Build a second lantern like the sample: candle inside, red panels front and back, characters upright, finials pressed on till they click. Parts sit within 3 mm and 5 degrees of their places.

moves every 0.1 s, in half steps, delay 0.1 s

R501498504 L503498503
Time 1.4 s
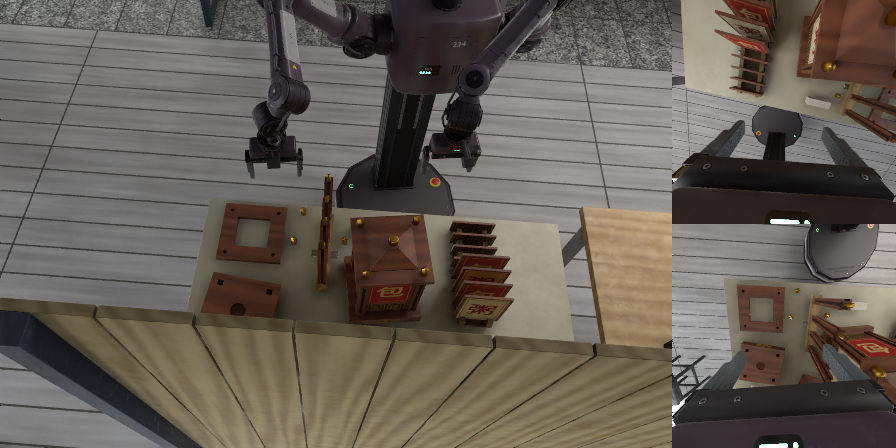C561 R466805458500600500600500508110e468720533 L577803463500600500400500492110e627706524

hold
R495498504
R488498507497502499500
R478500510495504498500
R467502515495504498500
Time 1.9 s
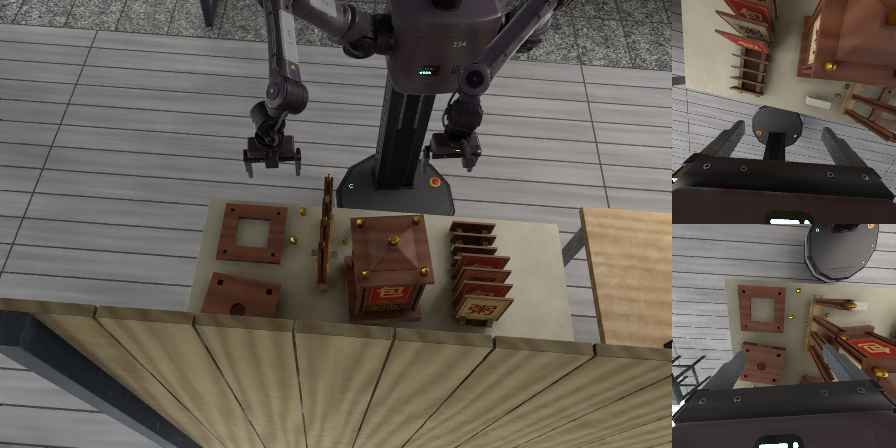C561 R465805458501600500600499507110e468721534 L577803463500600500400500492110e627706524

R458504518495504498500
R453508522495506498500 L501500502
R450514525494506496500
R447520529492506495500
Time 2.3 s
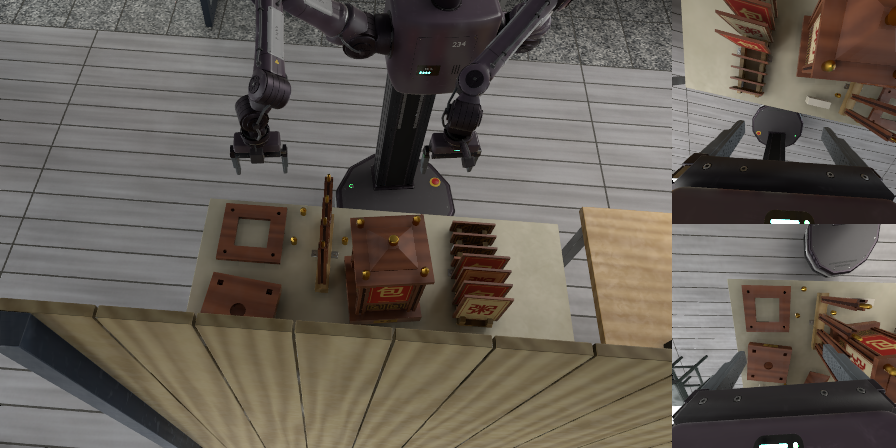C561 R455806462503600495600497504110e463724540 L577803463500600500400500492110e627706524

R448528532492504495500
R451538535493504492500
R456550536495502491500e467550527
R464560535496500491500e466558523
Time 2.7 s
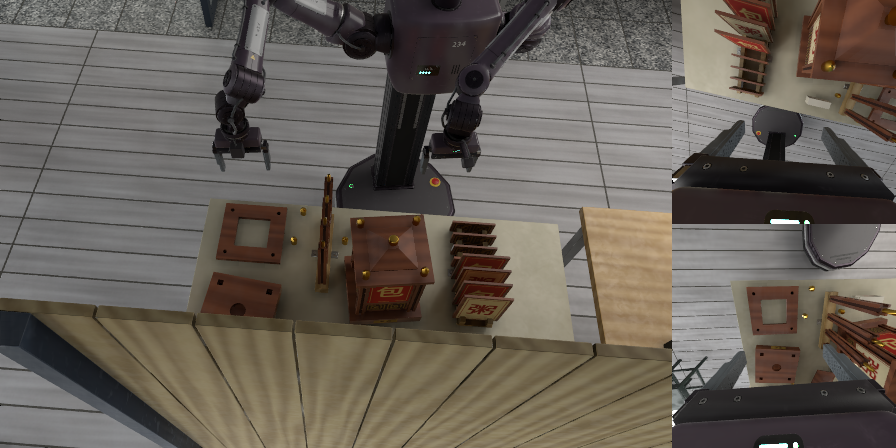C561 R444813468508599489600492500110e457731548 L577803463500600500400500492110e627706524

R475570531496498489500e468562518
R486580526496494489500e471568513
R501586521496490491500e474570505
R516588513498488490500e478572498 L503498503
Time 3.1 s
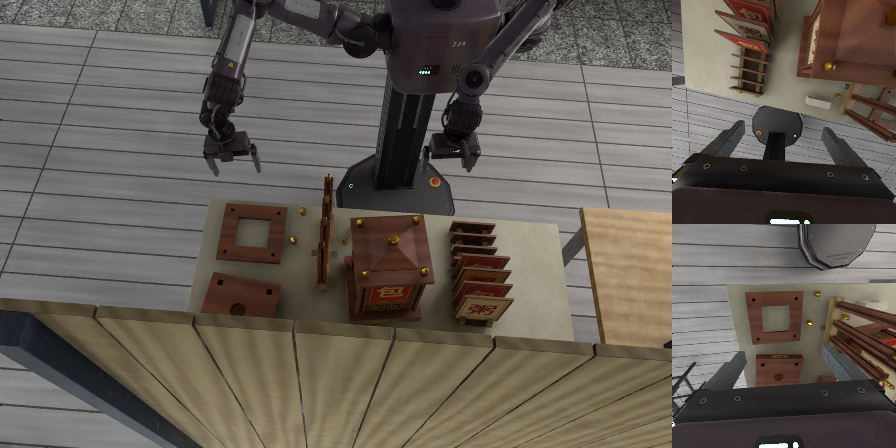C561 R437829474517598486599483503110e450744554 L577803463500600500400500492110e627706524

R528588507498484490500e481572490
R540590498498478490500e484574480
R550586490497474493500e489572470
R556578483499472496500e492564462
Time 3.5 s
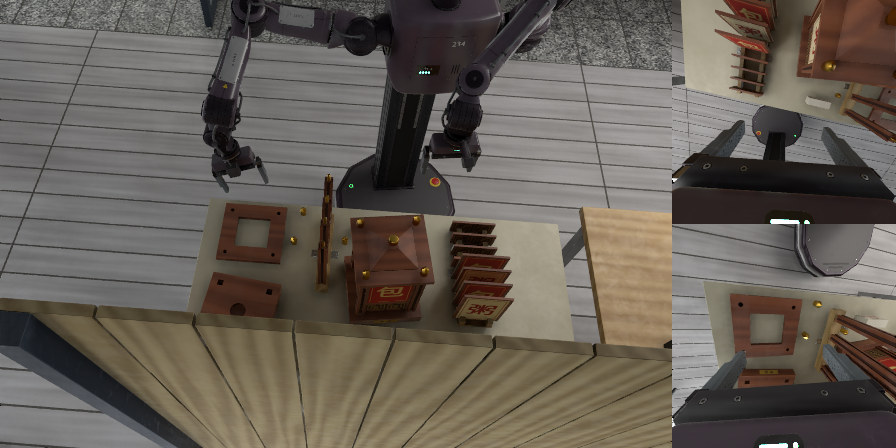C561 R443849475527596488596475516110e446760552 L577803463500600500400500492110e627706524

R562570477497468499500e499556451
R563560474498466501500
R560550471497464503500
R555542469496464506500e510530441 Le496502495
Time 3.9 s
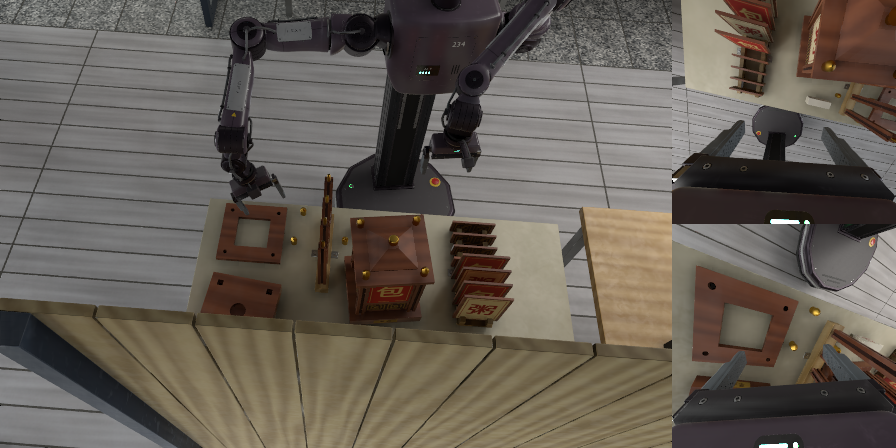C561 R455865470531595494589474538110e446772543 L577803463500600500400500492110e627706524

R548532467496464508500e514518439
R543522460495460510500e517510432
R533516464497462514500e519504437
R522506466496466517500e518498446
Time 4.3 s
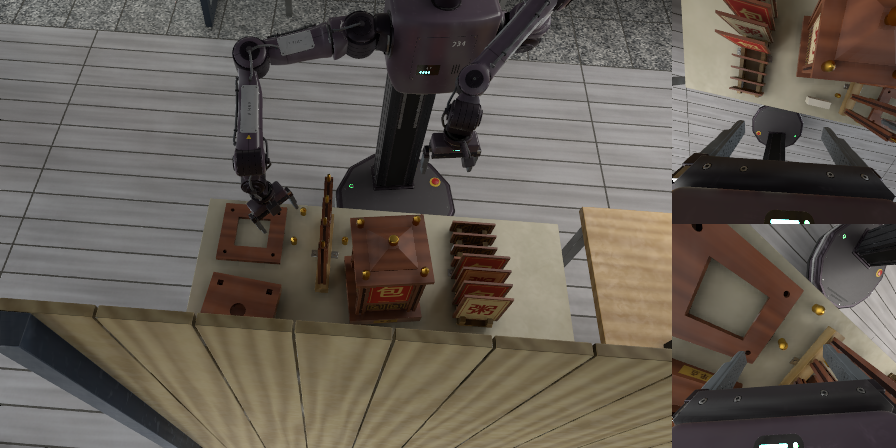C561 R466873462527596500575479563110e448776531 L577803463500600500400500492110e627706524

R515498467495468515500e518494452
R508494469495472515500e517490455
R502490471496474517500e519482459
R498488473496478517500e518480461
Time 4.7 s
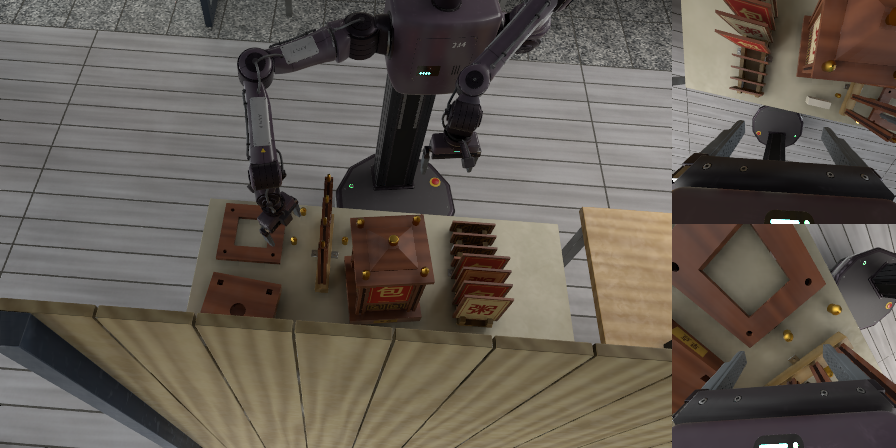C561 R469874455517599502561488578110e452775521 L577803463500600500400500492110e627706524

R497486475497480514500e518482468
R495486481498484511500e515486473
R494486483498488511500
R496488489497492510500
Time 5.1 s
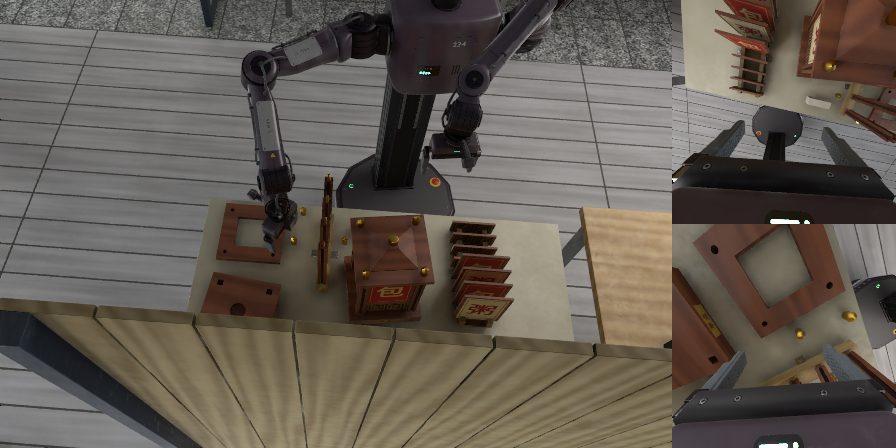C561 R468871448505600501547497588110e455771515 L577803463500600500400500492110e627706524

R498492494498494505500
hold
hold
R501498502
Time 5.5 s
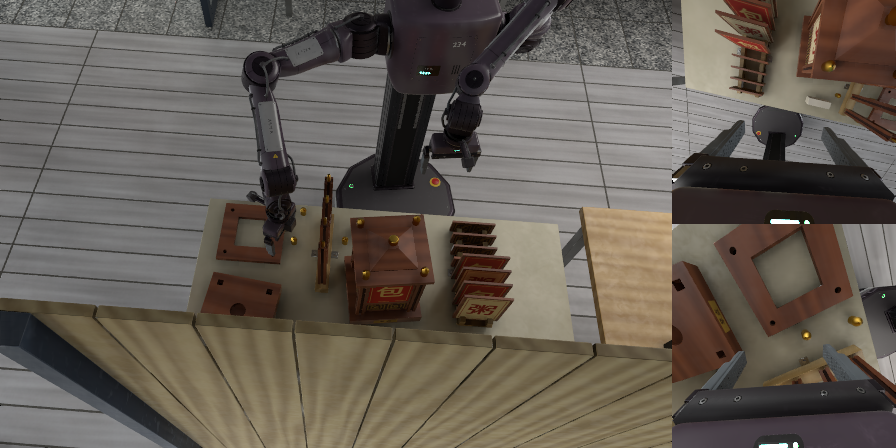C561 R467870446500600500543500590110e456770513 L577803463500600500400500492110e627706524

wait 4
R504496505
R504494505
hold
hold
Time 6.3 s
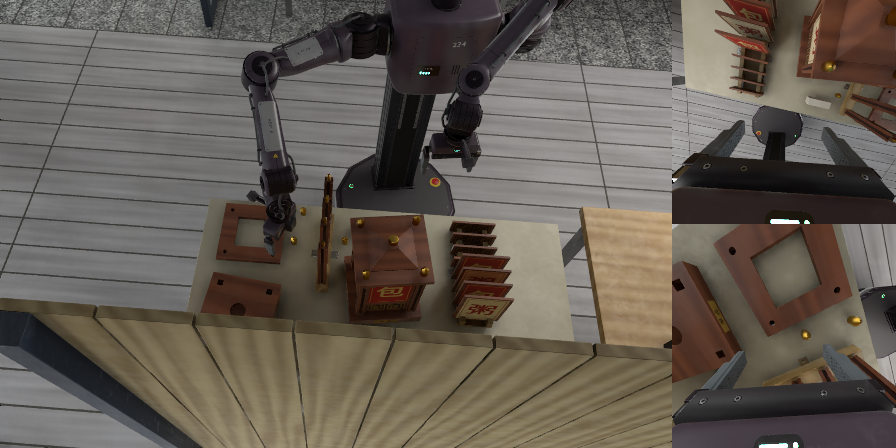C561 R467870446500600500543500590110e456770514 L577803463500600500400500492110e627706524

hold
B501498501
B506492502
B512483504
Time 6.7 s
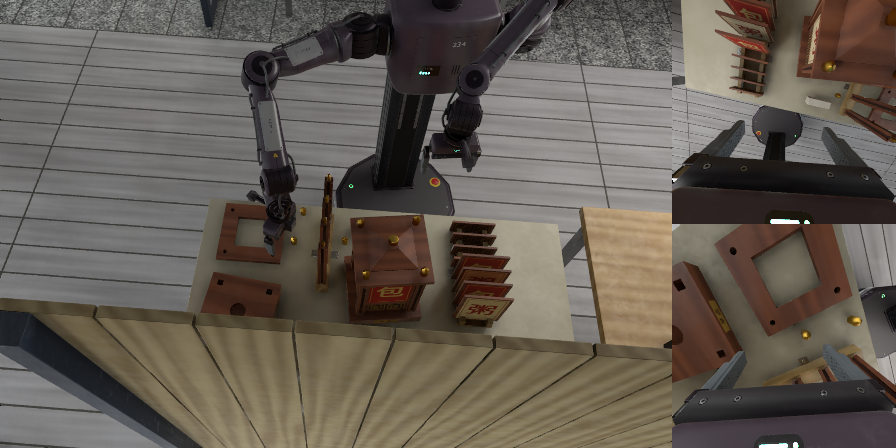C561 R467869446500600500543500590110e455770513 L577803463500600500400500492110e627706524

B519474507
B525466509
B530459511
B533454513
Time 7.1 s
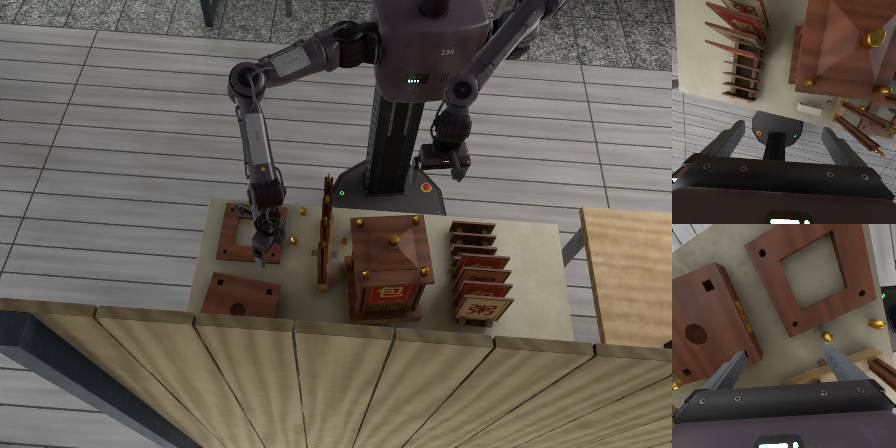C561 R458869433500600500541500591110e447770502 L567803452500600500401500490110e617706516

B536451514
B538449514
B539447514
B539448514
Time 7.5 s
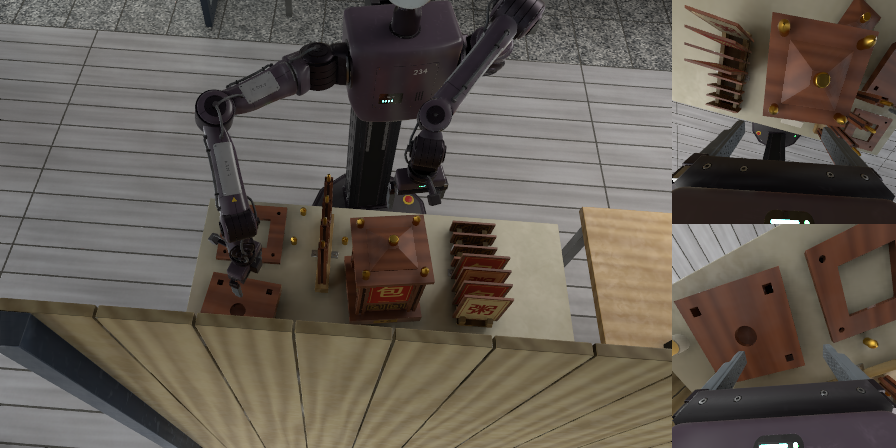C561 R443869411500600500537500593110e430770480 L552803434500600500401500485110e600706501

B537450514
B534453513
B530458511
B525465509
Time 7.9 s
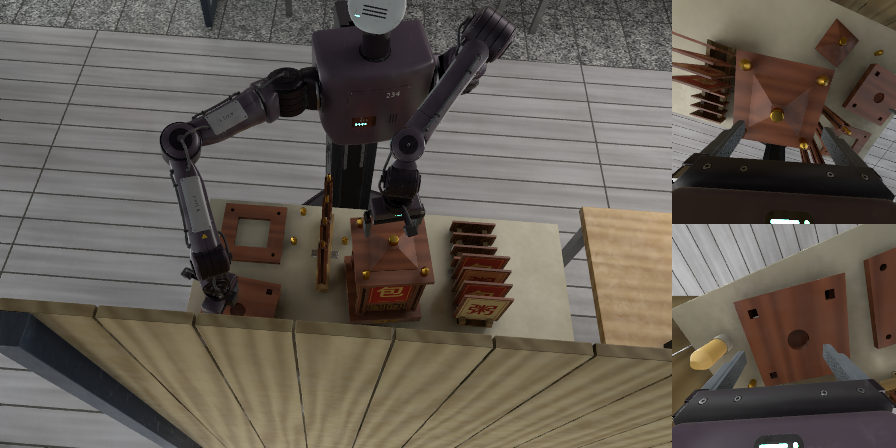C561 R430870387500600500533500594110e413770456 L537803415500600500402500481110e583706484

B520473508
B514481506
B508489503
R503496505
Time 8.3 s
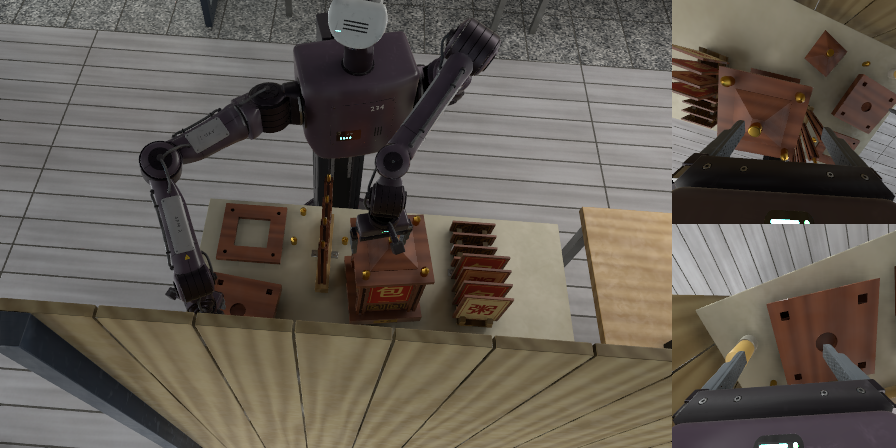C561 R424870375500600500531500595110e404770442 L530803406500600500402500479110e573706474

hold
hold
hold
hold
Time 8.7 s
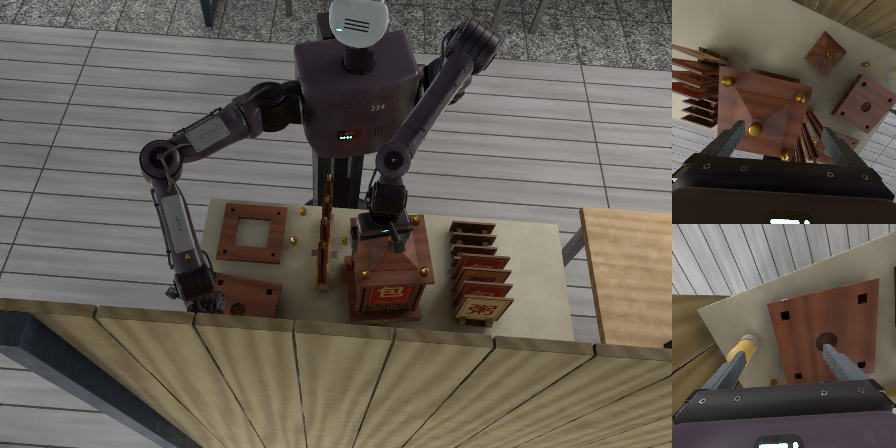C561 R424869376500600500531500595110e404770441 L531802406500600500402500479110e573706474

hold
hold
hold
hold
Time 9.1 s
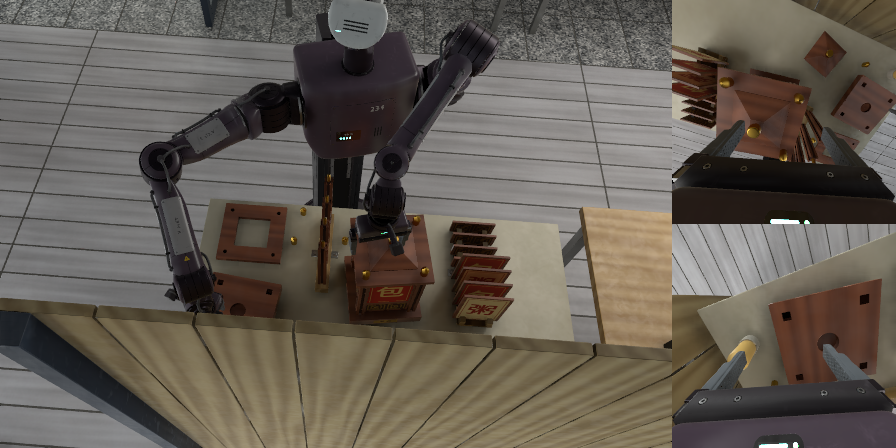C561 R424870375500600500531500595110e404770441 L530803405500600500402500479110e572706473

hold
hold
hold
hold
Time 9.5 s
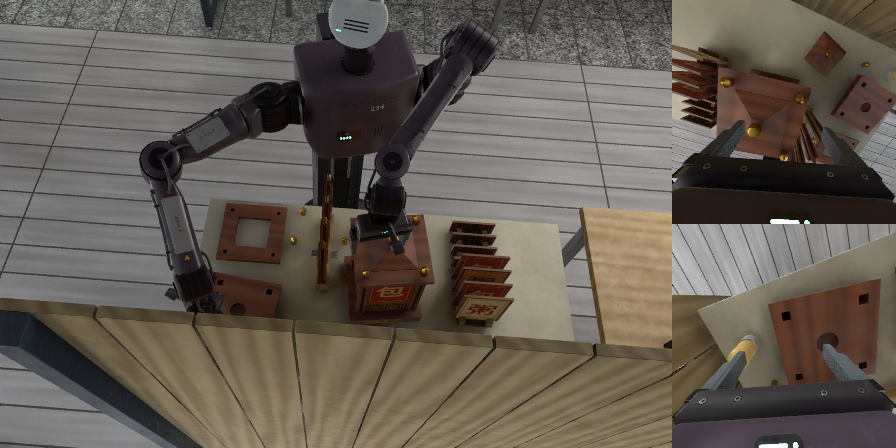C561 R424869375500600500531500595110e404770441 L530803406500600500402500479110e572706473

hold
R501484498500500500460
R501470487500500500460
R500460463500500500460
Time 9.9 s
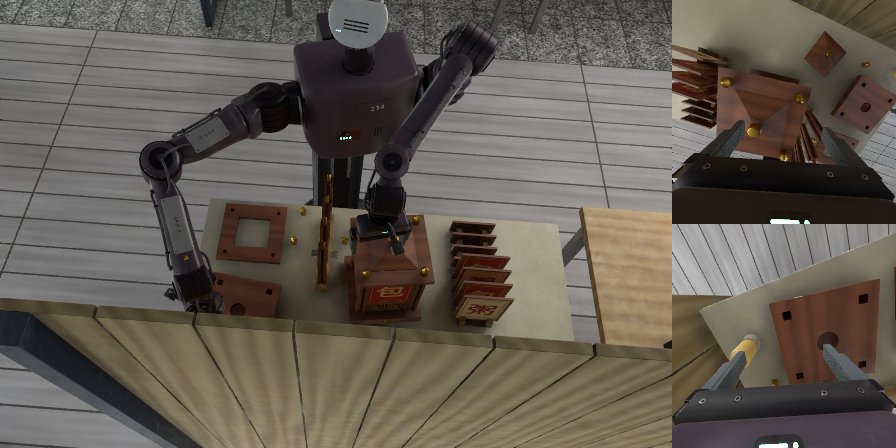C561 R424868375500600500531500595110e404769441 L530803406500600500402500479110e572706473

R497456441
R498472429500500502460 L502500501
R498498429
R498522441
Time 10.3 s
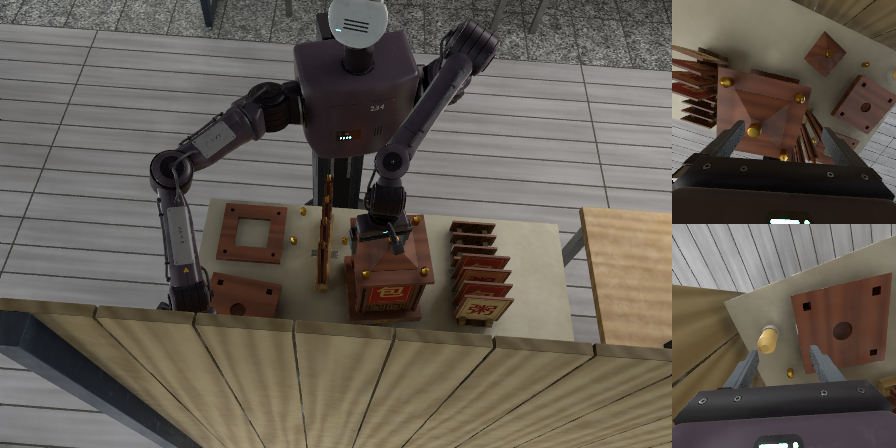C561 R423861361500600500531500595065e411768432 L530803406500600500402500479110e572706473

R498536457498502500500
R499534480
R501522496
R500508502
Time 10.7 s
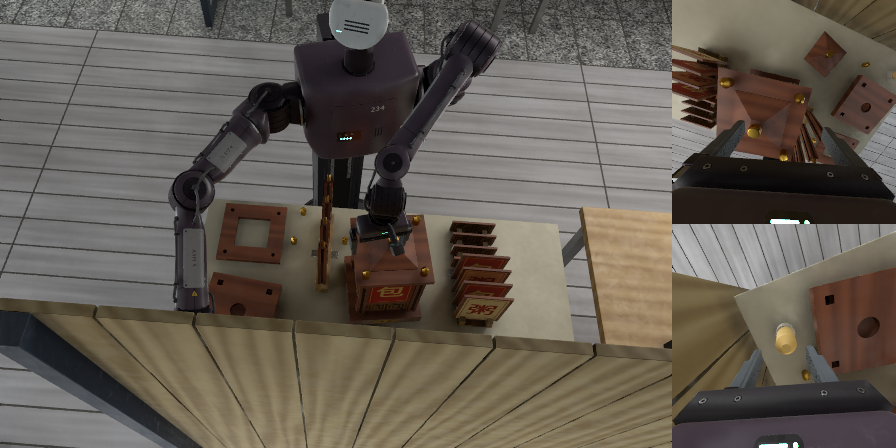C561 R422869353500600500532500595061e423772423 L530803405500600500402500479110e572706473

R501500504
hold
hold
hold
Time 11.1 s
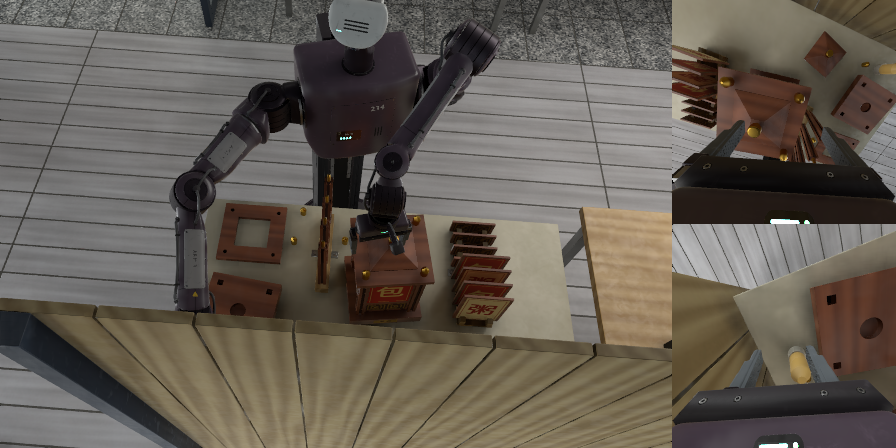C561 R422869353500600500532500595061e423773423 L530803406500600500402500479110e572706473

hold
R507482504
R517468504
R538464505
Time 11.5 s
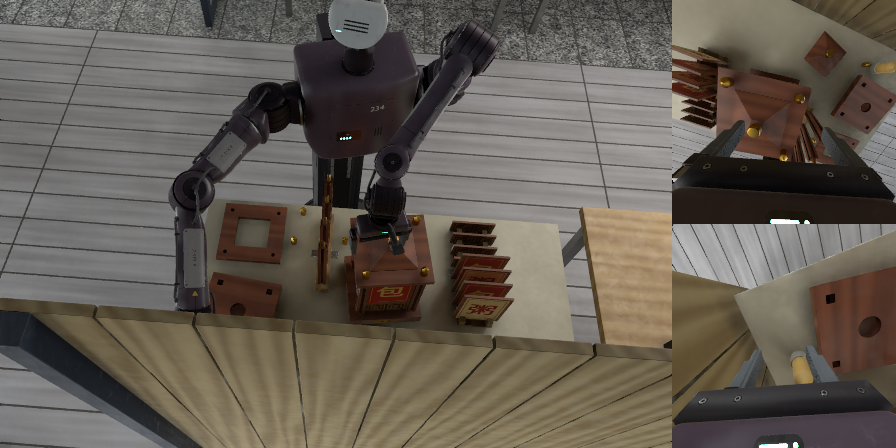C561 R423867352500600500532500595061e423773423 L530803406500600500402500479110e572706473

R560474509
R566500509e519496492
R560524509
R538530505
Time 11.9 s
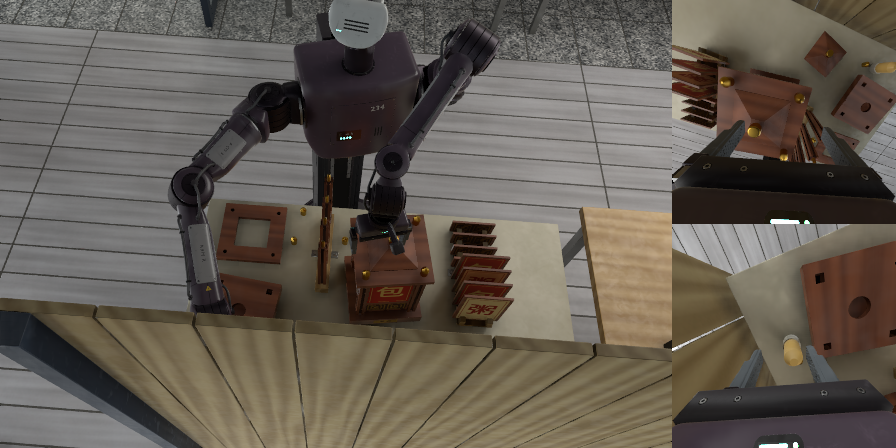C561 R435865354500600500532500595061e423770423 L531803406500600500402500479110e572706473

R515526505
R503512505
R501502504
hold
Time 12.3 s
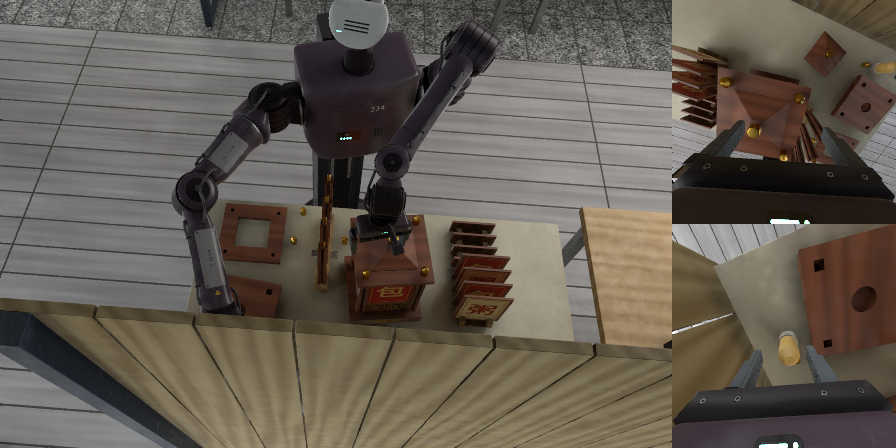C561 R438870354500600500532500595061e425772422 L530803406500600500402500479110e572706473

hold
R515500505
R528504504
R528516504
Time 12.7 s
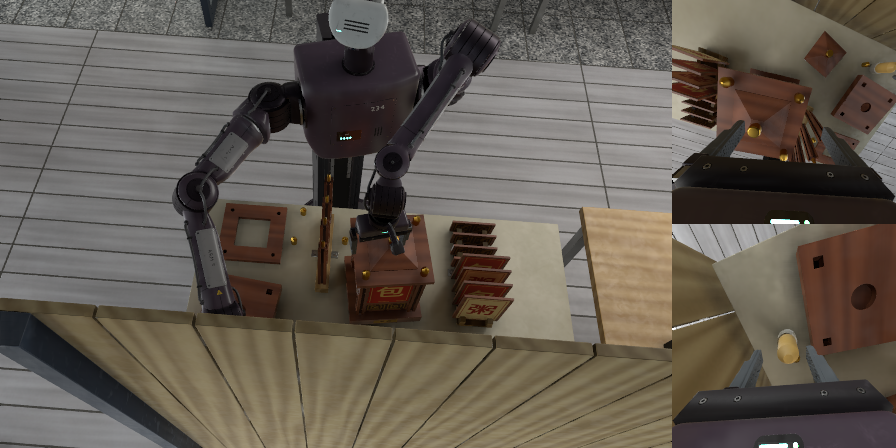C561 R439870354500600500532500595061e425772422 L530803406500600500402500479110e572706473

R519532504
R509548504
R503552503
R501542504
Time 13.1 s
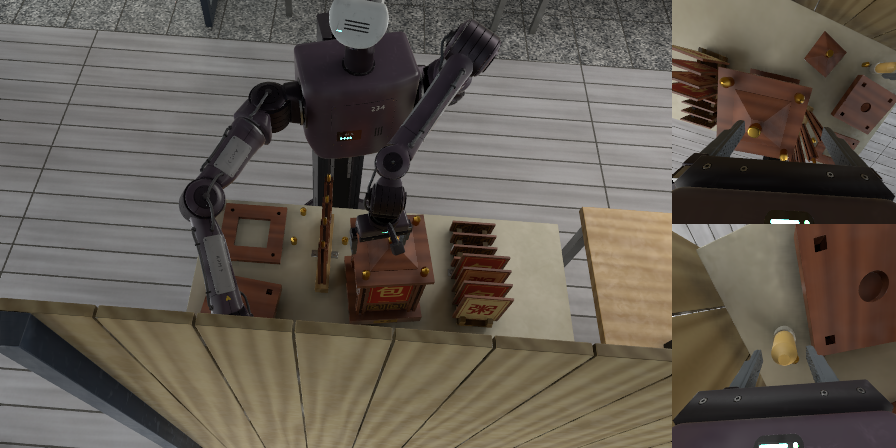C561 R444879354500600500532500595061e428776420 L531803406500600500402500479110e572706473

R501526504
R501512504
hold
hold
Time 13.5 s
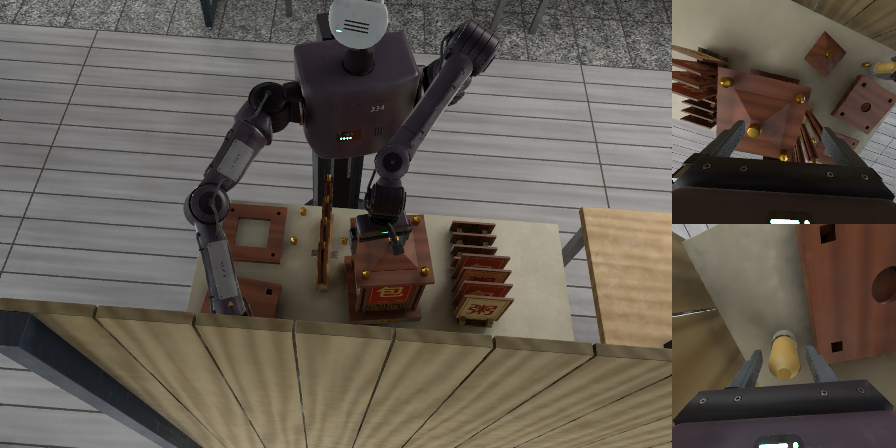C561 R444884354500600500532500595061e430780420 L530803406500600500402500479110e572706473

R503496503500500500460
R501496504500500500460
R500496502500500500460
hold
R503498503500500500460
R501498504500500500460
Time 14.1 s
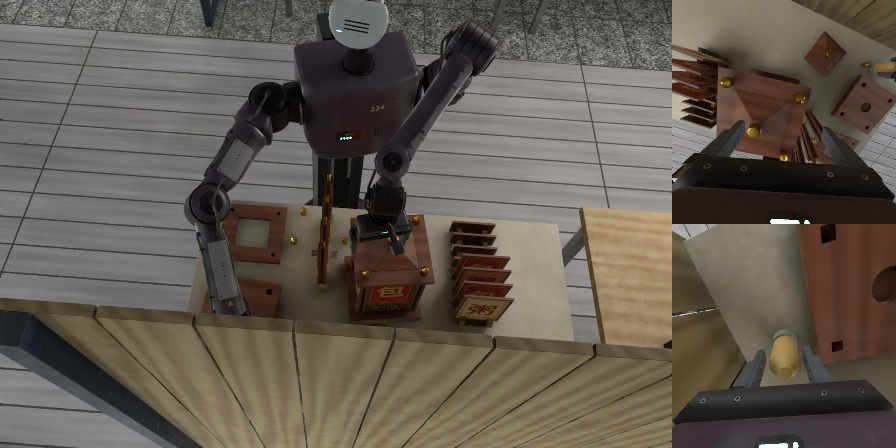C561 R444884354500600500532500595044e431780420 L530803406500600500402500479110e572706473

R501498504500500500490
R501498504500500500490
R501496504500500500490
R501482504
R503468503
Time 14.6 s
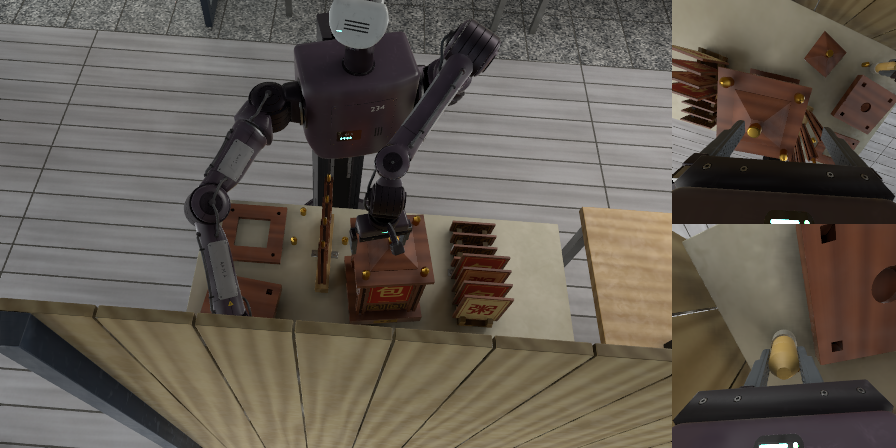C561 R444884354500600500532500595036e430780420 L530803406500600500402500479110e572706473

R503464503
R501470506
R501480504
hold
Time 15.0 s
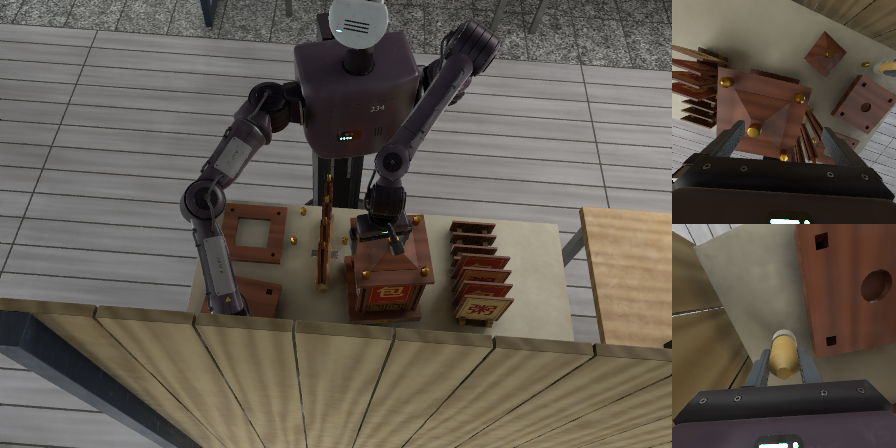C561 R444878354500600500532500595036e428777420 L530803406500600500402500479110e572706473

hold
R500482510
R498464525499502502500
R491448549498506500500e448466531 Le496504493
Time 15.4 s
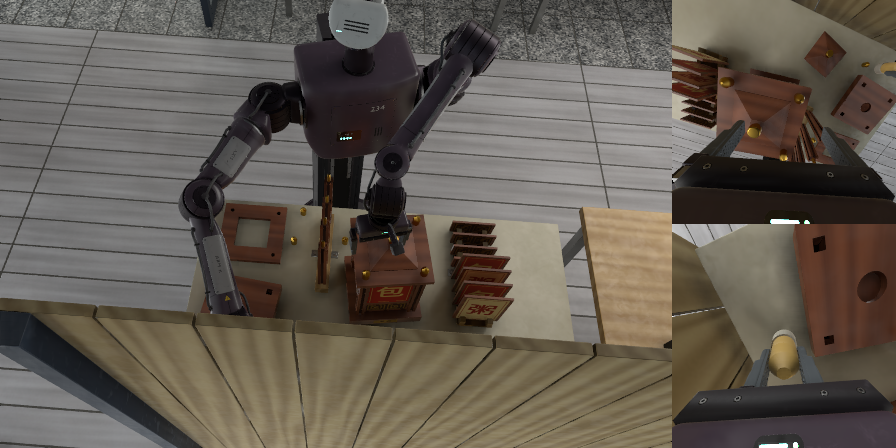C561 R444876355500600500532500595036e427776421 L531803405500600500402500479110e572706473

R485442575500508500500
R484450588502510500500
R485466594502510500500
R484488600502508500500
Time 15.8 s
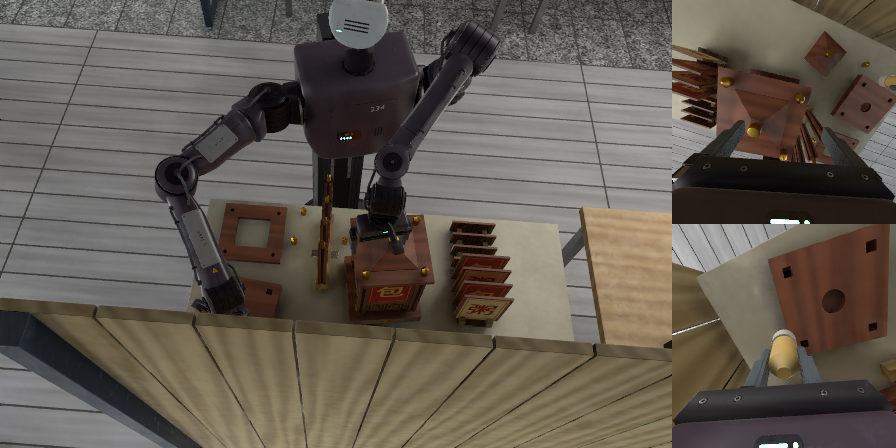C561 R441865368500600499537501593036e412769432 L530803406500600500402500479110e572706473

R484506600500506500500
R486522591500506500500
R491532576
R495532548502502500500
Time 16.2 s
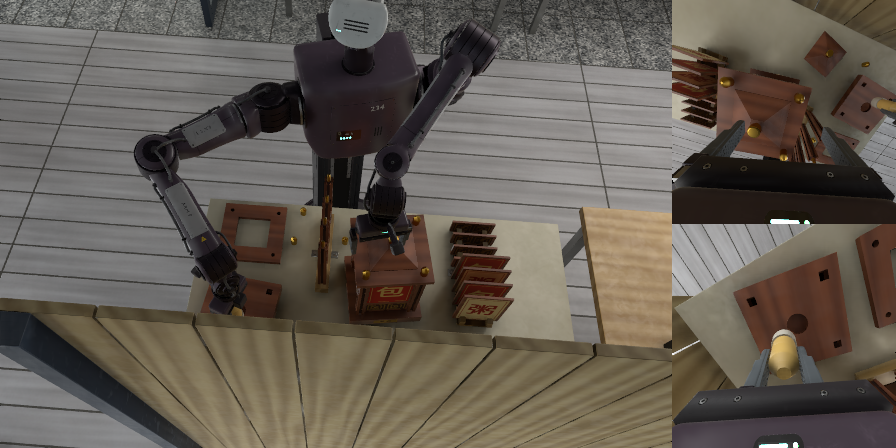C561 R437866389500600499542501591036e399771447 L530803406500600500402500479110e572706473

R499524521
R499512506
R500502502
hold
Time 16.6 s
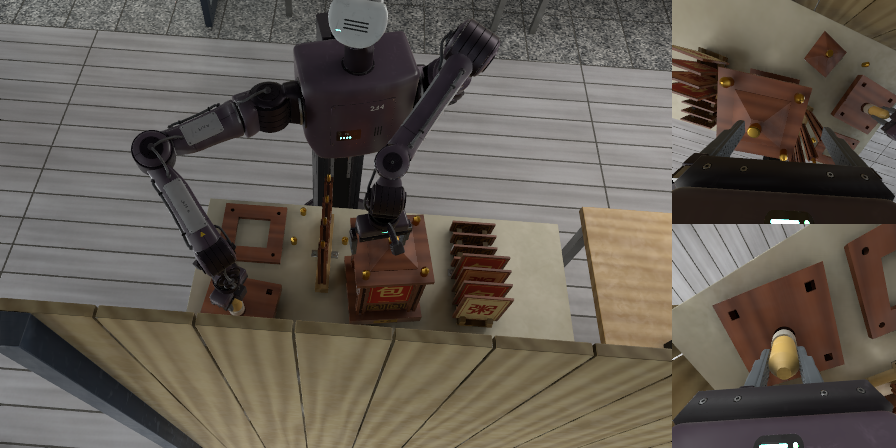C561 R436872395500600500543500590036e397772450 L531803406500600500402500479110e572706473

hold
hold
hold
hold
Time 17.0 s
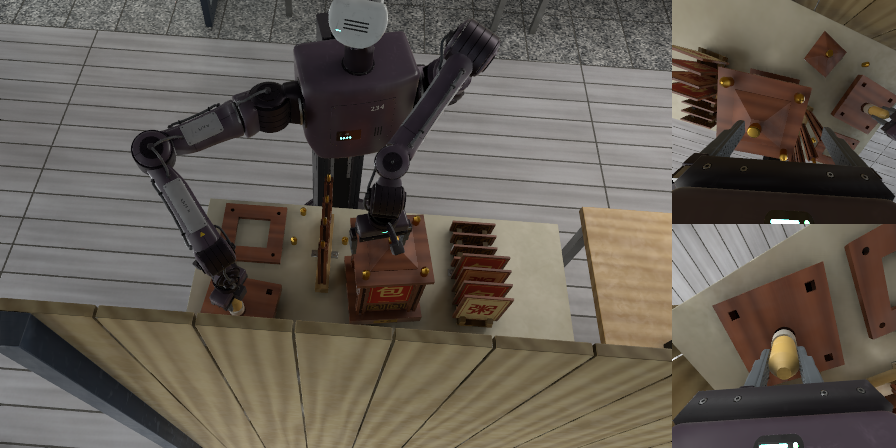C561 R436872395500600500543500590036e397772451 L530803406500600500402500479110e572706473

R502498501
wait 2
R503504503
R503512503
R503518503
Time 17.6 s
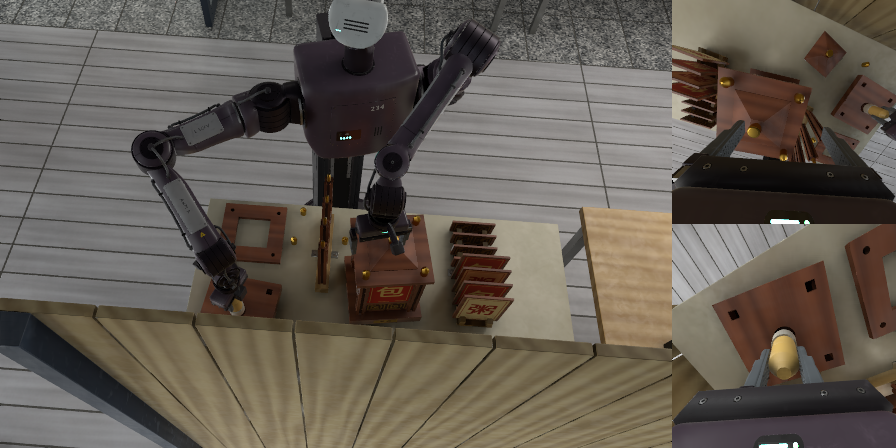C561 R436872395500600500543500590036e397773450 L530803406500600500402500479110e572706473

R502520501
R500520502e506498488
R500516502
R500506502
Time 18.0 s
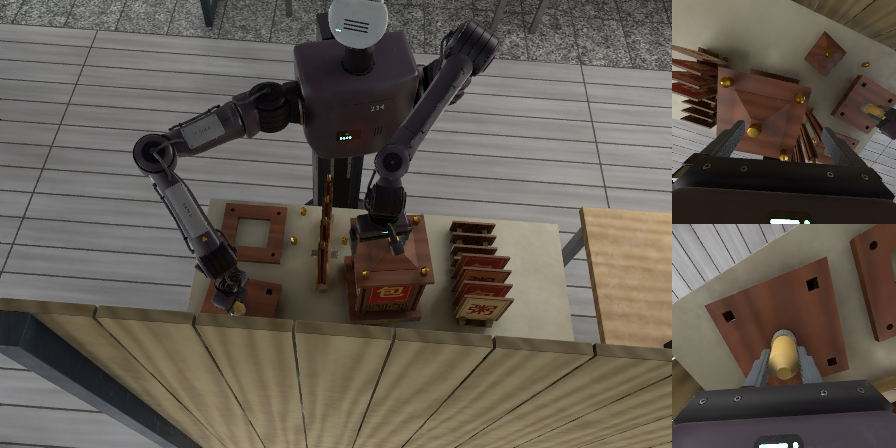C561 R437877396500600500543500590036e398773449 L530803406500600500402500479110e572706473

hold
R501502504
hold
R501502504500500500521
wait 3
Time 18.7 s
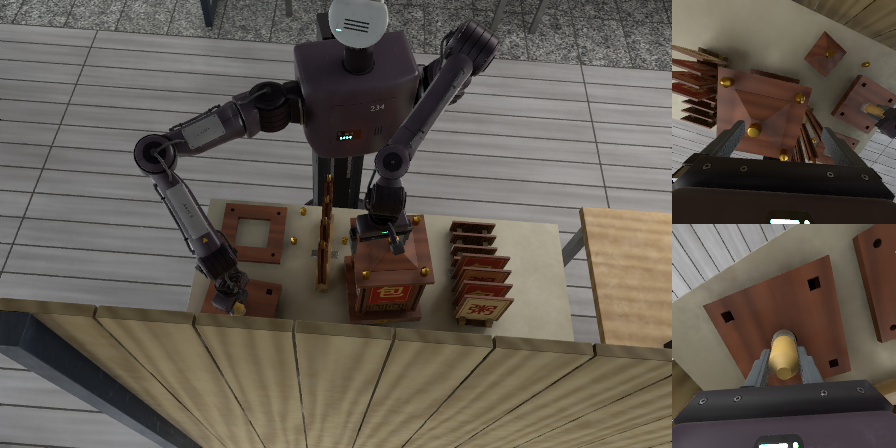C561 R437878395500600500543500590036e399773448 L530803406500600500402500479110e572706473

hold
hold
R500494502
R501480504
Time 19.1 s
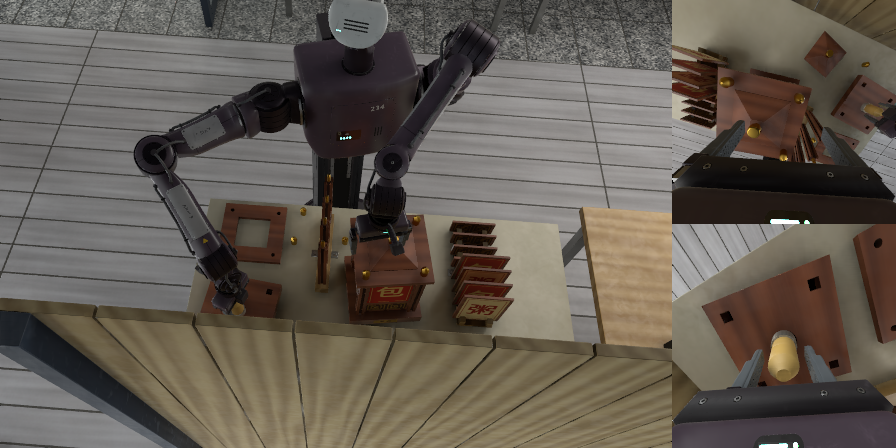C561 R437879395500600500543500590057e399773448 L530803406500600500402500479110e572706473

R503462503
R502446501
R502436501
R514444507500496500500
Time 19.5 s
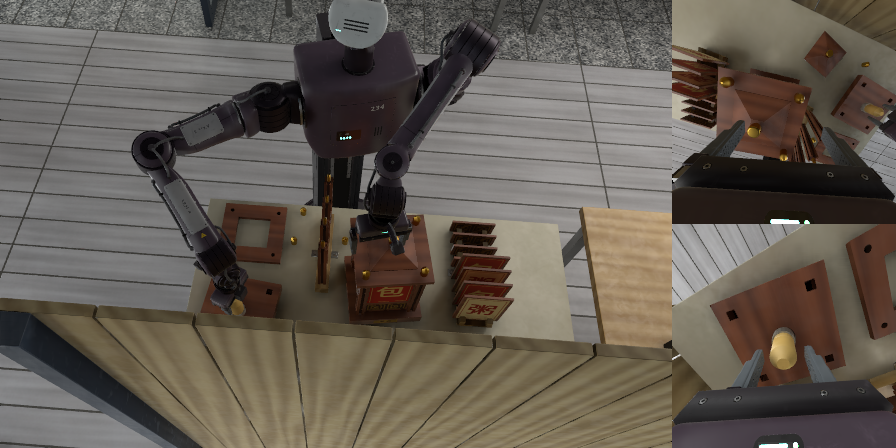C561 R437872395500600500543500590057e397772451 L530803406500600500402500479110e572706473

R530460514500492500500
R557474524500484502500
R582484534500478502500
R595492539500474500500e527490457 Le497502497
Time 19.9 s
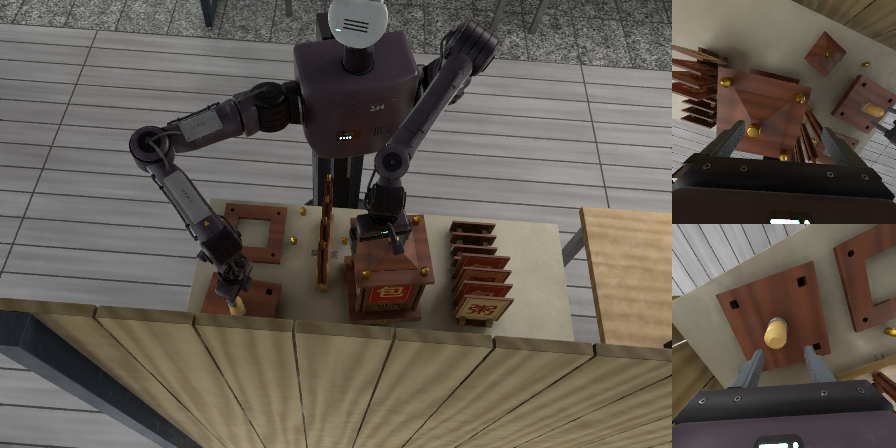C561 R443862398500600499537501593057e397771451 L530803406500600500402500479110e572706473

R598500541500472500500
R595510539500470500500
R591522538502470500500
R578528533502470500500
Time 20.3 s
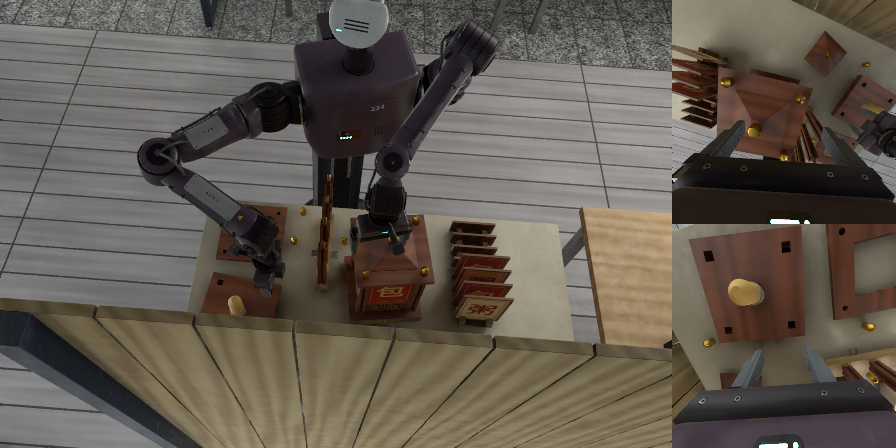C561 R464863406499600499516501599057e404769440 L531803406500600500402500479110e572706473

R564528528500472500500
R544520523500480500500
R528512516500488498500e522500479
R516506508
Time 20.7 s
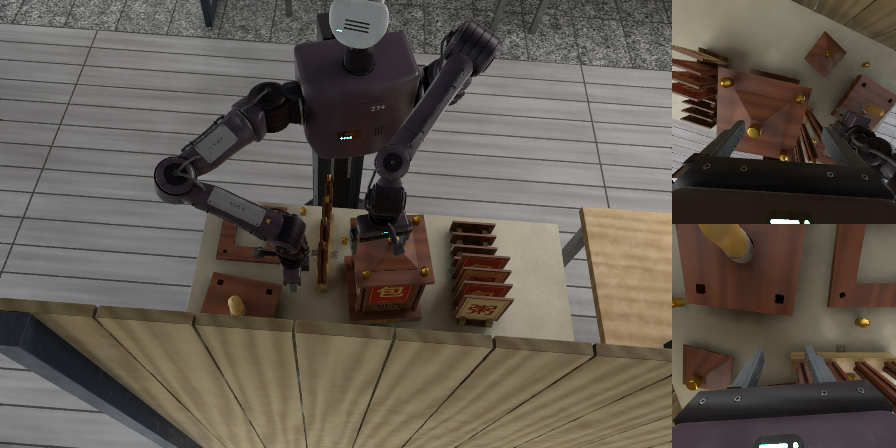C561 R478868412499600500496500600057e413772431 L531803406500600500402500479110e572706473

hold
hold
R500498502
hold
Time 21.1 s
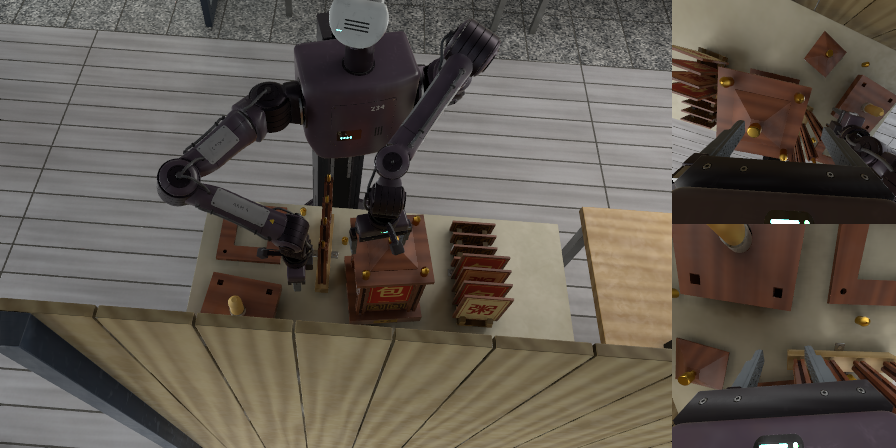C561 R480869413500600500494500600057e414771429 L530803406500600500402500479110e572706473

L506488499499498502500
L511464487496492509500
L525432476493484516500
L540406468491480523500
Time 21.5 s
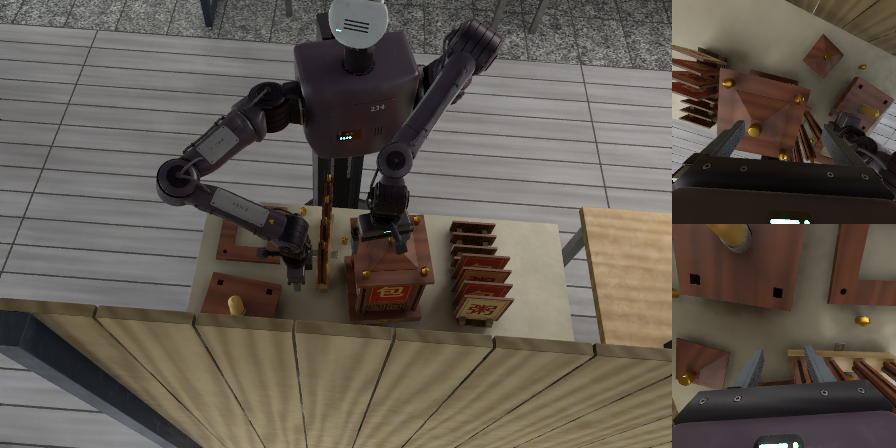C561 R480870413500600500494500600057e414771430 L531800404497600499403497477110e574706474

L548396468492478527500
L548404476492480527500e567502521
L540426485494484520500e553506514
L525458492496490511500
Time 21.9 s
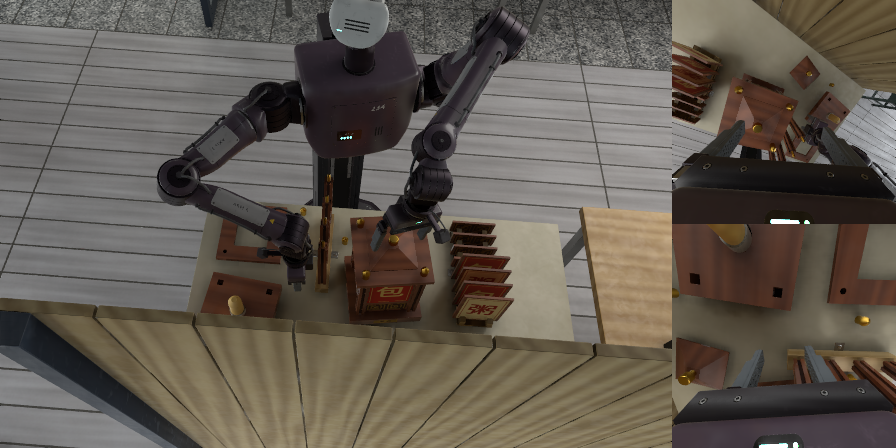C561 R480869413500600500494500600057e414771430 L541779397480597491410478463110e589704481

L508486500
hold
hold
hold
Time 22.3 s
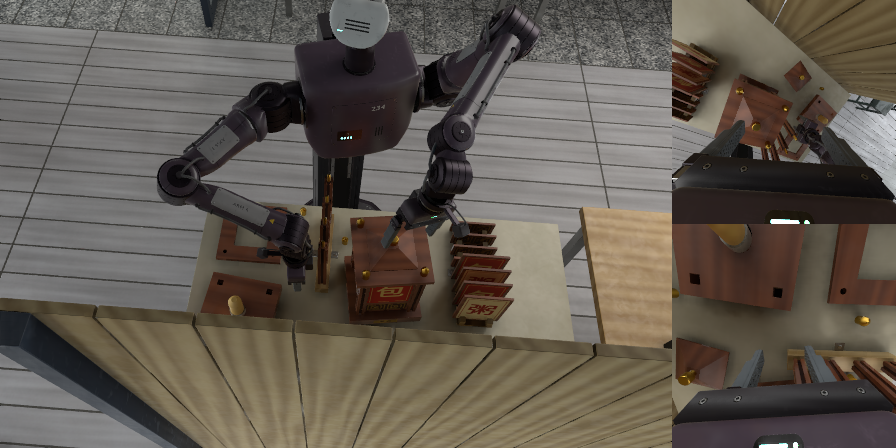C561 R480869413500600500494500600057e414771430 L544773396475596488413473459110e593705482

hold
hold
L503498505
L503498505
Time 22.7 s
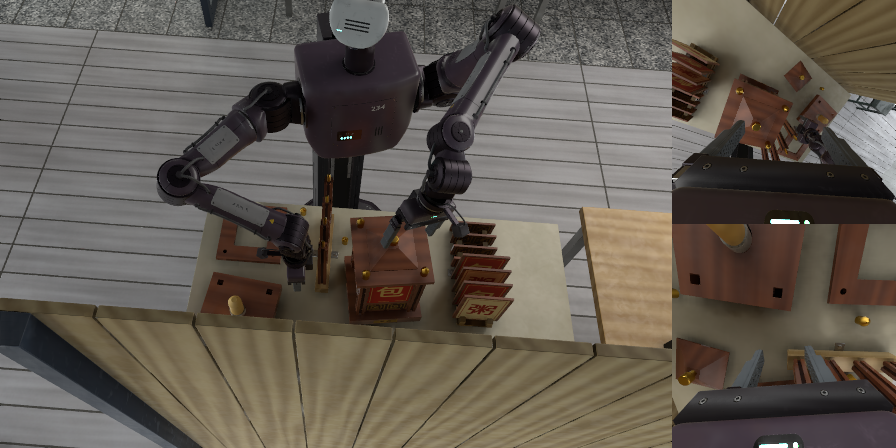C561 R480869413500600500494500600057e414771430 L544773396475596488413473459110e593705482

hold
L503498503
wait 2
R501496504 L503496503
R501486504e505490497 L501488504e499490494
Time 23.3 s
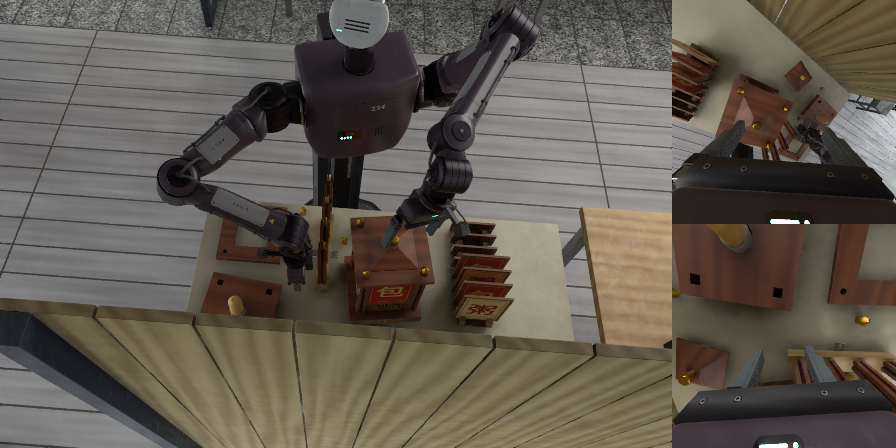C561 R480869413500600500494500600057e414771430 L544773396475596488413473459110e593704483

R502474501e505476497 L501474504e499476494
R502464501e505464495 L501464504e498464492
R500454502e503458497 L503454503e497460495
R500446502e502456500 L503446503e495458497
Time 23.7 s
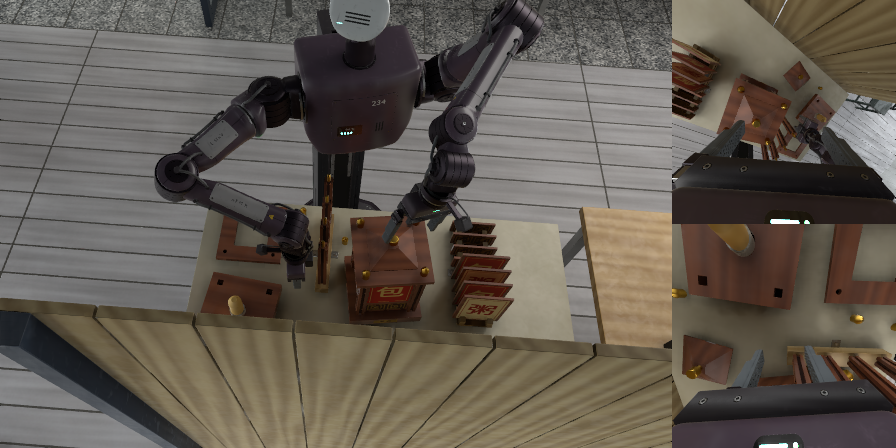C561 R480863413500600500494500600057e414766430 L544767396475596488413473459110e593700483

R501450504e501458498 L503450503e495460495
R501456504e503460497 L501458504e497462495
R500460502e503462497 L501460504e496462493
R500458502e503460497 L502460501e496460493
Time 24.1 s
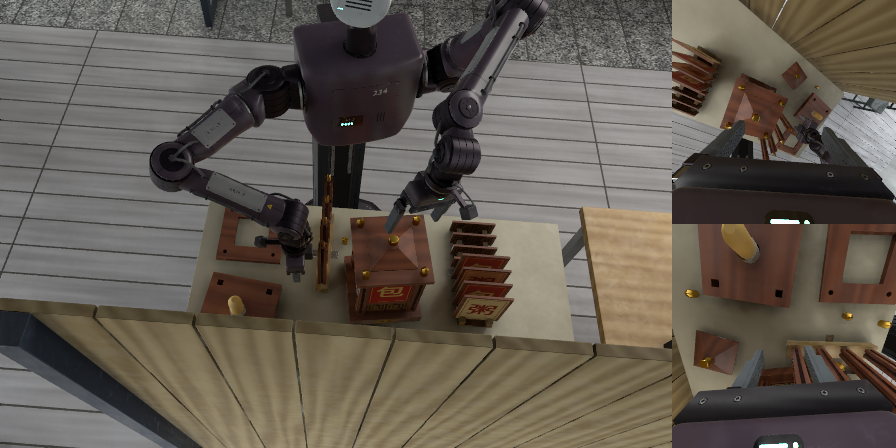C561 R480853413500600500494500600057e414757430 L544757396475596488413473459110e593690483

R500458502e505460497 L503458503e498460492
R500458502e505460497 L501458504e499460494
R503456503e503458497 L501456504e497460495
R503456503e503460497 L503458503e497460495
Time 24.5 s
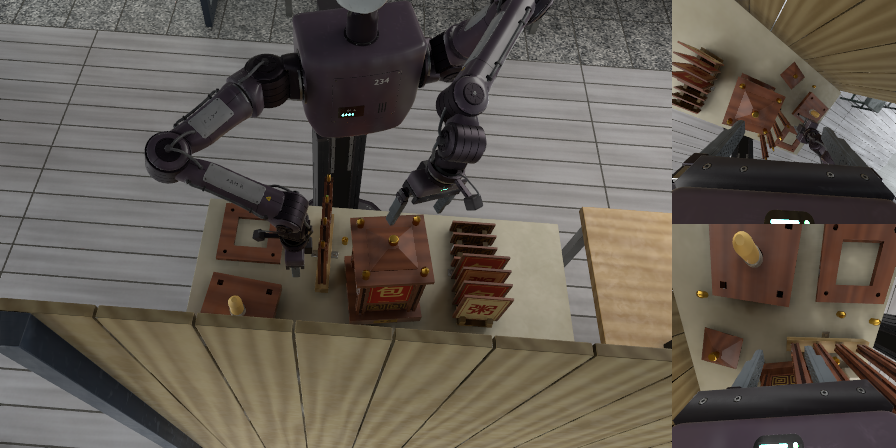C561 R480844413500600500494500600057e414748430 L544747396475596488413473459110e593681483

R500458502e503460497 L503458503e499462494
R500460502e503460497 L503460503e498462492
R500458502e505460497 L501458504e498462492
R501460504e505462497 L501460504e499462494
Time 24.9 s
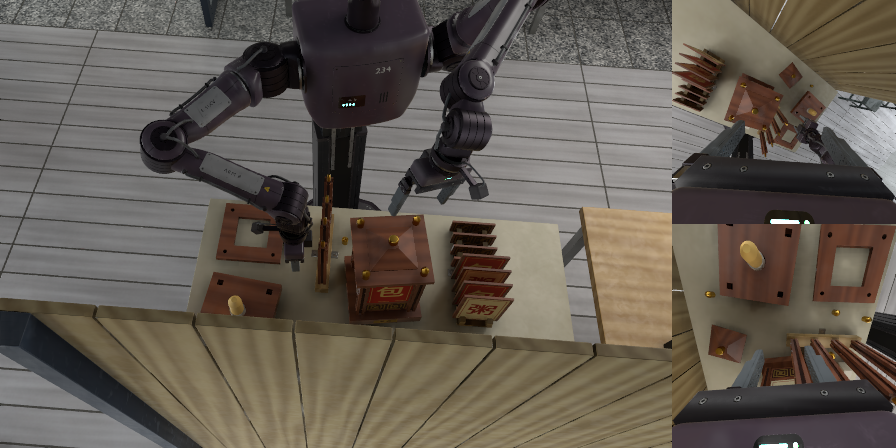C561 R480836413500600500494500600057e414738430 L544739396475596488413473459110e593672483

R501466504e505464495 L503466503e498462492
R503478503e507472494 L503478503e500470492
R502490501 Le500486492
hold
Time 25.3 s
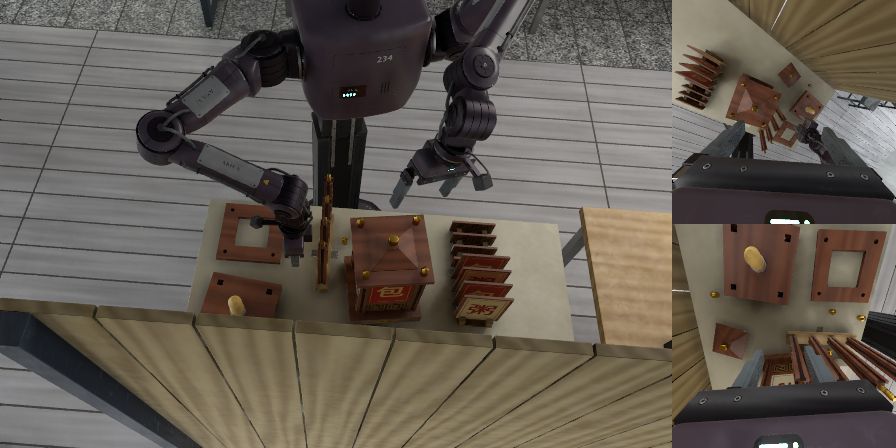C561 R480829413500600500494500600057e414731430 L544732396475596488413473459110e593664483

hold
hold
hold
B499500500
B491497500
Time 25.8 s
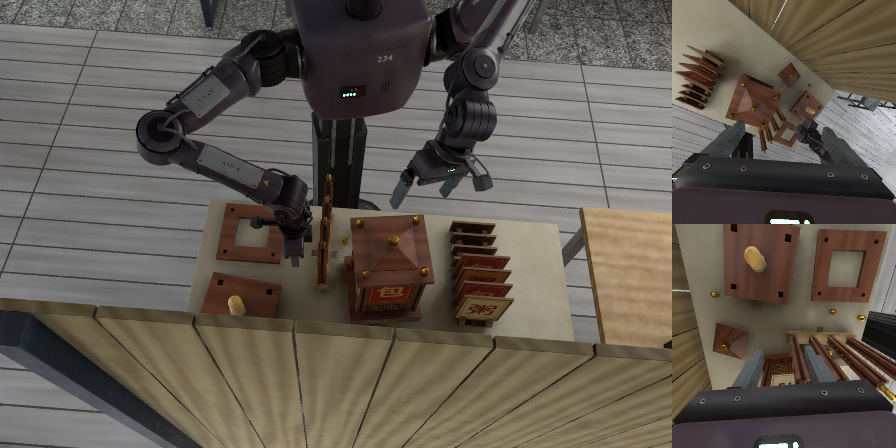C561 R480829413500600500494500600057e414730430 L544733396475596488413473459110e593663483

B478492501
B464488502
B454485502
B449483502
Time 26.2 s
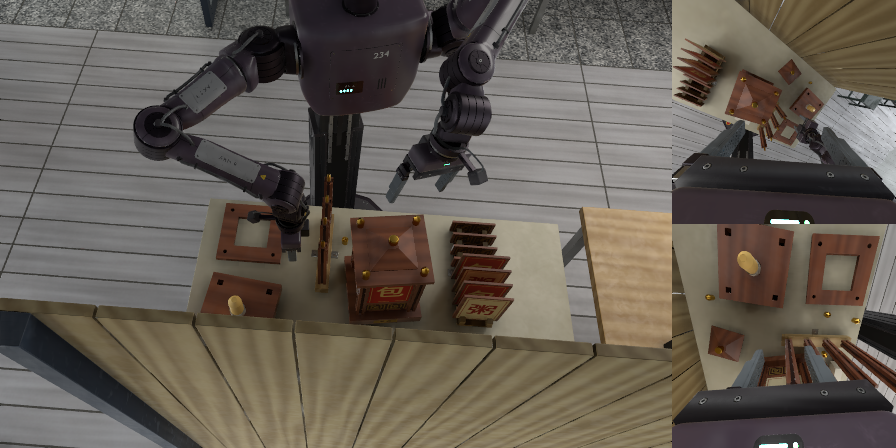C561 R477829419500600500494500600057e410730437 L541733402475596489413473459110e589663492

B452484502
B461487502
B474491502
hold
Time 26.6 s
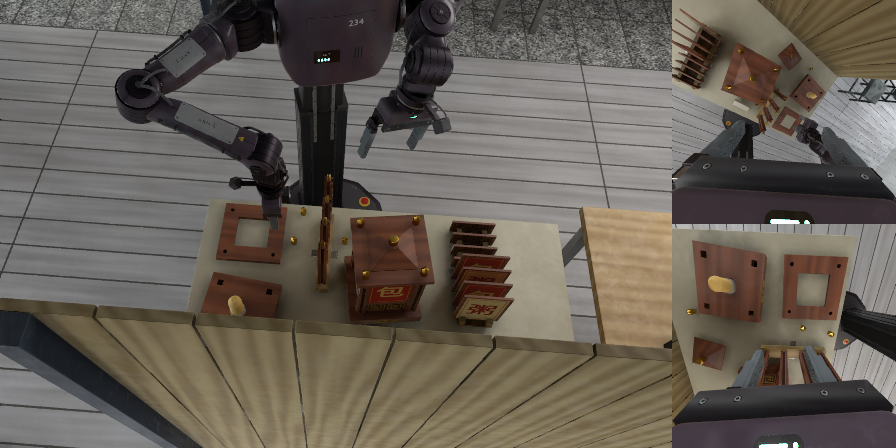C561 R464828441501600499494501600057e399730455 L528731426476596487413473459110e578663510

hold
L510502492
hold
hold
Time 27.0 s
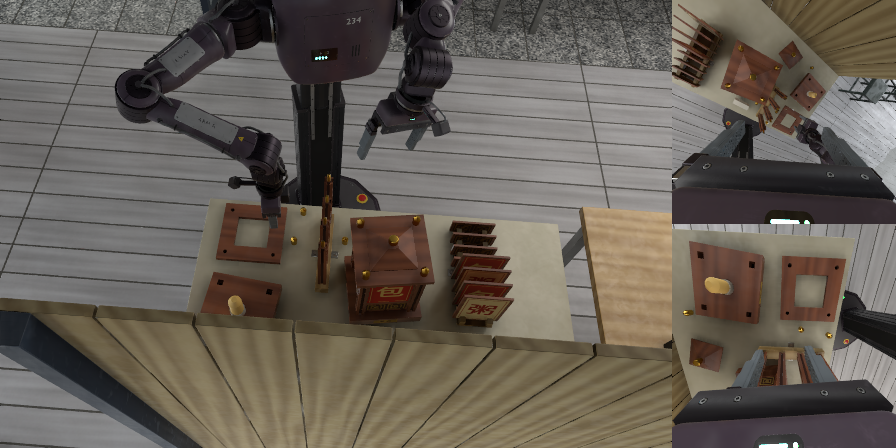C561 R465829440500600500493500600057e399730456 L529733424475596489413473458110e577664512

hold
hold
hold
hold
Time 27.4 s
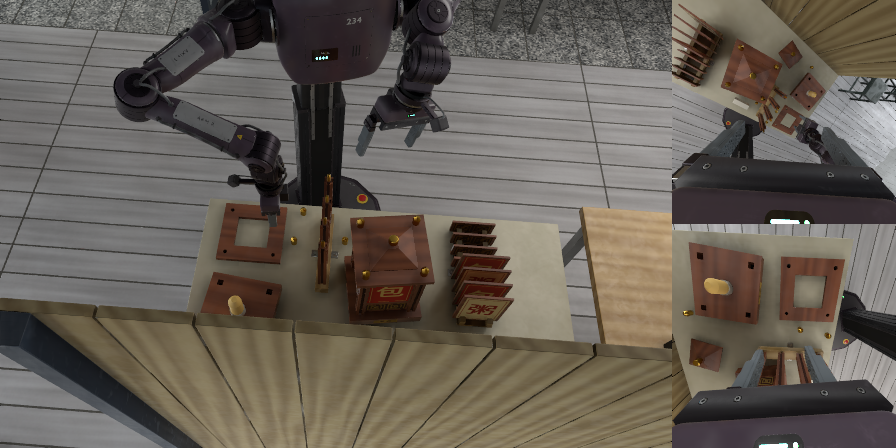C561 R463828442500600499493501600057e398730457 L528732426476596488413473459110e577663513

hold
R505490503500494500488
R504478509500486500500 L500496508
R510466518500476500500
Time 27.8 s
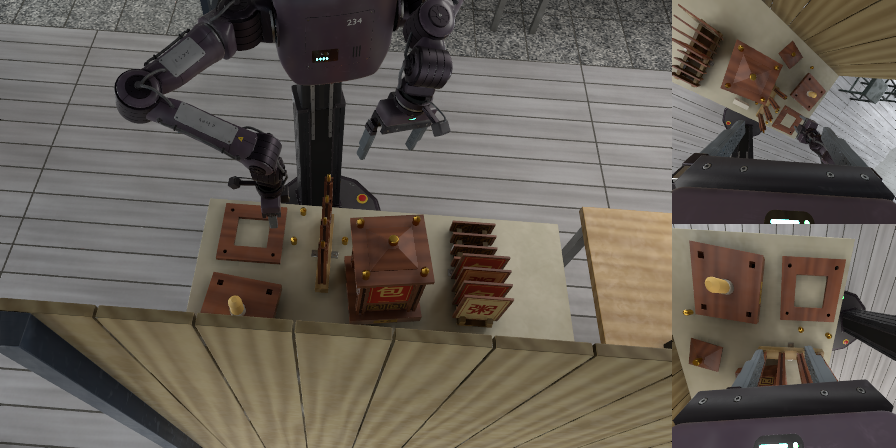C561 R464828441500600500492500600057e398730457 L528733425475596488413473458110e577663512

R519456522500468500500
R530452524500464500500e523470485
R534456525500464502500e528460479
R535458527500464502500e529456481
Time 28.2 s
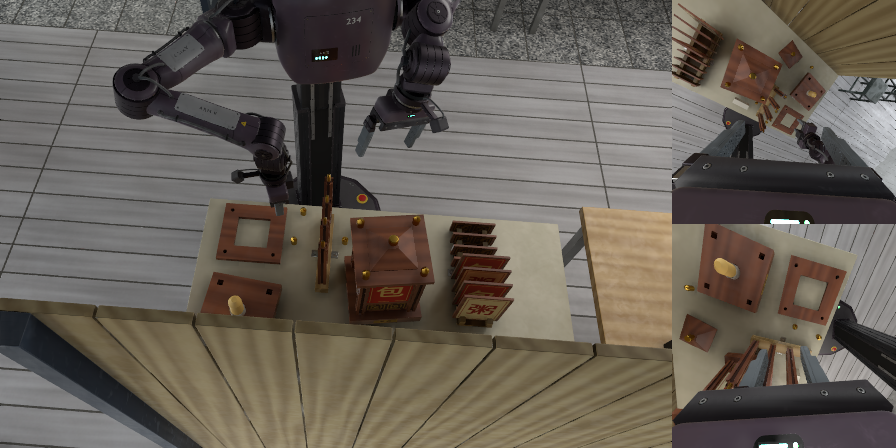C561 R468819445501600500470500595045e400725456 L528732426476596488413473458110e577663513

R536460531500464500500e534450486
R536466535500466500500e533460484
R536470535500466500500e537474484
R539476536500464500500e541482481
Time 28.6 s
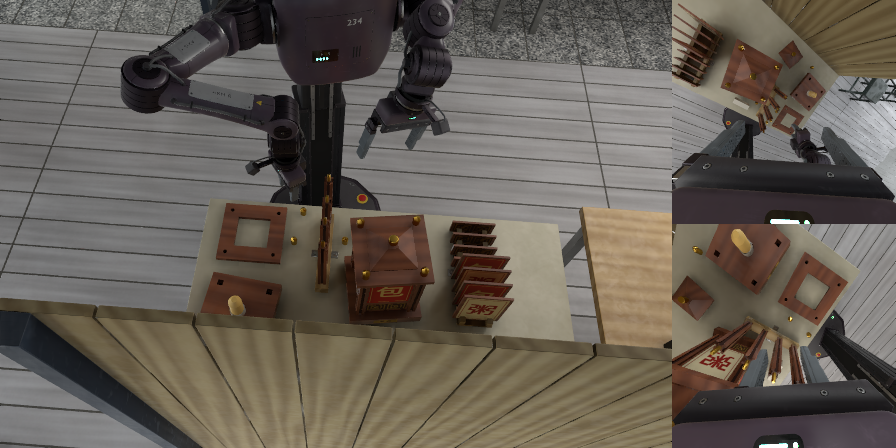C561 R476811451500600500445500584045e407716452 L528732425476596488413473458110e577663512

R541482536500464500500e551474482
R543490536500464500500e556466484
R543498538500464500500e558476483
R543504538500464500500
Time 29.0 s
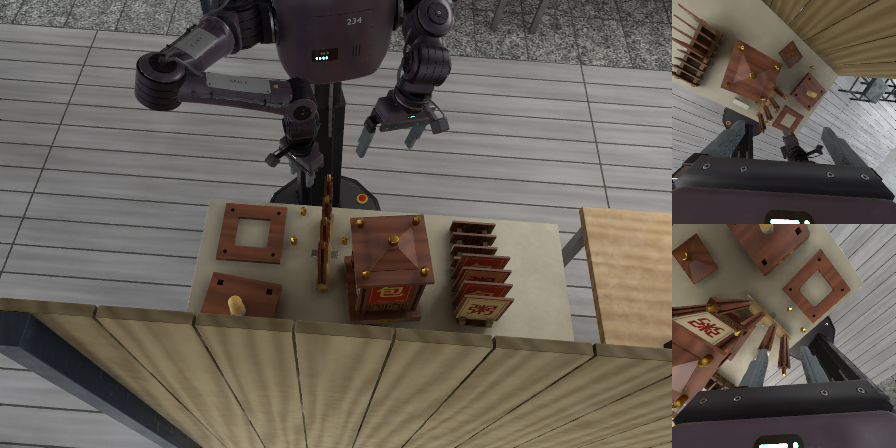C561 R484807458500600500424500565045e418710449 L528732425476596488413473458110e577664512

R541510538502464500500
R539516536502464500500
R536522535500464500500
R534530531500464500500
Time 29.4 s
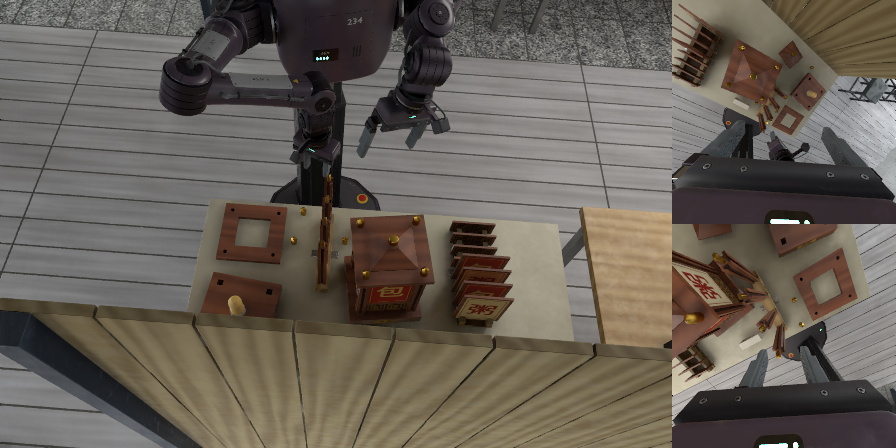C561 R493810466500600500409500542045e430709445 L528732425476596488413473458110e577663513

R528536526500466500500
R521540522500468500500e538534487
R514538517500472498500
R506530509500480498500
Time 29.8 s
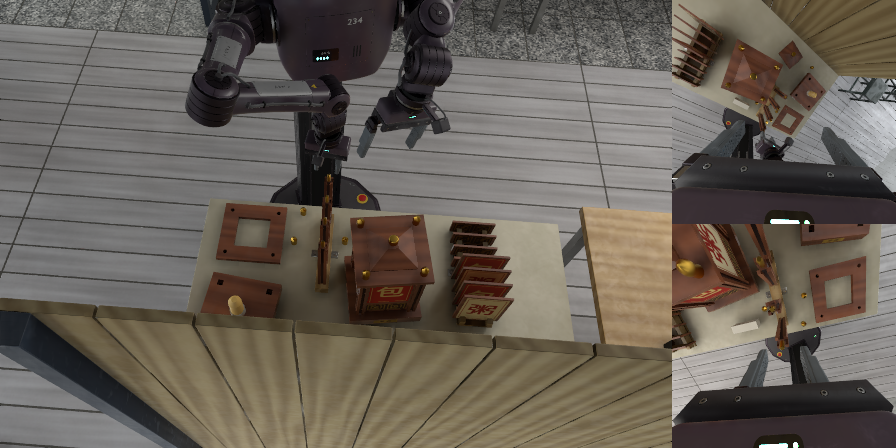C561 R500817471499600500401499517045e442714442 L529732425476596488413473458110e577663512

R501518504500486500500
R500508502
hold
hold
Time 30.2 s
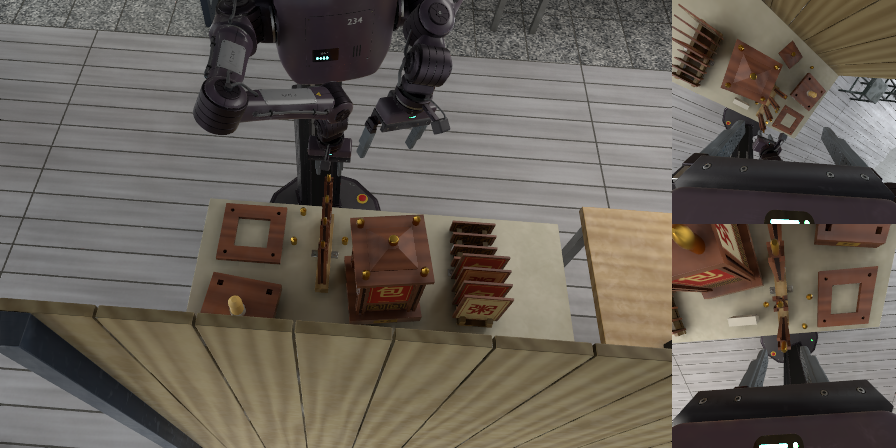C561 R501822472499600500400499505045e445718441 L528732425475596488413473458110e577663512

hold
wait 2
R497500503
hold
hold
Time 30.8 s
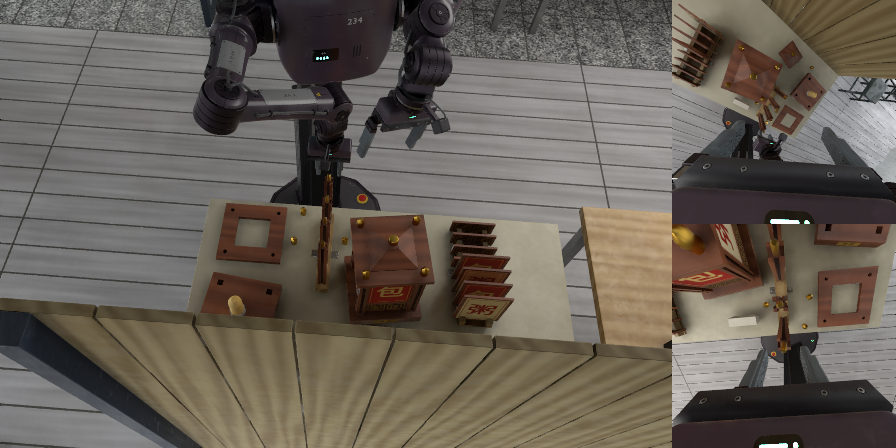C561 R500822472500600500400499506045e445718441 L528732425475596488413473458110e577663512

hold
R499514504
R497532507
R497552507
R498562502
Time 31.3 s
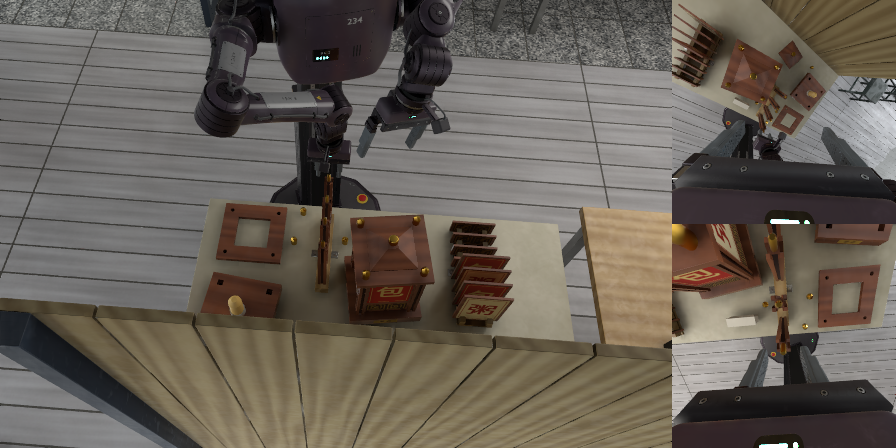C561 R500826473499600501400499506045e446720440 L528732425475596488413473458110e577663512

R500566502
R498562502e516536498
R498546502498500498500
R500528502
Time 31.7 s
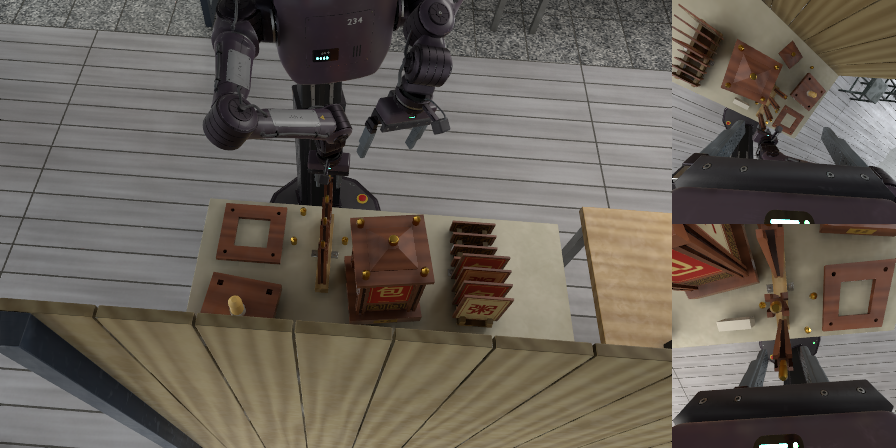C561 R500839473499600501400499506045e449730440 L528732425475596488413473458110e577663513

R500514502
R498504502
hold
R498498502500500500460
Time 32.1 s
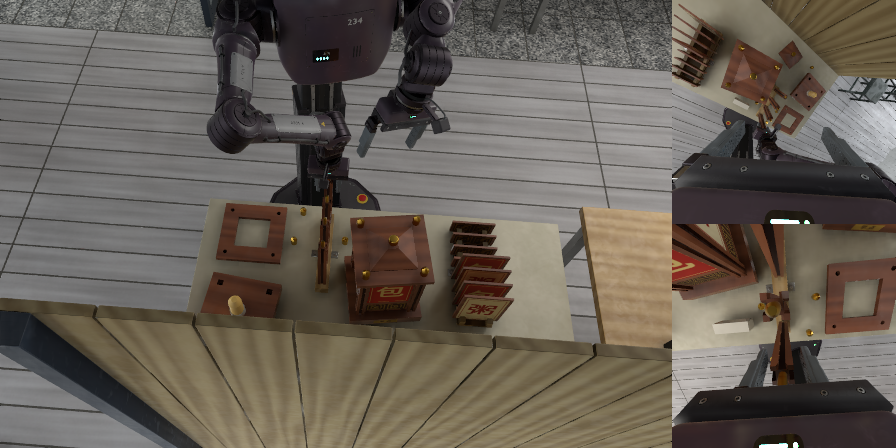C561 R500844473500600500400500506045e450732440 L528732425475596488413473458110e577664513

R500498502500500500460
R500498502500500500460
hold
R498500502500500500468
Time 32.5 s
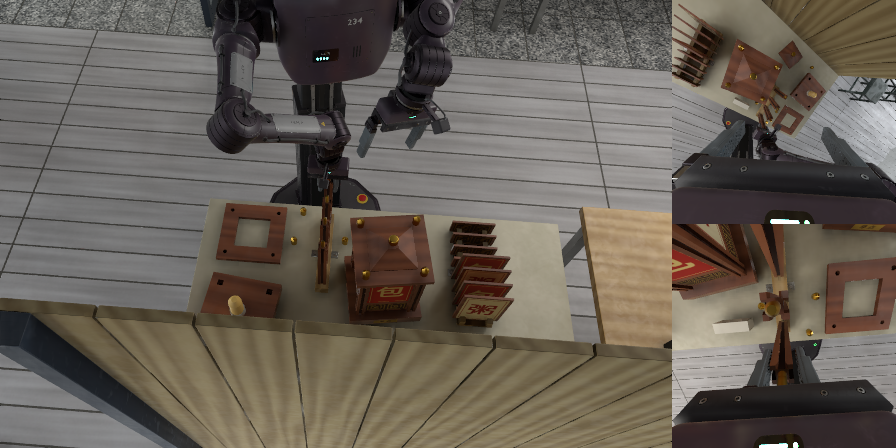C561 R500844473500600500400500506025e450732440 L528732425475596488413473458110e577664513

hold
R498498502
R498488502
R498476502
R500462500
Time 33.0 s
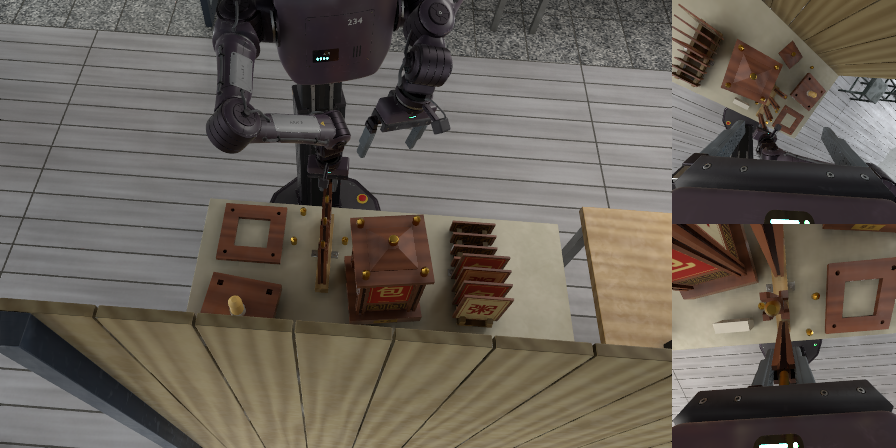C561 R500843473500600500400500506023e449732440 L528732425475596488413473458110e577664513

R500454502
R498460502
R498476502
R500490502
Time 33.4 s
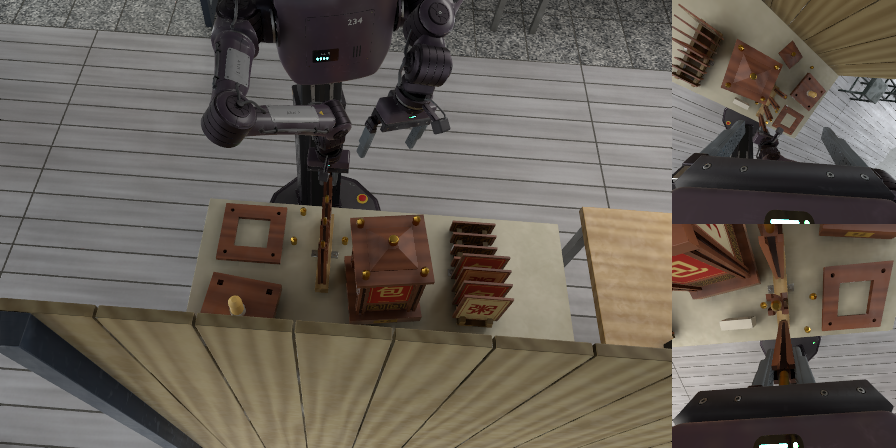C561 R500835473500600500400500506023e448726440 L528732425475596488413473458110e577664513

hold
R500498502
hold
R498496500
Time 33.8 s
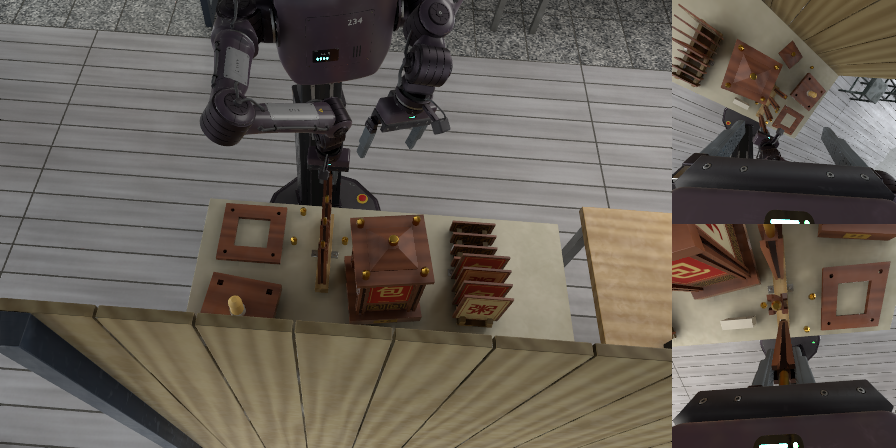C561 R500834473500600500400500506023e447726440 L528732425475596488413473458110e577664513

R486490493
R469484482
R445484465500502500500
R424484451500504500500e401472516
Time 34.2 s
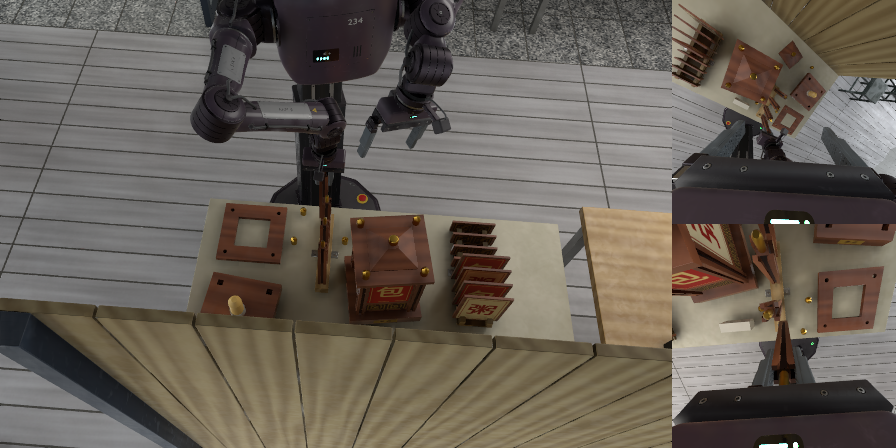C561 R496832470500600500400500506023e443724440 L529732425475596488413473458110e577664513

R416486443500504500500e383484526
R413488441e381504537
R411492442500504502500e381520547
R414492443498506500500e395516554
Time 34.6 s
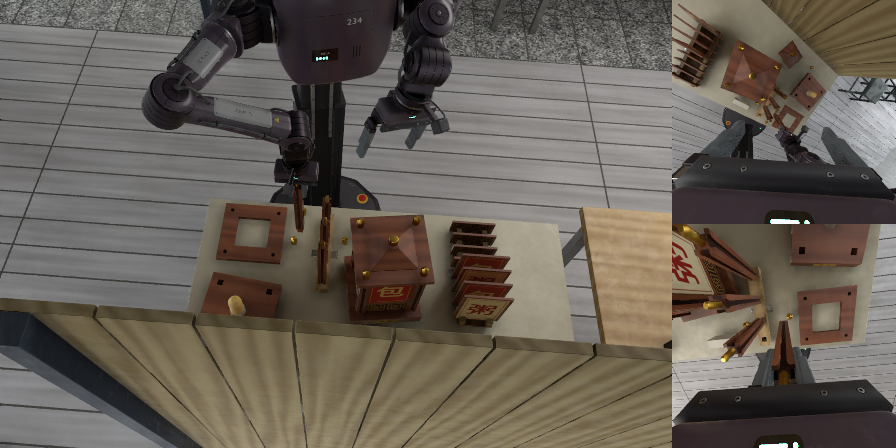C561 R477829457500600500400500508023e418721446 L528732425475596488413473458110e577663513

R415492441498506500500e405522560
R417492439498508502500
R415496441500508502500
R417496441
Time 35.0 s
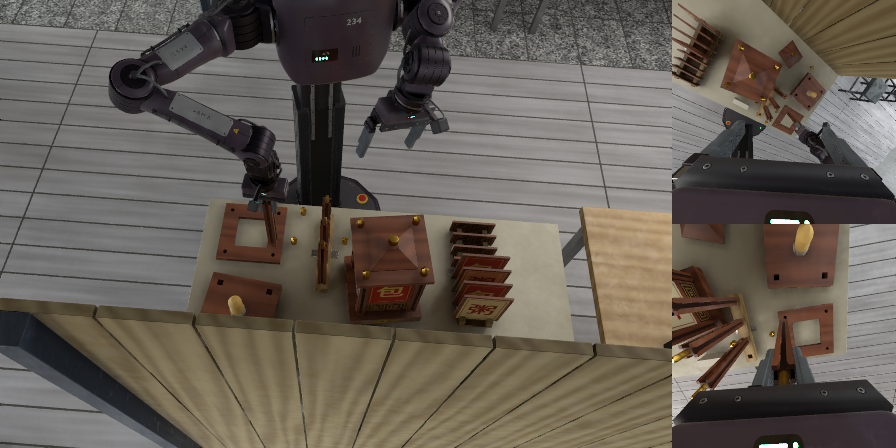C561 R458828443500600500401500514023e396725459 L528732425476596488413473458110e577664513

R417498441498504500500
R415500441
R416504443500502502500
R418506444500502502500
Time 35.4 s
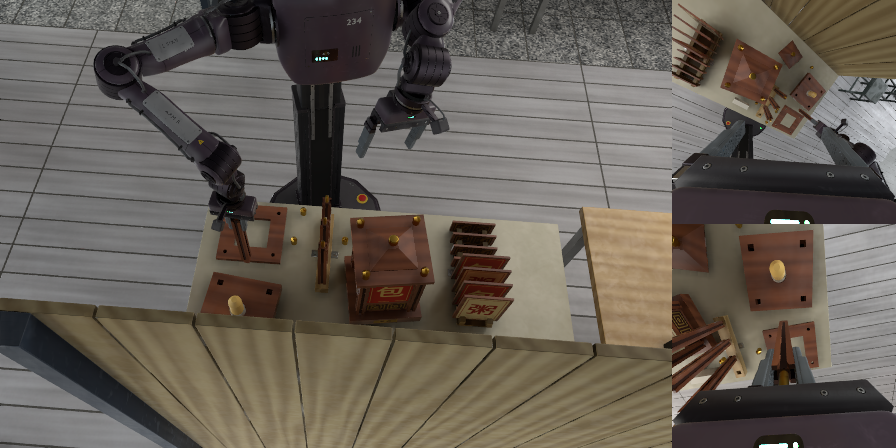C561 R439828430500600500401500516023e387726469 L528732425476596488413473458110e577664513

R423512447498504500500
R435516455
R457518473
R479516486
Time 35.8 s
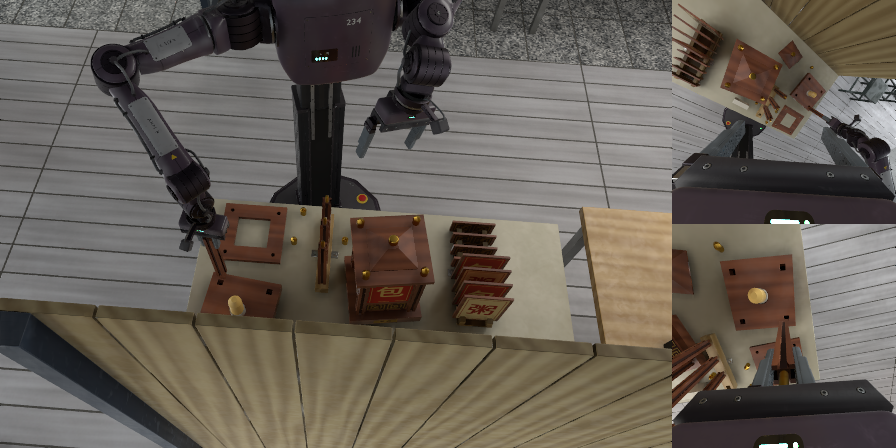C561 R423832419500600500402500518023e384728472 L528732425476596488413473458110e577664513

R493510497
hold
hold
hold
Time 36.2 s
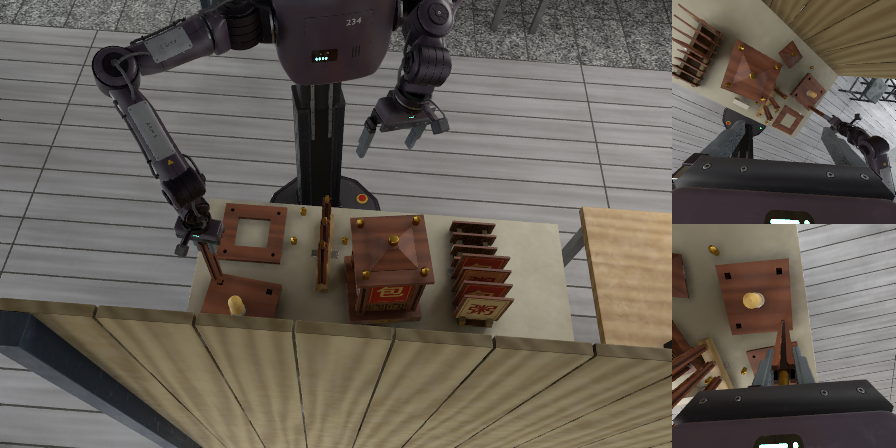C561 R421834417500600500402500518023e385729472 L528732425476596488413473458110e577664513

hold
hold
R502496502
R504496501
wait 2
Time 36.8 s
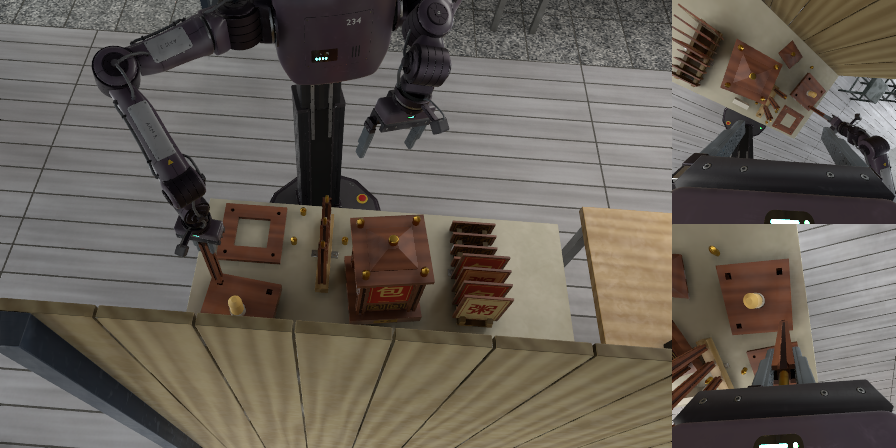C561 R421834417500600499402500518023e385728472 L528732425476596488413473458110e577664513

hold
hold
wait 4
R501508506
R501520506502502500500
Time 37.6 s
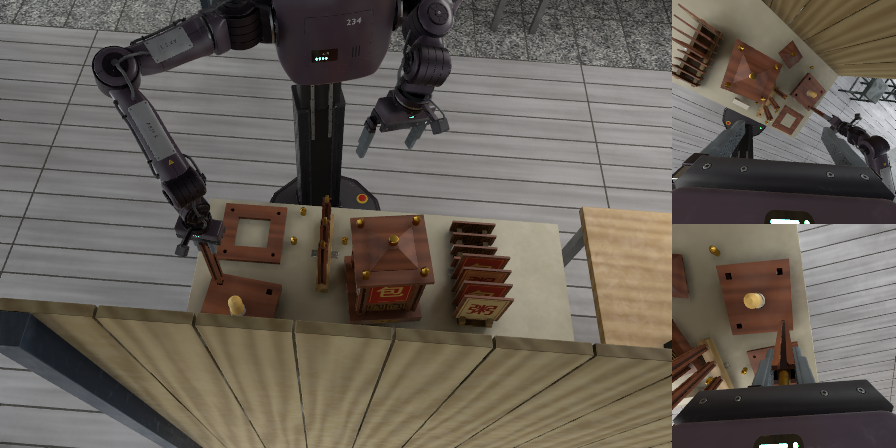C561 R422834417500600499402500518023e385728471 L528732425476596488413473458110e577664513

R503528503e510520488 Le496500493
R502532502
R501532504500500500500
R501524504
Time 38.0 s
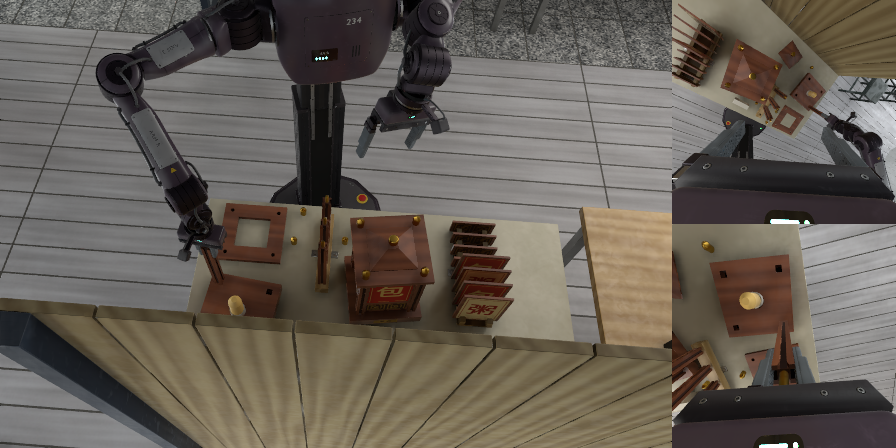C561 R422841417500600500402500519023e386732470 L528732425476596488413473458110e577663513

hold
R503500503
hold
hold
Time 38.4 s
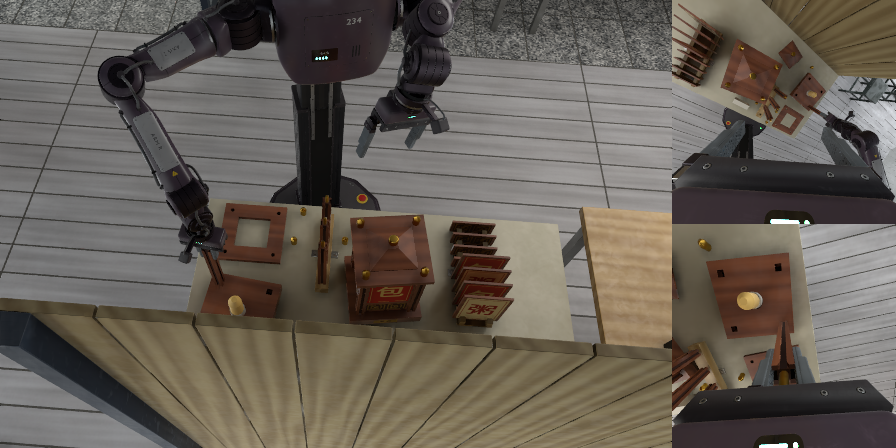C561 R422843417500600500402500519023e387733469 L528732425476596488413473458110e577663513

R501500504500500500520
hold
hold
hold
hold
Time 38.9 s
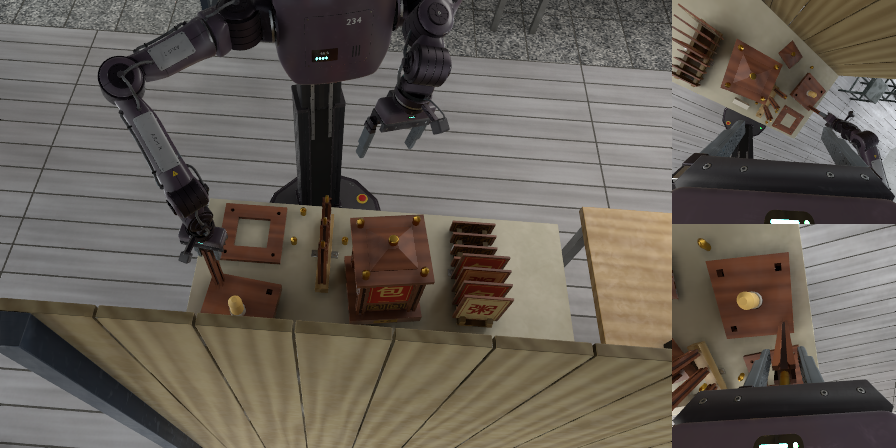C561 R422844418499600500402499519043e387733469 L528732425476596488413473458110e577663513

hold
R503494503
R502480502
R500460502
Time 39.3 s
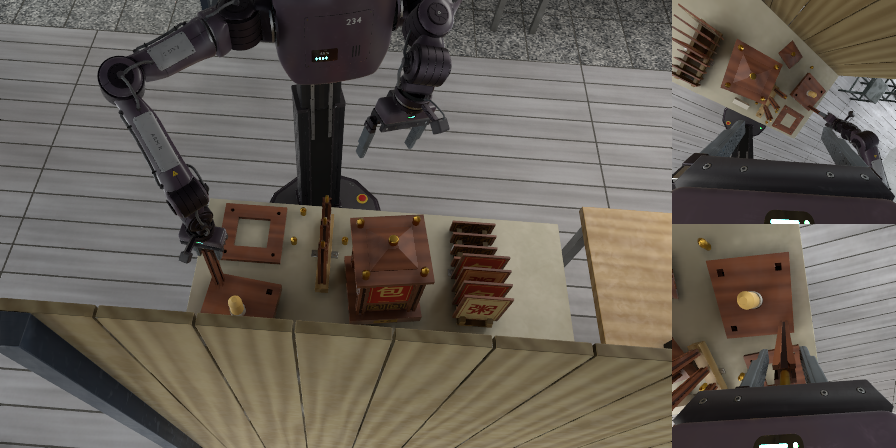C561 R422843418499600500402499519043e387733469 L528732425476596488413473458110e577663513

R500432502
R503414503
R503420503
R509434504502498500503
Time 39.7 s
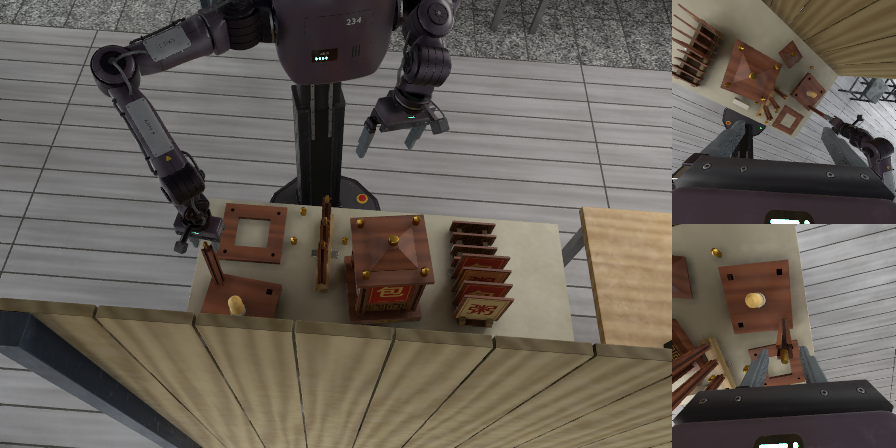C561 R422828417500600500402500519043e384730473 L528732425476596488413473458110e577663513

R533444503502496500500
R562450503500494500500
R584454502500494502500e533476456
R597462505500492502500e547466444
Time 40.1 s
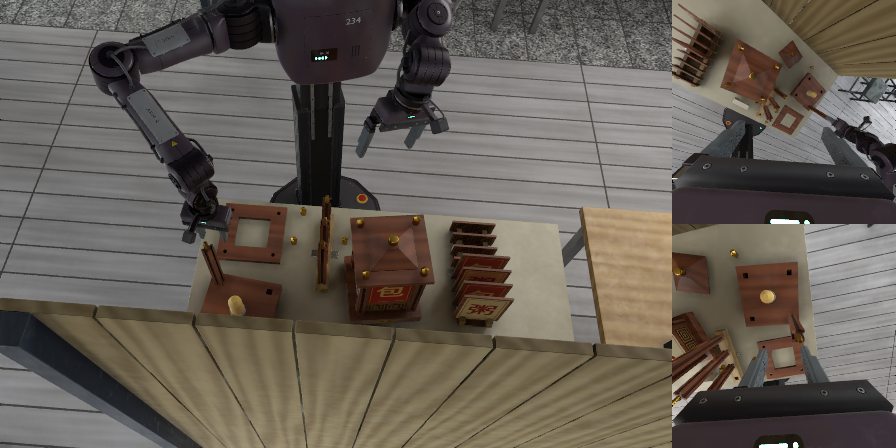C561 R431816418500600500401500516046e384727472 L528732425476596488413473458110e577663513

R604478506500492500500e553468443
R604494508500492500500e559482442
R604502508500492500500e569492440
R606506507e571494443
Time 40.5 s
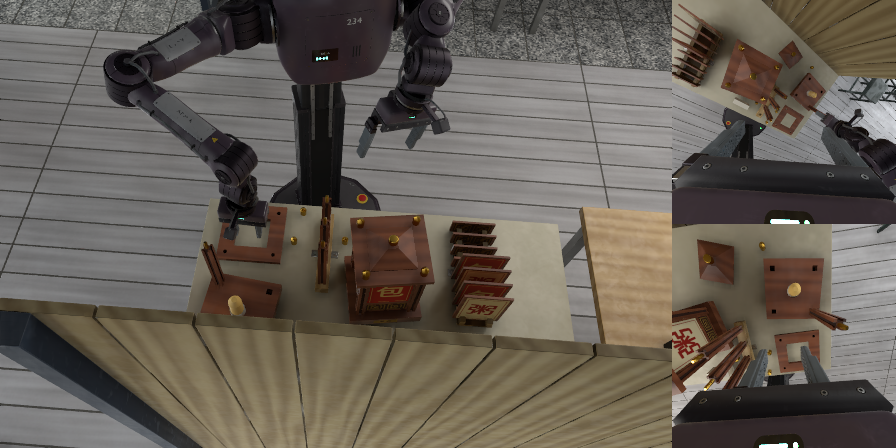C561 R453813418499600500400499509046e395721461 L528732425476596488413473458110e577663513

R606508507500498498500e579486448
R606510507e589486449
R606510507500498500500e590492455
R605514510
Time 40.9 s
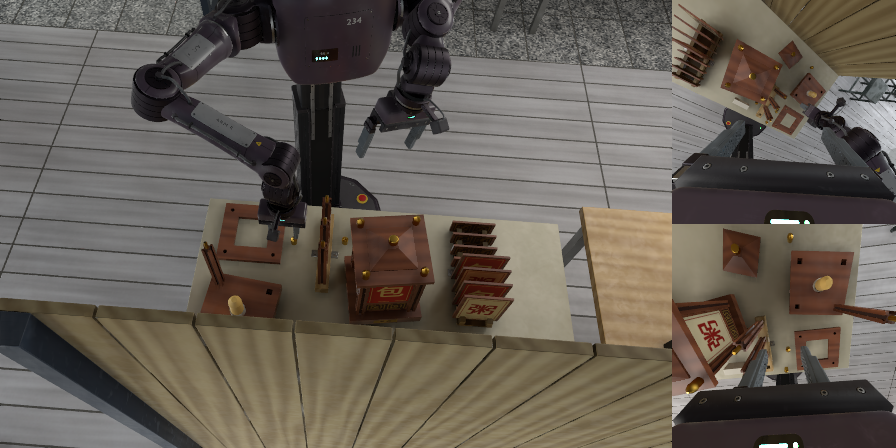C561 R476815419499600500400499508046e412718449 L528732425476596488413473458110e577663513

R594518508500498500500
R579522507500498498500
R552524505
R526520505
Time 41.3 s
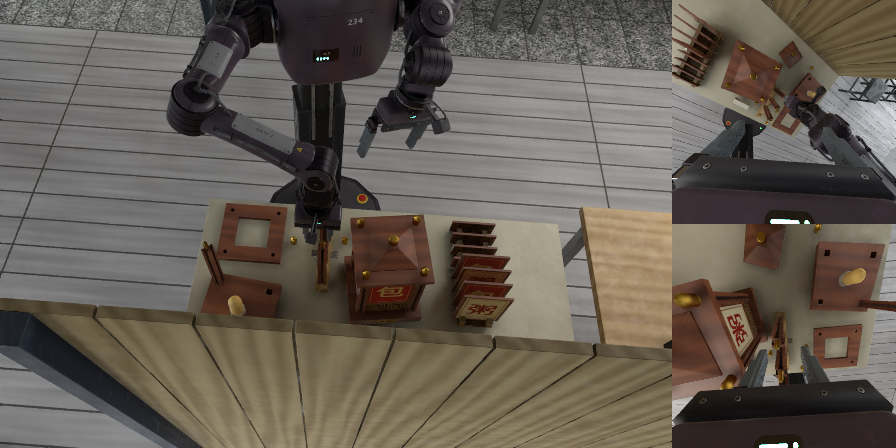C561 R496820420500600501400500506046e430721442 L529732425475596488413473458110e577663513

R507512503
hold
hold
hold
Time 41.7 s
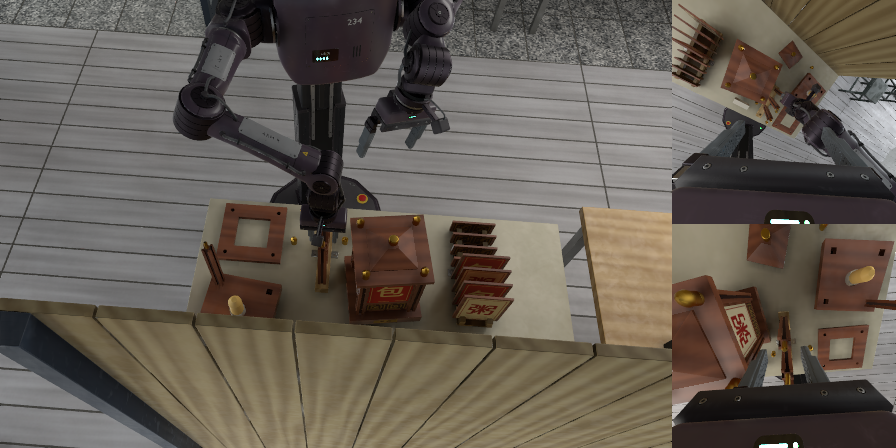C561 R497822420500600500400500506046e433723441 L528732425476596488413473458110e577663513

hold
hold
R499514504
R499532504
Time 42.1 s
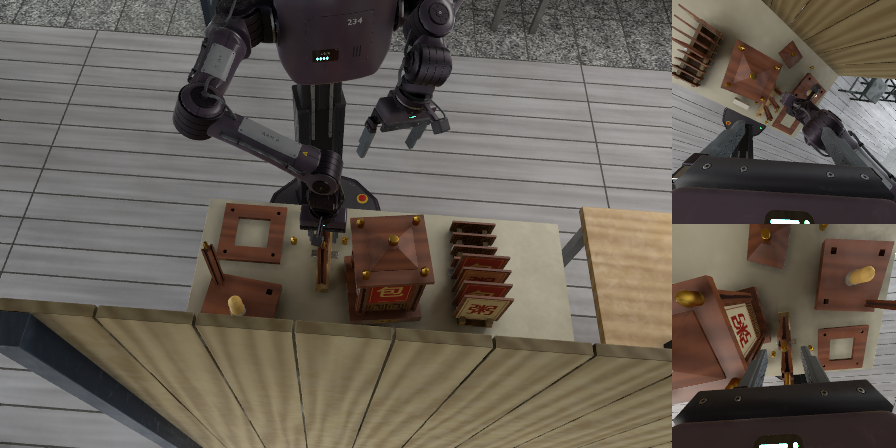C561 R498822420500600500400500506046e433723441 L528732425475596488413473458110e577663513

R499552504
R498562502
R498566502
R500562502
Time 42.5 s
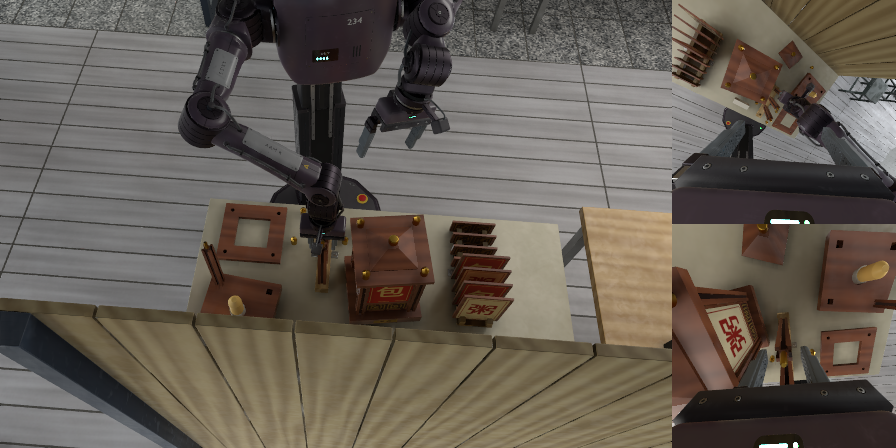C561 R497835420500600501400500506046e435729441 L528732425476596488413473458110e577663513

R501548504
R499530504e514510499
R498512502e508500500
Re506506499
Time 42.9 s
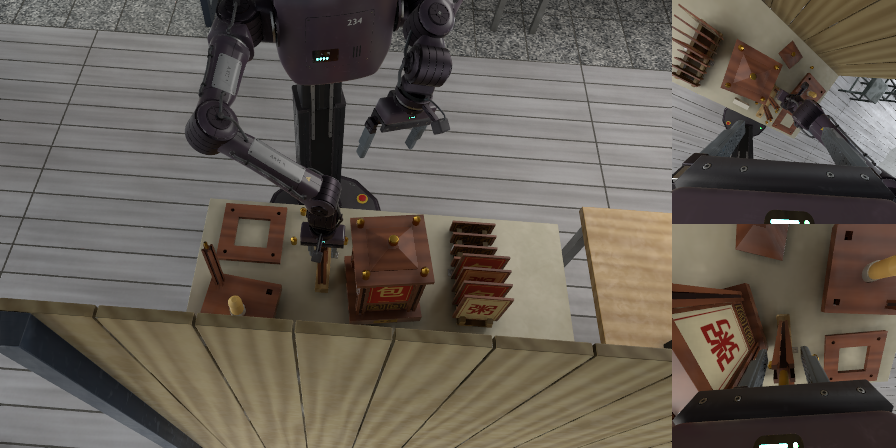C561 R497844421500600500400500506046e438734440 L528732425476596488413473458110e577663513

hold
R498498502500500500460
R500498502500500500460
R501500504500500500460
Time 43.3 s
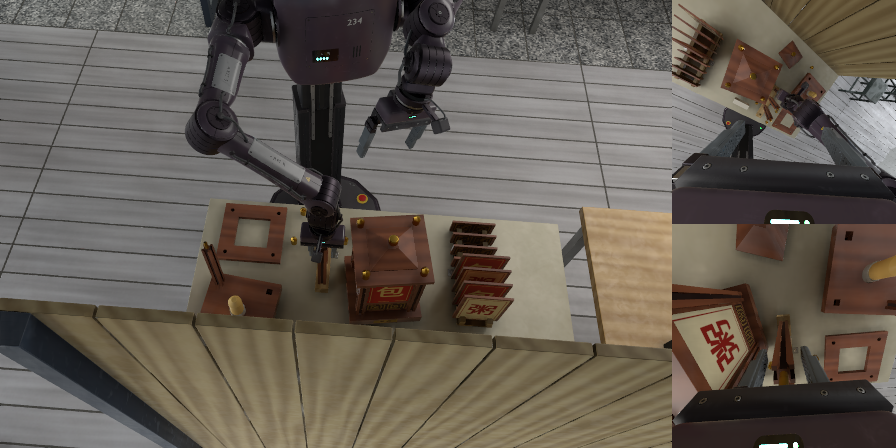C561 R497844420500600500400500506046e438734440 L528732425475596488413473458110e577663513

hold
R498498502
R498498502500500500462
hold
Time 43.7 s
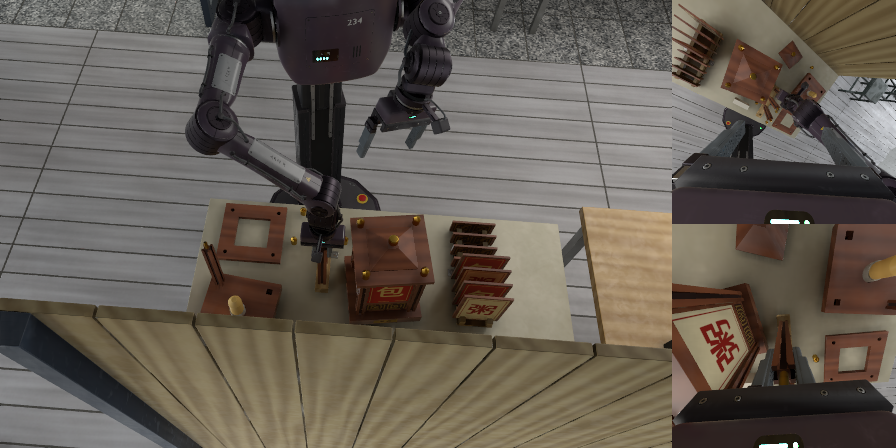C561 R497844421500600500400500506024e438735440 L528732425475596488413473458110e577663513

hold
R500496502
R500486502
R500474502
R500462502
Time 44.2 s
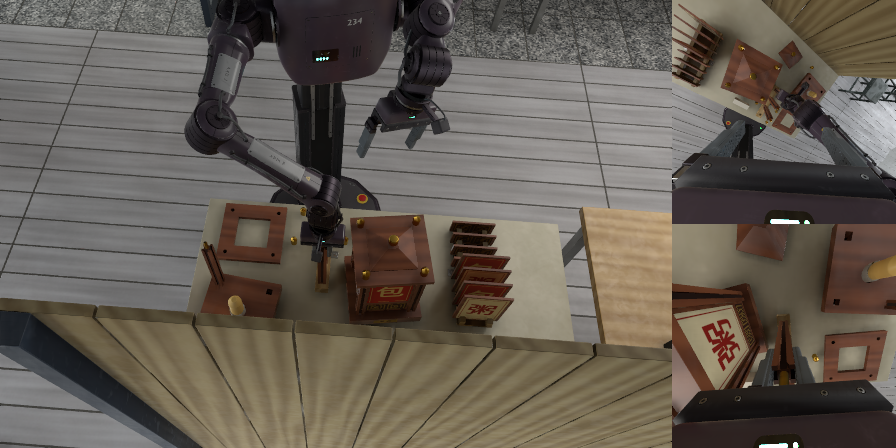C561 R497842421500600500400500506023e438734440 L528732425475596488413473458110e577663513

R500454502
R501460504
R500474502
R498488502
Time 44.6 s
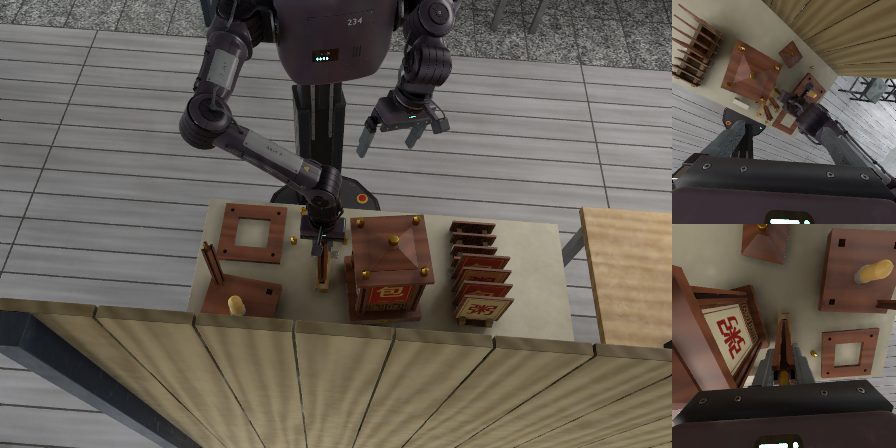C561 R497834421500600500400500506023e435730441 L528732425475596488413473458110e577663513

hold
hold
hold
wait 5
R486490493
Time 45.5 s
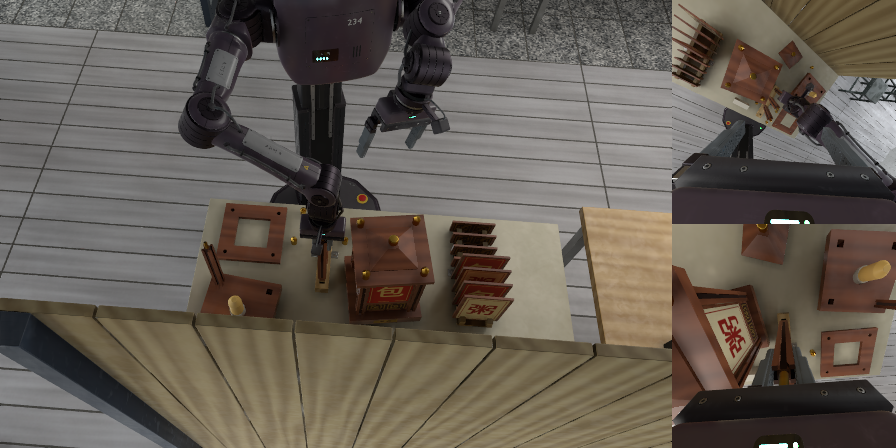C561 R497834421500600500400500506023e435729441 L528732425476596488413473458110e577663513

R469478480
R447472463500502500500
R427472447500504500500e465476510
R416472437500504500500e459480511
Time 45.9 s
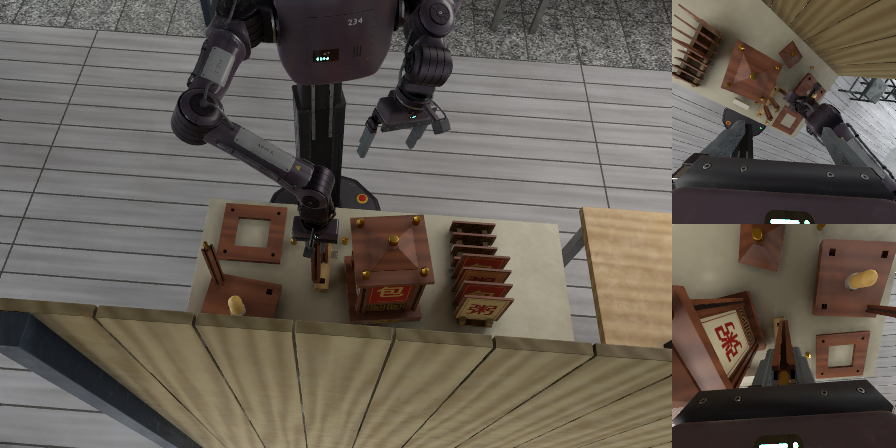C561 R491830416500600500400500507023e430727442 L529732425475596488413473458110e577663513

R416472437e466484512
R417476439498504502500
R417478439498504502500
R417474439500504500500
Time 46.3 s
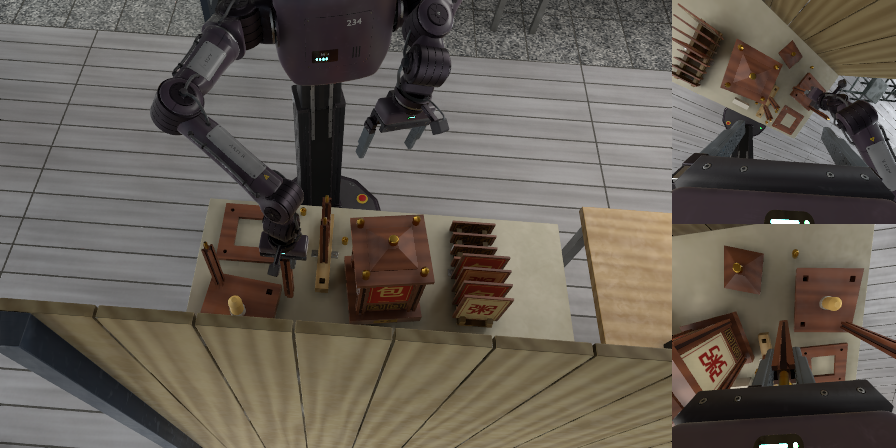C561 R472825401500600500400500510023e421722445 L528733425476596488413473458110e577664513

R415476441500504500500
R412480444498504500500
R409484449498504500500
R403494462498504500500
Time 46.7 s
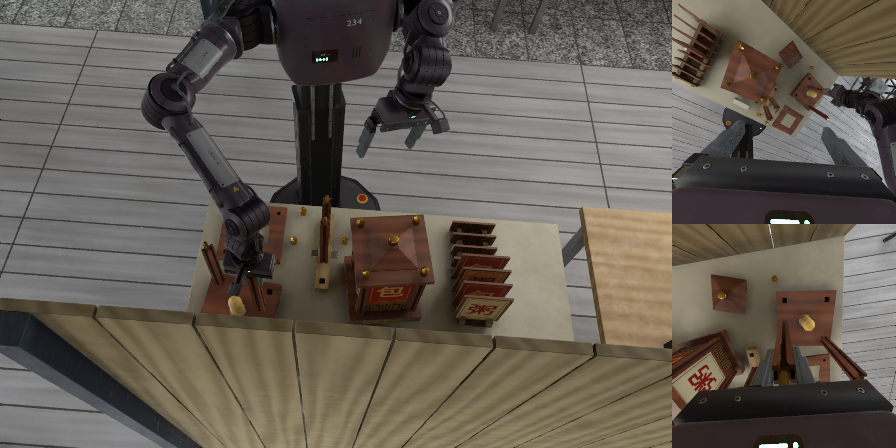C561 R453820388500600501401500512023e417721446 L528732425476596488413473458110e577664513

R399508477500504502500
R399522490500504502500
R401530497498504500500
R412540501498504500500e485540505
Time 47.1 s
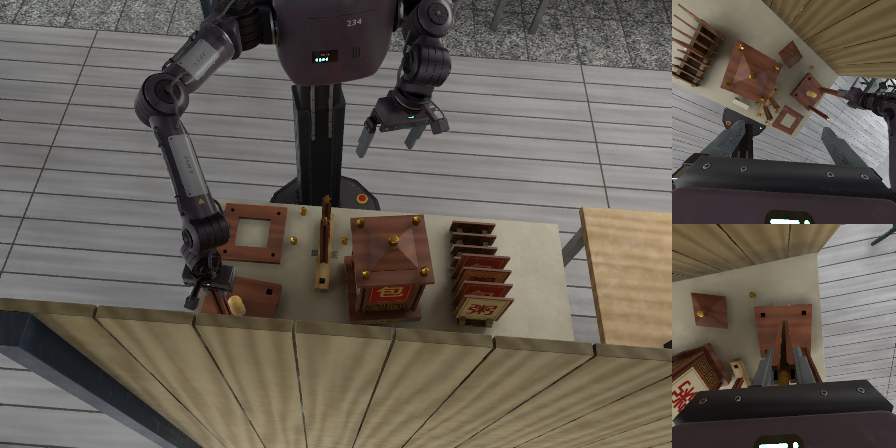C561 R431822381500600501401500516023e413724448 L528732425476596488413473458110e577664513

R427544504e496546499
R456540506500504502500e507536494 Le498500490
R482530504
R498512502
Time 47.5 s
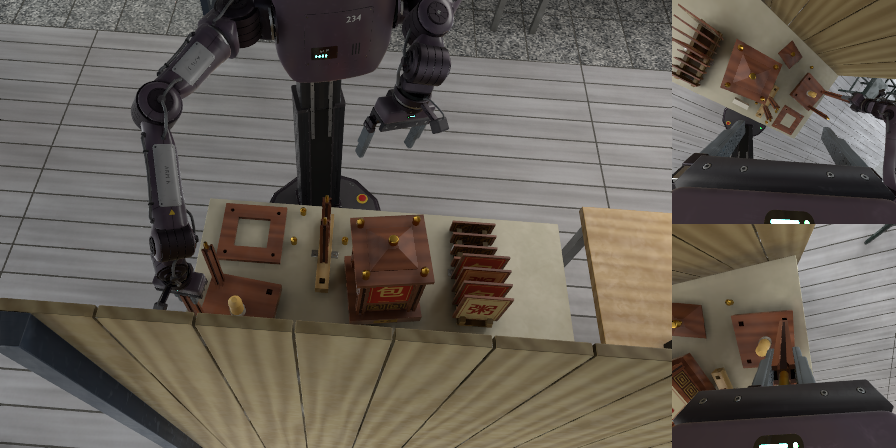C561 R415832381500600501402500518023e410731449 L528732425476596488413473458110e577662512

hold
hold
hold
hold
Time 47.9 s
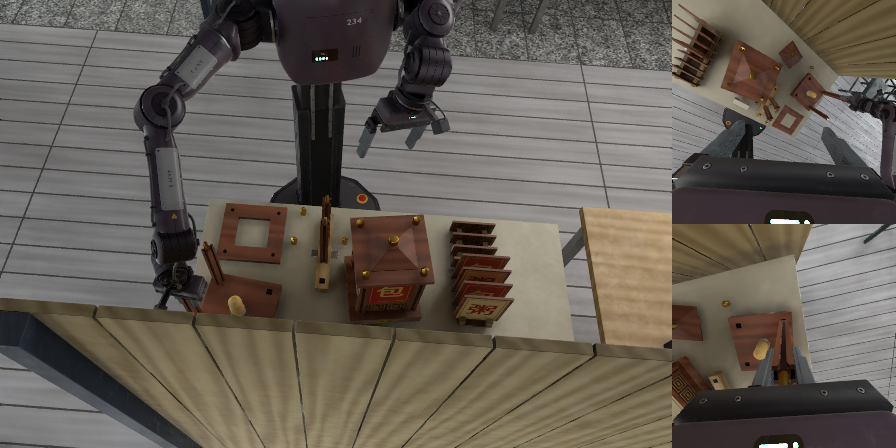C561 R414834381499600501402499519023e410732449 L528732425475596488413473458110e577663513

hold
hold
hold
hold
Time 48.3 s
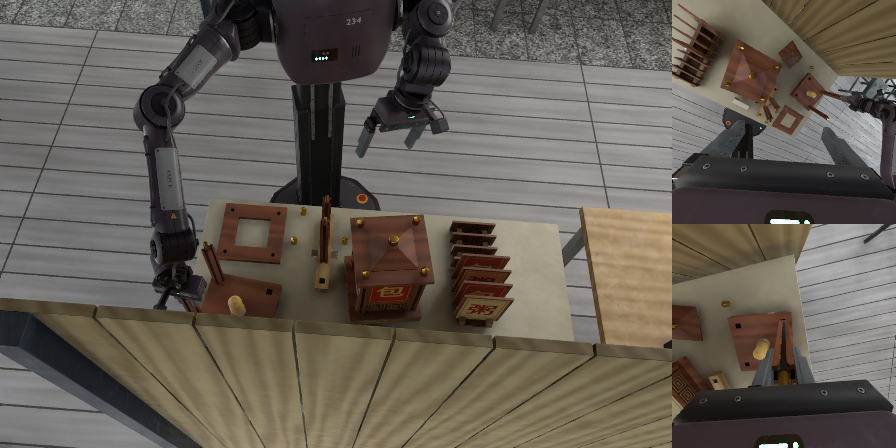C561 R414834381499600501402499519023e410732449 L528732425476596488413473458110e577663513

hold
hold
R503508505500500498500
R505520505
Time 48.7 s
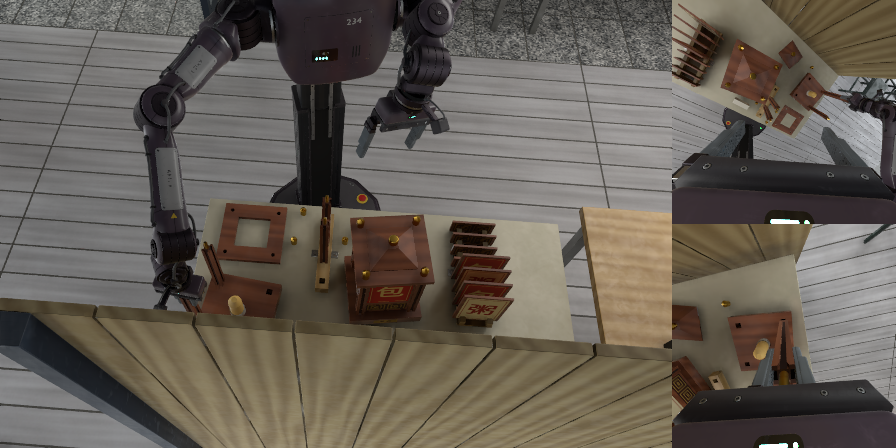C561 R414834381500600500402499519023e410732449 L528732425476596488413473458110e577663513

R505528505
R503530503
R503530503
R503524505
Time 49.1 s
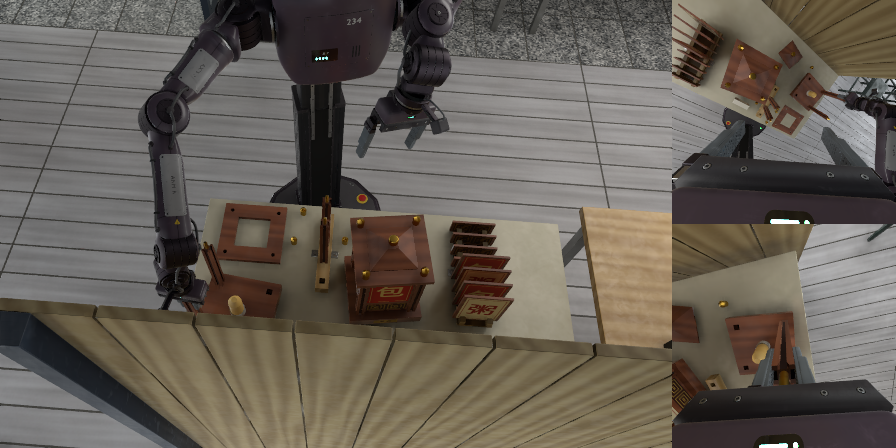C561 R415841381500600500402500519023e412736448 L528732425476596488413473458110e577663513

R503512505
hold
hold
hold
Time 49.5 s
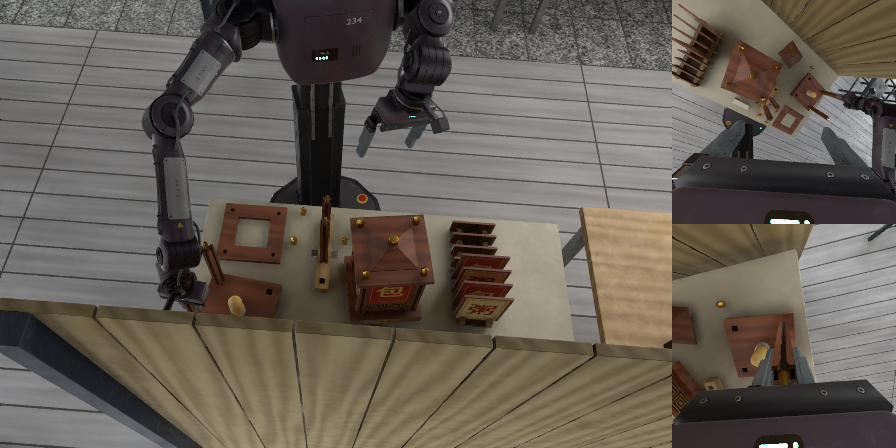C561 R415843381500600500402500519023e413738448 L528732426476596488413473458110e577663513

R501500504500500498520
hold
hold
R503500505500500500500
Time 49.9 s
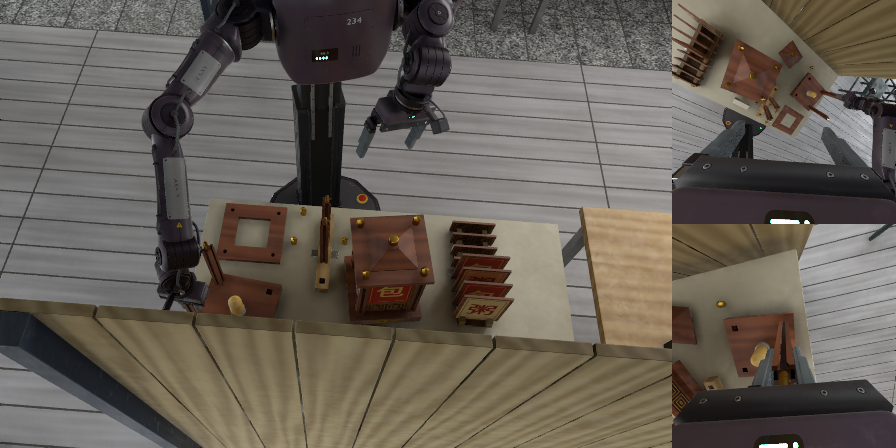C561 R415843381500600500402500519030e413738448 L528732425476596488413473458110e577663513

hold
hold
R501494504
R501478504
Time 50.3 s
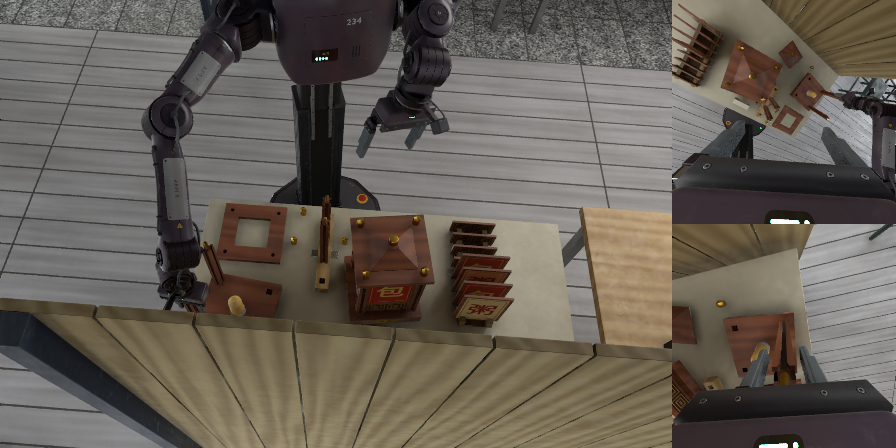C561 R415844381500600500402500519043e413738448 L528732425476596488413473458110e577663513

R501456504
R501428504
R501412506
R501420506
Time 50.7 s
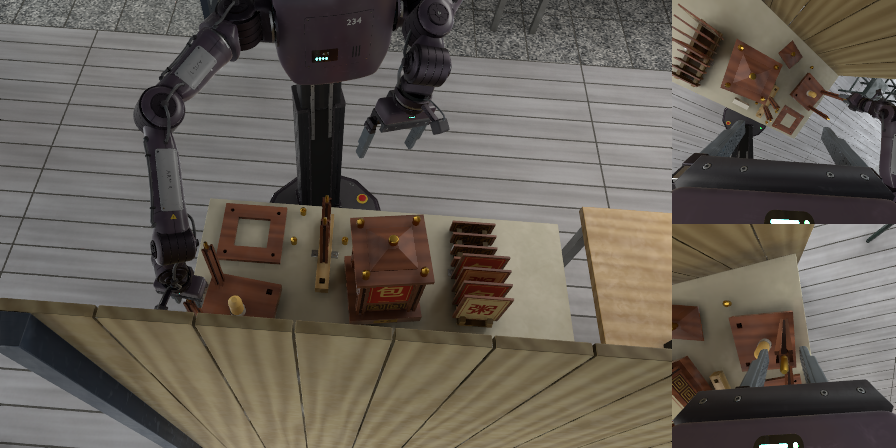C561 R415832380500600500402500519043e410733449 L528732425476596488413473458110e577663513

R508440510500498500503
R531450522500496500500
R553452537500496500500
R570452550500496500500
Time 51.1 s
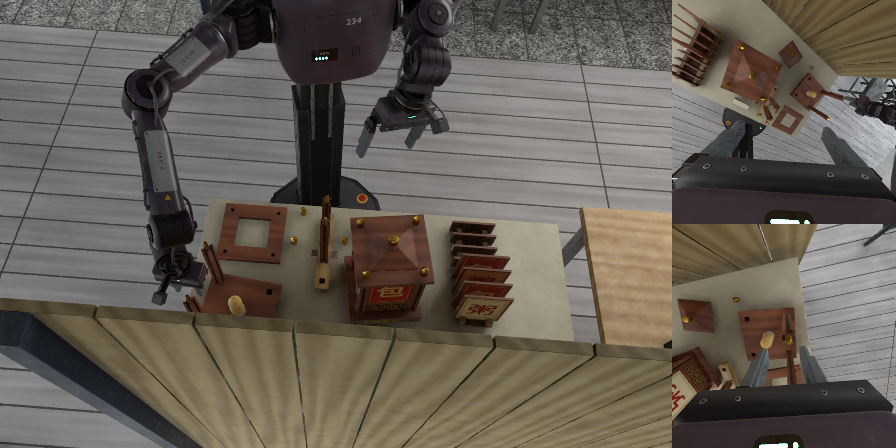C561 R419819383501600500401501517043e405725452 L528732425476596488413473458110e577663513

R580456556502496500500e490476510
R589464558502494500500
R591476560500492500500
R589492560500494500500
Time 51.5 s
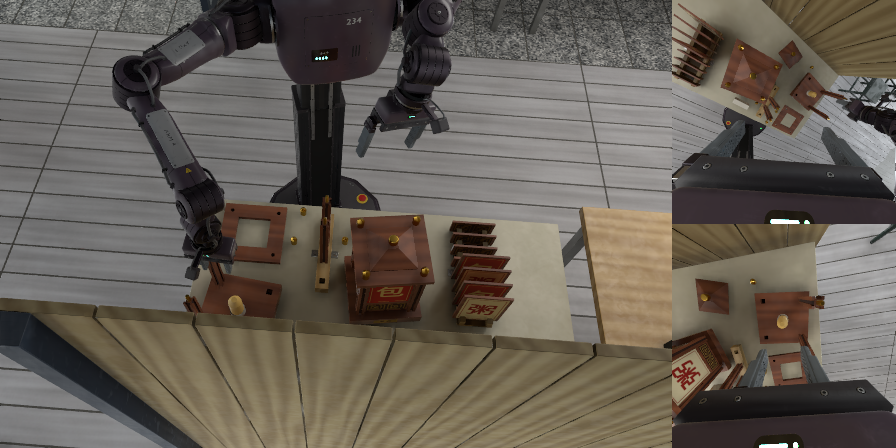C561 R437811395501600500401501513046e401720456 L528732426476596488413473458110e577663513

R589504560500494500500
R590508562
R590508564502496500500e530496479
R590508566e538480477
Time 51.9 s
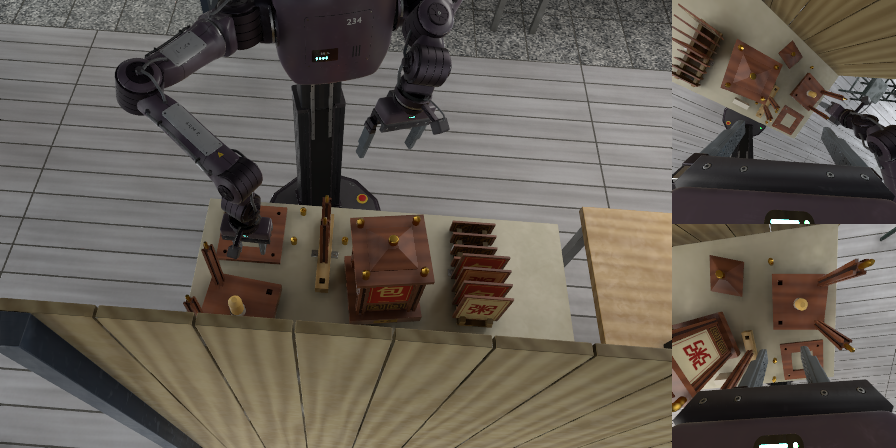C561 R456812408500600500400500509046e402721455 L528732425476596488413473458110e577663513

R588508566500498500500e542482476
R588508566
R588510564500498500500
R588512564
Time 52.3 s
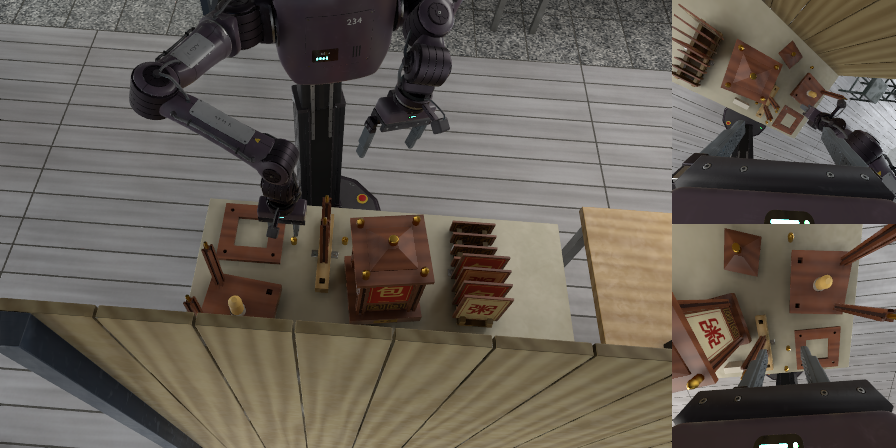C561 R476814422500600500400500507046e411718450 L528732425476596488413473458110e577663513

R586516563
R578520558
R569522552500498498500e563510480
R547522537e548510487
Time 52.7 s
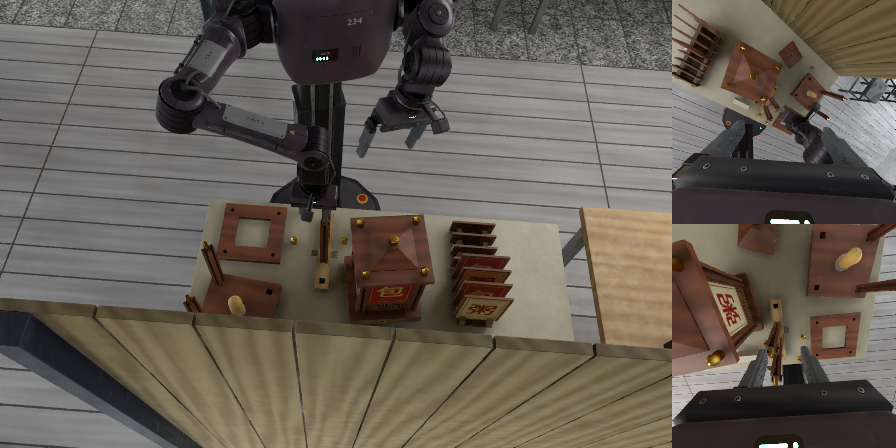C561 R494818434500600500400500507046e424721444 L528732425476596488413473458110e577663513

R523520520
R508510508
hold
hold
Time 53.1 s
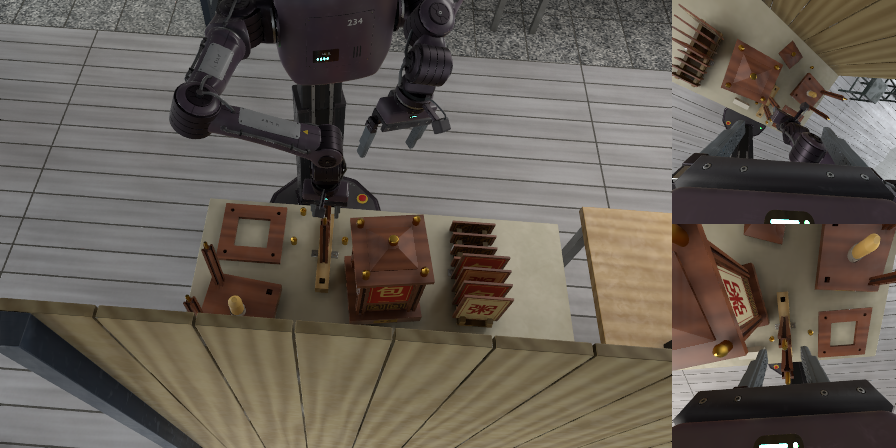C561 R499822438500600500400500506046e431723442 L529732425475596488413473458110e577664513

hold
R498516500
R498534500
R498552502
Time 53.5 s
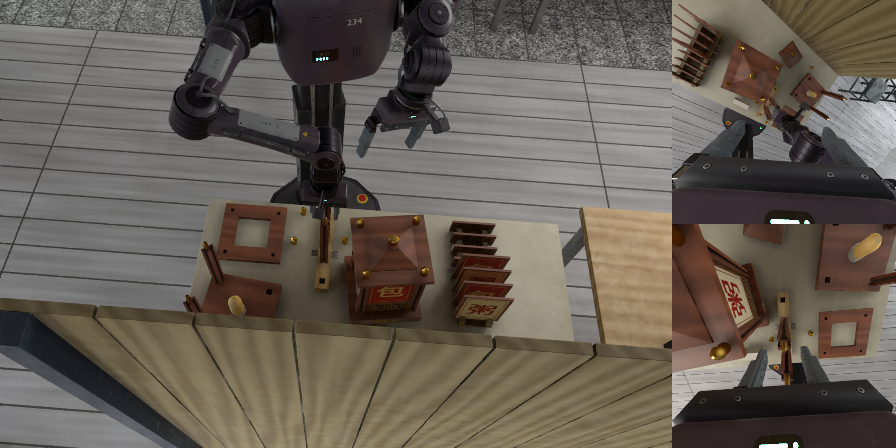C561 R498824438501600500400501506046e431723442 L528732425476596488413473458110e577664513

R500564502
R500568502
R500564502500500500500
R500548502
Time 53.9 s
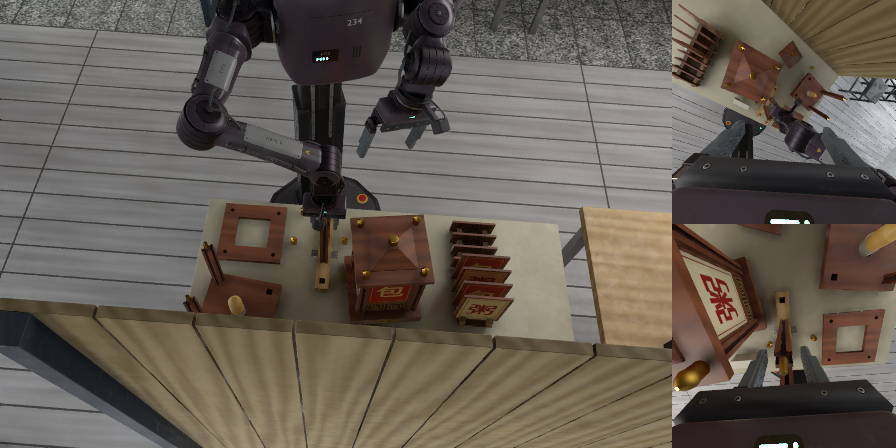C561 R498838438500600500400500506046e434731441 L528732425476596488413473458110e577664513

R499532504
R498514502
hold
R500498502
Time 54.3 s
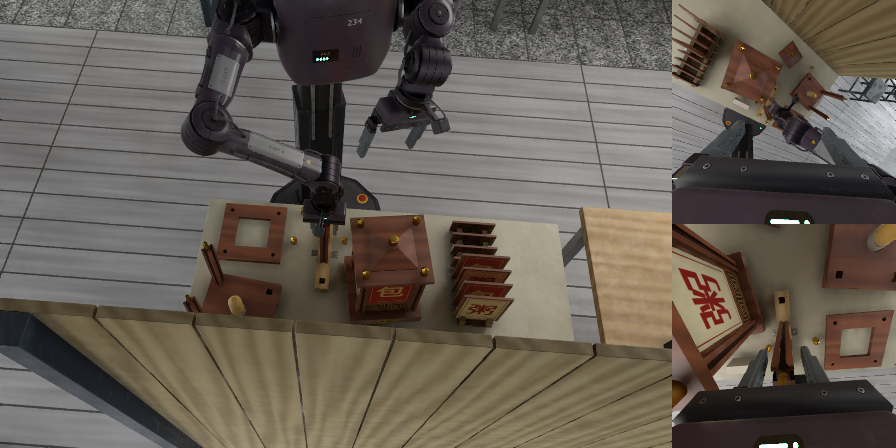C561 R498844438500600500400500506046e435736441 L528732425476596488413473458110e577664513

R500498502500500500460
R500498502500500500460
R500498502500500500460
hold
R500498502500500500463
hold
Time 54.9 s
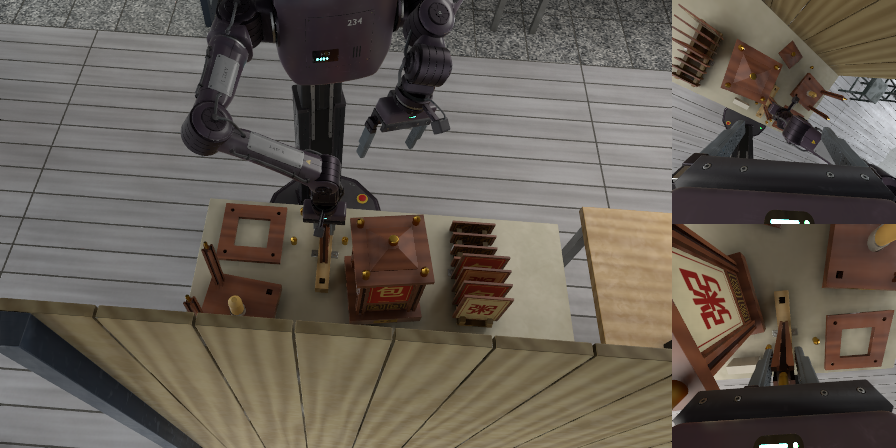C561 R498844438500600500400500506029e435736441 L528732425475596488413473458110e577664513

R500496502
R500488502
R500474502
R498460502e500472498
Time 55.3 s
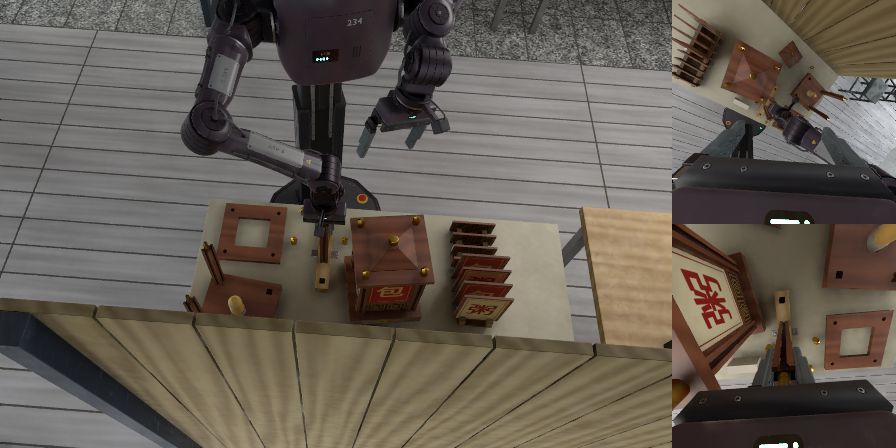C561 R498843438500600500400500506023e435735441 L528732425475596488413473458110e577664513

R499454504e498470498
R499462504
R500476502
R500490502
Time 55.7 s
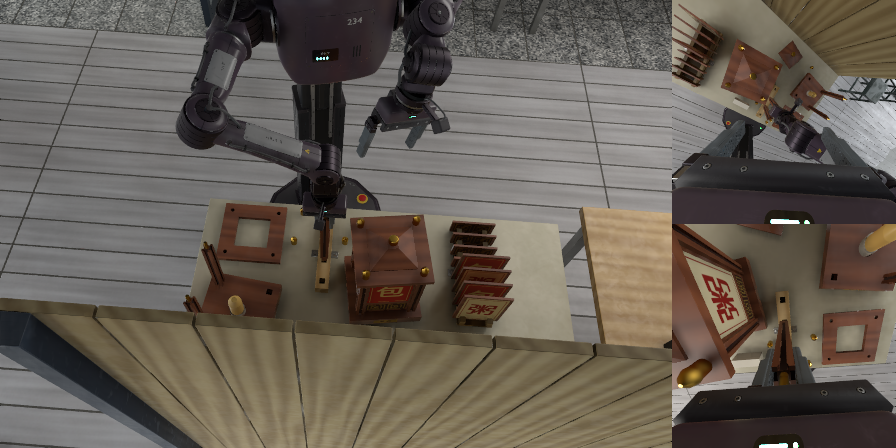C561 R498836438501600500400501506023e433730441 L528732425476596488413473458110e577663513

R500494502
hold
hold
R492490492
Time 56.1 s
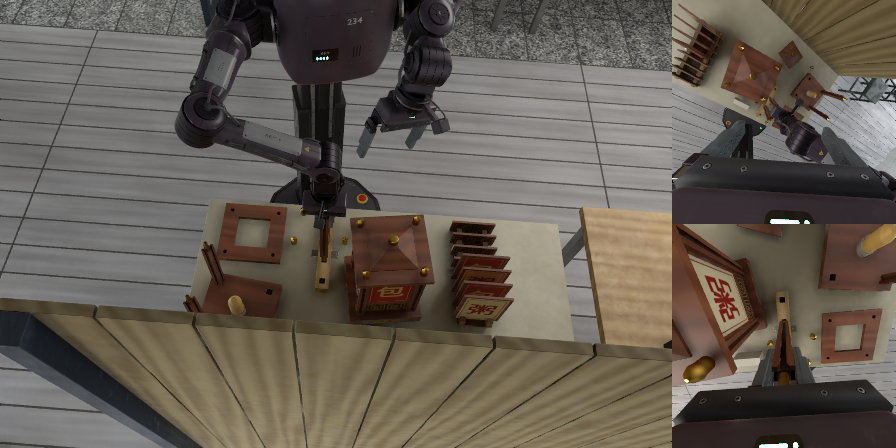C561 R498834438500600500400500506023e433729441 L528732425475596488413473458110e577663513

R480484476500502500500
R464480451
R450482431500502500500
R442484423500504500500
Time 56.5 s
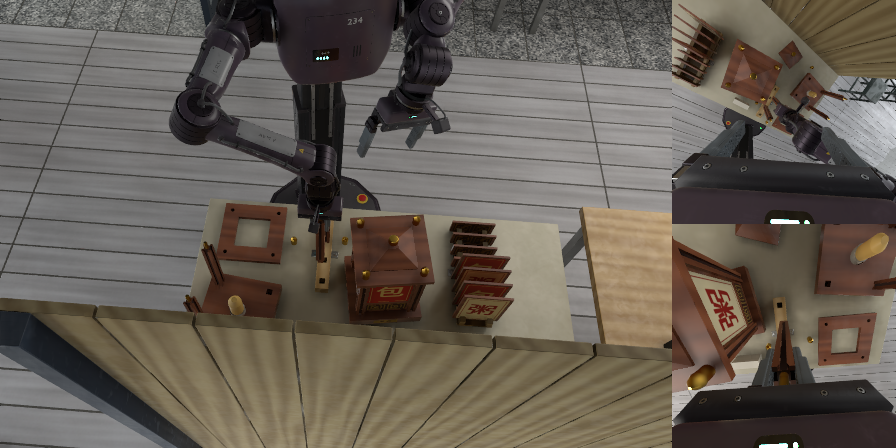C561 R494831432500600500400500507023e429727442 L528732426475596488413473458110e577663513

R441484421
R441486421498504500500
R441486421
R443488420498508500500
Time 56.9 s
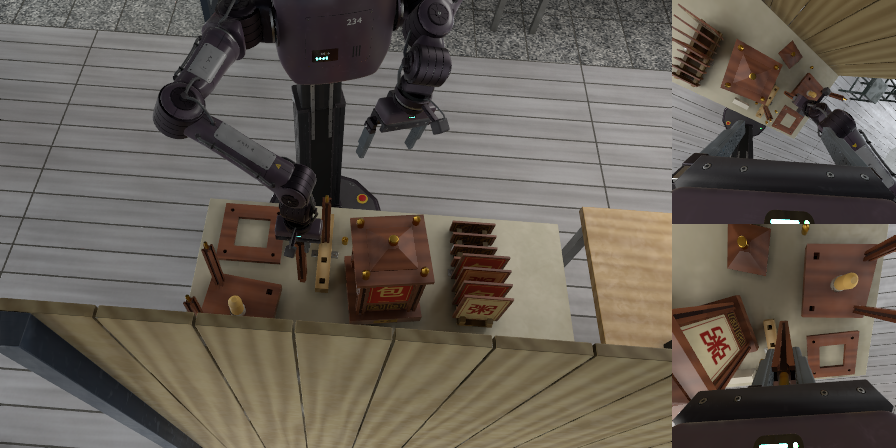C561 R481828414501600500400501510023e422725444 L528732425476596488413473458110e577663513

R445490420498512500500e508492498
R444496422500510502500e519496494
R442500423500506500500
R440506423498504500500
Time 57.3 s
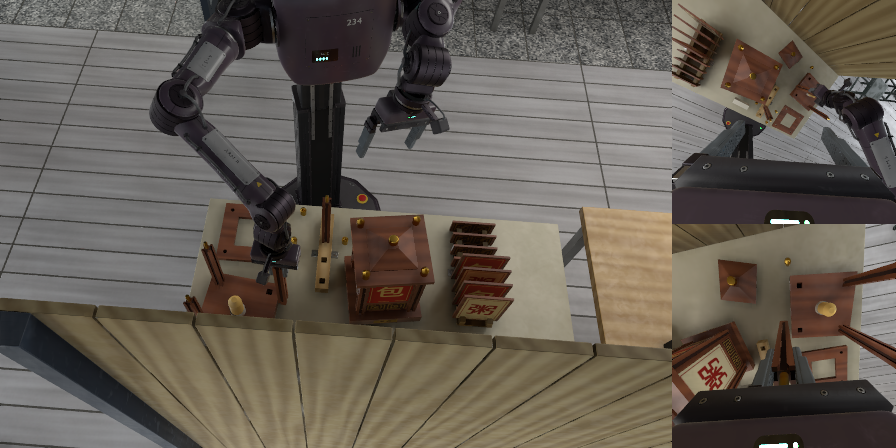C561 R469827396500600500401500516023e422724444 L528732425476596488413473458110e577664513

R440510425
R448516432
R457522444
R474522467498502500500e544546488
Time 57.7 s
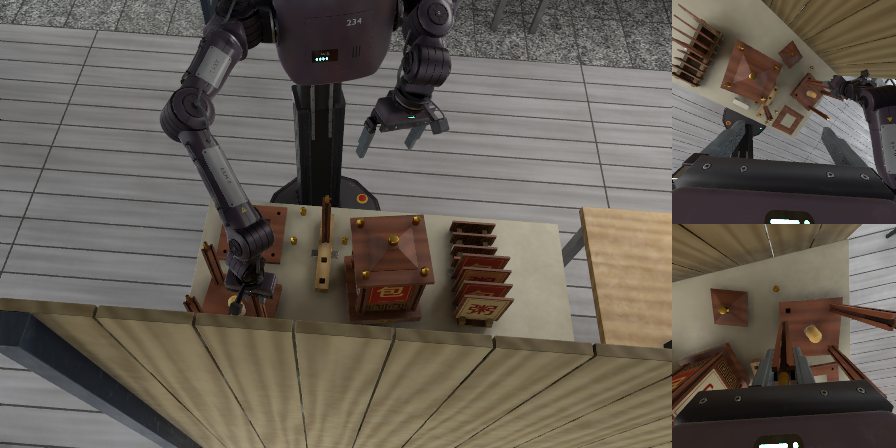C561 R457829381501600500402501518023e428728442 L528732425476596488413473458110e577663513

R489518486e534538495 Le498502492
R496512501
hold
hold
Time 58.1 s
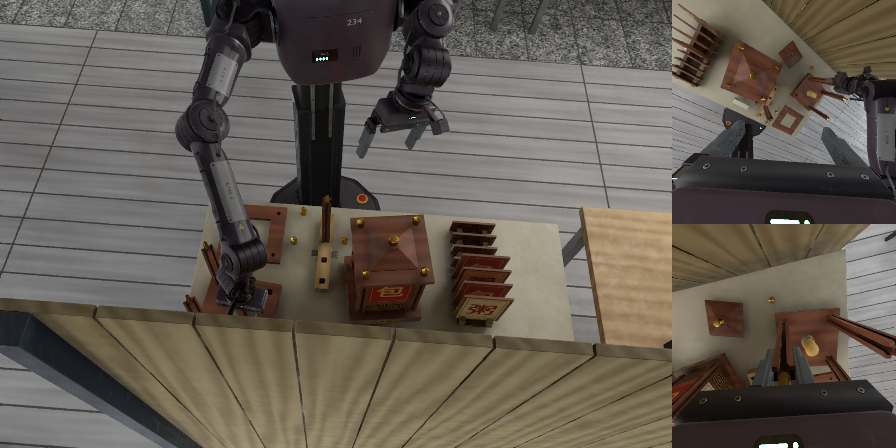C561 R452835373501600500402500519023e433734441 L528733425476596488413473458110e577663513

hold
hold
hold
hold
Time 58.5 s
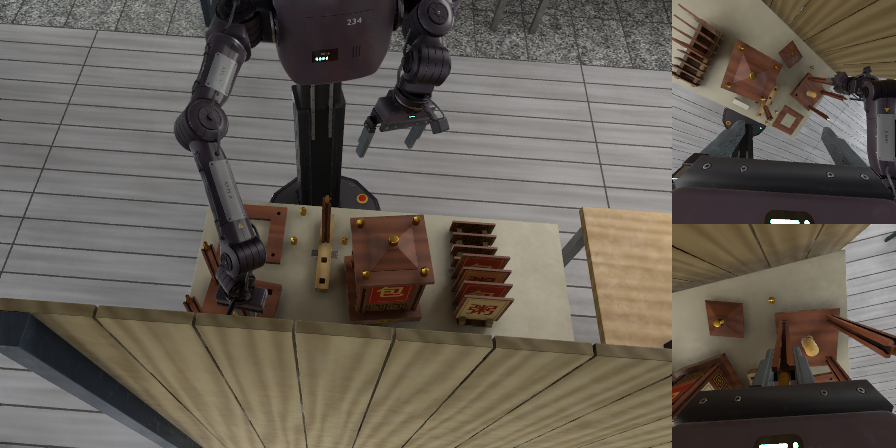C561 R451834373501600500402501519023e433734441 L528732425476596488413473458110e577663513

hold
hold
R501496506
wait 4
R501508506502500502500
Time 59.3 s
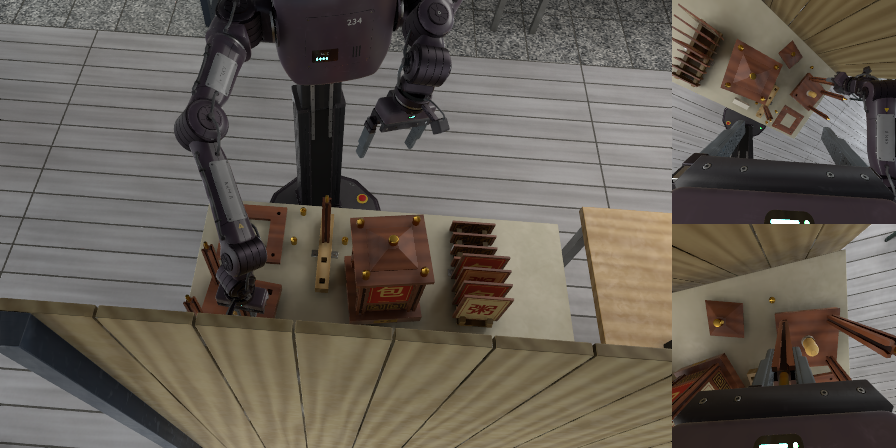C561 R452834373501600500402501519023e433734441 L528732425476596488413473458110e577663513

R501520506
R501528506
R501530504
R499530506
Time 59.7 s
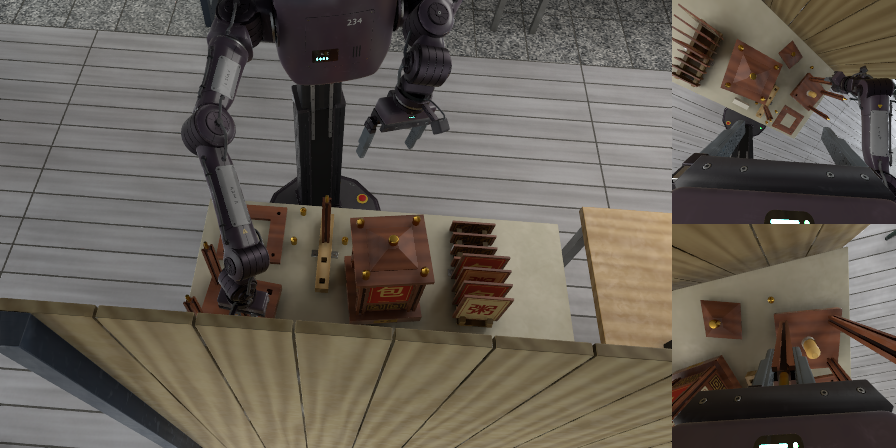C561 R452839373500600501402500519023e436737441 L528732425476596488413473458110e577663513

R502522508
R500510508
hold
hold
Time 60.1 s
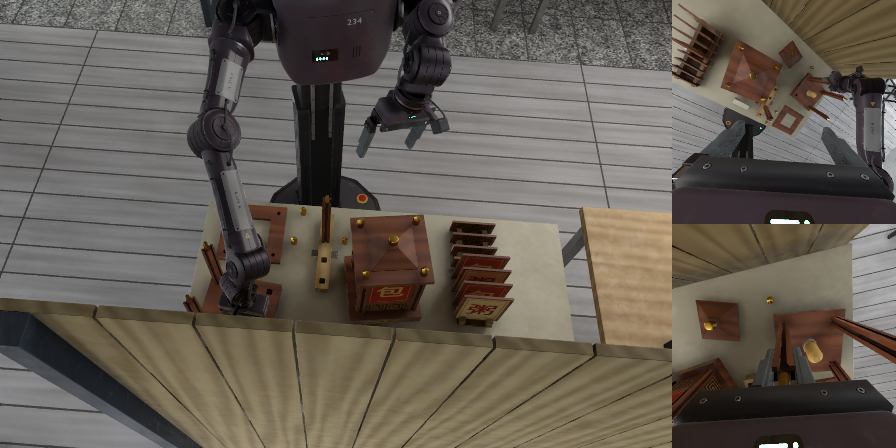C561 R452843373500600501402500519023e438741441 L528732425476596488413473458110e577663513

hold
R501502506500498500520
hold
R501502506500500500500
hold
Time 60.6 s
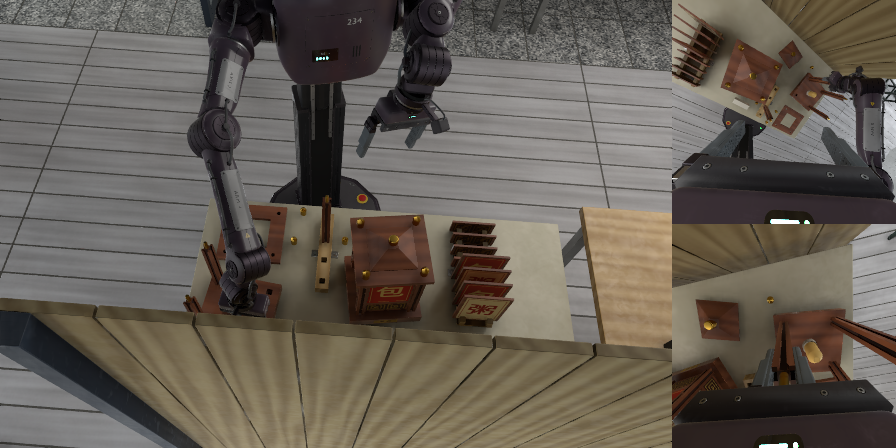C561 R452843373500600500402500518023e438741441 L528732425476596488413473458110e577663513

hold
hold
R499492506
R499478506
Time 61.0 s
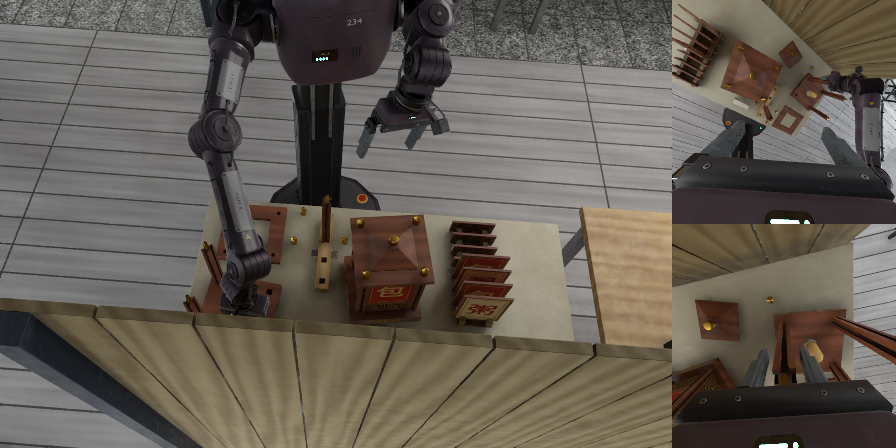C561 R452844373500600501402500518043e439742441 L528732425476596488413473458110e577663513

R499460506
R499434506
R501416506
R501422506
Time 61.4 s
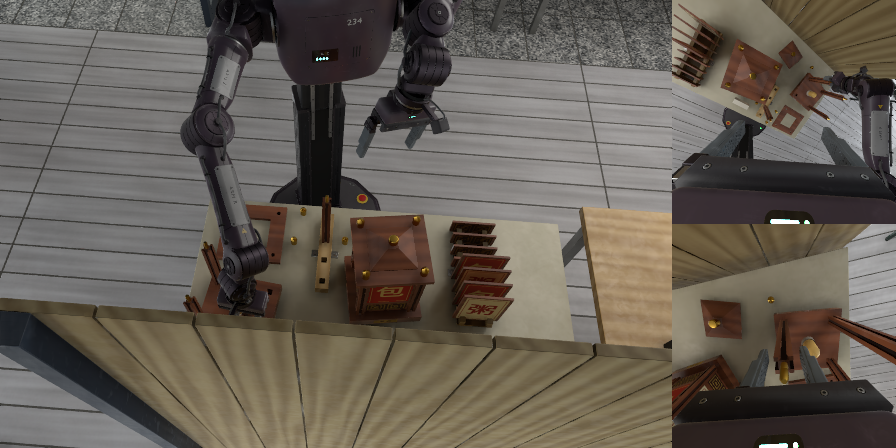C561 R452836373500600500402500518043e434736441 L528732425476596488413473458110e577663513

R504440509
R514456526
R524466546500500500503
R538472569500498500500
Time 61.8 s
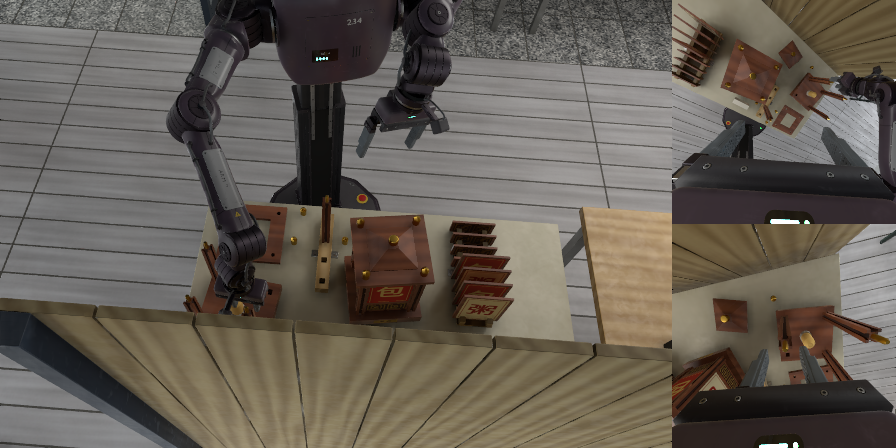C561 R453822375500600500402500518043e429727442 L528732425476596488413473458110e577663513

R546474586
R549476592500496500500e470480513
R551478591502494500500
R552486589502492500500
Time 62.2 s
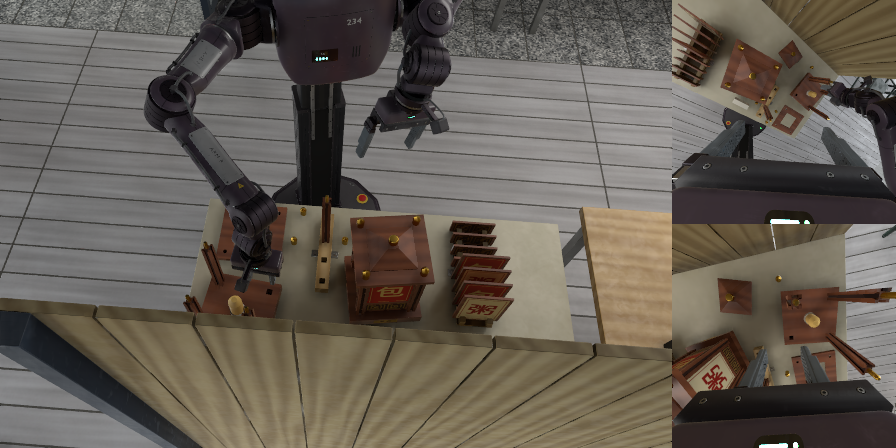C561 R462817392500600500401500516046e417721446 L528732425476596488413473458110e577663513

R554494588500490502500
R554498588500492500500
R552500589502494500500
R551502591502496500500e515496495
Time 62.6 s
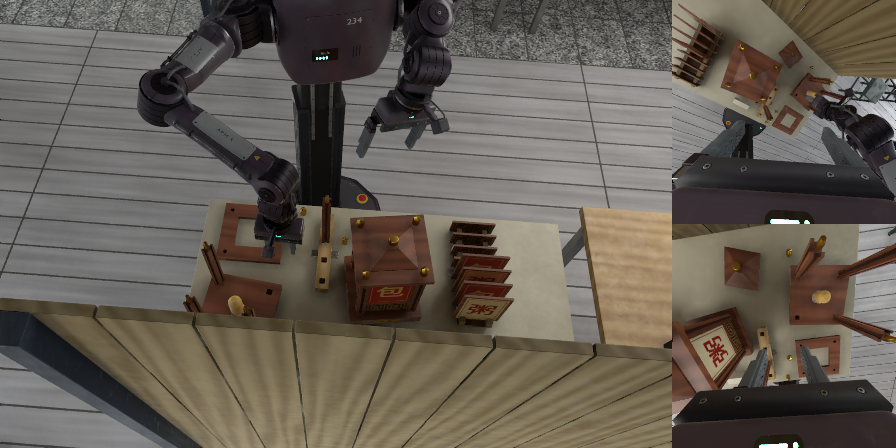C561 R473815411500600500401500510046e414720448 L528732425476596488413473458110e577663512

R553502593e529480492
R553502593500498500500e534484488
R553502593
R551508591500498500500
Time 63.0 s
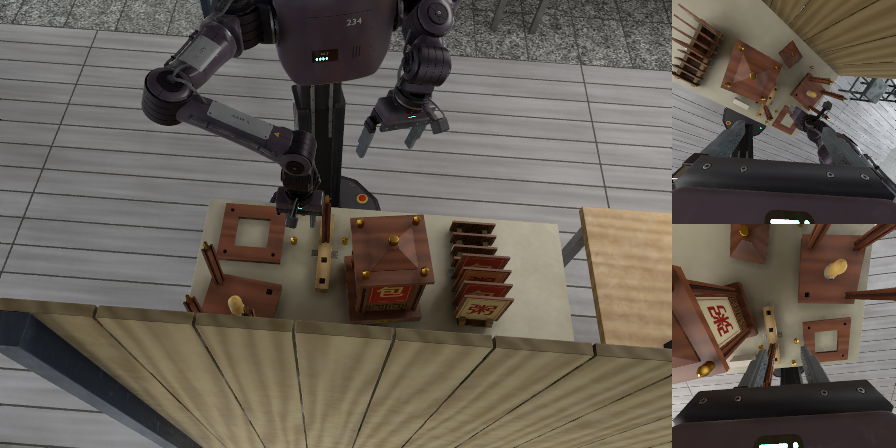C561 R485816430500600500400500508046e419718446 L528732425476596488413473458110e577663513

R551510589502498500500
R545514582502498500500
R538518569500498500500
R527520547500498500500
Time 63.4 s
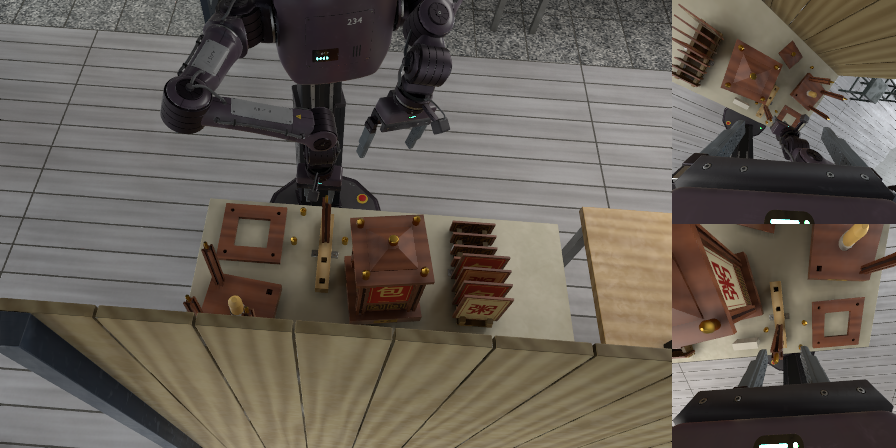C561 R496818449500600500400500507046e429721443 L528732425476596488413473458110e577663512

R514518526
R505510511
hold
hold
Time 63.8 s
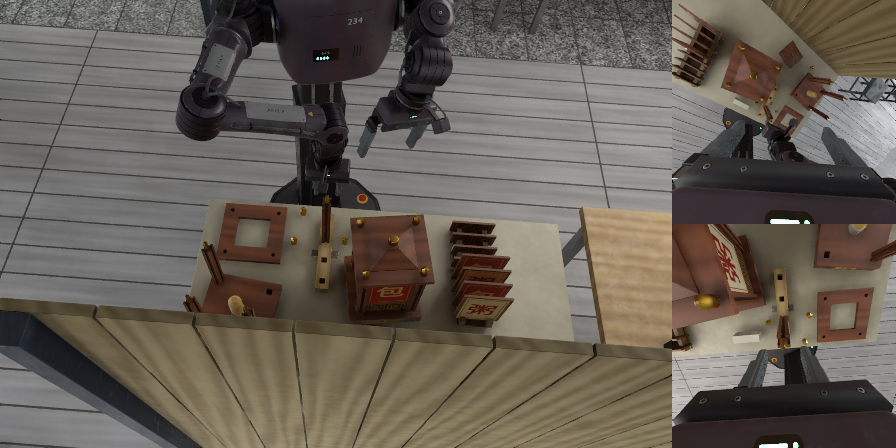C561 R500822456499600500400499506046e434723441 L529732425475596488413473458110e577663512

hold
hold
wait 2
R498500500
hold
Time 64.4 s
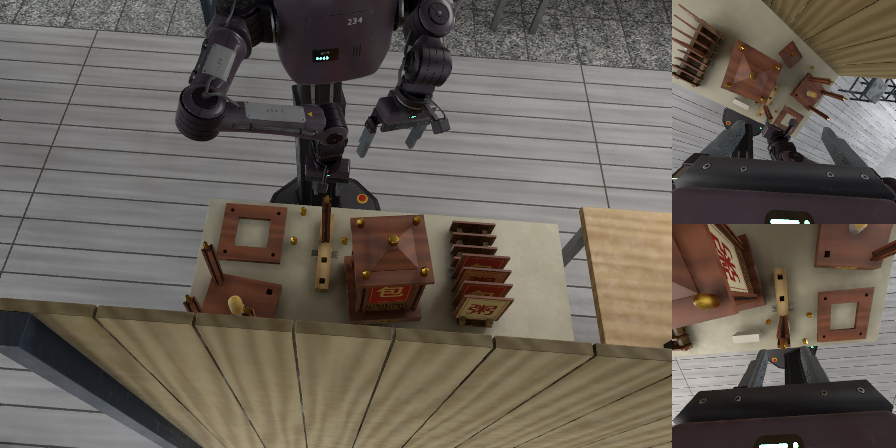C561 R499822456500600500400500506046e434723441 L528732425475596488413473458110e577663513

hold
R500498502
hold
R500506502
R500524500
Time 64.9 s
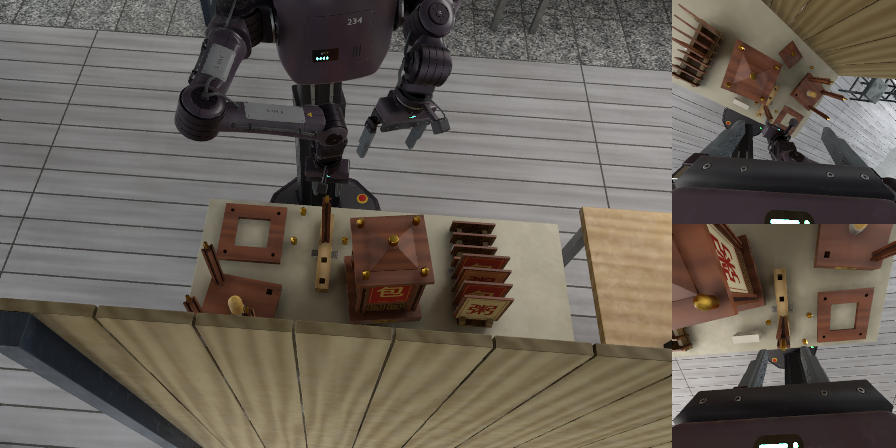C561 R499822455500600500400500506046e434723441 L528732425475596488413473458110e577663513

R500542500e512522497
R500558502e516530497
R500566502e514536497 Le497502495
R498566502e510538498
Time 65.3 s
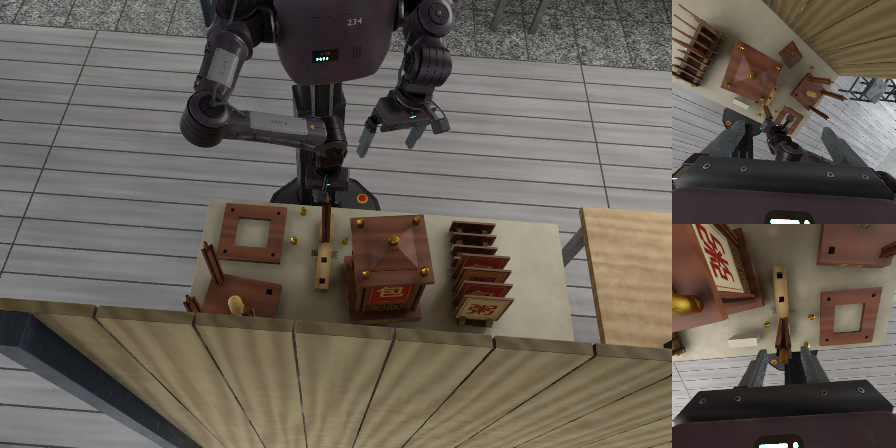C561 R499833455499600501400499506046e436728441 L528732425475596488413473458110e577664513

R498556502e510534500
R498538502
R501520504
R500508502
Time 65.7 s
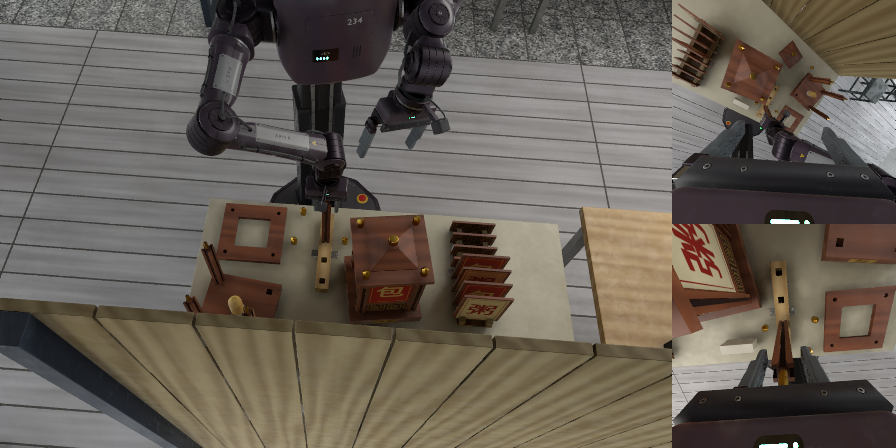C561 R499844455499600501400499506046e438735440 L528732425475596488413473458110e577663513

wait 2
R500498502500500500460
R500498502500500500460
R500498502500500500460
hold
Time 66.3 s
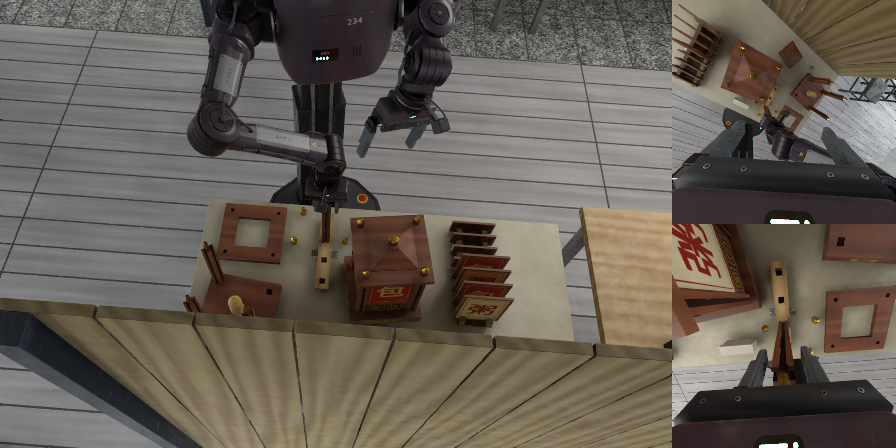C561 R499844455500600501400500506046e439736440 L528732425475596488413473458110e577663513

R500498502500500500460
hold
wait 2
R498492502
R498482502
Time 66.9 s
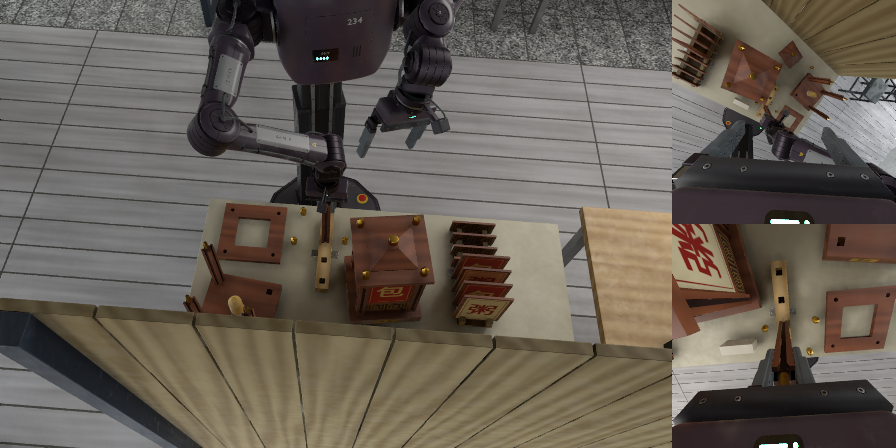C561 R499844455500600501400500506023e439736440 L528732425475596488413473458110e577663513

R500468502
R500456502
R499456504
R498468502
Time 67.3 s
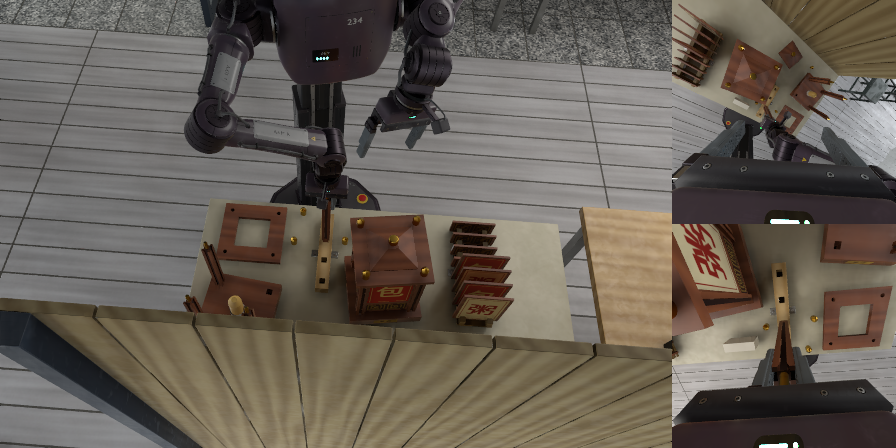C561 R499838455500600501400500506023e437732440 L528732425475596488413473458110e577663513

R500482502
hold
hold
hold
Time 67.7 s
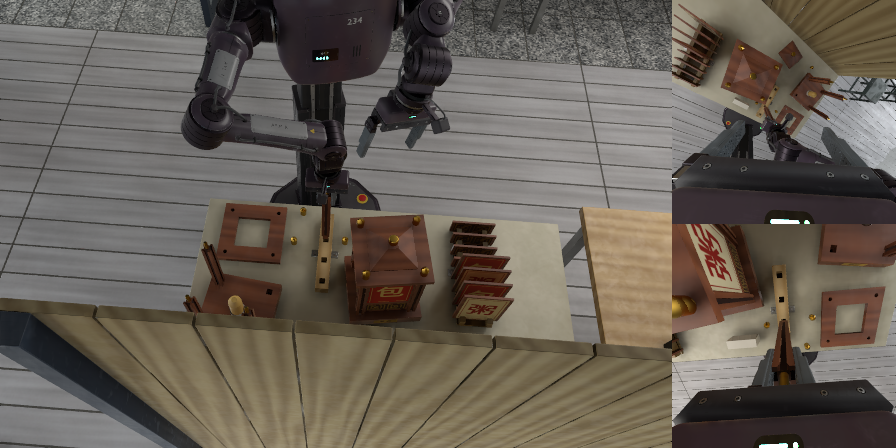C561 R499834455500600501400500506023e436730440 L528732425475596488413473458110e577663513

R488490492
R474480477500502500500
R455476453
R436476434500504500500e430472518
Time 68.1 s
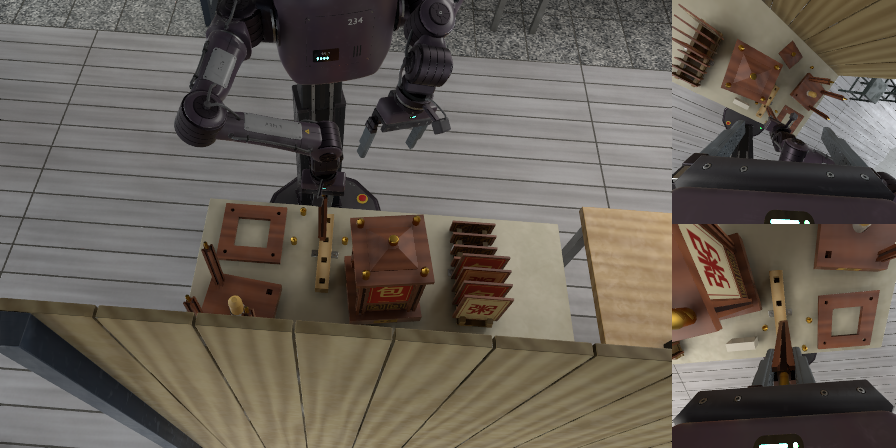C561 R496831451500600501400500506023e433729441 L529732425475596488413473458110e577663513

R426480424500506500500e427472522
R425484422498508500500
R433488427498510500500
R435492430500512500500
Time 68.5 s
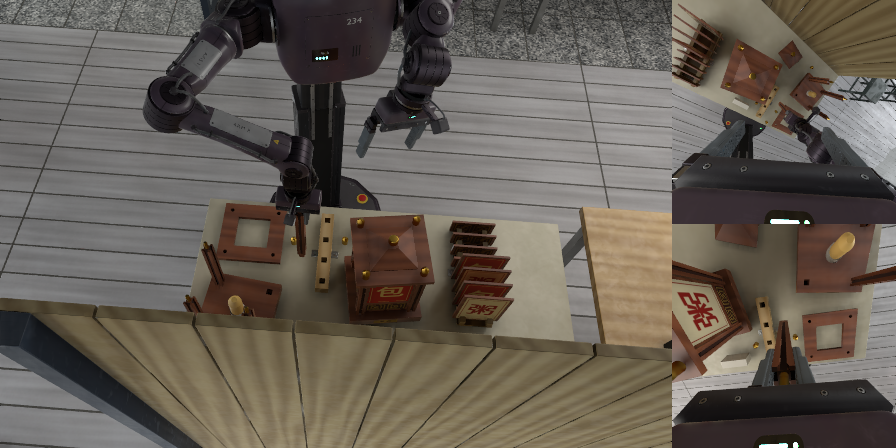C561 R480827434500600501401500511023e418723446 L528732425476596488413473458110e577663513

R435500428500510502500
R434506424
R437516428498504500500
R444524441e500506500
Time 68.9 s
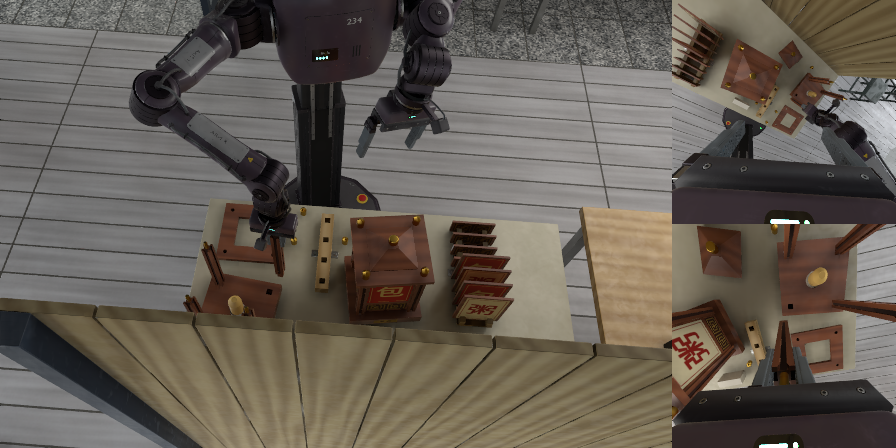C561 R465828418500600501401499517023e410723450 L528732425476596488413473458110e577663513

R463526463
R486520483
R497512497
hold
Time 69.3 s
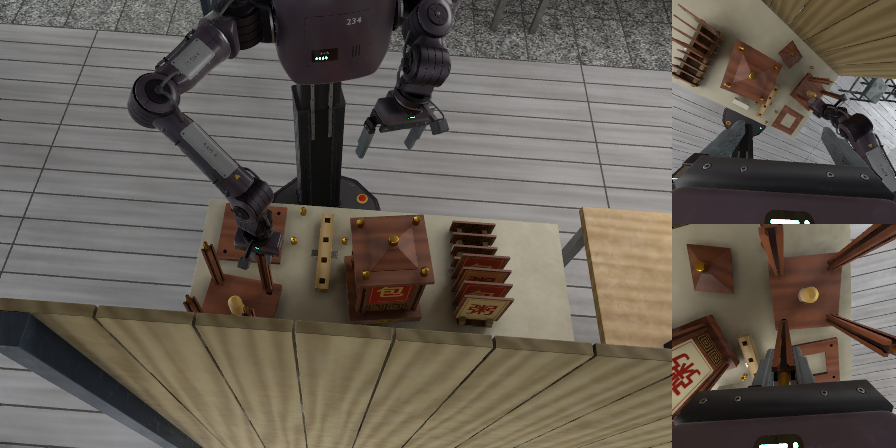C561 R458834410500600501402500518023e409725450 L528732425476596488413473458110e577663513

hold
hold
hold
hold
R501498504
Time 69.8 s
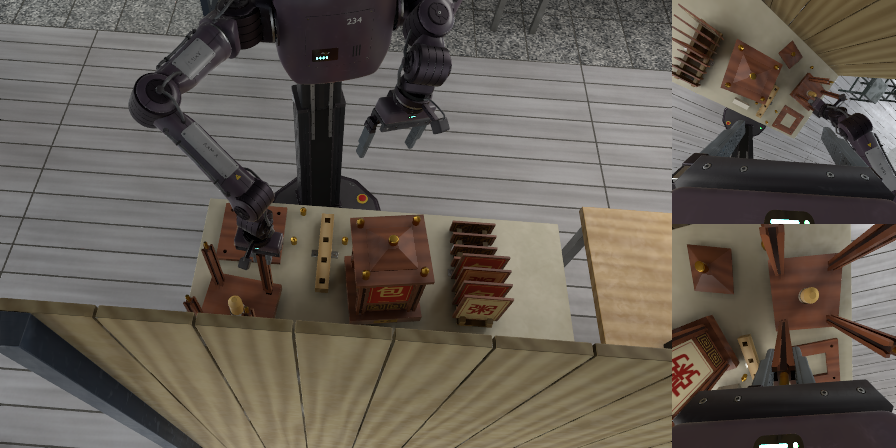C561 R458834410500600500402500518023e409725450 L528732425476596488413473458110e577663513

hold
hold
R501508504502500500500
R501518504
R501528504
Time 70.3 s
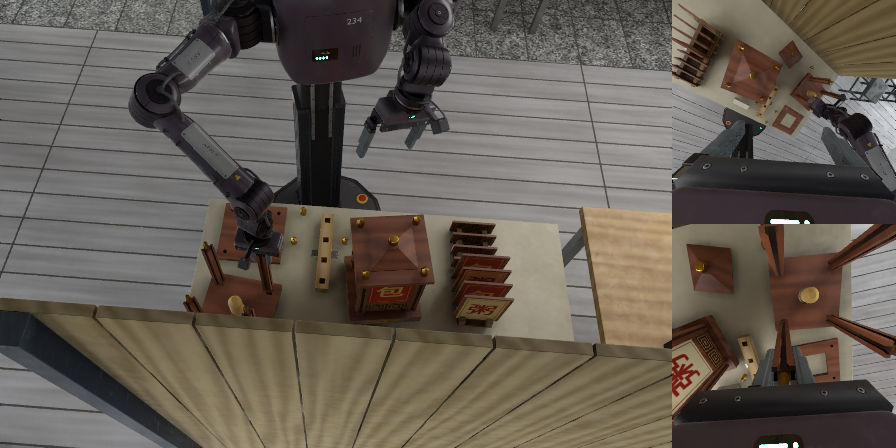C561 R458835410500600501402500518023e409726450 L528732425476596488413473458110e577663513

R503532503
R501530504
R501522504
R501512504
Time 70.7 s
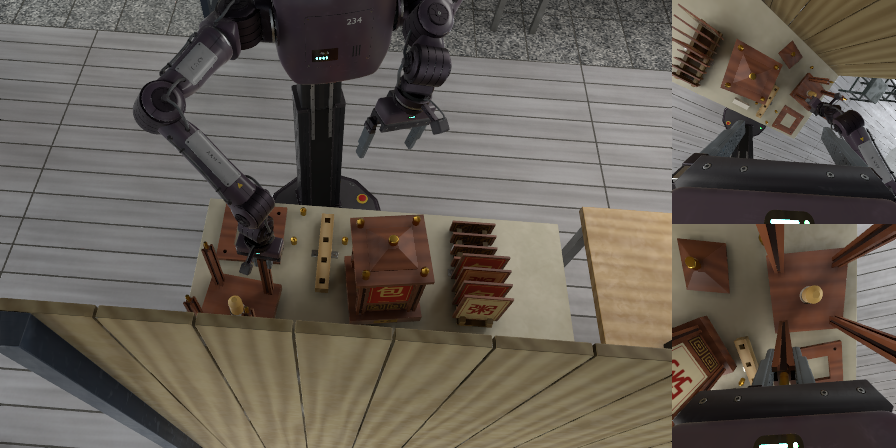C561 R458842410500600501402500518023e411729449 L528732425476596488413473458110e577663513

hold
R501500504
hold
R501500504500500500520
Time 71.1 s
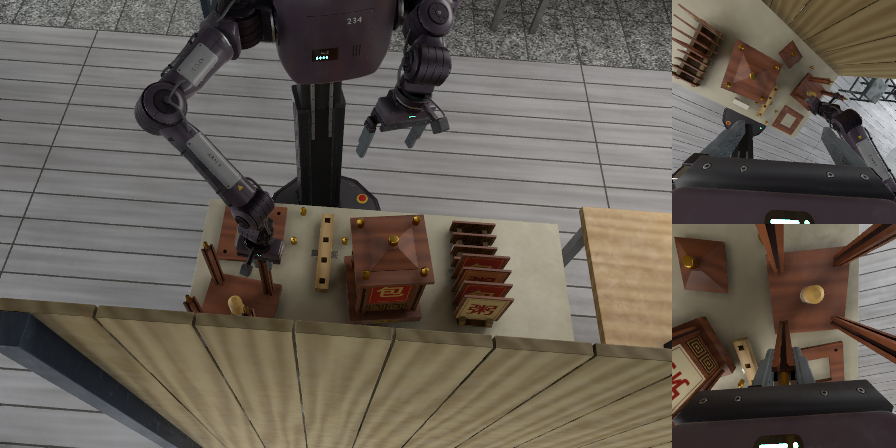C561 R458843410500600501402500518023e411730448 L528732426476596488413473458110e577663513

hold
hold
hold
hold
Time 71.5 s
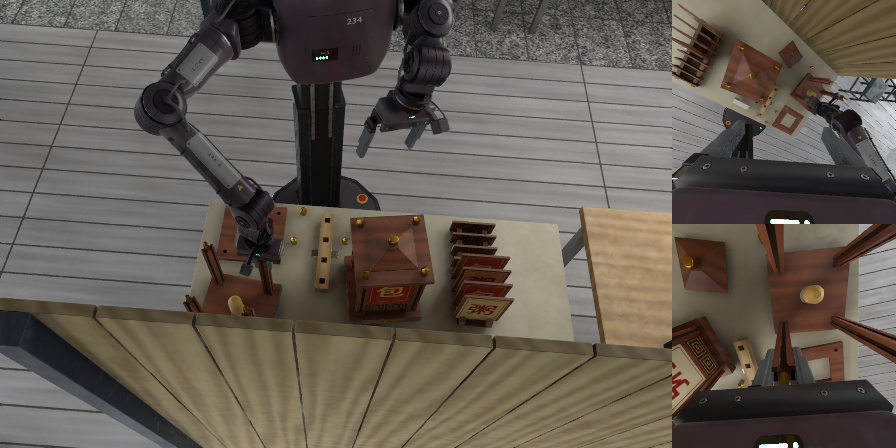C561 R458843410500600501402500518023e411730448 L528732425476596488413473458110e577663512

hold
R502494502
R502478502
R500458502
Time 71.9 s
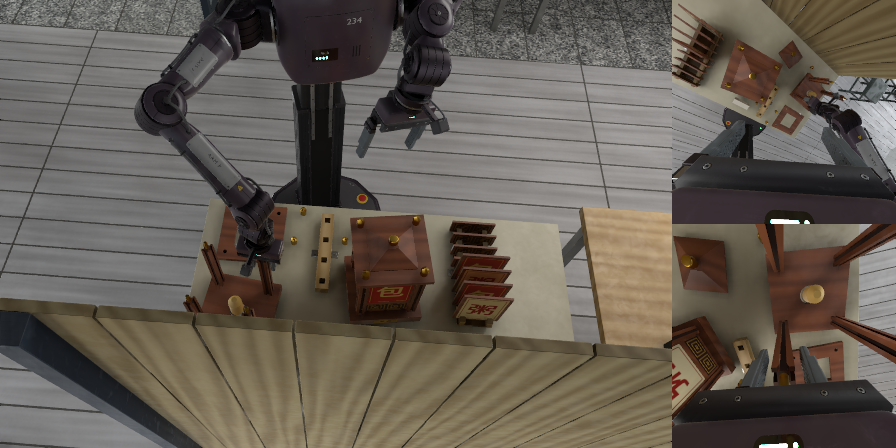C561 R458843410500600501402500518043e411730448 L528732425476596488413473458110e577663513

R500432502
R501414504
R503422505
R506440509e501470504
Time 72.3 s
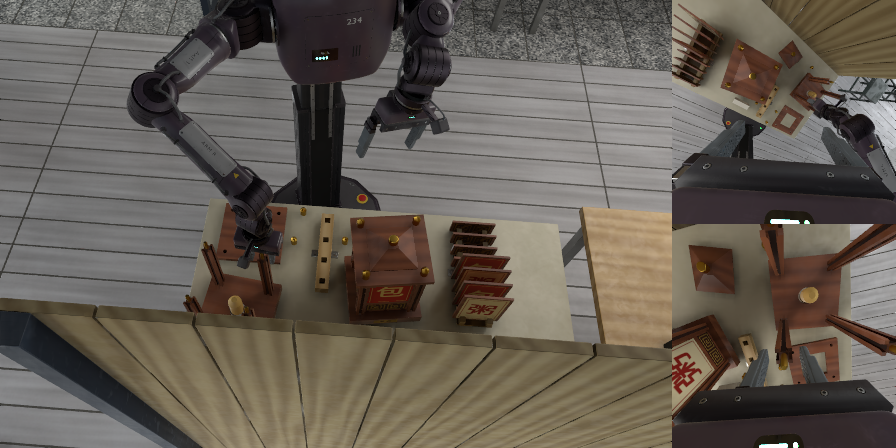C561 R458830410500600501402500518043e407724451 L528732425476596488413473458110e577663513

R521454530502490502500
R540462553500482502500
R557472571500476500500
R563478582500472500500
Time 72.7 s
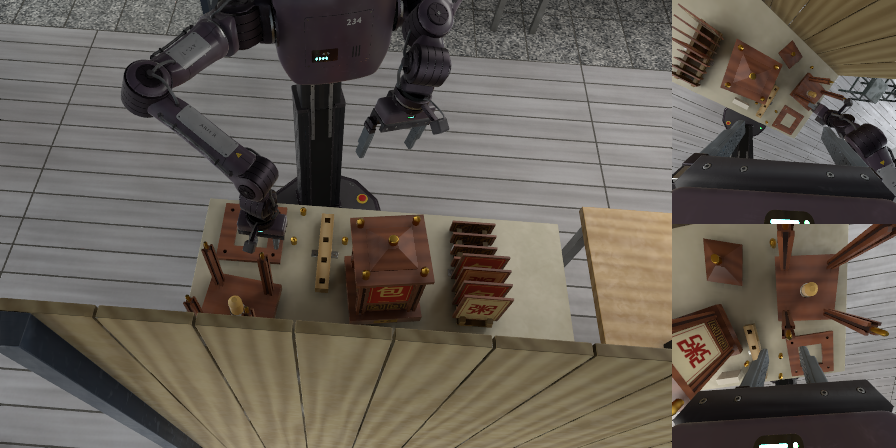C561 R463819416500600501401500511043e407719452 L528732425476596488413473458110e577663513

R569486587500470500500
R570498585500470500500
R571514581502470500500e555502471
R572526574500470500500e569506468
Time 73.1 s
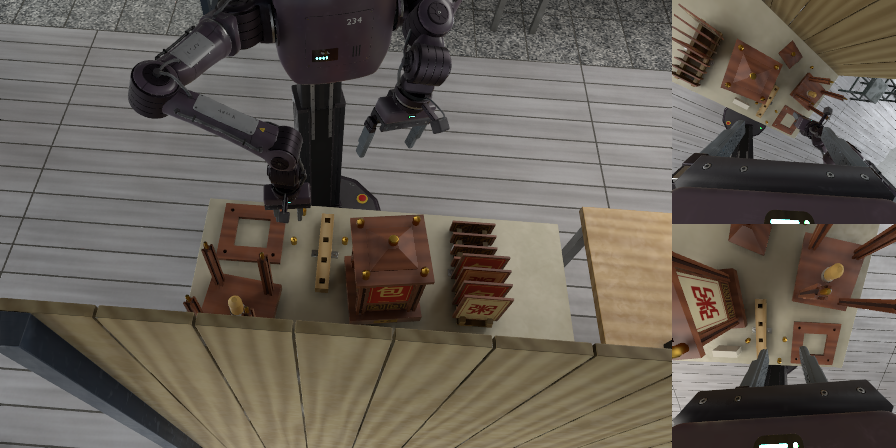C561 R477817434500600500401500489043e412717449 L528732426476596488413473458110e577663513

R572540568500472500500e581518468
R574548564500472498500
R571554562500472498500
R569554563500470500500
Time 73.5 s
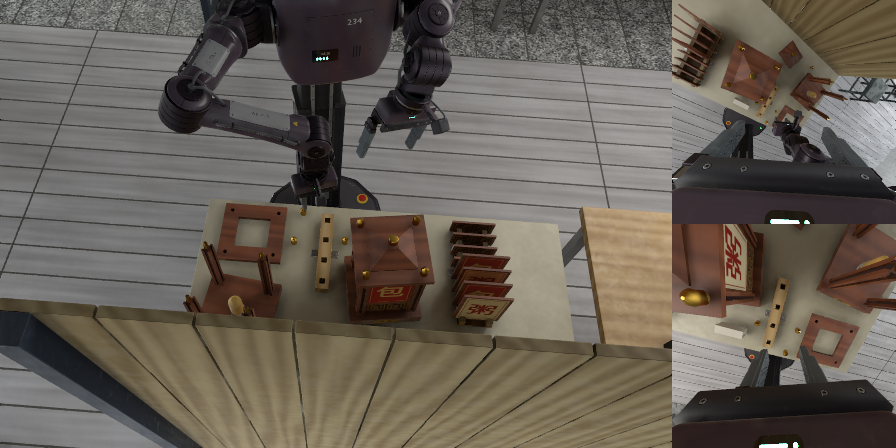C561 R493825449500600500405500468043e429721442 L528732425476596488413473458110e576664513

R564550559500472500500
R557542553500474498500
R539530538500482498500
R522518526500490498500
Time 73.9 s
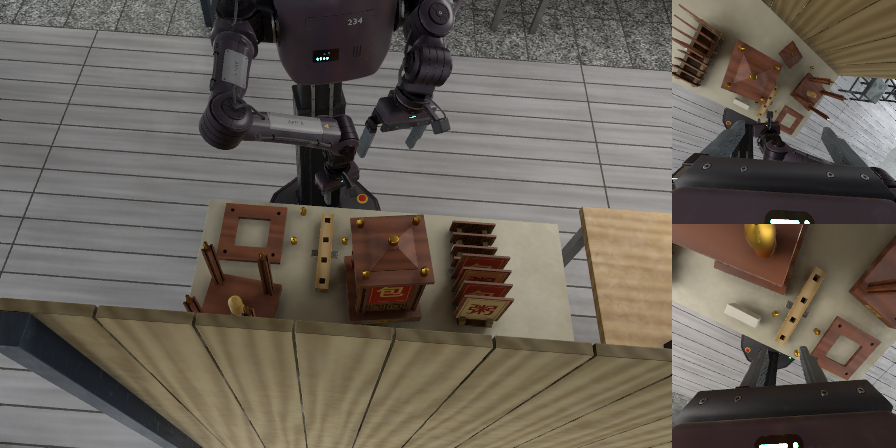C561 R507836461499600500414500448043e448729440 L529732425476596488413473458110e577663513

R509508512500496500500
R501500504500498500500
hold
hold
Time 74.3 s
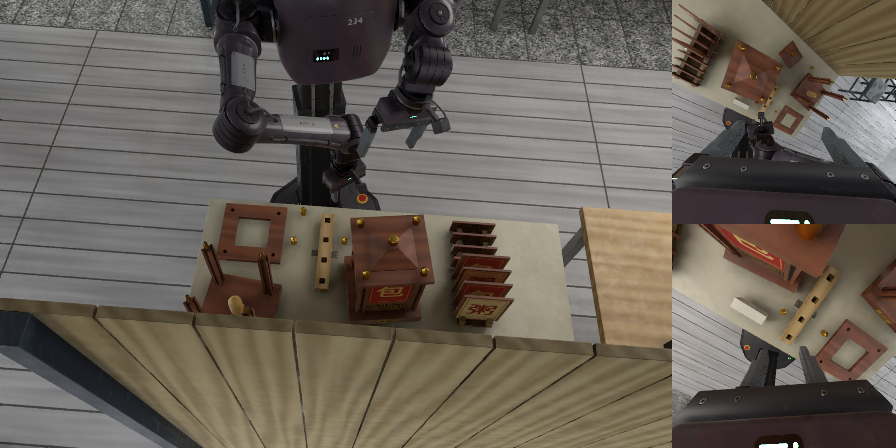C561 R511839464500600500417500444043e452732440 L528732425475596488413473458110e577663513

hold
hold
R498500502 B500502500
B502508499
B505517498
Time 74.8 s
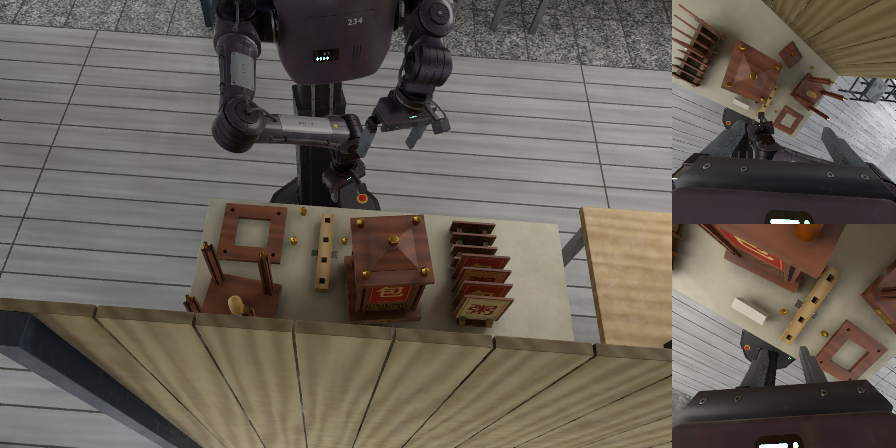C561 R511839464500600500417500444043e452732440 L529732425476596488413473458110e577664513

B507527497
B509535496
B511542495
B513549495
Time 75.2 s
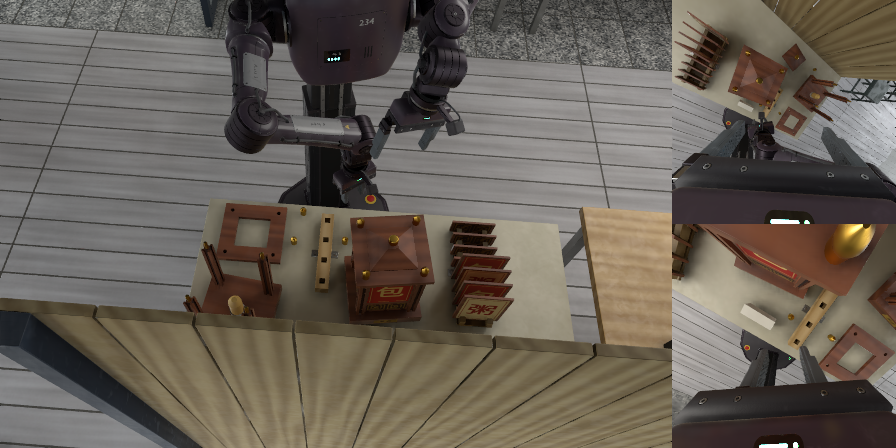C561 R520839464500600500417500445043e463732440 L538732425476596488413473459110e588664512

B514554494
B515556494
B516558494
B516559493
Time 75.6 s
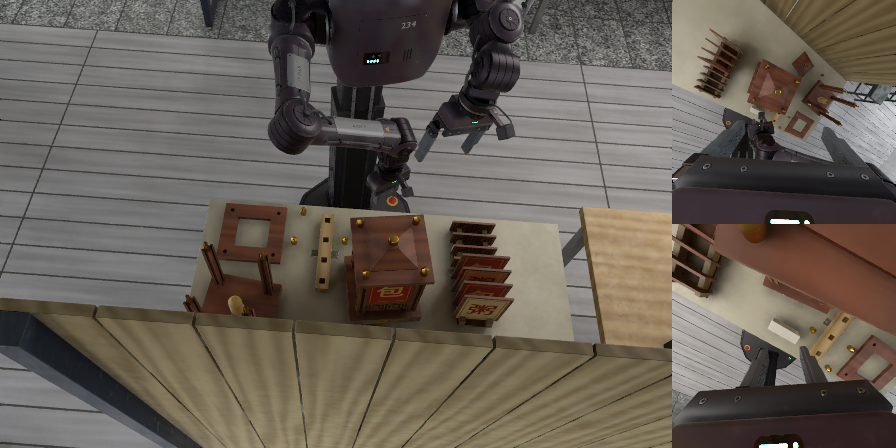C561 R543839462500600500416500446043e484732440 L560732423475596489412473461110e611664509

B516558493
B515556494
B514553495
B512548495
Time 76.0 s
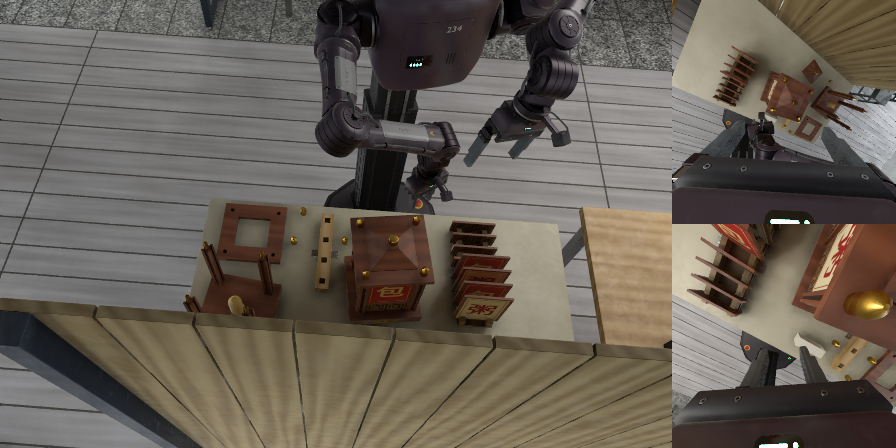C561 R568839460500600500415500448043e509732439 L585732420475596489411473462110e636664505

B511542495
B509534496
B507526497
B505517498
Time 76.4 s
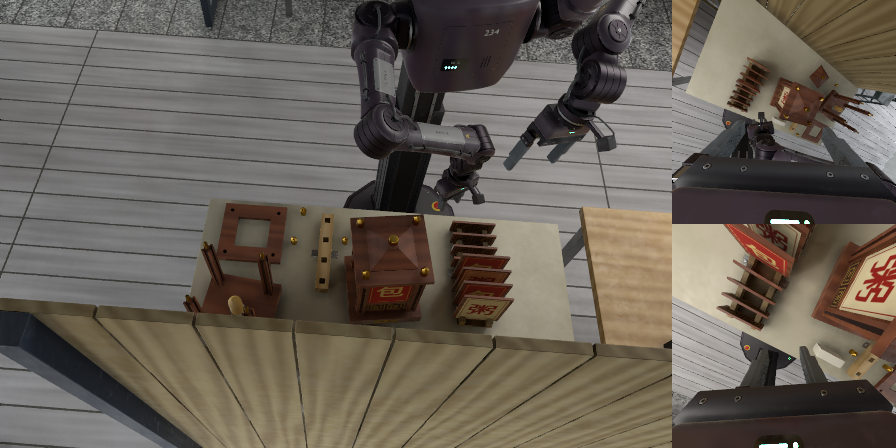C561 R587839458499600500414500449043e527732438 L603732419474596490411472464110e655663503

B502508499
hold
hold
hold
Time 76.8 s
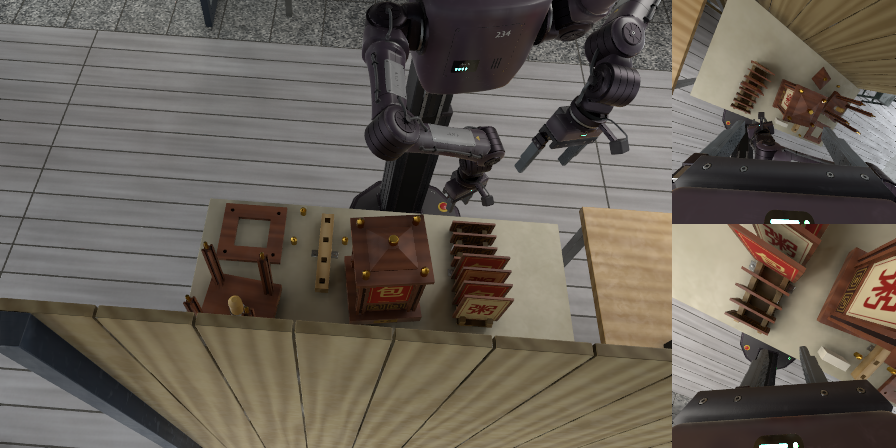C561 R591839458500600500414500449043e531732437 L607732418475596490411473464110e660663502

hold
hold
hold
hold
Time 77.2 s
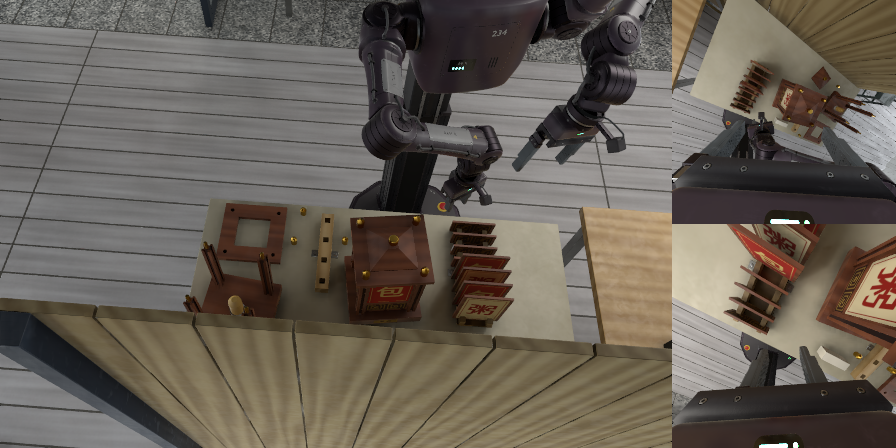C561 R591839458500600500414500449043e531732438 L606732418475596490411473464110e660664502

hold
hold
hold
R506492505500494500484
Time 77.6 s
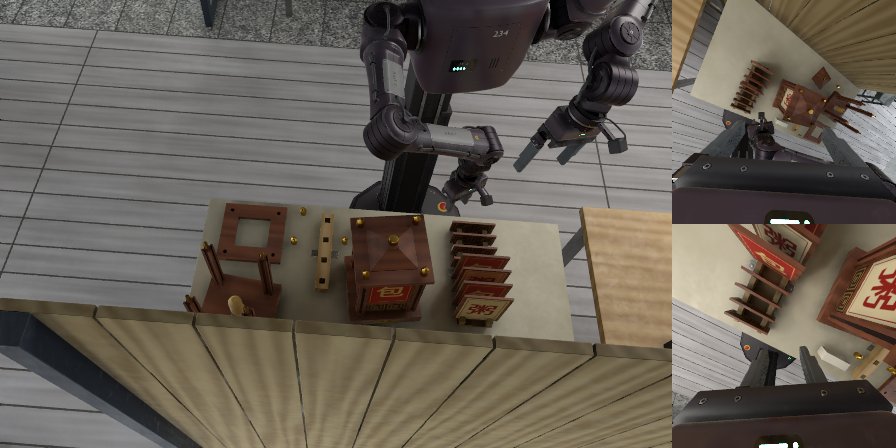C561 R591839458500600500414500449043e531732437 L606732418475596490411473464110e660663502

R519484509500488500500
R545484520500478500500
R569492530500470500500
R577506534500466500500
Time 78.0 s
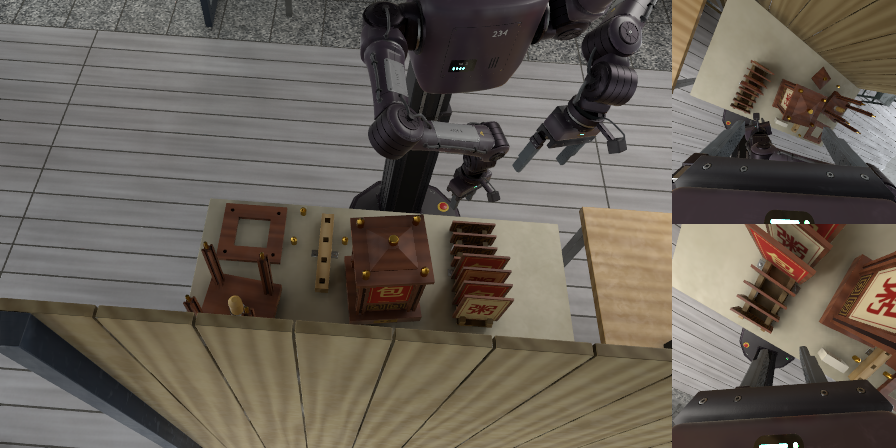C561 R596836460500600500419500442043e536731438 L606732418475596490411473464110e660664502

R573520531500466500500
R559536524499466498500
R541552519499464498500
R524564512499466498500
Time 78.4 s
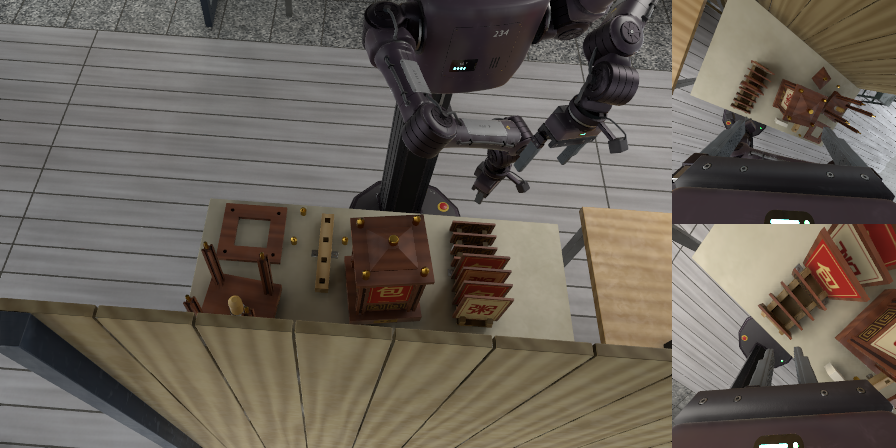C561 R611841466500600501437500423027e553734441 L607732418475596490411473464110e660663502

R515572508499466498500e526556517
R508576506499466498500e509572516
R504576505500466500500e499576517
R499572502498466501500e493572519
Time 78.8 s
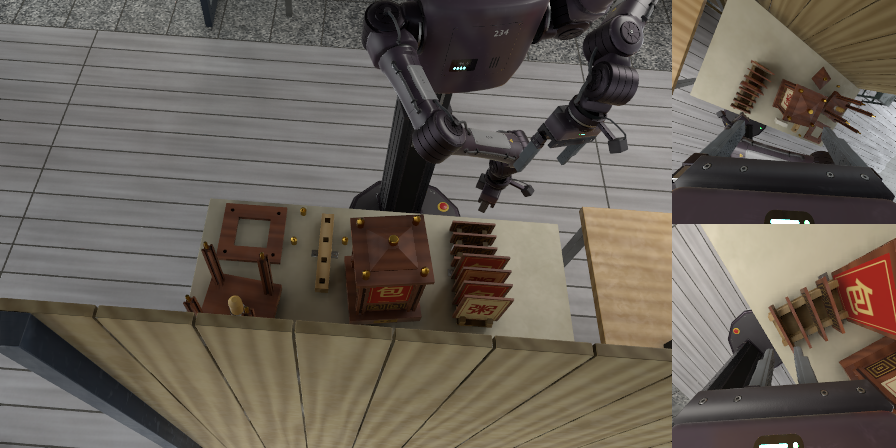C561 R616857468500600501459500409027e559746445 L607732418475596490411473464110e660663502

R496564501498466499500e490562517
R496556501499468498500e492550517
R496548501499472498500e494540516
R499534502499480498500e496530514 L497498503
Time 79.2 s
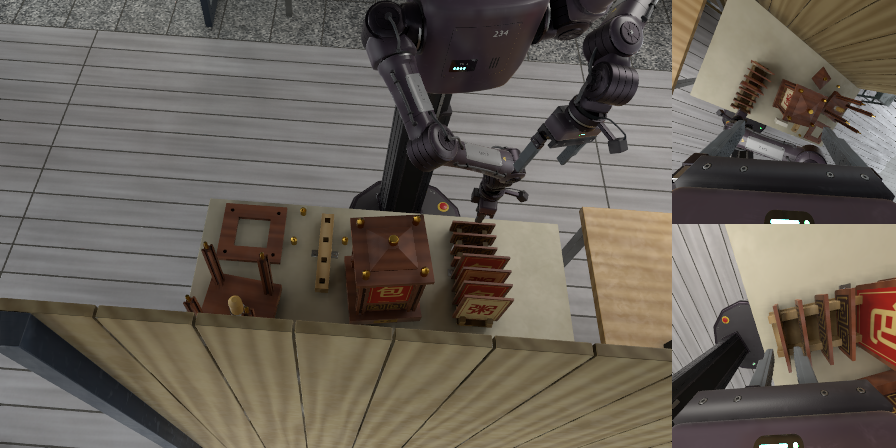C561 R616871468500600500484500401027e558760449 L607732418475596490411473464110e660664502

R499520502500488500500e496520509
R498508501
hold
hold
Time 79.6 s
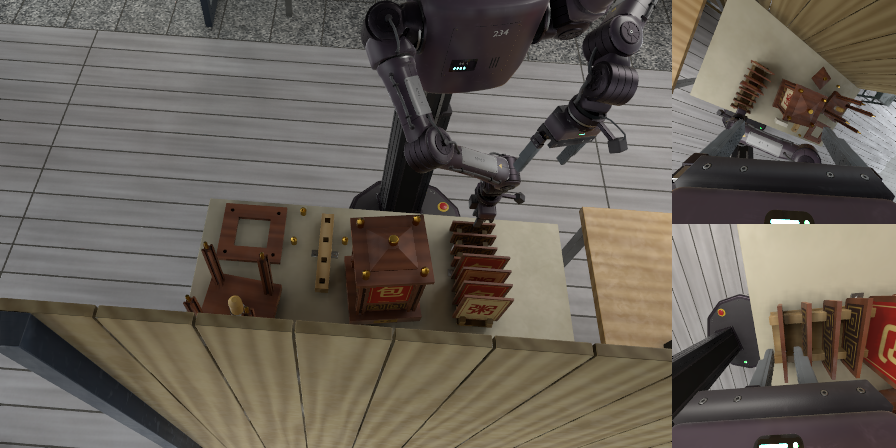C561 R616877468500600500494500400027e558764451 L606732418475596490411473464110e660663502

hold
hold
hold
R496498501
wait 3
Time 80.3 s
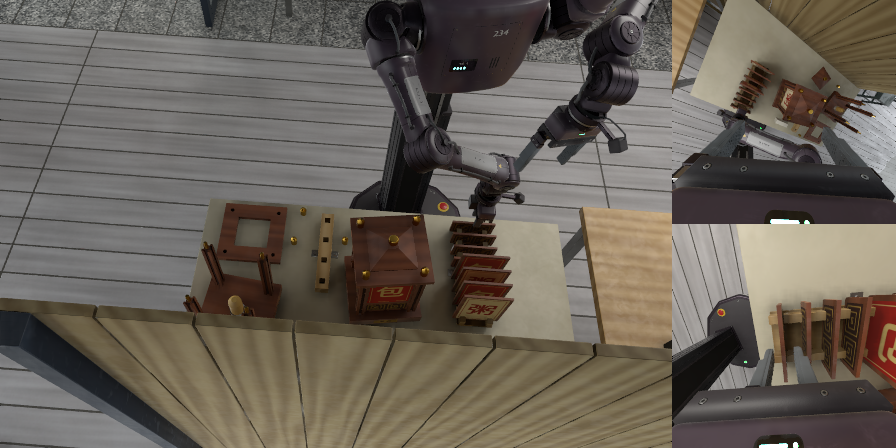C561 R616877468500600500494500400027e557764451 L607732418475596490411473464110e660663502

R497518503e494520508
R495534506e492536517
R495536504e495532518
R498530501e497526518
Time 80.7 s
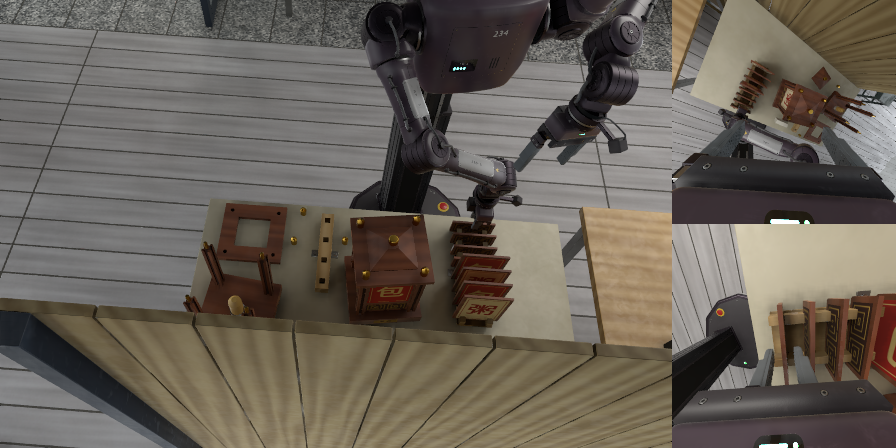C561 R615882468500600500494500400027e557768453 L607732418475596490411473464110e660664502

R500518500
hold
R499498502
R497498503500500500472
hold
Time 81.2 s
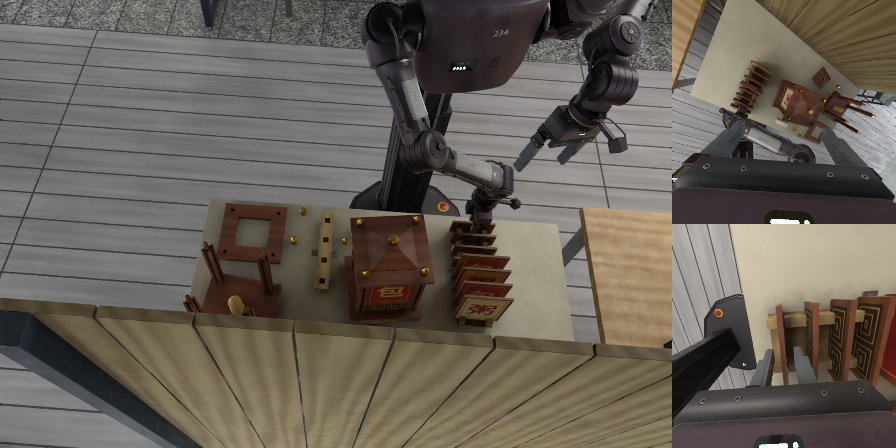C561 R615885468500600500494500400027e556772456 L607732418475596490411473464110e660663502

hold
hold
hold
hold
hold
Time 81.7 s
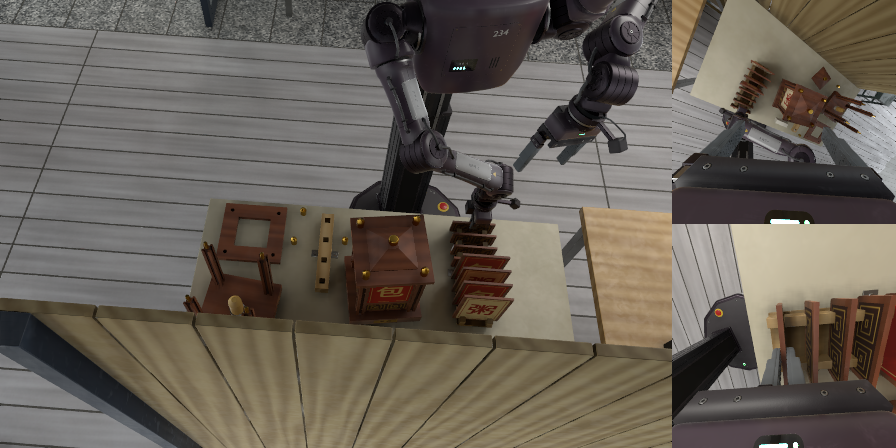C561 R615885468500600500494500400006e556772455 L606732418475596490411473464110e660663502

hold
R499496502
R499486502
R500472500
R500458500
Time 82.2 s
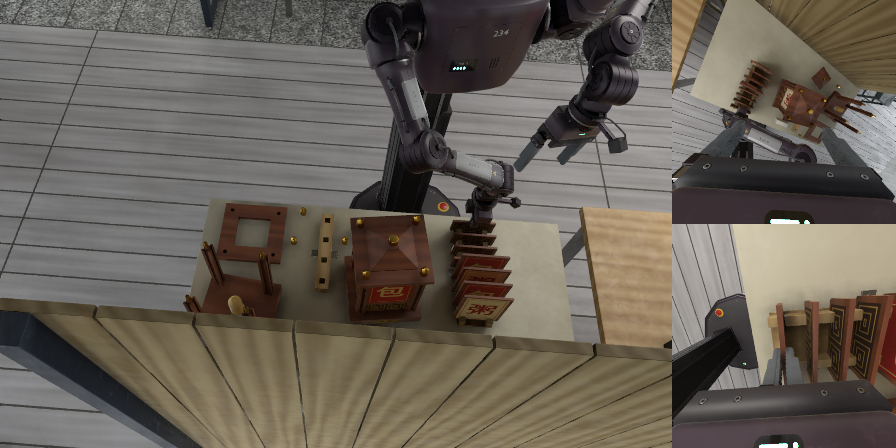C561 R615883468500600500494500400005e556771455 L607732418475596490411473464110e660663502

R498452501
R499460502
R498474501
R499486502
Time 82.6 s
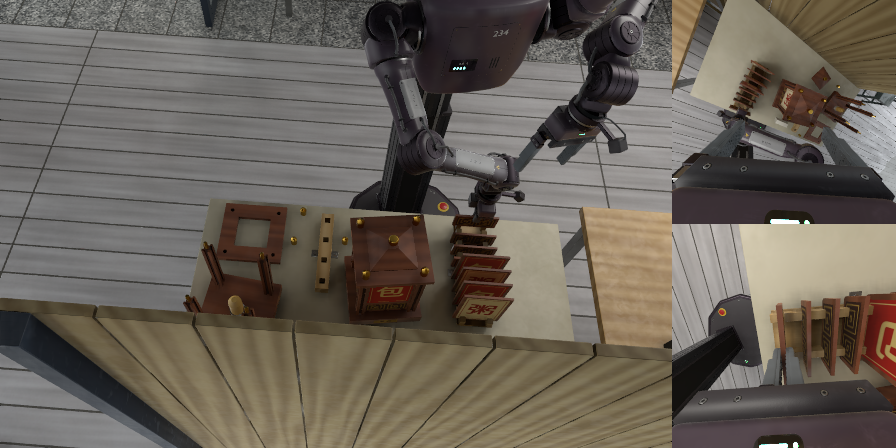C561 R615875468500600500494500400005e554767451 L606732418475596490411473464110e660663502

hold
hold
hold
R489484499500504500500
R479464493500508500500
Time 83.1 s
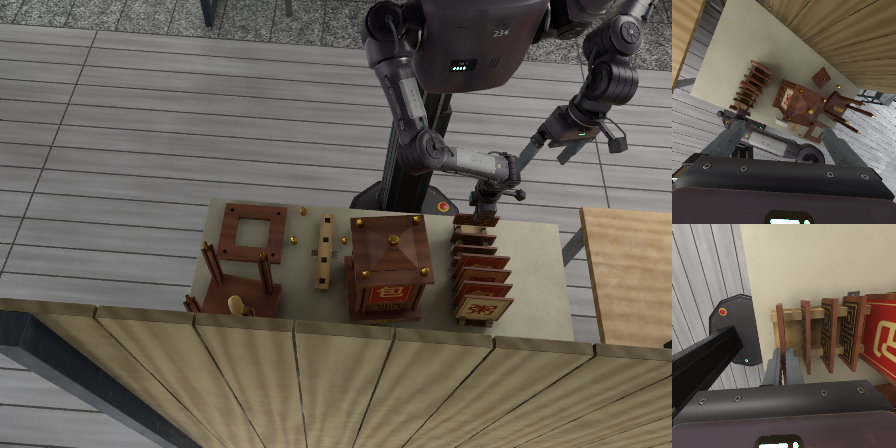C561 R615873468500600500494500400005e554766451 L607732418475596490411473464110e660663502

R463440486500512500500
R449420482500514500500
R440412480500516500500
R439412478500518500500
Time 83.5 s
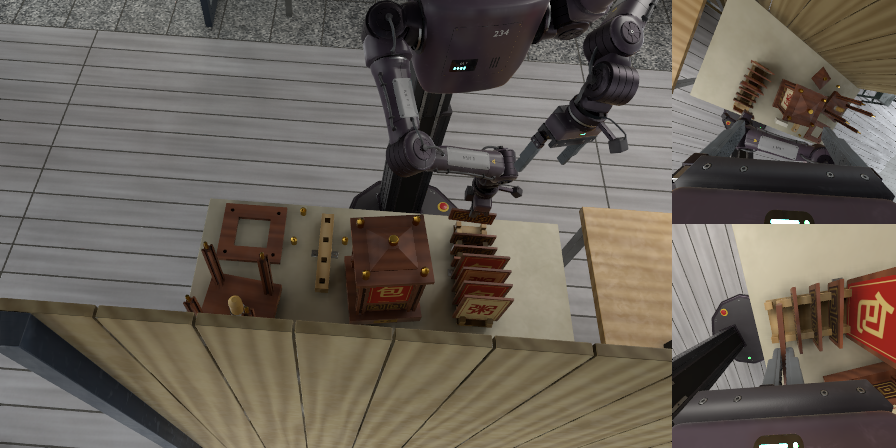C561 R608861465500600500486500401005e544760445 L607732418475596490411473464110e660663502

R444412479500520500500e444426471
R446410480501522502500e457406473
R447408482501522502500e457398481
R446408480501522502500e447406490
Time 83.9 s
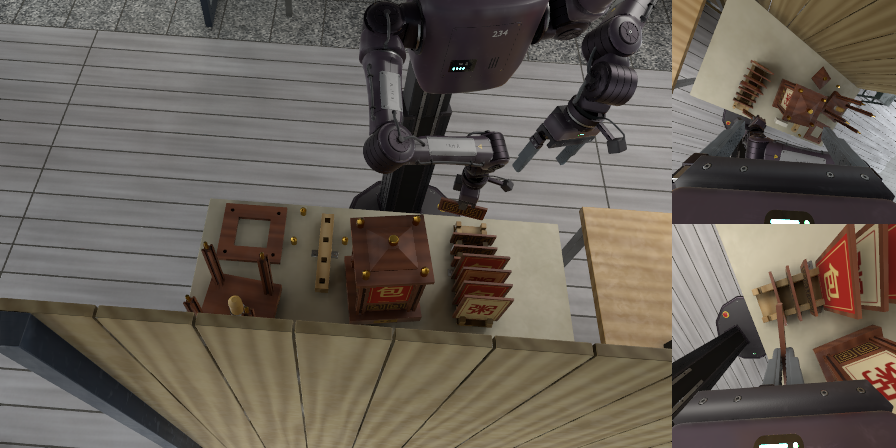C561 R596842460501600500471500404005e531745439 L606732418475596490411473464110e660663502

R445412476501524502500e440410501 Le494502493
R440416472501524502500e434418509
R434420467500524500500e425418520
R431426464502526499500e419424530
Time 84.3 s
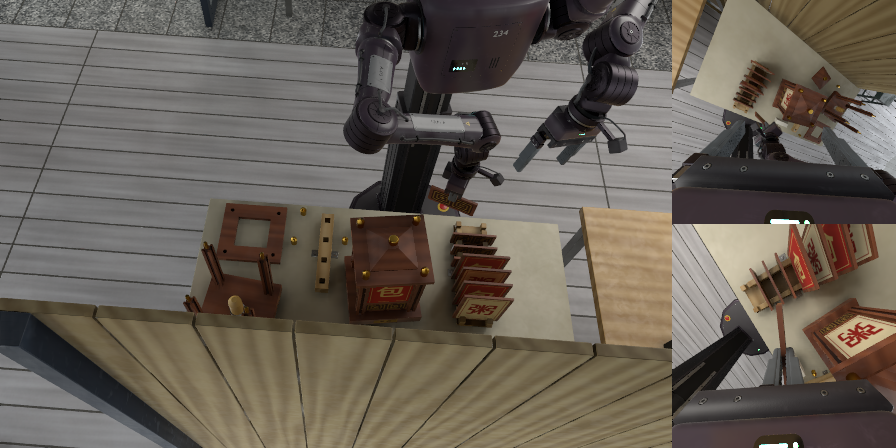C561 R584823455500600499455499411005e518725439 L606732418475596490411473464110e660663502

R428434459502526501500e417442537
R425442455501524502500e421446544
R424446453500524500500e425458549
R422450452500526500500e423480549
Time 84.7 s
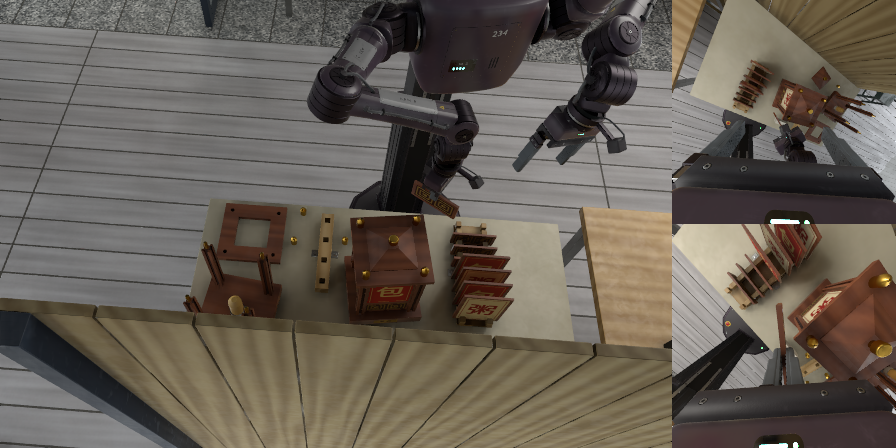C561 R568808445500600500439500421005e500711447 L606732418475596490411473464110e660664502

R418456449501526502500e435478550
R418460447499526502500e447476549
R418462447499526502500e452492543
R418464447501526502500e457502538
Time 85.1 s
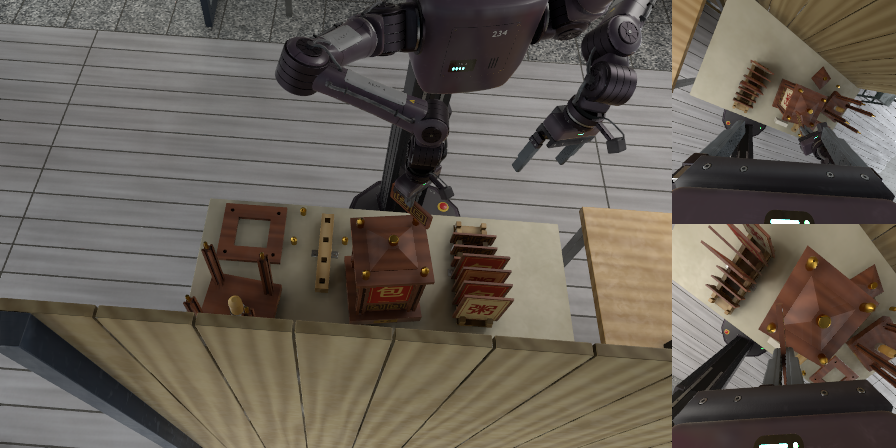C561 R550798434500600500424500435005e484706459 L606732418475596490411473464110e660664502

R418466447500528500500e464502535
R416468447498528501500
R418468447499528502500
R420470446501528502500e493490512
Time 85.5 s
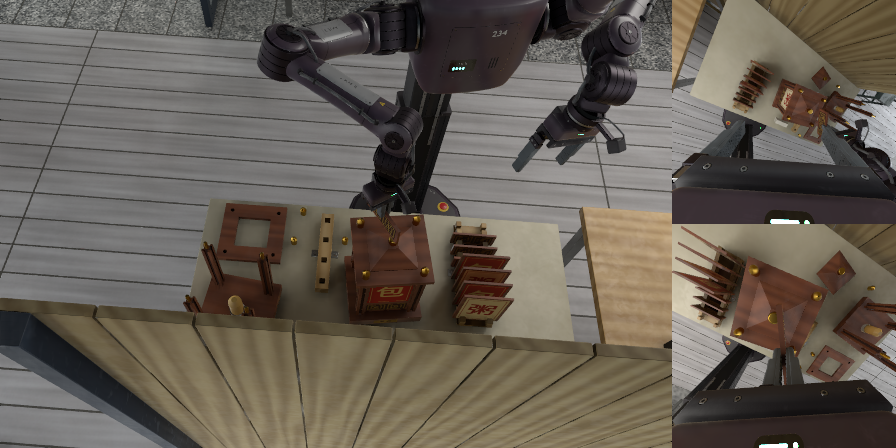C561 R531791421501600500412501452005e475707468 L606732418475596490411473464110e660663502

R425472449501528502500e501480510
R433474455499526502500e503488503
R452480470499518502500e504494499
R472486483498512501500
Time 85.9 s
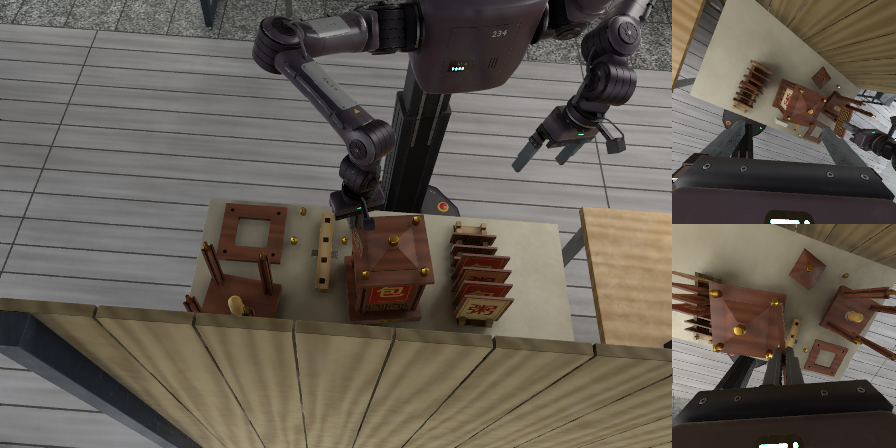C561 R514785410500600500404501471005e473705471 L606732418475596490411473464110e660663502

R488492493
hold
hold
hold
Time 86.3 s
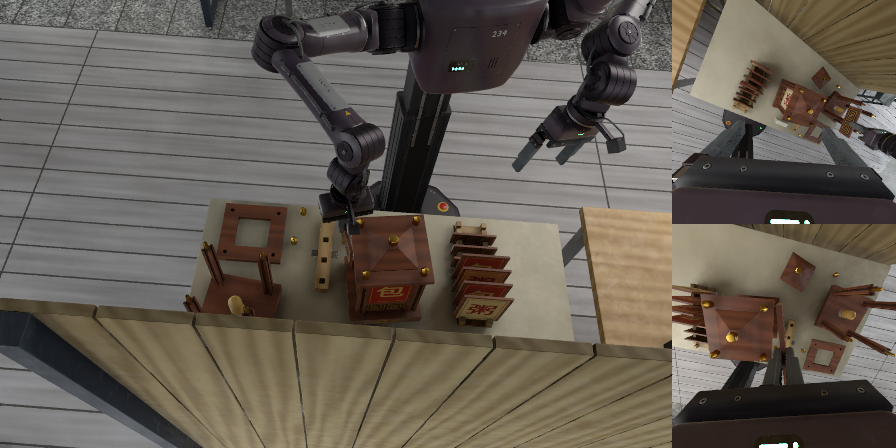C561 R510783407500600500403500476005e473705471 L606732418475596490411473464110e660663502

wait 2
R505498503
R507498504
R506498505
hold
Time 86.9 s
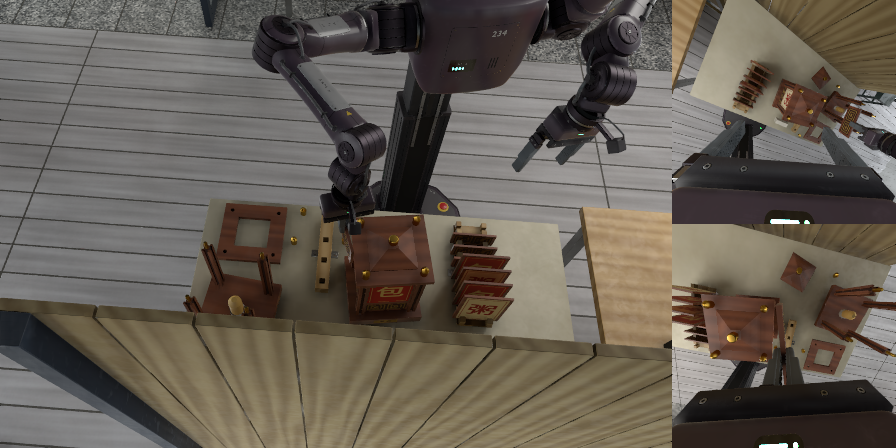C561 R510784407500600500403500476005e473704471 L606732418475596490411473464110e660663502

hold
B500498499
B501490498
B503480496
B506469493
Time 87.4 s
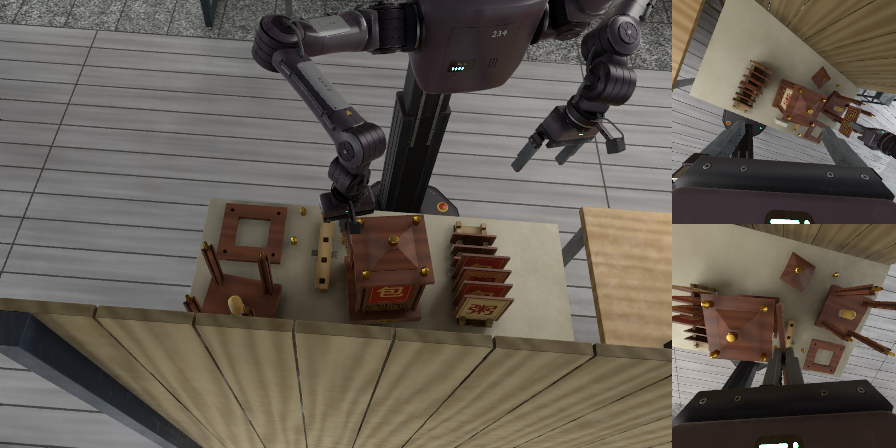C561 R509783407500600500403500477005e472705471 L605732418474596490411472464110e658663502

B507460491
B508454490
B508451489
B508450488
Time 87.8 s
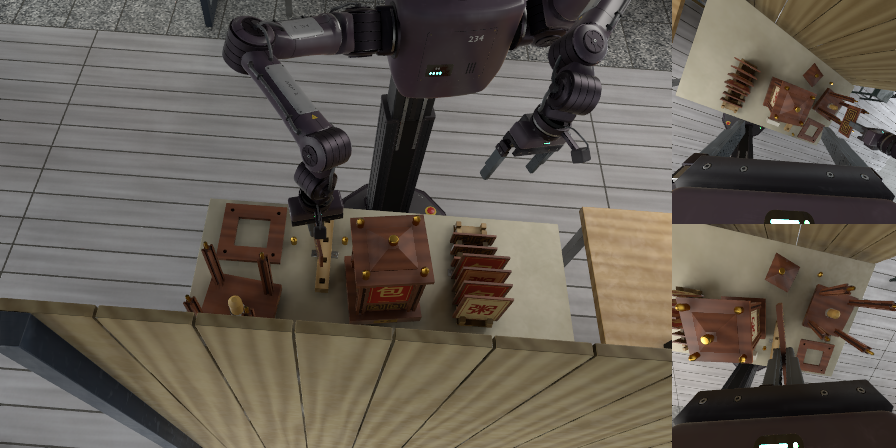C561 R490784403500600500402500479005e454705468 L586732412474596491410473466110e641664494

B508451489
B507456490
B506463492
B505472494
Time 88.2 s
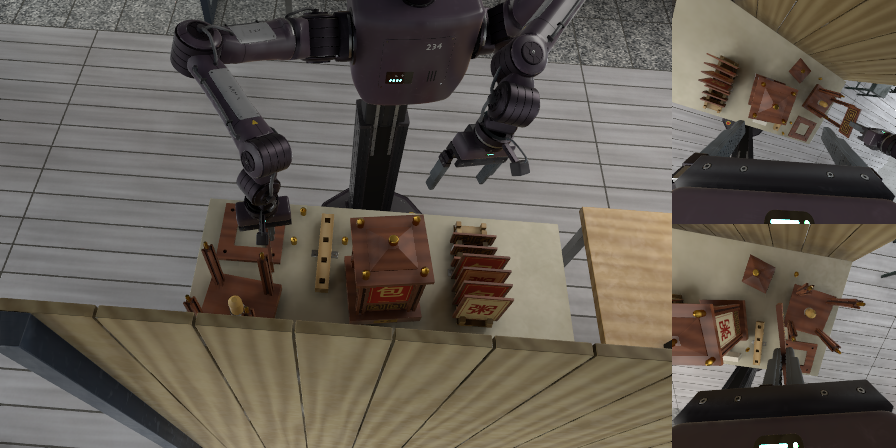C561 R466784400501600500402500482005e431704466 L562732406475596491409473469110e620663486

B503482496
R508496504501500502500
hold
hold
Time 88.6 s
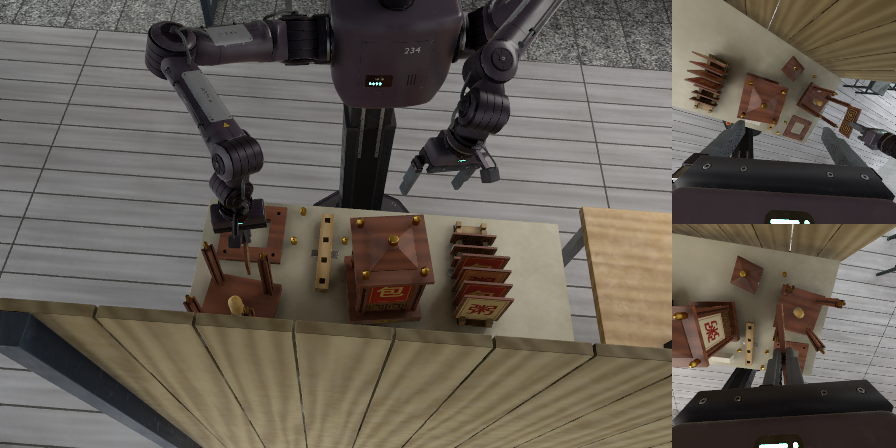C561 R453784399500600500401500484005e423704465 L549732402475596492408473471110e611663483

R504498505
hold
hold
hold
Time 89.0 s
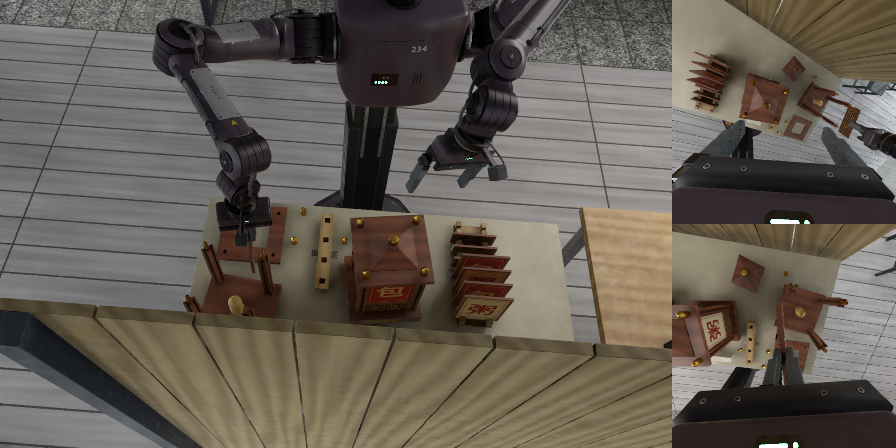C561 R456783399499600500401499483005e423704465 L552732403474596492408472471110e611663483

hold
hold
hold
R493498503500502500500 L504498505
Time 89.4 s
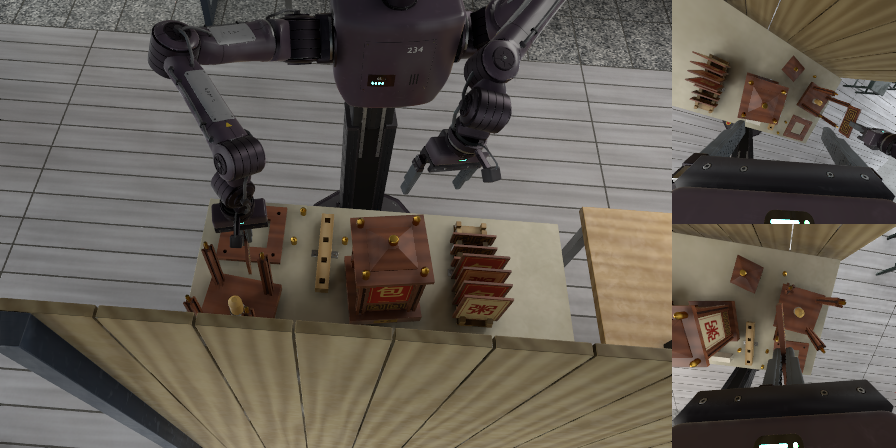C561 R454784399500600500401500484005e423704465 L550732403474596492408473471110e611663483

R473504502500504500500
R445520501500506500500
R426536502500508500500 L499500503
R417546501500512500500
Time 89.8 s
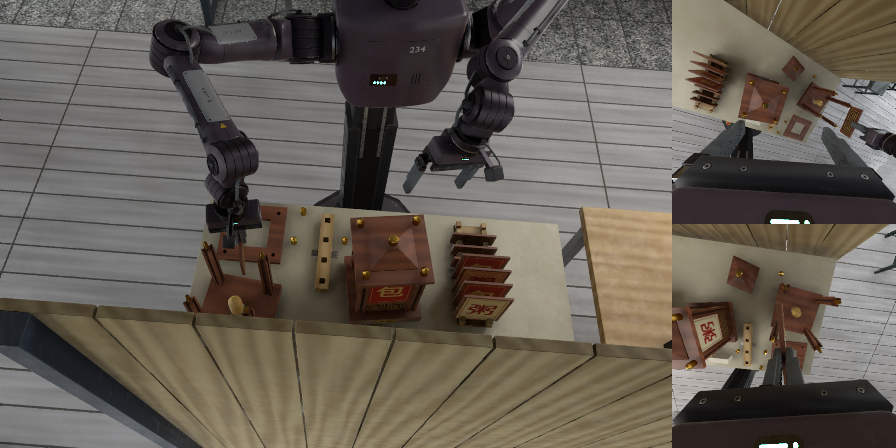C561 R449786399500600500401500486005e421706467 L551732403474596492408473471110e611663483

R419548500499512503500
R428546501499514503500
R437542502499518503500e496516500
R452532503499520503500e499508498
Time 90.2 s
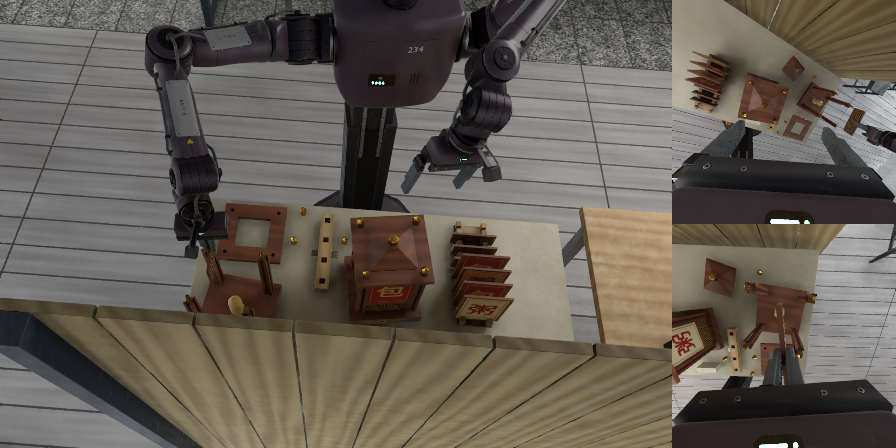C561 R430797399500600500400500496005e417713470 L550732403474596492408473471110e611663483

R465526504498522501500e497512499
R470534507498522501500e495526498
R473544508500518500500e496530495
R483540506500510500500e499524492
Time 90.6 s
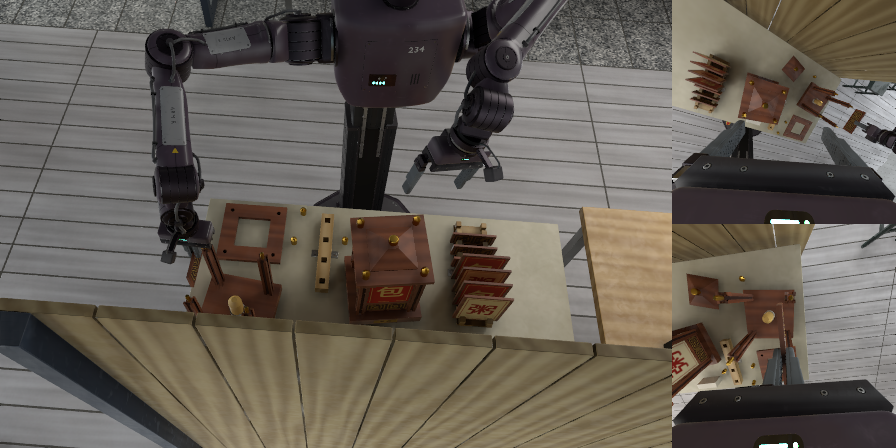C561 R421804399499600500401499512005e416717471 L551732403474596492408473471110e611663483

R495526504500506500500e502512493
R501512504e504504492
Re504502492
hold
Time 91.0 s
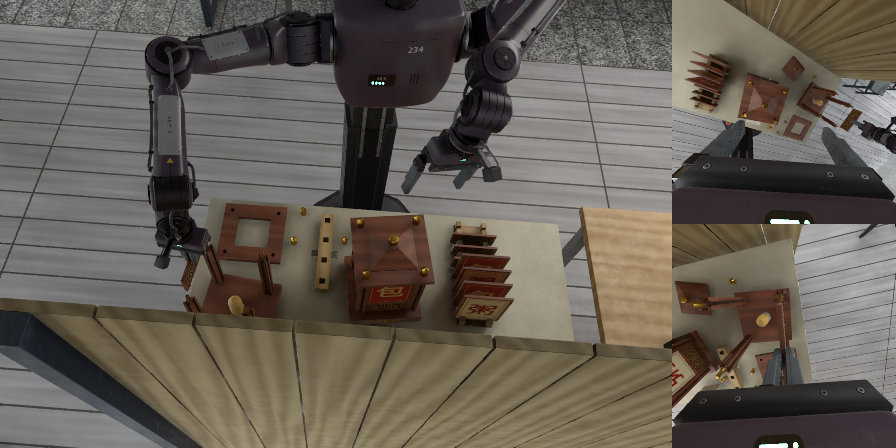C561 R418811399500600500402499518005e415720470 L550732403474596492408473471110e611664483

hold
hold
hold
hold
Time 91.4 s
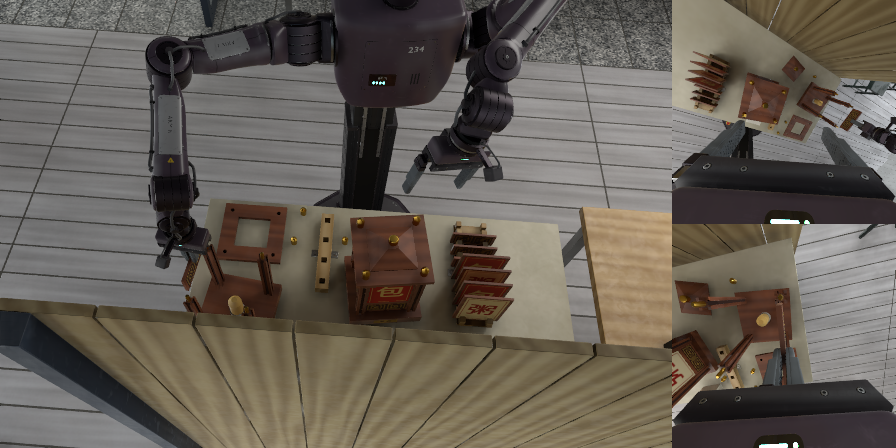C561 R419811400499600500402499518005e415720470 L551732403474596492408473471110e611663483

hold
hold
R503508503498500501509
R501522502
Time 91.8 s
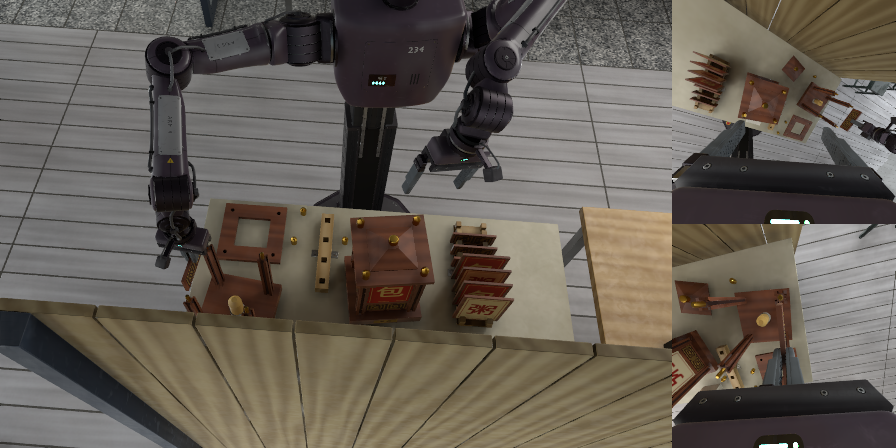C561 R419811399499600500402499518005e415720470 L551732403474596492408473471110e611664483

R501534504
R501540504e505518485
R501536504e504518488
R501528504e507514485
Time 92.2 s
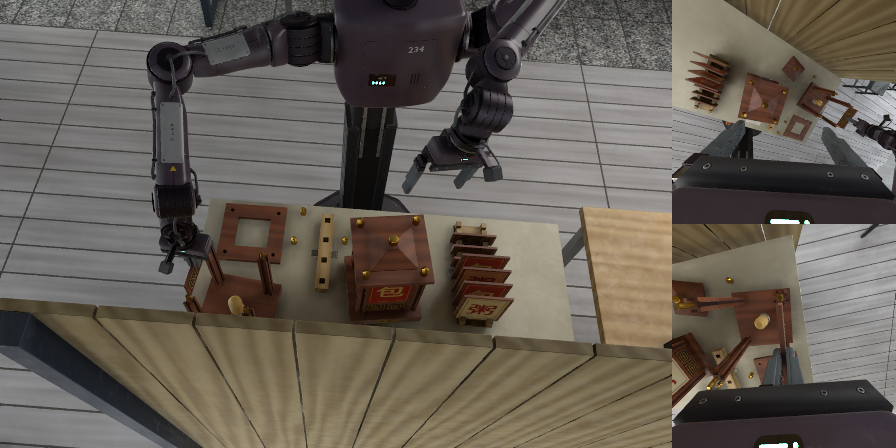C561 R418820400499600500402499518006e415723469 L551732403474596492408473471110e611664483

R503530501e507514485
R503540503e508522482
R503556503499502496500e508526482
R501570504498502490500e508536482
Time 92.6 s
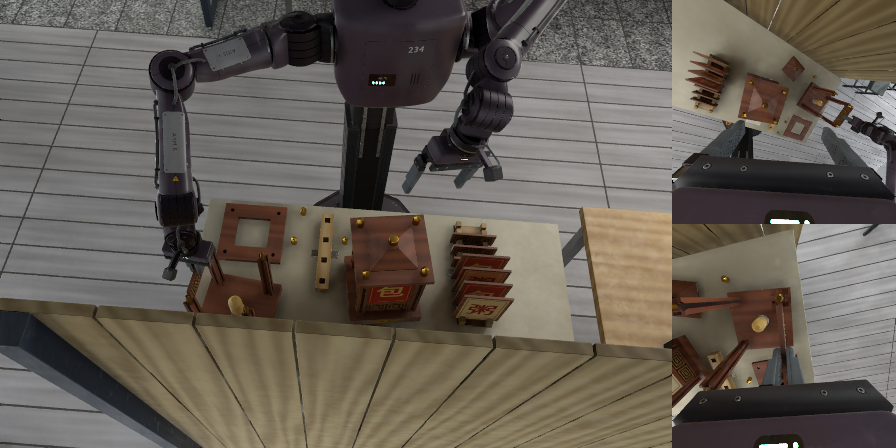C561 R419828399500600500402500518006e416726467 L551732403474596492408473471110e611663483

R501578502496500482500
R503580501494500479500
R503580501494500479509
R503582503495500481500
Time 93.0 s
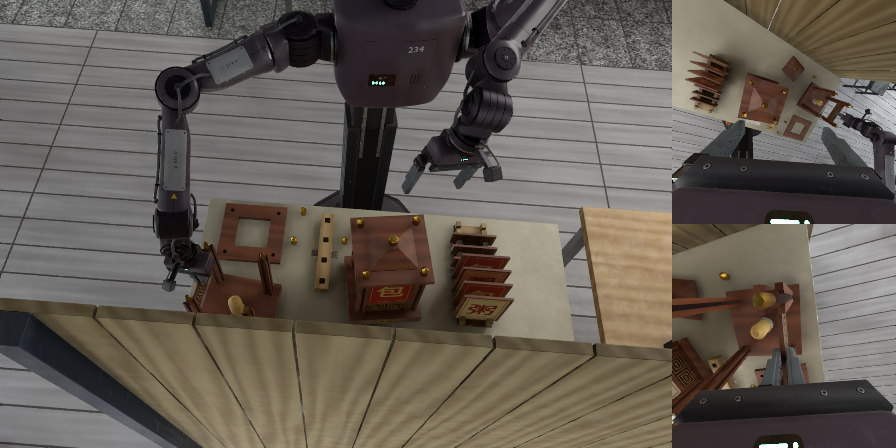C561 R418846399512599498402512518007e418734464 L550732403474596492408473471110e611663483

R505584502
R504584500499500496509
R504580500
R503572501
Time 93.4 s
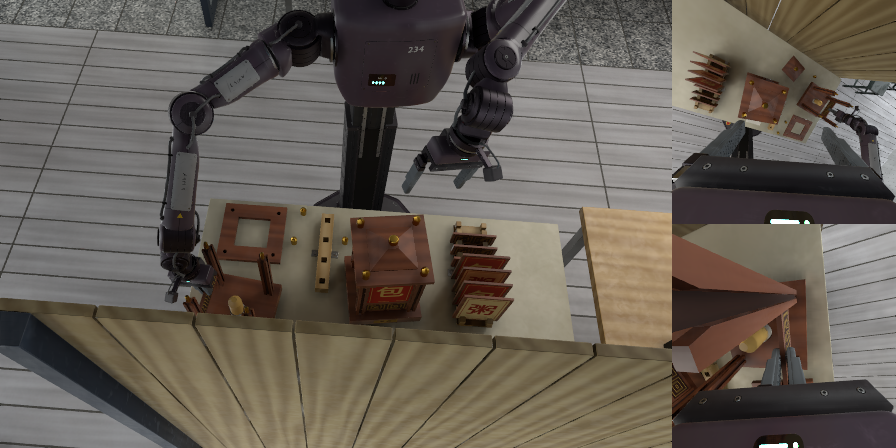C561 R419865399519598497404520518008e423745458 L551732403474596492408473471110e611663483

R501554504
R501534504
R501522504
R503516503
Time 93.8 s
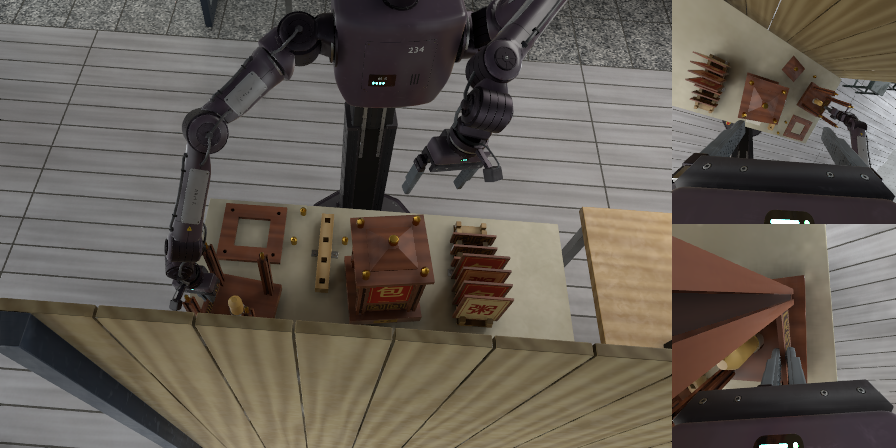C561 R418877399519598497404519518008e430755455 L551732403474596492408473471110e611663483

R503508503
hold
hold
hold
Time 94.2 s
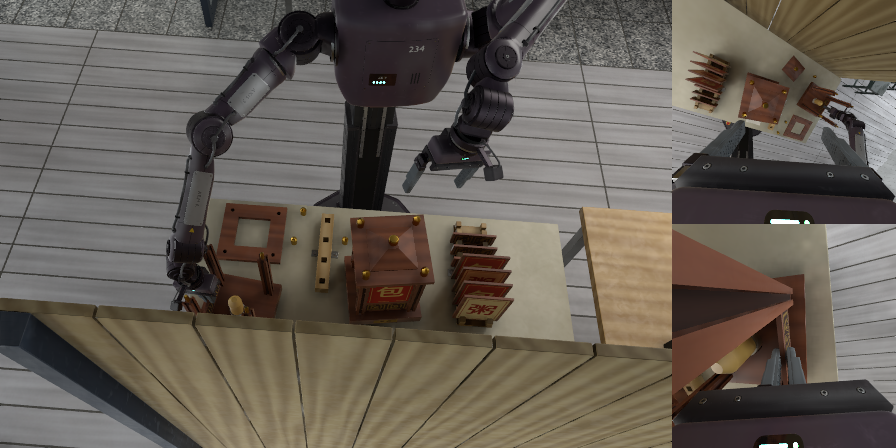C561 R418878399519598496404519518008e432757454 L551732403474596492408473471110e611663483

R503502501499498498516
hold
R503500503
hold
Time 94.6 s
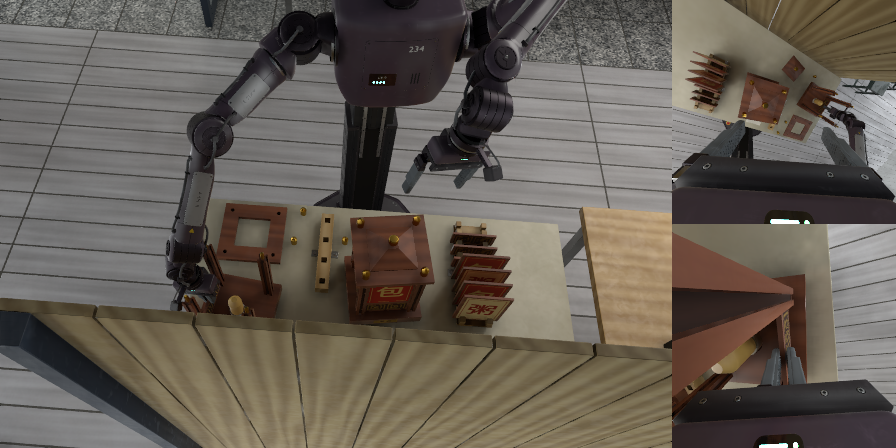C561 R418878399520598496404520517008e432758454 L551732403474596492408473471110e611663483

hold
hold
R501484504
R501466504
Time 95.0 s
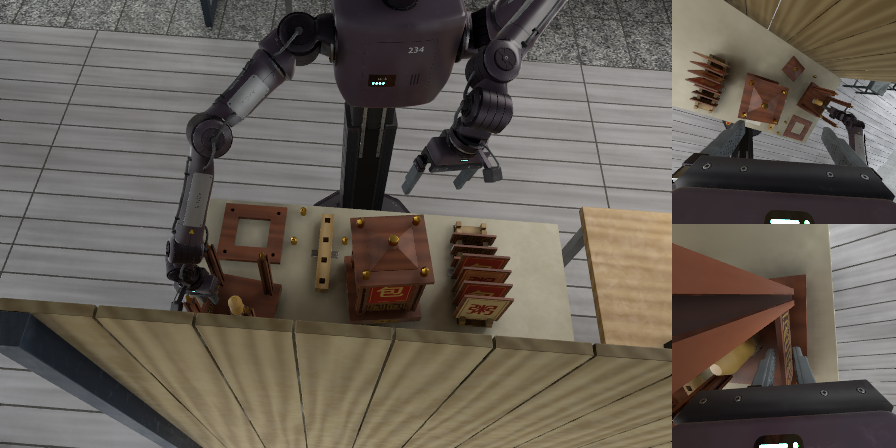C561 R419879399520598497404520517024e432758454 L550732403474596492408473471110e611663483

R501440504
R501414504
R501396504501500502500
R503390503502500506500
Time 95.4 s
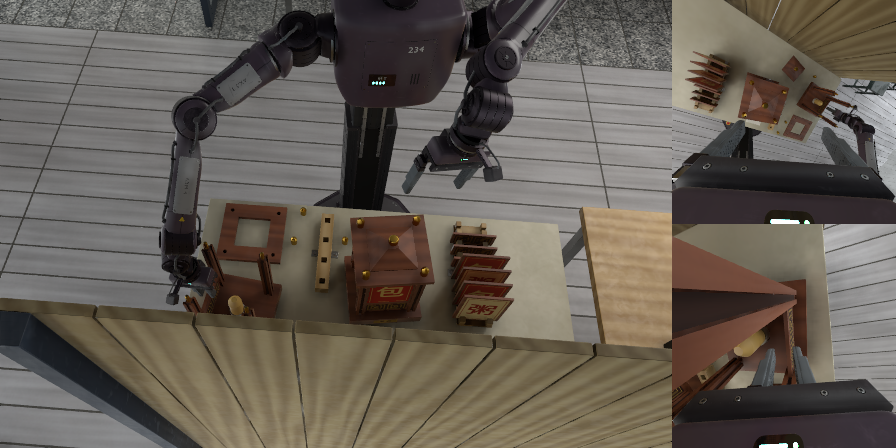C561 R418864399519598496404520517024e425748458 L550732403474596492408473471110e611663483

R503390503503500514500
R503390503504500522500
R501400504507500523500e493456511
R501414504505500519500e496462501
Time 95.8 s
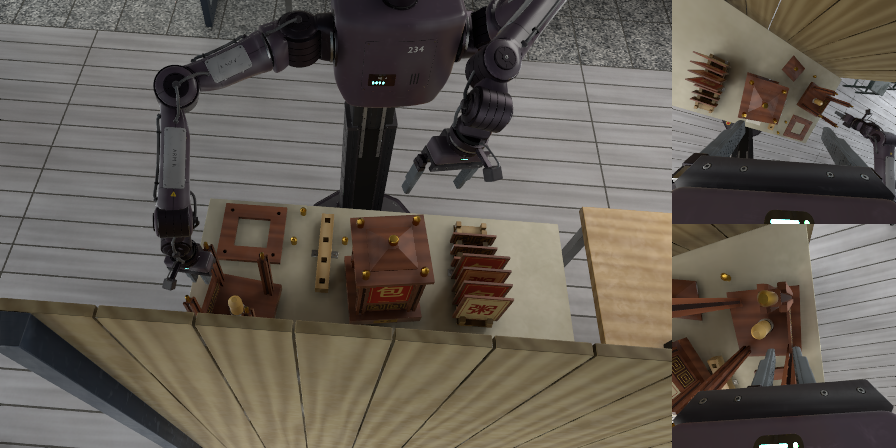C561 R419843399510599497402510518024e417734466 L550732403474596492408473471110e611663483

R511434502503500514500e502478499
R532458501503496507500e504486492
R556480502503492503500e507494485
R578490499500488500500e513496478
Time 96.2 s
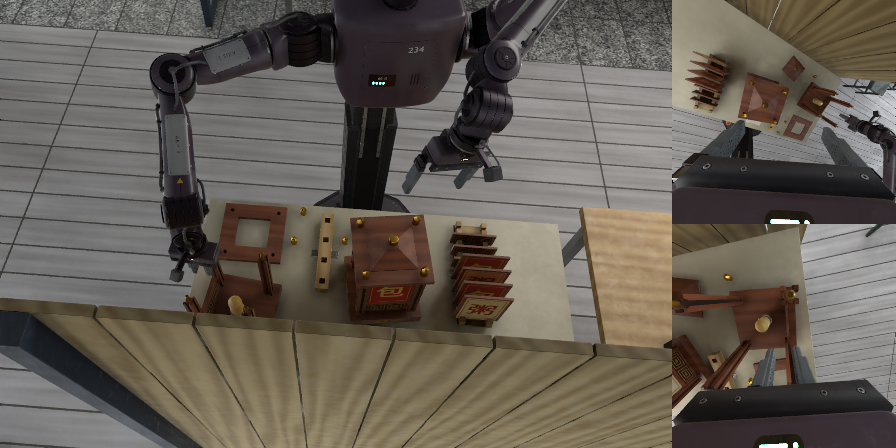C561 R422829399499600499401499517024e416729467 L551732403474596492408473471110e611664483

R580496498500486500500
R564498500500484500500
R543500501500484500500
R533502503499488498500
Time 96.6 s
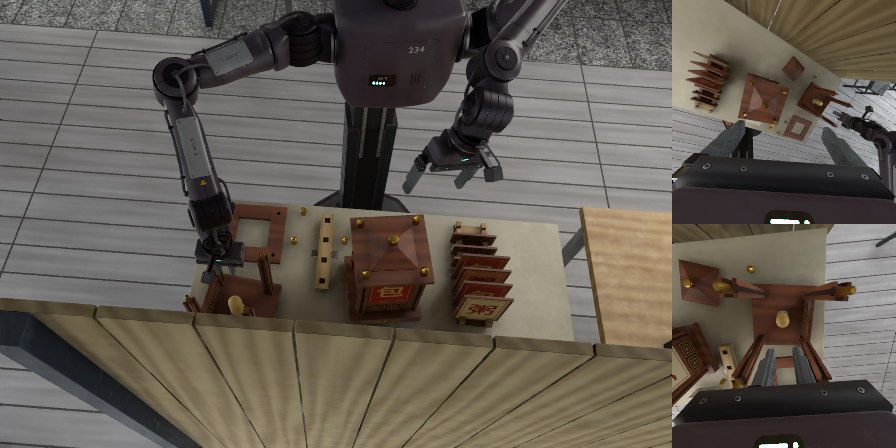C561 R438828398499600500400499505024e418728464 L551732403474596492408473471110e611664483

R524500502499492498500
R511498502
hold
hold
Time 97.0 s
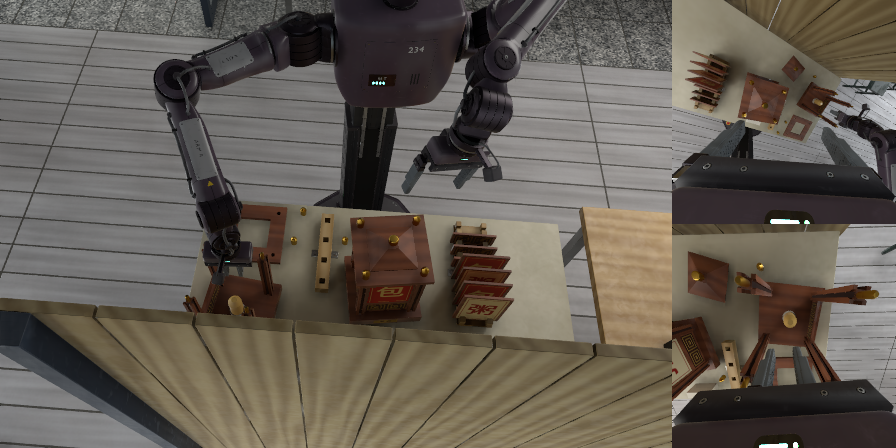C561 R442828398500600499400500500024e419728462 L550732403474596492408473471110e611664483

hold
B500500506
B501499518
B502499531
B503499543
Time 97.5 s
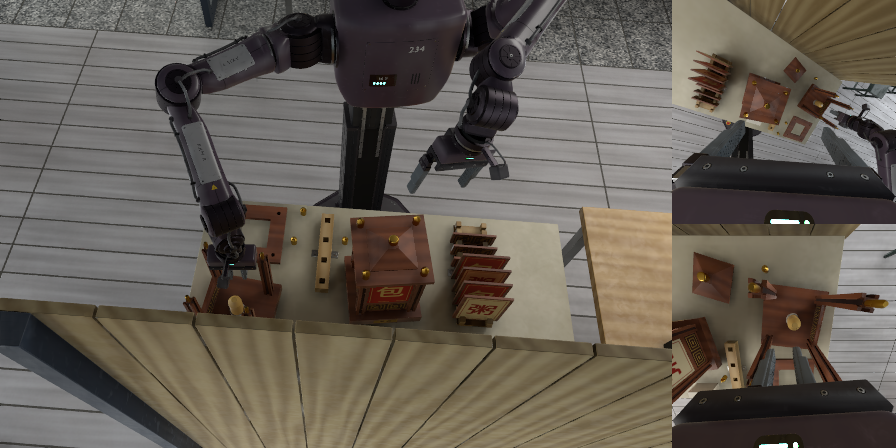C561 R446828395500600499400500496024e420728460 L554732404475596491409473468110e612664484

B503499553
B504498562
B505498569
B505498573
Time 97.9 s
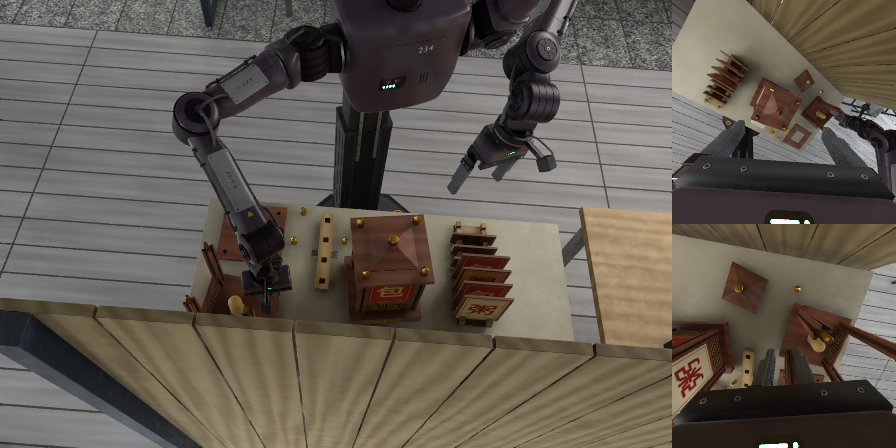C561 R469828379500600499402500479024e432728441 L575732406476596487416473452110e617664495

B504499574
B504499574
B505498572
B504498567
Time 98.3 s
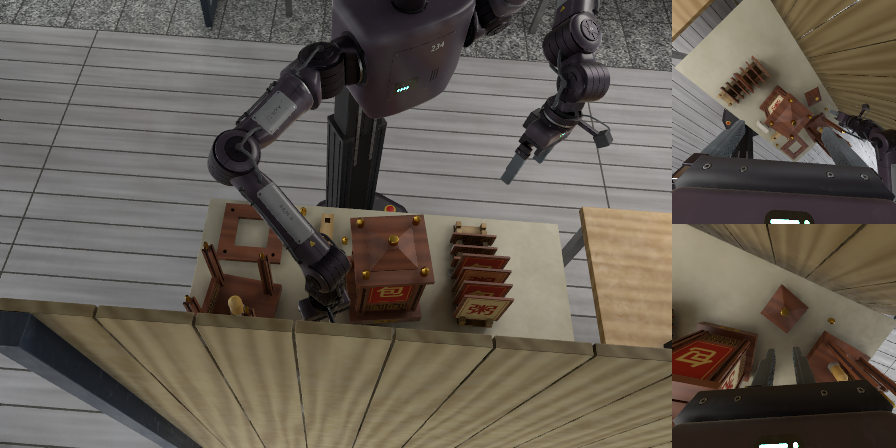C561 R503828366500600499409500458024e453728417 L600732416480596482429473435110e621664512

B504499560
B503499551
B502499540
B502499528
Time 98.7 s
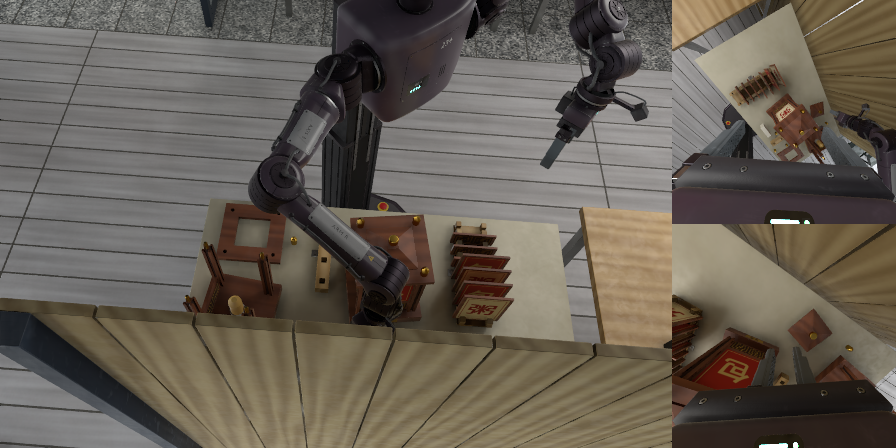C561 R531829361500600499418500443024e474728402 L618732427483596478442473424110e621664526

B501499516
hold
hold
hold
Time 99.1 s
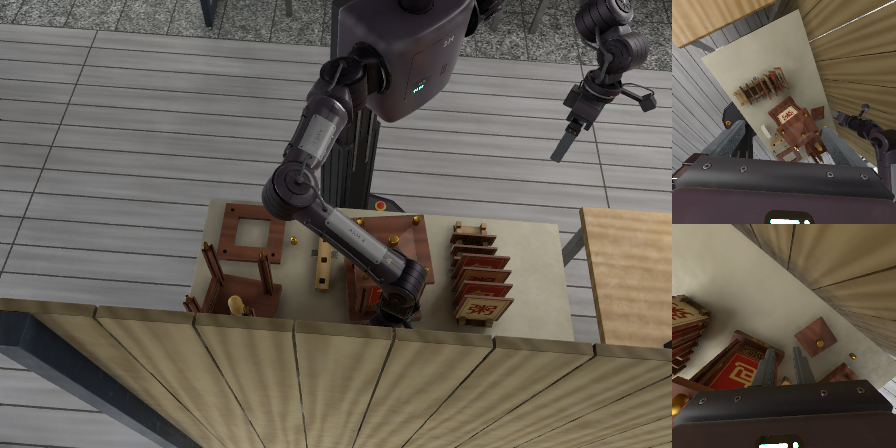C561 R537828360500600499421500439024e481728398 L621732430484596478445473421110e621663530

hold
hold
hold
hold
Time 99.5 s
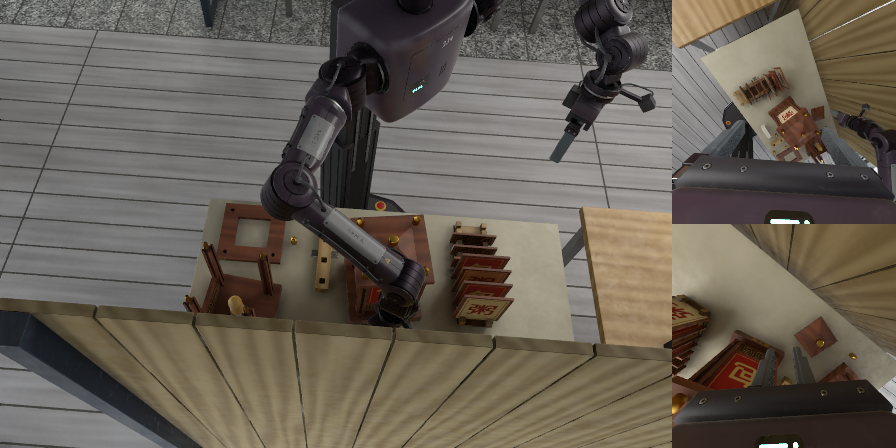C561 R537828360500600499420500439024e480728398 L621732430484596478445473421110e621664530

hold
hold
hold
R513494512500498500504
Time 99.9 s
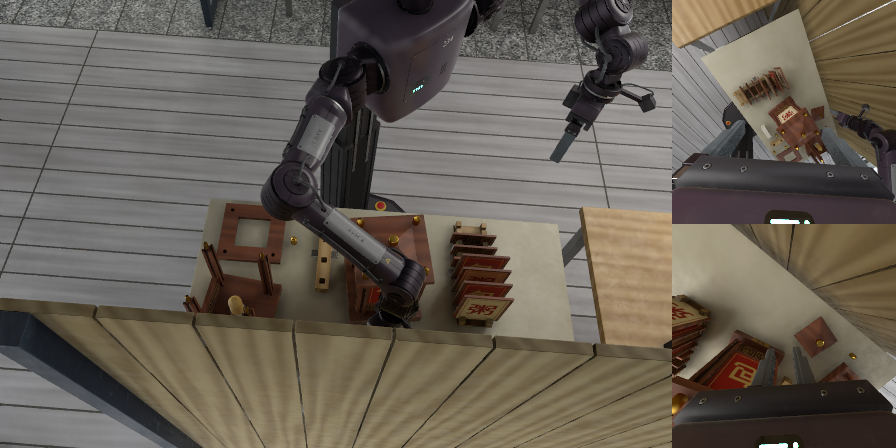C561 R537828360500600499420500439024e480728398 L621732430484596478445473421110e621664530

R532492524500494500500
R559496541500490500500
R578502553500486500500
R587506559500484500500
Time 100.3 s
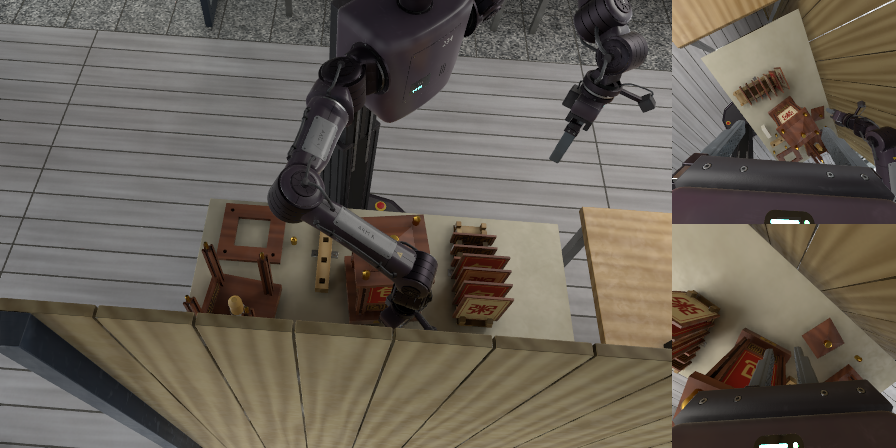C561 R546828366500600500424500435028e484728396 L621732430485596478445473421110e621664530

R585510563500484500500
R585512565500484500500e572504488
R583512565500484500500e578502490
R580512566500484500500e579506495
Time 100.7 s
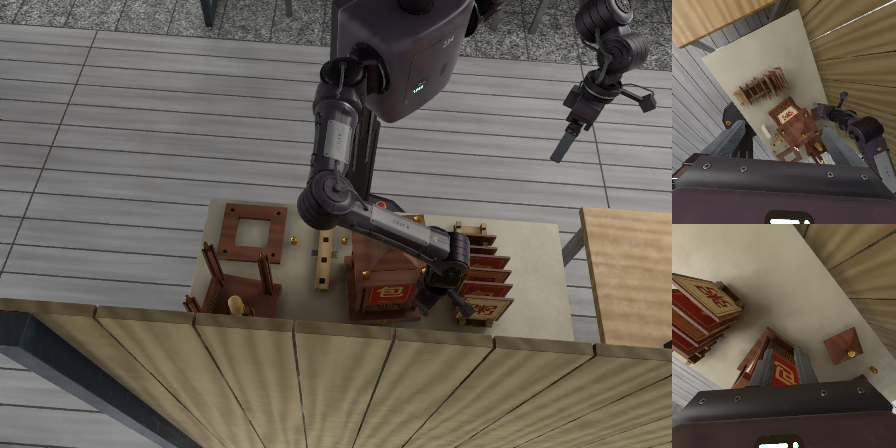C561 R565831379500600500433500426028e498729394 L621732430484596478445473421110e621664530

R579514570500484500500e583510502
R576516575500482500500
R573514576499482498500
R566518580500484500500
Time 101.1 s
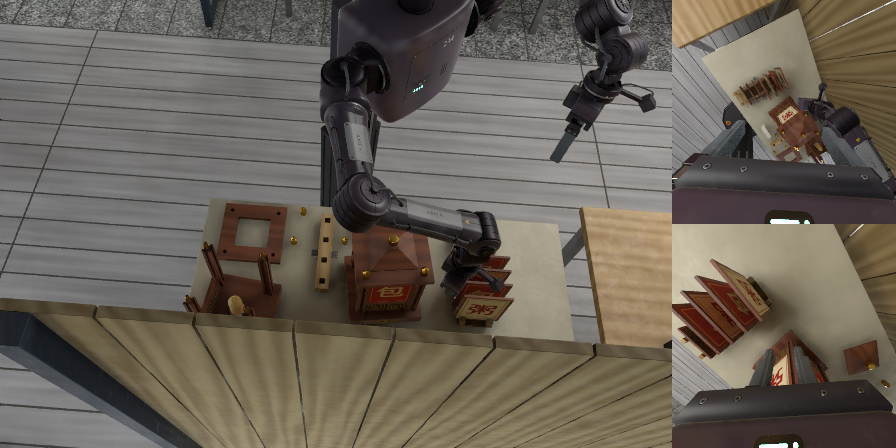C561 R583834395500600500443500418028e515731394 L621732430484596478445473421110e621664530

R560518585500482500500
R553520589500482500500
R545524593500482500500
R538530595500482500500
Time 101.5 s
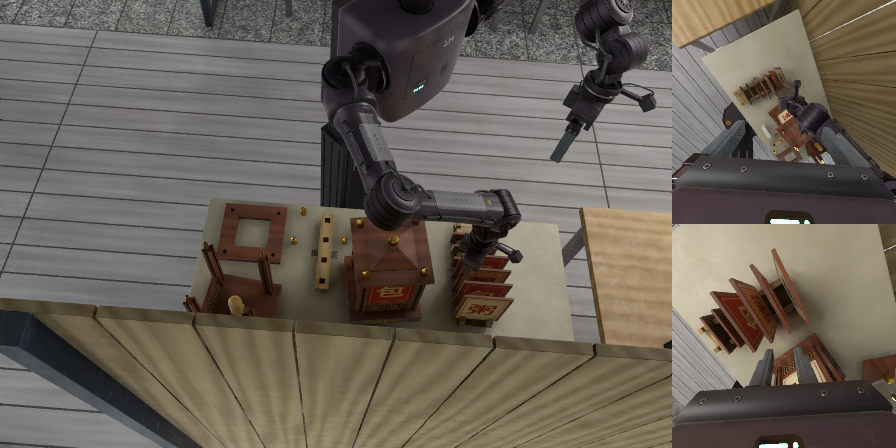C561 R596839413500600500454499411028e530735397 L621732430484596478445473421110e621663530

R532536593501482498500e562524531
R529544592501480498500
R528550588500478500500
R528556581500478500500
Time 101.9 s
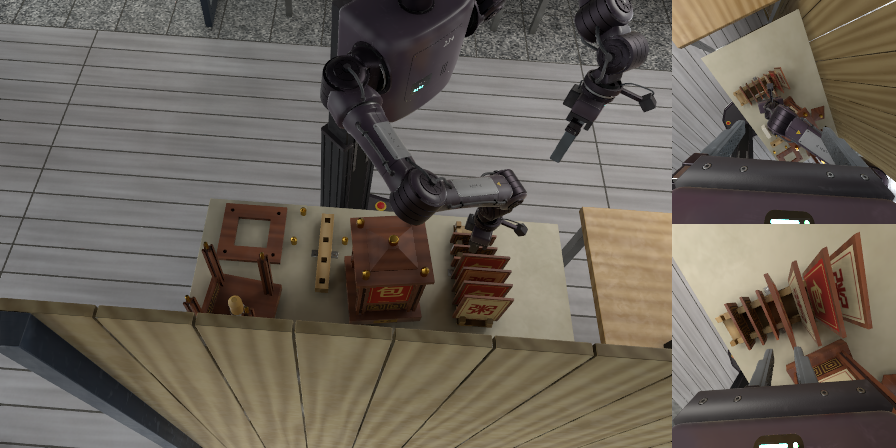C561 R603848433500600500468500405028e544740404 L621732430484596478445473421110e621664530

R531562576500478500500
R532568572500478500500
R532570568501480498500
R525570556501482498500
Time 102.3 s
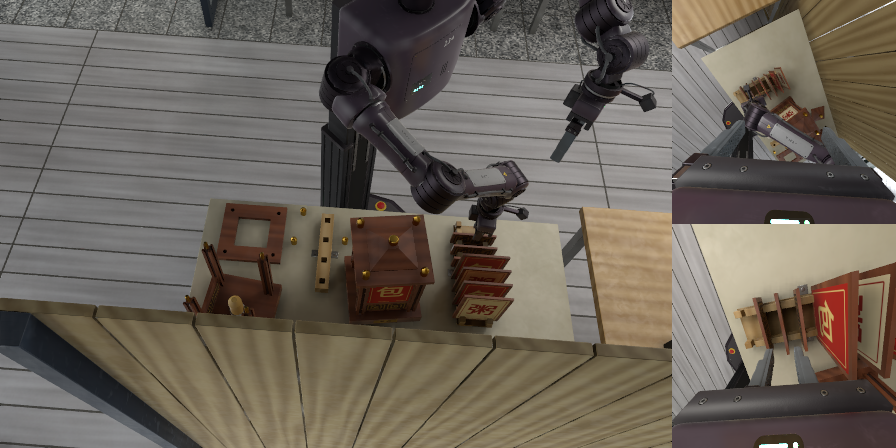C561 R611863450499600500485500401028e557750416 L622732430484596478445473421110e621664530

R521566542501484498500
R513550525501490498500e510546543
R505532510e501534525
R499514502e497516510
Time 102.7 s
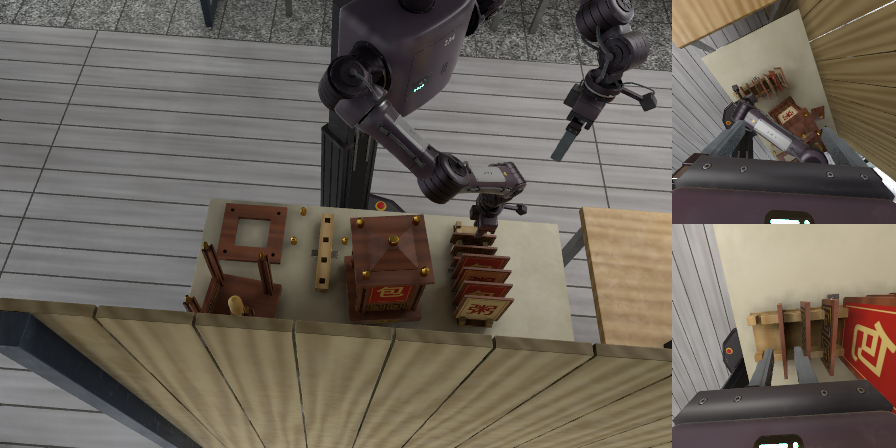C561 R615876458499600500494500400028e563761429 L622732431484596478445473421110e621664530

hold
hold
R498498501
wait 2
R496498499
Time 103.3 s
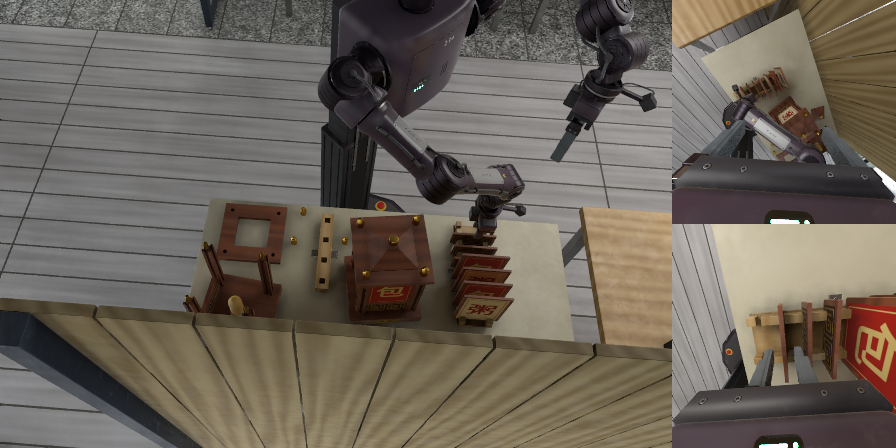C561 R615877458500600500494500400028e562763430 L622732430484596478445473421110e621664530

hold
R496498499
hold
hold
R498518501
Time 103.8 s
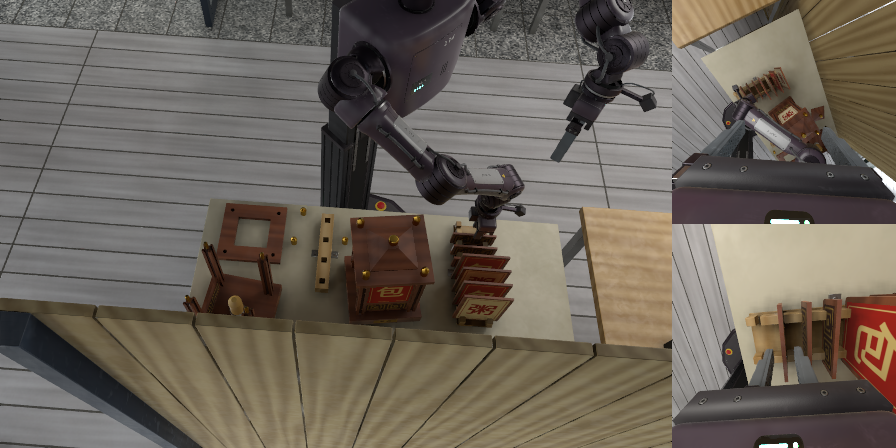C561 R615877458500600500494500400028e562763429 L622732430484596478445473421110e621664530

R498534501e496532522
R498536501e494536525
R496530501
R498516501
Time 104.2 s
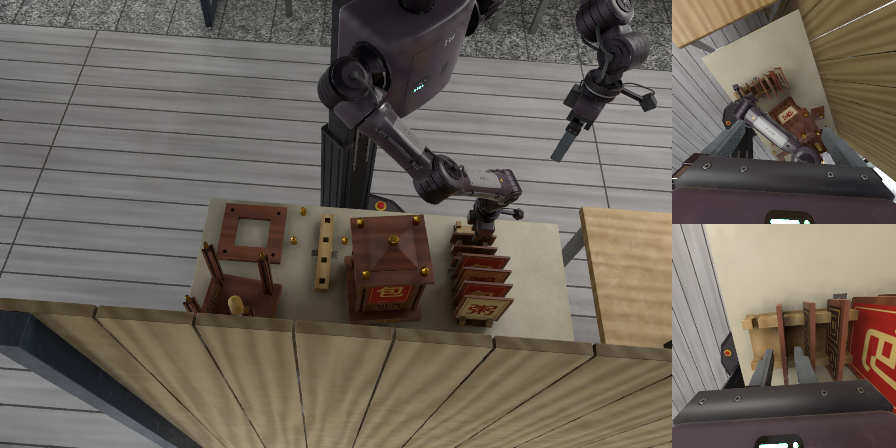C561 R615883458500600500494500400028e561768433 L622732430484596478445473421110e621663530

R498504499
hold
R498498499498500499472
R498498501
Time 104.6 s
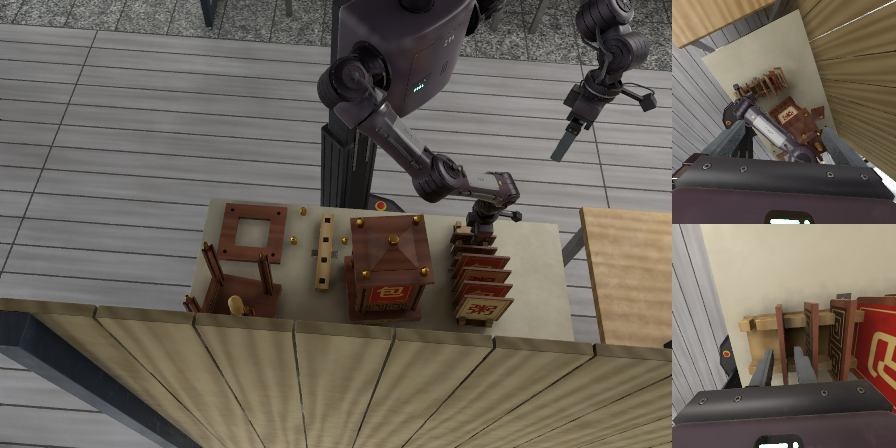C561 R615885458500600500494500400028e561769434 L622732430484596478445473421110e621663530

R498498501500500500500
hold
hold
hold
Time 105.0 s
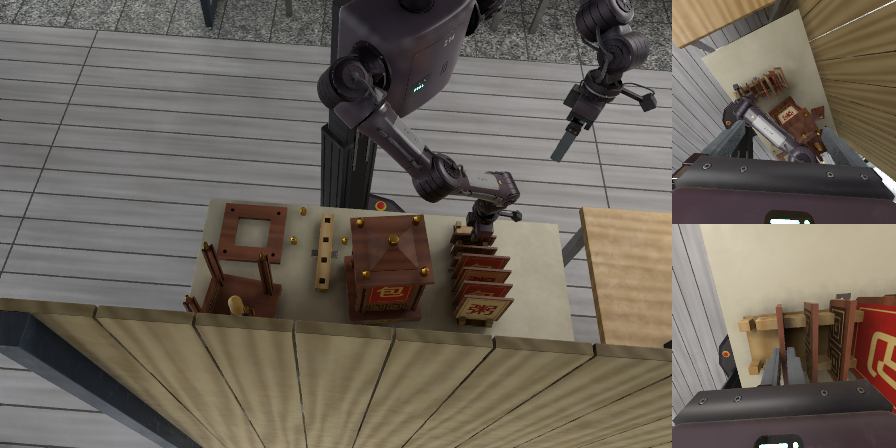C561 R615885458500600500494500400006e561769434 L622732430484596478445473421110e621663530

R498496501
R498486501
R498472499
R496458499
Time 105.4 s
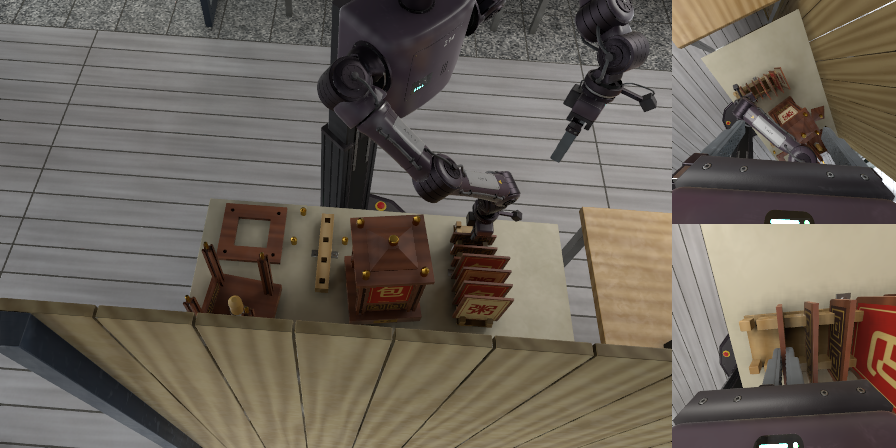C561 R615884458500600500494500400005e561768434 L622732430484596478445473421110e621663530

R496450501
R498458501
R496474499
R498488501
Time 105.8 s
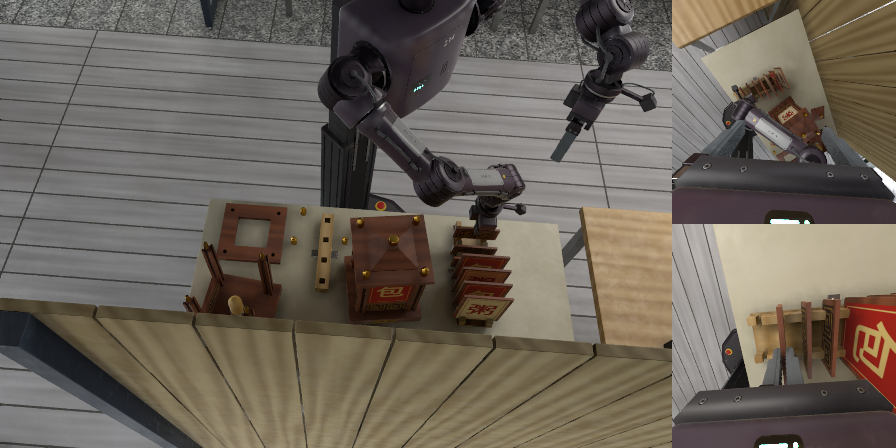C561 R615875458500600500494500400005e561763428 L622732430484596478445473421110e621663530

hold
hold
hold
R490482493
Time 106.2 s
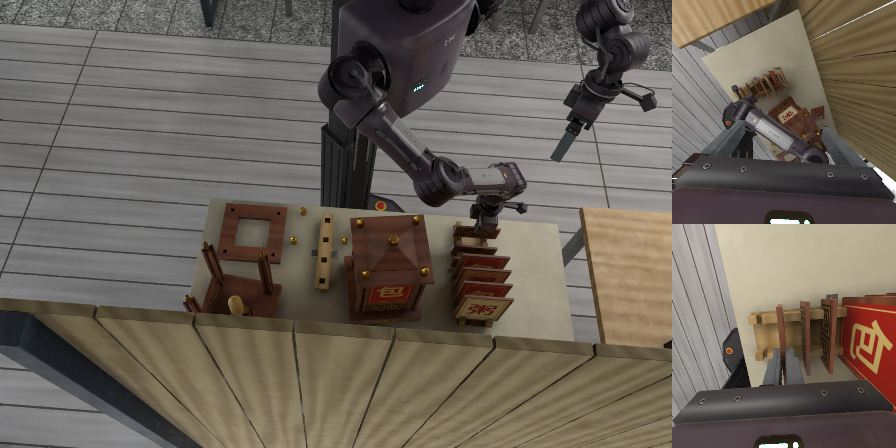C561 R615874458500600500494500400005e561763428 L622732430484596478445473421110e621663530

R480464482500502500500
R471442466500508500500
R461424457500514500500
R458414452500520500500
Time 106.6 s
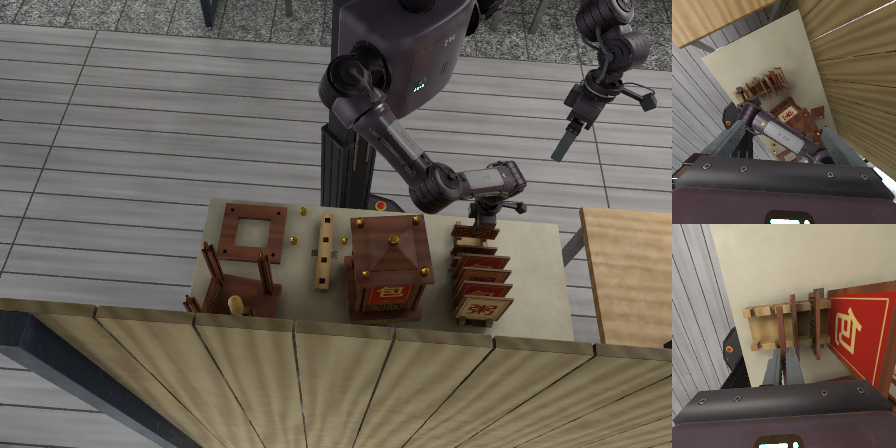C561 R610864452500600500490500401005e557759421 L622732431484596478445473421110e621663530

R456412451502524501500
R459412448501528502500
R464414445499530502500e451448454
R469414445499532502500e456432460
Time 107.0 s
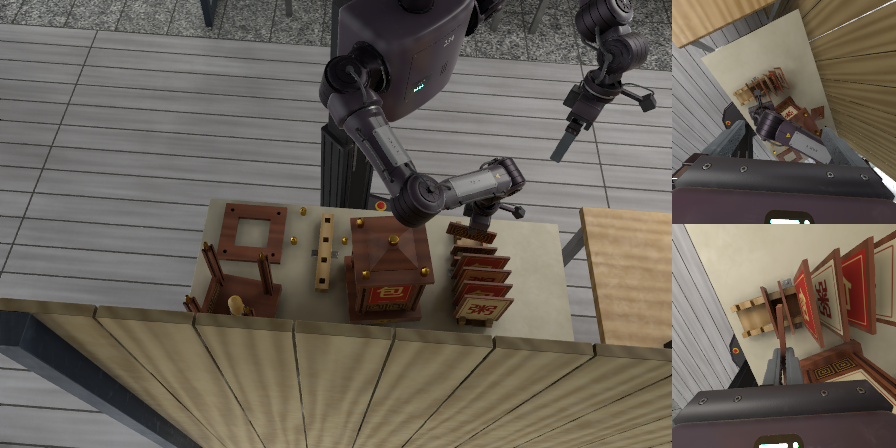C561 R602845441500600500471500404005e545749407 L621732430484596478445473421110e621663530

R469416443499530502500e458420466
R468418440499530502500e454422472 Le500500494
R467420438500530500500e450418479
R460422438500530500500e444416483
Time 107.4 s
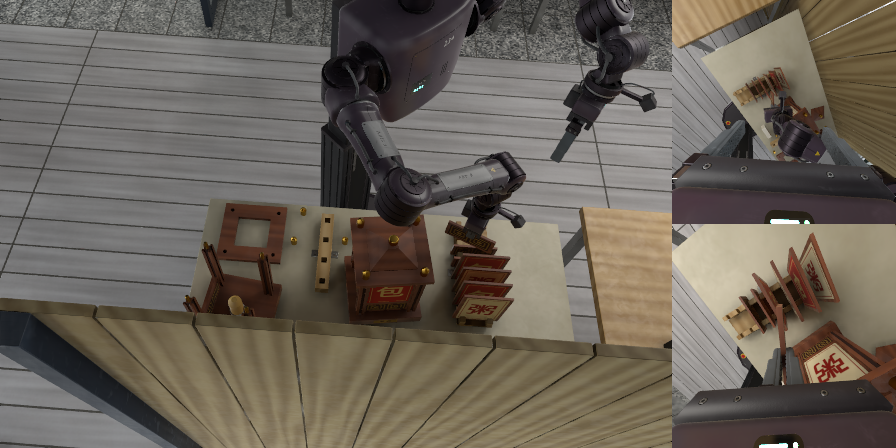C561 R595827428500600500450500414005e535733399 L622732430484596478445473421110e621663530

R452426437500528500500e438428490
R445430440499528502500e431438492
R438434442501530502500e426450496
R434438442500528500500e420454501
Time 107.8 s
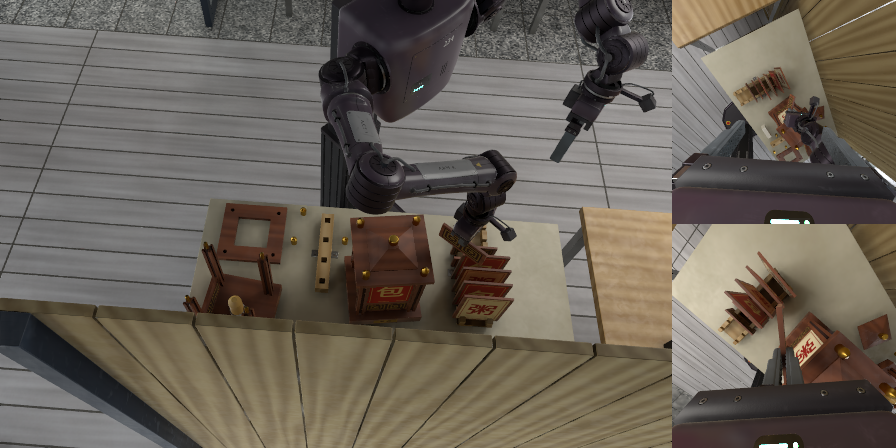C561 R584811414500600500432500427005e520716396 L621732430484596478445473421110e621663530

R431442446500526500500e419460507
R430442448499524502500
R426444446499522502500e419478513
R426444448500518500500e421480518
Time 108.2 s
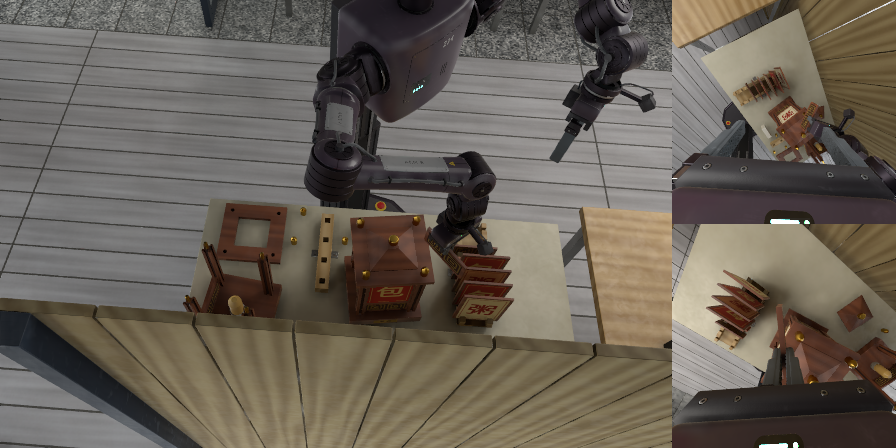C561 R569798401500600500419500442005e501708397 L621732430484596478445473421110e621664530

R425444450500514500500e427490520
R428450453499510502500e439490521
R437456458499508502500e452488521
R456468472e471492514
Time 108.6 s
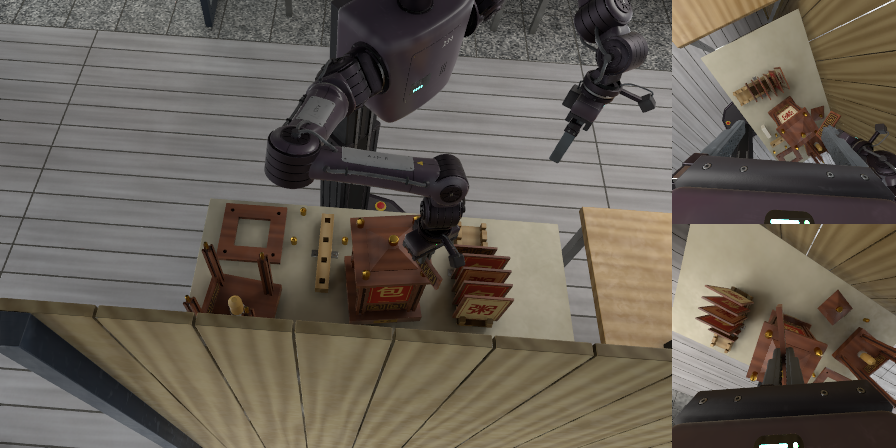C561 R553787390501600500413501450005e483705402 L621732430484596478445473421110e621663530

R474480484
R487490494
hold
hold
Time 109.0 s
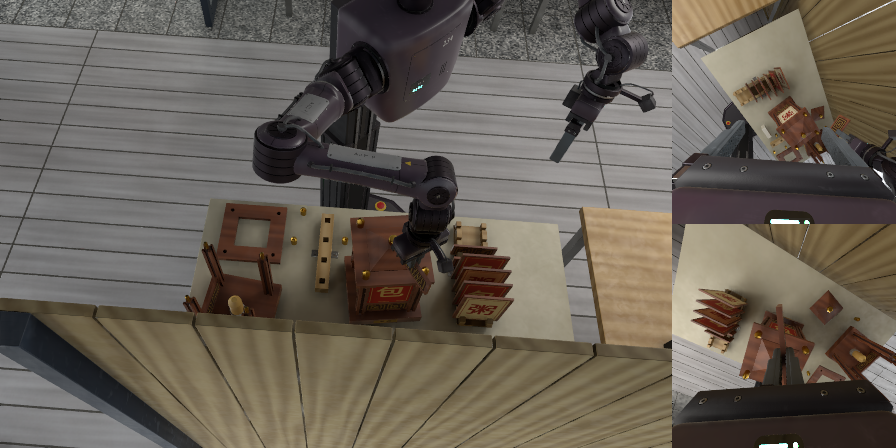C561 R548783386500600500413500451005e477705404 L621732430484596478445473421110e621663530

hold
hold
hold
R501498504
R503496505
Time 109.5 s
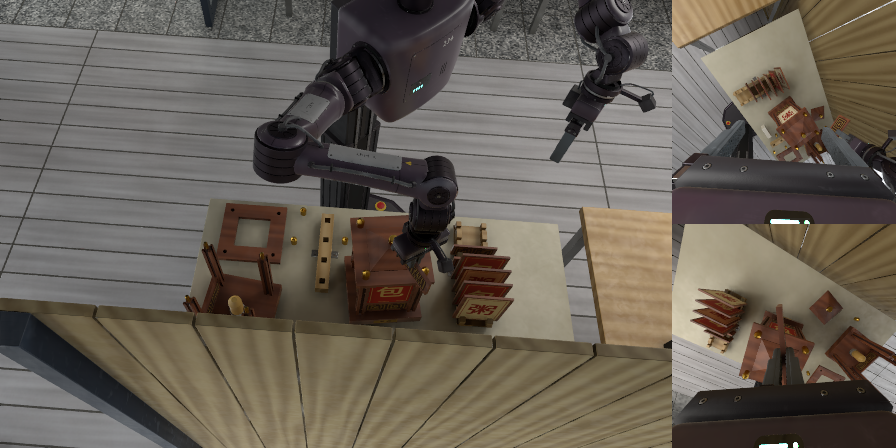C561 R548784386500600500413500451005e477705404 L621732430484596478445473421110e621663530

hold
hold
hold
hold
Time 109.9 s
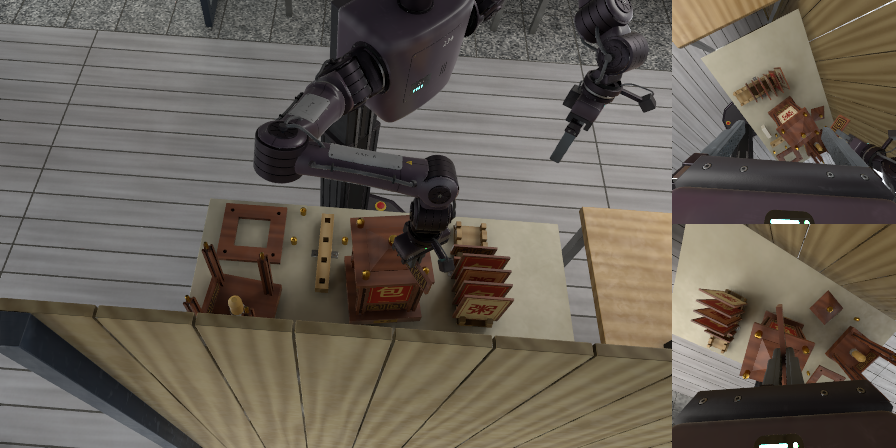C561 R548783386500600500413500451005e477705404 L621732430484596478445473421110e621663530

B500499497
B500497489
B500493477
B500489464
B500486453
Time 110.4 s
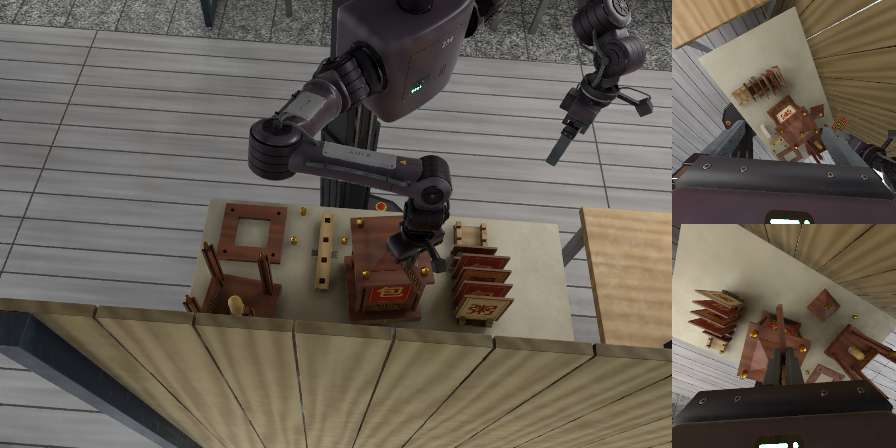C561 R543783386500600500411500454005e472705405 L618732427483596478442472423110e620663526

B499483444
B499481436
B499479430
B499478426
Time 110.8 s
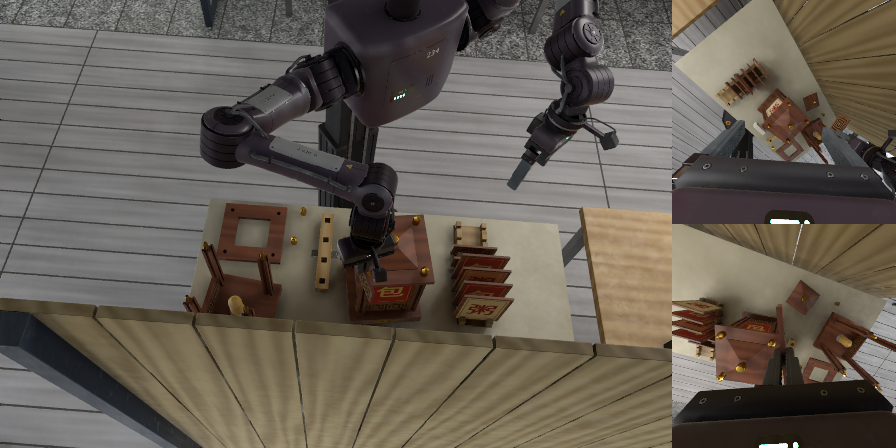C561 R515783381500600500405500469005e449705413 L595732410480596481430473434110e614663508

B499477425
B499478425
R502498504 B499479427
B499480432
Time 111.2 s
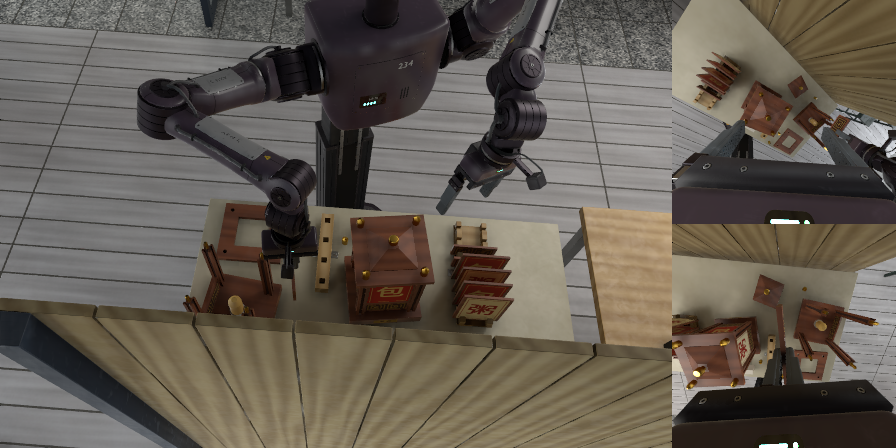C561 R481783383500600500401500489005e419705430 L565732395477596486418473449110e602663485

B499481439
B500484447
B500487457
B500491468
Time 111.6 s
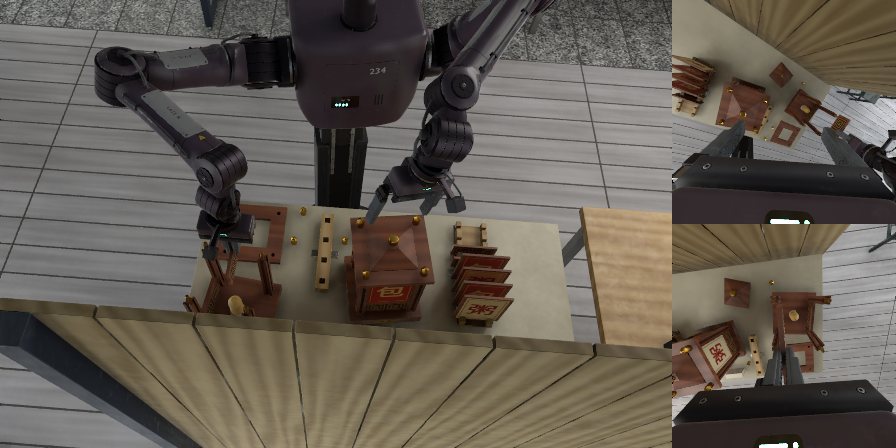C561 R445783393500600500401500511005e398705449 L529732386475596491409473468110e588663468

B500494480
B500498491
hold
hold
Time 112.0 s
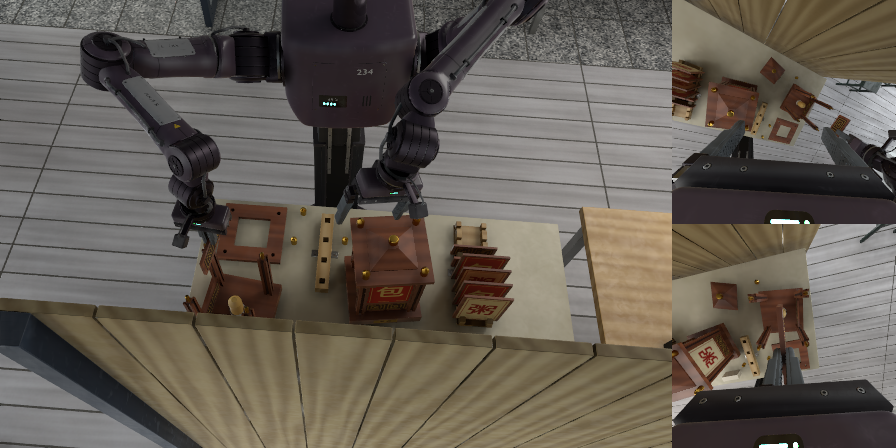C561 R434783398500600500402500518005e391704456 L518732385474596493407473474110e582663462

hold
hold
hold
hold
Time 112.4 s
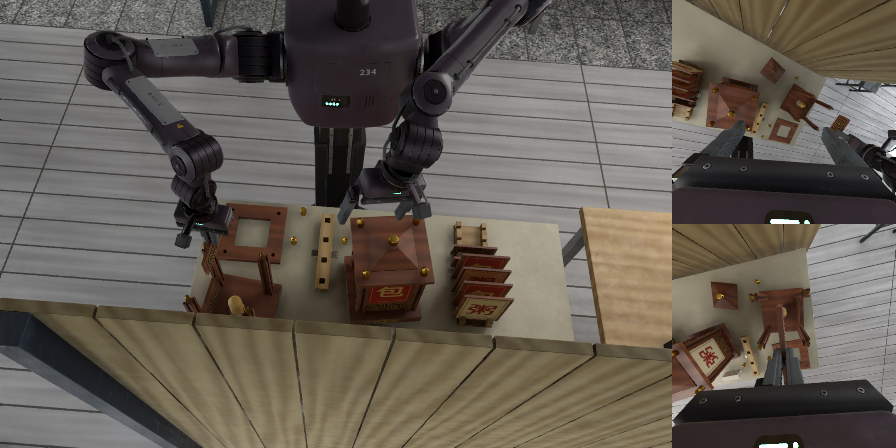C561 R435783398500600500402500518005e391705456 L519732385474596493407473474110e582663462

hold
hold
hold
hold
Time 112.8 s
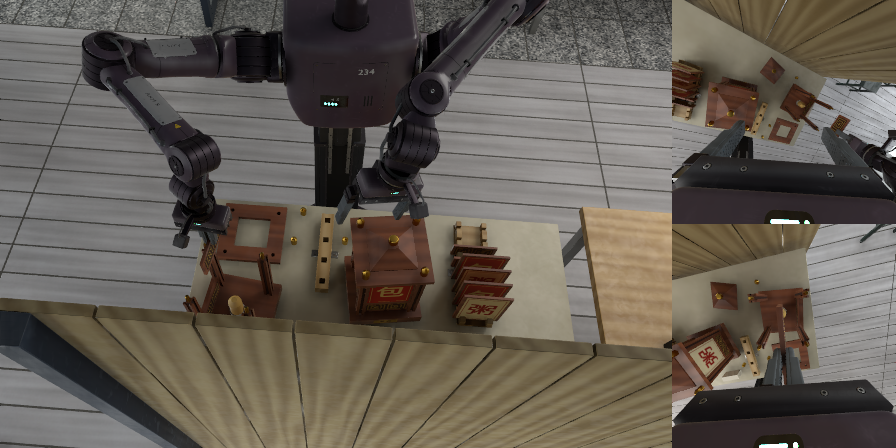C561 R435783398500600500402500518005e391705456 L519732385474596493407473474110e582663462

R503492503500506500500
R503484501500514500500
R502474495500524500500e513478495
R505468485500532500500e520468490
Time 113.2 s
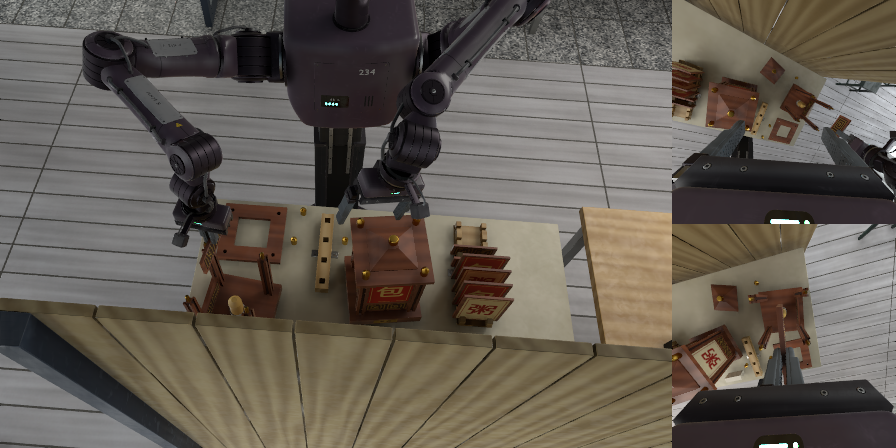C561 R435782398500600500403500523005e392704456 L519732385474596493407473474110e582663462

R509472470500534500500e527470478
R511482459501534502500e534468468
R510500446501536502500e543470458
R509514438498536501500e543484452
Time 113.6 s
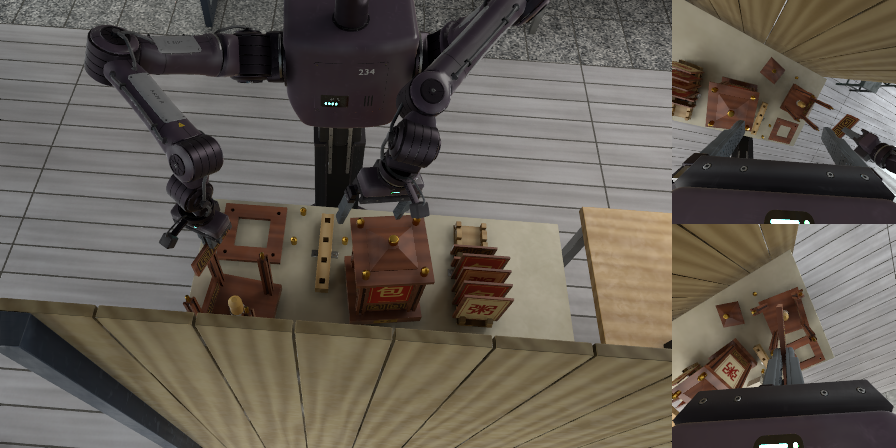C561 R436777391500600501411500546005e397698453 L519732385474596493407473474110e582663462

R505530444498536501500
R502538458498536501500 L502498504
R498542475498534501500
R496542486498534501500
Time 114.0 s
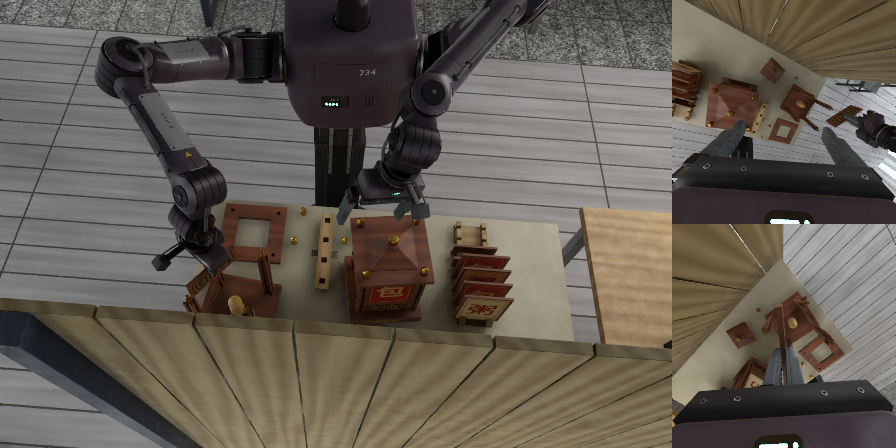C561 R437783378500600501428499569005e404697443 L519732385474596493407473474110e582663462

R495542493499536498500
R495542498500536500500
R494542500500536500500
R494540502498536501500
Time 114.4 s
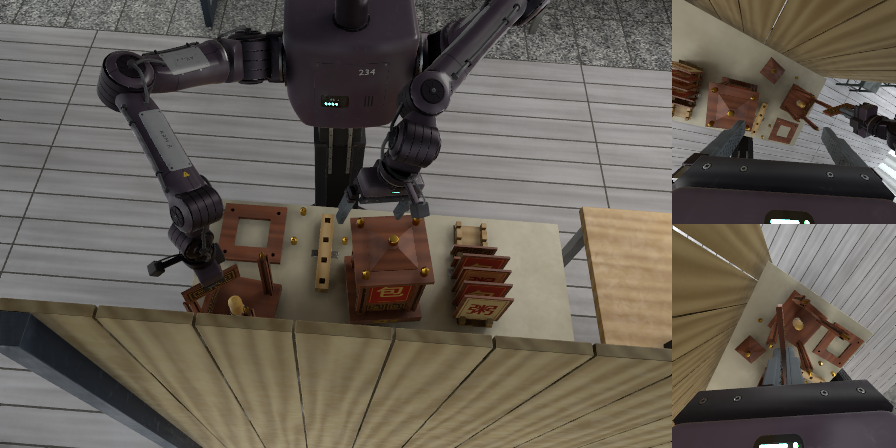C561 R435793376500600501449499586005e404702440 L519732385474596493407473474110e582663463

R496536506498536501500
R497532508500534500500
R497526508500534500500
R497524508500536500500
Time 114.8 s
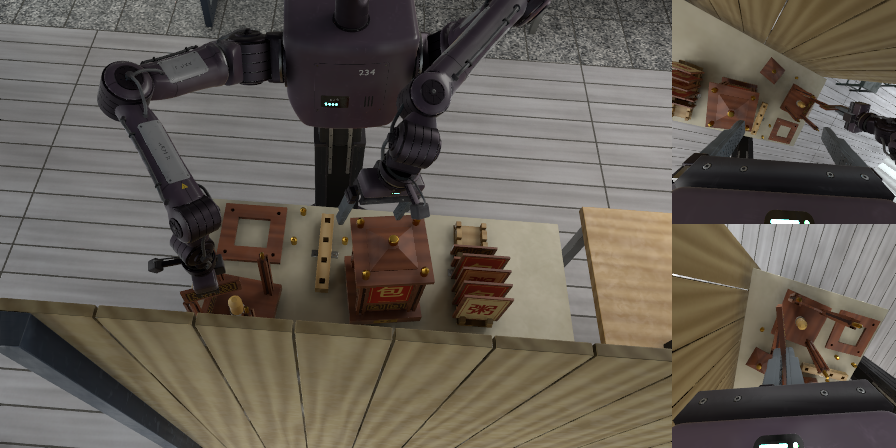C561 R434801376500600501474499597005e402708439 L519732385474596493407473474110e582663462

R498522505500536500500
R500522504500534500500
R500524504500532500500
R502524504500530500500
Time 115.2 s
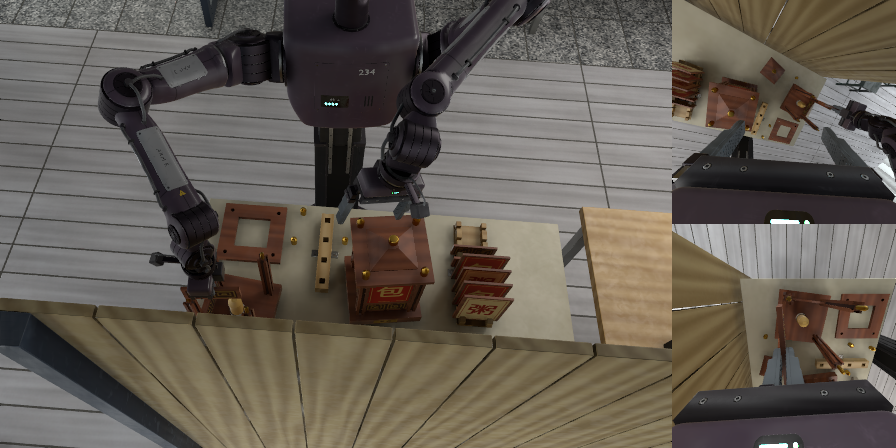C561 R433807377500600501501499600005e401711439 L519732385474596493407473474110e582663463

R502518504500522500500
R503512503500512500500
hold
R502500504
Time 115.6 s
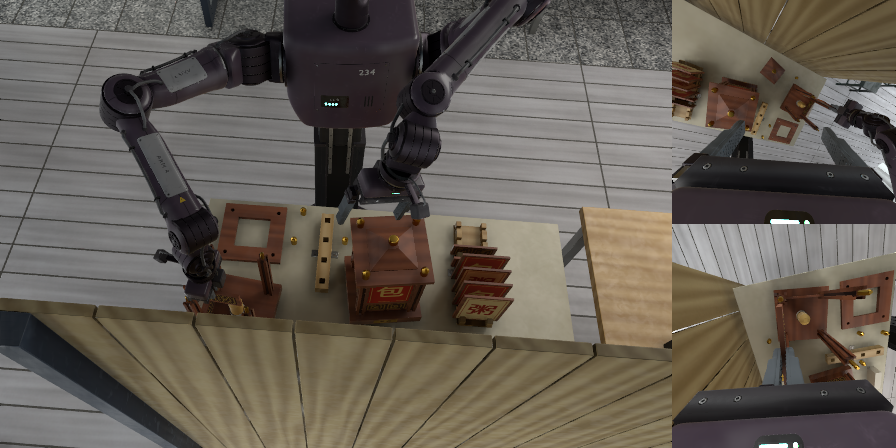C561 R433812377500600501518499598005e401714438 L519732385474596493407473474110e582663462

hold
hold
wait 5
R503510503498502501509
R505524502
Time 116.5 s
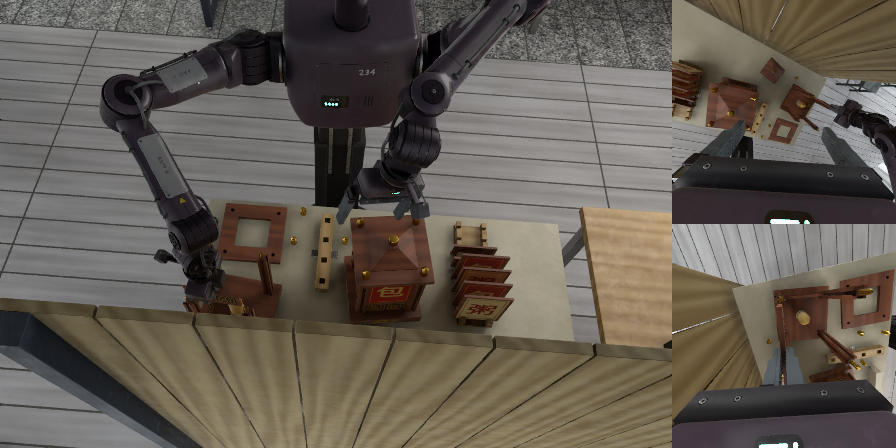C561 R433812377500600501518499598005e401714438 L519732385474596493407473474110e582663462

R503534503e505528487
R503536503
R502534504
R501528502
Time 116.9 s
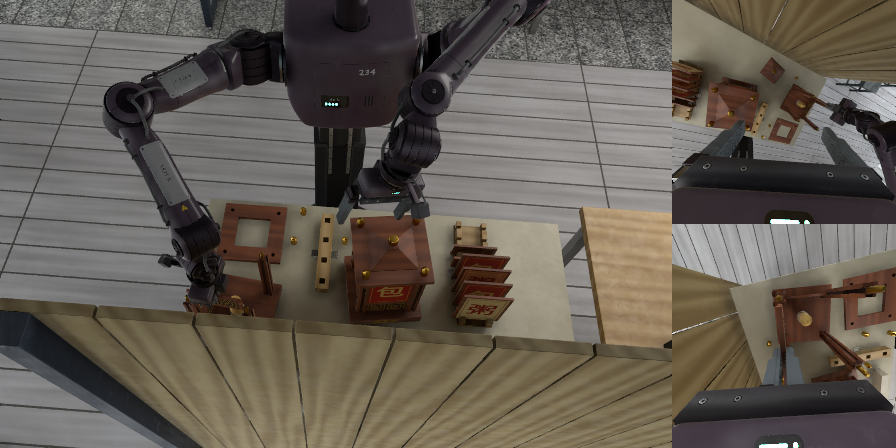C561 R433819377500600501519499598005e401719437 L519732385474596493407473474110e582663462

R502534504
R503544503
R503558501494500502500e506536489
R503570501488500503500e498544496
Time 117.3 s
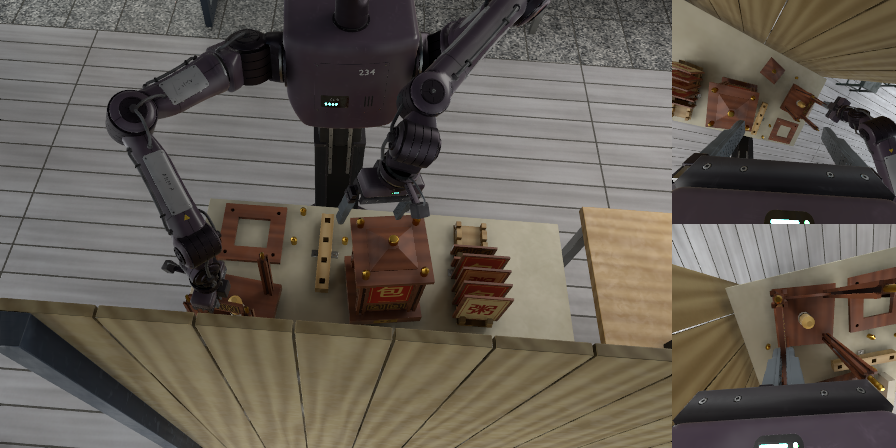C561 R433828377500600500519500598006e402723435 L519732385474596493407473474110e582663463

R501576502480500504500e491546504
R501580502476500506500e491554510
R500580500477500503509
R500582500482500503500
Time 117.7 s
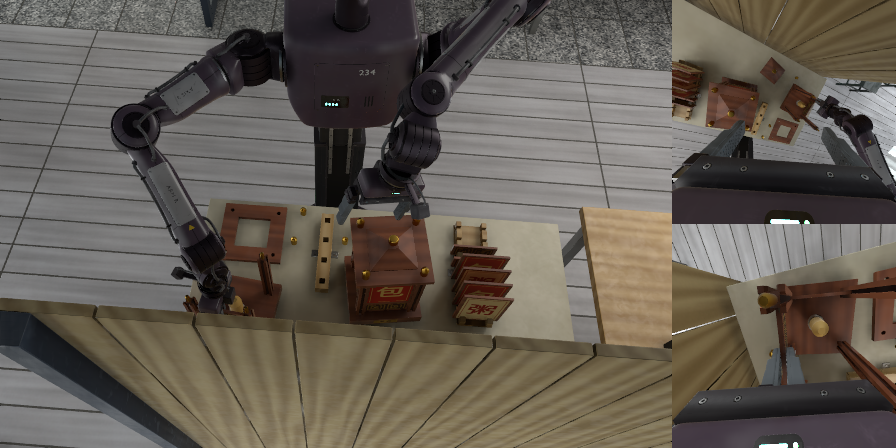C561 R433842377498600491518510598007e400733436 L519732385474596493407473474110e582663462

R502584499488500503500
R502584499494500500509
R503578501
R501570502
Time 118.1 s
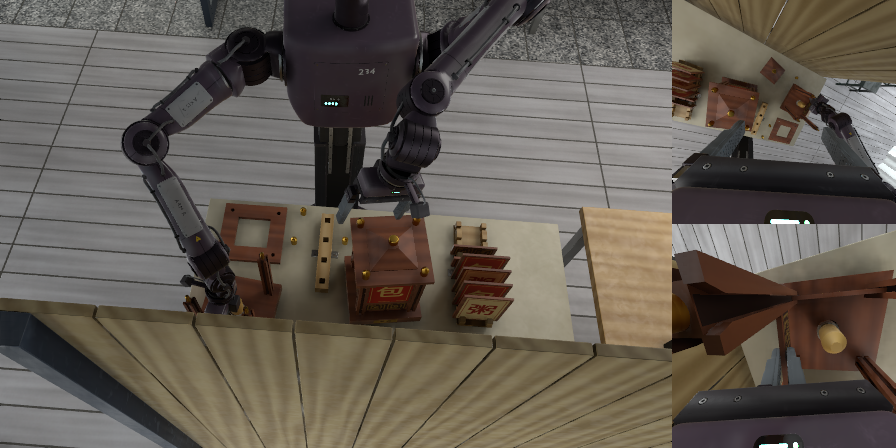C561 R433864377496598481518520596008e403743434 L519732385474596493407473474110e582663462

R501550502e531530481
R501532502e524520485
R503520501
R501516502
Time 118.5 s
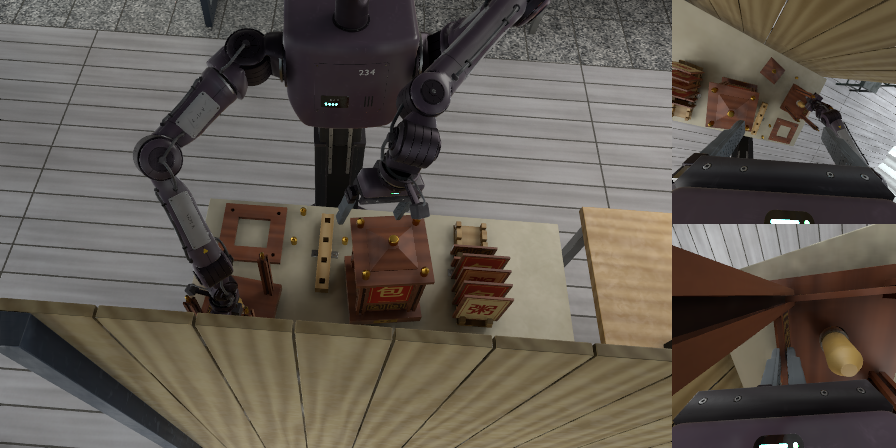C561 R433876377496598480518520596008e408750431 L519732385474596493407473474110e582663462

R503510501
hold
hold
hold
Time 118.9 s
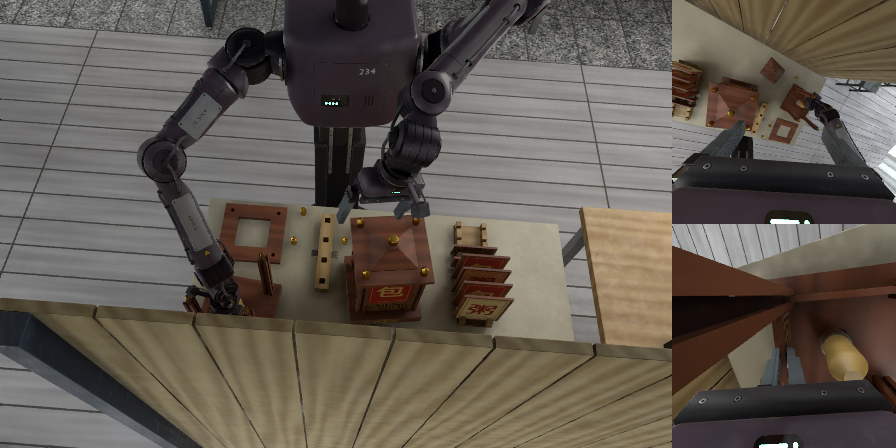C561 R433878377496598480518520596008e410752431 L519732385474596493407473474110e582663462

R501502502500500500515
hold
hold
hold
hold
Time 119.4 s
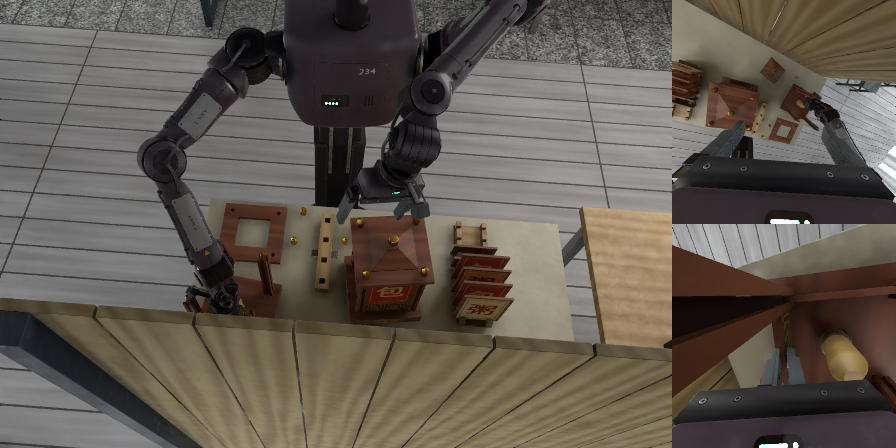C561 R433878377496598480518520596012e410752431 L519732385474596493407473474110e582663462

hold
R502486504
R502468504e486494508
R502444504e474482515
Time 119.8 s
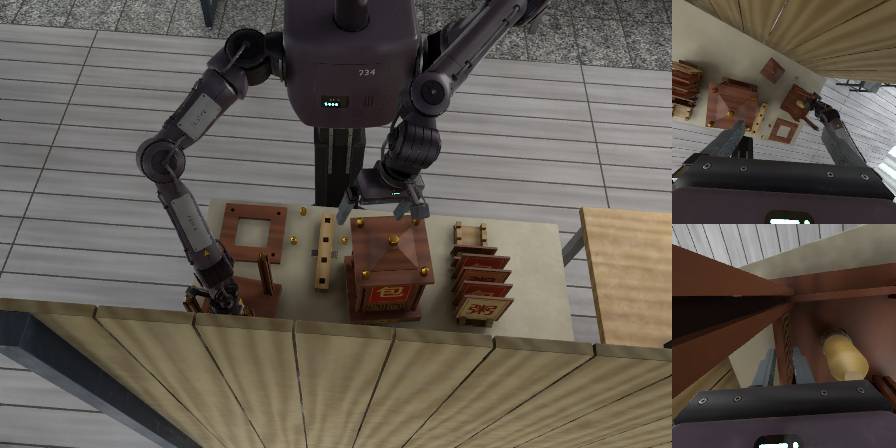C561 R433877377496598480518520596023e409751431 L519732385474596493407473474110e582663462

R502420504
R503402501503500501500
R503396501504500500500
R503396503510500498500
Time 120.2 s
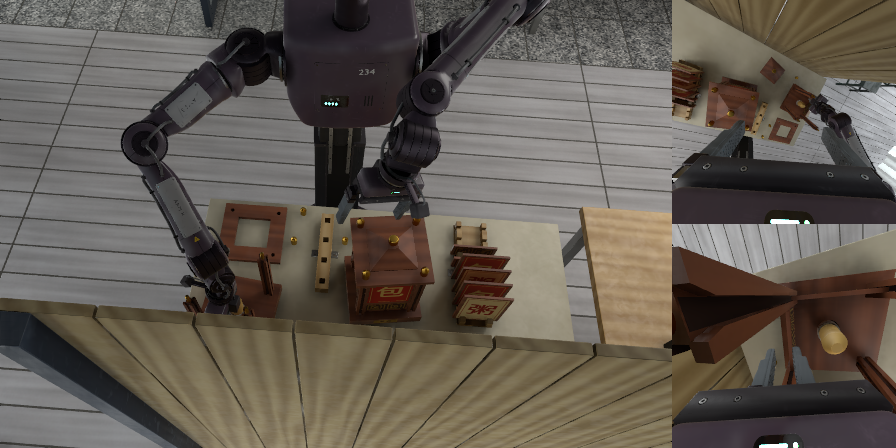C561 R433859377496598481518520596023e402744436 L519732385474596493407473474110e582663462

R502396504520500496500
R502396504524500496500e510454483
R504400505524500496500e515452479
R503406503518500497500e514456486
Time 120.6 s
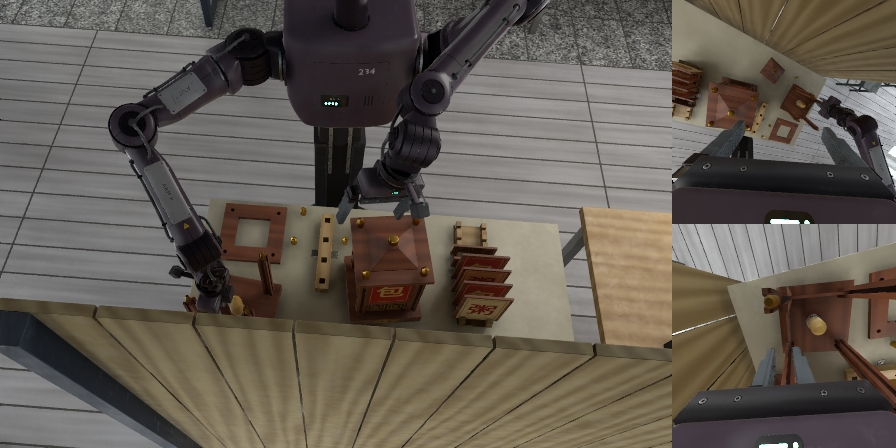C561 R433837377499600494518506598023e399734437 L519732385474596493407473474110e582663462

R503412503e506462498
R502428504 Le496506495
R500452506
R503472501
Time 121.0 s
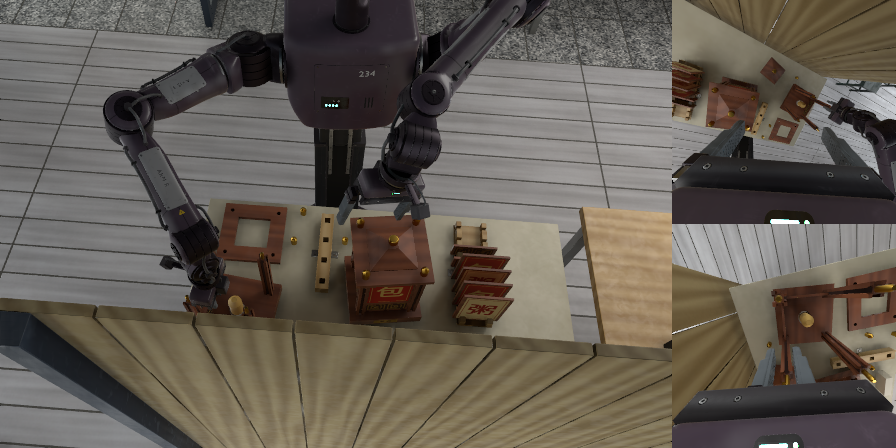C561 R433820377500600500519500598023e399725438 L519732385474596493407473474110e582664463

R503492503
R503496501
hold
hold
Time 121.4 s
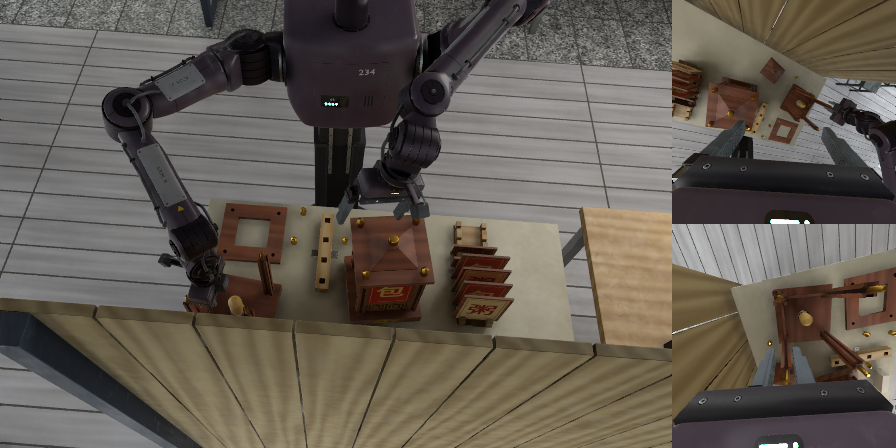C561 R433818377500600500519500598023e399723438 L519732385474596493407473474110e582663462

R502498504 L506502508499494498500
L512504512500486496500
L518510518504476494500
L525516522503468492500e507504495
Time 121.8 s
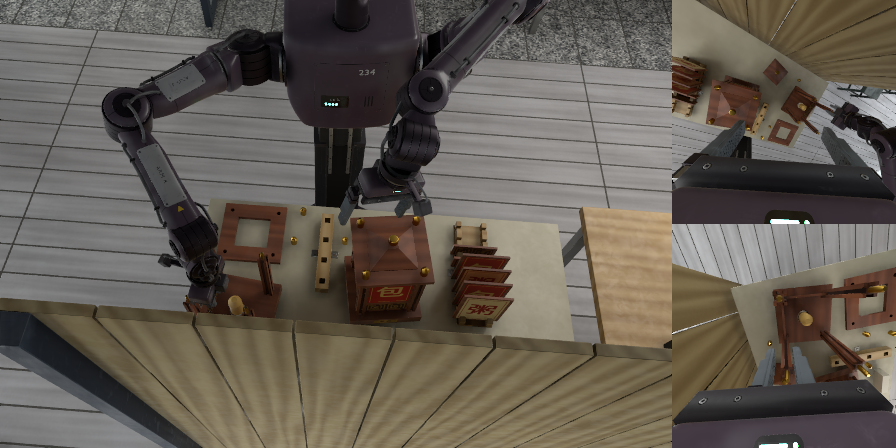C561 R433818377500600500518500598023e399723438 L520733386477597491409475467110e582663463

L535522527504464490500e520510490
L545526531507464491500e527514487
L553528534507464491500e536516487
L560528535507464491500e540520486
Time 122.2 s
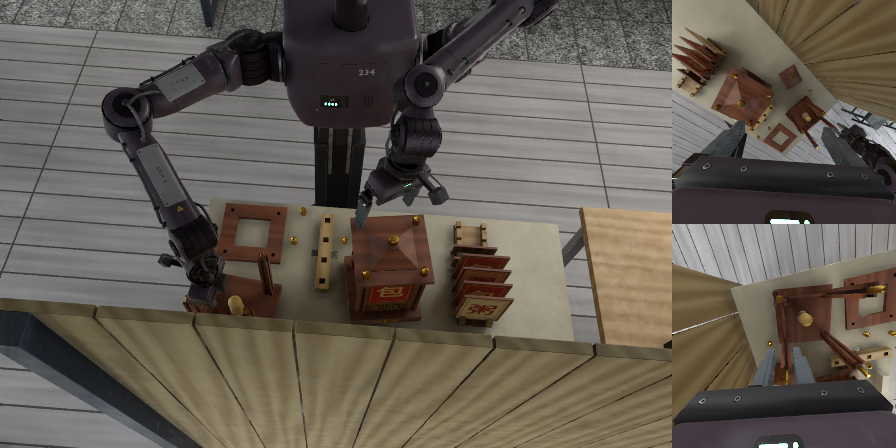C561 R433818377500600500518500598023e399724438 L528739392486599490420483443110e587664463

L564526534507466491500e541524483
L565526531507466491500e535522490
L564524528508464492500
L563522526510464494500
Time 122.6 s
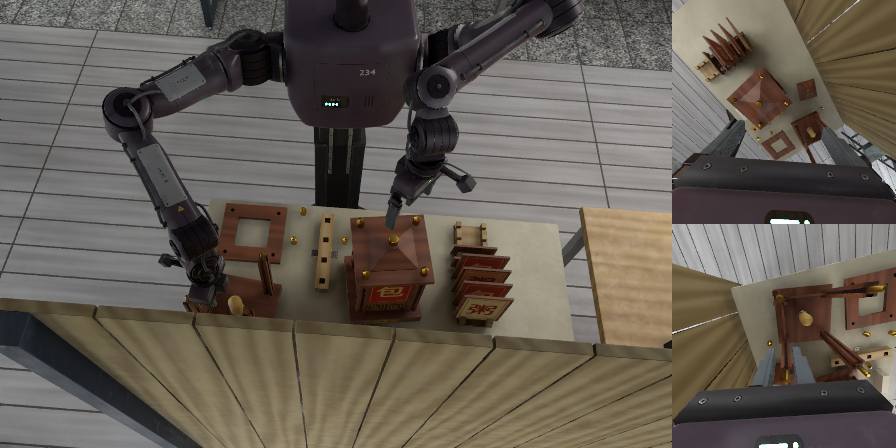C561 R433818377500600500518500598023e399724438 L542745398494600493437491423110e597669461

L559520523510466494500
L554518521508470494500
L541512515505480496500
L526508511504488498500
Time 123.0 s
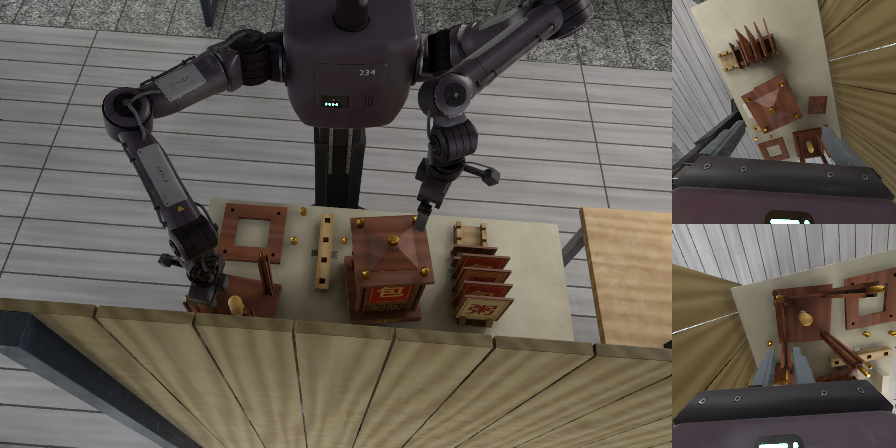C561 R433818377500600500518500598023e399724438 L554749402499600499457499410110e602671463

L513504505502494499500
L504500505
hold
hold
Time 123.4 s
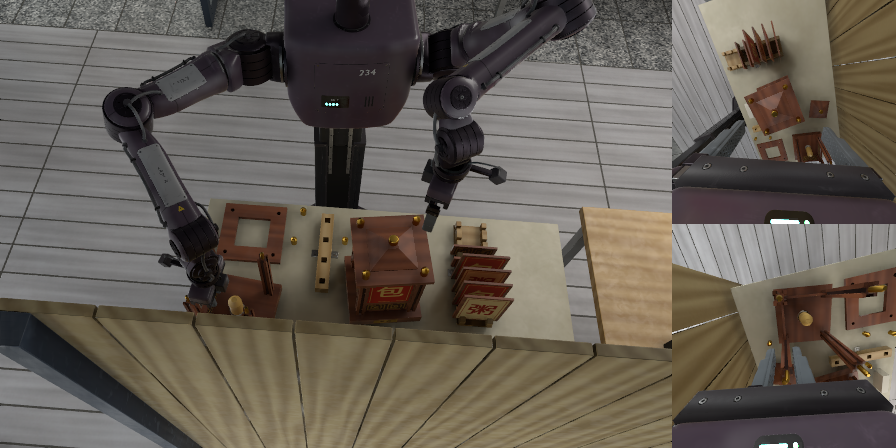C561 R433818377500600500518500598023e399724438 L556750403500600500461500408110e604672464

hold
hold
B500503500
B500510500
B500520501
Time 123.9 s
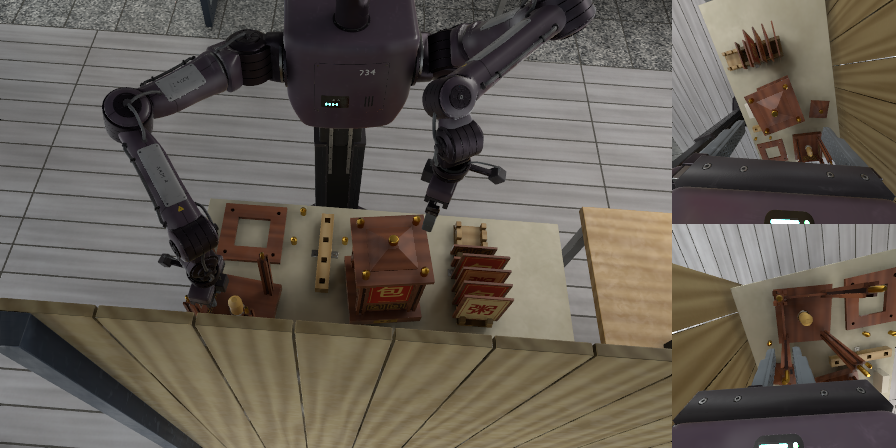C561 R434818377500600500518500598023e399724438 L556750403500600500461500408110e604672464

B500531501
B501541502
B501549502
B501555502
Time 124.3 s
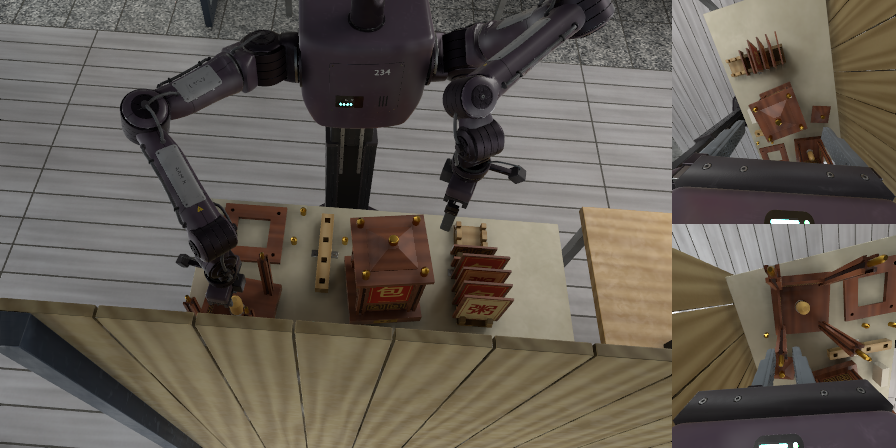C561 R446818377500600500518500598023e412723437 L568750404500600500461500408110e618672465

B501559502
B501560502
B500560502
B500559502
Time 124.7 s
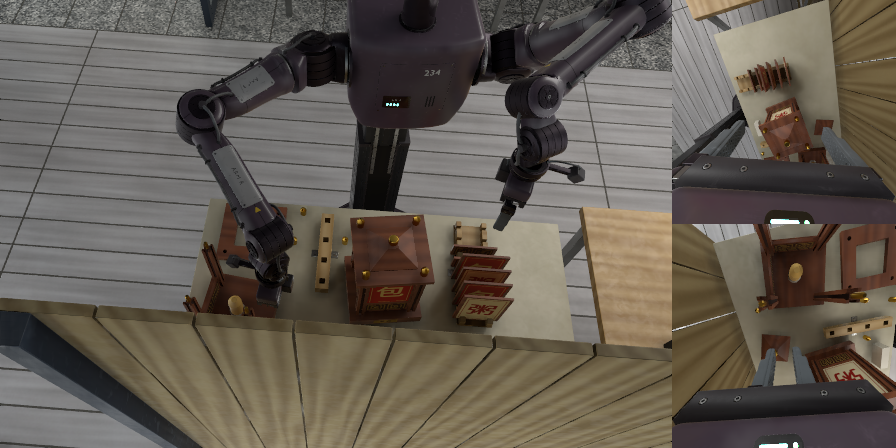C561 R473818377500600500518500598023e438724438 L596750405500600500462500408110e643672466

B500555502
B501550502
B501543501
B501534501
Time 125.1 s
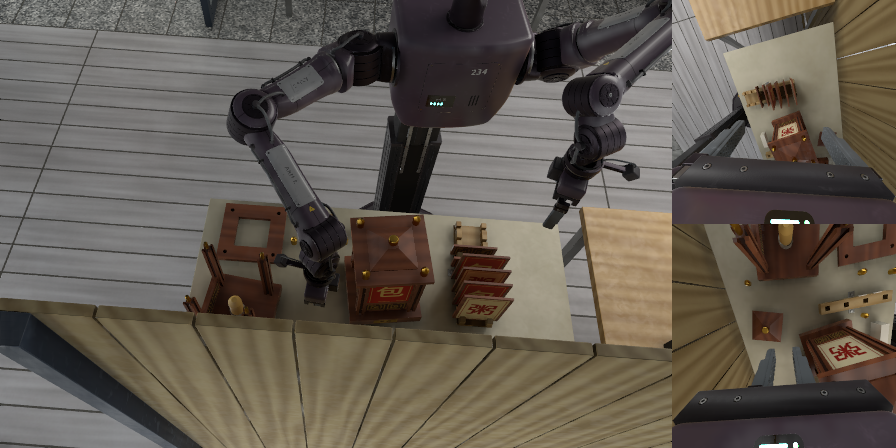C561 R499818378500600500517500599023e462724438 L621750406500600500462500407110e667672467

R494500502500500500500 B500523501
B500513501
hold
R493500503
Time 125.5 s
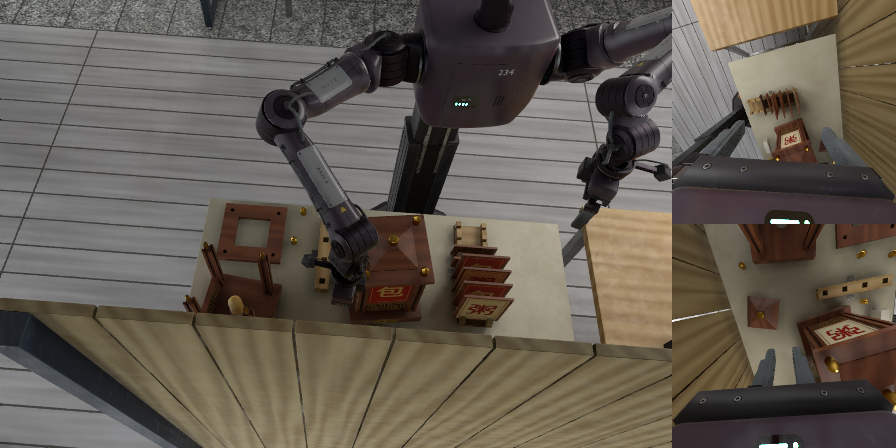C561 R511817378499600500517500599023e474724439 L633750407500600500462500407110e678672468

hold
L503500501
hold
hold
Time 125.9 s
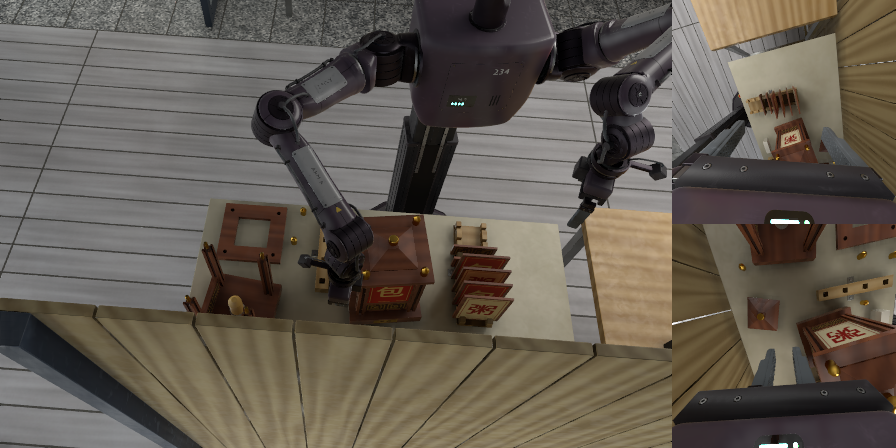C561 R509818378500600500517500599023e474724438 L631750407500600500462500407110e678672468

hold
hold
hold
R514492509500500500504
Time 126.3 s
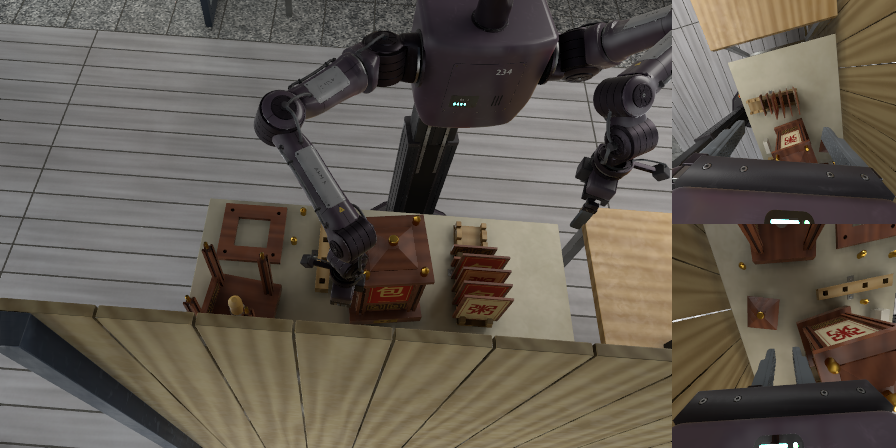C561 R510818378500600500517500599023e474724438 L632750407500600500462500407110e679672468

R533484519
R562482531
R583484542e522482480
R593488549500498500500e529476476
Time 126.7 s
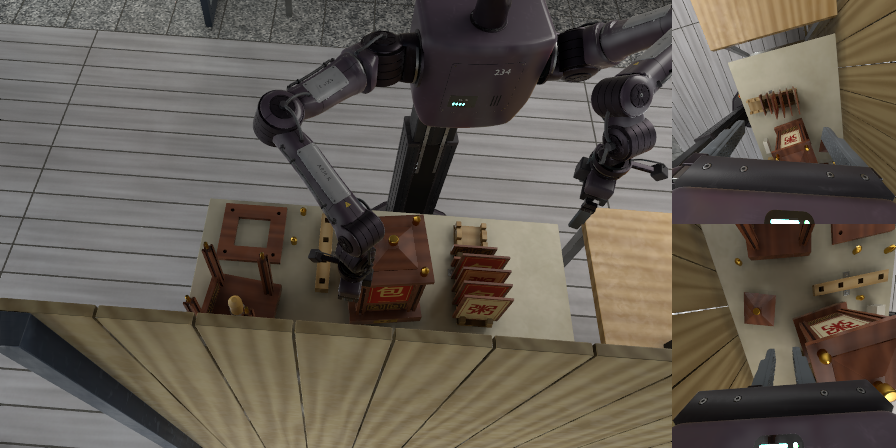C561 R517815382500600500517500599024e475723438 L631750406500600500462500407110e679672468

R595490550e534486471
R593492551e538490470
R593494551e547480466
R592496552500498500500e554482463
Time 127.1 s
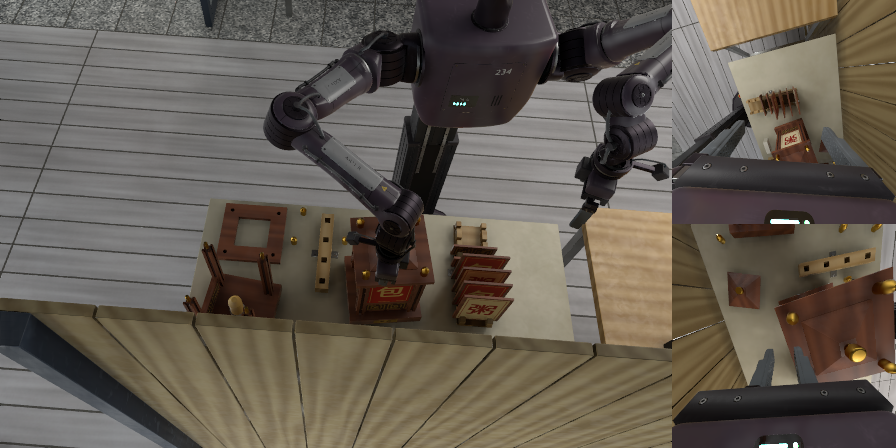C561 R537813392499600500516500599027e481719433 L632750407500600500462500407110e679672468

R593498551e558492462
R592502554502498499500
R590506554502496499500
R587514556499496498500
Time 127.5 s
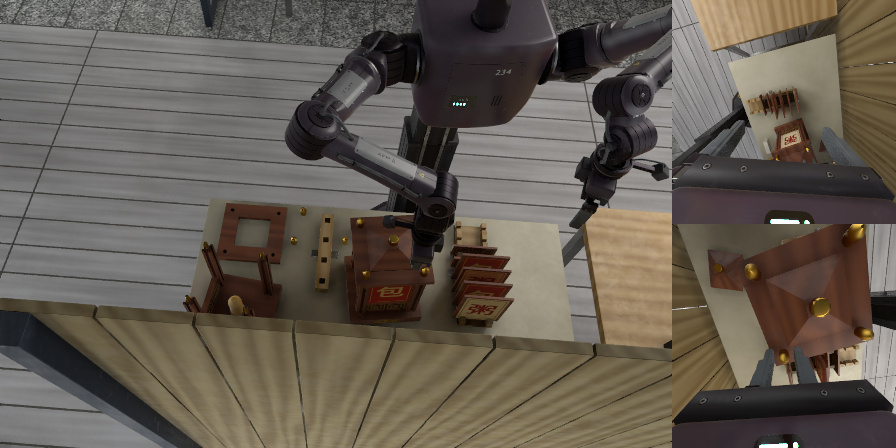C561 R558813403499600500515500599027e493717425 L632750407500600500462500407110e678672468

R580528556499496498500
R572544557
R565556556500496500500e574534475
R560564554e574538479
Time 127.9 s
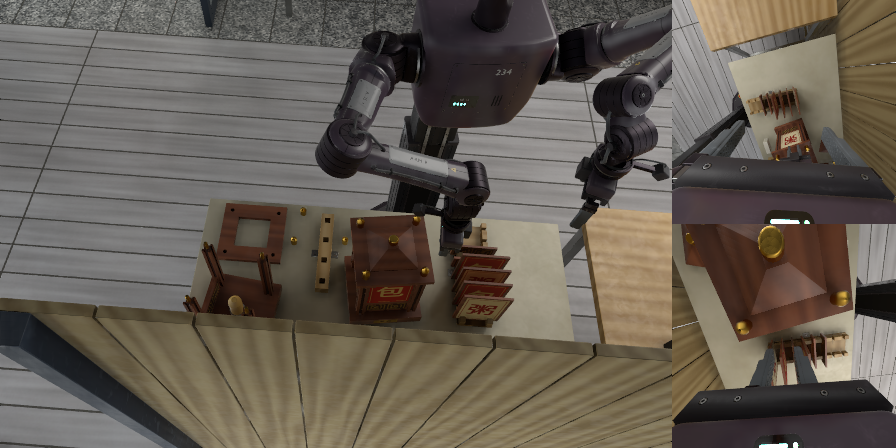C561 R576820415500600500512500599027e508722418 L632750407500600500462500407110e678672468

R557568552
R559568552499498498500
R557568551e566568499
R559568550
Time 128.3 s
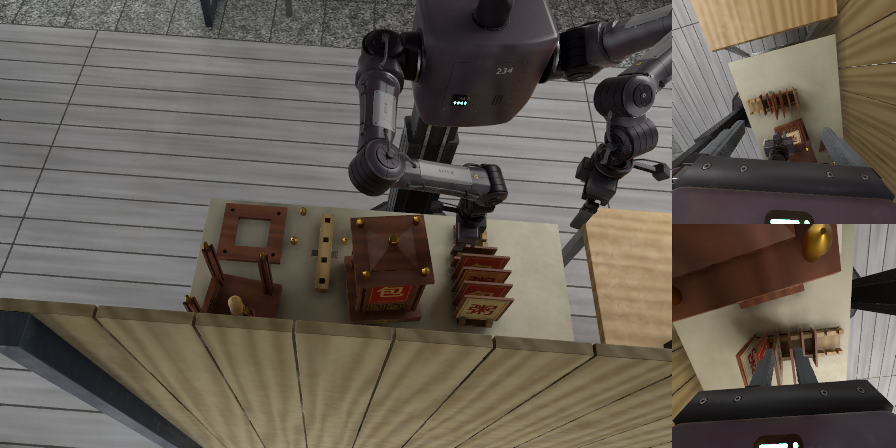C561 R589835426499600500510500599027e525732414 L632750406500600500462500407110e679671468

R557570551
R555570547499498498500
R553574546
R551578542500498500500
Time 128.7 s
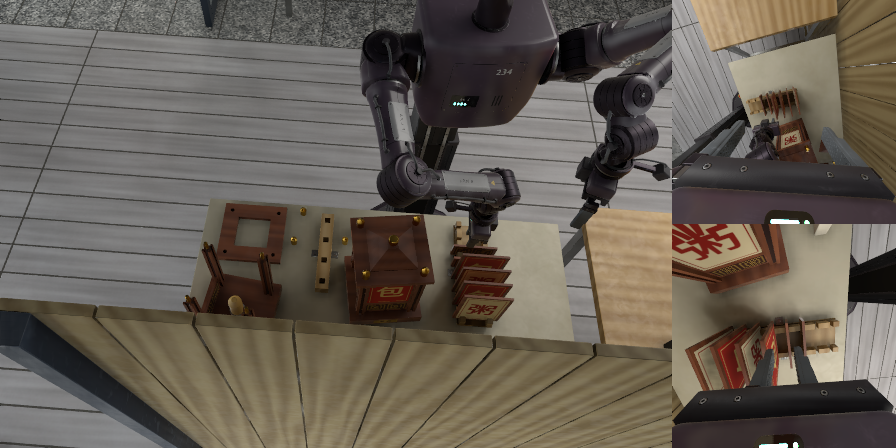C561 R602851437500600500509500600027e541746417 L632750407500600500462500407110e678672468

R545580538500496500500
R536578531e533572541
R526572522499498498500e513578542
R512554515499498498500e504556531
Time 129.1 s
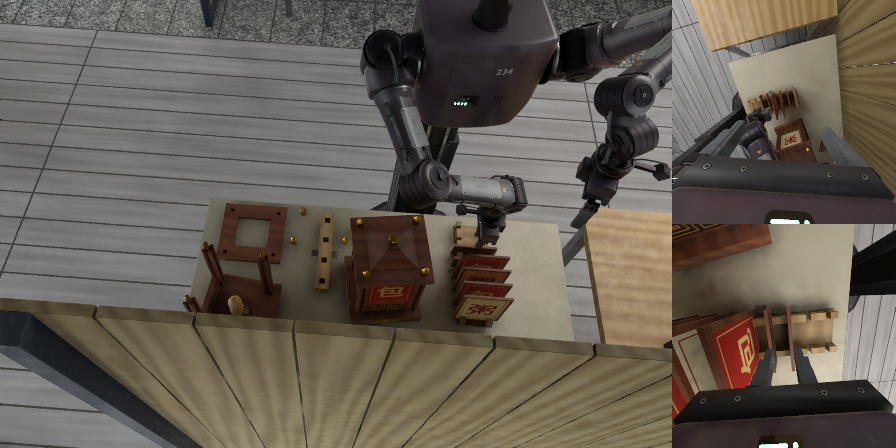C561 R613868445499600500507500600027e553761425 L633750407500600500462500407110e678672468

R503534507e498532518
R499514503
hold
hold
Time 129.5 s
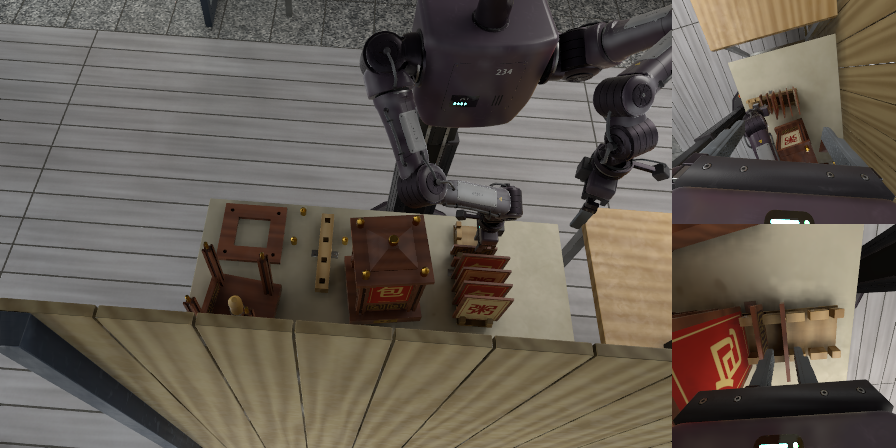C561 R615877446500600500506500600027e553770429 L632750407500600500462500407110e678672468

hold
R498500501
R497510503
R497526508e493526516
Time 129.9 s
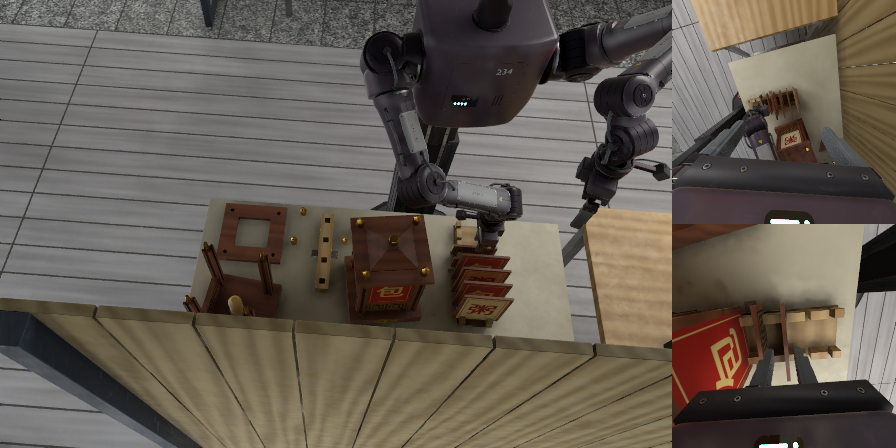C561 R615877446500600500506500600027e553769429 L632750407500600500462500407110e678672468

R497534508e494534522
R495532504e497528519
R496522501e497518514
R498510501
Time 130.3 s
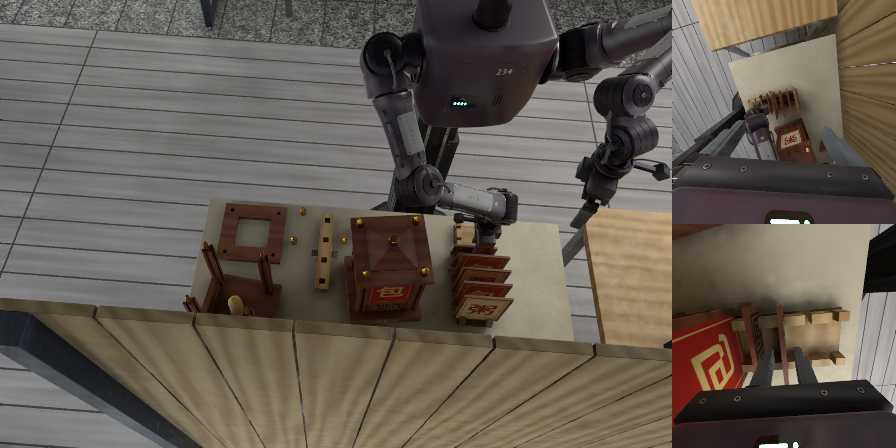C561 R614883447500600500506500600027e552775433 L632750407500600500462500407110e678672468

hold
hold
R499498503500500500472
hold
hold
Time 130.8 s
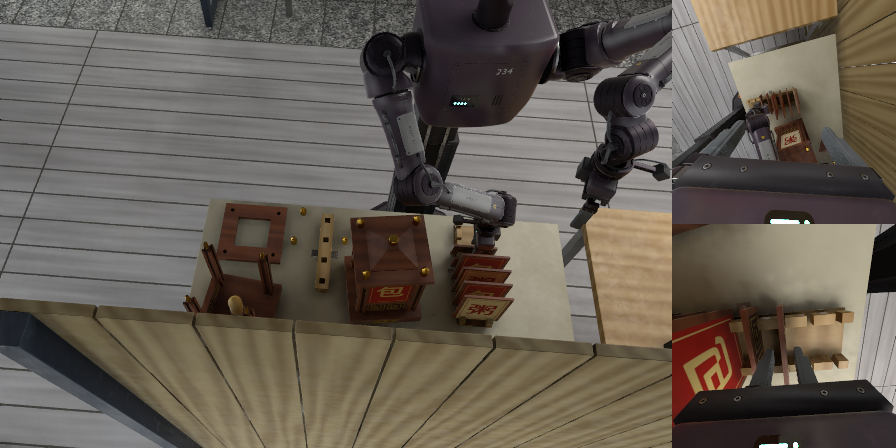C561 R614885447500600500506500600027e552776434 L632750407500600500462500407110e678672468

hold
hold
hold
hold
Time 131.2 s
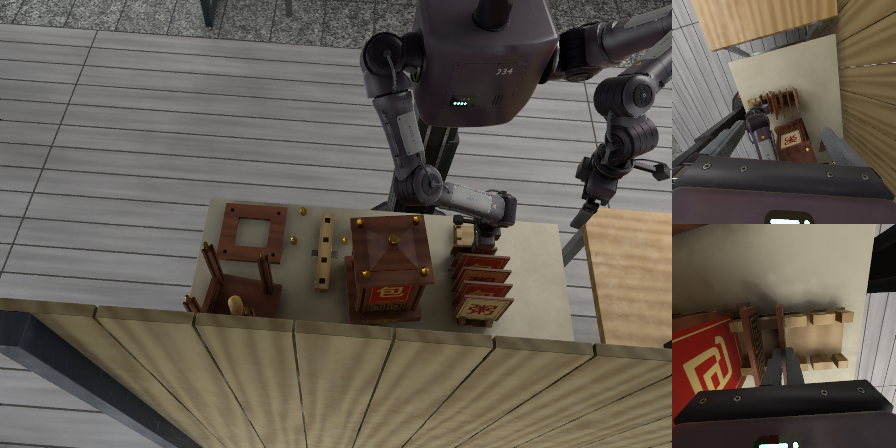C561 R614885447500600500506500600005e552776434 L632750407500600500462500407110e678672468

hold
R496492501
R496480501
R498466501
R498454501
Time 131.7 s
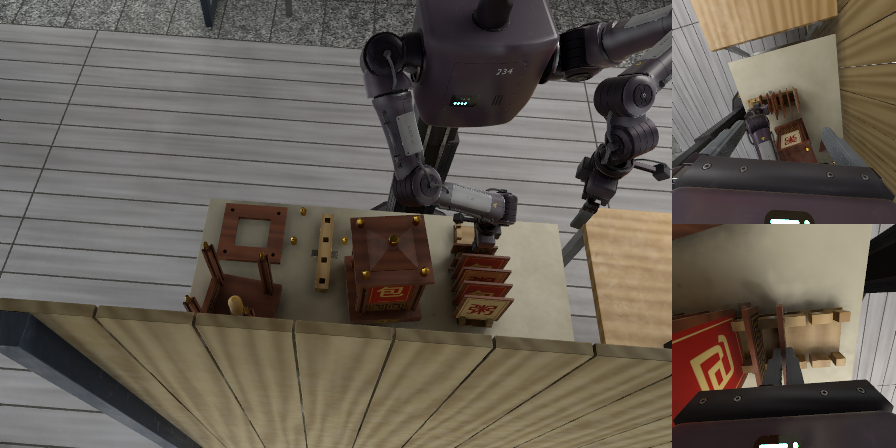C561 R614882447500600500506500600005e551776433 L632750407500600500462500407110e678672468

R499454503
R499466503
R499482503
R498492501
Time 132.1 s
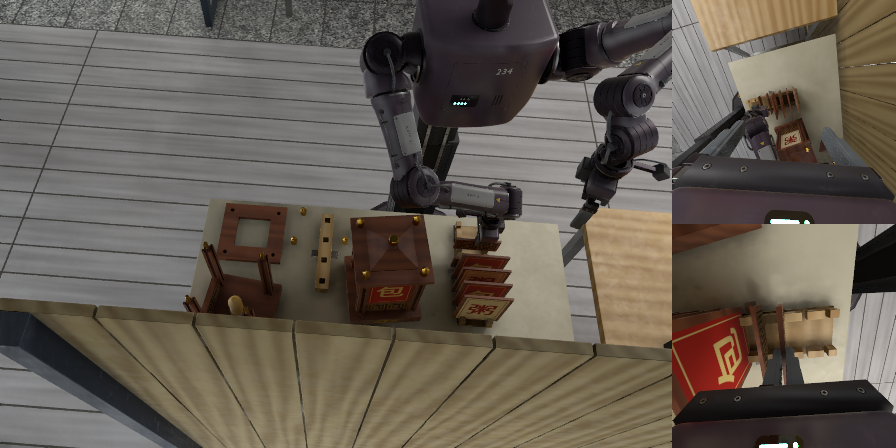C561 R614874447500600500506500600005e550773430 L632750407500600500462500407110e678672468

hold
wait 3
R496500501
R494500500
hold
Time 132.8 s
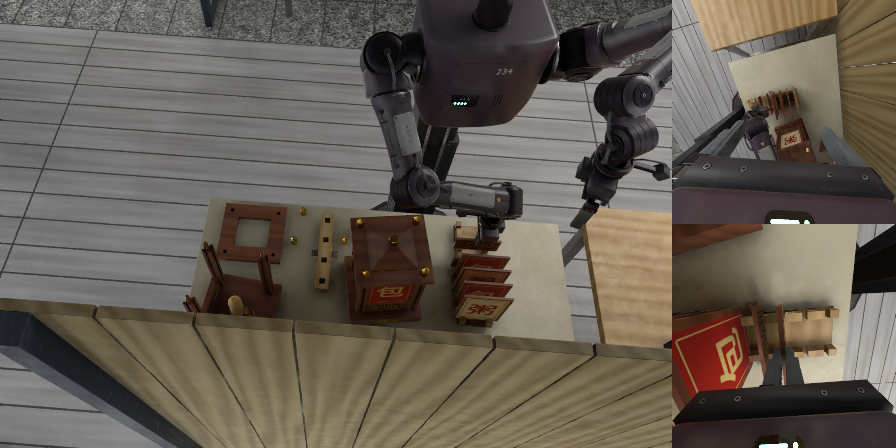C561 R614874447500600500506500600005e549772430 L632750407500600500462500407110e678672468

hold
hold
R499478503500496500500
R496454501500490500500
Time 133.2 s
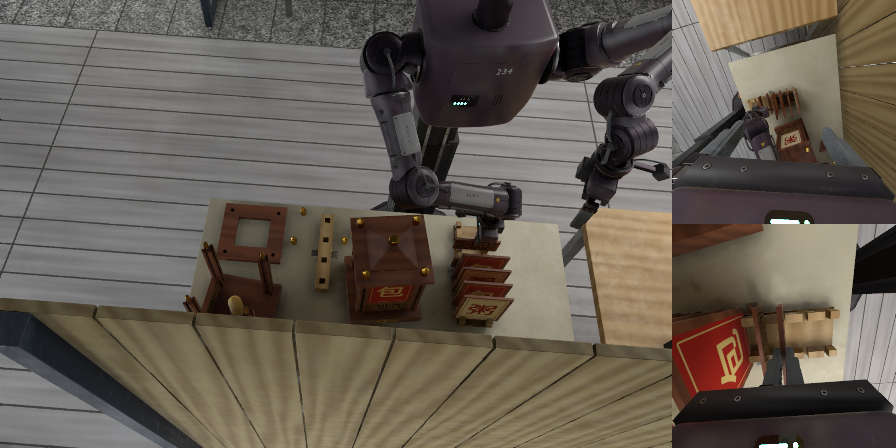C561 R614873447500600500506500600005e549772430 L632750407500600500462500407110e678672468

R494424500500482500500
R491402499500478500500e493446466
R486392497500476500500e498416458
R481390495500476500500e502390456
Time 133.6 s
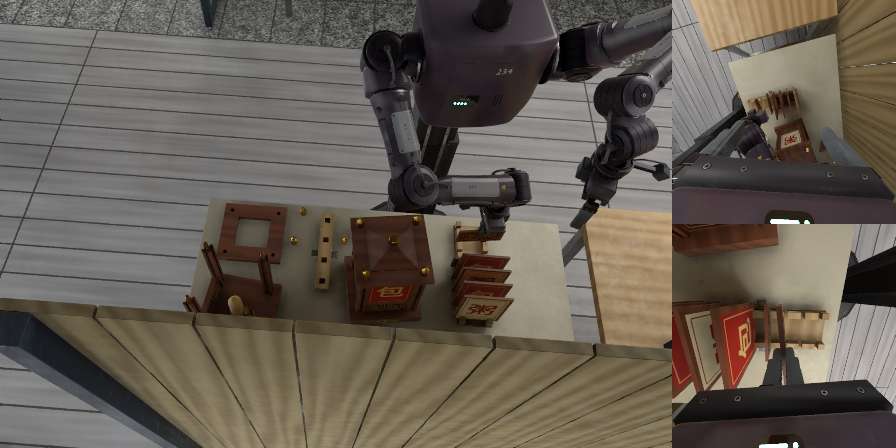C561 R613855447500600500492500600005e547765425 L632750407500600500462500407110e678672468

R474392493501476502500e497374460
R466396490501478502500e488368470
R455398485501478502500e473370481 Le498502494
R448402482501478502500e452392489
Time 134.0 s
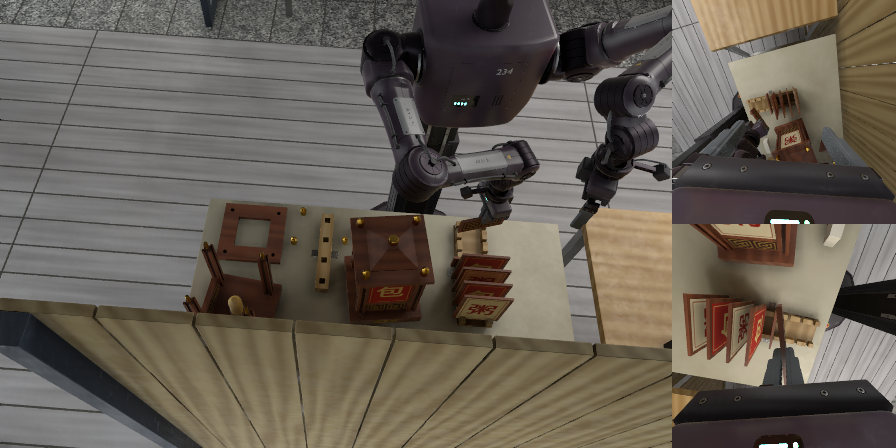C561 R607832444500600500475501597005e546739417 L633750407500600500462500407110e679672468

R439410477500480500500e434406496
R432416469500482500500e420408504
R425426463503482501500e407422511
R421436458503482501500
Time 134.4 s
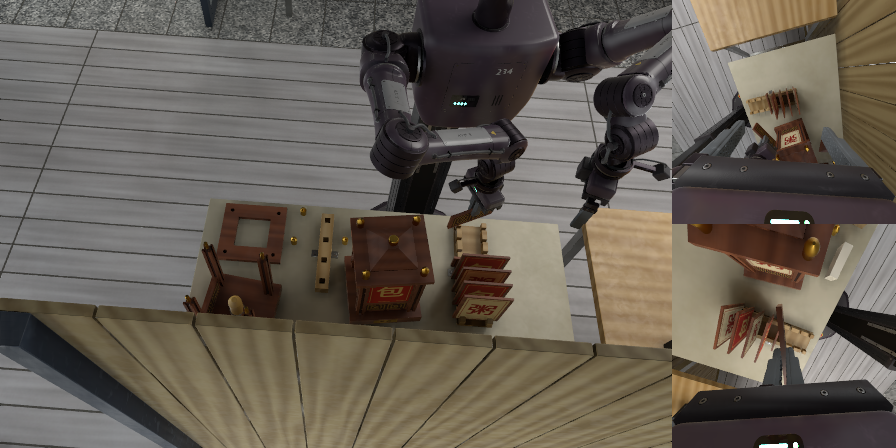C561 R593813438500600499460501592005e532716416 L632750407500600500462500407110e679672468

R418446451500484500500
R418454444498484501500
R417464438501482502500
R418470434501480502500
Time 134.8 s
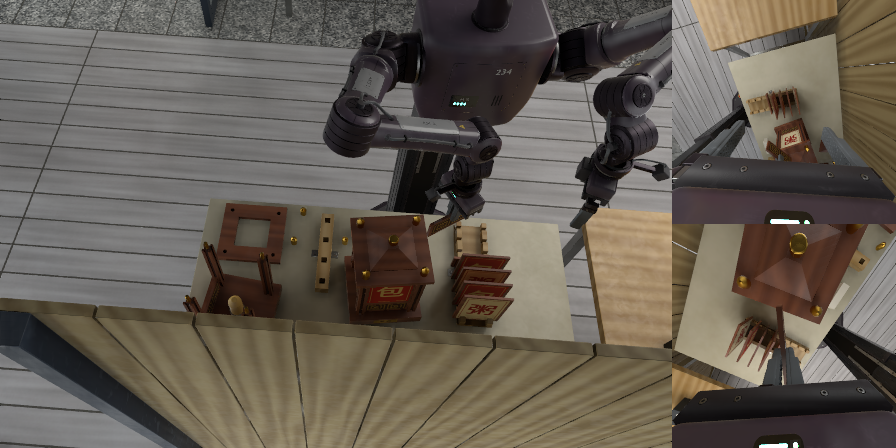C561 R576802426500600500449500586005e510707421 L632750407500600500462500407110e679672468

R418478429500480500500e425488538
R420486429498478501500e437492536
R418492429498478501500e444502533
R415496433498478501500e452504532
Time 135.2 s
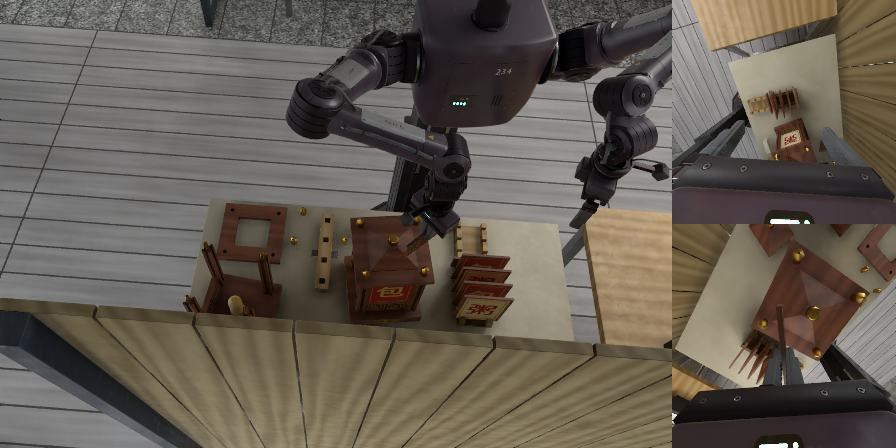C561 R558798410500600500435500576005e492704429 L632750407500600500462500407110e679672468

R411500439498476501500e456506530
R407502444500476500500e461504531
R402504453501476502500e461508531
R399506463499476503500e461510533
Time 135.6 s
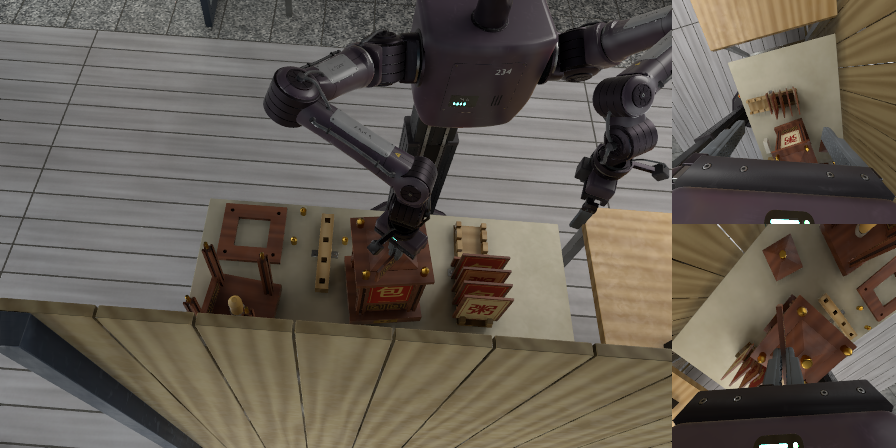C561 R537798397500600501423500564005e481705437 L632750406500600500462500407110e679672468

R396508472498478501500
R395508479498478501500
R392508487498478501500
R391508492501480502500
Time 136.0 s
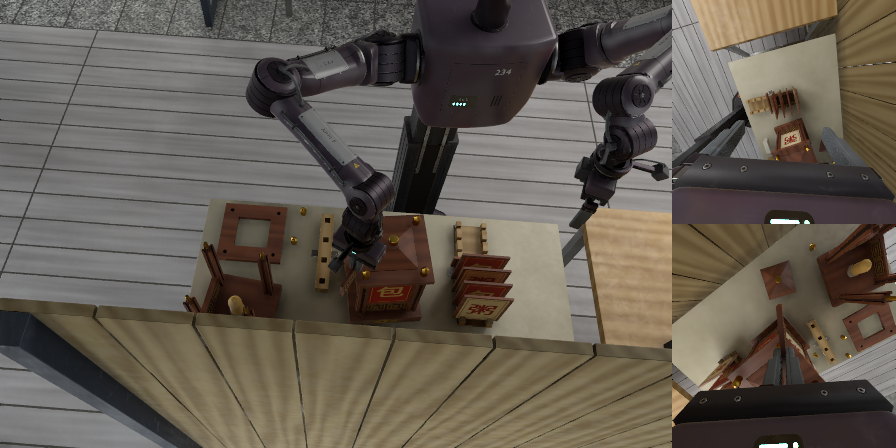C561 R514800390500600500413500550005e472709446 L632750407500600500462500407110e679672468

R391508496501480502500
R394510499498480501500
R394512503498482501500
R393510506499482503500
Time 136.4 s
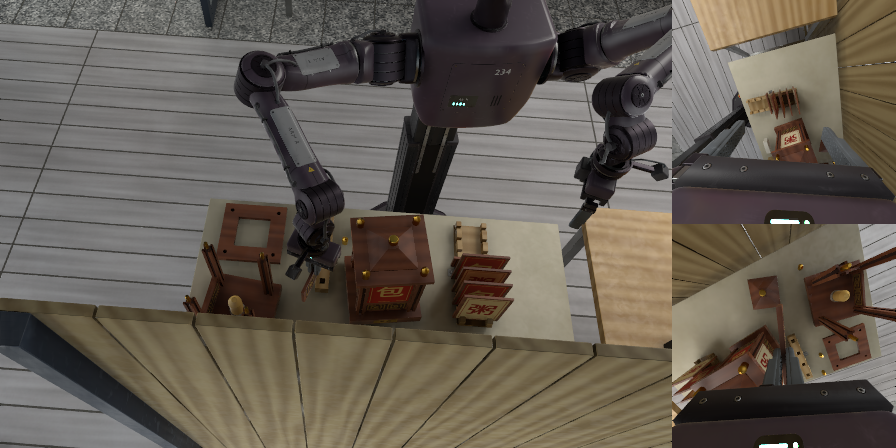C561 R493803389500600500408500538005e464714455 L632750406500600500462500407110e679672468

R393512508501482502500
R397516511501482502500
R404520512498484501500
R416522512498486501500e493522509
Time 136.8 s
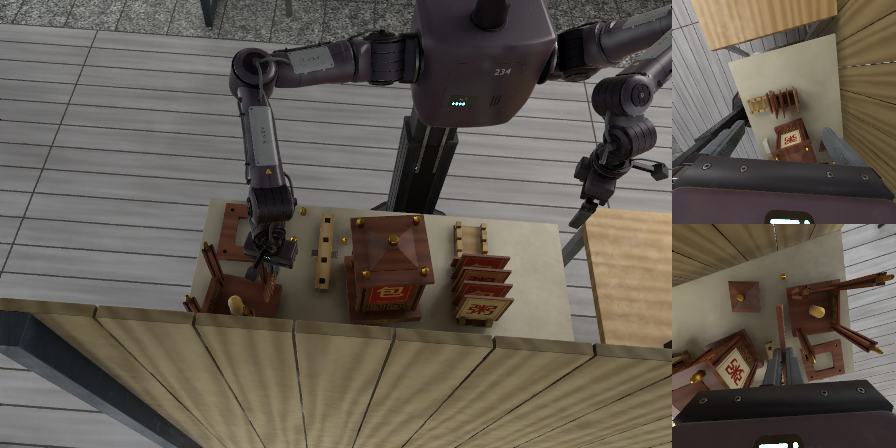C561 R466807391500600500403500524005e460719462 L632750407500600500462500407110e679672468

R444522510e497520499
R470518506501496502500
R491508504
hold
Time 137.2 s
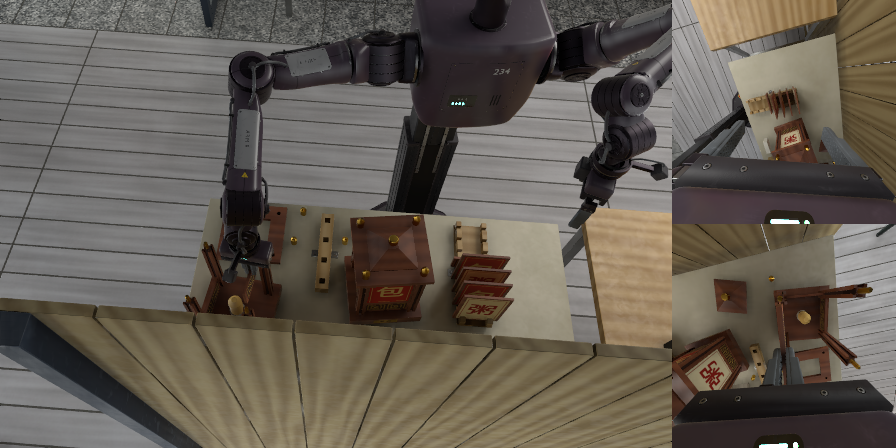C561 R455811392500600500402500518005e459723464 L631750407500600500462500407110e679672468

hold
R503498503
hold
hold
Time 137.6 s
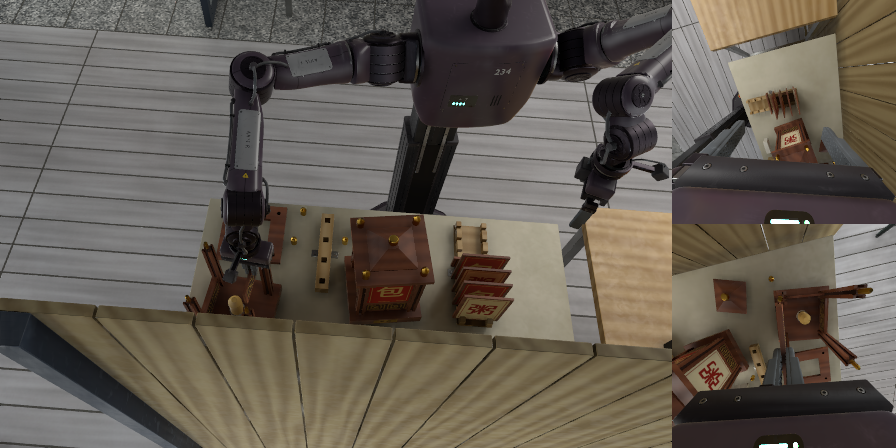C561 R455812392499600500402500518005e459723464 L632750407500600500462500407110e679672468

hold
hold
hold
R503510503498500501509
R504524505
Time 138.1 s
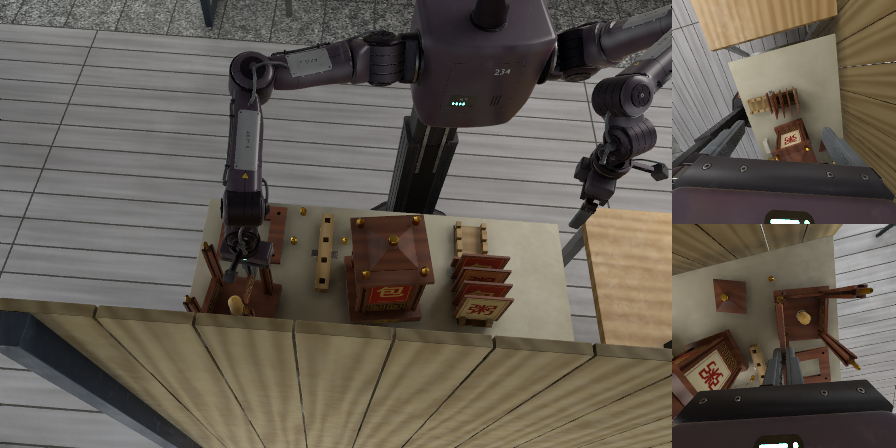C561 R455812392499600500402500518005e459723463 L632750406500600500462500407110e679672468

R502534506
R501536504e504512488
R503534501e502518488
R503528501
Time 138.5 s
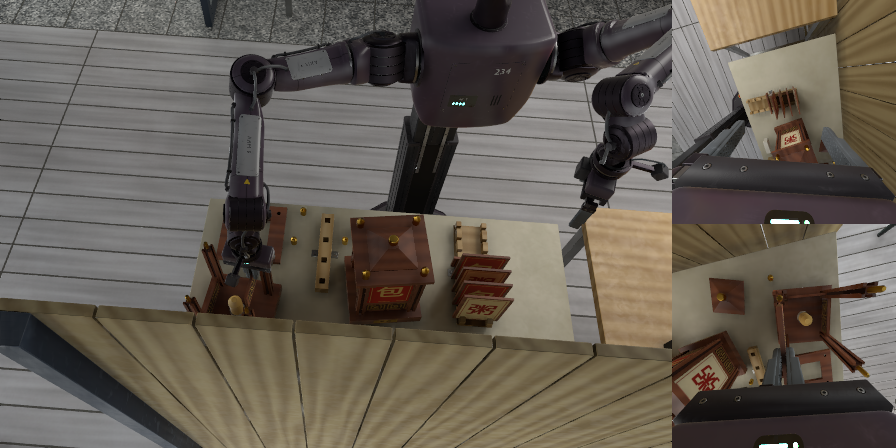C561 R455818392499600499402499518006e459725463 L632750407500600500462500407110e679672468

R501532504
R503542503e506518483
R503556503498500494500e509528484
R501570502497500488500e507526476
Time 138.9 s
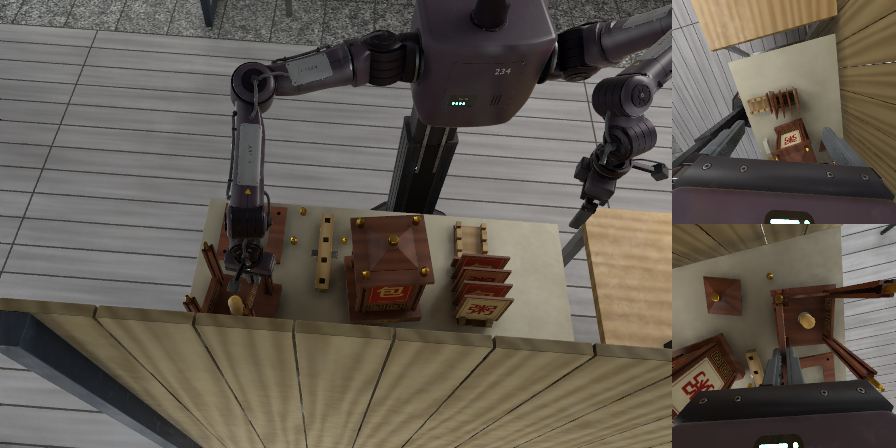C561 R455826392499600499402499518006e459728461 L632750406500600500462500407110e679672468

R501576502495500483500
R504580500496498478500
R504582500496498478509
R505582502495500483500
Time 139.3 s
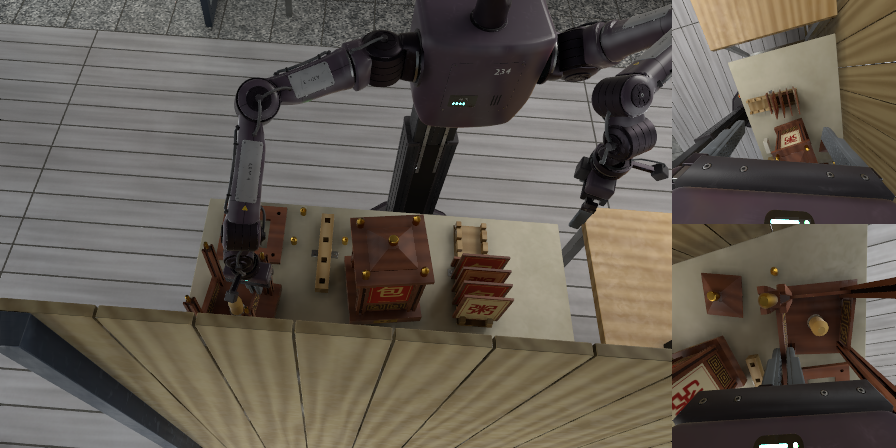C561 R455845392511599498402512518007e462734456 L632750407500600500462500407110e679672468

R505582502496500489500
R503582503498500494509
R503580503
R503572501
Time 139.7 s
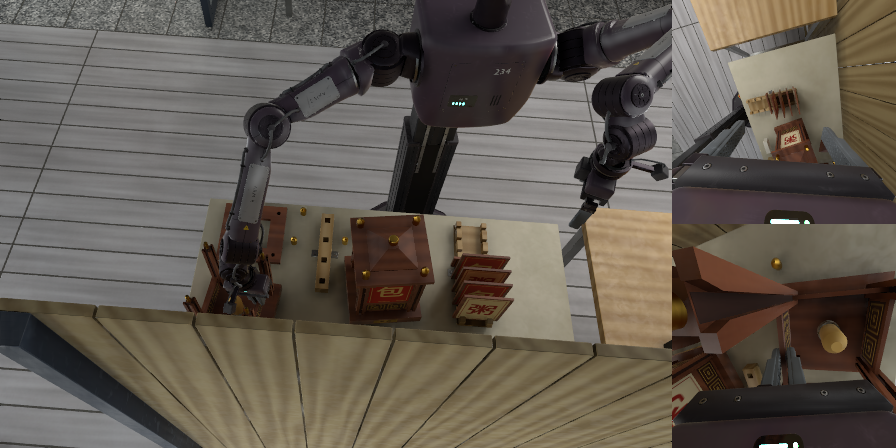C561 R455863392520598496404521517008e467745449 L632750407500600500462500407110e679672468

R503552501
R503534501
R503522501
R503516503
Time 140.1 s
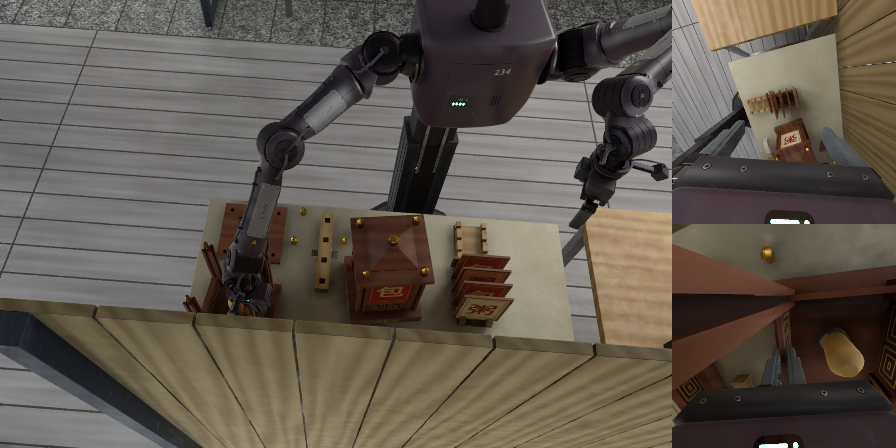C561 R455876392520598496404521517008e474756445 L632750406500600500462500407110e679672468

hold
R503504503
hold
hold
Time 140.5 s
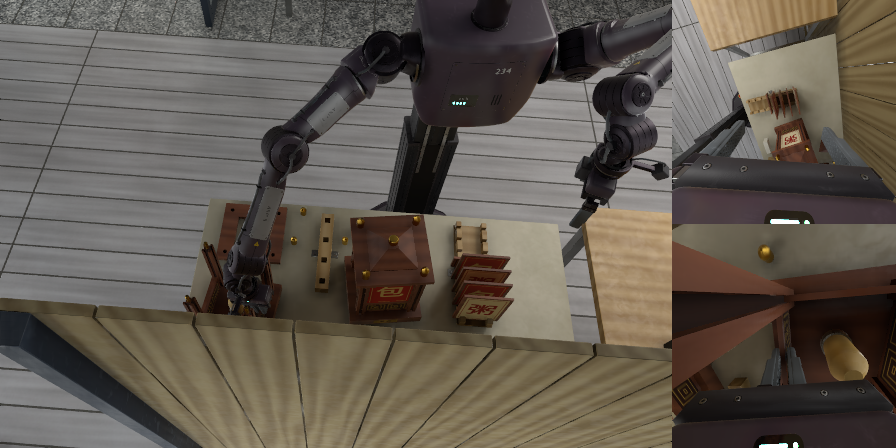C561 R455878392520598495404521517009e475758444 L632750407500600500462500407110e679672468

R503504503500500500515
hold
R503502503
hold
hold
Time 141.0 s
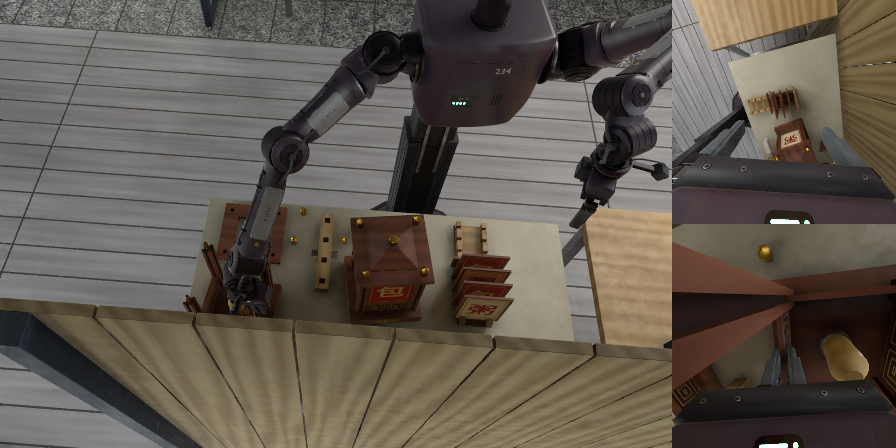C561 R455878392520598495404521518010e475758444 L632750407500600500462500407110e679672468

hold
hold
hold
R501486504
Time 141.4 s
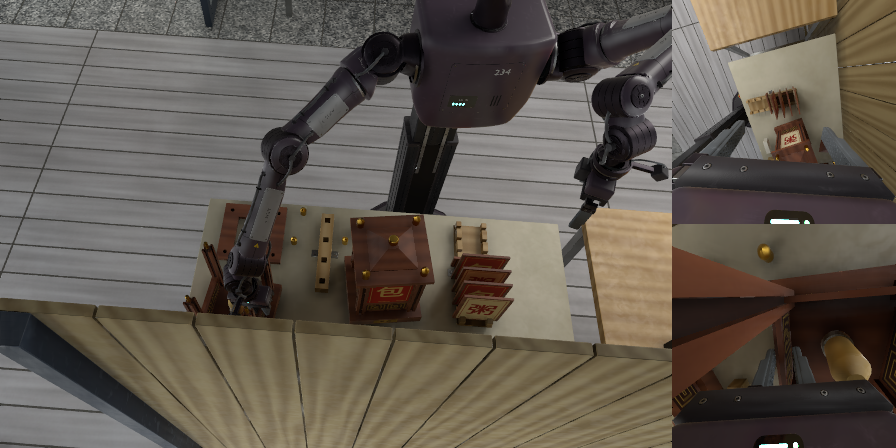C561 R456879392520598495404521517024e475758444 L632750406500600500462500407110e679672468

R503468503
R501442502
R501414502
R501396504501500502500
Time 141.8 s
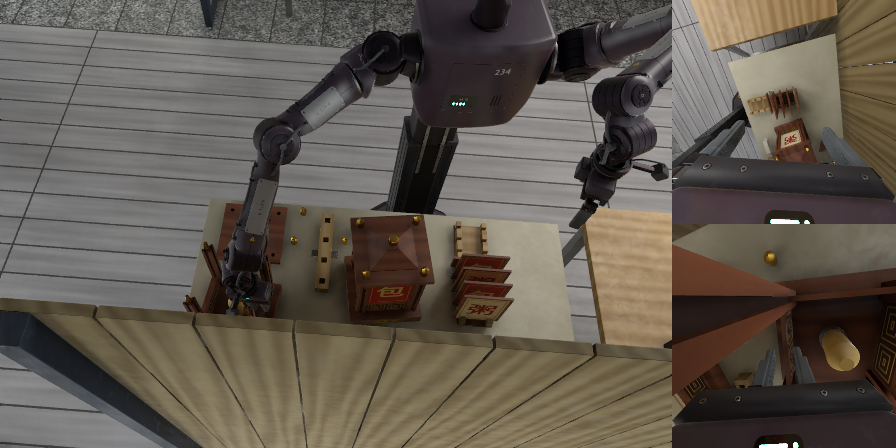C561 R455870392520598495404521518024e471752446 L632750406500600500462500407110e679672468

R502392506502500506500
R502392506503500512500
R501392504504500520500
R501400504505500524500
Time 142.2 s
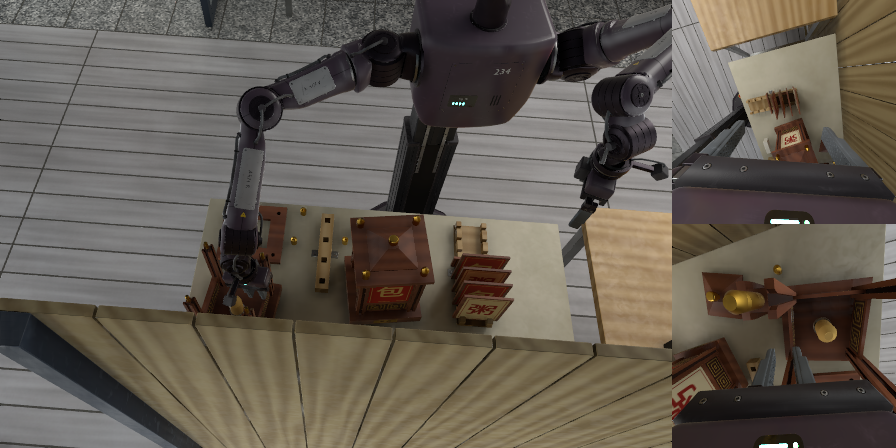C561 R455847392513599496403514518024e462737455 L632750407500600500462500407110e679672468

R501414502506500521500
R509438501505500513500
R523464497503498507500
R545490495501494504500
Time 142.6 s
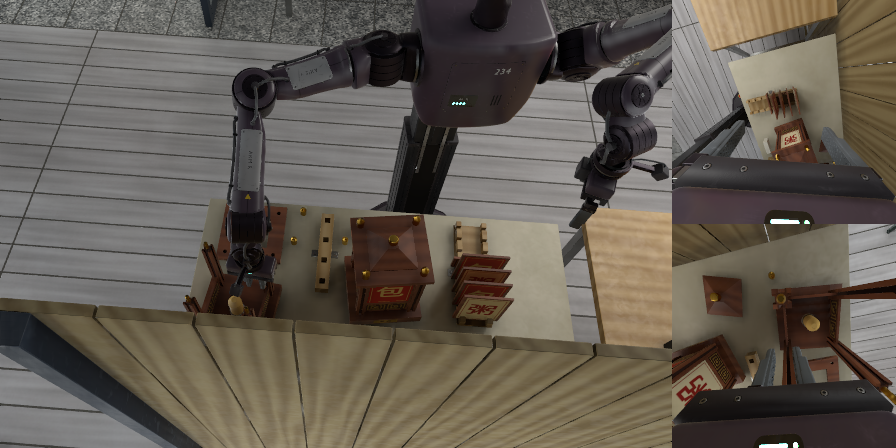C561 R457831392500600499402501518024e459731461 L632750407500600500462500407110e679672468

R577510487500490500500
R592522483500486500500
R593526485500484500500
R581524487500482500500
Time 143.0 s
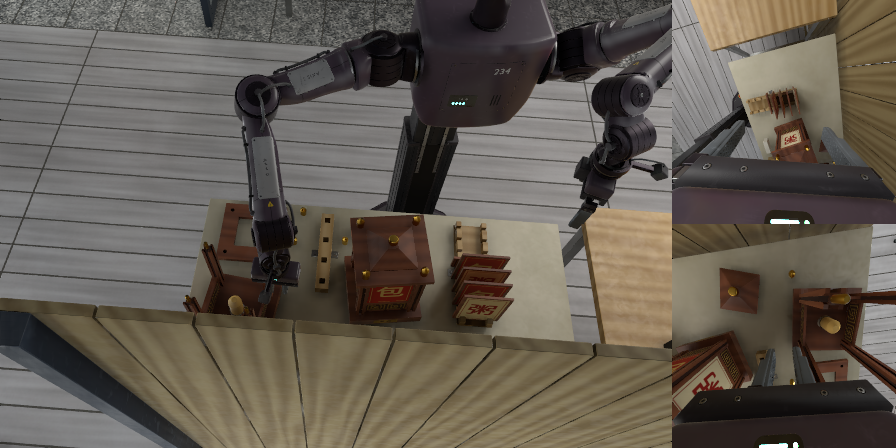C561 R473834388499600499400500509024e461731456 L632750407500600500462500407110e679672468

R561522491502478499500
R541518495500478500500
R529514497500486500500
R522508500499494498500
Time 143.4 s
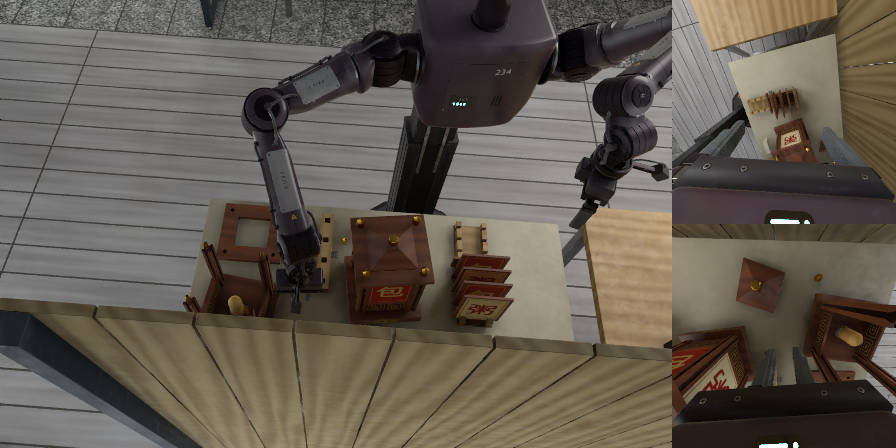C561 R484838386499600500400499495024e465733449 L632750406500600500462500407110e679672468

hold
hold
R503498501
hold
B499503495
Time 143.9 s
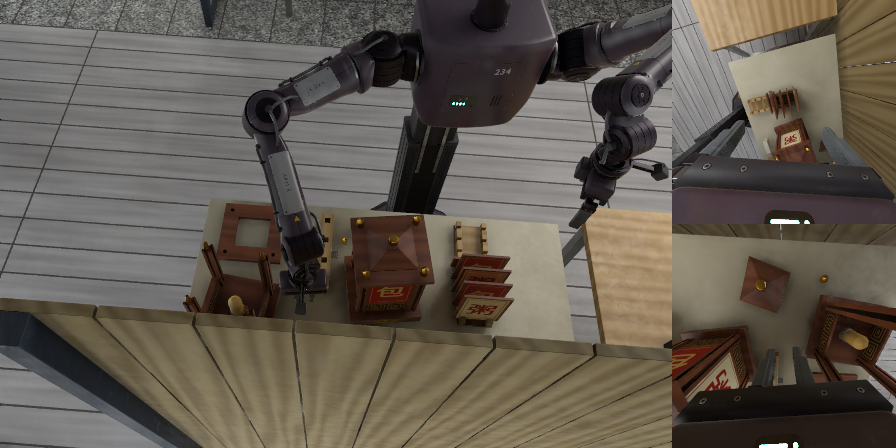C561 R486840386500600500400500493024e466733448 L632750407500600500462500407110e679672468

B497512481
B495523464
B494530452
B494530452
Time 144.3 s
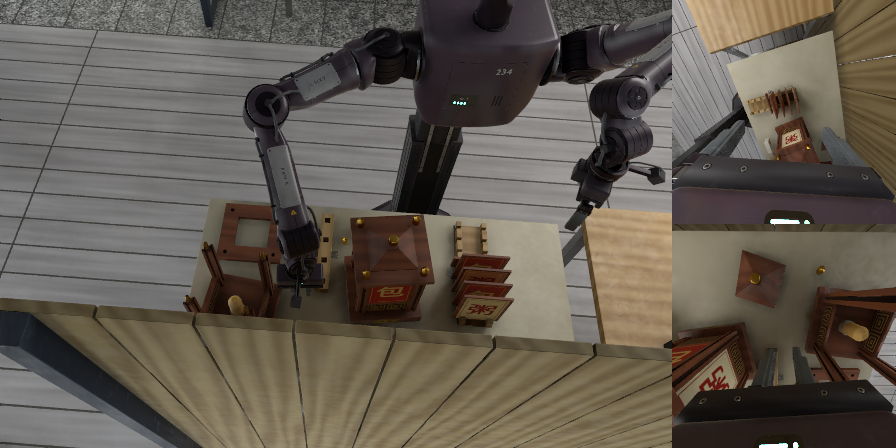C561 R484840392501600500400501498024e468733456 L630750405500600500457500410110e681672464

B495524462
B497512480
hold
hold
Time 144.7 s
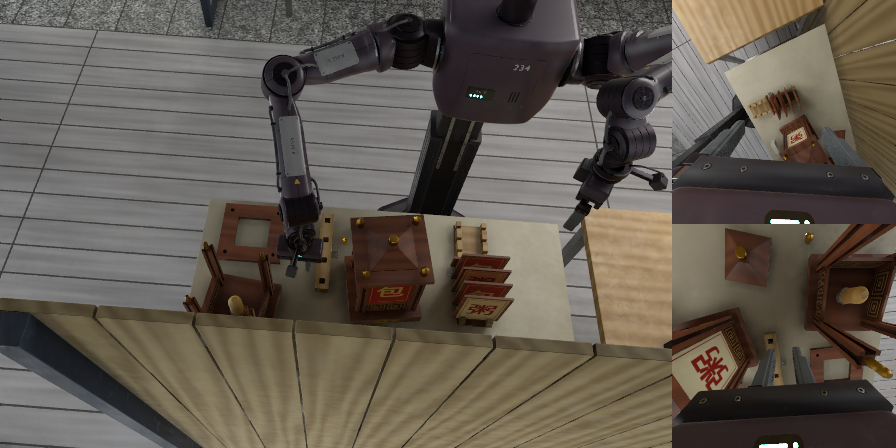C561 R484839408500600499400500510024e473733472 L631750404499600500447499415110e685672456

hold
hold
hold
hold
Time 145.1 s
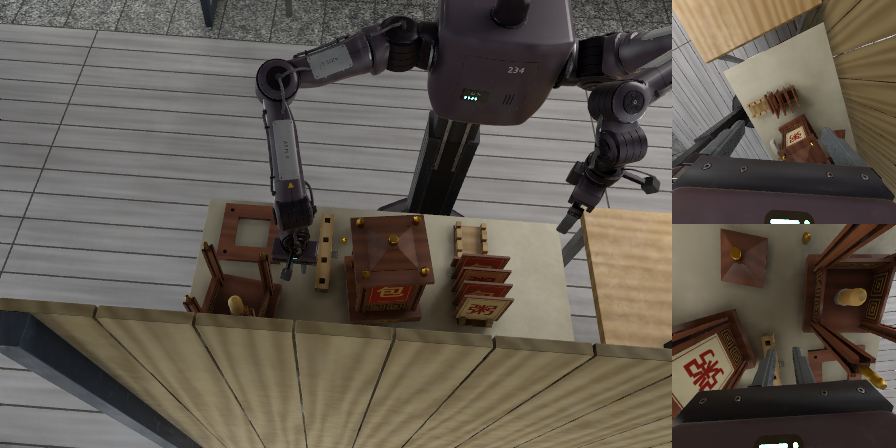C561 R481841407501600500400501510024e472733472 L627750403501600500447500415110e685672456

hold
hold
hold
hold
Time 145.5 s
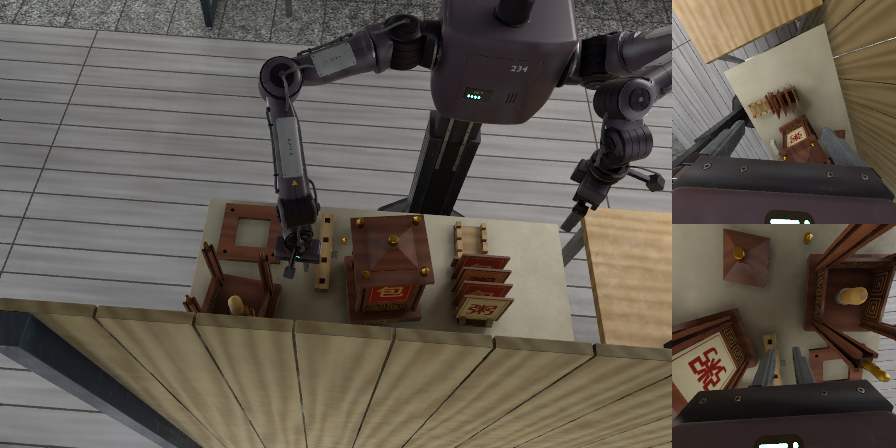C561 R482840407500600499400500509024e472733472 L629750404500600500448500415110e685672456

hold
hold
hold
hold
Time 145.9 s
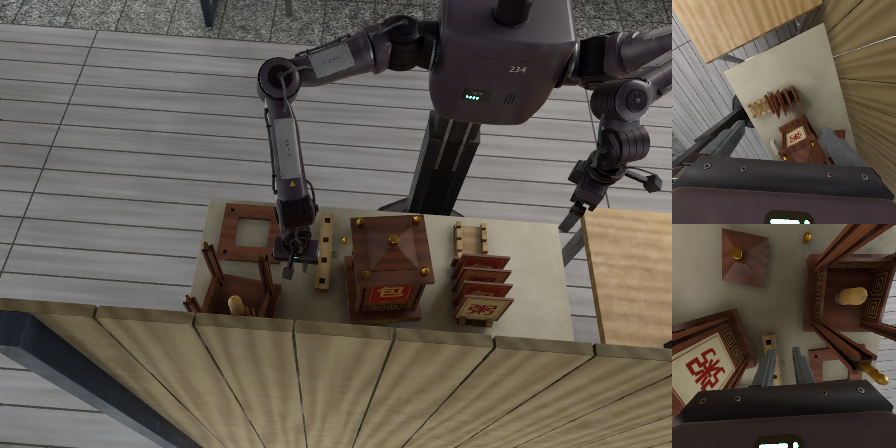C561 R482840407500600500400500509024e472733472 L628750403500600500447500415110e685672456

R504496502500502500504
R511484503500506500500
R525466506500512500500
R552446513500522500500
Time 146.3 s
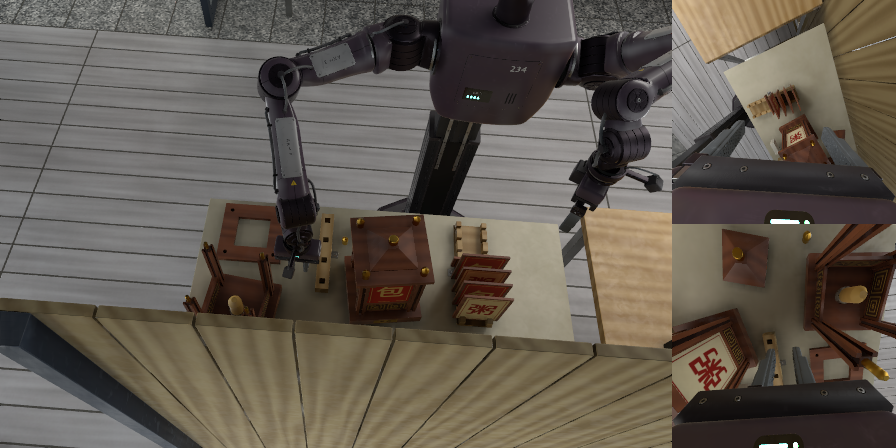C561 R483839407500600500401500512024e472733472 L628750403500600500447500415110e685672456

R572434519500528500500
R583430522500530500500
R588434526500530500500
R590442529501530502500
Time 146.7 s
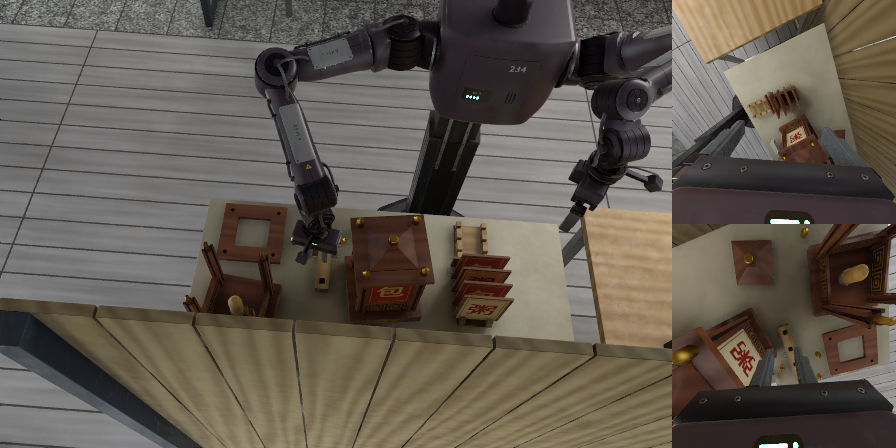C561 R496825410500600499405501530028e471730475 L629750404500600500447500415110e685672456

R592448533502530499500e509476480
R594454539502530499500e514460473
R594458543502530499500e520454467
R596468550502530499500e521454466
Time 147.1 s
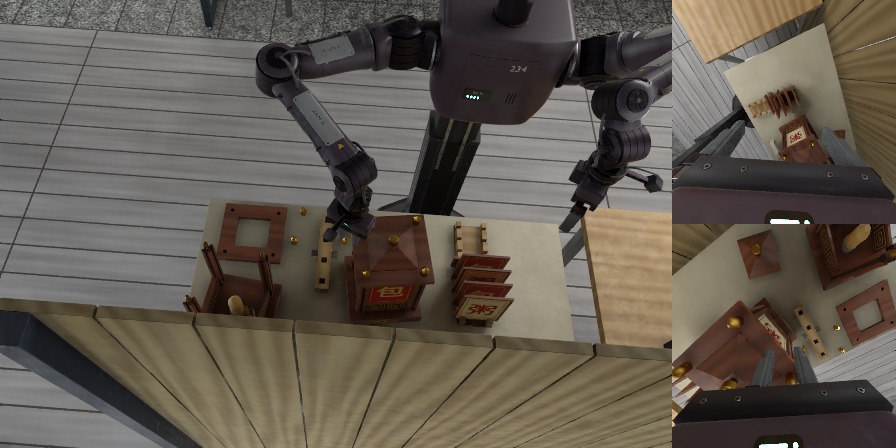C561 R516814417500600499414500551028e472725473 L628750403500600500447500415110e685672456

R596478554500530500500e527456460
R595490557500528500500e534468451
R595500557502528499500
R598510553502530499500
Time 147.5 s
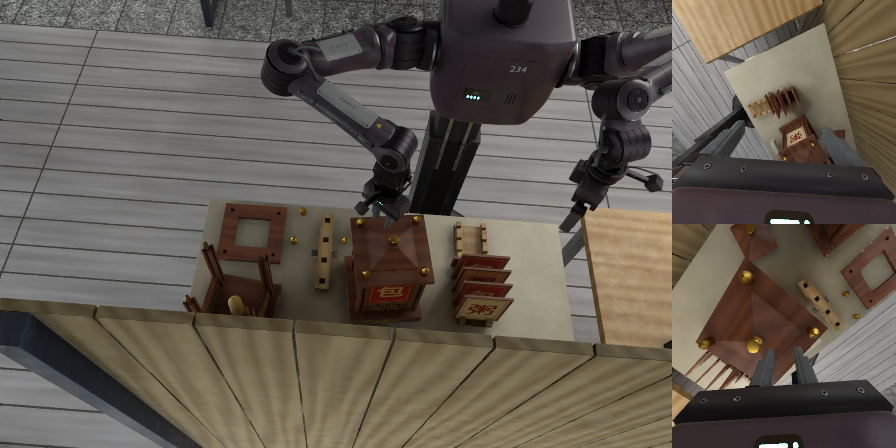C561 R537809428499600499427500569028e478716464 L629750404500600500447500415110e685672456

R598518546502532499500
R600528538502532499500
R599536529499532498500
R599542517499532498500e597528425
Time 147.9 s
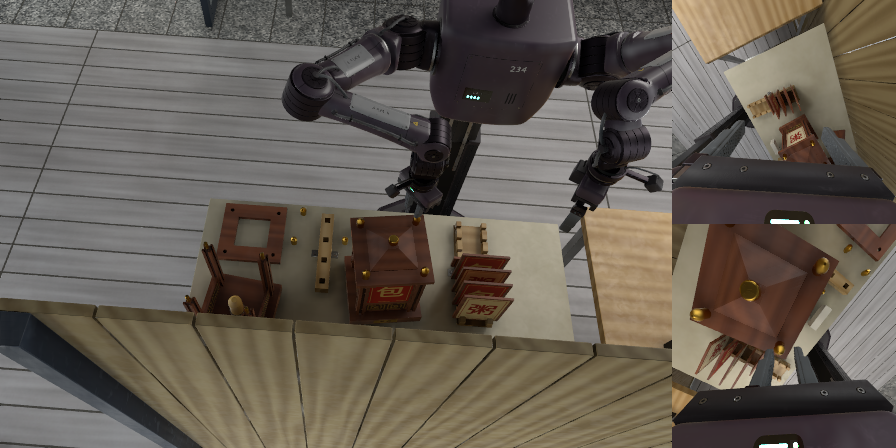C561 R558813438499600500445500584028e491717447 L629750403500600500447500415110e685672456

R599544505500532500500
R595548494500532500500
R594552485499532498500
R590554478499530498500
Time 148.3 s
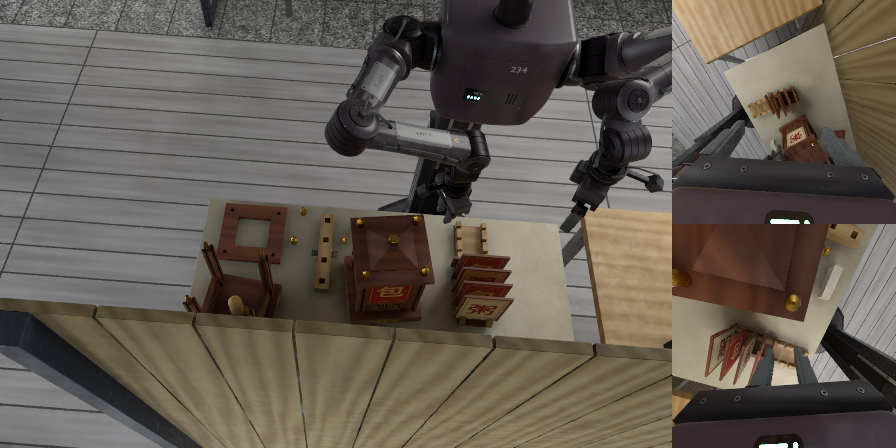C561 R580823439499600500467500594028e514725432 L629750403500600500447500415110e685672456

R587554473499530498500
R582556469499530498500e580546489
R578558467499528498500e580544496
R568560466499524498500e572550503
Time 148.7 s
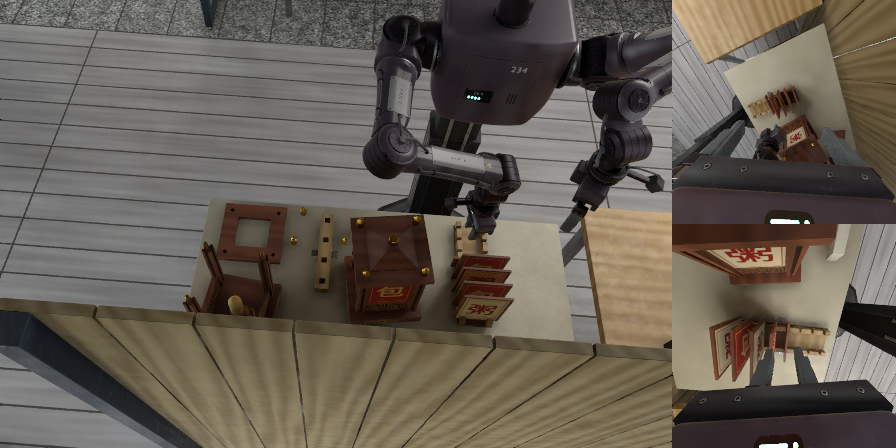C561 R599836433500600500490500599028e533736428 L629750403500600500447500415110e685672456

R557558470499520498500e559556509
R534544479499514498500
R514530489
R502514496
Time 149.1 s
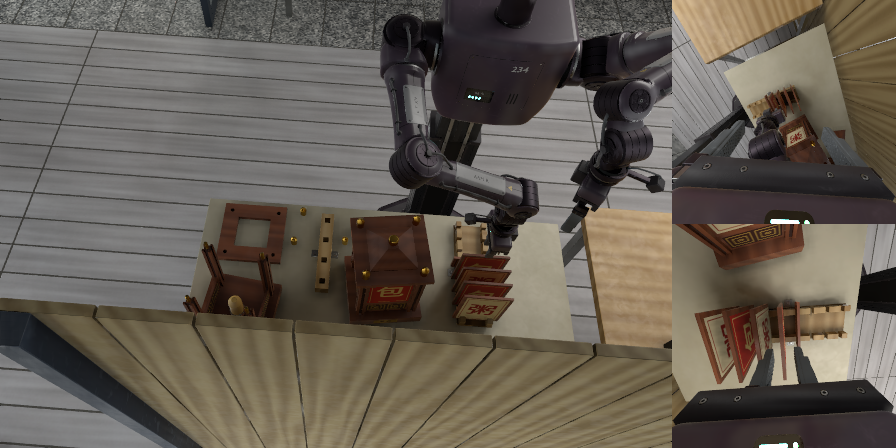C561 R613848427500600500505500600028e546746429 L629750403500600500447500415110e685672456

R498504501
hold
hold
R497510502
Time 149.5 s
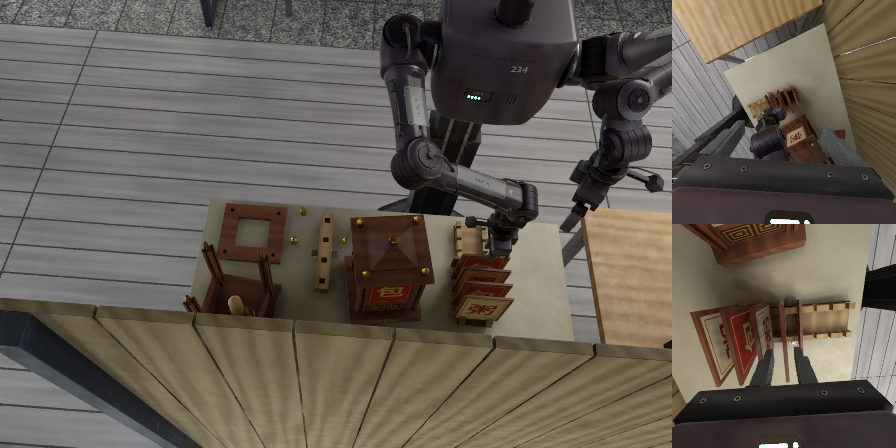C561 R613850426500600500506500600028e547748429 L629750403500600500447500415110e685672456

R496524505500502500500
R496536505
R498544504
R498536501
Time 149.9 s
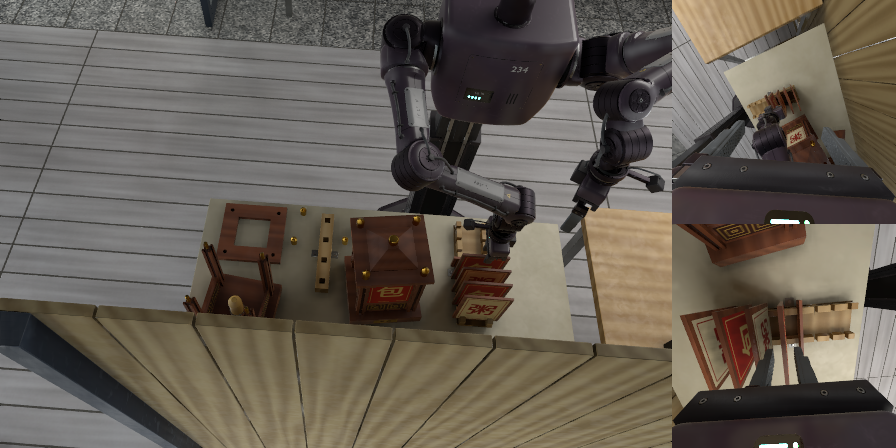C561 R613855426500600500506500600028e548751430 L629750403500600500447500415110e685672456

R498522501
R499510503
R498502504
hold
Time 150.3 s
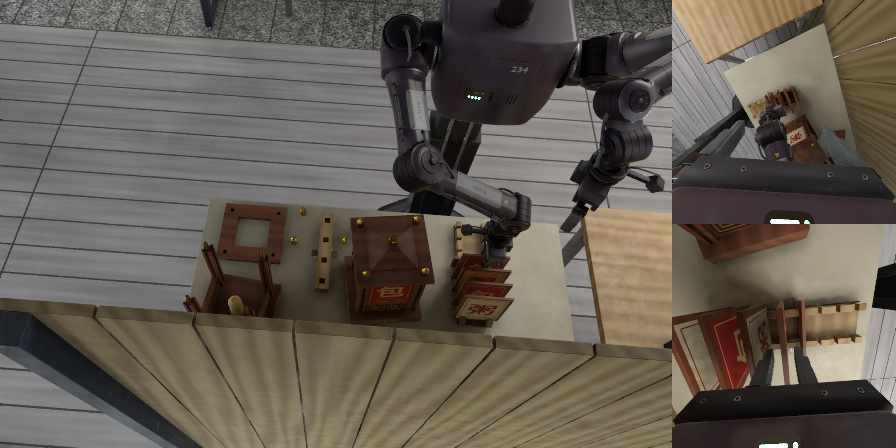C561 R613861426500600500507500600028e549754431 L629750403500600500447500415110e685672456

R497498502498500501472
hold
R499498503
hold
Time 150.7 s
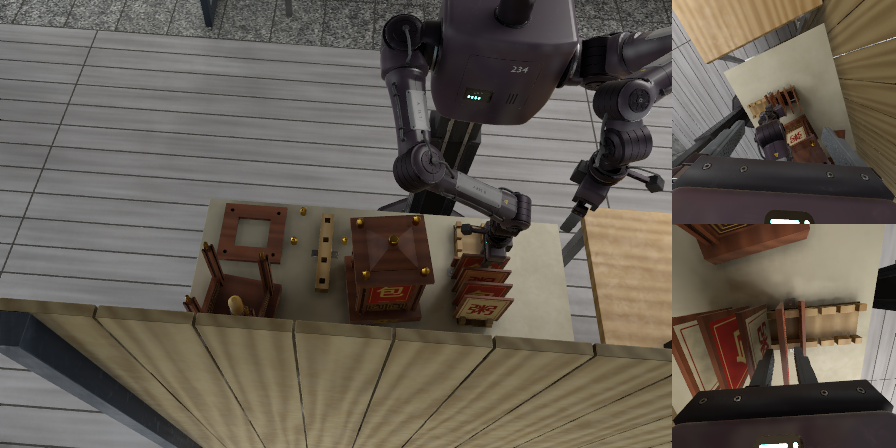C561 R613861426500600500506500600028e549754431 L629750403500600500447500415110e685672456

hold
hold
hold
hold
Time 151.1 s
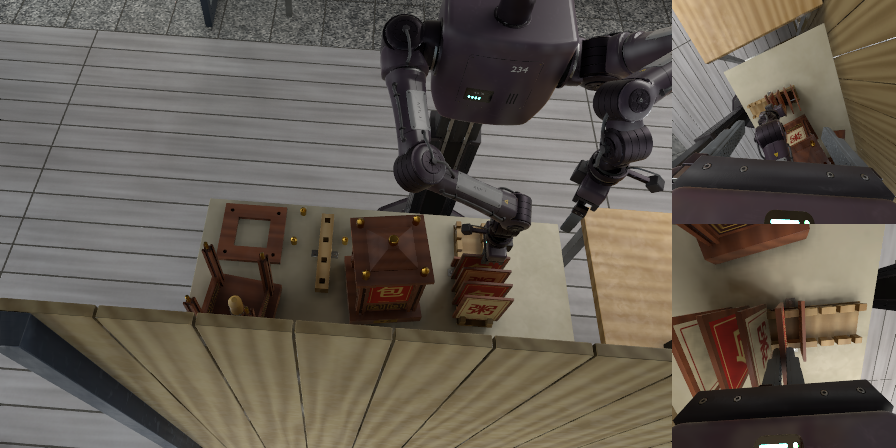C561 R613861426500600500506500600006e549754431 L629750403500600500447500415110e685672456

R498496501
R498486501
R499472503
R498458504
R497450502e492470491
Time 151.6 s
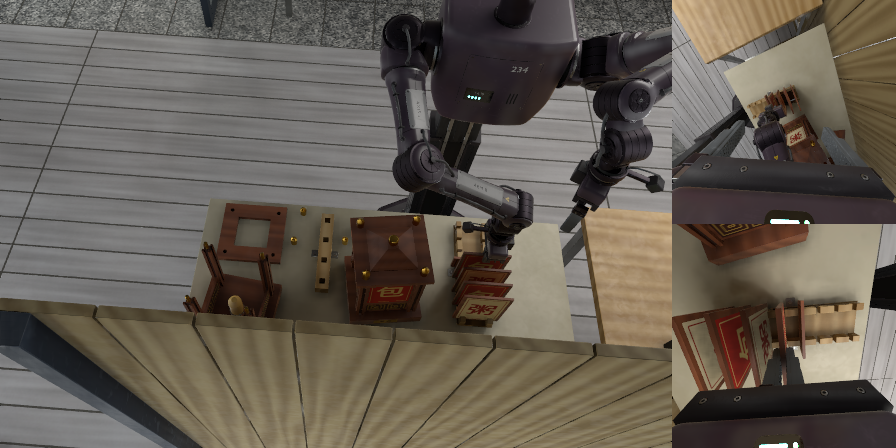C561 R613857426500600500506500600006e549753431 L629750403500600500447500415110e685672456

R498460501e493470492
R499474503
R499488503
hold
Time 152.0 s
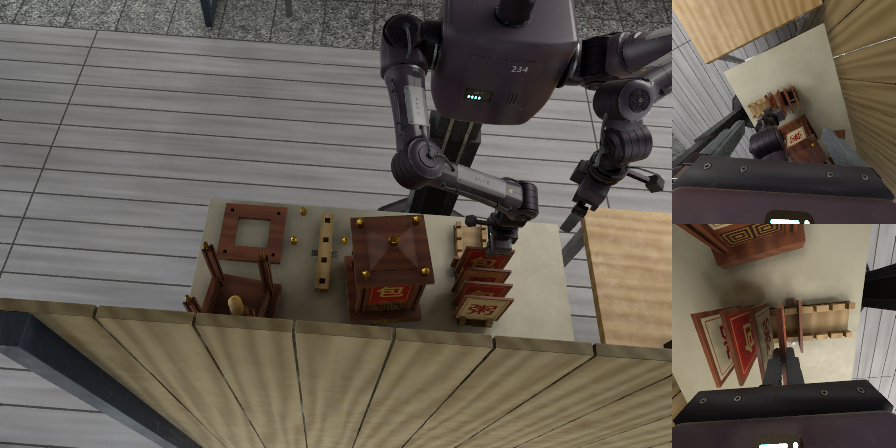C561 R613850426500600500507500600006e547747429 L629750403500600500447500415110e685672456

hold
R497498502 L502508492500496500500
L507520477500490500500
L516538457500480500500
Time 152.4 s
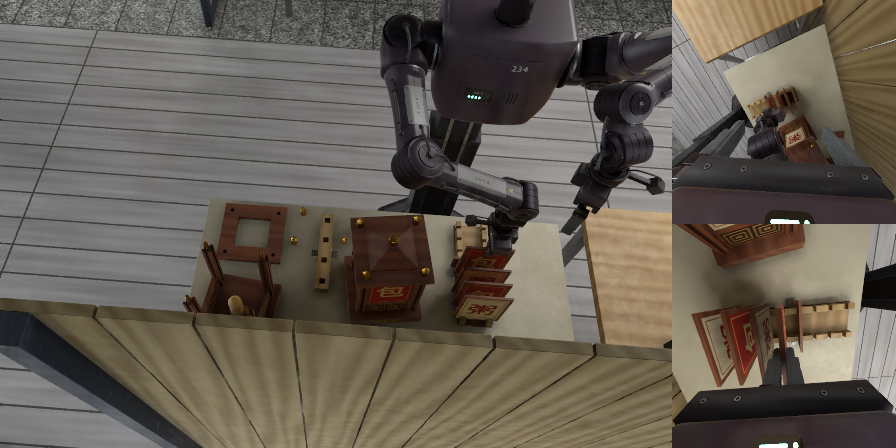C561 R613850426500600500507500600006e547747429 L630751402500600500449500414110e685672455

L523552442500472500500
L527558432500470500500
L527558432499472498500
L522554440497474499500
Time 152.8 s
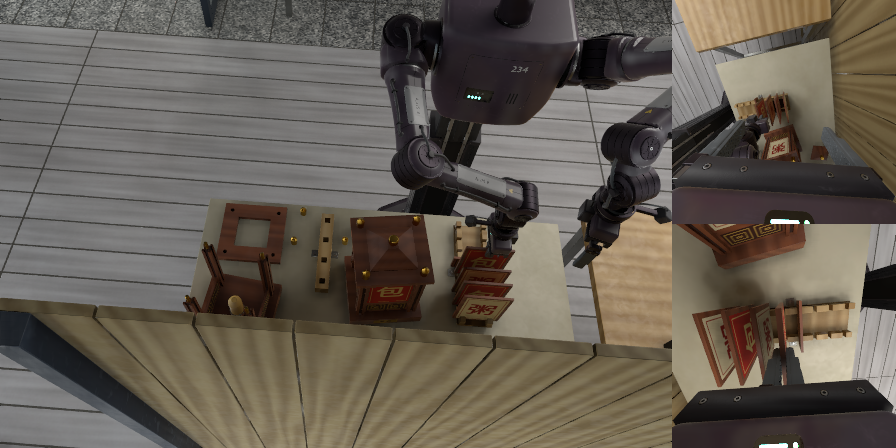C561 R613850426500600500507500600006e547747429 L635763388500600501468501405110e684677447

L518546452497478499500e495540456
L514530468498486501500e498534466
L507518481498492501500e495520480
L503508493e493508488
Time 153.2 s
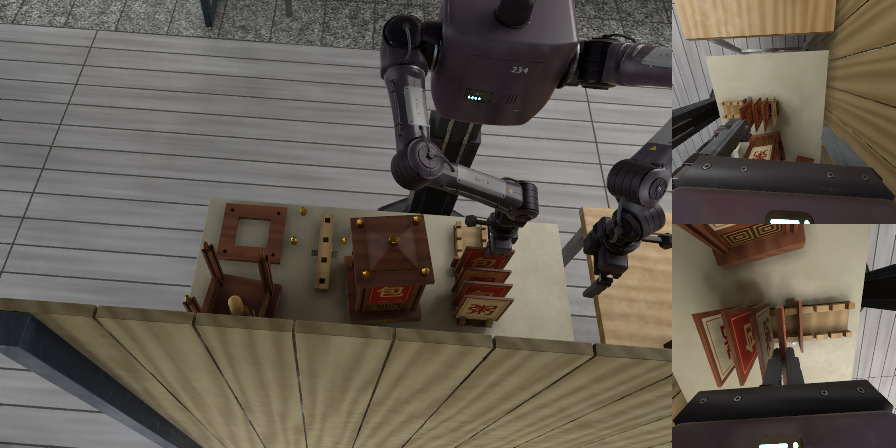C561 R613850426500600500506500600006e547747429 L639772378500600500481500402110e683685439

Le493504492
hold
hold
hold
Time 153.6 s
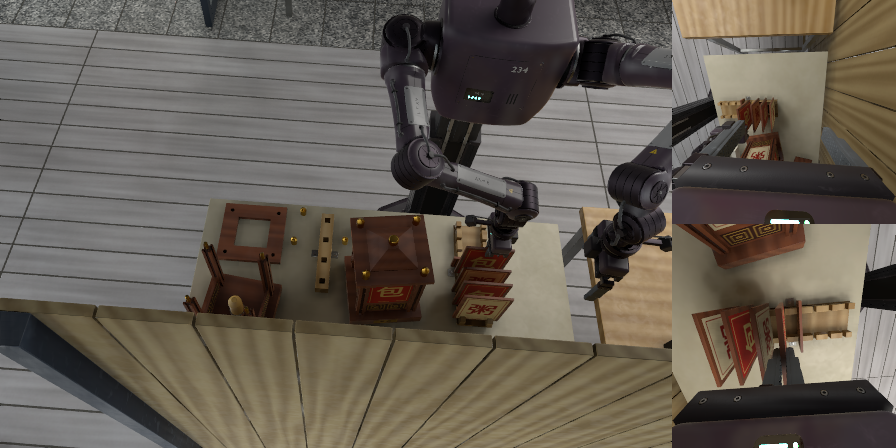C561 R613850426500600500506500600006e547747429 L640773377500600500482500402110e683685438

hold
R499498503 L497498502
L492496502
hold
L496498505
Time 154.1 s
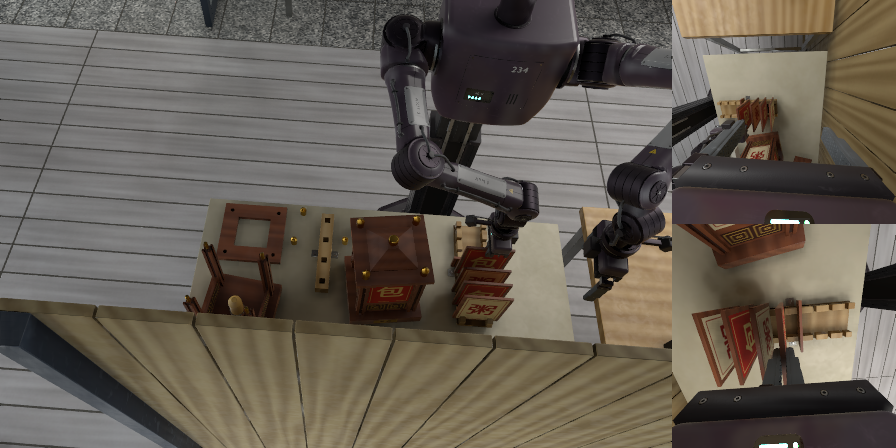C561 R613850426500600500507500600006e547747429 L639772377500600500482500402110e682685438

hold
hold
R495480503
R489456505
R479426504500504500500
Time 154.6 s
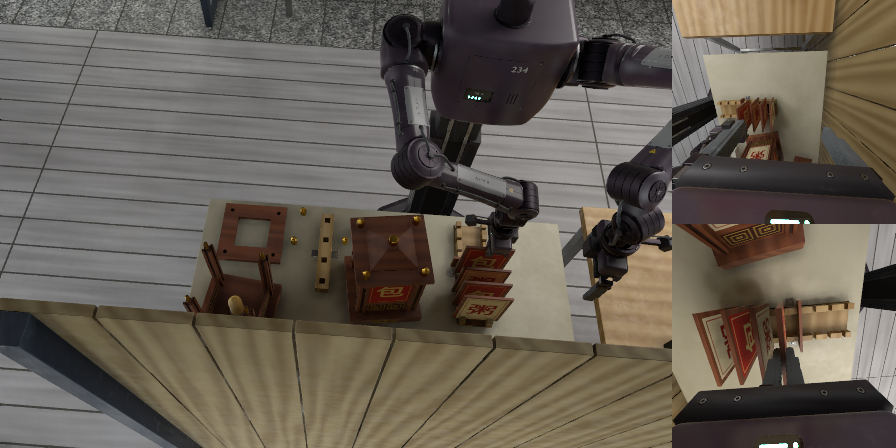C561 R613848426500600500506500600006e547746429 L639773377500600500482500402110e682685438

R472404503502508499500e466436490
R469396500502512499500e469404491
R469394495500516500500e477386500
R467396487501518502500e470392509
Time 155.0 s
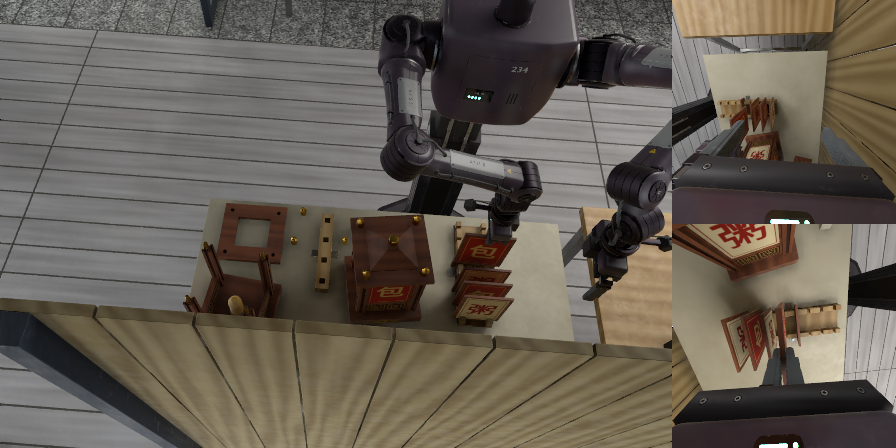C561 R607829426501600500512500599006e539732427 L639772377500600500482500402110e682685438

R463398478501520502500e468402517
R461402467500522500500e461418521
R459406459500522500500e462426526
R457412452502522499500e467432530
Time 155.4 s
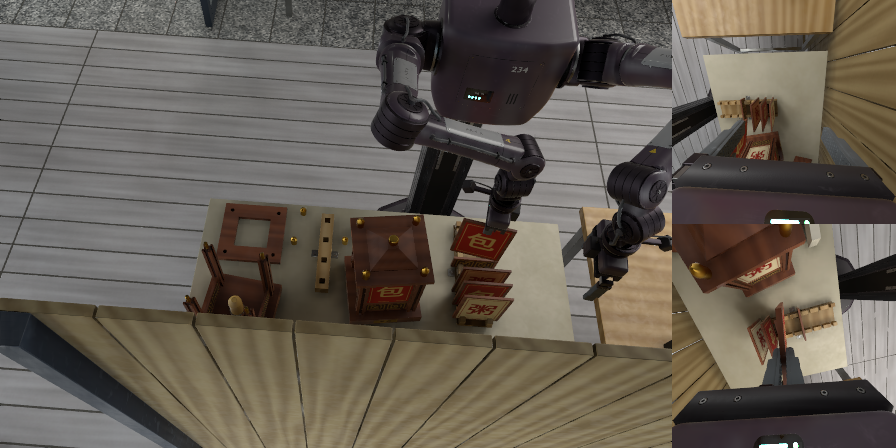C561 R600807421500600499527501596006e532711430 L639772377500600500482500402110e682685438

R453416446500522500500e471434534
R449424442500522500500e476442533
R443428441500522500500e475458529
R434438442500524500500e475462529
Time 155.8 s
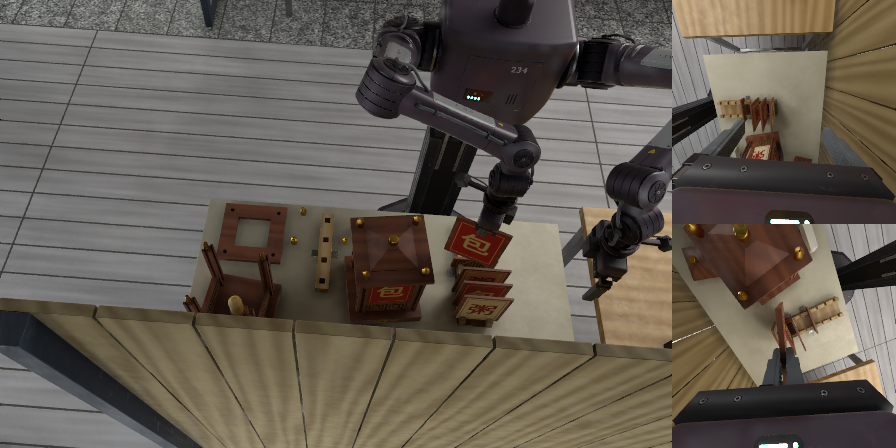C561 R590789409500600500542500591006e524696438 L639773377500600500482500402110e682685438

R424448443500524500500e478464530
R413462450498522501500e471478525
R402476459498522501500e462496518
R395492470500520500500e454506516
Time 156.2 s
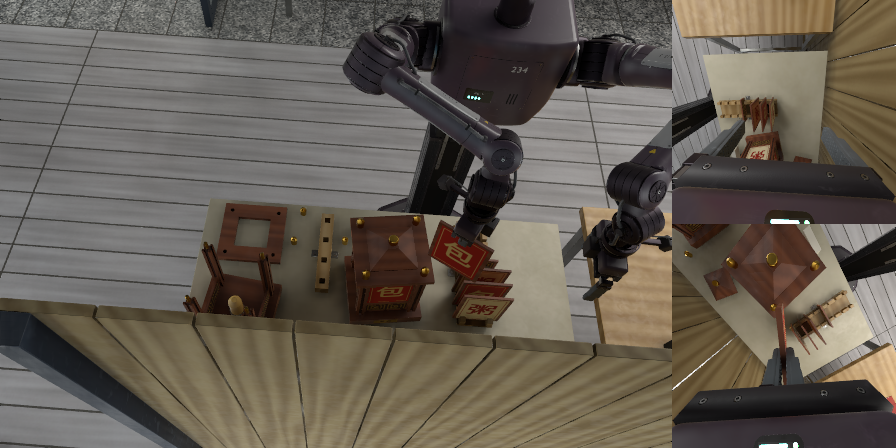C561 R574777396500600500558500582006e518689444 L639773377500600500482500402110e682685438

R392506477500520500500e452510517
R392516484498520501500
R393522490498520501500
R402524496501518502500
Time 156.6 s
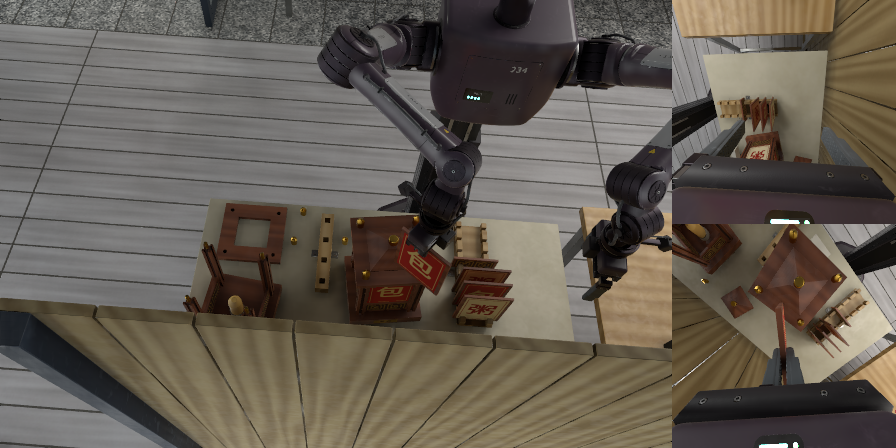C561 R551778390501600500570500572006e506691449 L639773377500600500482500402110e682685438

R413522499501516502500
R438516498500514500500e479510508
R462510500498510501500
R485502502
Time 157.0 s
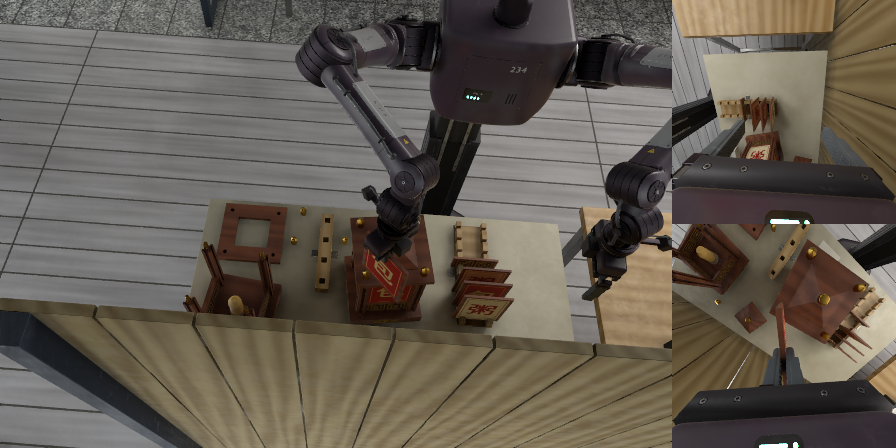C561 R532783389501600501578499562006e497694453 L638772377500600500482500402110e682685438

hold
R502498503
hold
hold
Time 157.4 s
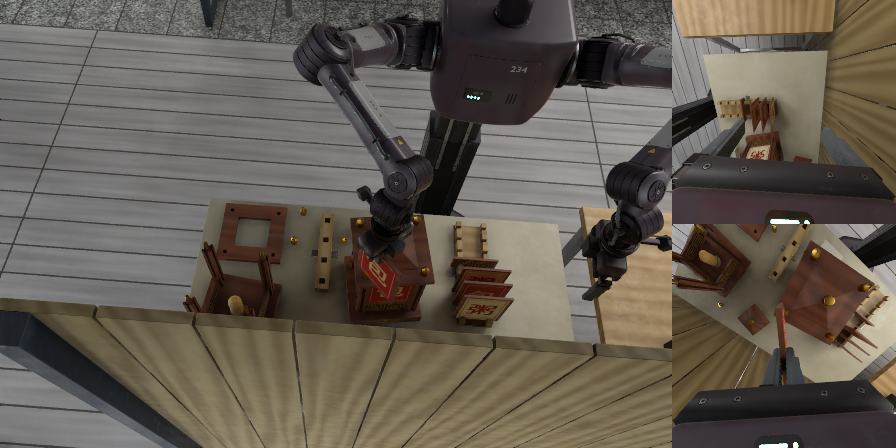C561 R530784389500600500579500561006e496694454 L639773377500600500482500402110e683685438

hold
R502498503
hold
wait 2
B501497500
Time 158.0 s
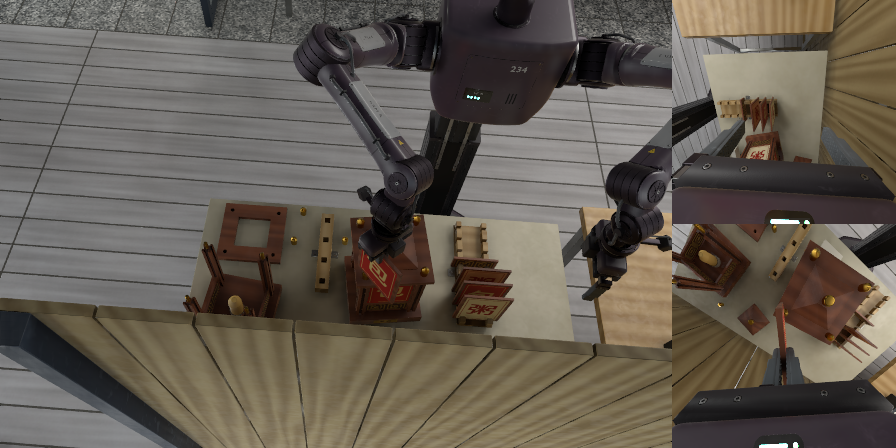C561 R530784389500600500579500561006e496694454 L639773377500600500482500402110e682685438

B504488498
B508476495
B513464493
R484504501501500497500 L481498500501500497500 B516455491
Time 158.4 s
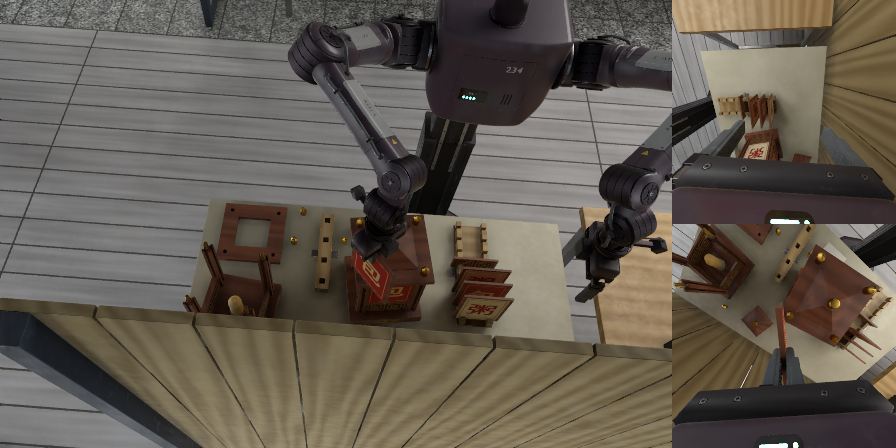C561 R524783388499600500580501560006e491694453 L632773375499600500481499402110e677685436

B518449489
B518447489
B518447489
B517451490
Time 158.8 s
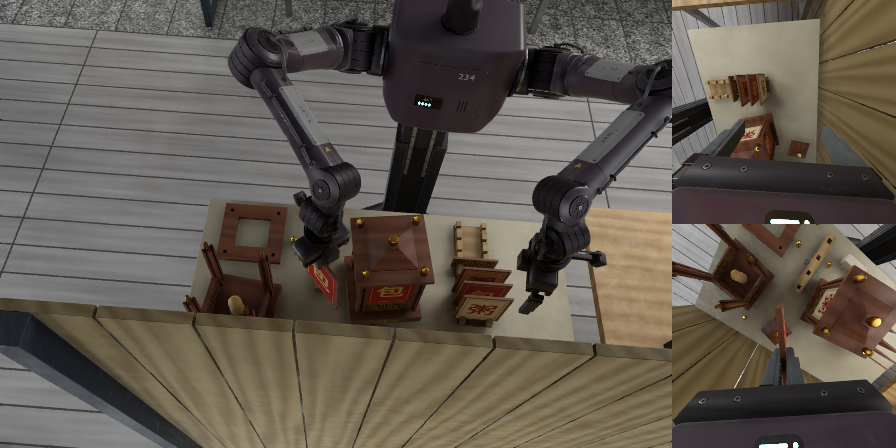C561 R497785385501600500581499558006e466695451 L605773369501600500478500402110e651685428

B514459492
B511469494
B507480496
B503491498
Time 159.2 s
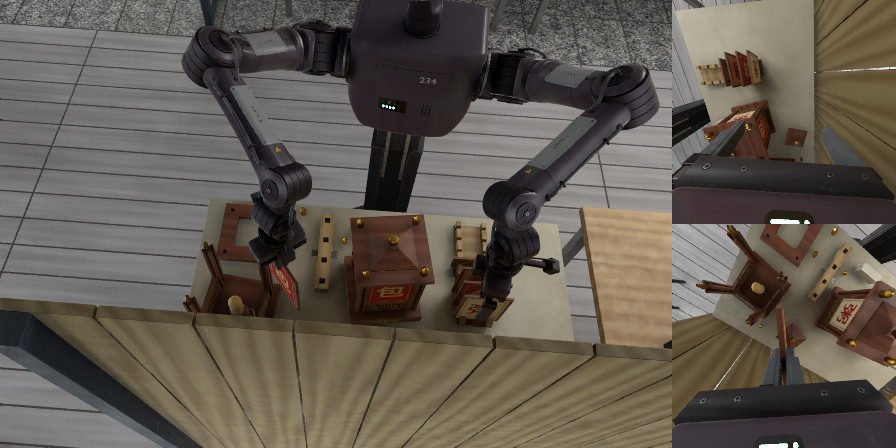C561 R473784384501600500583500556006e446694451 L581772365501600500476500403110e631685423

hold
hold
hold
hold
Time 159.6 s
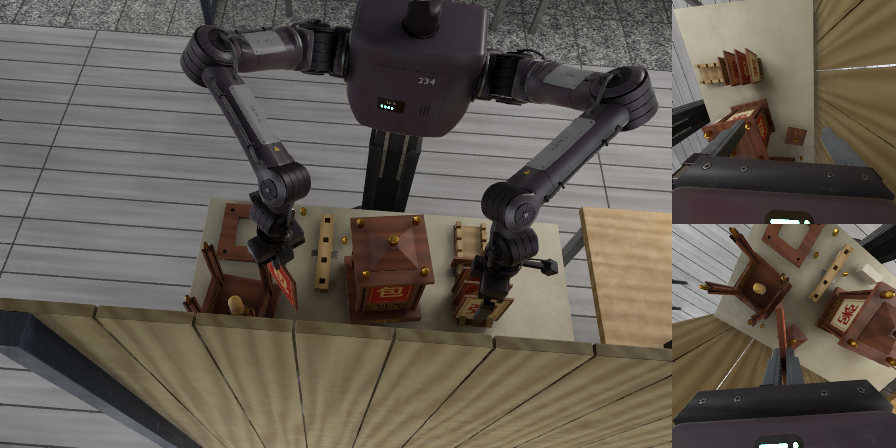C561 R474784384500600500583500556006e444694450 L581773365500600500476500403110e628685423

hold
hold
hold
hold
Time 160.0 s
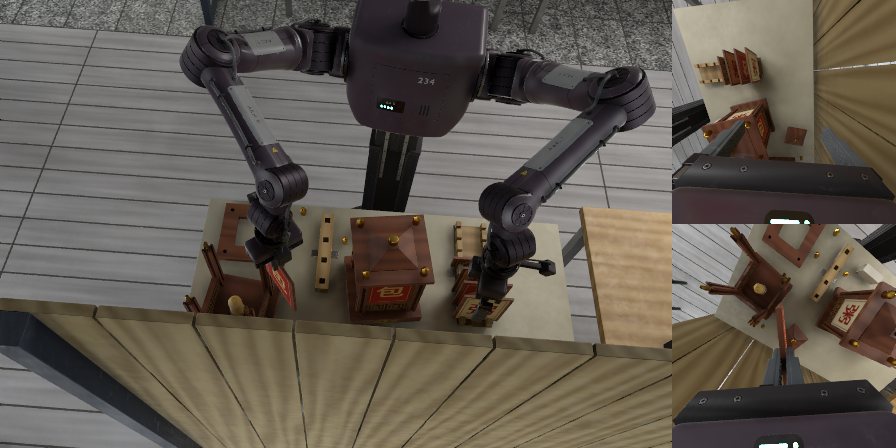C561 R472784383500600500583500556006e444694450 L580773364500600500476500403110e628685422

hold
R492488503500496500500
R471480501500490500500
R443476499500480500500
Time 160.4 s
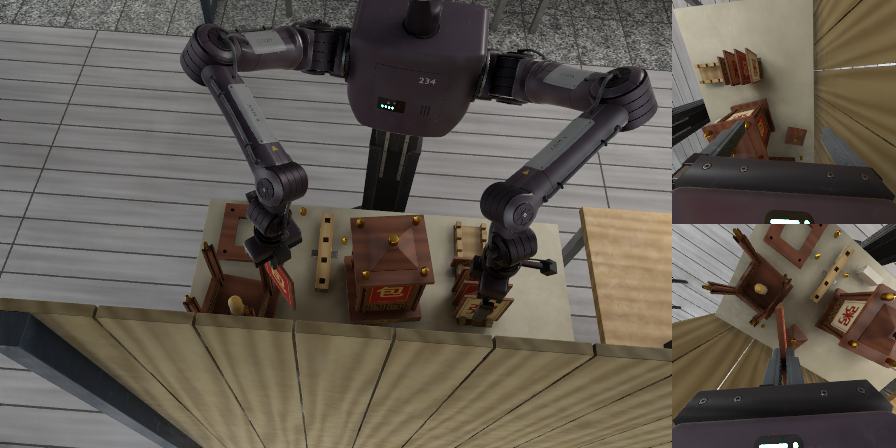C561 R472782384500600500582500558006e443694451 L581773365500600500476500403110e628685423

R419478496500474500500
R412480496500470500500
R418486499498466501500e502490506
R437490498498466501500
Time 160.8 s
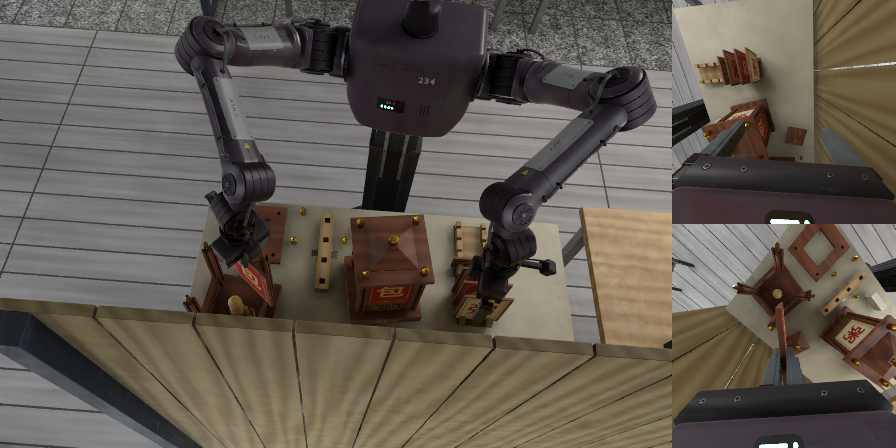C561 R454778382501600500568499573006e441693455 L580773365500600500476500403110e628685422

R454492498500466503500
R466496497500466503500e504506488
R471502493500466503500e500516486
R466512490500466500500
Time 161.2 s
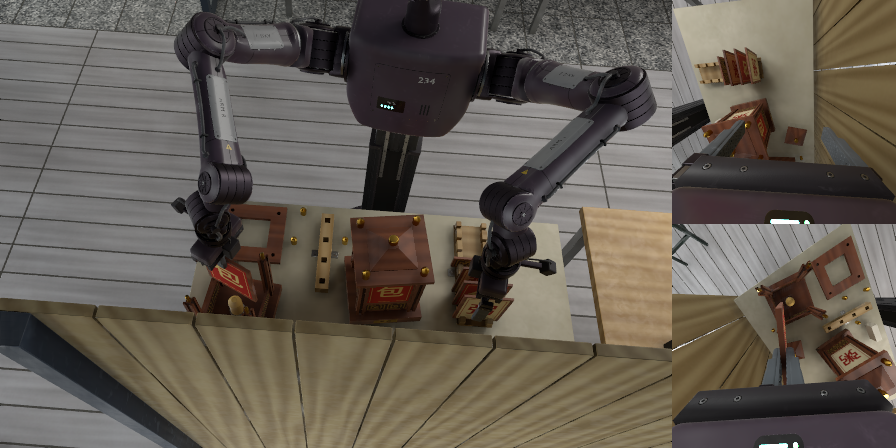C561 R444778381500600500547500588006e441692456 L580772365500600500476500403110e628685422

R459518490500468500500
R459526490498470501500e499526478
R464536491498474501500e496536476
R478534496500484500500e495536479
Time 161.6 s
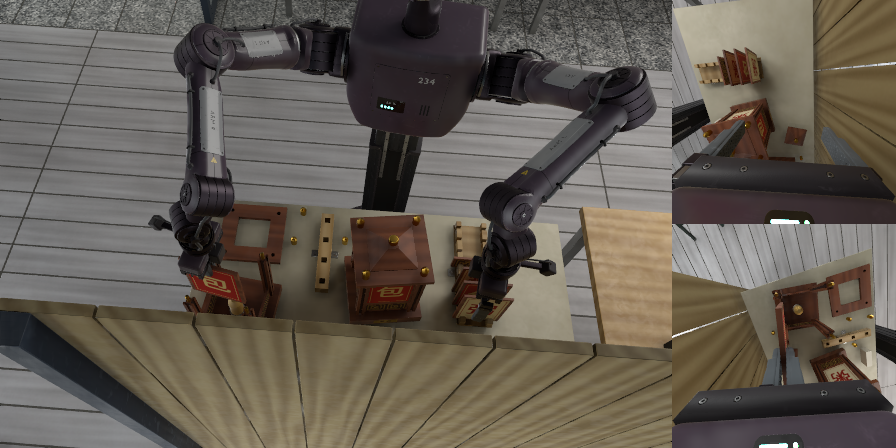C561 R435783378499600500524500597006e440696453 L580773365500600500476500403110e628685422

R492524499500492500500e498526484
R500512503498496501500
hold
hold
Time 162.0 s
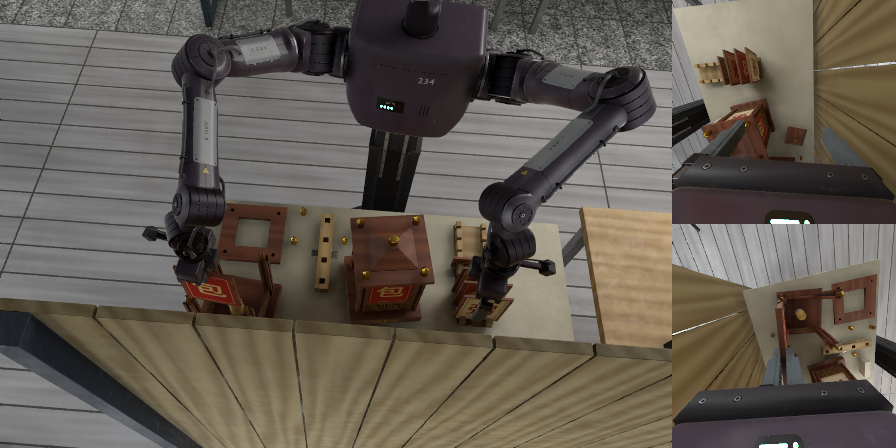C561 R433788377499600499518501598006e438701452 L580773365500600500476500403110e628685423

hold
hold
L501500502
hold
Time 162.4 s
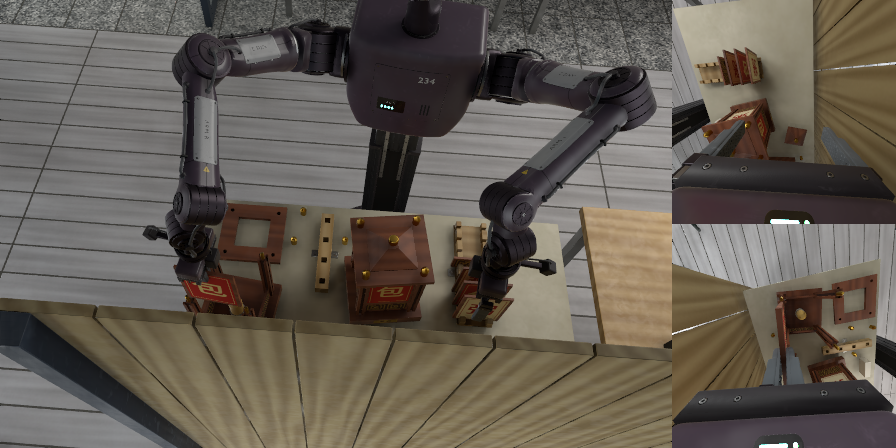C561 R433788377499600499518501598006e438701452 L580773365500600500476500403110e628685423

hold
hold
R504510502502500499505
R504524502
R503536500
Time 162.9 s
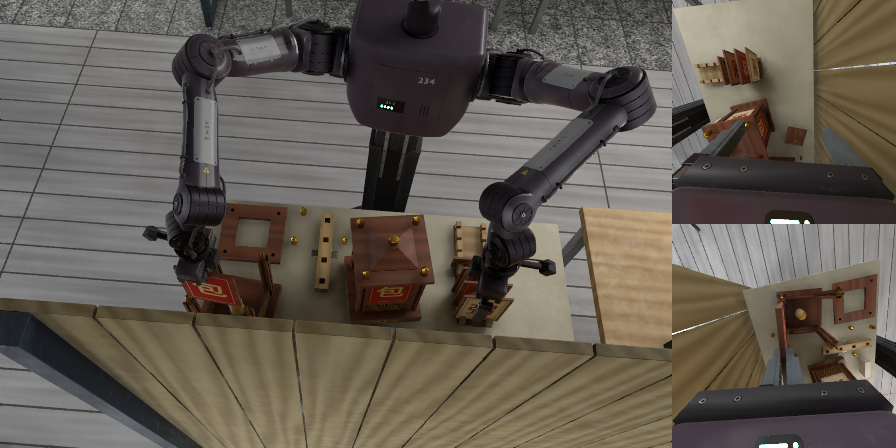C561 R433788377500600499518501598006e438701451 L580773365500600500476500403110e628685422

R501538502e495534486
R501534504e495534486
R501530504
R502538503
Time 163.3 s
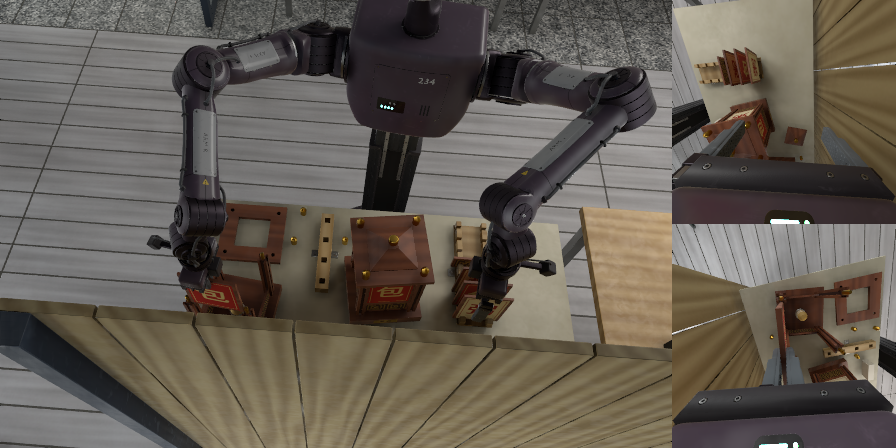C561 R433797377500600500518500598006e437707450 L580773364500600500476500403110e628685422

R503552505e498540484
R503568505e499552478
R502582503e499560481
R501588502e503560480
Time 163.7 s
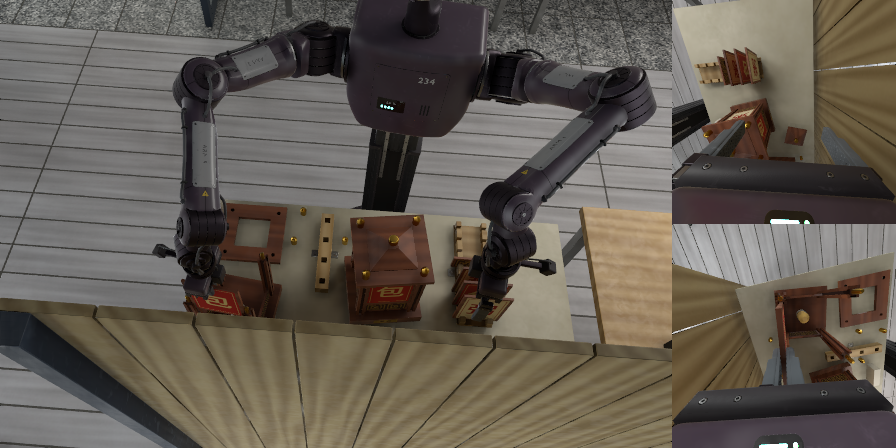C561 R433809377500600500518500598006e435714448 L580773365500600500476500403110e628685423

R501588504e508564480
R502582503e511560480
R502574503
R502554503
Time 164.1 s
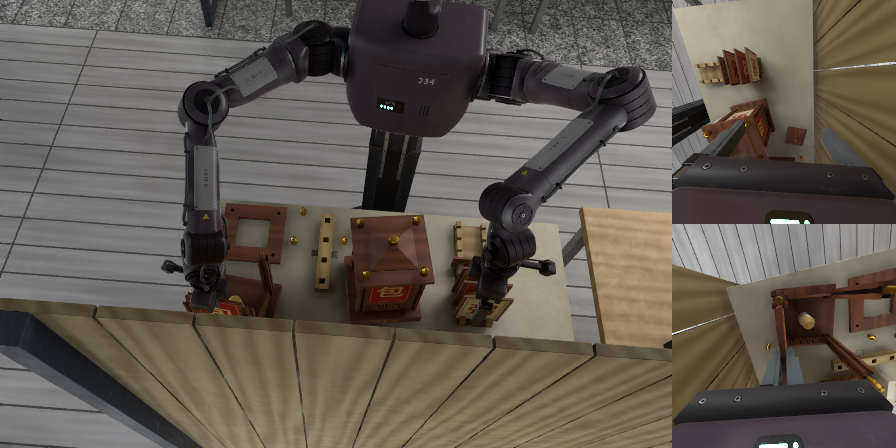C561 R433828377500600500518500598006e435727446 L580773364500600500476500403110e628685423

R502534503
R502524503
R502518503
R502508503
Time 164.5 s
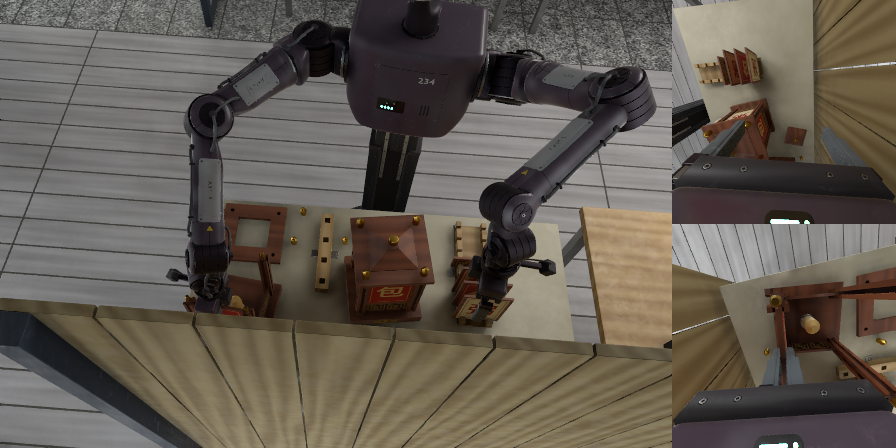C561 R433838377500600500518500598006e437733444 L580773365500600500476500403110e628685423

hold
hold
hold
R502502503500500500518
hold
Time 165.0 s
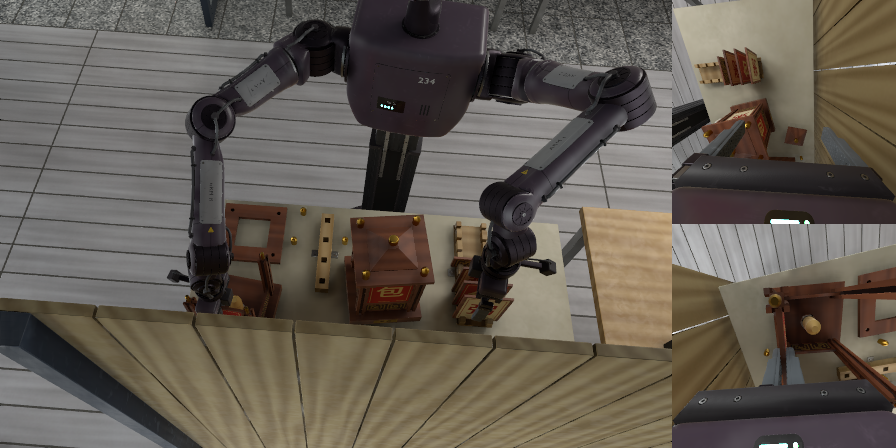C561 R433839377500600500518500598006e438733443 L580773365500600500476500403110e628685422

hold
hold
hold
hold
hold
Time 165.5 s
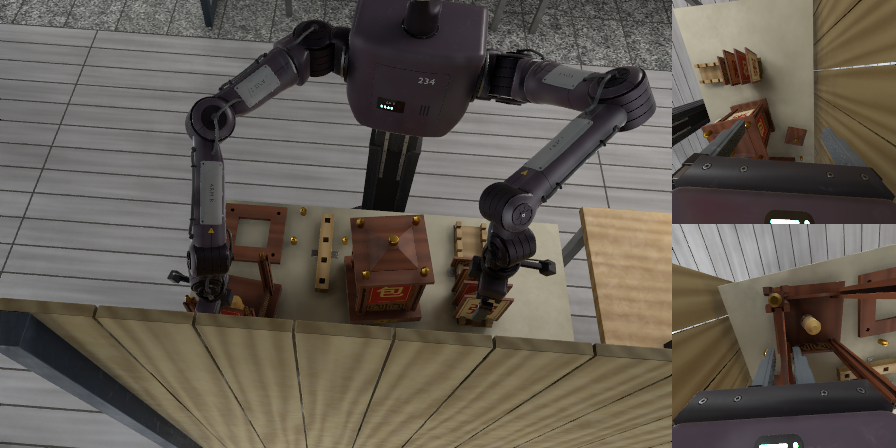C561 R433840377500600500518500598024e438733443 L580773365500600500476500403110e628685422

hold
R501488504
R502472503
R502458503
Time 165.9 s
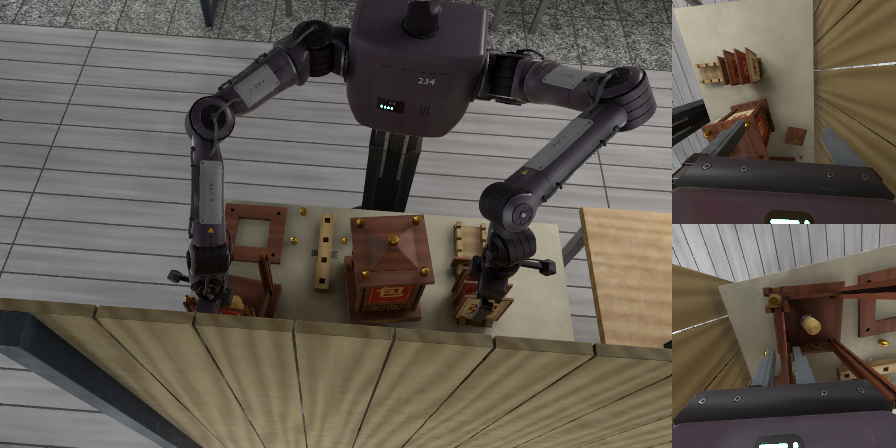C561 R433839377500600500518500598024e437733444 L580773365500600500476500403110e628685423

R504446502
R516450513
R537462528500498500500
R553480541500494500500
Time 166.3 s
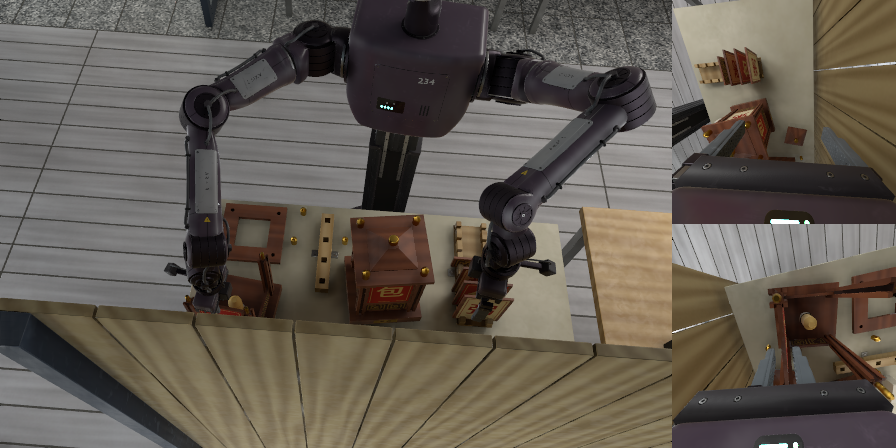C561 R434830377500600500518500598024e435728447 L580773365500600500476500403110e628685423

R561496548500490500500e490488514
R552506542502492499500e494492509
R535508529502494499500e500504500
R519508516
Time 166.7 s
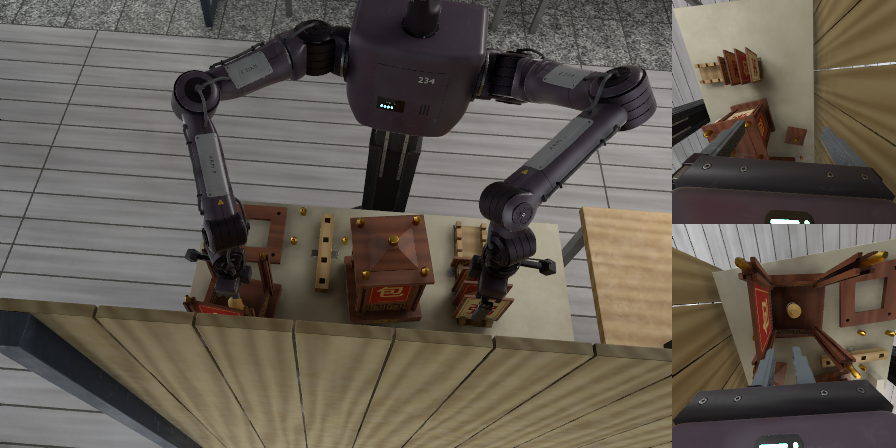C561 R446827387500600500513500599024e430724452 L580773365500600500476500403110e628685423

R509504506500498500500
R502500503
hold
hold
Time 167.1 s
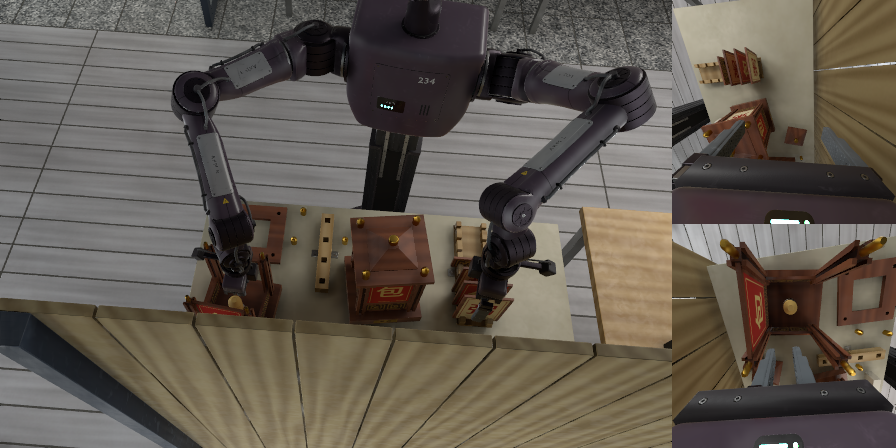C561 R448829388500600500511500599024e430725452 L580773364500600500476500403110e628685422

hold
hold
B497507501
B492519503
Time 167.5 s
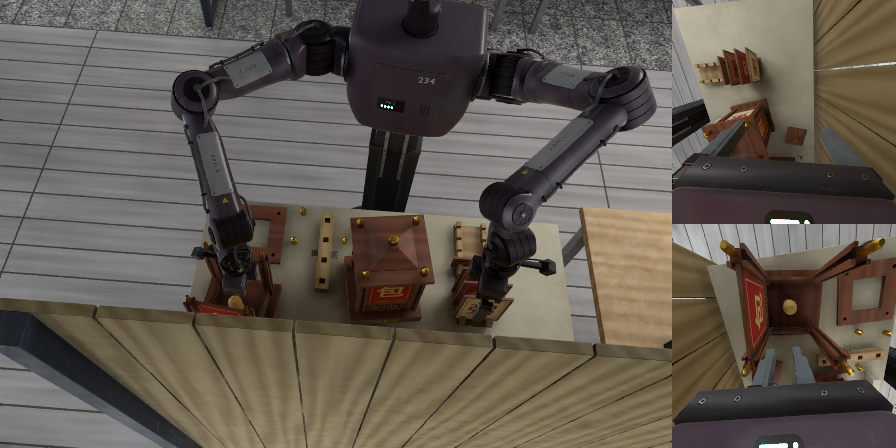C561 R448828388500600500511500599024e430725453 L580773365500600500476500403110e628685422

B487532504
B483543506
B480551508
B478555509
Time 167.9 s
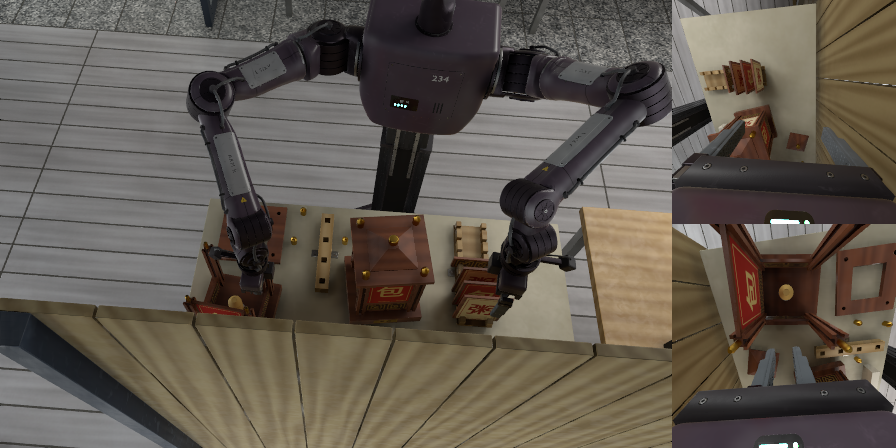C561 R462829390500600500510500600024e444725454 L594773368501600500477500403110e643685427

B477555508
B479551507
B482545506
B486535506
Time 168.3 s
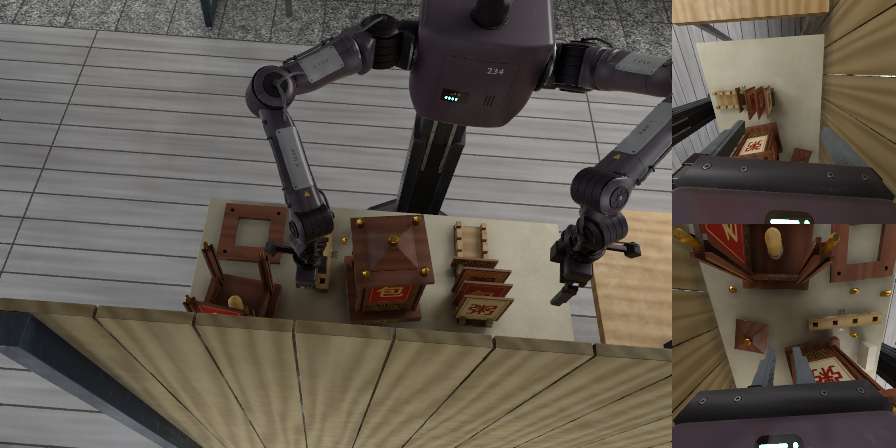C561 R492828394499600500507500600024e470725457 L625773375500600500479500402110e669685434

B490524504
B495511502
R494502502
hold
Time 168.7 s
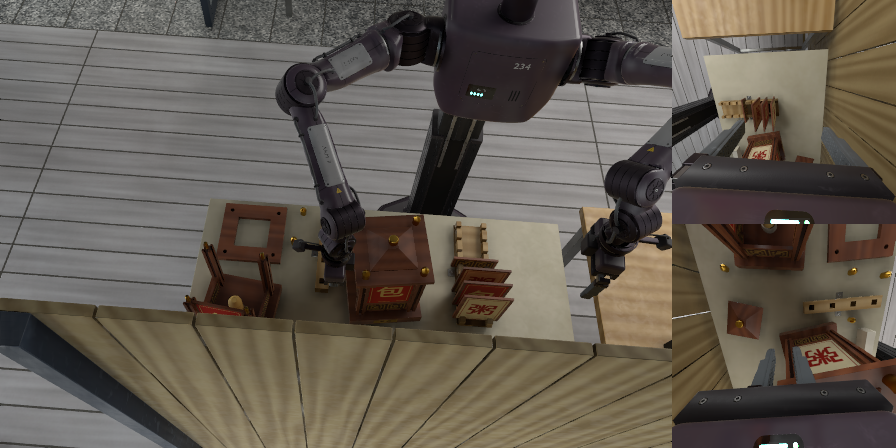C561 R505828395499600500506500600024e483725458 L639773378500600500481500402110e681685438

hold
hold
hold
hold
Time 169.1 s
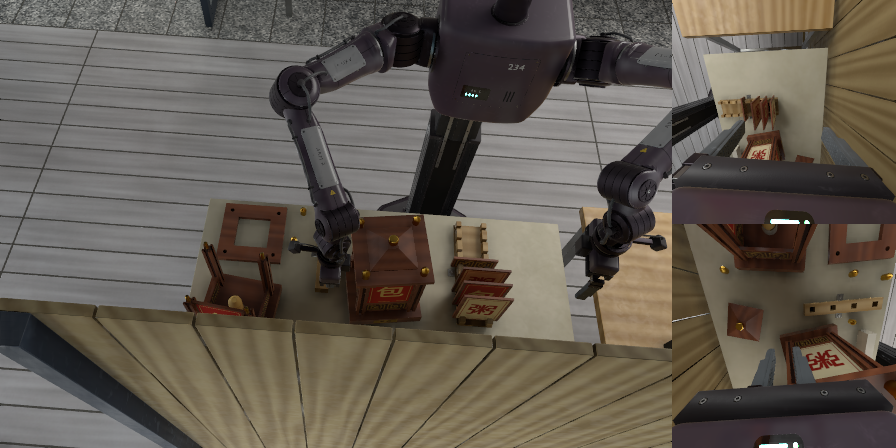C561 R503829395500600500506500600024e482725459 L636773378501600500480500402110e681685438

hold
hold
hold
hold
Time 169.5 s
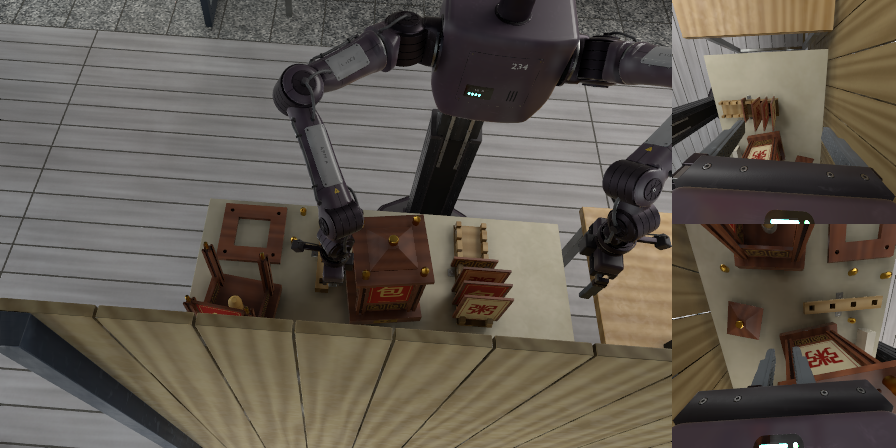C561 R504828395500600500506500600024e483725458 L637773378500600500481500402110e682685438

hold
hold
hold
hold
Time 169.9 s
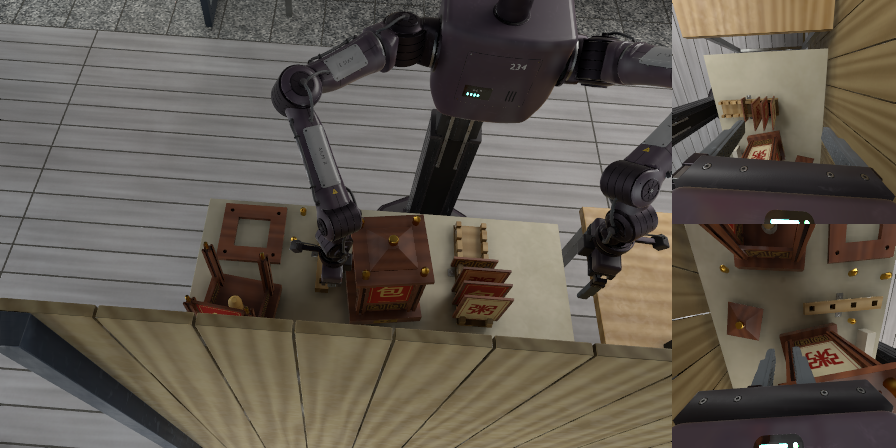C561 R504829395500600500506500600024e483725459 L637773378500600500481500402110e682685438

R510482505500500500504
R523464507
R546446513
R568438521
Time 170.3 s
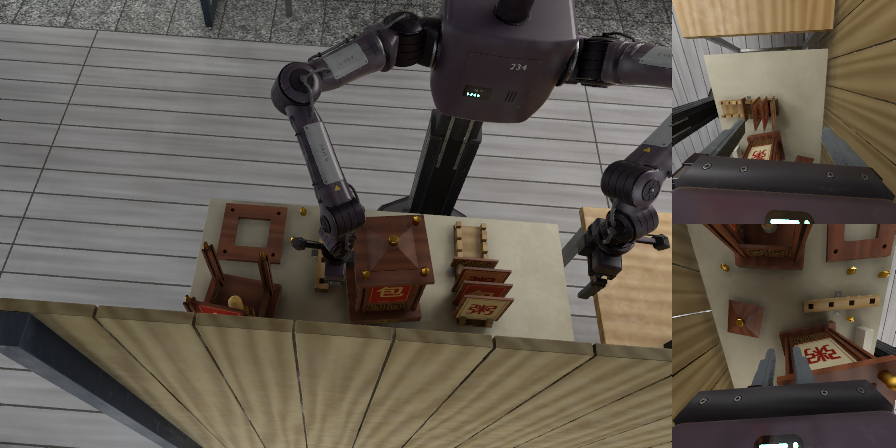C561 R506825396500600500506500600024e482724459 L637773378500600500481500402110e682685438

R583438523
R590446523e522474479
R596458525e531460474
R600468527e538468467
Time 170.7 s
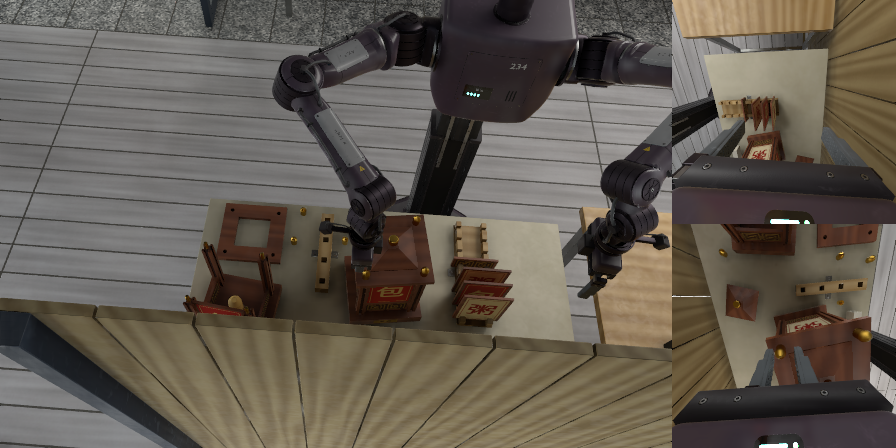C561 R523812400500600500506500600028e484718458 L637773378500600500481500402110e682685438

R601482529e540484463
R602494530
R600508531
R599518532
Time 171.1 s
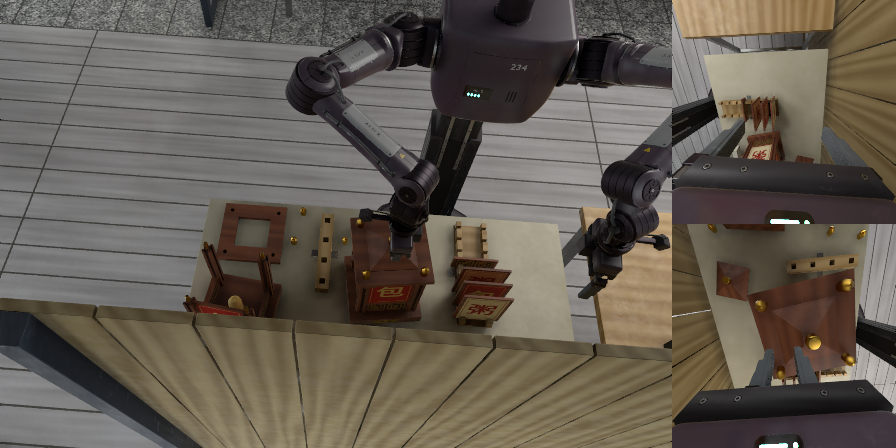C561 R545808405500600500506500600028e492714451 L637773378500600500481500402110e681685438

R596528532
R593536531
R590546533e565528457
R585552534e570530461
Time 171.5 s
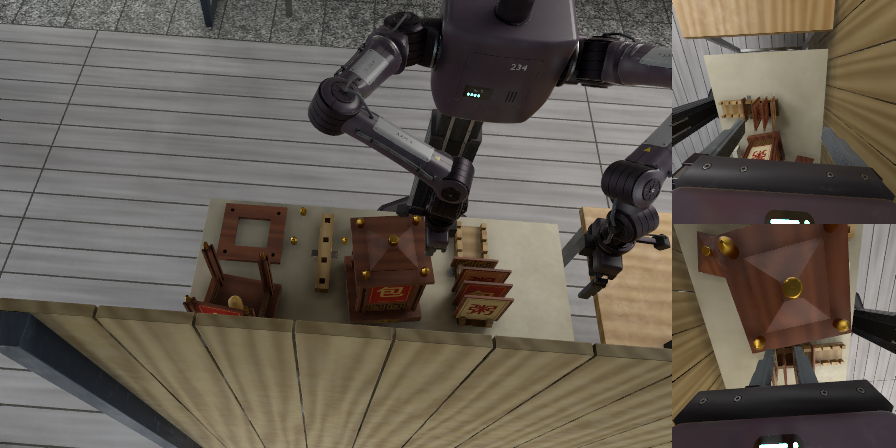C561 R566814412499600500506500600028e504718441 L637773378500600500481500402110e681685438

R578560534
R572566535
R567570536
R565572535
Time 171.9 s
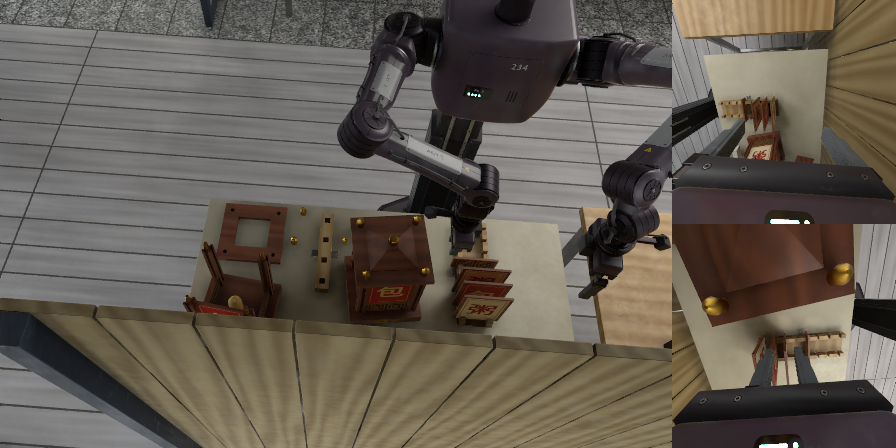C561 R584827419499600501506499600028e519726433 L637773378500600500481500402110e681685438

R560576535
R557580537
R553582535
R550582535
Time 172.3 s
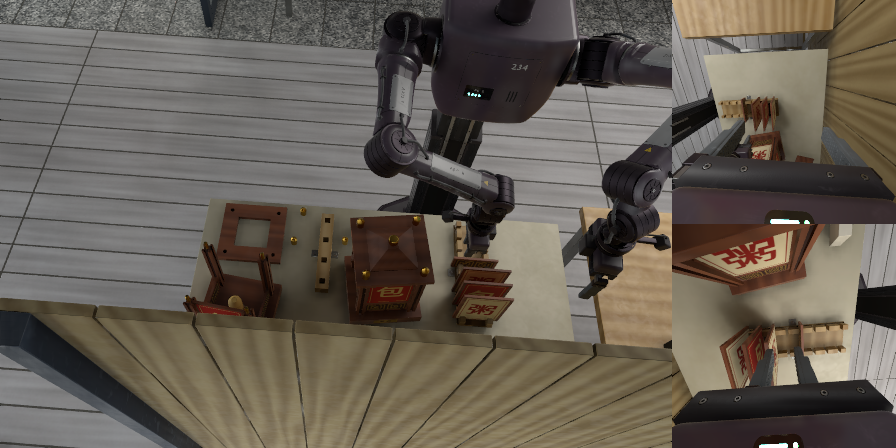C561 R598845426500600501506499600028e534740431 L637773378500600500481500402110e681685438

R547584534
R544586532
R537582529
R529572524e534566531
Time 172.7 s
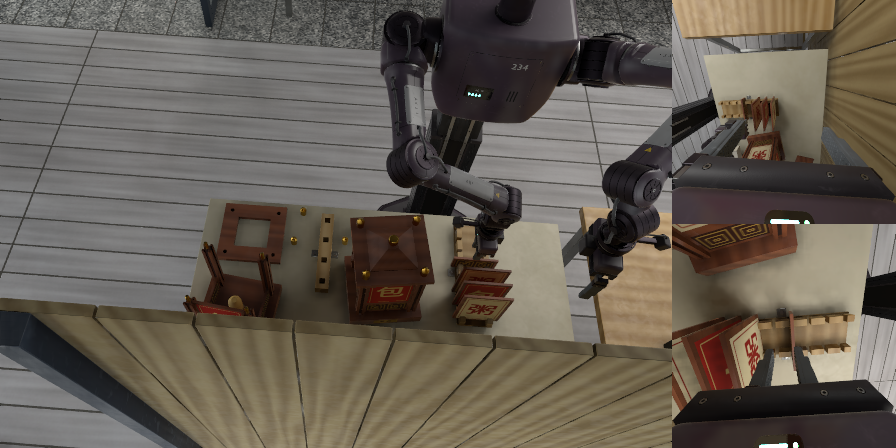C561 R609864433500600501506499600028e547754434 L637773378500600500481500402110e681685438

R518552517e514558529
R505534508
R499516503
hold
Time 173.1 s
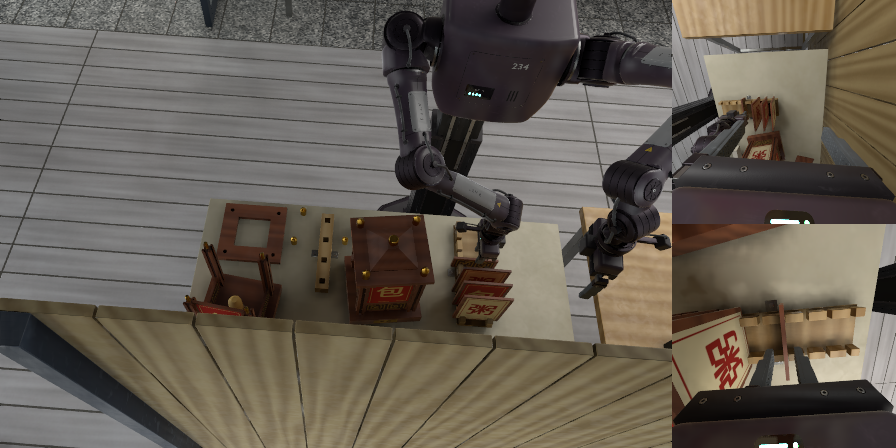C561 R614876436500600501506499600028e552765439 L637773378500600500481500402110e681685438

R499498503
hold
R499500503
R499516503e499518510
R499532506e500534519
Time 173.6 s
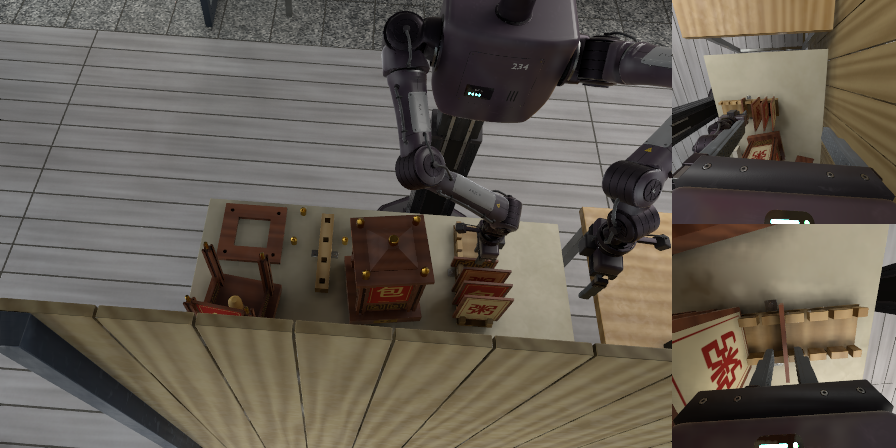C561 R614878436500600500506500600028e552766439 L637773378500600500481500402110e681685438

R496534505
R498526504
R499514503
R499504503
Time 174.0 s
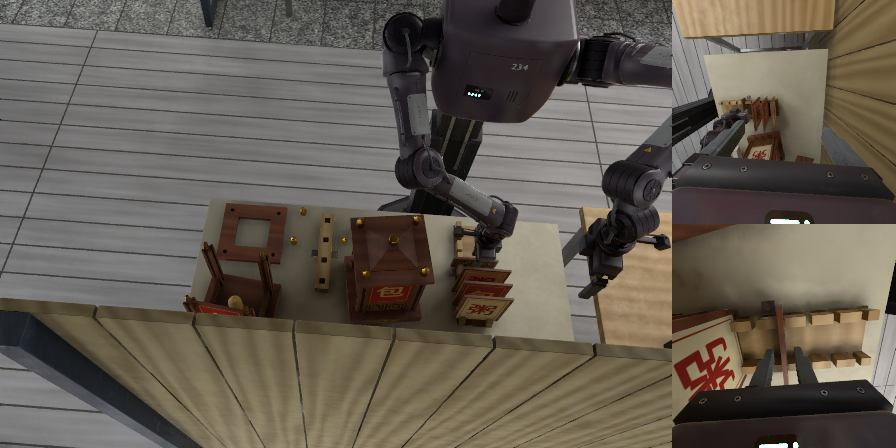C561 R614884437500600501506500600028e553771443 L637773378500600500481500402110e681685438

R498500501
R498500501497500499472
hold
R497498502500500500500
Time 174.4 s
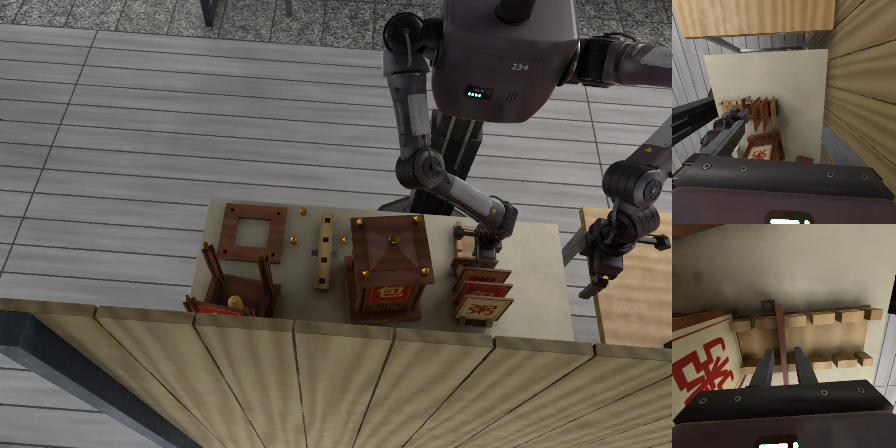C561 R614885437500600499506501600028e553772443 L637773378500600500481500402110e681685438

hold
hold
hold
hold
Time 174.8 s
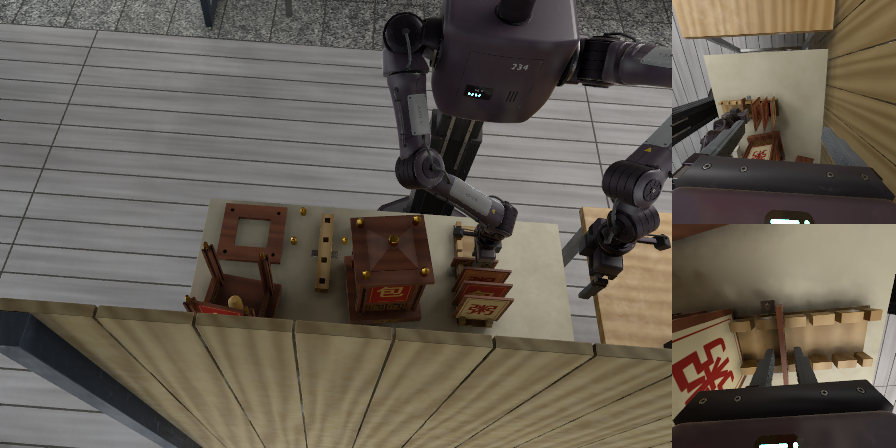C561 R614885437500600500506500600020e553772443 L637773378500600500481500402110e681685438

hold
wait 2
R499496503
R499486503
R498472501
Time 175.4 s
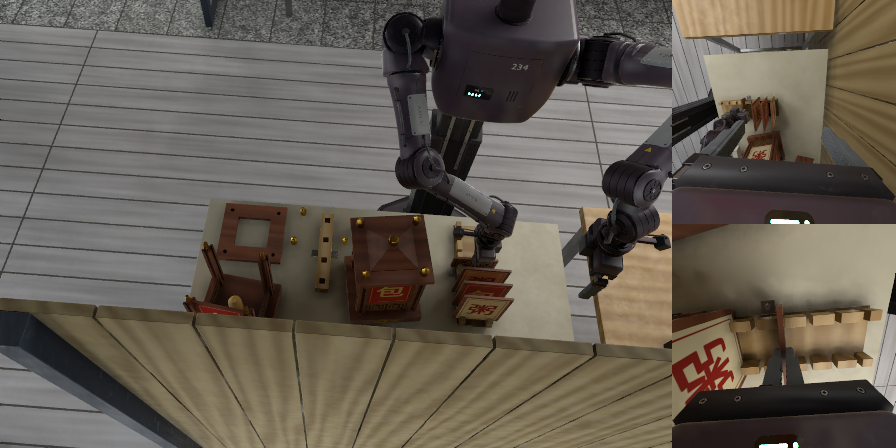C561 R614885437500600500506500600005e553772443 L637773378500600500481500402110e681685438

R498458501
R499450503
R498460504
R498474501
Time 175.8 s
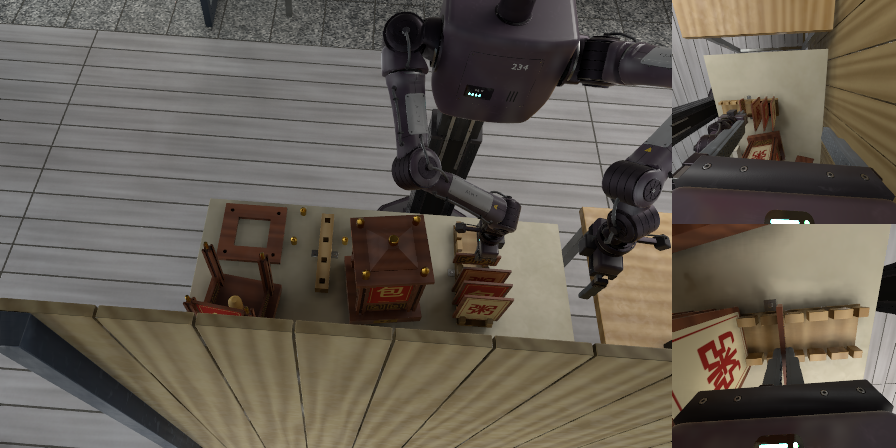C561 R614876437500600500506500600005e550768440 L637773378500600500481500402110e681685438

R499488503
hold
hold
hold
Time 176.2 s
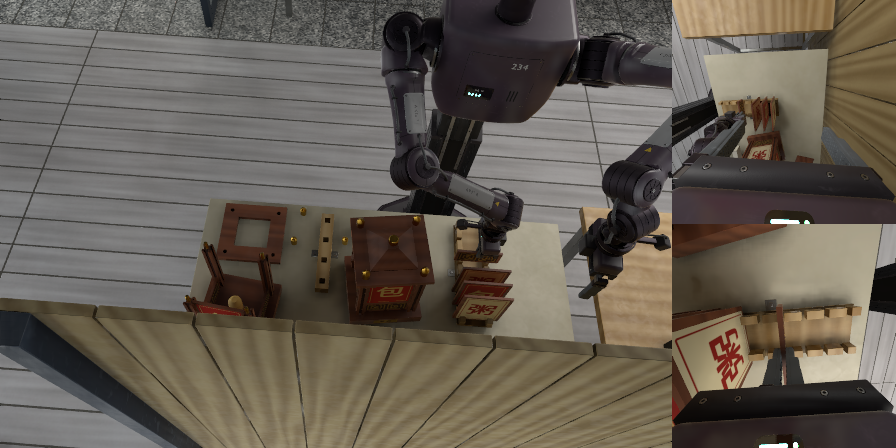C561 R614873437500600500506500600005e549767440 L637773378500600500481500402110e681685438

hold
hold
R497498502
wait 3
R490482506
R479464516500502500500
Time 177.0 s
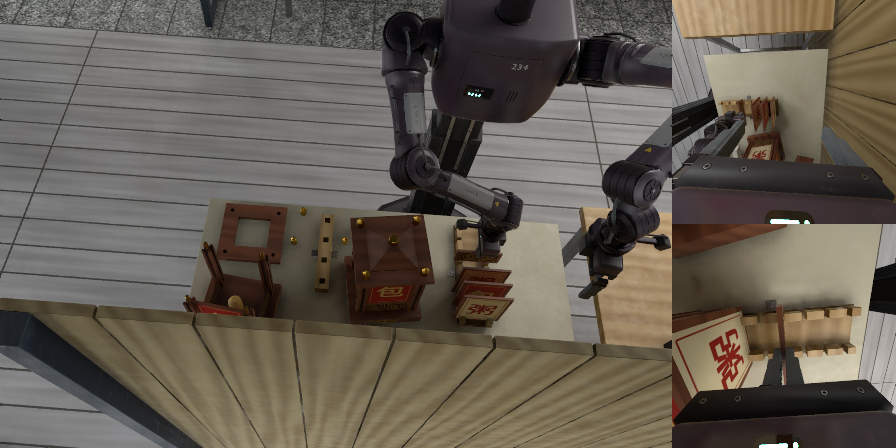C561 R614873437500600500506500600005e549767440 L637773378500600500481500402110e681685438

R459448528
R440438540500502500500e434468485
R430434542500502500500e426464488
R425436545501502502500e423468494
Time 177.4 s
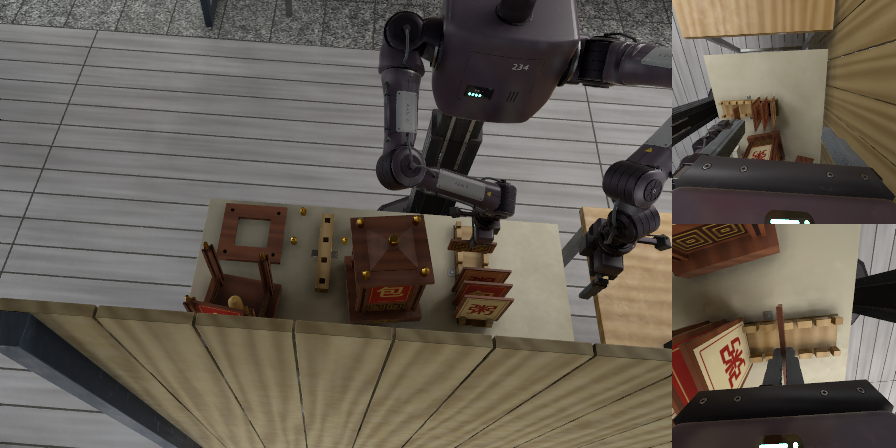C561 R606863442500600499507501600005e538762437 L637773378500600500481500402110e681685438

R419442544501504502500e420470501
R416448543e417468507
R412454541503502501500e413468515
R408460537503504501500e407468525
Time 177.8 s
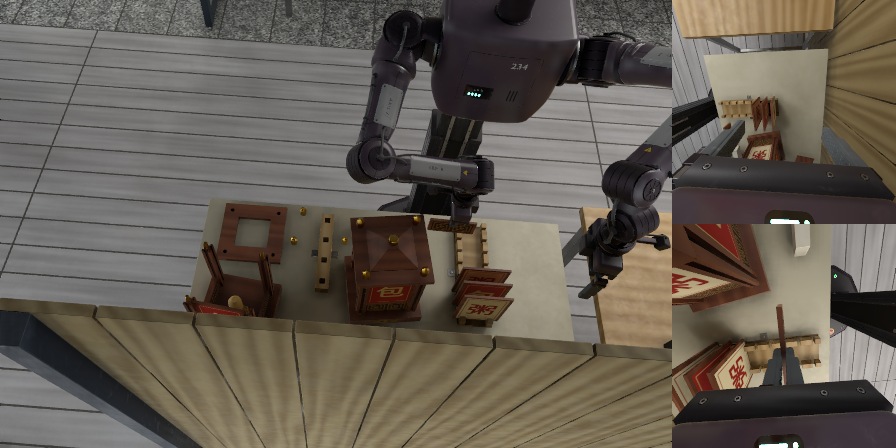C561 R588850451500600500509500600005e521755437 L637773378500600500481500402110e681685438

R403468533e403468538
R399474531500502500500e398466552
R396480523500502500500e393462567
R395484517500502500500
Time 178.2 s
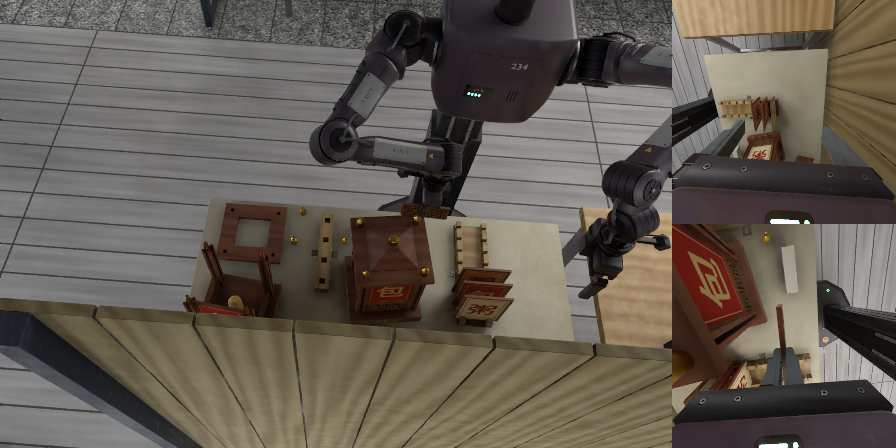C561 R567842458500600500512500599005e499748445 L637773378500600500481500402110e681685438

R396484511500504500500
R396484504
R396484497501502502500
R396484490501502502500
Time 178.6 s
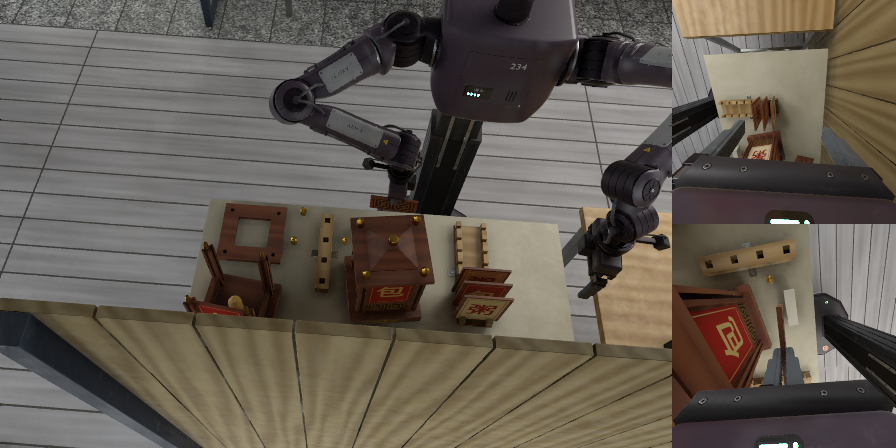C561 R544839460501600500514500599005e477740468 L637773378500600500481500402110e681685438

R398482484
R399480479498502501500
R400476473
R403474469501502502500
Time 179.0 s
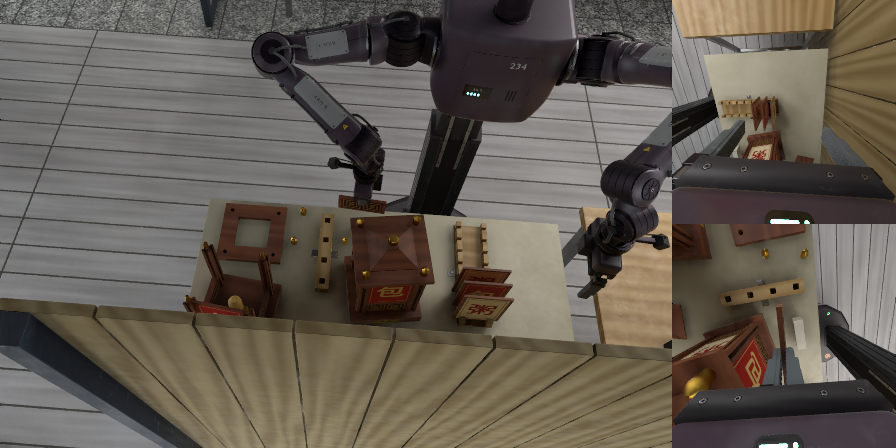C561 R522835457501600500515500599005e467734496 L637773378500600500481500402110e681685438

R405472465
R407472462
R411470459
R411468457
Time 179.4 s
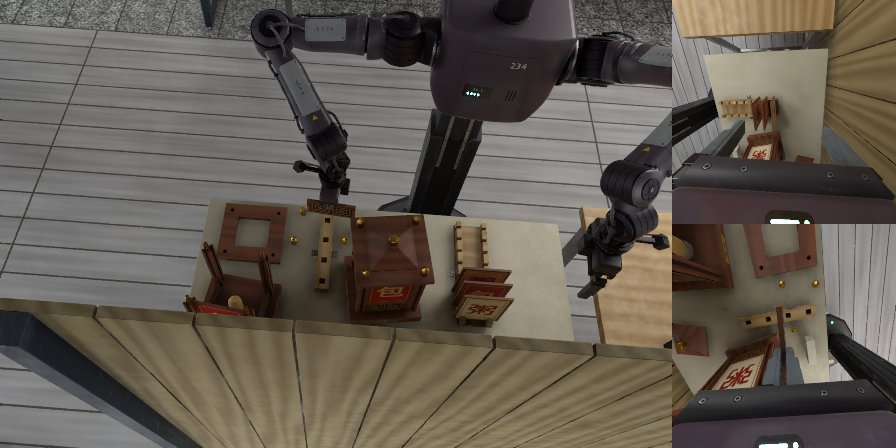C561 R500829449500600501516499599005e466732508 L637773378500600500481500402110e681685438

R411466457
R413466456
R415466452498502501500
R415466452
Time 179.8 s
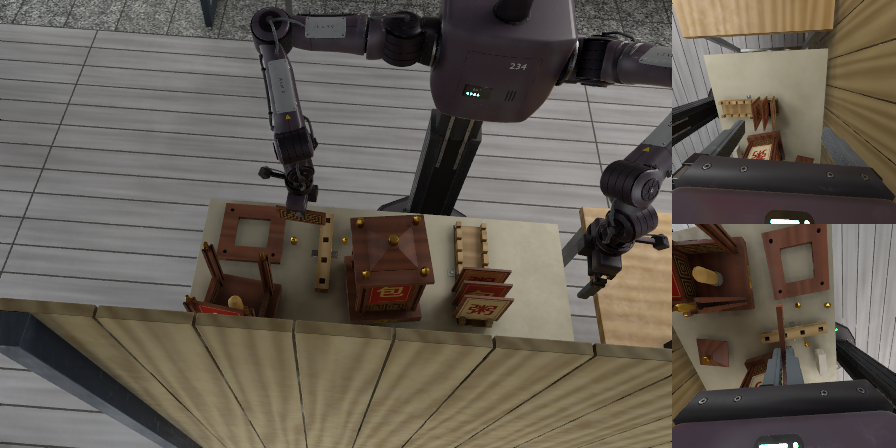C561 R482823440500600501516499599005e466732508 L637773378500600500481500402110e681685438

R417466451e501484450 Le494502494
R417466448
R415466447
R419472450501502502500
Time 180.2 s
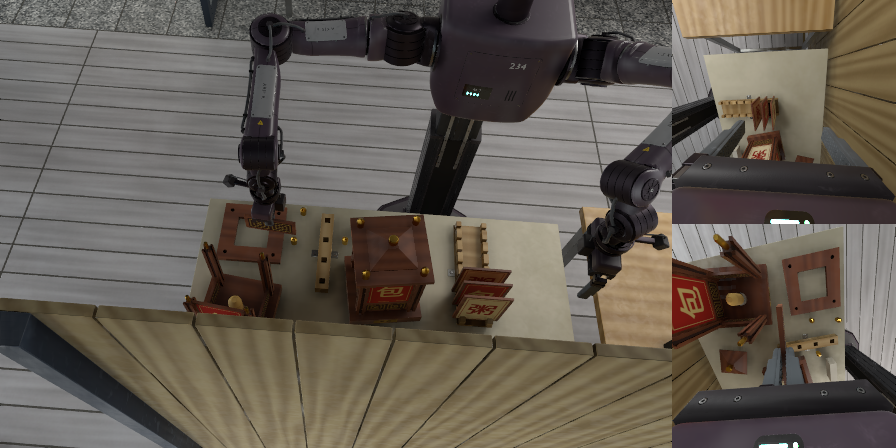C561 R461815427501600500516500599005e467729499 L637773378500600500481500402110e681685438

R424476451
R434482456e523480420
R453494471499502503500
R473500484
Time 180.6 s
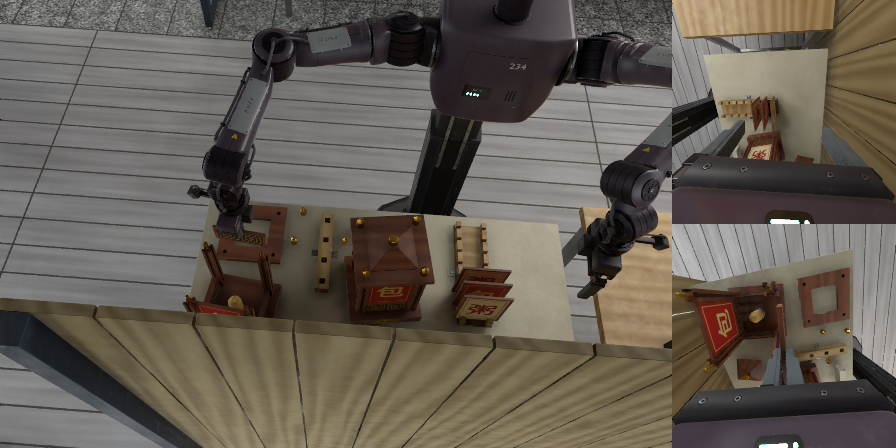C561 R444811417501600501517499598005e470725483 L637773378500600500481500402110e682685438

R492504498
hold
hold
R504498502
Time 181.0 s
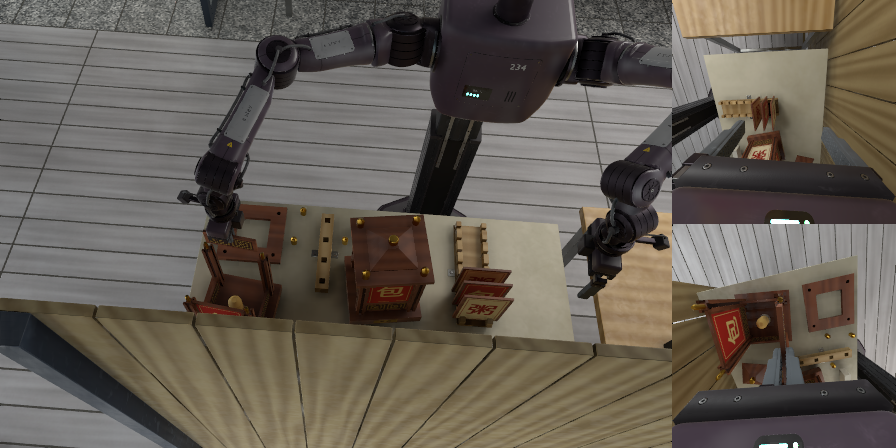C561 R440811414500600501518499598005e471725479 L637773378500600500481500402110e682685438

hold
hold
hold
hold
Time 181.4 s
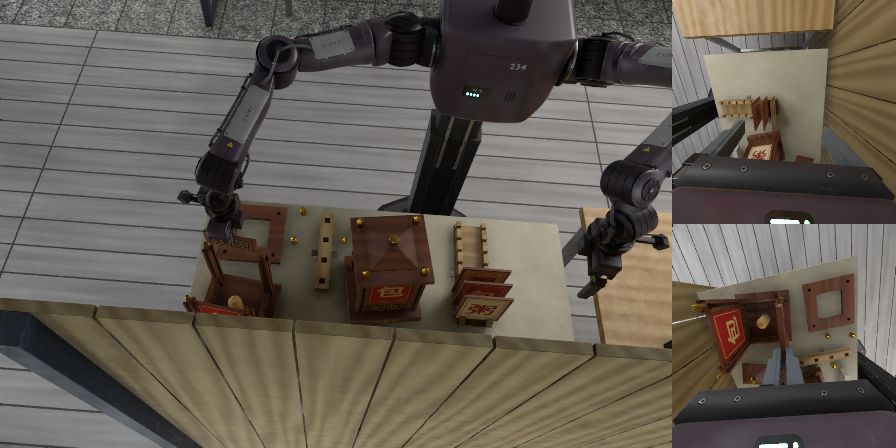C561 R440811414500600501518499598005e471725479 L637773378500600500481500402110e682685438

hold
R505510504500502500509
R505524504
R504534502
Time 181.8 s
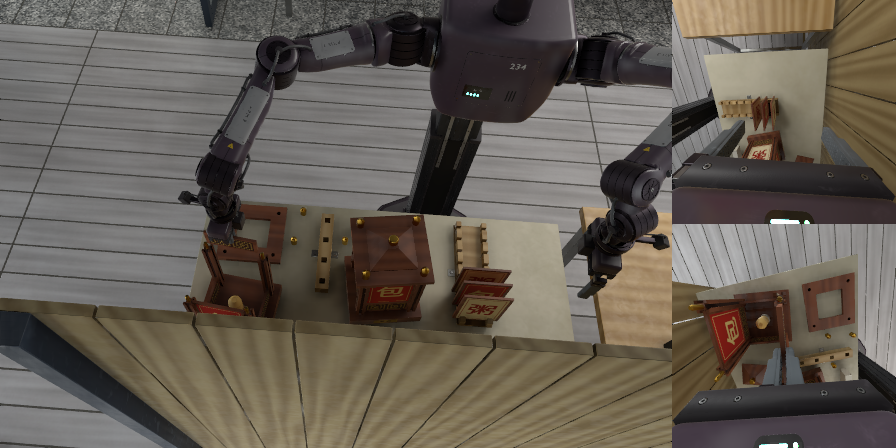C561 R440813414500600501519499598005e471725479 L637773378500600500481500402110e682685438

R504538502
R504534502
R504528502
R504532502
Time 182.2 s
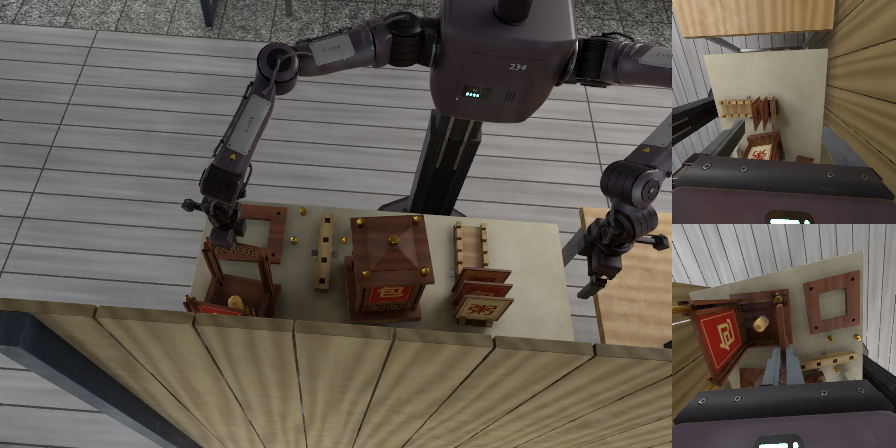C561 R440822414500600501519499598006e472728477 L637773378500600500481500402110e682685438

R504542502
R504556502494500502500
R502568503488500503500
R502576503481500503500
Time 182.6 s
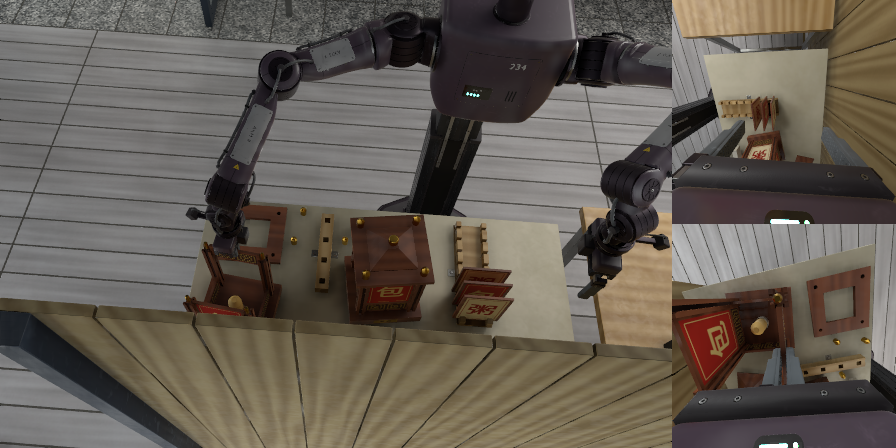C561 R440833414499600498519502598006e472732476 L637773378500600500481500402110e682685438

R503580501476500503500
R501580502477500505509
R502580499482500505500
R503584498488500503500
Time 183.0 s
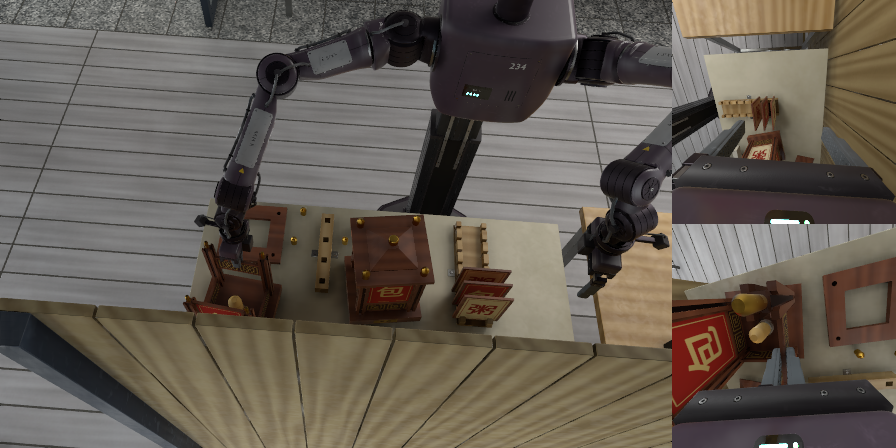C561 R440851414497599484519516597007e470739482 L637772378500600500481500402110e682685438

R503586498
R503580501497500502509e527552457
R503570501498500501500
R502552503
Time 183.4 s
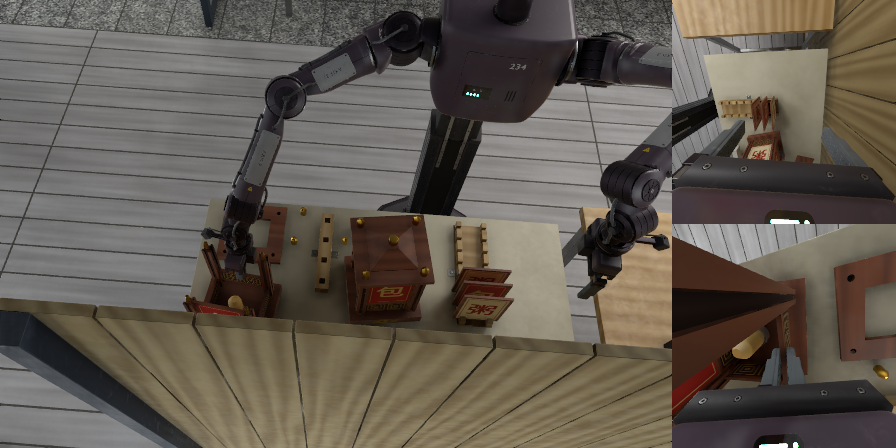C561 R440870414496598481518520596008e475749476 L637773378500600500481500402110e681685438

R502534503
R502520503
R504514502
R504508502
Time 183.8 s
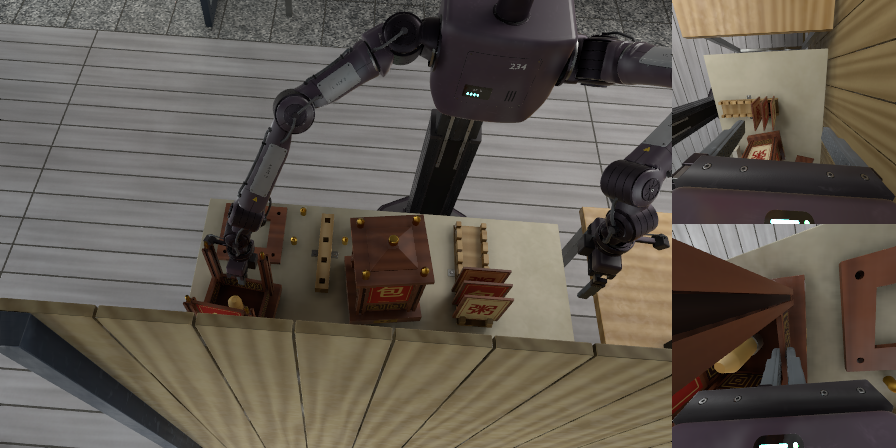C561 R440877414496598481518520596008e479757472 L637773378500600500481500402110e682685438

hold
hold
hold
R502502503500500500516
hold
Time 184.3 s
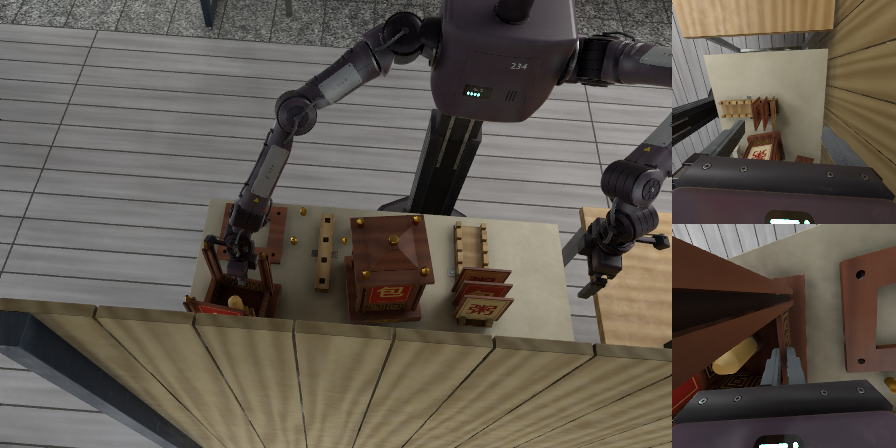C561 R440878414496598480518520596008e480758471 L637773378500600500481500402110e681685438

hold
hold
hold
hold
hold
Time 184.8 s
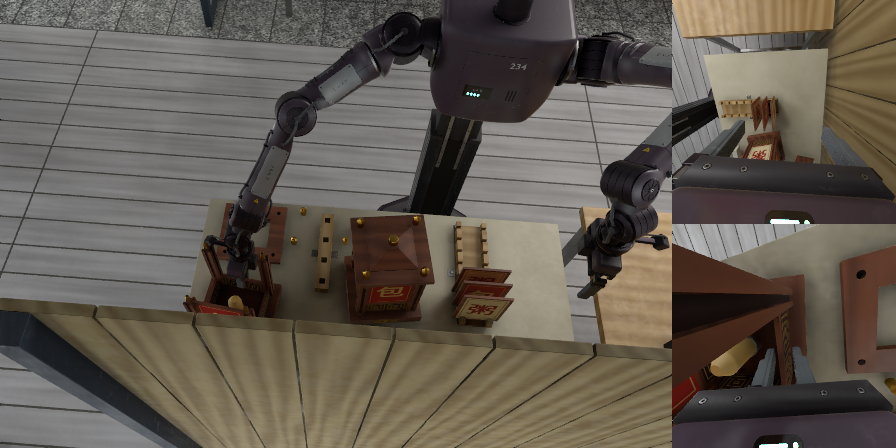C561 R440878414496598481518520596024e480758471 L637773378500600500481500402110e681685438

hold
R504484502
R504466502
R501440502
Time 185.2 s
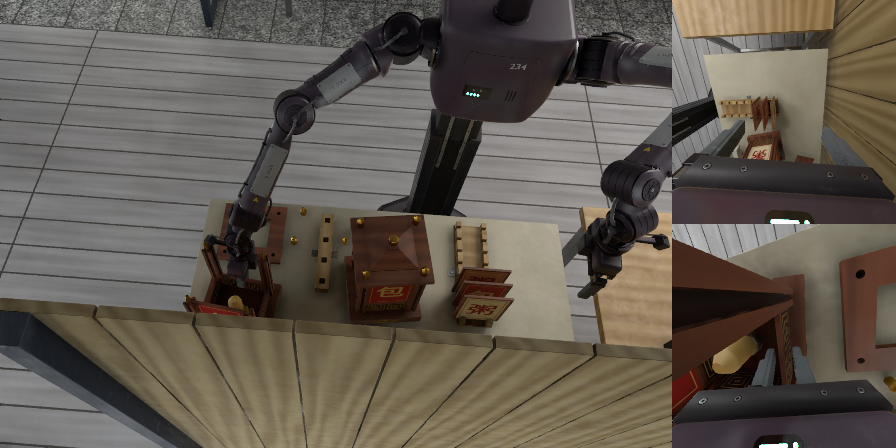C561 R440878414496598480518520596024e479757472 L637773378500600500481500402110e682685438

R501412502
R502394503502500499500
R502390503506500498500
R502390503515500498500
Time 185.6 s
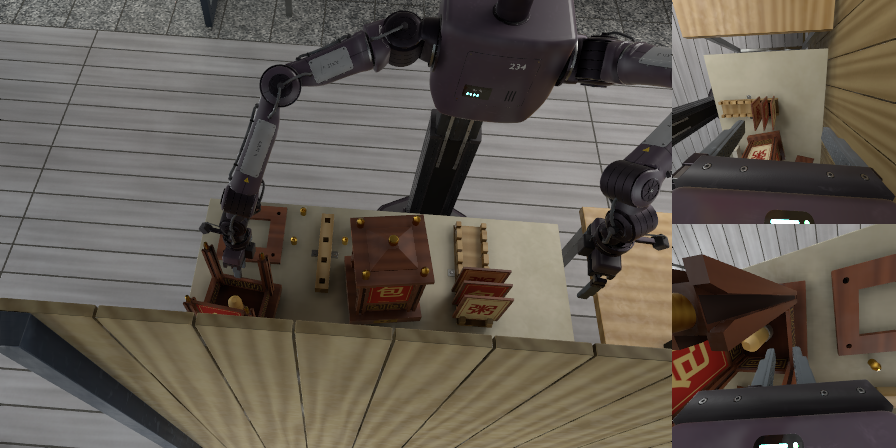C561 R440857414496598481519519596024e472744480 L637773378500600500481500402110e682685438

R504390502523500495500
R504396502525500494500e514460458
R507408503521500496500
R521420499515500498504
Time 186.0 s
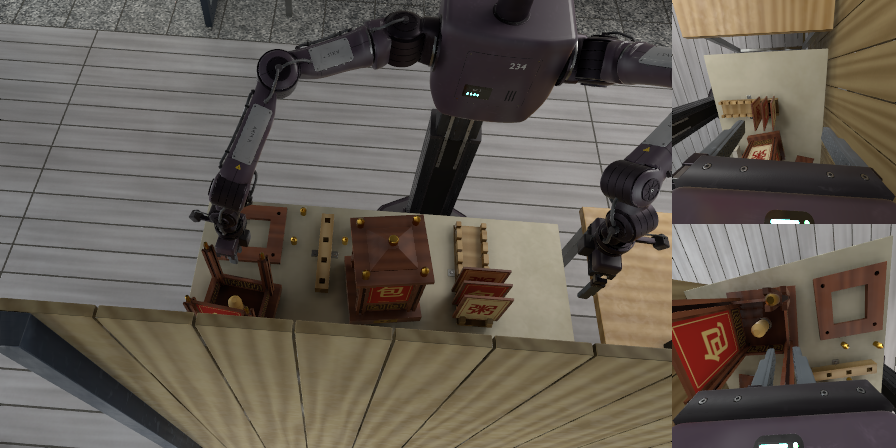C561 R440835414499600496519504598024e471734479 L637773378500600500481500402110e681685438

R550432497
R577444491
R594456488502498499500
R604464484
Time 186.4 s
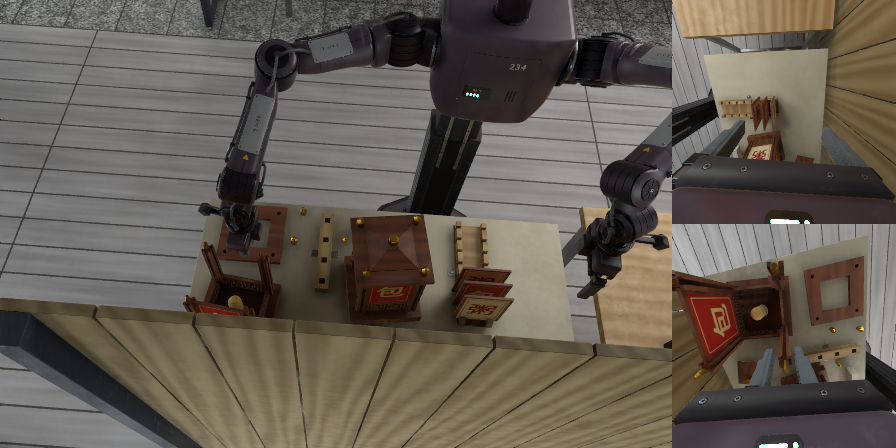C561 R452821412500600500519500598028e471729480 L637772378500600500481500402110e682685438

R608472484500498500500
R607476482500498500500e507488481
R606478485e512476471
R608480488500498500500e517476463
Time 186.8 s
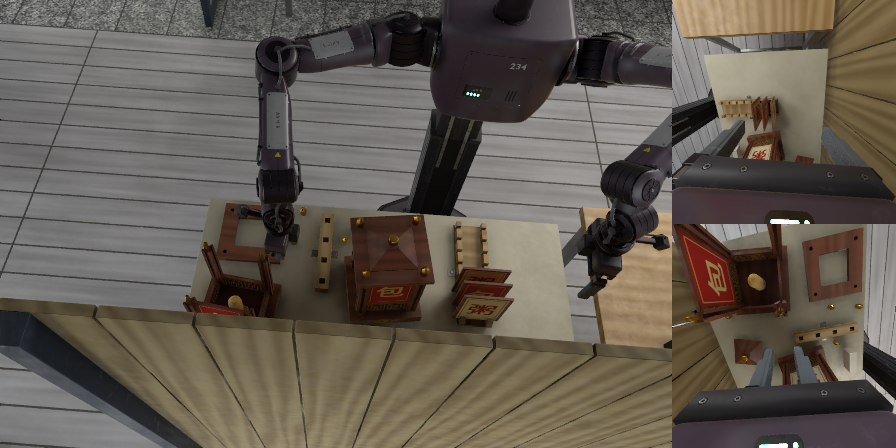C561 R475816408500600500517500599028e471727479 L637773378500600500481500402110e681685438

R608482488e519480459
R608484488500498500500e523478455
R610484487e527482450
R611486489501498497500e534480445
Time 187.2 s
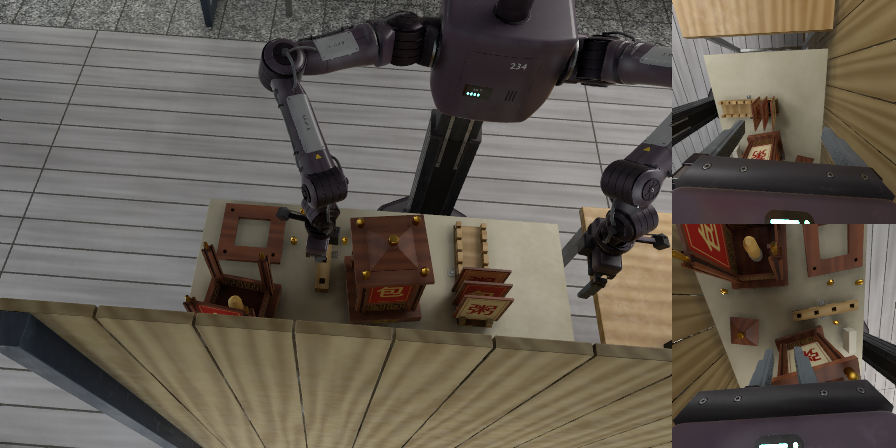C561 R498812405499600500516500599028e474721472 L637773378500600500481500402110e682685438

R611488492501496497500e539476445
R608488495e540482447
R609488497500498500500e546486442
R612490501e554478443
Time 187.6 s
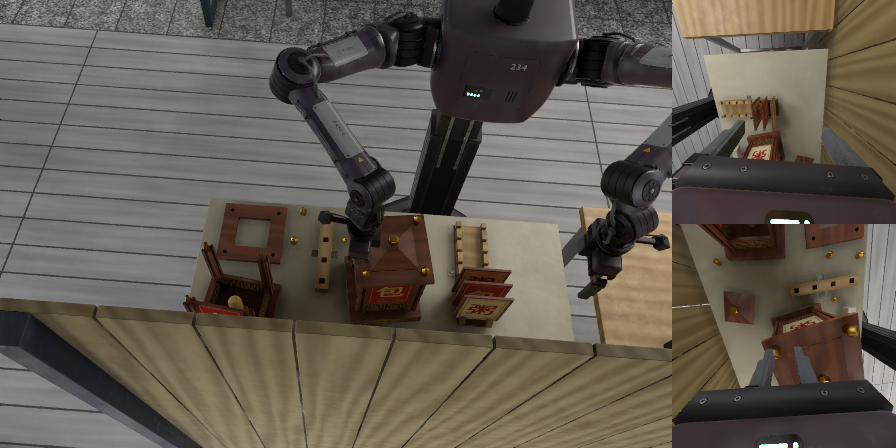C561 R522810402500600501514499599028e482717462 L637773378500600500481500402110e682685438

R611494503500498500500e556478446
R609498507e557492448
R609504512499496498500e558504449
R605514516e559512451
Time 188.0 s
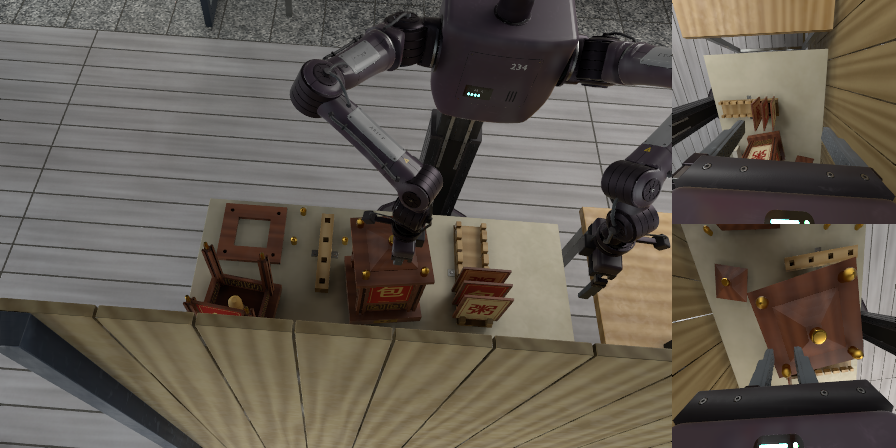C561 R547809403500600501513500599028e493713450 L637773378500600500481500402110e682685438

R603520518e566516451
R601530521500498500500e570522453
R599538522e572528457
R597544522499498498500e575532462
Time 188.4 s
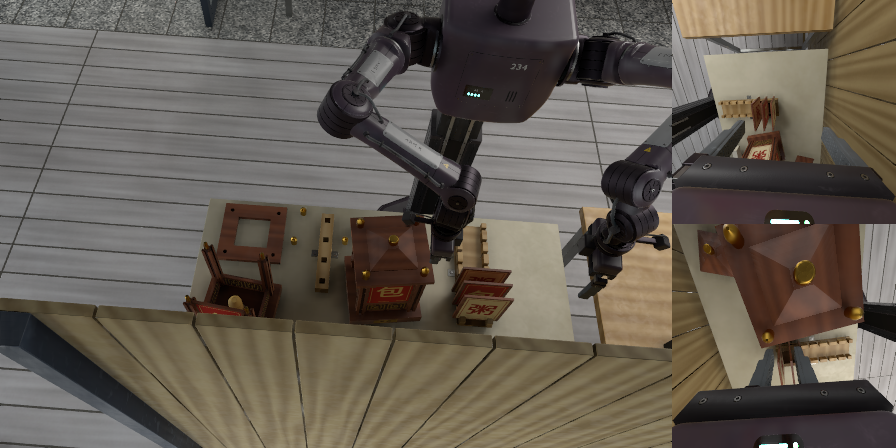C561 R569815407499600501511500599028e507716439 L637773378500600500481500402110e682685438

R592550522499496498500
R587556521
R587558518
R584562518
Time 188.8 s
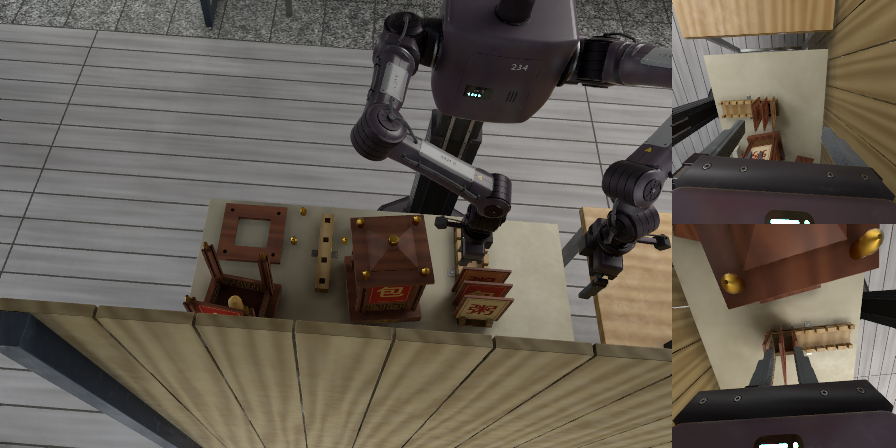C561 R590827411500600500509500600028e524724432 L637773378500600500481500402110e682685438

R581566520500498500500
R573568518
R563568514499498498500
R545556512
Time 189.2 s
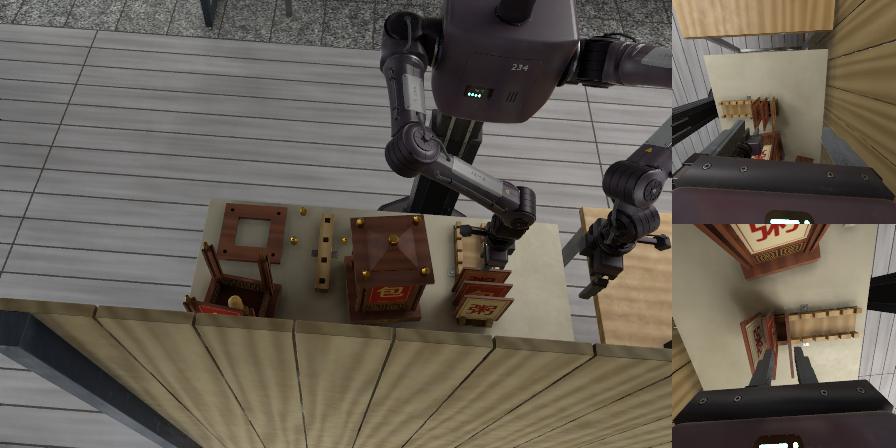C561 R608842414500600501508499600028e543736430 L638773378500600500481500402110e682685438

R523540507497498499500
R508522505
hold
R498500501
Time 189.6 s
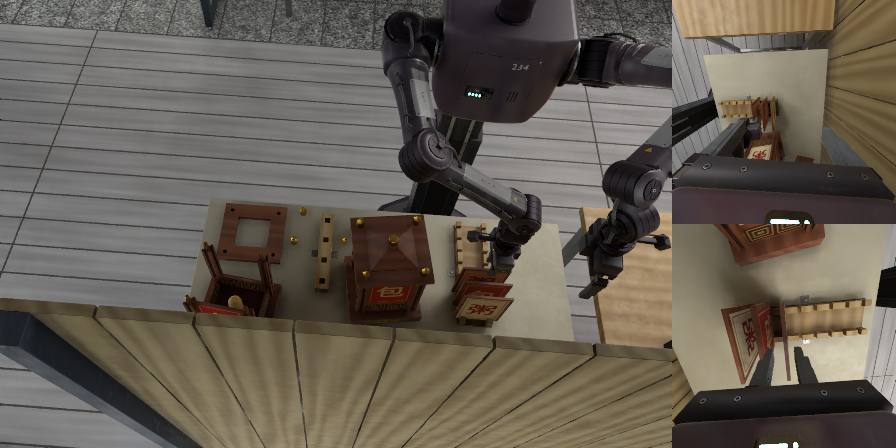C561 R613850415500600500507500600028e551743431 L637773378500600500481500402110e681685438

hold
hold
R497510507
R495524508
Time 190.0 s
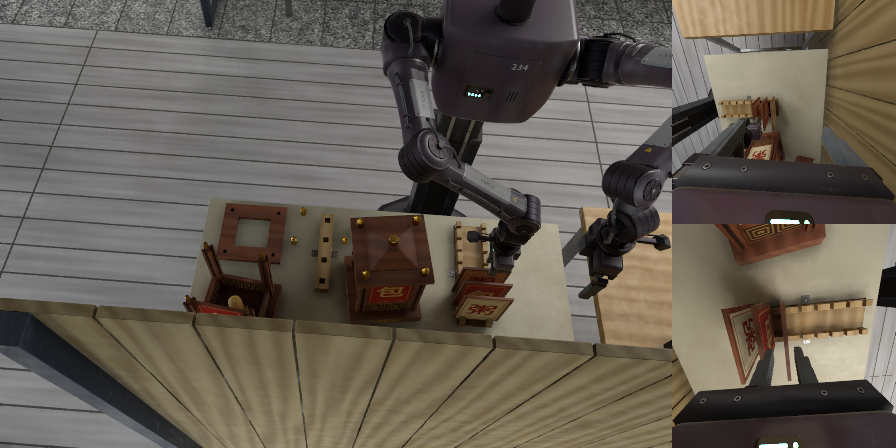C561 R613850415500600500507500600028e551743431 L637773378500600500481500402110e681685438

R495538508
R496546505e511538510
R497538502e505538511
R497524502e501528509
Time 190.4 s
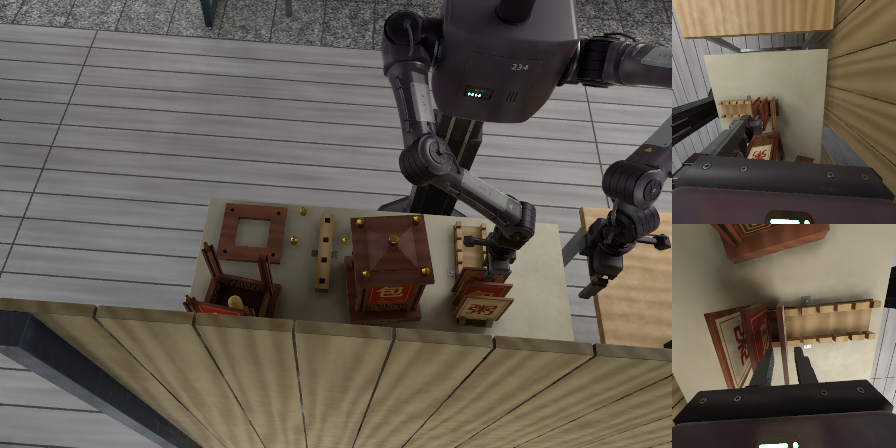C561 R612859416500600500507500600028e552748433 L637773378500600500481500402110e681685438

Re500514504
hold
R499498503
R499498503500500500472
hold
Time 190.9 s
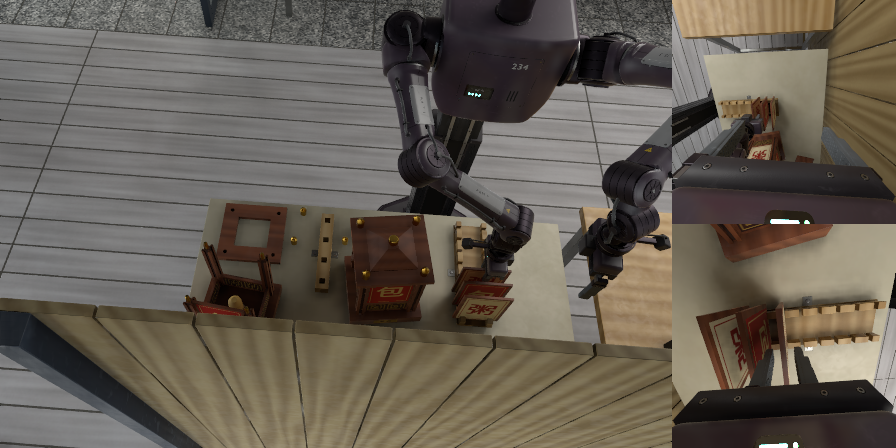C561 R612861416500600500507500600028e552752434 L637773378500600500481500402110e681685438

hold
hold
hold
hold
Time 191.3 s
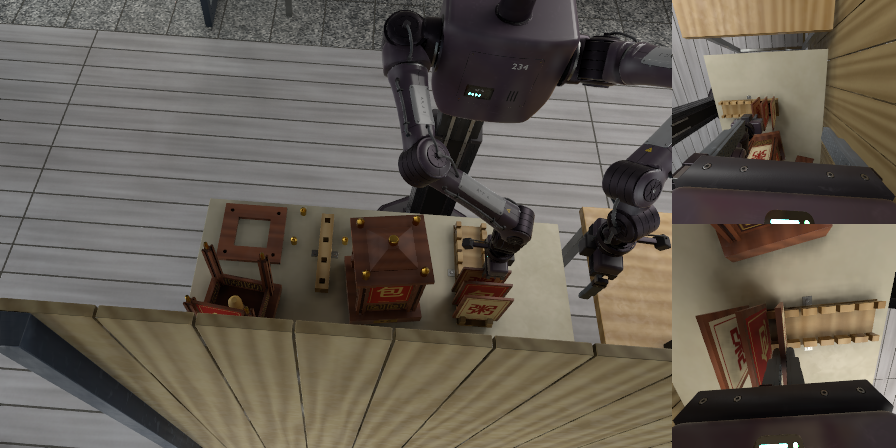C561 R612861416500600500507500600006e552752434 L637773378500600500481500402110e681685438

hold
R499486503
R499472503
R497458502
R497450502
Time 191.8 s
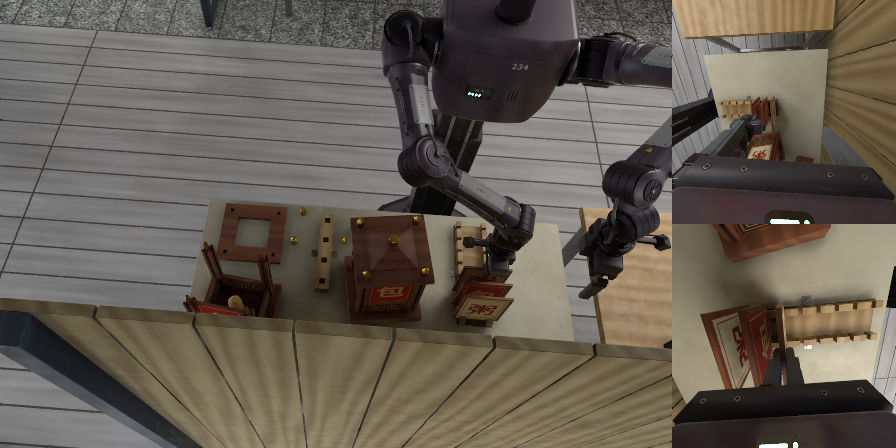C561 R612859416500600500507500600006e551751433 L637773378500600500481500402110e681685438

R499458503
R498474504
R498486504
hold
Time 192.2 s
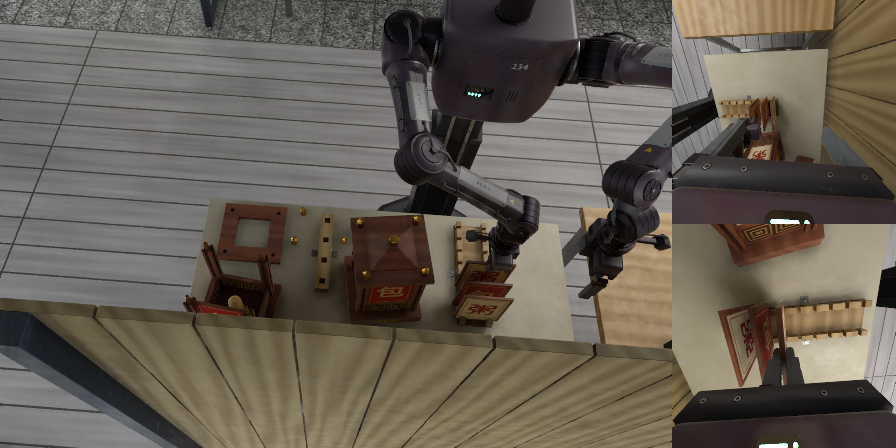C561 R612850416500600500507500600006e549746432 L637773378500600500481500402110e681685438

hold
R498500501
hold
L499498503
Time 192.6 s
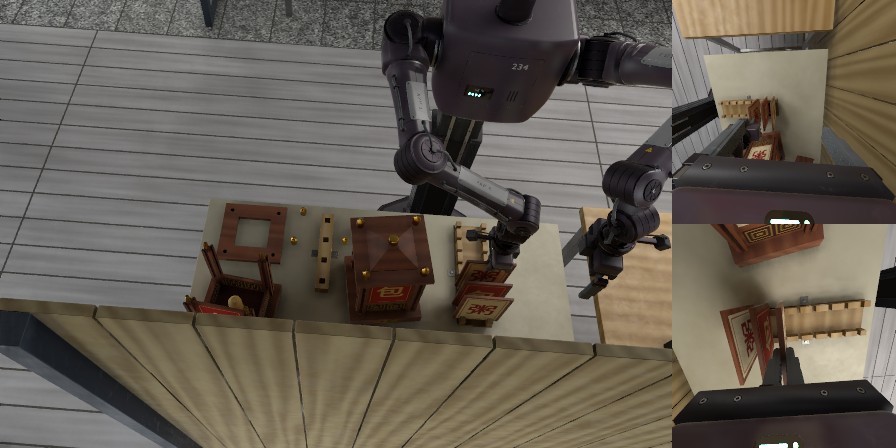C561 R612850416500600500507500600006e549746432 L637773378500600500481500402110e681685438

L512496497500494500500
L527492490500488500500
L539490483500480500500
L550486478500472500500
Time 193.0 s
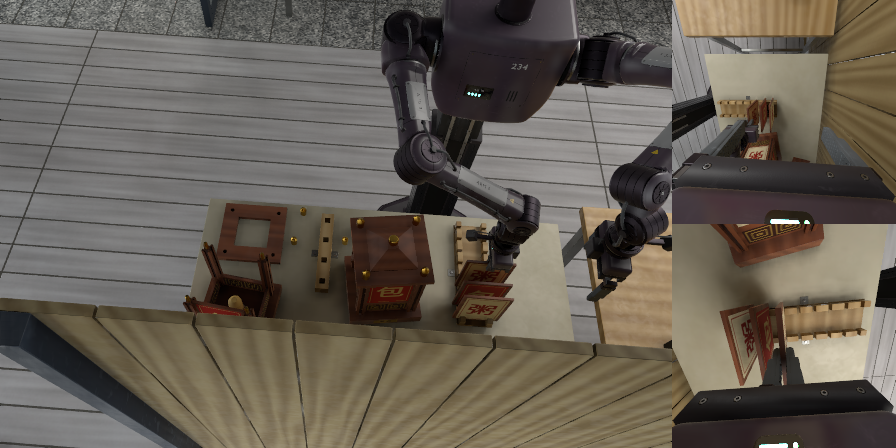C561 R612850416500600500507500600006e549746432 L642772376500600500487500401110e682685438

L561480473500472500500
L568476469500476500500
L574472467499478498500
L577468465499482498500
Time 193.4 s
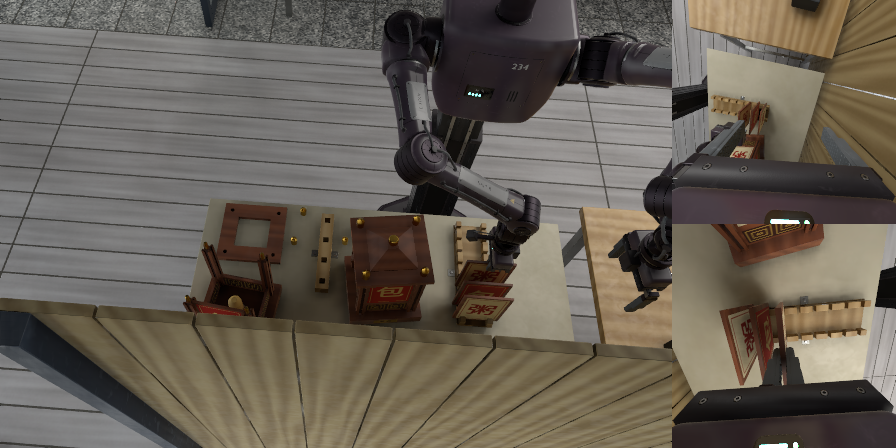C561 R612850416500600500507500600006e549746432 L656768369500600500507500400110e685686439

L572470468499486498500
L562474475500490500500
L544482484500494500500
L525488491499496498500
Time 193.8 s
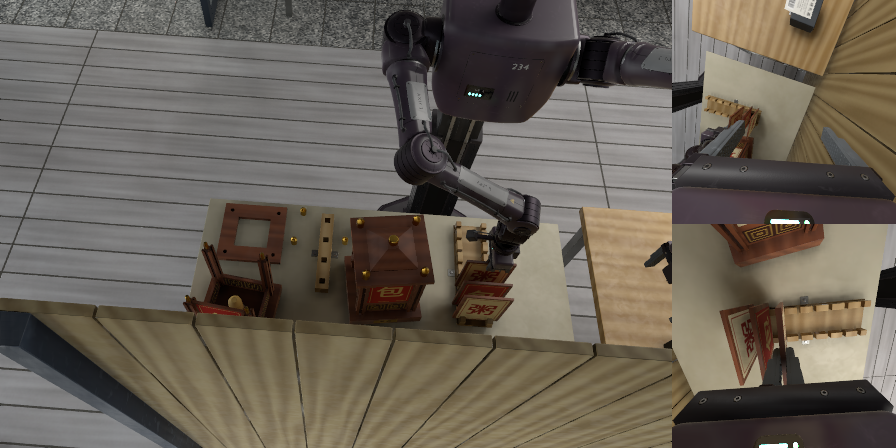C561 R612850416500600500507500600006e549746432 L671762362499600500517500401110e683686438

L509494499
hold
L498498504
hold
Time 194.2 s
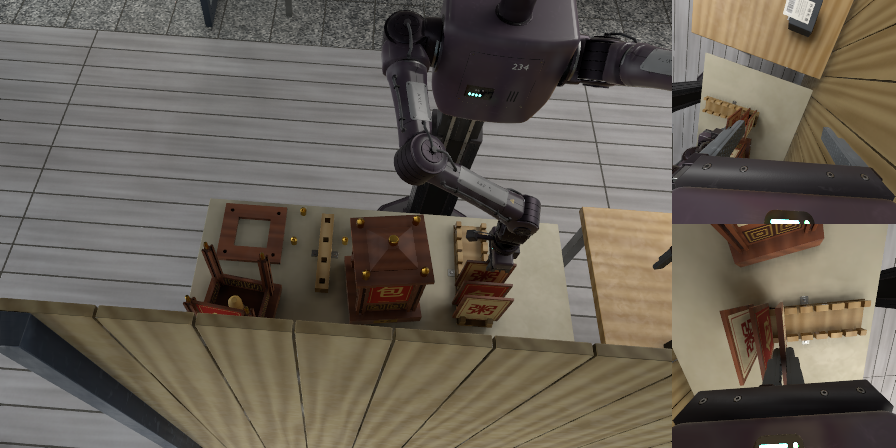C561 R612850416500600500507500600006e549746432 L674761361500600500518500402110e682687437

R498494504
R496480505
R492462505500502500500
R486436509500506500500
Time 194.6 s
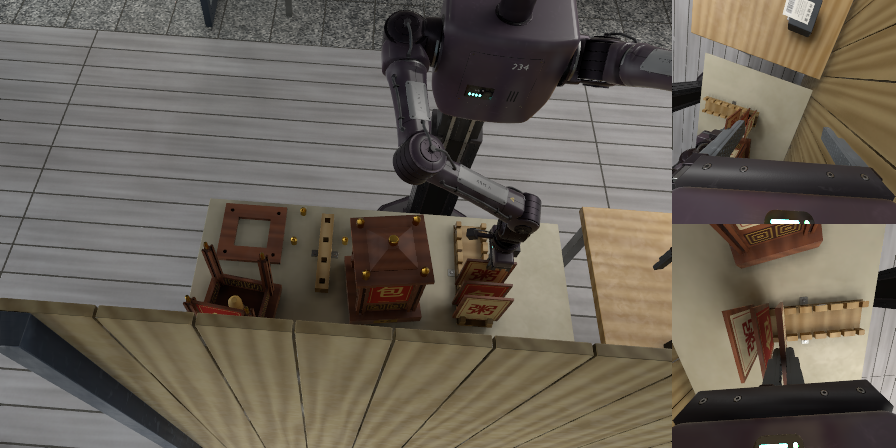C561 R612847416500600500507500600006e548745431 L674761360500600500518500402110e682687437

R480412510500508500500e469452491
R475400506502512499500e467430493
R474398500502518499500e475410497 Le490504492
R474402488500522500500e483396503
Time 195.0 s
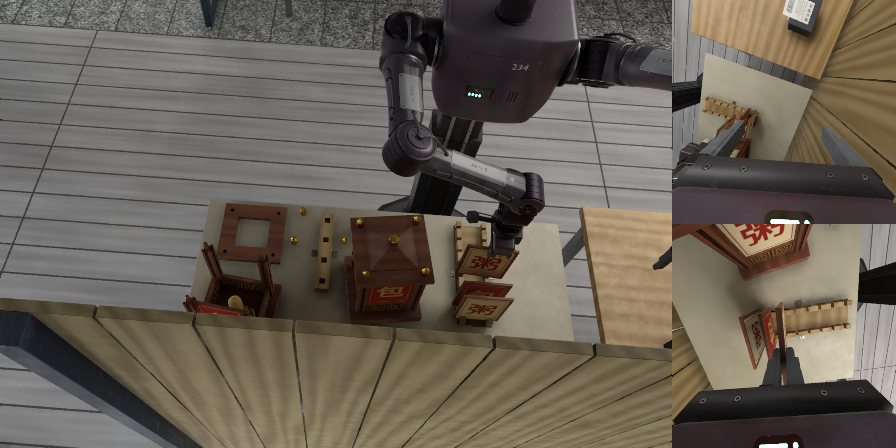C561 R608828417500600500515500599006e541735430 L674761361500600500518500402110e682687437

R471406476500522500500e482410509
R468412461501522502500e482424513
R467420448500520500500e488436515
R463428438500518500500e492448514
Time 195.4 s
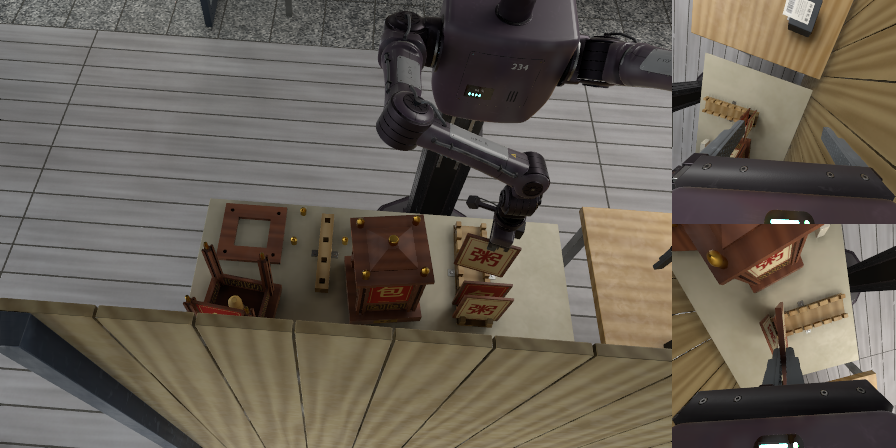C561 R602808410500600500531500595006e536715432 L674761361500600500518500402110e682687437

R462432432500518500500e499446517
R458438430500516500500e502456515
R453444430500514500500e502474511
R444450434500514500500e500484507
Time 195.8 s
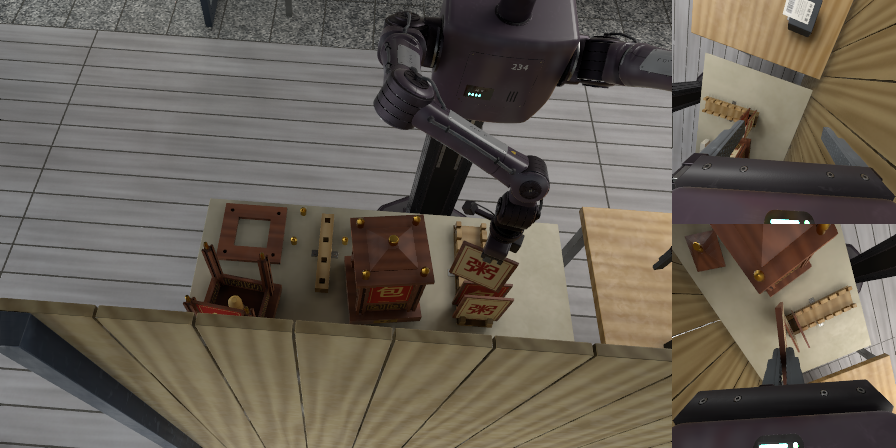C561 R594795396500600500542500591006e534703435 L674761360500600500518500402110e682687437

R434454437498514501500e499478510
R422462448498514501500e493474511
R413472460500514500500e480484510
R405480473500514500500e466494510
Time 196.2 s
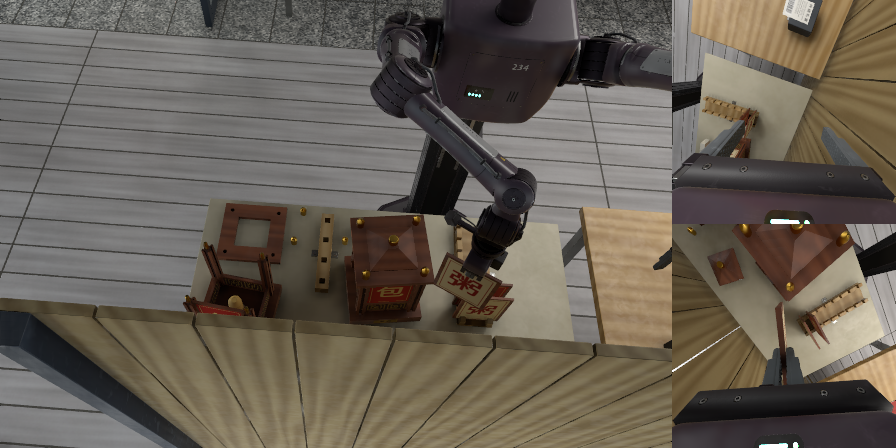C561 R578785381500600500552500585006e532697438 L674761360500600500518500402110e682687437

R399486483498512501500e457498511
R397494494498512501500e449500513
R397498501500514500500e449502516
R404500506500514500500e453504515
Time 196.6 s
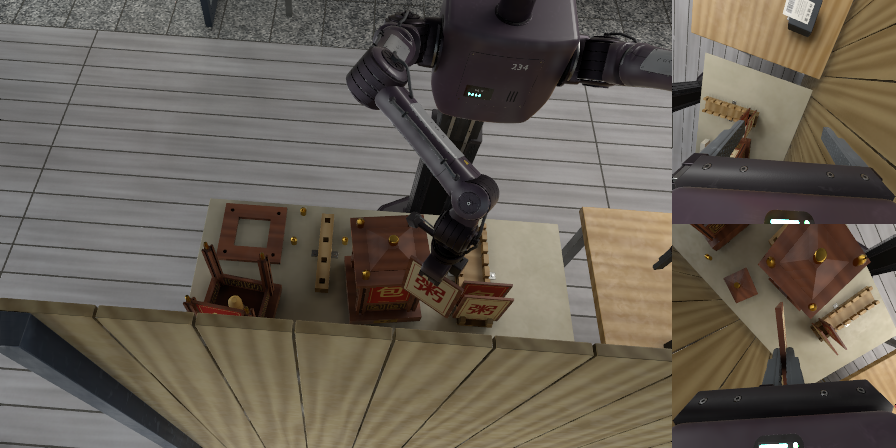C561 R556783377500600500561500579006e521696441 L674761361500600500518500402110e682687437

R417500507500514500500e462506515
R442502509500512500500e477506508
R464502506501508502500
R483498503
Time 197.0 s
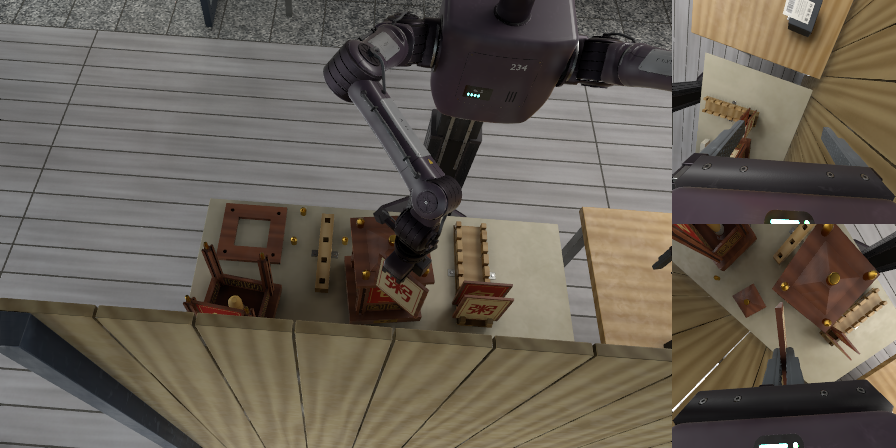C561 R541784378501600500568500573006e511696446 L673761361500600500518500402110e682687437

hold
hold
hold
hold
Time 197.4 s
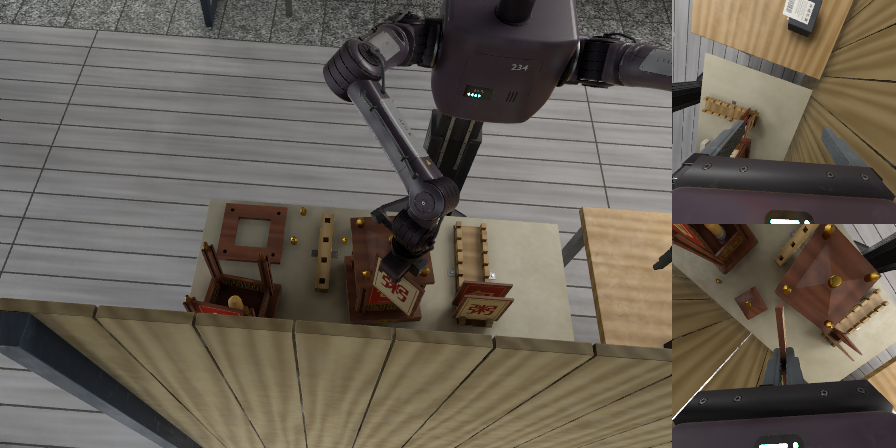C561 R540783378500600500568500573006e510696446 L674761360500600500518500402110e682687437

B500496500
B500489500
R496500505499500498500 B500481499
B501473498
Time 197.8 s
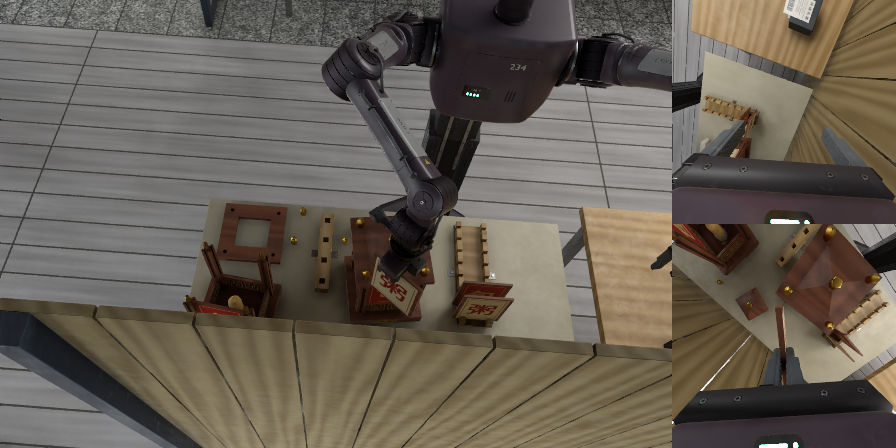C561 R538783378499600500568500573006e508696446 L672761361500600500518500402110e680687437

B501466498
B501459498
B501453497
B501448497
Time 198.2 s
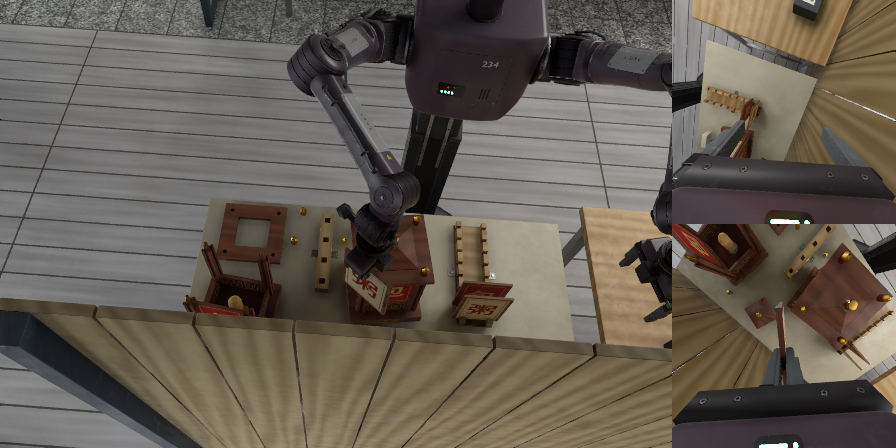C561 R520784380500600500569500572006e493696449 L653761362500600500517500401110e665687438

B501444497
B501441497
B501438497
B501436496
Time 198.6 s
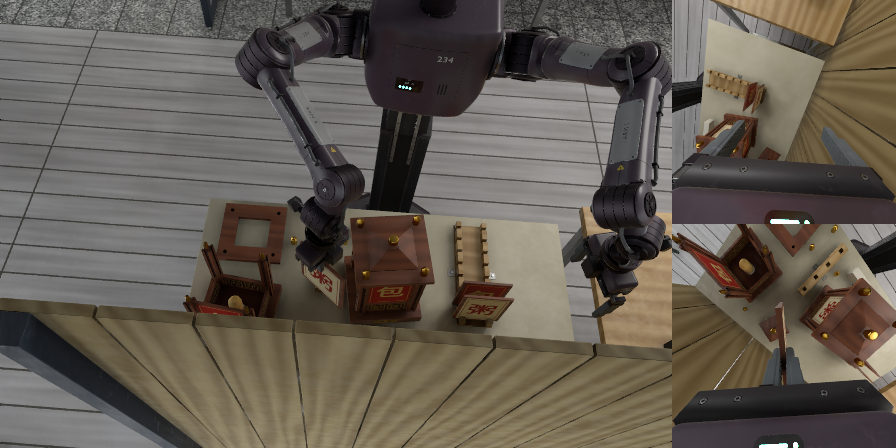C561 R494784384500600500570500572006e468696452 L628761364500600500516500401110e641687440

B501435496
B501435496
B501437497
B501439497
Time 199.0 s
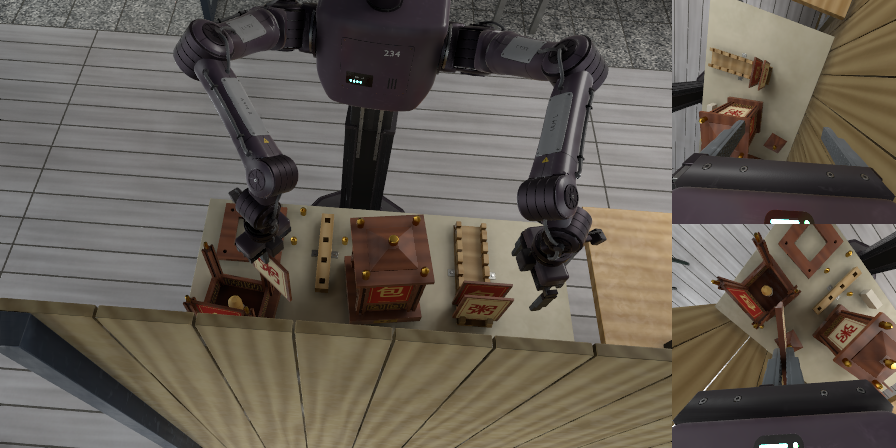C561 R463784388500600500570500571006e439696457 L597761367500600500515500401110e611687443

B501443497
B501447497
B501452497
B501457498
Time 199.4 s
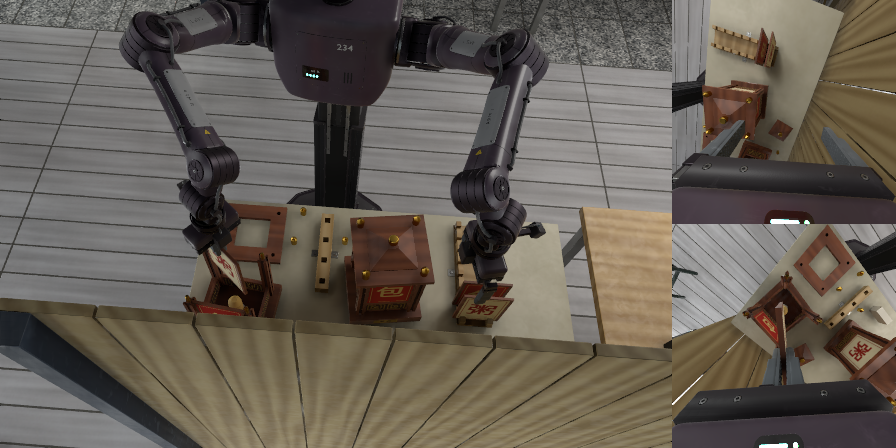C561 R440784392501600500571500570006e413696461 L573761370500600500514500401110e585687445

B500464498
B500471498
B500478499
B501485500
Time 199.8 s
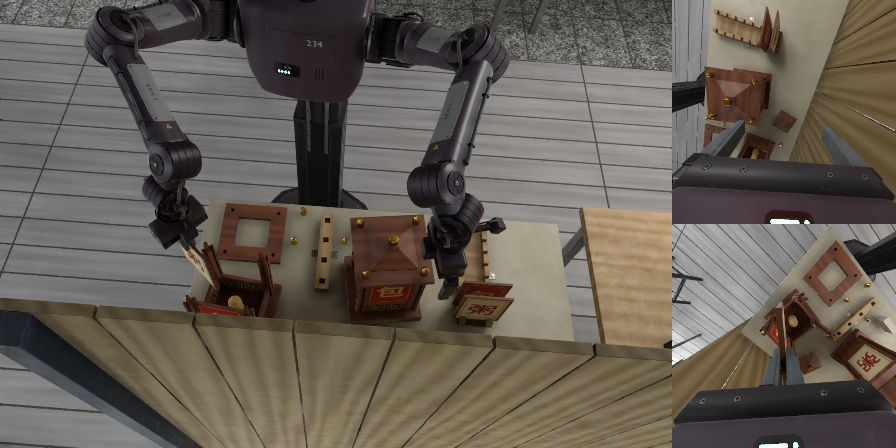C561 R421784395501600500572500570006e397696464 L554761372501600500513500401110e569687447

hold
hold
hold
hold
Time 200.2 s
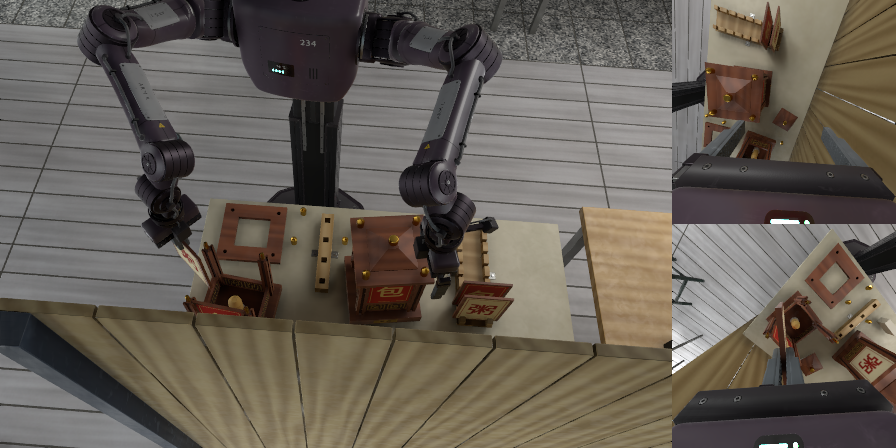C561 R419784395501600500572500570006e393696464 L552761372500600500513500401110e565687448

hold
hold
hold
hold
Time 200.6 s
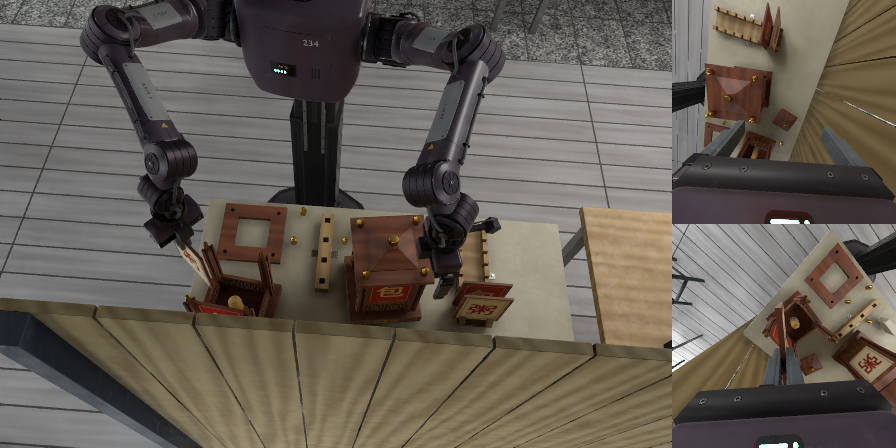C561 R420783395500600500572500570006e393696464 L553761372500600500514500401110e565687448

hold
hold
hold
hold
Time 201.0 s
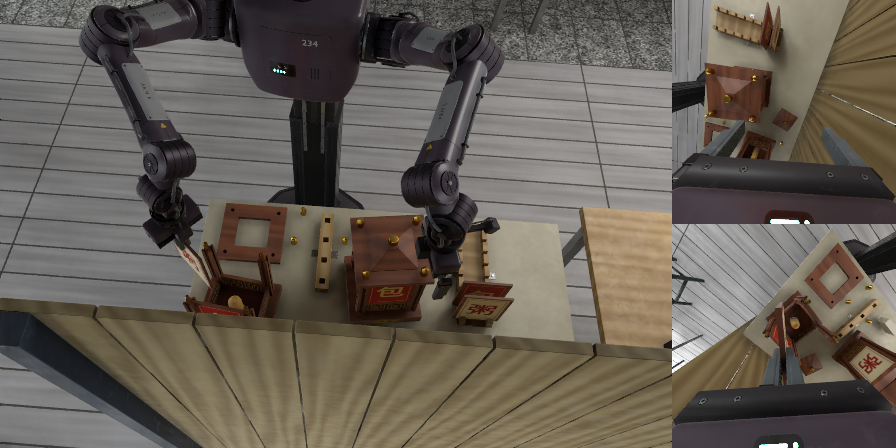C561 R420784395500600500572500570006e393696464 L553761372500600500513500401110e565687448

hold
hold
hold
R498494504500506500500
R499490506500512500500
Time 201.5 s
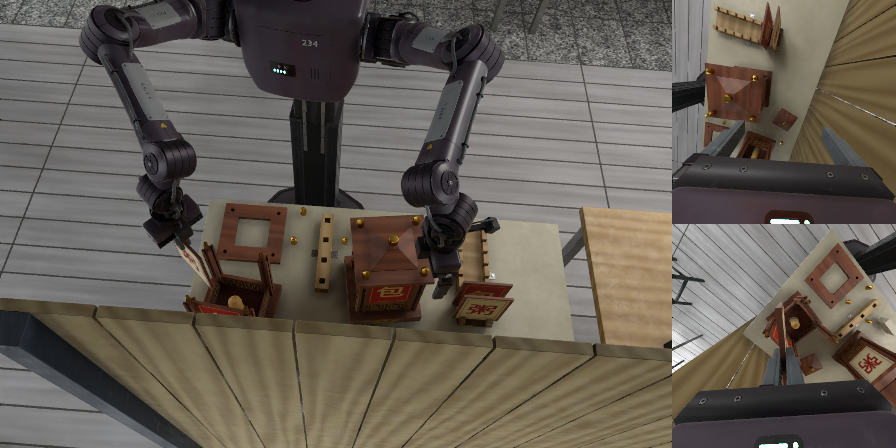C561 R420783395500600500572500570006e393696464 L553761372500600500514500401110e565687448

R499490506500522500500
R497492507500530500500
R497494509500532500500
R497494509500532500500
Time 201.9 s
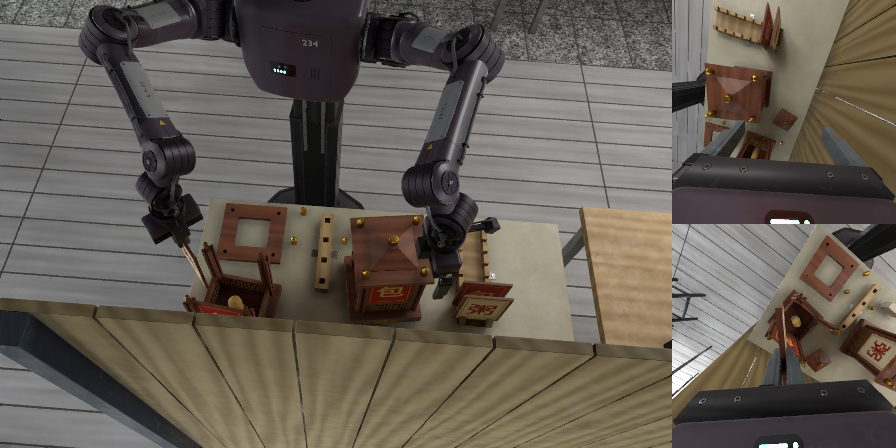C561 R420782395500600500583500555006e392696465 L553761372500600500514500401110e565687448

R497496509500534500500
R498498508500534500500
R498500508500534500500e508498497
R497500507500534500500e510490500
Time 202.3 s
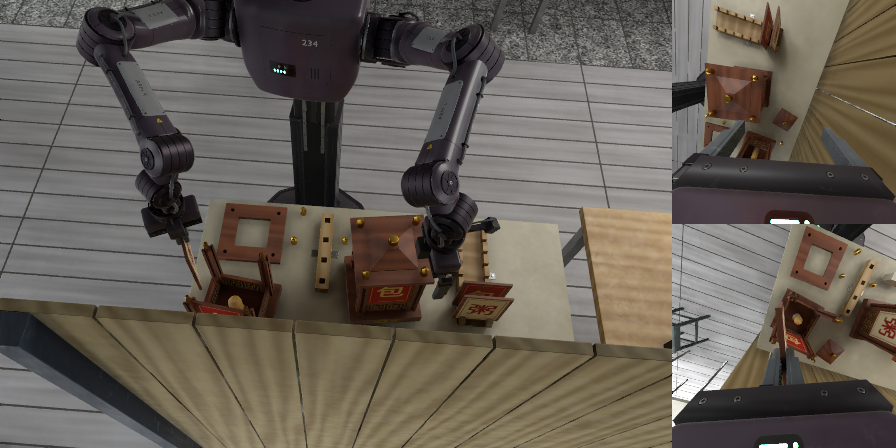C561 R419781397500600500595500532006e390698465 L553761372500600500514500401110e565687448

R498500508500534500500
R497502509500534500500
R495506511500532500500
R495508511500532500500
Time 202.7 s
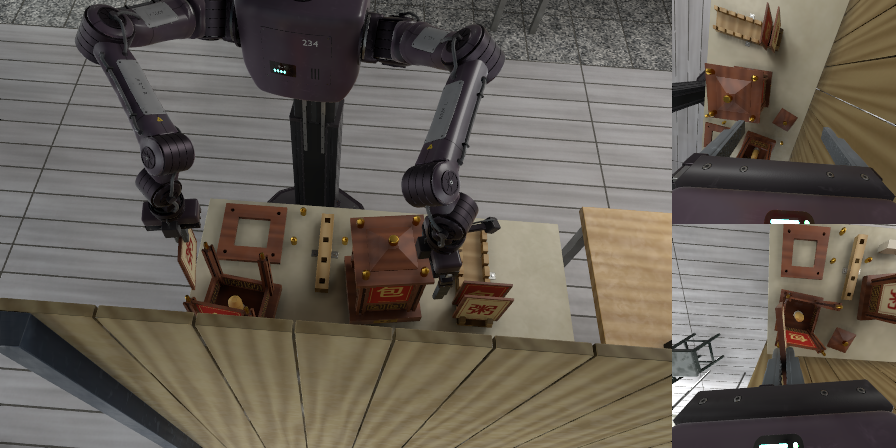C561 R419782398500600500600500506006e390697466 L553761372500600500514500401110e565687448

R497514509500530500500
R498520508500526500500
R499520506500518500500
R498516504500512500500
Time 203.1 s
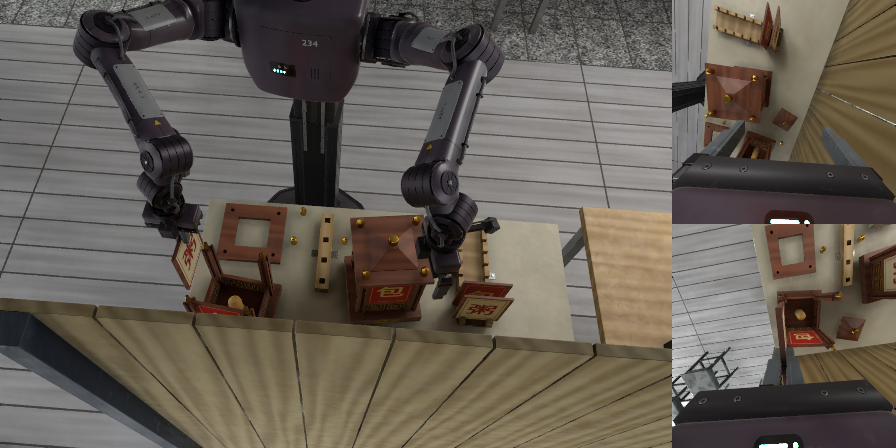C561 R419786399500600500599500485006e388700466 L553761372500600500514500401110e565687448

R499508503
hold
hold
hold
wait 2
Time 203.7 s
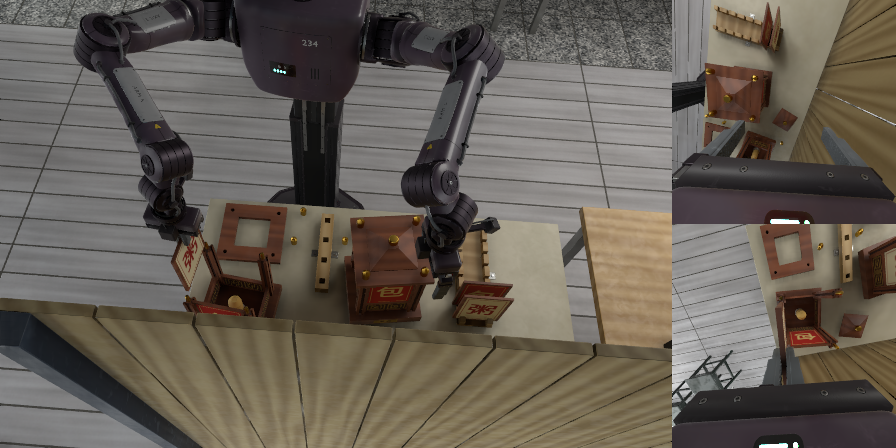C561 R419788399500600501598500482006e387701465 L553761372500600500514500401110e565687448

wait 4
R498508504500500500505
R496520505e503510493
R496532505e501512494
R498538504e503518491
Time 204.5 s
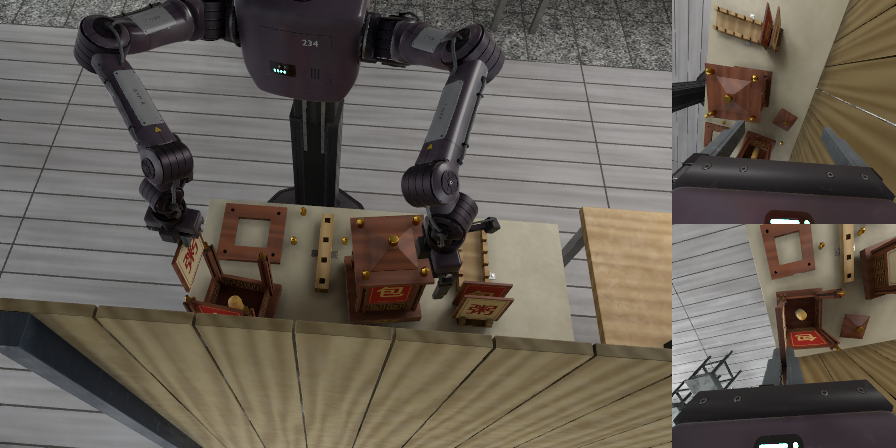C561 R418791399500600501598500482006e387702465 L553761372500600500513500401110e565687448

R499534503e504522488
R499528503e505516489
R499526503
R501532504
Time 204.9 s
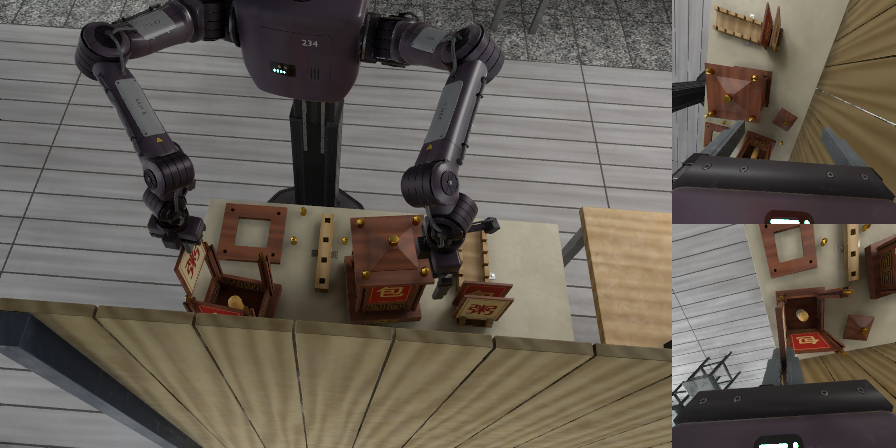C561 R418798399500600501598500482006e387705463 L553761372500600500514500401110e565687448

R501550504
R499568503
R498578504
R499578503
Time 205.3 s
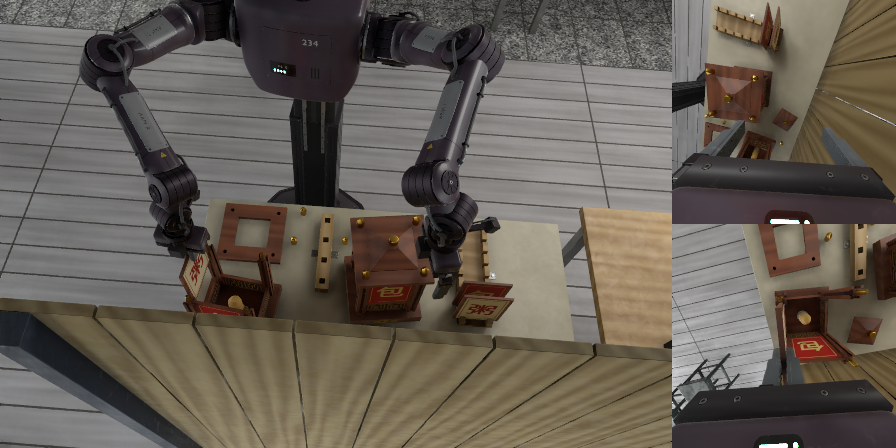C561 R418811399500600501598501482006e387711461 L553761372500600500514500401110e565687448

R499580503
R498578504
R498570504e506556488
R499560503497500499500e504558492
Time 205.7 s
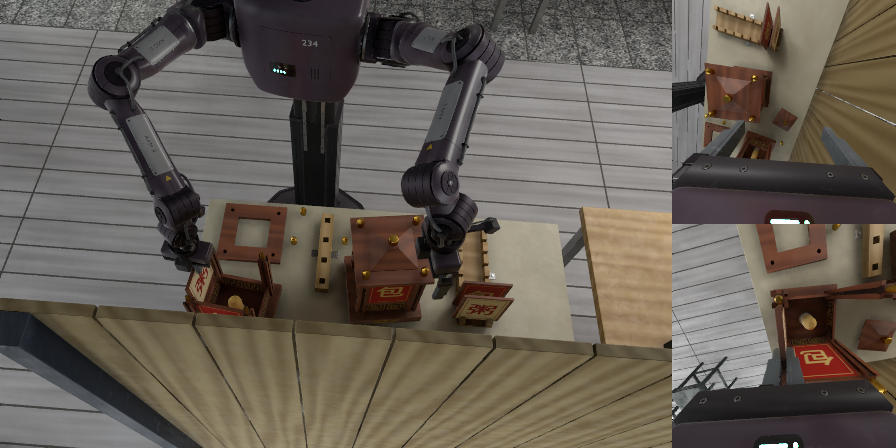C561 R418827399500600501598500482006e388722458 L553761372500600500513500401110e565687448

R499544503e505544494
R499528503
R501520504
R499514503
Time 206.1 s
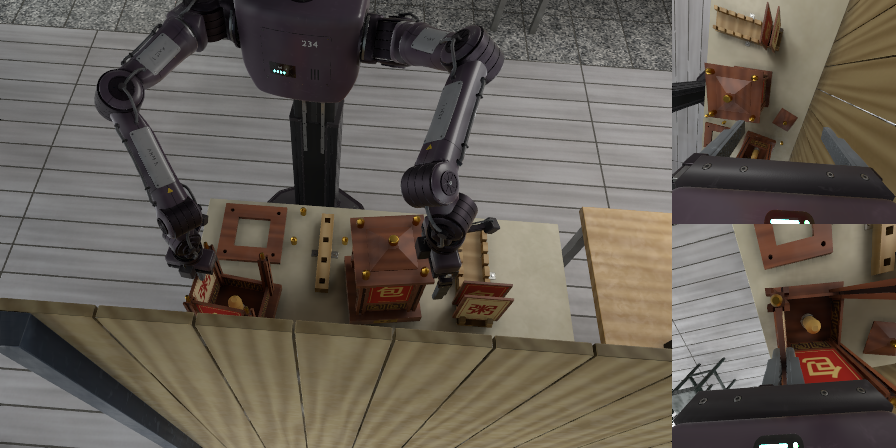C561 R418837399500600500598500482006e388731457 L553761372500600500513500401110e565687448

R499508503
hold
hold
hold
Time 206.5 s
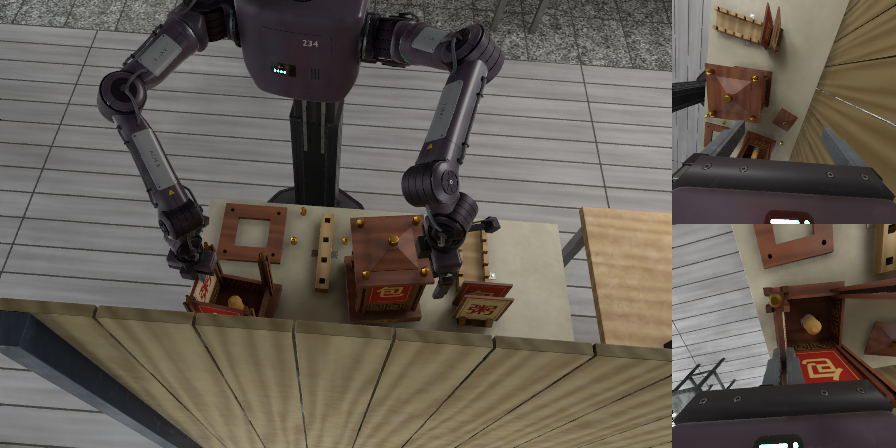C561 R418839399500600500598500482006e389732457 L553761372500600500514500401110e565687448

R498504504500500500518
hold
hold
hold
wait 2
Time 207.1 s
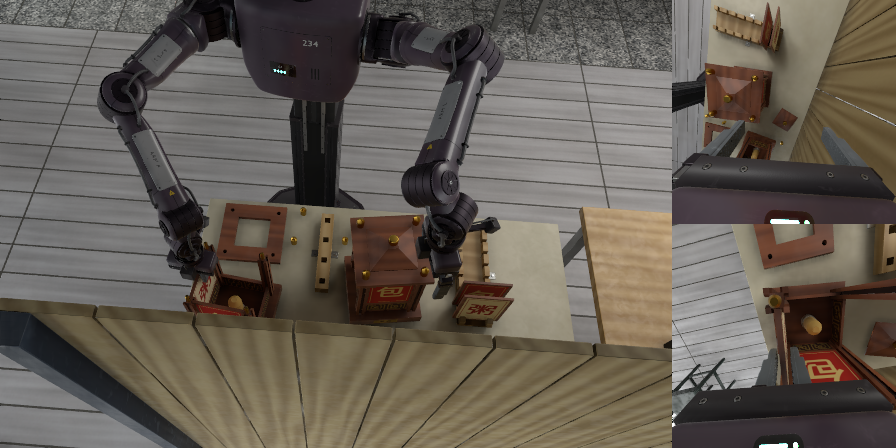C561 R418840399500600500598500482024e389732457 L553761372500600500514500401110e565687448

R498488504
R499472503
R499458503
R501452504
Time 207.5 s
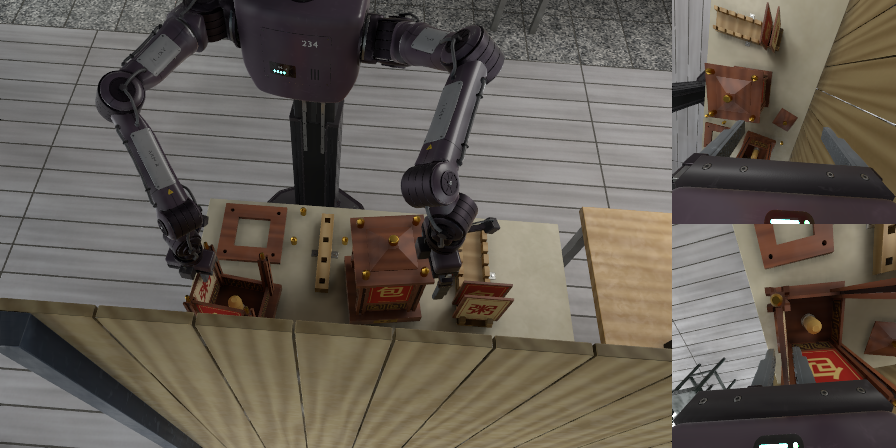C561 R418837399500600500598500482024e388731457 L553761372500600500513500401110e565687448

R486452500
R462460495
R440466488e492480506
R420470483e496480505
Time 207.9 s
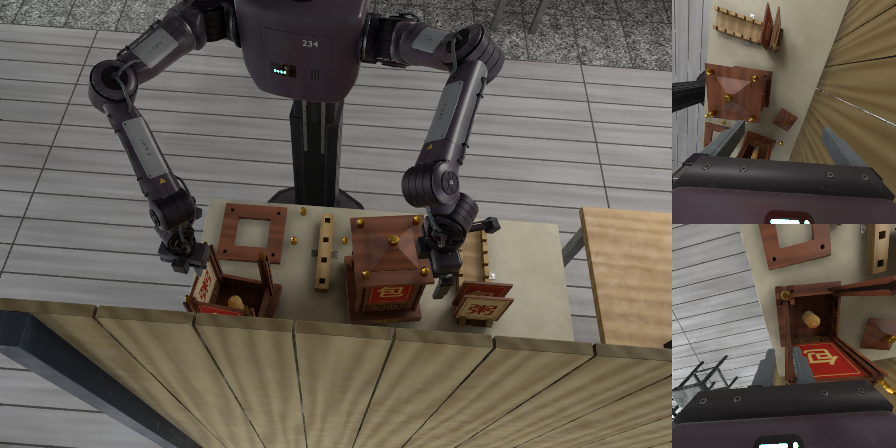C561 R416828398500600500598500482024e385726459 L553761372500600500514500401110e565687448

R408470479
R406474480500498500500
R410474479
R418478484500498500500
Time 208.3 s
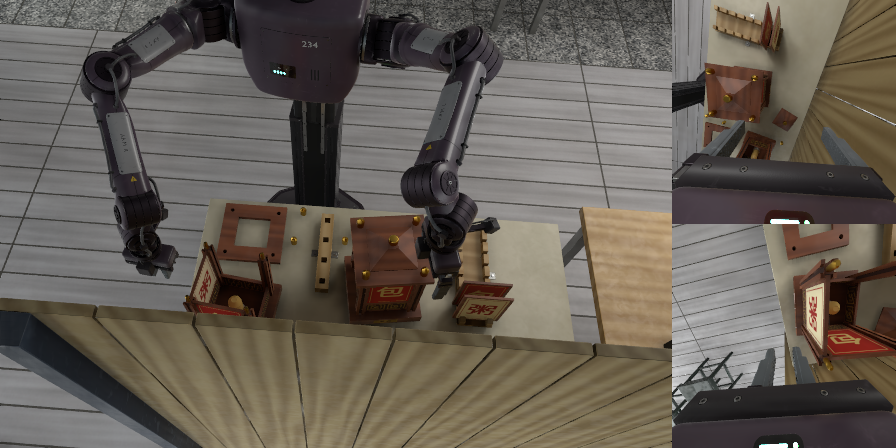C561 R396821393500600500598500482024e383722462 L553761372500600500514500401110e565688448

R438482487
R462488490
R481494496
R494496502
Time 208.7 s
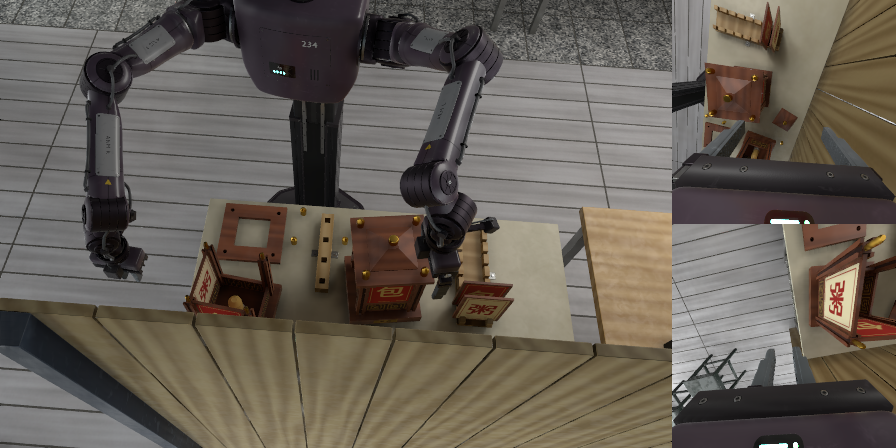C561 R382818389501600500599500483024e384723461 L553761372500600500513500401110e565688448

hold
R501498504
hold
L499498503500496500460
L499498503500490500460
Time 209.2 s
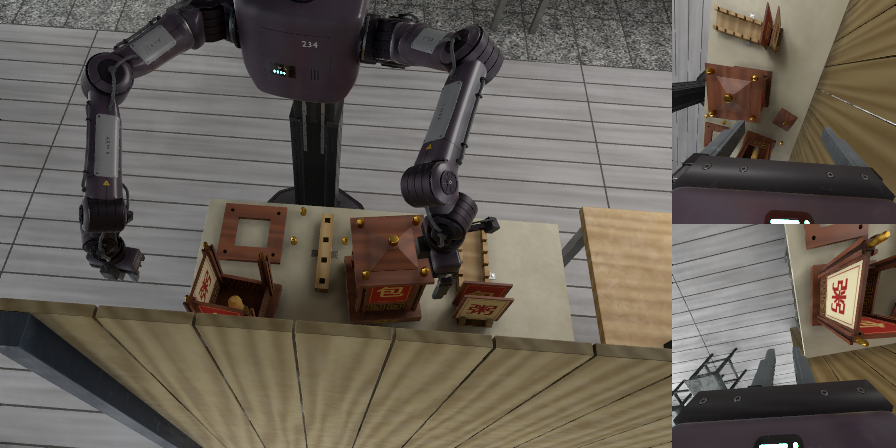C561 R381818389500600500599500483024e384723461 L553761372500600500513500401110e565688448

L499500506500480500460
L501504504500470500500
L501510504500466500460
L502518506500464500460
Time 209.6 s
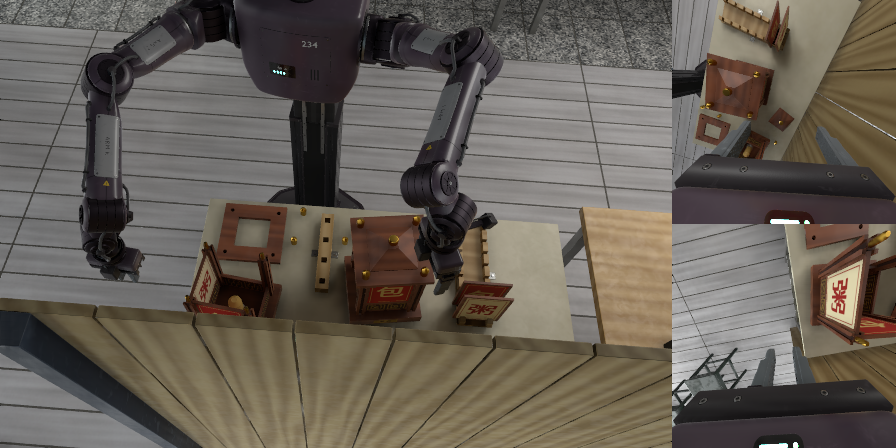C561 R381818389500600500599500483024e384723461 L553761372500600500528500404086e565689447

L502526506500462500460
L502534506500462500471
L502542506500464500500
L502548506500464500500
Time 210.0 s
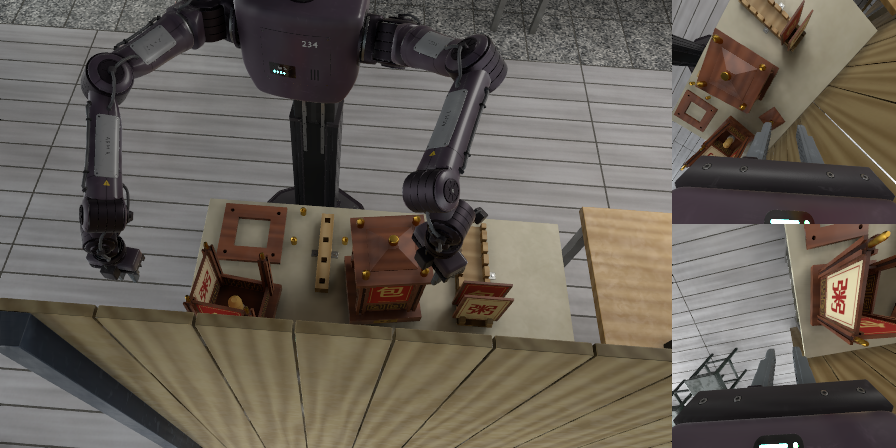C561 R381818389500600500599500483024e384723461 L553767372500600500554500416029e568692446

L503556508497462499500
L503562508497462499500
L507568510500464500500
L508572509500464500500
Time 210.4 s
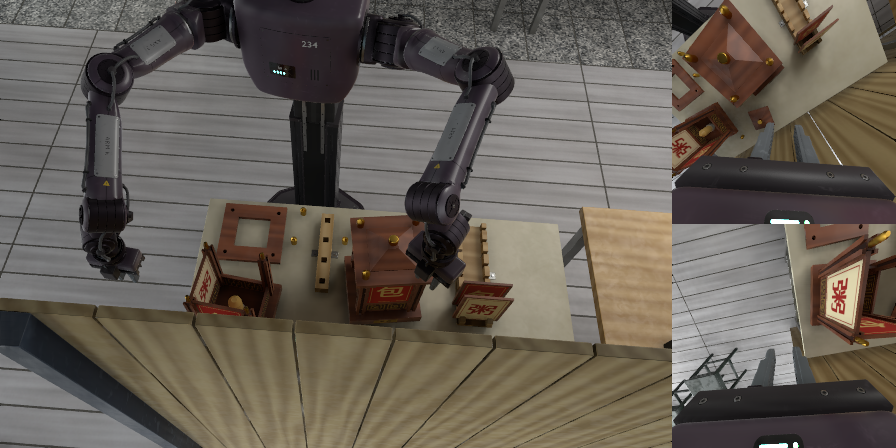C561 R381818389500600500599500483024e384723461 L554779373500600500575500434028e574699445

L508576509500462500500
L510580510500462500500e508536487
L514582513498464501500
L516580513498464501500e513550491
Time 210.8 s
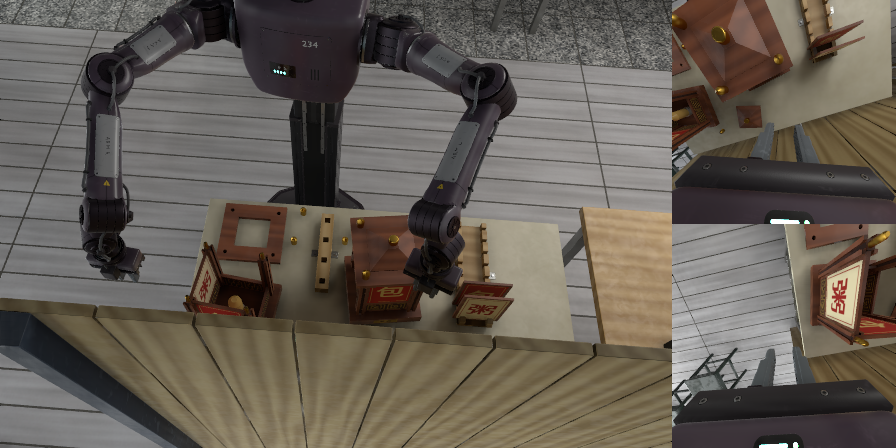C561 R381818389500600500599500483024e384722461 L556797374500600501591500458028e577707444

L520578515500462500500e515560494
L524572517500462500500e511550495
L528564519499464498500e513540501
L531556520497464499500e515542504
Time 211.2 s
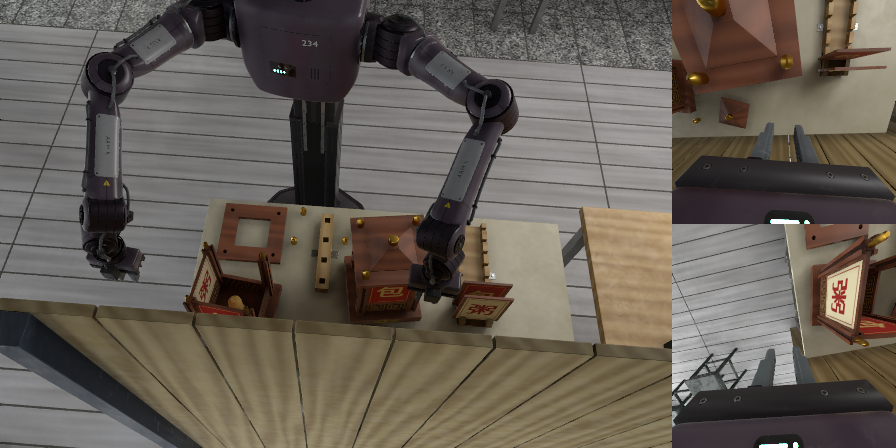C561 R381818389500600500599500483024e384722461 L560814377500600501599500486028e582717443

L535546522498464501500e518538509
L541536525500462500500e521532512
L547528526500462500500e520526515
L551522528500464500500e523516518
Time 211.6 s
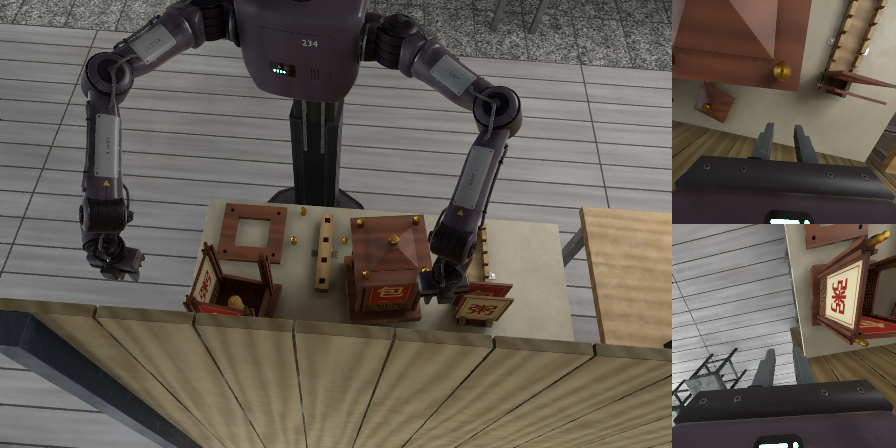C561 R381817389500600500599500483024e384722461 L568825381500600500599500514028e588725447

L551514528500464500500e524510520
L552506530500462500500
L552504532500462500500
L553502531499464498500
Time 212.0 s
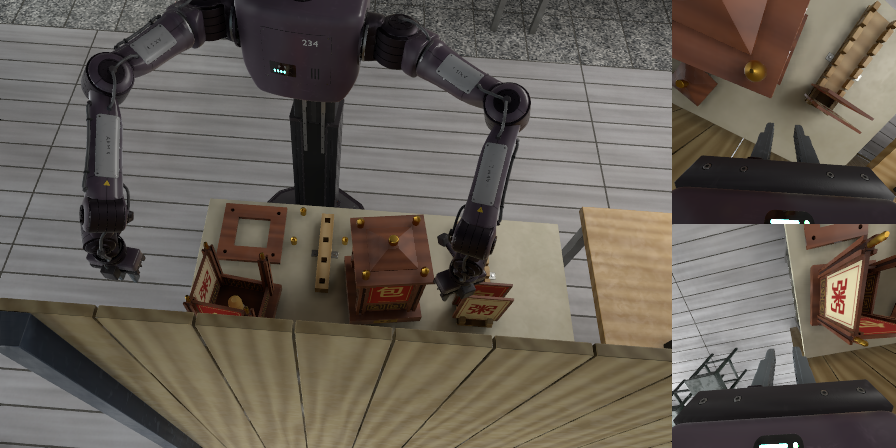C561 R381818389500600500599500483024e384722461 L580829386500600500591500542028e594728453

L553504531499464498500
L552504532500464500500
L550508531500462500500
L547512529500462500500
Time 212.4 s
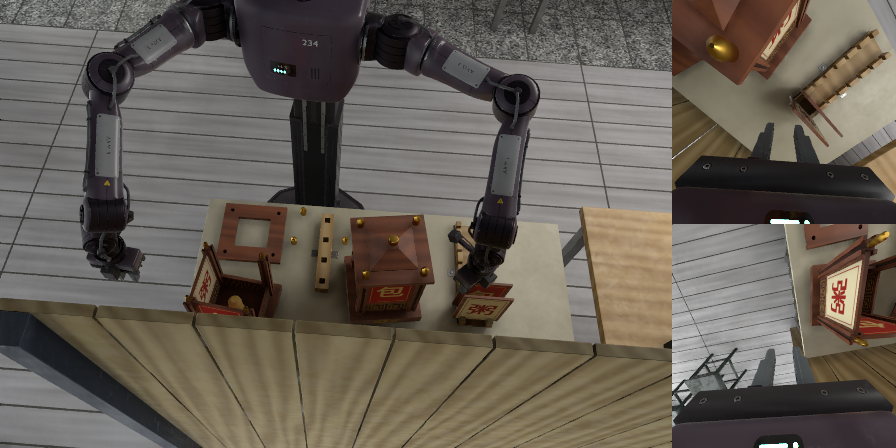C561 R381817389500600500599500483024e384722461 L592830393500600500576500565028e600729461

L542516529500464500500
L539520529500464500500
L537524525500462500500
L534530525500462500500
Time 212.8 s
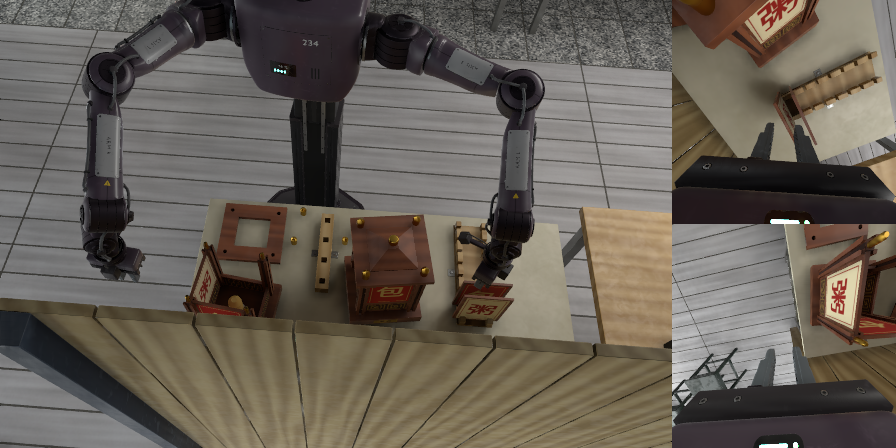C561 R381818389500600500599500483024e384722461 L602834399500600500554500584028e603731466

L529534524499464498500
L526536523499464498500
L523536518500464500500
L517538515500466500500
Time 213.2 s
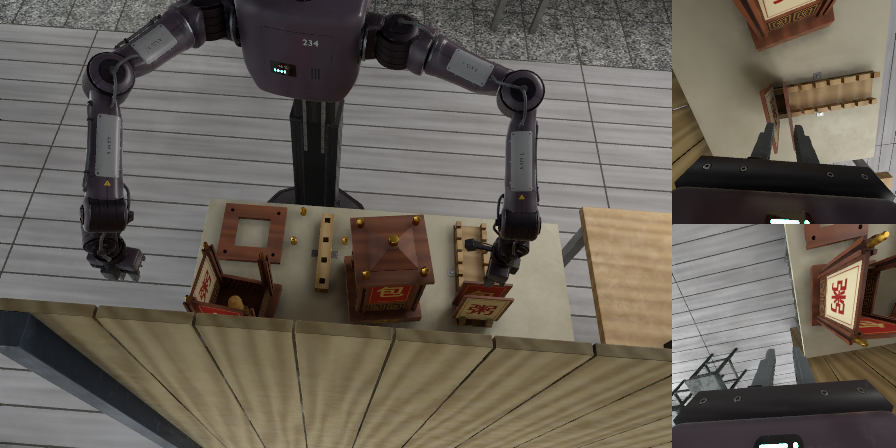C561 R381818389500600500599500483024e384722461 L609842403500600500528500596028e605734468

L510532510500474500500
L503522508500482500500
L498510504
L498502504499498498500
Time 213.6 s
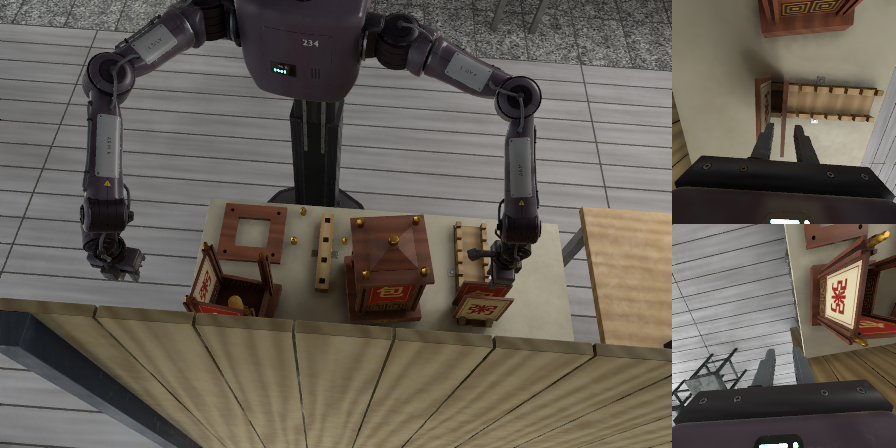C561 R381818389500600500599500483024e384722461 L612850405500600500508500600028e604737467

hold
hold
L498498501500500500500
hold
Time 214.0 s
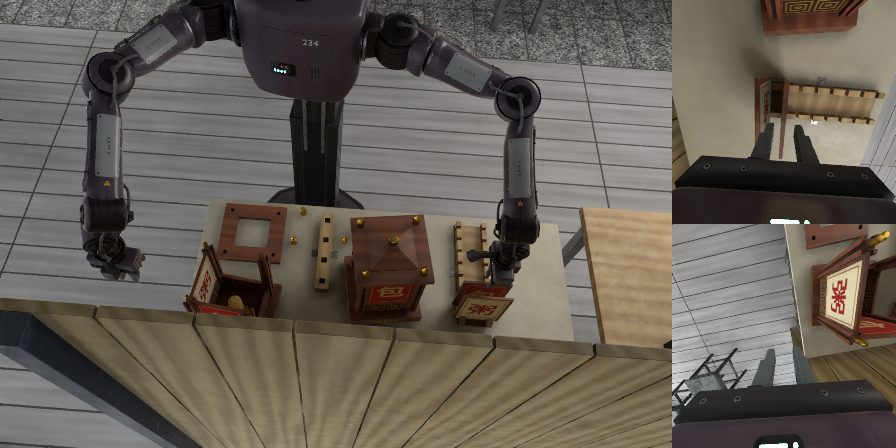C561 R381818389500600500599500483024e384722461 L612850405500600500507500600028e604737467

hold
L498508504
L498522504e487506477
L499536503
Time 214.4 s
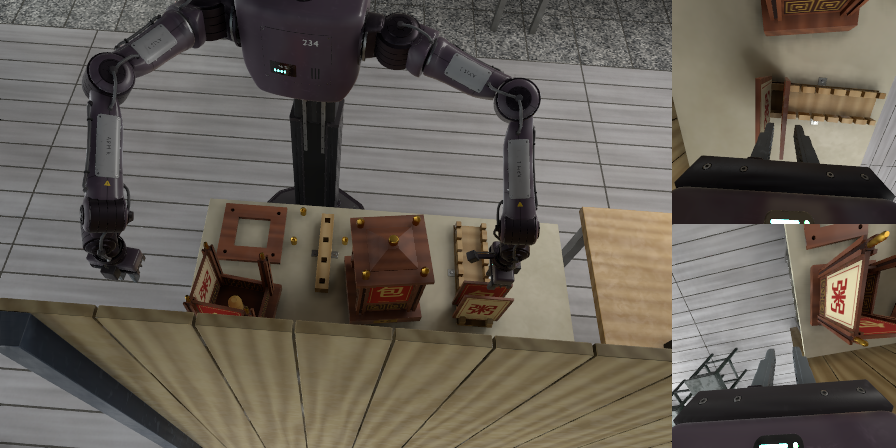C561 R381818389500600500599500483024e384722461 L612851405500600500507500600028e603737466

L499542498
L497536502500498500500
L498520504
L498508504
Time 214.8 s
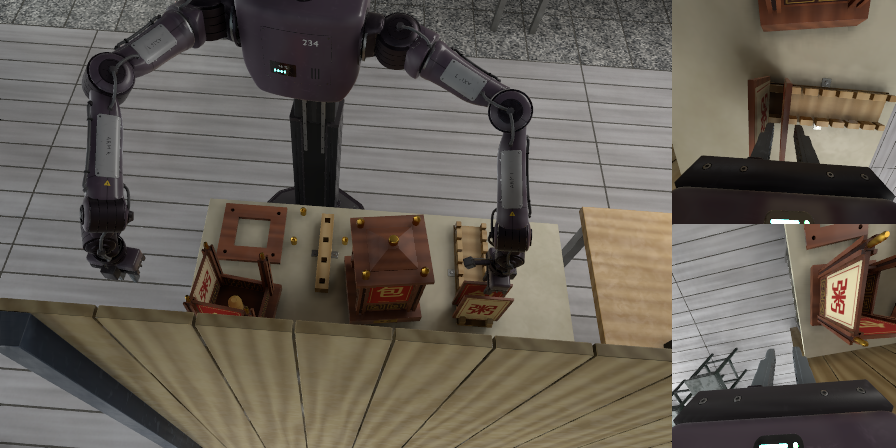C561 R381818389500600500599500483024e384722461 L612860405500600500506500600028e600741462

hold
hold
L499496503500500500472
hold
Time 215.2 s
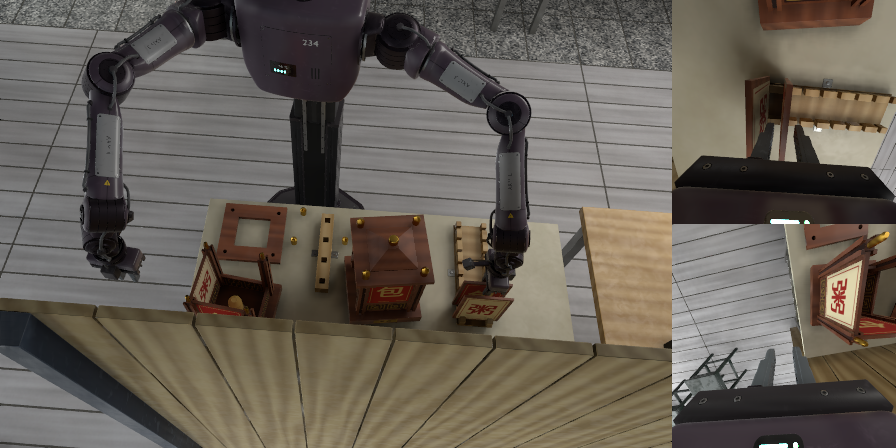C561 R381817389500600500599500483024e384722461 L612861405500600500506500600028e600741461

hold
hold
hold
hold
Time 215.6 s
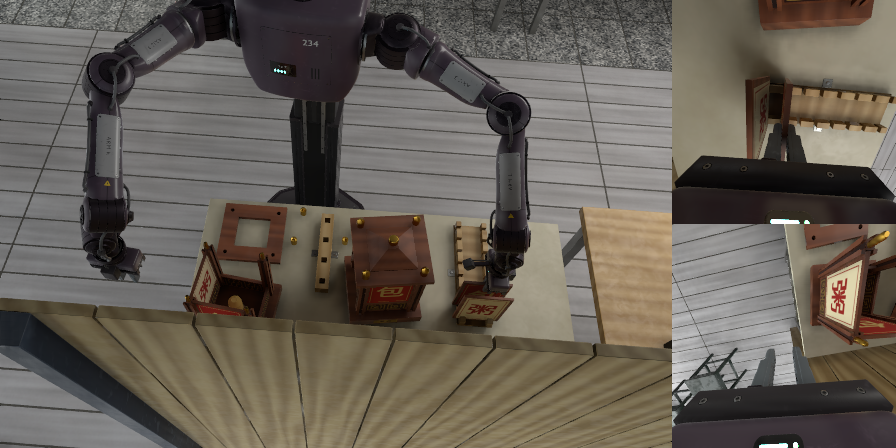C561 R381818389500600500599500483024e384722461 L612861405500600500506500600006e600741461

L498494501
L498484501
L498472501
L498458504
L498448504
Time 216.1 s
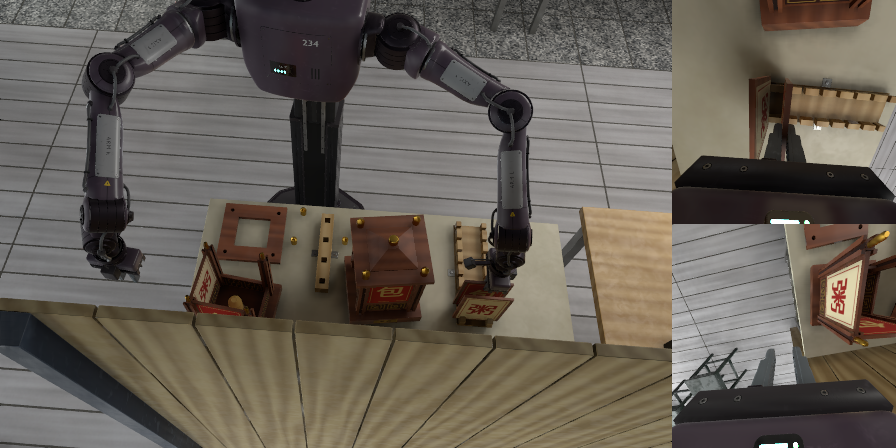C561 R381818389500600500599500483024e384722461 L612858405500600500506500600006e601740462

L498456504
L498472504
L497486502
hold
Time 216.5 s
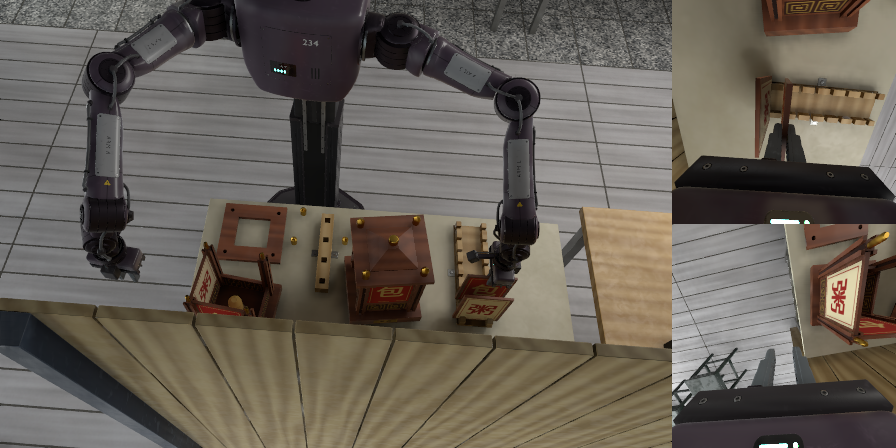C561 R381817389500600500599500483024e384722461 L612850405500600500506500600006e603736466

hold
L499498503
L499494503
L498478504
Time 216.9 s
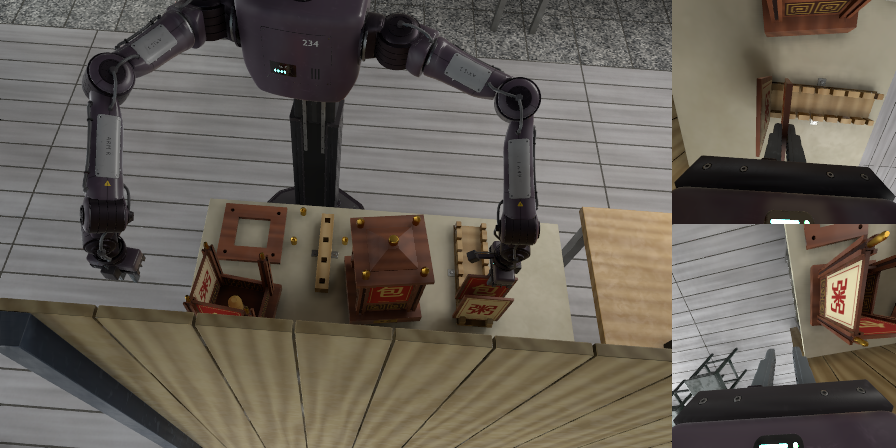C561 R381818389500600500599500483024e384722461 L612850405500600501506500600006e603736466

L498458504
L497430502500502500500
L494404499
L491394494500502500500
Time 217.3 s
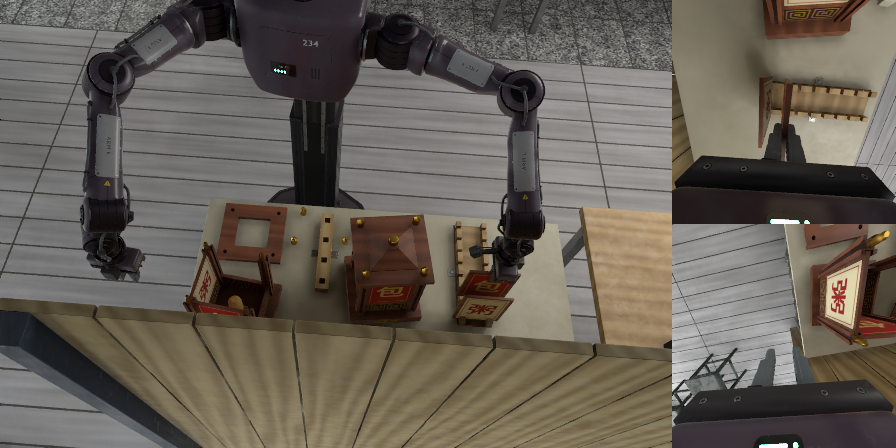C561 R381818389500600500599500483024e384722461 L612841405500600500506500600006e605734470

L486396490
L475406478500502500500
L463422467
Re510504493 L445452453500502500500e472478446
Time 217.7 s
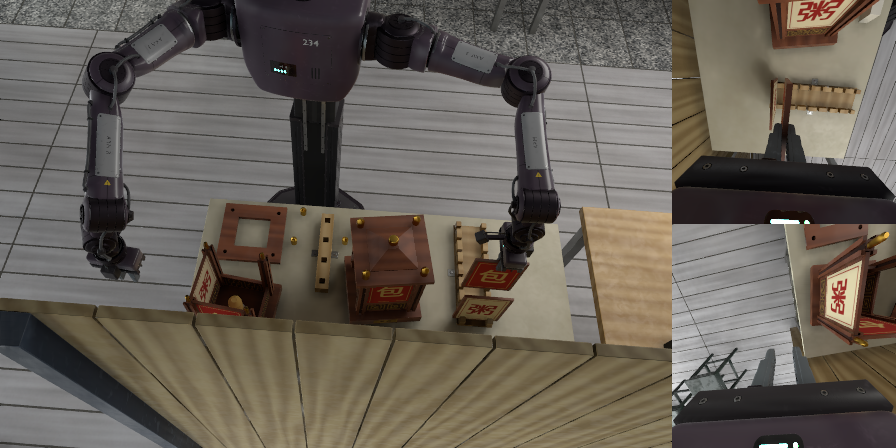C561 R381817389500600500599500483024e384722461 L609819402500600500508500600006e607730474

L429482442500504500500
L417498440
L409506446500502500500
L406502453500502500500e445484431
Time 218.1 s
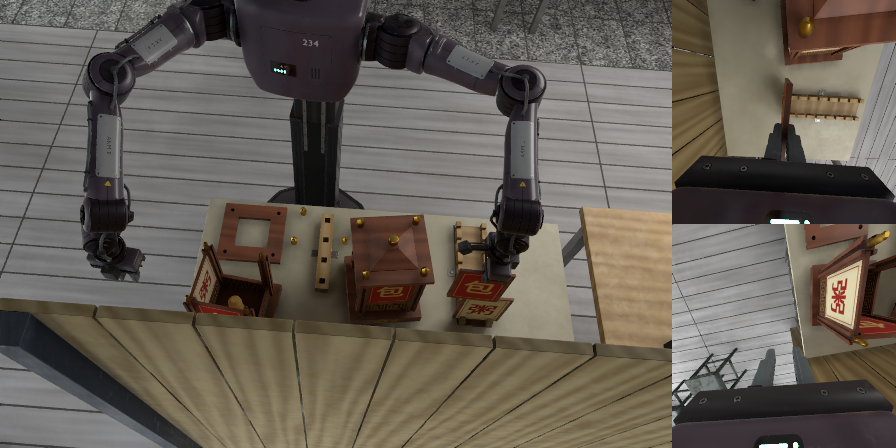C561 R381818389500600500599500483024e384722460 L595814390500600500510500600006e601727462

L407492457
L405480461497502499500
L401480469500504500500e440486444
L401476473e437480448
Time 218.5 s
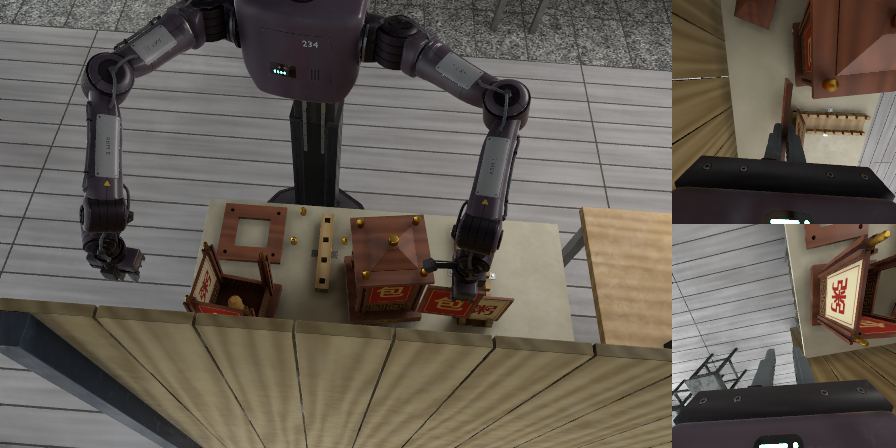C561 R381818389500600500599500483024e384722461 L574813379500600500511500599006e590724450

L399470477498502501500e440480456
L400470486e438476460
L401470493500502500500e436474464
L398468500e437476468
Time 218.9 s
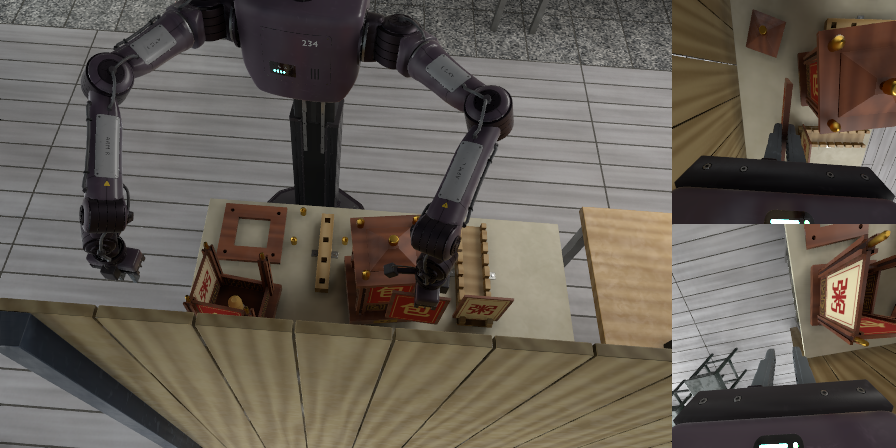C561 R381818389500600500599500483024e384722461 L552808374500600500513500599006e579719441

L399468505500502500500e437476473
L400468511e440480476
L399470516500502500500e439474482
L401472522e438476484
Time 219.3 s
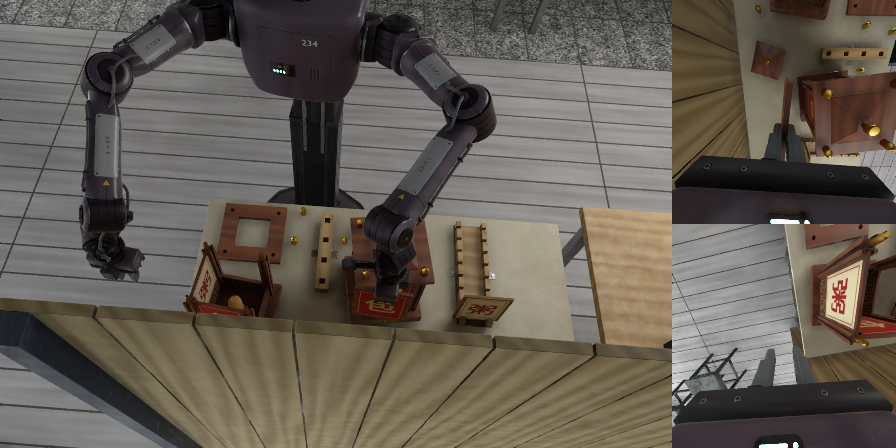C561 R381818389500600500599500483024e384722461 L530801374500600500514500599006e568713436

L402470527498502501500e438480484
L404474533e439476489
L406476536501502502500e438478492
L406476541e437484493
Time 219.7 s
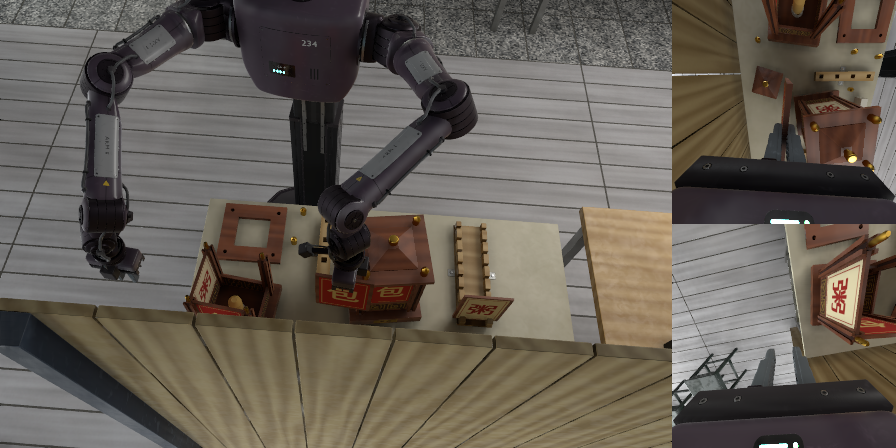C561 R381818389500600500599500483024e384722461 L508795379500600500515500599006e556706434

L405476542e434482497
L407478545500502500500e434482500
L409480548e434490500
L409482548e432488503
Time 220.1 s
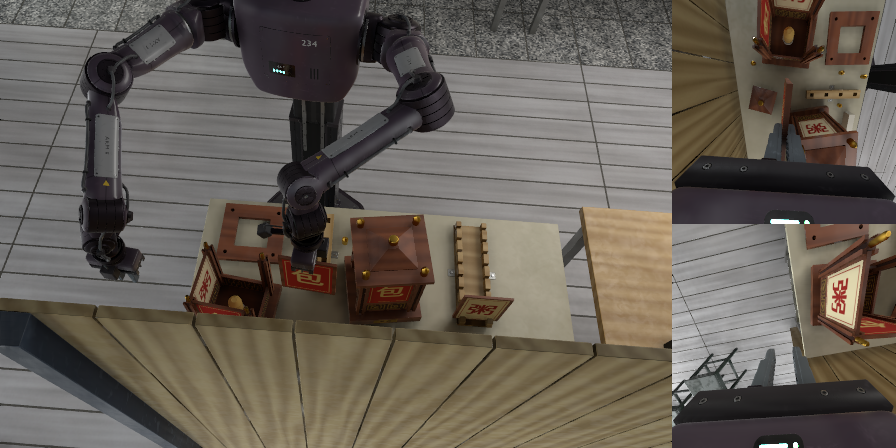C561 R381818389500600500599500483024e384722461 L487790388500600500516500599006e544702434

L410484550e428486509
L412484552e428490511
L413484553498502501500
L414488555
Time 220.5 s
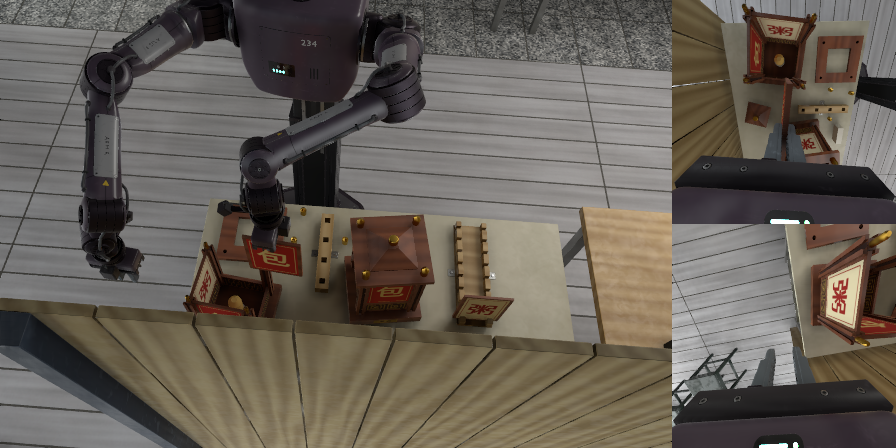C561 R380818389500600500599500483024e384722461 L466787398500600500517500599006e529698436

L415492556e423494522
L422498552e423494526
L433502547
L455508534501502502500
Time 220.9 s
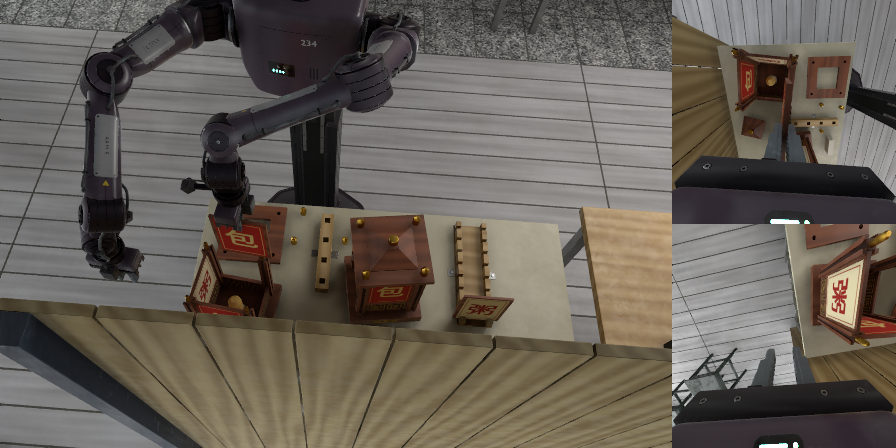C561 R380818389500600500599500483024e384722461 L447785409500600500517500598006e514697440

L479512519
L494508509
hold
hold
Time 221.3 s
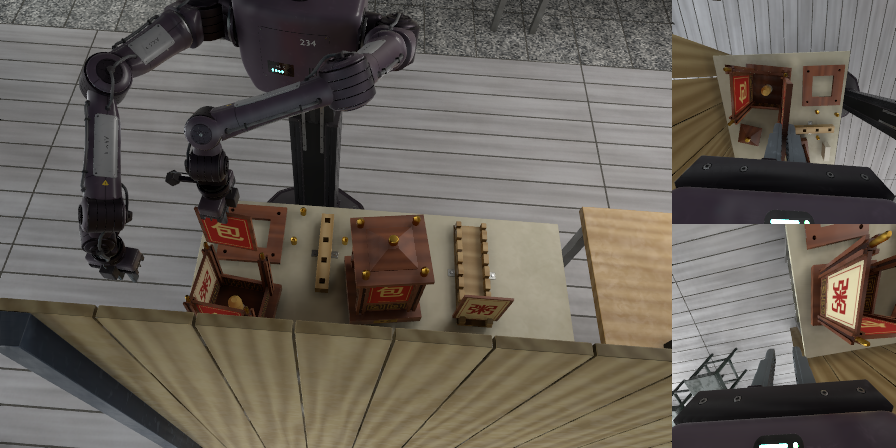C561 R380818389500600500599500483024e384722461 L439788414500600500518500598006e509699441

hold
hold
hold
L507498503
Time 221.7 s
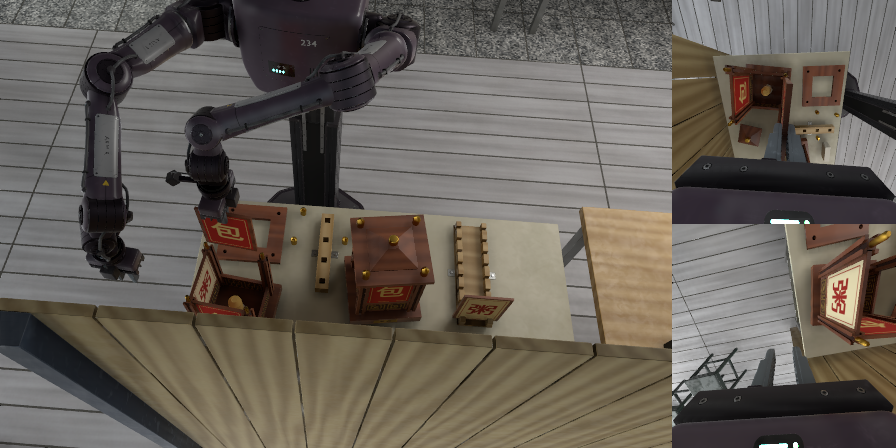C561 R381818389500600500599500483024e384722461 L439788414500600500518500598006e509699441

L508498502
hold
hold
hold
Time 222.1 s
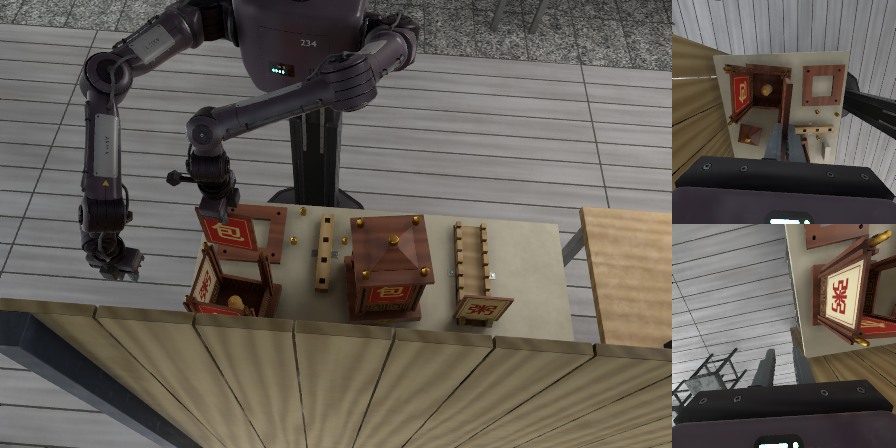C561 R381818389500600500599500483024e384722461 L440788414500600500518500598006e509699441

hold
hold
hold
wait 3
L506510501500498500505
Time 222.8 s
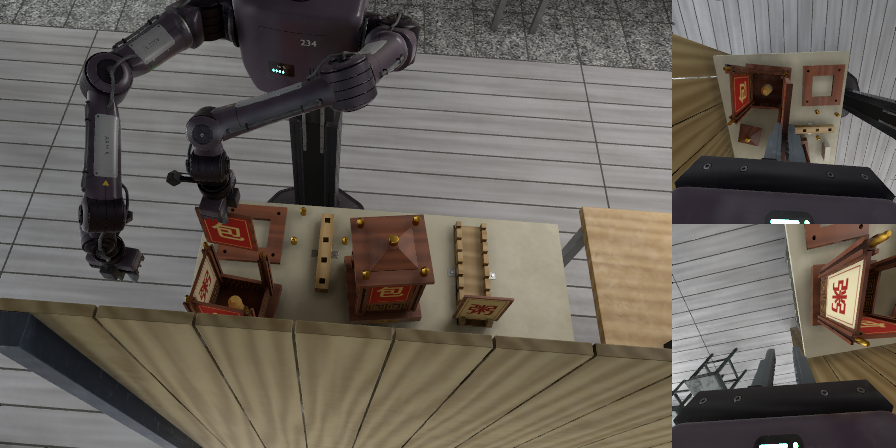C561 R380818389500600500599500483024e384722461 L440788414500600500518500598006e509699441

L506522498
L504532499
R502498503 L503536501
L504534502
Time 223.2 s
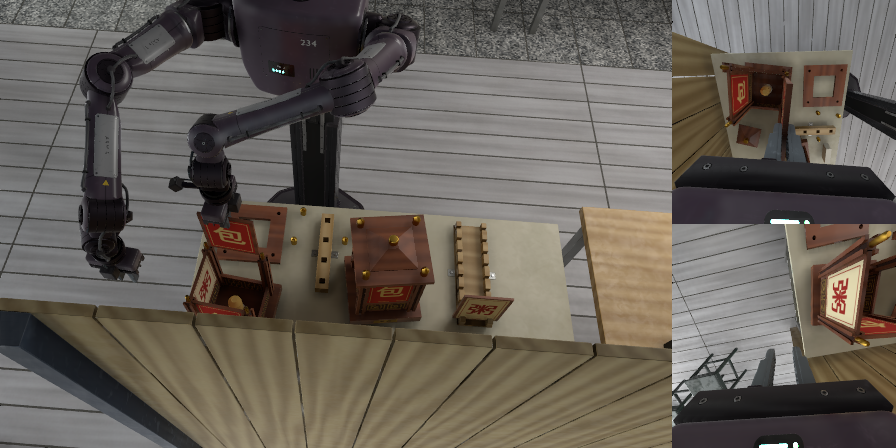C561 R380818389500600500599500483024e384722461 L440793414500600501517500598006e509702440

L504528502
L505526504
L503530505
L502548503
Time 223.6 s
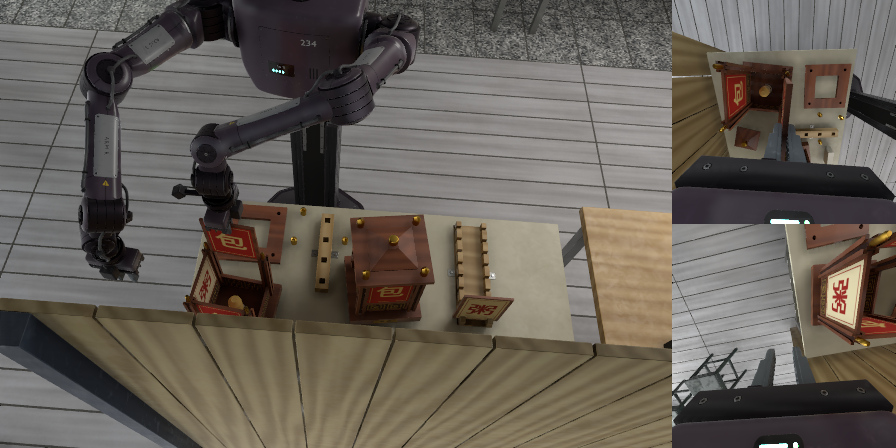C561 R380818389500600500599500483024e384722461 L440800414500600500517500598006e508706439

L503568501
L504578502e481544496
L504580502e483546497
L504578502e482566495
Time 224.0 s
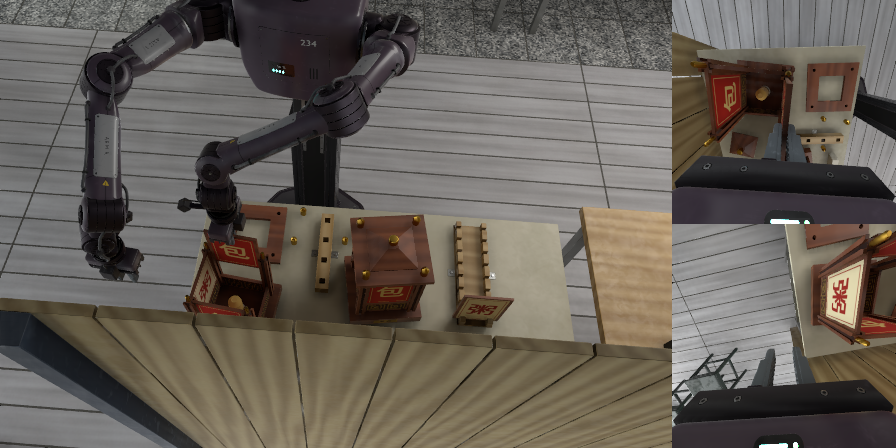C561 R380818389500600500599500483024e384722461 L440816414500600501518499598006e506713437

L502578503e490580492
L504572502e489572498
L505562504e485554503
L502542503e486538507
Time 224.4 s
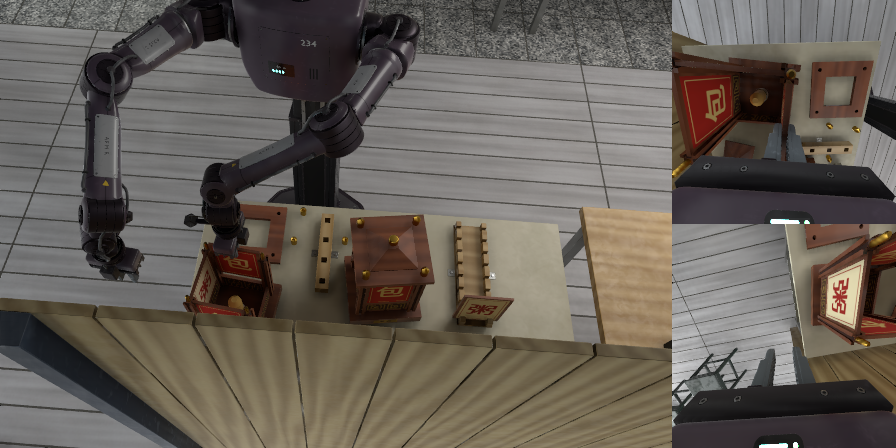C561 R380818389500600500599500483024e384722461 L440832413500600500517500598006e504728436

L502528503e491530508
L504520502e495528506
L505516504e492528503
L504506502
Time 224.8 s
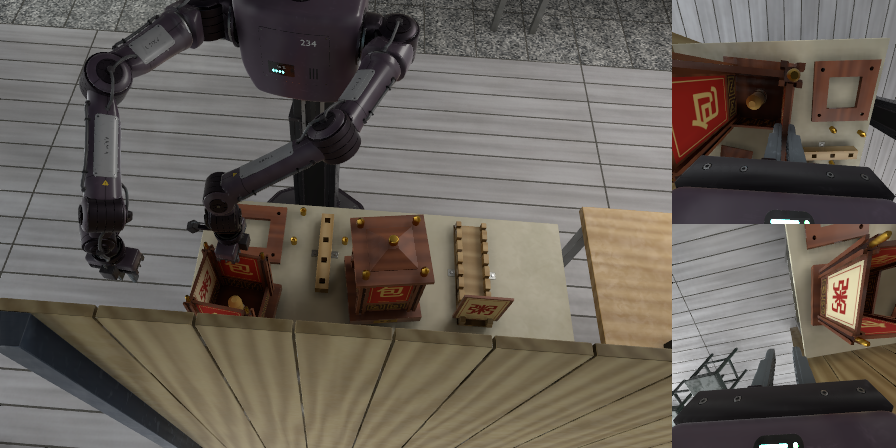C561 R380818389500600500599500483024e384722461 L440839413500600500517500598006e503734436

hold
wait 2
L504504502500500500518
hold
hold
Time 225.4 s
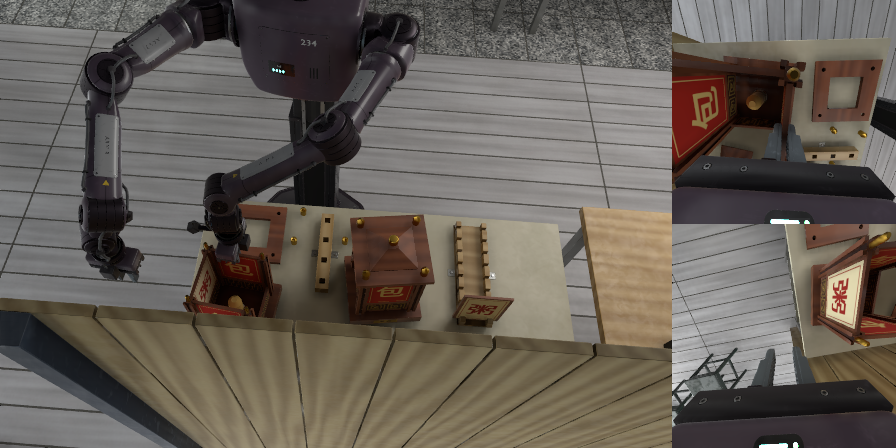C561 R380818389500600500599500483024e384722461 L440839413500600500517500598006e503736436

hold
hold
L502498503
L502486503
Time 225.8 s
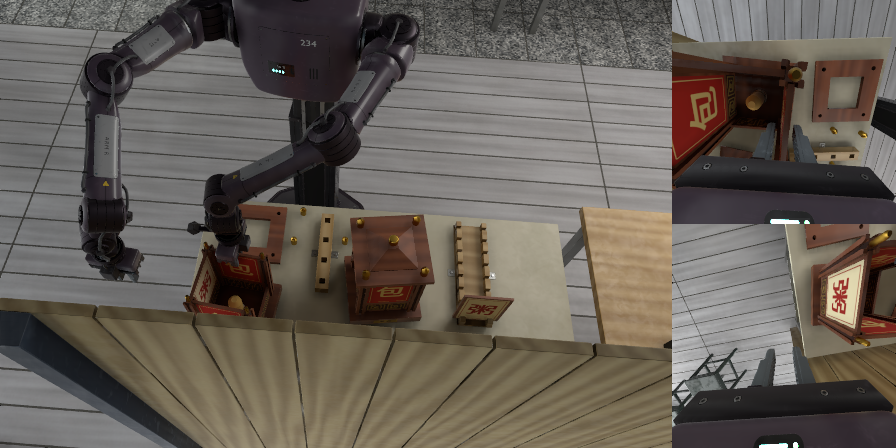C561 R380818389500600500599500483024e384722461 L440840413500600500517500598024e503736437

L504466502
L505454504
L505450504
L520448498500500500504
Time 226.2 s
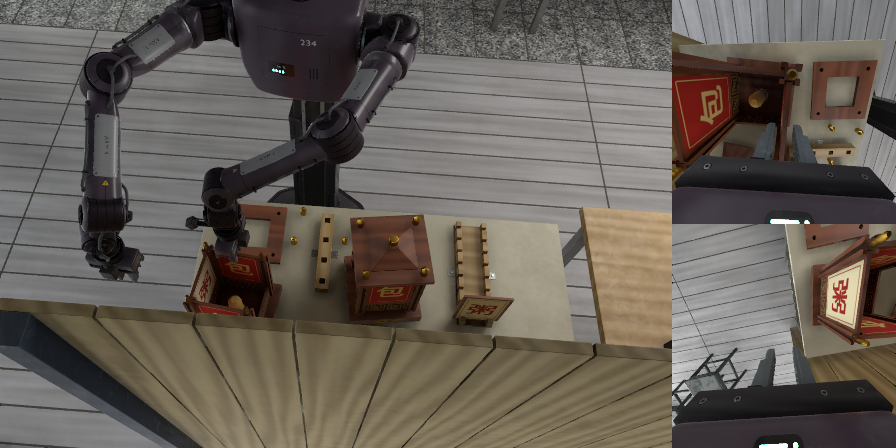C561 R380818389500600500599500483024e384722461 L440833414500600500517500598024e505732436

L548448491500498500500
L573448486
L592448482500498500500e578456480
L600450482500496500500e585460485
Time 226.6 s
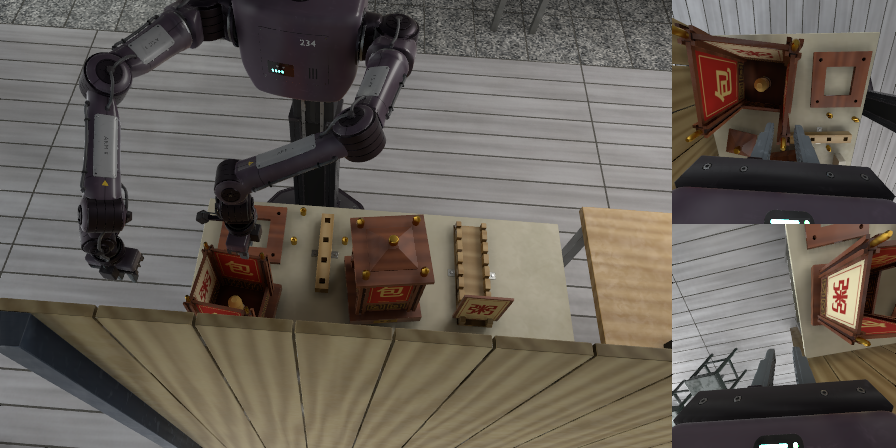C561 R380818389500600500599500483024e384722461 L451822411499600500516500599028e516725431

L601454484e586466491
L602460485502498499500
L603464484502498499500
L605470483
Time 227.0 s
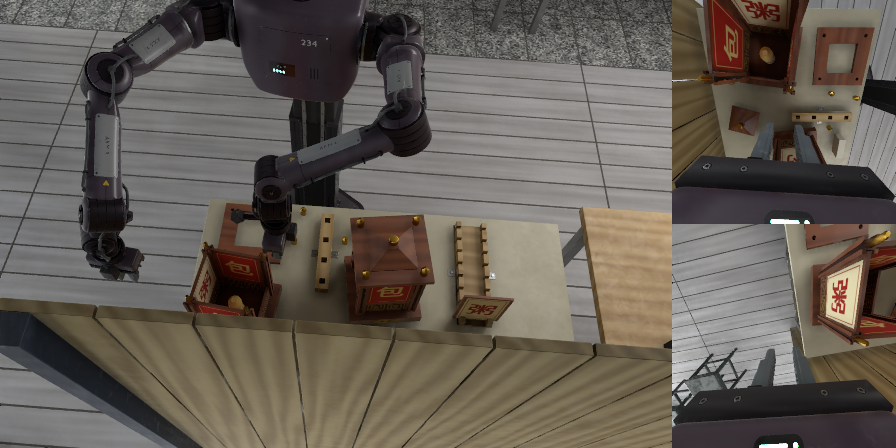C561 R381818389500600500599500483024e384722461 L473812407500600500514500599028e537716429

L608474484500498500500
L609478485
L610480487e576486525
L610486487502498499500e571488529
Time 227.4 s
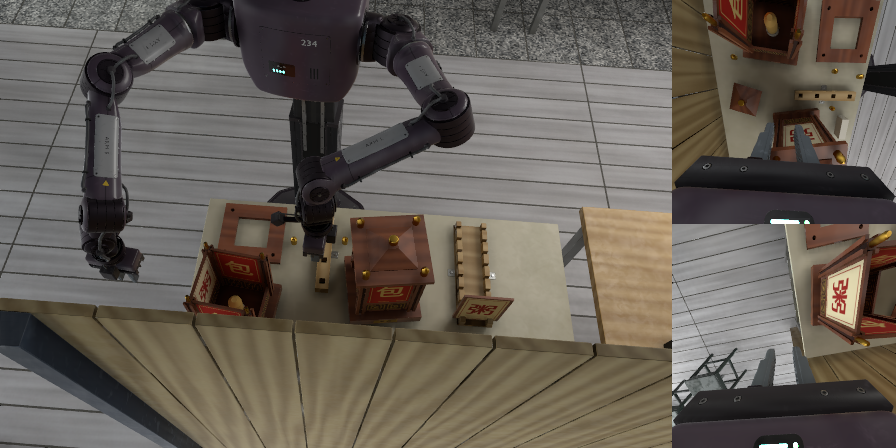C561 R380818389500600500599500483024e384722461 L497807402499600500513500599028e558713433

L609490488e568494531
L609494488499498498500
L609498488499498498500
L610502490
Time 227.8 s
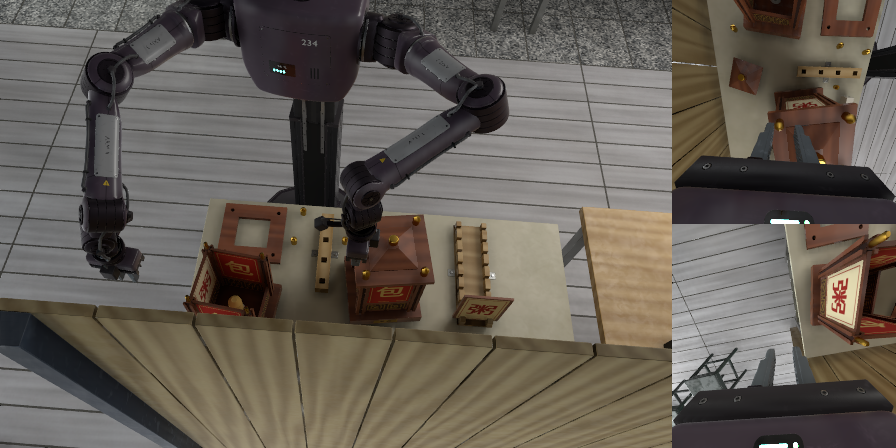C561 R381818389500600500599500483024e384722461 L521805399500600500512500599028e575711441

L611508491500498500500
L609512492e544510535
L608518494e537510533
L605522493499498498500e532516529
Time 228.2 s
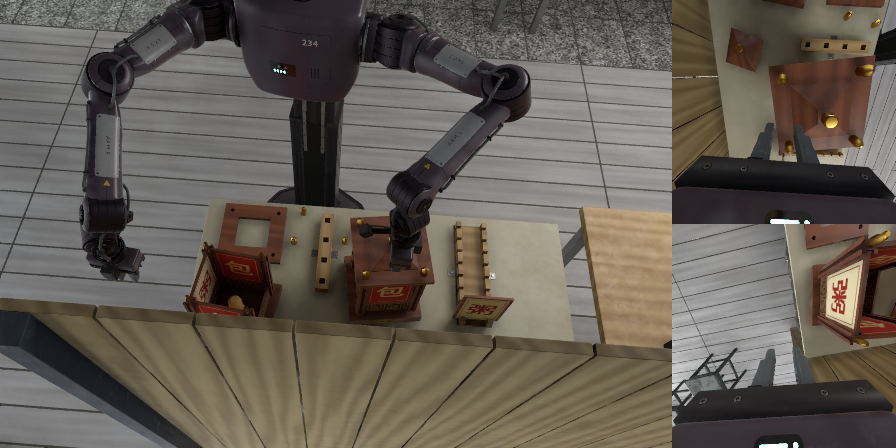C561 R381818389500600500599500483024e384722461 L545808397499600500511500599028e589713450

L604528496e527518525
L601532495500498500500e526524523
L600538497500498500500e524534520
L598546500
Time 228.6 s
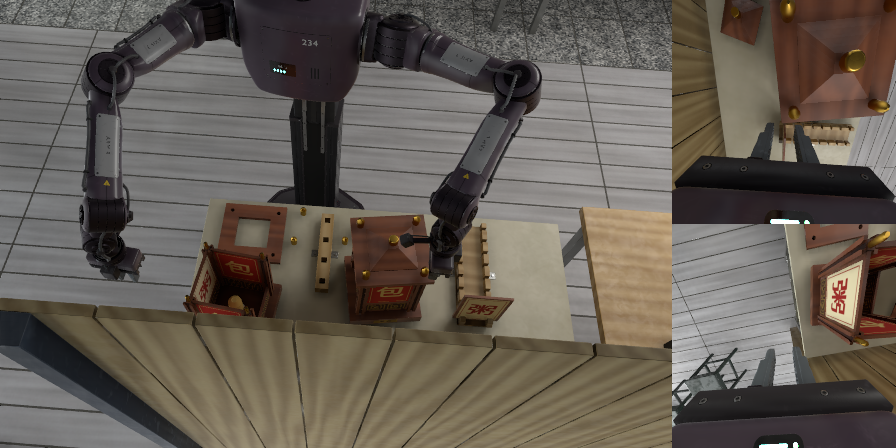C561 R381817389500600500599500483024e384722461 L568814395499600500509500600028e597718458

L596550502499498498500e512534511
L593552501e505534504
L590558503499498498500e502534499
L584562502499498498500e496536491
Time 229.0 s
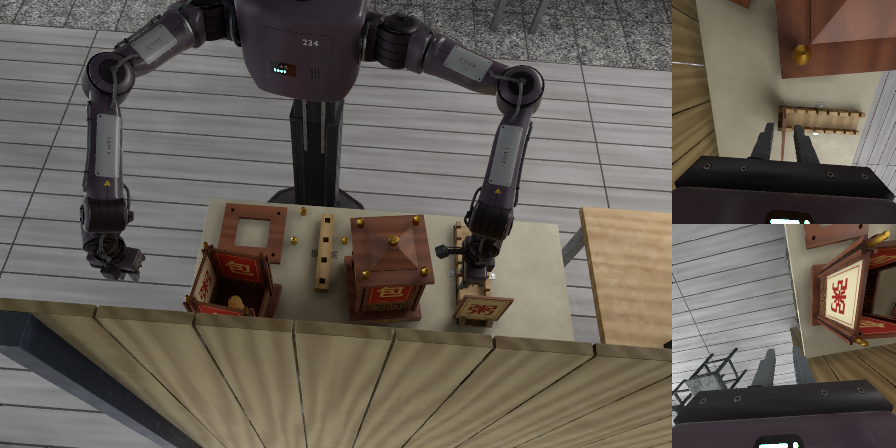C561 R381818389500600500599500483024e384722461 L589826395500600500508500600028e601725462

L581566505500498500500e490536482
L574570505500498500500
L564568504497498499500
L545558505
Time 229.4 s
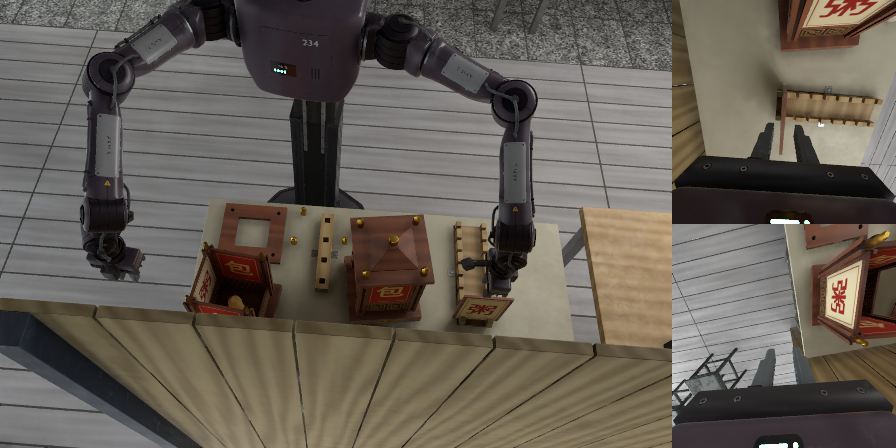C561 R381817389500600500599500483024e384722461 L607842395500600501507499600028e600733460

L523540506
L507520503
L501506502
hold
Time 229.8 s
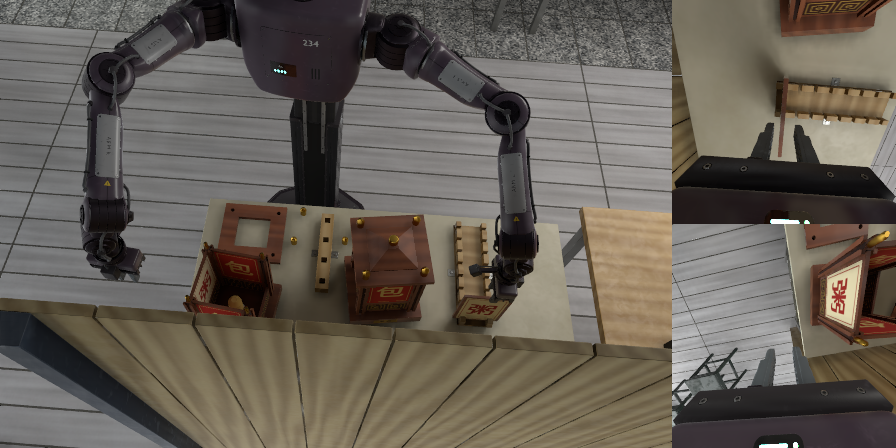C561 R381818389500600500599500483024e384722461 L612850395500600500507500600028e597738457

hold
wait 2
L497496502
L492496503
hold
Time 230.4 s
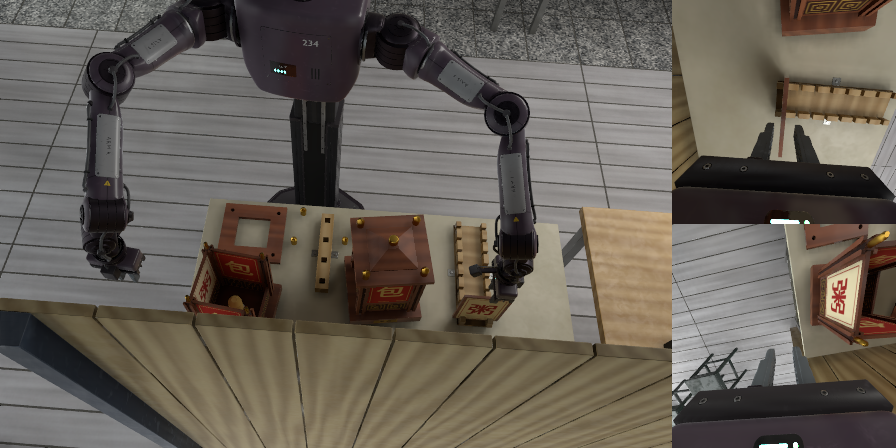C561 R381817389500600500599500483024e384722461 L612850395500600500507500600028e597738457

hold
hold
L496508501
L493522500502498499500
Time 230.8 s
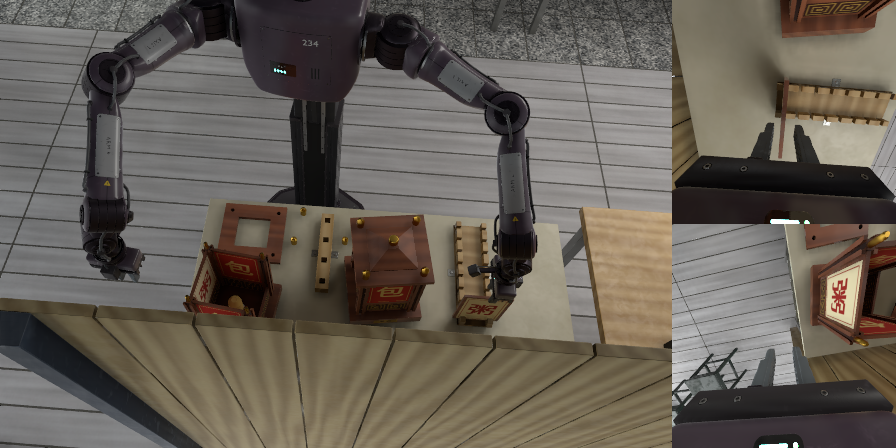C561 R381818389500600500599500483024e384722461 L611850395500600500506500600028e597738457

L492536503
L495544503
L498536504
L497520502
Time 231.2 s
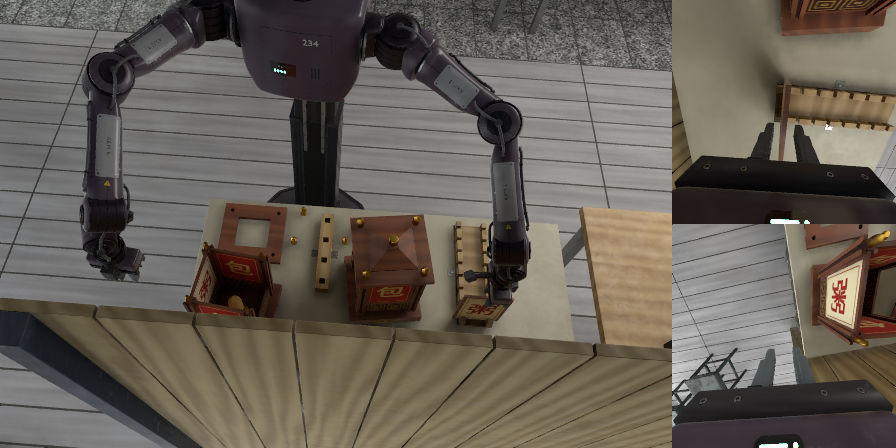C561 R381818389500600500599500483024e384722461 L610858395500600501506499600028e594742454

L498506504
hold
hold
L499498503500500500472
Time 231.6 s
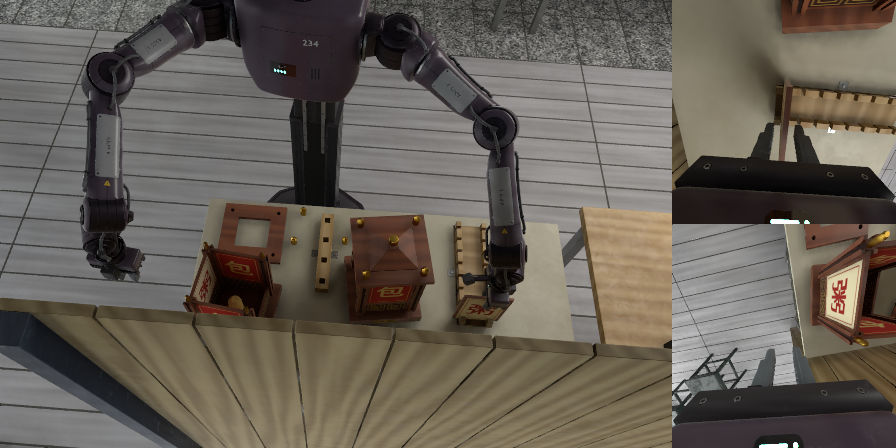C561 R381817389500600500599500483024e384722461 L610861395500600500506500600028e593744453

hold
hold
hold
hold
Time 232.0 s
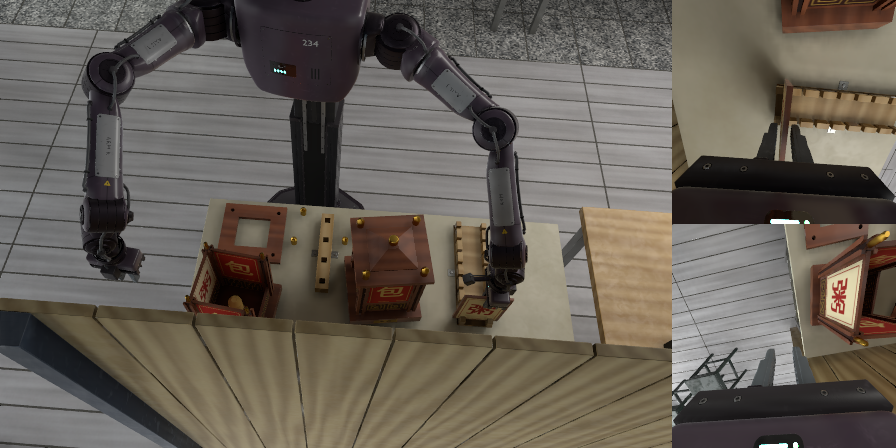C561 R381818389500600500599500483024e384722461 L611861395500600500506500600011e592745453

hold
L498494504
L497484502
L497470502
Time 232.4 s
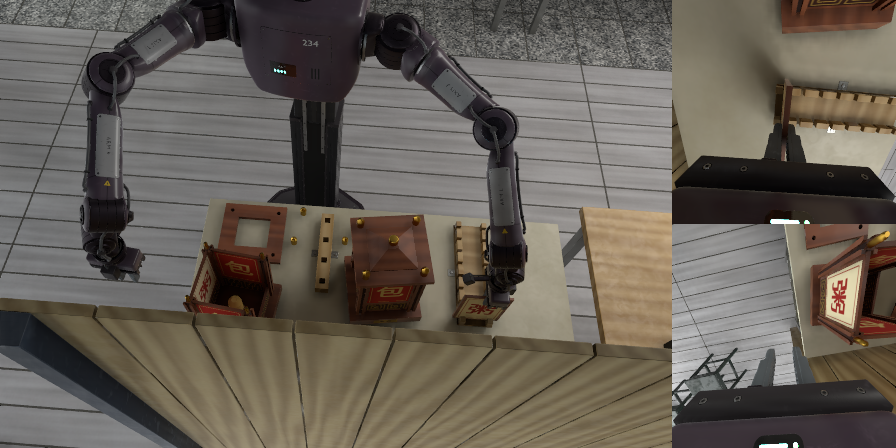C561 R381818389500600500599500483024e384722461 L610861395500600501506499600006e592745453

L498456504
L498448504
L499456503
L498472504
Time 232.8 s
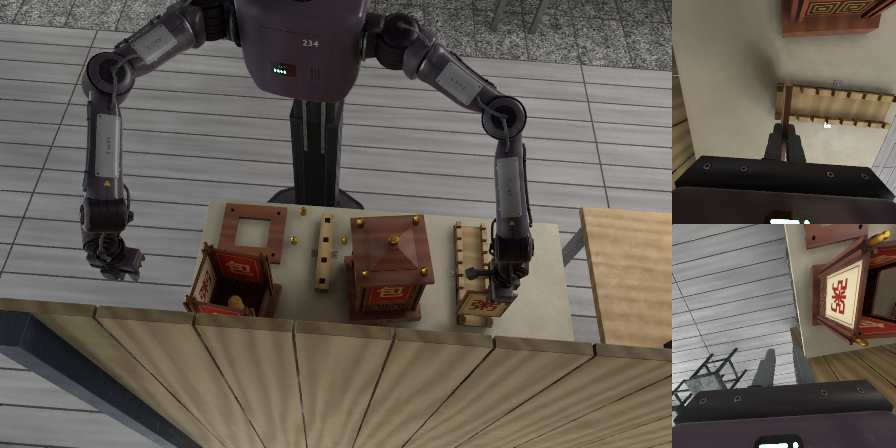C561 R381817389500600500599500483024e384722461 L611852395500600500506500600006e596740456

L497486502
hold
hold
hold
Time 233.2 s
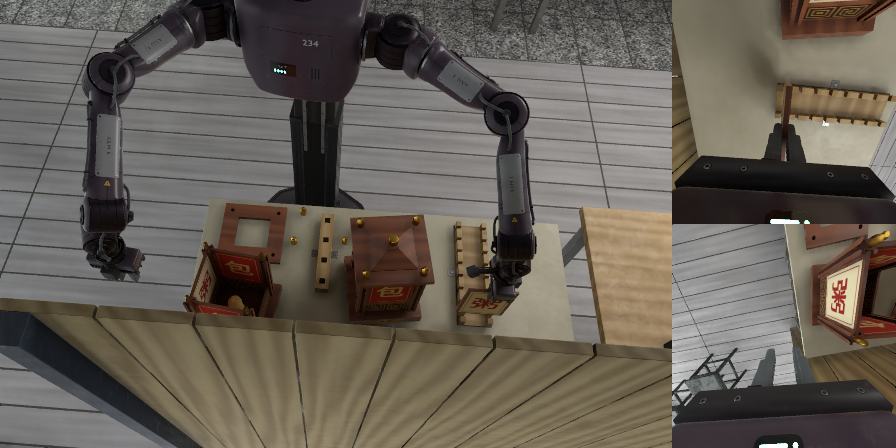C561 R381818389500600500599500483024e384722461 L610849395500600501506499600006e597738457

L486484497498504501500
L472470488498510501500
L449456475499518498500e485476479
L427446465502524499500
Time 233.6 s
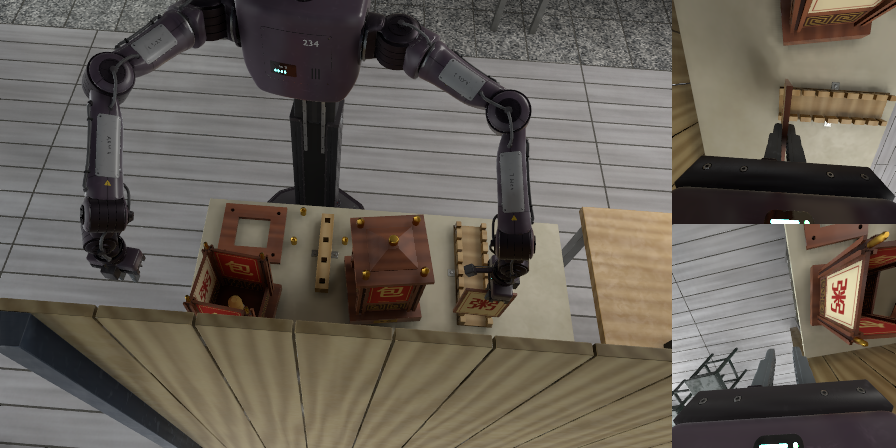C561 R381817389500600500599500483024e384722461 L607846393500600500511500599006e597737457

L418442459500526500500
L415446459500528500500
L417446460500528500500
L417446460500528500500
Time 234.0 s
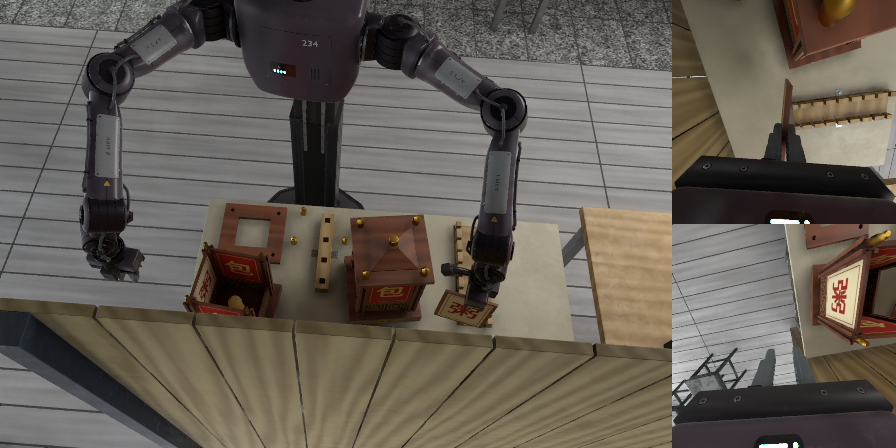C561 R381818389500600500599500483024e384722461 L589834383500600500531500595006e593731451

L418446462500528500500
L417446460500528500500
L415446462500528500500
L414446464500528500500
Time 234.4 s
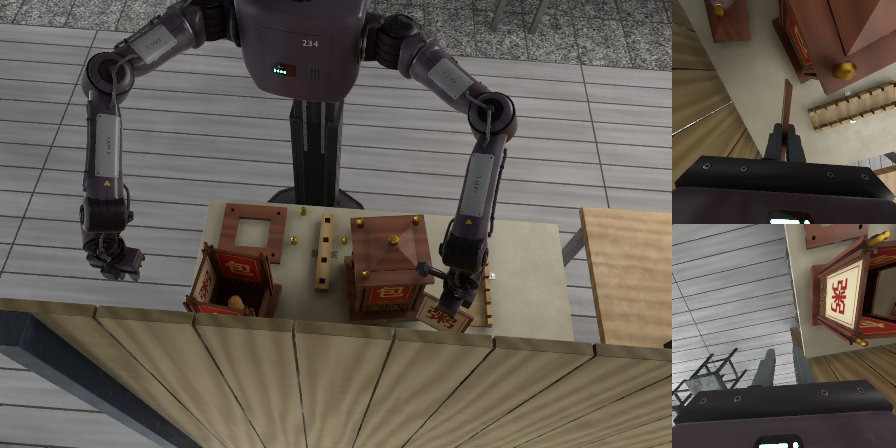C561 R381817389500600500599500483024e384722461 L571822373500600500551500586006e584726444

L415444469500528500500
L412444475500528500500
L409444485500528500500e437472473
L407448496500528500500e441472478
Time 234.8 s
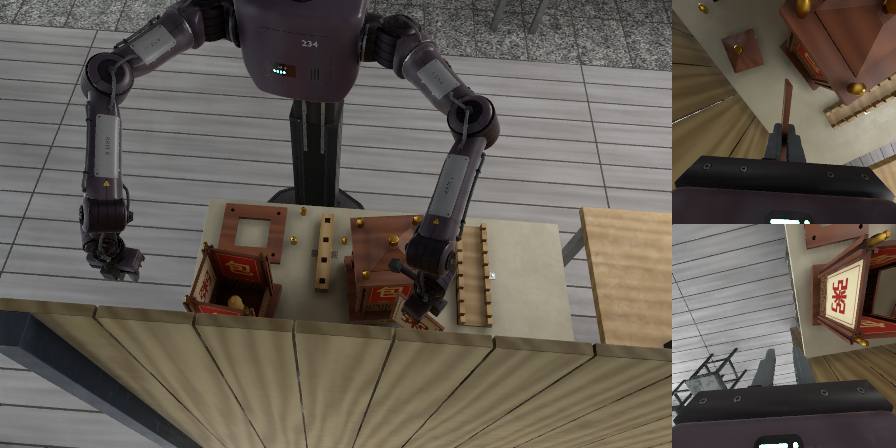C561 R381818389500600500599500483024e384722461 L552811366500600500568500573006e573721437

L405452507500528500500e447474483
L403458518500528500500
L402464524500530500500
L402466527500530500500e447474490
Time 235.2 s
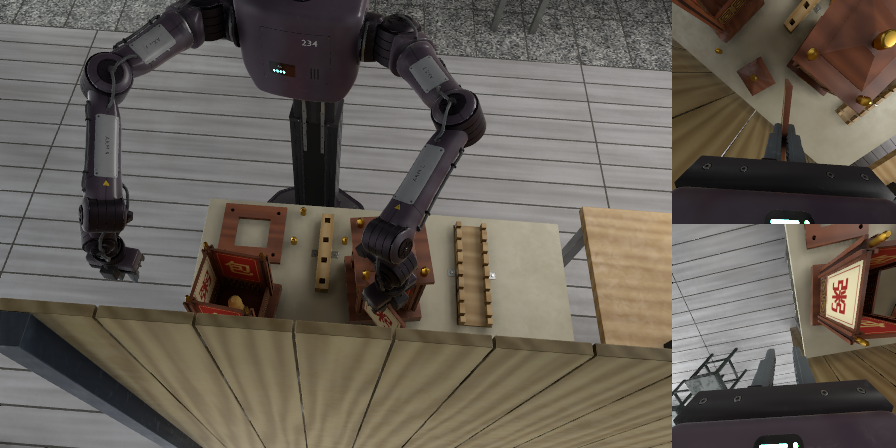C561 R381818389500600500599500483024e384722461 L530801368501600500582500557006e563714434

L405468532500528500500e444468493
L404470533500528500500e442474494
L404472533500528500500
L404474533501528502500
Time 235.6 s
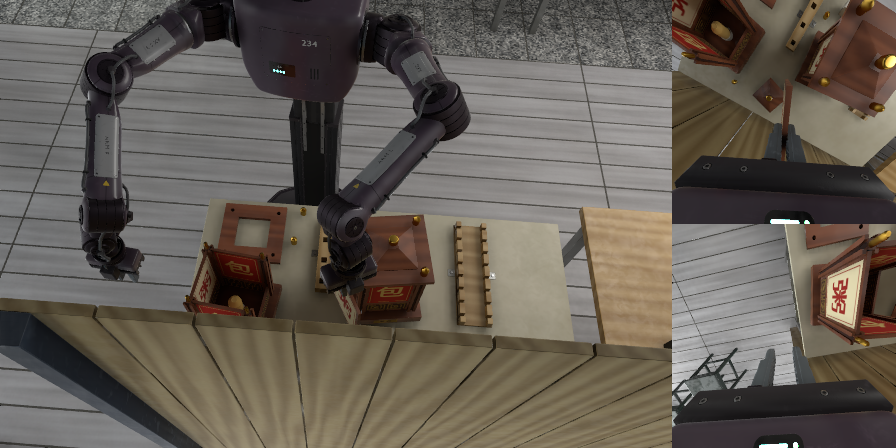C561 R381818389500600500599500483024e384722461 L509794374501600500593499537006e554708433

L403474536501530502500e430476500
L403476536500530500500e425476504
L403476536500528500500e423484505
L404480537501528502500
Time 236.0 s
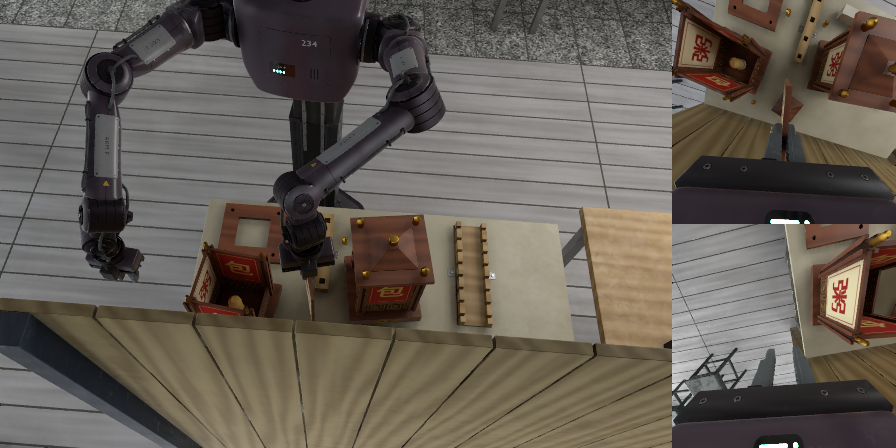C561 R381818389500600500599500483024e384722461 L490790380501600500598499518006e541702433

L404482537498530501500
L406484536498530501500
L411490533500526500500
L423498529500522500500
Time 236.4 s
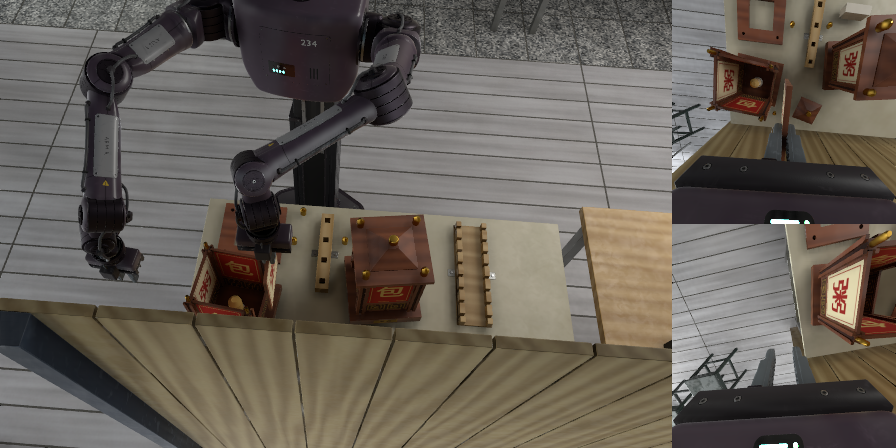C561 R380818389500600500599500483024e384722461 L465786388501600500600499493006e525700435

L447506522501516502500
L475510513499510503500
L496508508
L505502504
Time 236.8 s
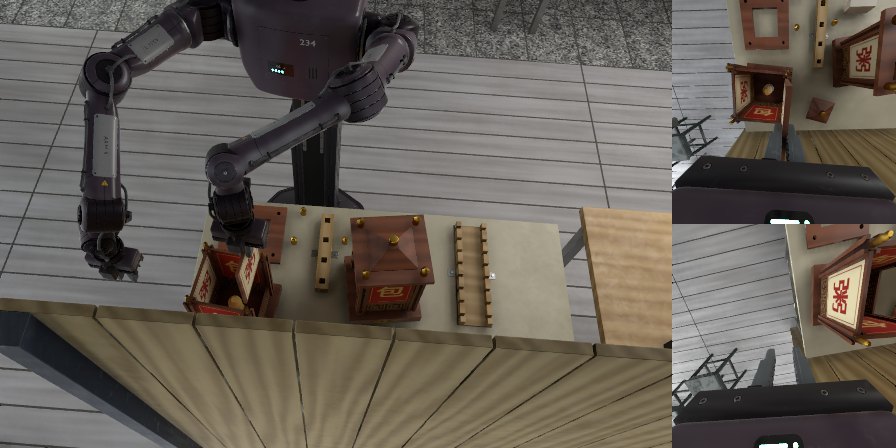C561 R380818389500600500599500483024e384722461 L454787392500600500598500482006e514702437

L505498504500500500500
hold
hold
hold
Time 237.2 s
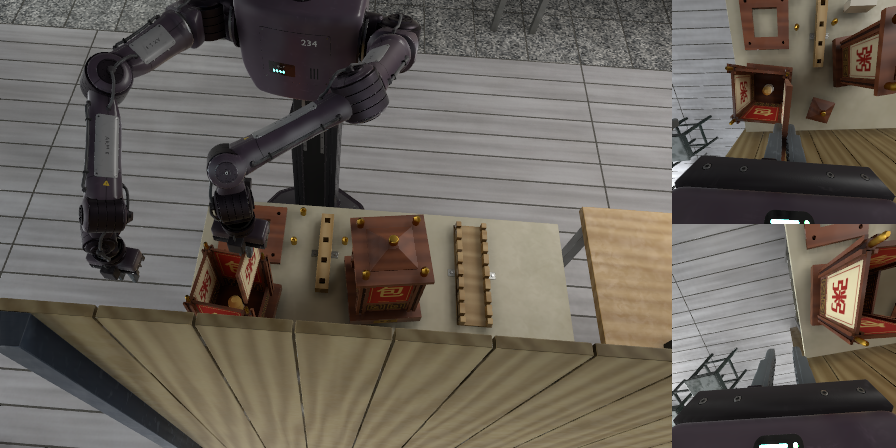C561 R381818389500600500599500483024e384722461 L454787392500600500598500482006e514702437

hold
hold
hold
L508508504500500500505
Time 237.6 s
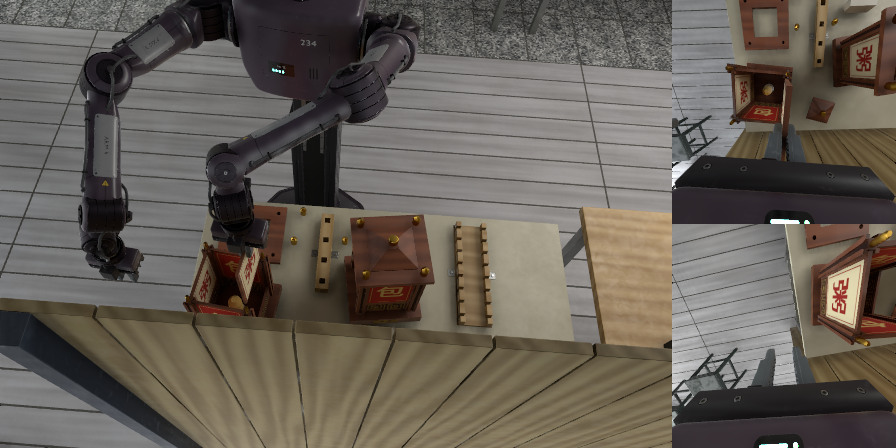C561 R380818389500600500599500483024e384722461 L454787392500600500598500482006e514702437

L509520503
L508532504
L505538504
L505536504
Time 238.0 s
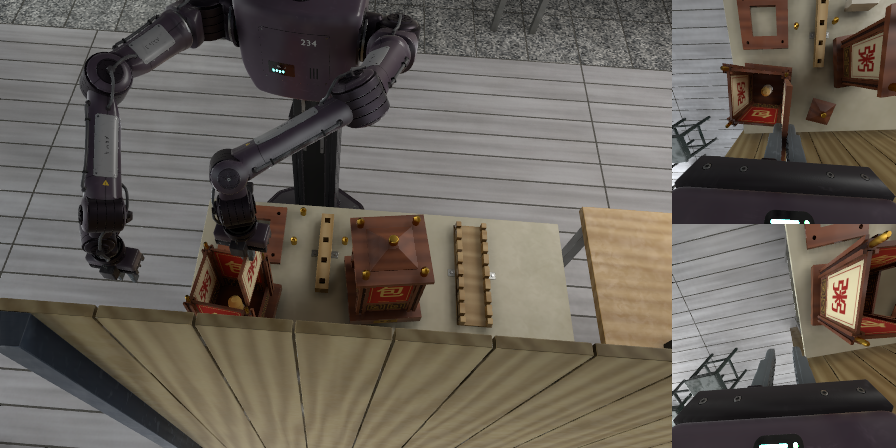C561 R380818389500600500599500483024e384722461 L455793392500600500598500482006e515704436

L505530504
L504526502
L503530505
L503546505
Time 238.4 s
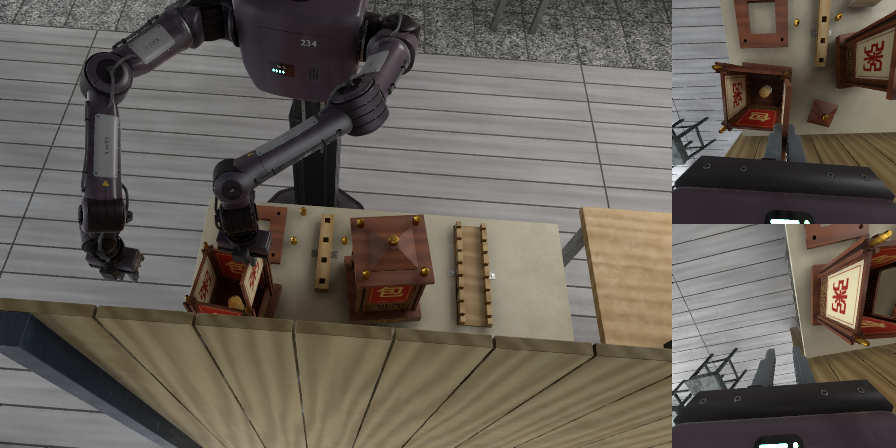C561 R380818389500600500599500483024e384722461 L455800392500600500598500482006e515708435

L502566503
L504578502
L504582502
L504580502
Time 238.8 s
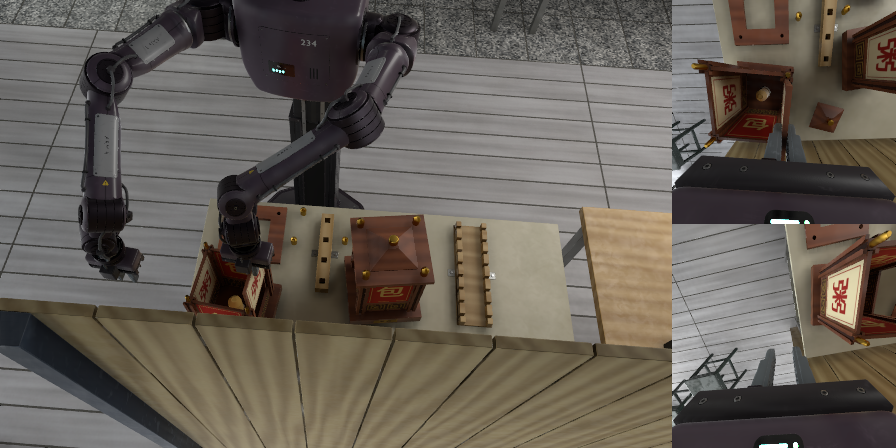C561 R380818389500600500599500483024e384722461 L455815392500600500598500482006e514716433

L503578505
L503572505
L505562504e482562505
L504544502e486554507
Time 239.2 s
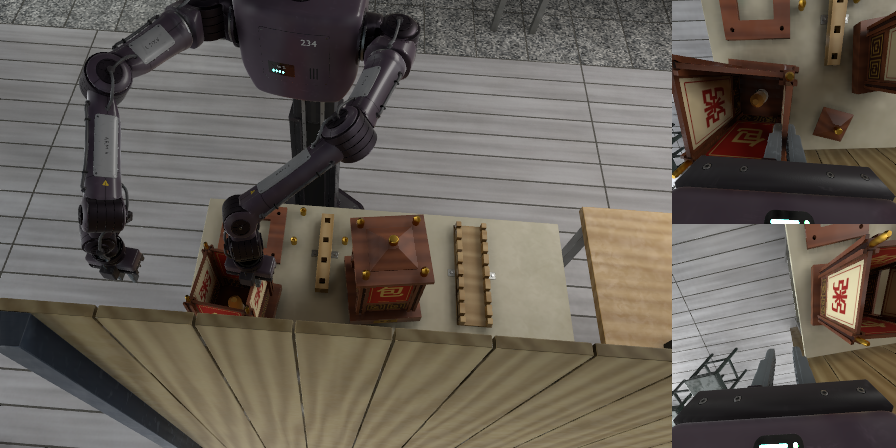C561 R380818389500600500599500483024e384722461 L455832392500600500598500482006e511728433

L505530504e485538506
L505518504
L505514504
L503508505
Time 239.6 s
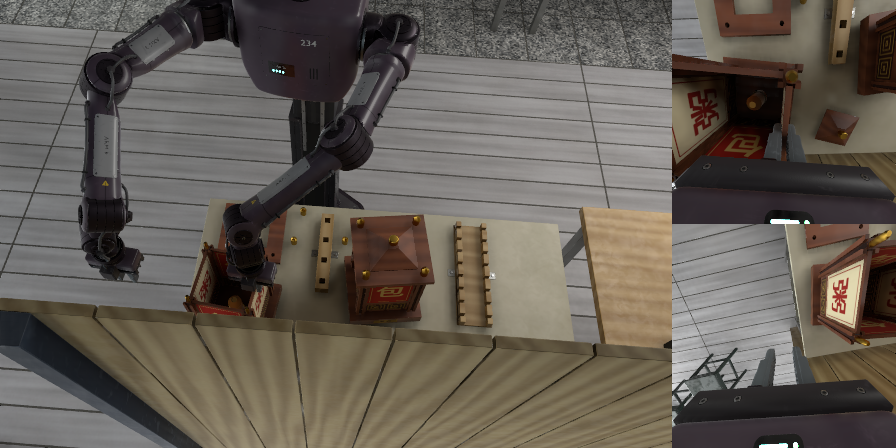C561 R380818389500600500599500483024e384722461 L455839392500600500598500482006e510735434

hold
L504504502
hold
hold
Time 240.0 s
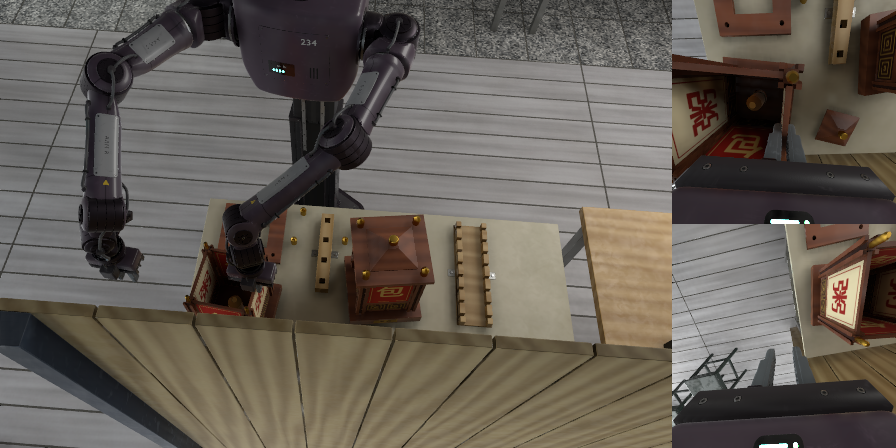C561 R380818389500600500599500483024e384722461 L455839392500600500598500482006e509736434

L505504504500500500518
hold
hold
hold
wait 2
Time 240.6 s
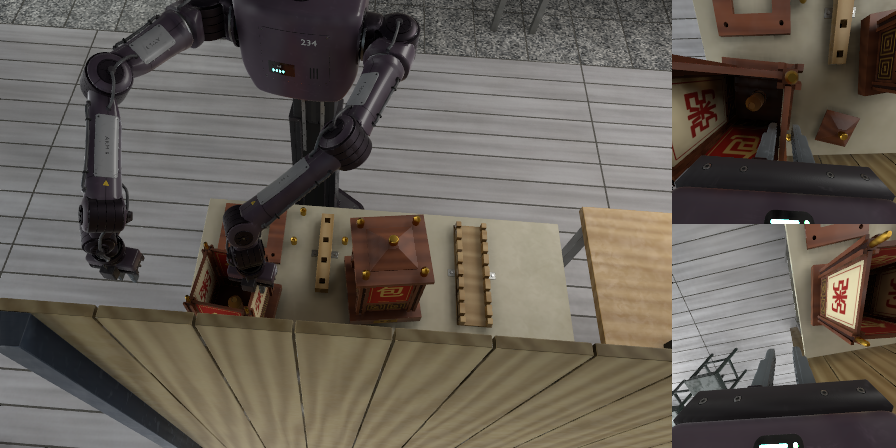C561 R380818389500600500599500483024e384722461 L455840392500600500598500482020e509737434

L503492505
L503476505
L505460504
L508450502
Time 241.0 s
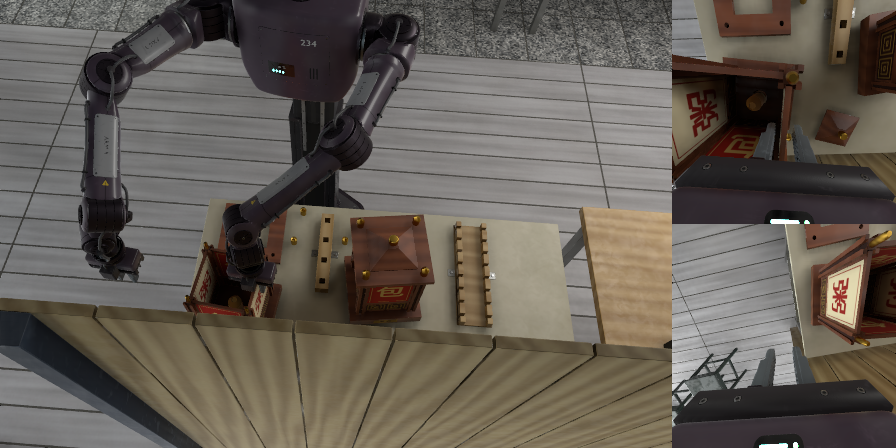C561 R380818389500600500599500483024e384722461 L455838392500600500598500482024e509735434

L513448501
L534442496501494502500
L559436491501490502500
L577434485500488500500
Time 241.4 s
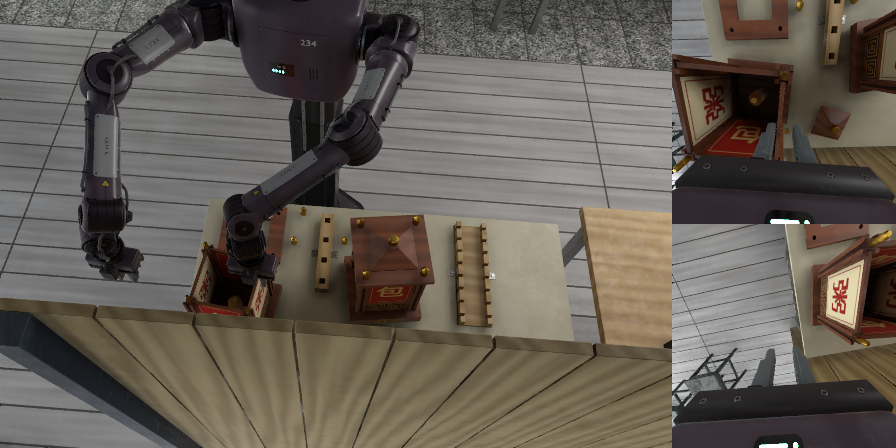C561 R380818389500600500599500483024e384722461 L458827391500600500599500484024e516727431

L586434484500486500500
L590434482502484499500
L588434483502484499500
L589438485500482500500
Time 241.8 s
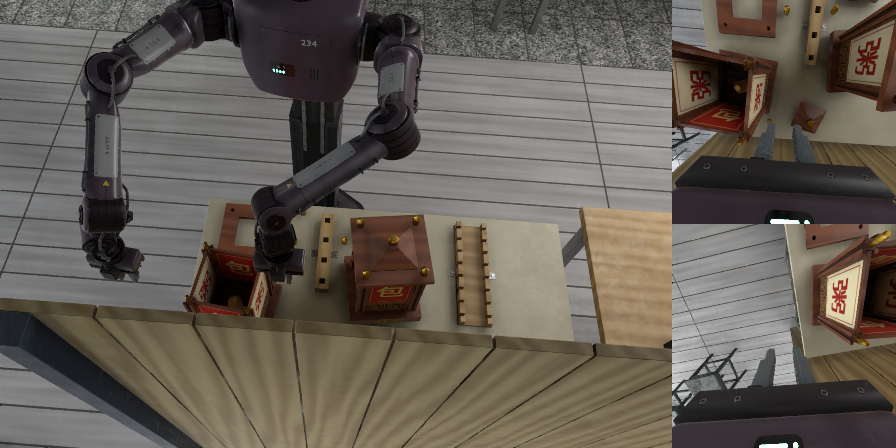C561 R381818389500600500599500483024e384722461 L476812387500600500600500494024e533718429

L589440485500480500500e558466511
L586446484502478499500e543456516
L580456486502478499500
L559470491500484500500
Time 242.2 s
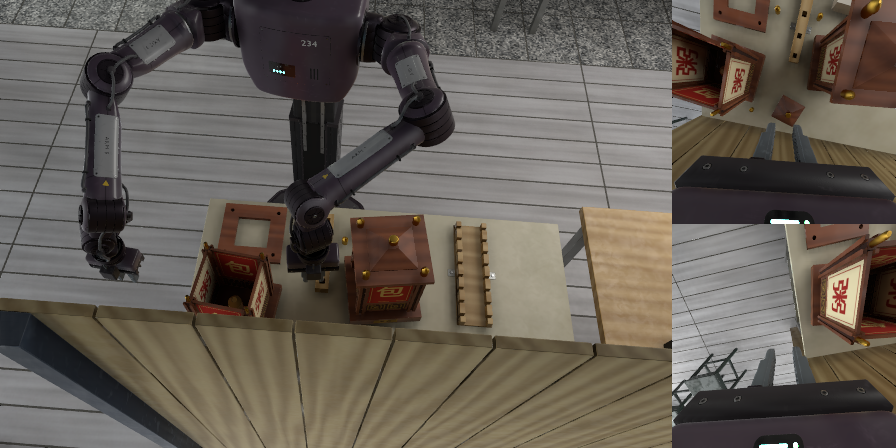C561 R380818389500600500599500483024e384722461 L495799383500600500600500509024e548709432

L538482495500490500500
L517490500
hold
L499500503
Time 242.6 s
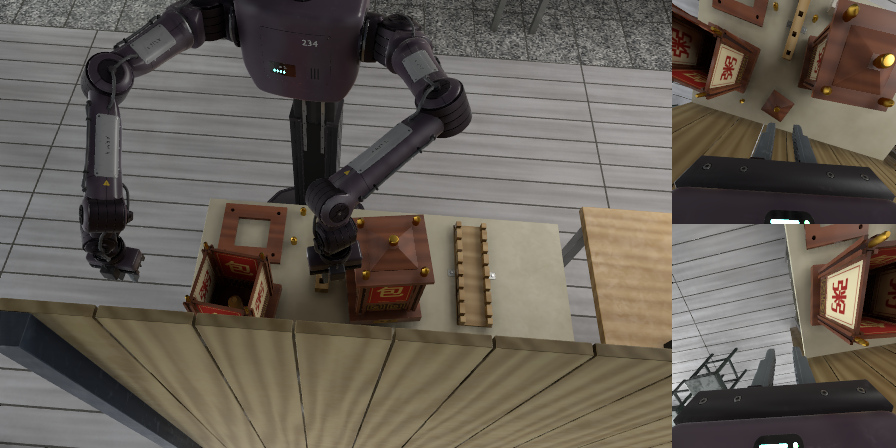C561 R381818389500600500599500483024e384722461 L504795381500600500598500518024e554706434

hold
R502498506500498500540
R509496513500492500540
R514498524498486501540
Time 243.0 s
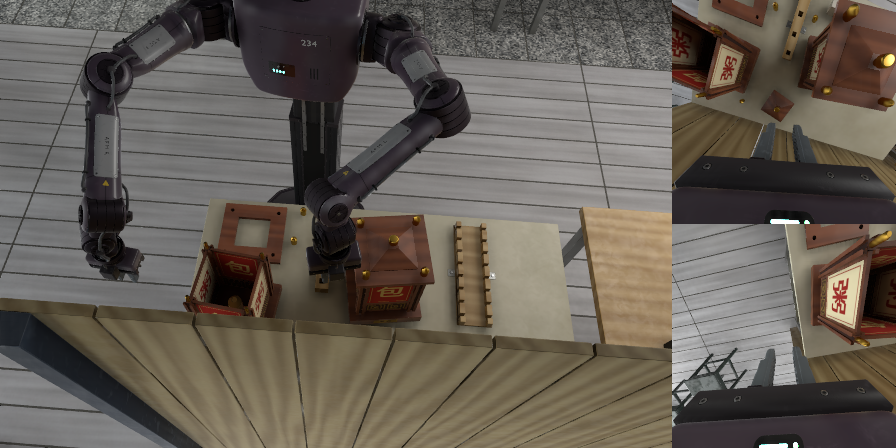C561 R380818389500600500599500484024e384722461 L503795381500600500598500518024e554706434

R529508546498476501540
R541518566500466500540e463504531
R548526576500462500539
R550530580500462500500
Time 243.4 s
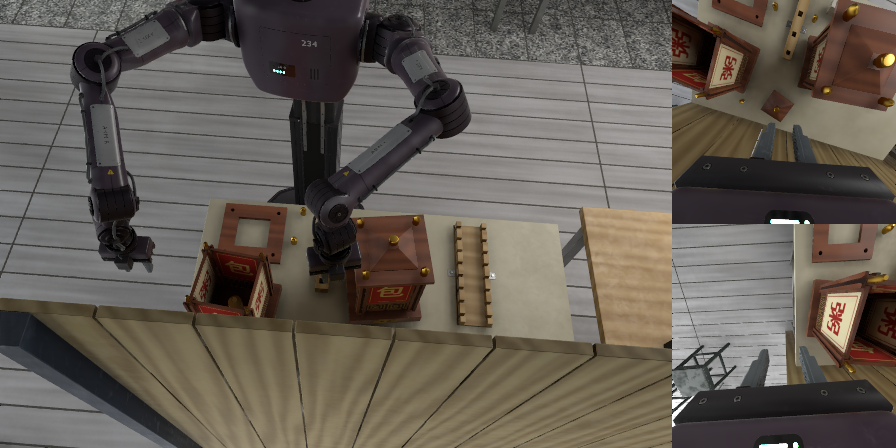C561 R386820398500600500600500502049e376720467 L503795381500600500598500518024e554706434

R553534580502464499500
R555538579502464499500
R556540578500462500500 L504500502
R556540578500462500500e493510507
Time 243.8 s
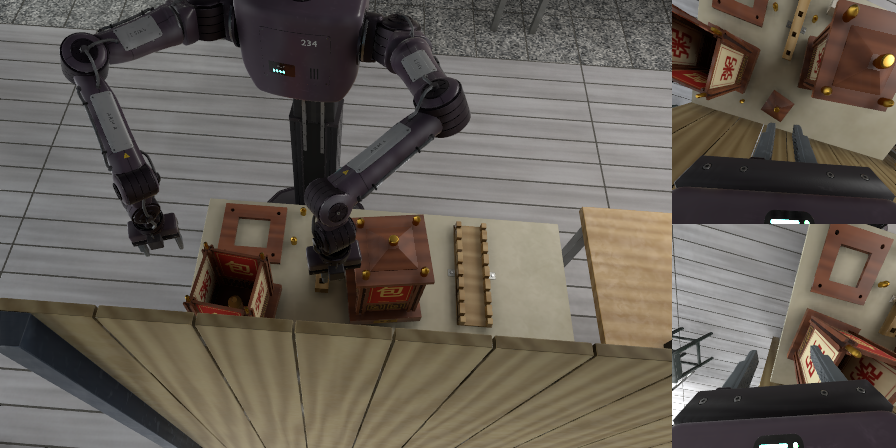C561 R397828415500600500595500530074e369722474 L503795381500600500598500518024e554706434

R556542578500462500500e495520503
R556544573500462500500e497532499
R555548569500464500500e501544494
R557550561500464500500e506546491
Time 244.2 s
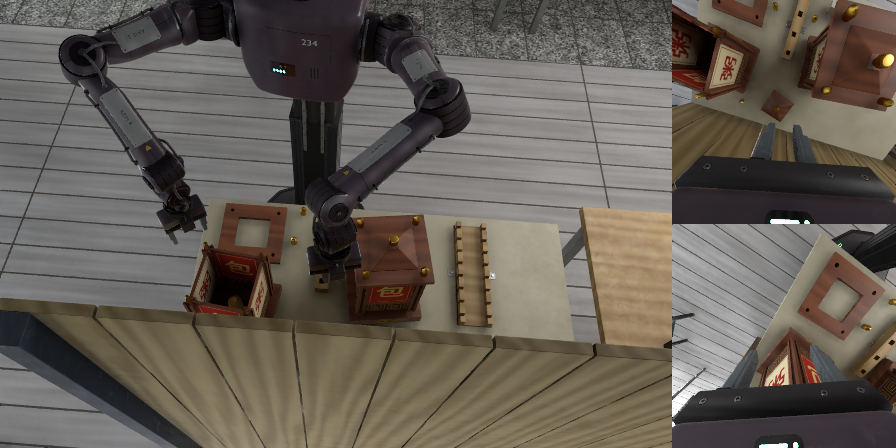C561 R410837431500600500583501556074e367726476 L504795381500600500598500518024e554706434

R558554552502462499500e517540479
R557556541500462500500
R555564527500462500500
R554568514500462500500
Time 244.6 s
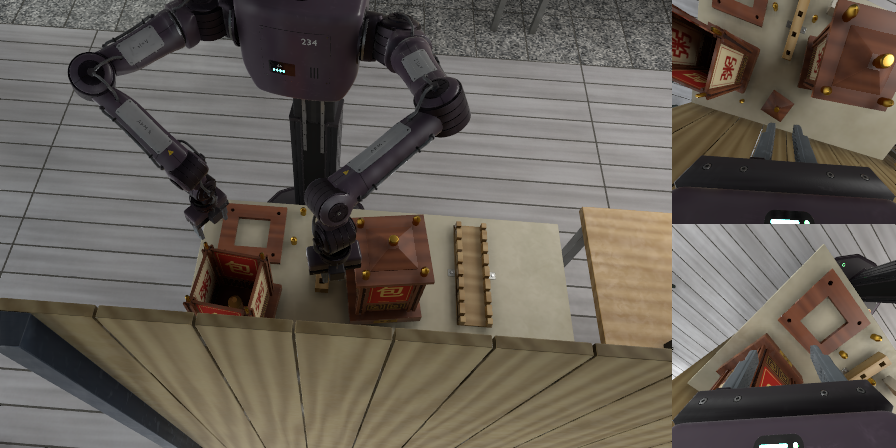C561 R422849442500600500563500577074e371735473 L503795381500600500598500518024e554706434

R549568505500462500500
R546568503500464500500e545558474
R541570503499464498500
R537568504499462498500
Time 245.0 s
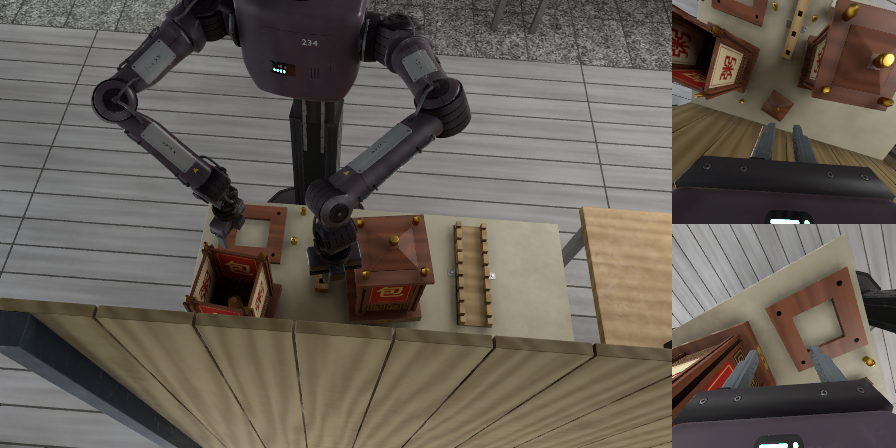C561 R433865444499600500539500592074e381746465 L504795381500600500598500518024e554706434

R530566501498464501500e544552489
R524562503498470501500e536554499
R512548504500478500500e526534499
R506530501499486498500
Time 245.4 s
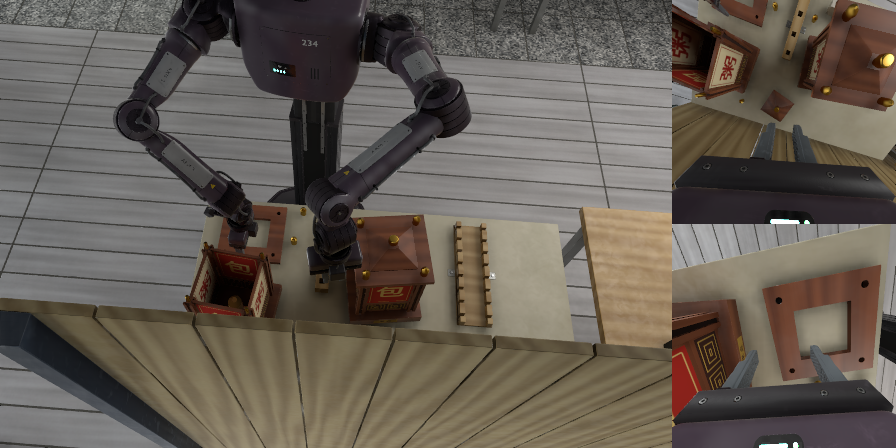C561 R440880444499600500513500599074e390758463 L504795381500600500598500518024e554706434

R501514502499494498500
hold
hold
hold
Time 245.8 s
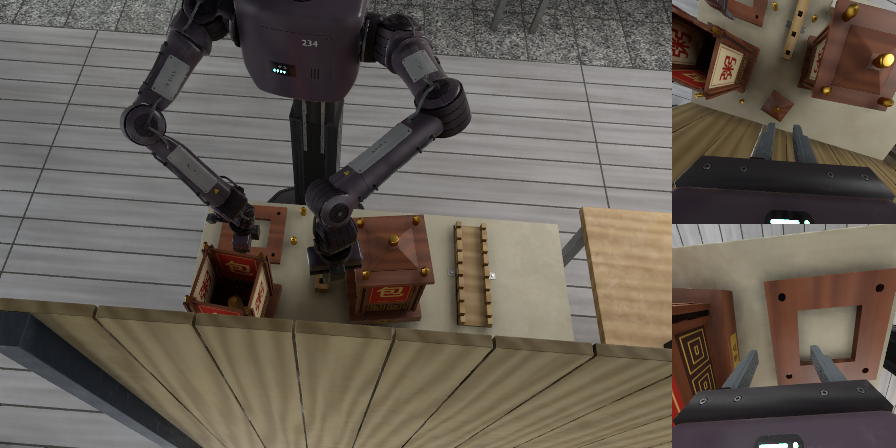C561 R440884444500600500507500600074e392760462 L504795381500600500598500518024e554706434

R499514503e505516507
R497530507e506534515
R497546507
R498552504
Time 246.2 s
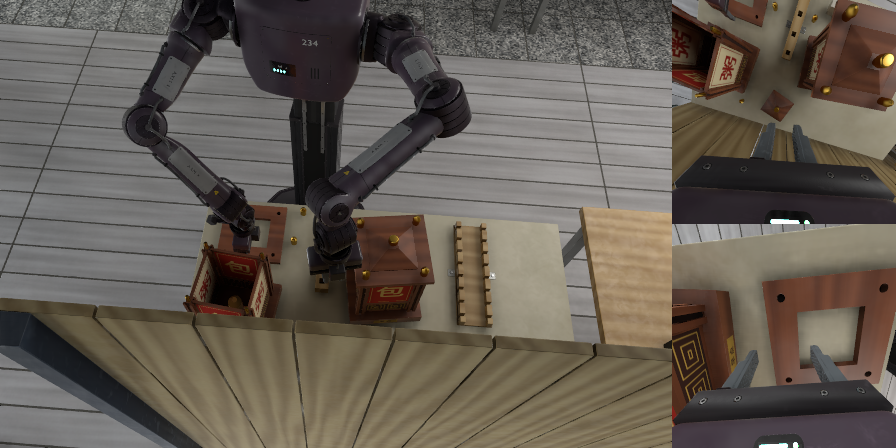C561 R440888444500600500507500600074e392764464 L504795381500600500598500518024e554706434

R499542503500498500500
R501526502
R500512500
hold
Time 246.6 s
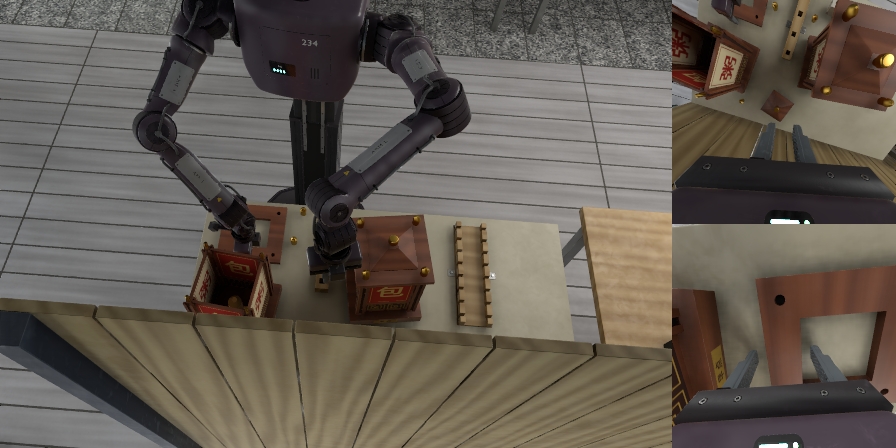C561 R440897444500600500506500600074e396770466 L504795381500600500598500518024e554706434

hold
R499498503500500500460
R499498503498500501460
R501498502498500501460
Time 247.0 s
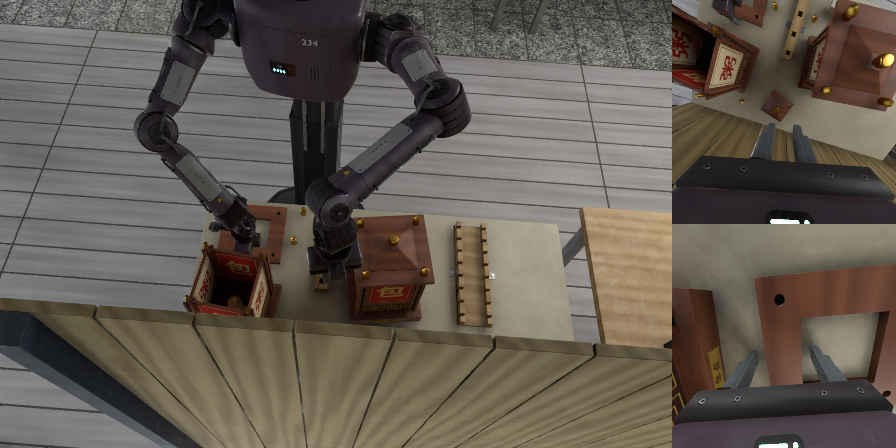C561 R440898445500600500506500600074e396770466 L504795381500600500598500518024e554706434

hold
hold
R499500503500500500460
R498500501500500500460
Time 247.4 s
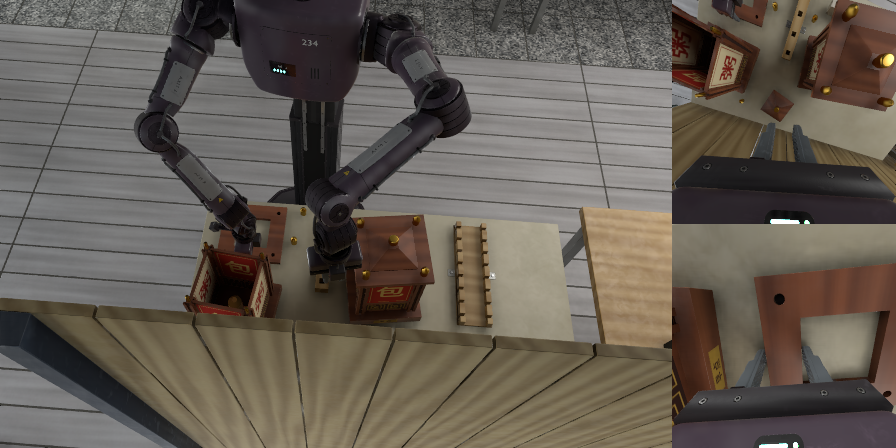C561 R440898445500600500506500600047e396770466 L504795381500600500598500518024e554706434

R498498501500500500490
R498496501500500500490
R499482503500500500490
R501466502
R501462502
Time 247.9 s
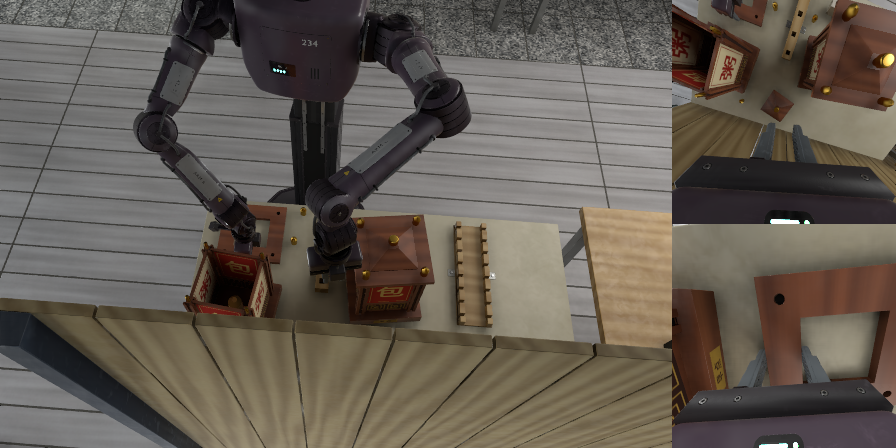C561 R440897445500600499506501600047e395769466 L504795381500600500598500518024e554706434

R499466503
R502478503
hold
hold
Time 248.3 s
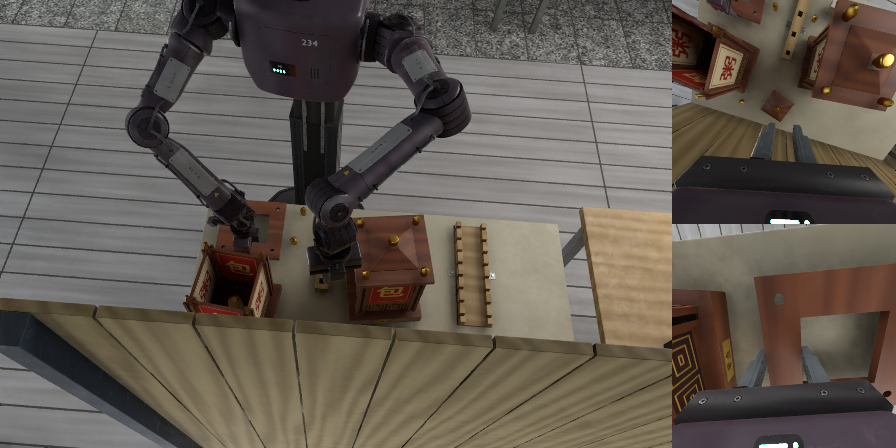C561 R440890445500600499506501600047e392766465 L504795381500600500598500518024e554706434

hold
R499478503
R499454503502502499500e487472492
R502424499
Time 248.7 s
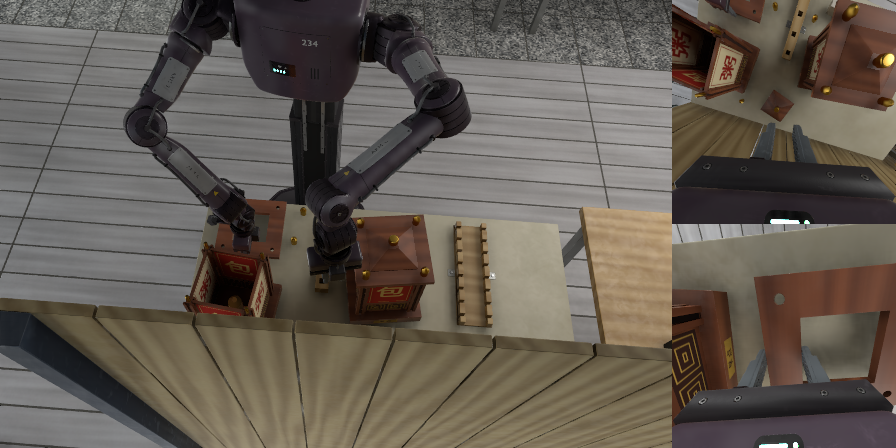C561 R440887444500600499506501600047e391765465 L504795381500600500598500518024e554706434

R501402497503502501500
R503390491
R505390487503502501500e479440490
R506390481e486442490
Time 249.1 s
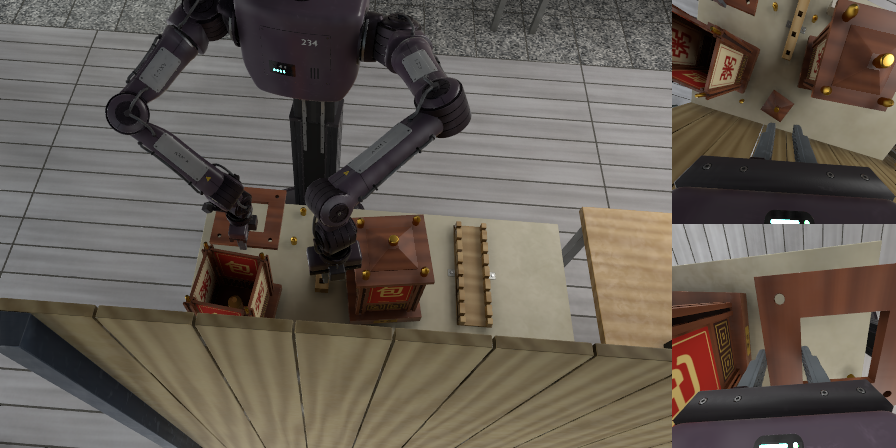C561 R440866443500600499508501600047e384754465 L504795381500600500598500518024e554706434

R507392475500504500500e490446492
R508394470e496446491
R509396464503504501500e504450488
R509398460503504501500e506450488
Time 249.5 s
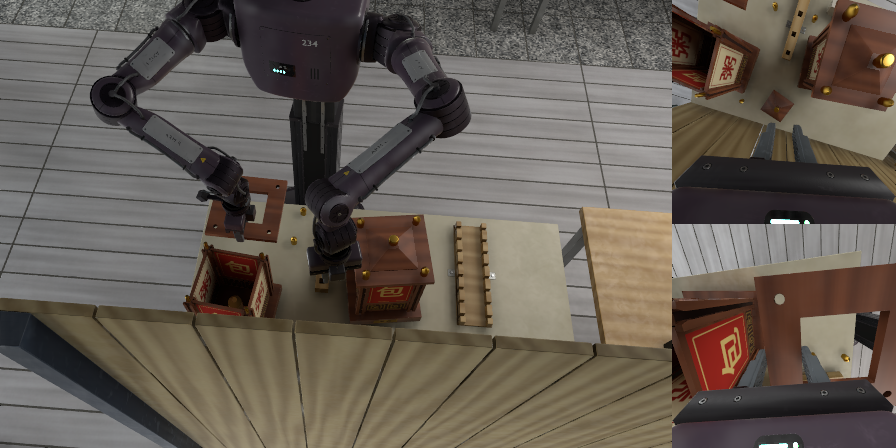C561 R441846438500600499510501600047e381741463 L504795381500600500598500518024e554706434

R506400457500506500500e509448489
R503408444500506500500e519428485
R498418431e531420481
R491436416501504502500e540438480
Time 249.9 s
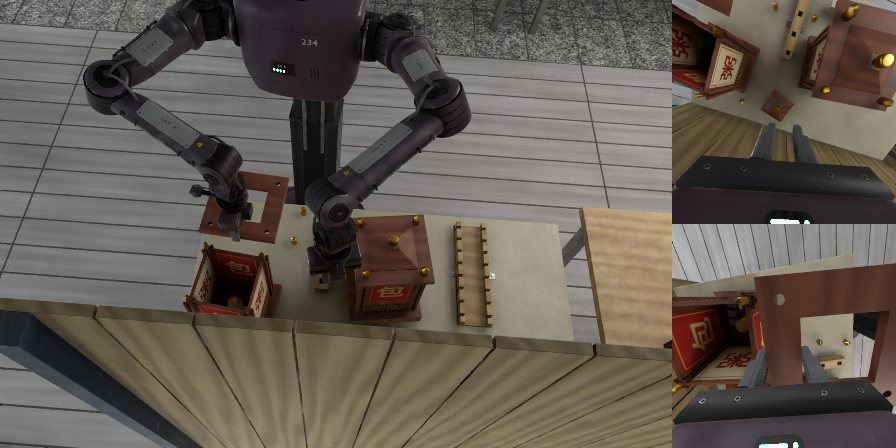C561 R442822425500600500514500599047e383728461 L504795381500600500598500518024e554706434

R487454407e541468479
R481472399500504500500e548488474
R479488396
R477500397500502500500
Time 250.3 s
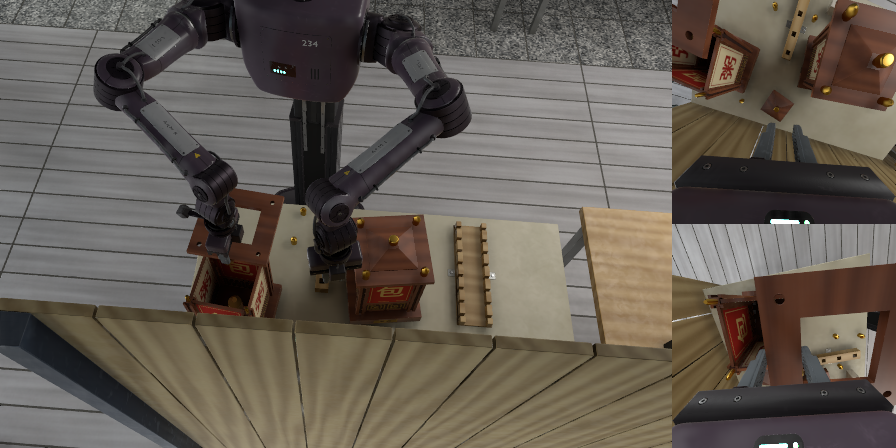C561 R439814403500600500517500599047e392719456 L504795381500600500598500518024e554706434

R478510401500502500500
R481518413
R483526429498502501500
R487526450
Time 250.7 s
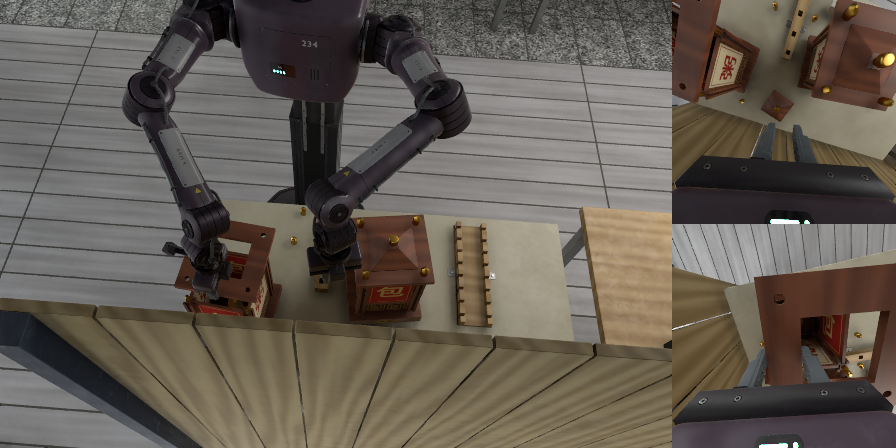C561 R434817382500600500518500598047e407724450 L504795381500600500598500518024e554706434

R493522476
R497514495
hold
hold
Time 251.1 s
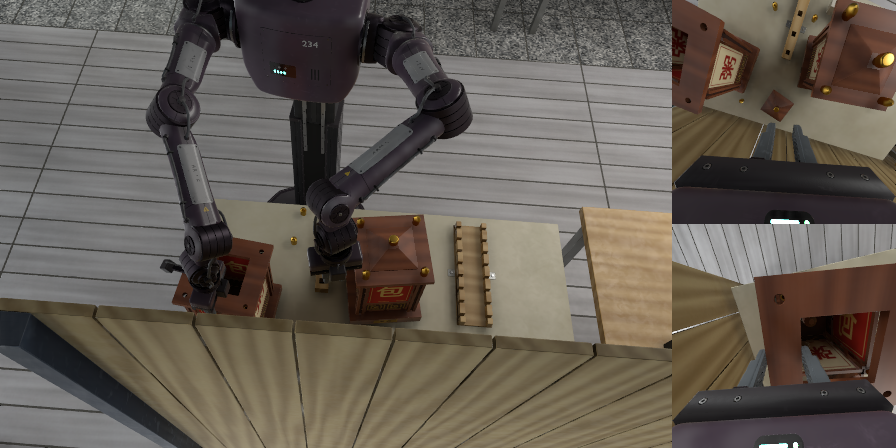C561 R433822375499600499518501598047e418730447 L504795381500600500598500518024e554706434

hold
hold
hold
R498498511
R497498514
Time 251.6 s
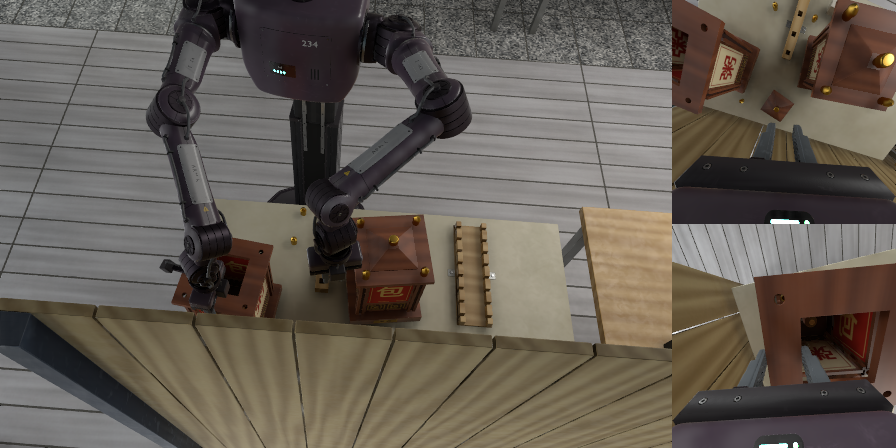C561 R433822375499600499518501598047e418730447 L504795381500600500598500518024e554706434

R497498517502500499500
hold
hold
hold
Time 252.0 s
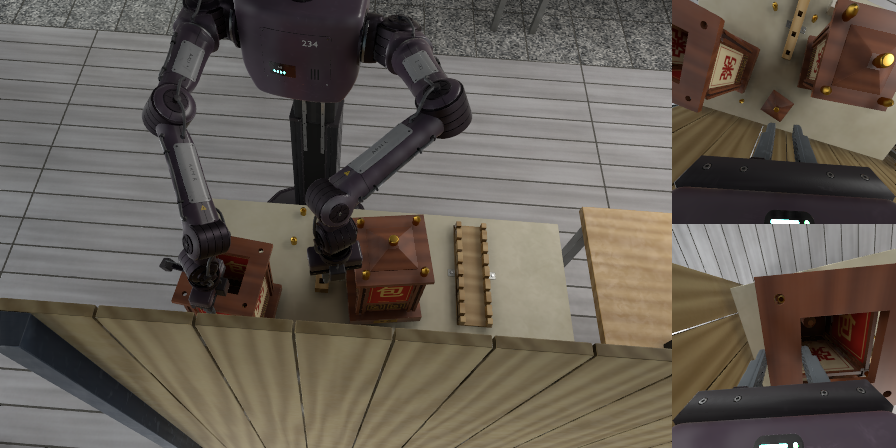C561 R433822376500600499518501598047e416730447 L504795381500600500598500518024e554706434

hold
hold
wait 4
R498504511
R497512514503500501500
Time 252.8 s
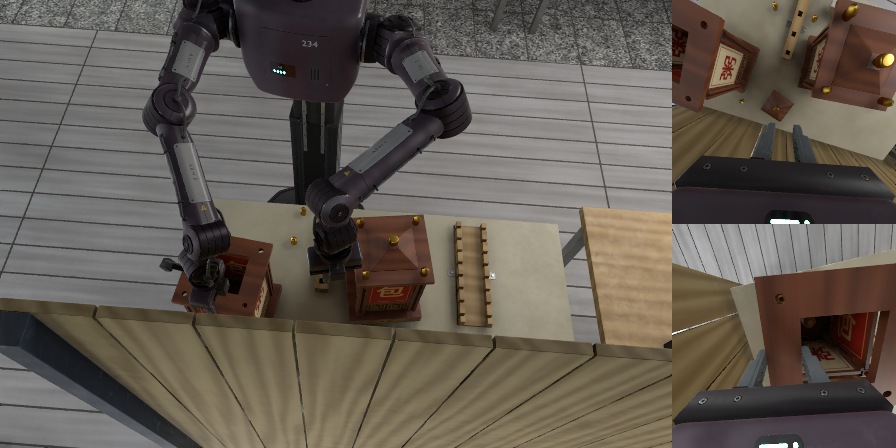C561 R433822376500600499518501598047e416730447 L504795381500600500598500518024e554706434

R499518513
R500520510
R500520510
R497518509
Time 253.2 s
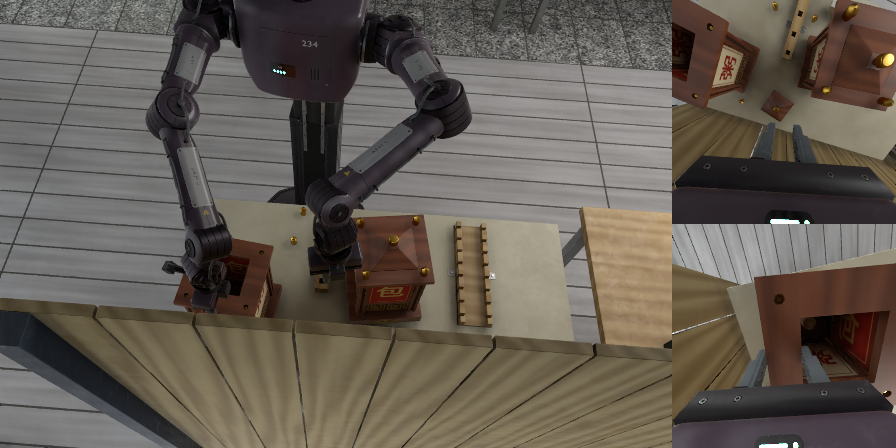C561 R433827377499600500518500598047e417732447 L504795381500600500598500518024e554706434

R497518509
R498514508
R500506510
hold
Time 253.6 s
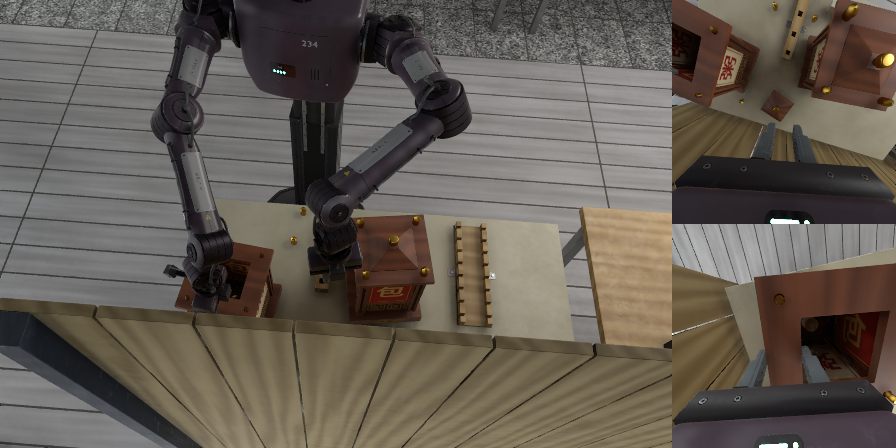C561 R433831376499600500518500598047e419736447 L504795381500600500598500518024e554706434

hold
hold
R498500511500500500518
hold
hold
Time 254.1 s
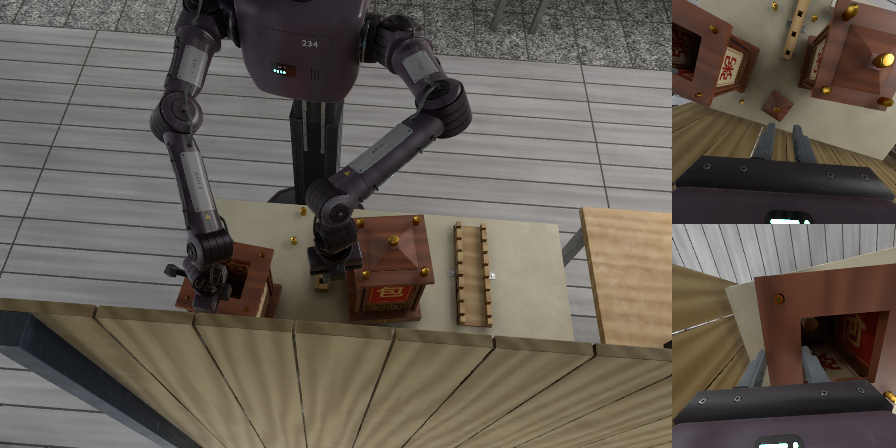C561 R433831377499600500518500598047e419736447 L504795381500600500598500518024e554706434

hold
hold
hold
hold
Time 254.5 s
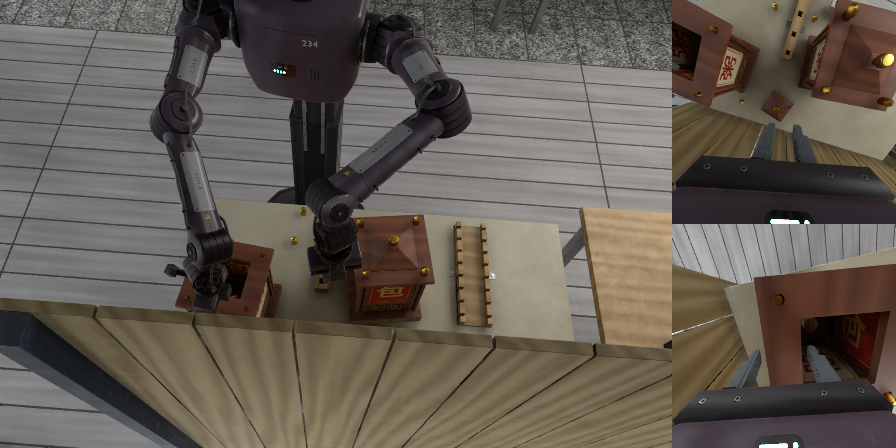C561 R433831377499600500518500598065e419736447 L504795381500600500598500518024e554706434

hold
R498490508
R498474508
R498458508
R499444513
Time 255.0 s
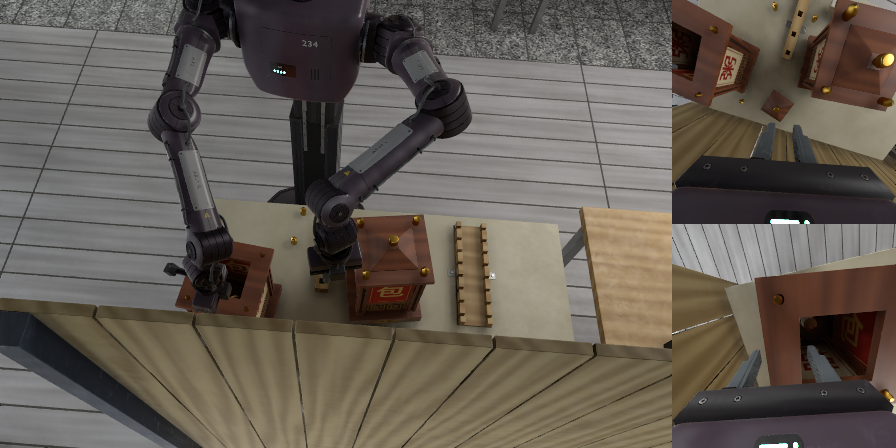C561 R433829377499600500518500598065e417734447 L504795381500600500598500518024e554706434

R502448528502498499500
R505464545
R506482551502498499500
R504492541
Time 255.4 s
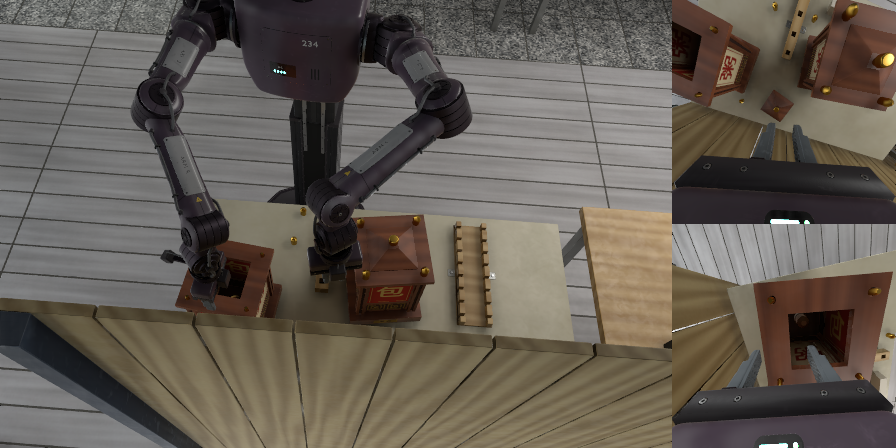C561 R434819382500600500517500598065e408726449 L504795381500600500598500518024e554706434

R503498525
R501500512
hold
hold
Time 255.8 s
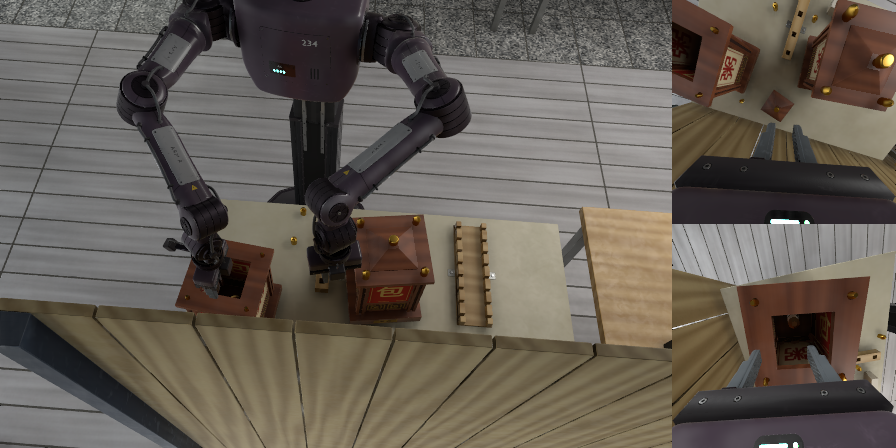C561 R434818387500600500517500599065e403725451 L504795381500600500598500518024e554706434

R501498504
hold
hold
R501496502
R502496499
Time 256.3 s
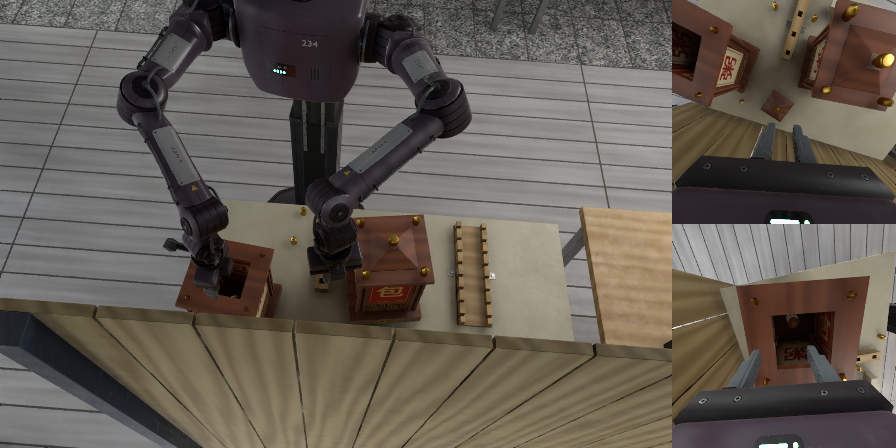C561 R435818387500600501517499599065e403725451 L504795381500600500598500518024e554706434

hold
hold
hold
B500500501
B498499509
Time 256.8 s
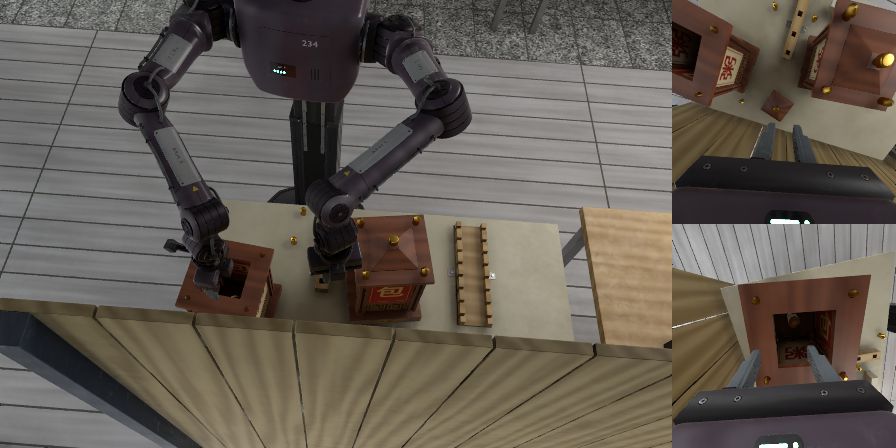C561 R435818387500600501517499599065e404725450 L504795381500600500598500518024e554706434

B493496524
B489493540
B485491553
B483490562
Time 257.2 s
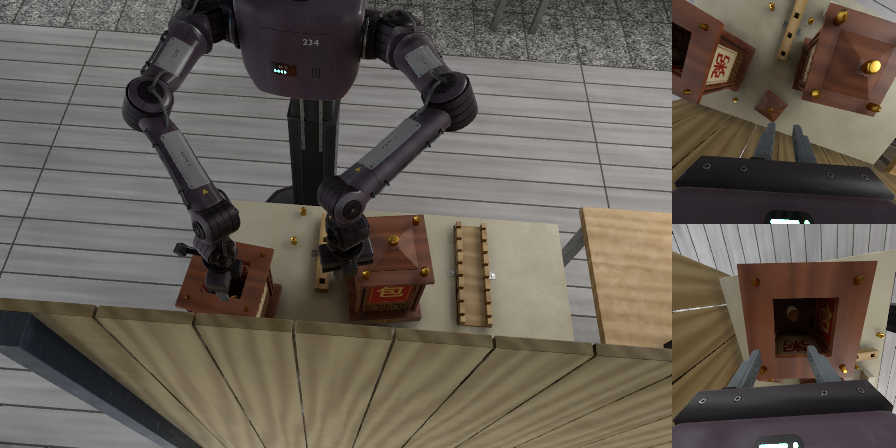C561 R443818386500600501510499600065e408725448 L512795385500600500597500524024e559706441

B482489566
B482489565
B484490559
B487492549
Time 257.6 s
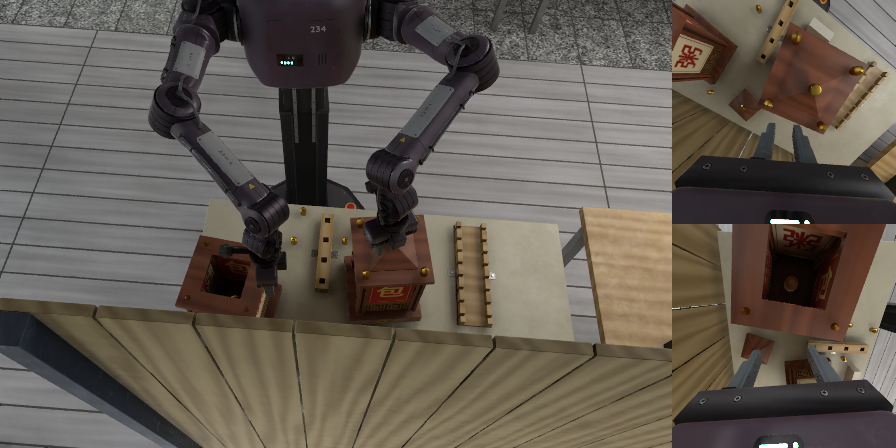C561 R469818390500600500490500600065e422725443 L537795402500600500590500543024e572706466

B491494535
B495497518
hold
hold
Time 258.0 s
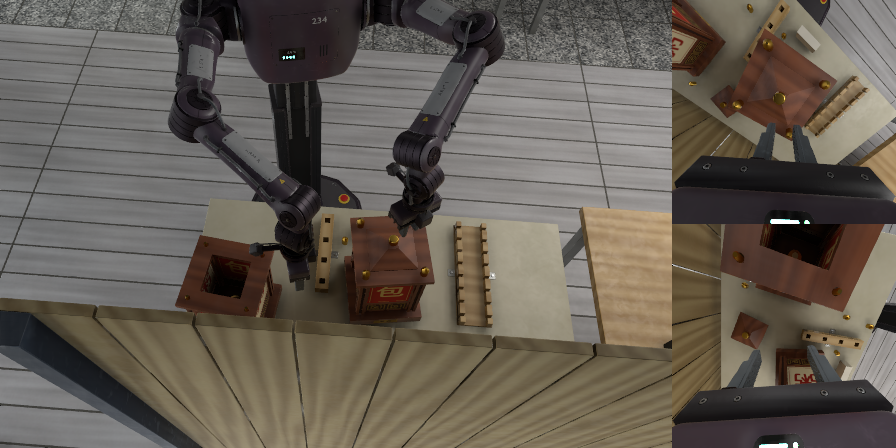C561 R482818393500600500479499598065e430725441 L549795413500600500585500553024e576706480

hold
hold
hold
hold
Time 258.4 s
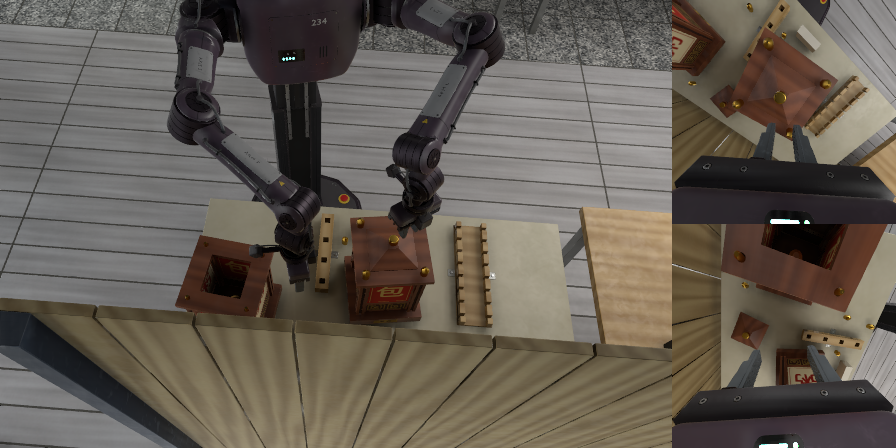C561 R482818392500600501479499598065e430725441 L548795412500600500585500553024e576706480

hold
hold
hold
hold
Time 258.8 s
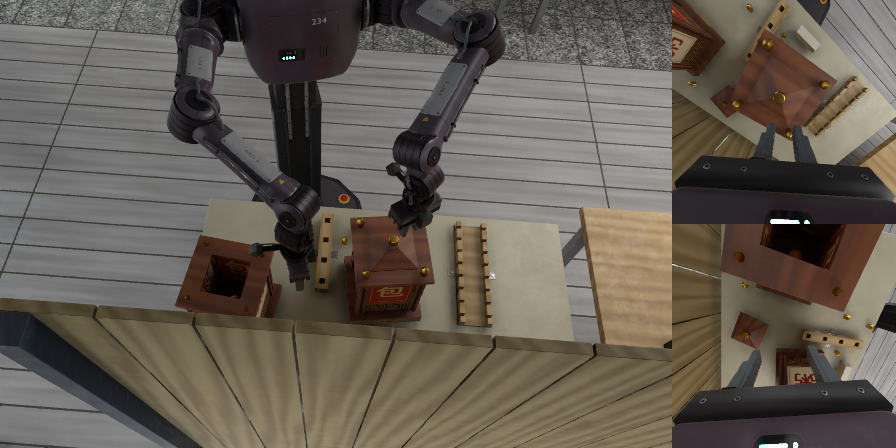C561 R482818393500600500479499598065e430725441 L548795413500600500585500553024e576706480

hold
hold
hold
hold
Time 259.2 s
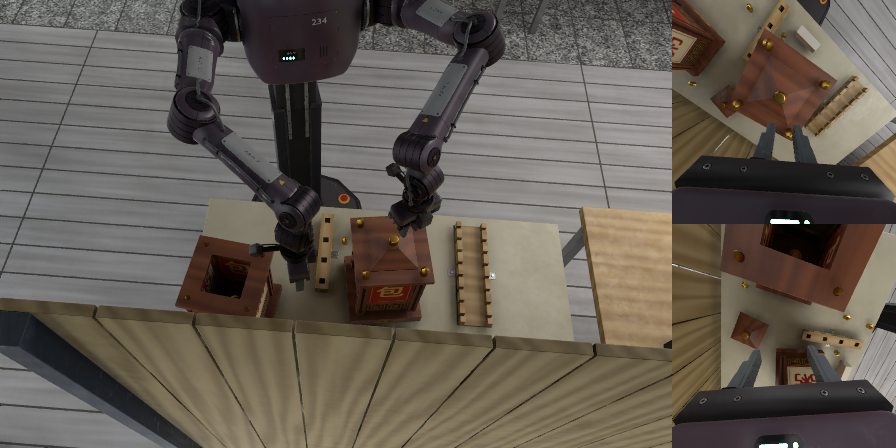C561 R482818393500600501479499598065e430725441 L548795412500600500585500553024e576706480

hold
R498502519500500500478 L499498502
R499512537
R496530563500502500500
R495546583
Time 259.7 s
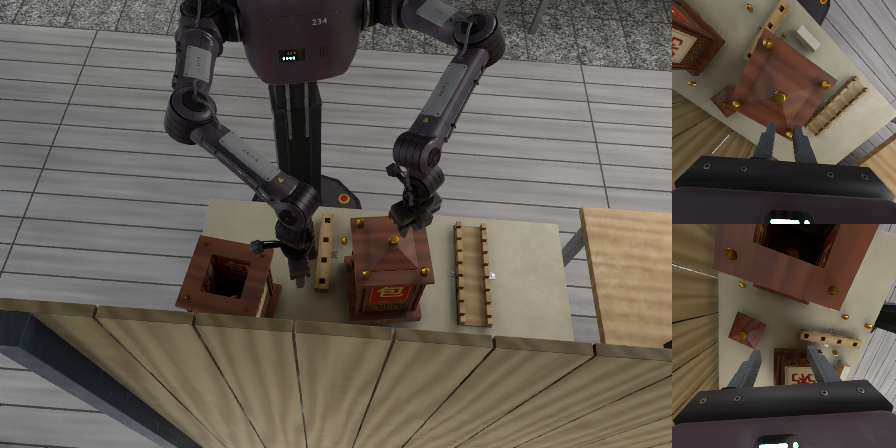C561 R482819396500600501479499598065e427725441 L548795412500600500585500553024e576706480

R497556593500502500500
R497558593500502500500
R499560593e486534501
R499560593500502500500e492534502
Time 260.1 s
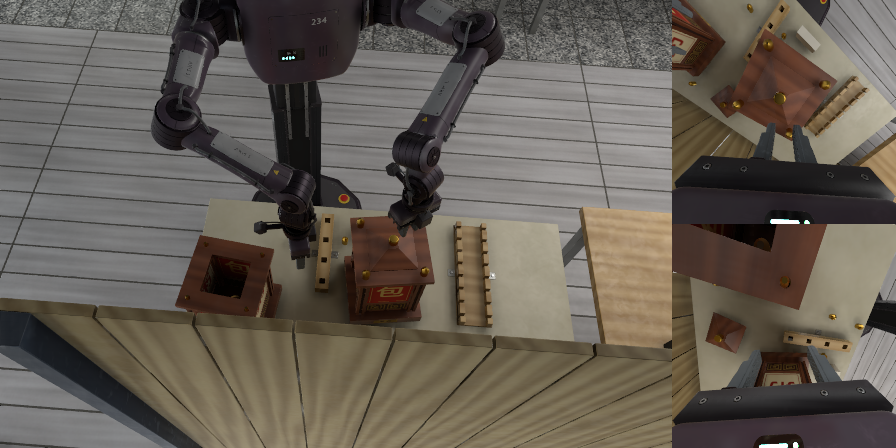C561 R482831415499600500481500598063e419732441 L548795413500600500585500553024e576706480

R499560591e495536503
R499560591500502498500e499542504
R499562591500502498500e503544505
R497562591502504500500e510544506
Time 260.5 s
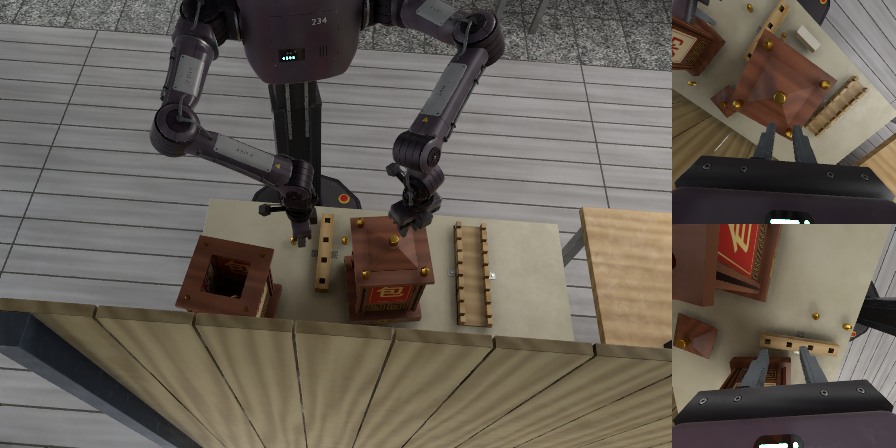C561 R482843432500600500482500598043e417739441 L548795412500600500585500553024e576706480

R499560591500506500500
R497560591500506500500
R497562591500506500500
R494564590500504500500
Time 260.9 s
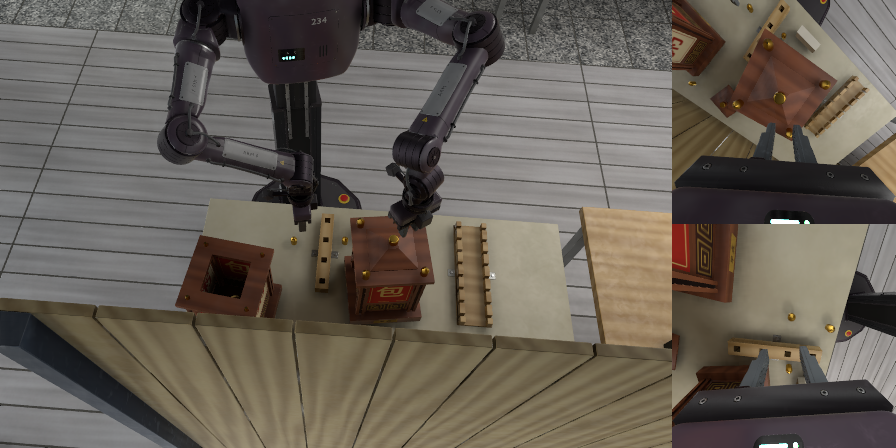C561 R482858454500600500487500599043e419750443 L548795412500600500585500553024e576706480

R494566588500504498500e521552518
R495566581
R497566573500502500500
R496562563500502500500
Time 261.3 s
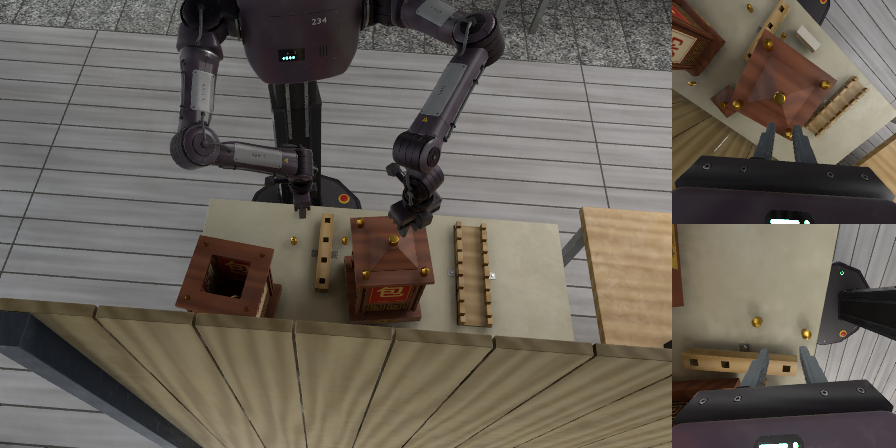C561 R481873473500600500489500599043e424762447 L548795413500600500585500553024e576706480

R497548540
R496532519
R498516509
R499504504
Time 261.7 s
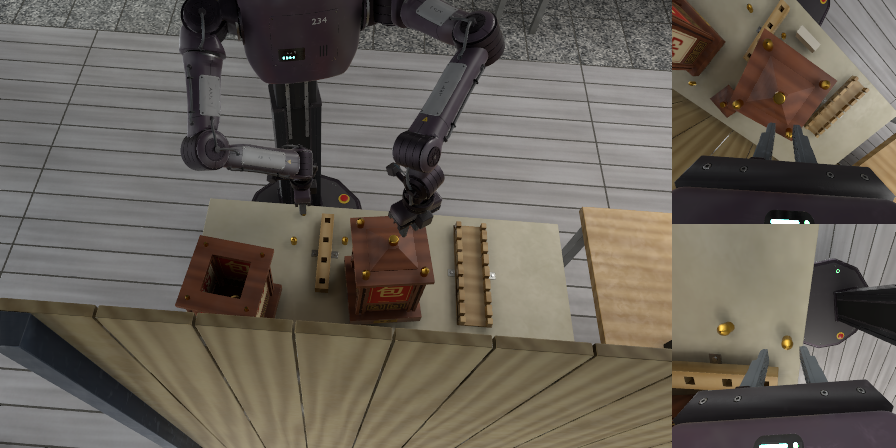C561 R480884482500600500490500600043e427771452 L548795413500600500585500553024e576706480

hold
hold
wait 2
R500500498
hold
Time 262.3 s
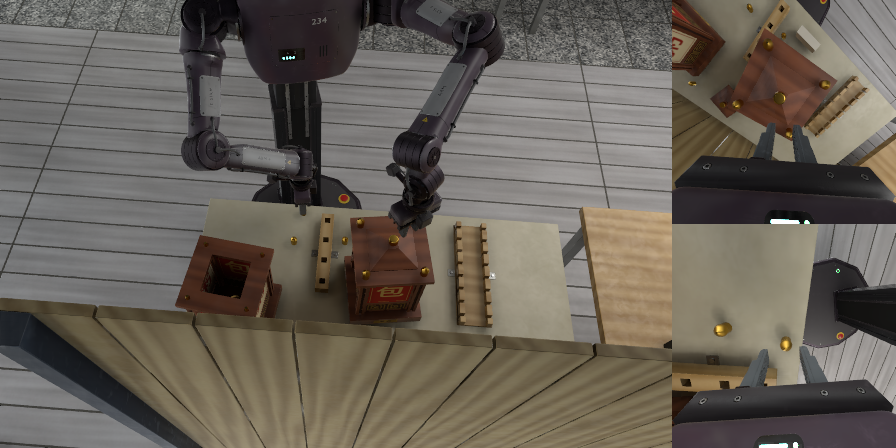C561 R480885483500600500490500600043e427771452 L548795412500600500585500553024e576706480

hold
hold
R499510504
R501524506
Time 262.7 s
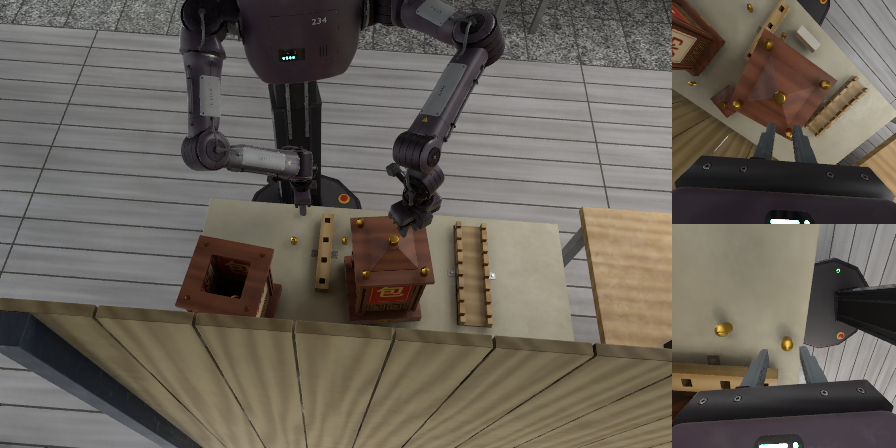C561 R480885482500600500490500600043e427771452 L548795412500600500585500553024e576706480

R501540506
R499546504e499532523
R497538503e497528521
R496524501
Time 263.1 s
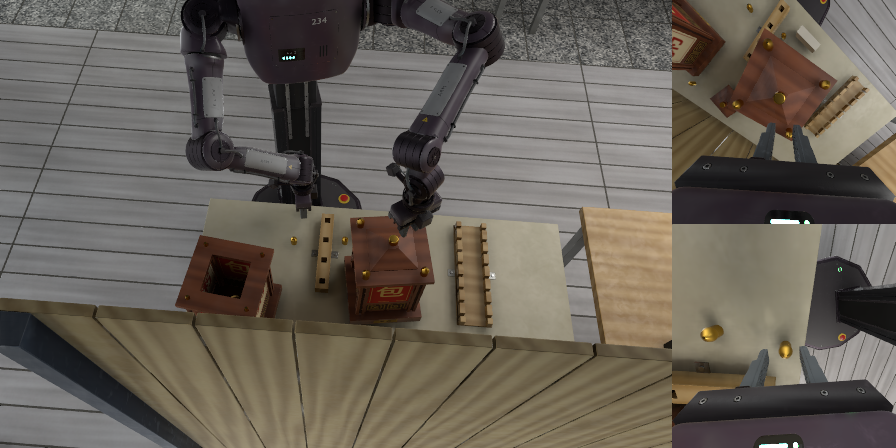C561 R481892483500600500490500600043e428776456 L548795412500600500585500553024e576706480

R500510502
R500502502
hold
R498498500500500500460
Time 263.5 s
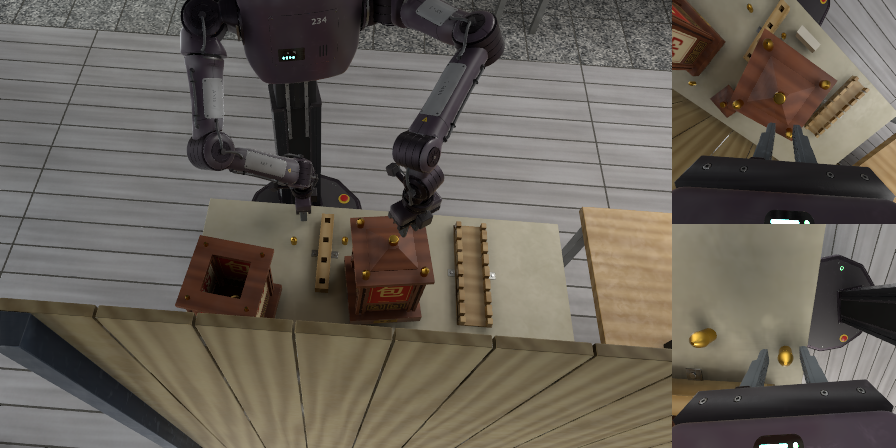C561 R481896483500600500490500600043e428778457 L548795412500600500585500553024e576706480

R498498500500500500460
R499500502500500500460
R499500502500500500460
hold
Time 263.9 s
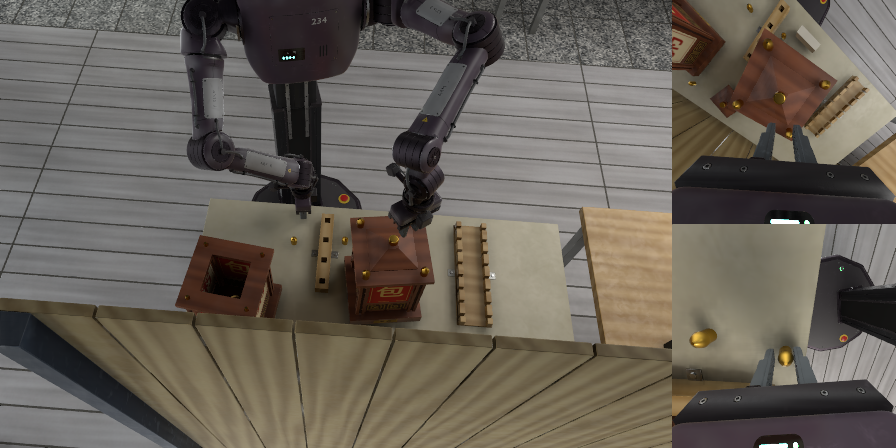C561 R481896483500600500490500600026e428778457 L548795412500600500585500553024e576706480

hold
R500496500
R500482500
R499466502
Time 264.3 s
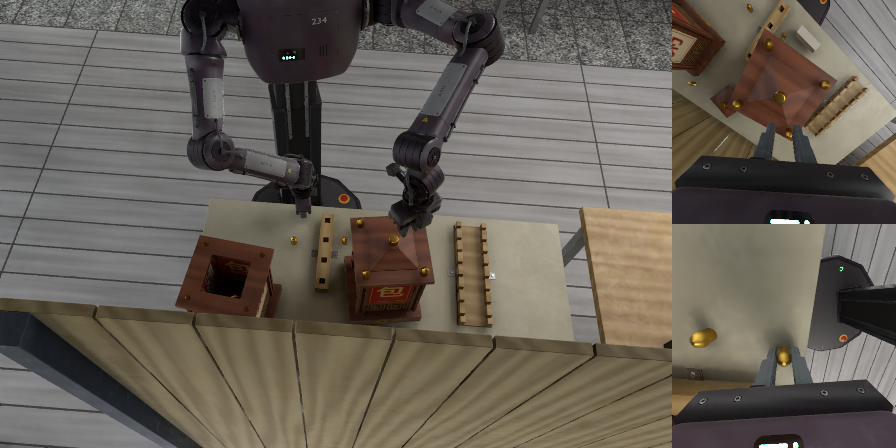C561 R481896483500600500490500600020e428778457 L548795412500600500585500553024e576706480

R499464502
R498472500
R498484500
hold
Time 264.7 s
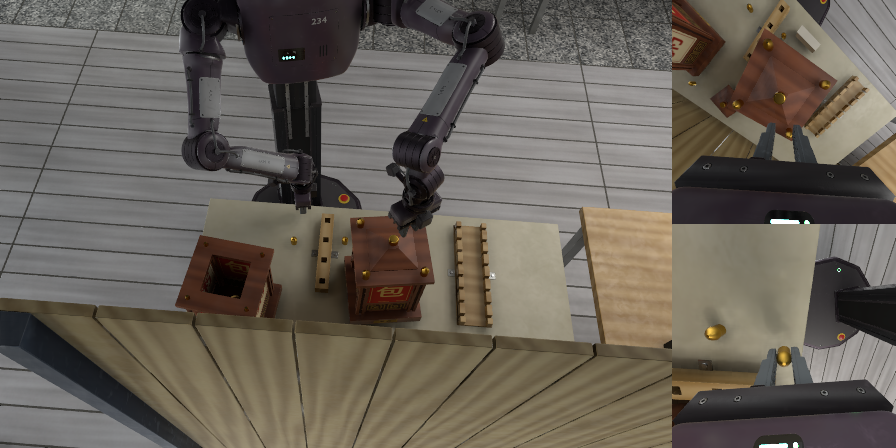C561 R481890483500600500490500600020e426775455 L548795412500600500585500553024e576706480

hold
hold
R498480499500502500500
R496460491500504500500
R491440471500508500500e478464476
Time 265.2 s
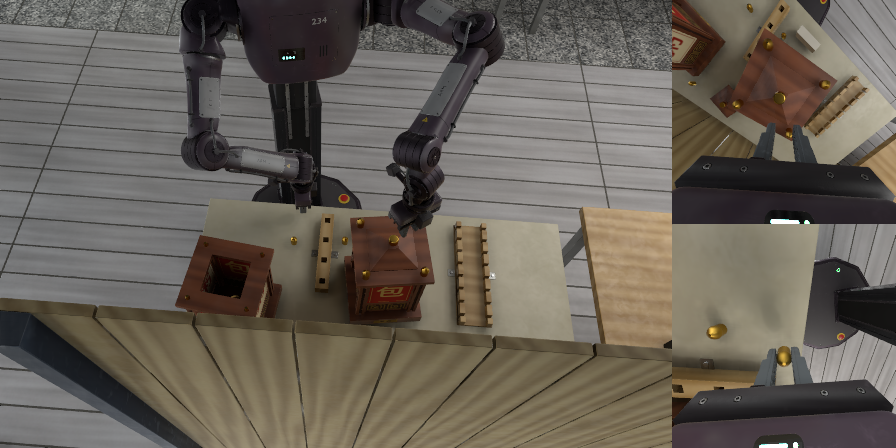C561 R481887483500600500491500600020e425775455 L549795412500600500585500553024e576706480

R487426454500512500500e468450470
R482420441500510500500
R478424433500508500500
R475428430
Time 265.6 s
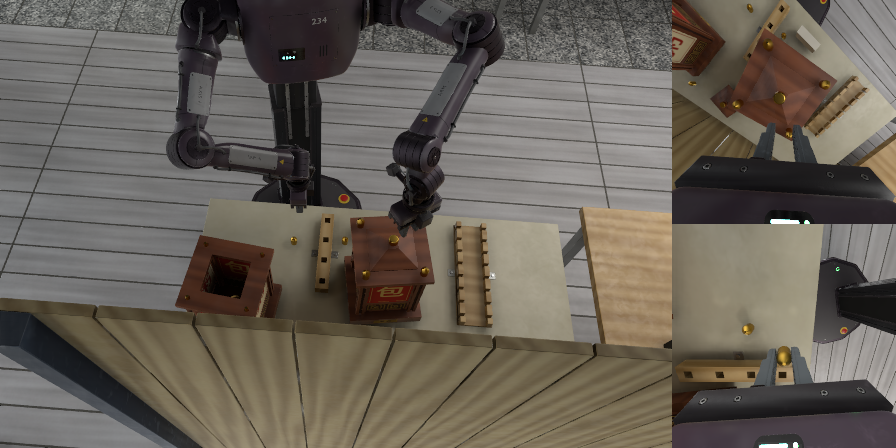C561 R478872473500600500498500600020e418765449 L548795412500600500585500553024e576706480

R475428430500502502500
R475426430500502502500
R477426429e465442490
R477428429500502500500e468442493
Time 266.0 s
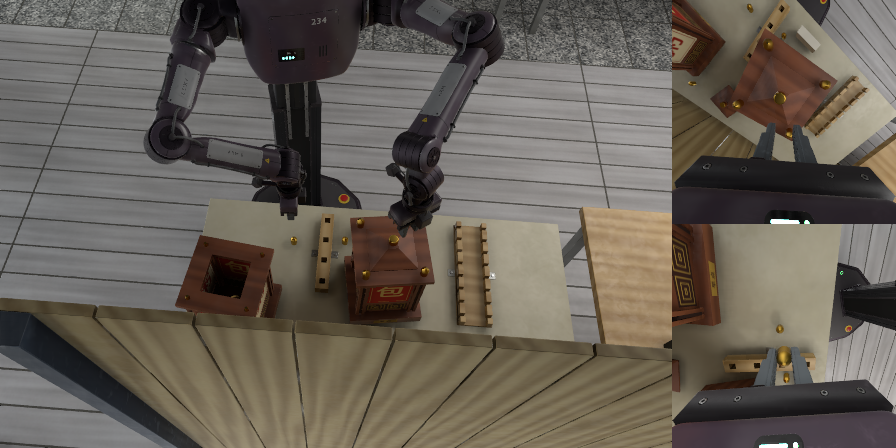C561 R473856457500600500501500600020e408753446 L548795412500600500585500553024e576706480

R475428430e469446497
R475428428
R475428428
R477428427
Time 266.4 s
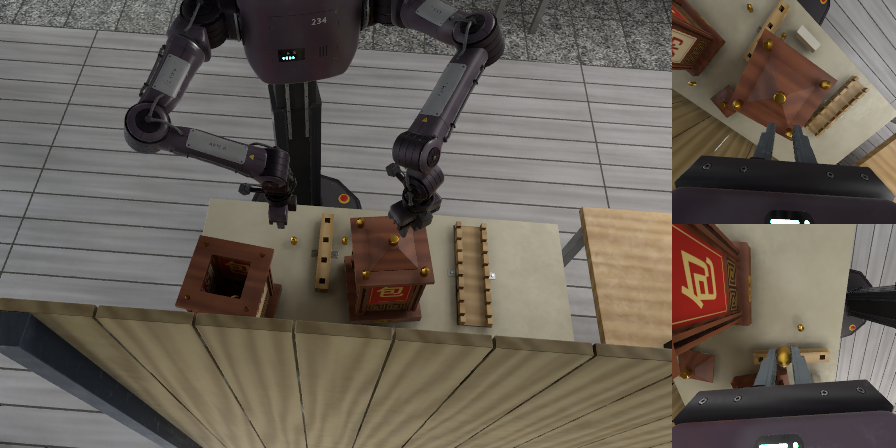C561 R468842443500600500501500600020e400741446 L548795412500600500585500553024e576706480

R477430429500502500500e490448500
R477432427e500436498 Le492502494
R477434427e506432499
R478442433e512444499
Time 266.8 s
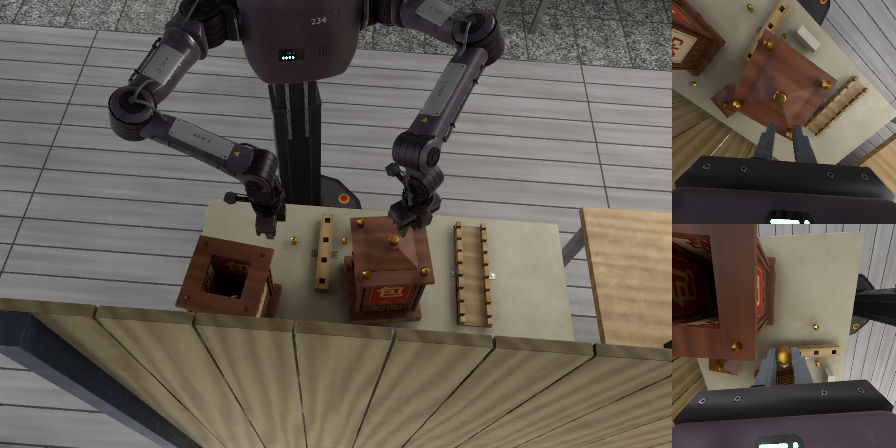C561 R462825425500600500502500600020e397729446 L548795412500600500585500553024e576706480

R482452441e518454498
R486474460e514470499
R493492477498502500500
R496502493
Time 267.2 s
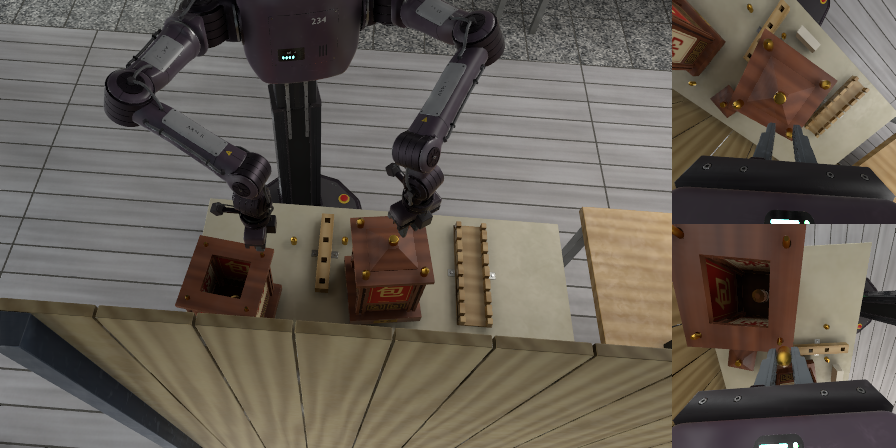C561 R458815412500600501502499600020e399719447 L548795412500600500585500553024e576706480

hold
hold
hold
hold
hold
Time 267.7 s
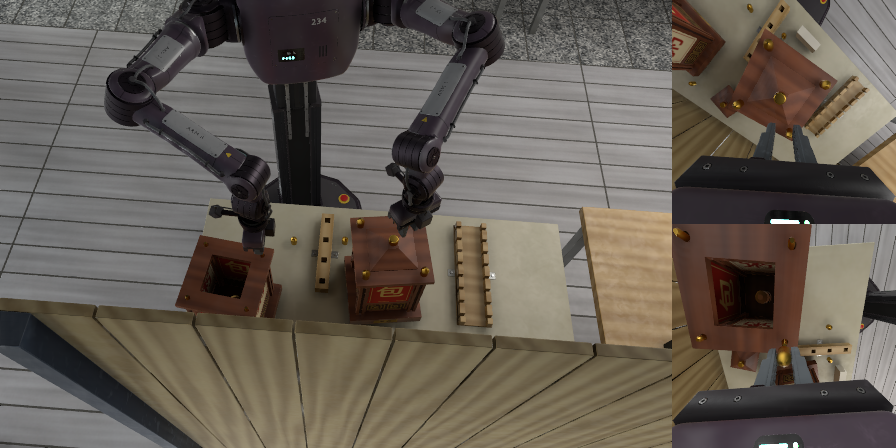C561 R458816410500600500503500600020e399719446 L548795412500600500585500553024e576706480

R501498504
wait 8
R501512504
R501528504
R500534502
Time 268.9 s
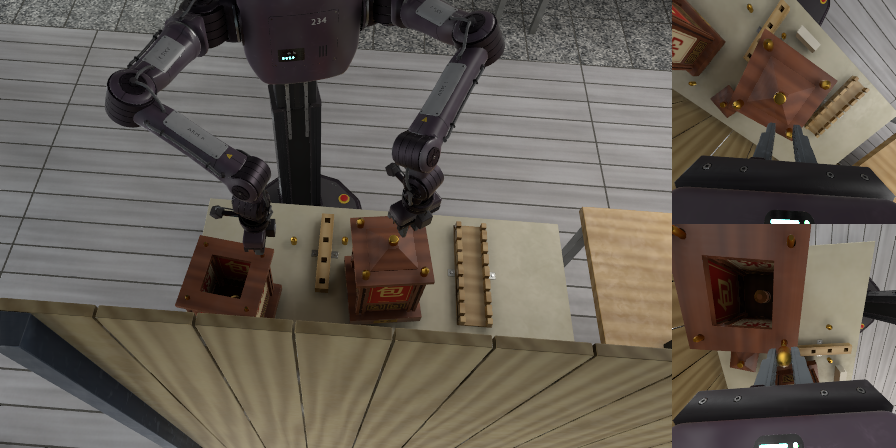C561 R458818411500600500503500600020e399719446 L548795412500600500585500553024e576706480

R500532502
R500530502
R499528502
R499522504
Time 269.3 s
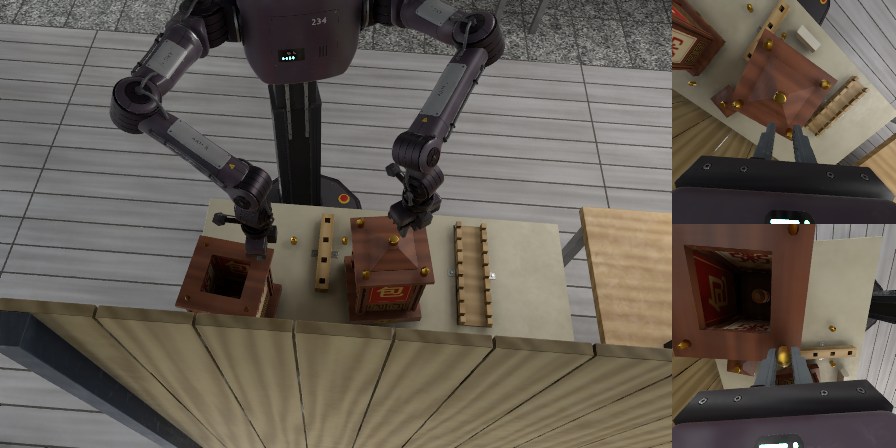C561 R458825410500600500503500600020e401723445 L548795412500600500585500553024e576706480

R501516504
R499520504
R497524503
R497526503
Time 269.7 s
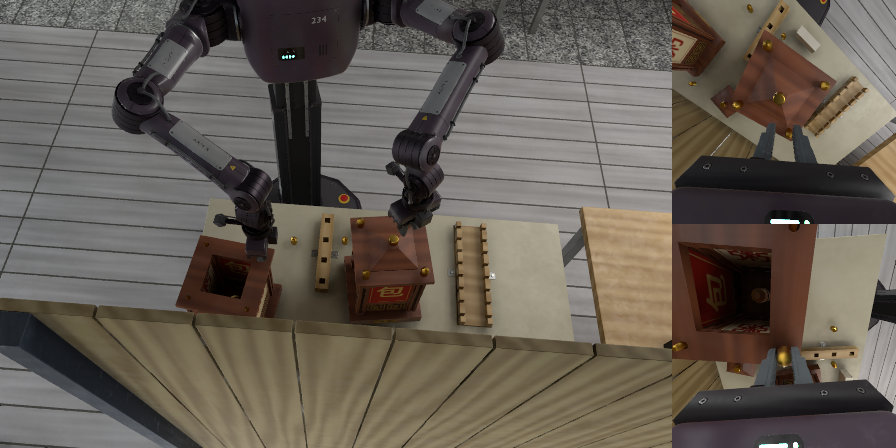C561 R459826410500600499503501600020e401725445 L548794413500600500585500553024e576706480

R497524505
R495516505
R495506505
R495504505
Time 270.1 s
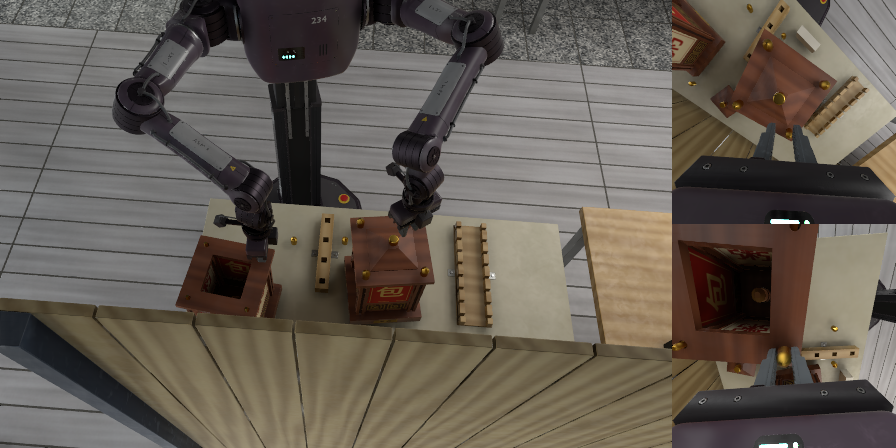C561 R459827410500600499503501600020e401725445 L548795413500600500585500553024e575706480

hold
hold
hold
R497504507502500501509
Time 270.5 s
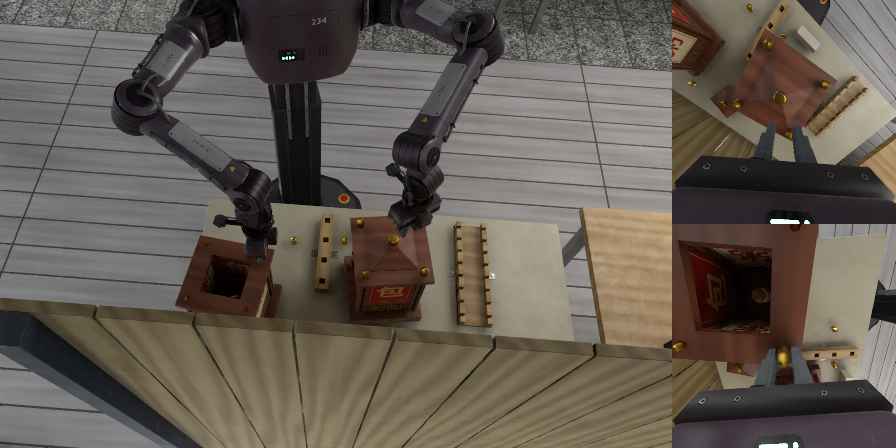C561 R459827410500600499503501600020e401725445 L548795412500600500585500553024e576706480

hold
hold
R499504504
R499502504500500500509
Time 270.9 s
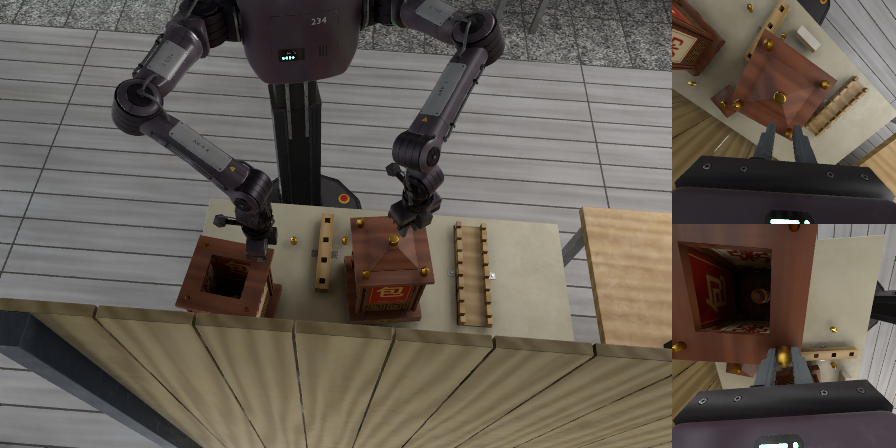C561 R459827410500600500503500600020e401725445 L548795412500600500585500553024e576706480

R499500504500500500509
R499496502
R499494502
R501492504
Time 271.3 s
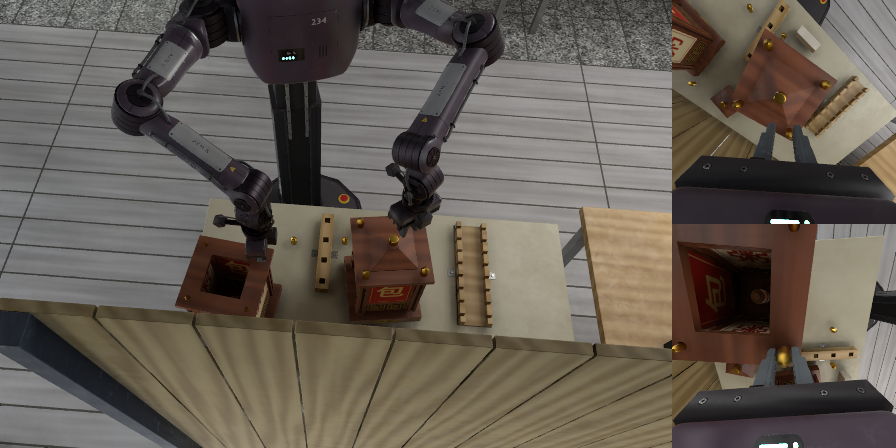C561 R458827410500600500503500600021e401725445 L548795412500600500585500553024e576706480

R501490504
hold
R501494504500500500509
hold
hold
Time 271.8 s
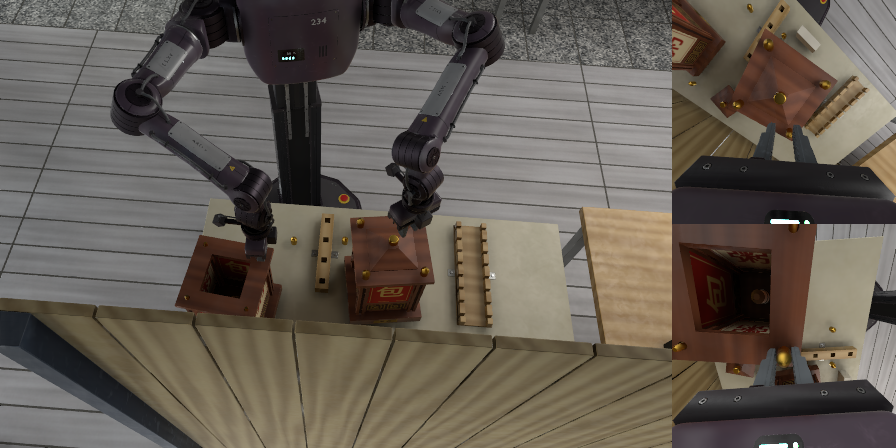C561 R458826411500600500503500600021e401724445 L548795412500600500585500553024e576706480

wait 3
R500498502
R500500502500500500519
hold
hold
R499498504
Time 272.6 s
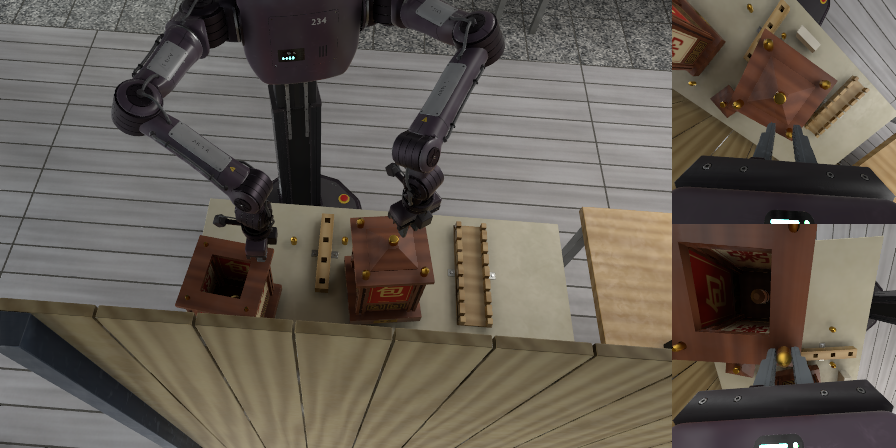C561 R459826410500600500503500600026e401725445 L548795412500600500585500553024e576706480

hold
R499500502
R499496502
R500482502
R501464504e504478501
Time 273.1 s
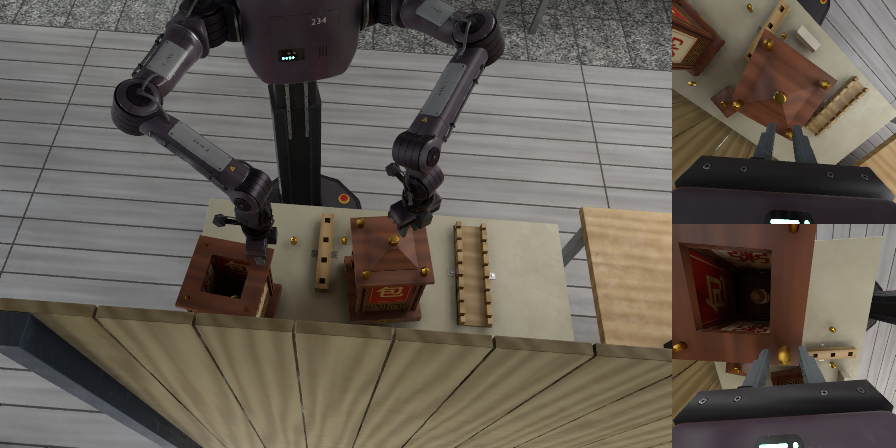C561 R458826411500600500503500600040e401725445 L548795412500600500585500553024e576706480

R502456508
R507456519500498500504
R519464547500496500500
R530476575500494500500
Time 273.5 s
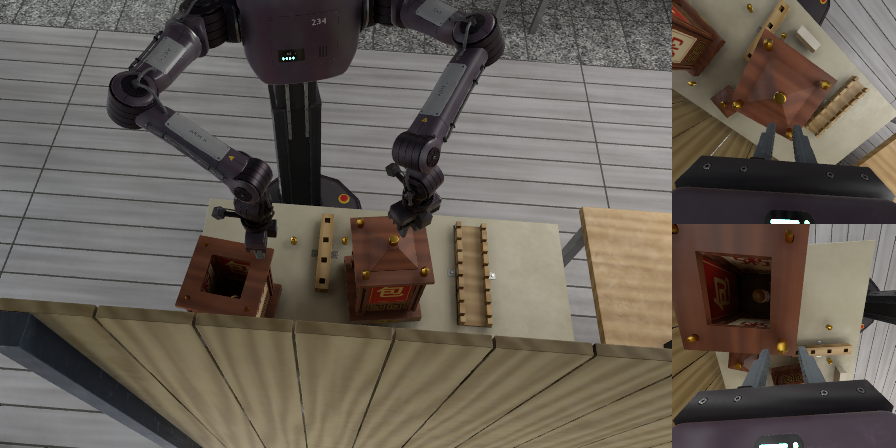C561 R459818412500600500503500600040e399720446 L548795412500600500585500553024e576706480

R536502590
R536530590500496500500
R530558581500496500500e532528486
R522576567500496500500
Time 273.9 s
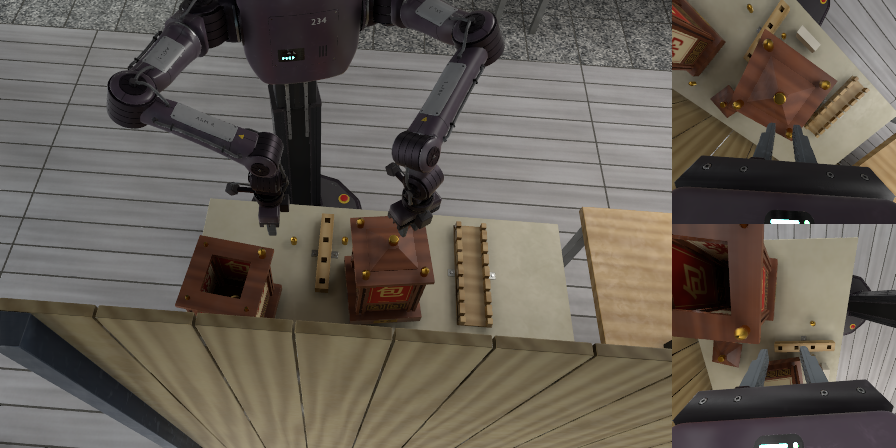C561 R466818430500600500499500600044e400721446 L548795413500600500585500553024e576706480

R517588556500496500500
R513594548
R510596541500498500500
R507598537500496498500e532558497
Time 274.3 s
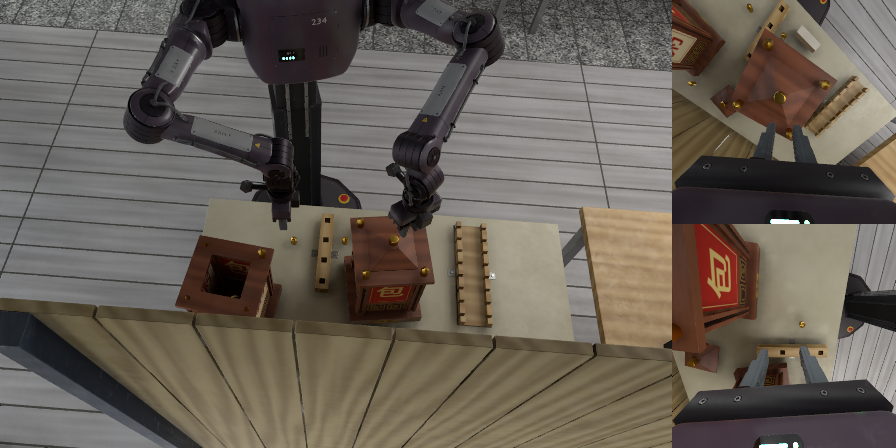C561 R471837442499600500497500600044e407731443 L548795412500600500585500553024e576706480

R506598535500496498500
R506598534500496500500
R505600532500496500500
R505600532500496498500e536564512
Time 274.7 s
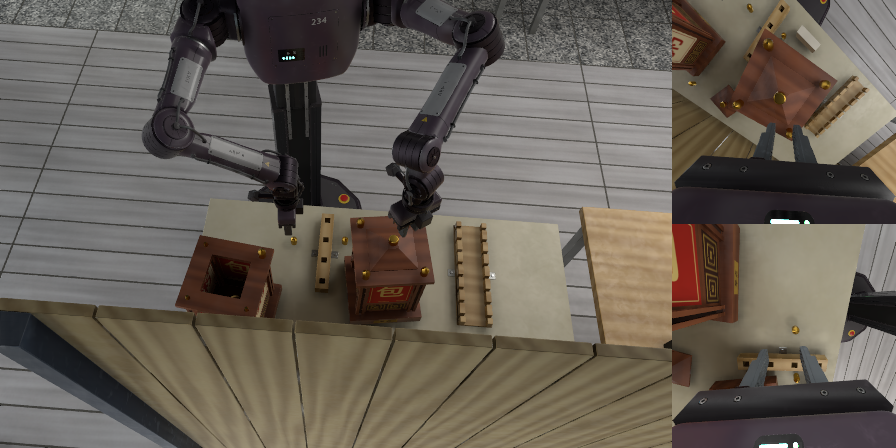C561 R472859449499600500494500600044e414745443 L548795412500600500585500553024e576706480

R506592527500496498500e525568519
R505580521e514568523
R501558514
R499534506498498499500
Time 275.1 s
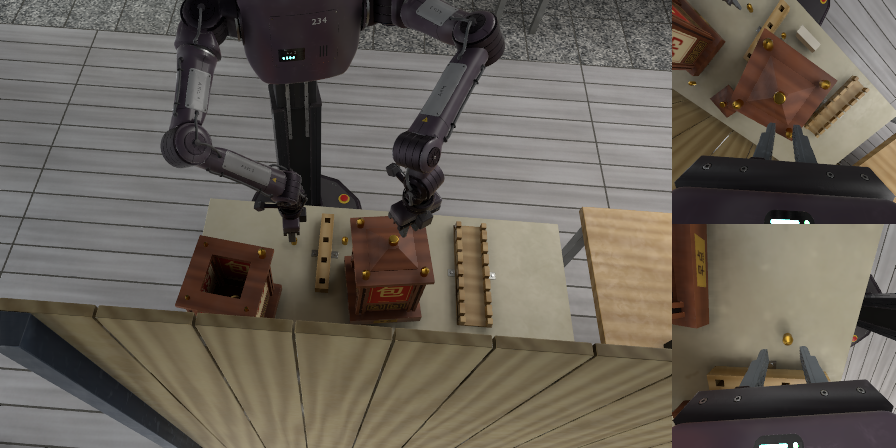C561 R474880455499600501491499600044e419760447 L548795412500600500585500553024e576706480

R500516502
R500504502500500500500
hold
hold
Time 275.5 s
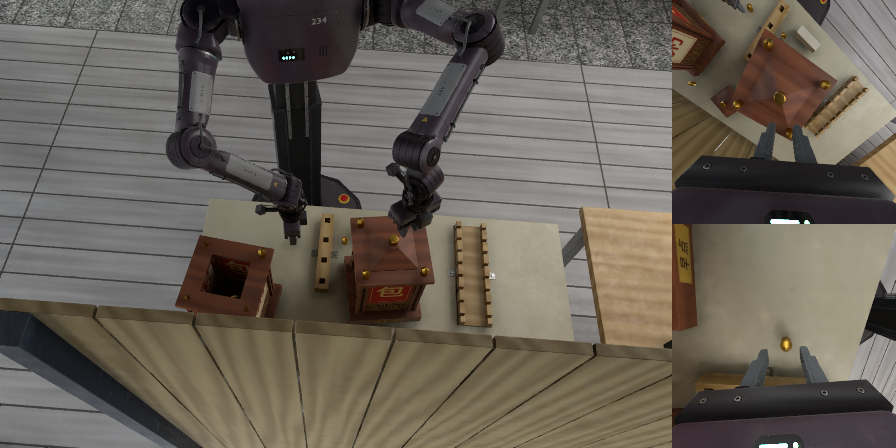C561 R474885456500600500491500600044e420763448 L548795412500600500585500553024e576706480

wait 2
R496498501
hold
R498498500
hold
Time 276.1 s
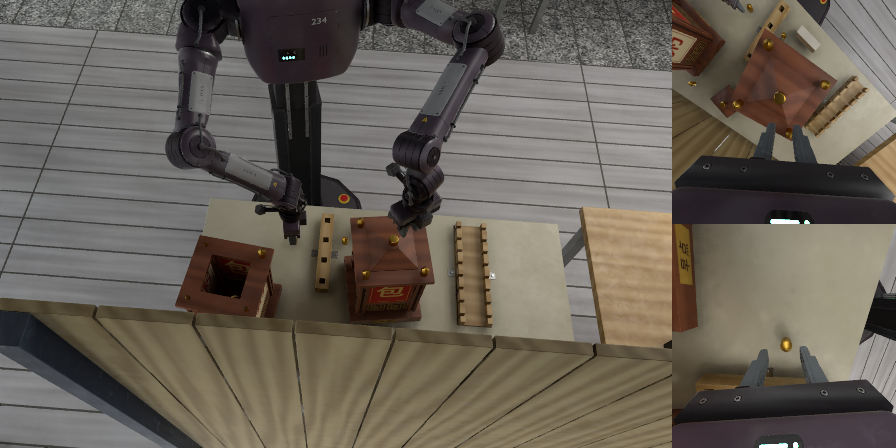C561 R474885456500600500491500600044e420763448 L548795412500600500585500553024e576706480

hold
R501510506
R504526507
R504540507
R501546504
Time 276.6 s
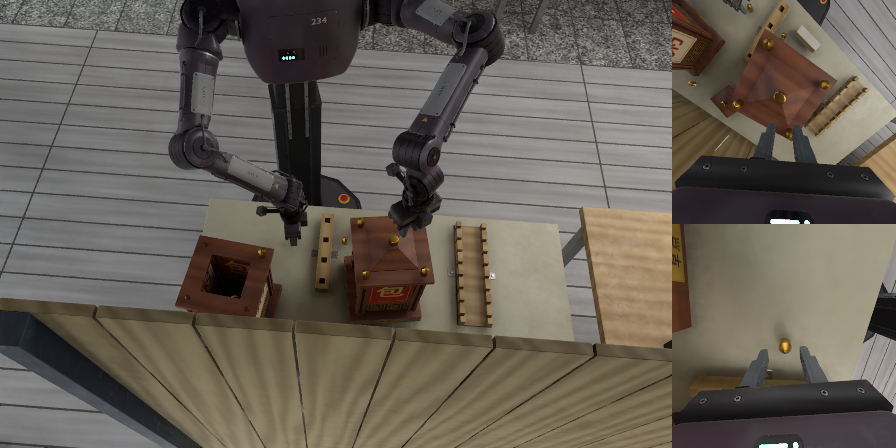C561 R474889456500600500491500600044e421765449 L548795412500600500585500553024e576706480

R499538504e507532519
R497526503e498526517
Re498514509
R498502500
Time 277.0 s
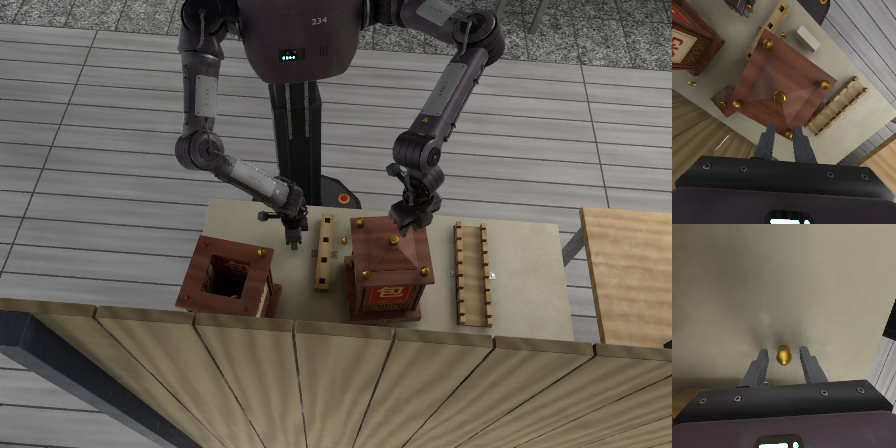C561 R474896457500600500491500600044e423771453 L548795412500600500585500553024e576706480

hold
R500498502500500500460
R500498502500500500460
R499498502500500500460
hold
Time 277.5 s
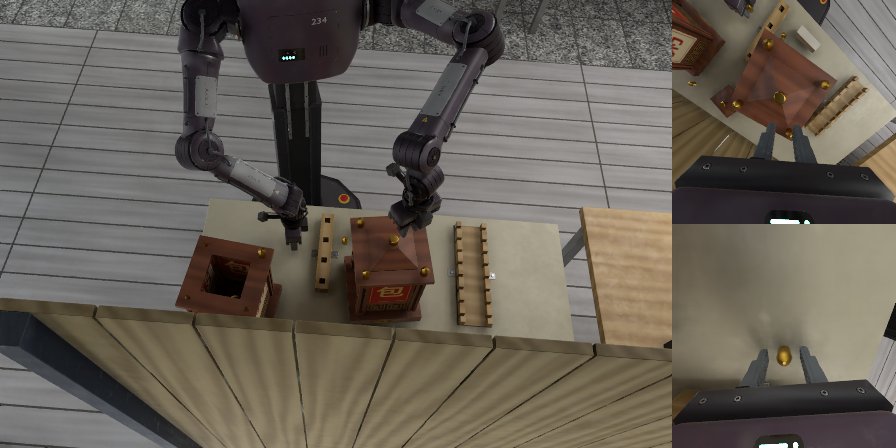C561 R474896457500600500491500600044e423772453 L548795412500600500585500553024e576706480

hold
R500500500500500500471
hold
hold
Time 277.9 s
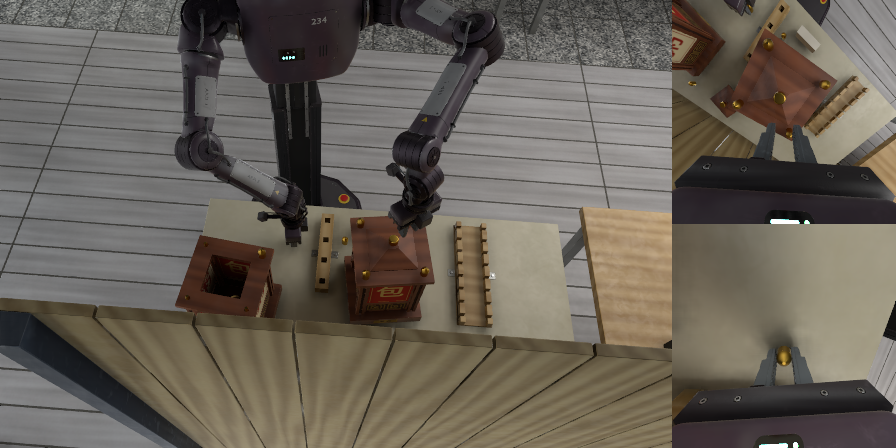C561 R474896457500600500491500600020e423772453 L548795412500600500585500553024e576706480

R499496502
R499482502
R498468500
R500464502
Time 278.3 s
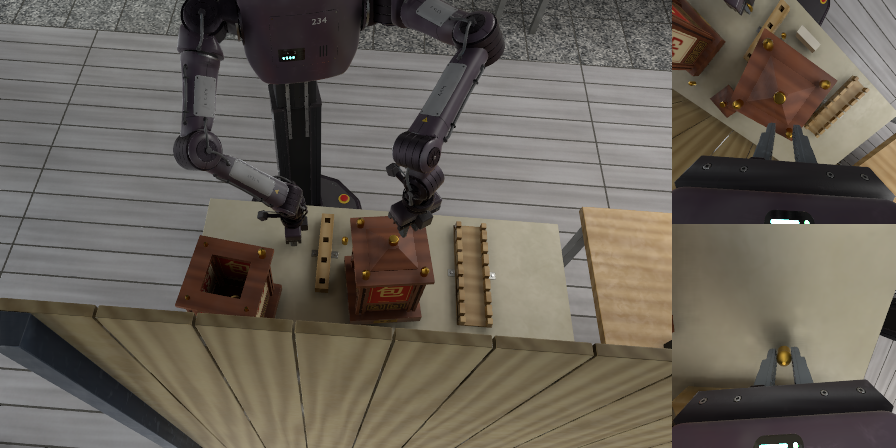C561 R474894457500600500491500600020e422771452 L548795412500600500585500553024e576706480

R500470502
R499482502
hold
hold
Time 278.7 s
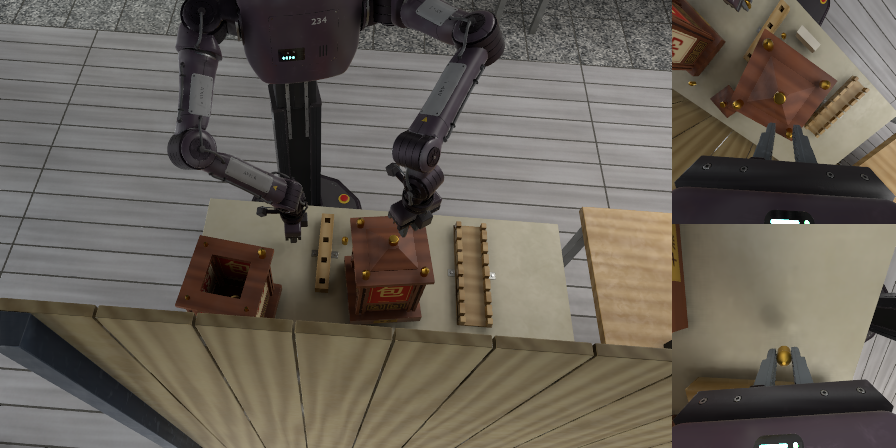C561 R474889457500600500491500600020e420768451 L548795412500600500585500553024e576706480

hold
hold
hold
R499500502
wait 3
R499482502
R498460500500496500500
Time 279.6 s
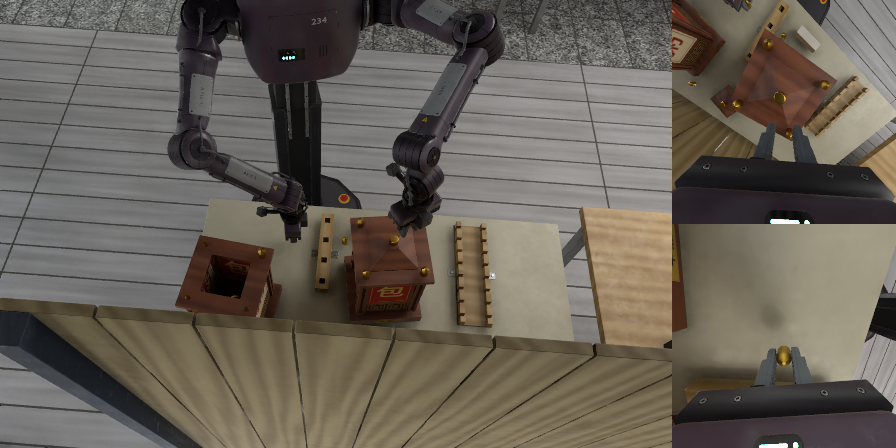C561 R474889457500600500491500600020e420768451 L548795412500600500585500553024e576706480

R494432501500492500500e481458480
R488410501500490500500e472444478
R478402495500490500500e462438480
R468404487500490500500e454436486
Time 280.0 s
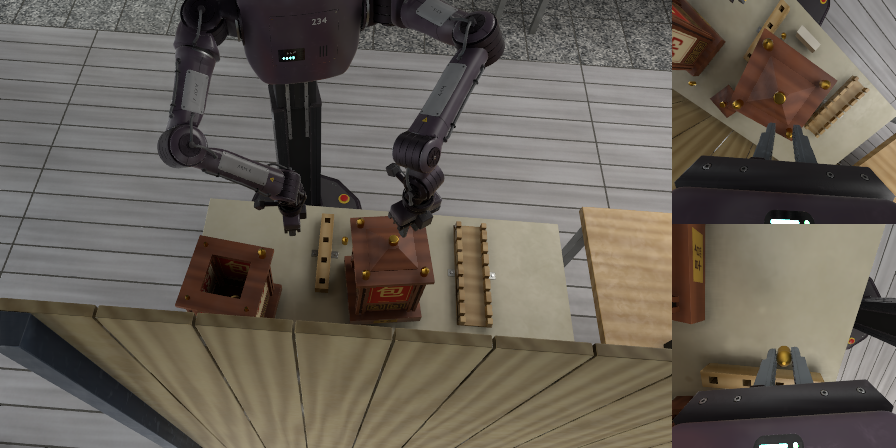C561 R473875457500600500486500599020e415760447 L548795412500600500585500553024e576706480

R458410477
R449416469500496502500
R444422464500496502500
R443426458
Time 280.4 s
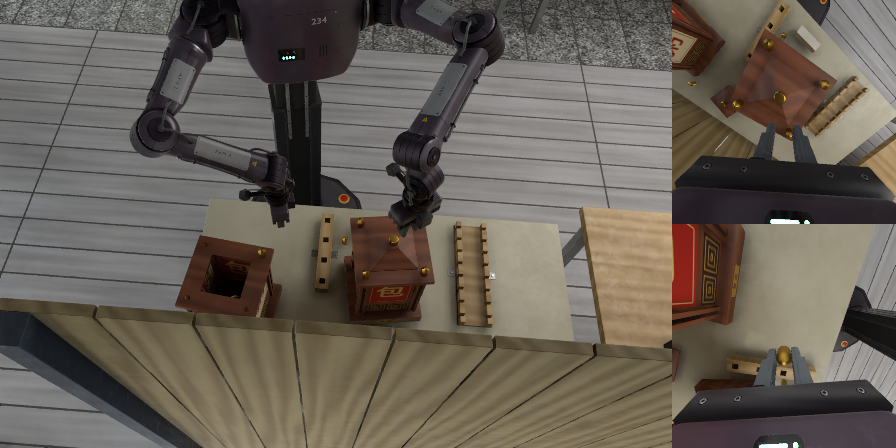C561 R465855452500600500481500598020e402746446 L548795412500600500585500553024e576706480

R440430455500498500500
R438432455e442450526
R438434453e447450527
R438434453
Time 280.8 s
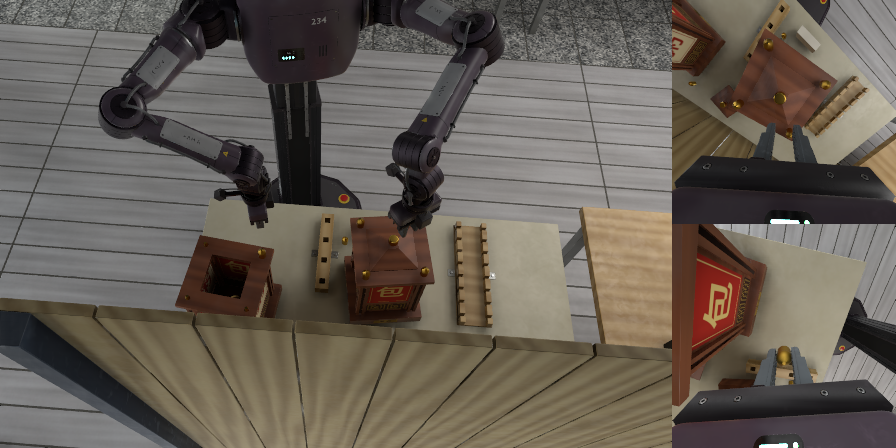C561 R452840442500600500479500598020e387735451 L548795412500600500585500553024e576706480

R437436451
R437438449
R435442450500498502500
R437444449
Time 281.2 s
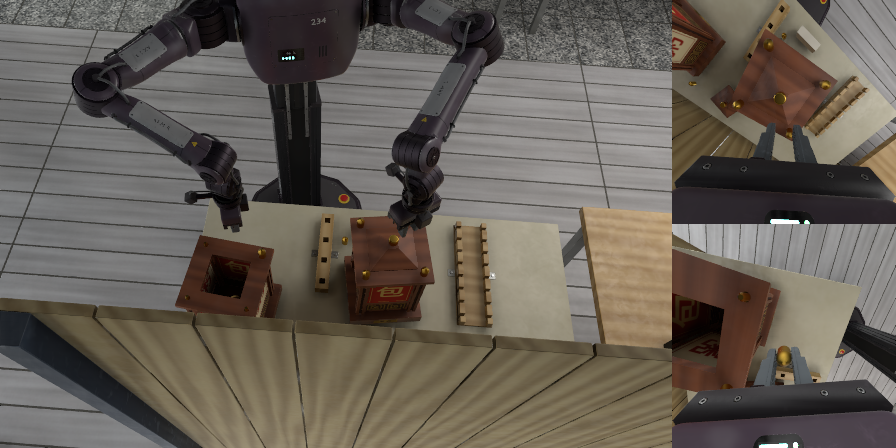C561 R437826430500600500479500598020e376727459 L548795412500600500585500553024e576706480

R441452452
R449464459
R464482471
R480498486
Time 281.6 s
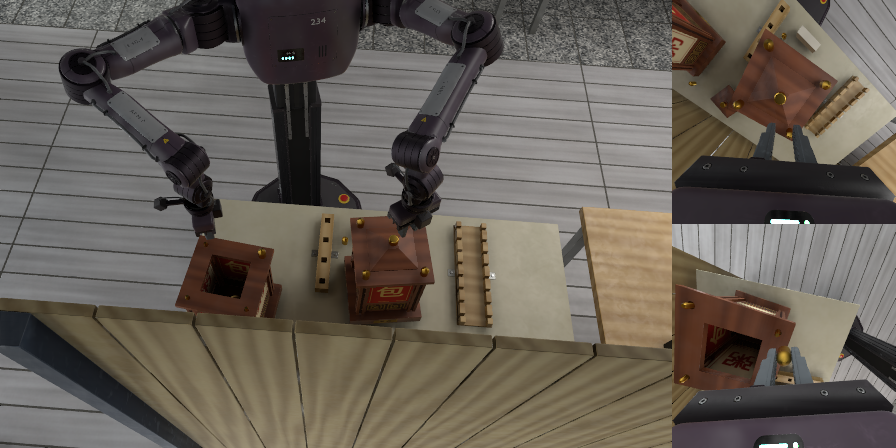C561 R424816420500600500478500598020e371724465 L548795412500600500585500553024e576706480

R493504496
hold
R503498503498498500500
hold
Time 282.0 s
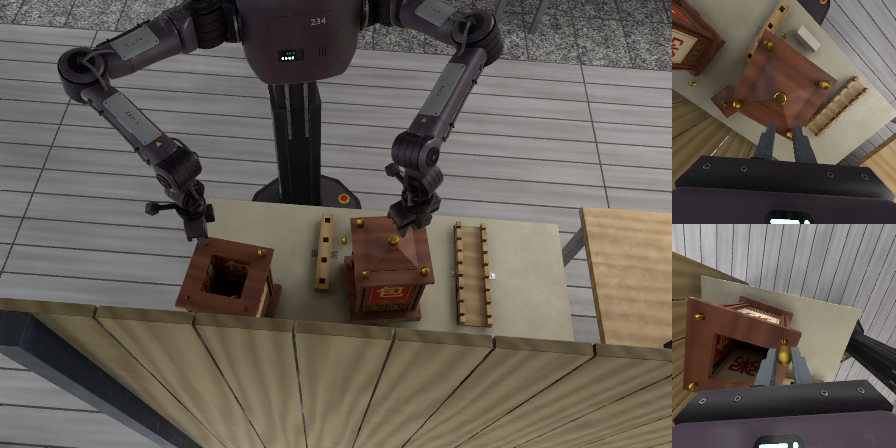C561 R421816417499600500478500598020e370724465 L548795412500600500585500553024e576706480

hold
hold
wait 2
R505496503
hold
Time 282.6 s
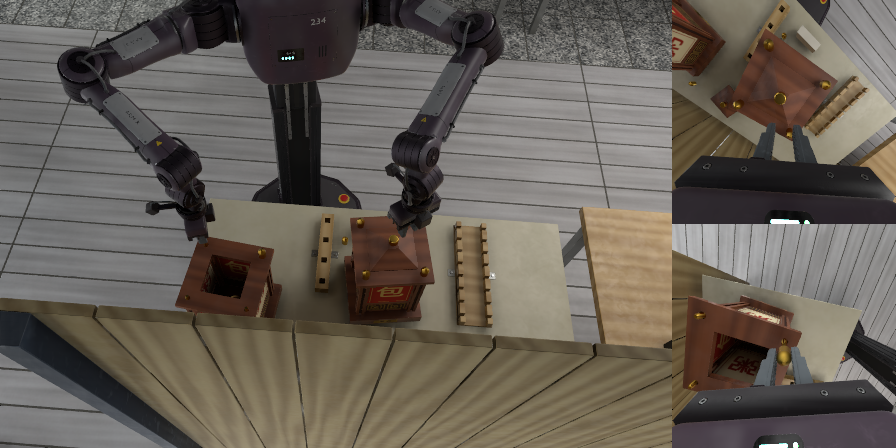C561 R422816417499600500477500597020e370724465 L548795412500600500585500553024e576706480

hold
hold
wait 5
R499512504
R499528504e510502489
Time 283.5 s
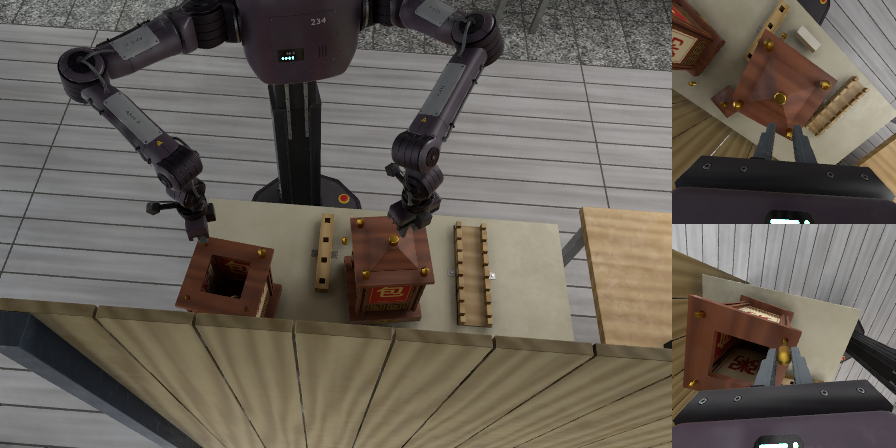C561 R422816417499600500477500597020e370724465 L548795412500600500585500553024e576706480

R499534504
R500530502
R500530502
R500526502
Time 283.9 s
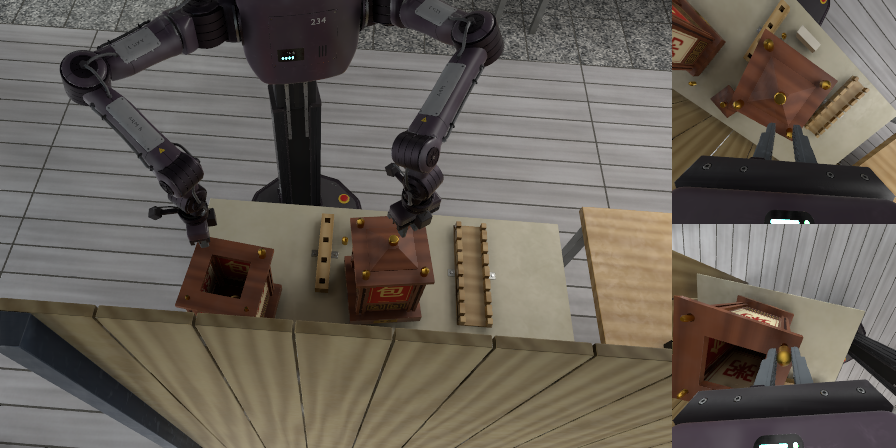C561 R422823417499600500477500597020e371725464 L548795412500600500585500553024e576706480

R501520504
R501516504
R501520504
R499526504
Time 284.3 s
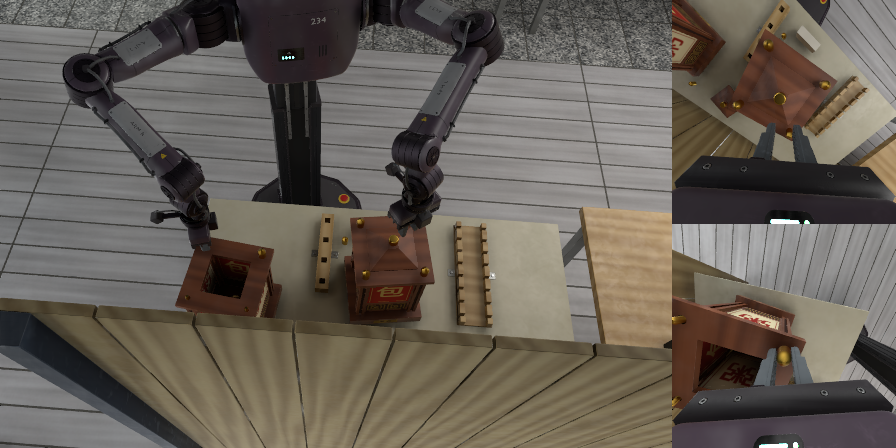C561 R422826417499600499477501597020e372727463 L548794413500600500585500553024e576706480

hold
hold
R495514505
R495506505
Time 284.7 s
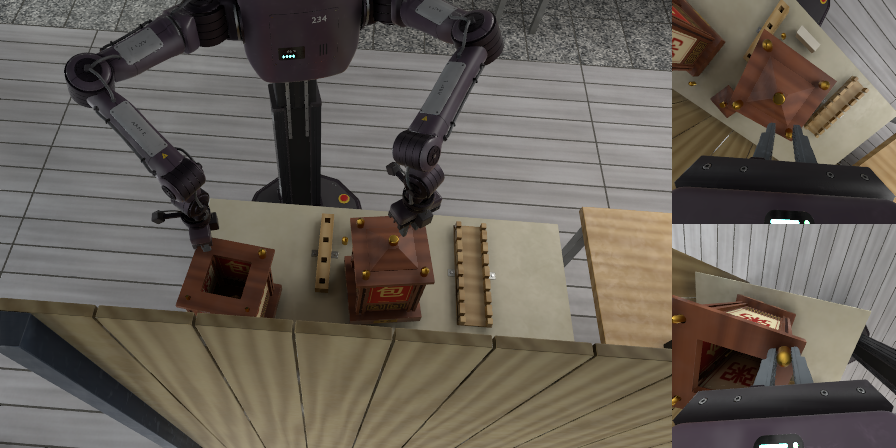C561 R422827417500600499477501597020e372727463 L548795413500600500585500553024e575706480

R497502505
hold
hold
hold
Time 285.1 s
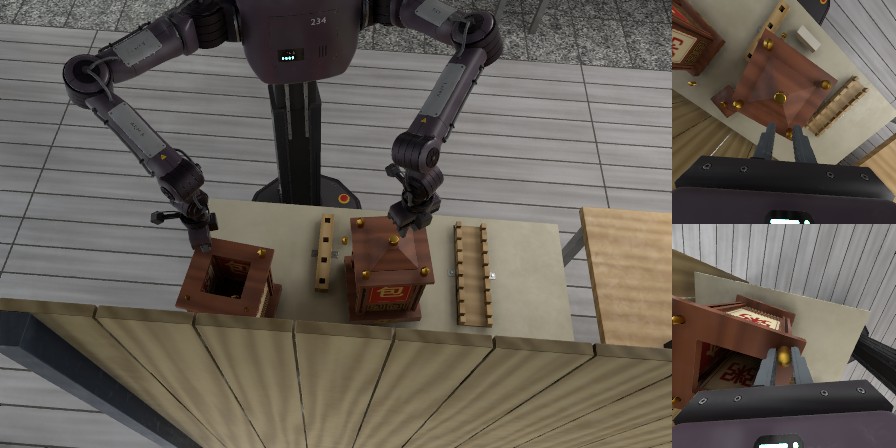C561 R422827417500600499477501597020e372727463 L548795412500600500585500553024e576706480

R499502506502502500509
hold
R499502504502500501500
hold
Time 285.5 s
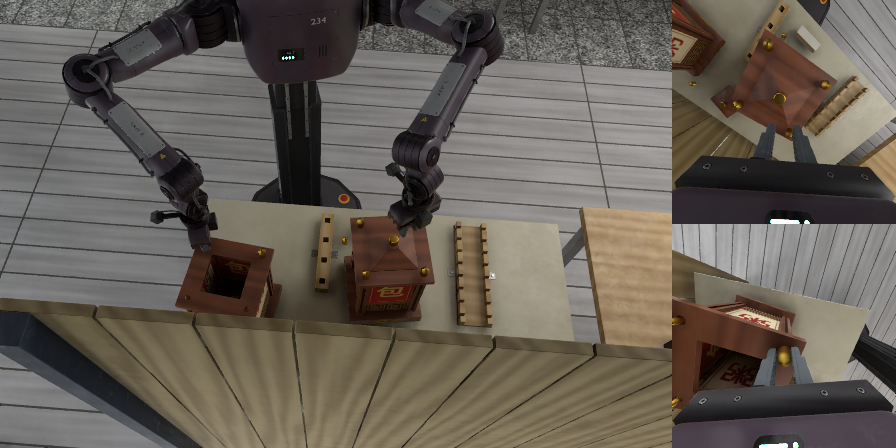C561 R422827417500600499478501597020e372727464 L548795412500600500585500553024e576706480

R501500504502500500509
R501498504500500500509
R501494504
R501492504
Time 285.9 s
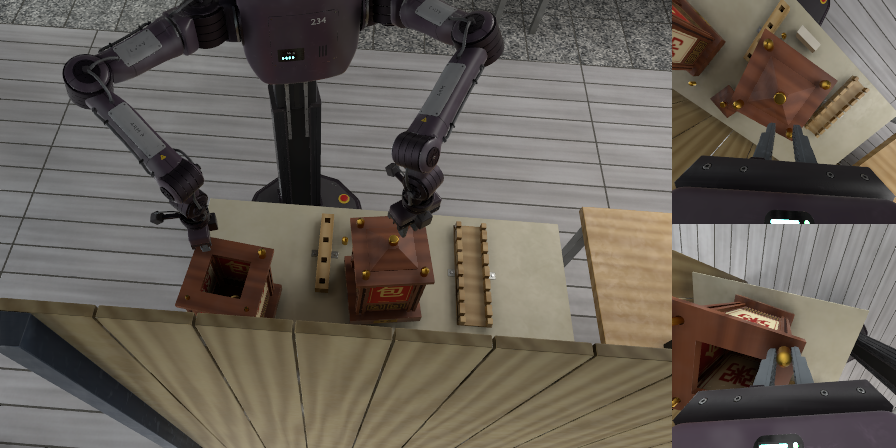C561 R422827417500600500477500597021e372727463 L548795412500600500585500553024e576706480

R501490504
R501490504
hold
R503494503500500500509
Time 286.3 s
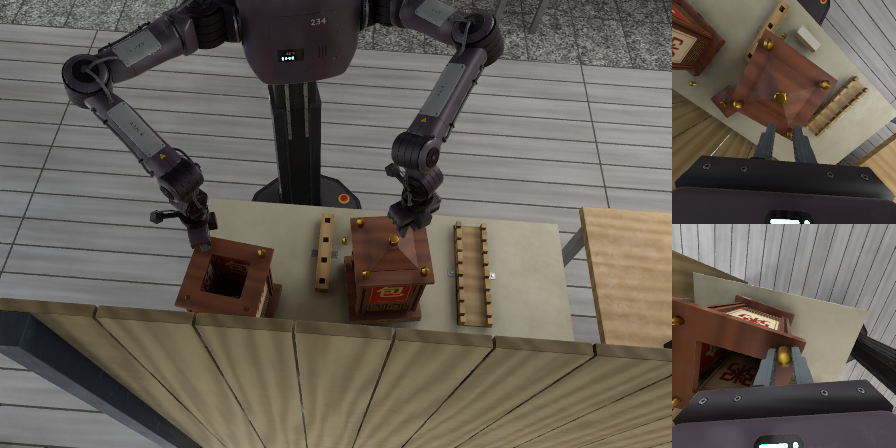C561 R422826417500600500477500597021e372727464 L548795412500600500585500553024e576706480

hold
R501494504
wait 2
R500496502500500500519
hold
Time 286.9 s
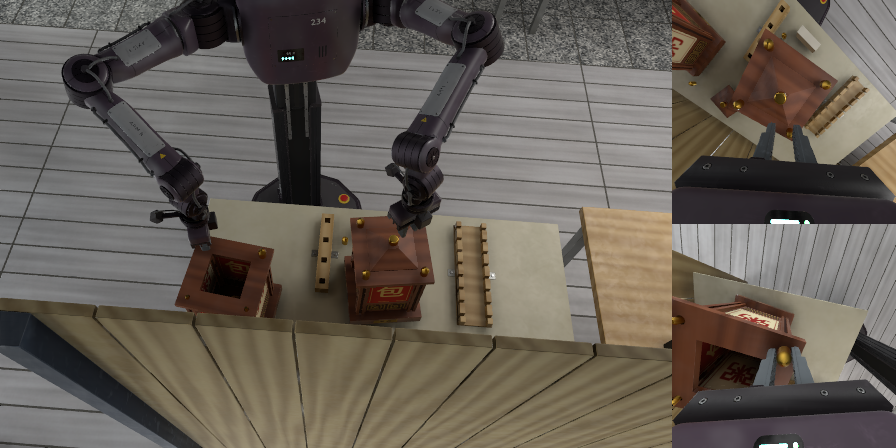C561 R422826417500600500477500597021e372727464 L548795412500600500585500553024e576706480

R501498504
hold
R503496503
R501482504
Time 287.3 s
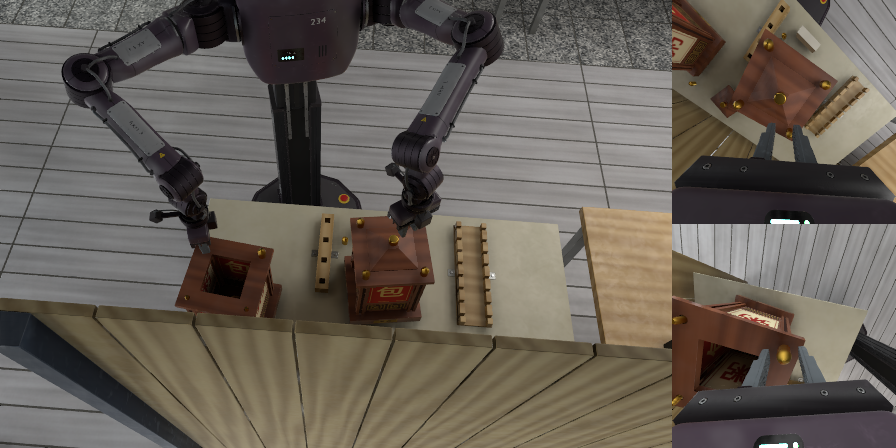C561 R421825417500600500477500597040e371727464 L548795412500600500585500553024e576706480

R503468503
R505464503
R514468505500500500504
R541482515500502498500
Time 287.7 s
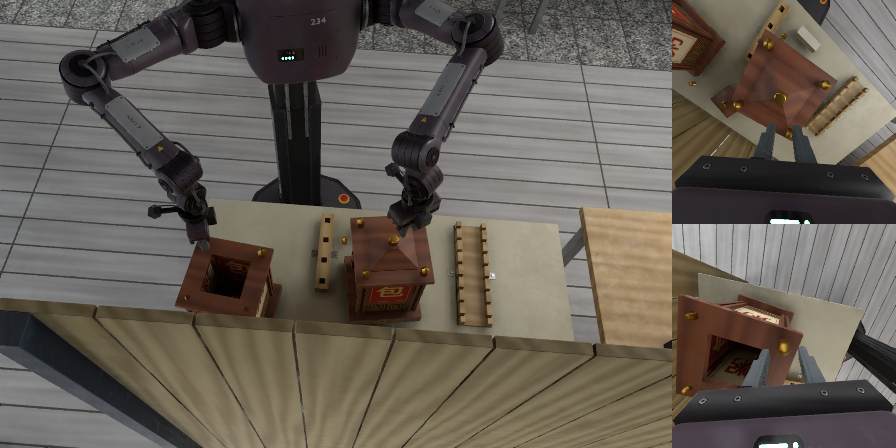C561 R422820417500600500477500597040e371725465 L548795412500600500585500553024e576706480

R569496523501504496500e532494470
R589508528e542496459
R600514532501502496500e551504455
R603520535501504496500e557510454
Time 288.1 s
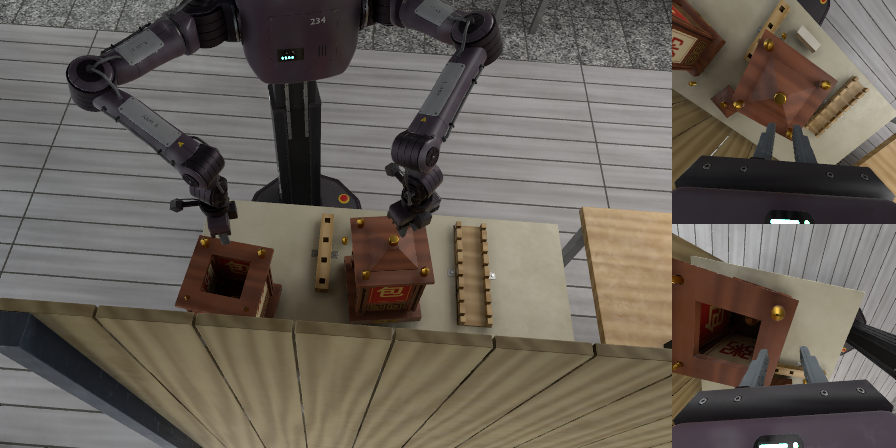C561 R438819422502600501479500598044e376724460 L548795412500600500585500553024e576706480

R599522536501504494500e558512458
R597526537501504494500
R595530535501502494500
R593536536501502494500
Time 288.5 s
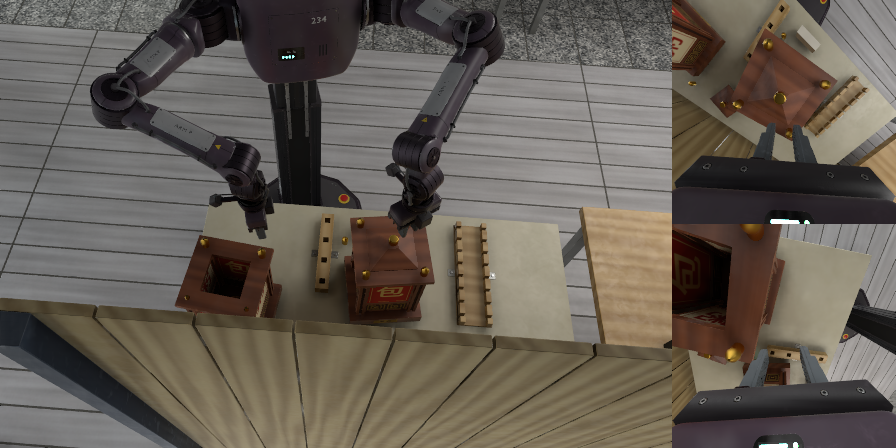C561 R460825429506600501482500598044e388727450 L548795412500600500585500553024e576706480

R589542537501504494500
R585550537501504494500
R577558539501504494500e570542481
R567568540501504494500e561544488
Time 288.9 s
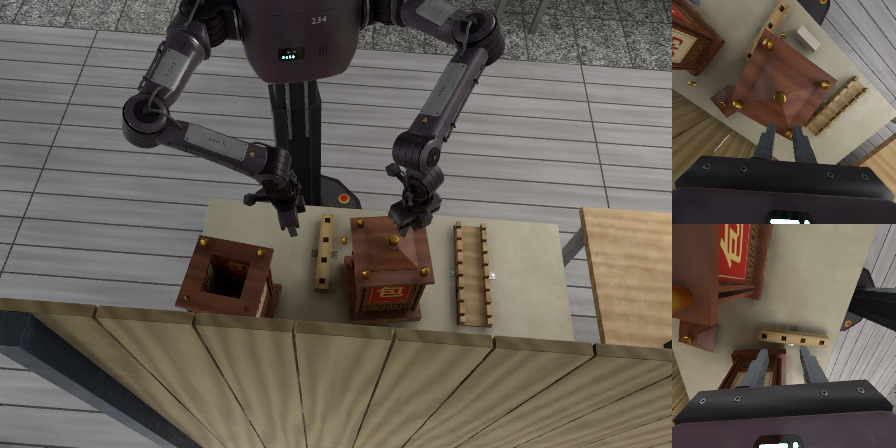C561 R479836437511599502485500599044e403735444 L548795412500600500585500553024e576706480

R559576540501504494500e554554495
R552580539501504494500e554560502
R550580538e553558506
R552580537499502496500e558560511
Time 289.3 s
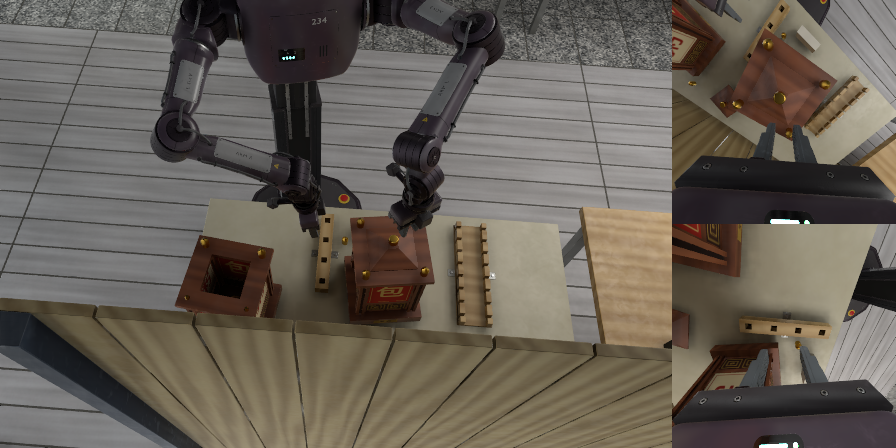C561 R492853445514599503488499599044e416746443 L548795412500600500585500553024e576706480

R556580536499502494500e561556514
R558578536
R557576534499502496500
R550574529501502496500
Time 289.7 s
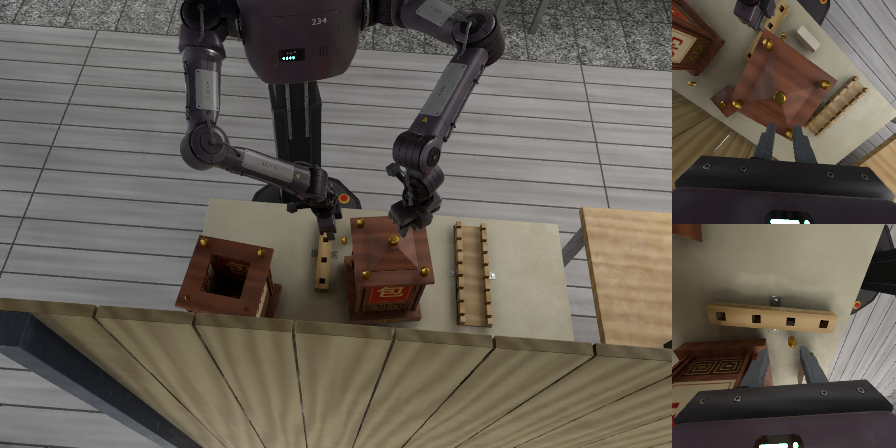C561 R503869452517599502489500599044e429759446 L548795412500600500585500553024e576706480

R540566521501502496500
R526550512499502496500
R510532508499502496500
R501514504
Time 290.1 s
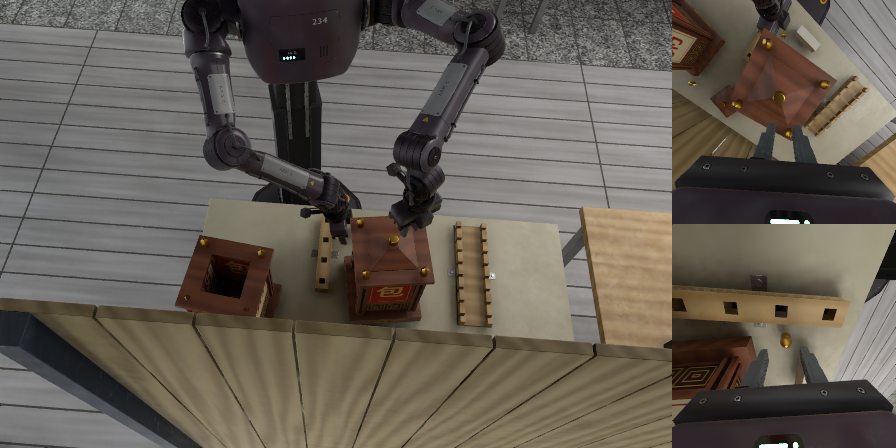C561 R513884457520598502490500600044e439769453 L549795413500600500585500553024e576706480

hold
hold
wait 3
R496498501
R494498501
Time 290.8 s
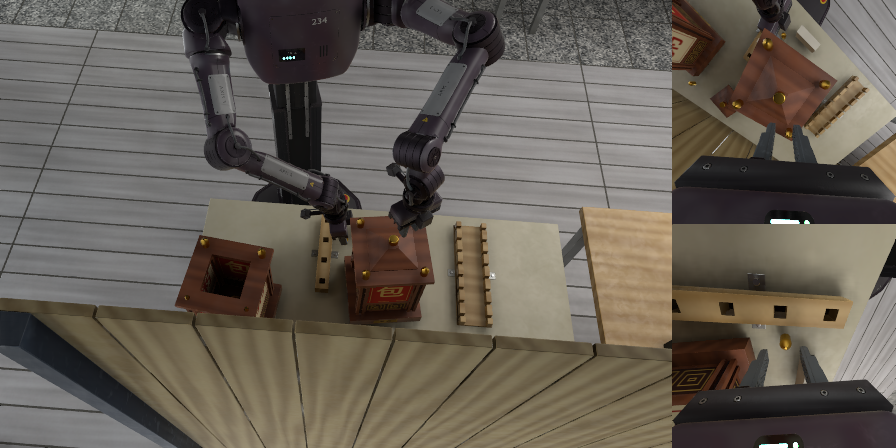C561 R513885457520598502491500600044e440771454 L549795412500600500585500553024e576706480

hold
hold
hold
R499512504
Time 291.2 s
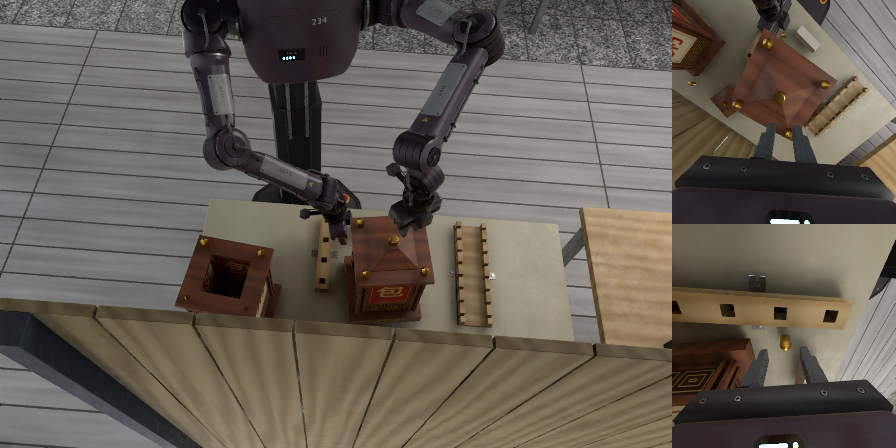C561 R513885457520598502491500600044e439771453 L548795412500600500585500553024e576706480

R502526508
R506538507
R509544504
R507536503e528518522
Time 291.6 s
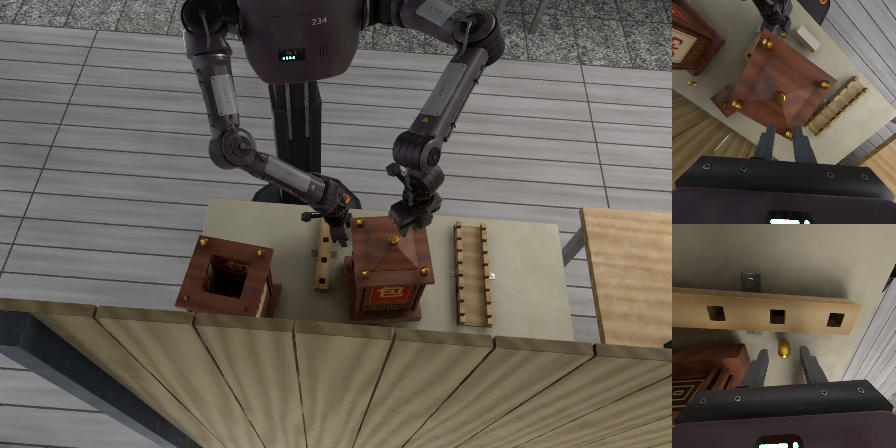C561 R514892458520598502491499600044e442774456 L548795412500600500585500553024e576706480

R504522501e520510516
R500510500e510504508
Re505502503
hold
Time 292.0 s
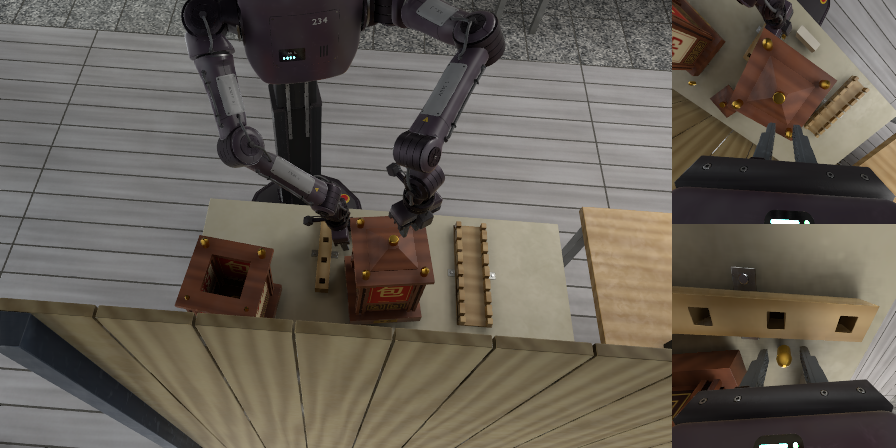C561 R515897458520598502491500600044e446777460 L549795413500600500585500553024e576706480

R498498500500500498460
R499498502500500498460
R499498502500500500460
hold
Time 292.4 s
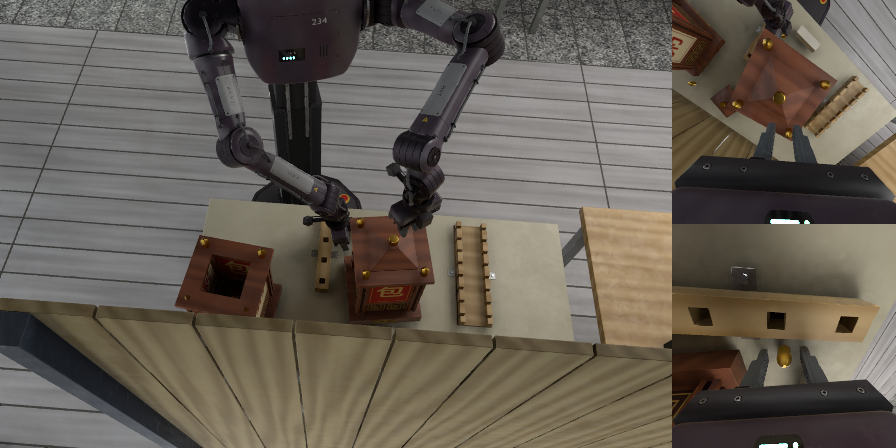C561 R515896458521598502491500600044e445777459 L549795412500600500585500553024e576706480

hold
R497498503500500500464
hold
hold
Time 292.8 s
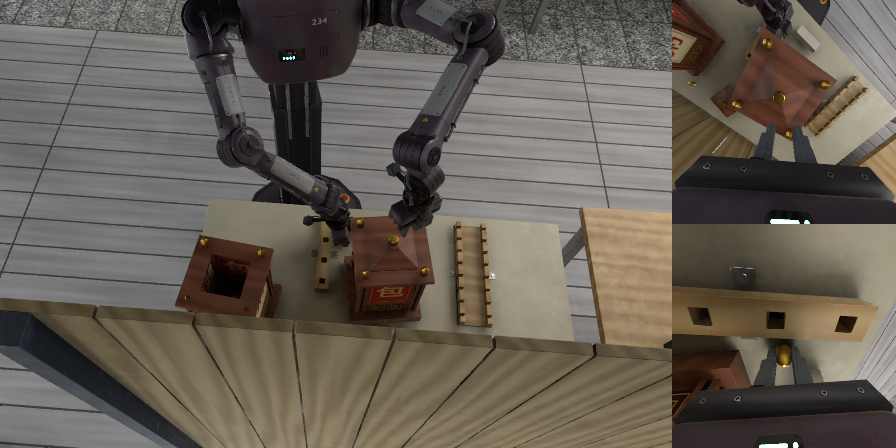C561 R515896458521598502491500600020e446777460 L549795412500600500585500553024e576706480

R498496500
R498482500
R498466500
R498464500
R498470500
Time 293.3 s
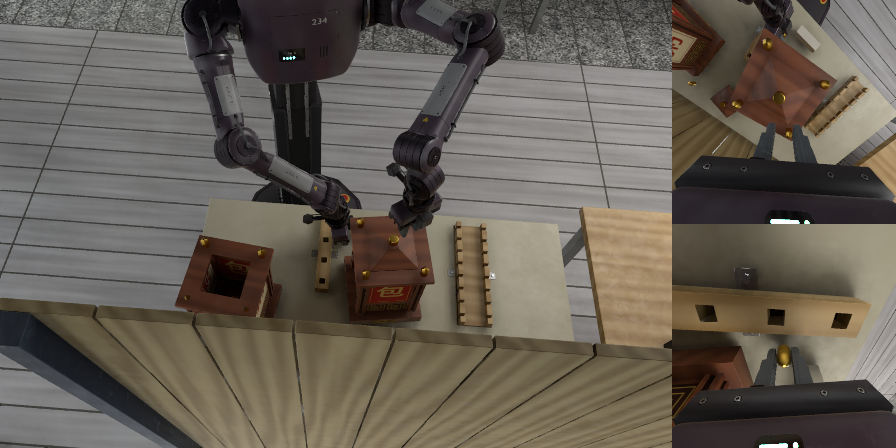C561 R515893458521598502491500600020e444775458 L549795412500600500585500553024e576706480

R499482502
hold
hold
hold
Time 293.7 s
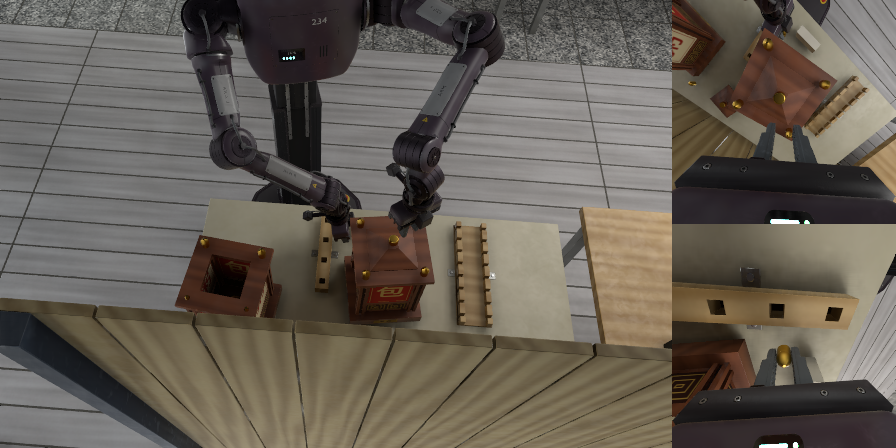C561 R515889458521598502491500600020e442773456 L549795412500600500585500553024e576706480

R491482498
R482460494500502500500
R466436485500504500500e457460467
R453420476500504500500e444446462
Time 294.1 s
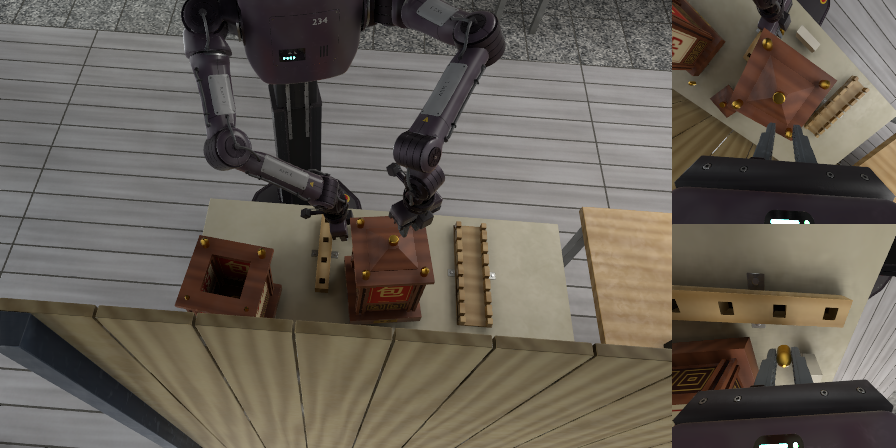C561 R513883457521598502492500600020e439771454 L549795413500600500585500553024e576706480

R453412466500506500500e440444465
R460412460500508500500e446446472
R468414450500508500500e456446478
R473420439502506500500
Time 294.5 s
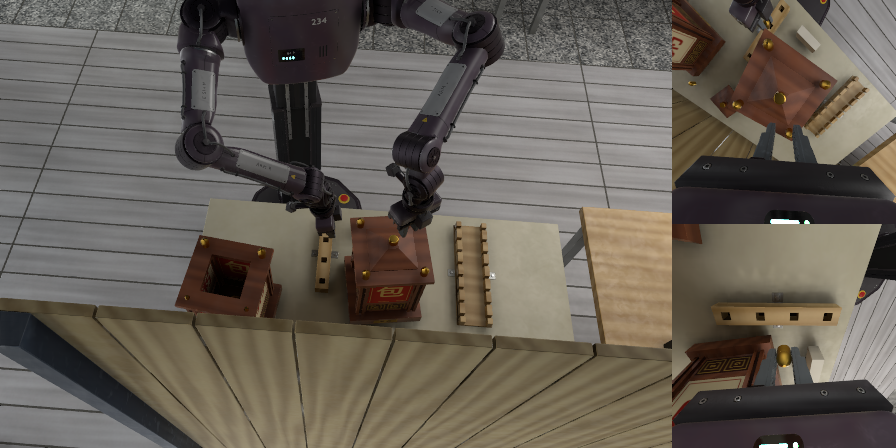C561 R503864448521598500497500600020e426759446 L548795412500600500585500553024e576706480

R469428429500504502500
R464434424500504502500
R457440424500504500500
R450444426
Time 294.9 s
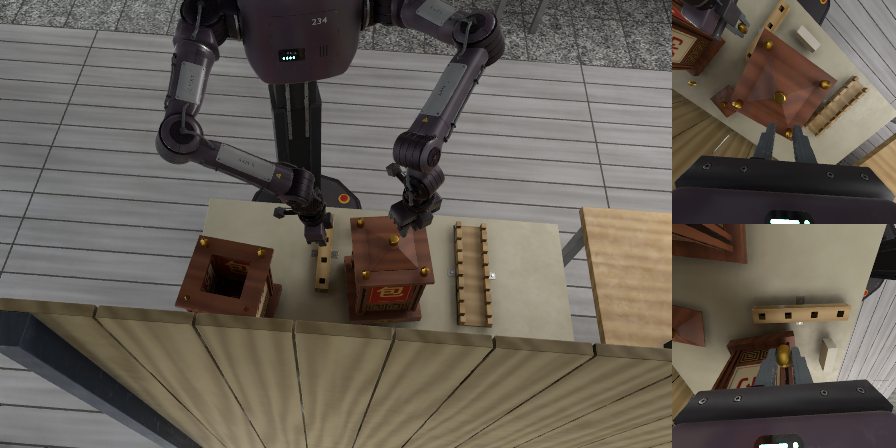C561 R496849432520598500501500600020e417748443 L549795412500600500585500553024e576706480

R448446426500502500500
R446448427e471460501
R444448427500502500500e479462499
R442448427
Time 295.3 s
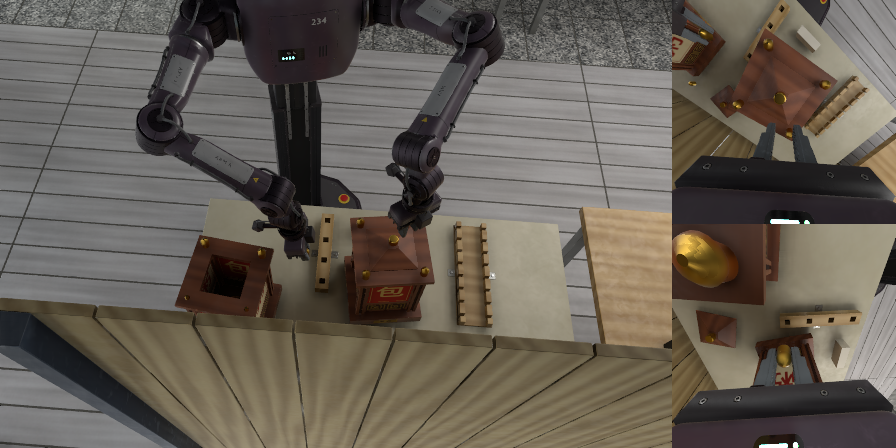C561 R485837415521598500502500600020e409740443 L548795412500600500585500553024e576706480

R442450427
R442452427
R442452427500502500500
R440454428
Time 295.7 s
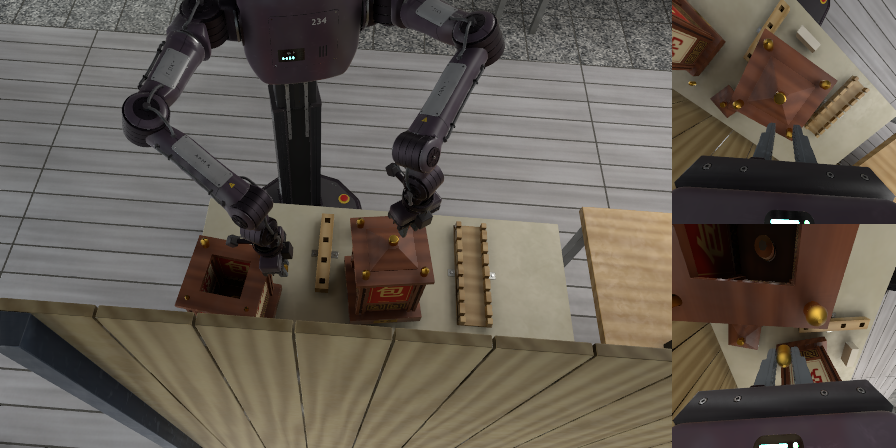C561 R472827399521598500503499600020e403733444 L548795412500600500585500553024e576706480

R437456426
R438458428
R443466433
R451474440498502500500
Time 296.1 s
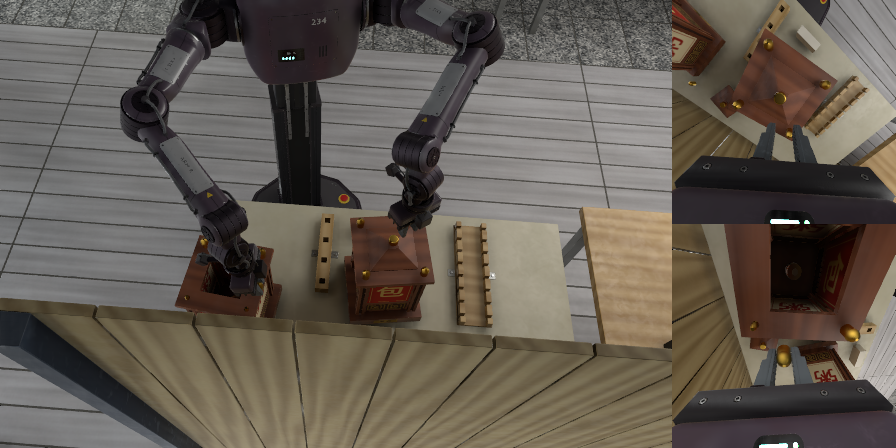C561 R458818382521598500503499600020e404728444 L548795412500600500585500553024e576706480

R464490459
R479500480
R490504494
R499500502
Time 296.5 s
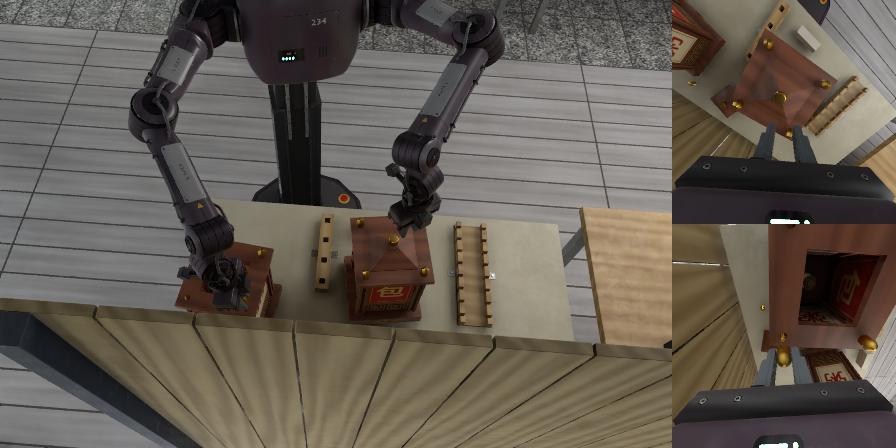C561 R451816374521598499504500600020e409728442 L548795412500600500585500553024e576706480

hold
hold
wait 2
R501500506
R502500508
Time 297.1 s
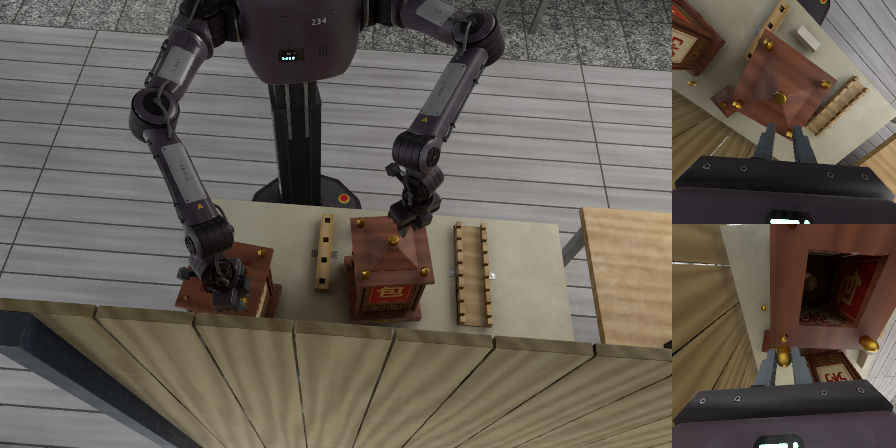C561 R451816374521598499504500600020e409728442 L548795412500600500585500553024e576706480

hold
hold
hold
hold
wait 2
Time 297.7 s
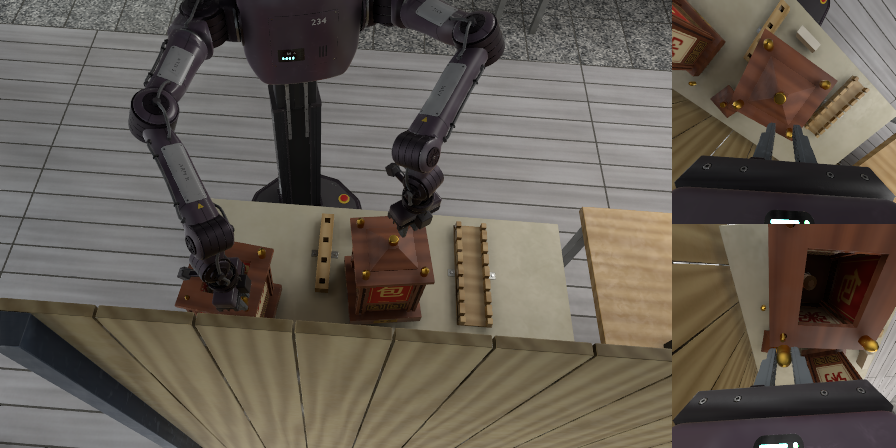C561 R452816374521598499504500600020e409728442 L548795412500600500585500553024e576706480

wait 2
R501512504500500502500
R503526503
R503532503e527514492
R501530504
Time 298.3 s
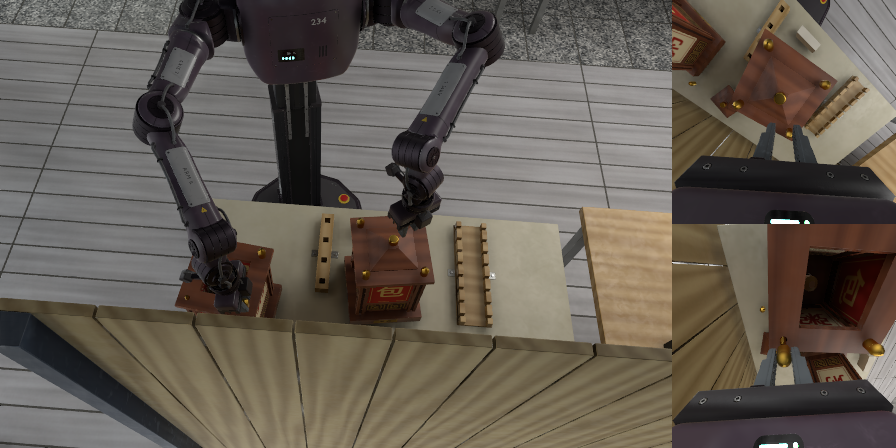C561 R452820374520598500504500600020e411730442 L548795412500600500585500553024e576706480

R499526504
R499524506
R499520504
R499518504
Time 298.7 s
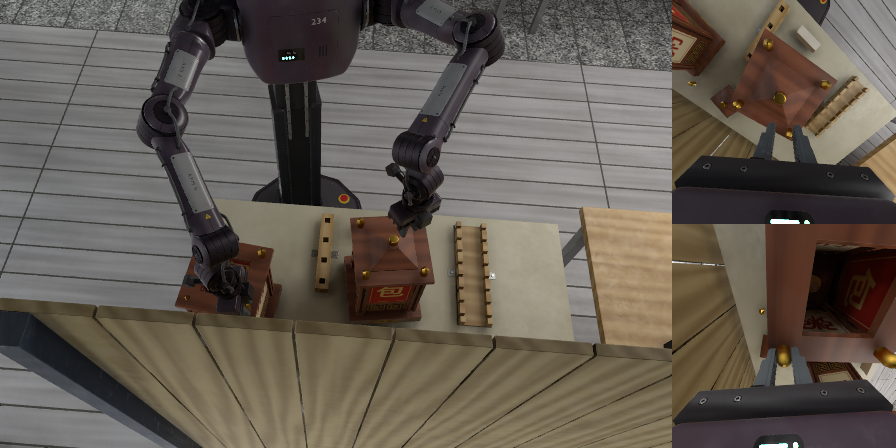C561 R452826373520598499504500600020e412732442 L548795412500600500585500553024e576706480

R499522506
R499526506
hold
hold
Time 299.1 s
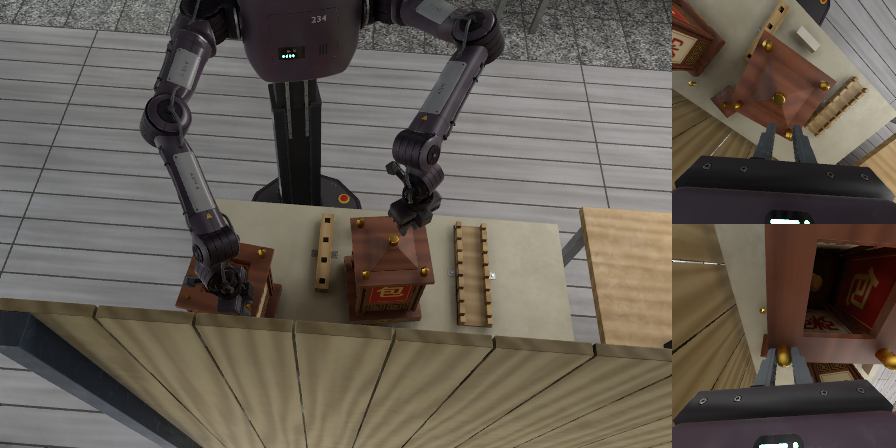C561 R452826373521598499504501600020e414733441 L548794413500600500585500553024e576706480

R497516507
R496508507
R497506507
hold
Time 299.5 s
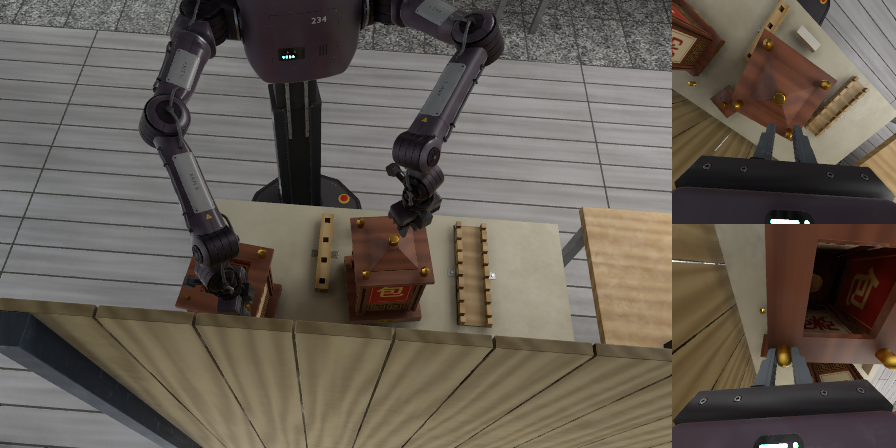C561 R452826373521598499504500600020e413733442 L548795412500600500585500553024e575706480

R498506509
hold
hold
R497506507500500502509
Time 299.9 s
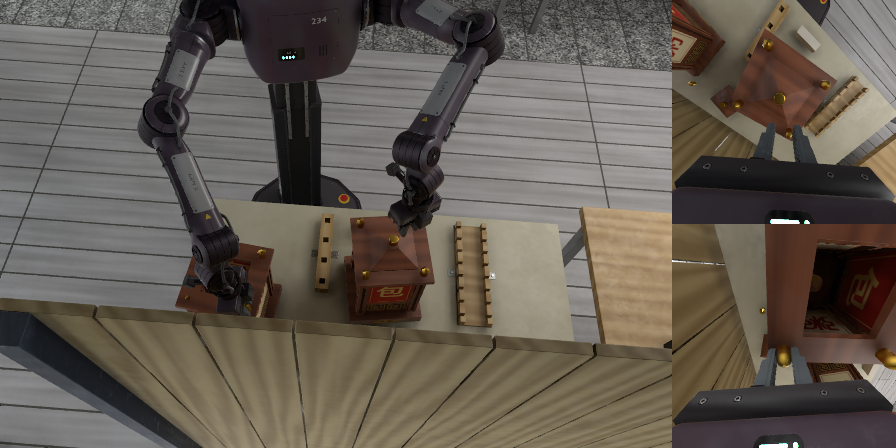C561 R452826373521598499504500600020e413733442 L548795413500600500585500553024e576706480

hold
hold
hold
R499502506500500500509
R499500506
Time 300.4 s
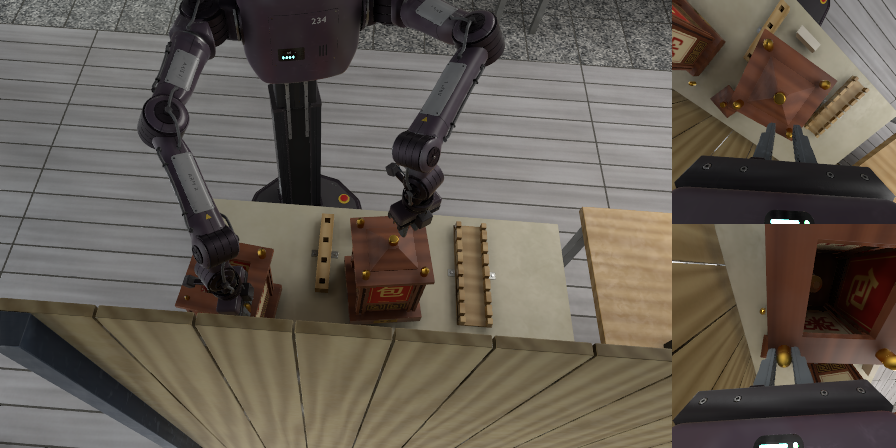C561 R452827373520598499504500600021e413733442 L548795412500600500585500553024e576706480

R499496506500500500509
R499494506
R499492506
R499490506
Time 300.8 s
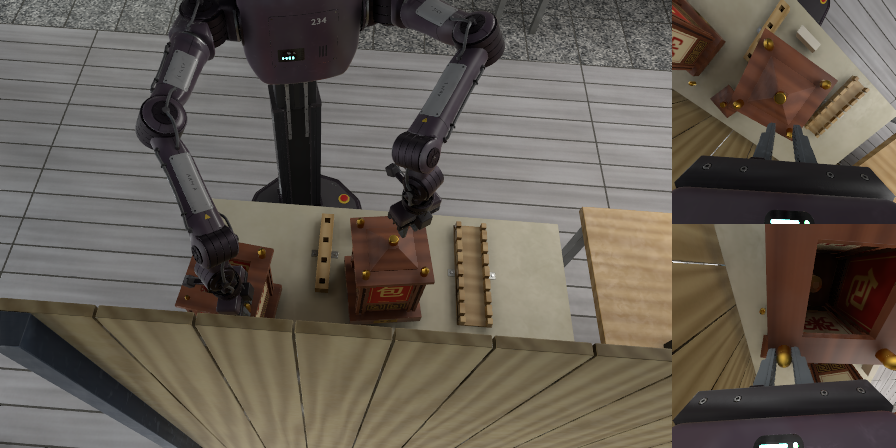C561 R452827373520598499504500600021e412733442 L548795412500600500585500553024e576706480

hold
hold
R501494504
hold
hold
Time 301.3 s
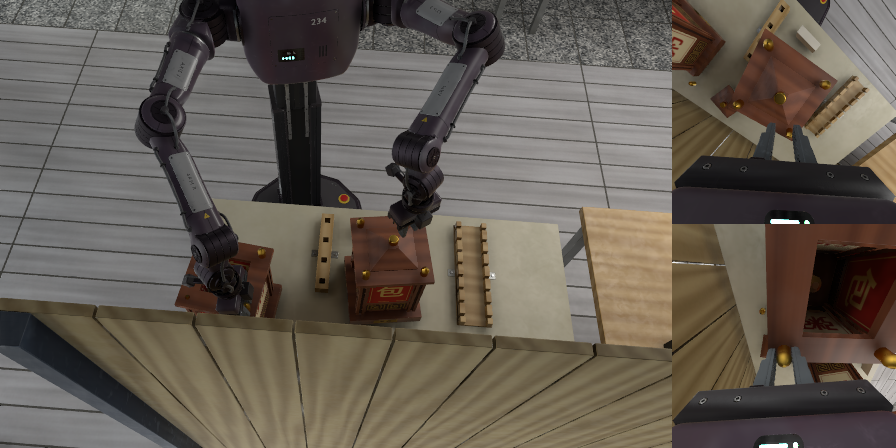C561 R452826374520598499504500600021e412732442 L548795412500600500585500553024e576706480

R499494504500500500500
hold
R501496506
R501500506500500500519
hold
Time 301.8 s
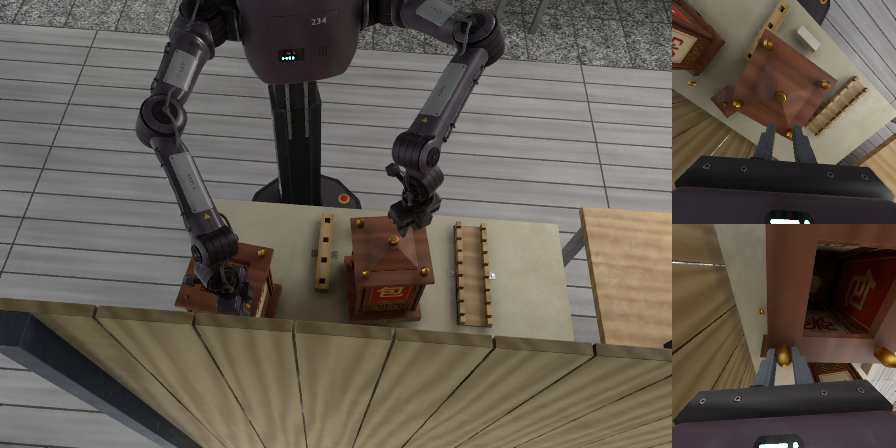C561 R452826374520598499504500600021e412732442 L548795412500600500585500553024e576706480

hold
hold
hold
hold
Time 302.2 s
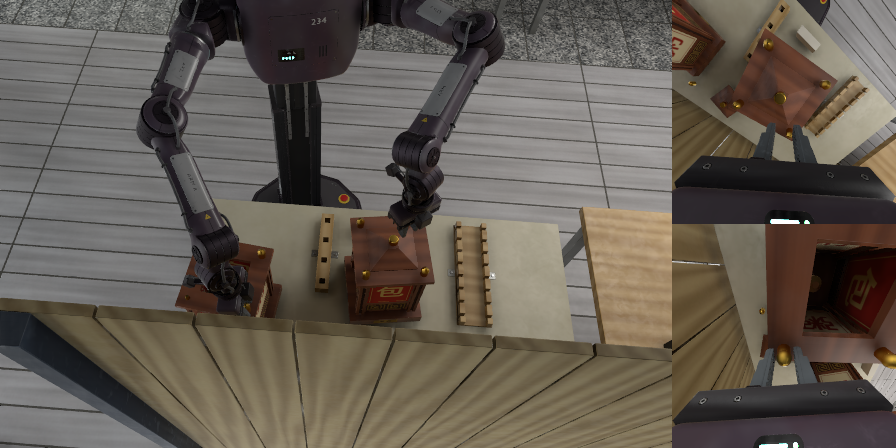C561 R452826373520598499504500600034e412732442 L548795412500600500585500553024e576706480

R499496504
R499480504
R499460506500500502500
R503438514500498508500
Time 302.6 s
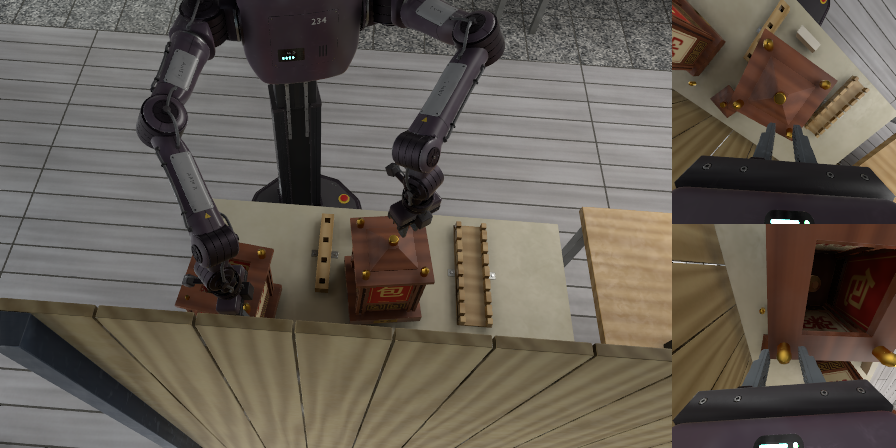C561 R452824373520598499504500600040e412731442 L548795412500600500585500553024e576706480

R507426521499498515500
R510436526501496520500
R513456530502494524500
R512472526501496520500
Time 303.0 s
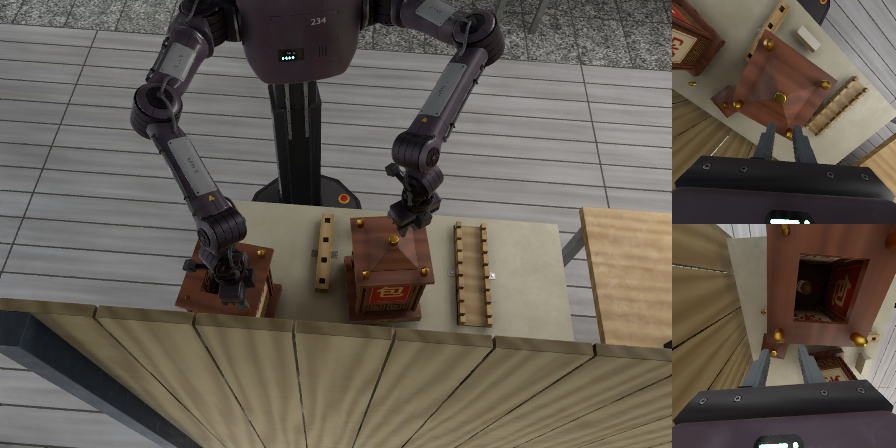C561 R453811376511599499502500600040e412723442 L548795412500600500585500553024e576706480

R508480519501498514500
hold
R499496506
hold
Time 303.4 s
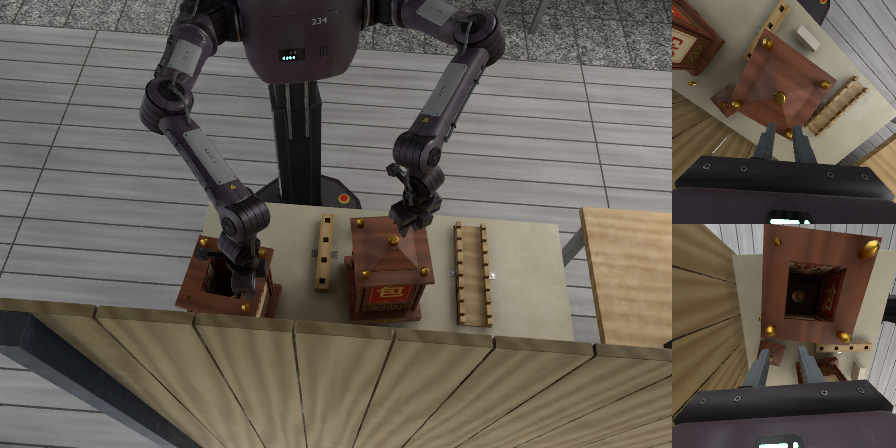C561 R456806380500600500500500600040e417719442 L549795412500600500585500553024e576706480

R497498505
hold
hold
B501501498
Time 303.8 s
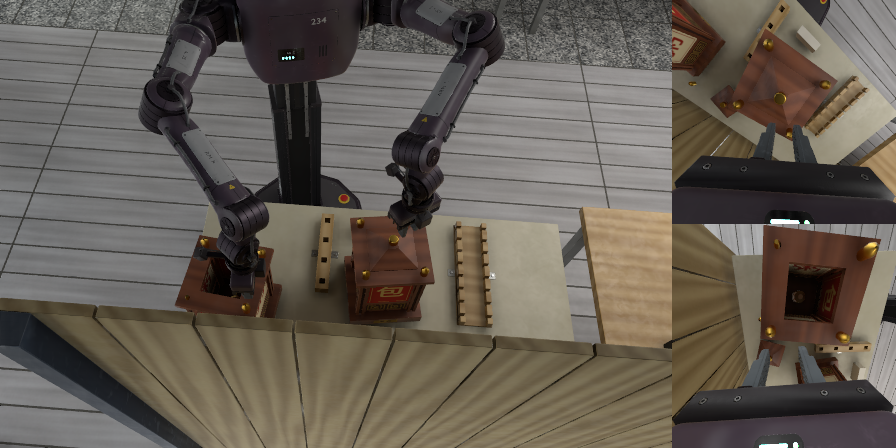C561 R455806380500600500500500600040e417719442 L548795412500600500585500553024e576706480

B502502492
B504503483
B506505473
B508508465
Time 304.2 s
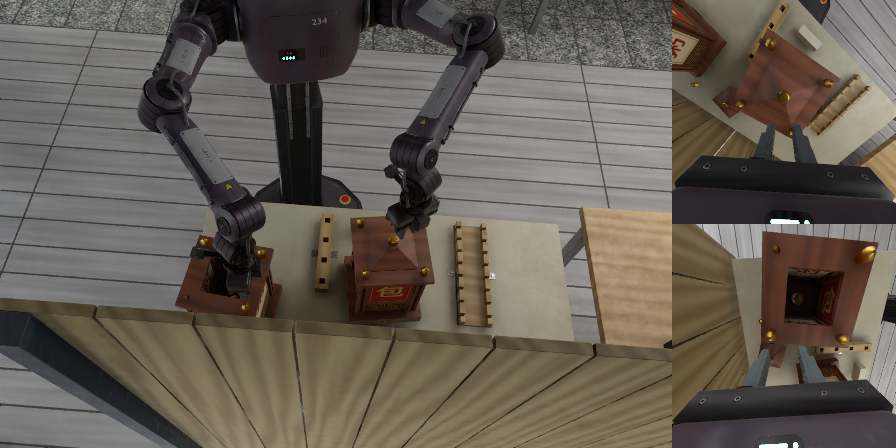C561 R452806380500600500503500600040e416719443 L546795410500600500586500550024e575706477

B510509457
B512510449
B514512442
B515513436
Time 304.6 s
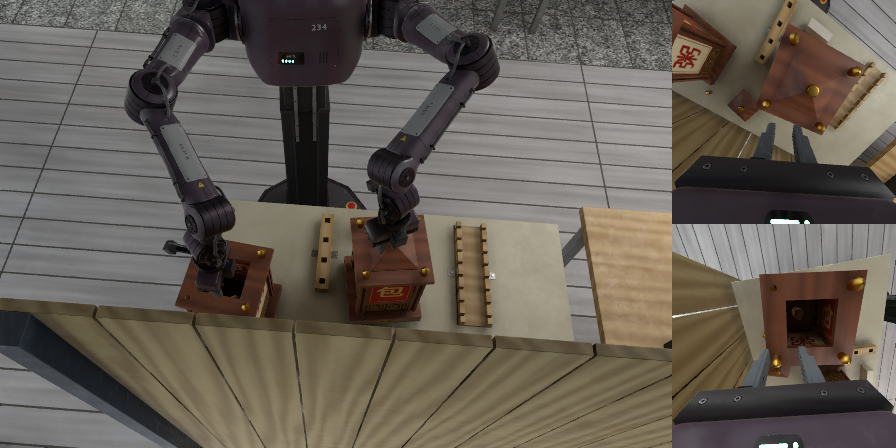C561 R436806381500600501515500599040e408719448 L533795399500600500592500539024e570706461

B516514431
B518515427
B519516423
B519516421
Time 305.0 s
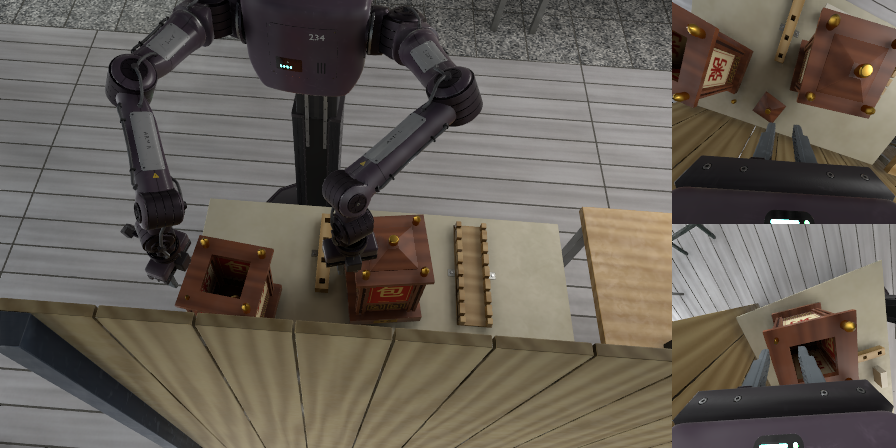C561 R410806387500600500536500593040e396719458 L508795384500600500598500519024e558706438

B519516420
B519515420
R500498506499500501500 B519515420
R500498506 B519515422
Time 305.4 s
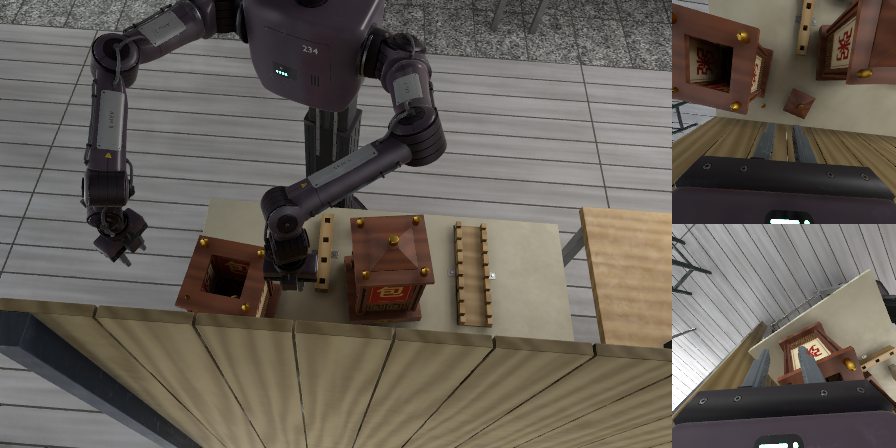C561 R382806400500600501557500582040e386719473 L477795374500600500600500494024e538706414

B518515425
B517515429
B516514434
B514512440
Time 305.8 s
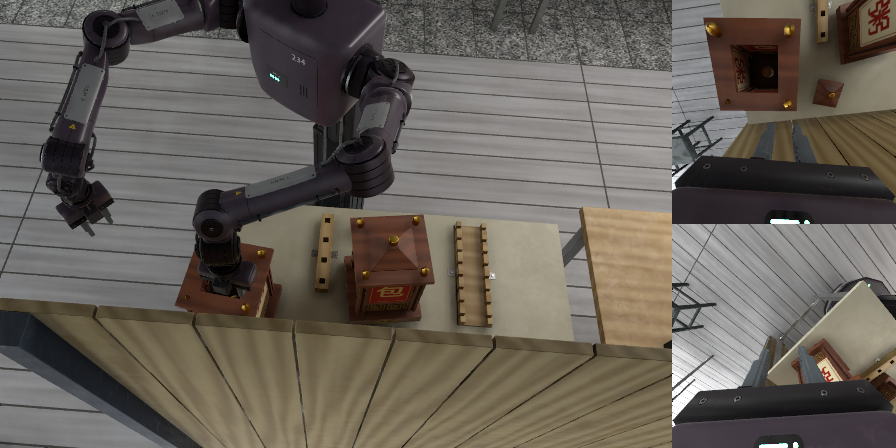C561 R359806420500600500575500567040e380719490 L445795372500600500596500472024e514706397

B512511447
B511510454
B509508462
B507506470
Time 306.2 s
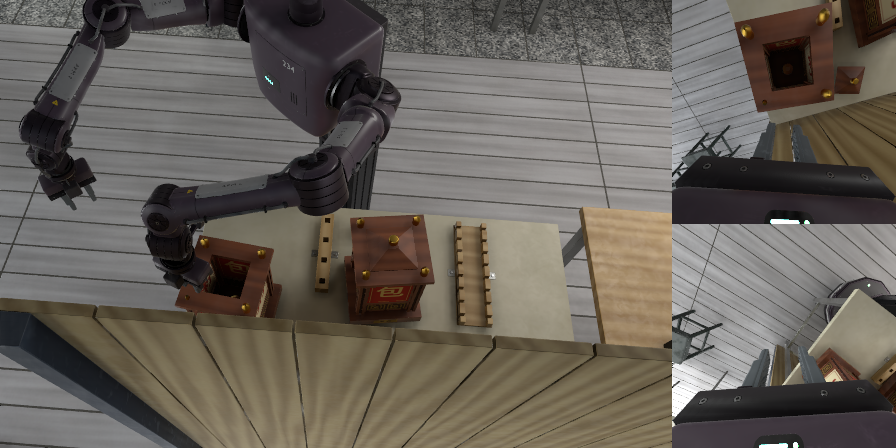C561 R346806436500600500585500553040e378719502 L423795375500600500590500456024e495706388

B505504479
B503502488
hold
hold
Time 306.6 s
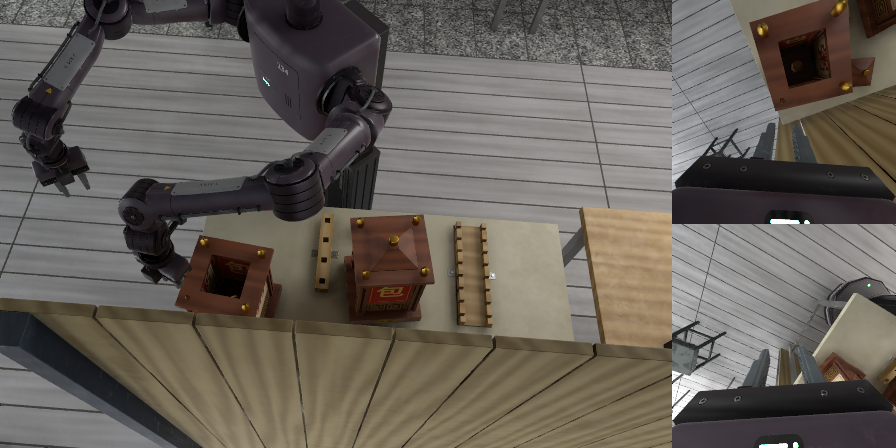C561 R341806444500600500588500547040e377719507 L414795377500600500587500450024e487706385

hold
hold
hold
hold
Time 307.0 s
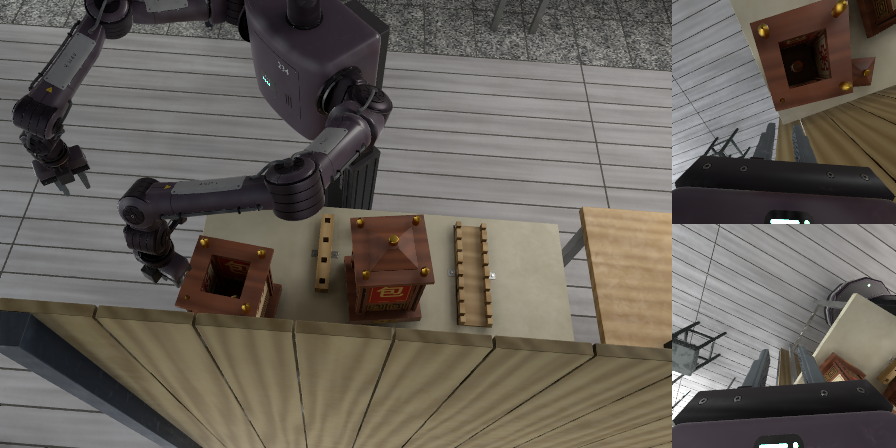C561 R341806444499600500588500547040e377719507 L414795378500600500587500450024e487706385

hold
hold
hold
hold
L514504493499506502520
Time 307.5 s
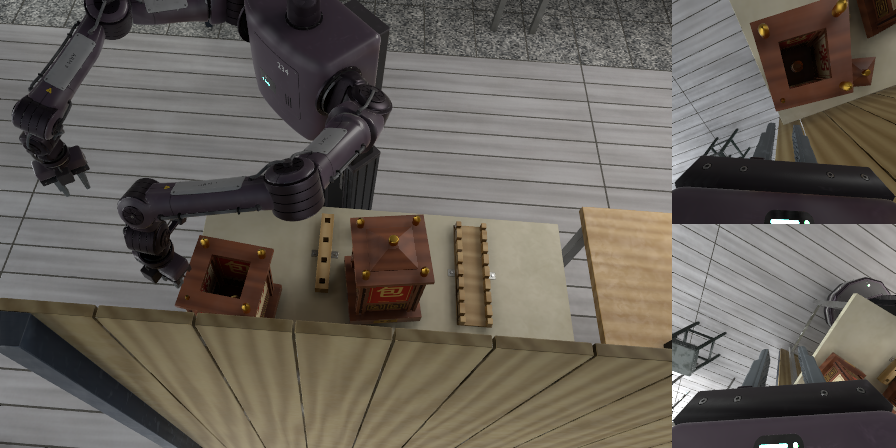C561 R341806444500600500588500547040e377719507 L414795377500600500587500450024e486706385

L526512480498512501500
L545534464498522501500
L560554452495532503500
L566566447495536505500
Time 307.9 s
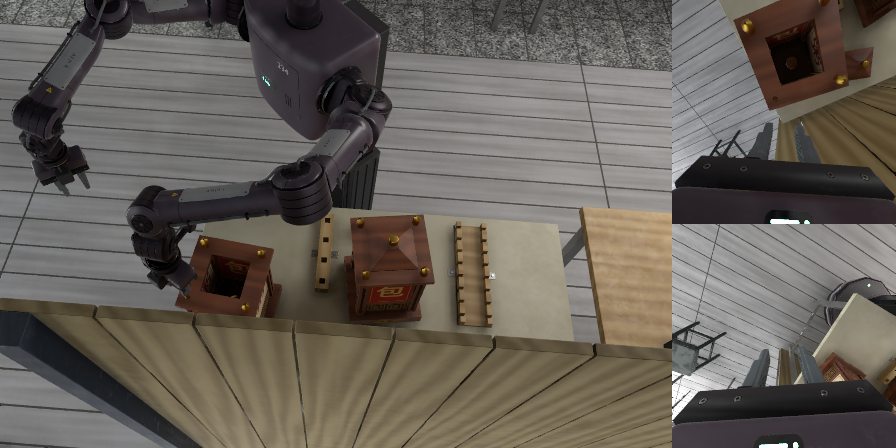C561 R341806444500600500588500547040e377719507 L417797374499600499583500444031e491707383

L566570447497538505500e553540473
R503498503 L565572449497538505500e555552473
L562574452495536505500e549556478
L557574455494536507500
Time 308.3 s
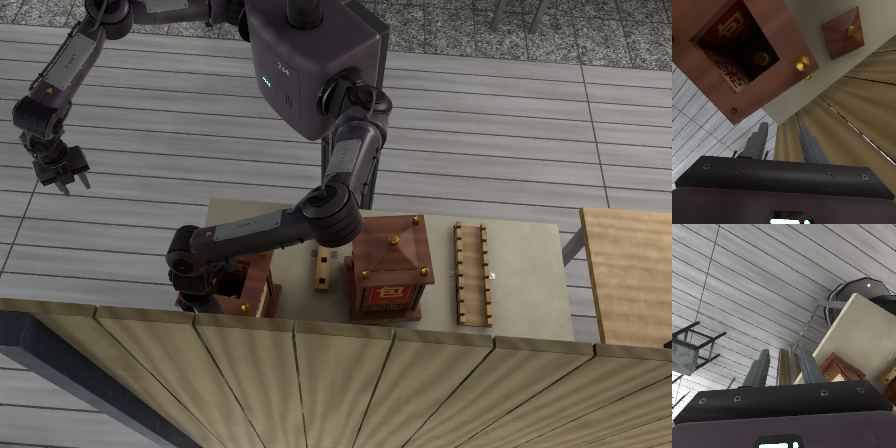C561 R341806444500600500588500547040e377719507 L433814361495600496562500421044e504715376

L555574459496538507500e542548489
L553574463498538508500e535548493
L551574466498536506500e531550494
L544574475496536507500
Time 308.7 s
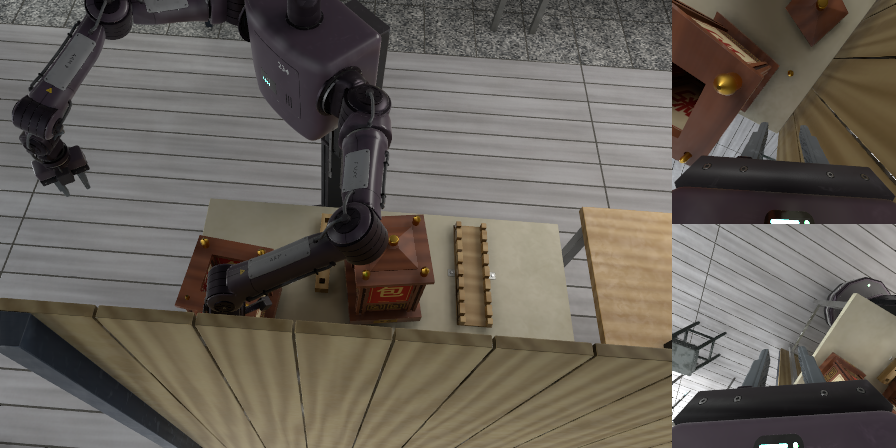C561 R341806444499600500588500547040e377719507 L445831351489599496537500407044e515725373

L538576481498538508500
L532578490498538506500e501546502
L525578498498538508500
L520580510500536508500
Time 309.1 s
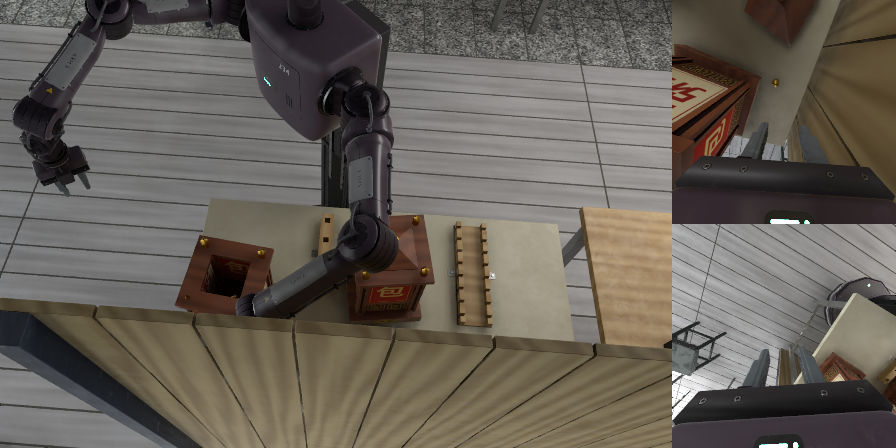C561 R341806444499600500588500547040e377719507 L453849346484599499510500400044e520735373

L514582516500536508500
L513586522500538506500e474556512
L512586524500536506500e473560516
L511582522500534506500
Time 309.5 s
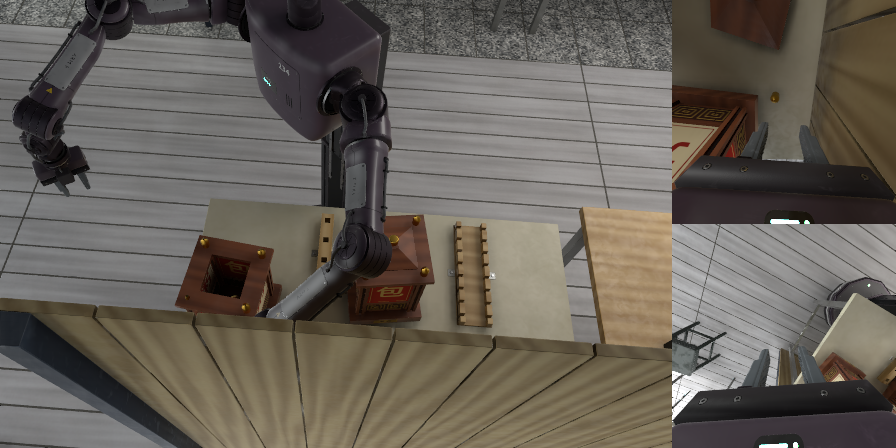C561 R341806444499600500588500547040e378719507 L457868348479598505481501402044e517745375

L508572517500532506500
L503550511501522504500
L502530507499512502500
L501512504499506502500
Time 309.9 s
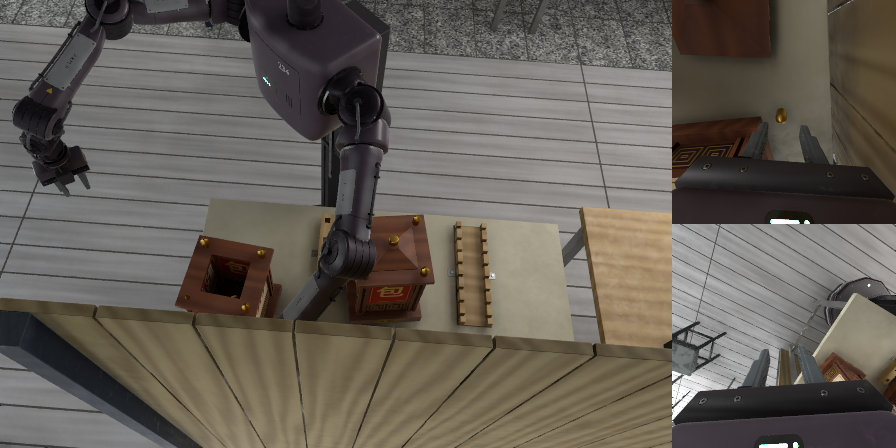C561 R341806444499600500588500547040e378719507 L459884352477597511459500409044e511756378

hold
hold
hold
hold
hold
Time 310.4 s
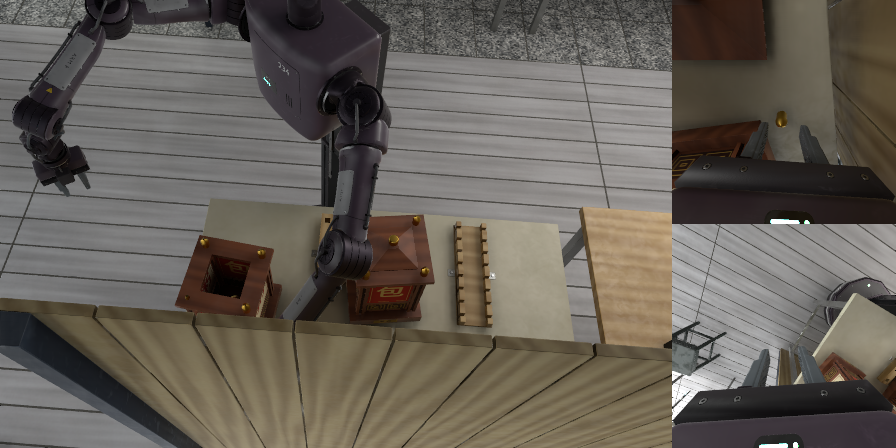C561 R341806444499600500588500547040e377719507 L459885352476597511457500410044e510758379

L501498502
hold
L503498503
hold
L501498502
hold
L498502506
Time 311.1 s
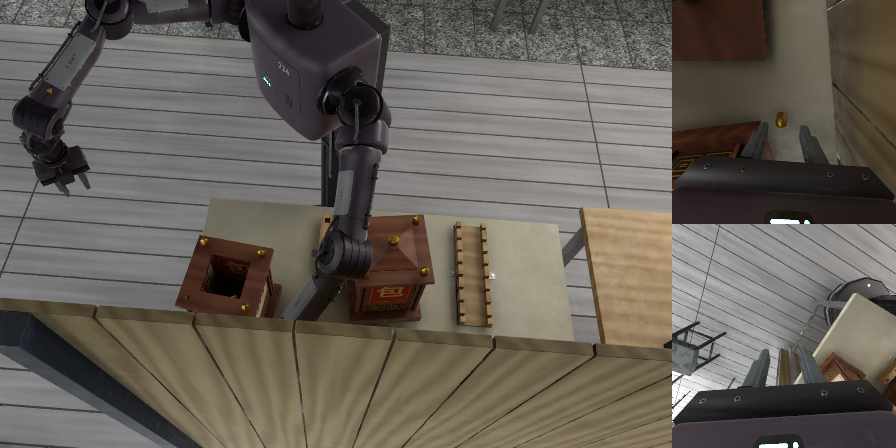C561 R341806444499600500588500547040e378719507 L459886352476597511457500410044e510758379

L494512513
L492528514
L489542511
L489542510
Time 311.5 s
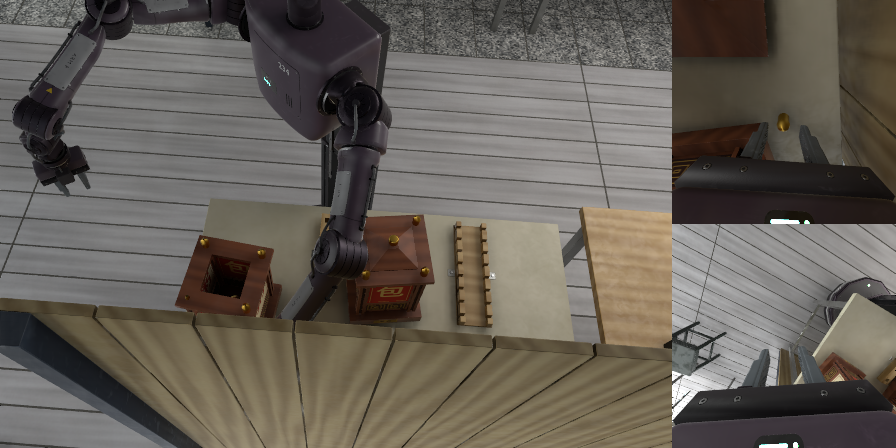C561 R341806444499600500588500547040e378719507 L458890353477597511457500410044e508761381

L492528508
L497514505
hold
hold
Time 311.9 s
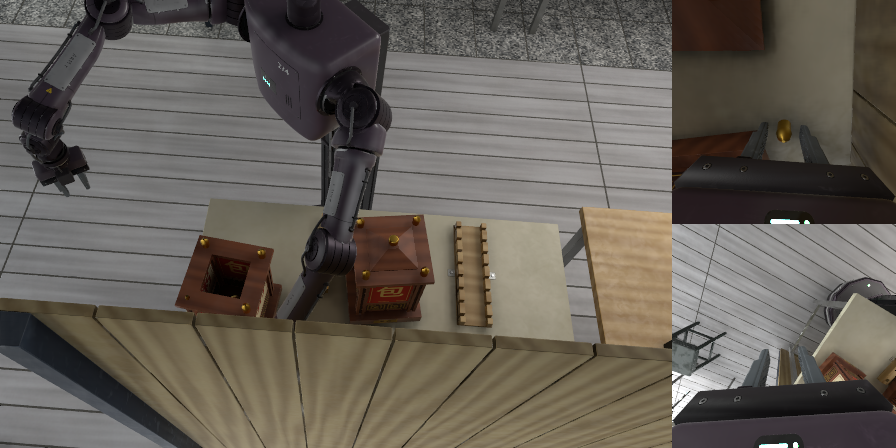C561 R341806444500600500588500547040e378719507 L456897354477597511457500410044e503768386

L501496502500500500460
L501496502500500500460
L501496502500500500460
L501496502
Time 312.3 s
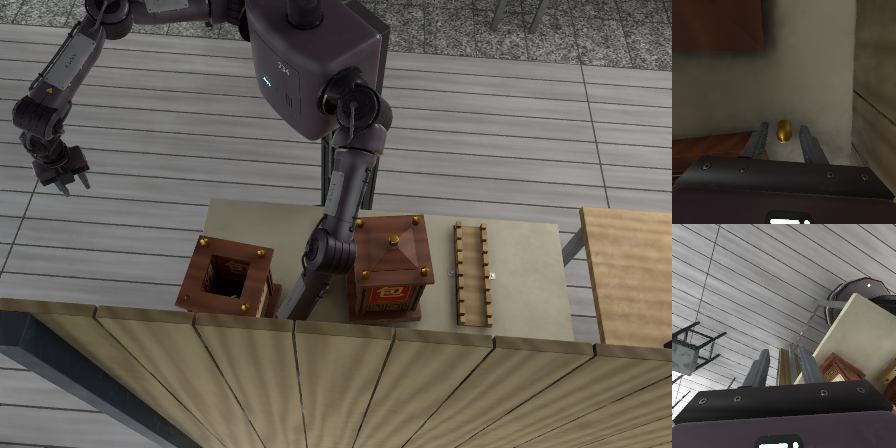C561 R341806444499600500588500547040e378719507 L456896354476597511457500410044e503768386

hold
L503498505498500499471
hold
hold
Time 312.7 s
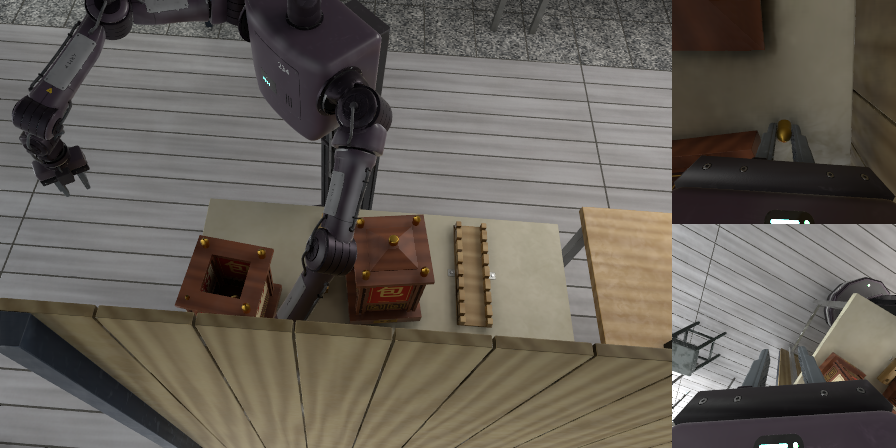C561 R341806444499600500588500547040e378719507 L456896354477597511457500410020e503768385

L501494502
L501480502
L502466501
L501462502
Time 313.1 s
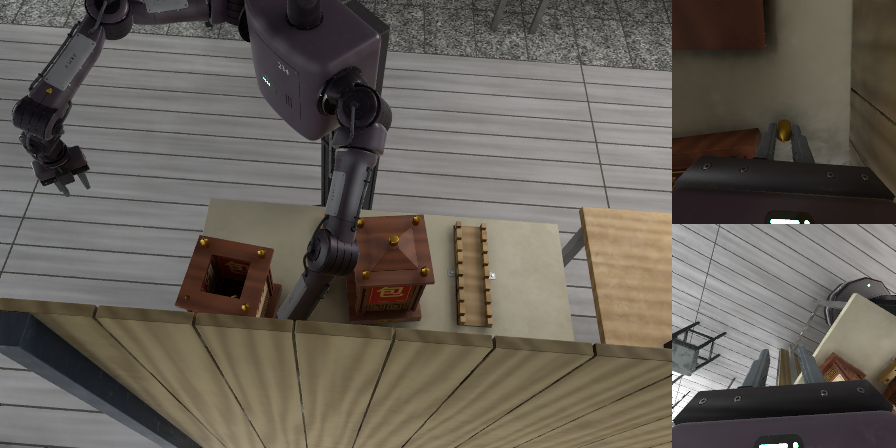C561 R341806444500600500588500547040e378719507 L456894354477597511457499410020e504766384

L501468502
L501480502
hold
hold
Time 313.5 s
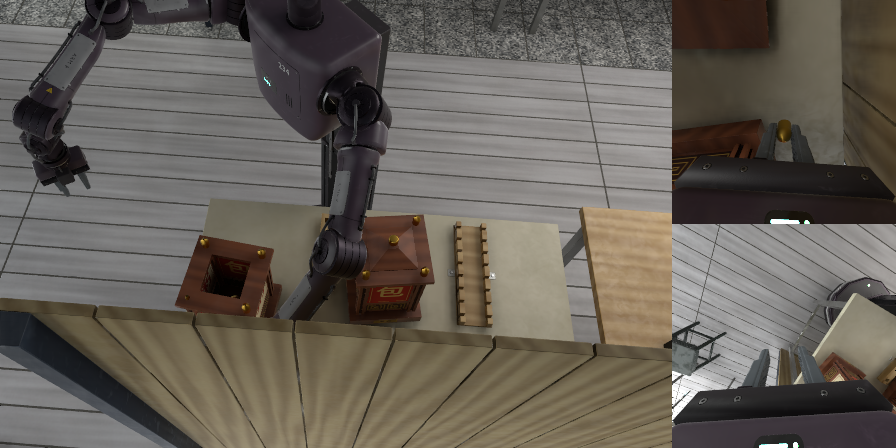C561 R341806444499600500588500547040e378719507 L456889354477597511457500410020e507761381

hold
L501478502
L501454502
L504424501
L504402501502498501500
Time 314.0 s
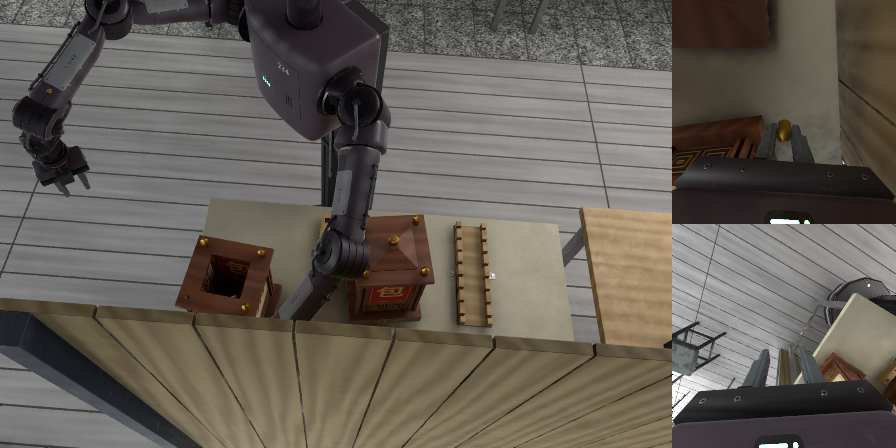C561 R341806444500600500588500547040e378719507 L456884354477597511457499410020e509757379

L505390497
L505390497501498498500
L503390497501496498500
L496390499502494501500
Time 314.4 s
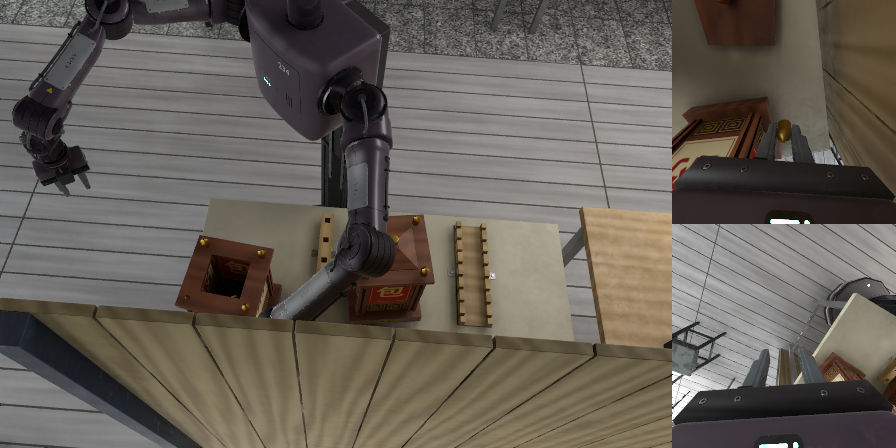C561 R341806444499600500588500547040e377719507 L457862353476597510459499409020e521741374

L486392505500494500500
L476394512501494498500
L465398522501494498500
L455402527
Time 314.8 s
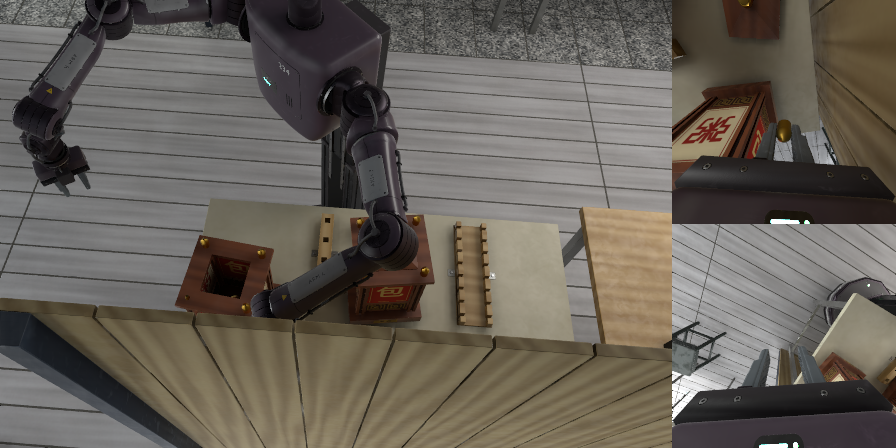C561 R341806444499600500588500547040e378719507 L454839354476597509463500407020e529731374

L445412535500496500500
L435422543502496501500
L428436551502496501500
L422448558500496500500
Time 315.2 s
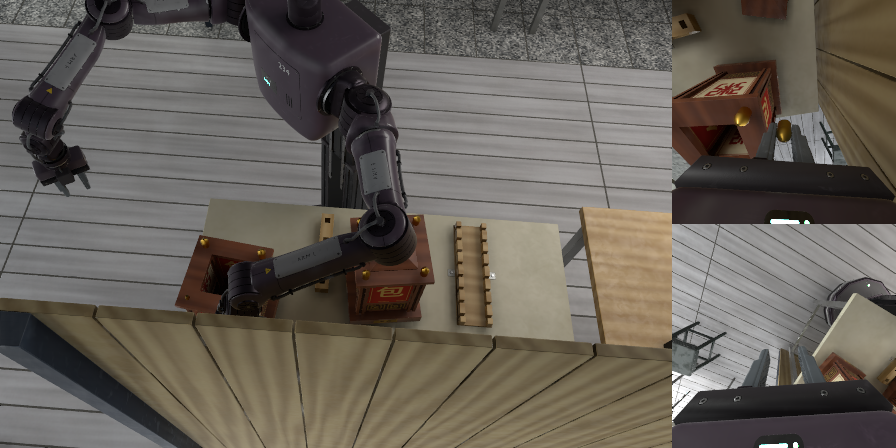C561 R341806444499600500588500547040e378719507 L442820361476597509466500406020e527725374

L418464561
L415478562500498500500
L422496560
L434512553500498500500
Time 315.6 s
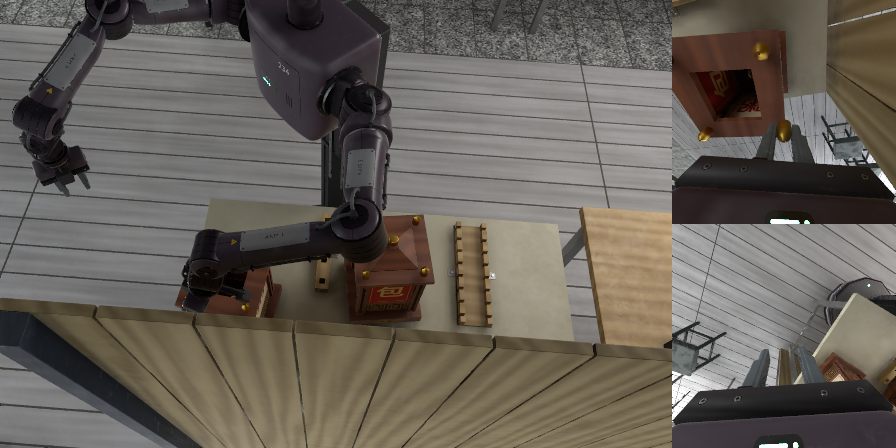C561 R341806444499600500588500547040e378719507 L424812373476597509468500405020e513722374

L457518536
L480520520499498502500
L496512507
hold
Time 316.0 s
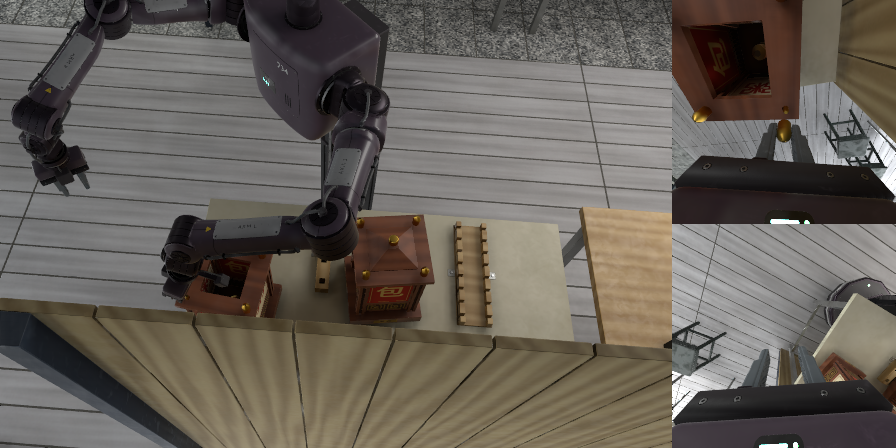C561 R341806444500600500588500547040e377719507 L413815381476597508469500405020e502724375

hold
L502498501
hold
hold
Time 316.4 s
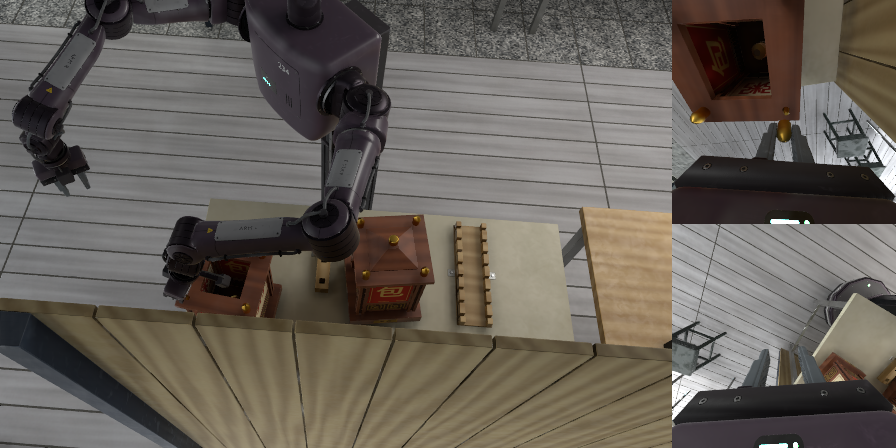C561 R341806444499600500588500547040e377719507 L414816381475596508469500405020e502725375

hold
hold
hold
L502512501
L502526501
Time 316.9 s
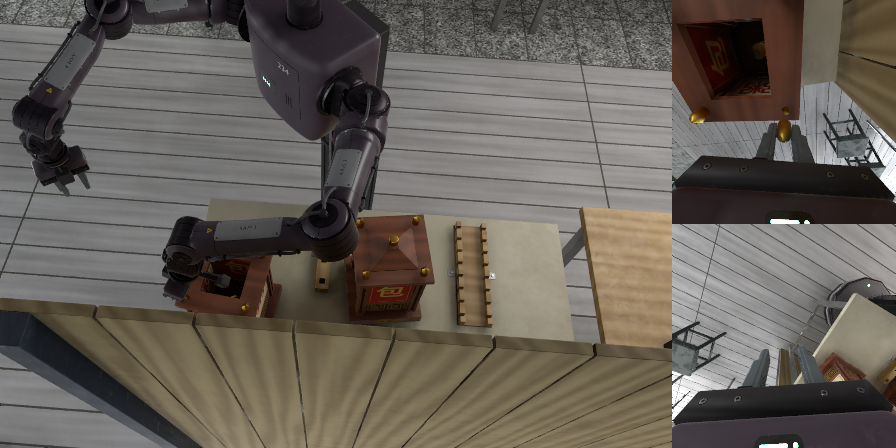C561 R341806444500600500588500547040e377719507 L414816381475597508469500405020e502725375

L502532501
L501530502
L501528502
L501526502e485508502
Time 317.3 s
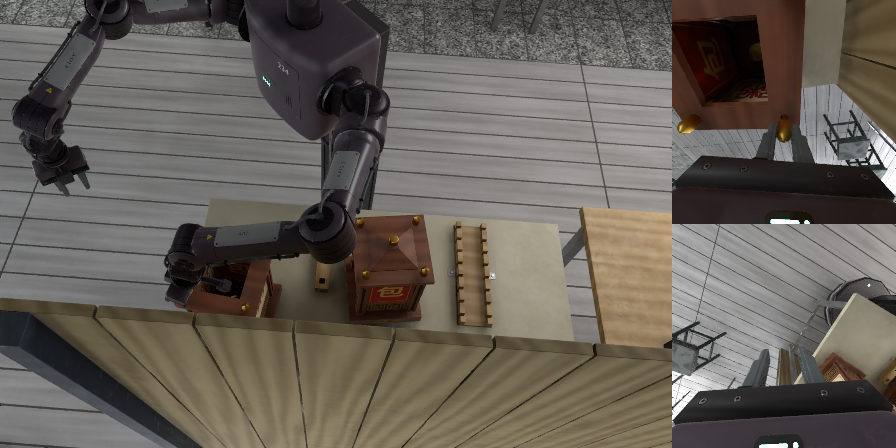C561 R341806444500600500588500547040e377719507 L414823381475597508469500405020e501728375

L503522503
L502514501
L506520502
L506524502
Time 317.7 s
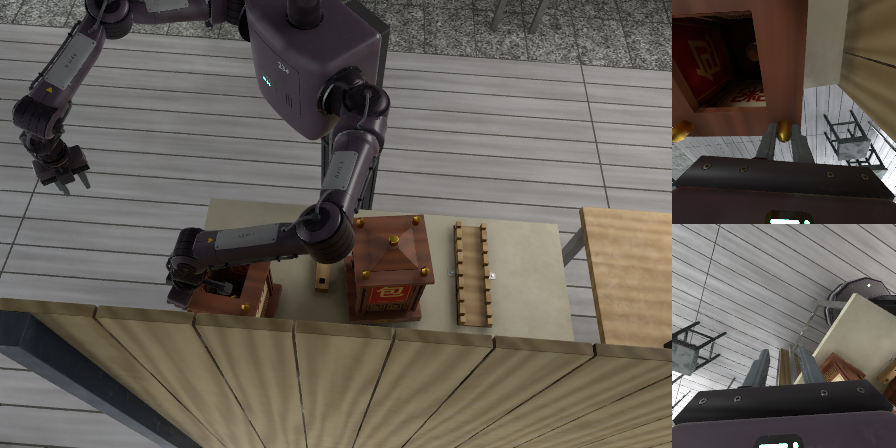C561 R341806444499600500588500547040e377719507 L413826381474596508469500405020e500729376

L504524501
L506522502
L506514502
L508506502
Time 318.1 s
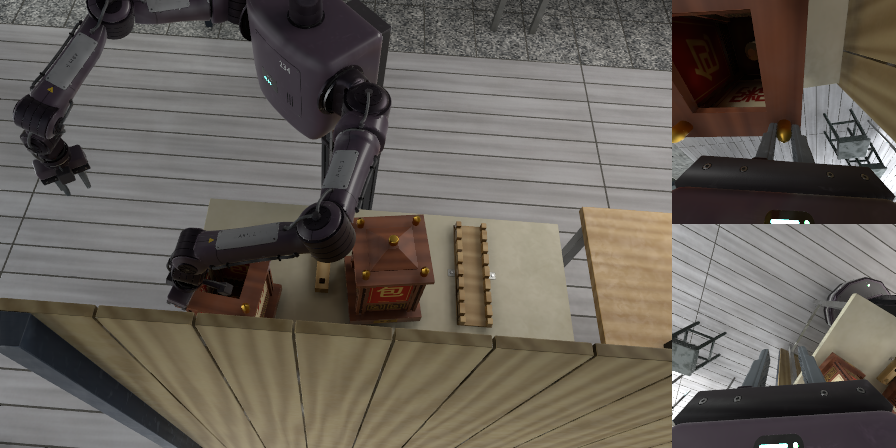C561 R341806444499600500588500547040e378719506 L413826381474596508469499405020e500729376

L506504502
hold
hold
hold
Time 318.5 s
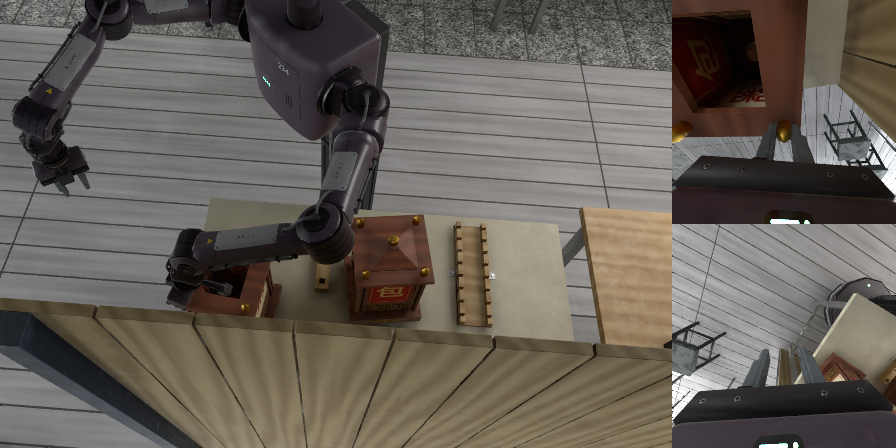C561 R341806444500600500588500547040e378719507 L413826381475596508469500405020e500729376

L505504503
L505504503501500498509
hold
hold
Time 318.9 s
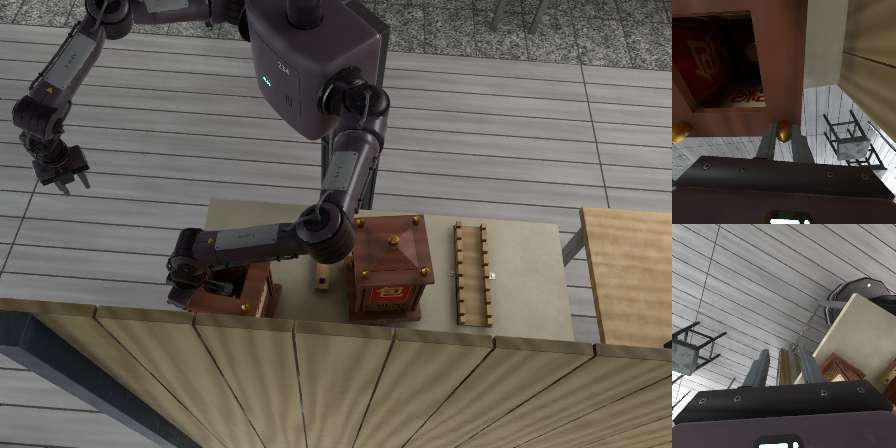C561 R341806444499600500588500547040e378719507 L413826381475596508469500405020e500729376

hold
L504504501501500498509
L504502501
L503498503500500500509
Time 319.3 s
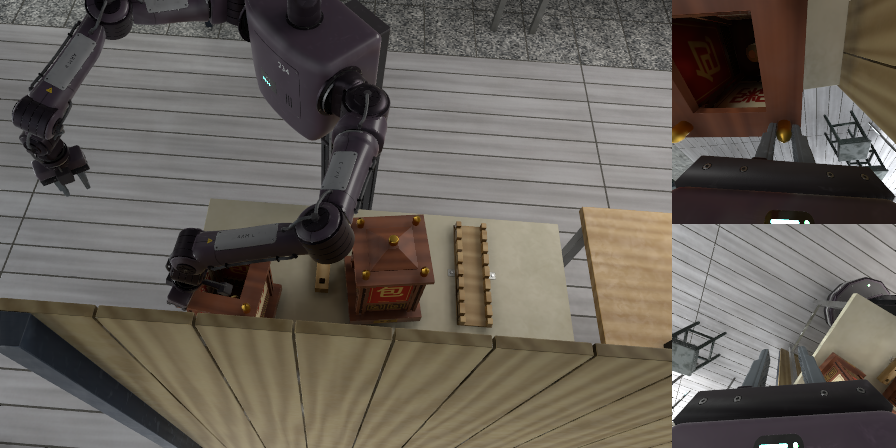C561 R341806444499600500588500547040e378719507 L413826381475597508469500405021e500729376

L503496503
L501494502
L501490502
hold
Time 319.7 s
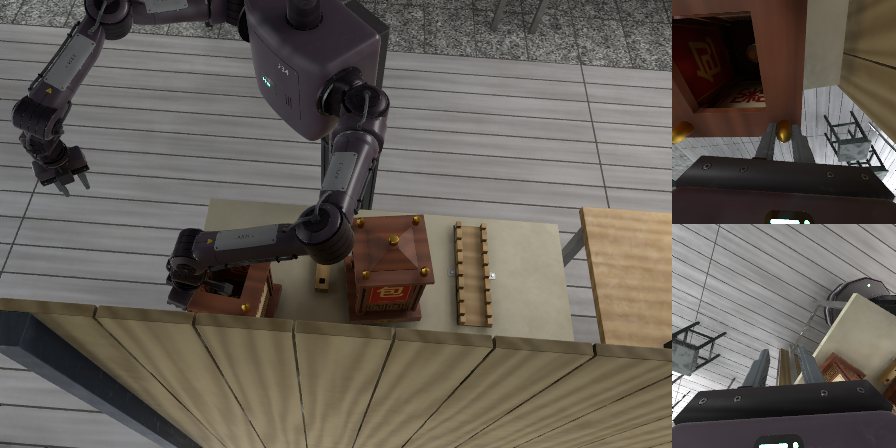C561 R341806444500600500588500547040e377719507 L414826381475597508469500405021e500729376

L501490502
hold
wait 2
L501496502500500500519
hold
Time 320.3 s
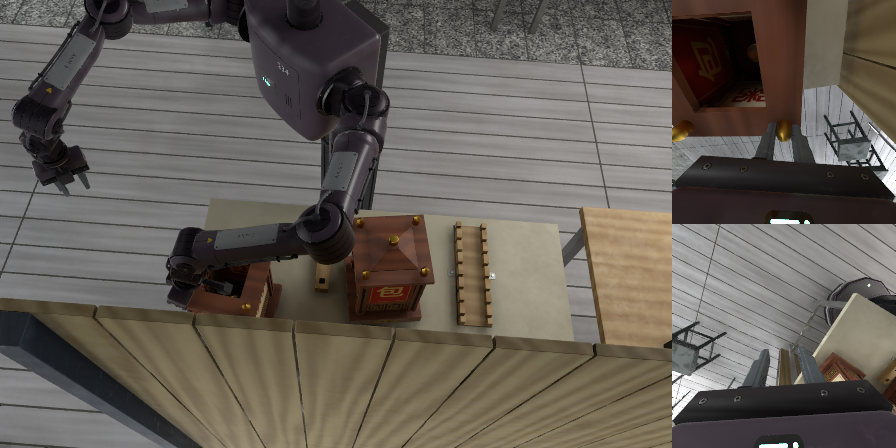C561 R341806444499600500588500547040e377719507 L414826381475597508469500405021e500728376

hold
hold
hold
hold
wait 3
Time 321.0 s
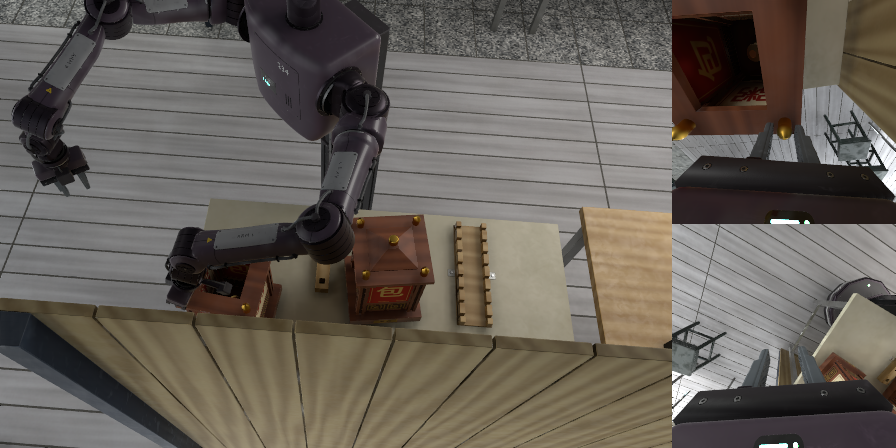C561 R341806444500600500588500547040e377719507 L413825381475597508469500405037e500728376

hold
L504490501
L504474501
L506462502
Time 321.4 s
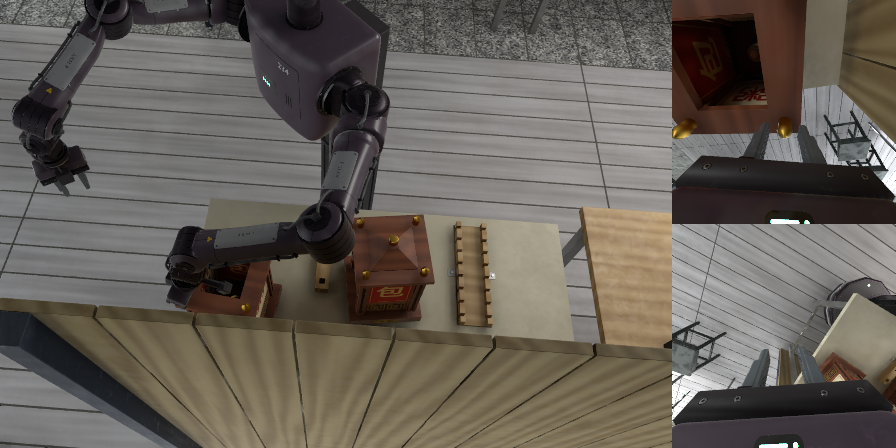C561 R341806444500600500588500547040e377719507 L414824381475597508469500405040e500728376

L510462501
L532468498499496498510
L565476490499492496500
L591482485499490496500
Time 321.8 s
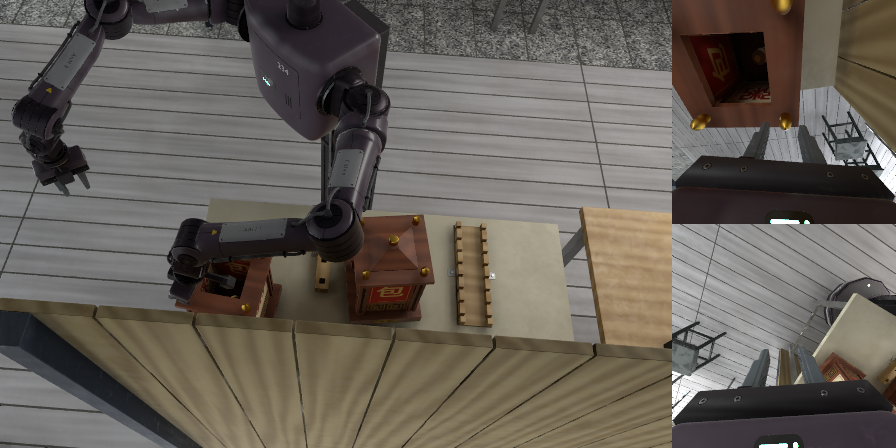C561 R341806444500600500588500547040e377719507 L418816380476597507471500404040e505724375

L607490481500490494500
L611496480498488493500
L609502479498488493500
L607510481498486491500e574504509
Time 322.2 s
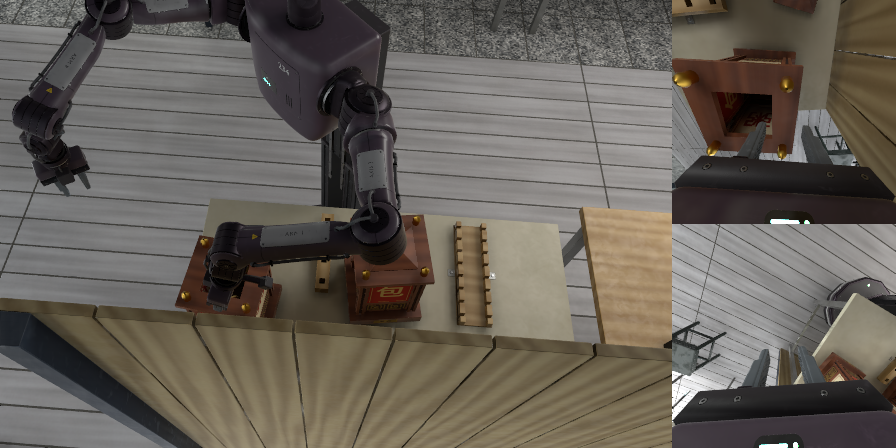C561 R341806444499600500588500547040e377719507 L441815375480598504480500402050e524724374

L604518482498484491500e567506514
L600530481499484489500
L598546481501484490500
L588560482501482490500
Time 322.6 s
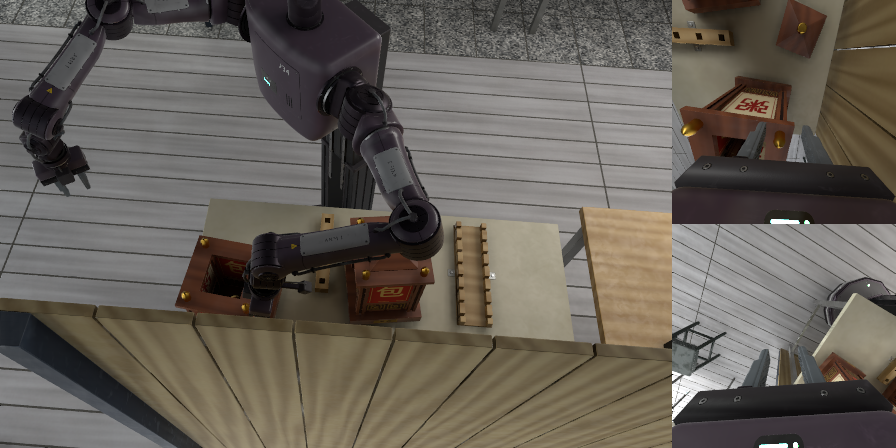C561 R341806444500600500588500547040e378719507 L464820371486599501491500400050e542726377

L577574483499482489500
L564582484498484491500
L558586484500486494500
L556588484500490494500
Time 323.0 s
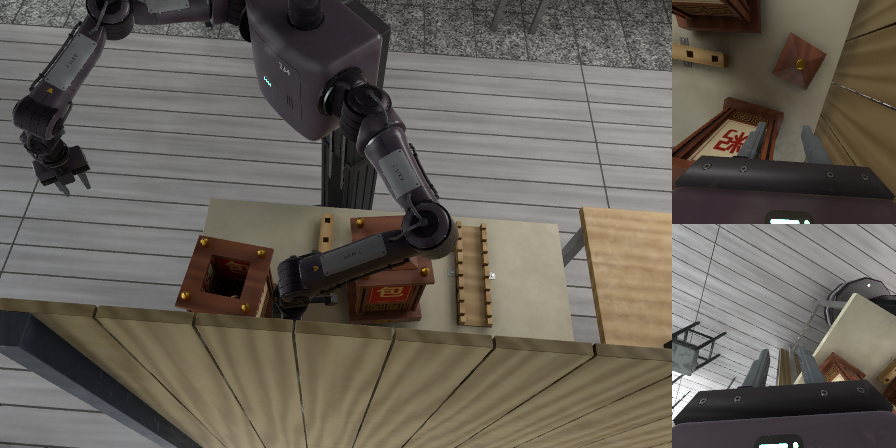C561 R341806444499600500588500547040e378719507 L480837366493600500504500400050e548731379

L557588482499492496500
L557588482499492496500e486530496
L557586482499494498500e483532495
L552584483499494498500e478536496
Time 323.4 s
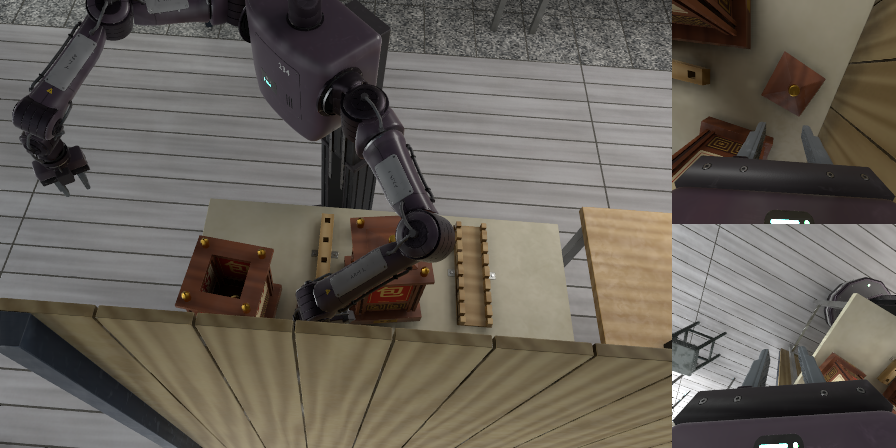C561 R341806444499600500588500547040e378720507 L492858362497600500511500401050e547736379

L543578485501492496500e469534494
L533566492501492496500e465530493
R501500504 L516544496499494498500
L506522502499496498500
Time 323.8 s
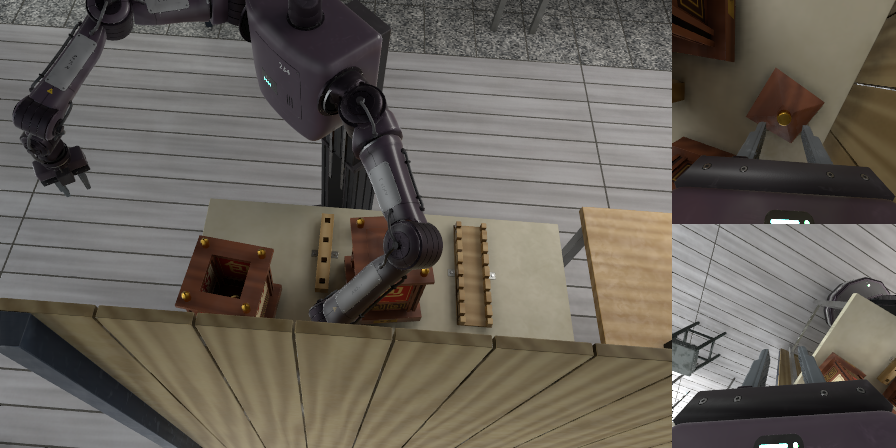C561 R341806444499600500588500547040e378719507 L501874358500600501516501401050e542743378

L501506502
L501498502
hold
hold
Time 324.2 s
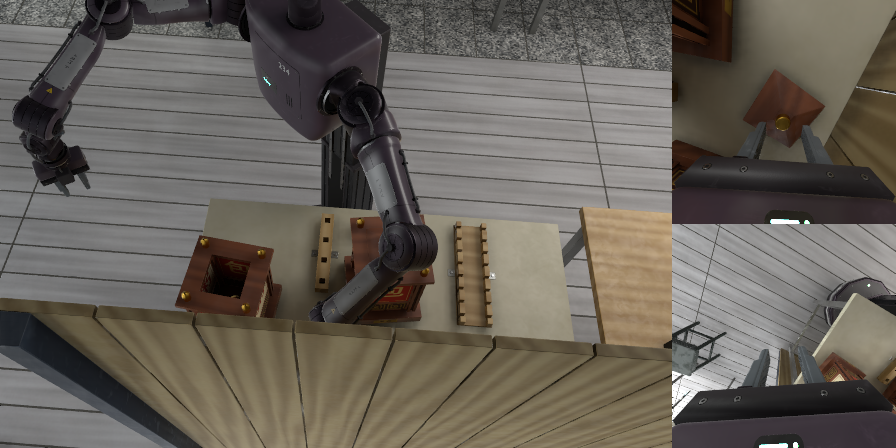C561 R341806444499600500588500547040e378719507 L501876358500600500517500401050e540744378

L499510504
L499522504
L499534504
L499540504e480536505
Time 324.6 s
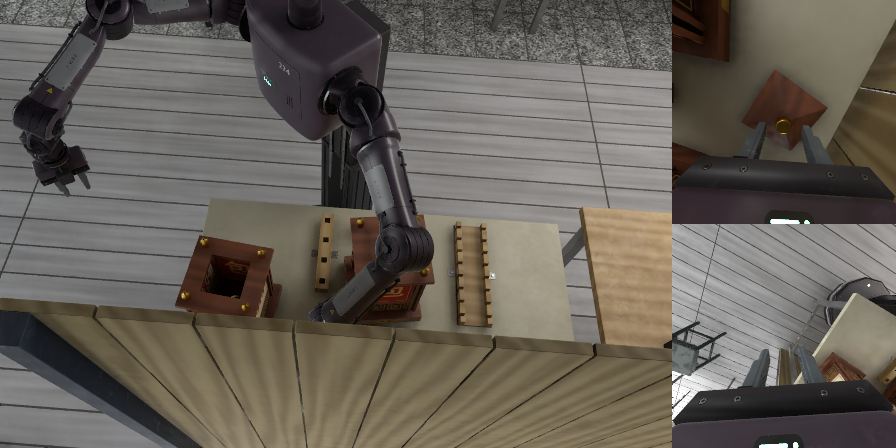C561 R341806444499600500588500547040e378719507 L501879358500600500517500401050e538746377

L499532504e482532504
L501520502
hold
hold
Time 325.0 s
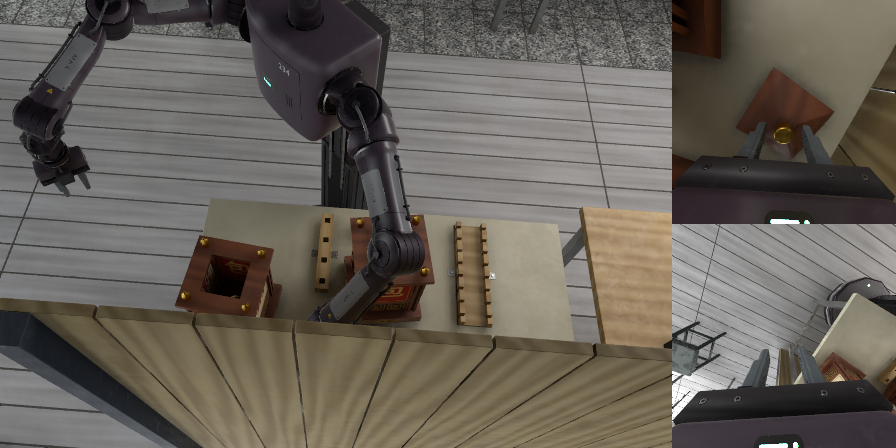C561 R341806444499600500588500547040e378719507 L501886358500600500517500401050e535752378

L501498502
L501498502500500500460
L501498502500500500460
L499498502499500502460
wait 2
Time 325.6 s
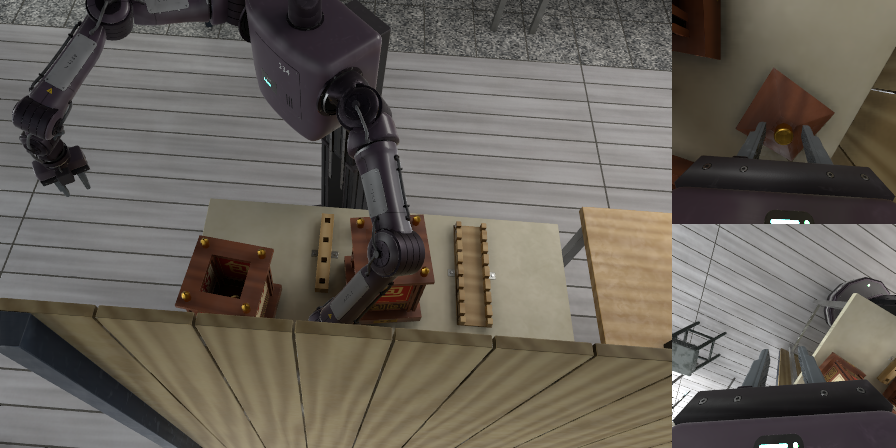C561 R341806444499600500588500547040e378719507 L501886359500600500517500401050e535752378

L501498502498500499462
hold
L501498502
L501490502
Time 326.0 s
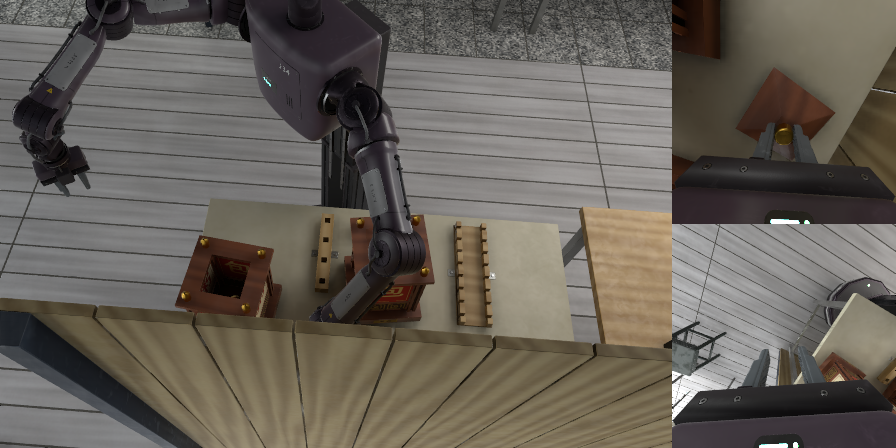C561 R341806444499600500588500547040e378719507 L501886359500600500517500401025e535752378

L501474502
L499464502500500500500
L499466504
L499474504
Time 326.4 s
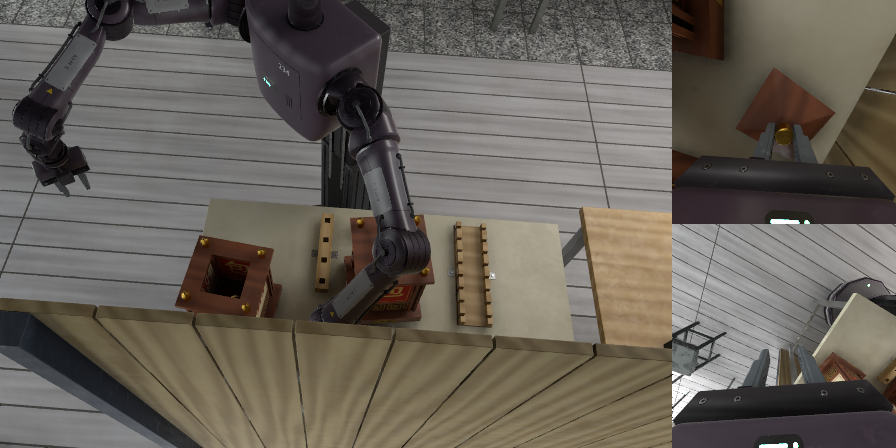C561 R341806443499600500588500547040e378719507 L501882359500600500517500401025e538749378

hold
hold
hold
hold
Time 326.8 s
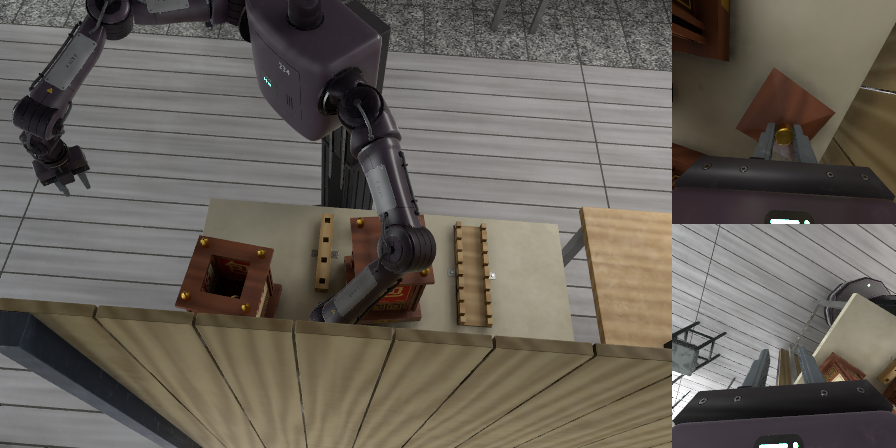C561 R341806444499600500588500547040e378719507 L501879359500600500517500401025e540747378

L499478504
L497454505500498500500
L487426509500496500500
L479406515500496500500
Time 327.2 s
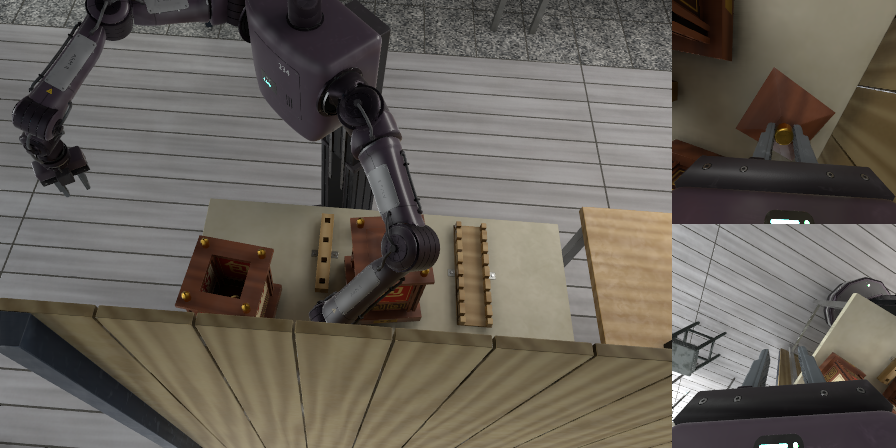C561 R341806443499600500588500547040e378719507 L501875359500600500518500402025e542745378

L474398518500494500500
L472398521500494500500
L471398523501494498500
L473398524501494498500
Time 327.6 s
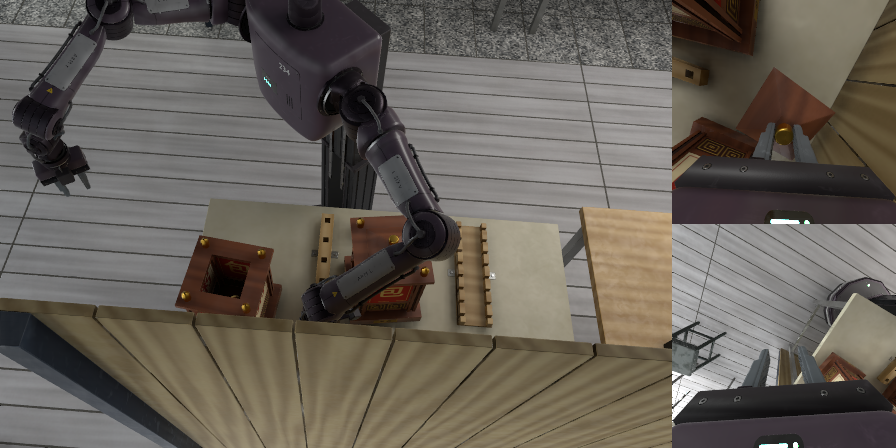C561 R341806444500600500588500547040e378719507 L495854362499600500522500402025e551737381

L475398524502494501500
L474398526502494501500
L469400531500494500500
L462404533
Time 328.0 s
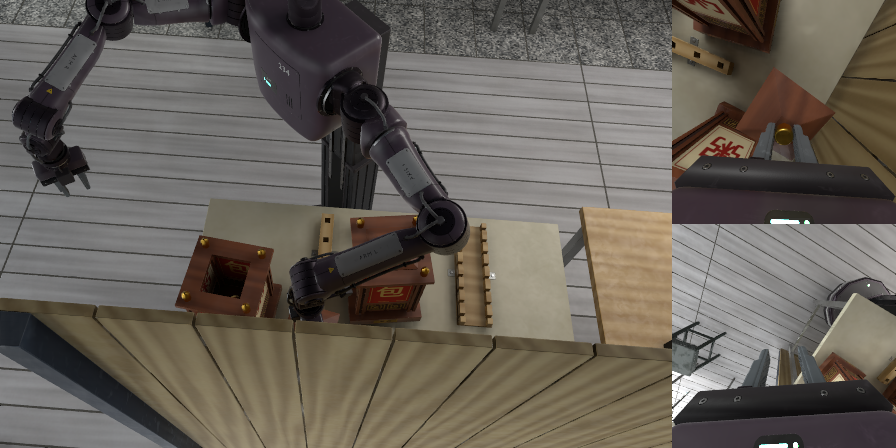C561 R341806444500600500588500547040e378719507 L489832367500600500526500403025e556733383

L453410535501496498500e466482481
Re505500491 L442416538e449472474
L431424542500496500500e435458472
L424432544e424444474
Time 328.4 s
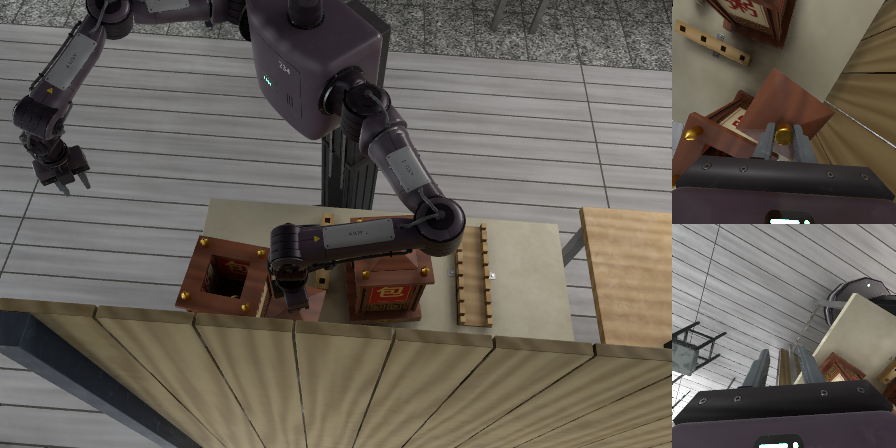C561 R341806444499600500588500547040e378719507 L479812374500600500529500404025e551729380

L419444547e409436478
L415456548500498500500e400432486
L409470548e393426496
L407484547e386432507
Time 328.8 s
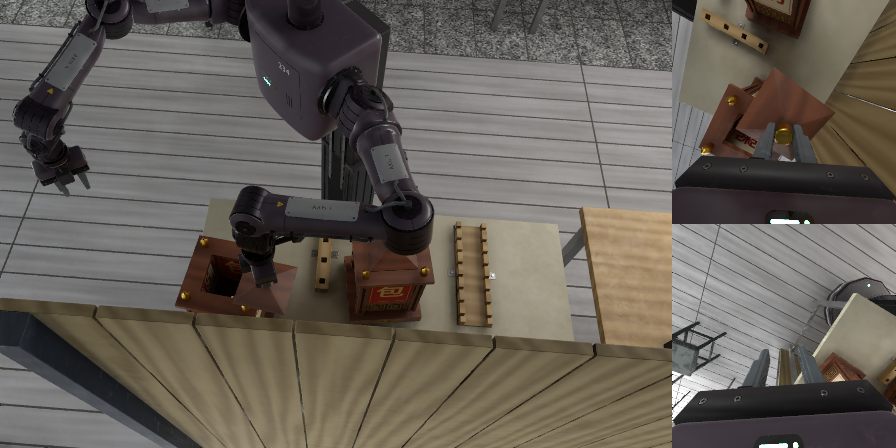C561 R341806444499600500588500547040e378719507 L462800384500600500531500405025e533716376

L410506544500498500500e390458510
L416528542
L437552533501498502500
L461566521
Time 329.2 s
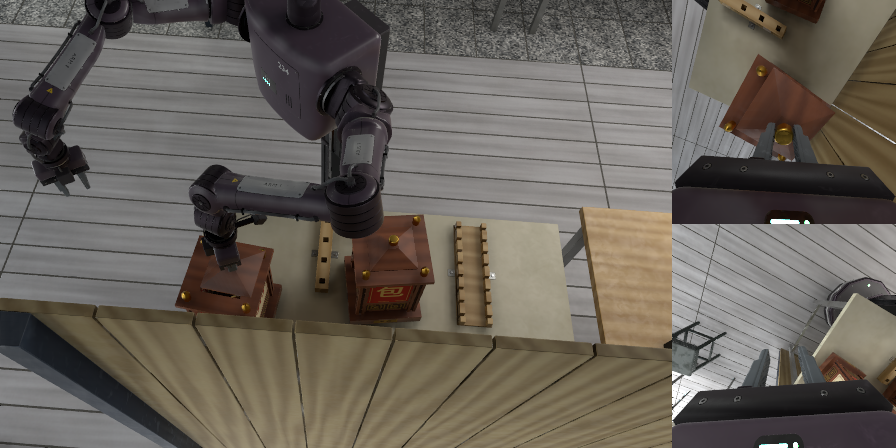C561 R341806444499600500588500547040e378719507 L444800392501600500532500405025e510707378

L485556508499498502500
L499536504
L503516503
hold
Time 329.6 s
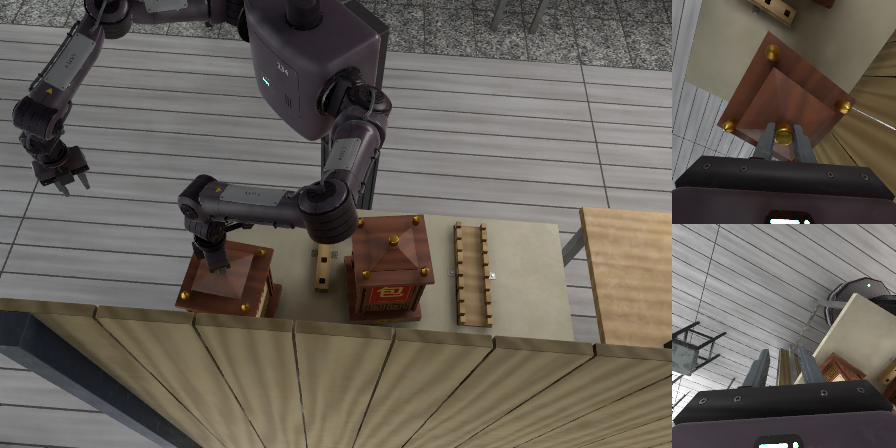C561 R341806444500600500588500547040e378719507 L436813396500600500533500406025e501712378

L502496501
hold
hold
hold
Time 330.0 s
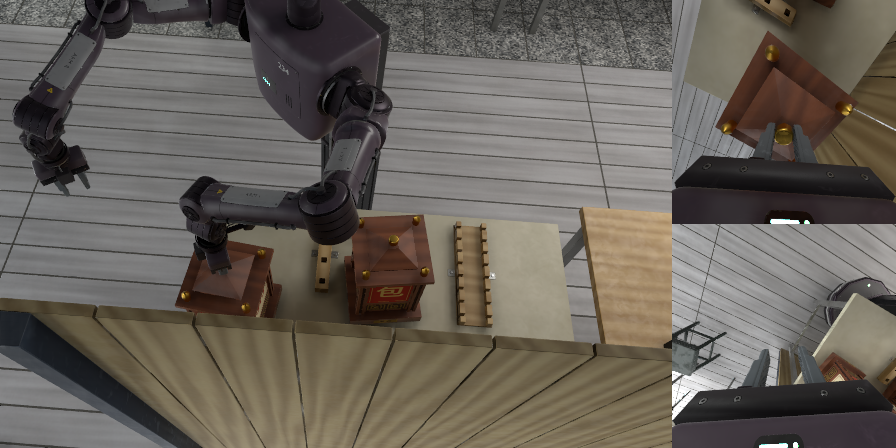C561 R341806444500600500588500547040e378719507 L436814396500600500533500406025e501713377

hold
L504498501
hold
hold
L501498502
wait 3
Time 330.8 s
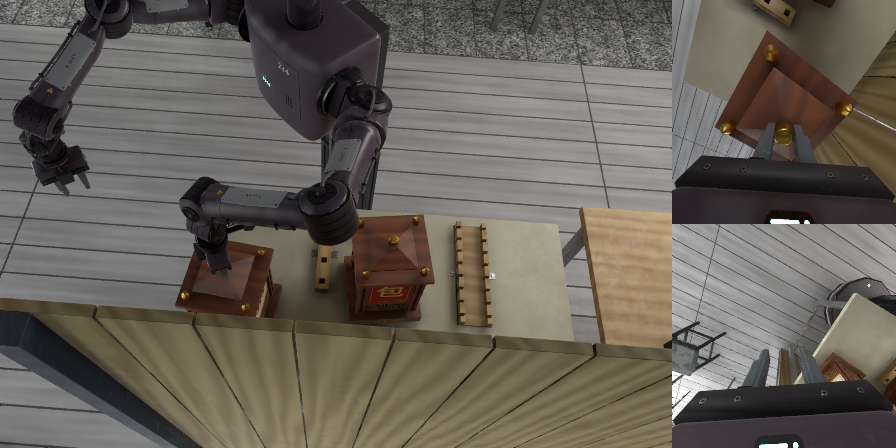C561 R341806444500600500588500547040e378719507 L436814395500600500533500406025e502713377

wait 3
L501504502
L503512505
L503516503
L503516503
L503516503
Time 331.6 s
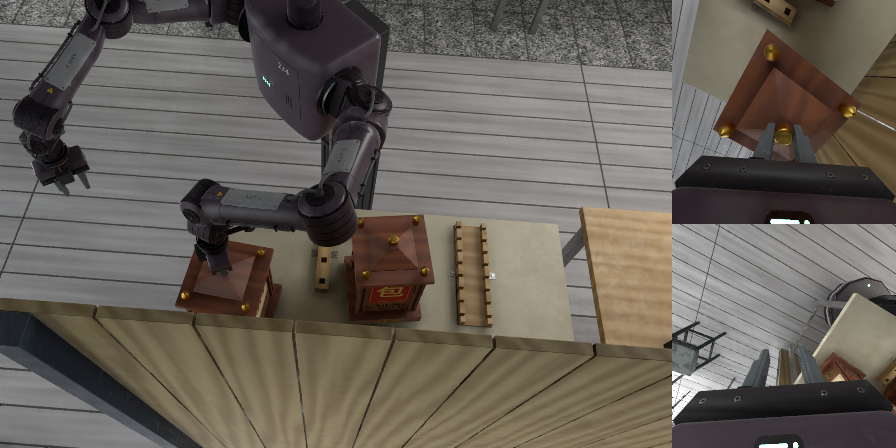C561 R341806444500600500588500547040e378719507 L436816396500600500533500406025e501714377

L501512502
L502506501
L504502501500498500500
hold
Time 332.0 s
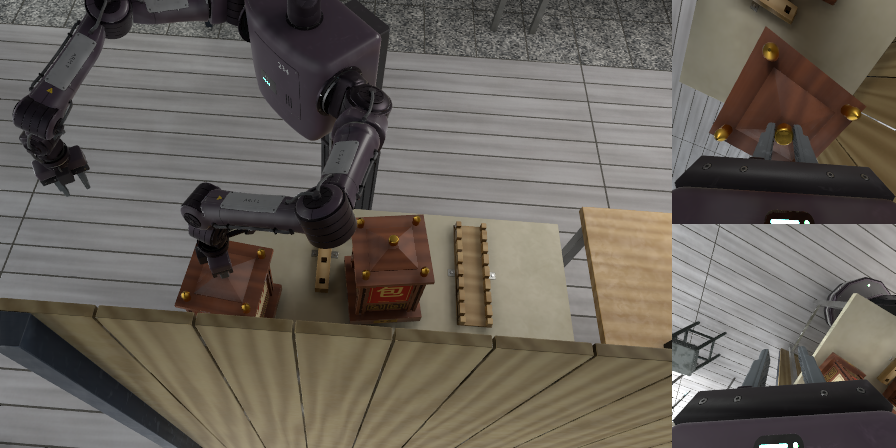C561 R341806444499600500588500547040e378719507 L436819396500600500533500406025e500715377

L501502502
L501504502500500500519
hold
hold
hold
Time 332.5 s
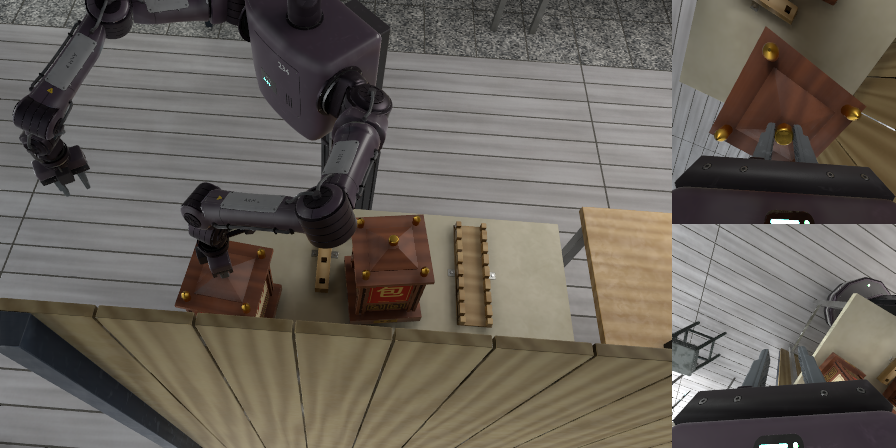C561 R341806444499600500588500547040e378719507 L436819396500600500533500406025e500715377

hold
hold
L504494501
L504484501
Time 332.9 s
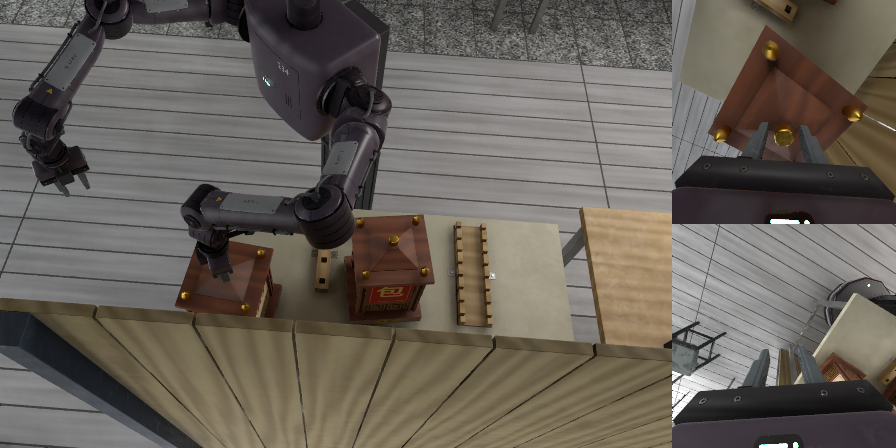C561 R341806444500600500588500547040e378719507 L436820396500600500534500406044e500716377

L503470503
L503456505
L506442510
L514434524
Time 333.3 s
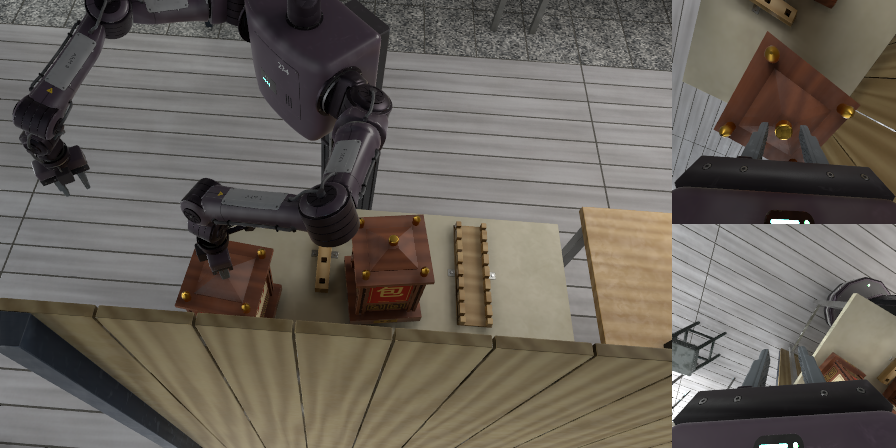C561 R341806444500600500588500547040e378719507 L437814396500600500534500406044e502713377

L523432539
L524438542e512470507
L521450539e507460512
L515466529e501468511
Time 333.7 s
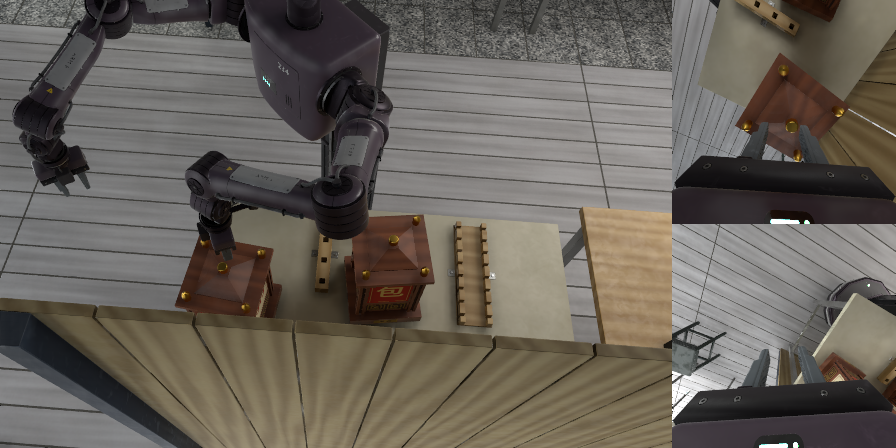C561 R341806444500600500588500547040e378719507 L440800403499600500534500406044e507707378

L510480517e498486506
L506492508e498496501
hold
hold
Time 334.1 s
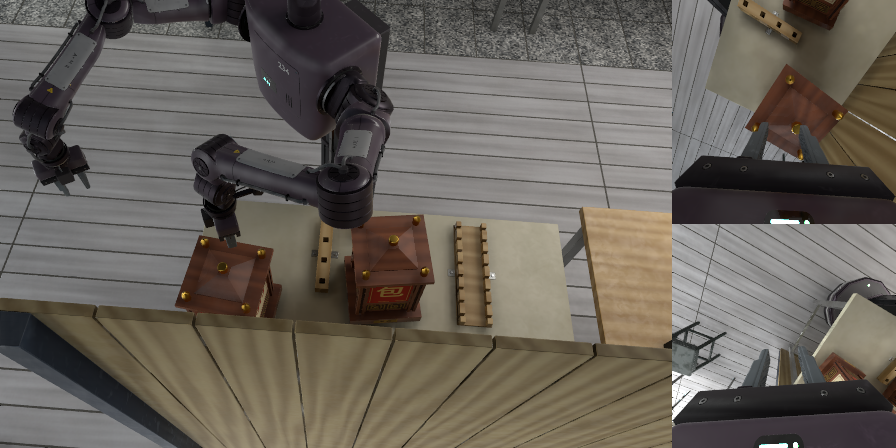C561 R341806444500600500588500547040e378719507 L442795407500600500534500406044e508702380

hold
hold
hold
hold
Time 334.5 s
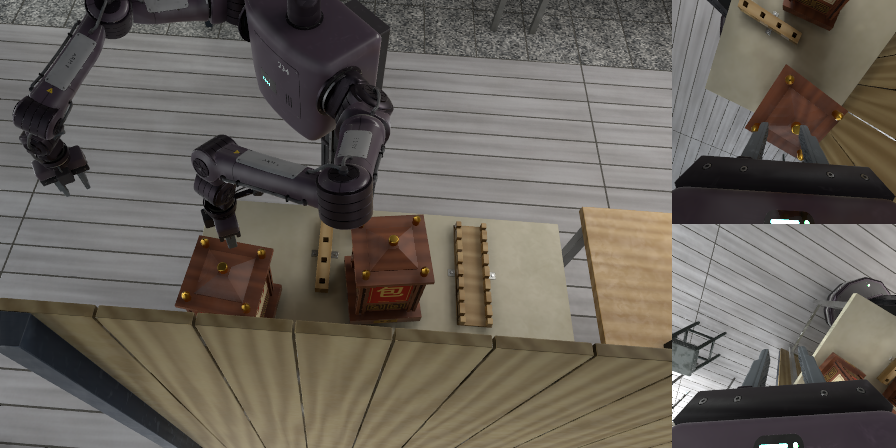C561 R341806444500600500588500547040e378719507 L443795407500600500534500406044e508702380

hold
hold
hold
hold
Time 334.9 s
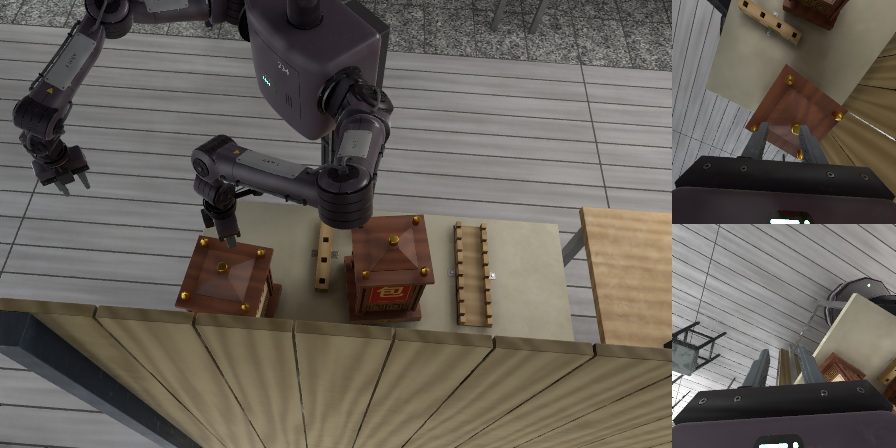C561 R341806444500600500588500547040e378719507 L443795407500600500534500406044e508702379

hold
hold
hold
hold
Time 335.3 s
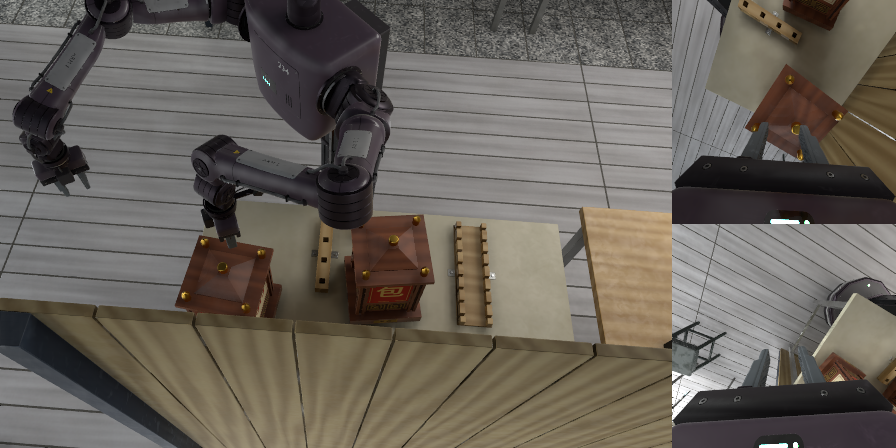C561 R341806444500600500588500547040e378719507 L443795407500600500534500406044e508702379

done
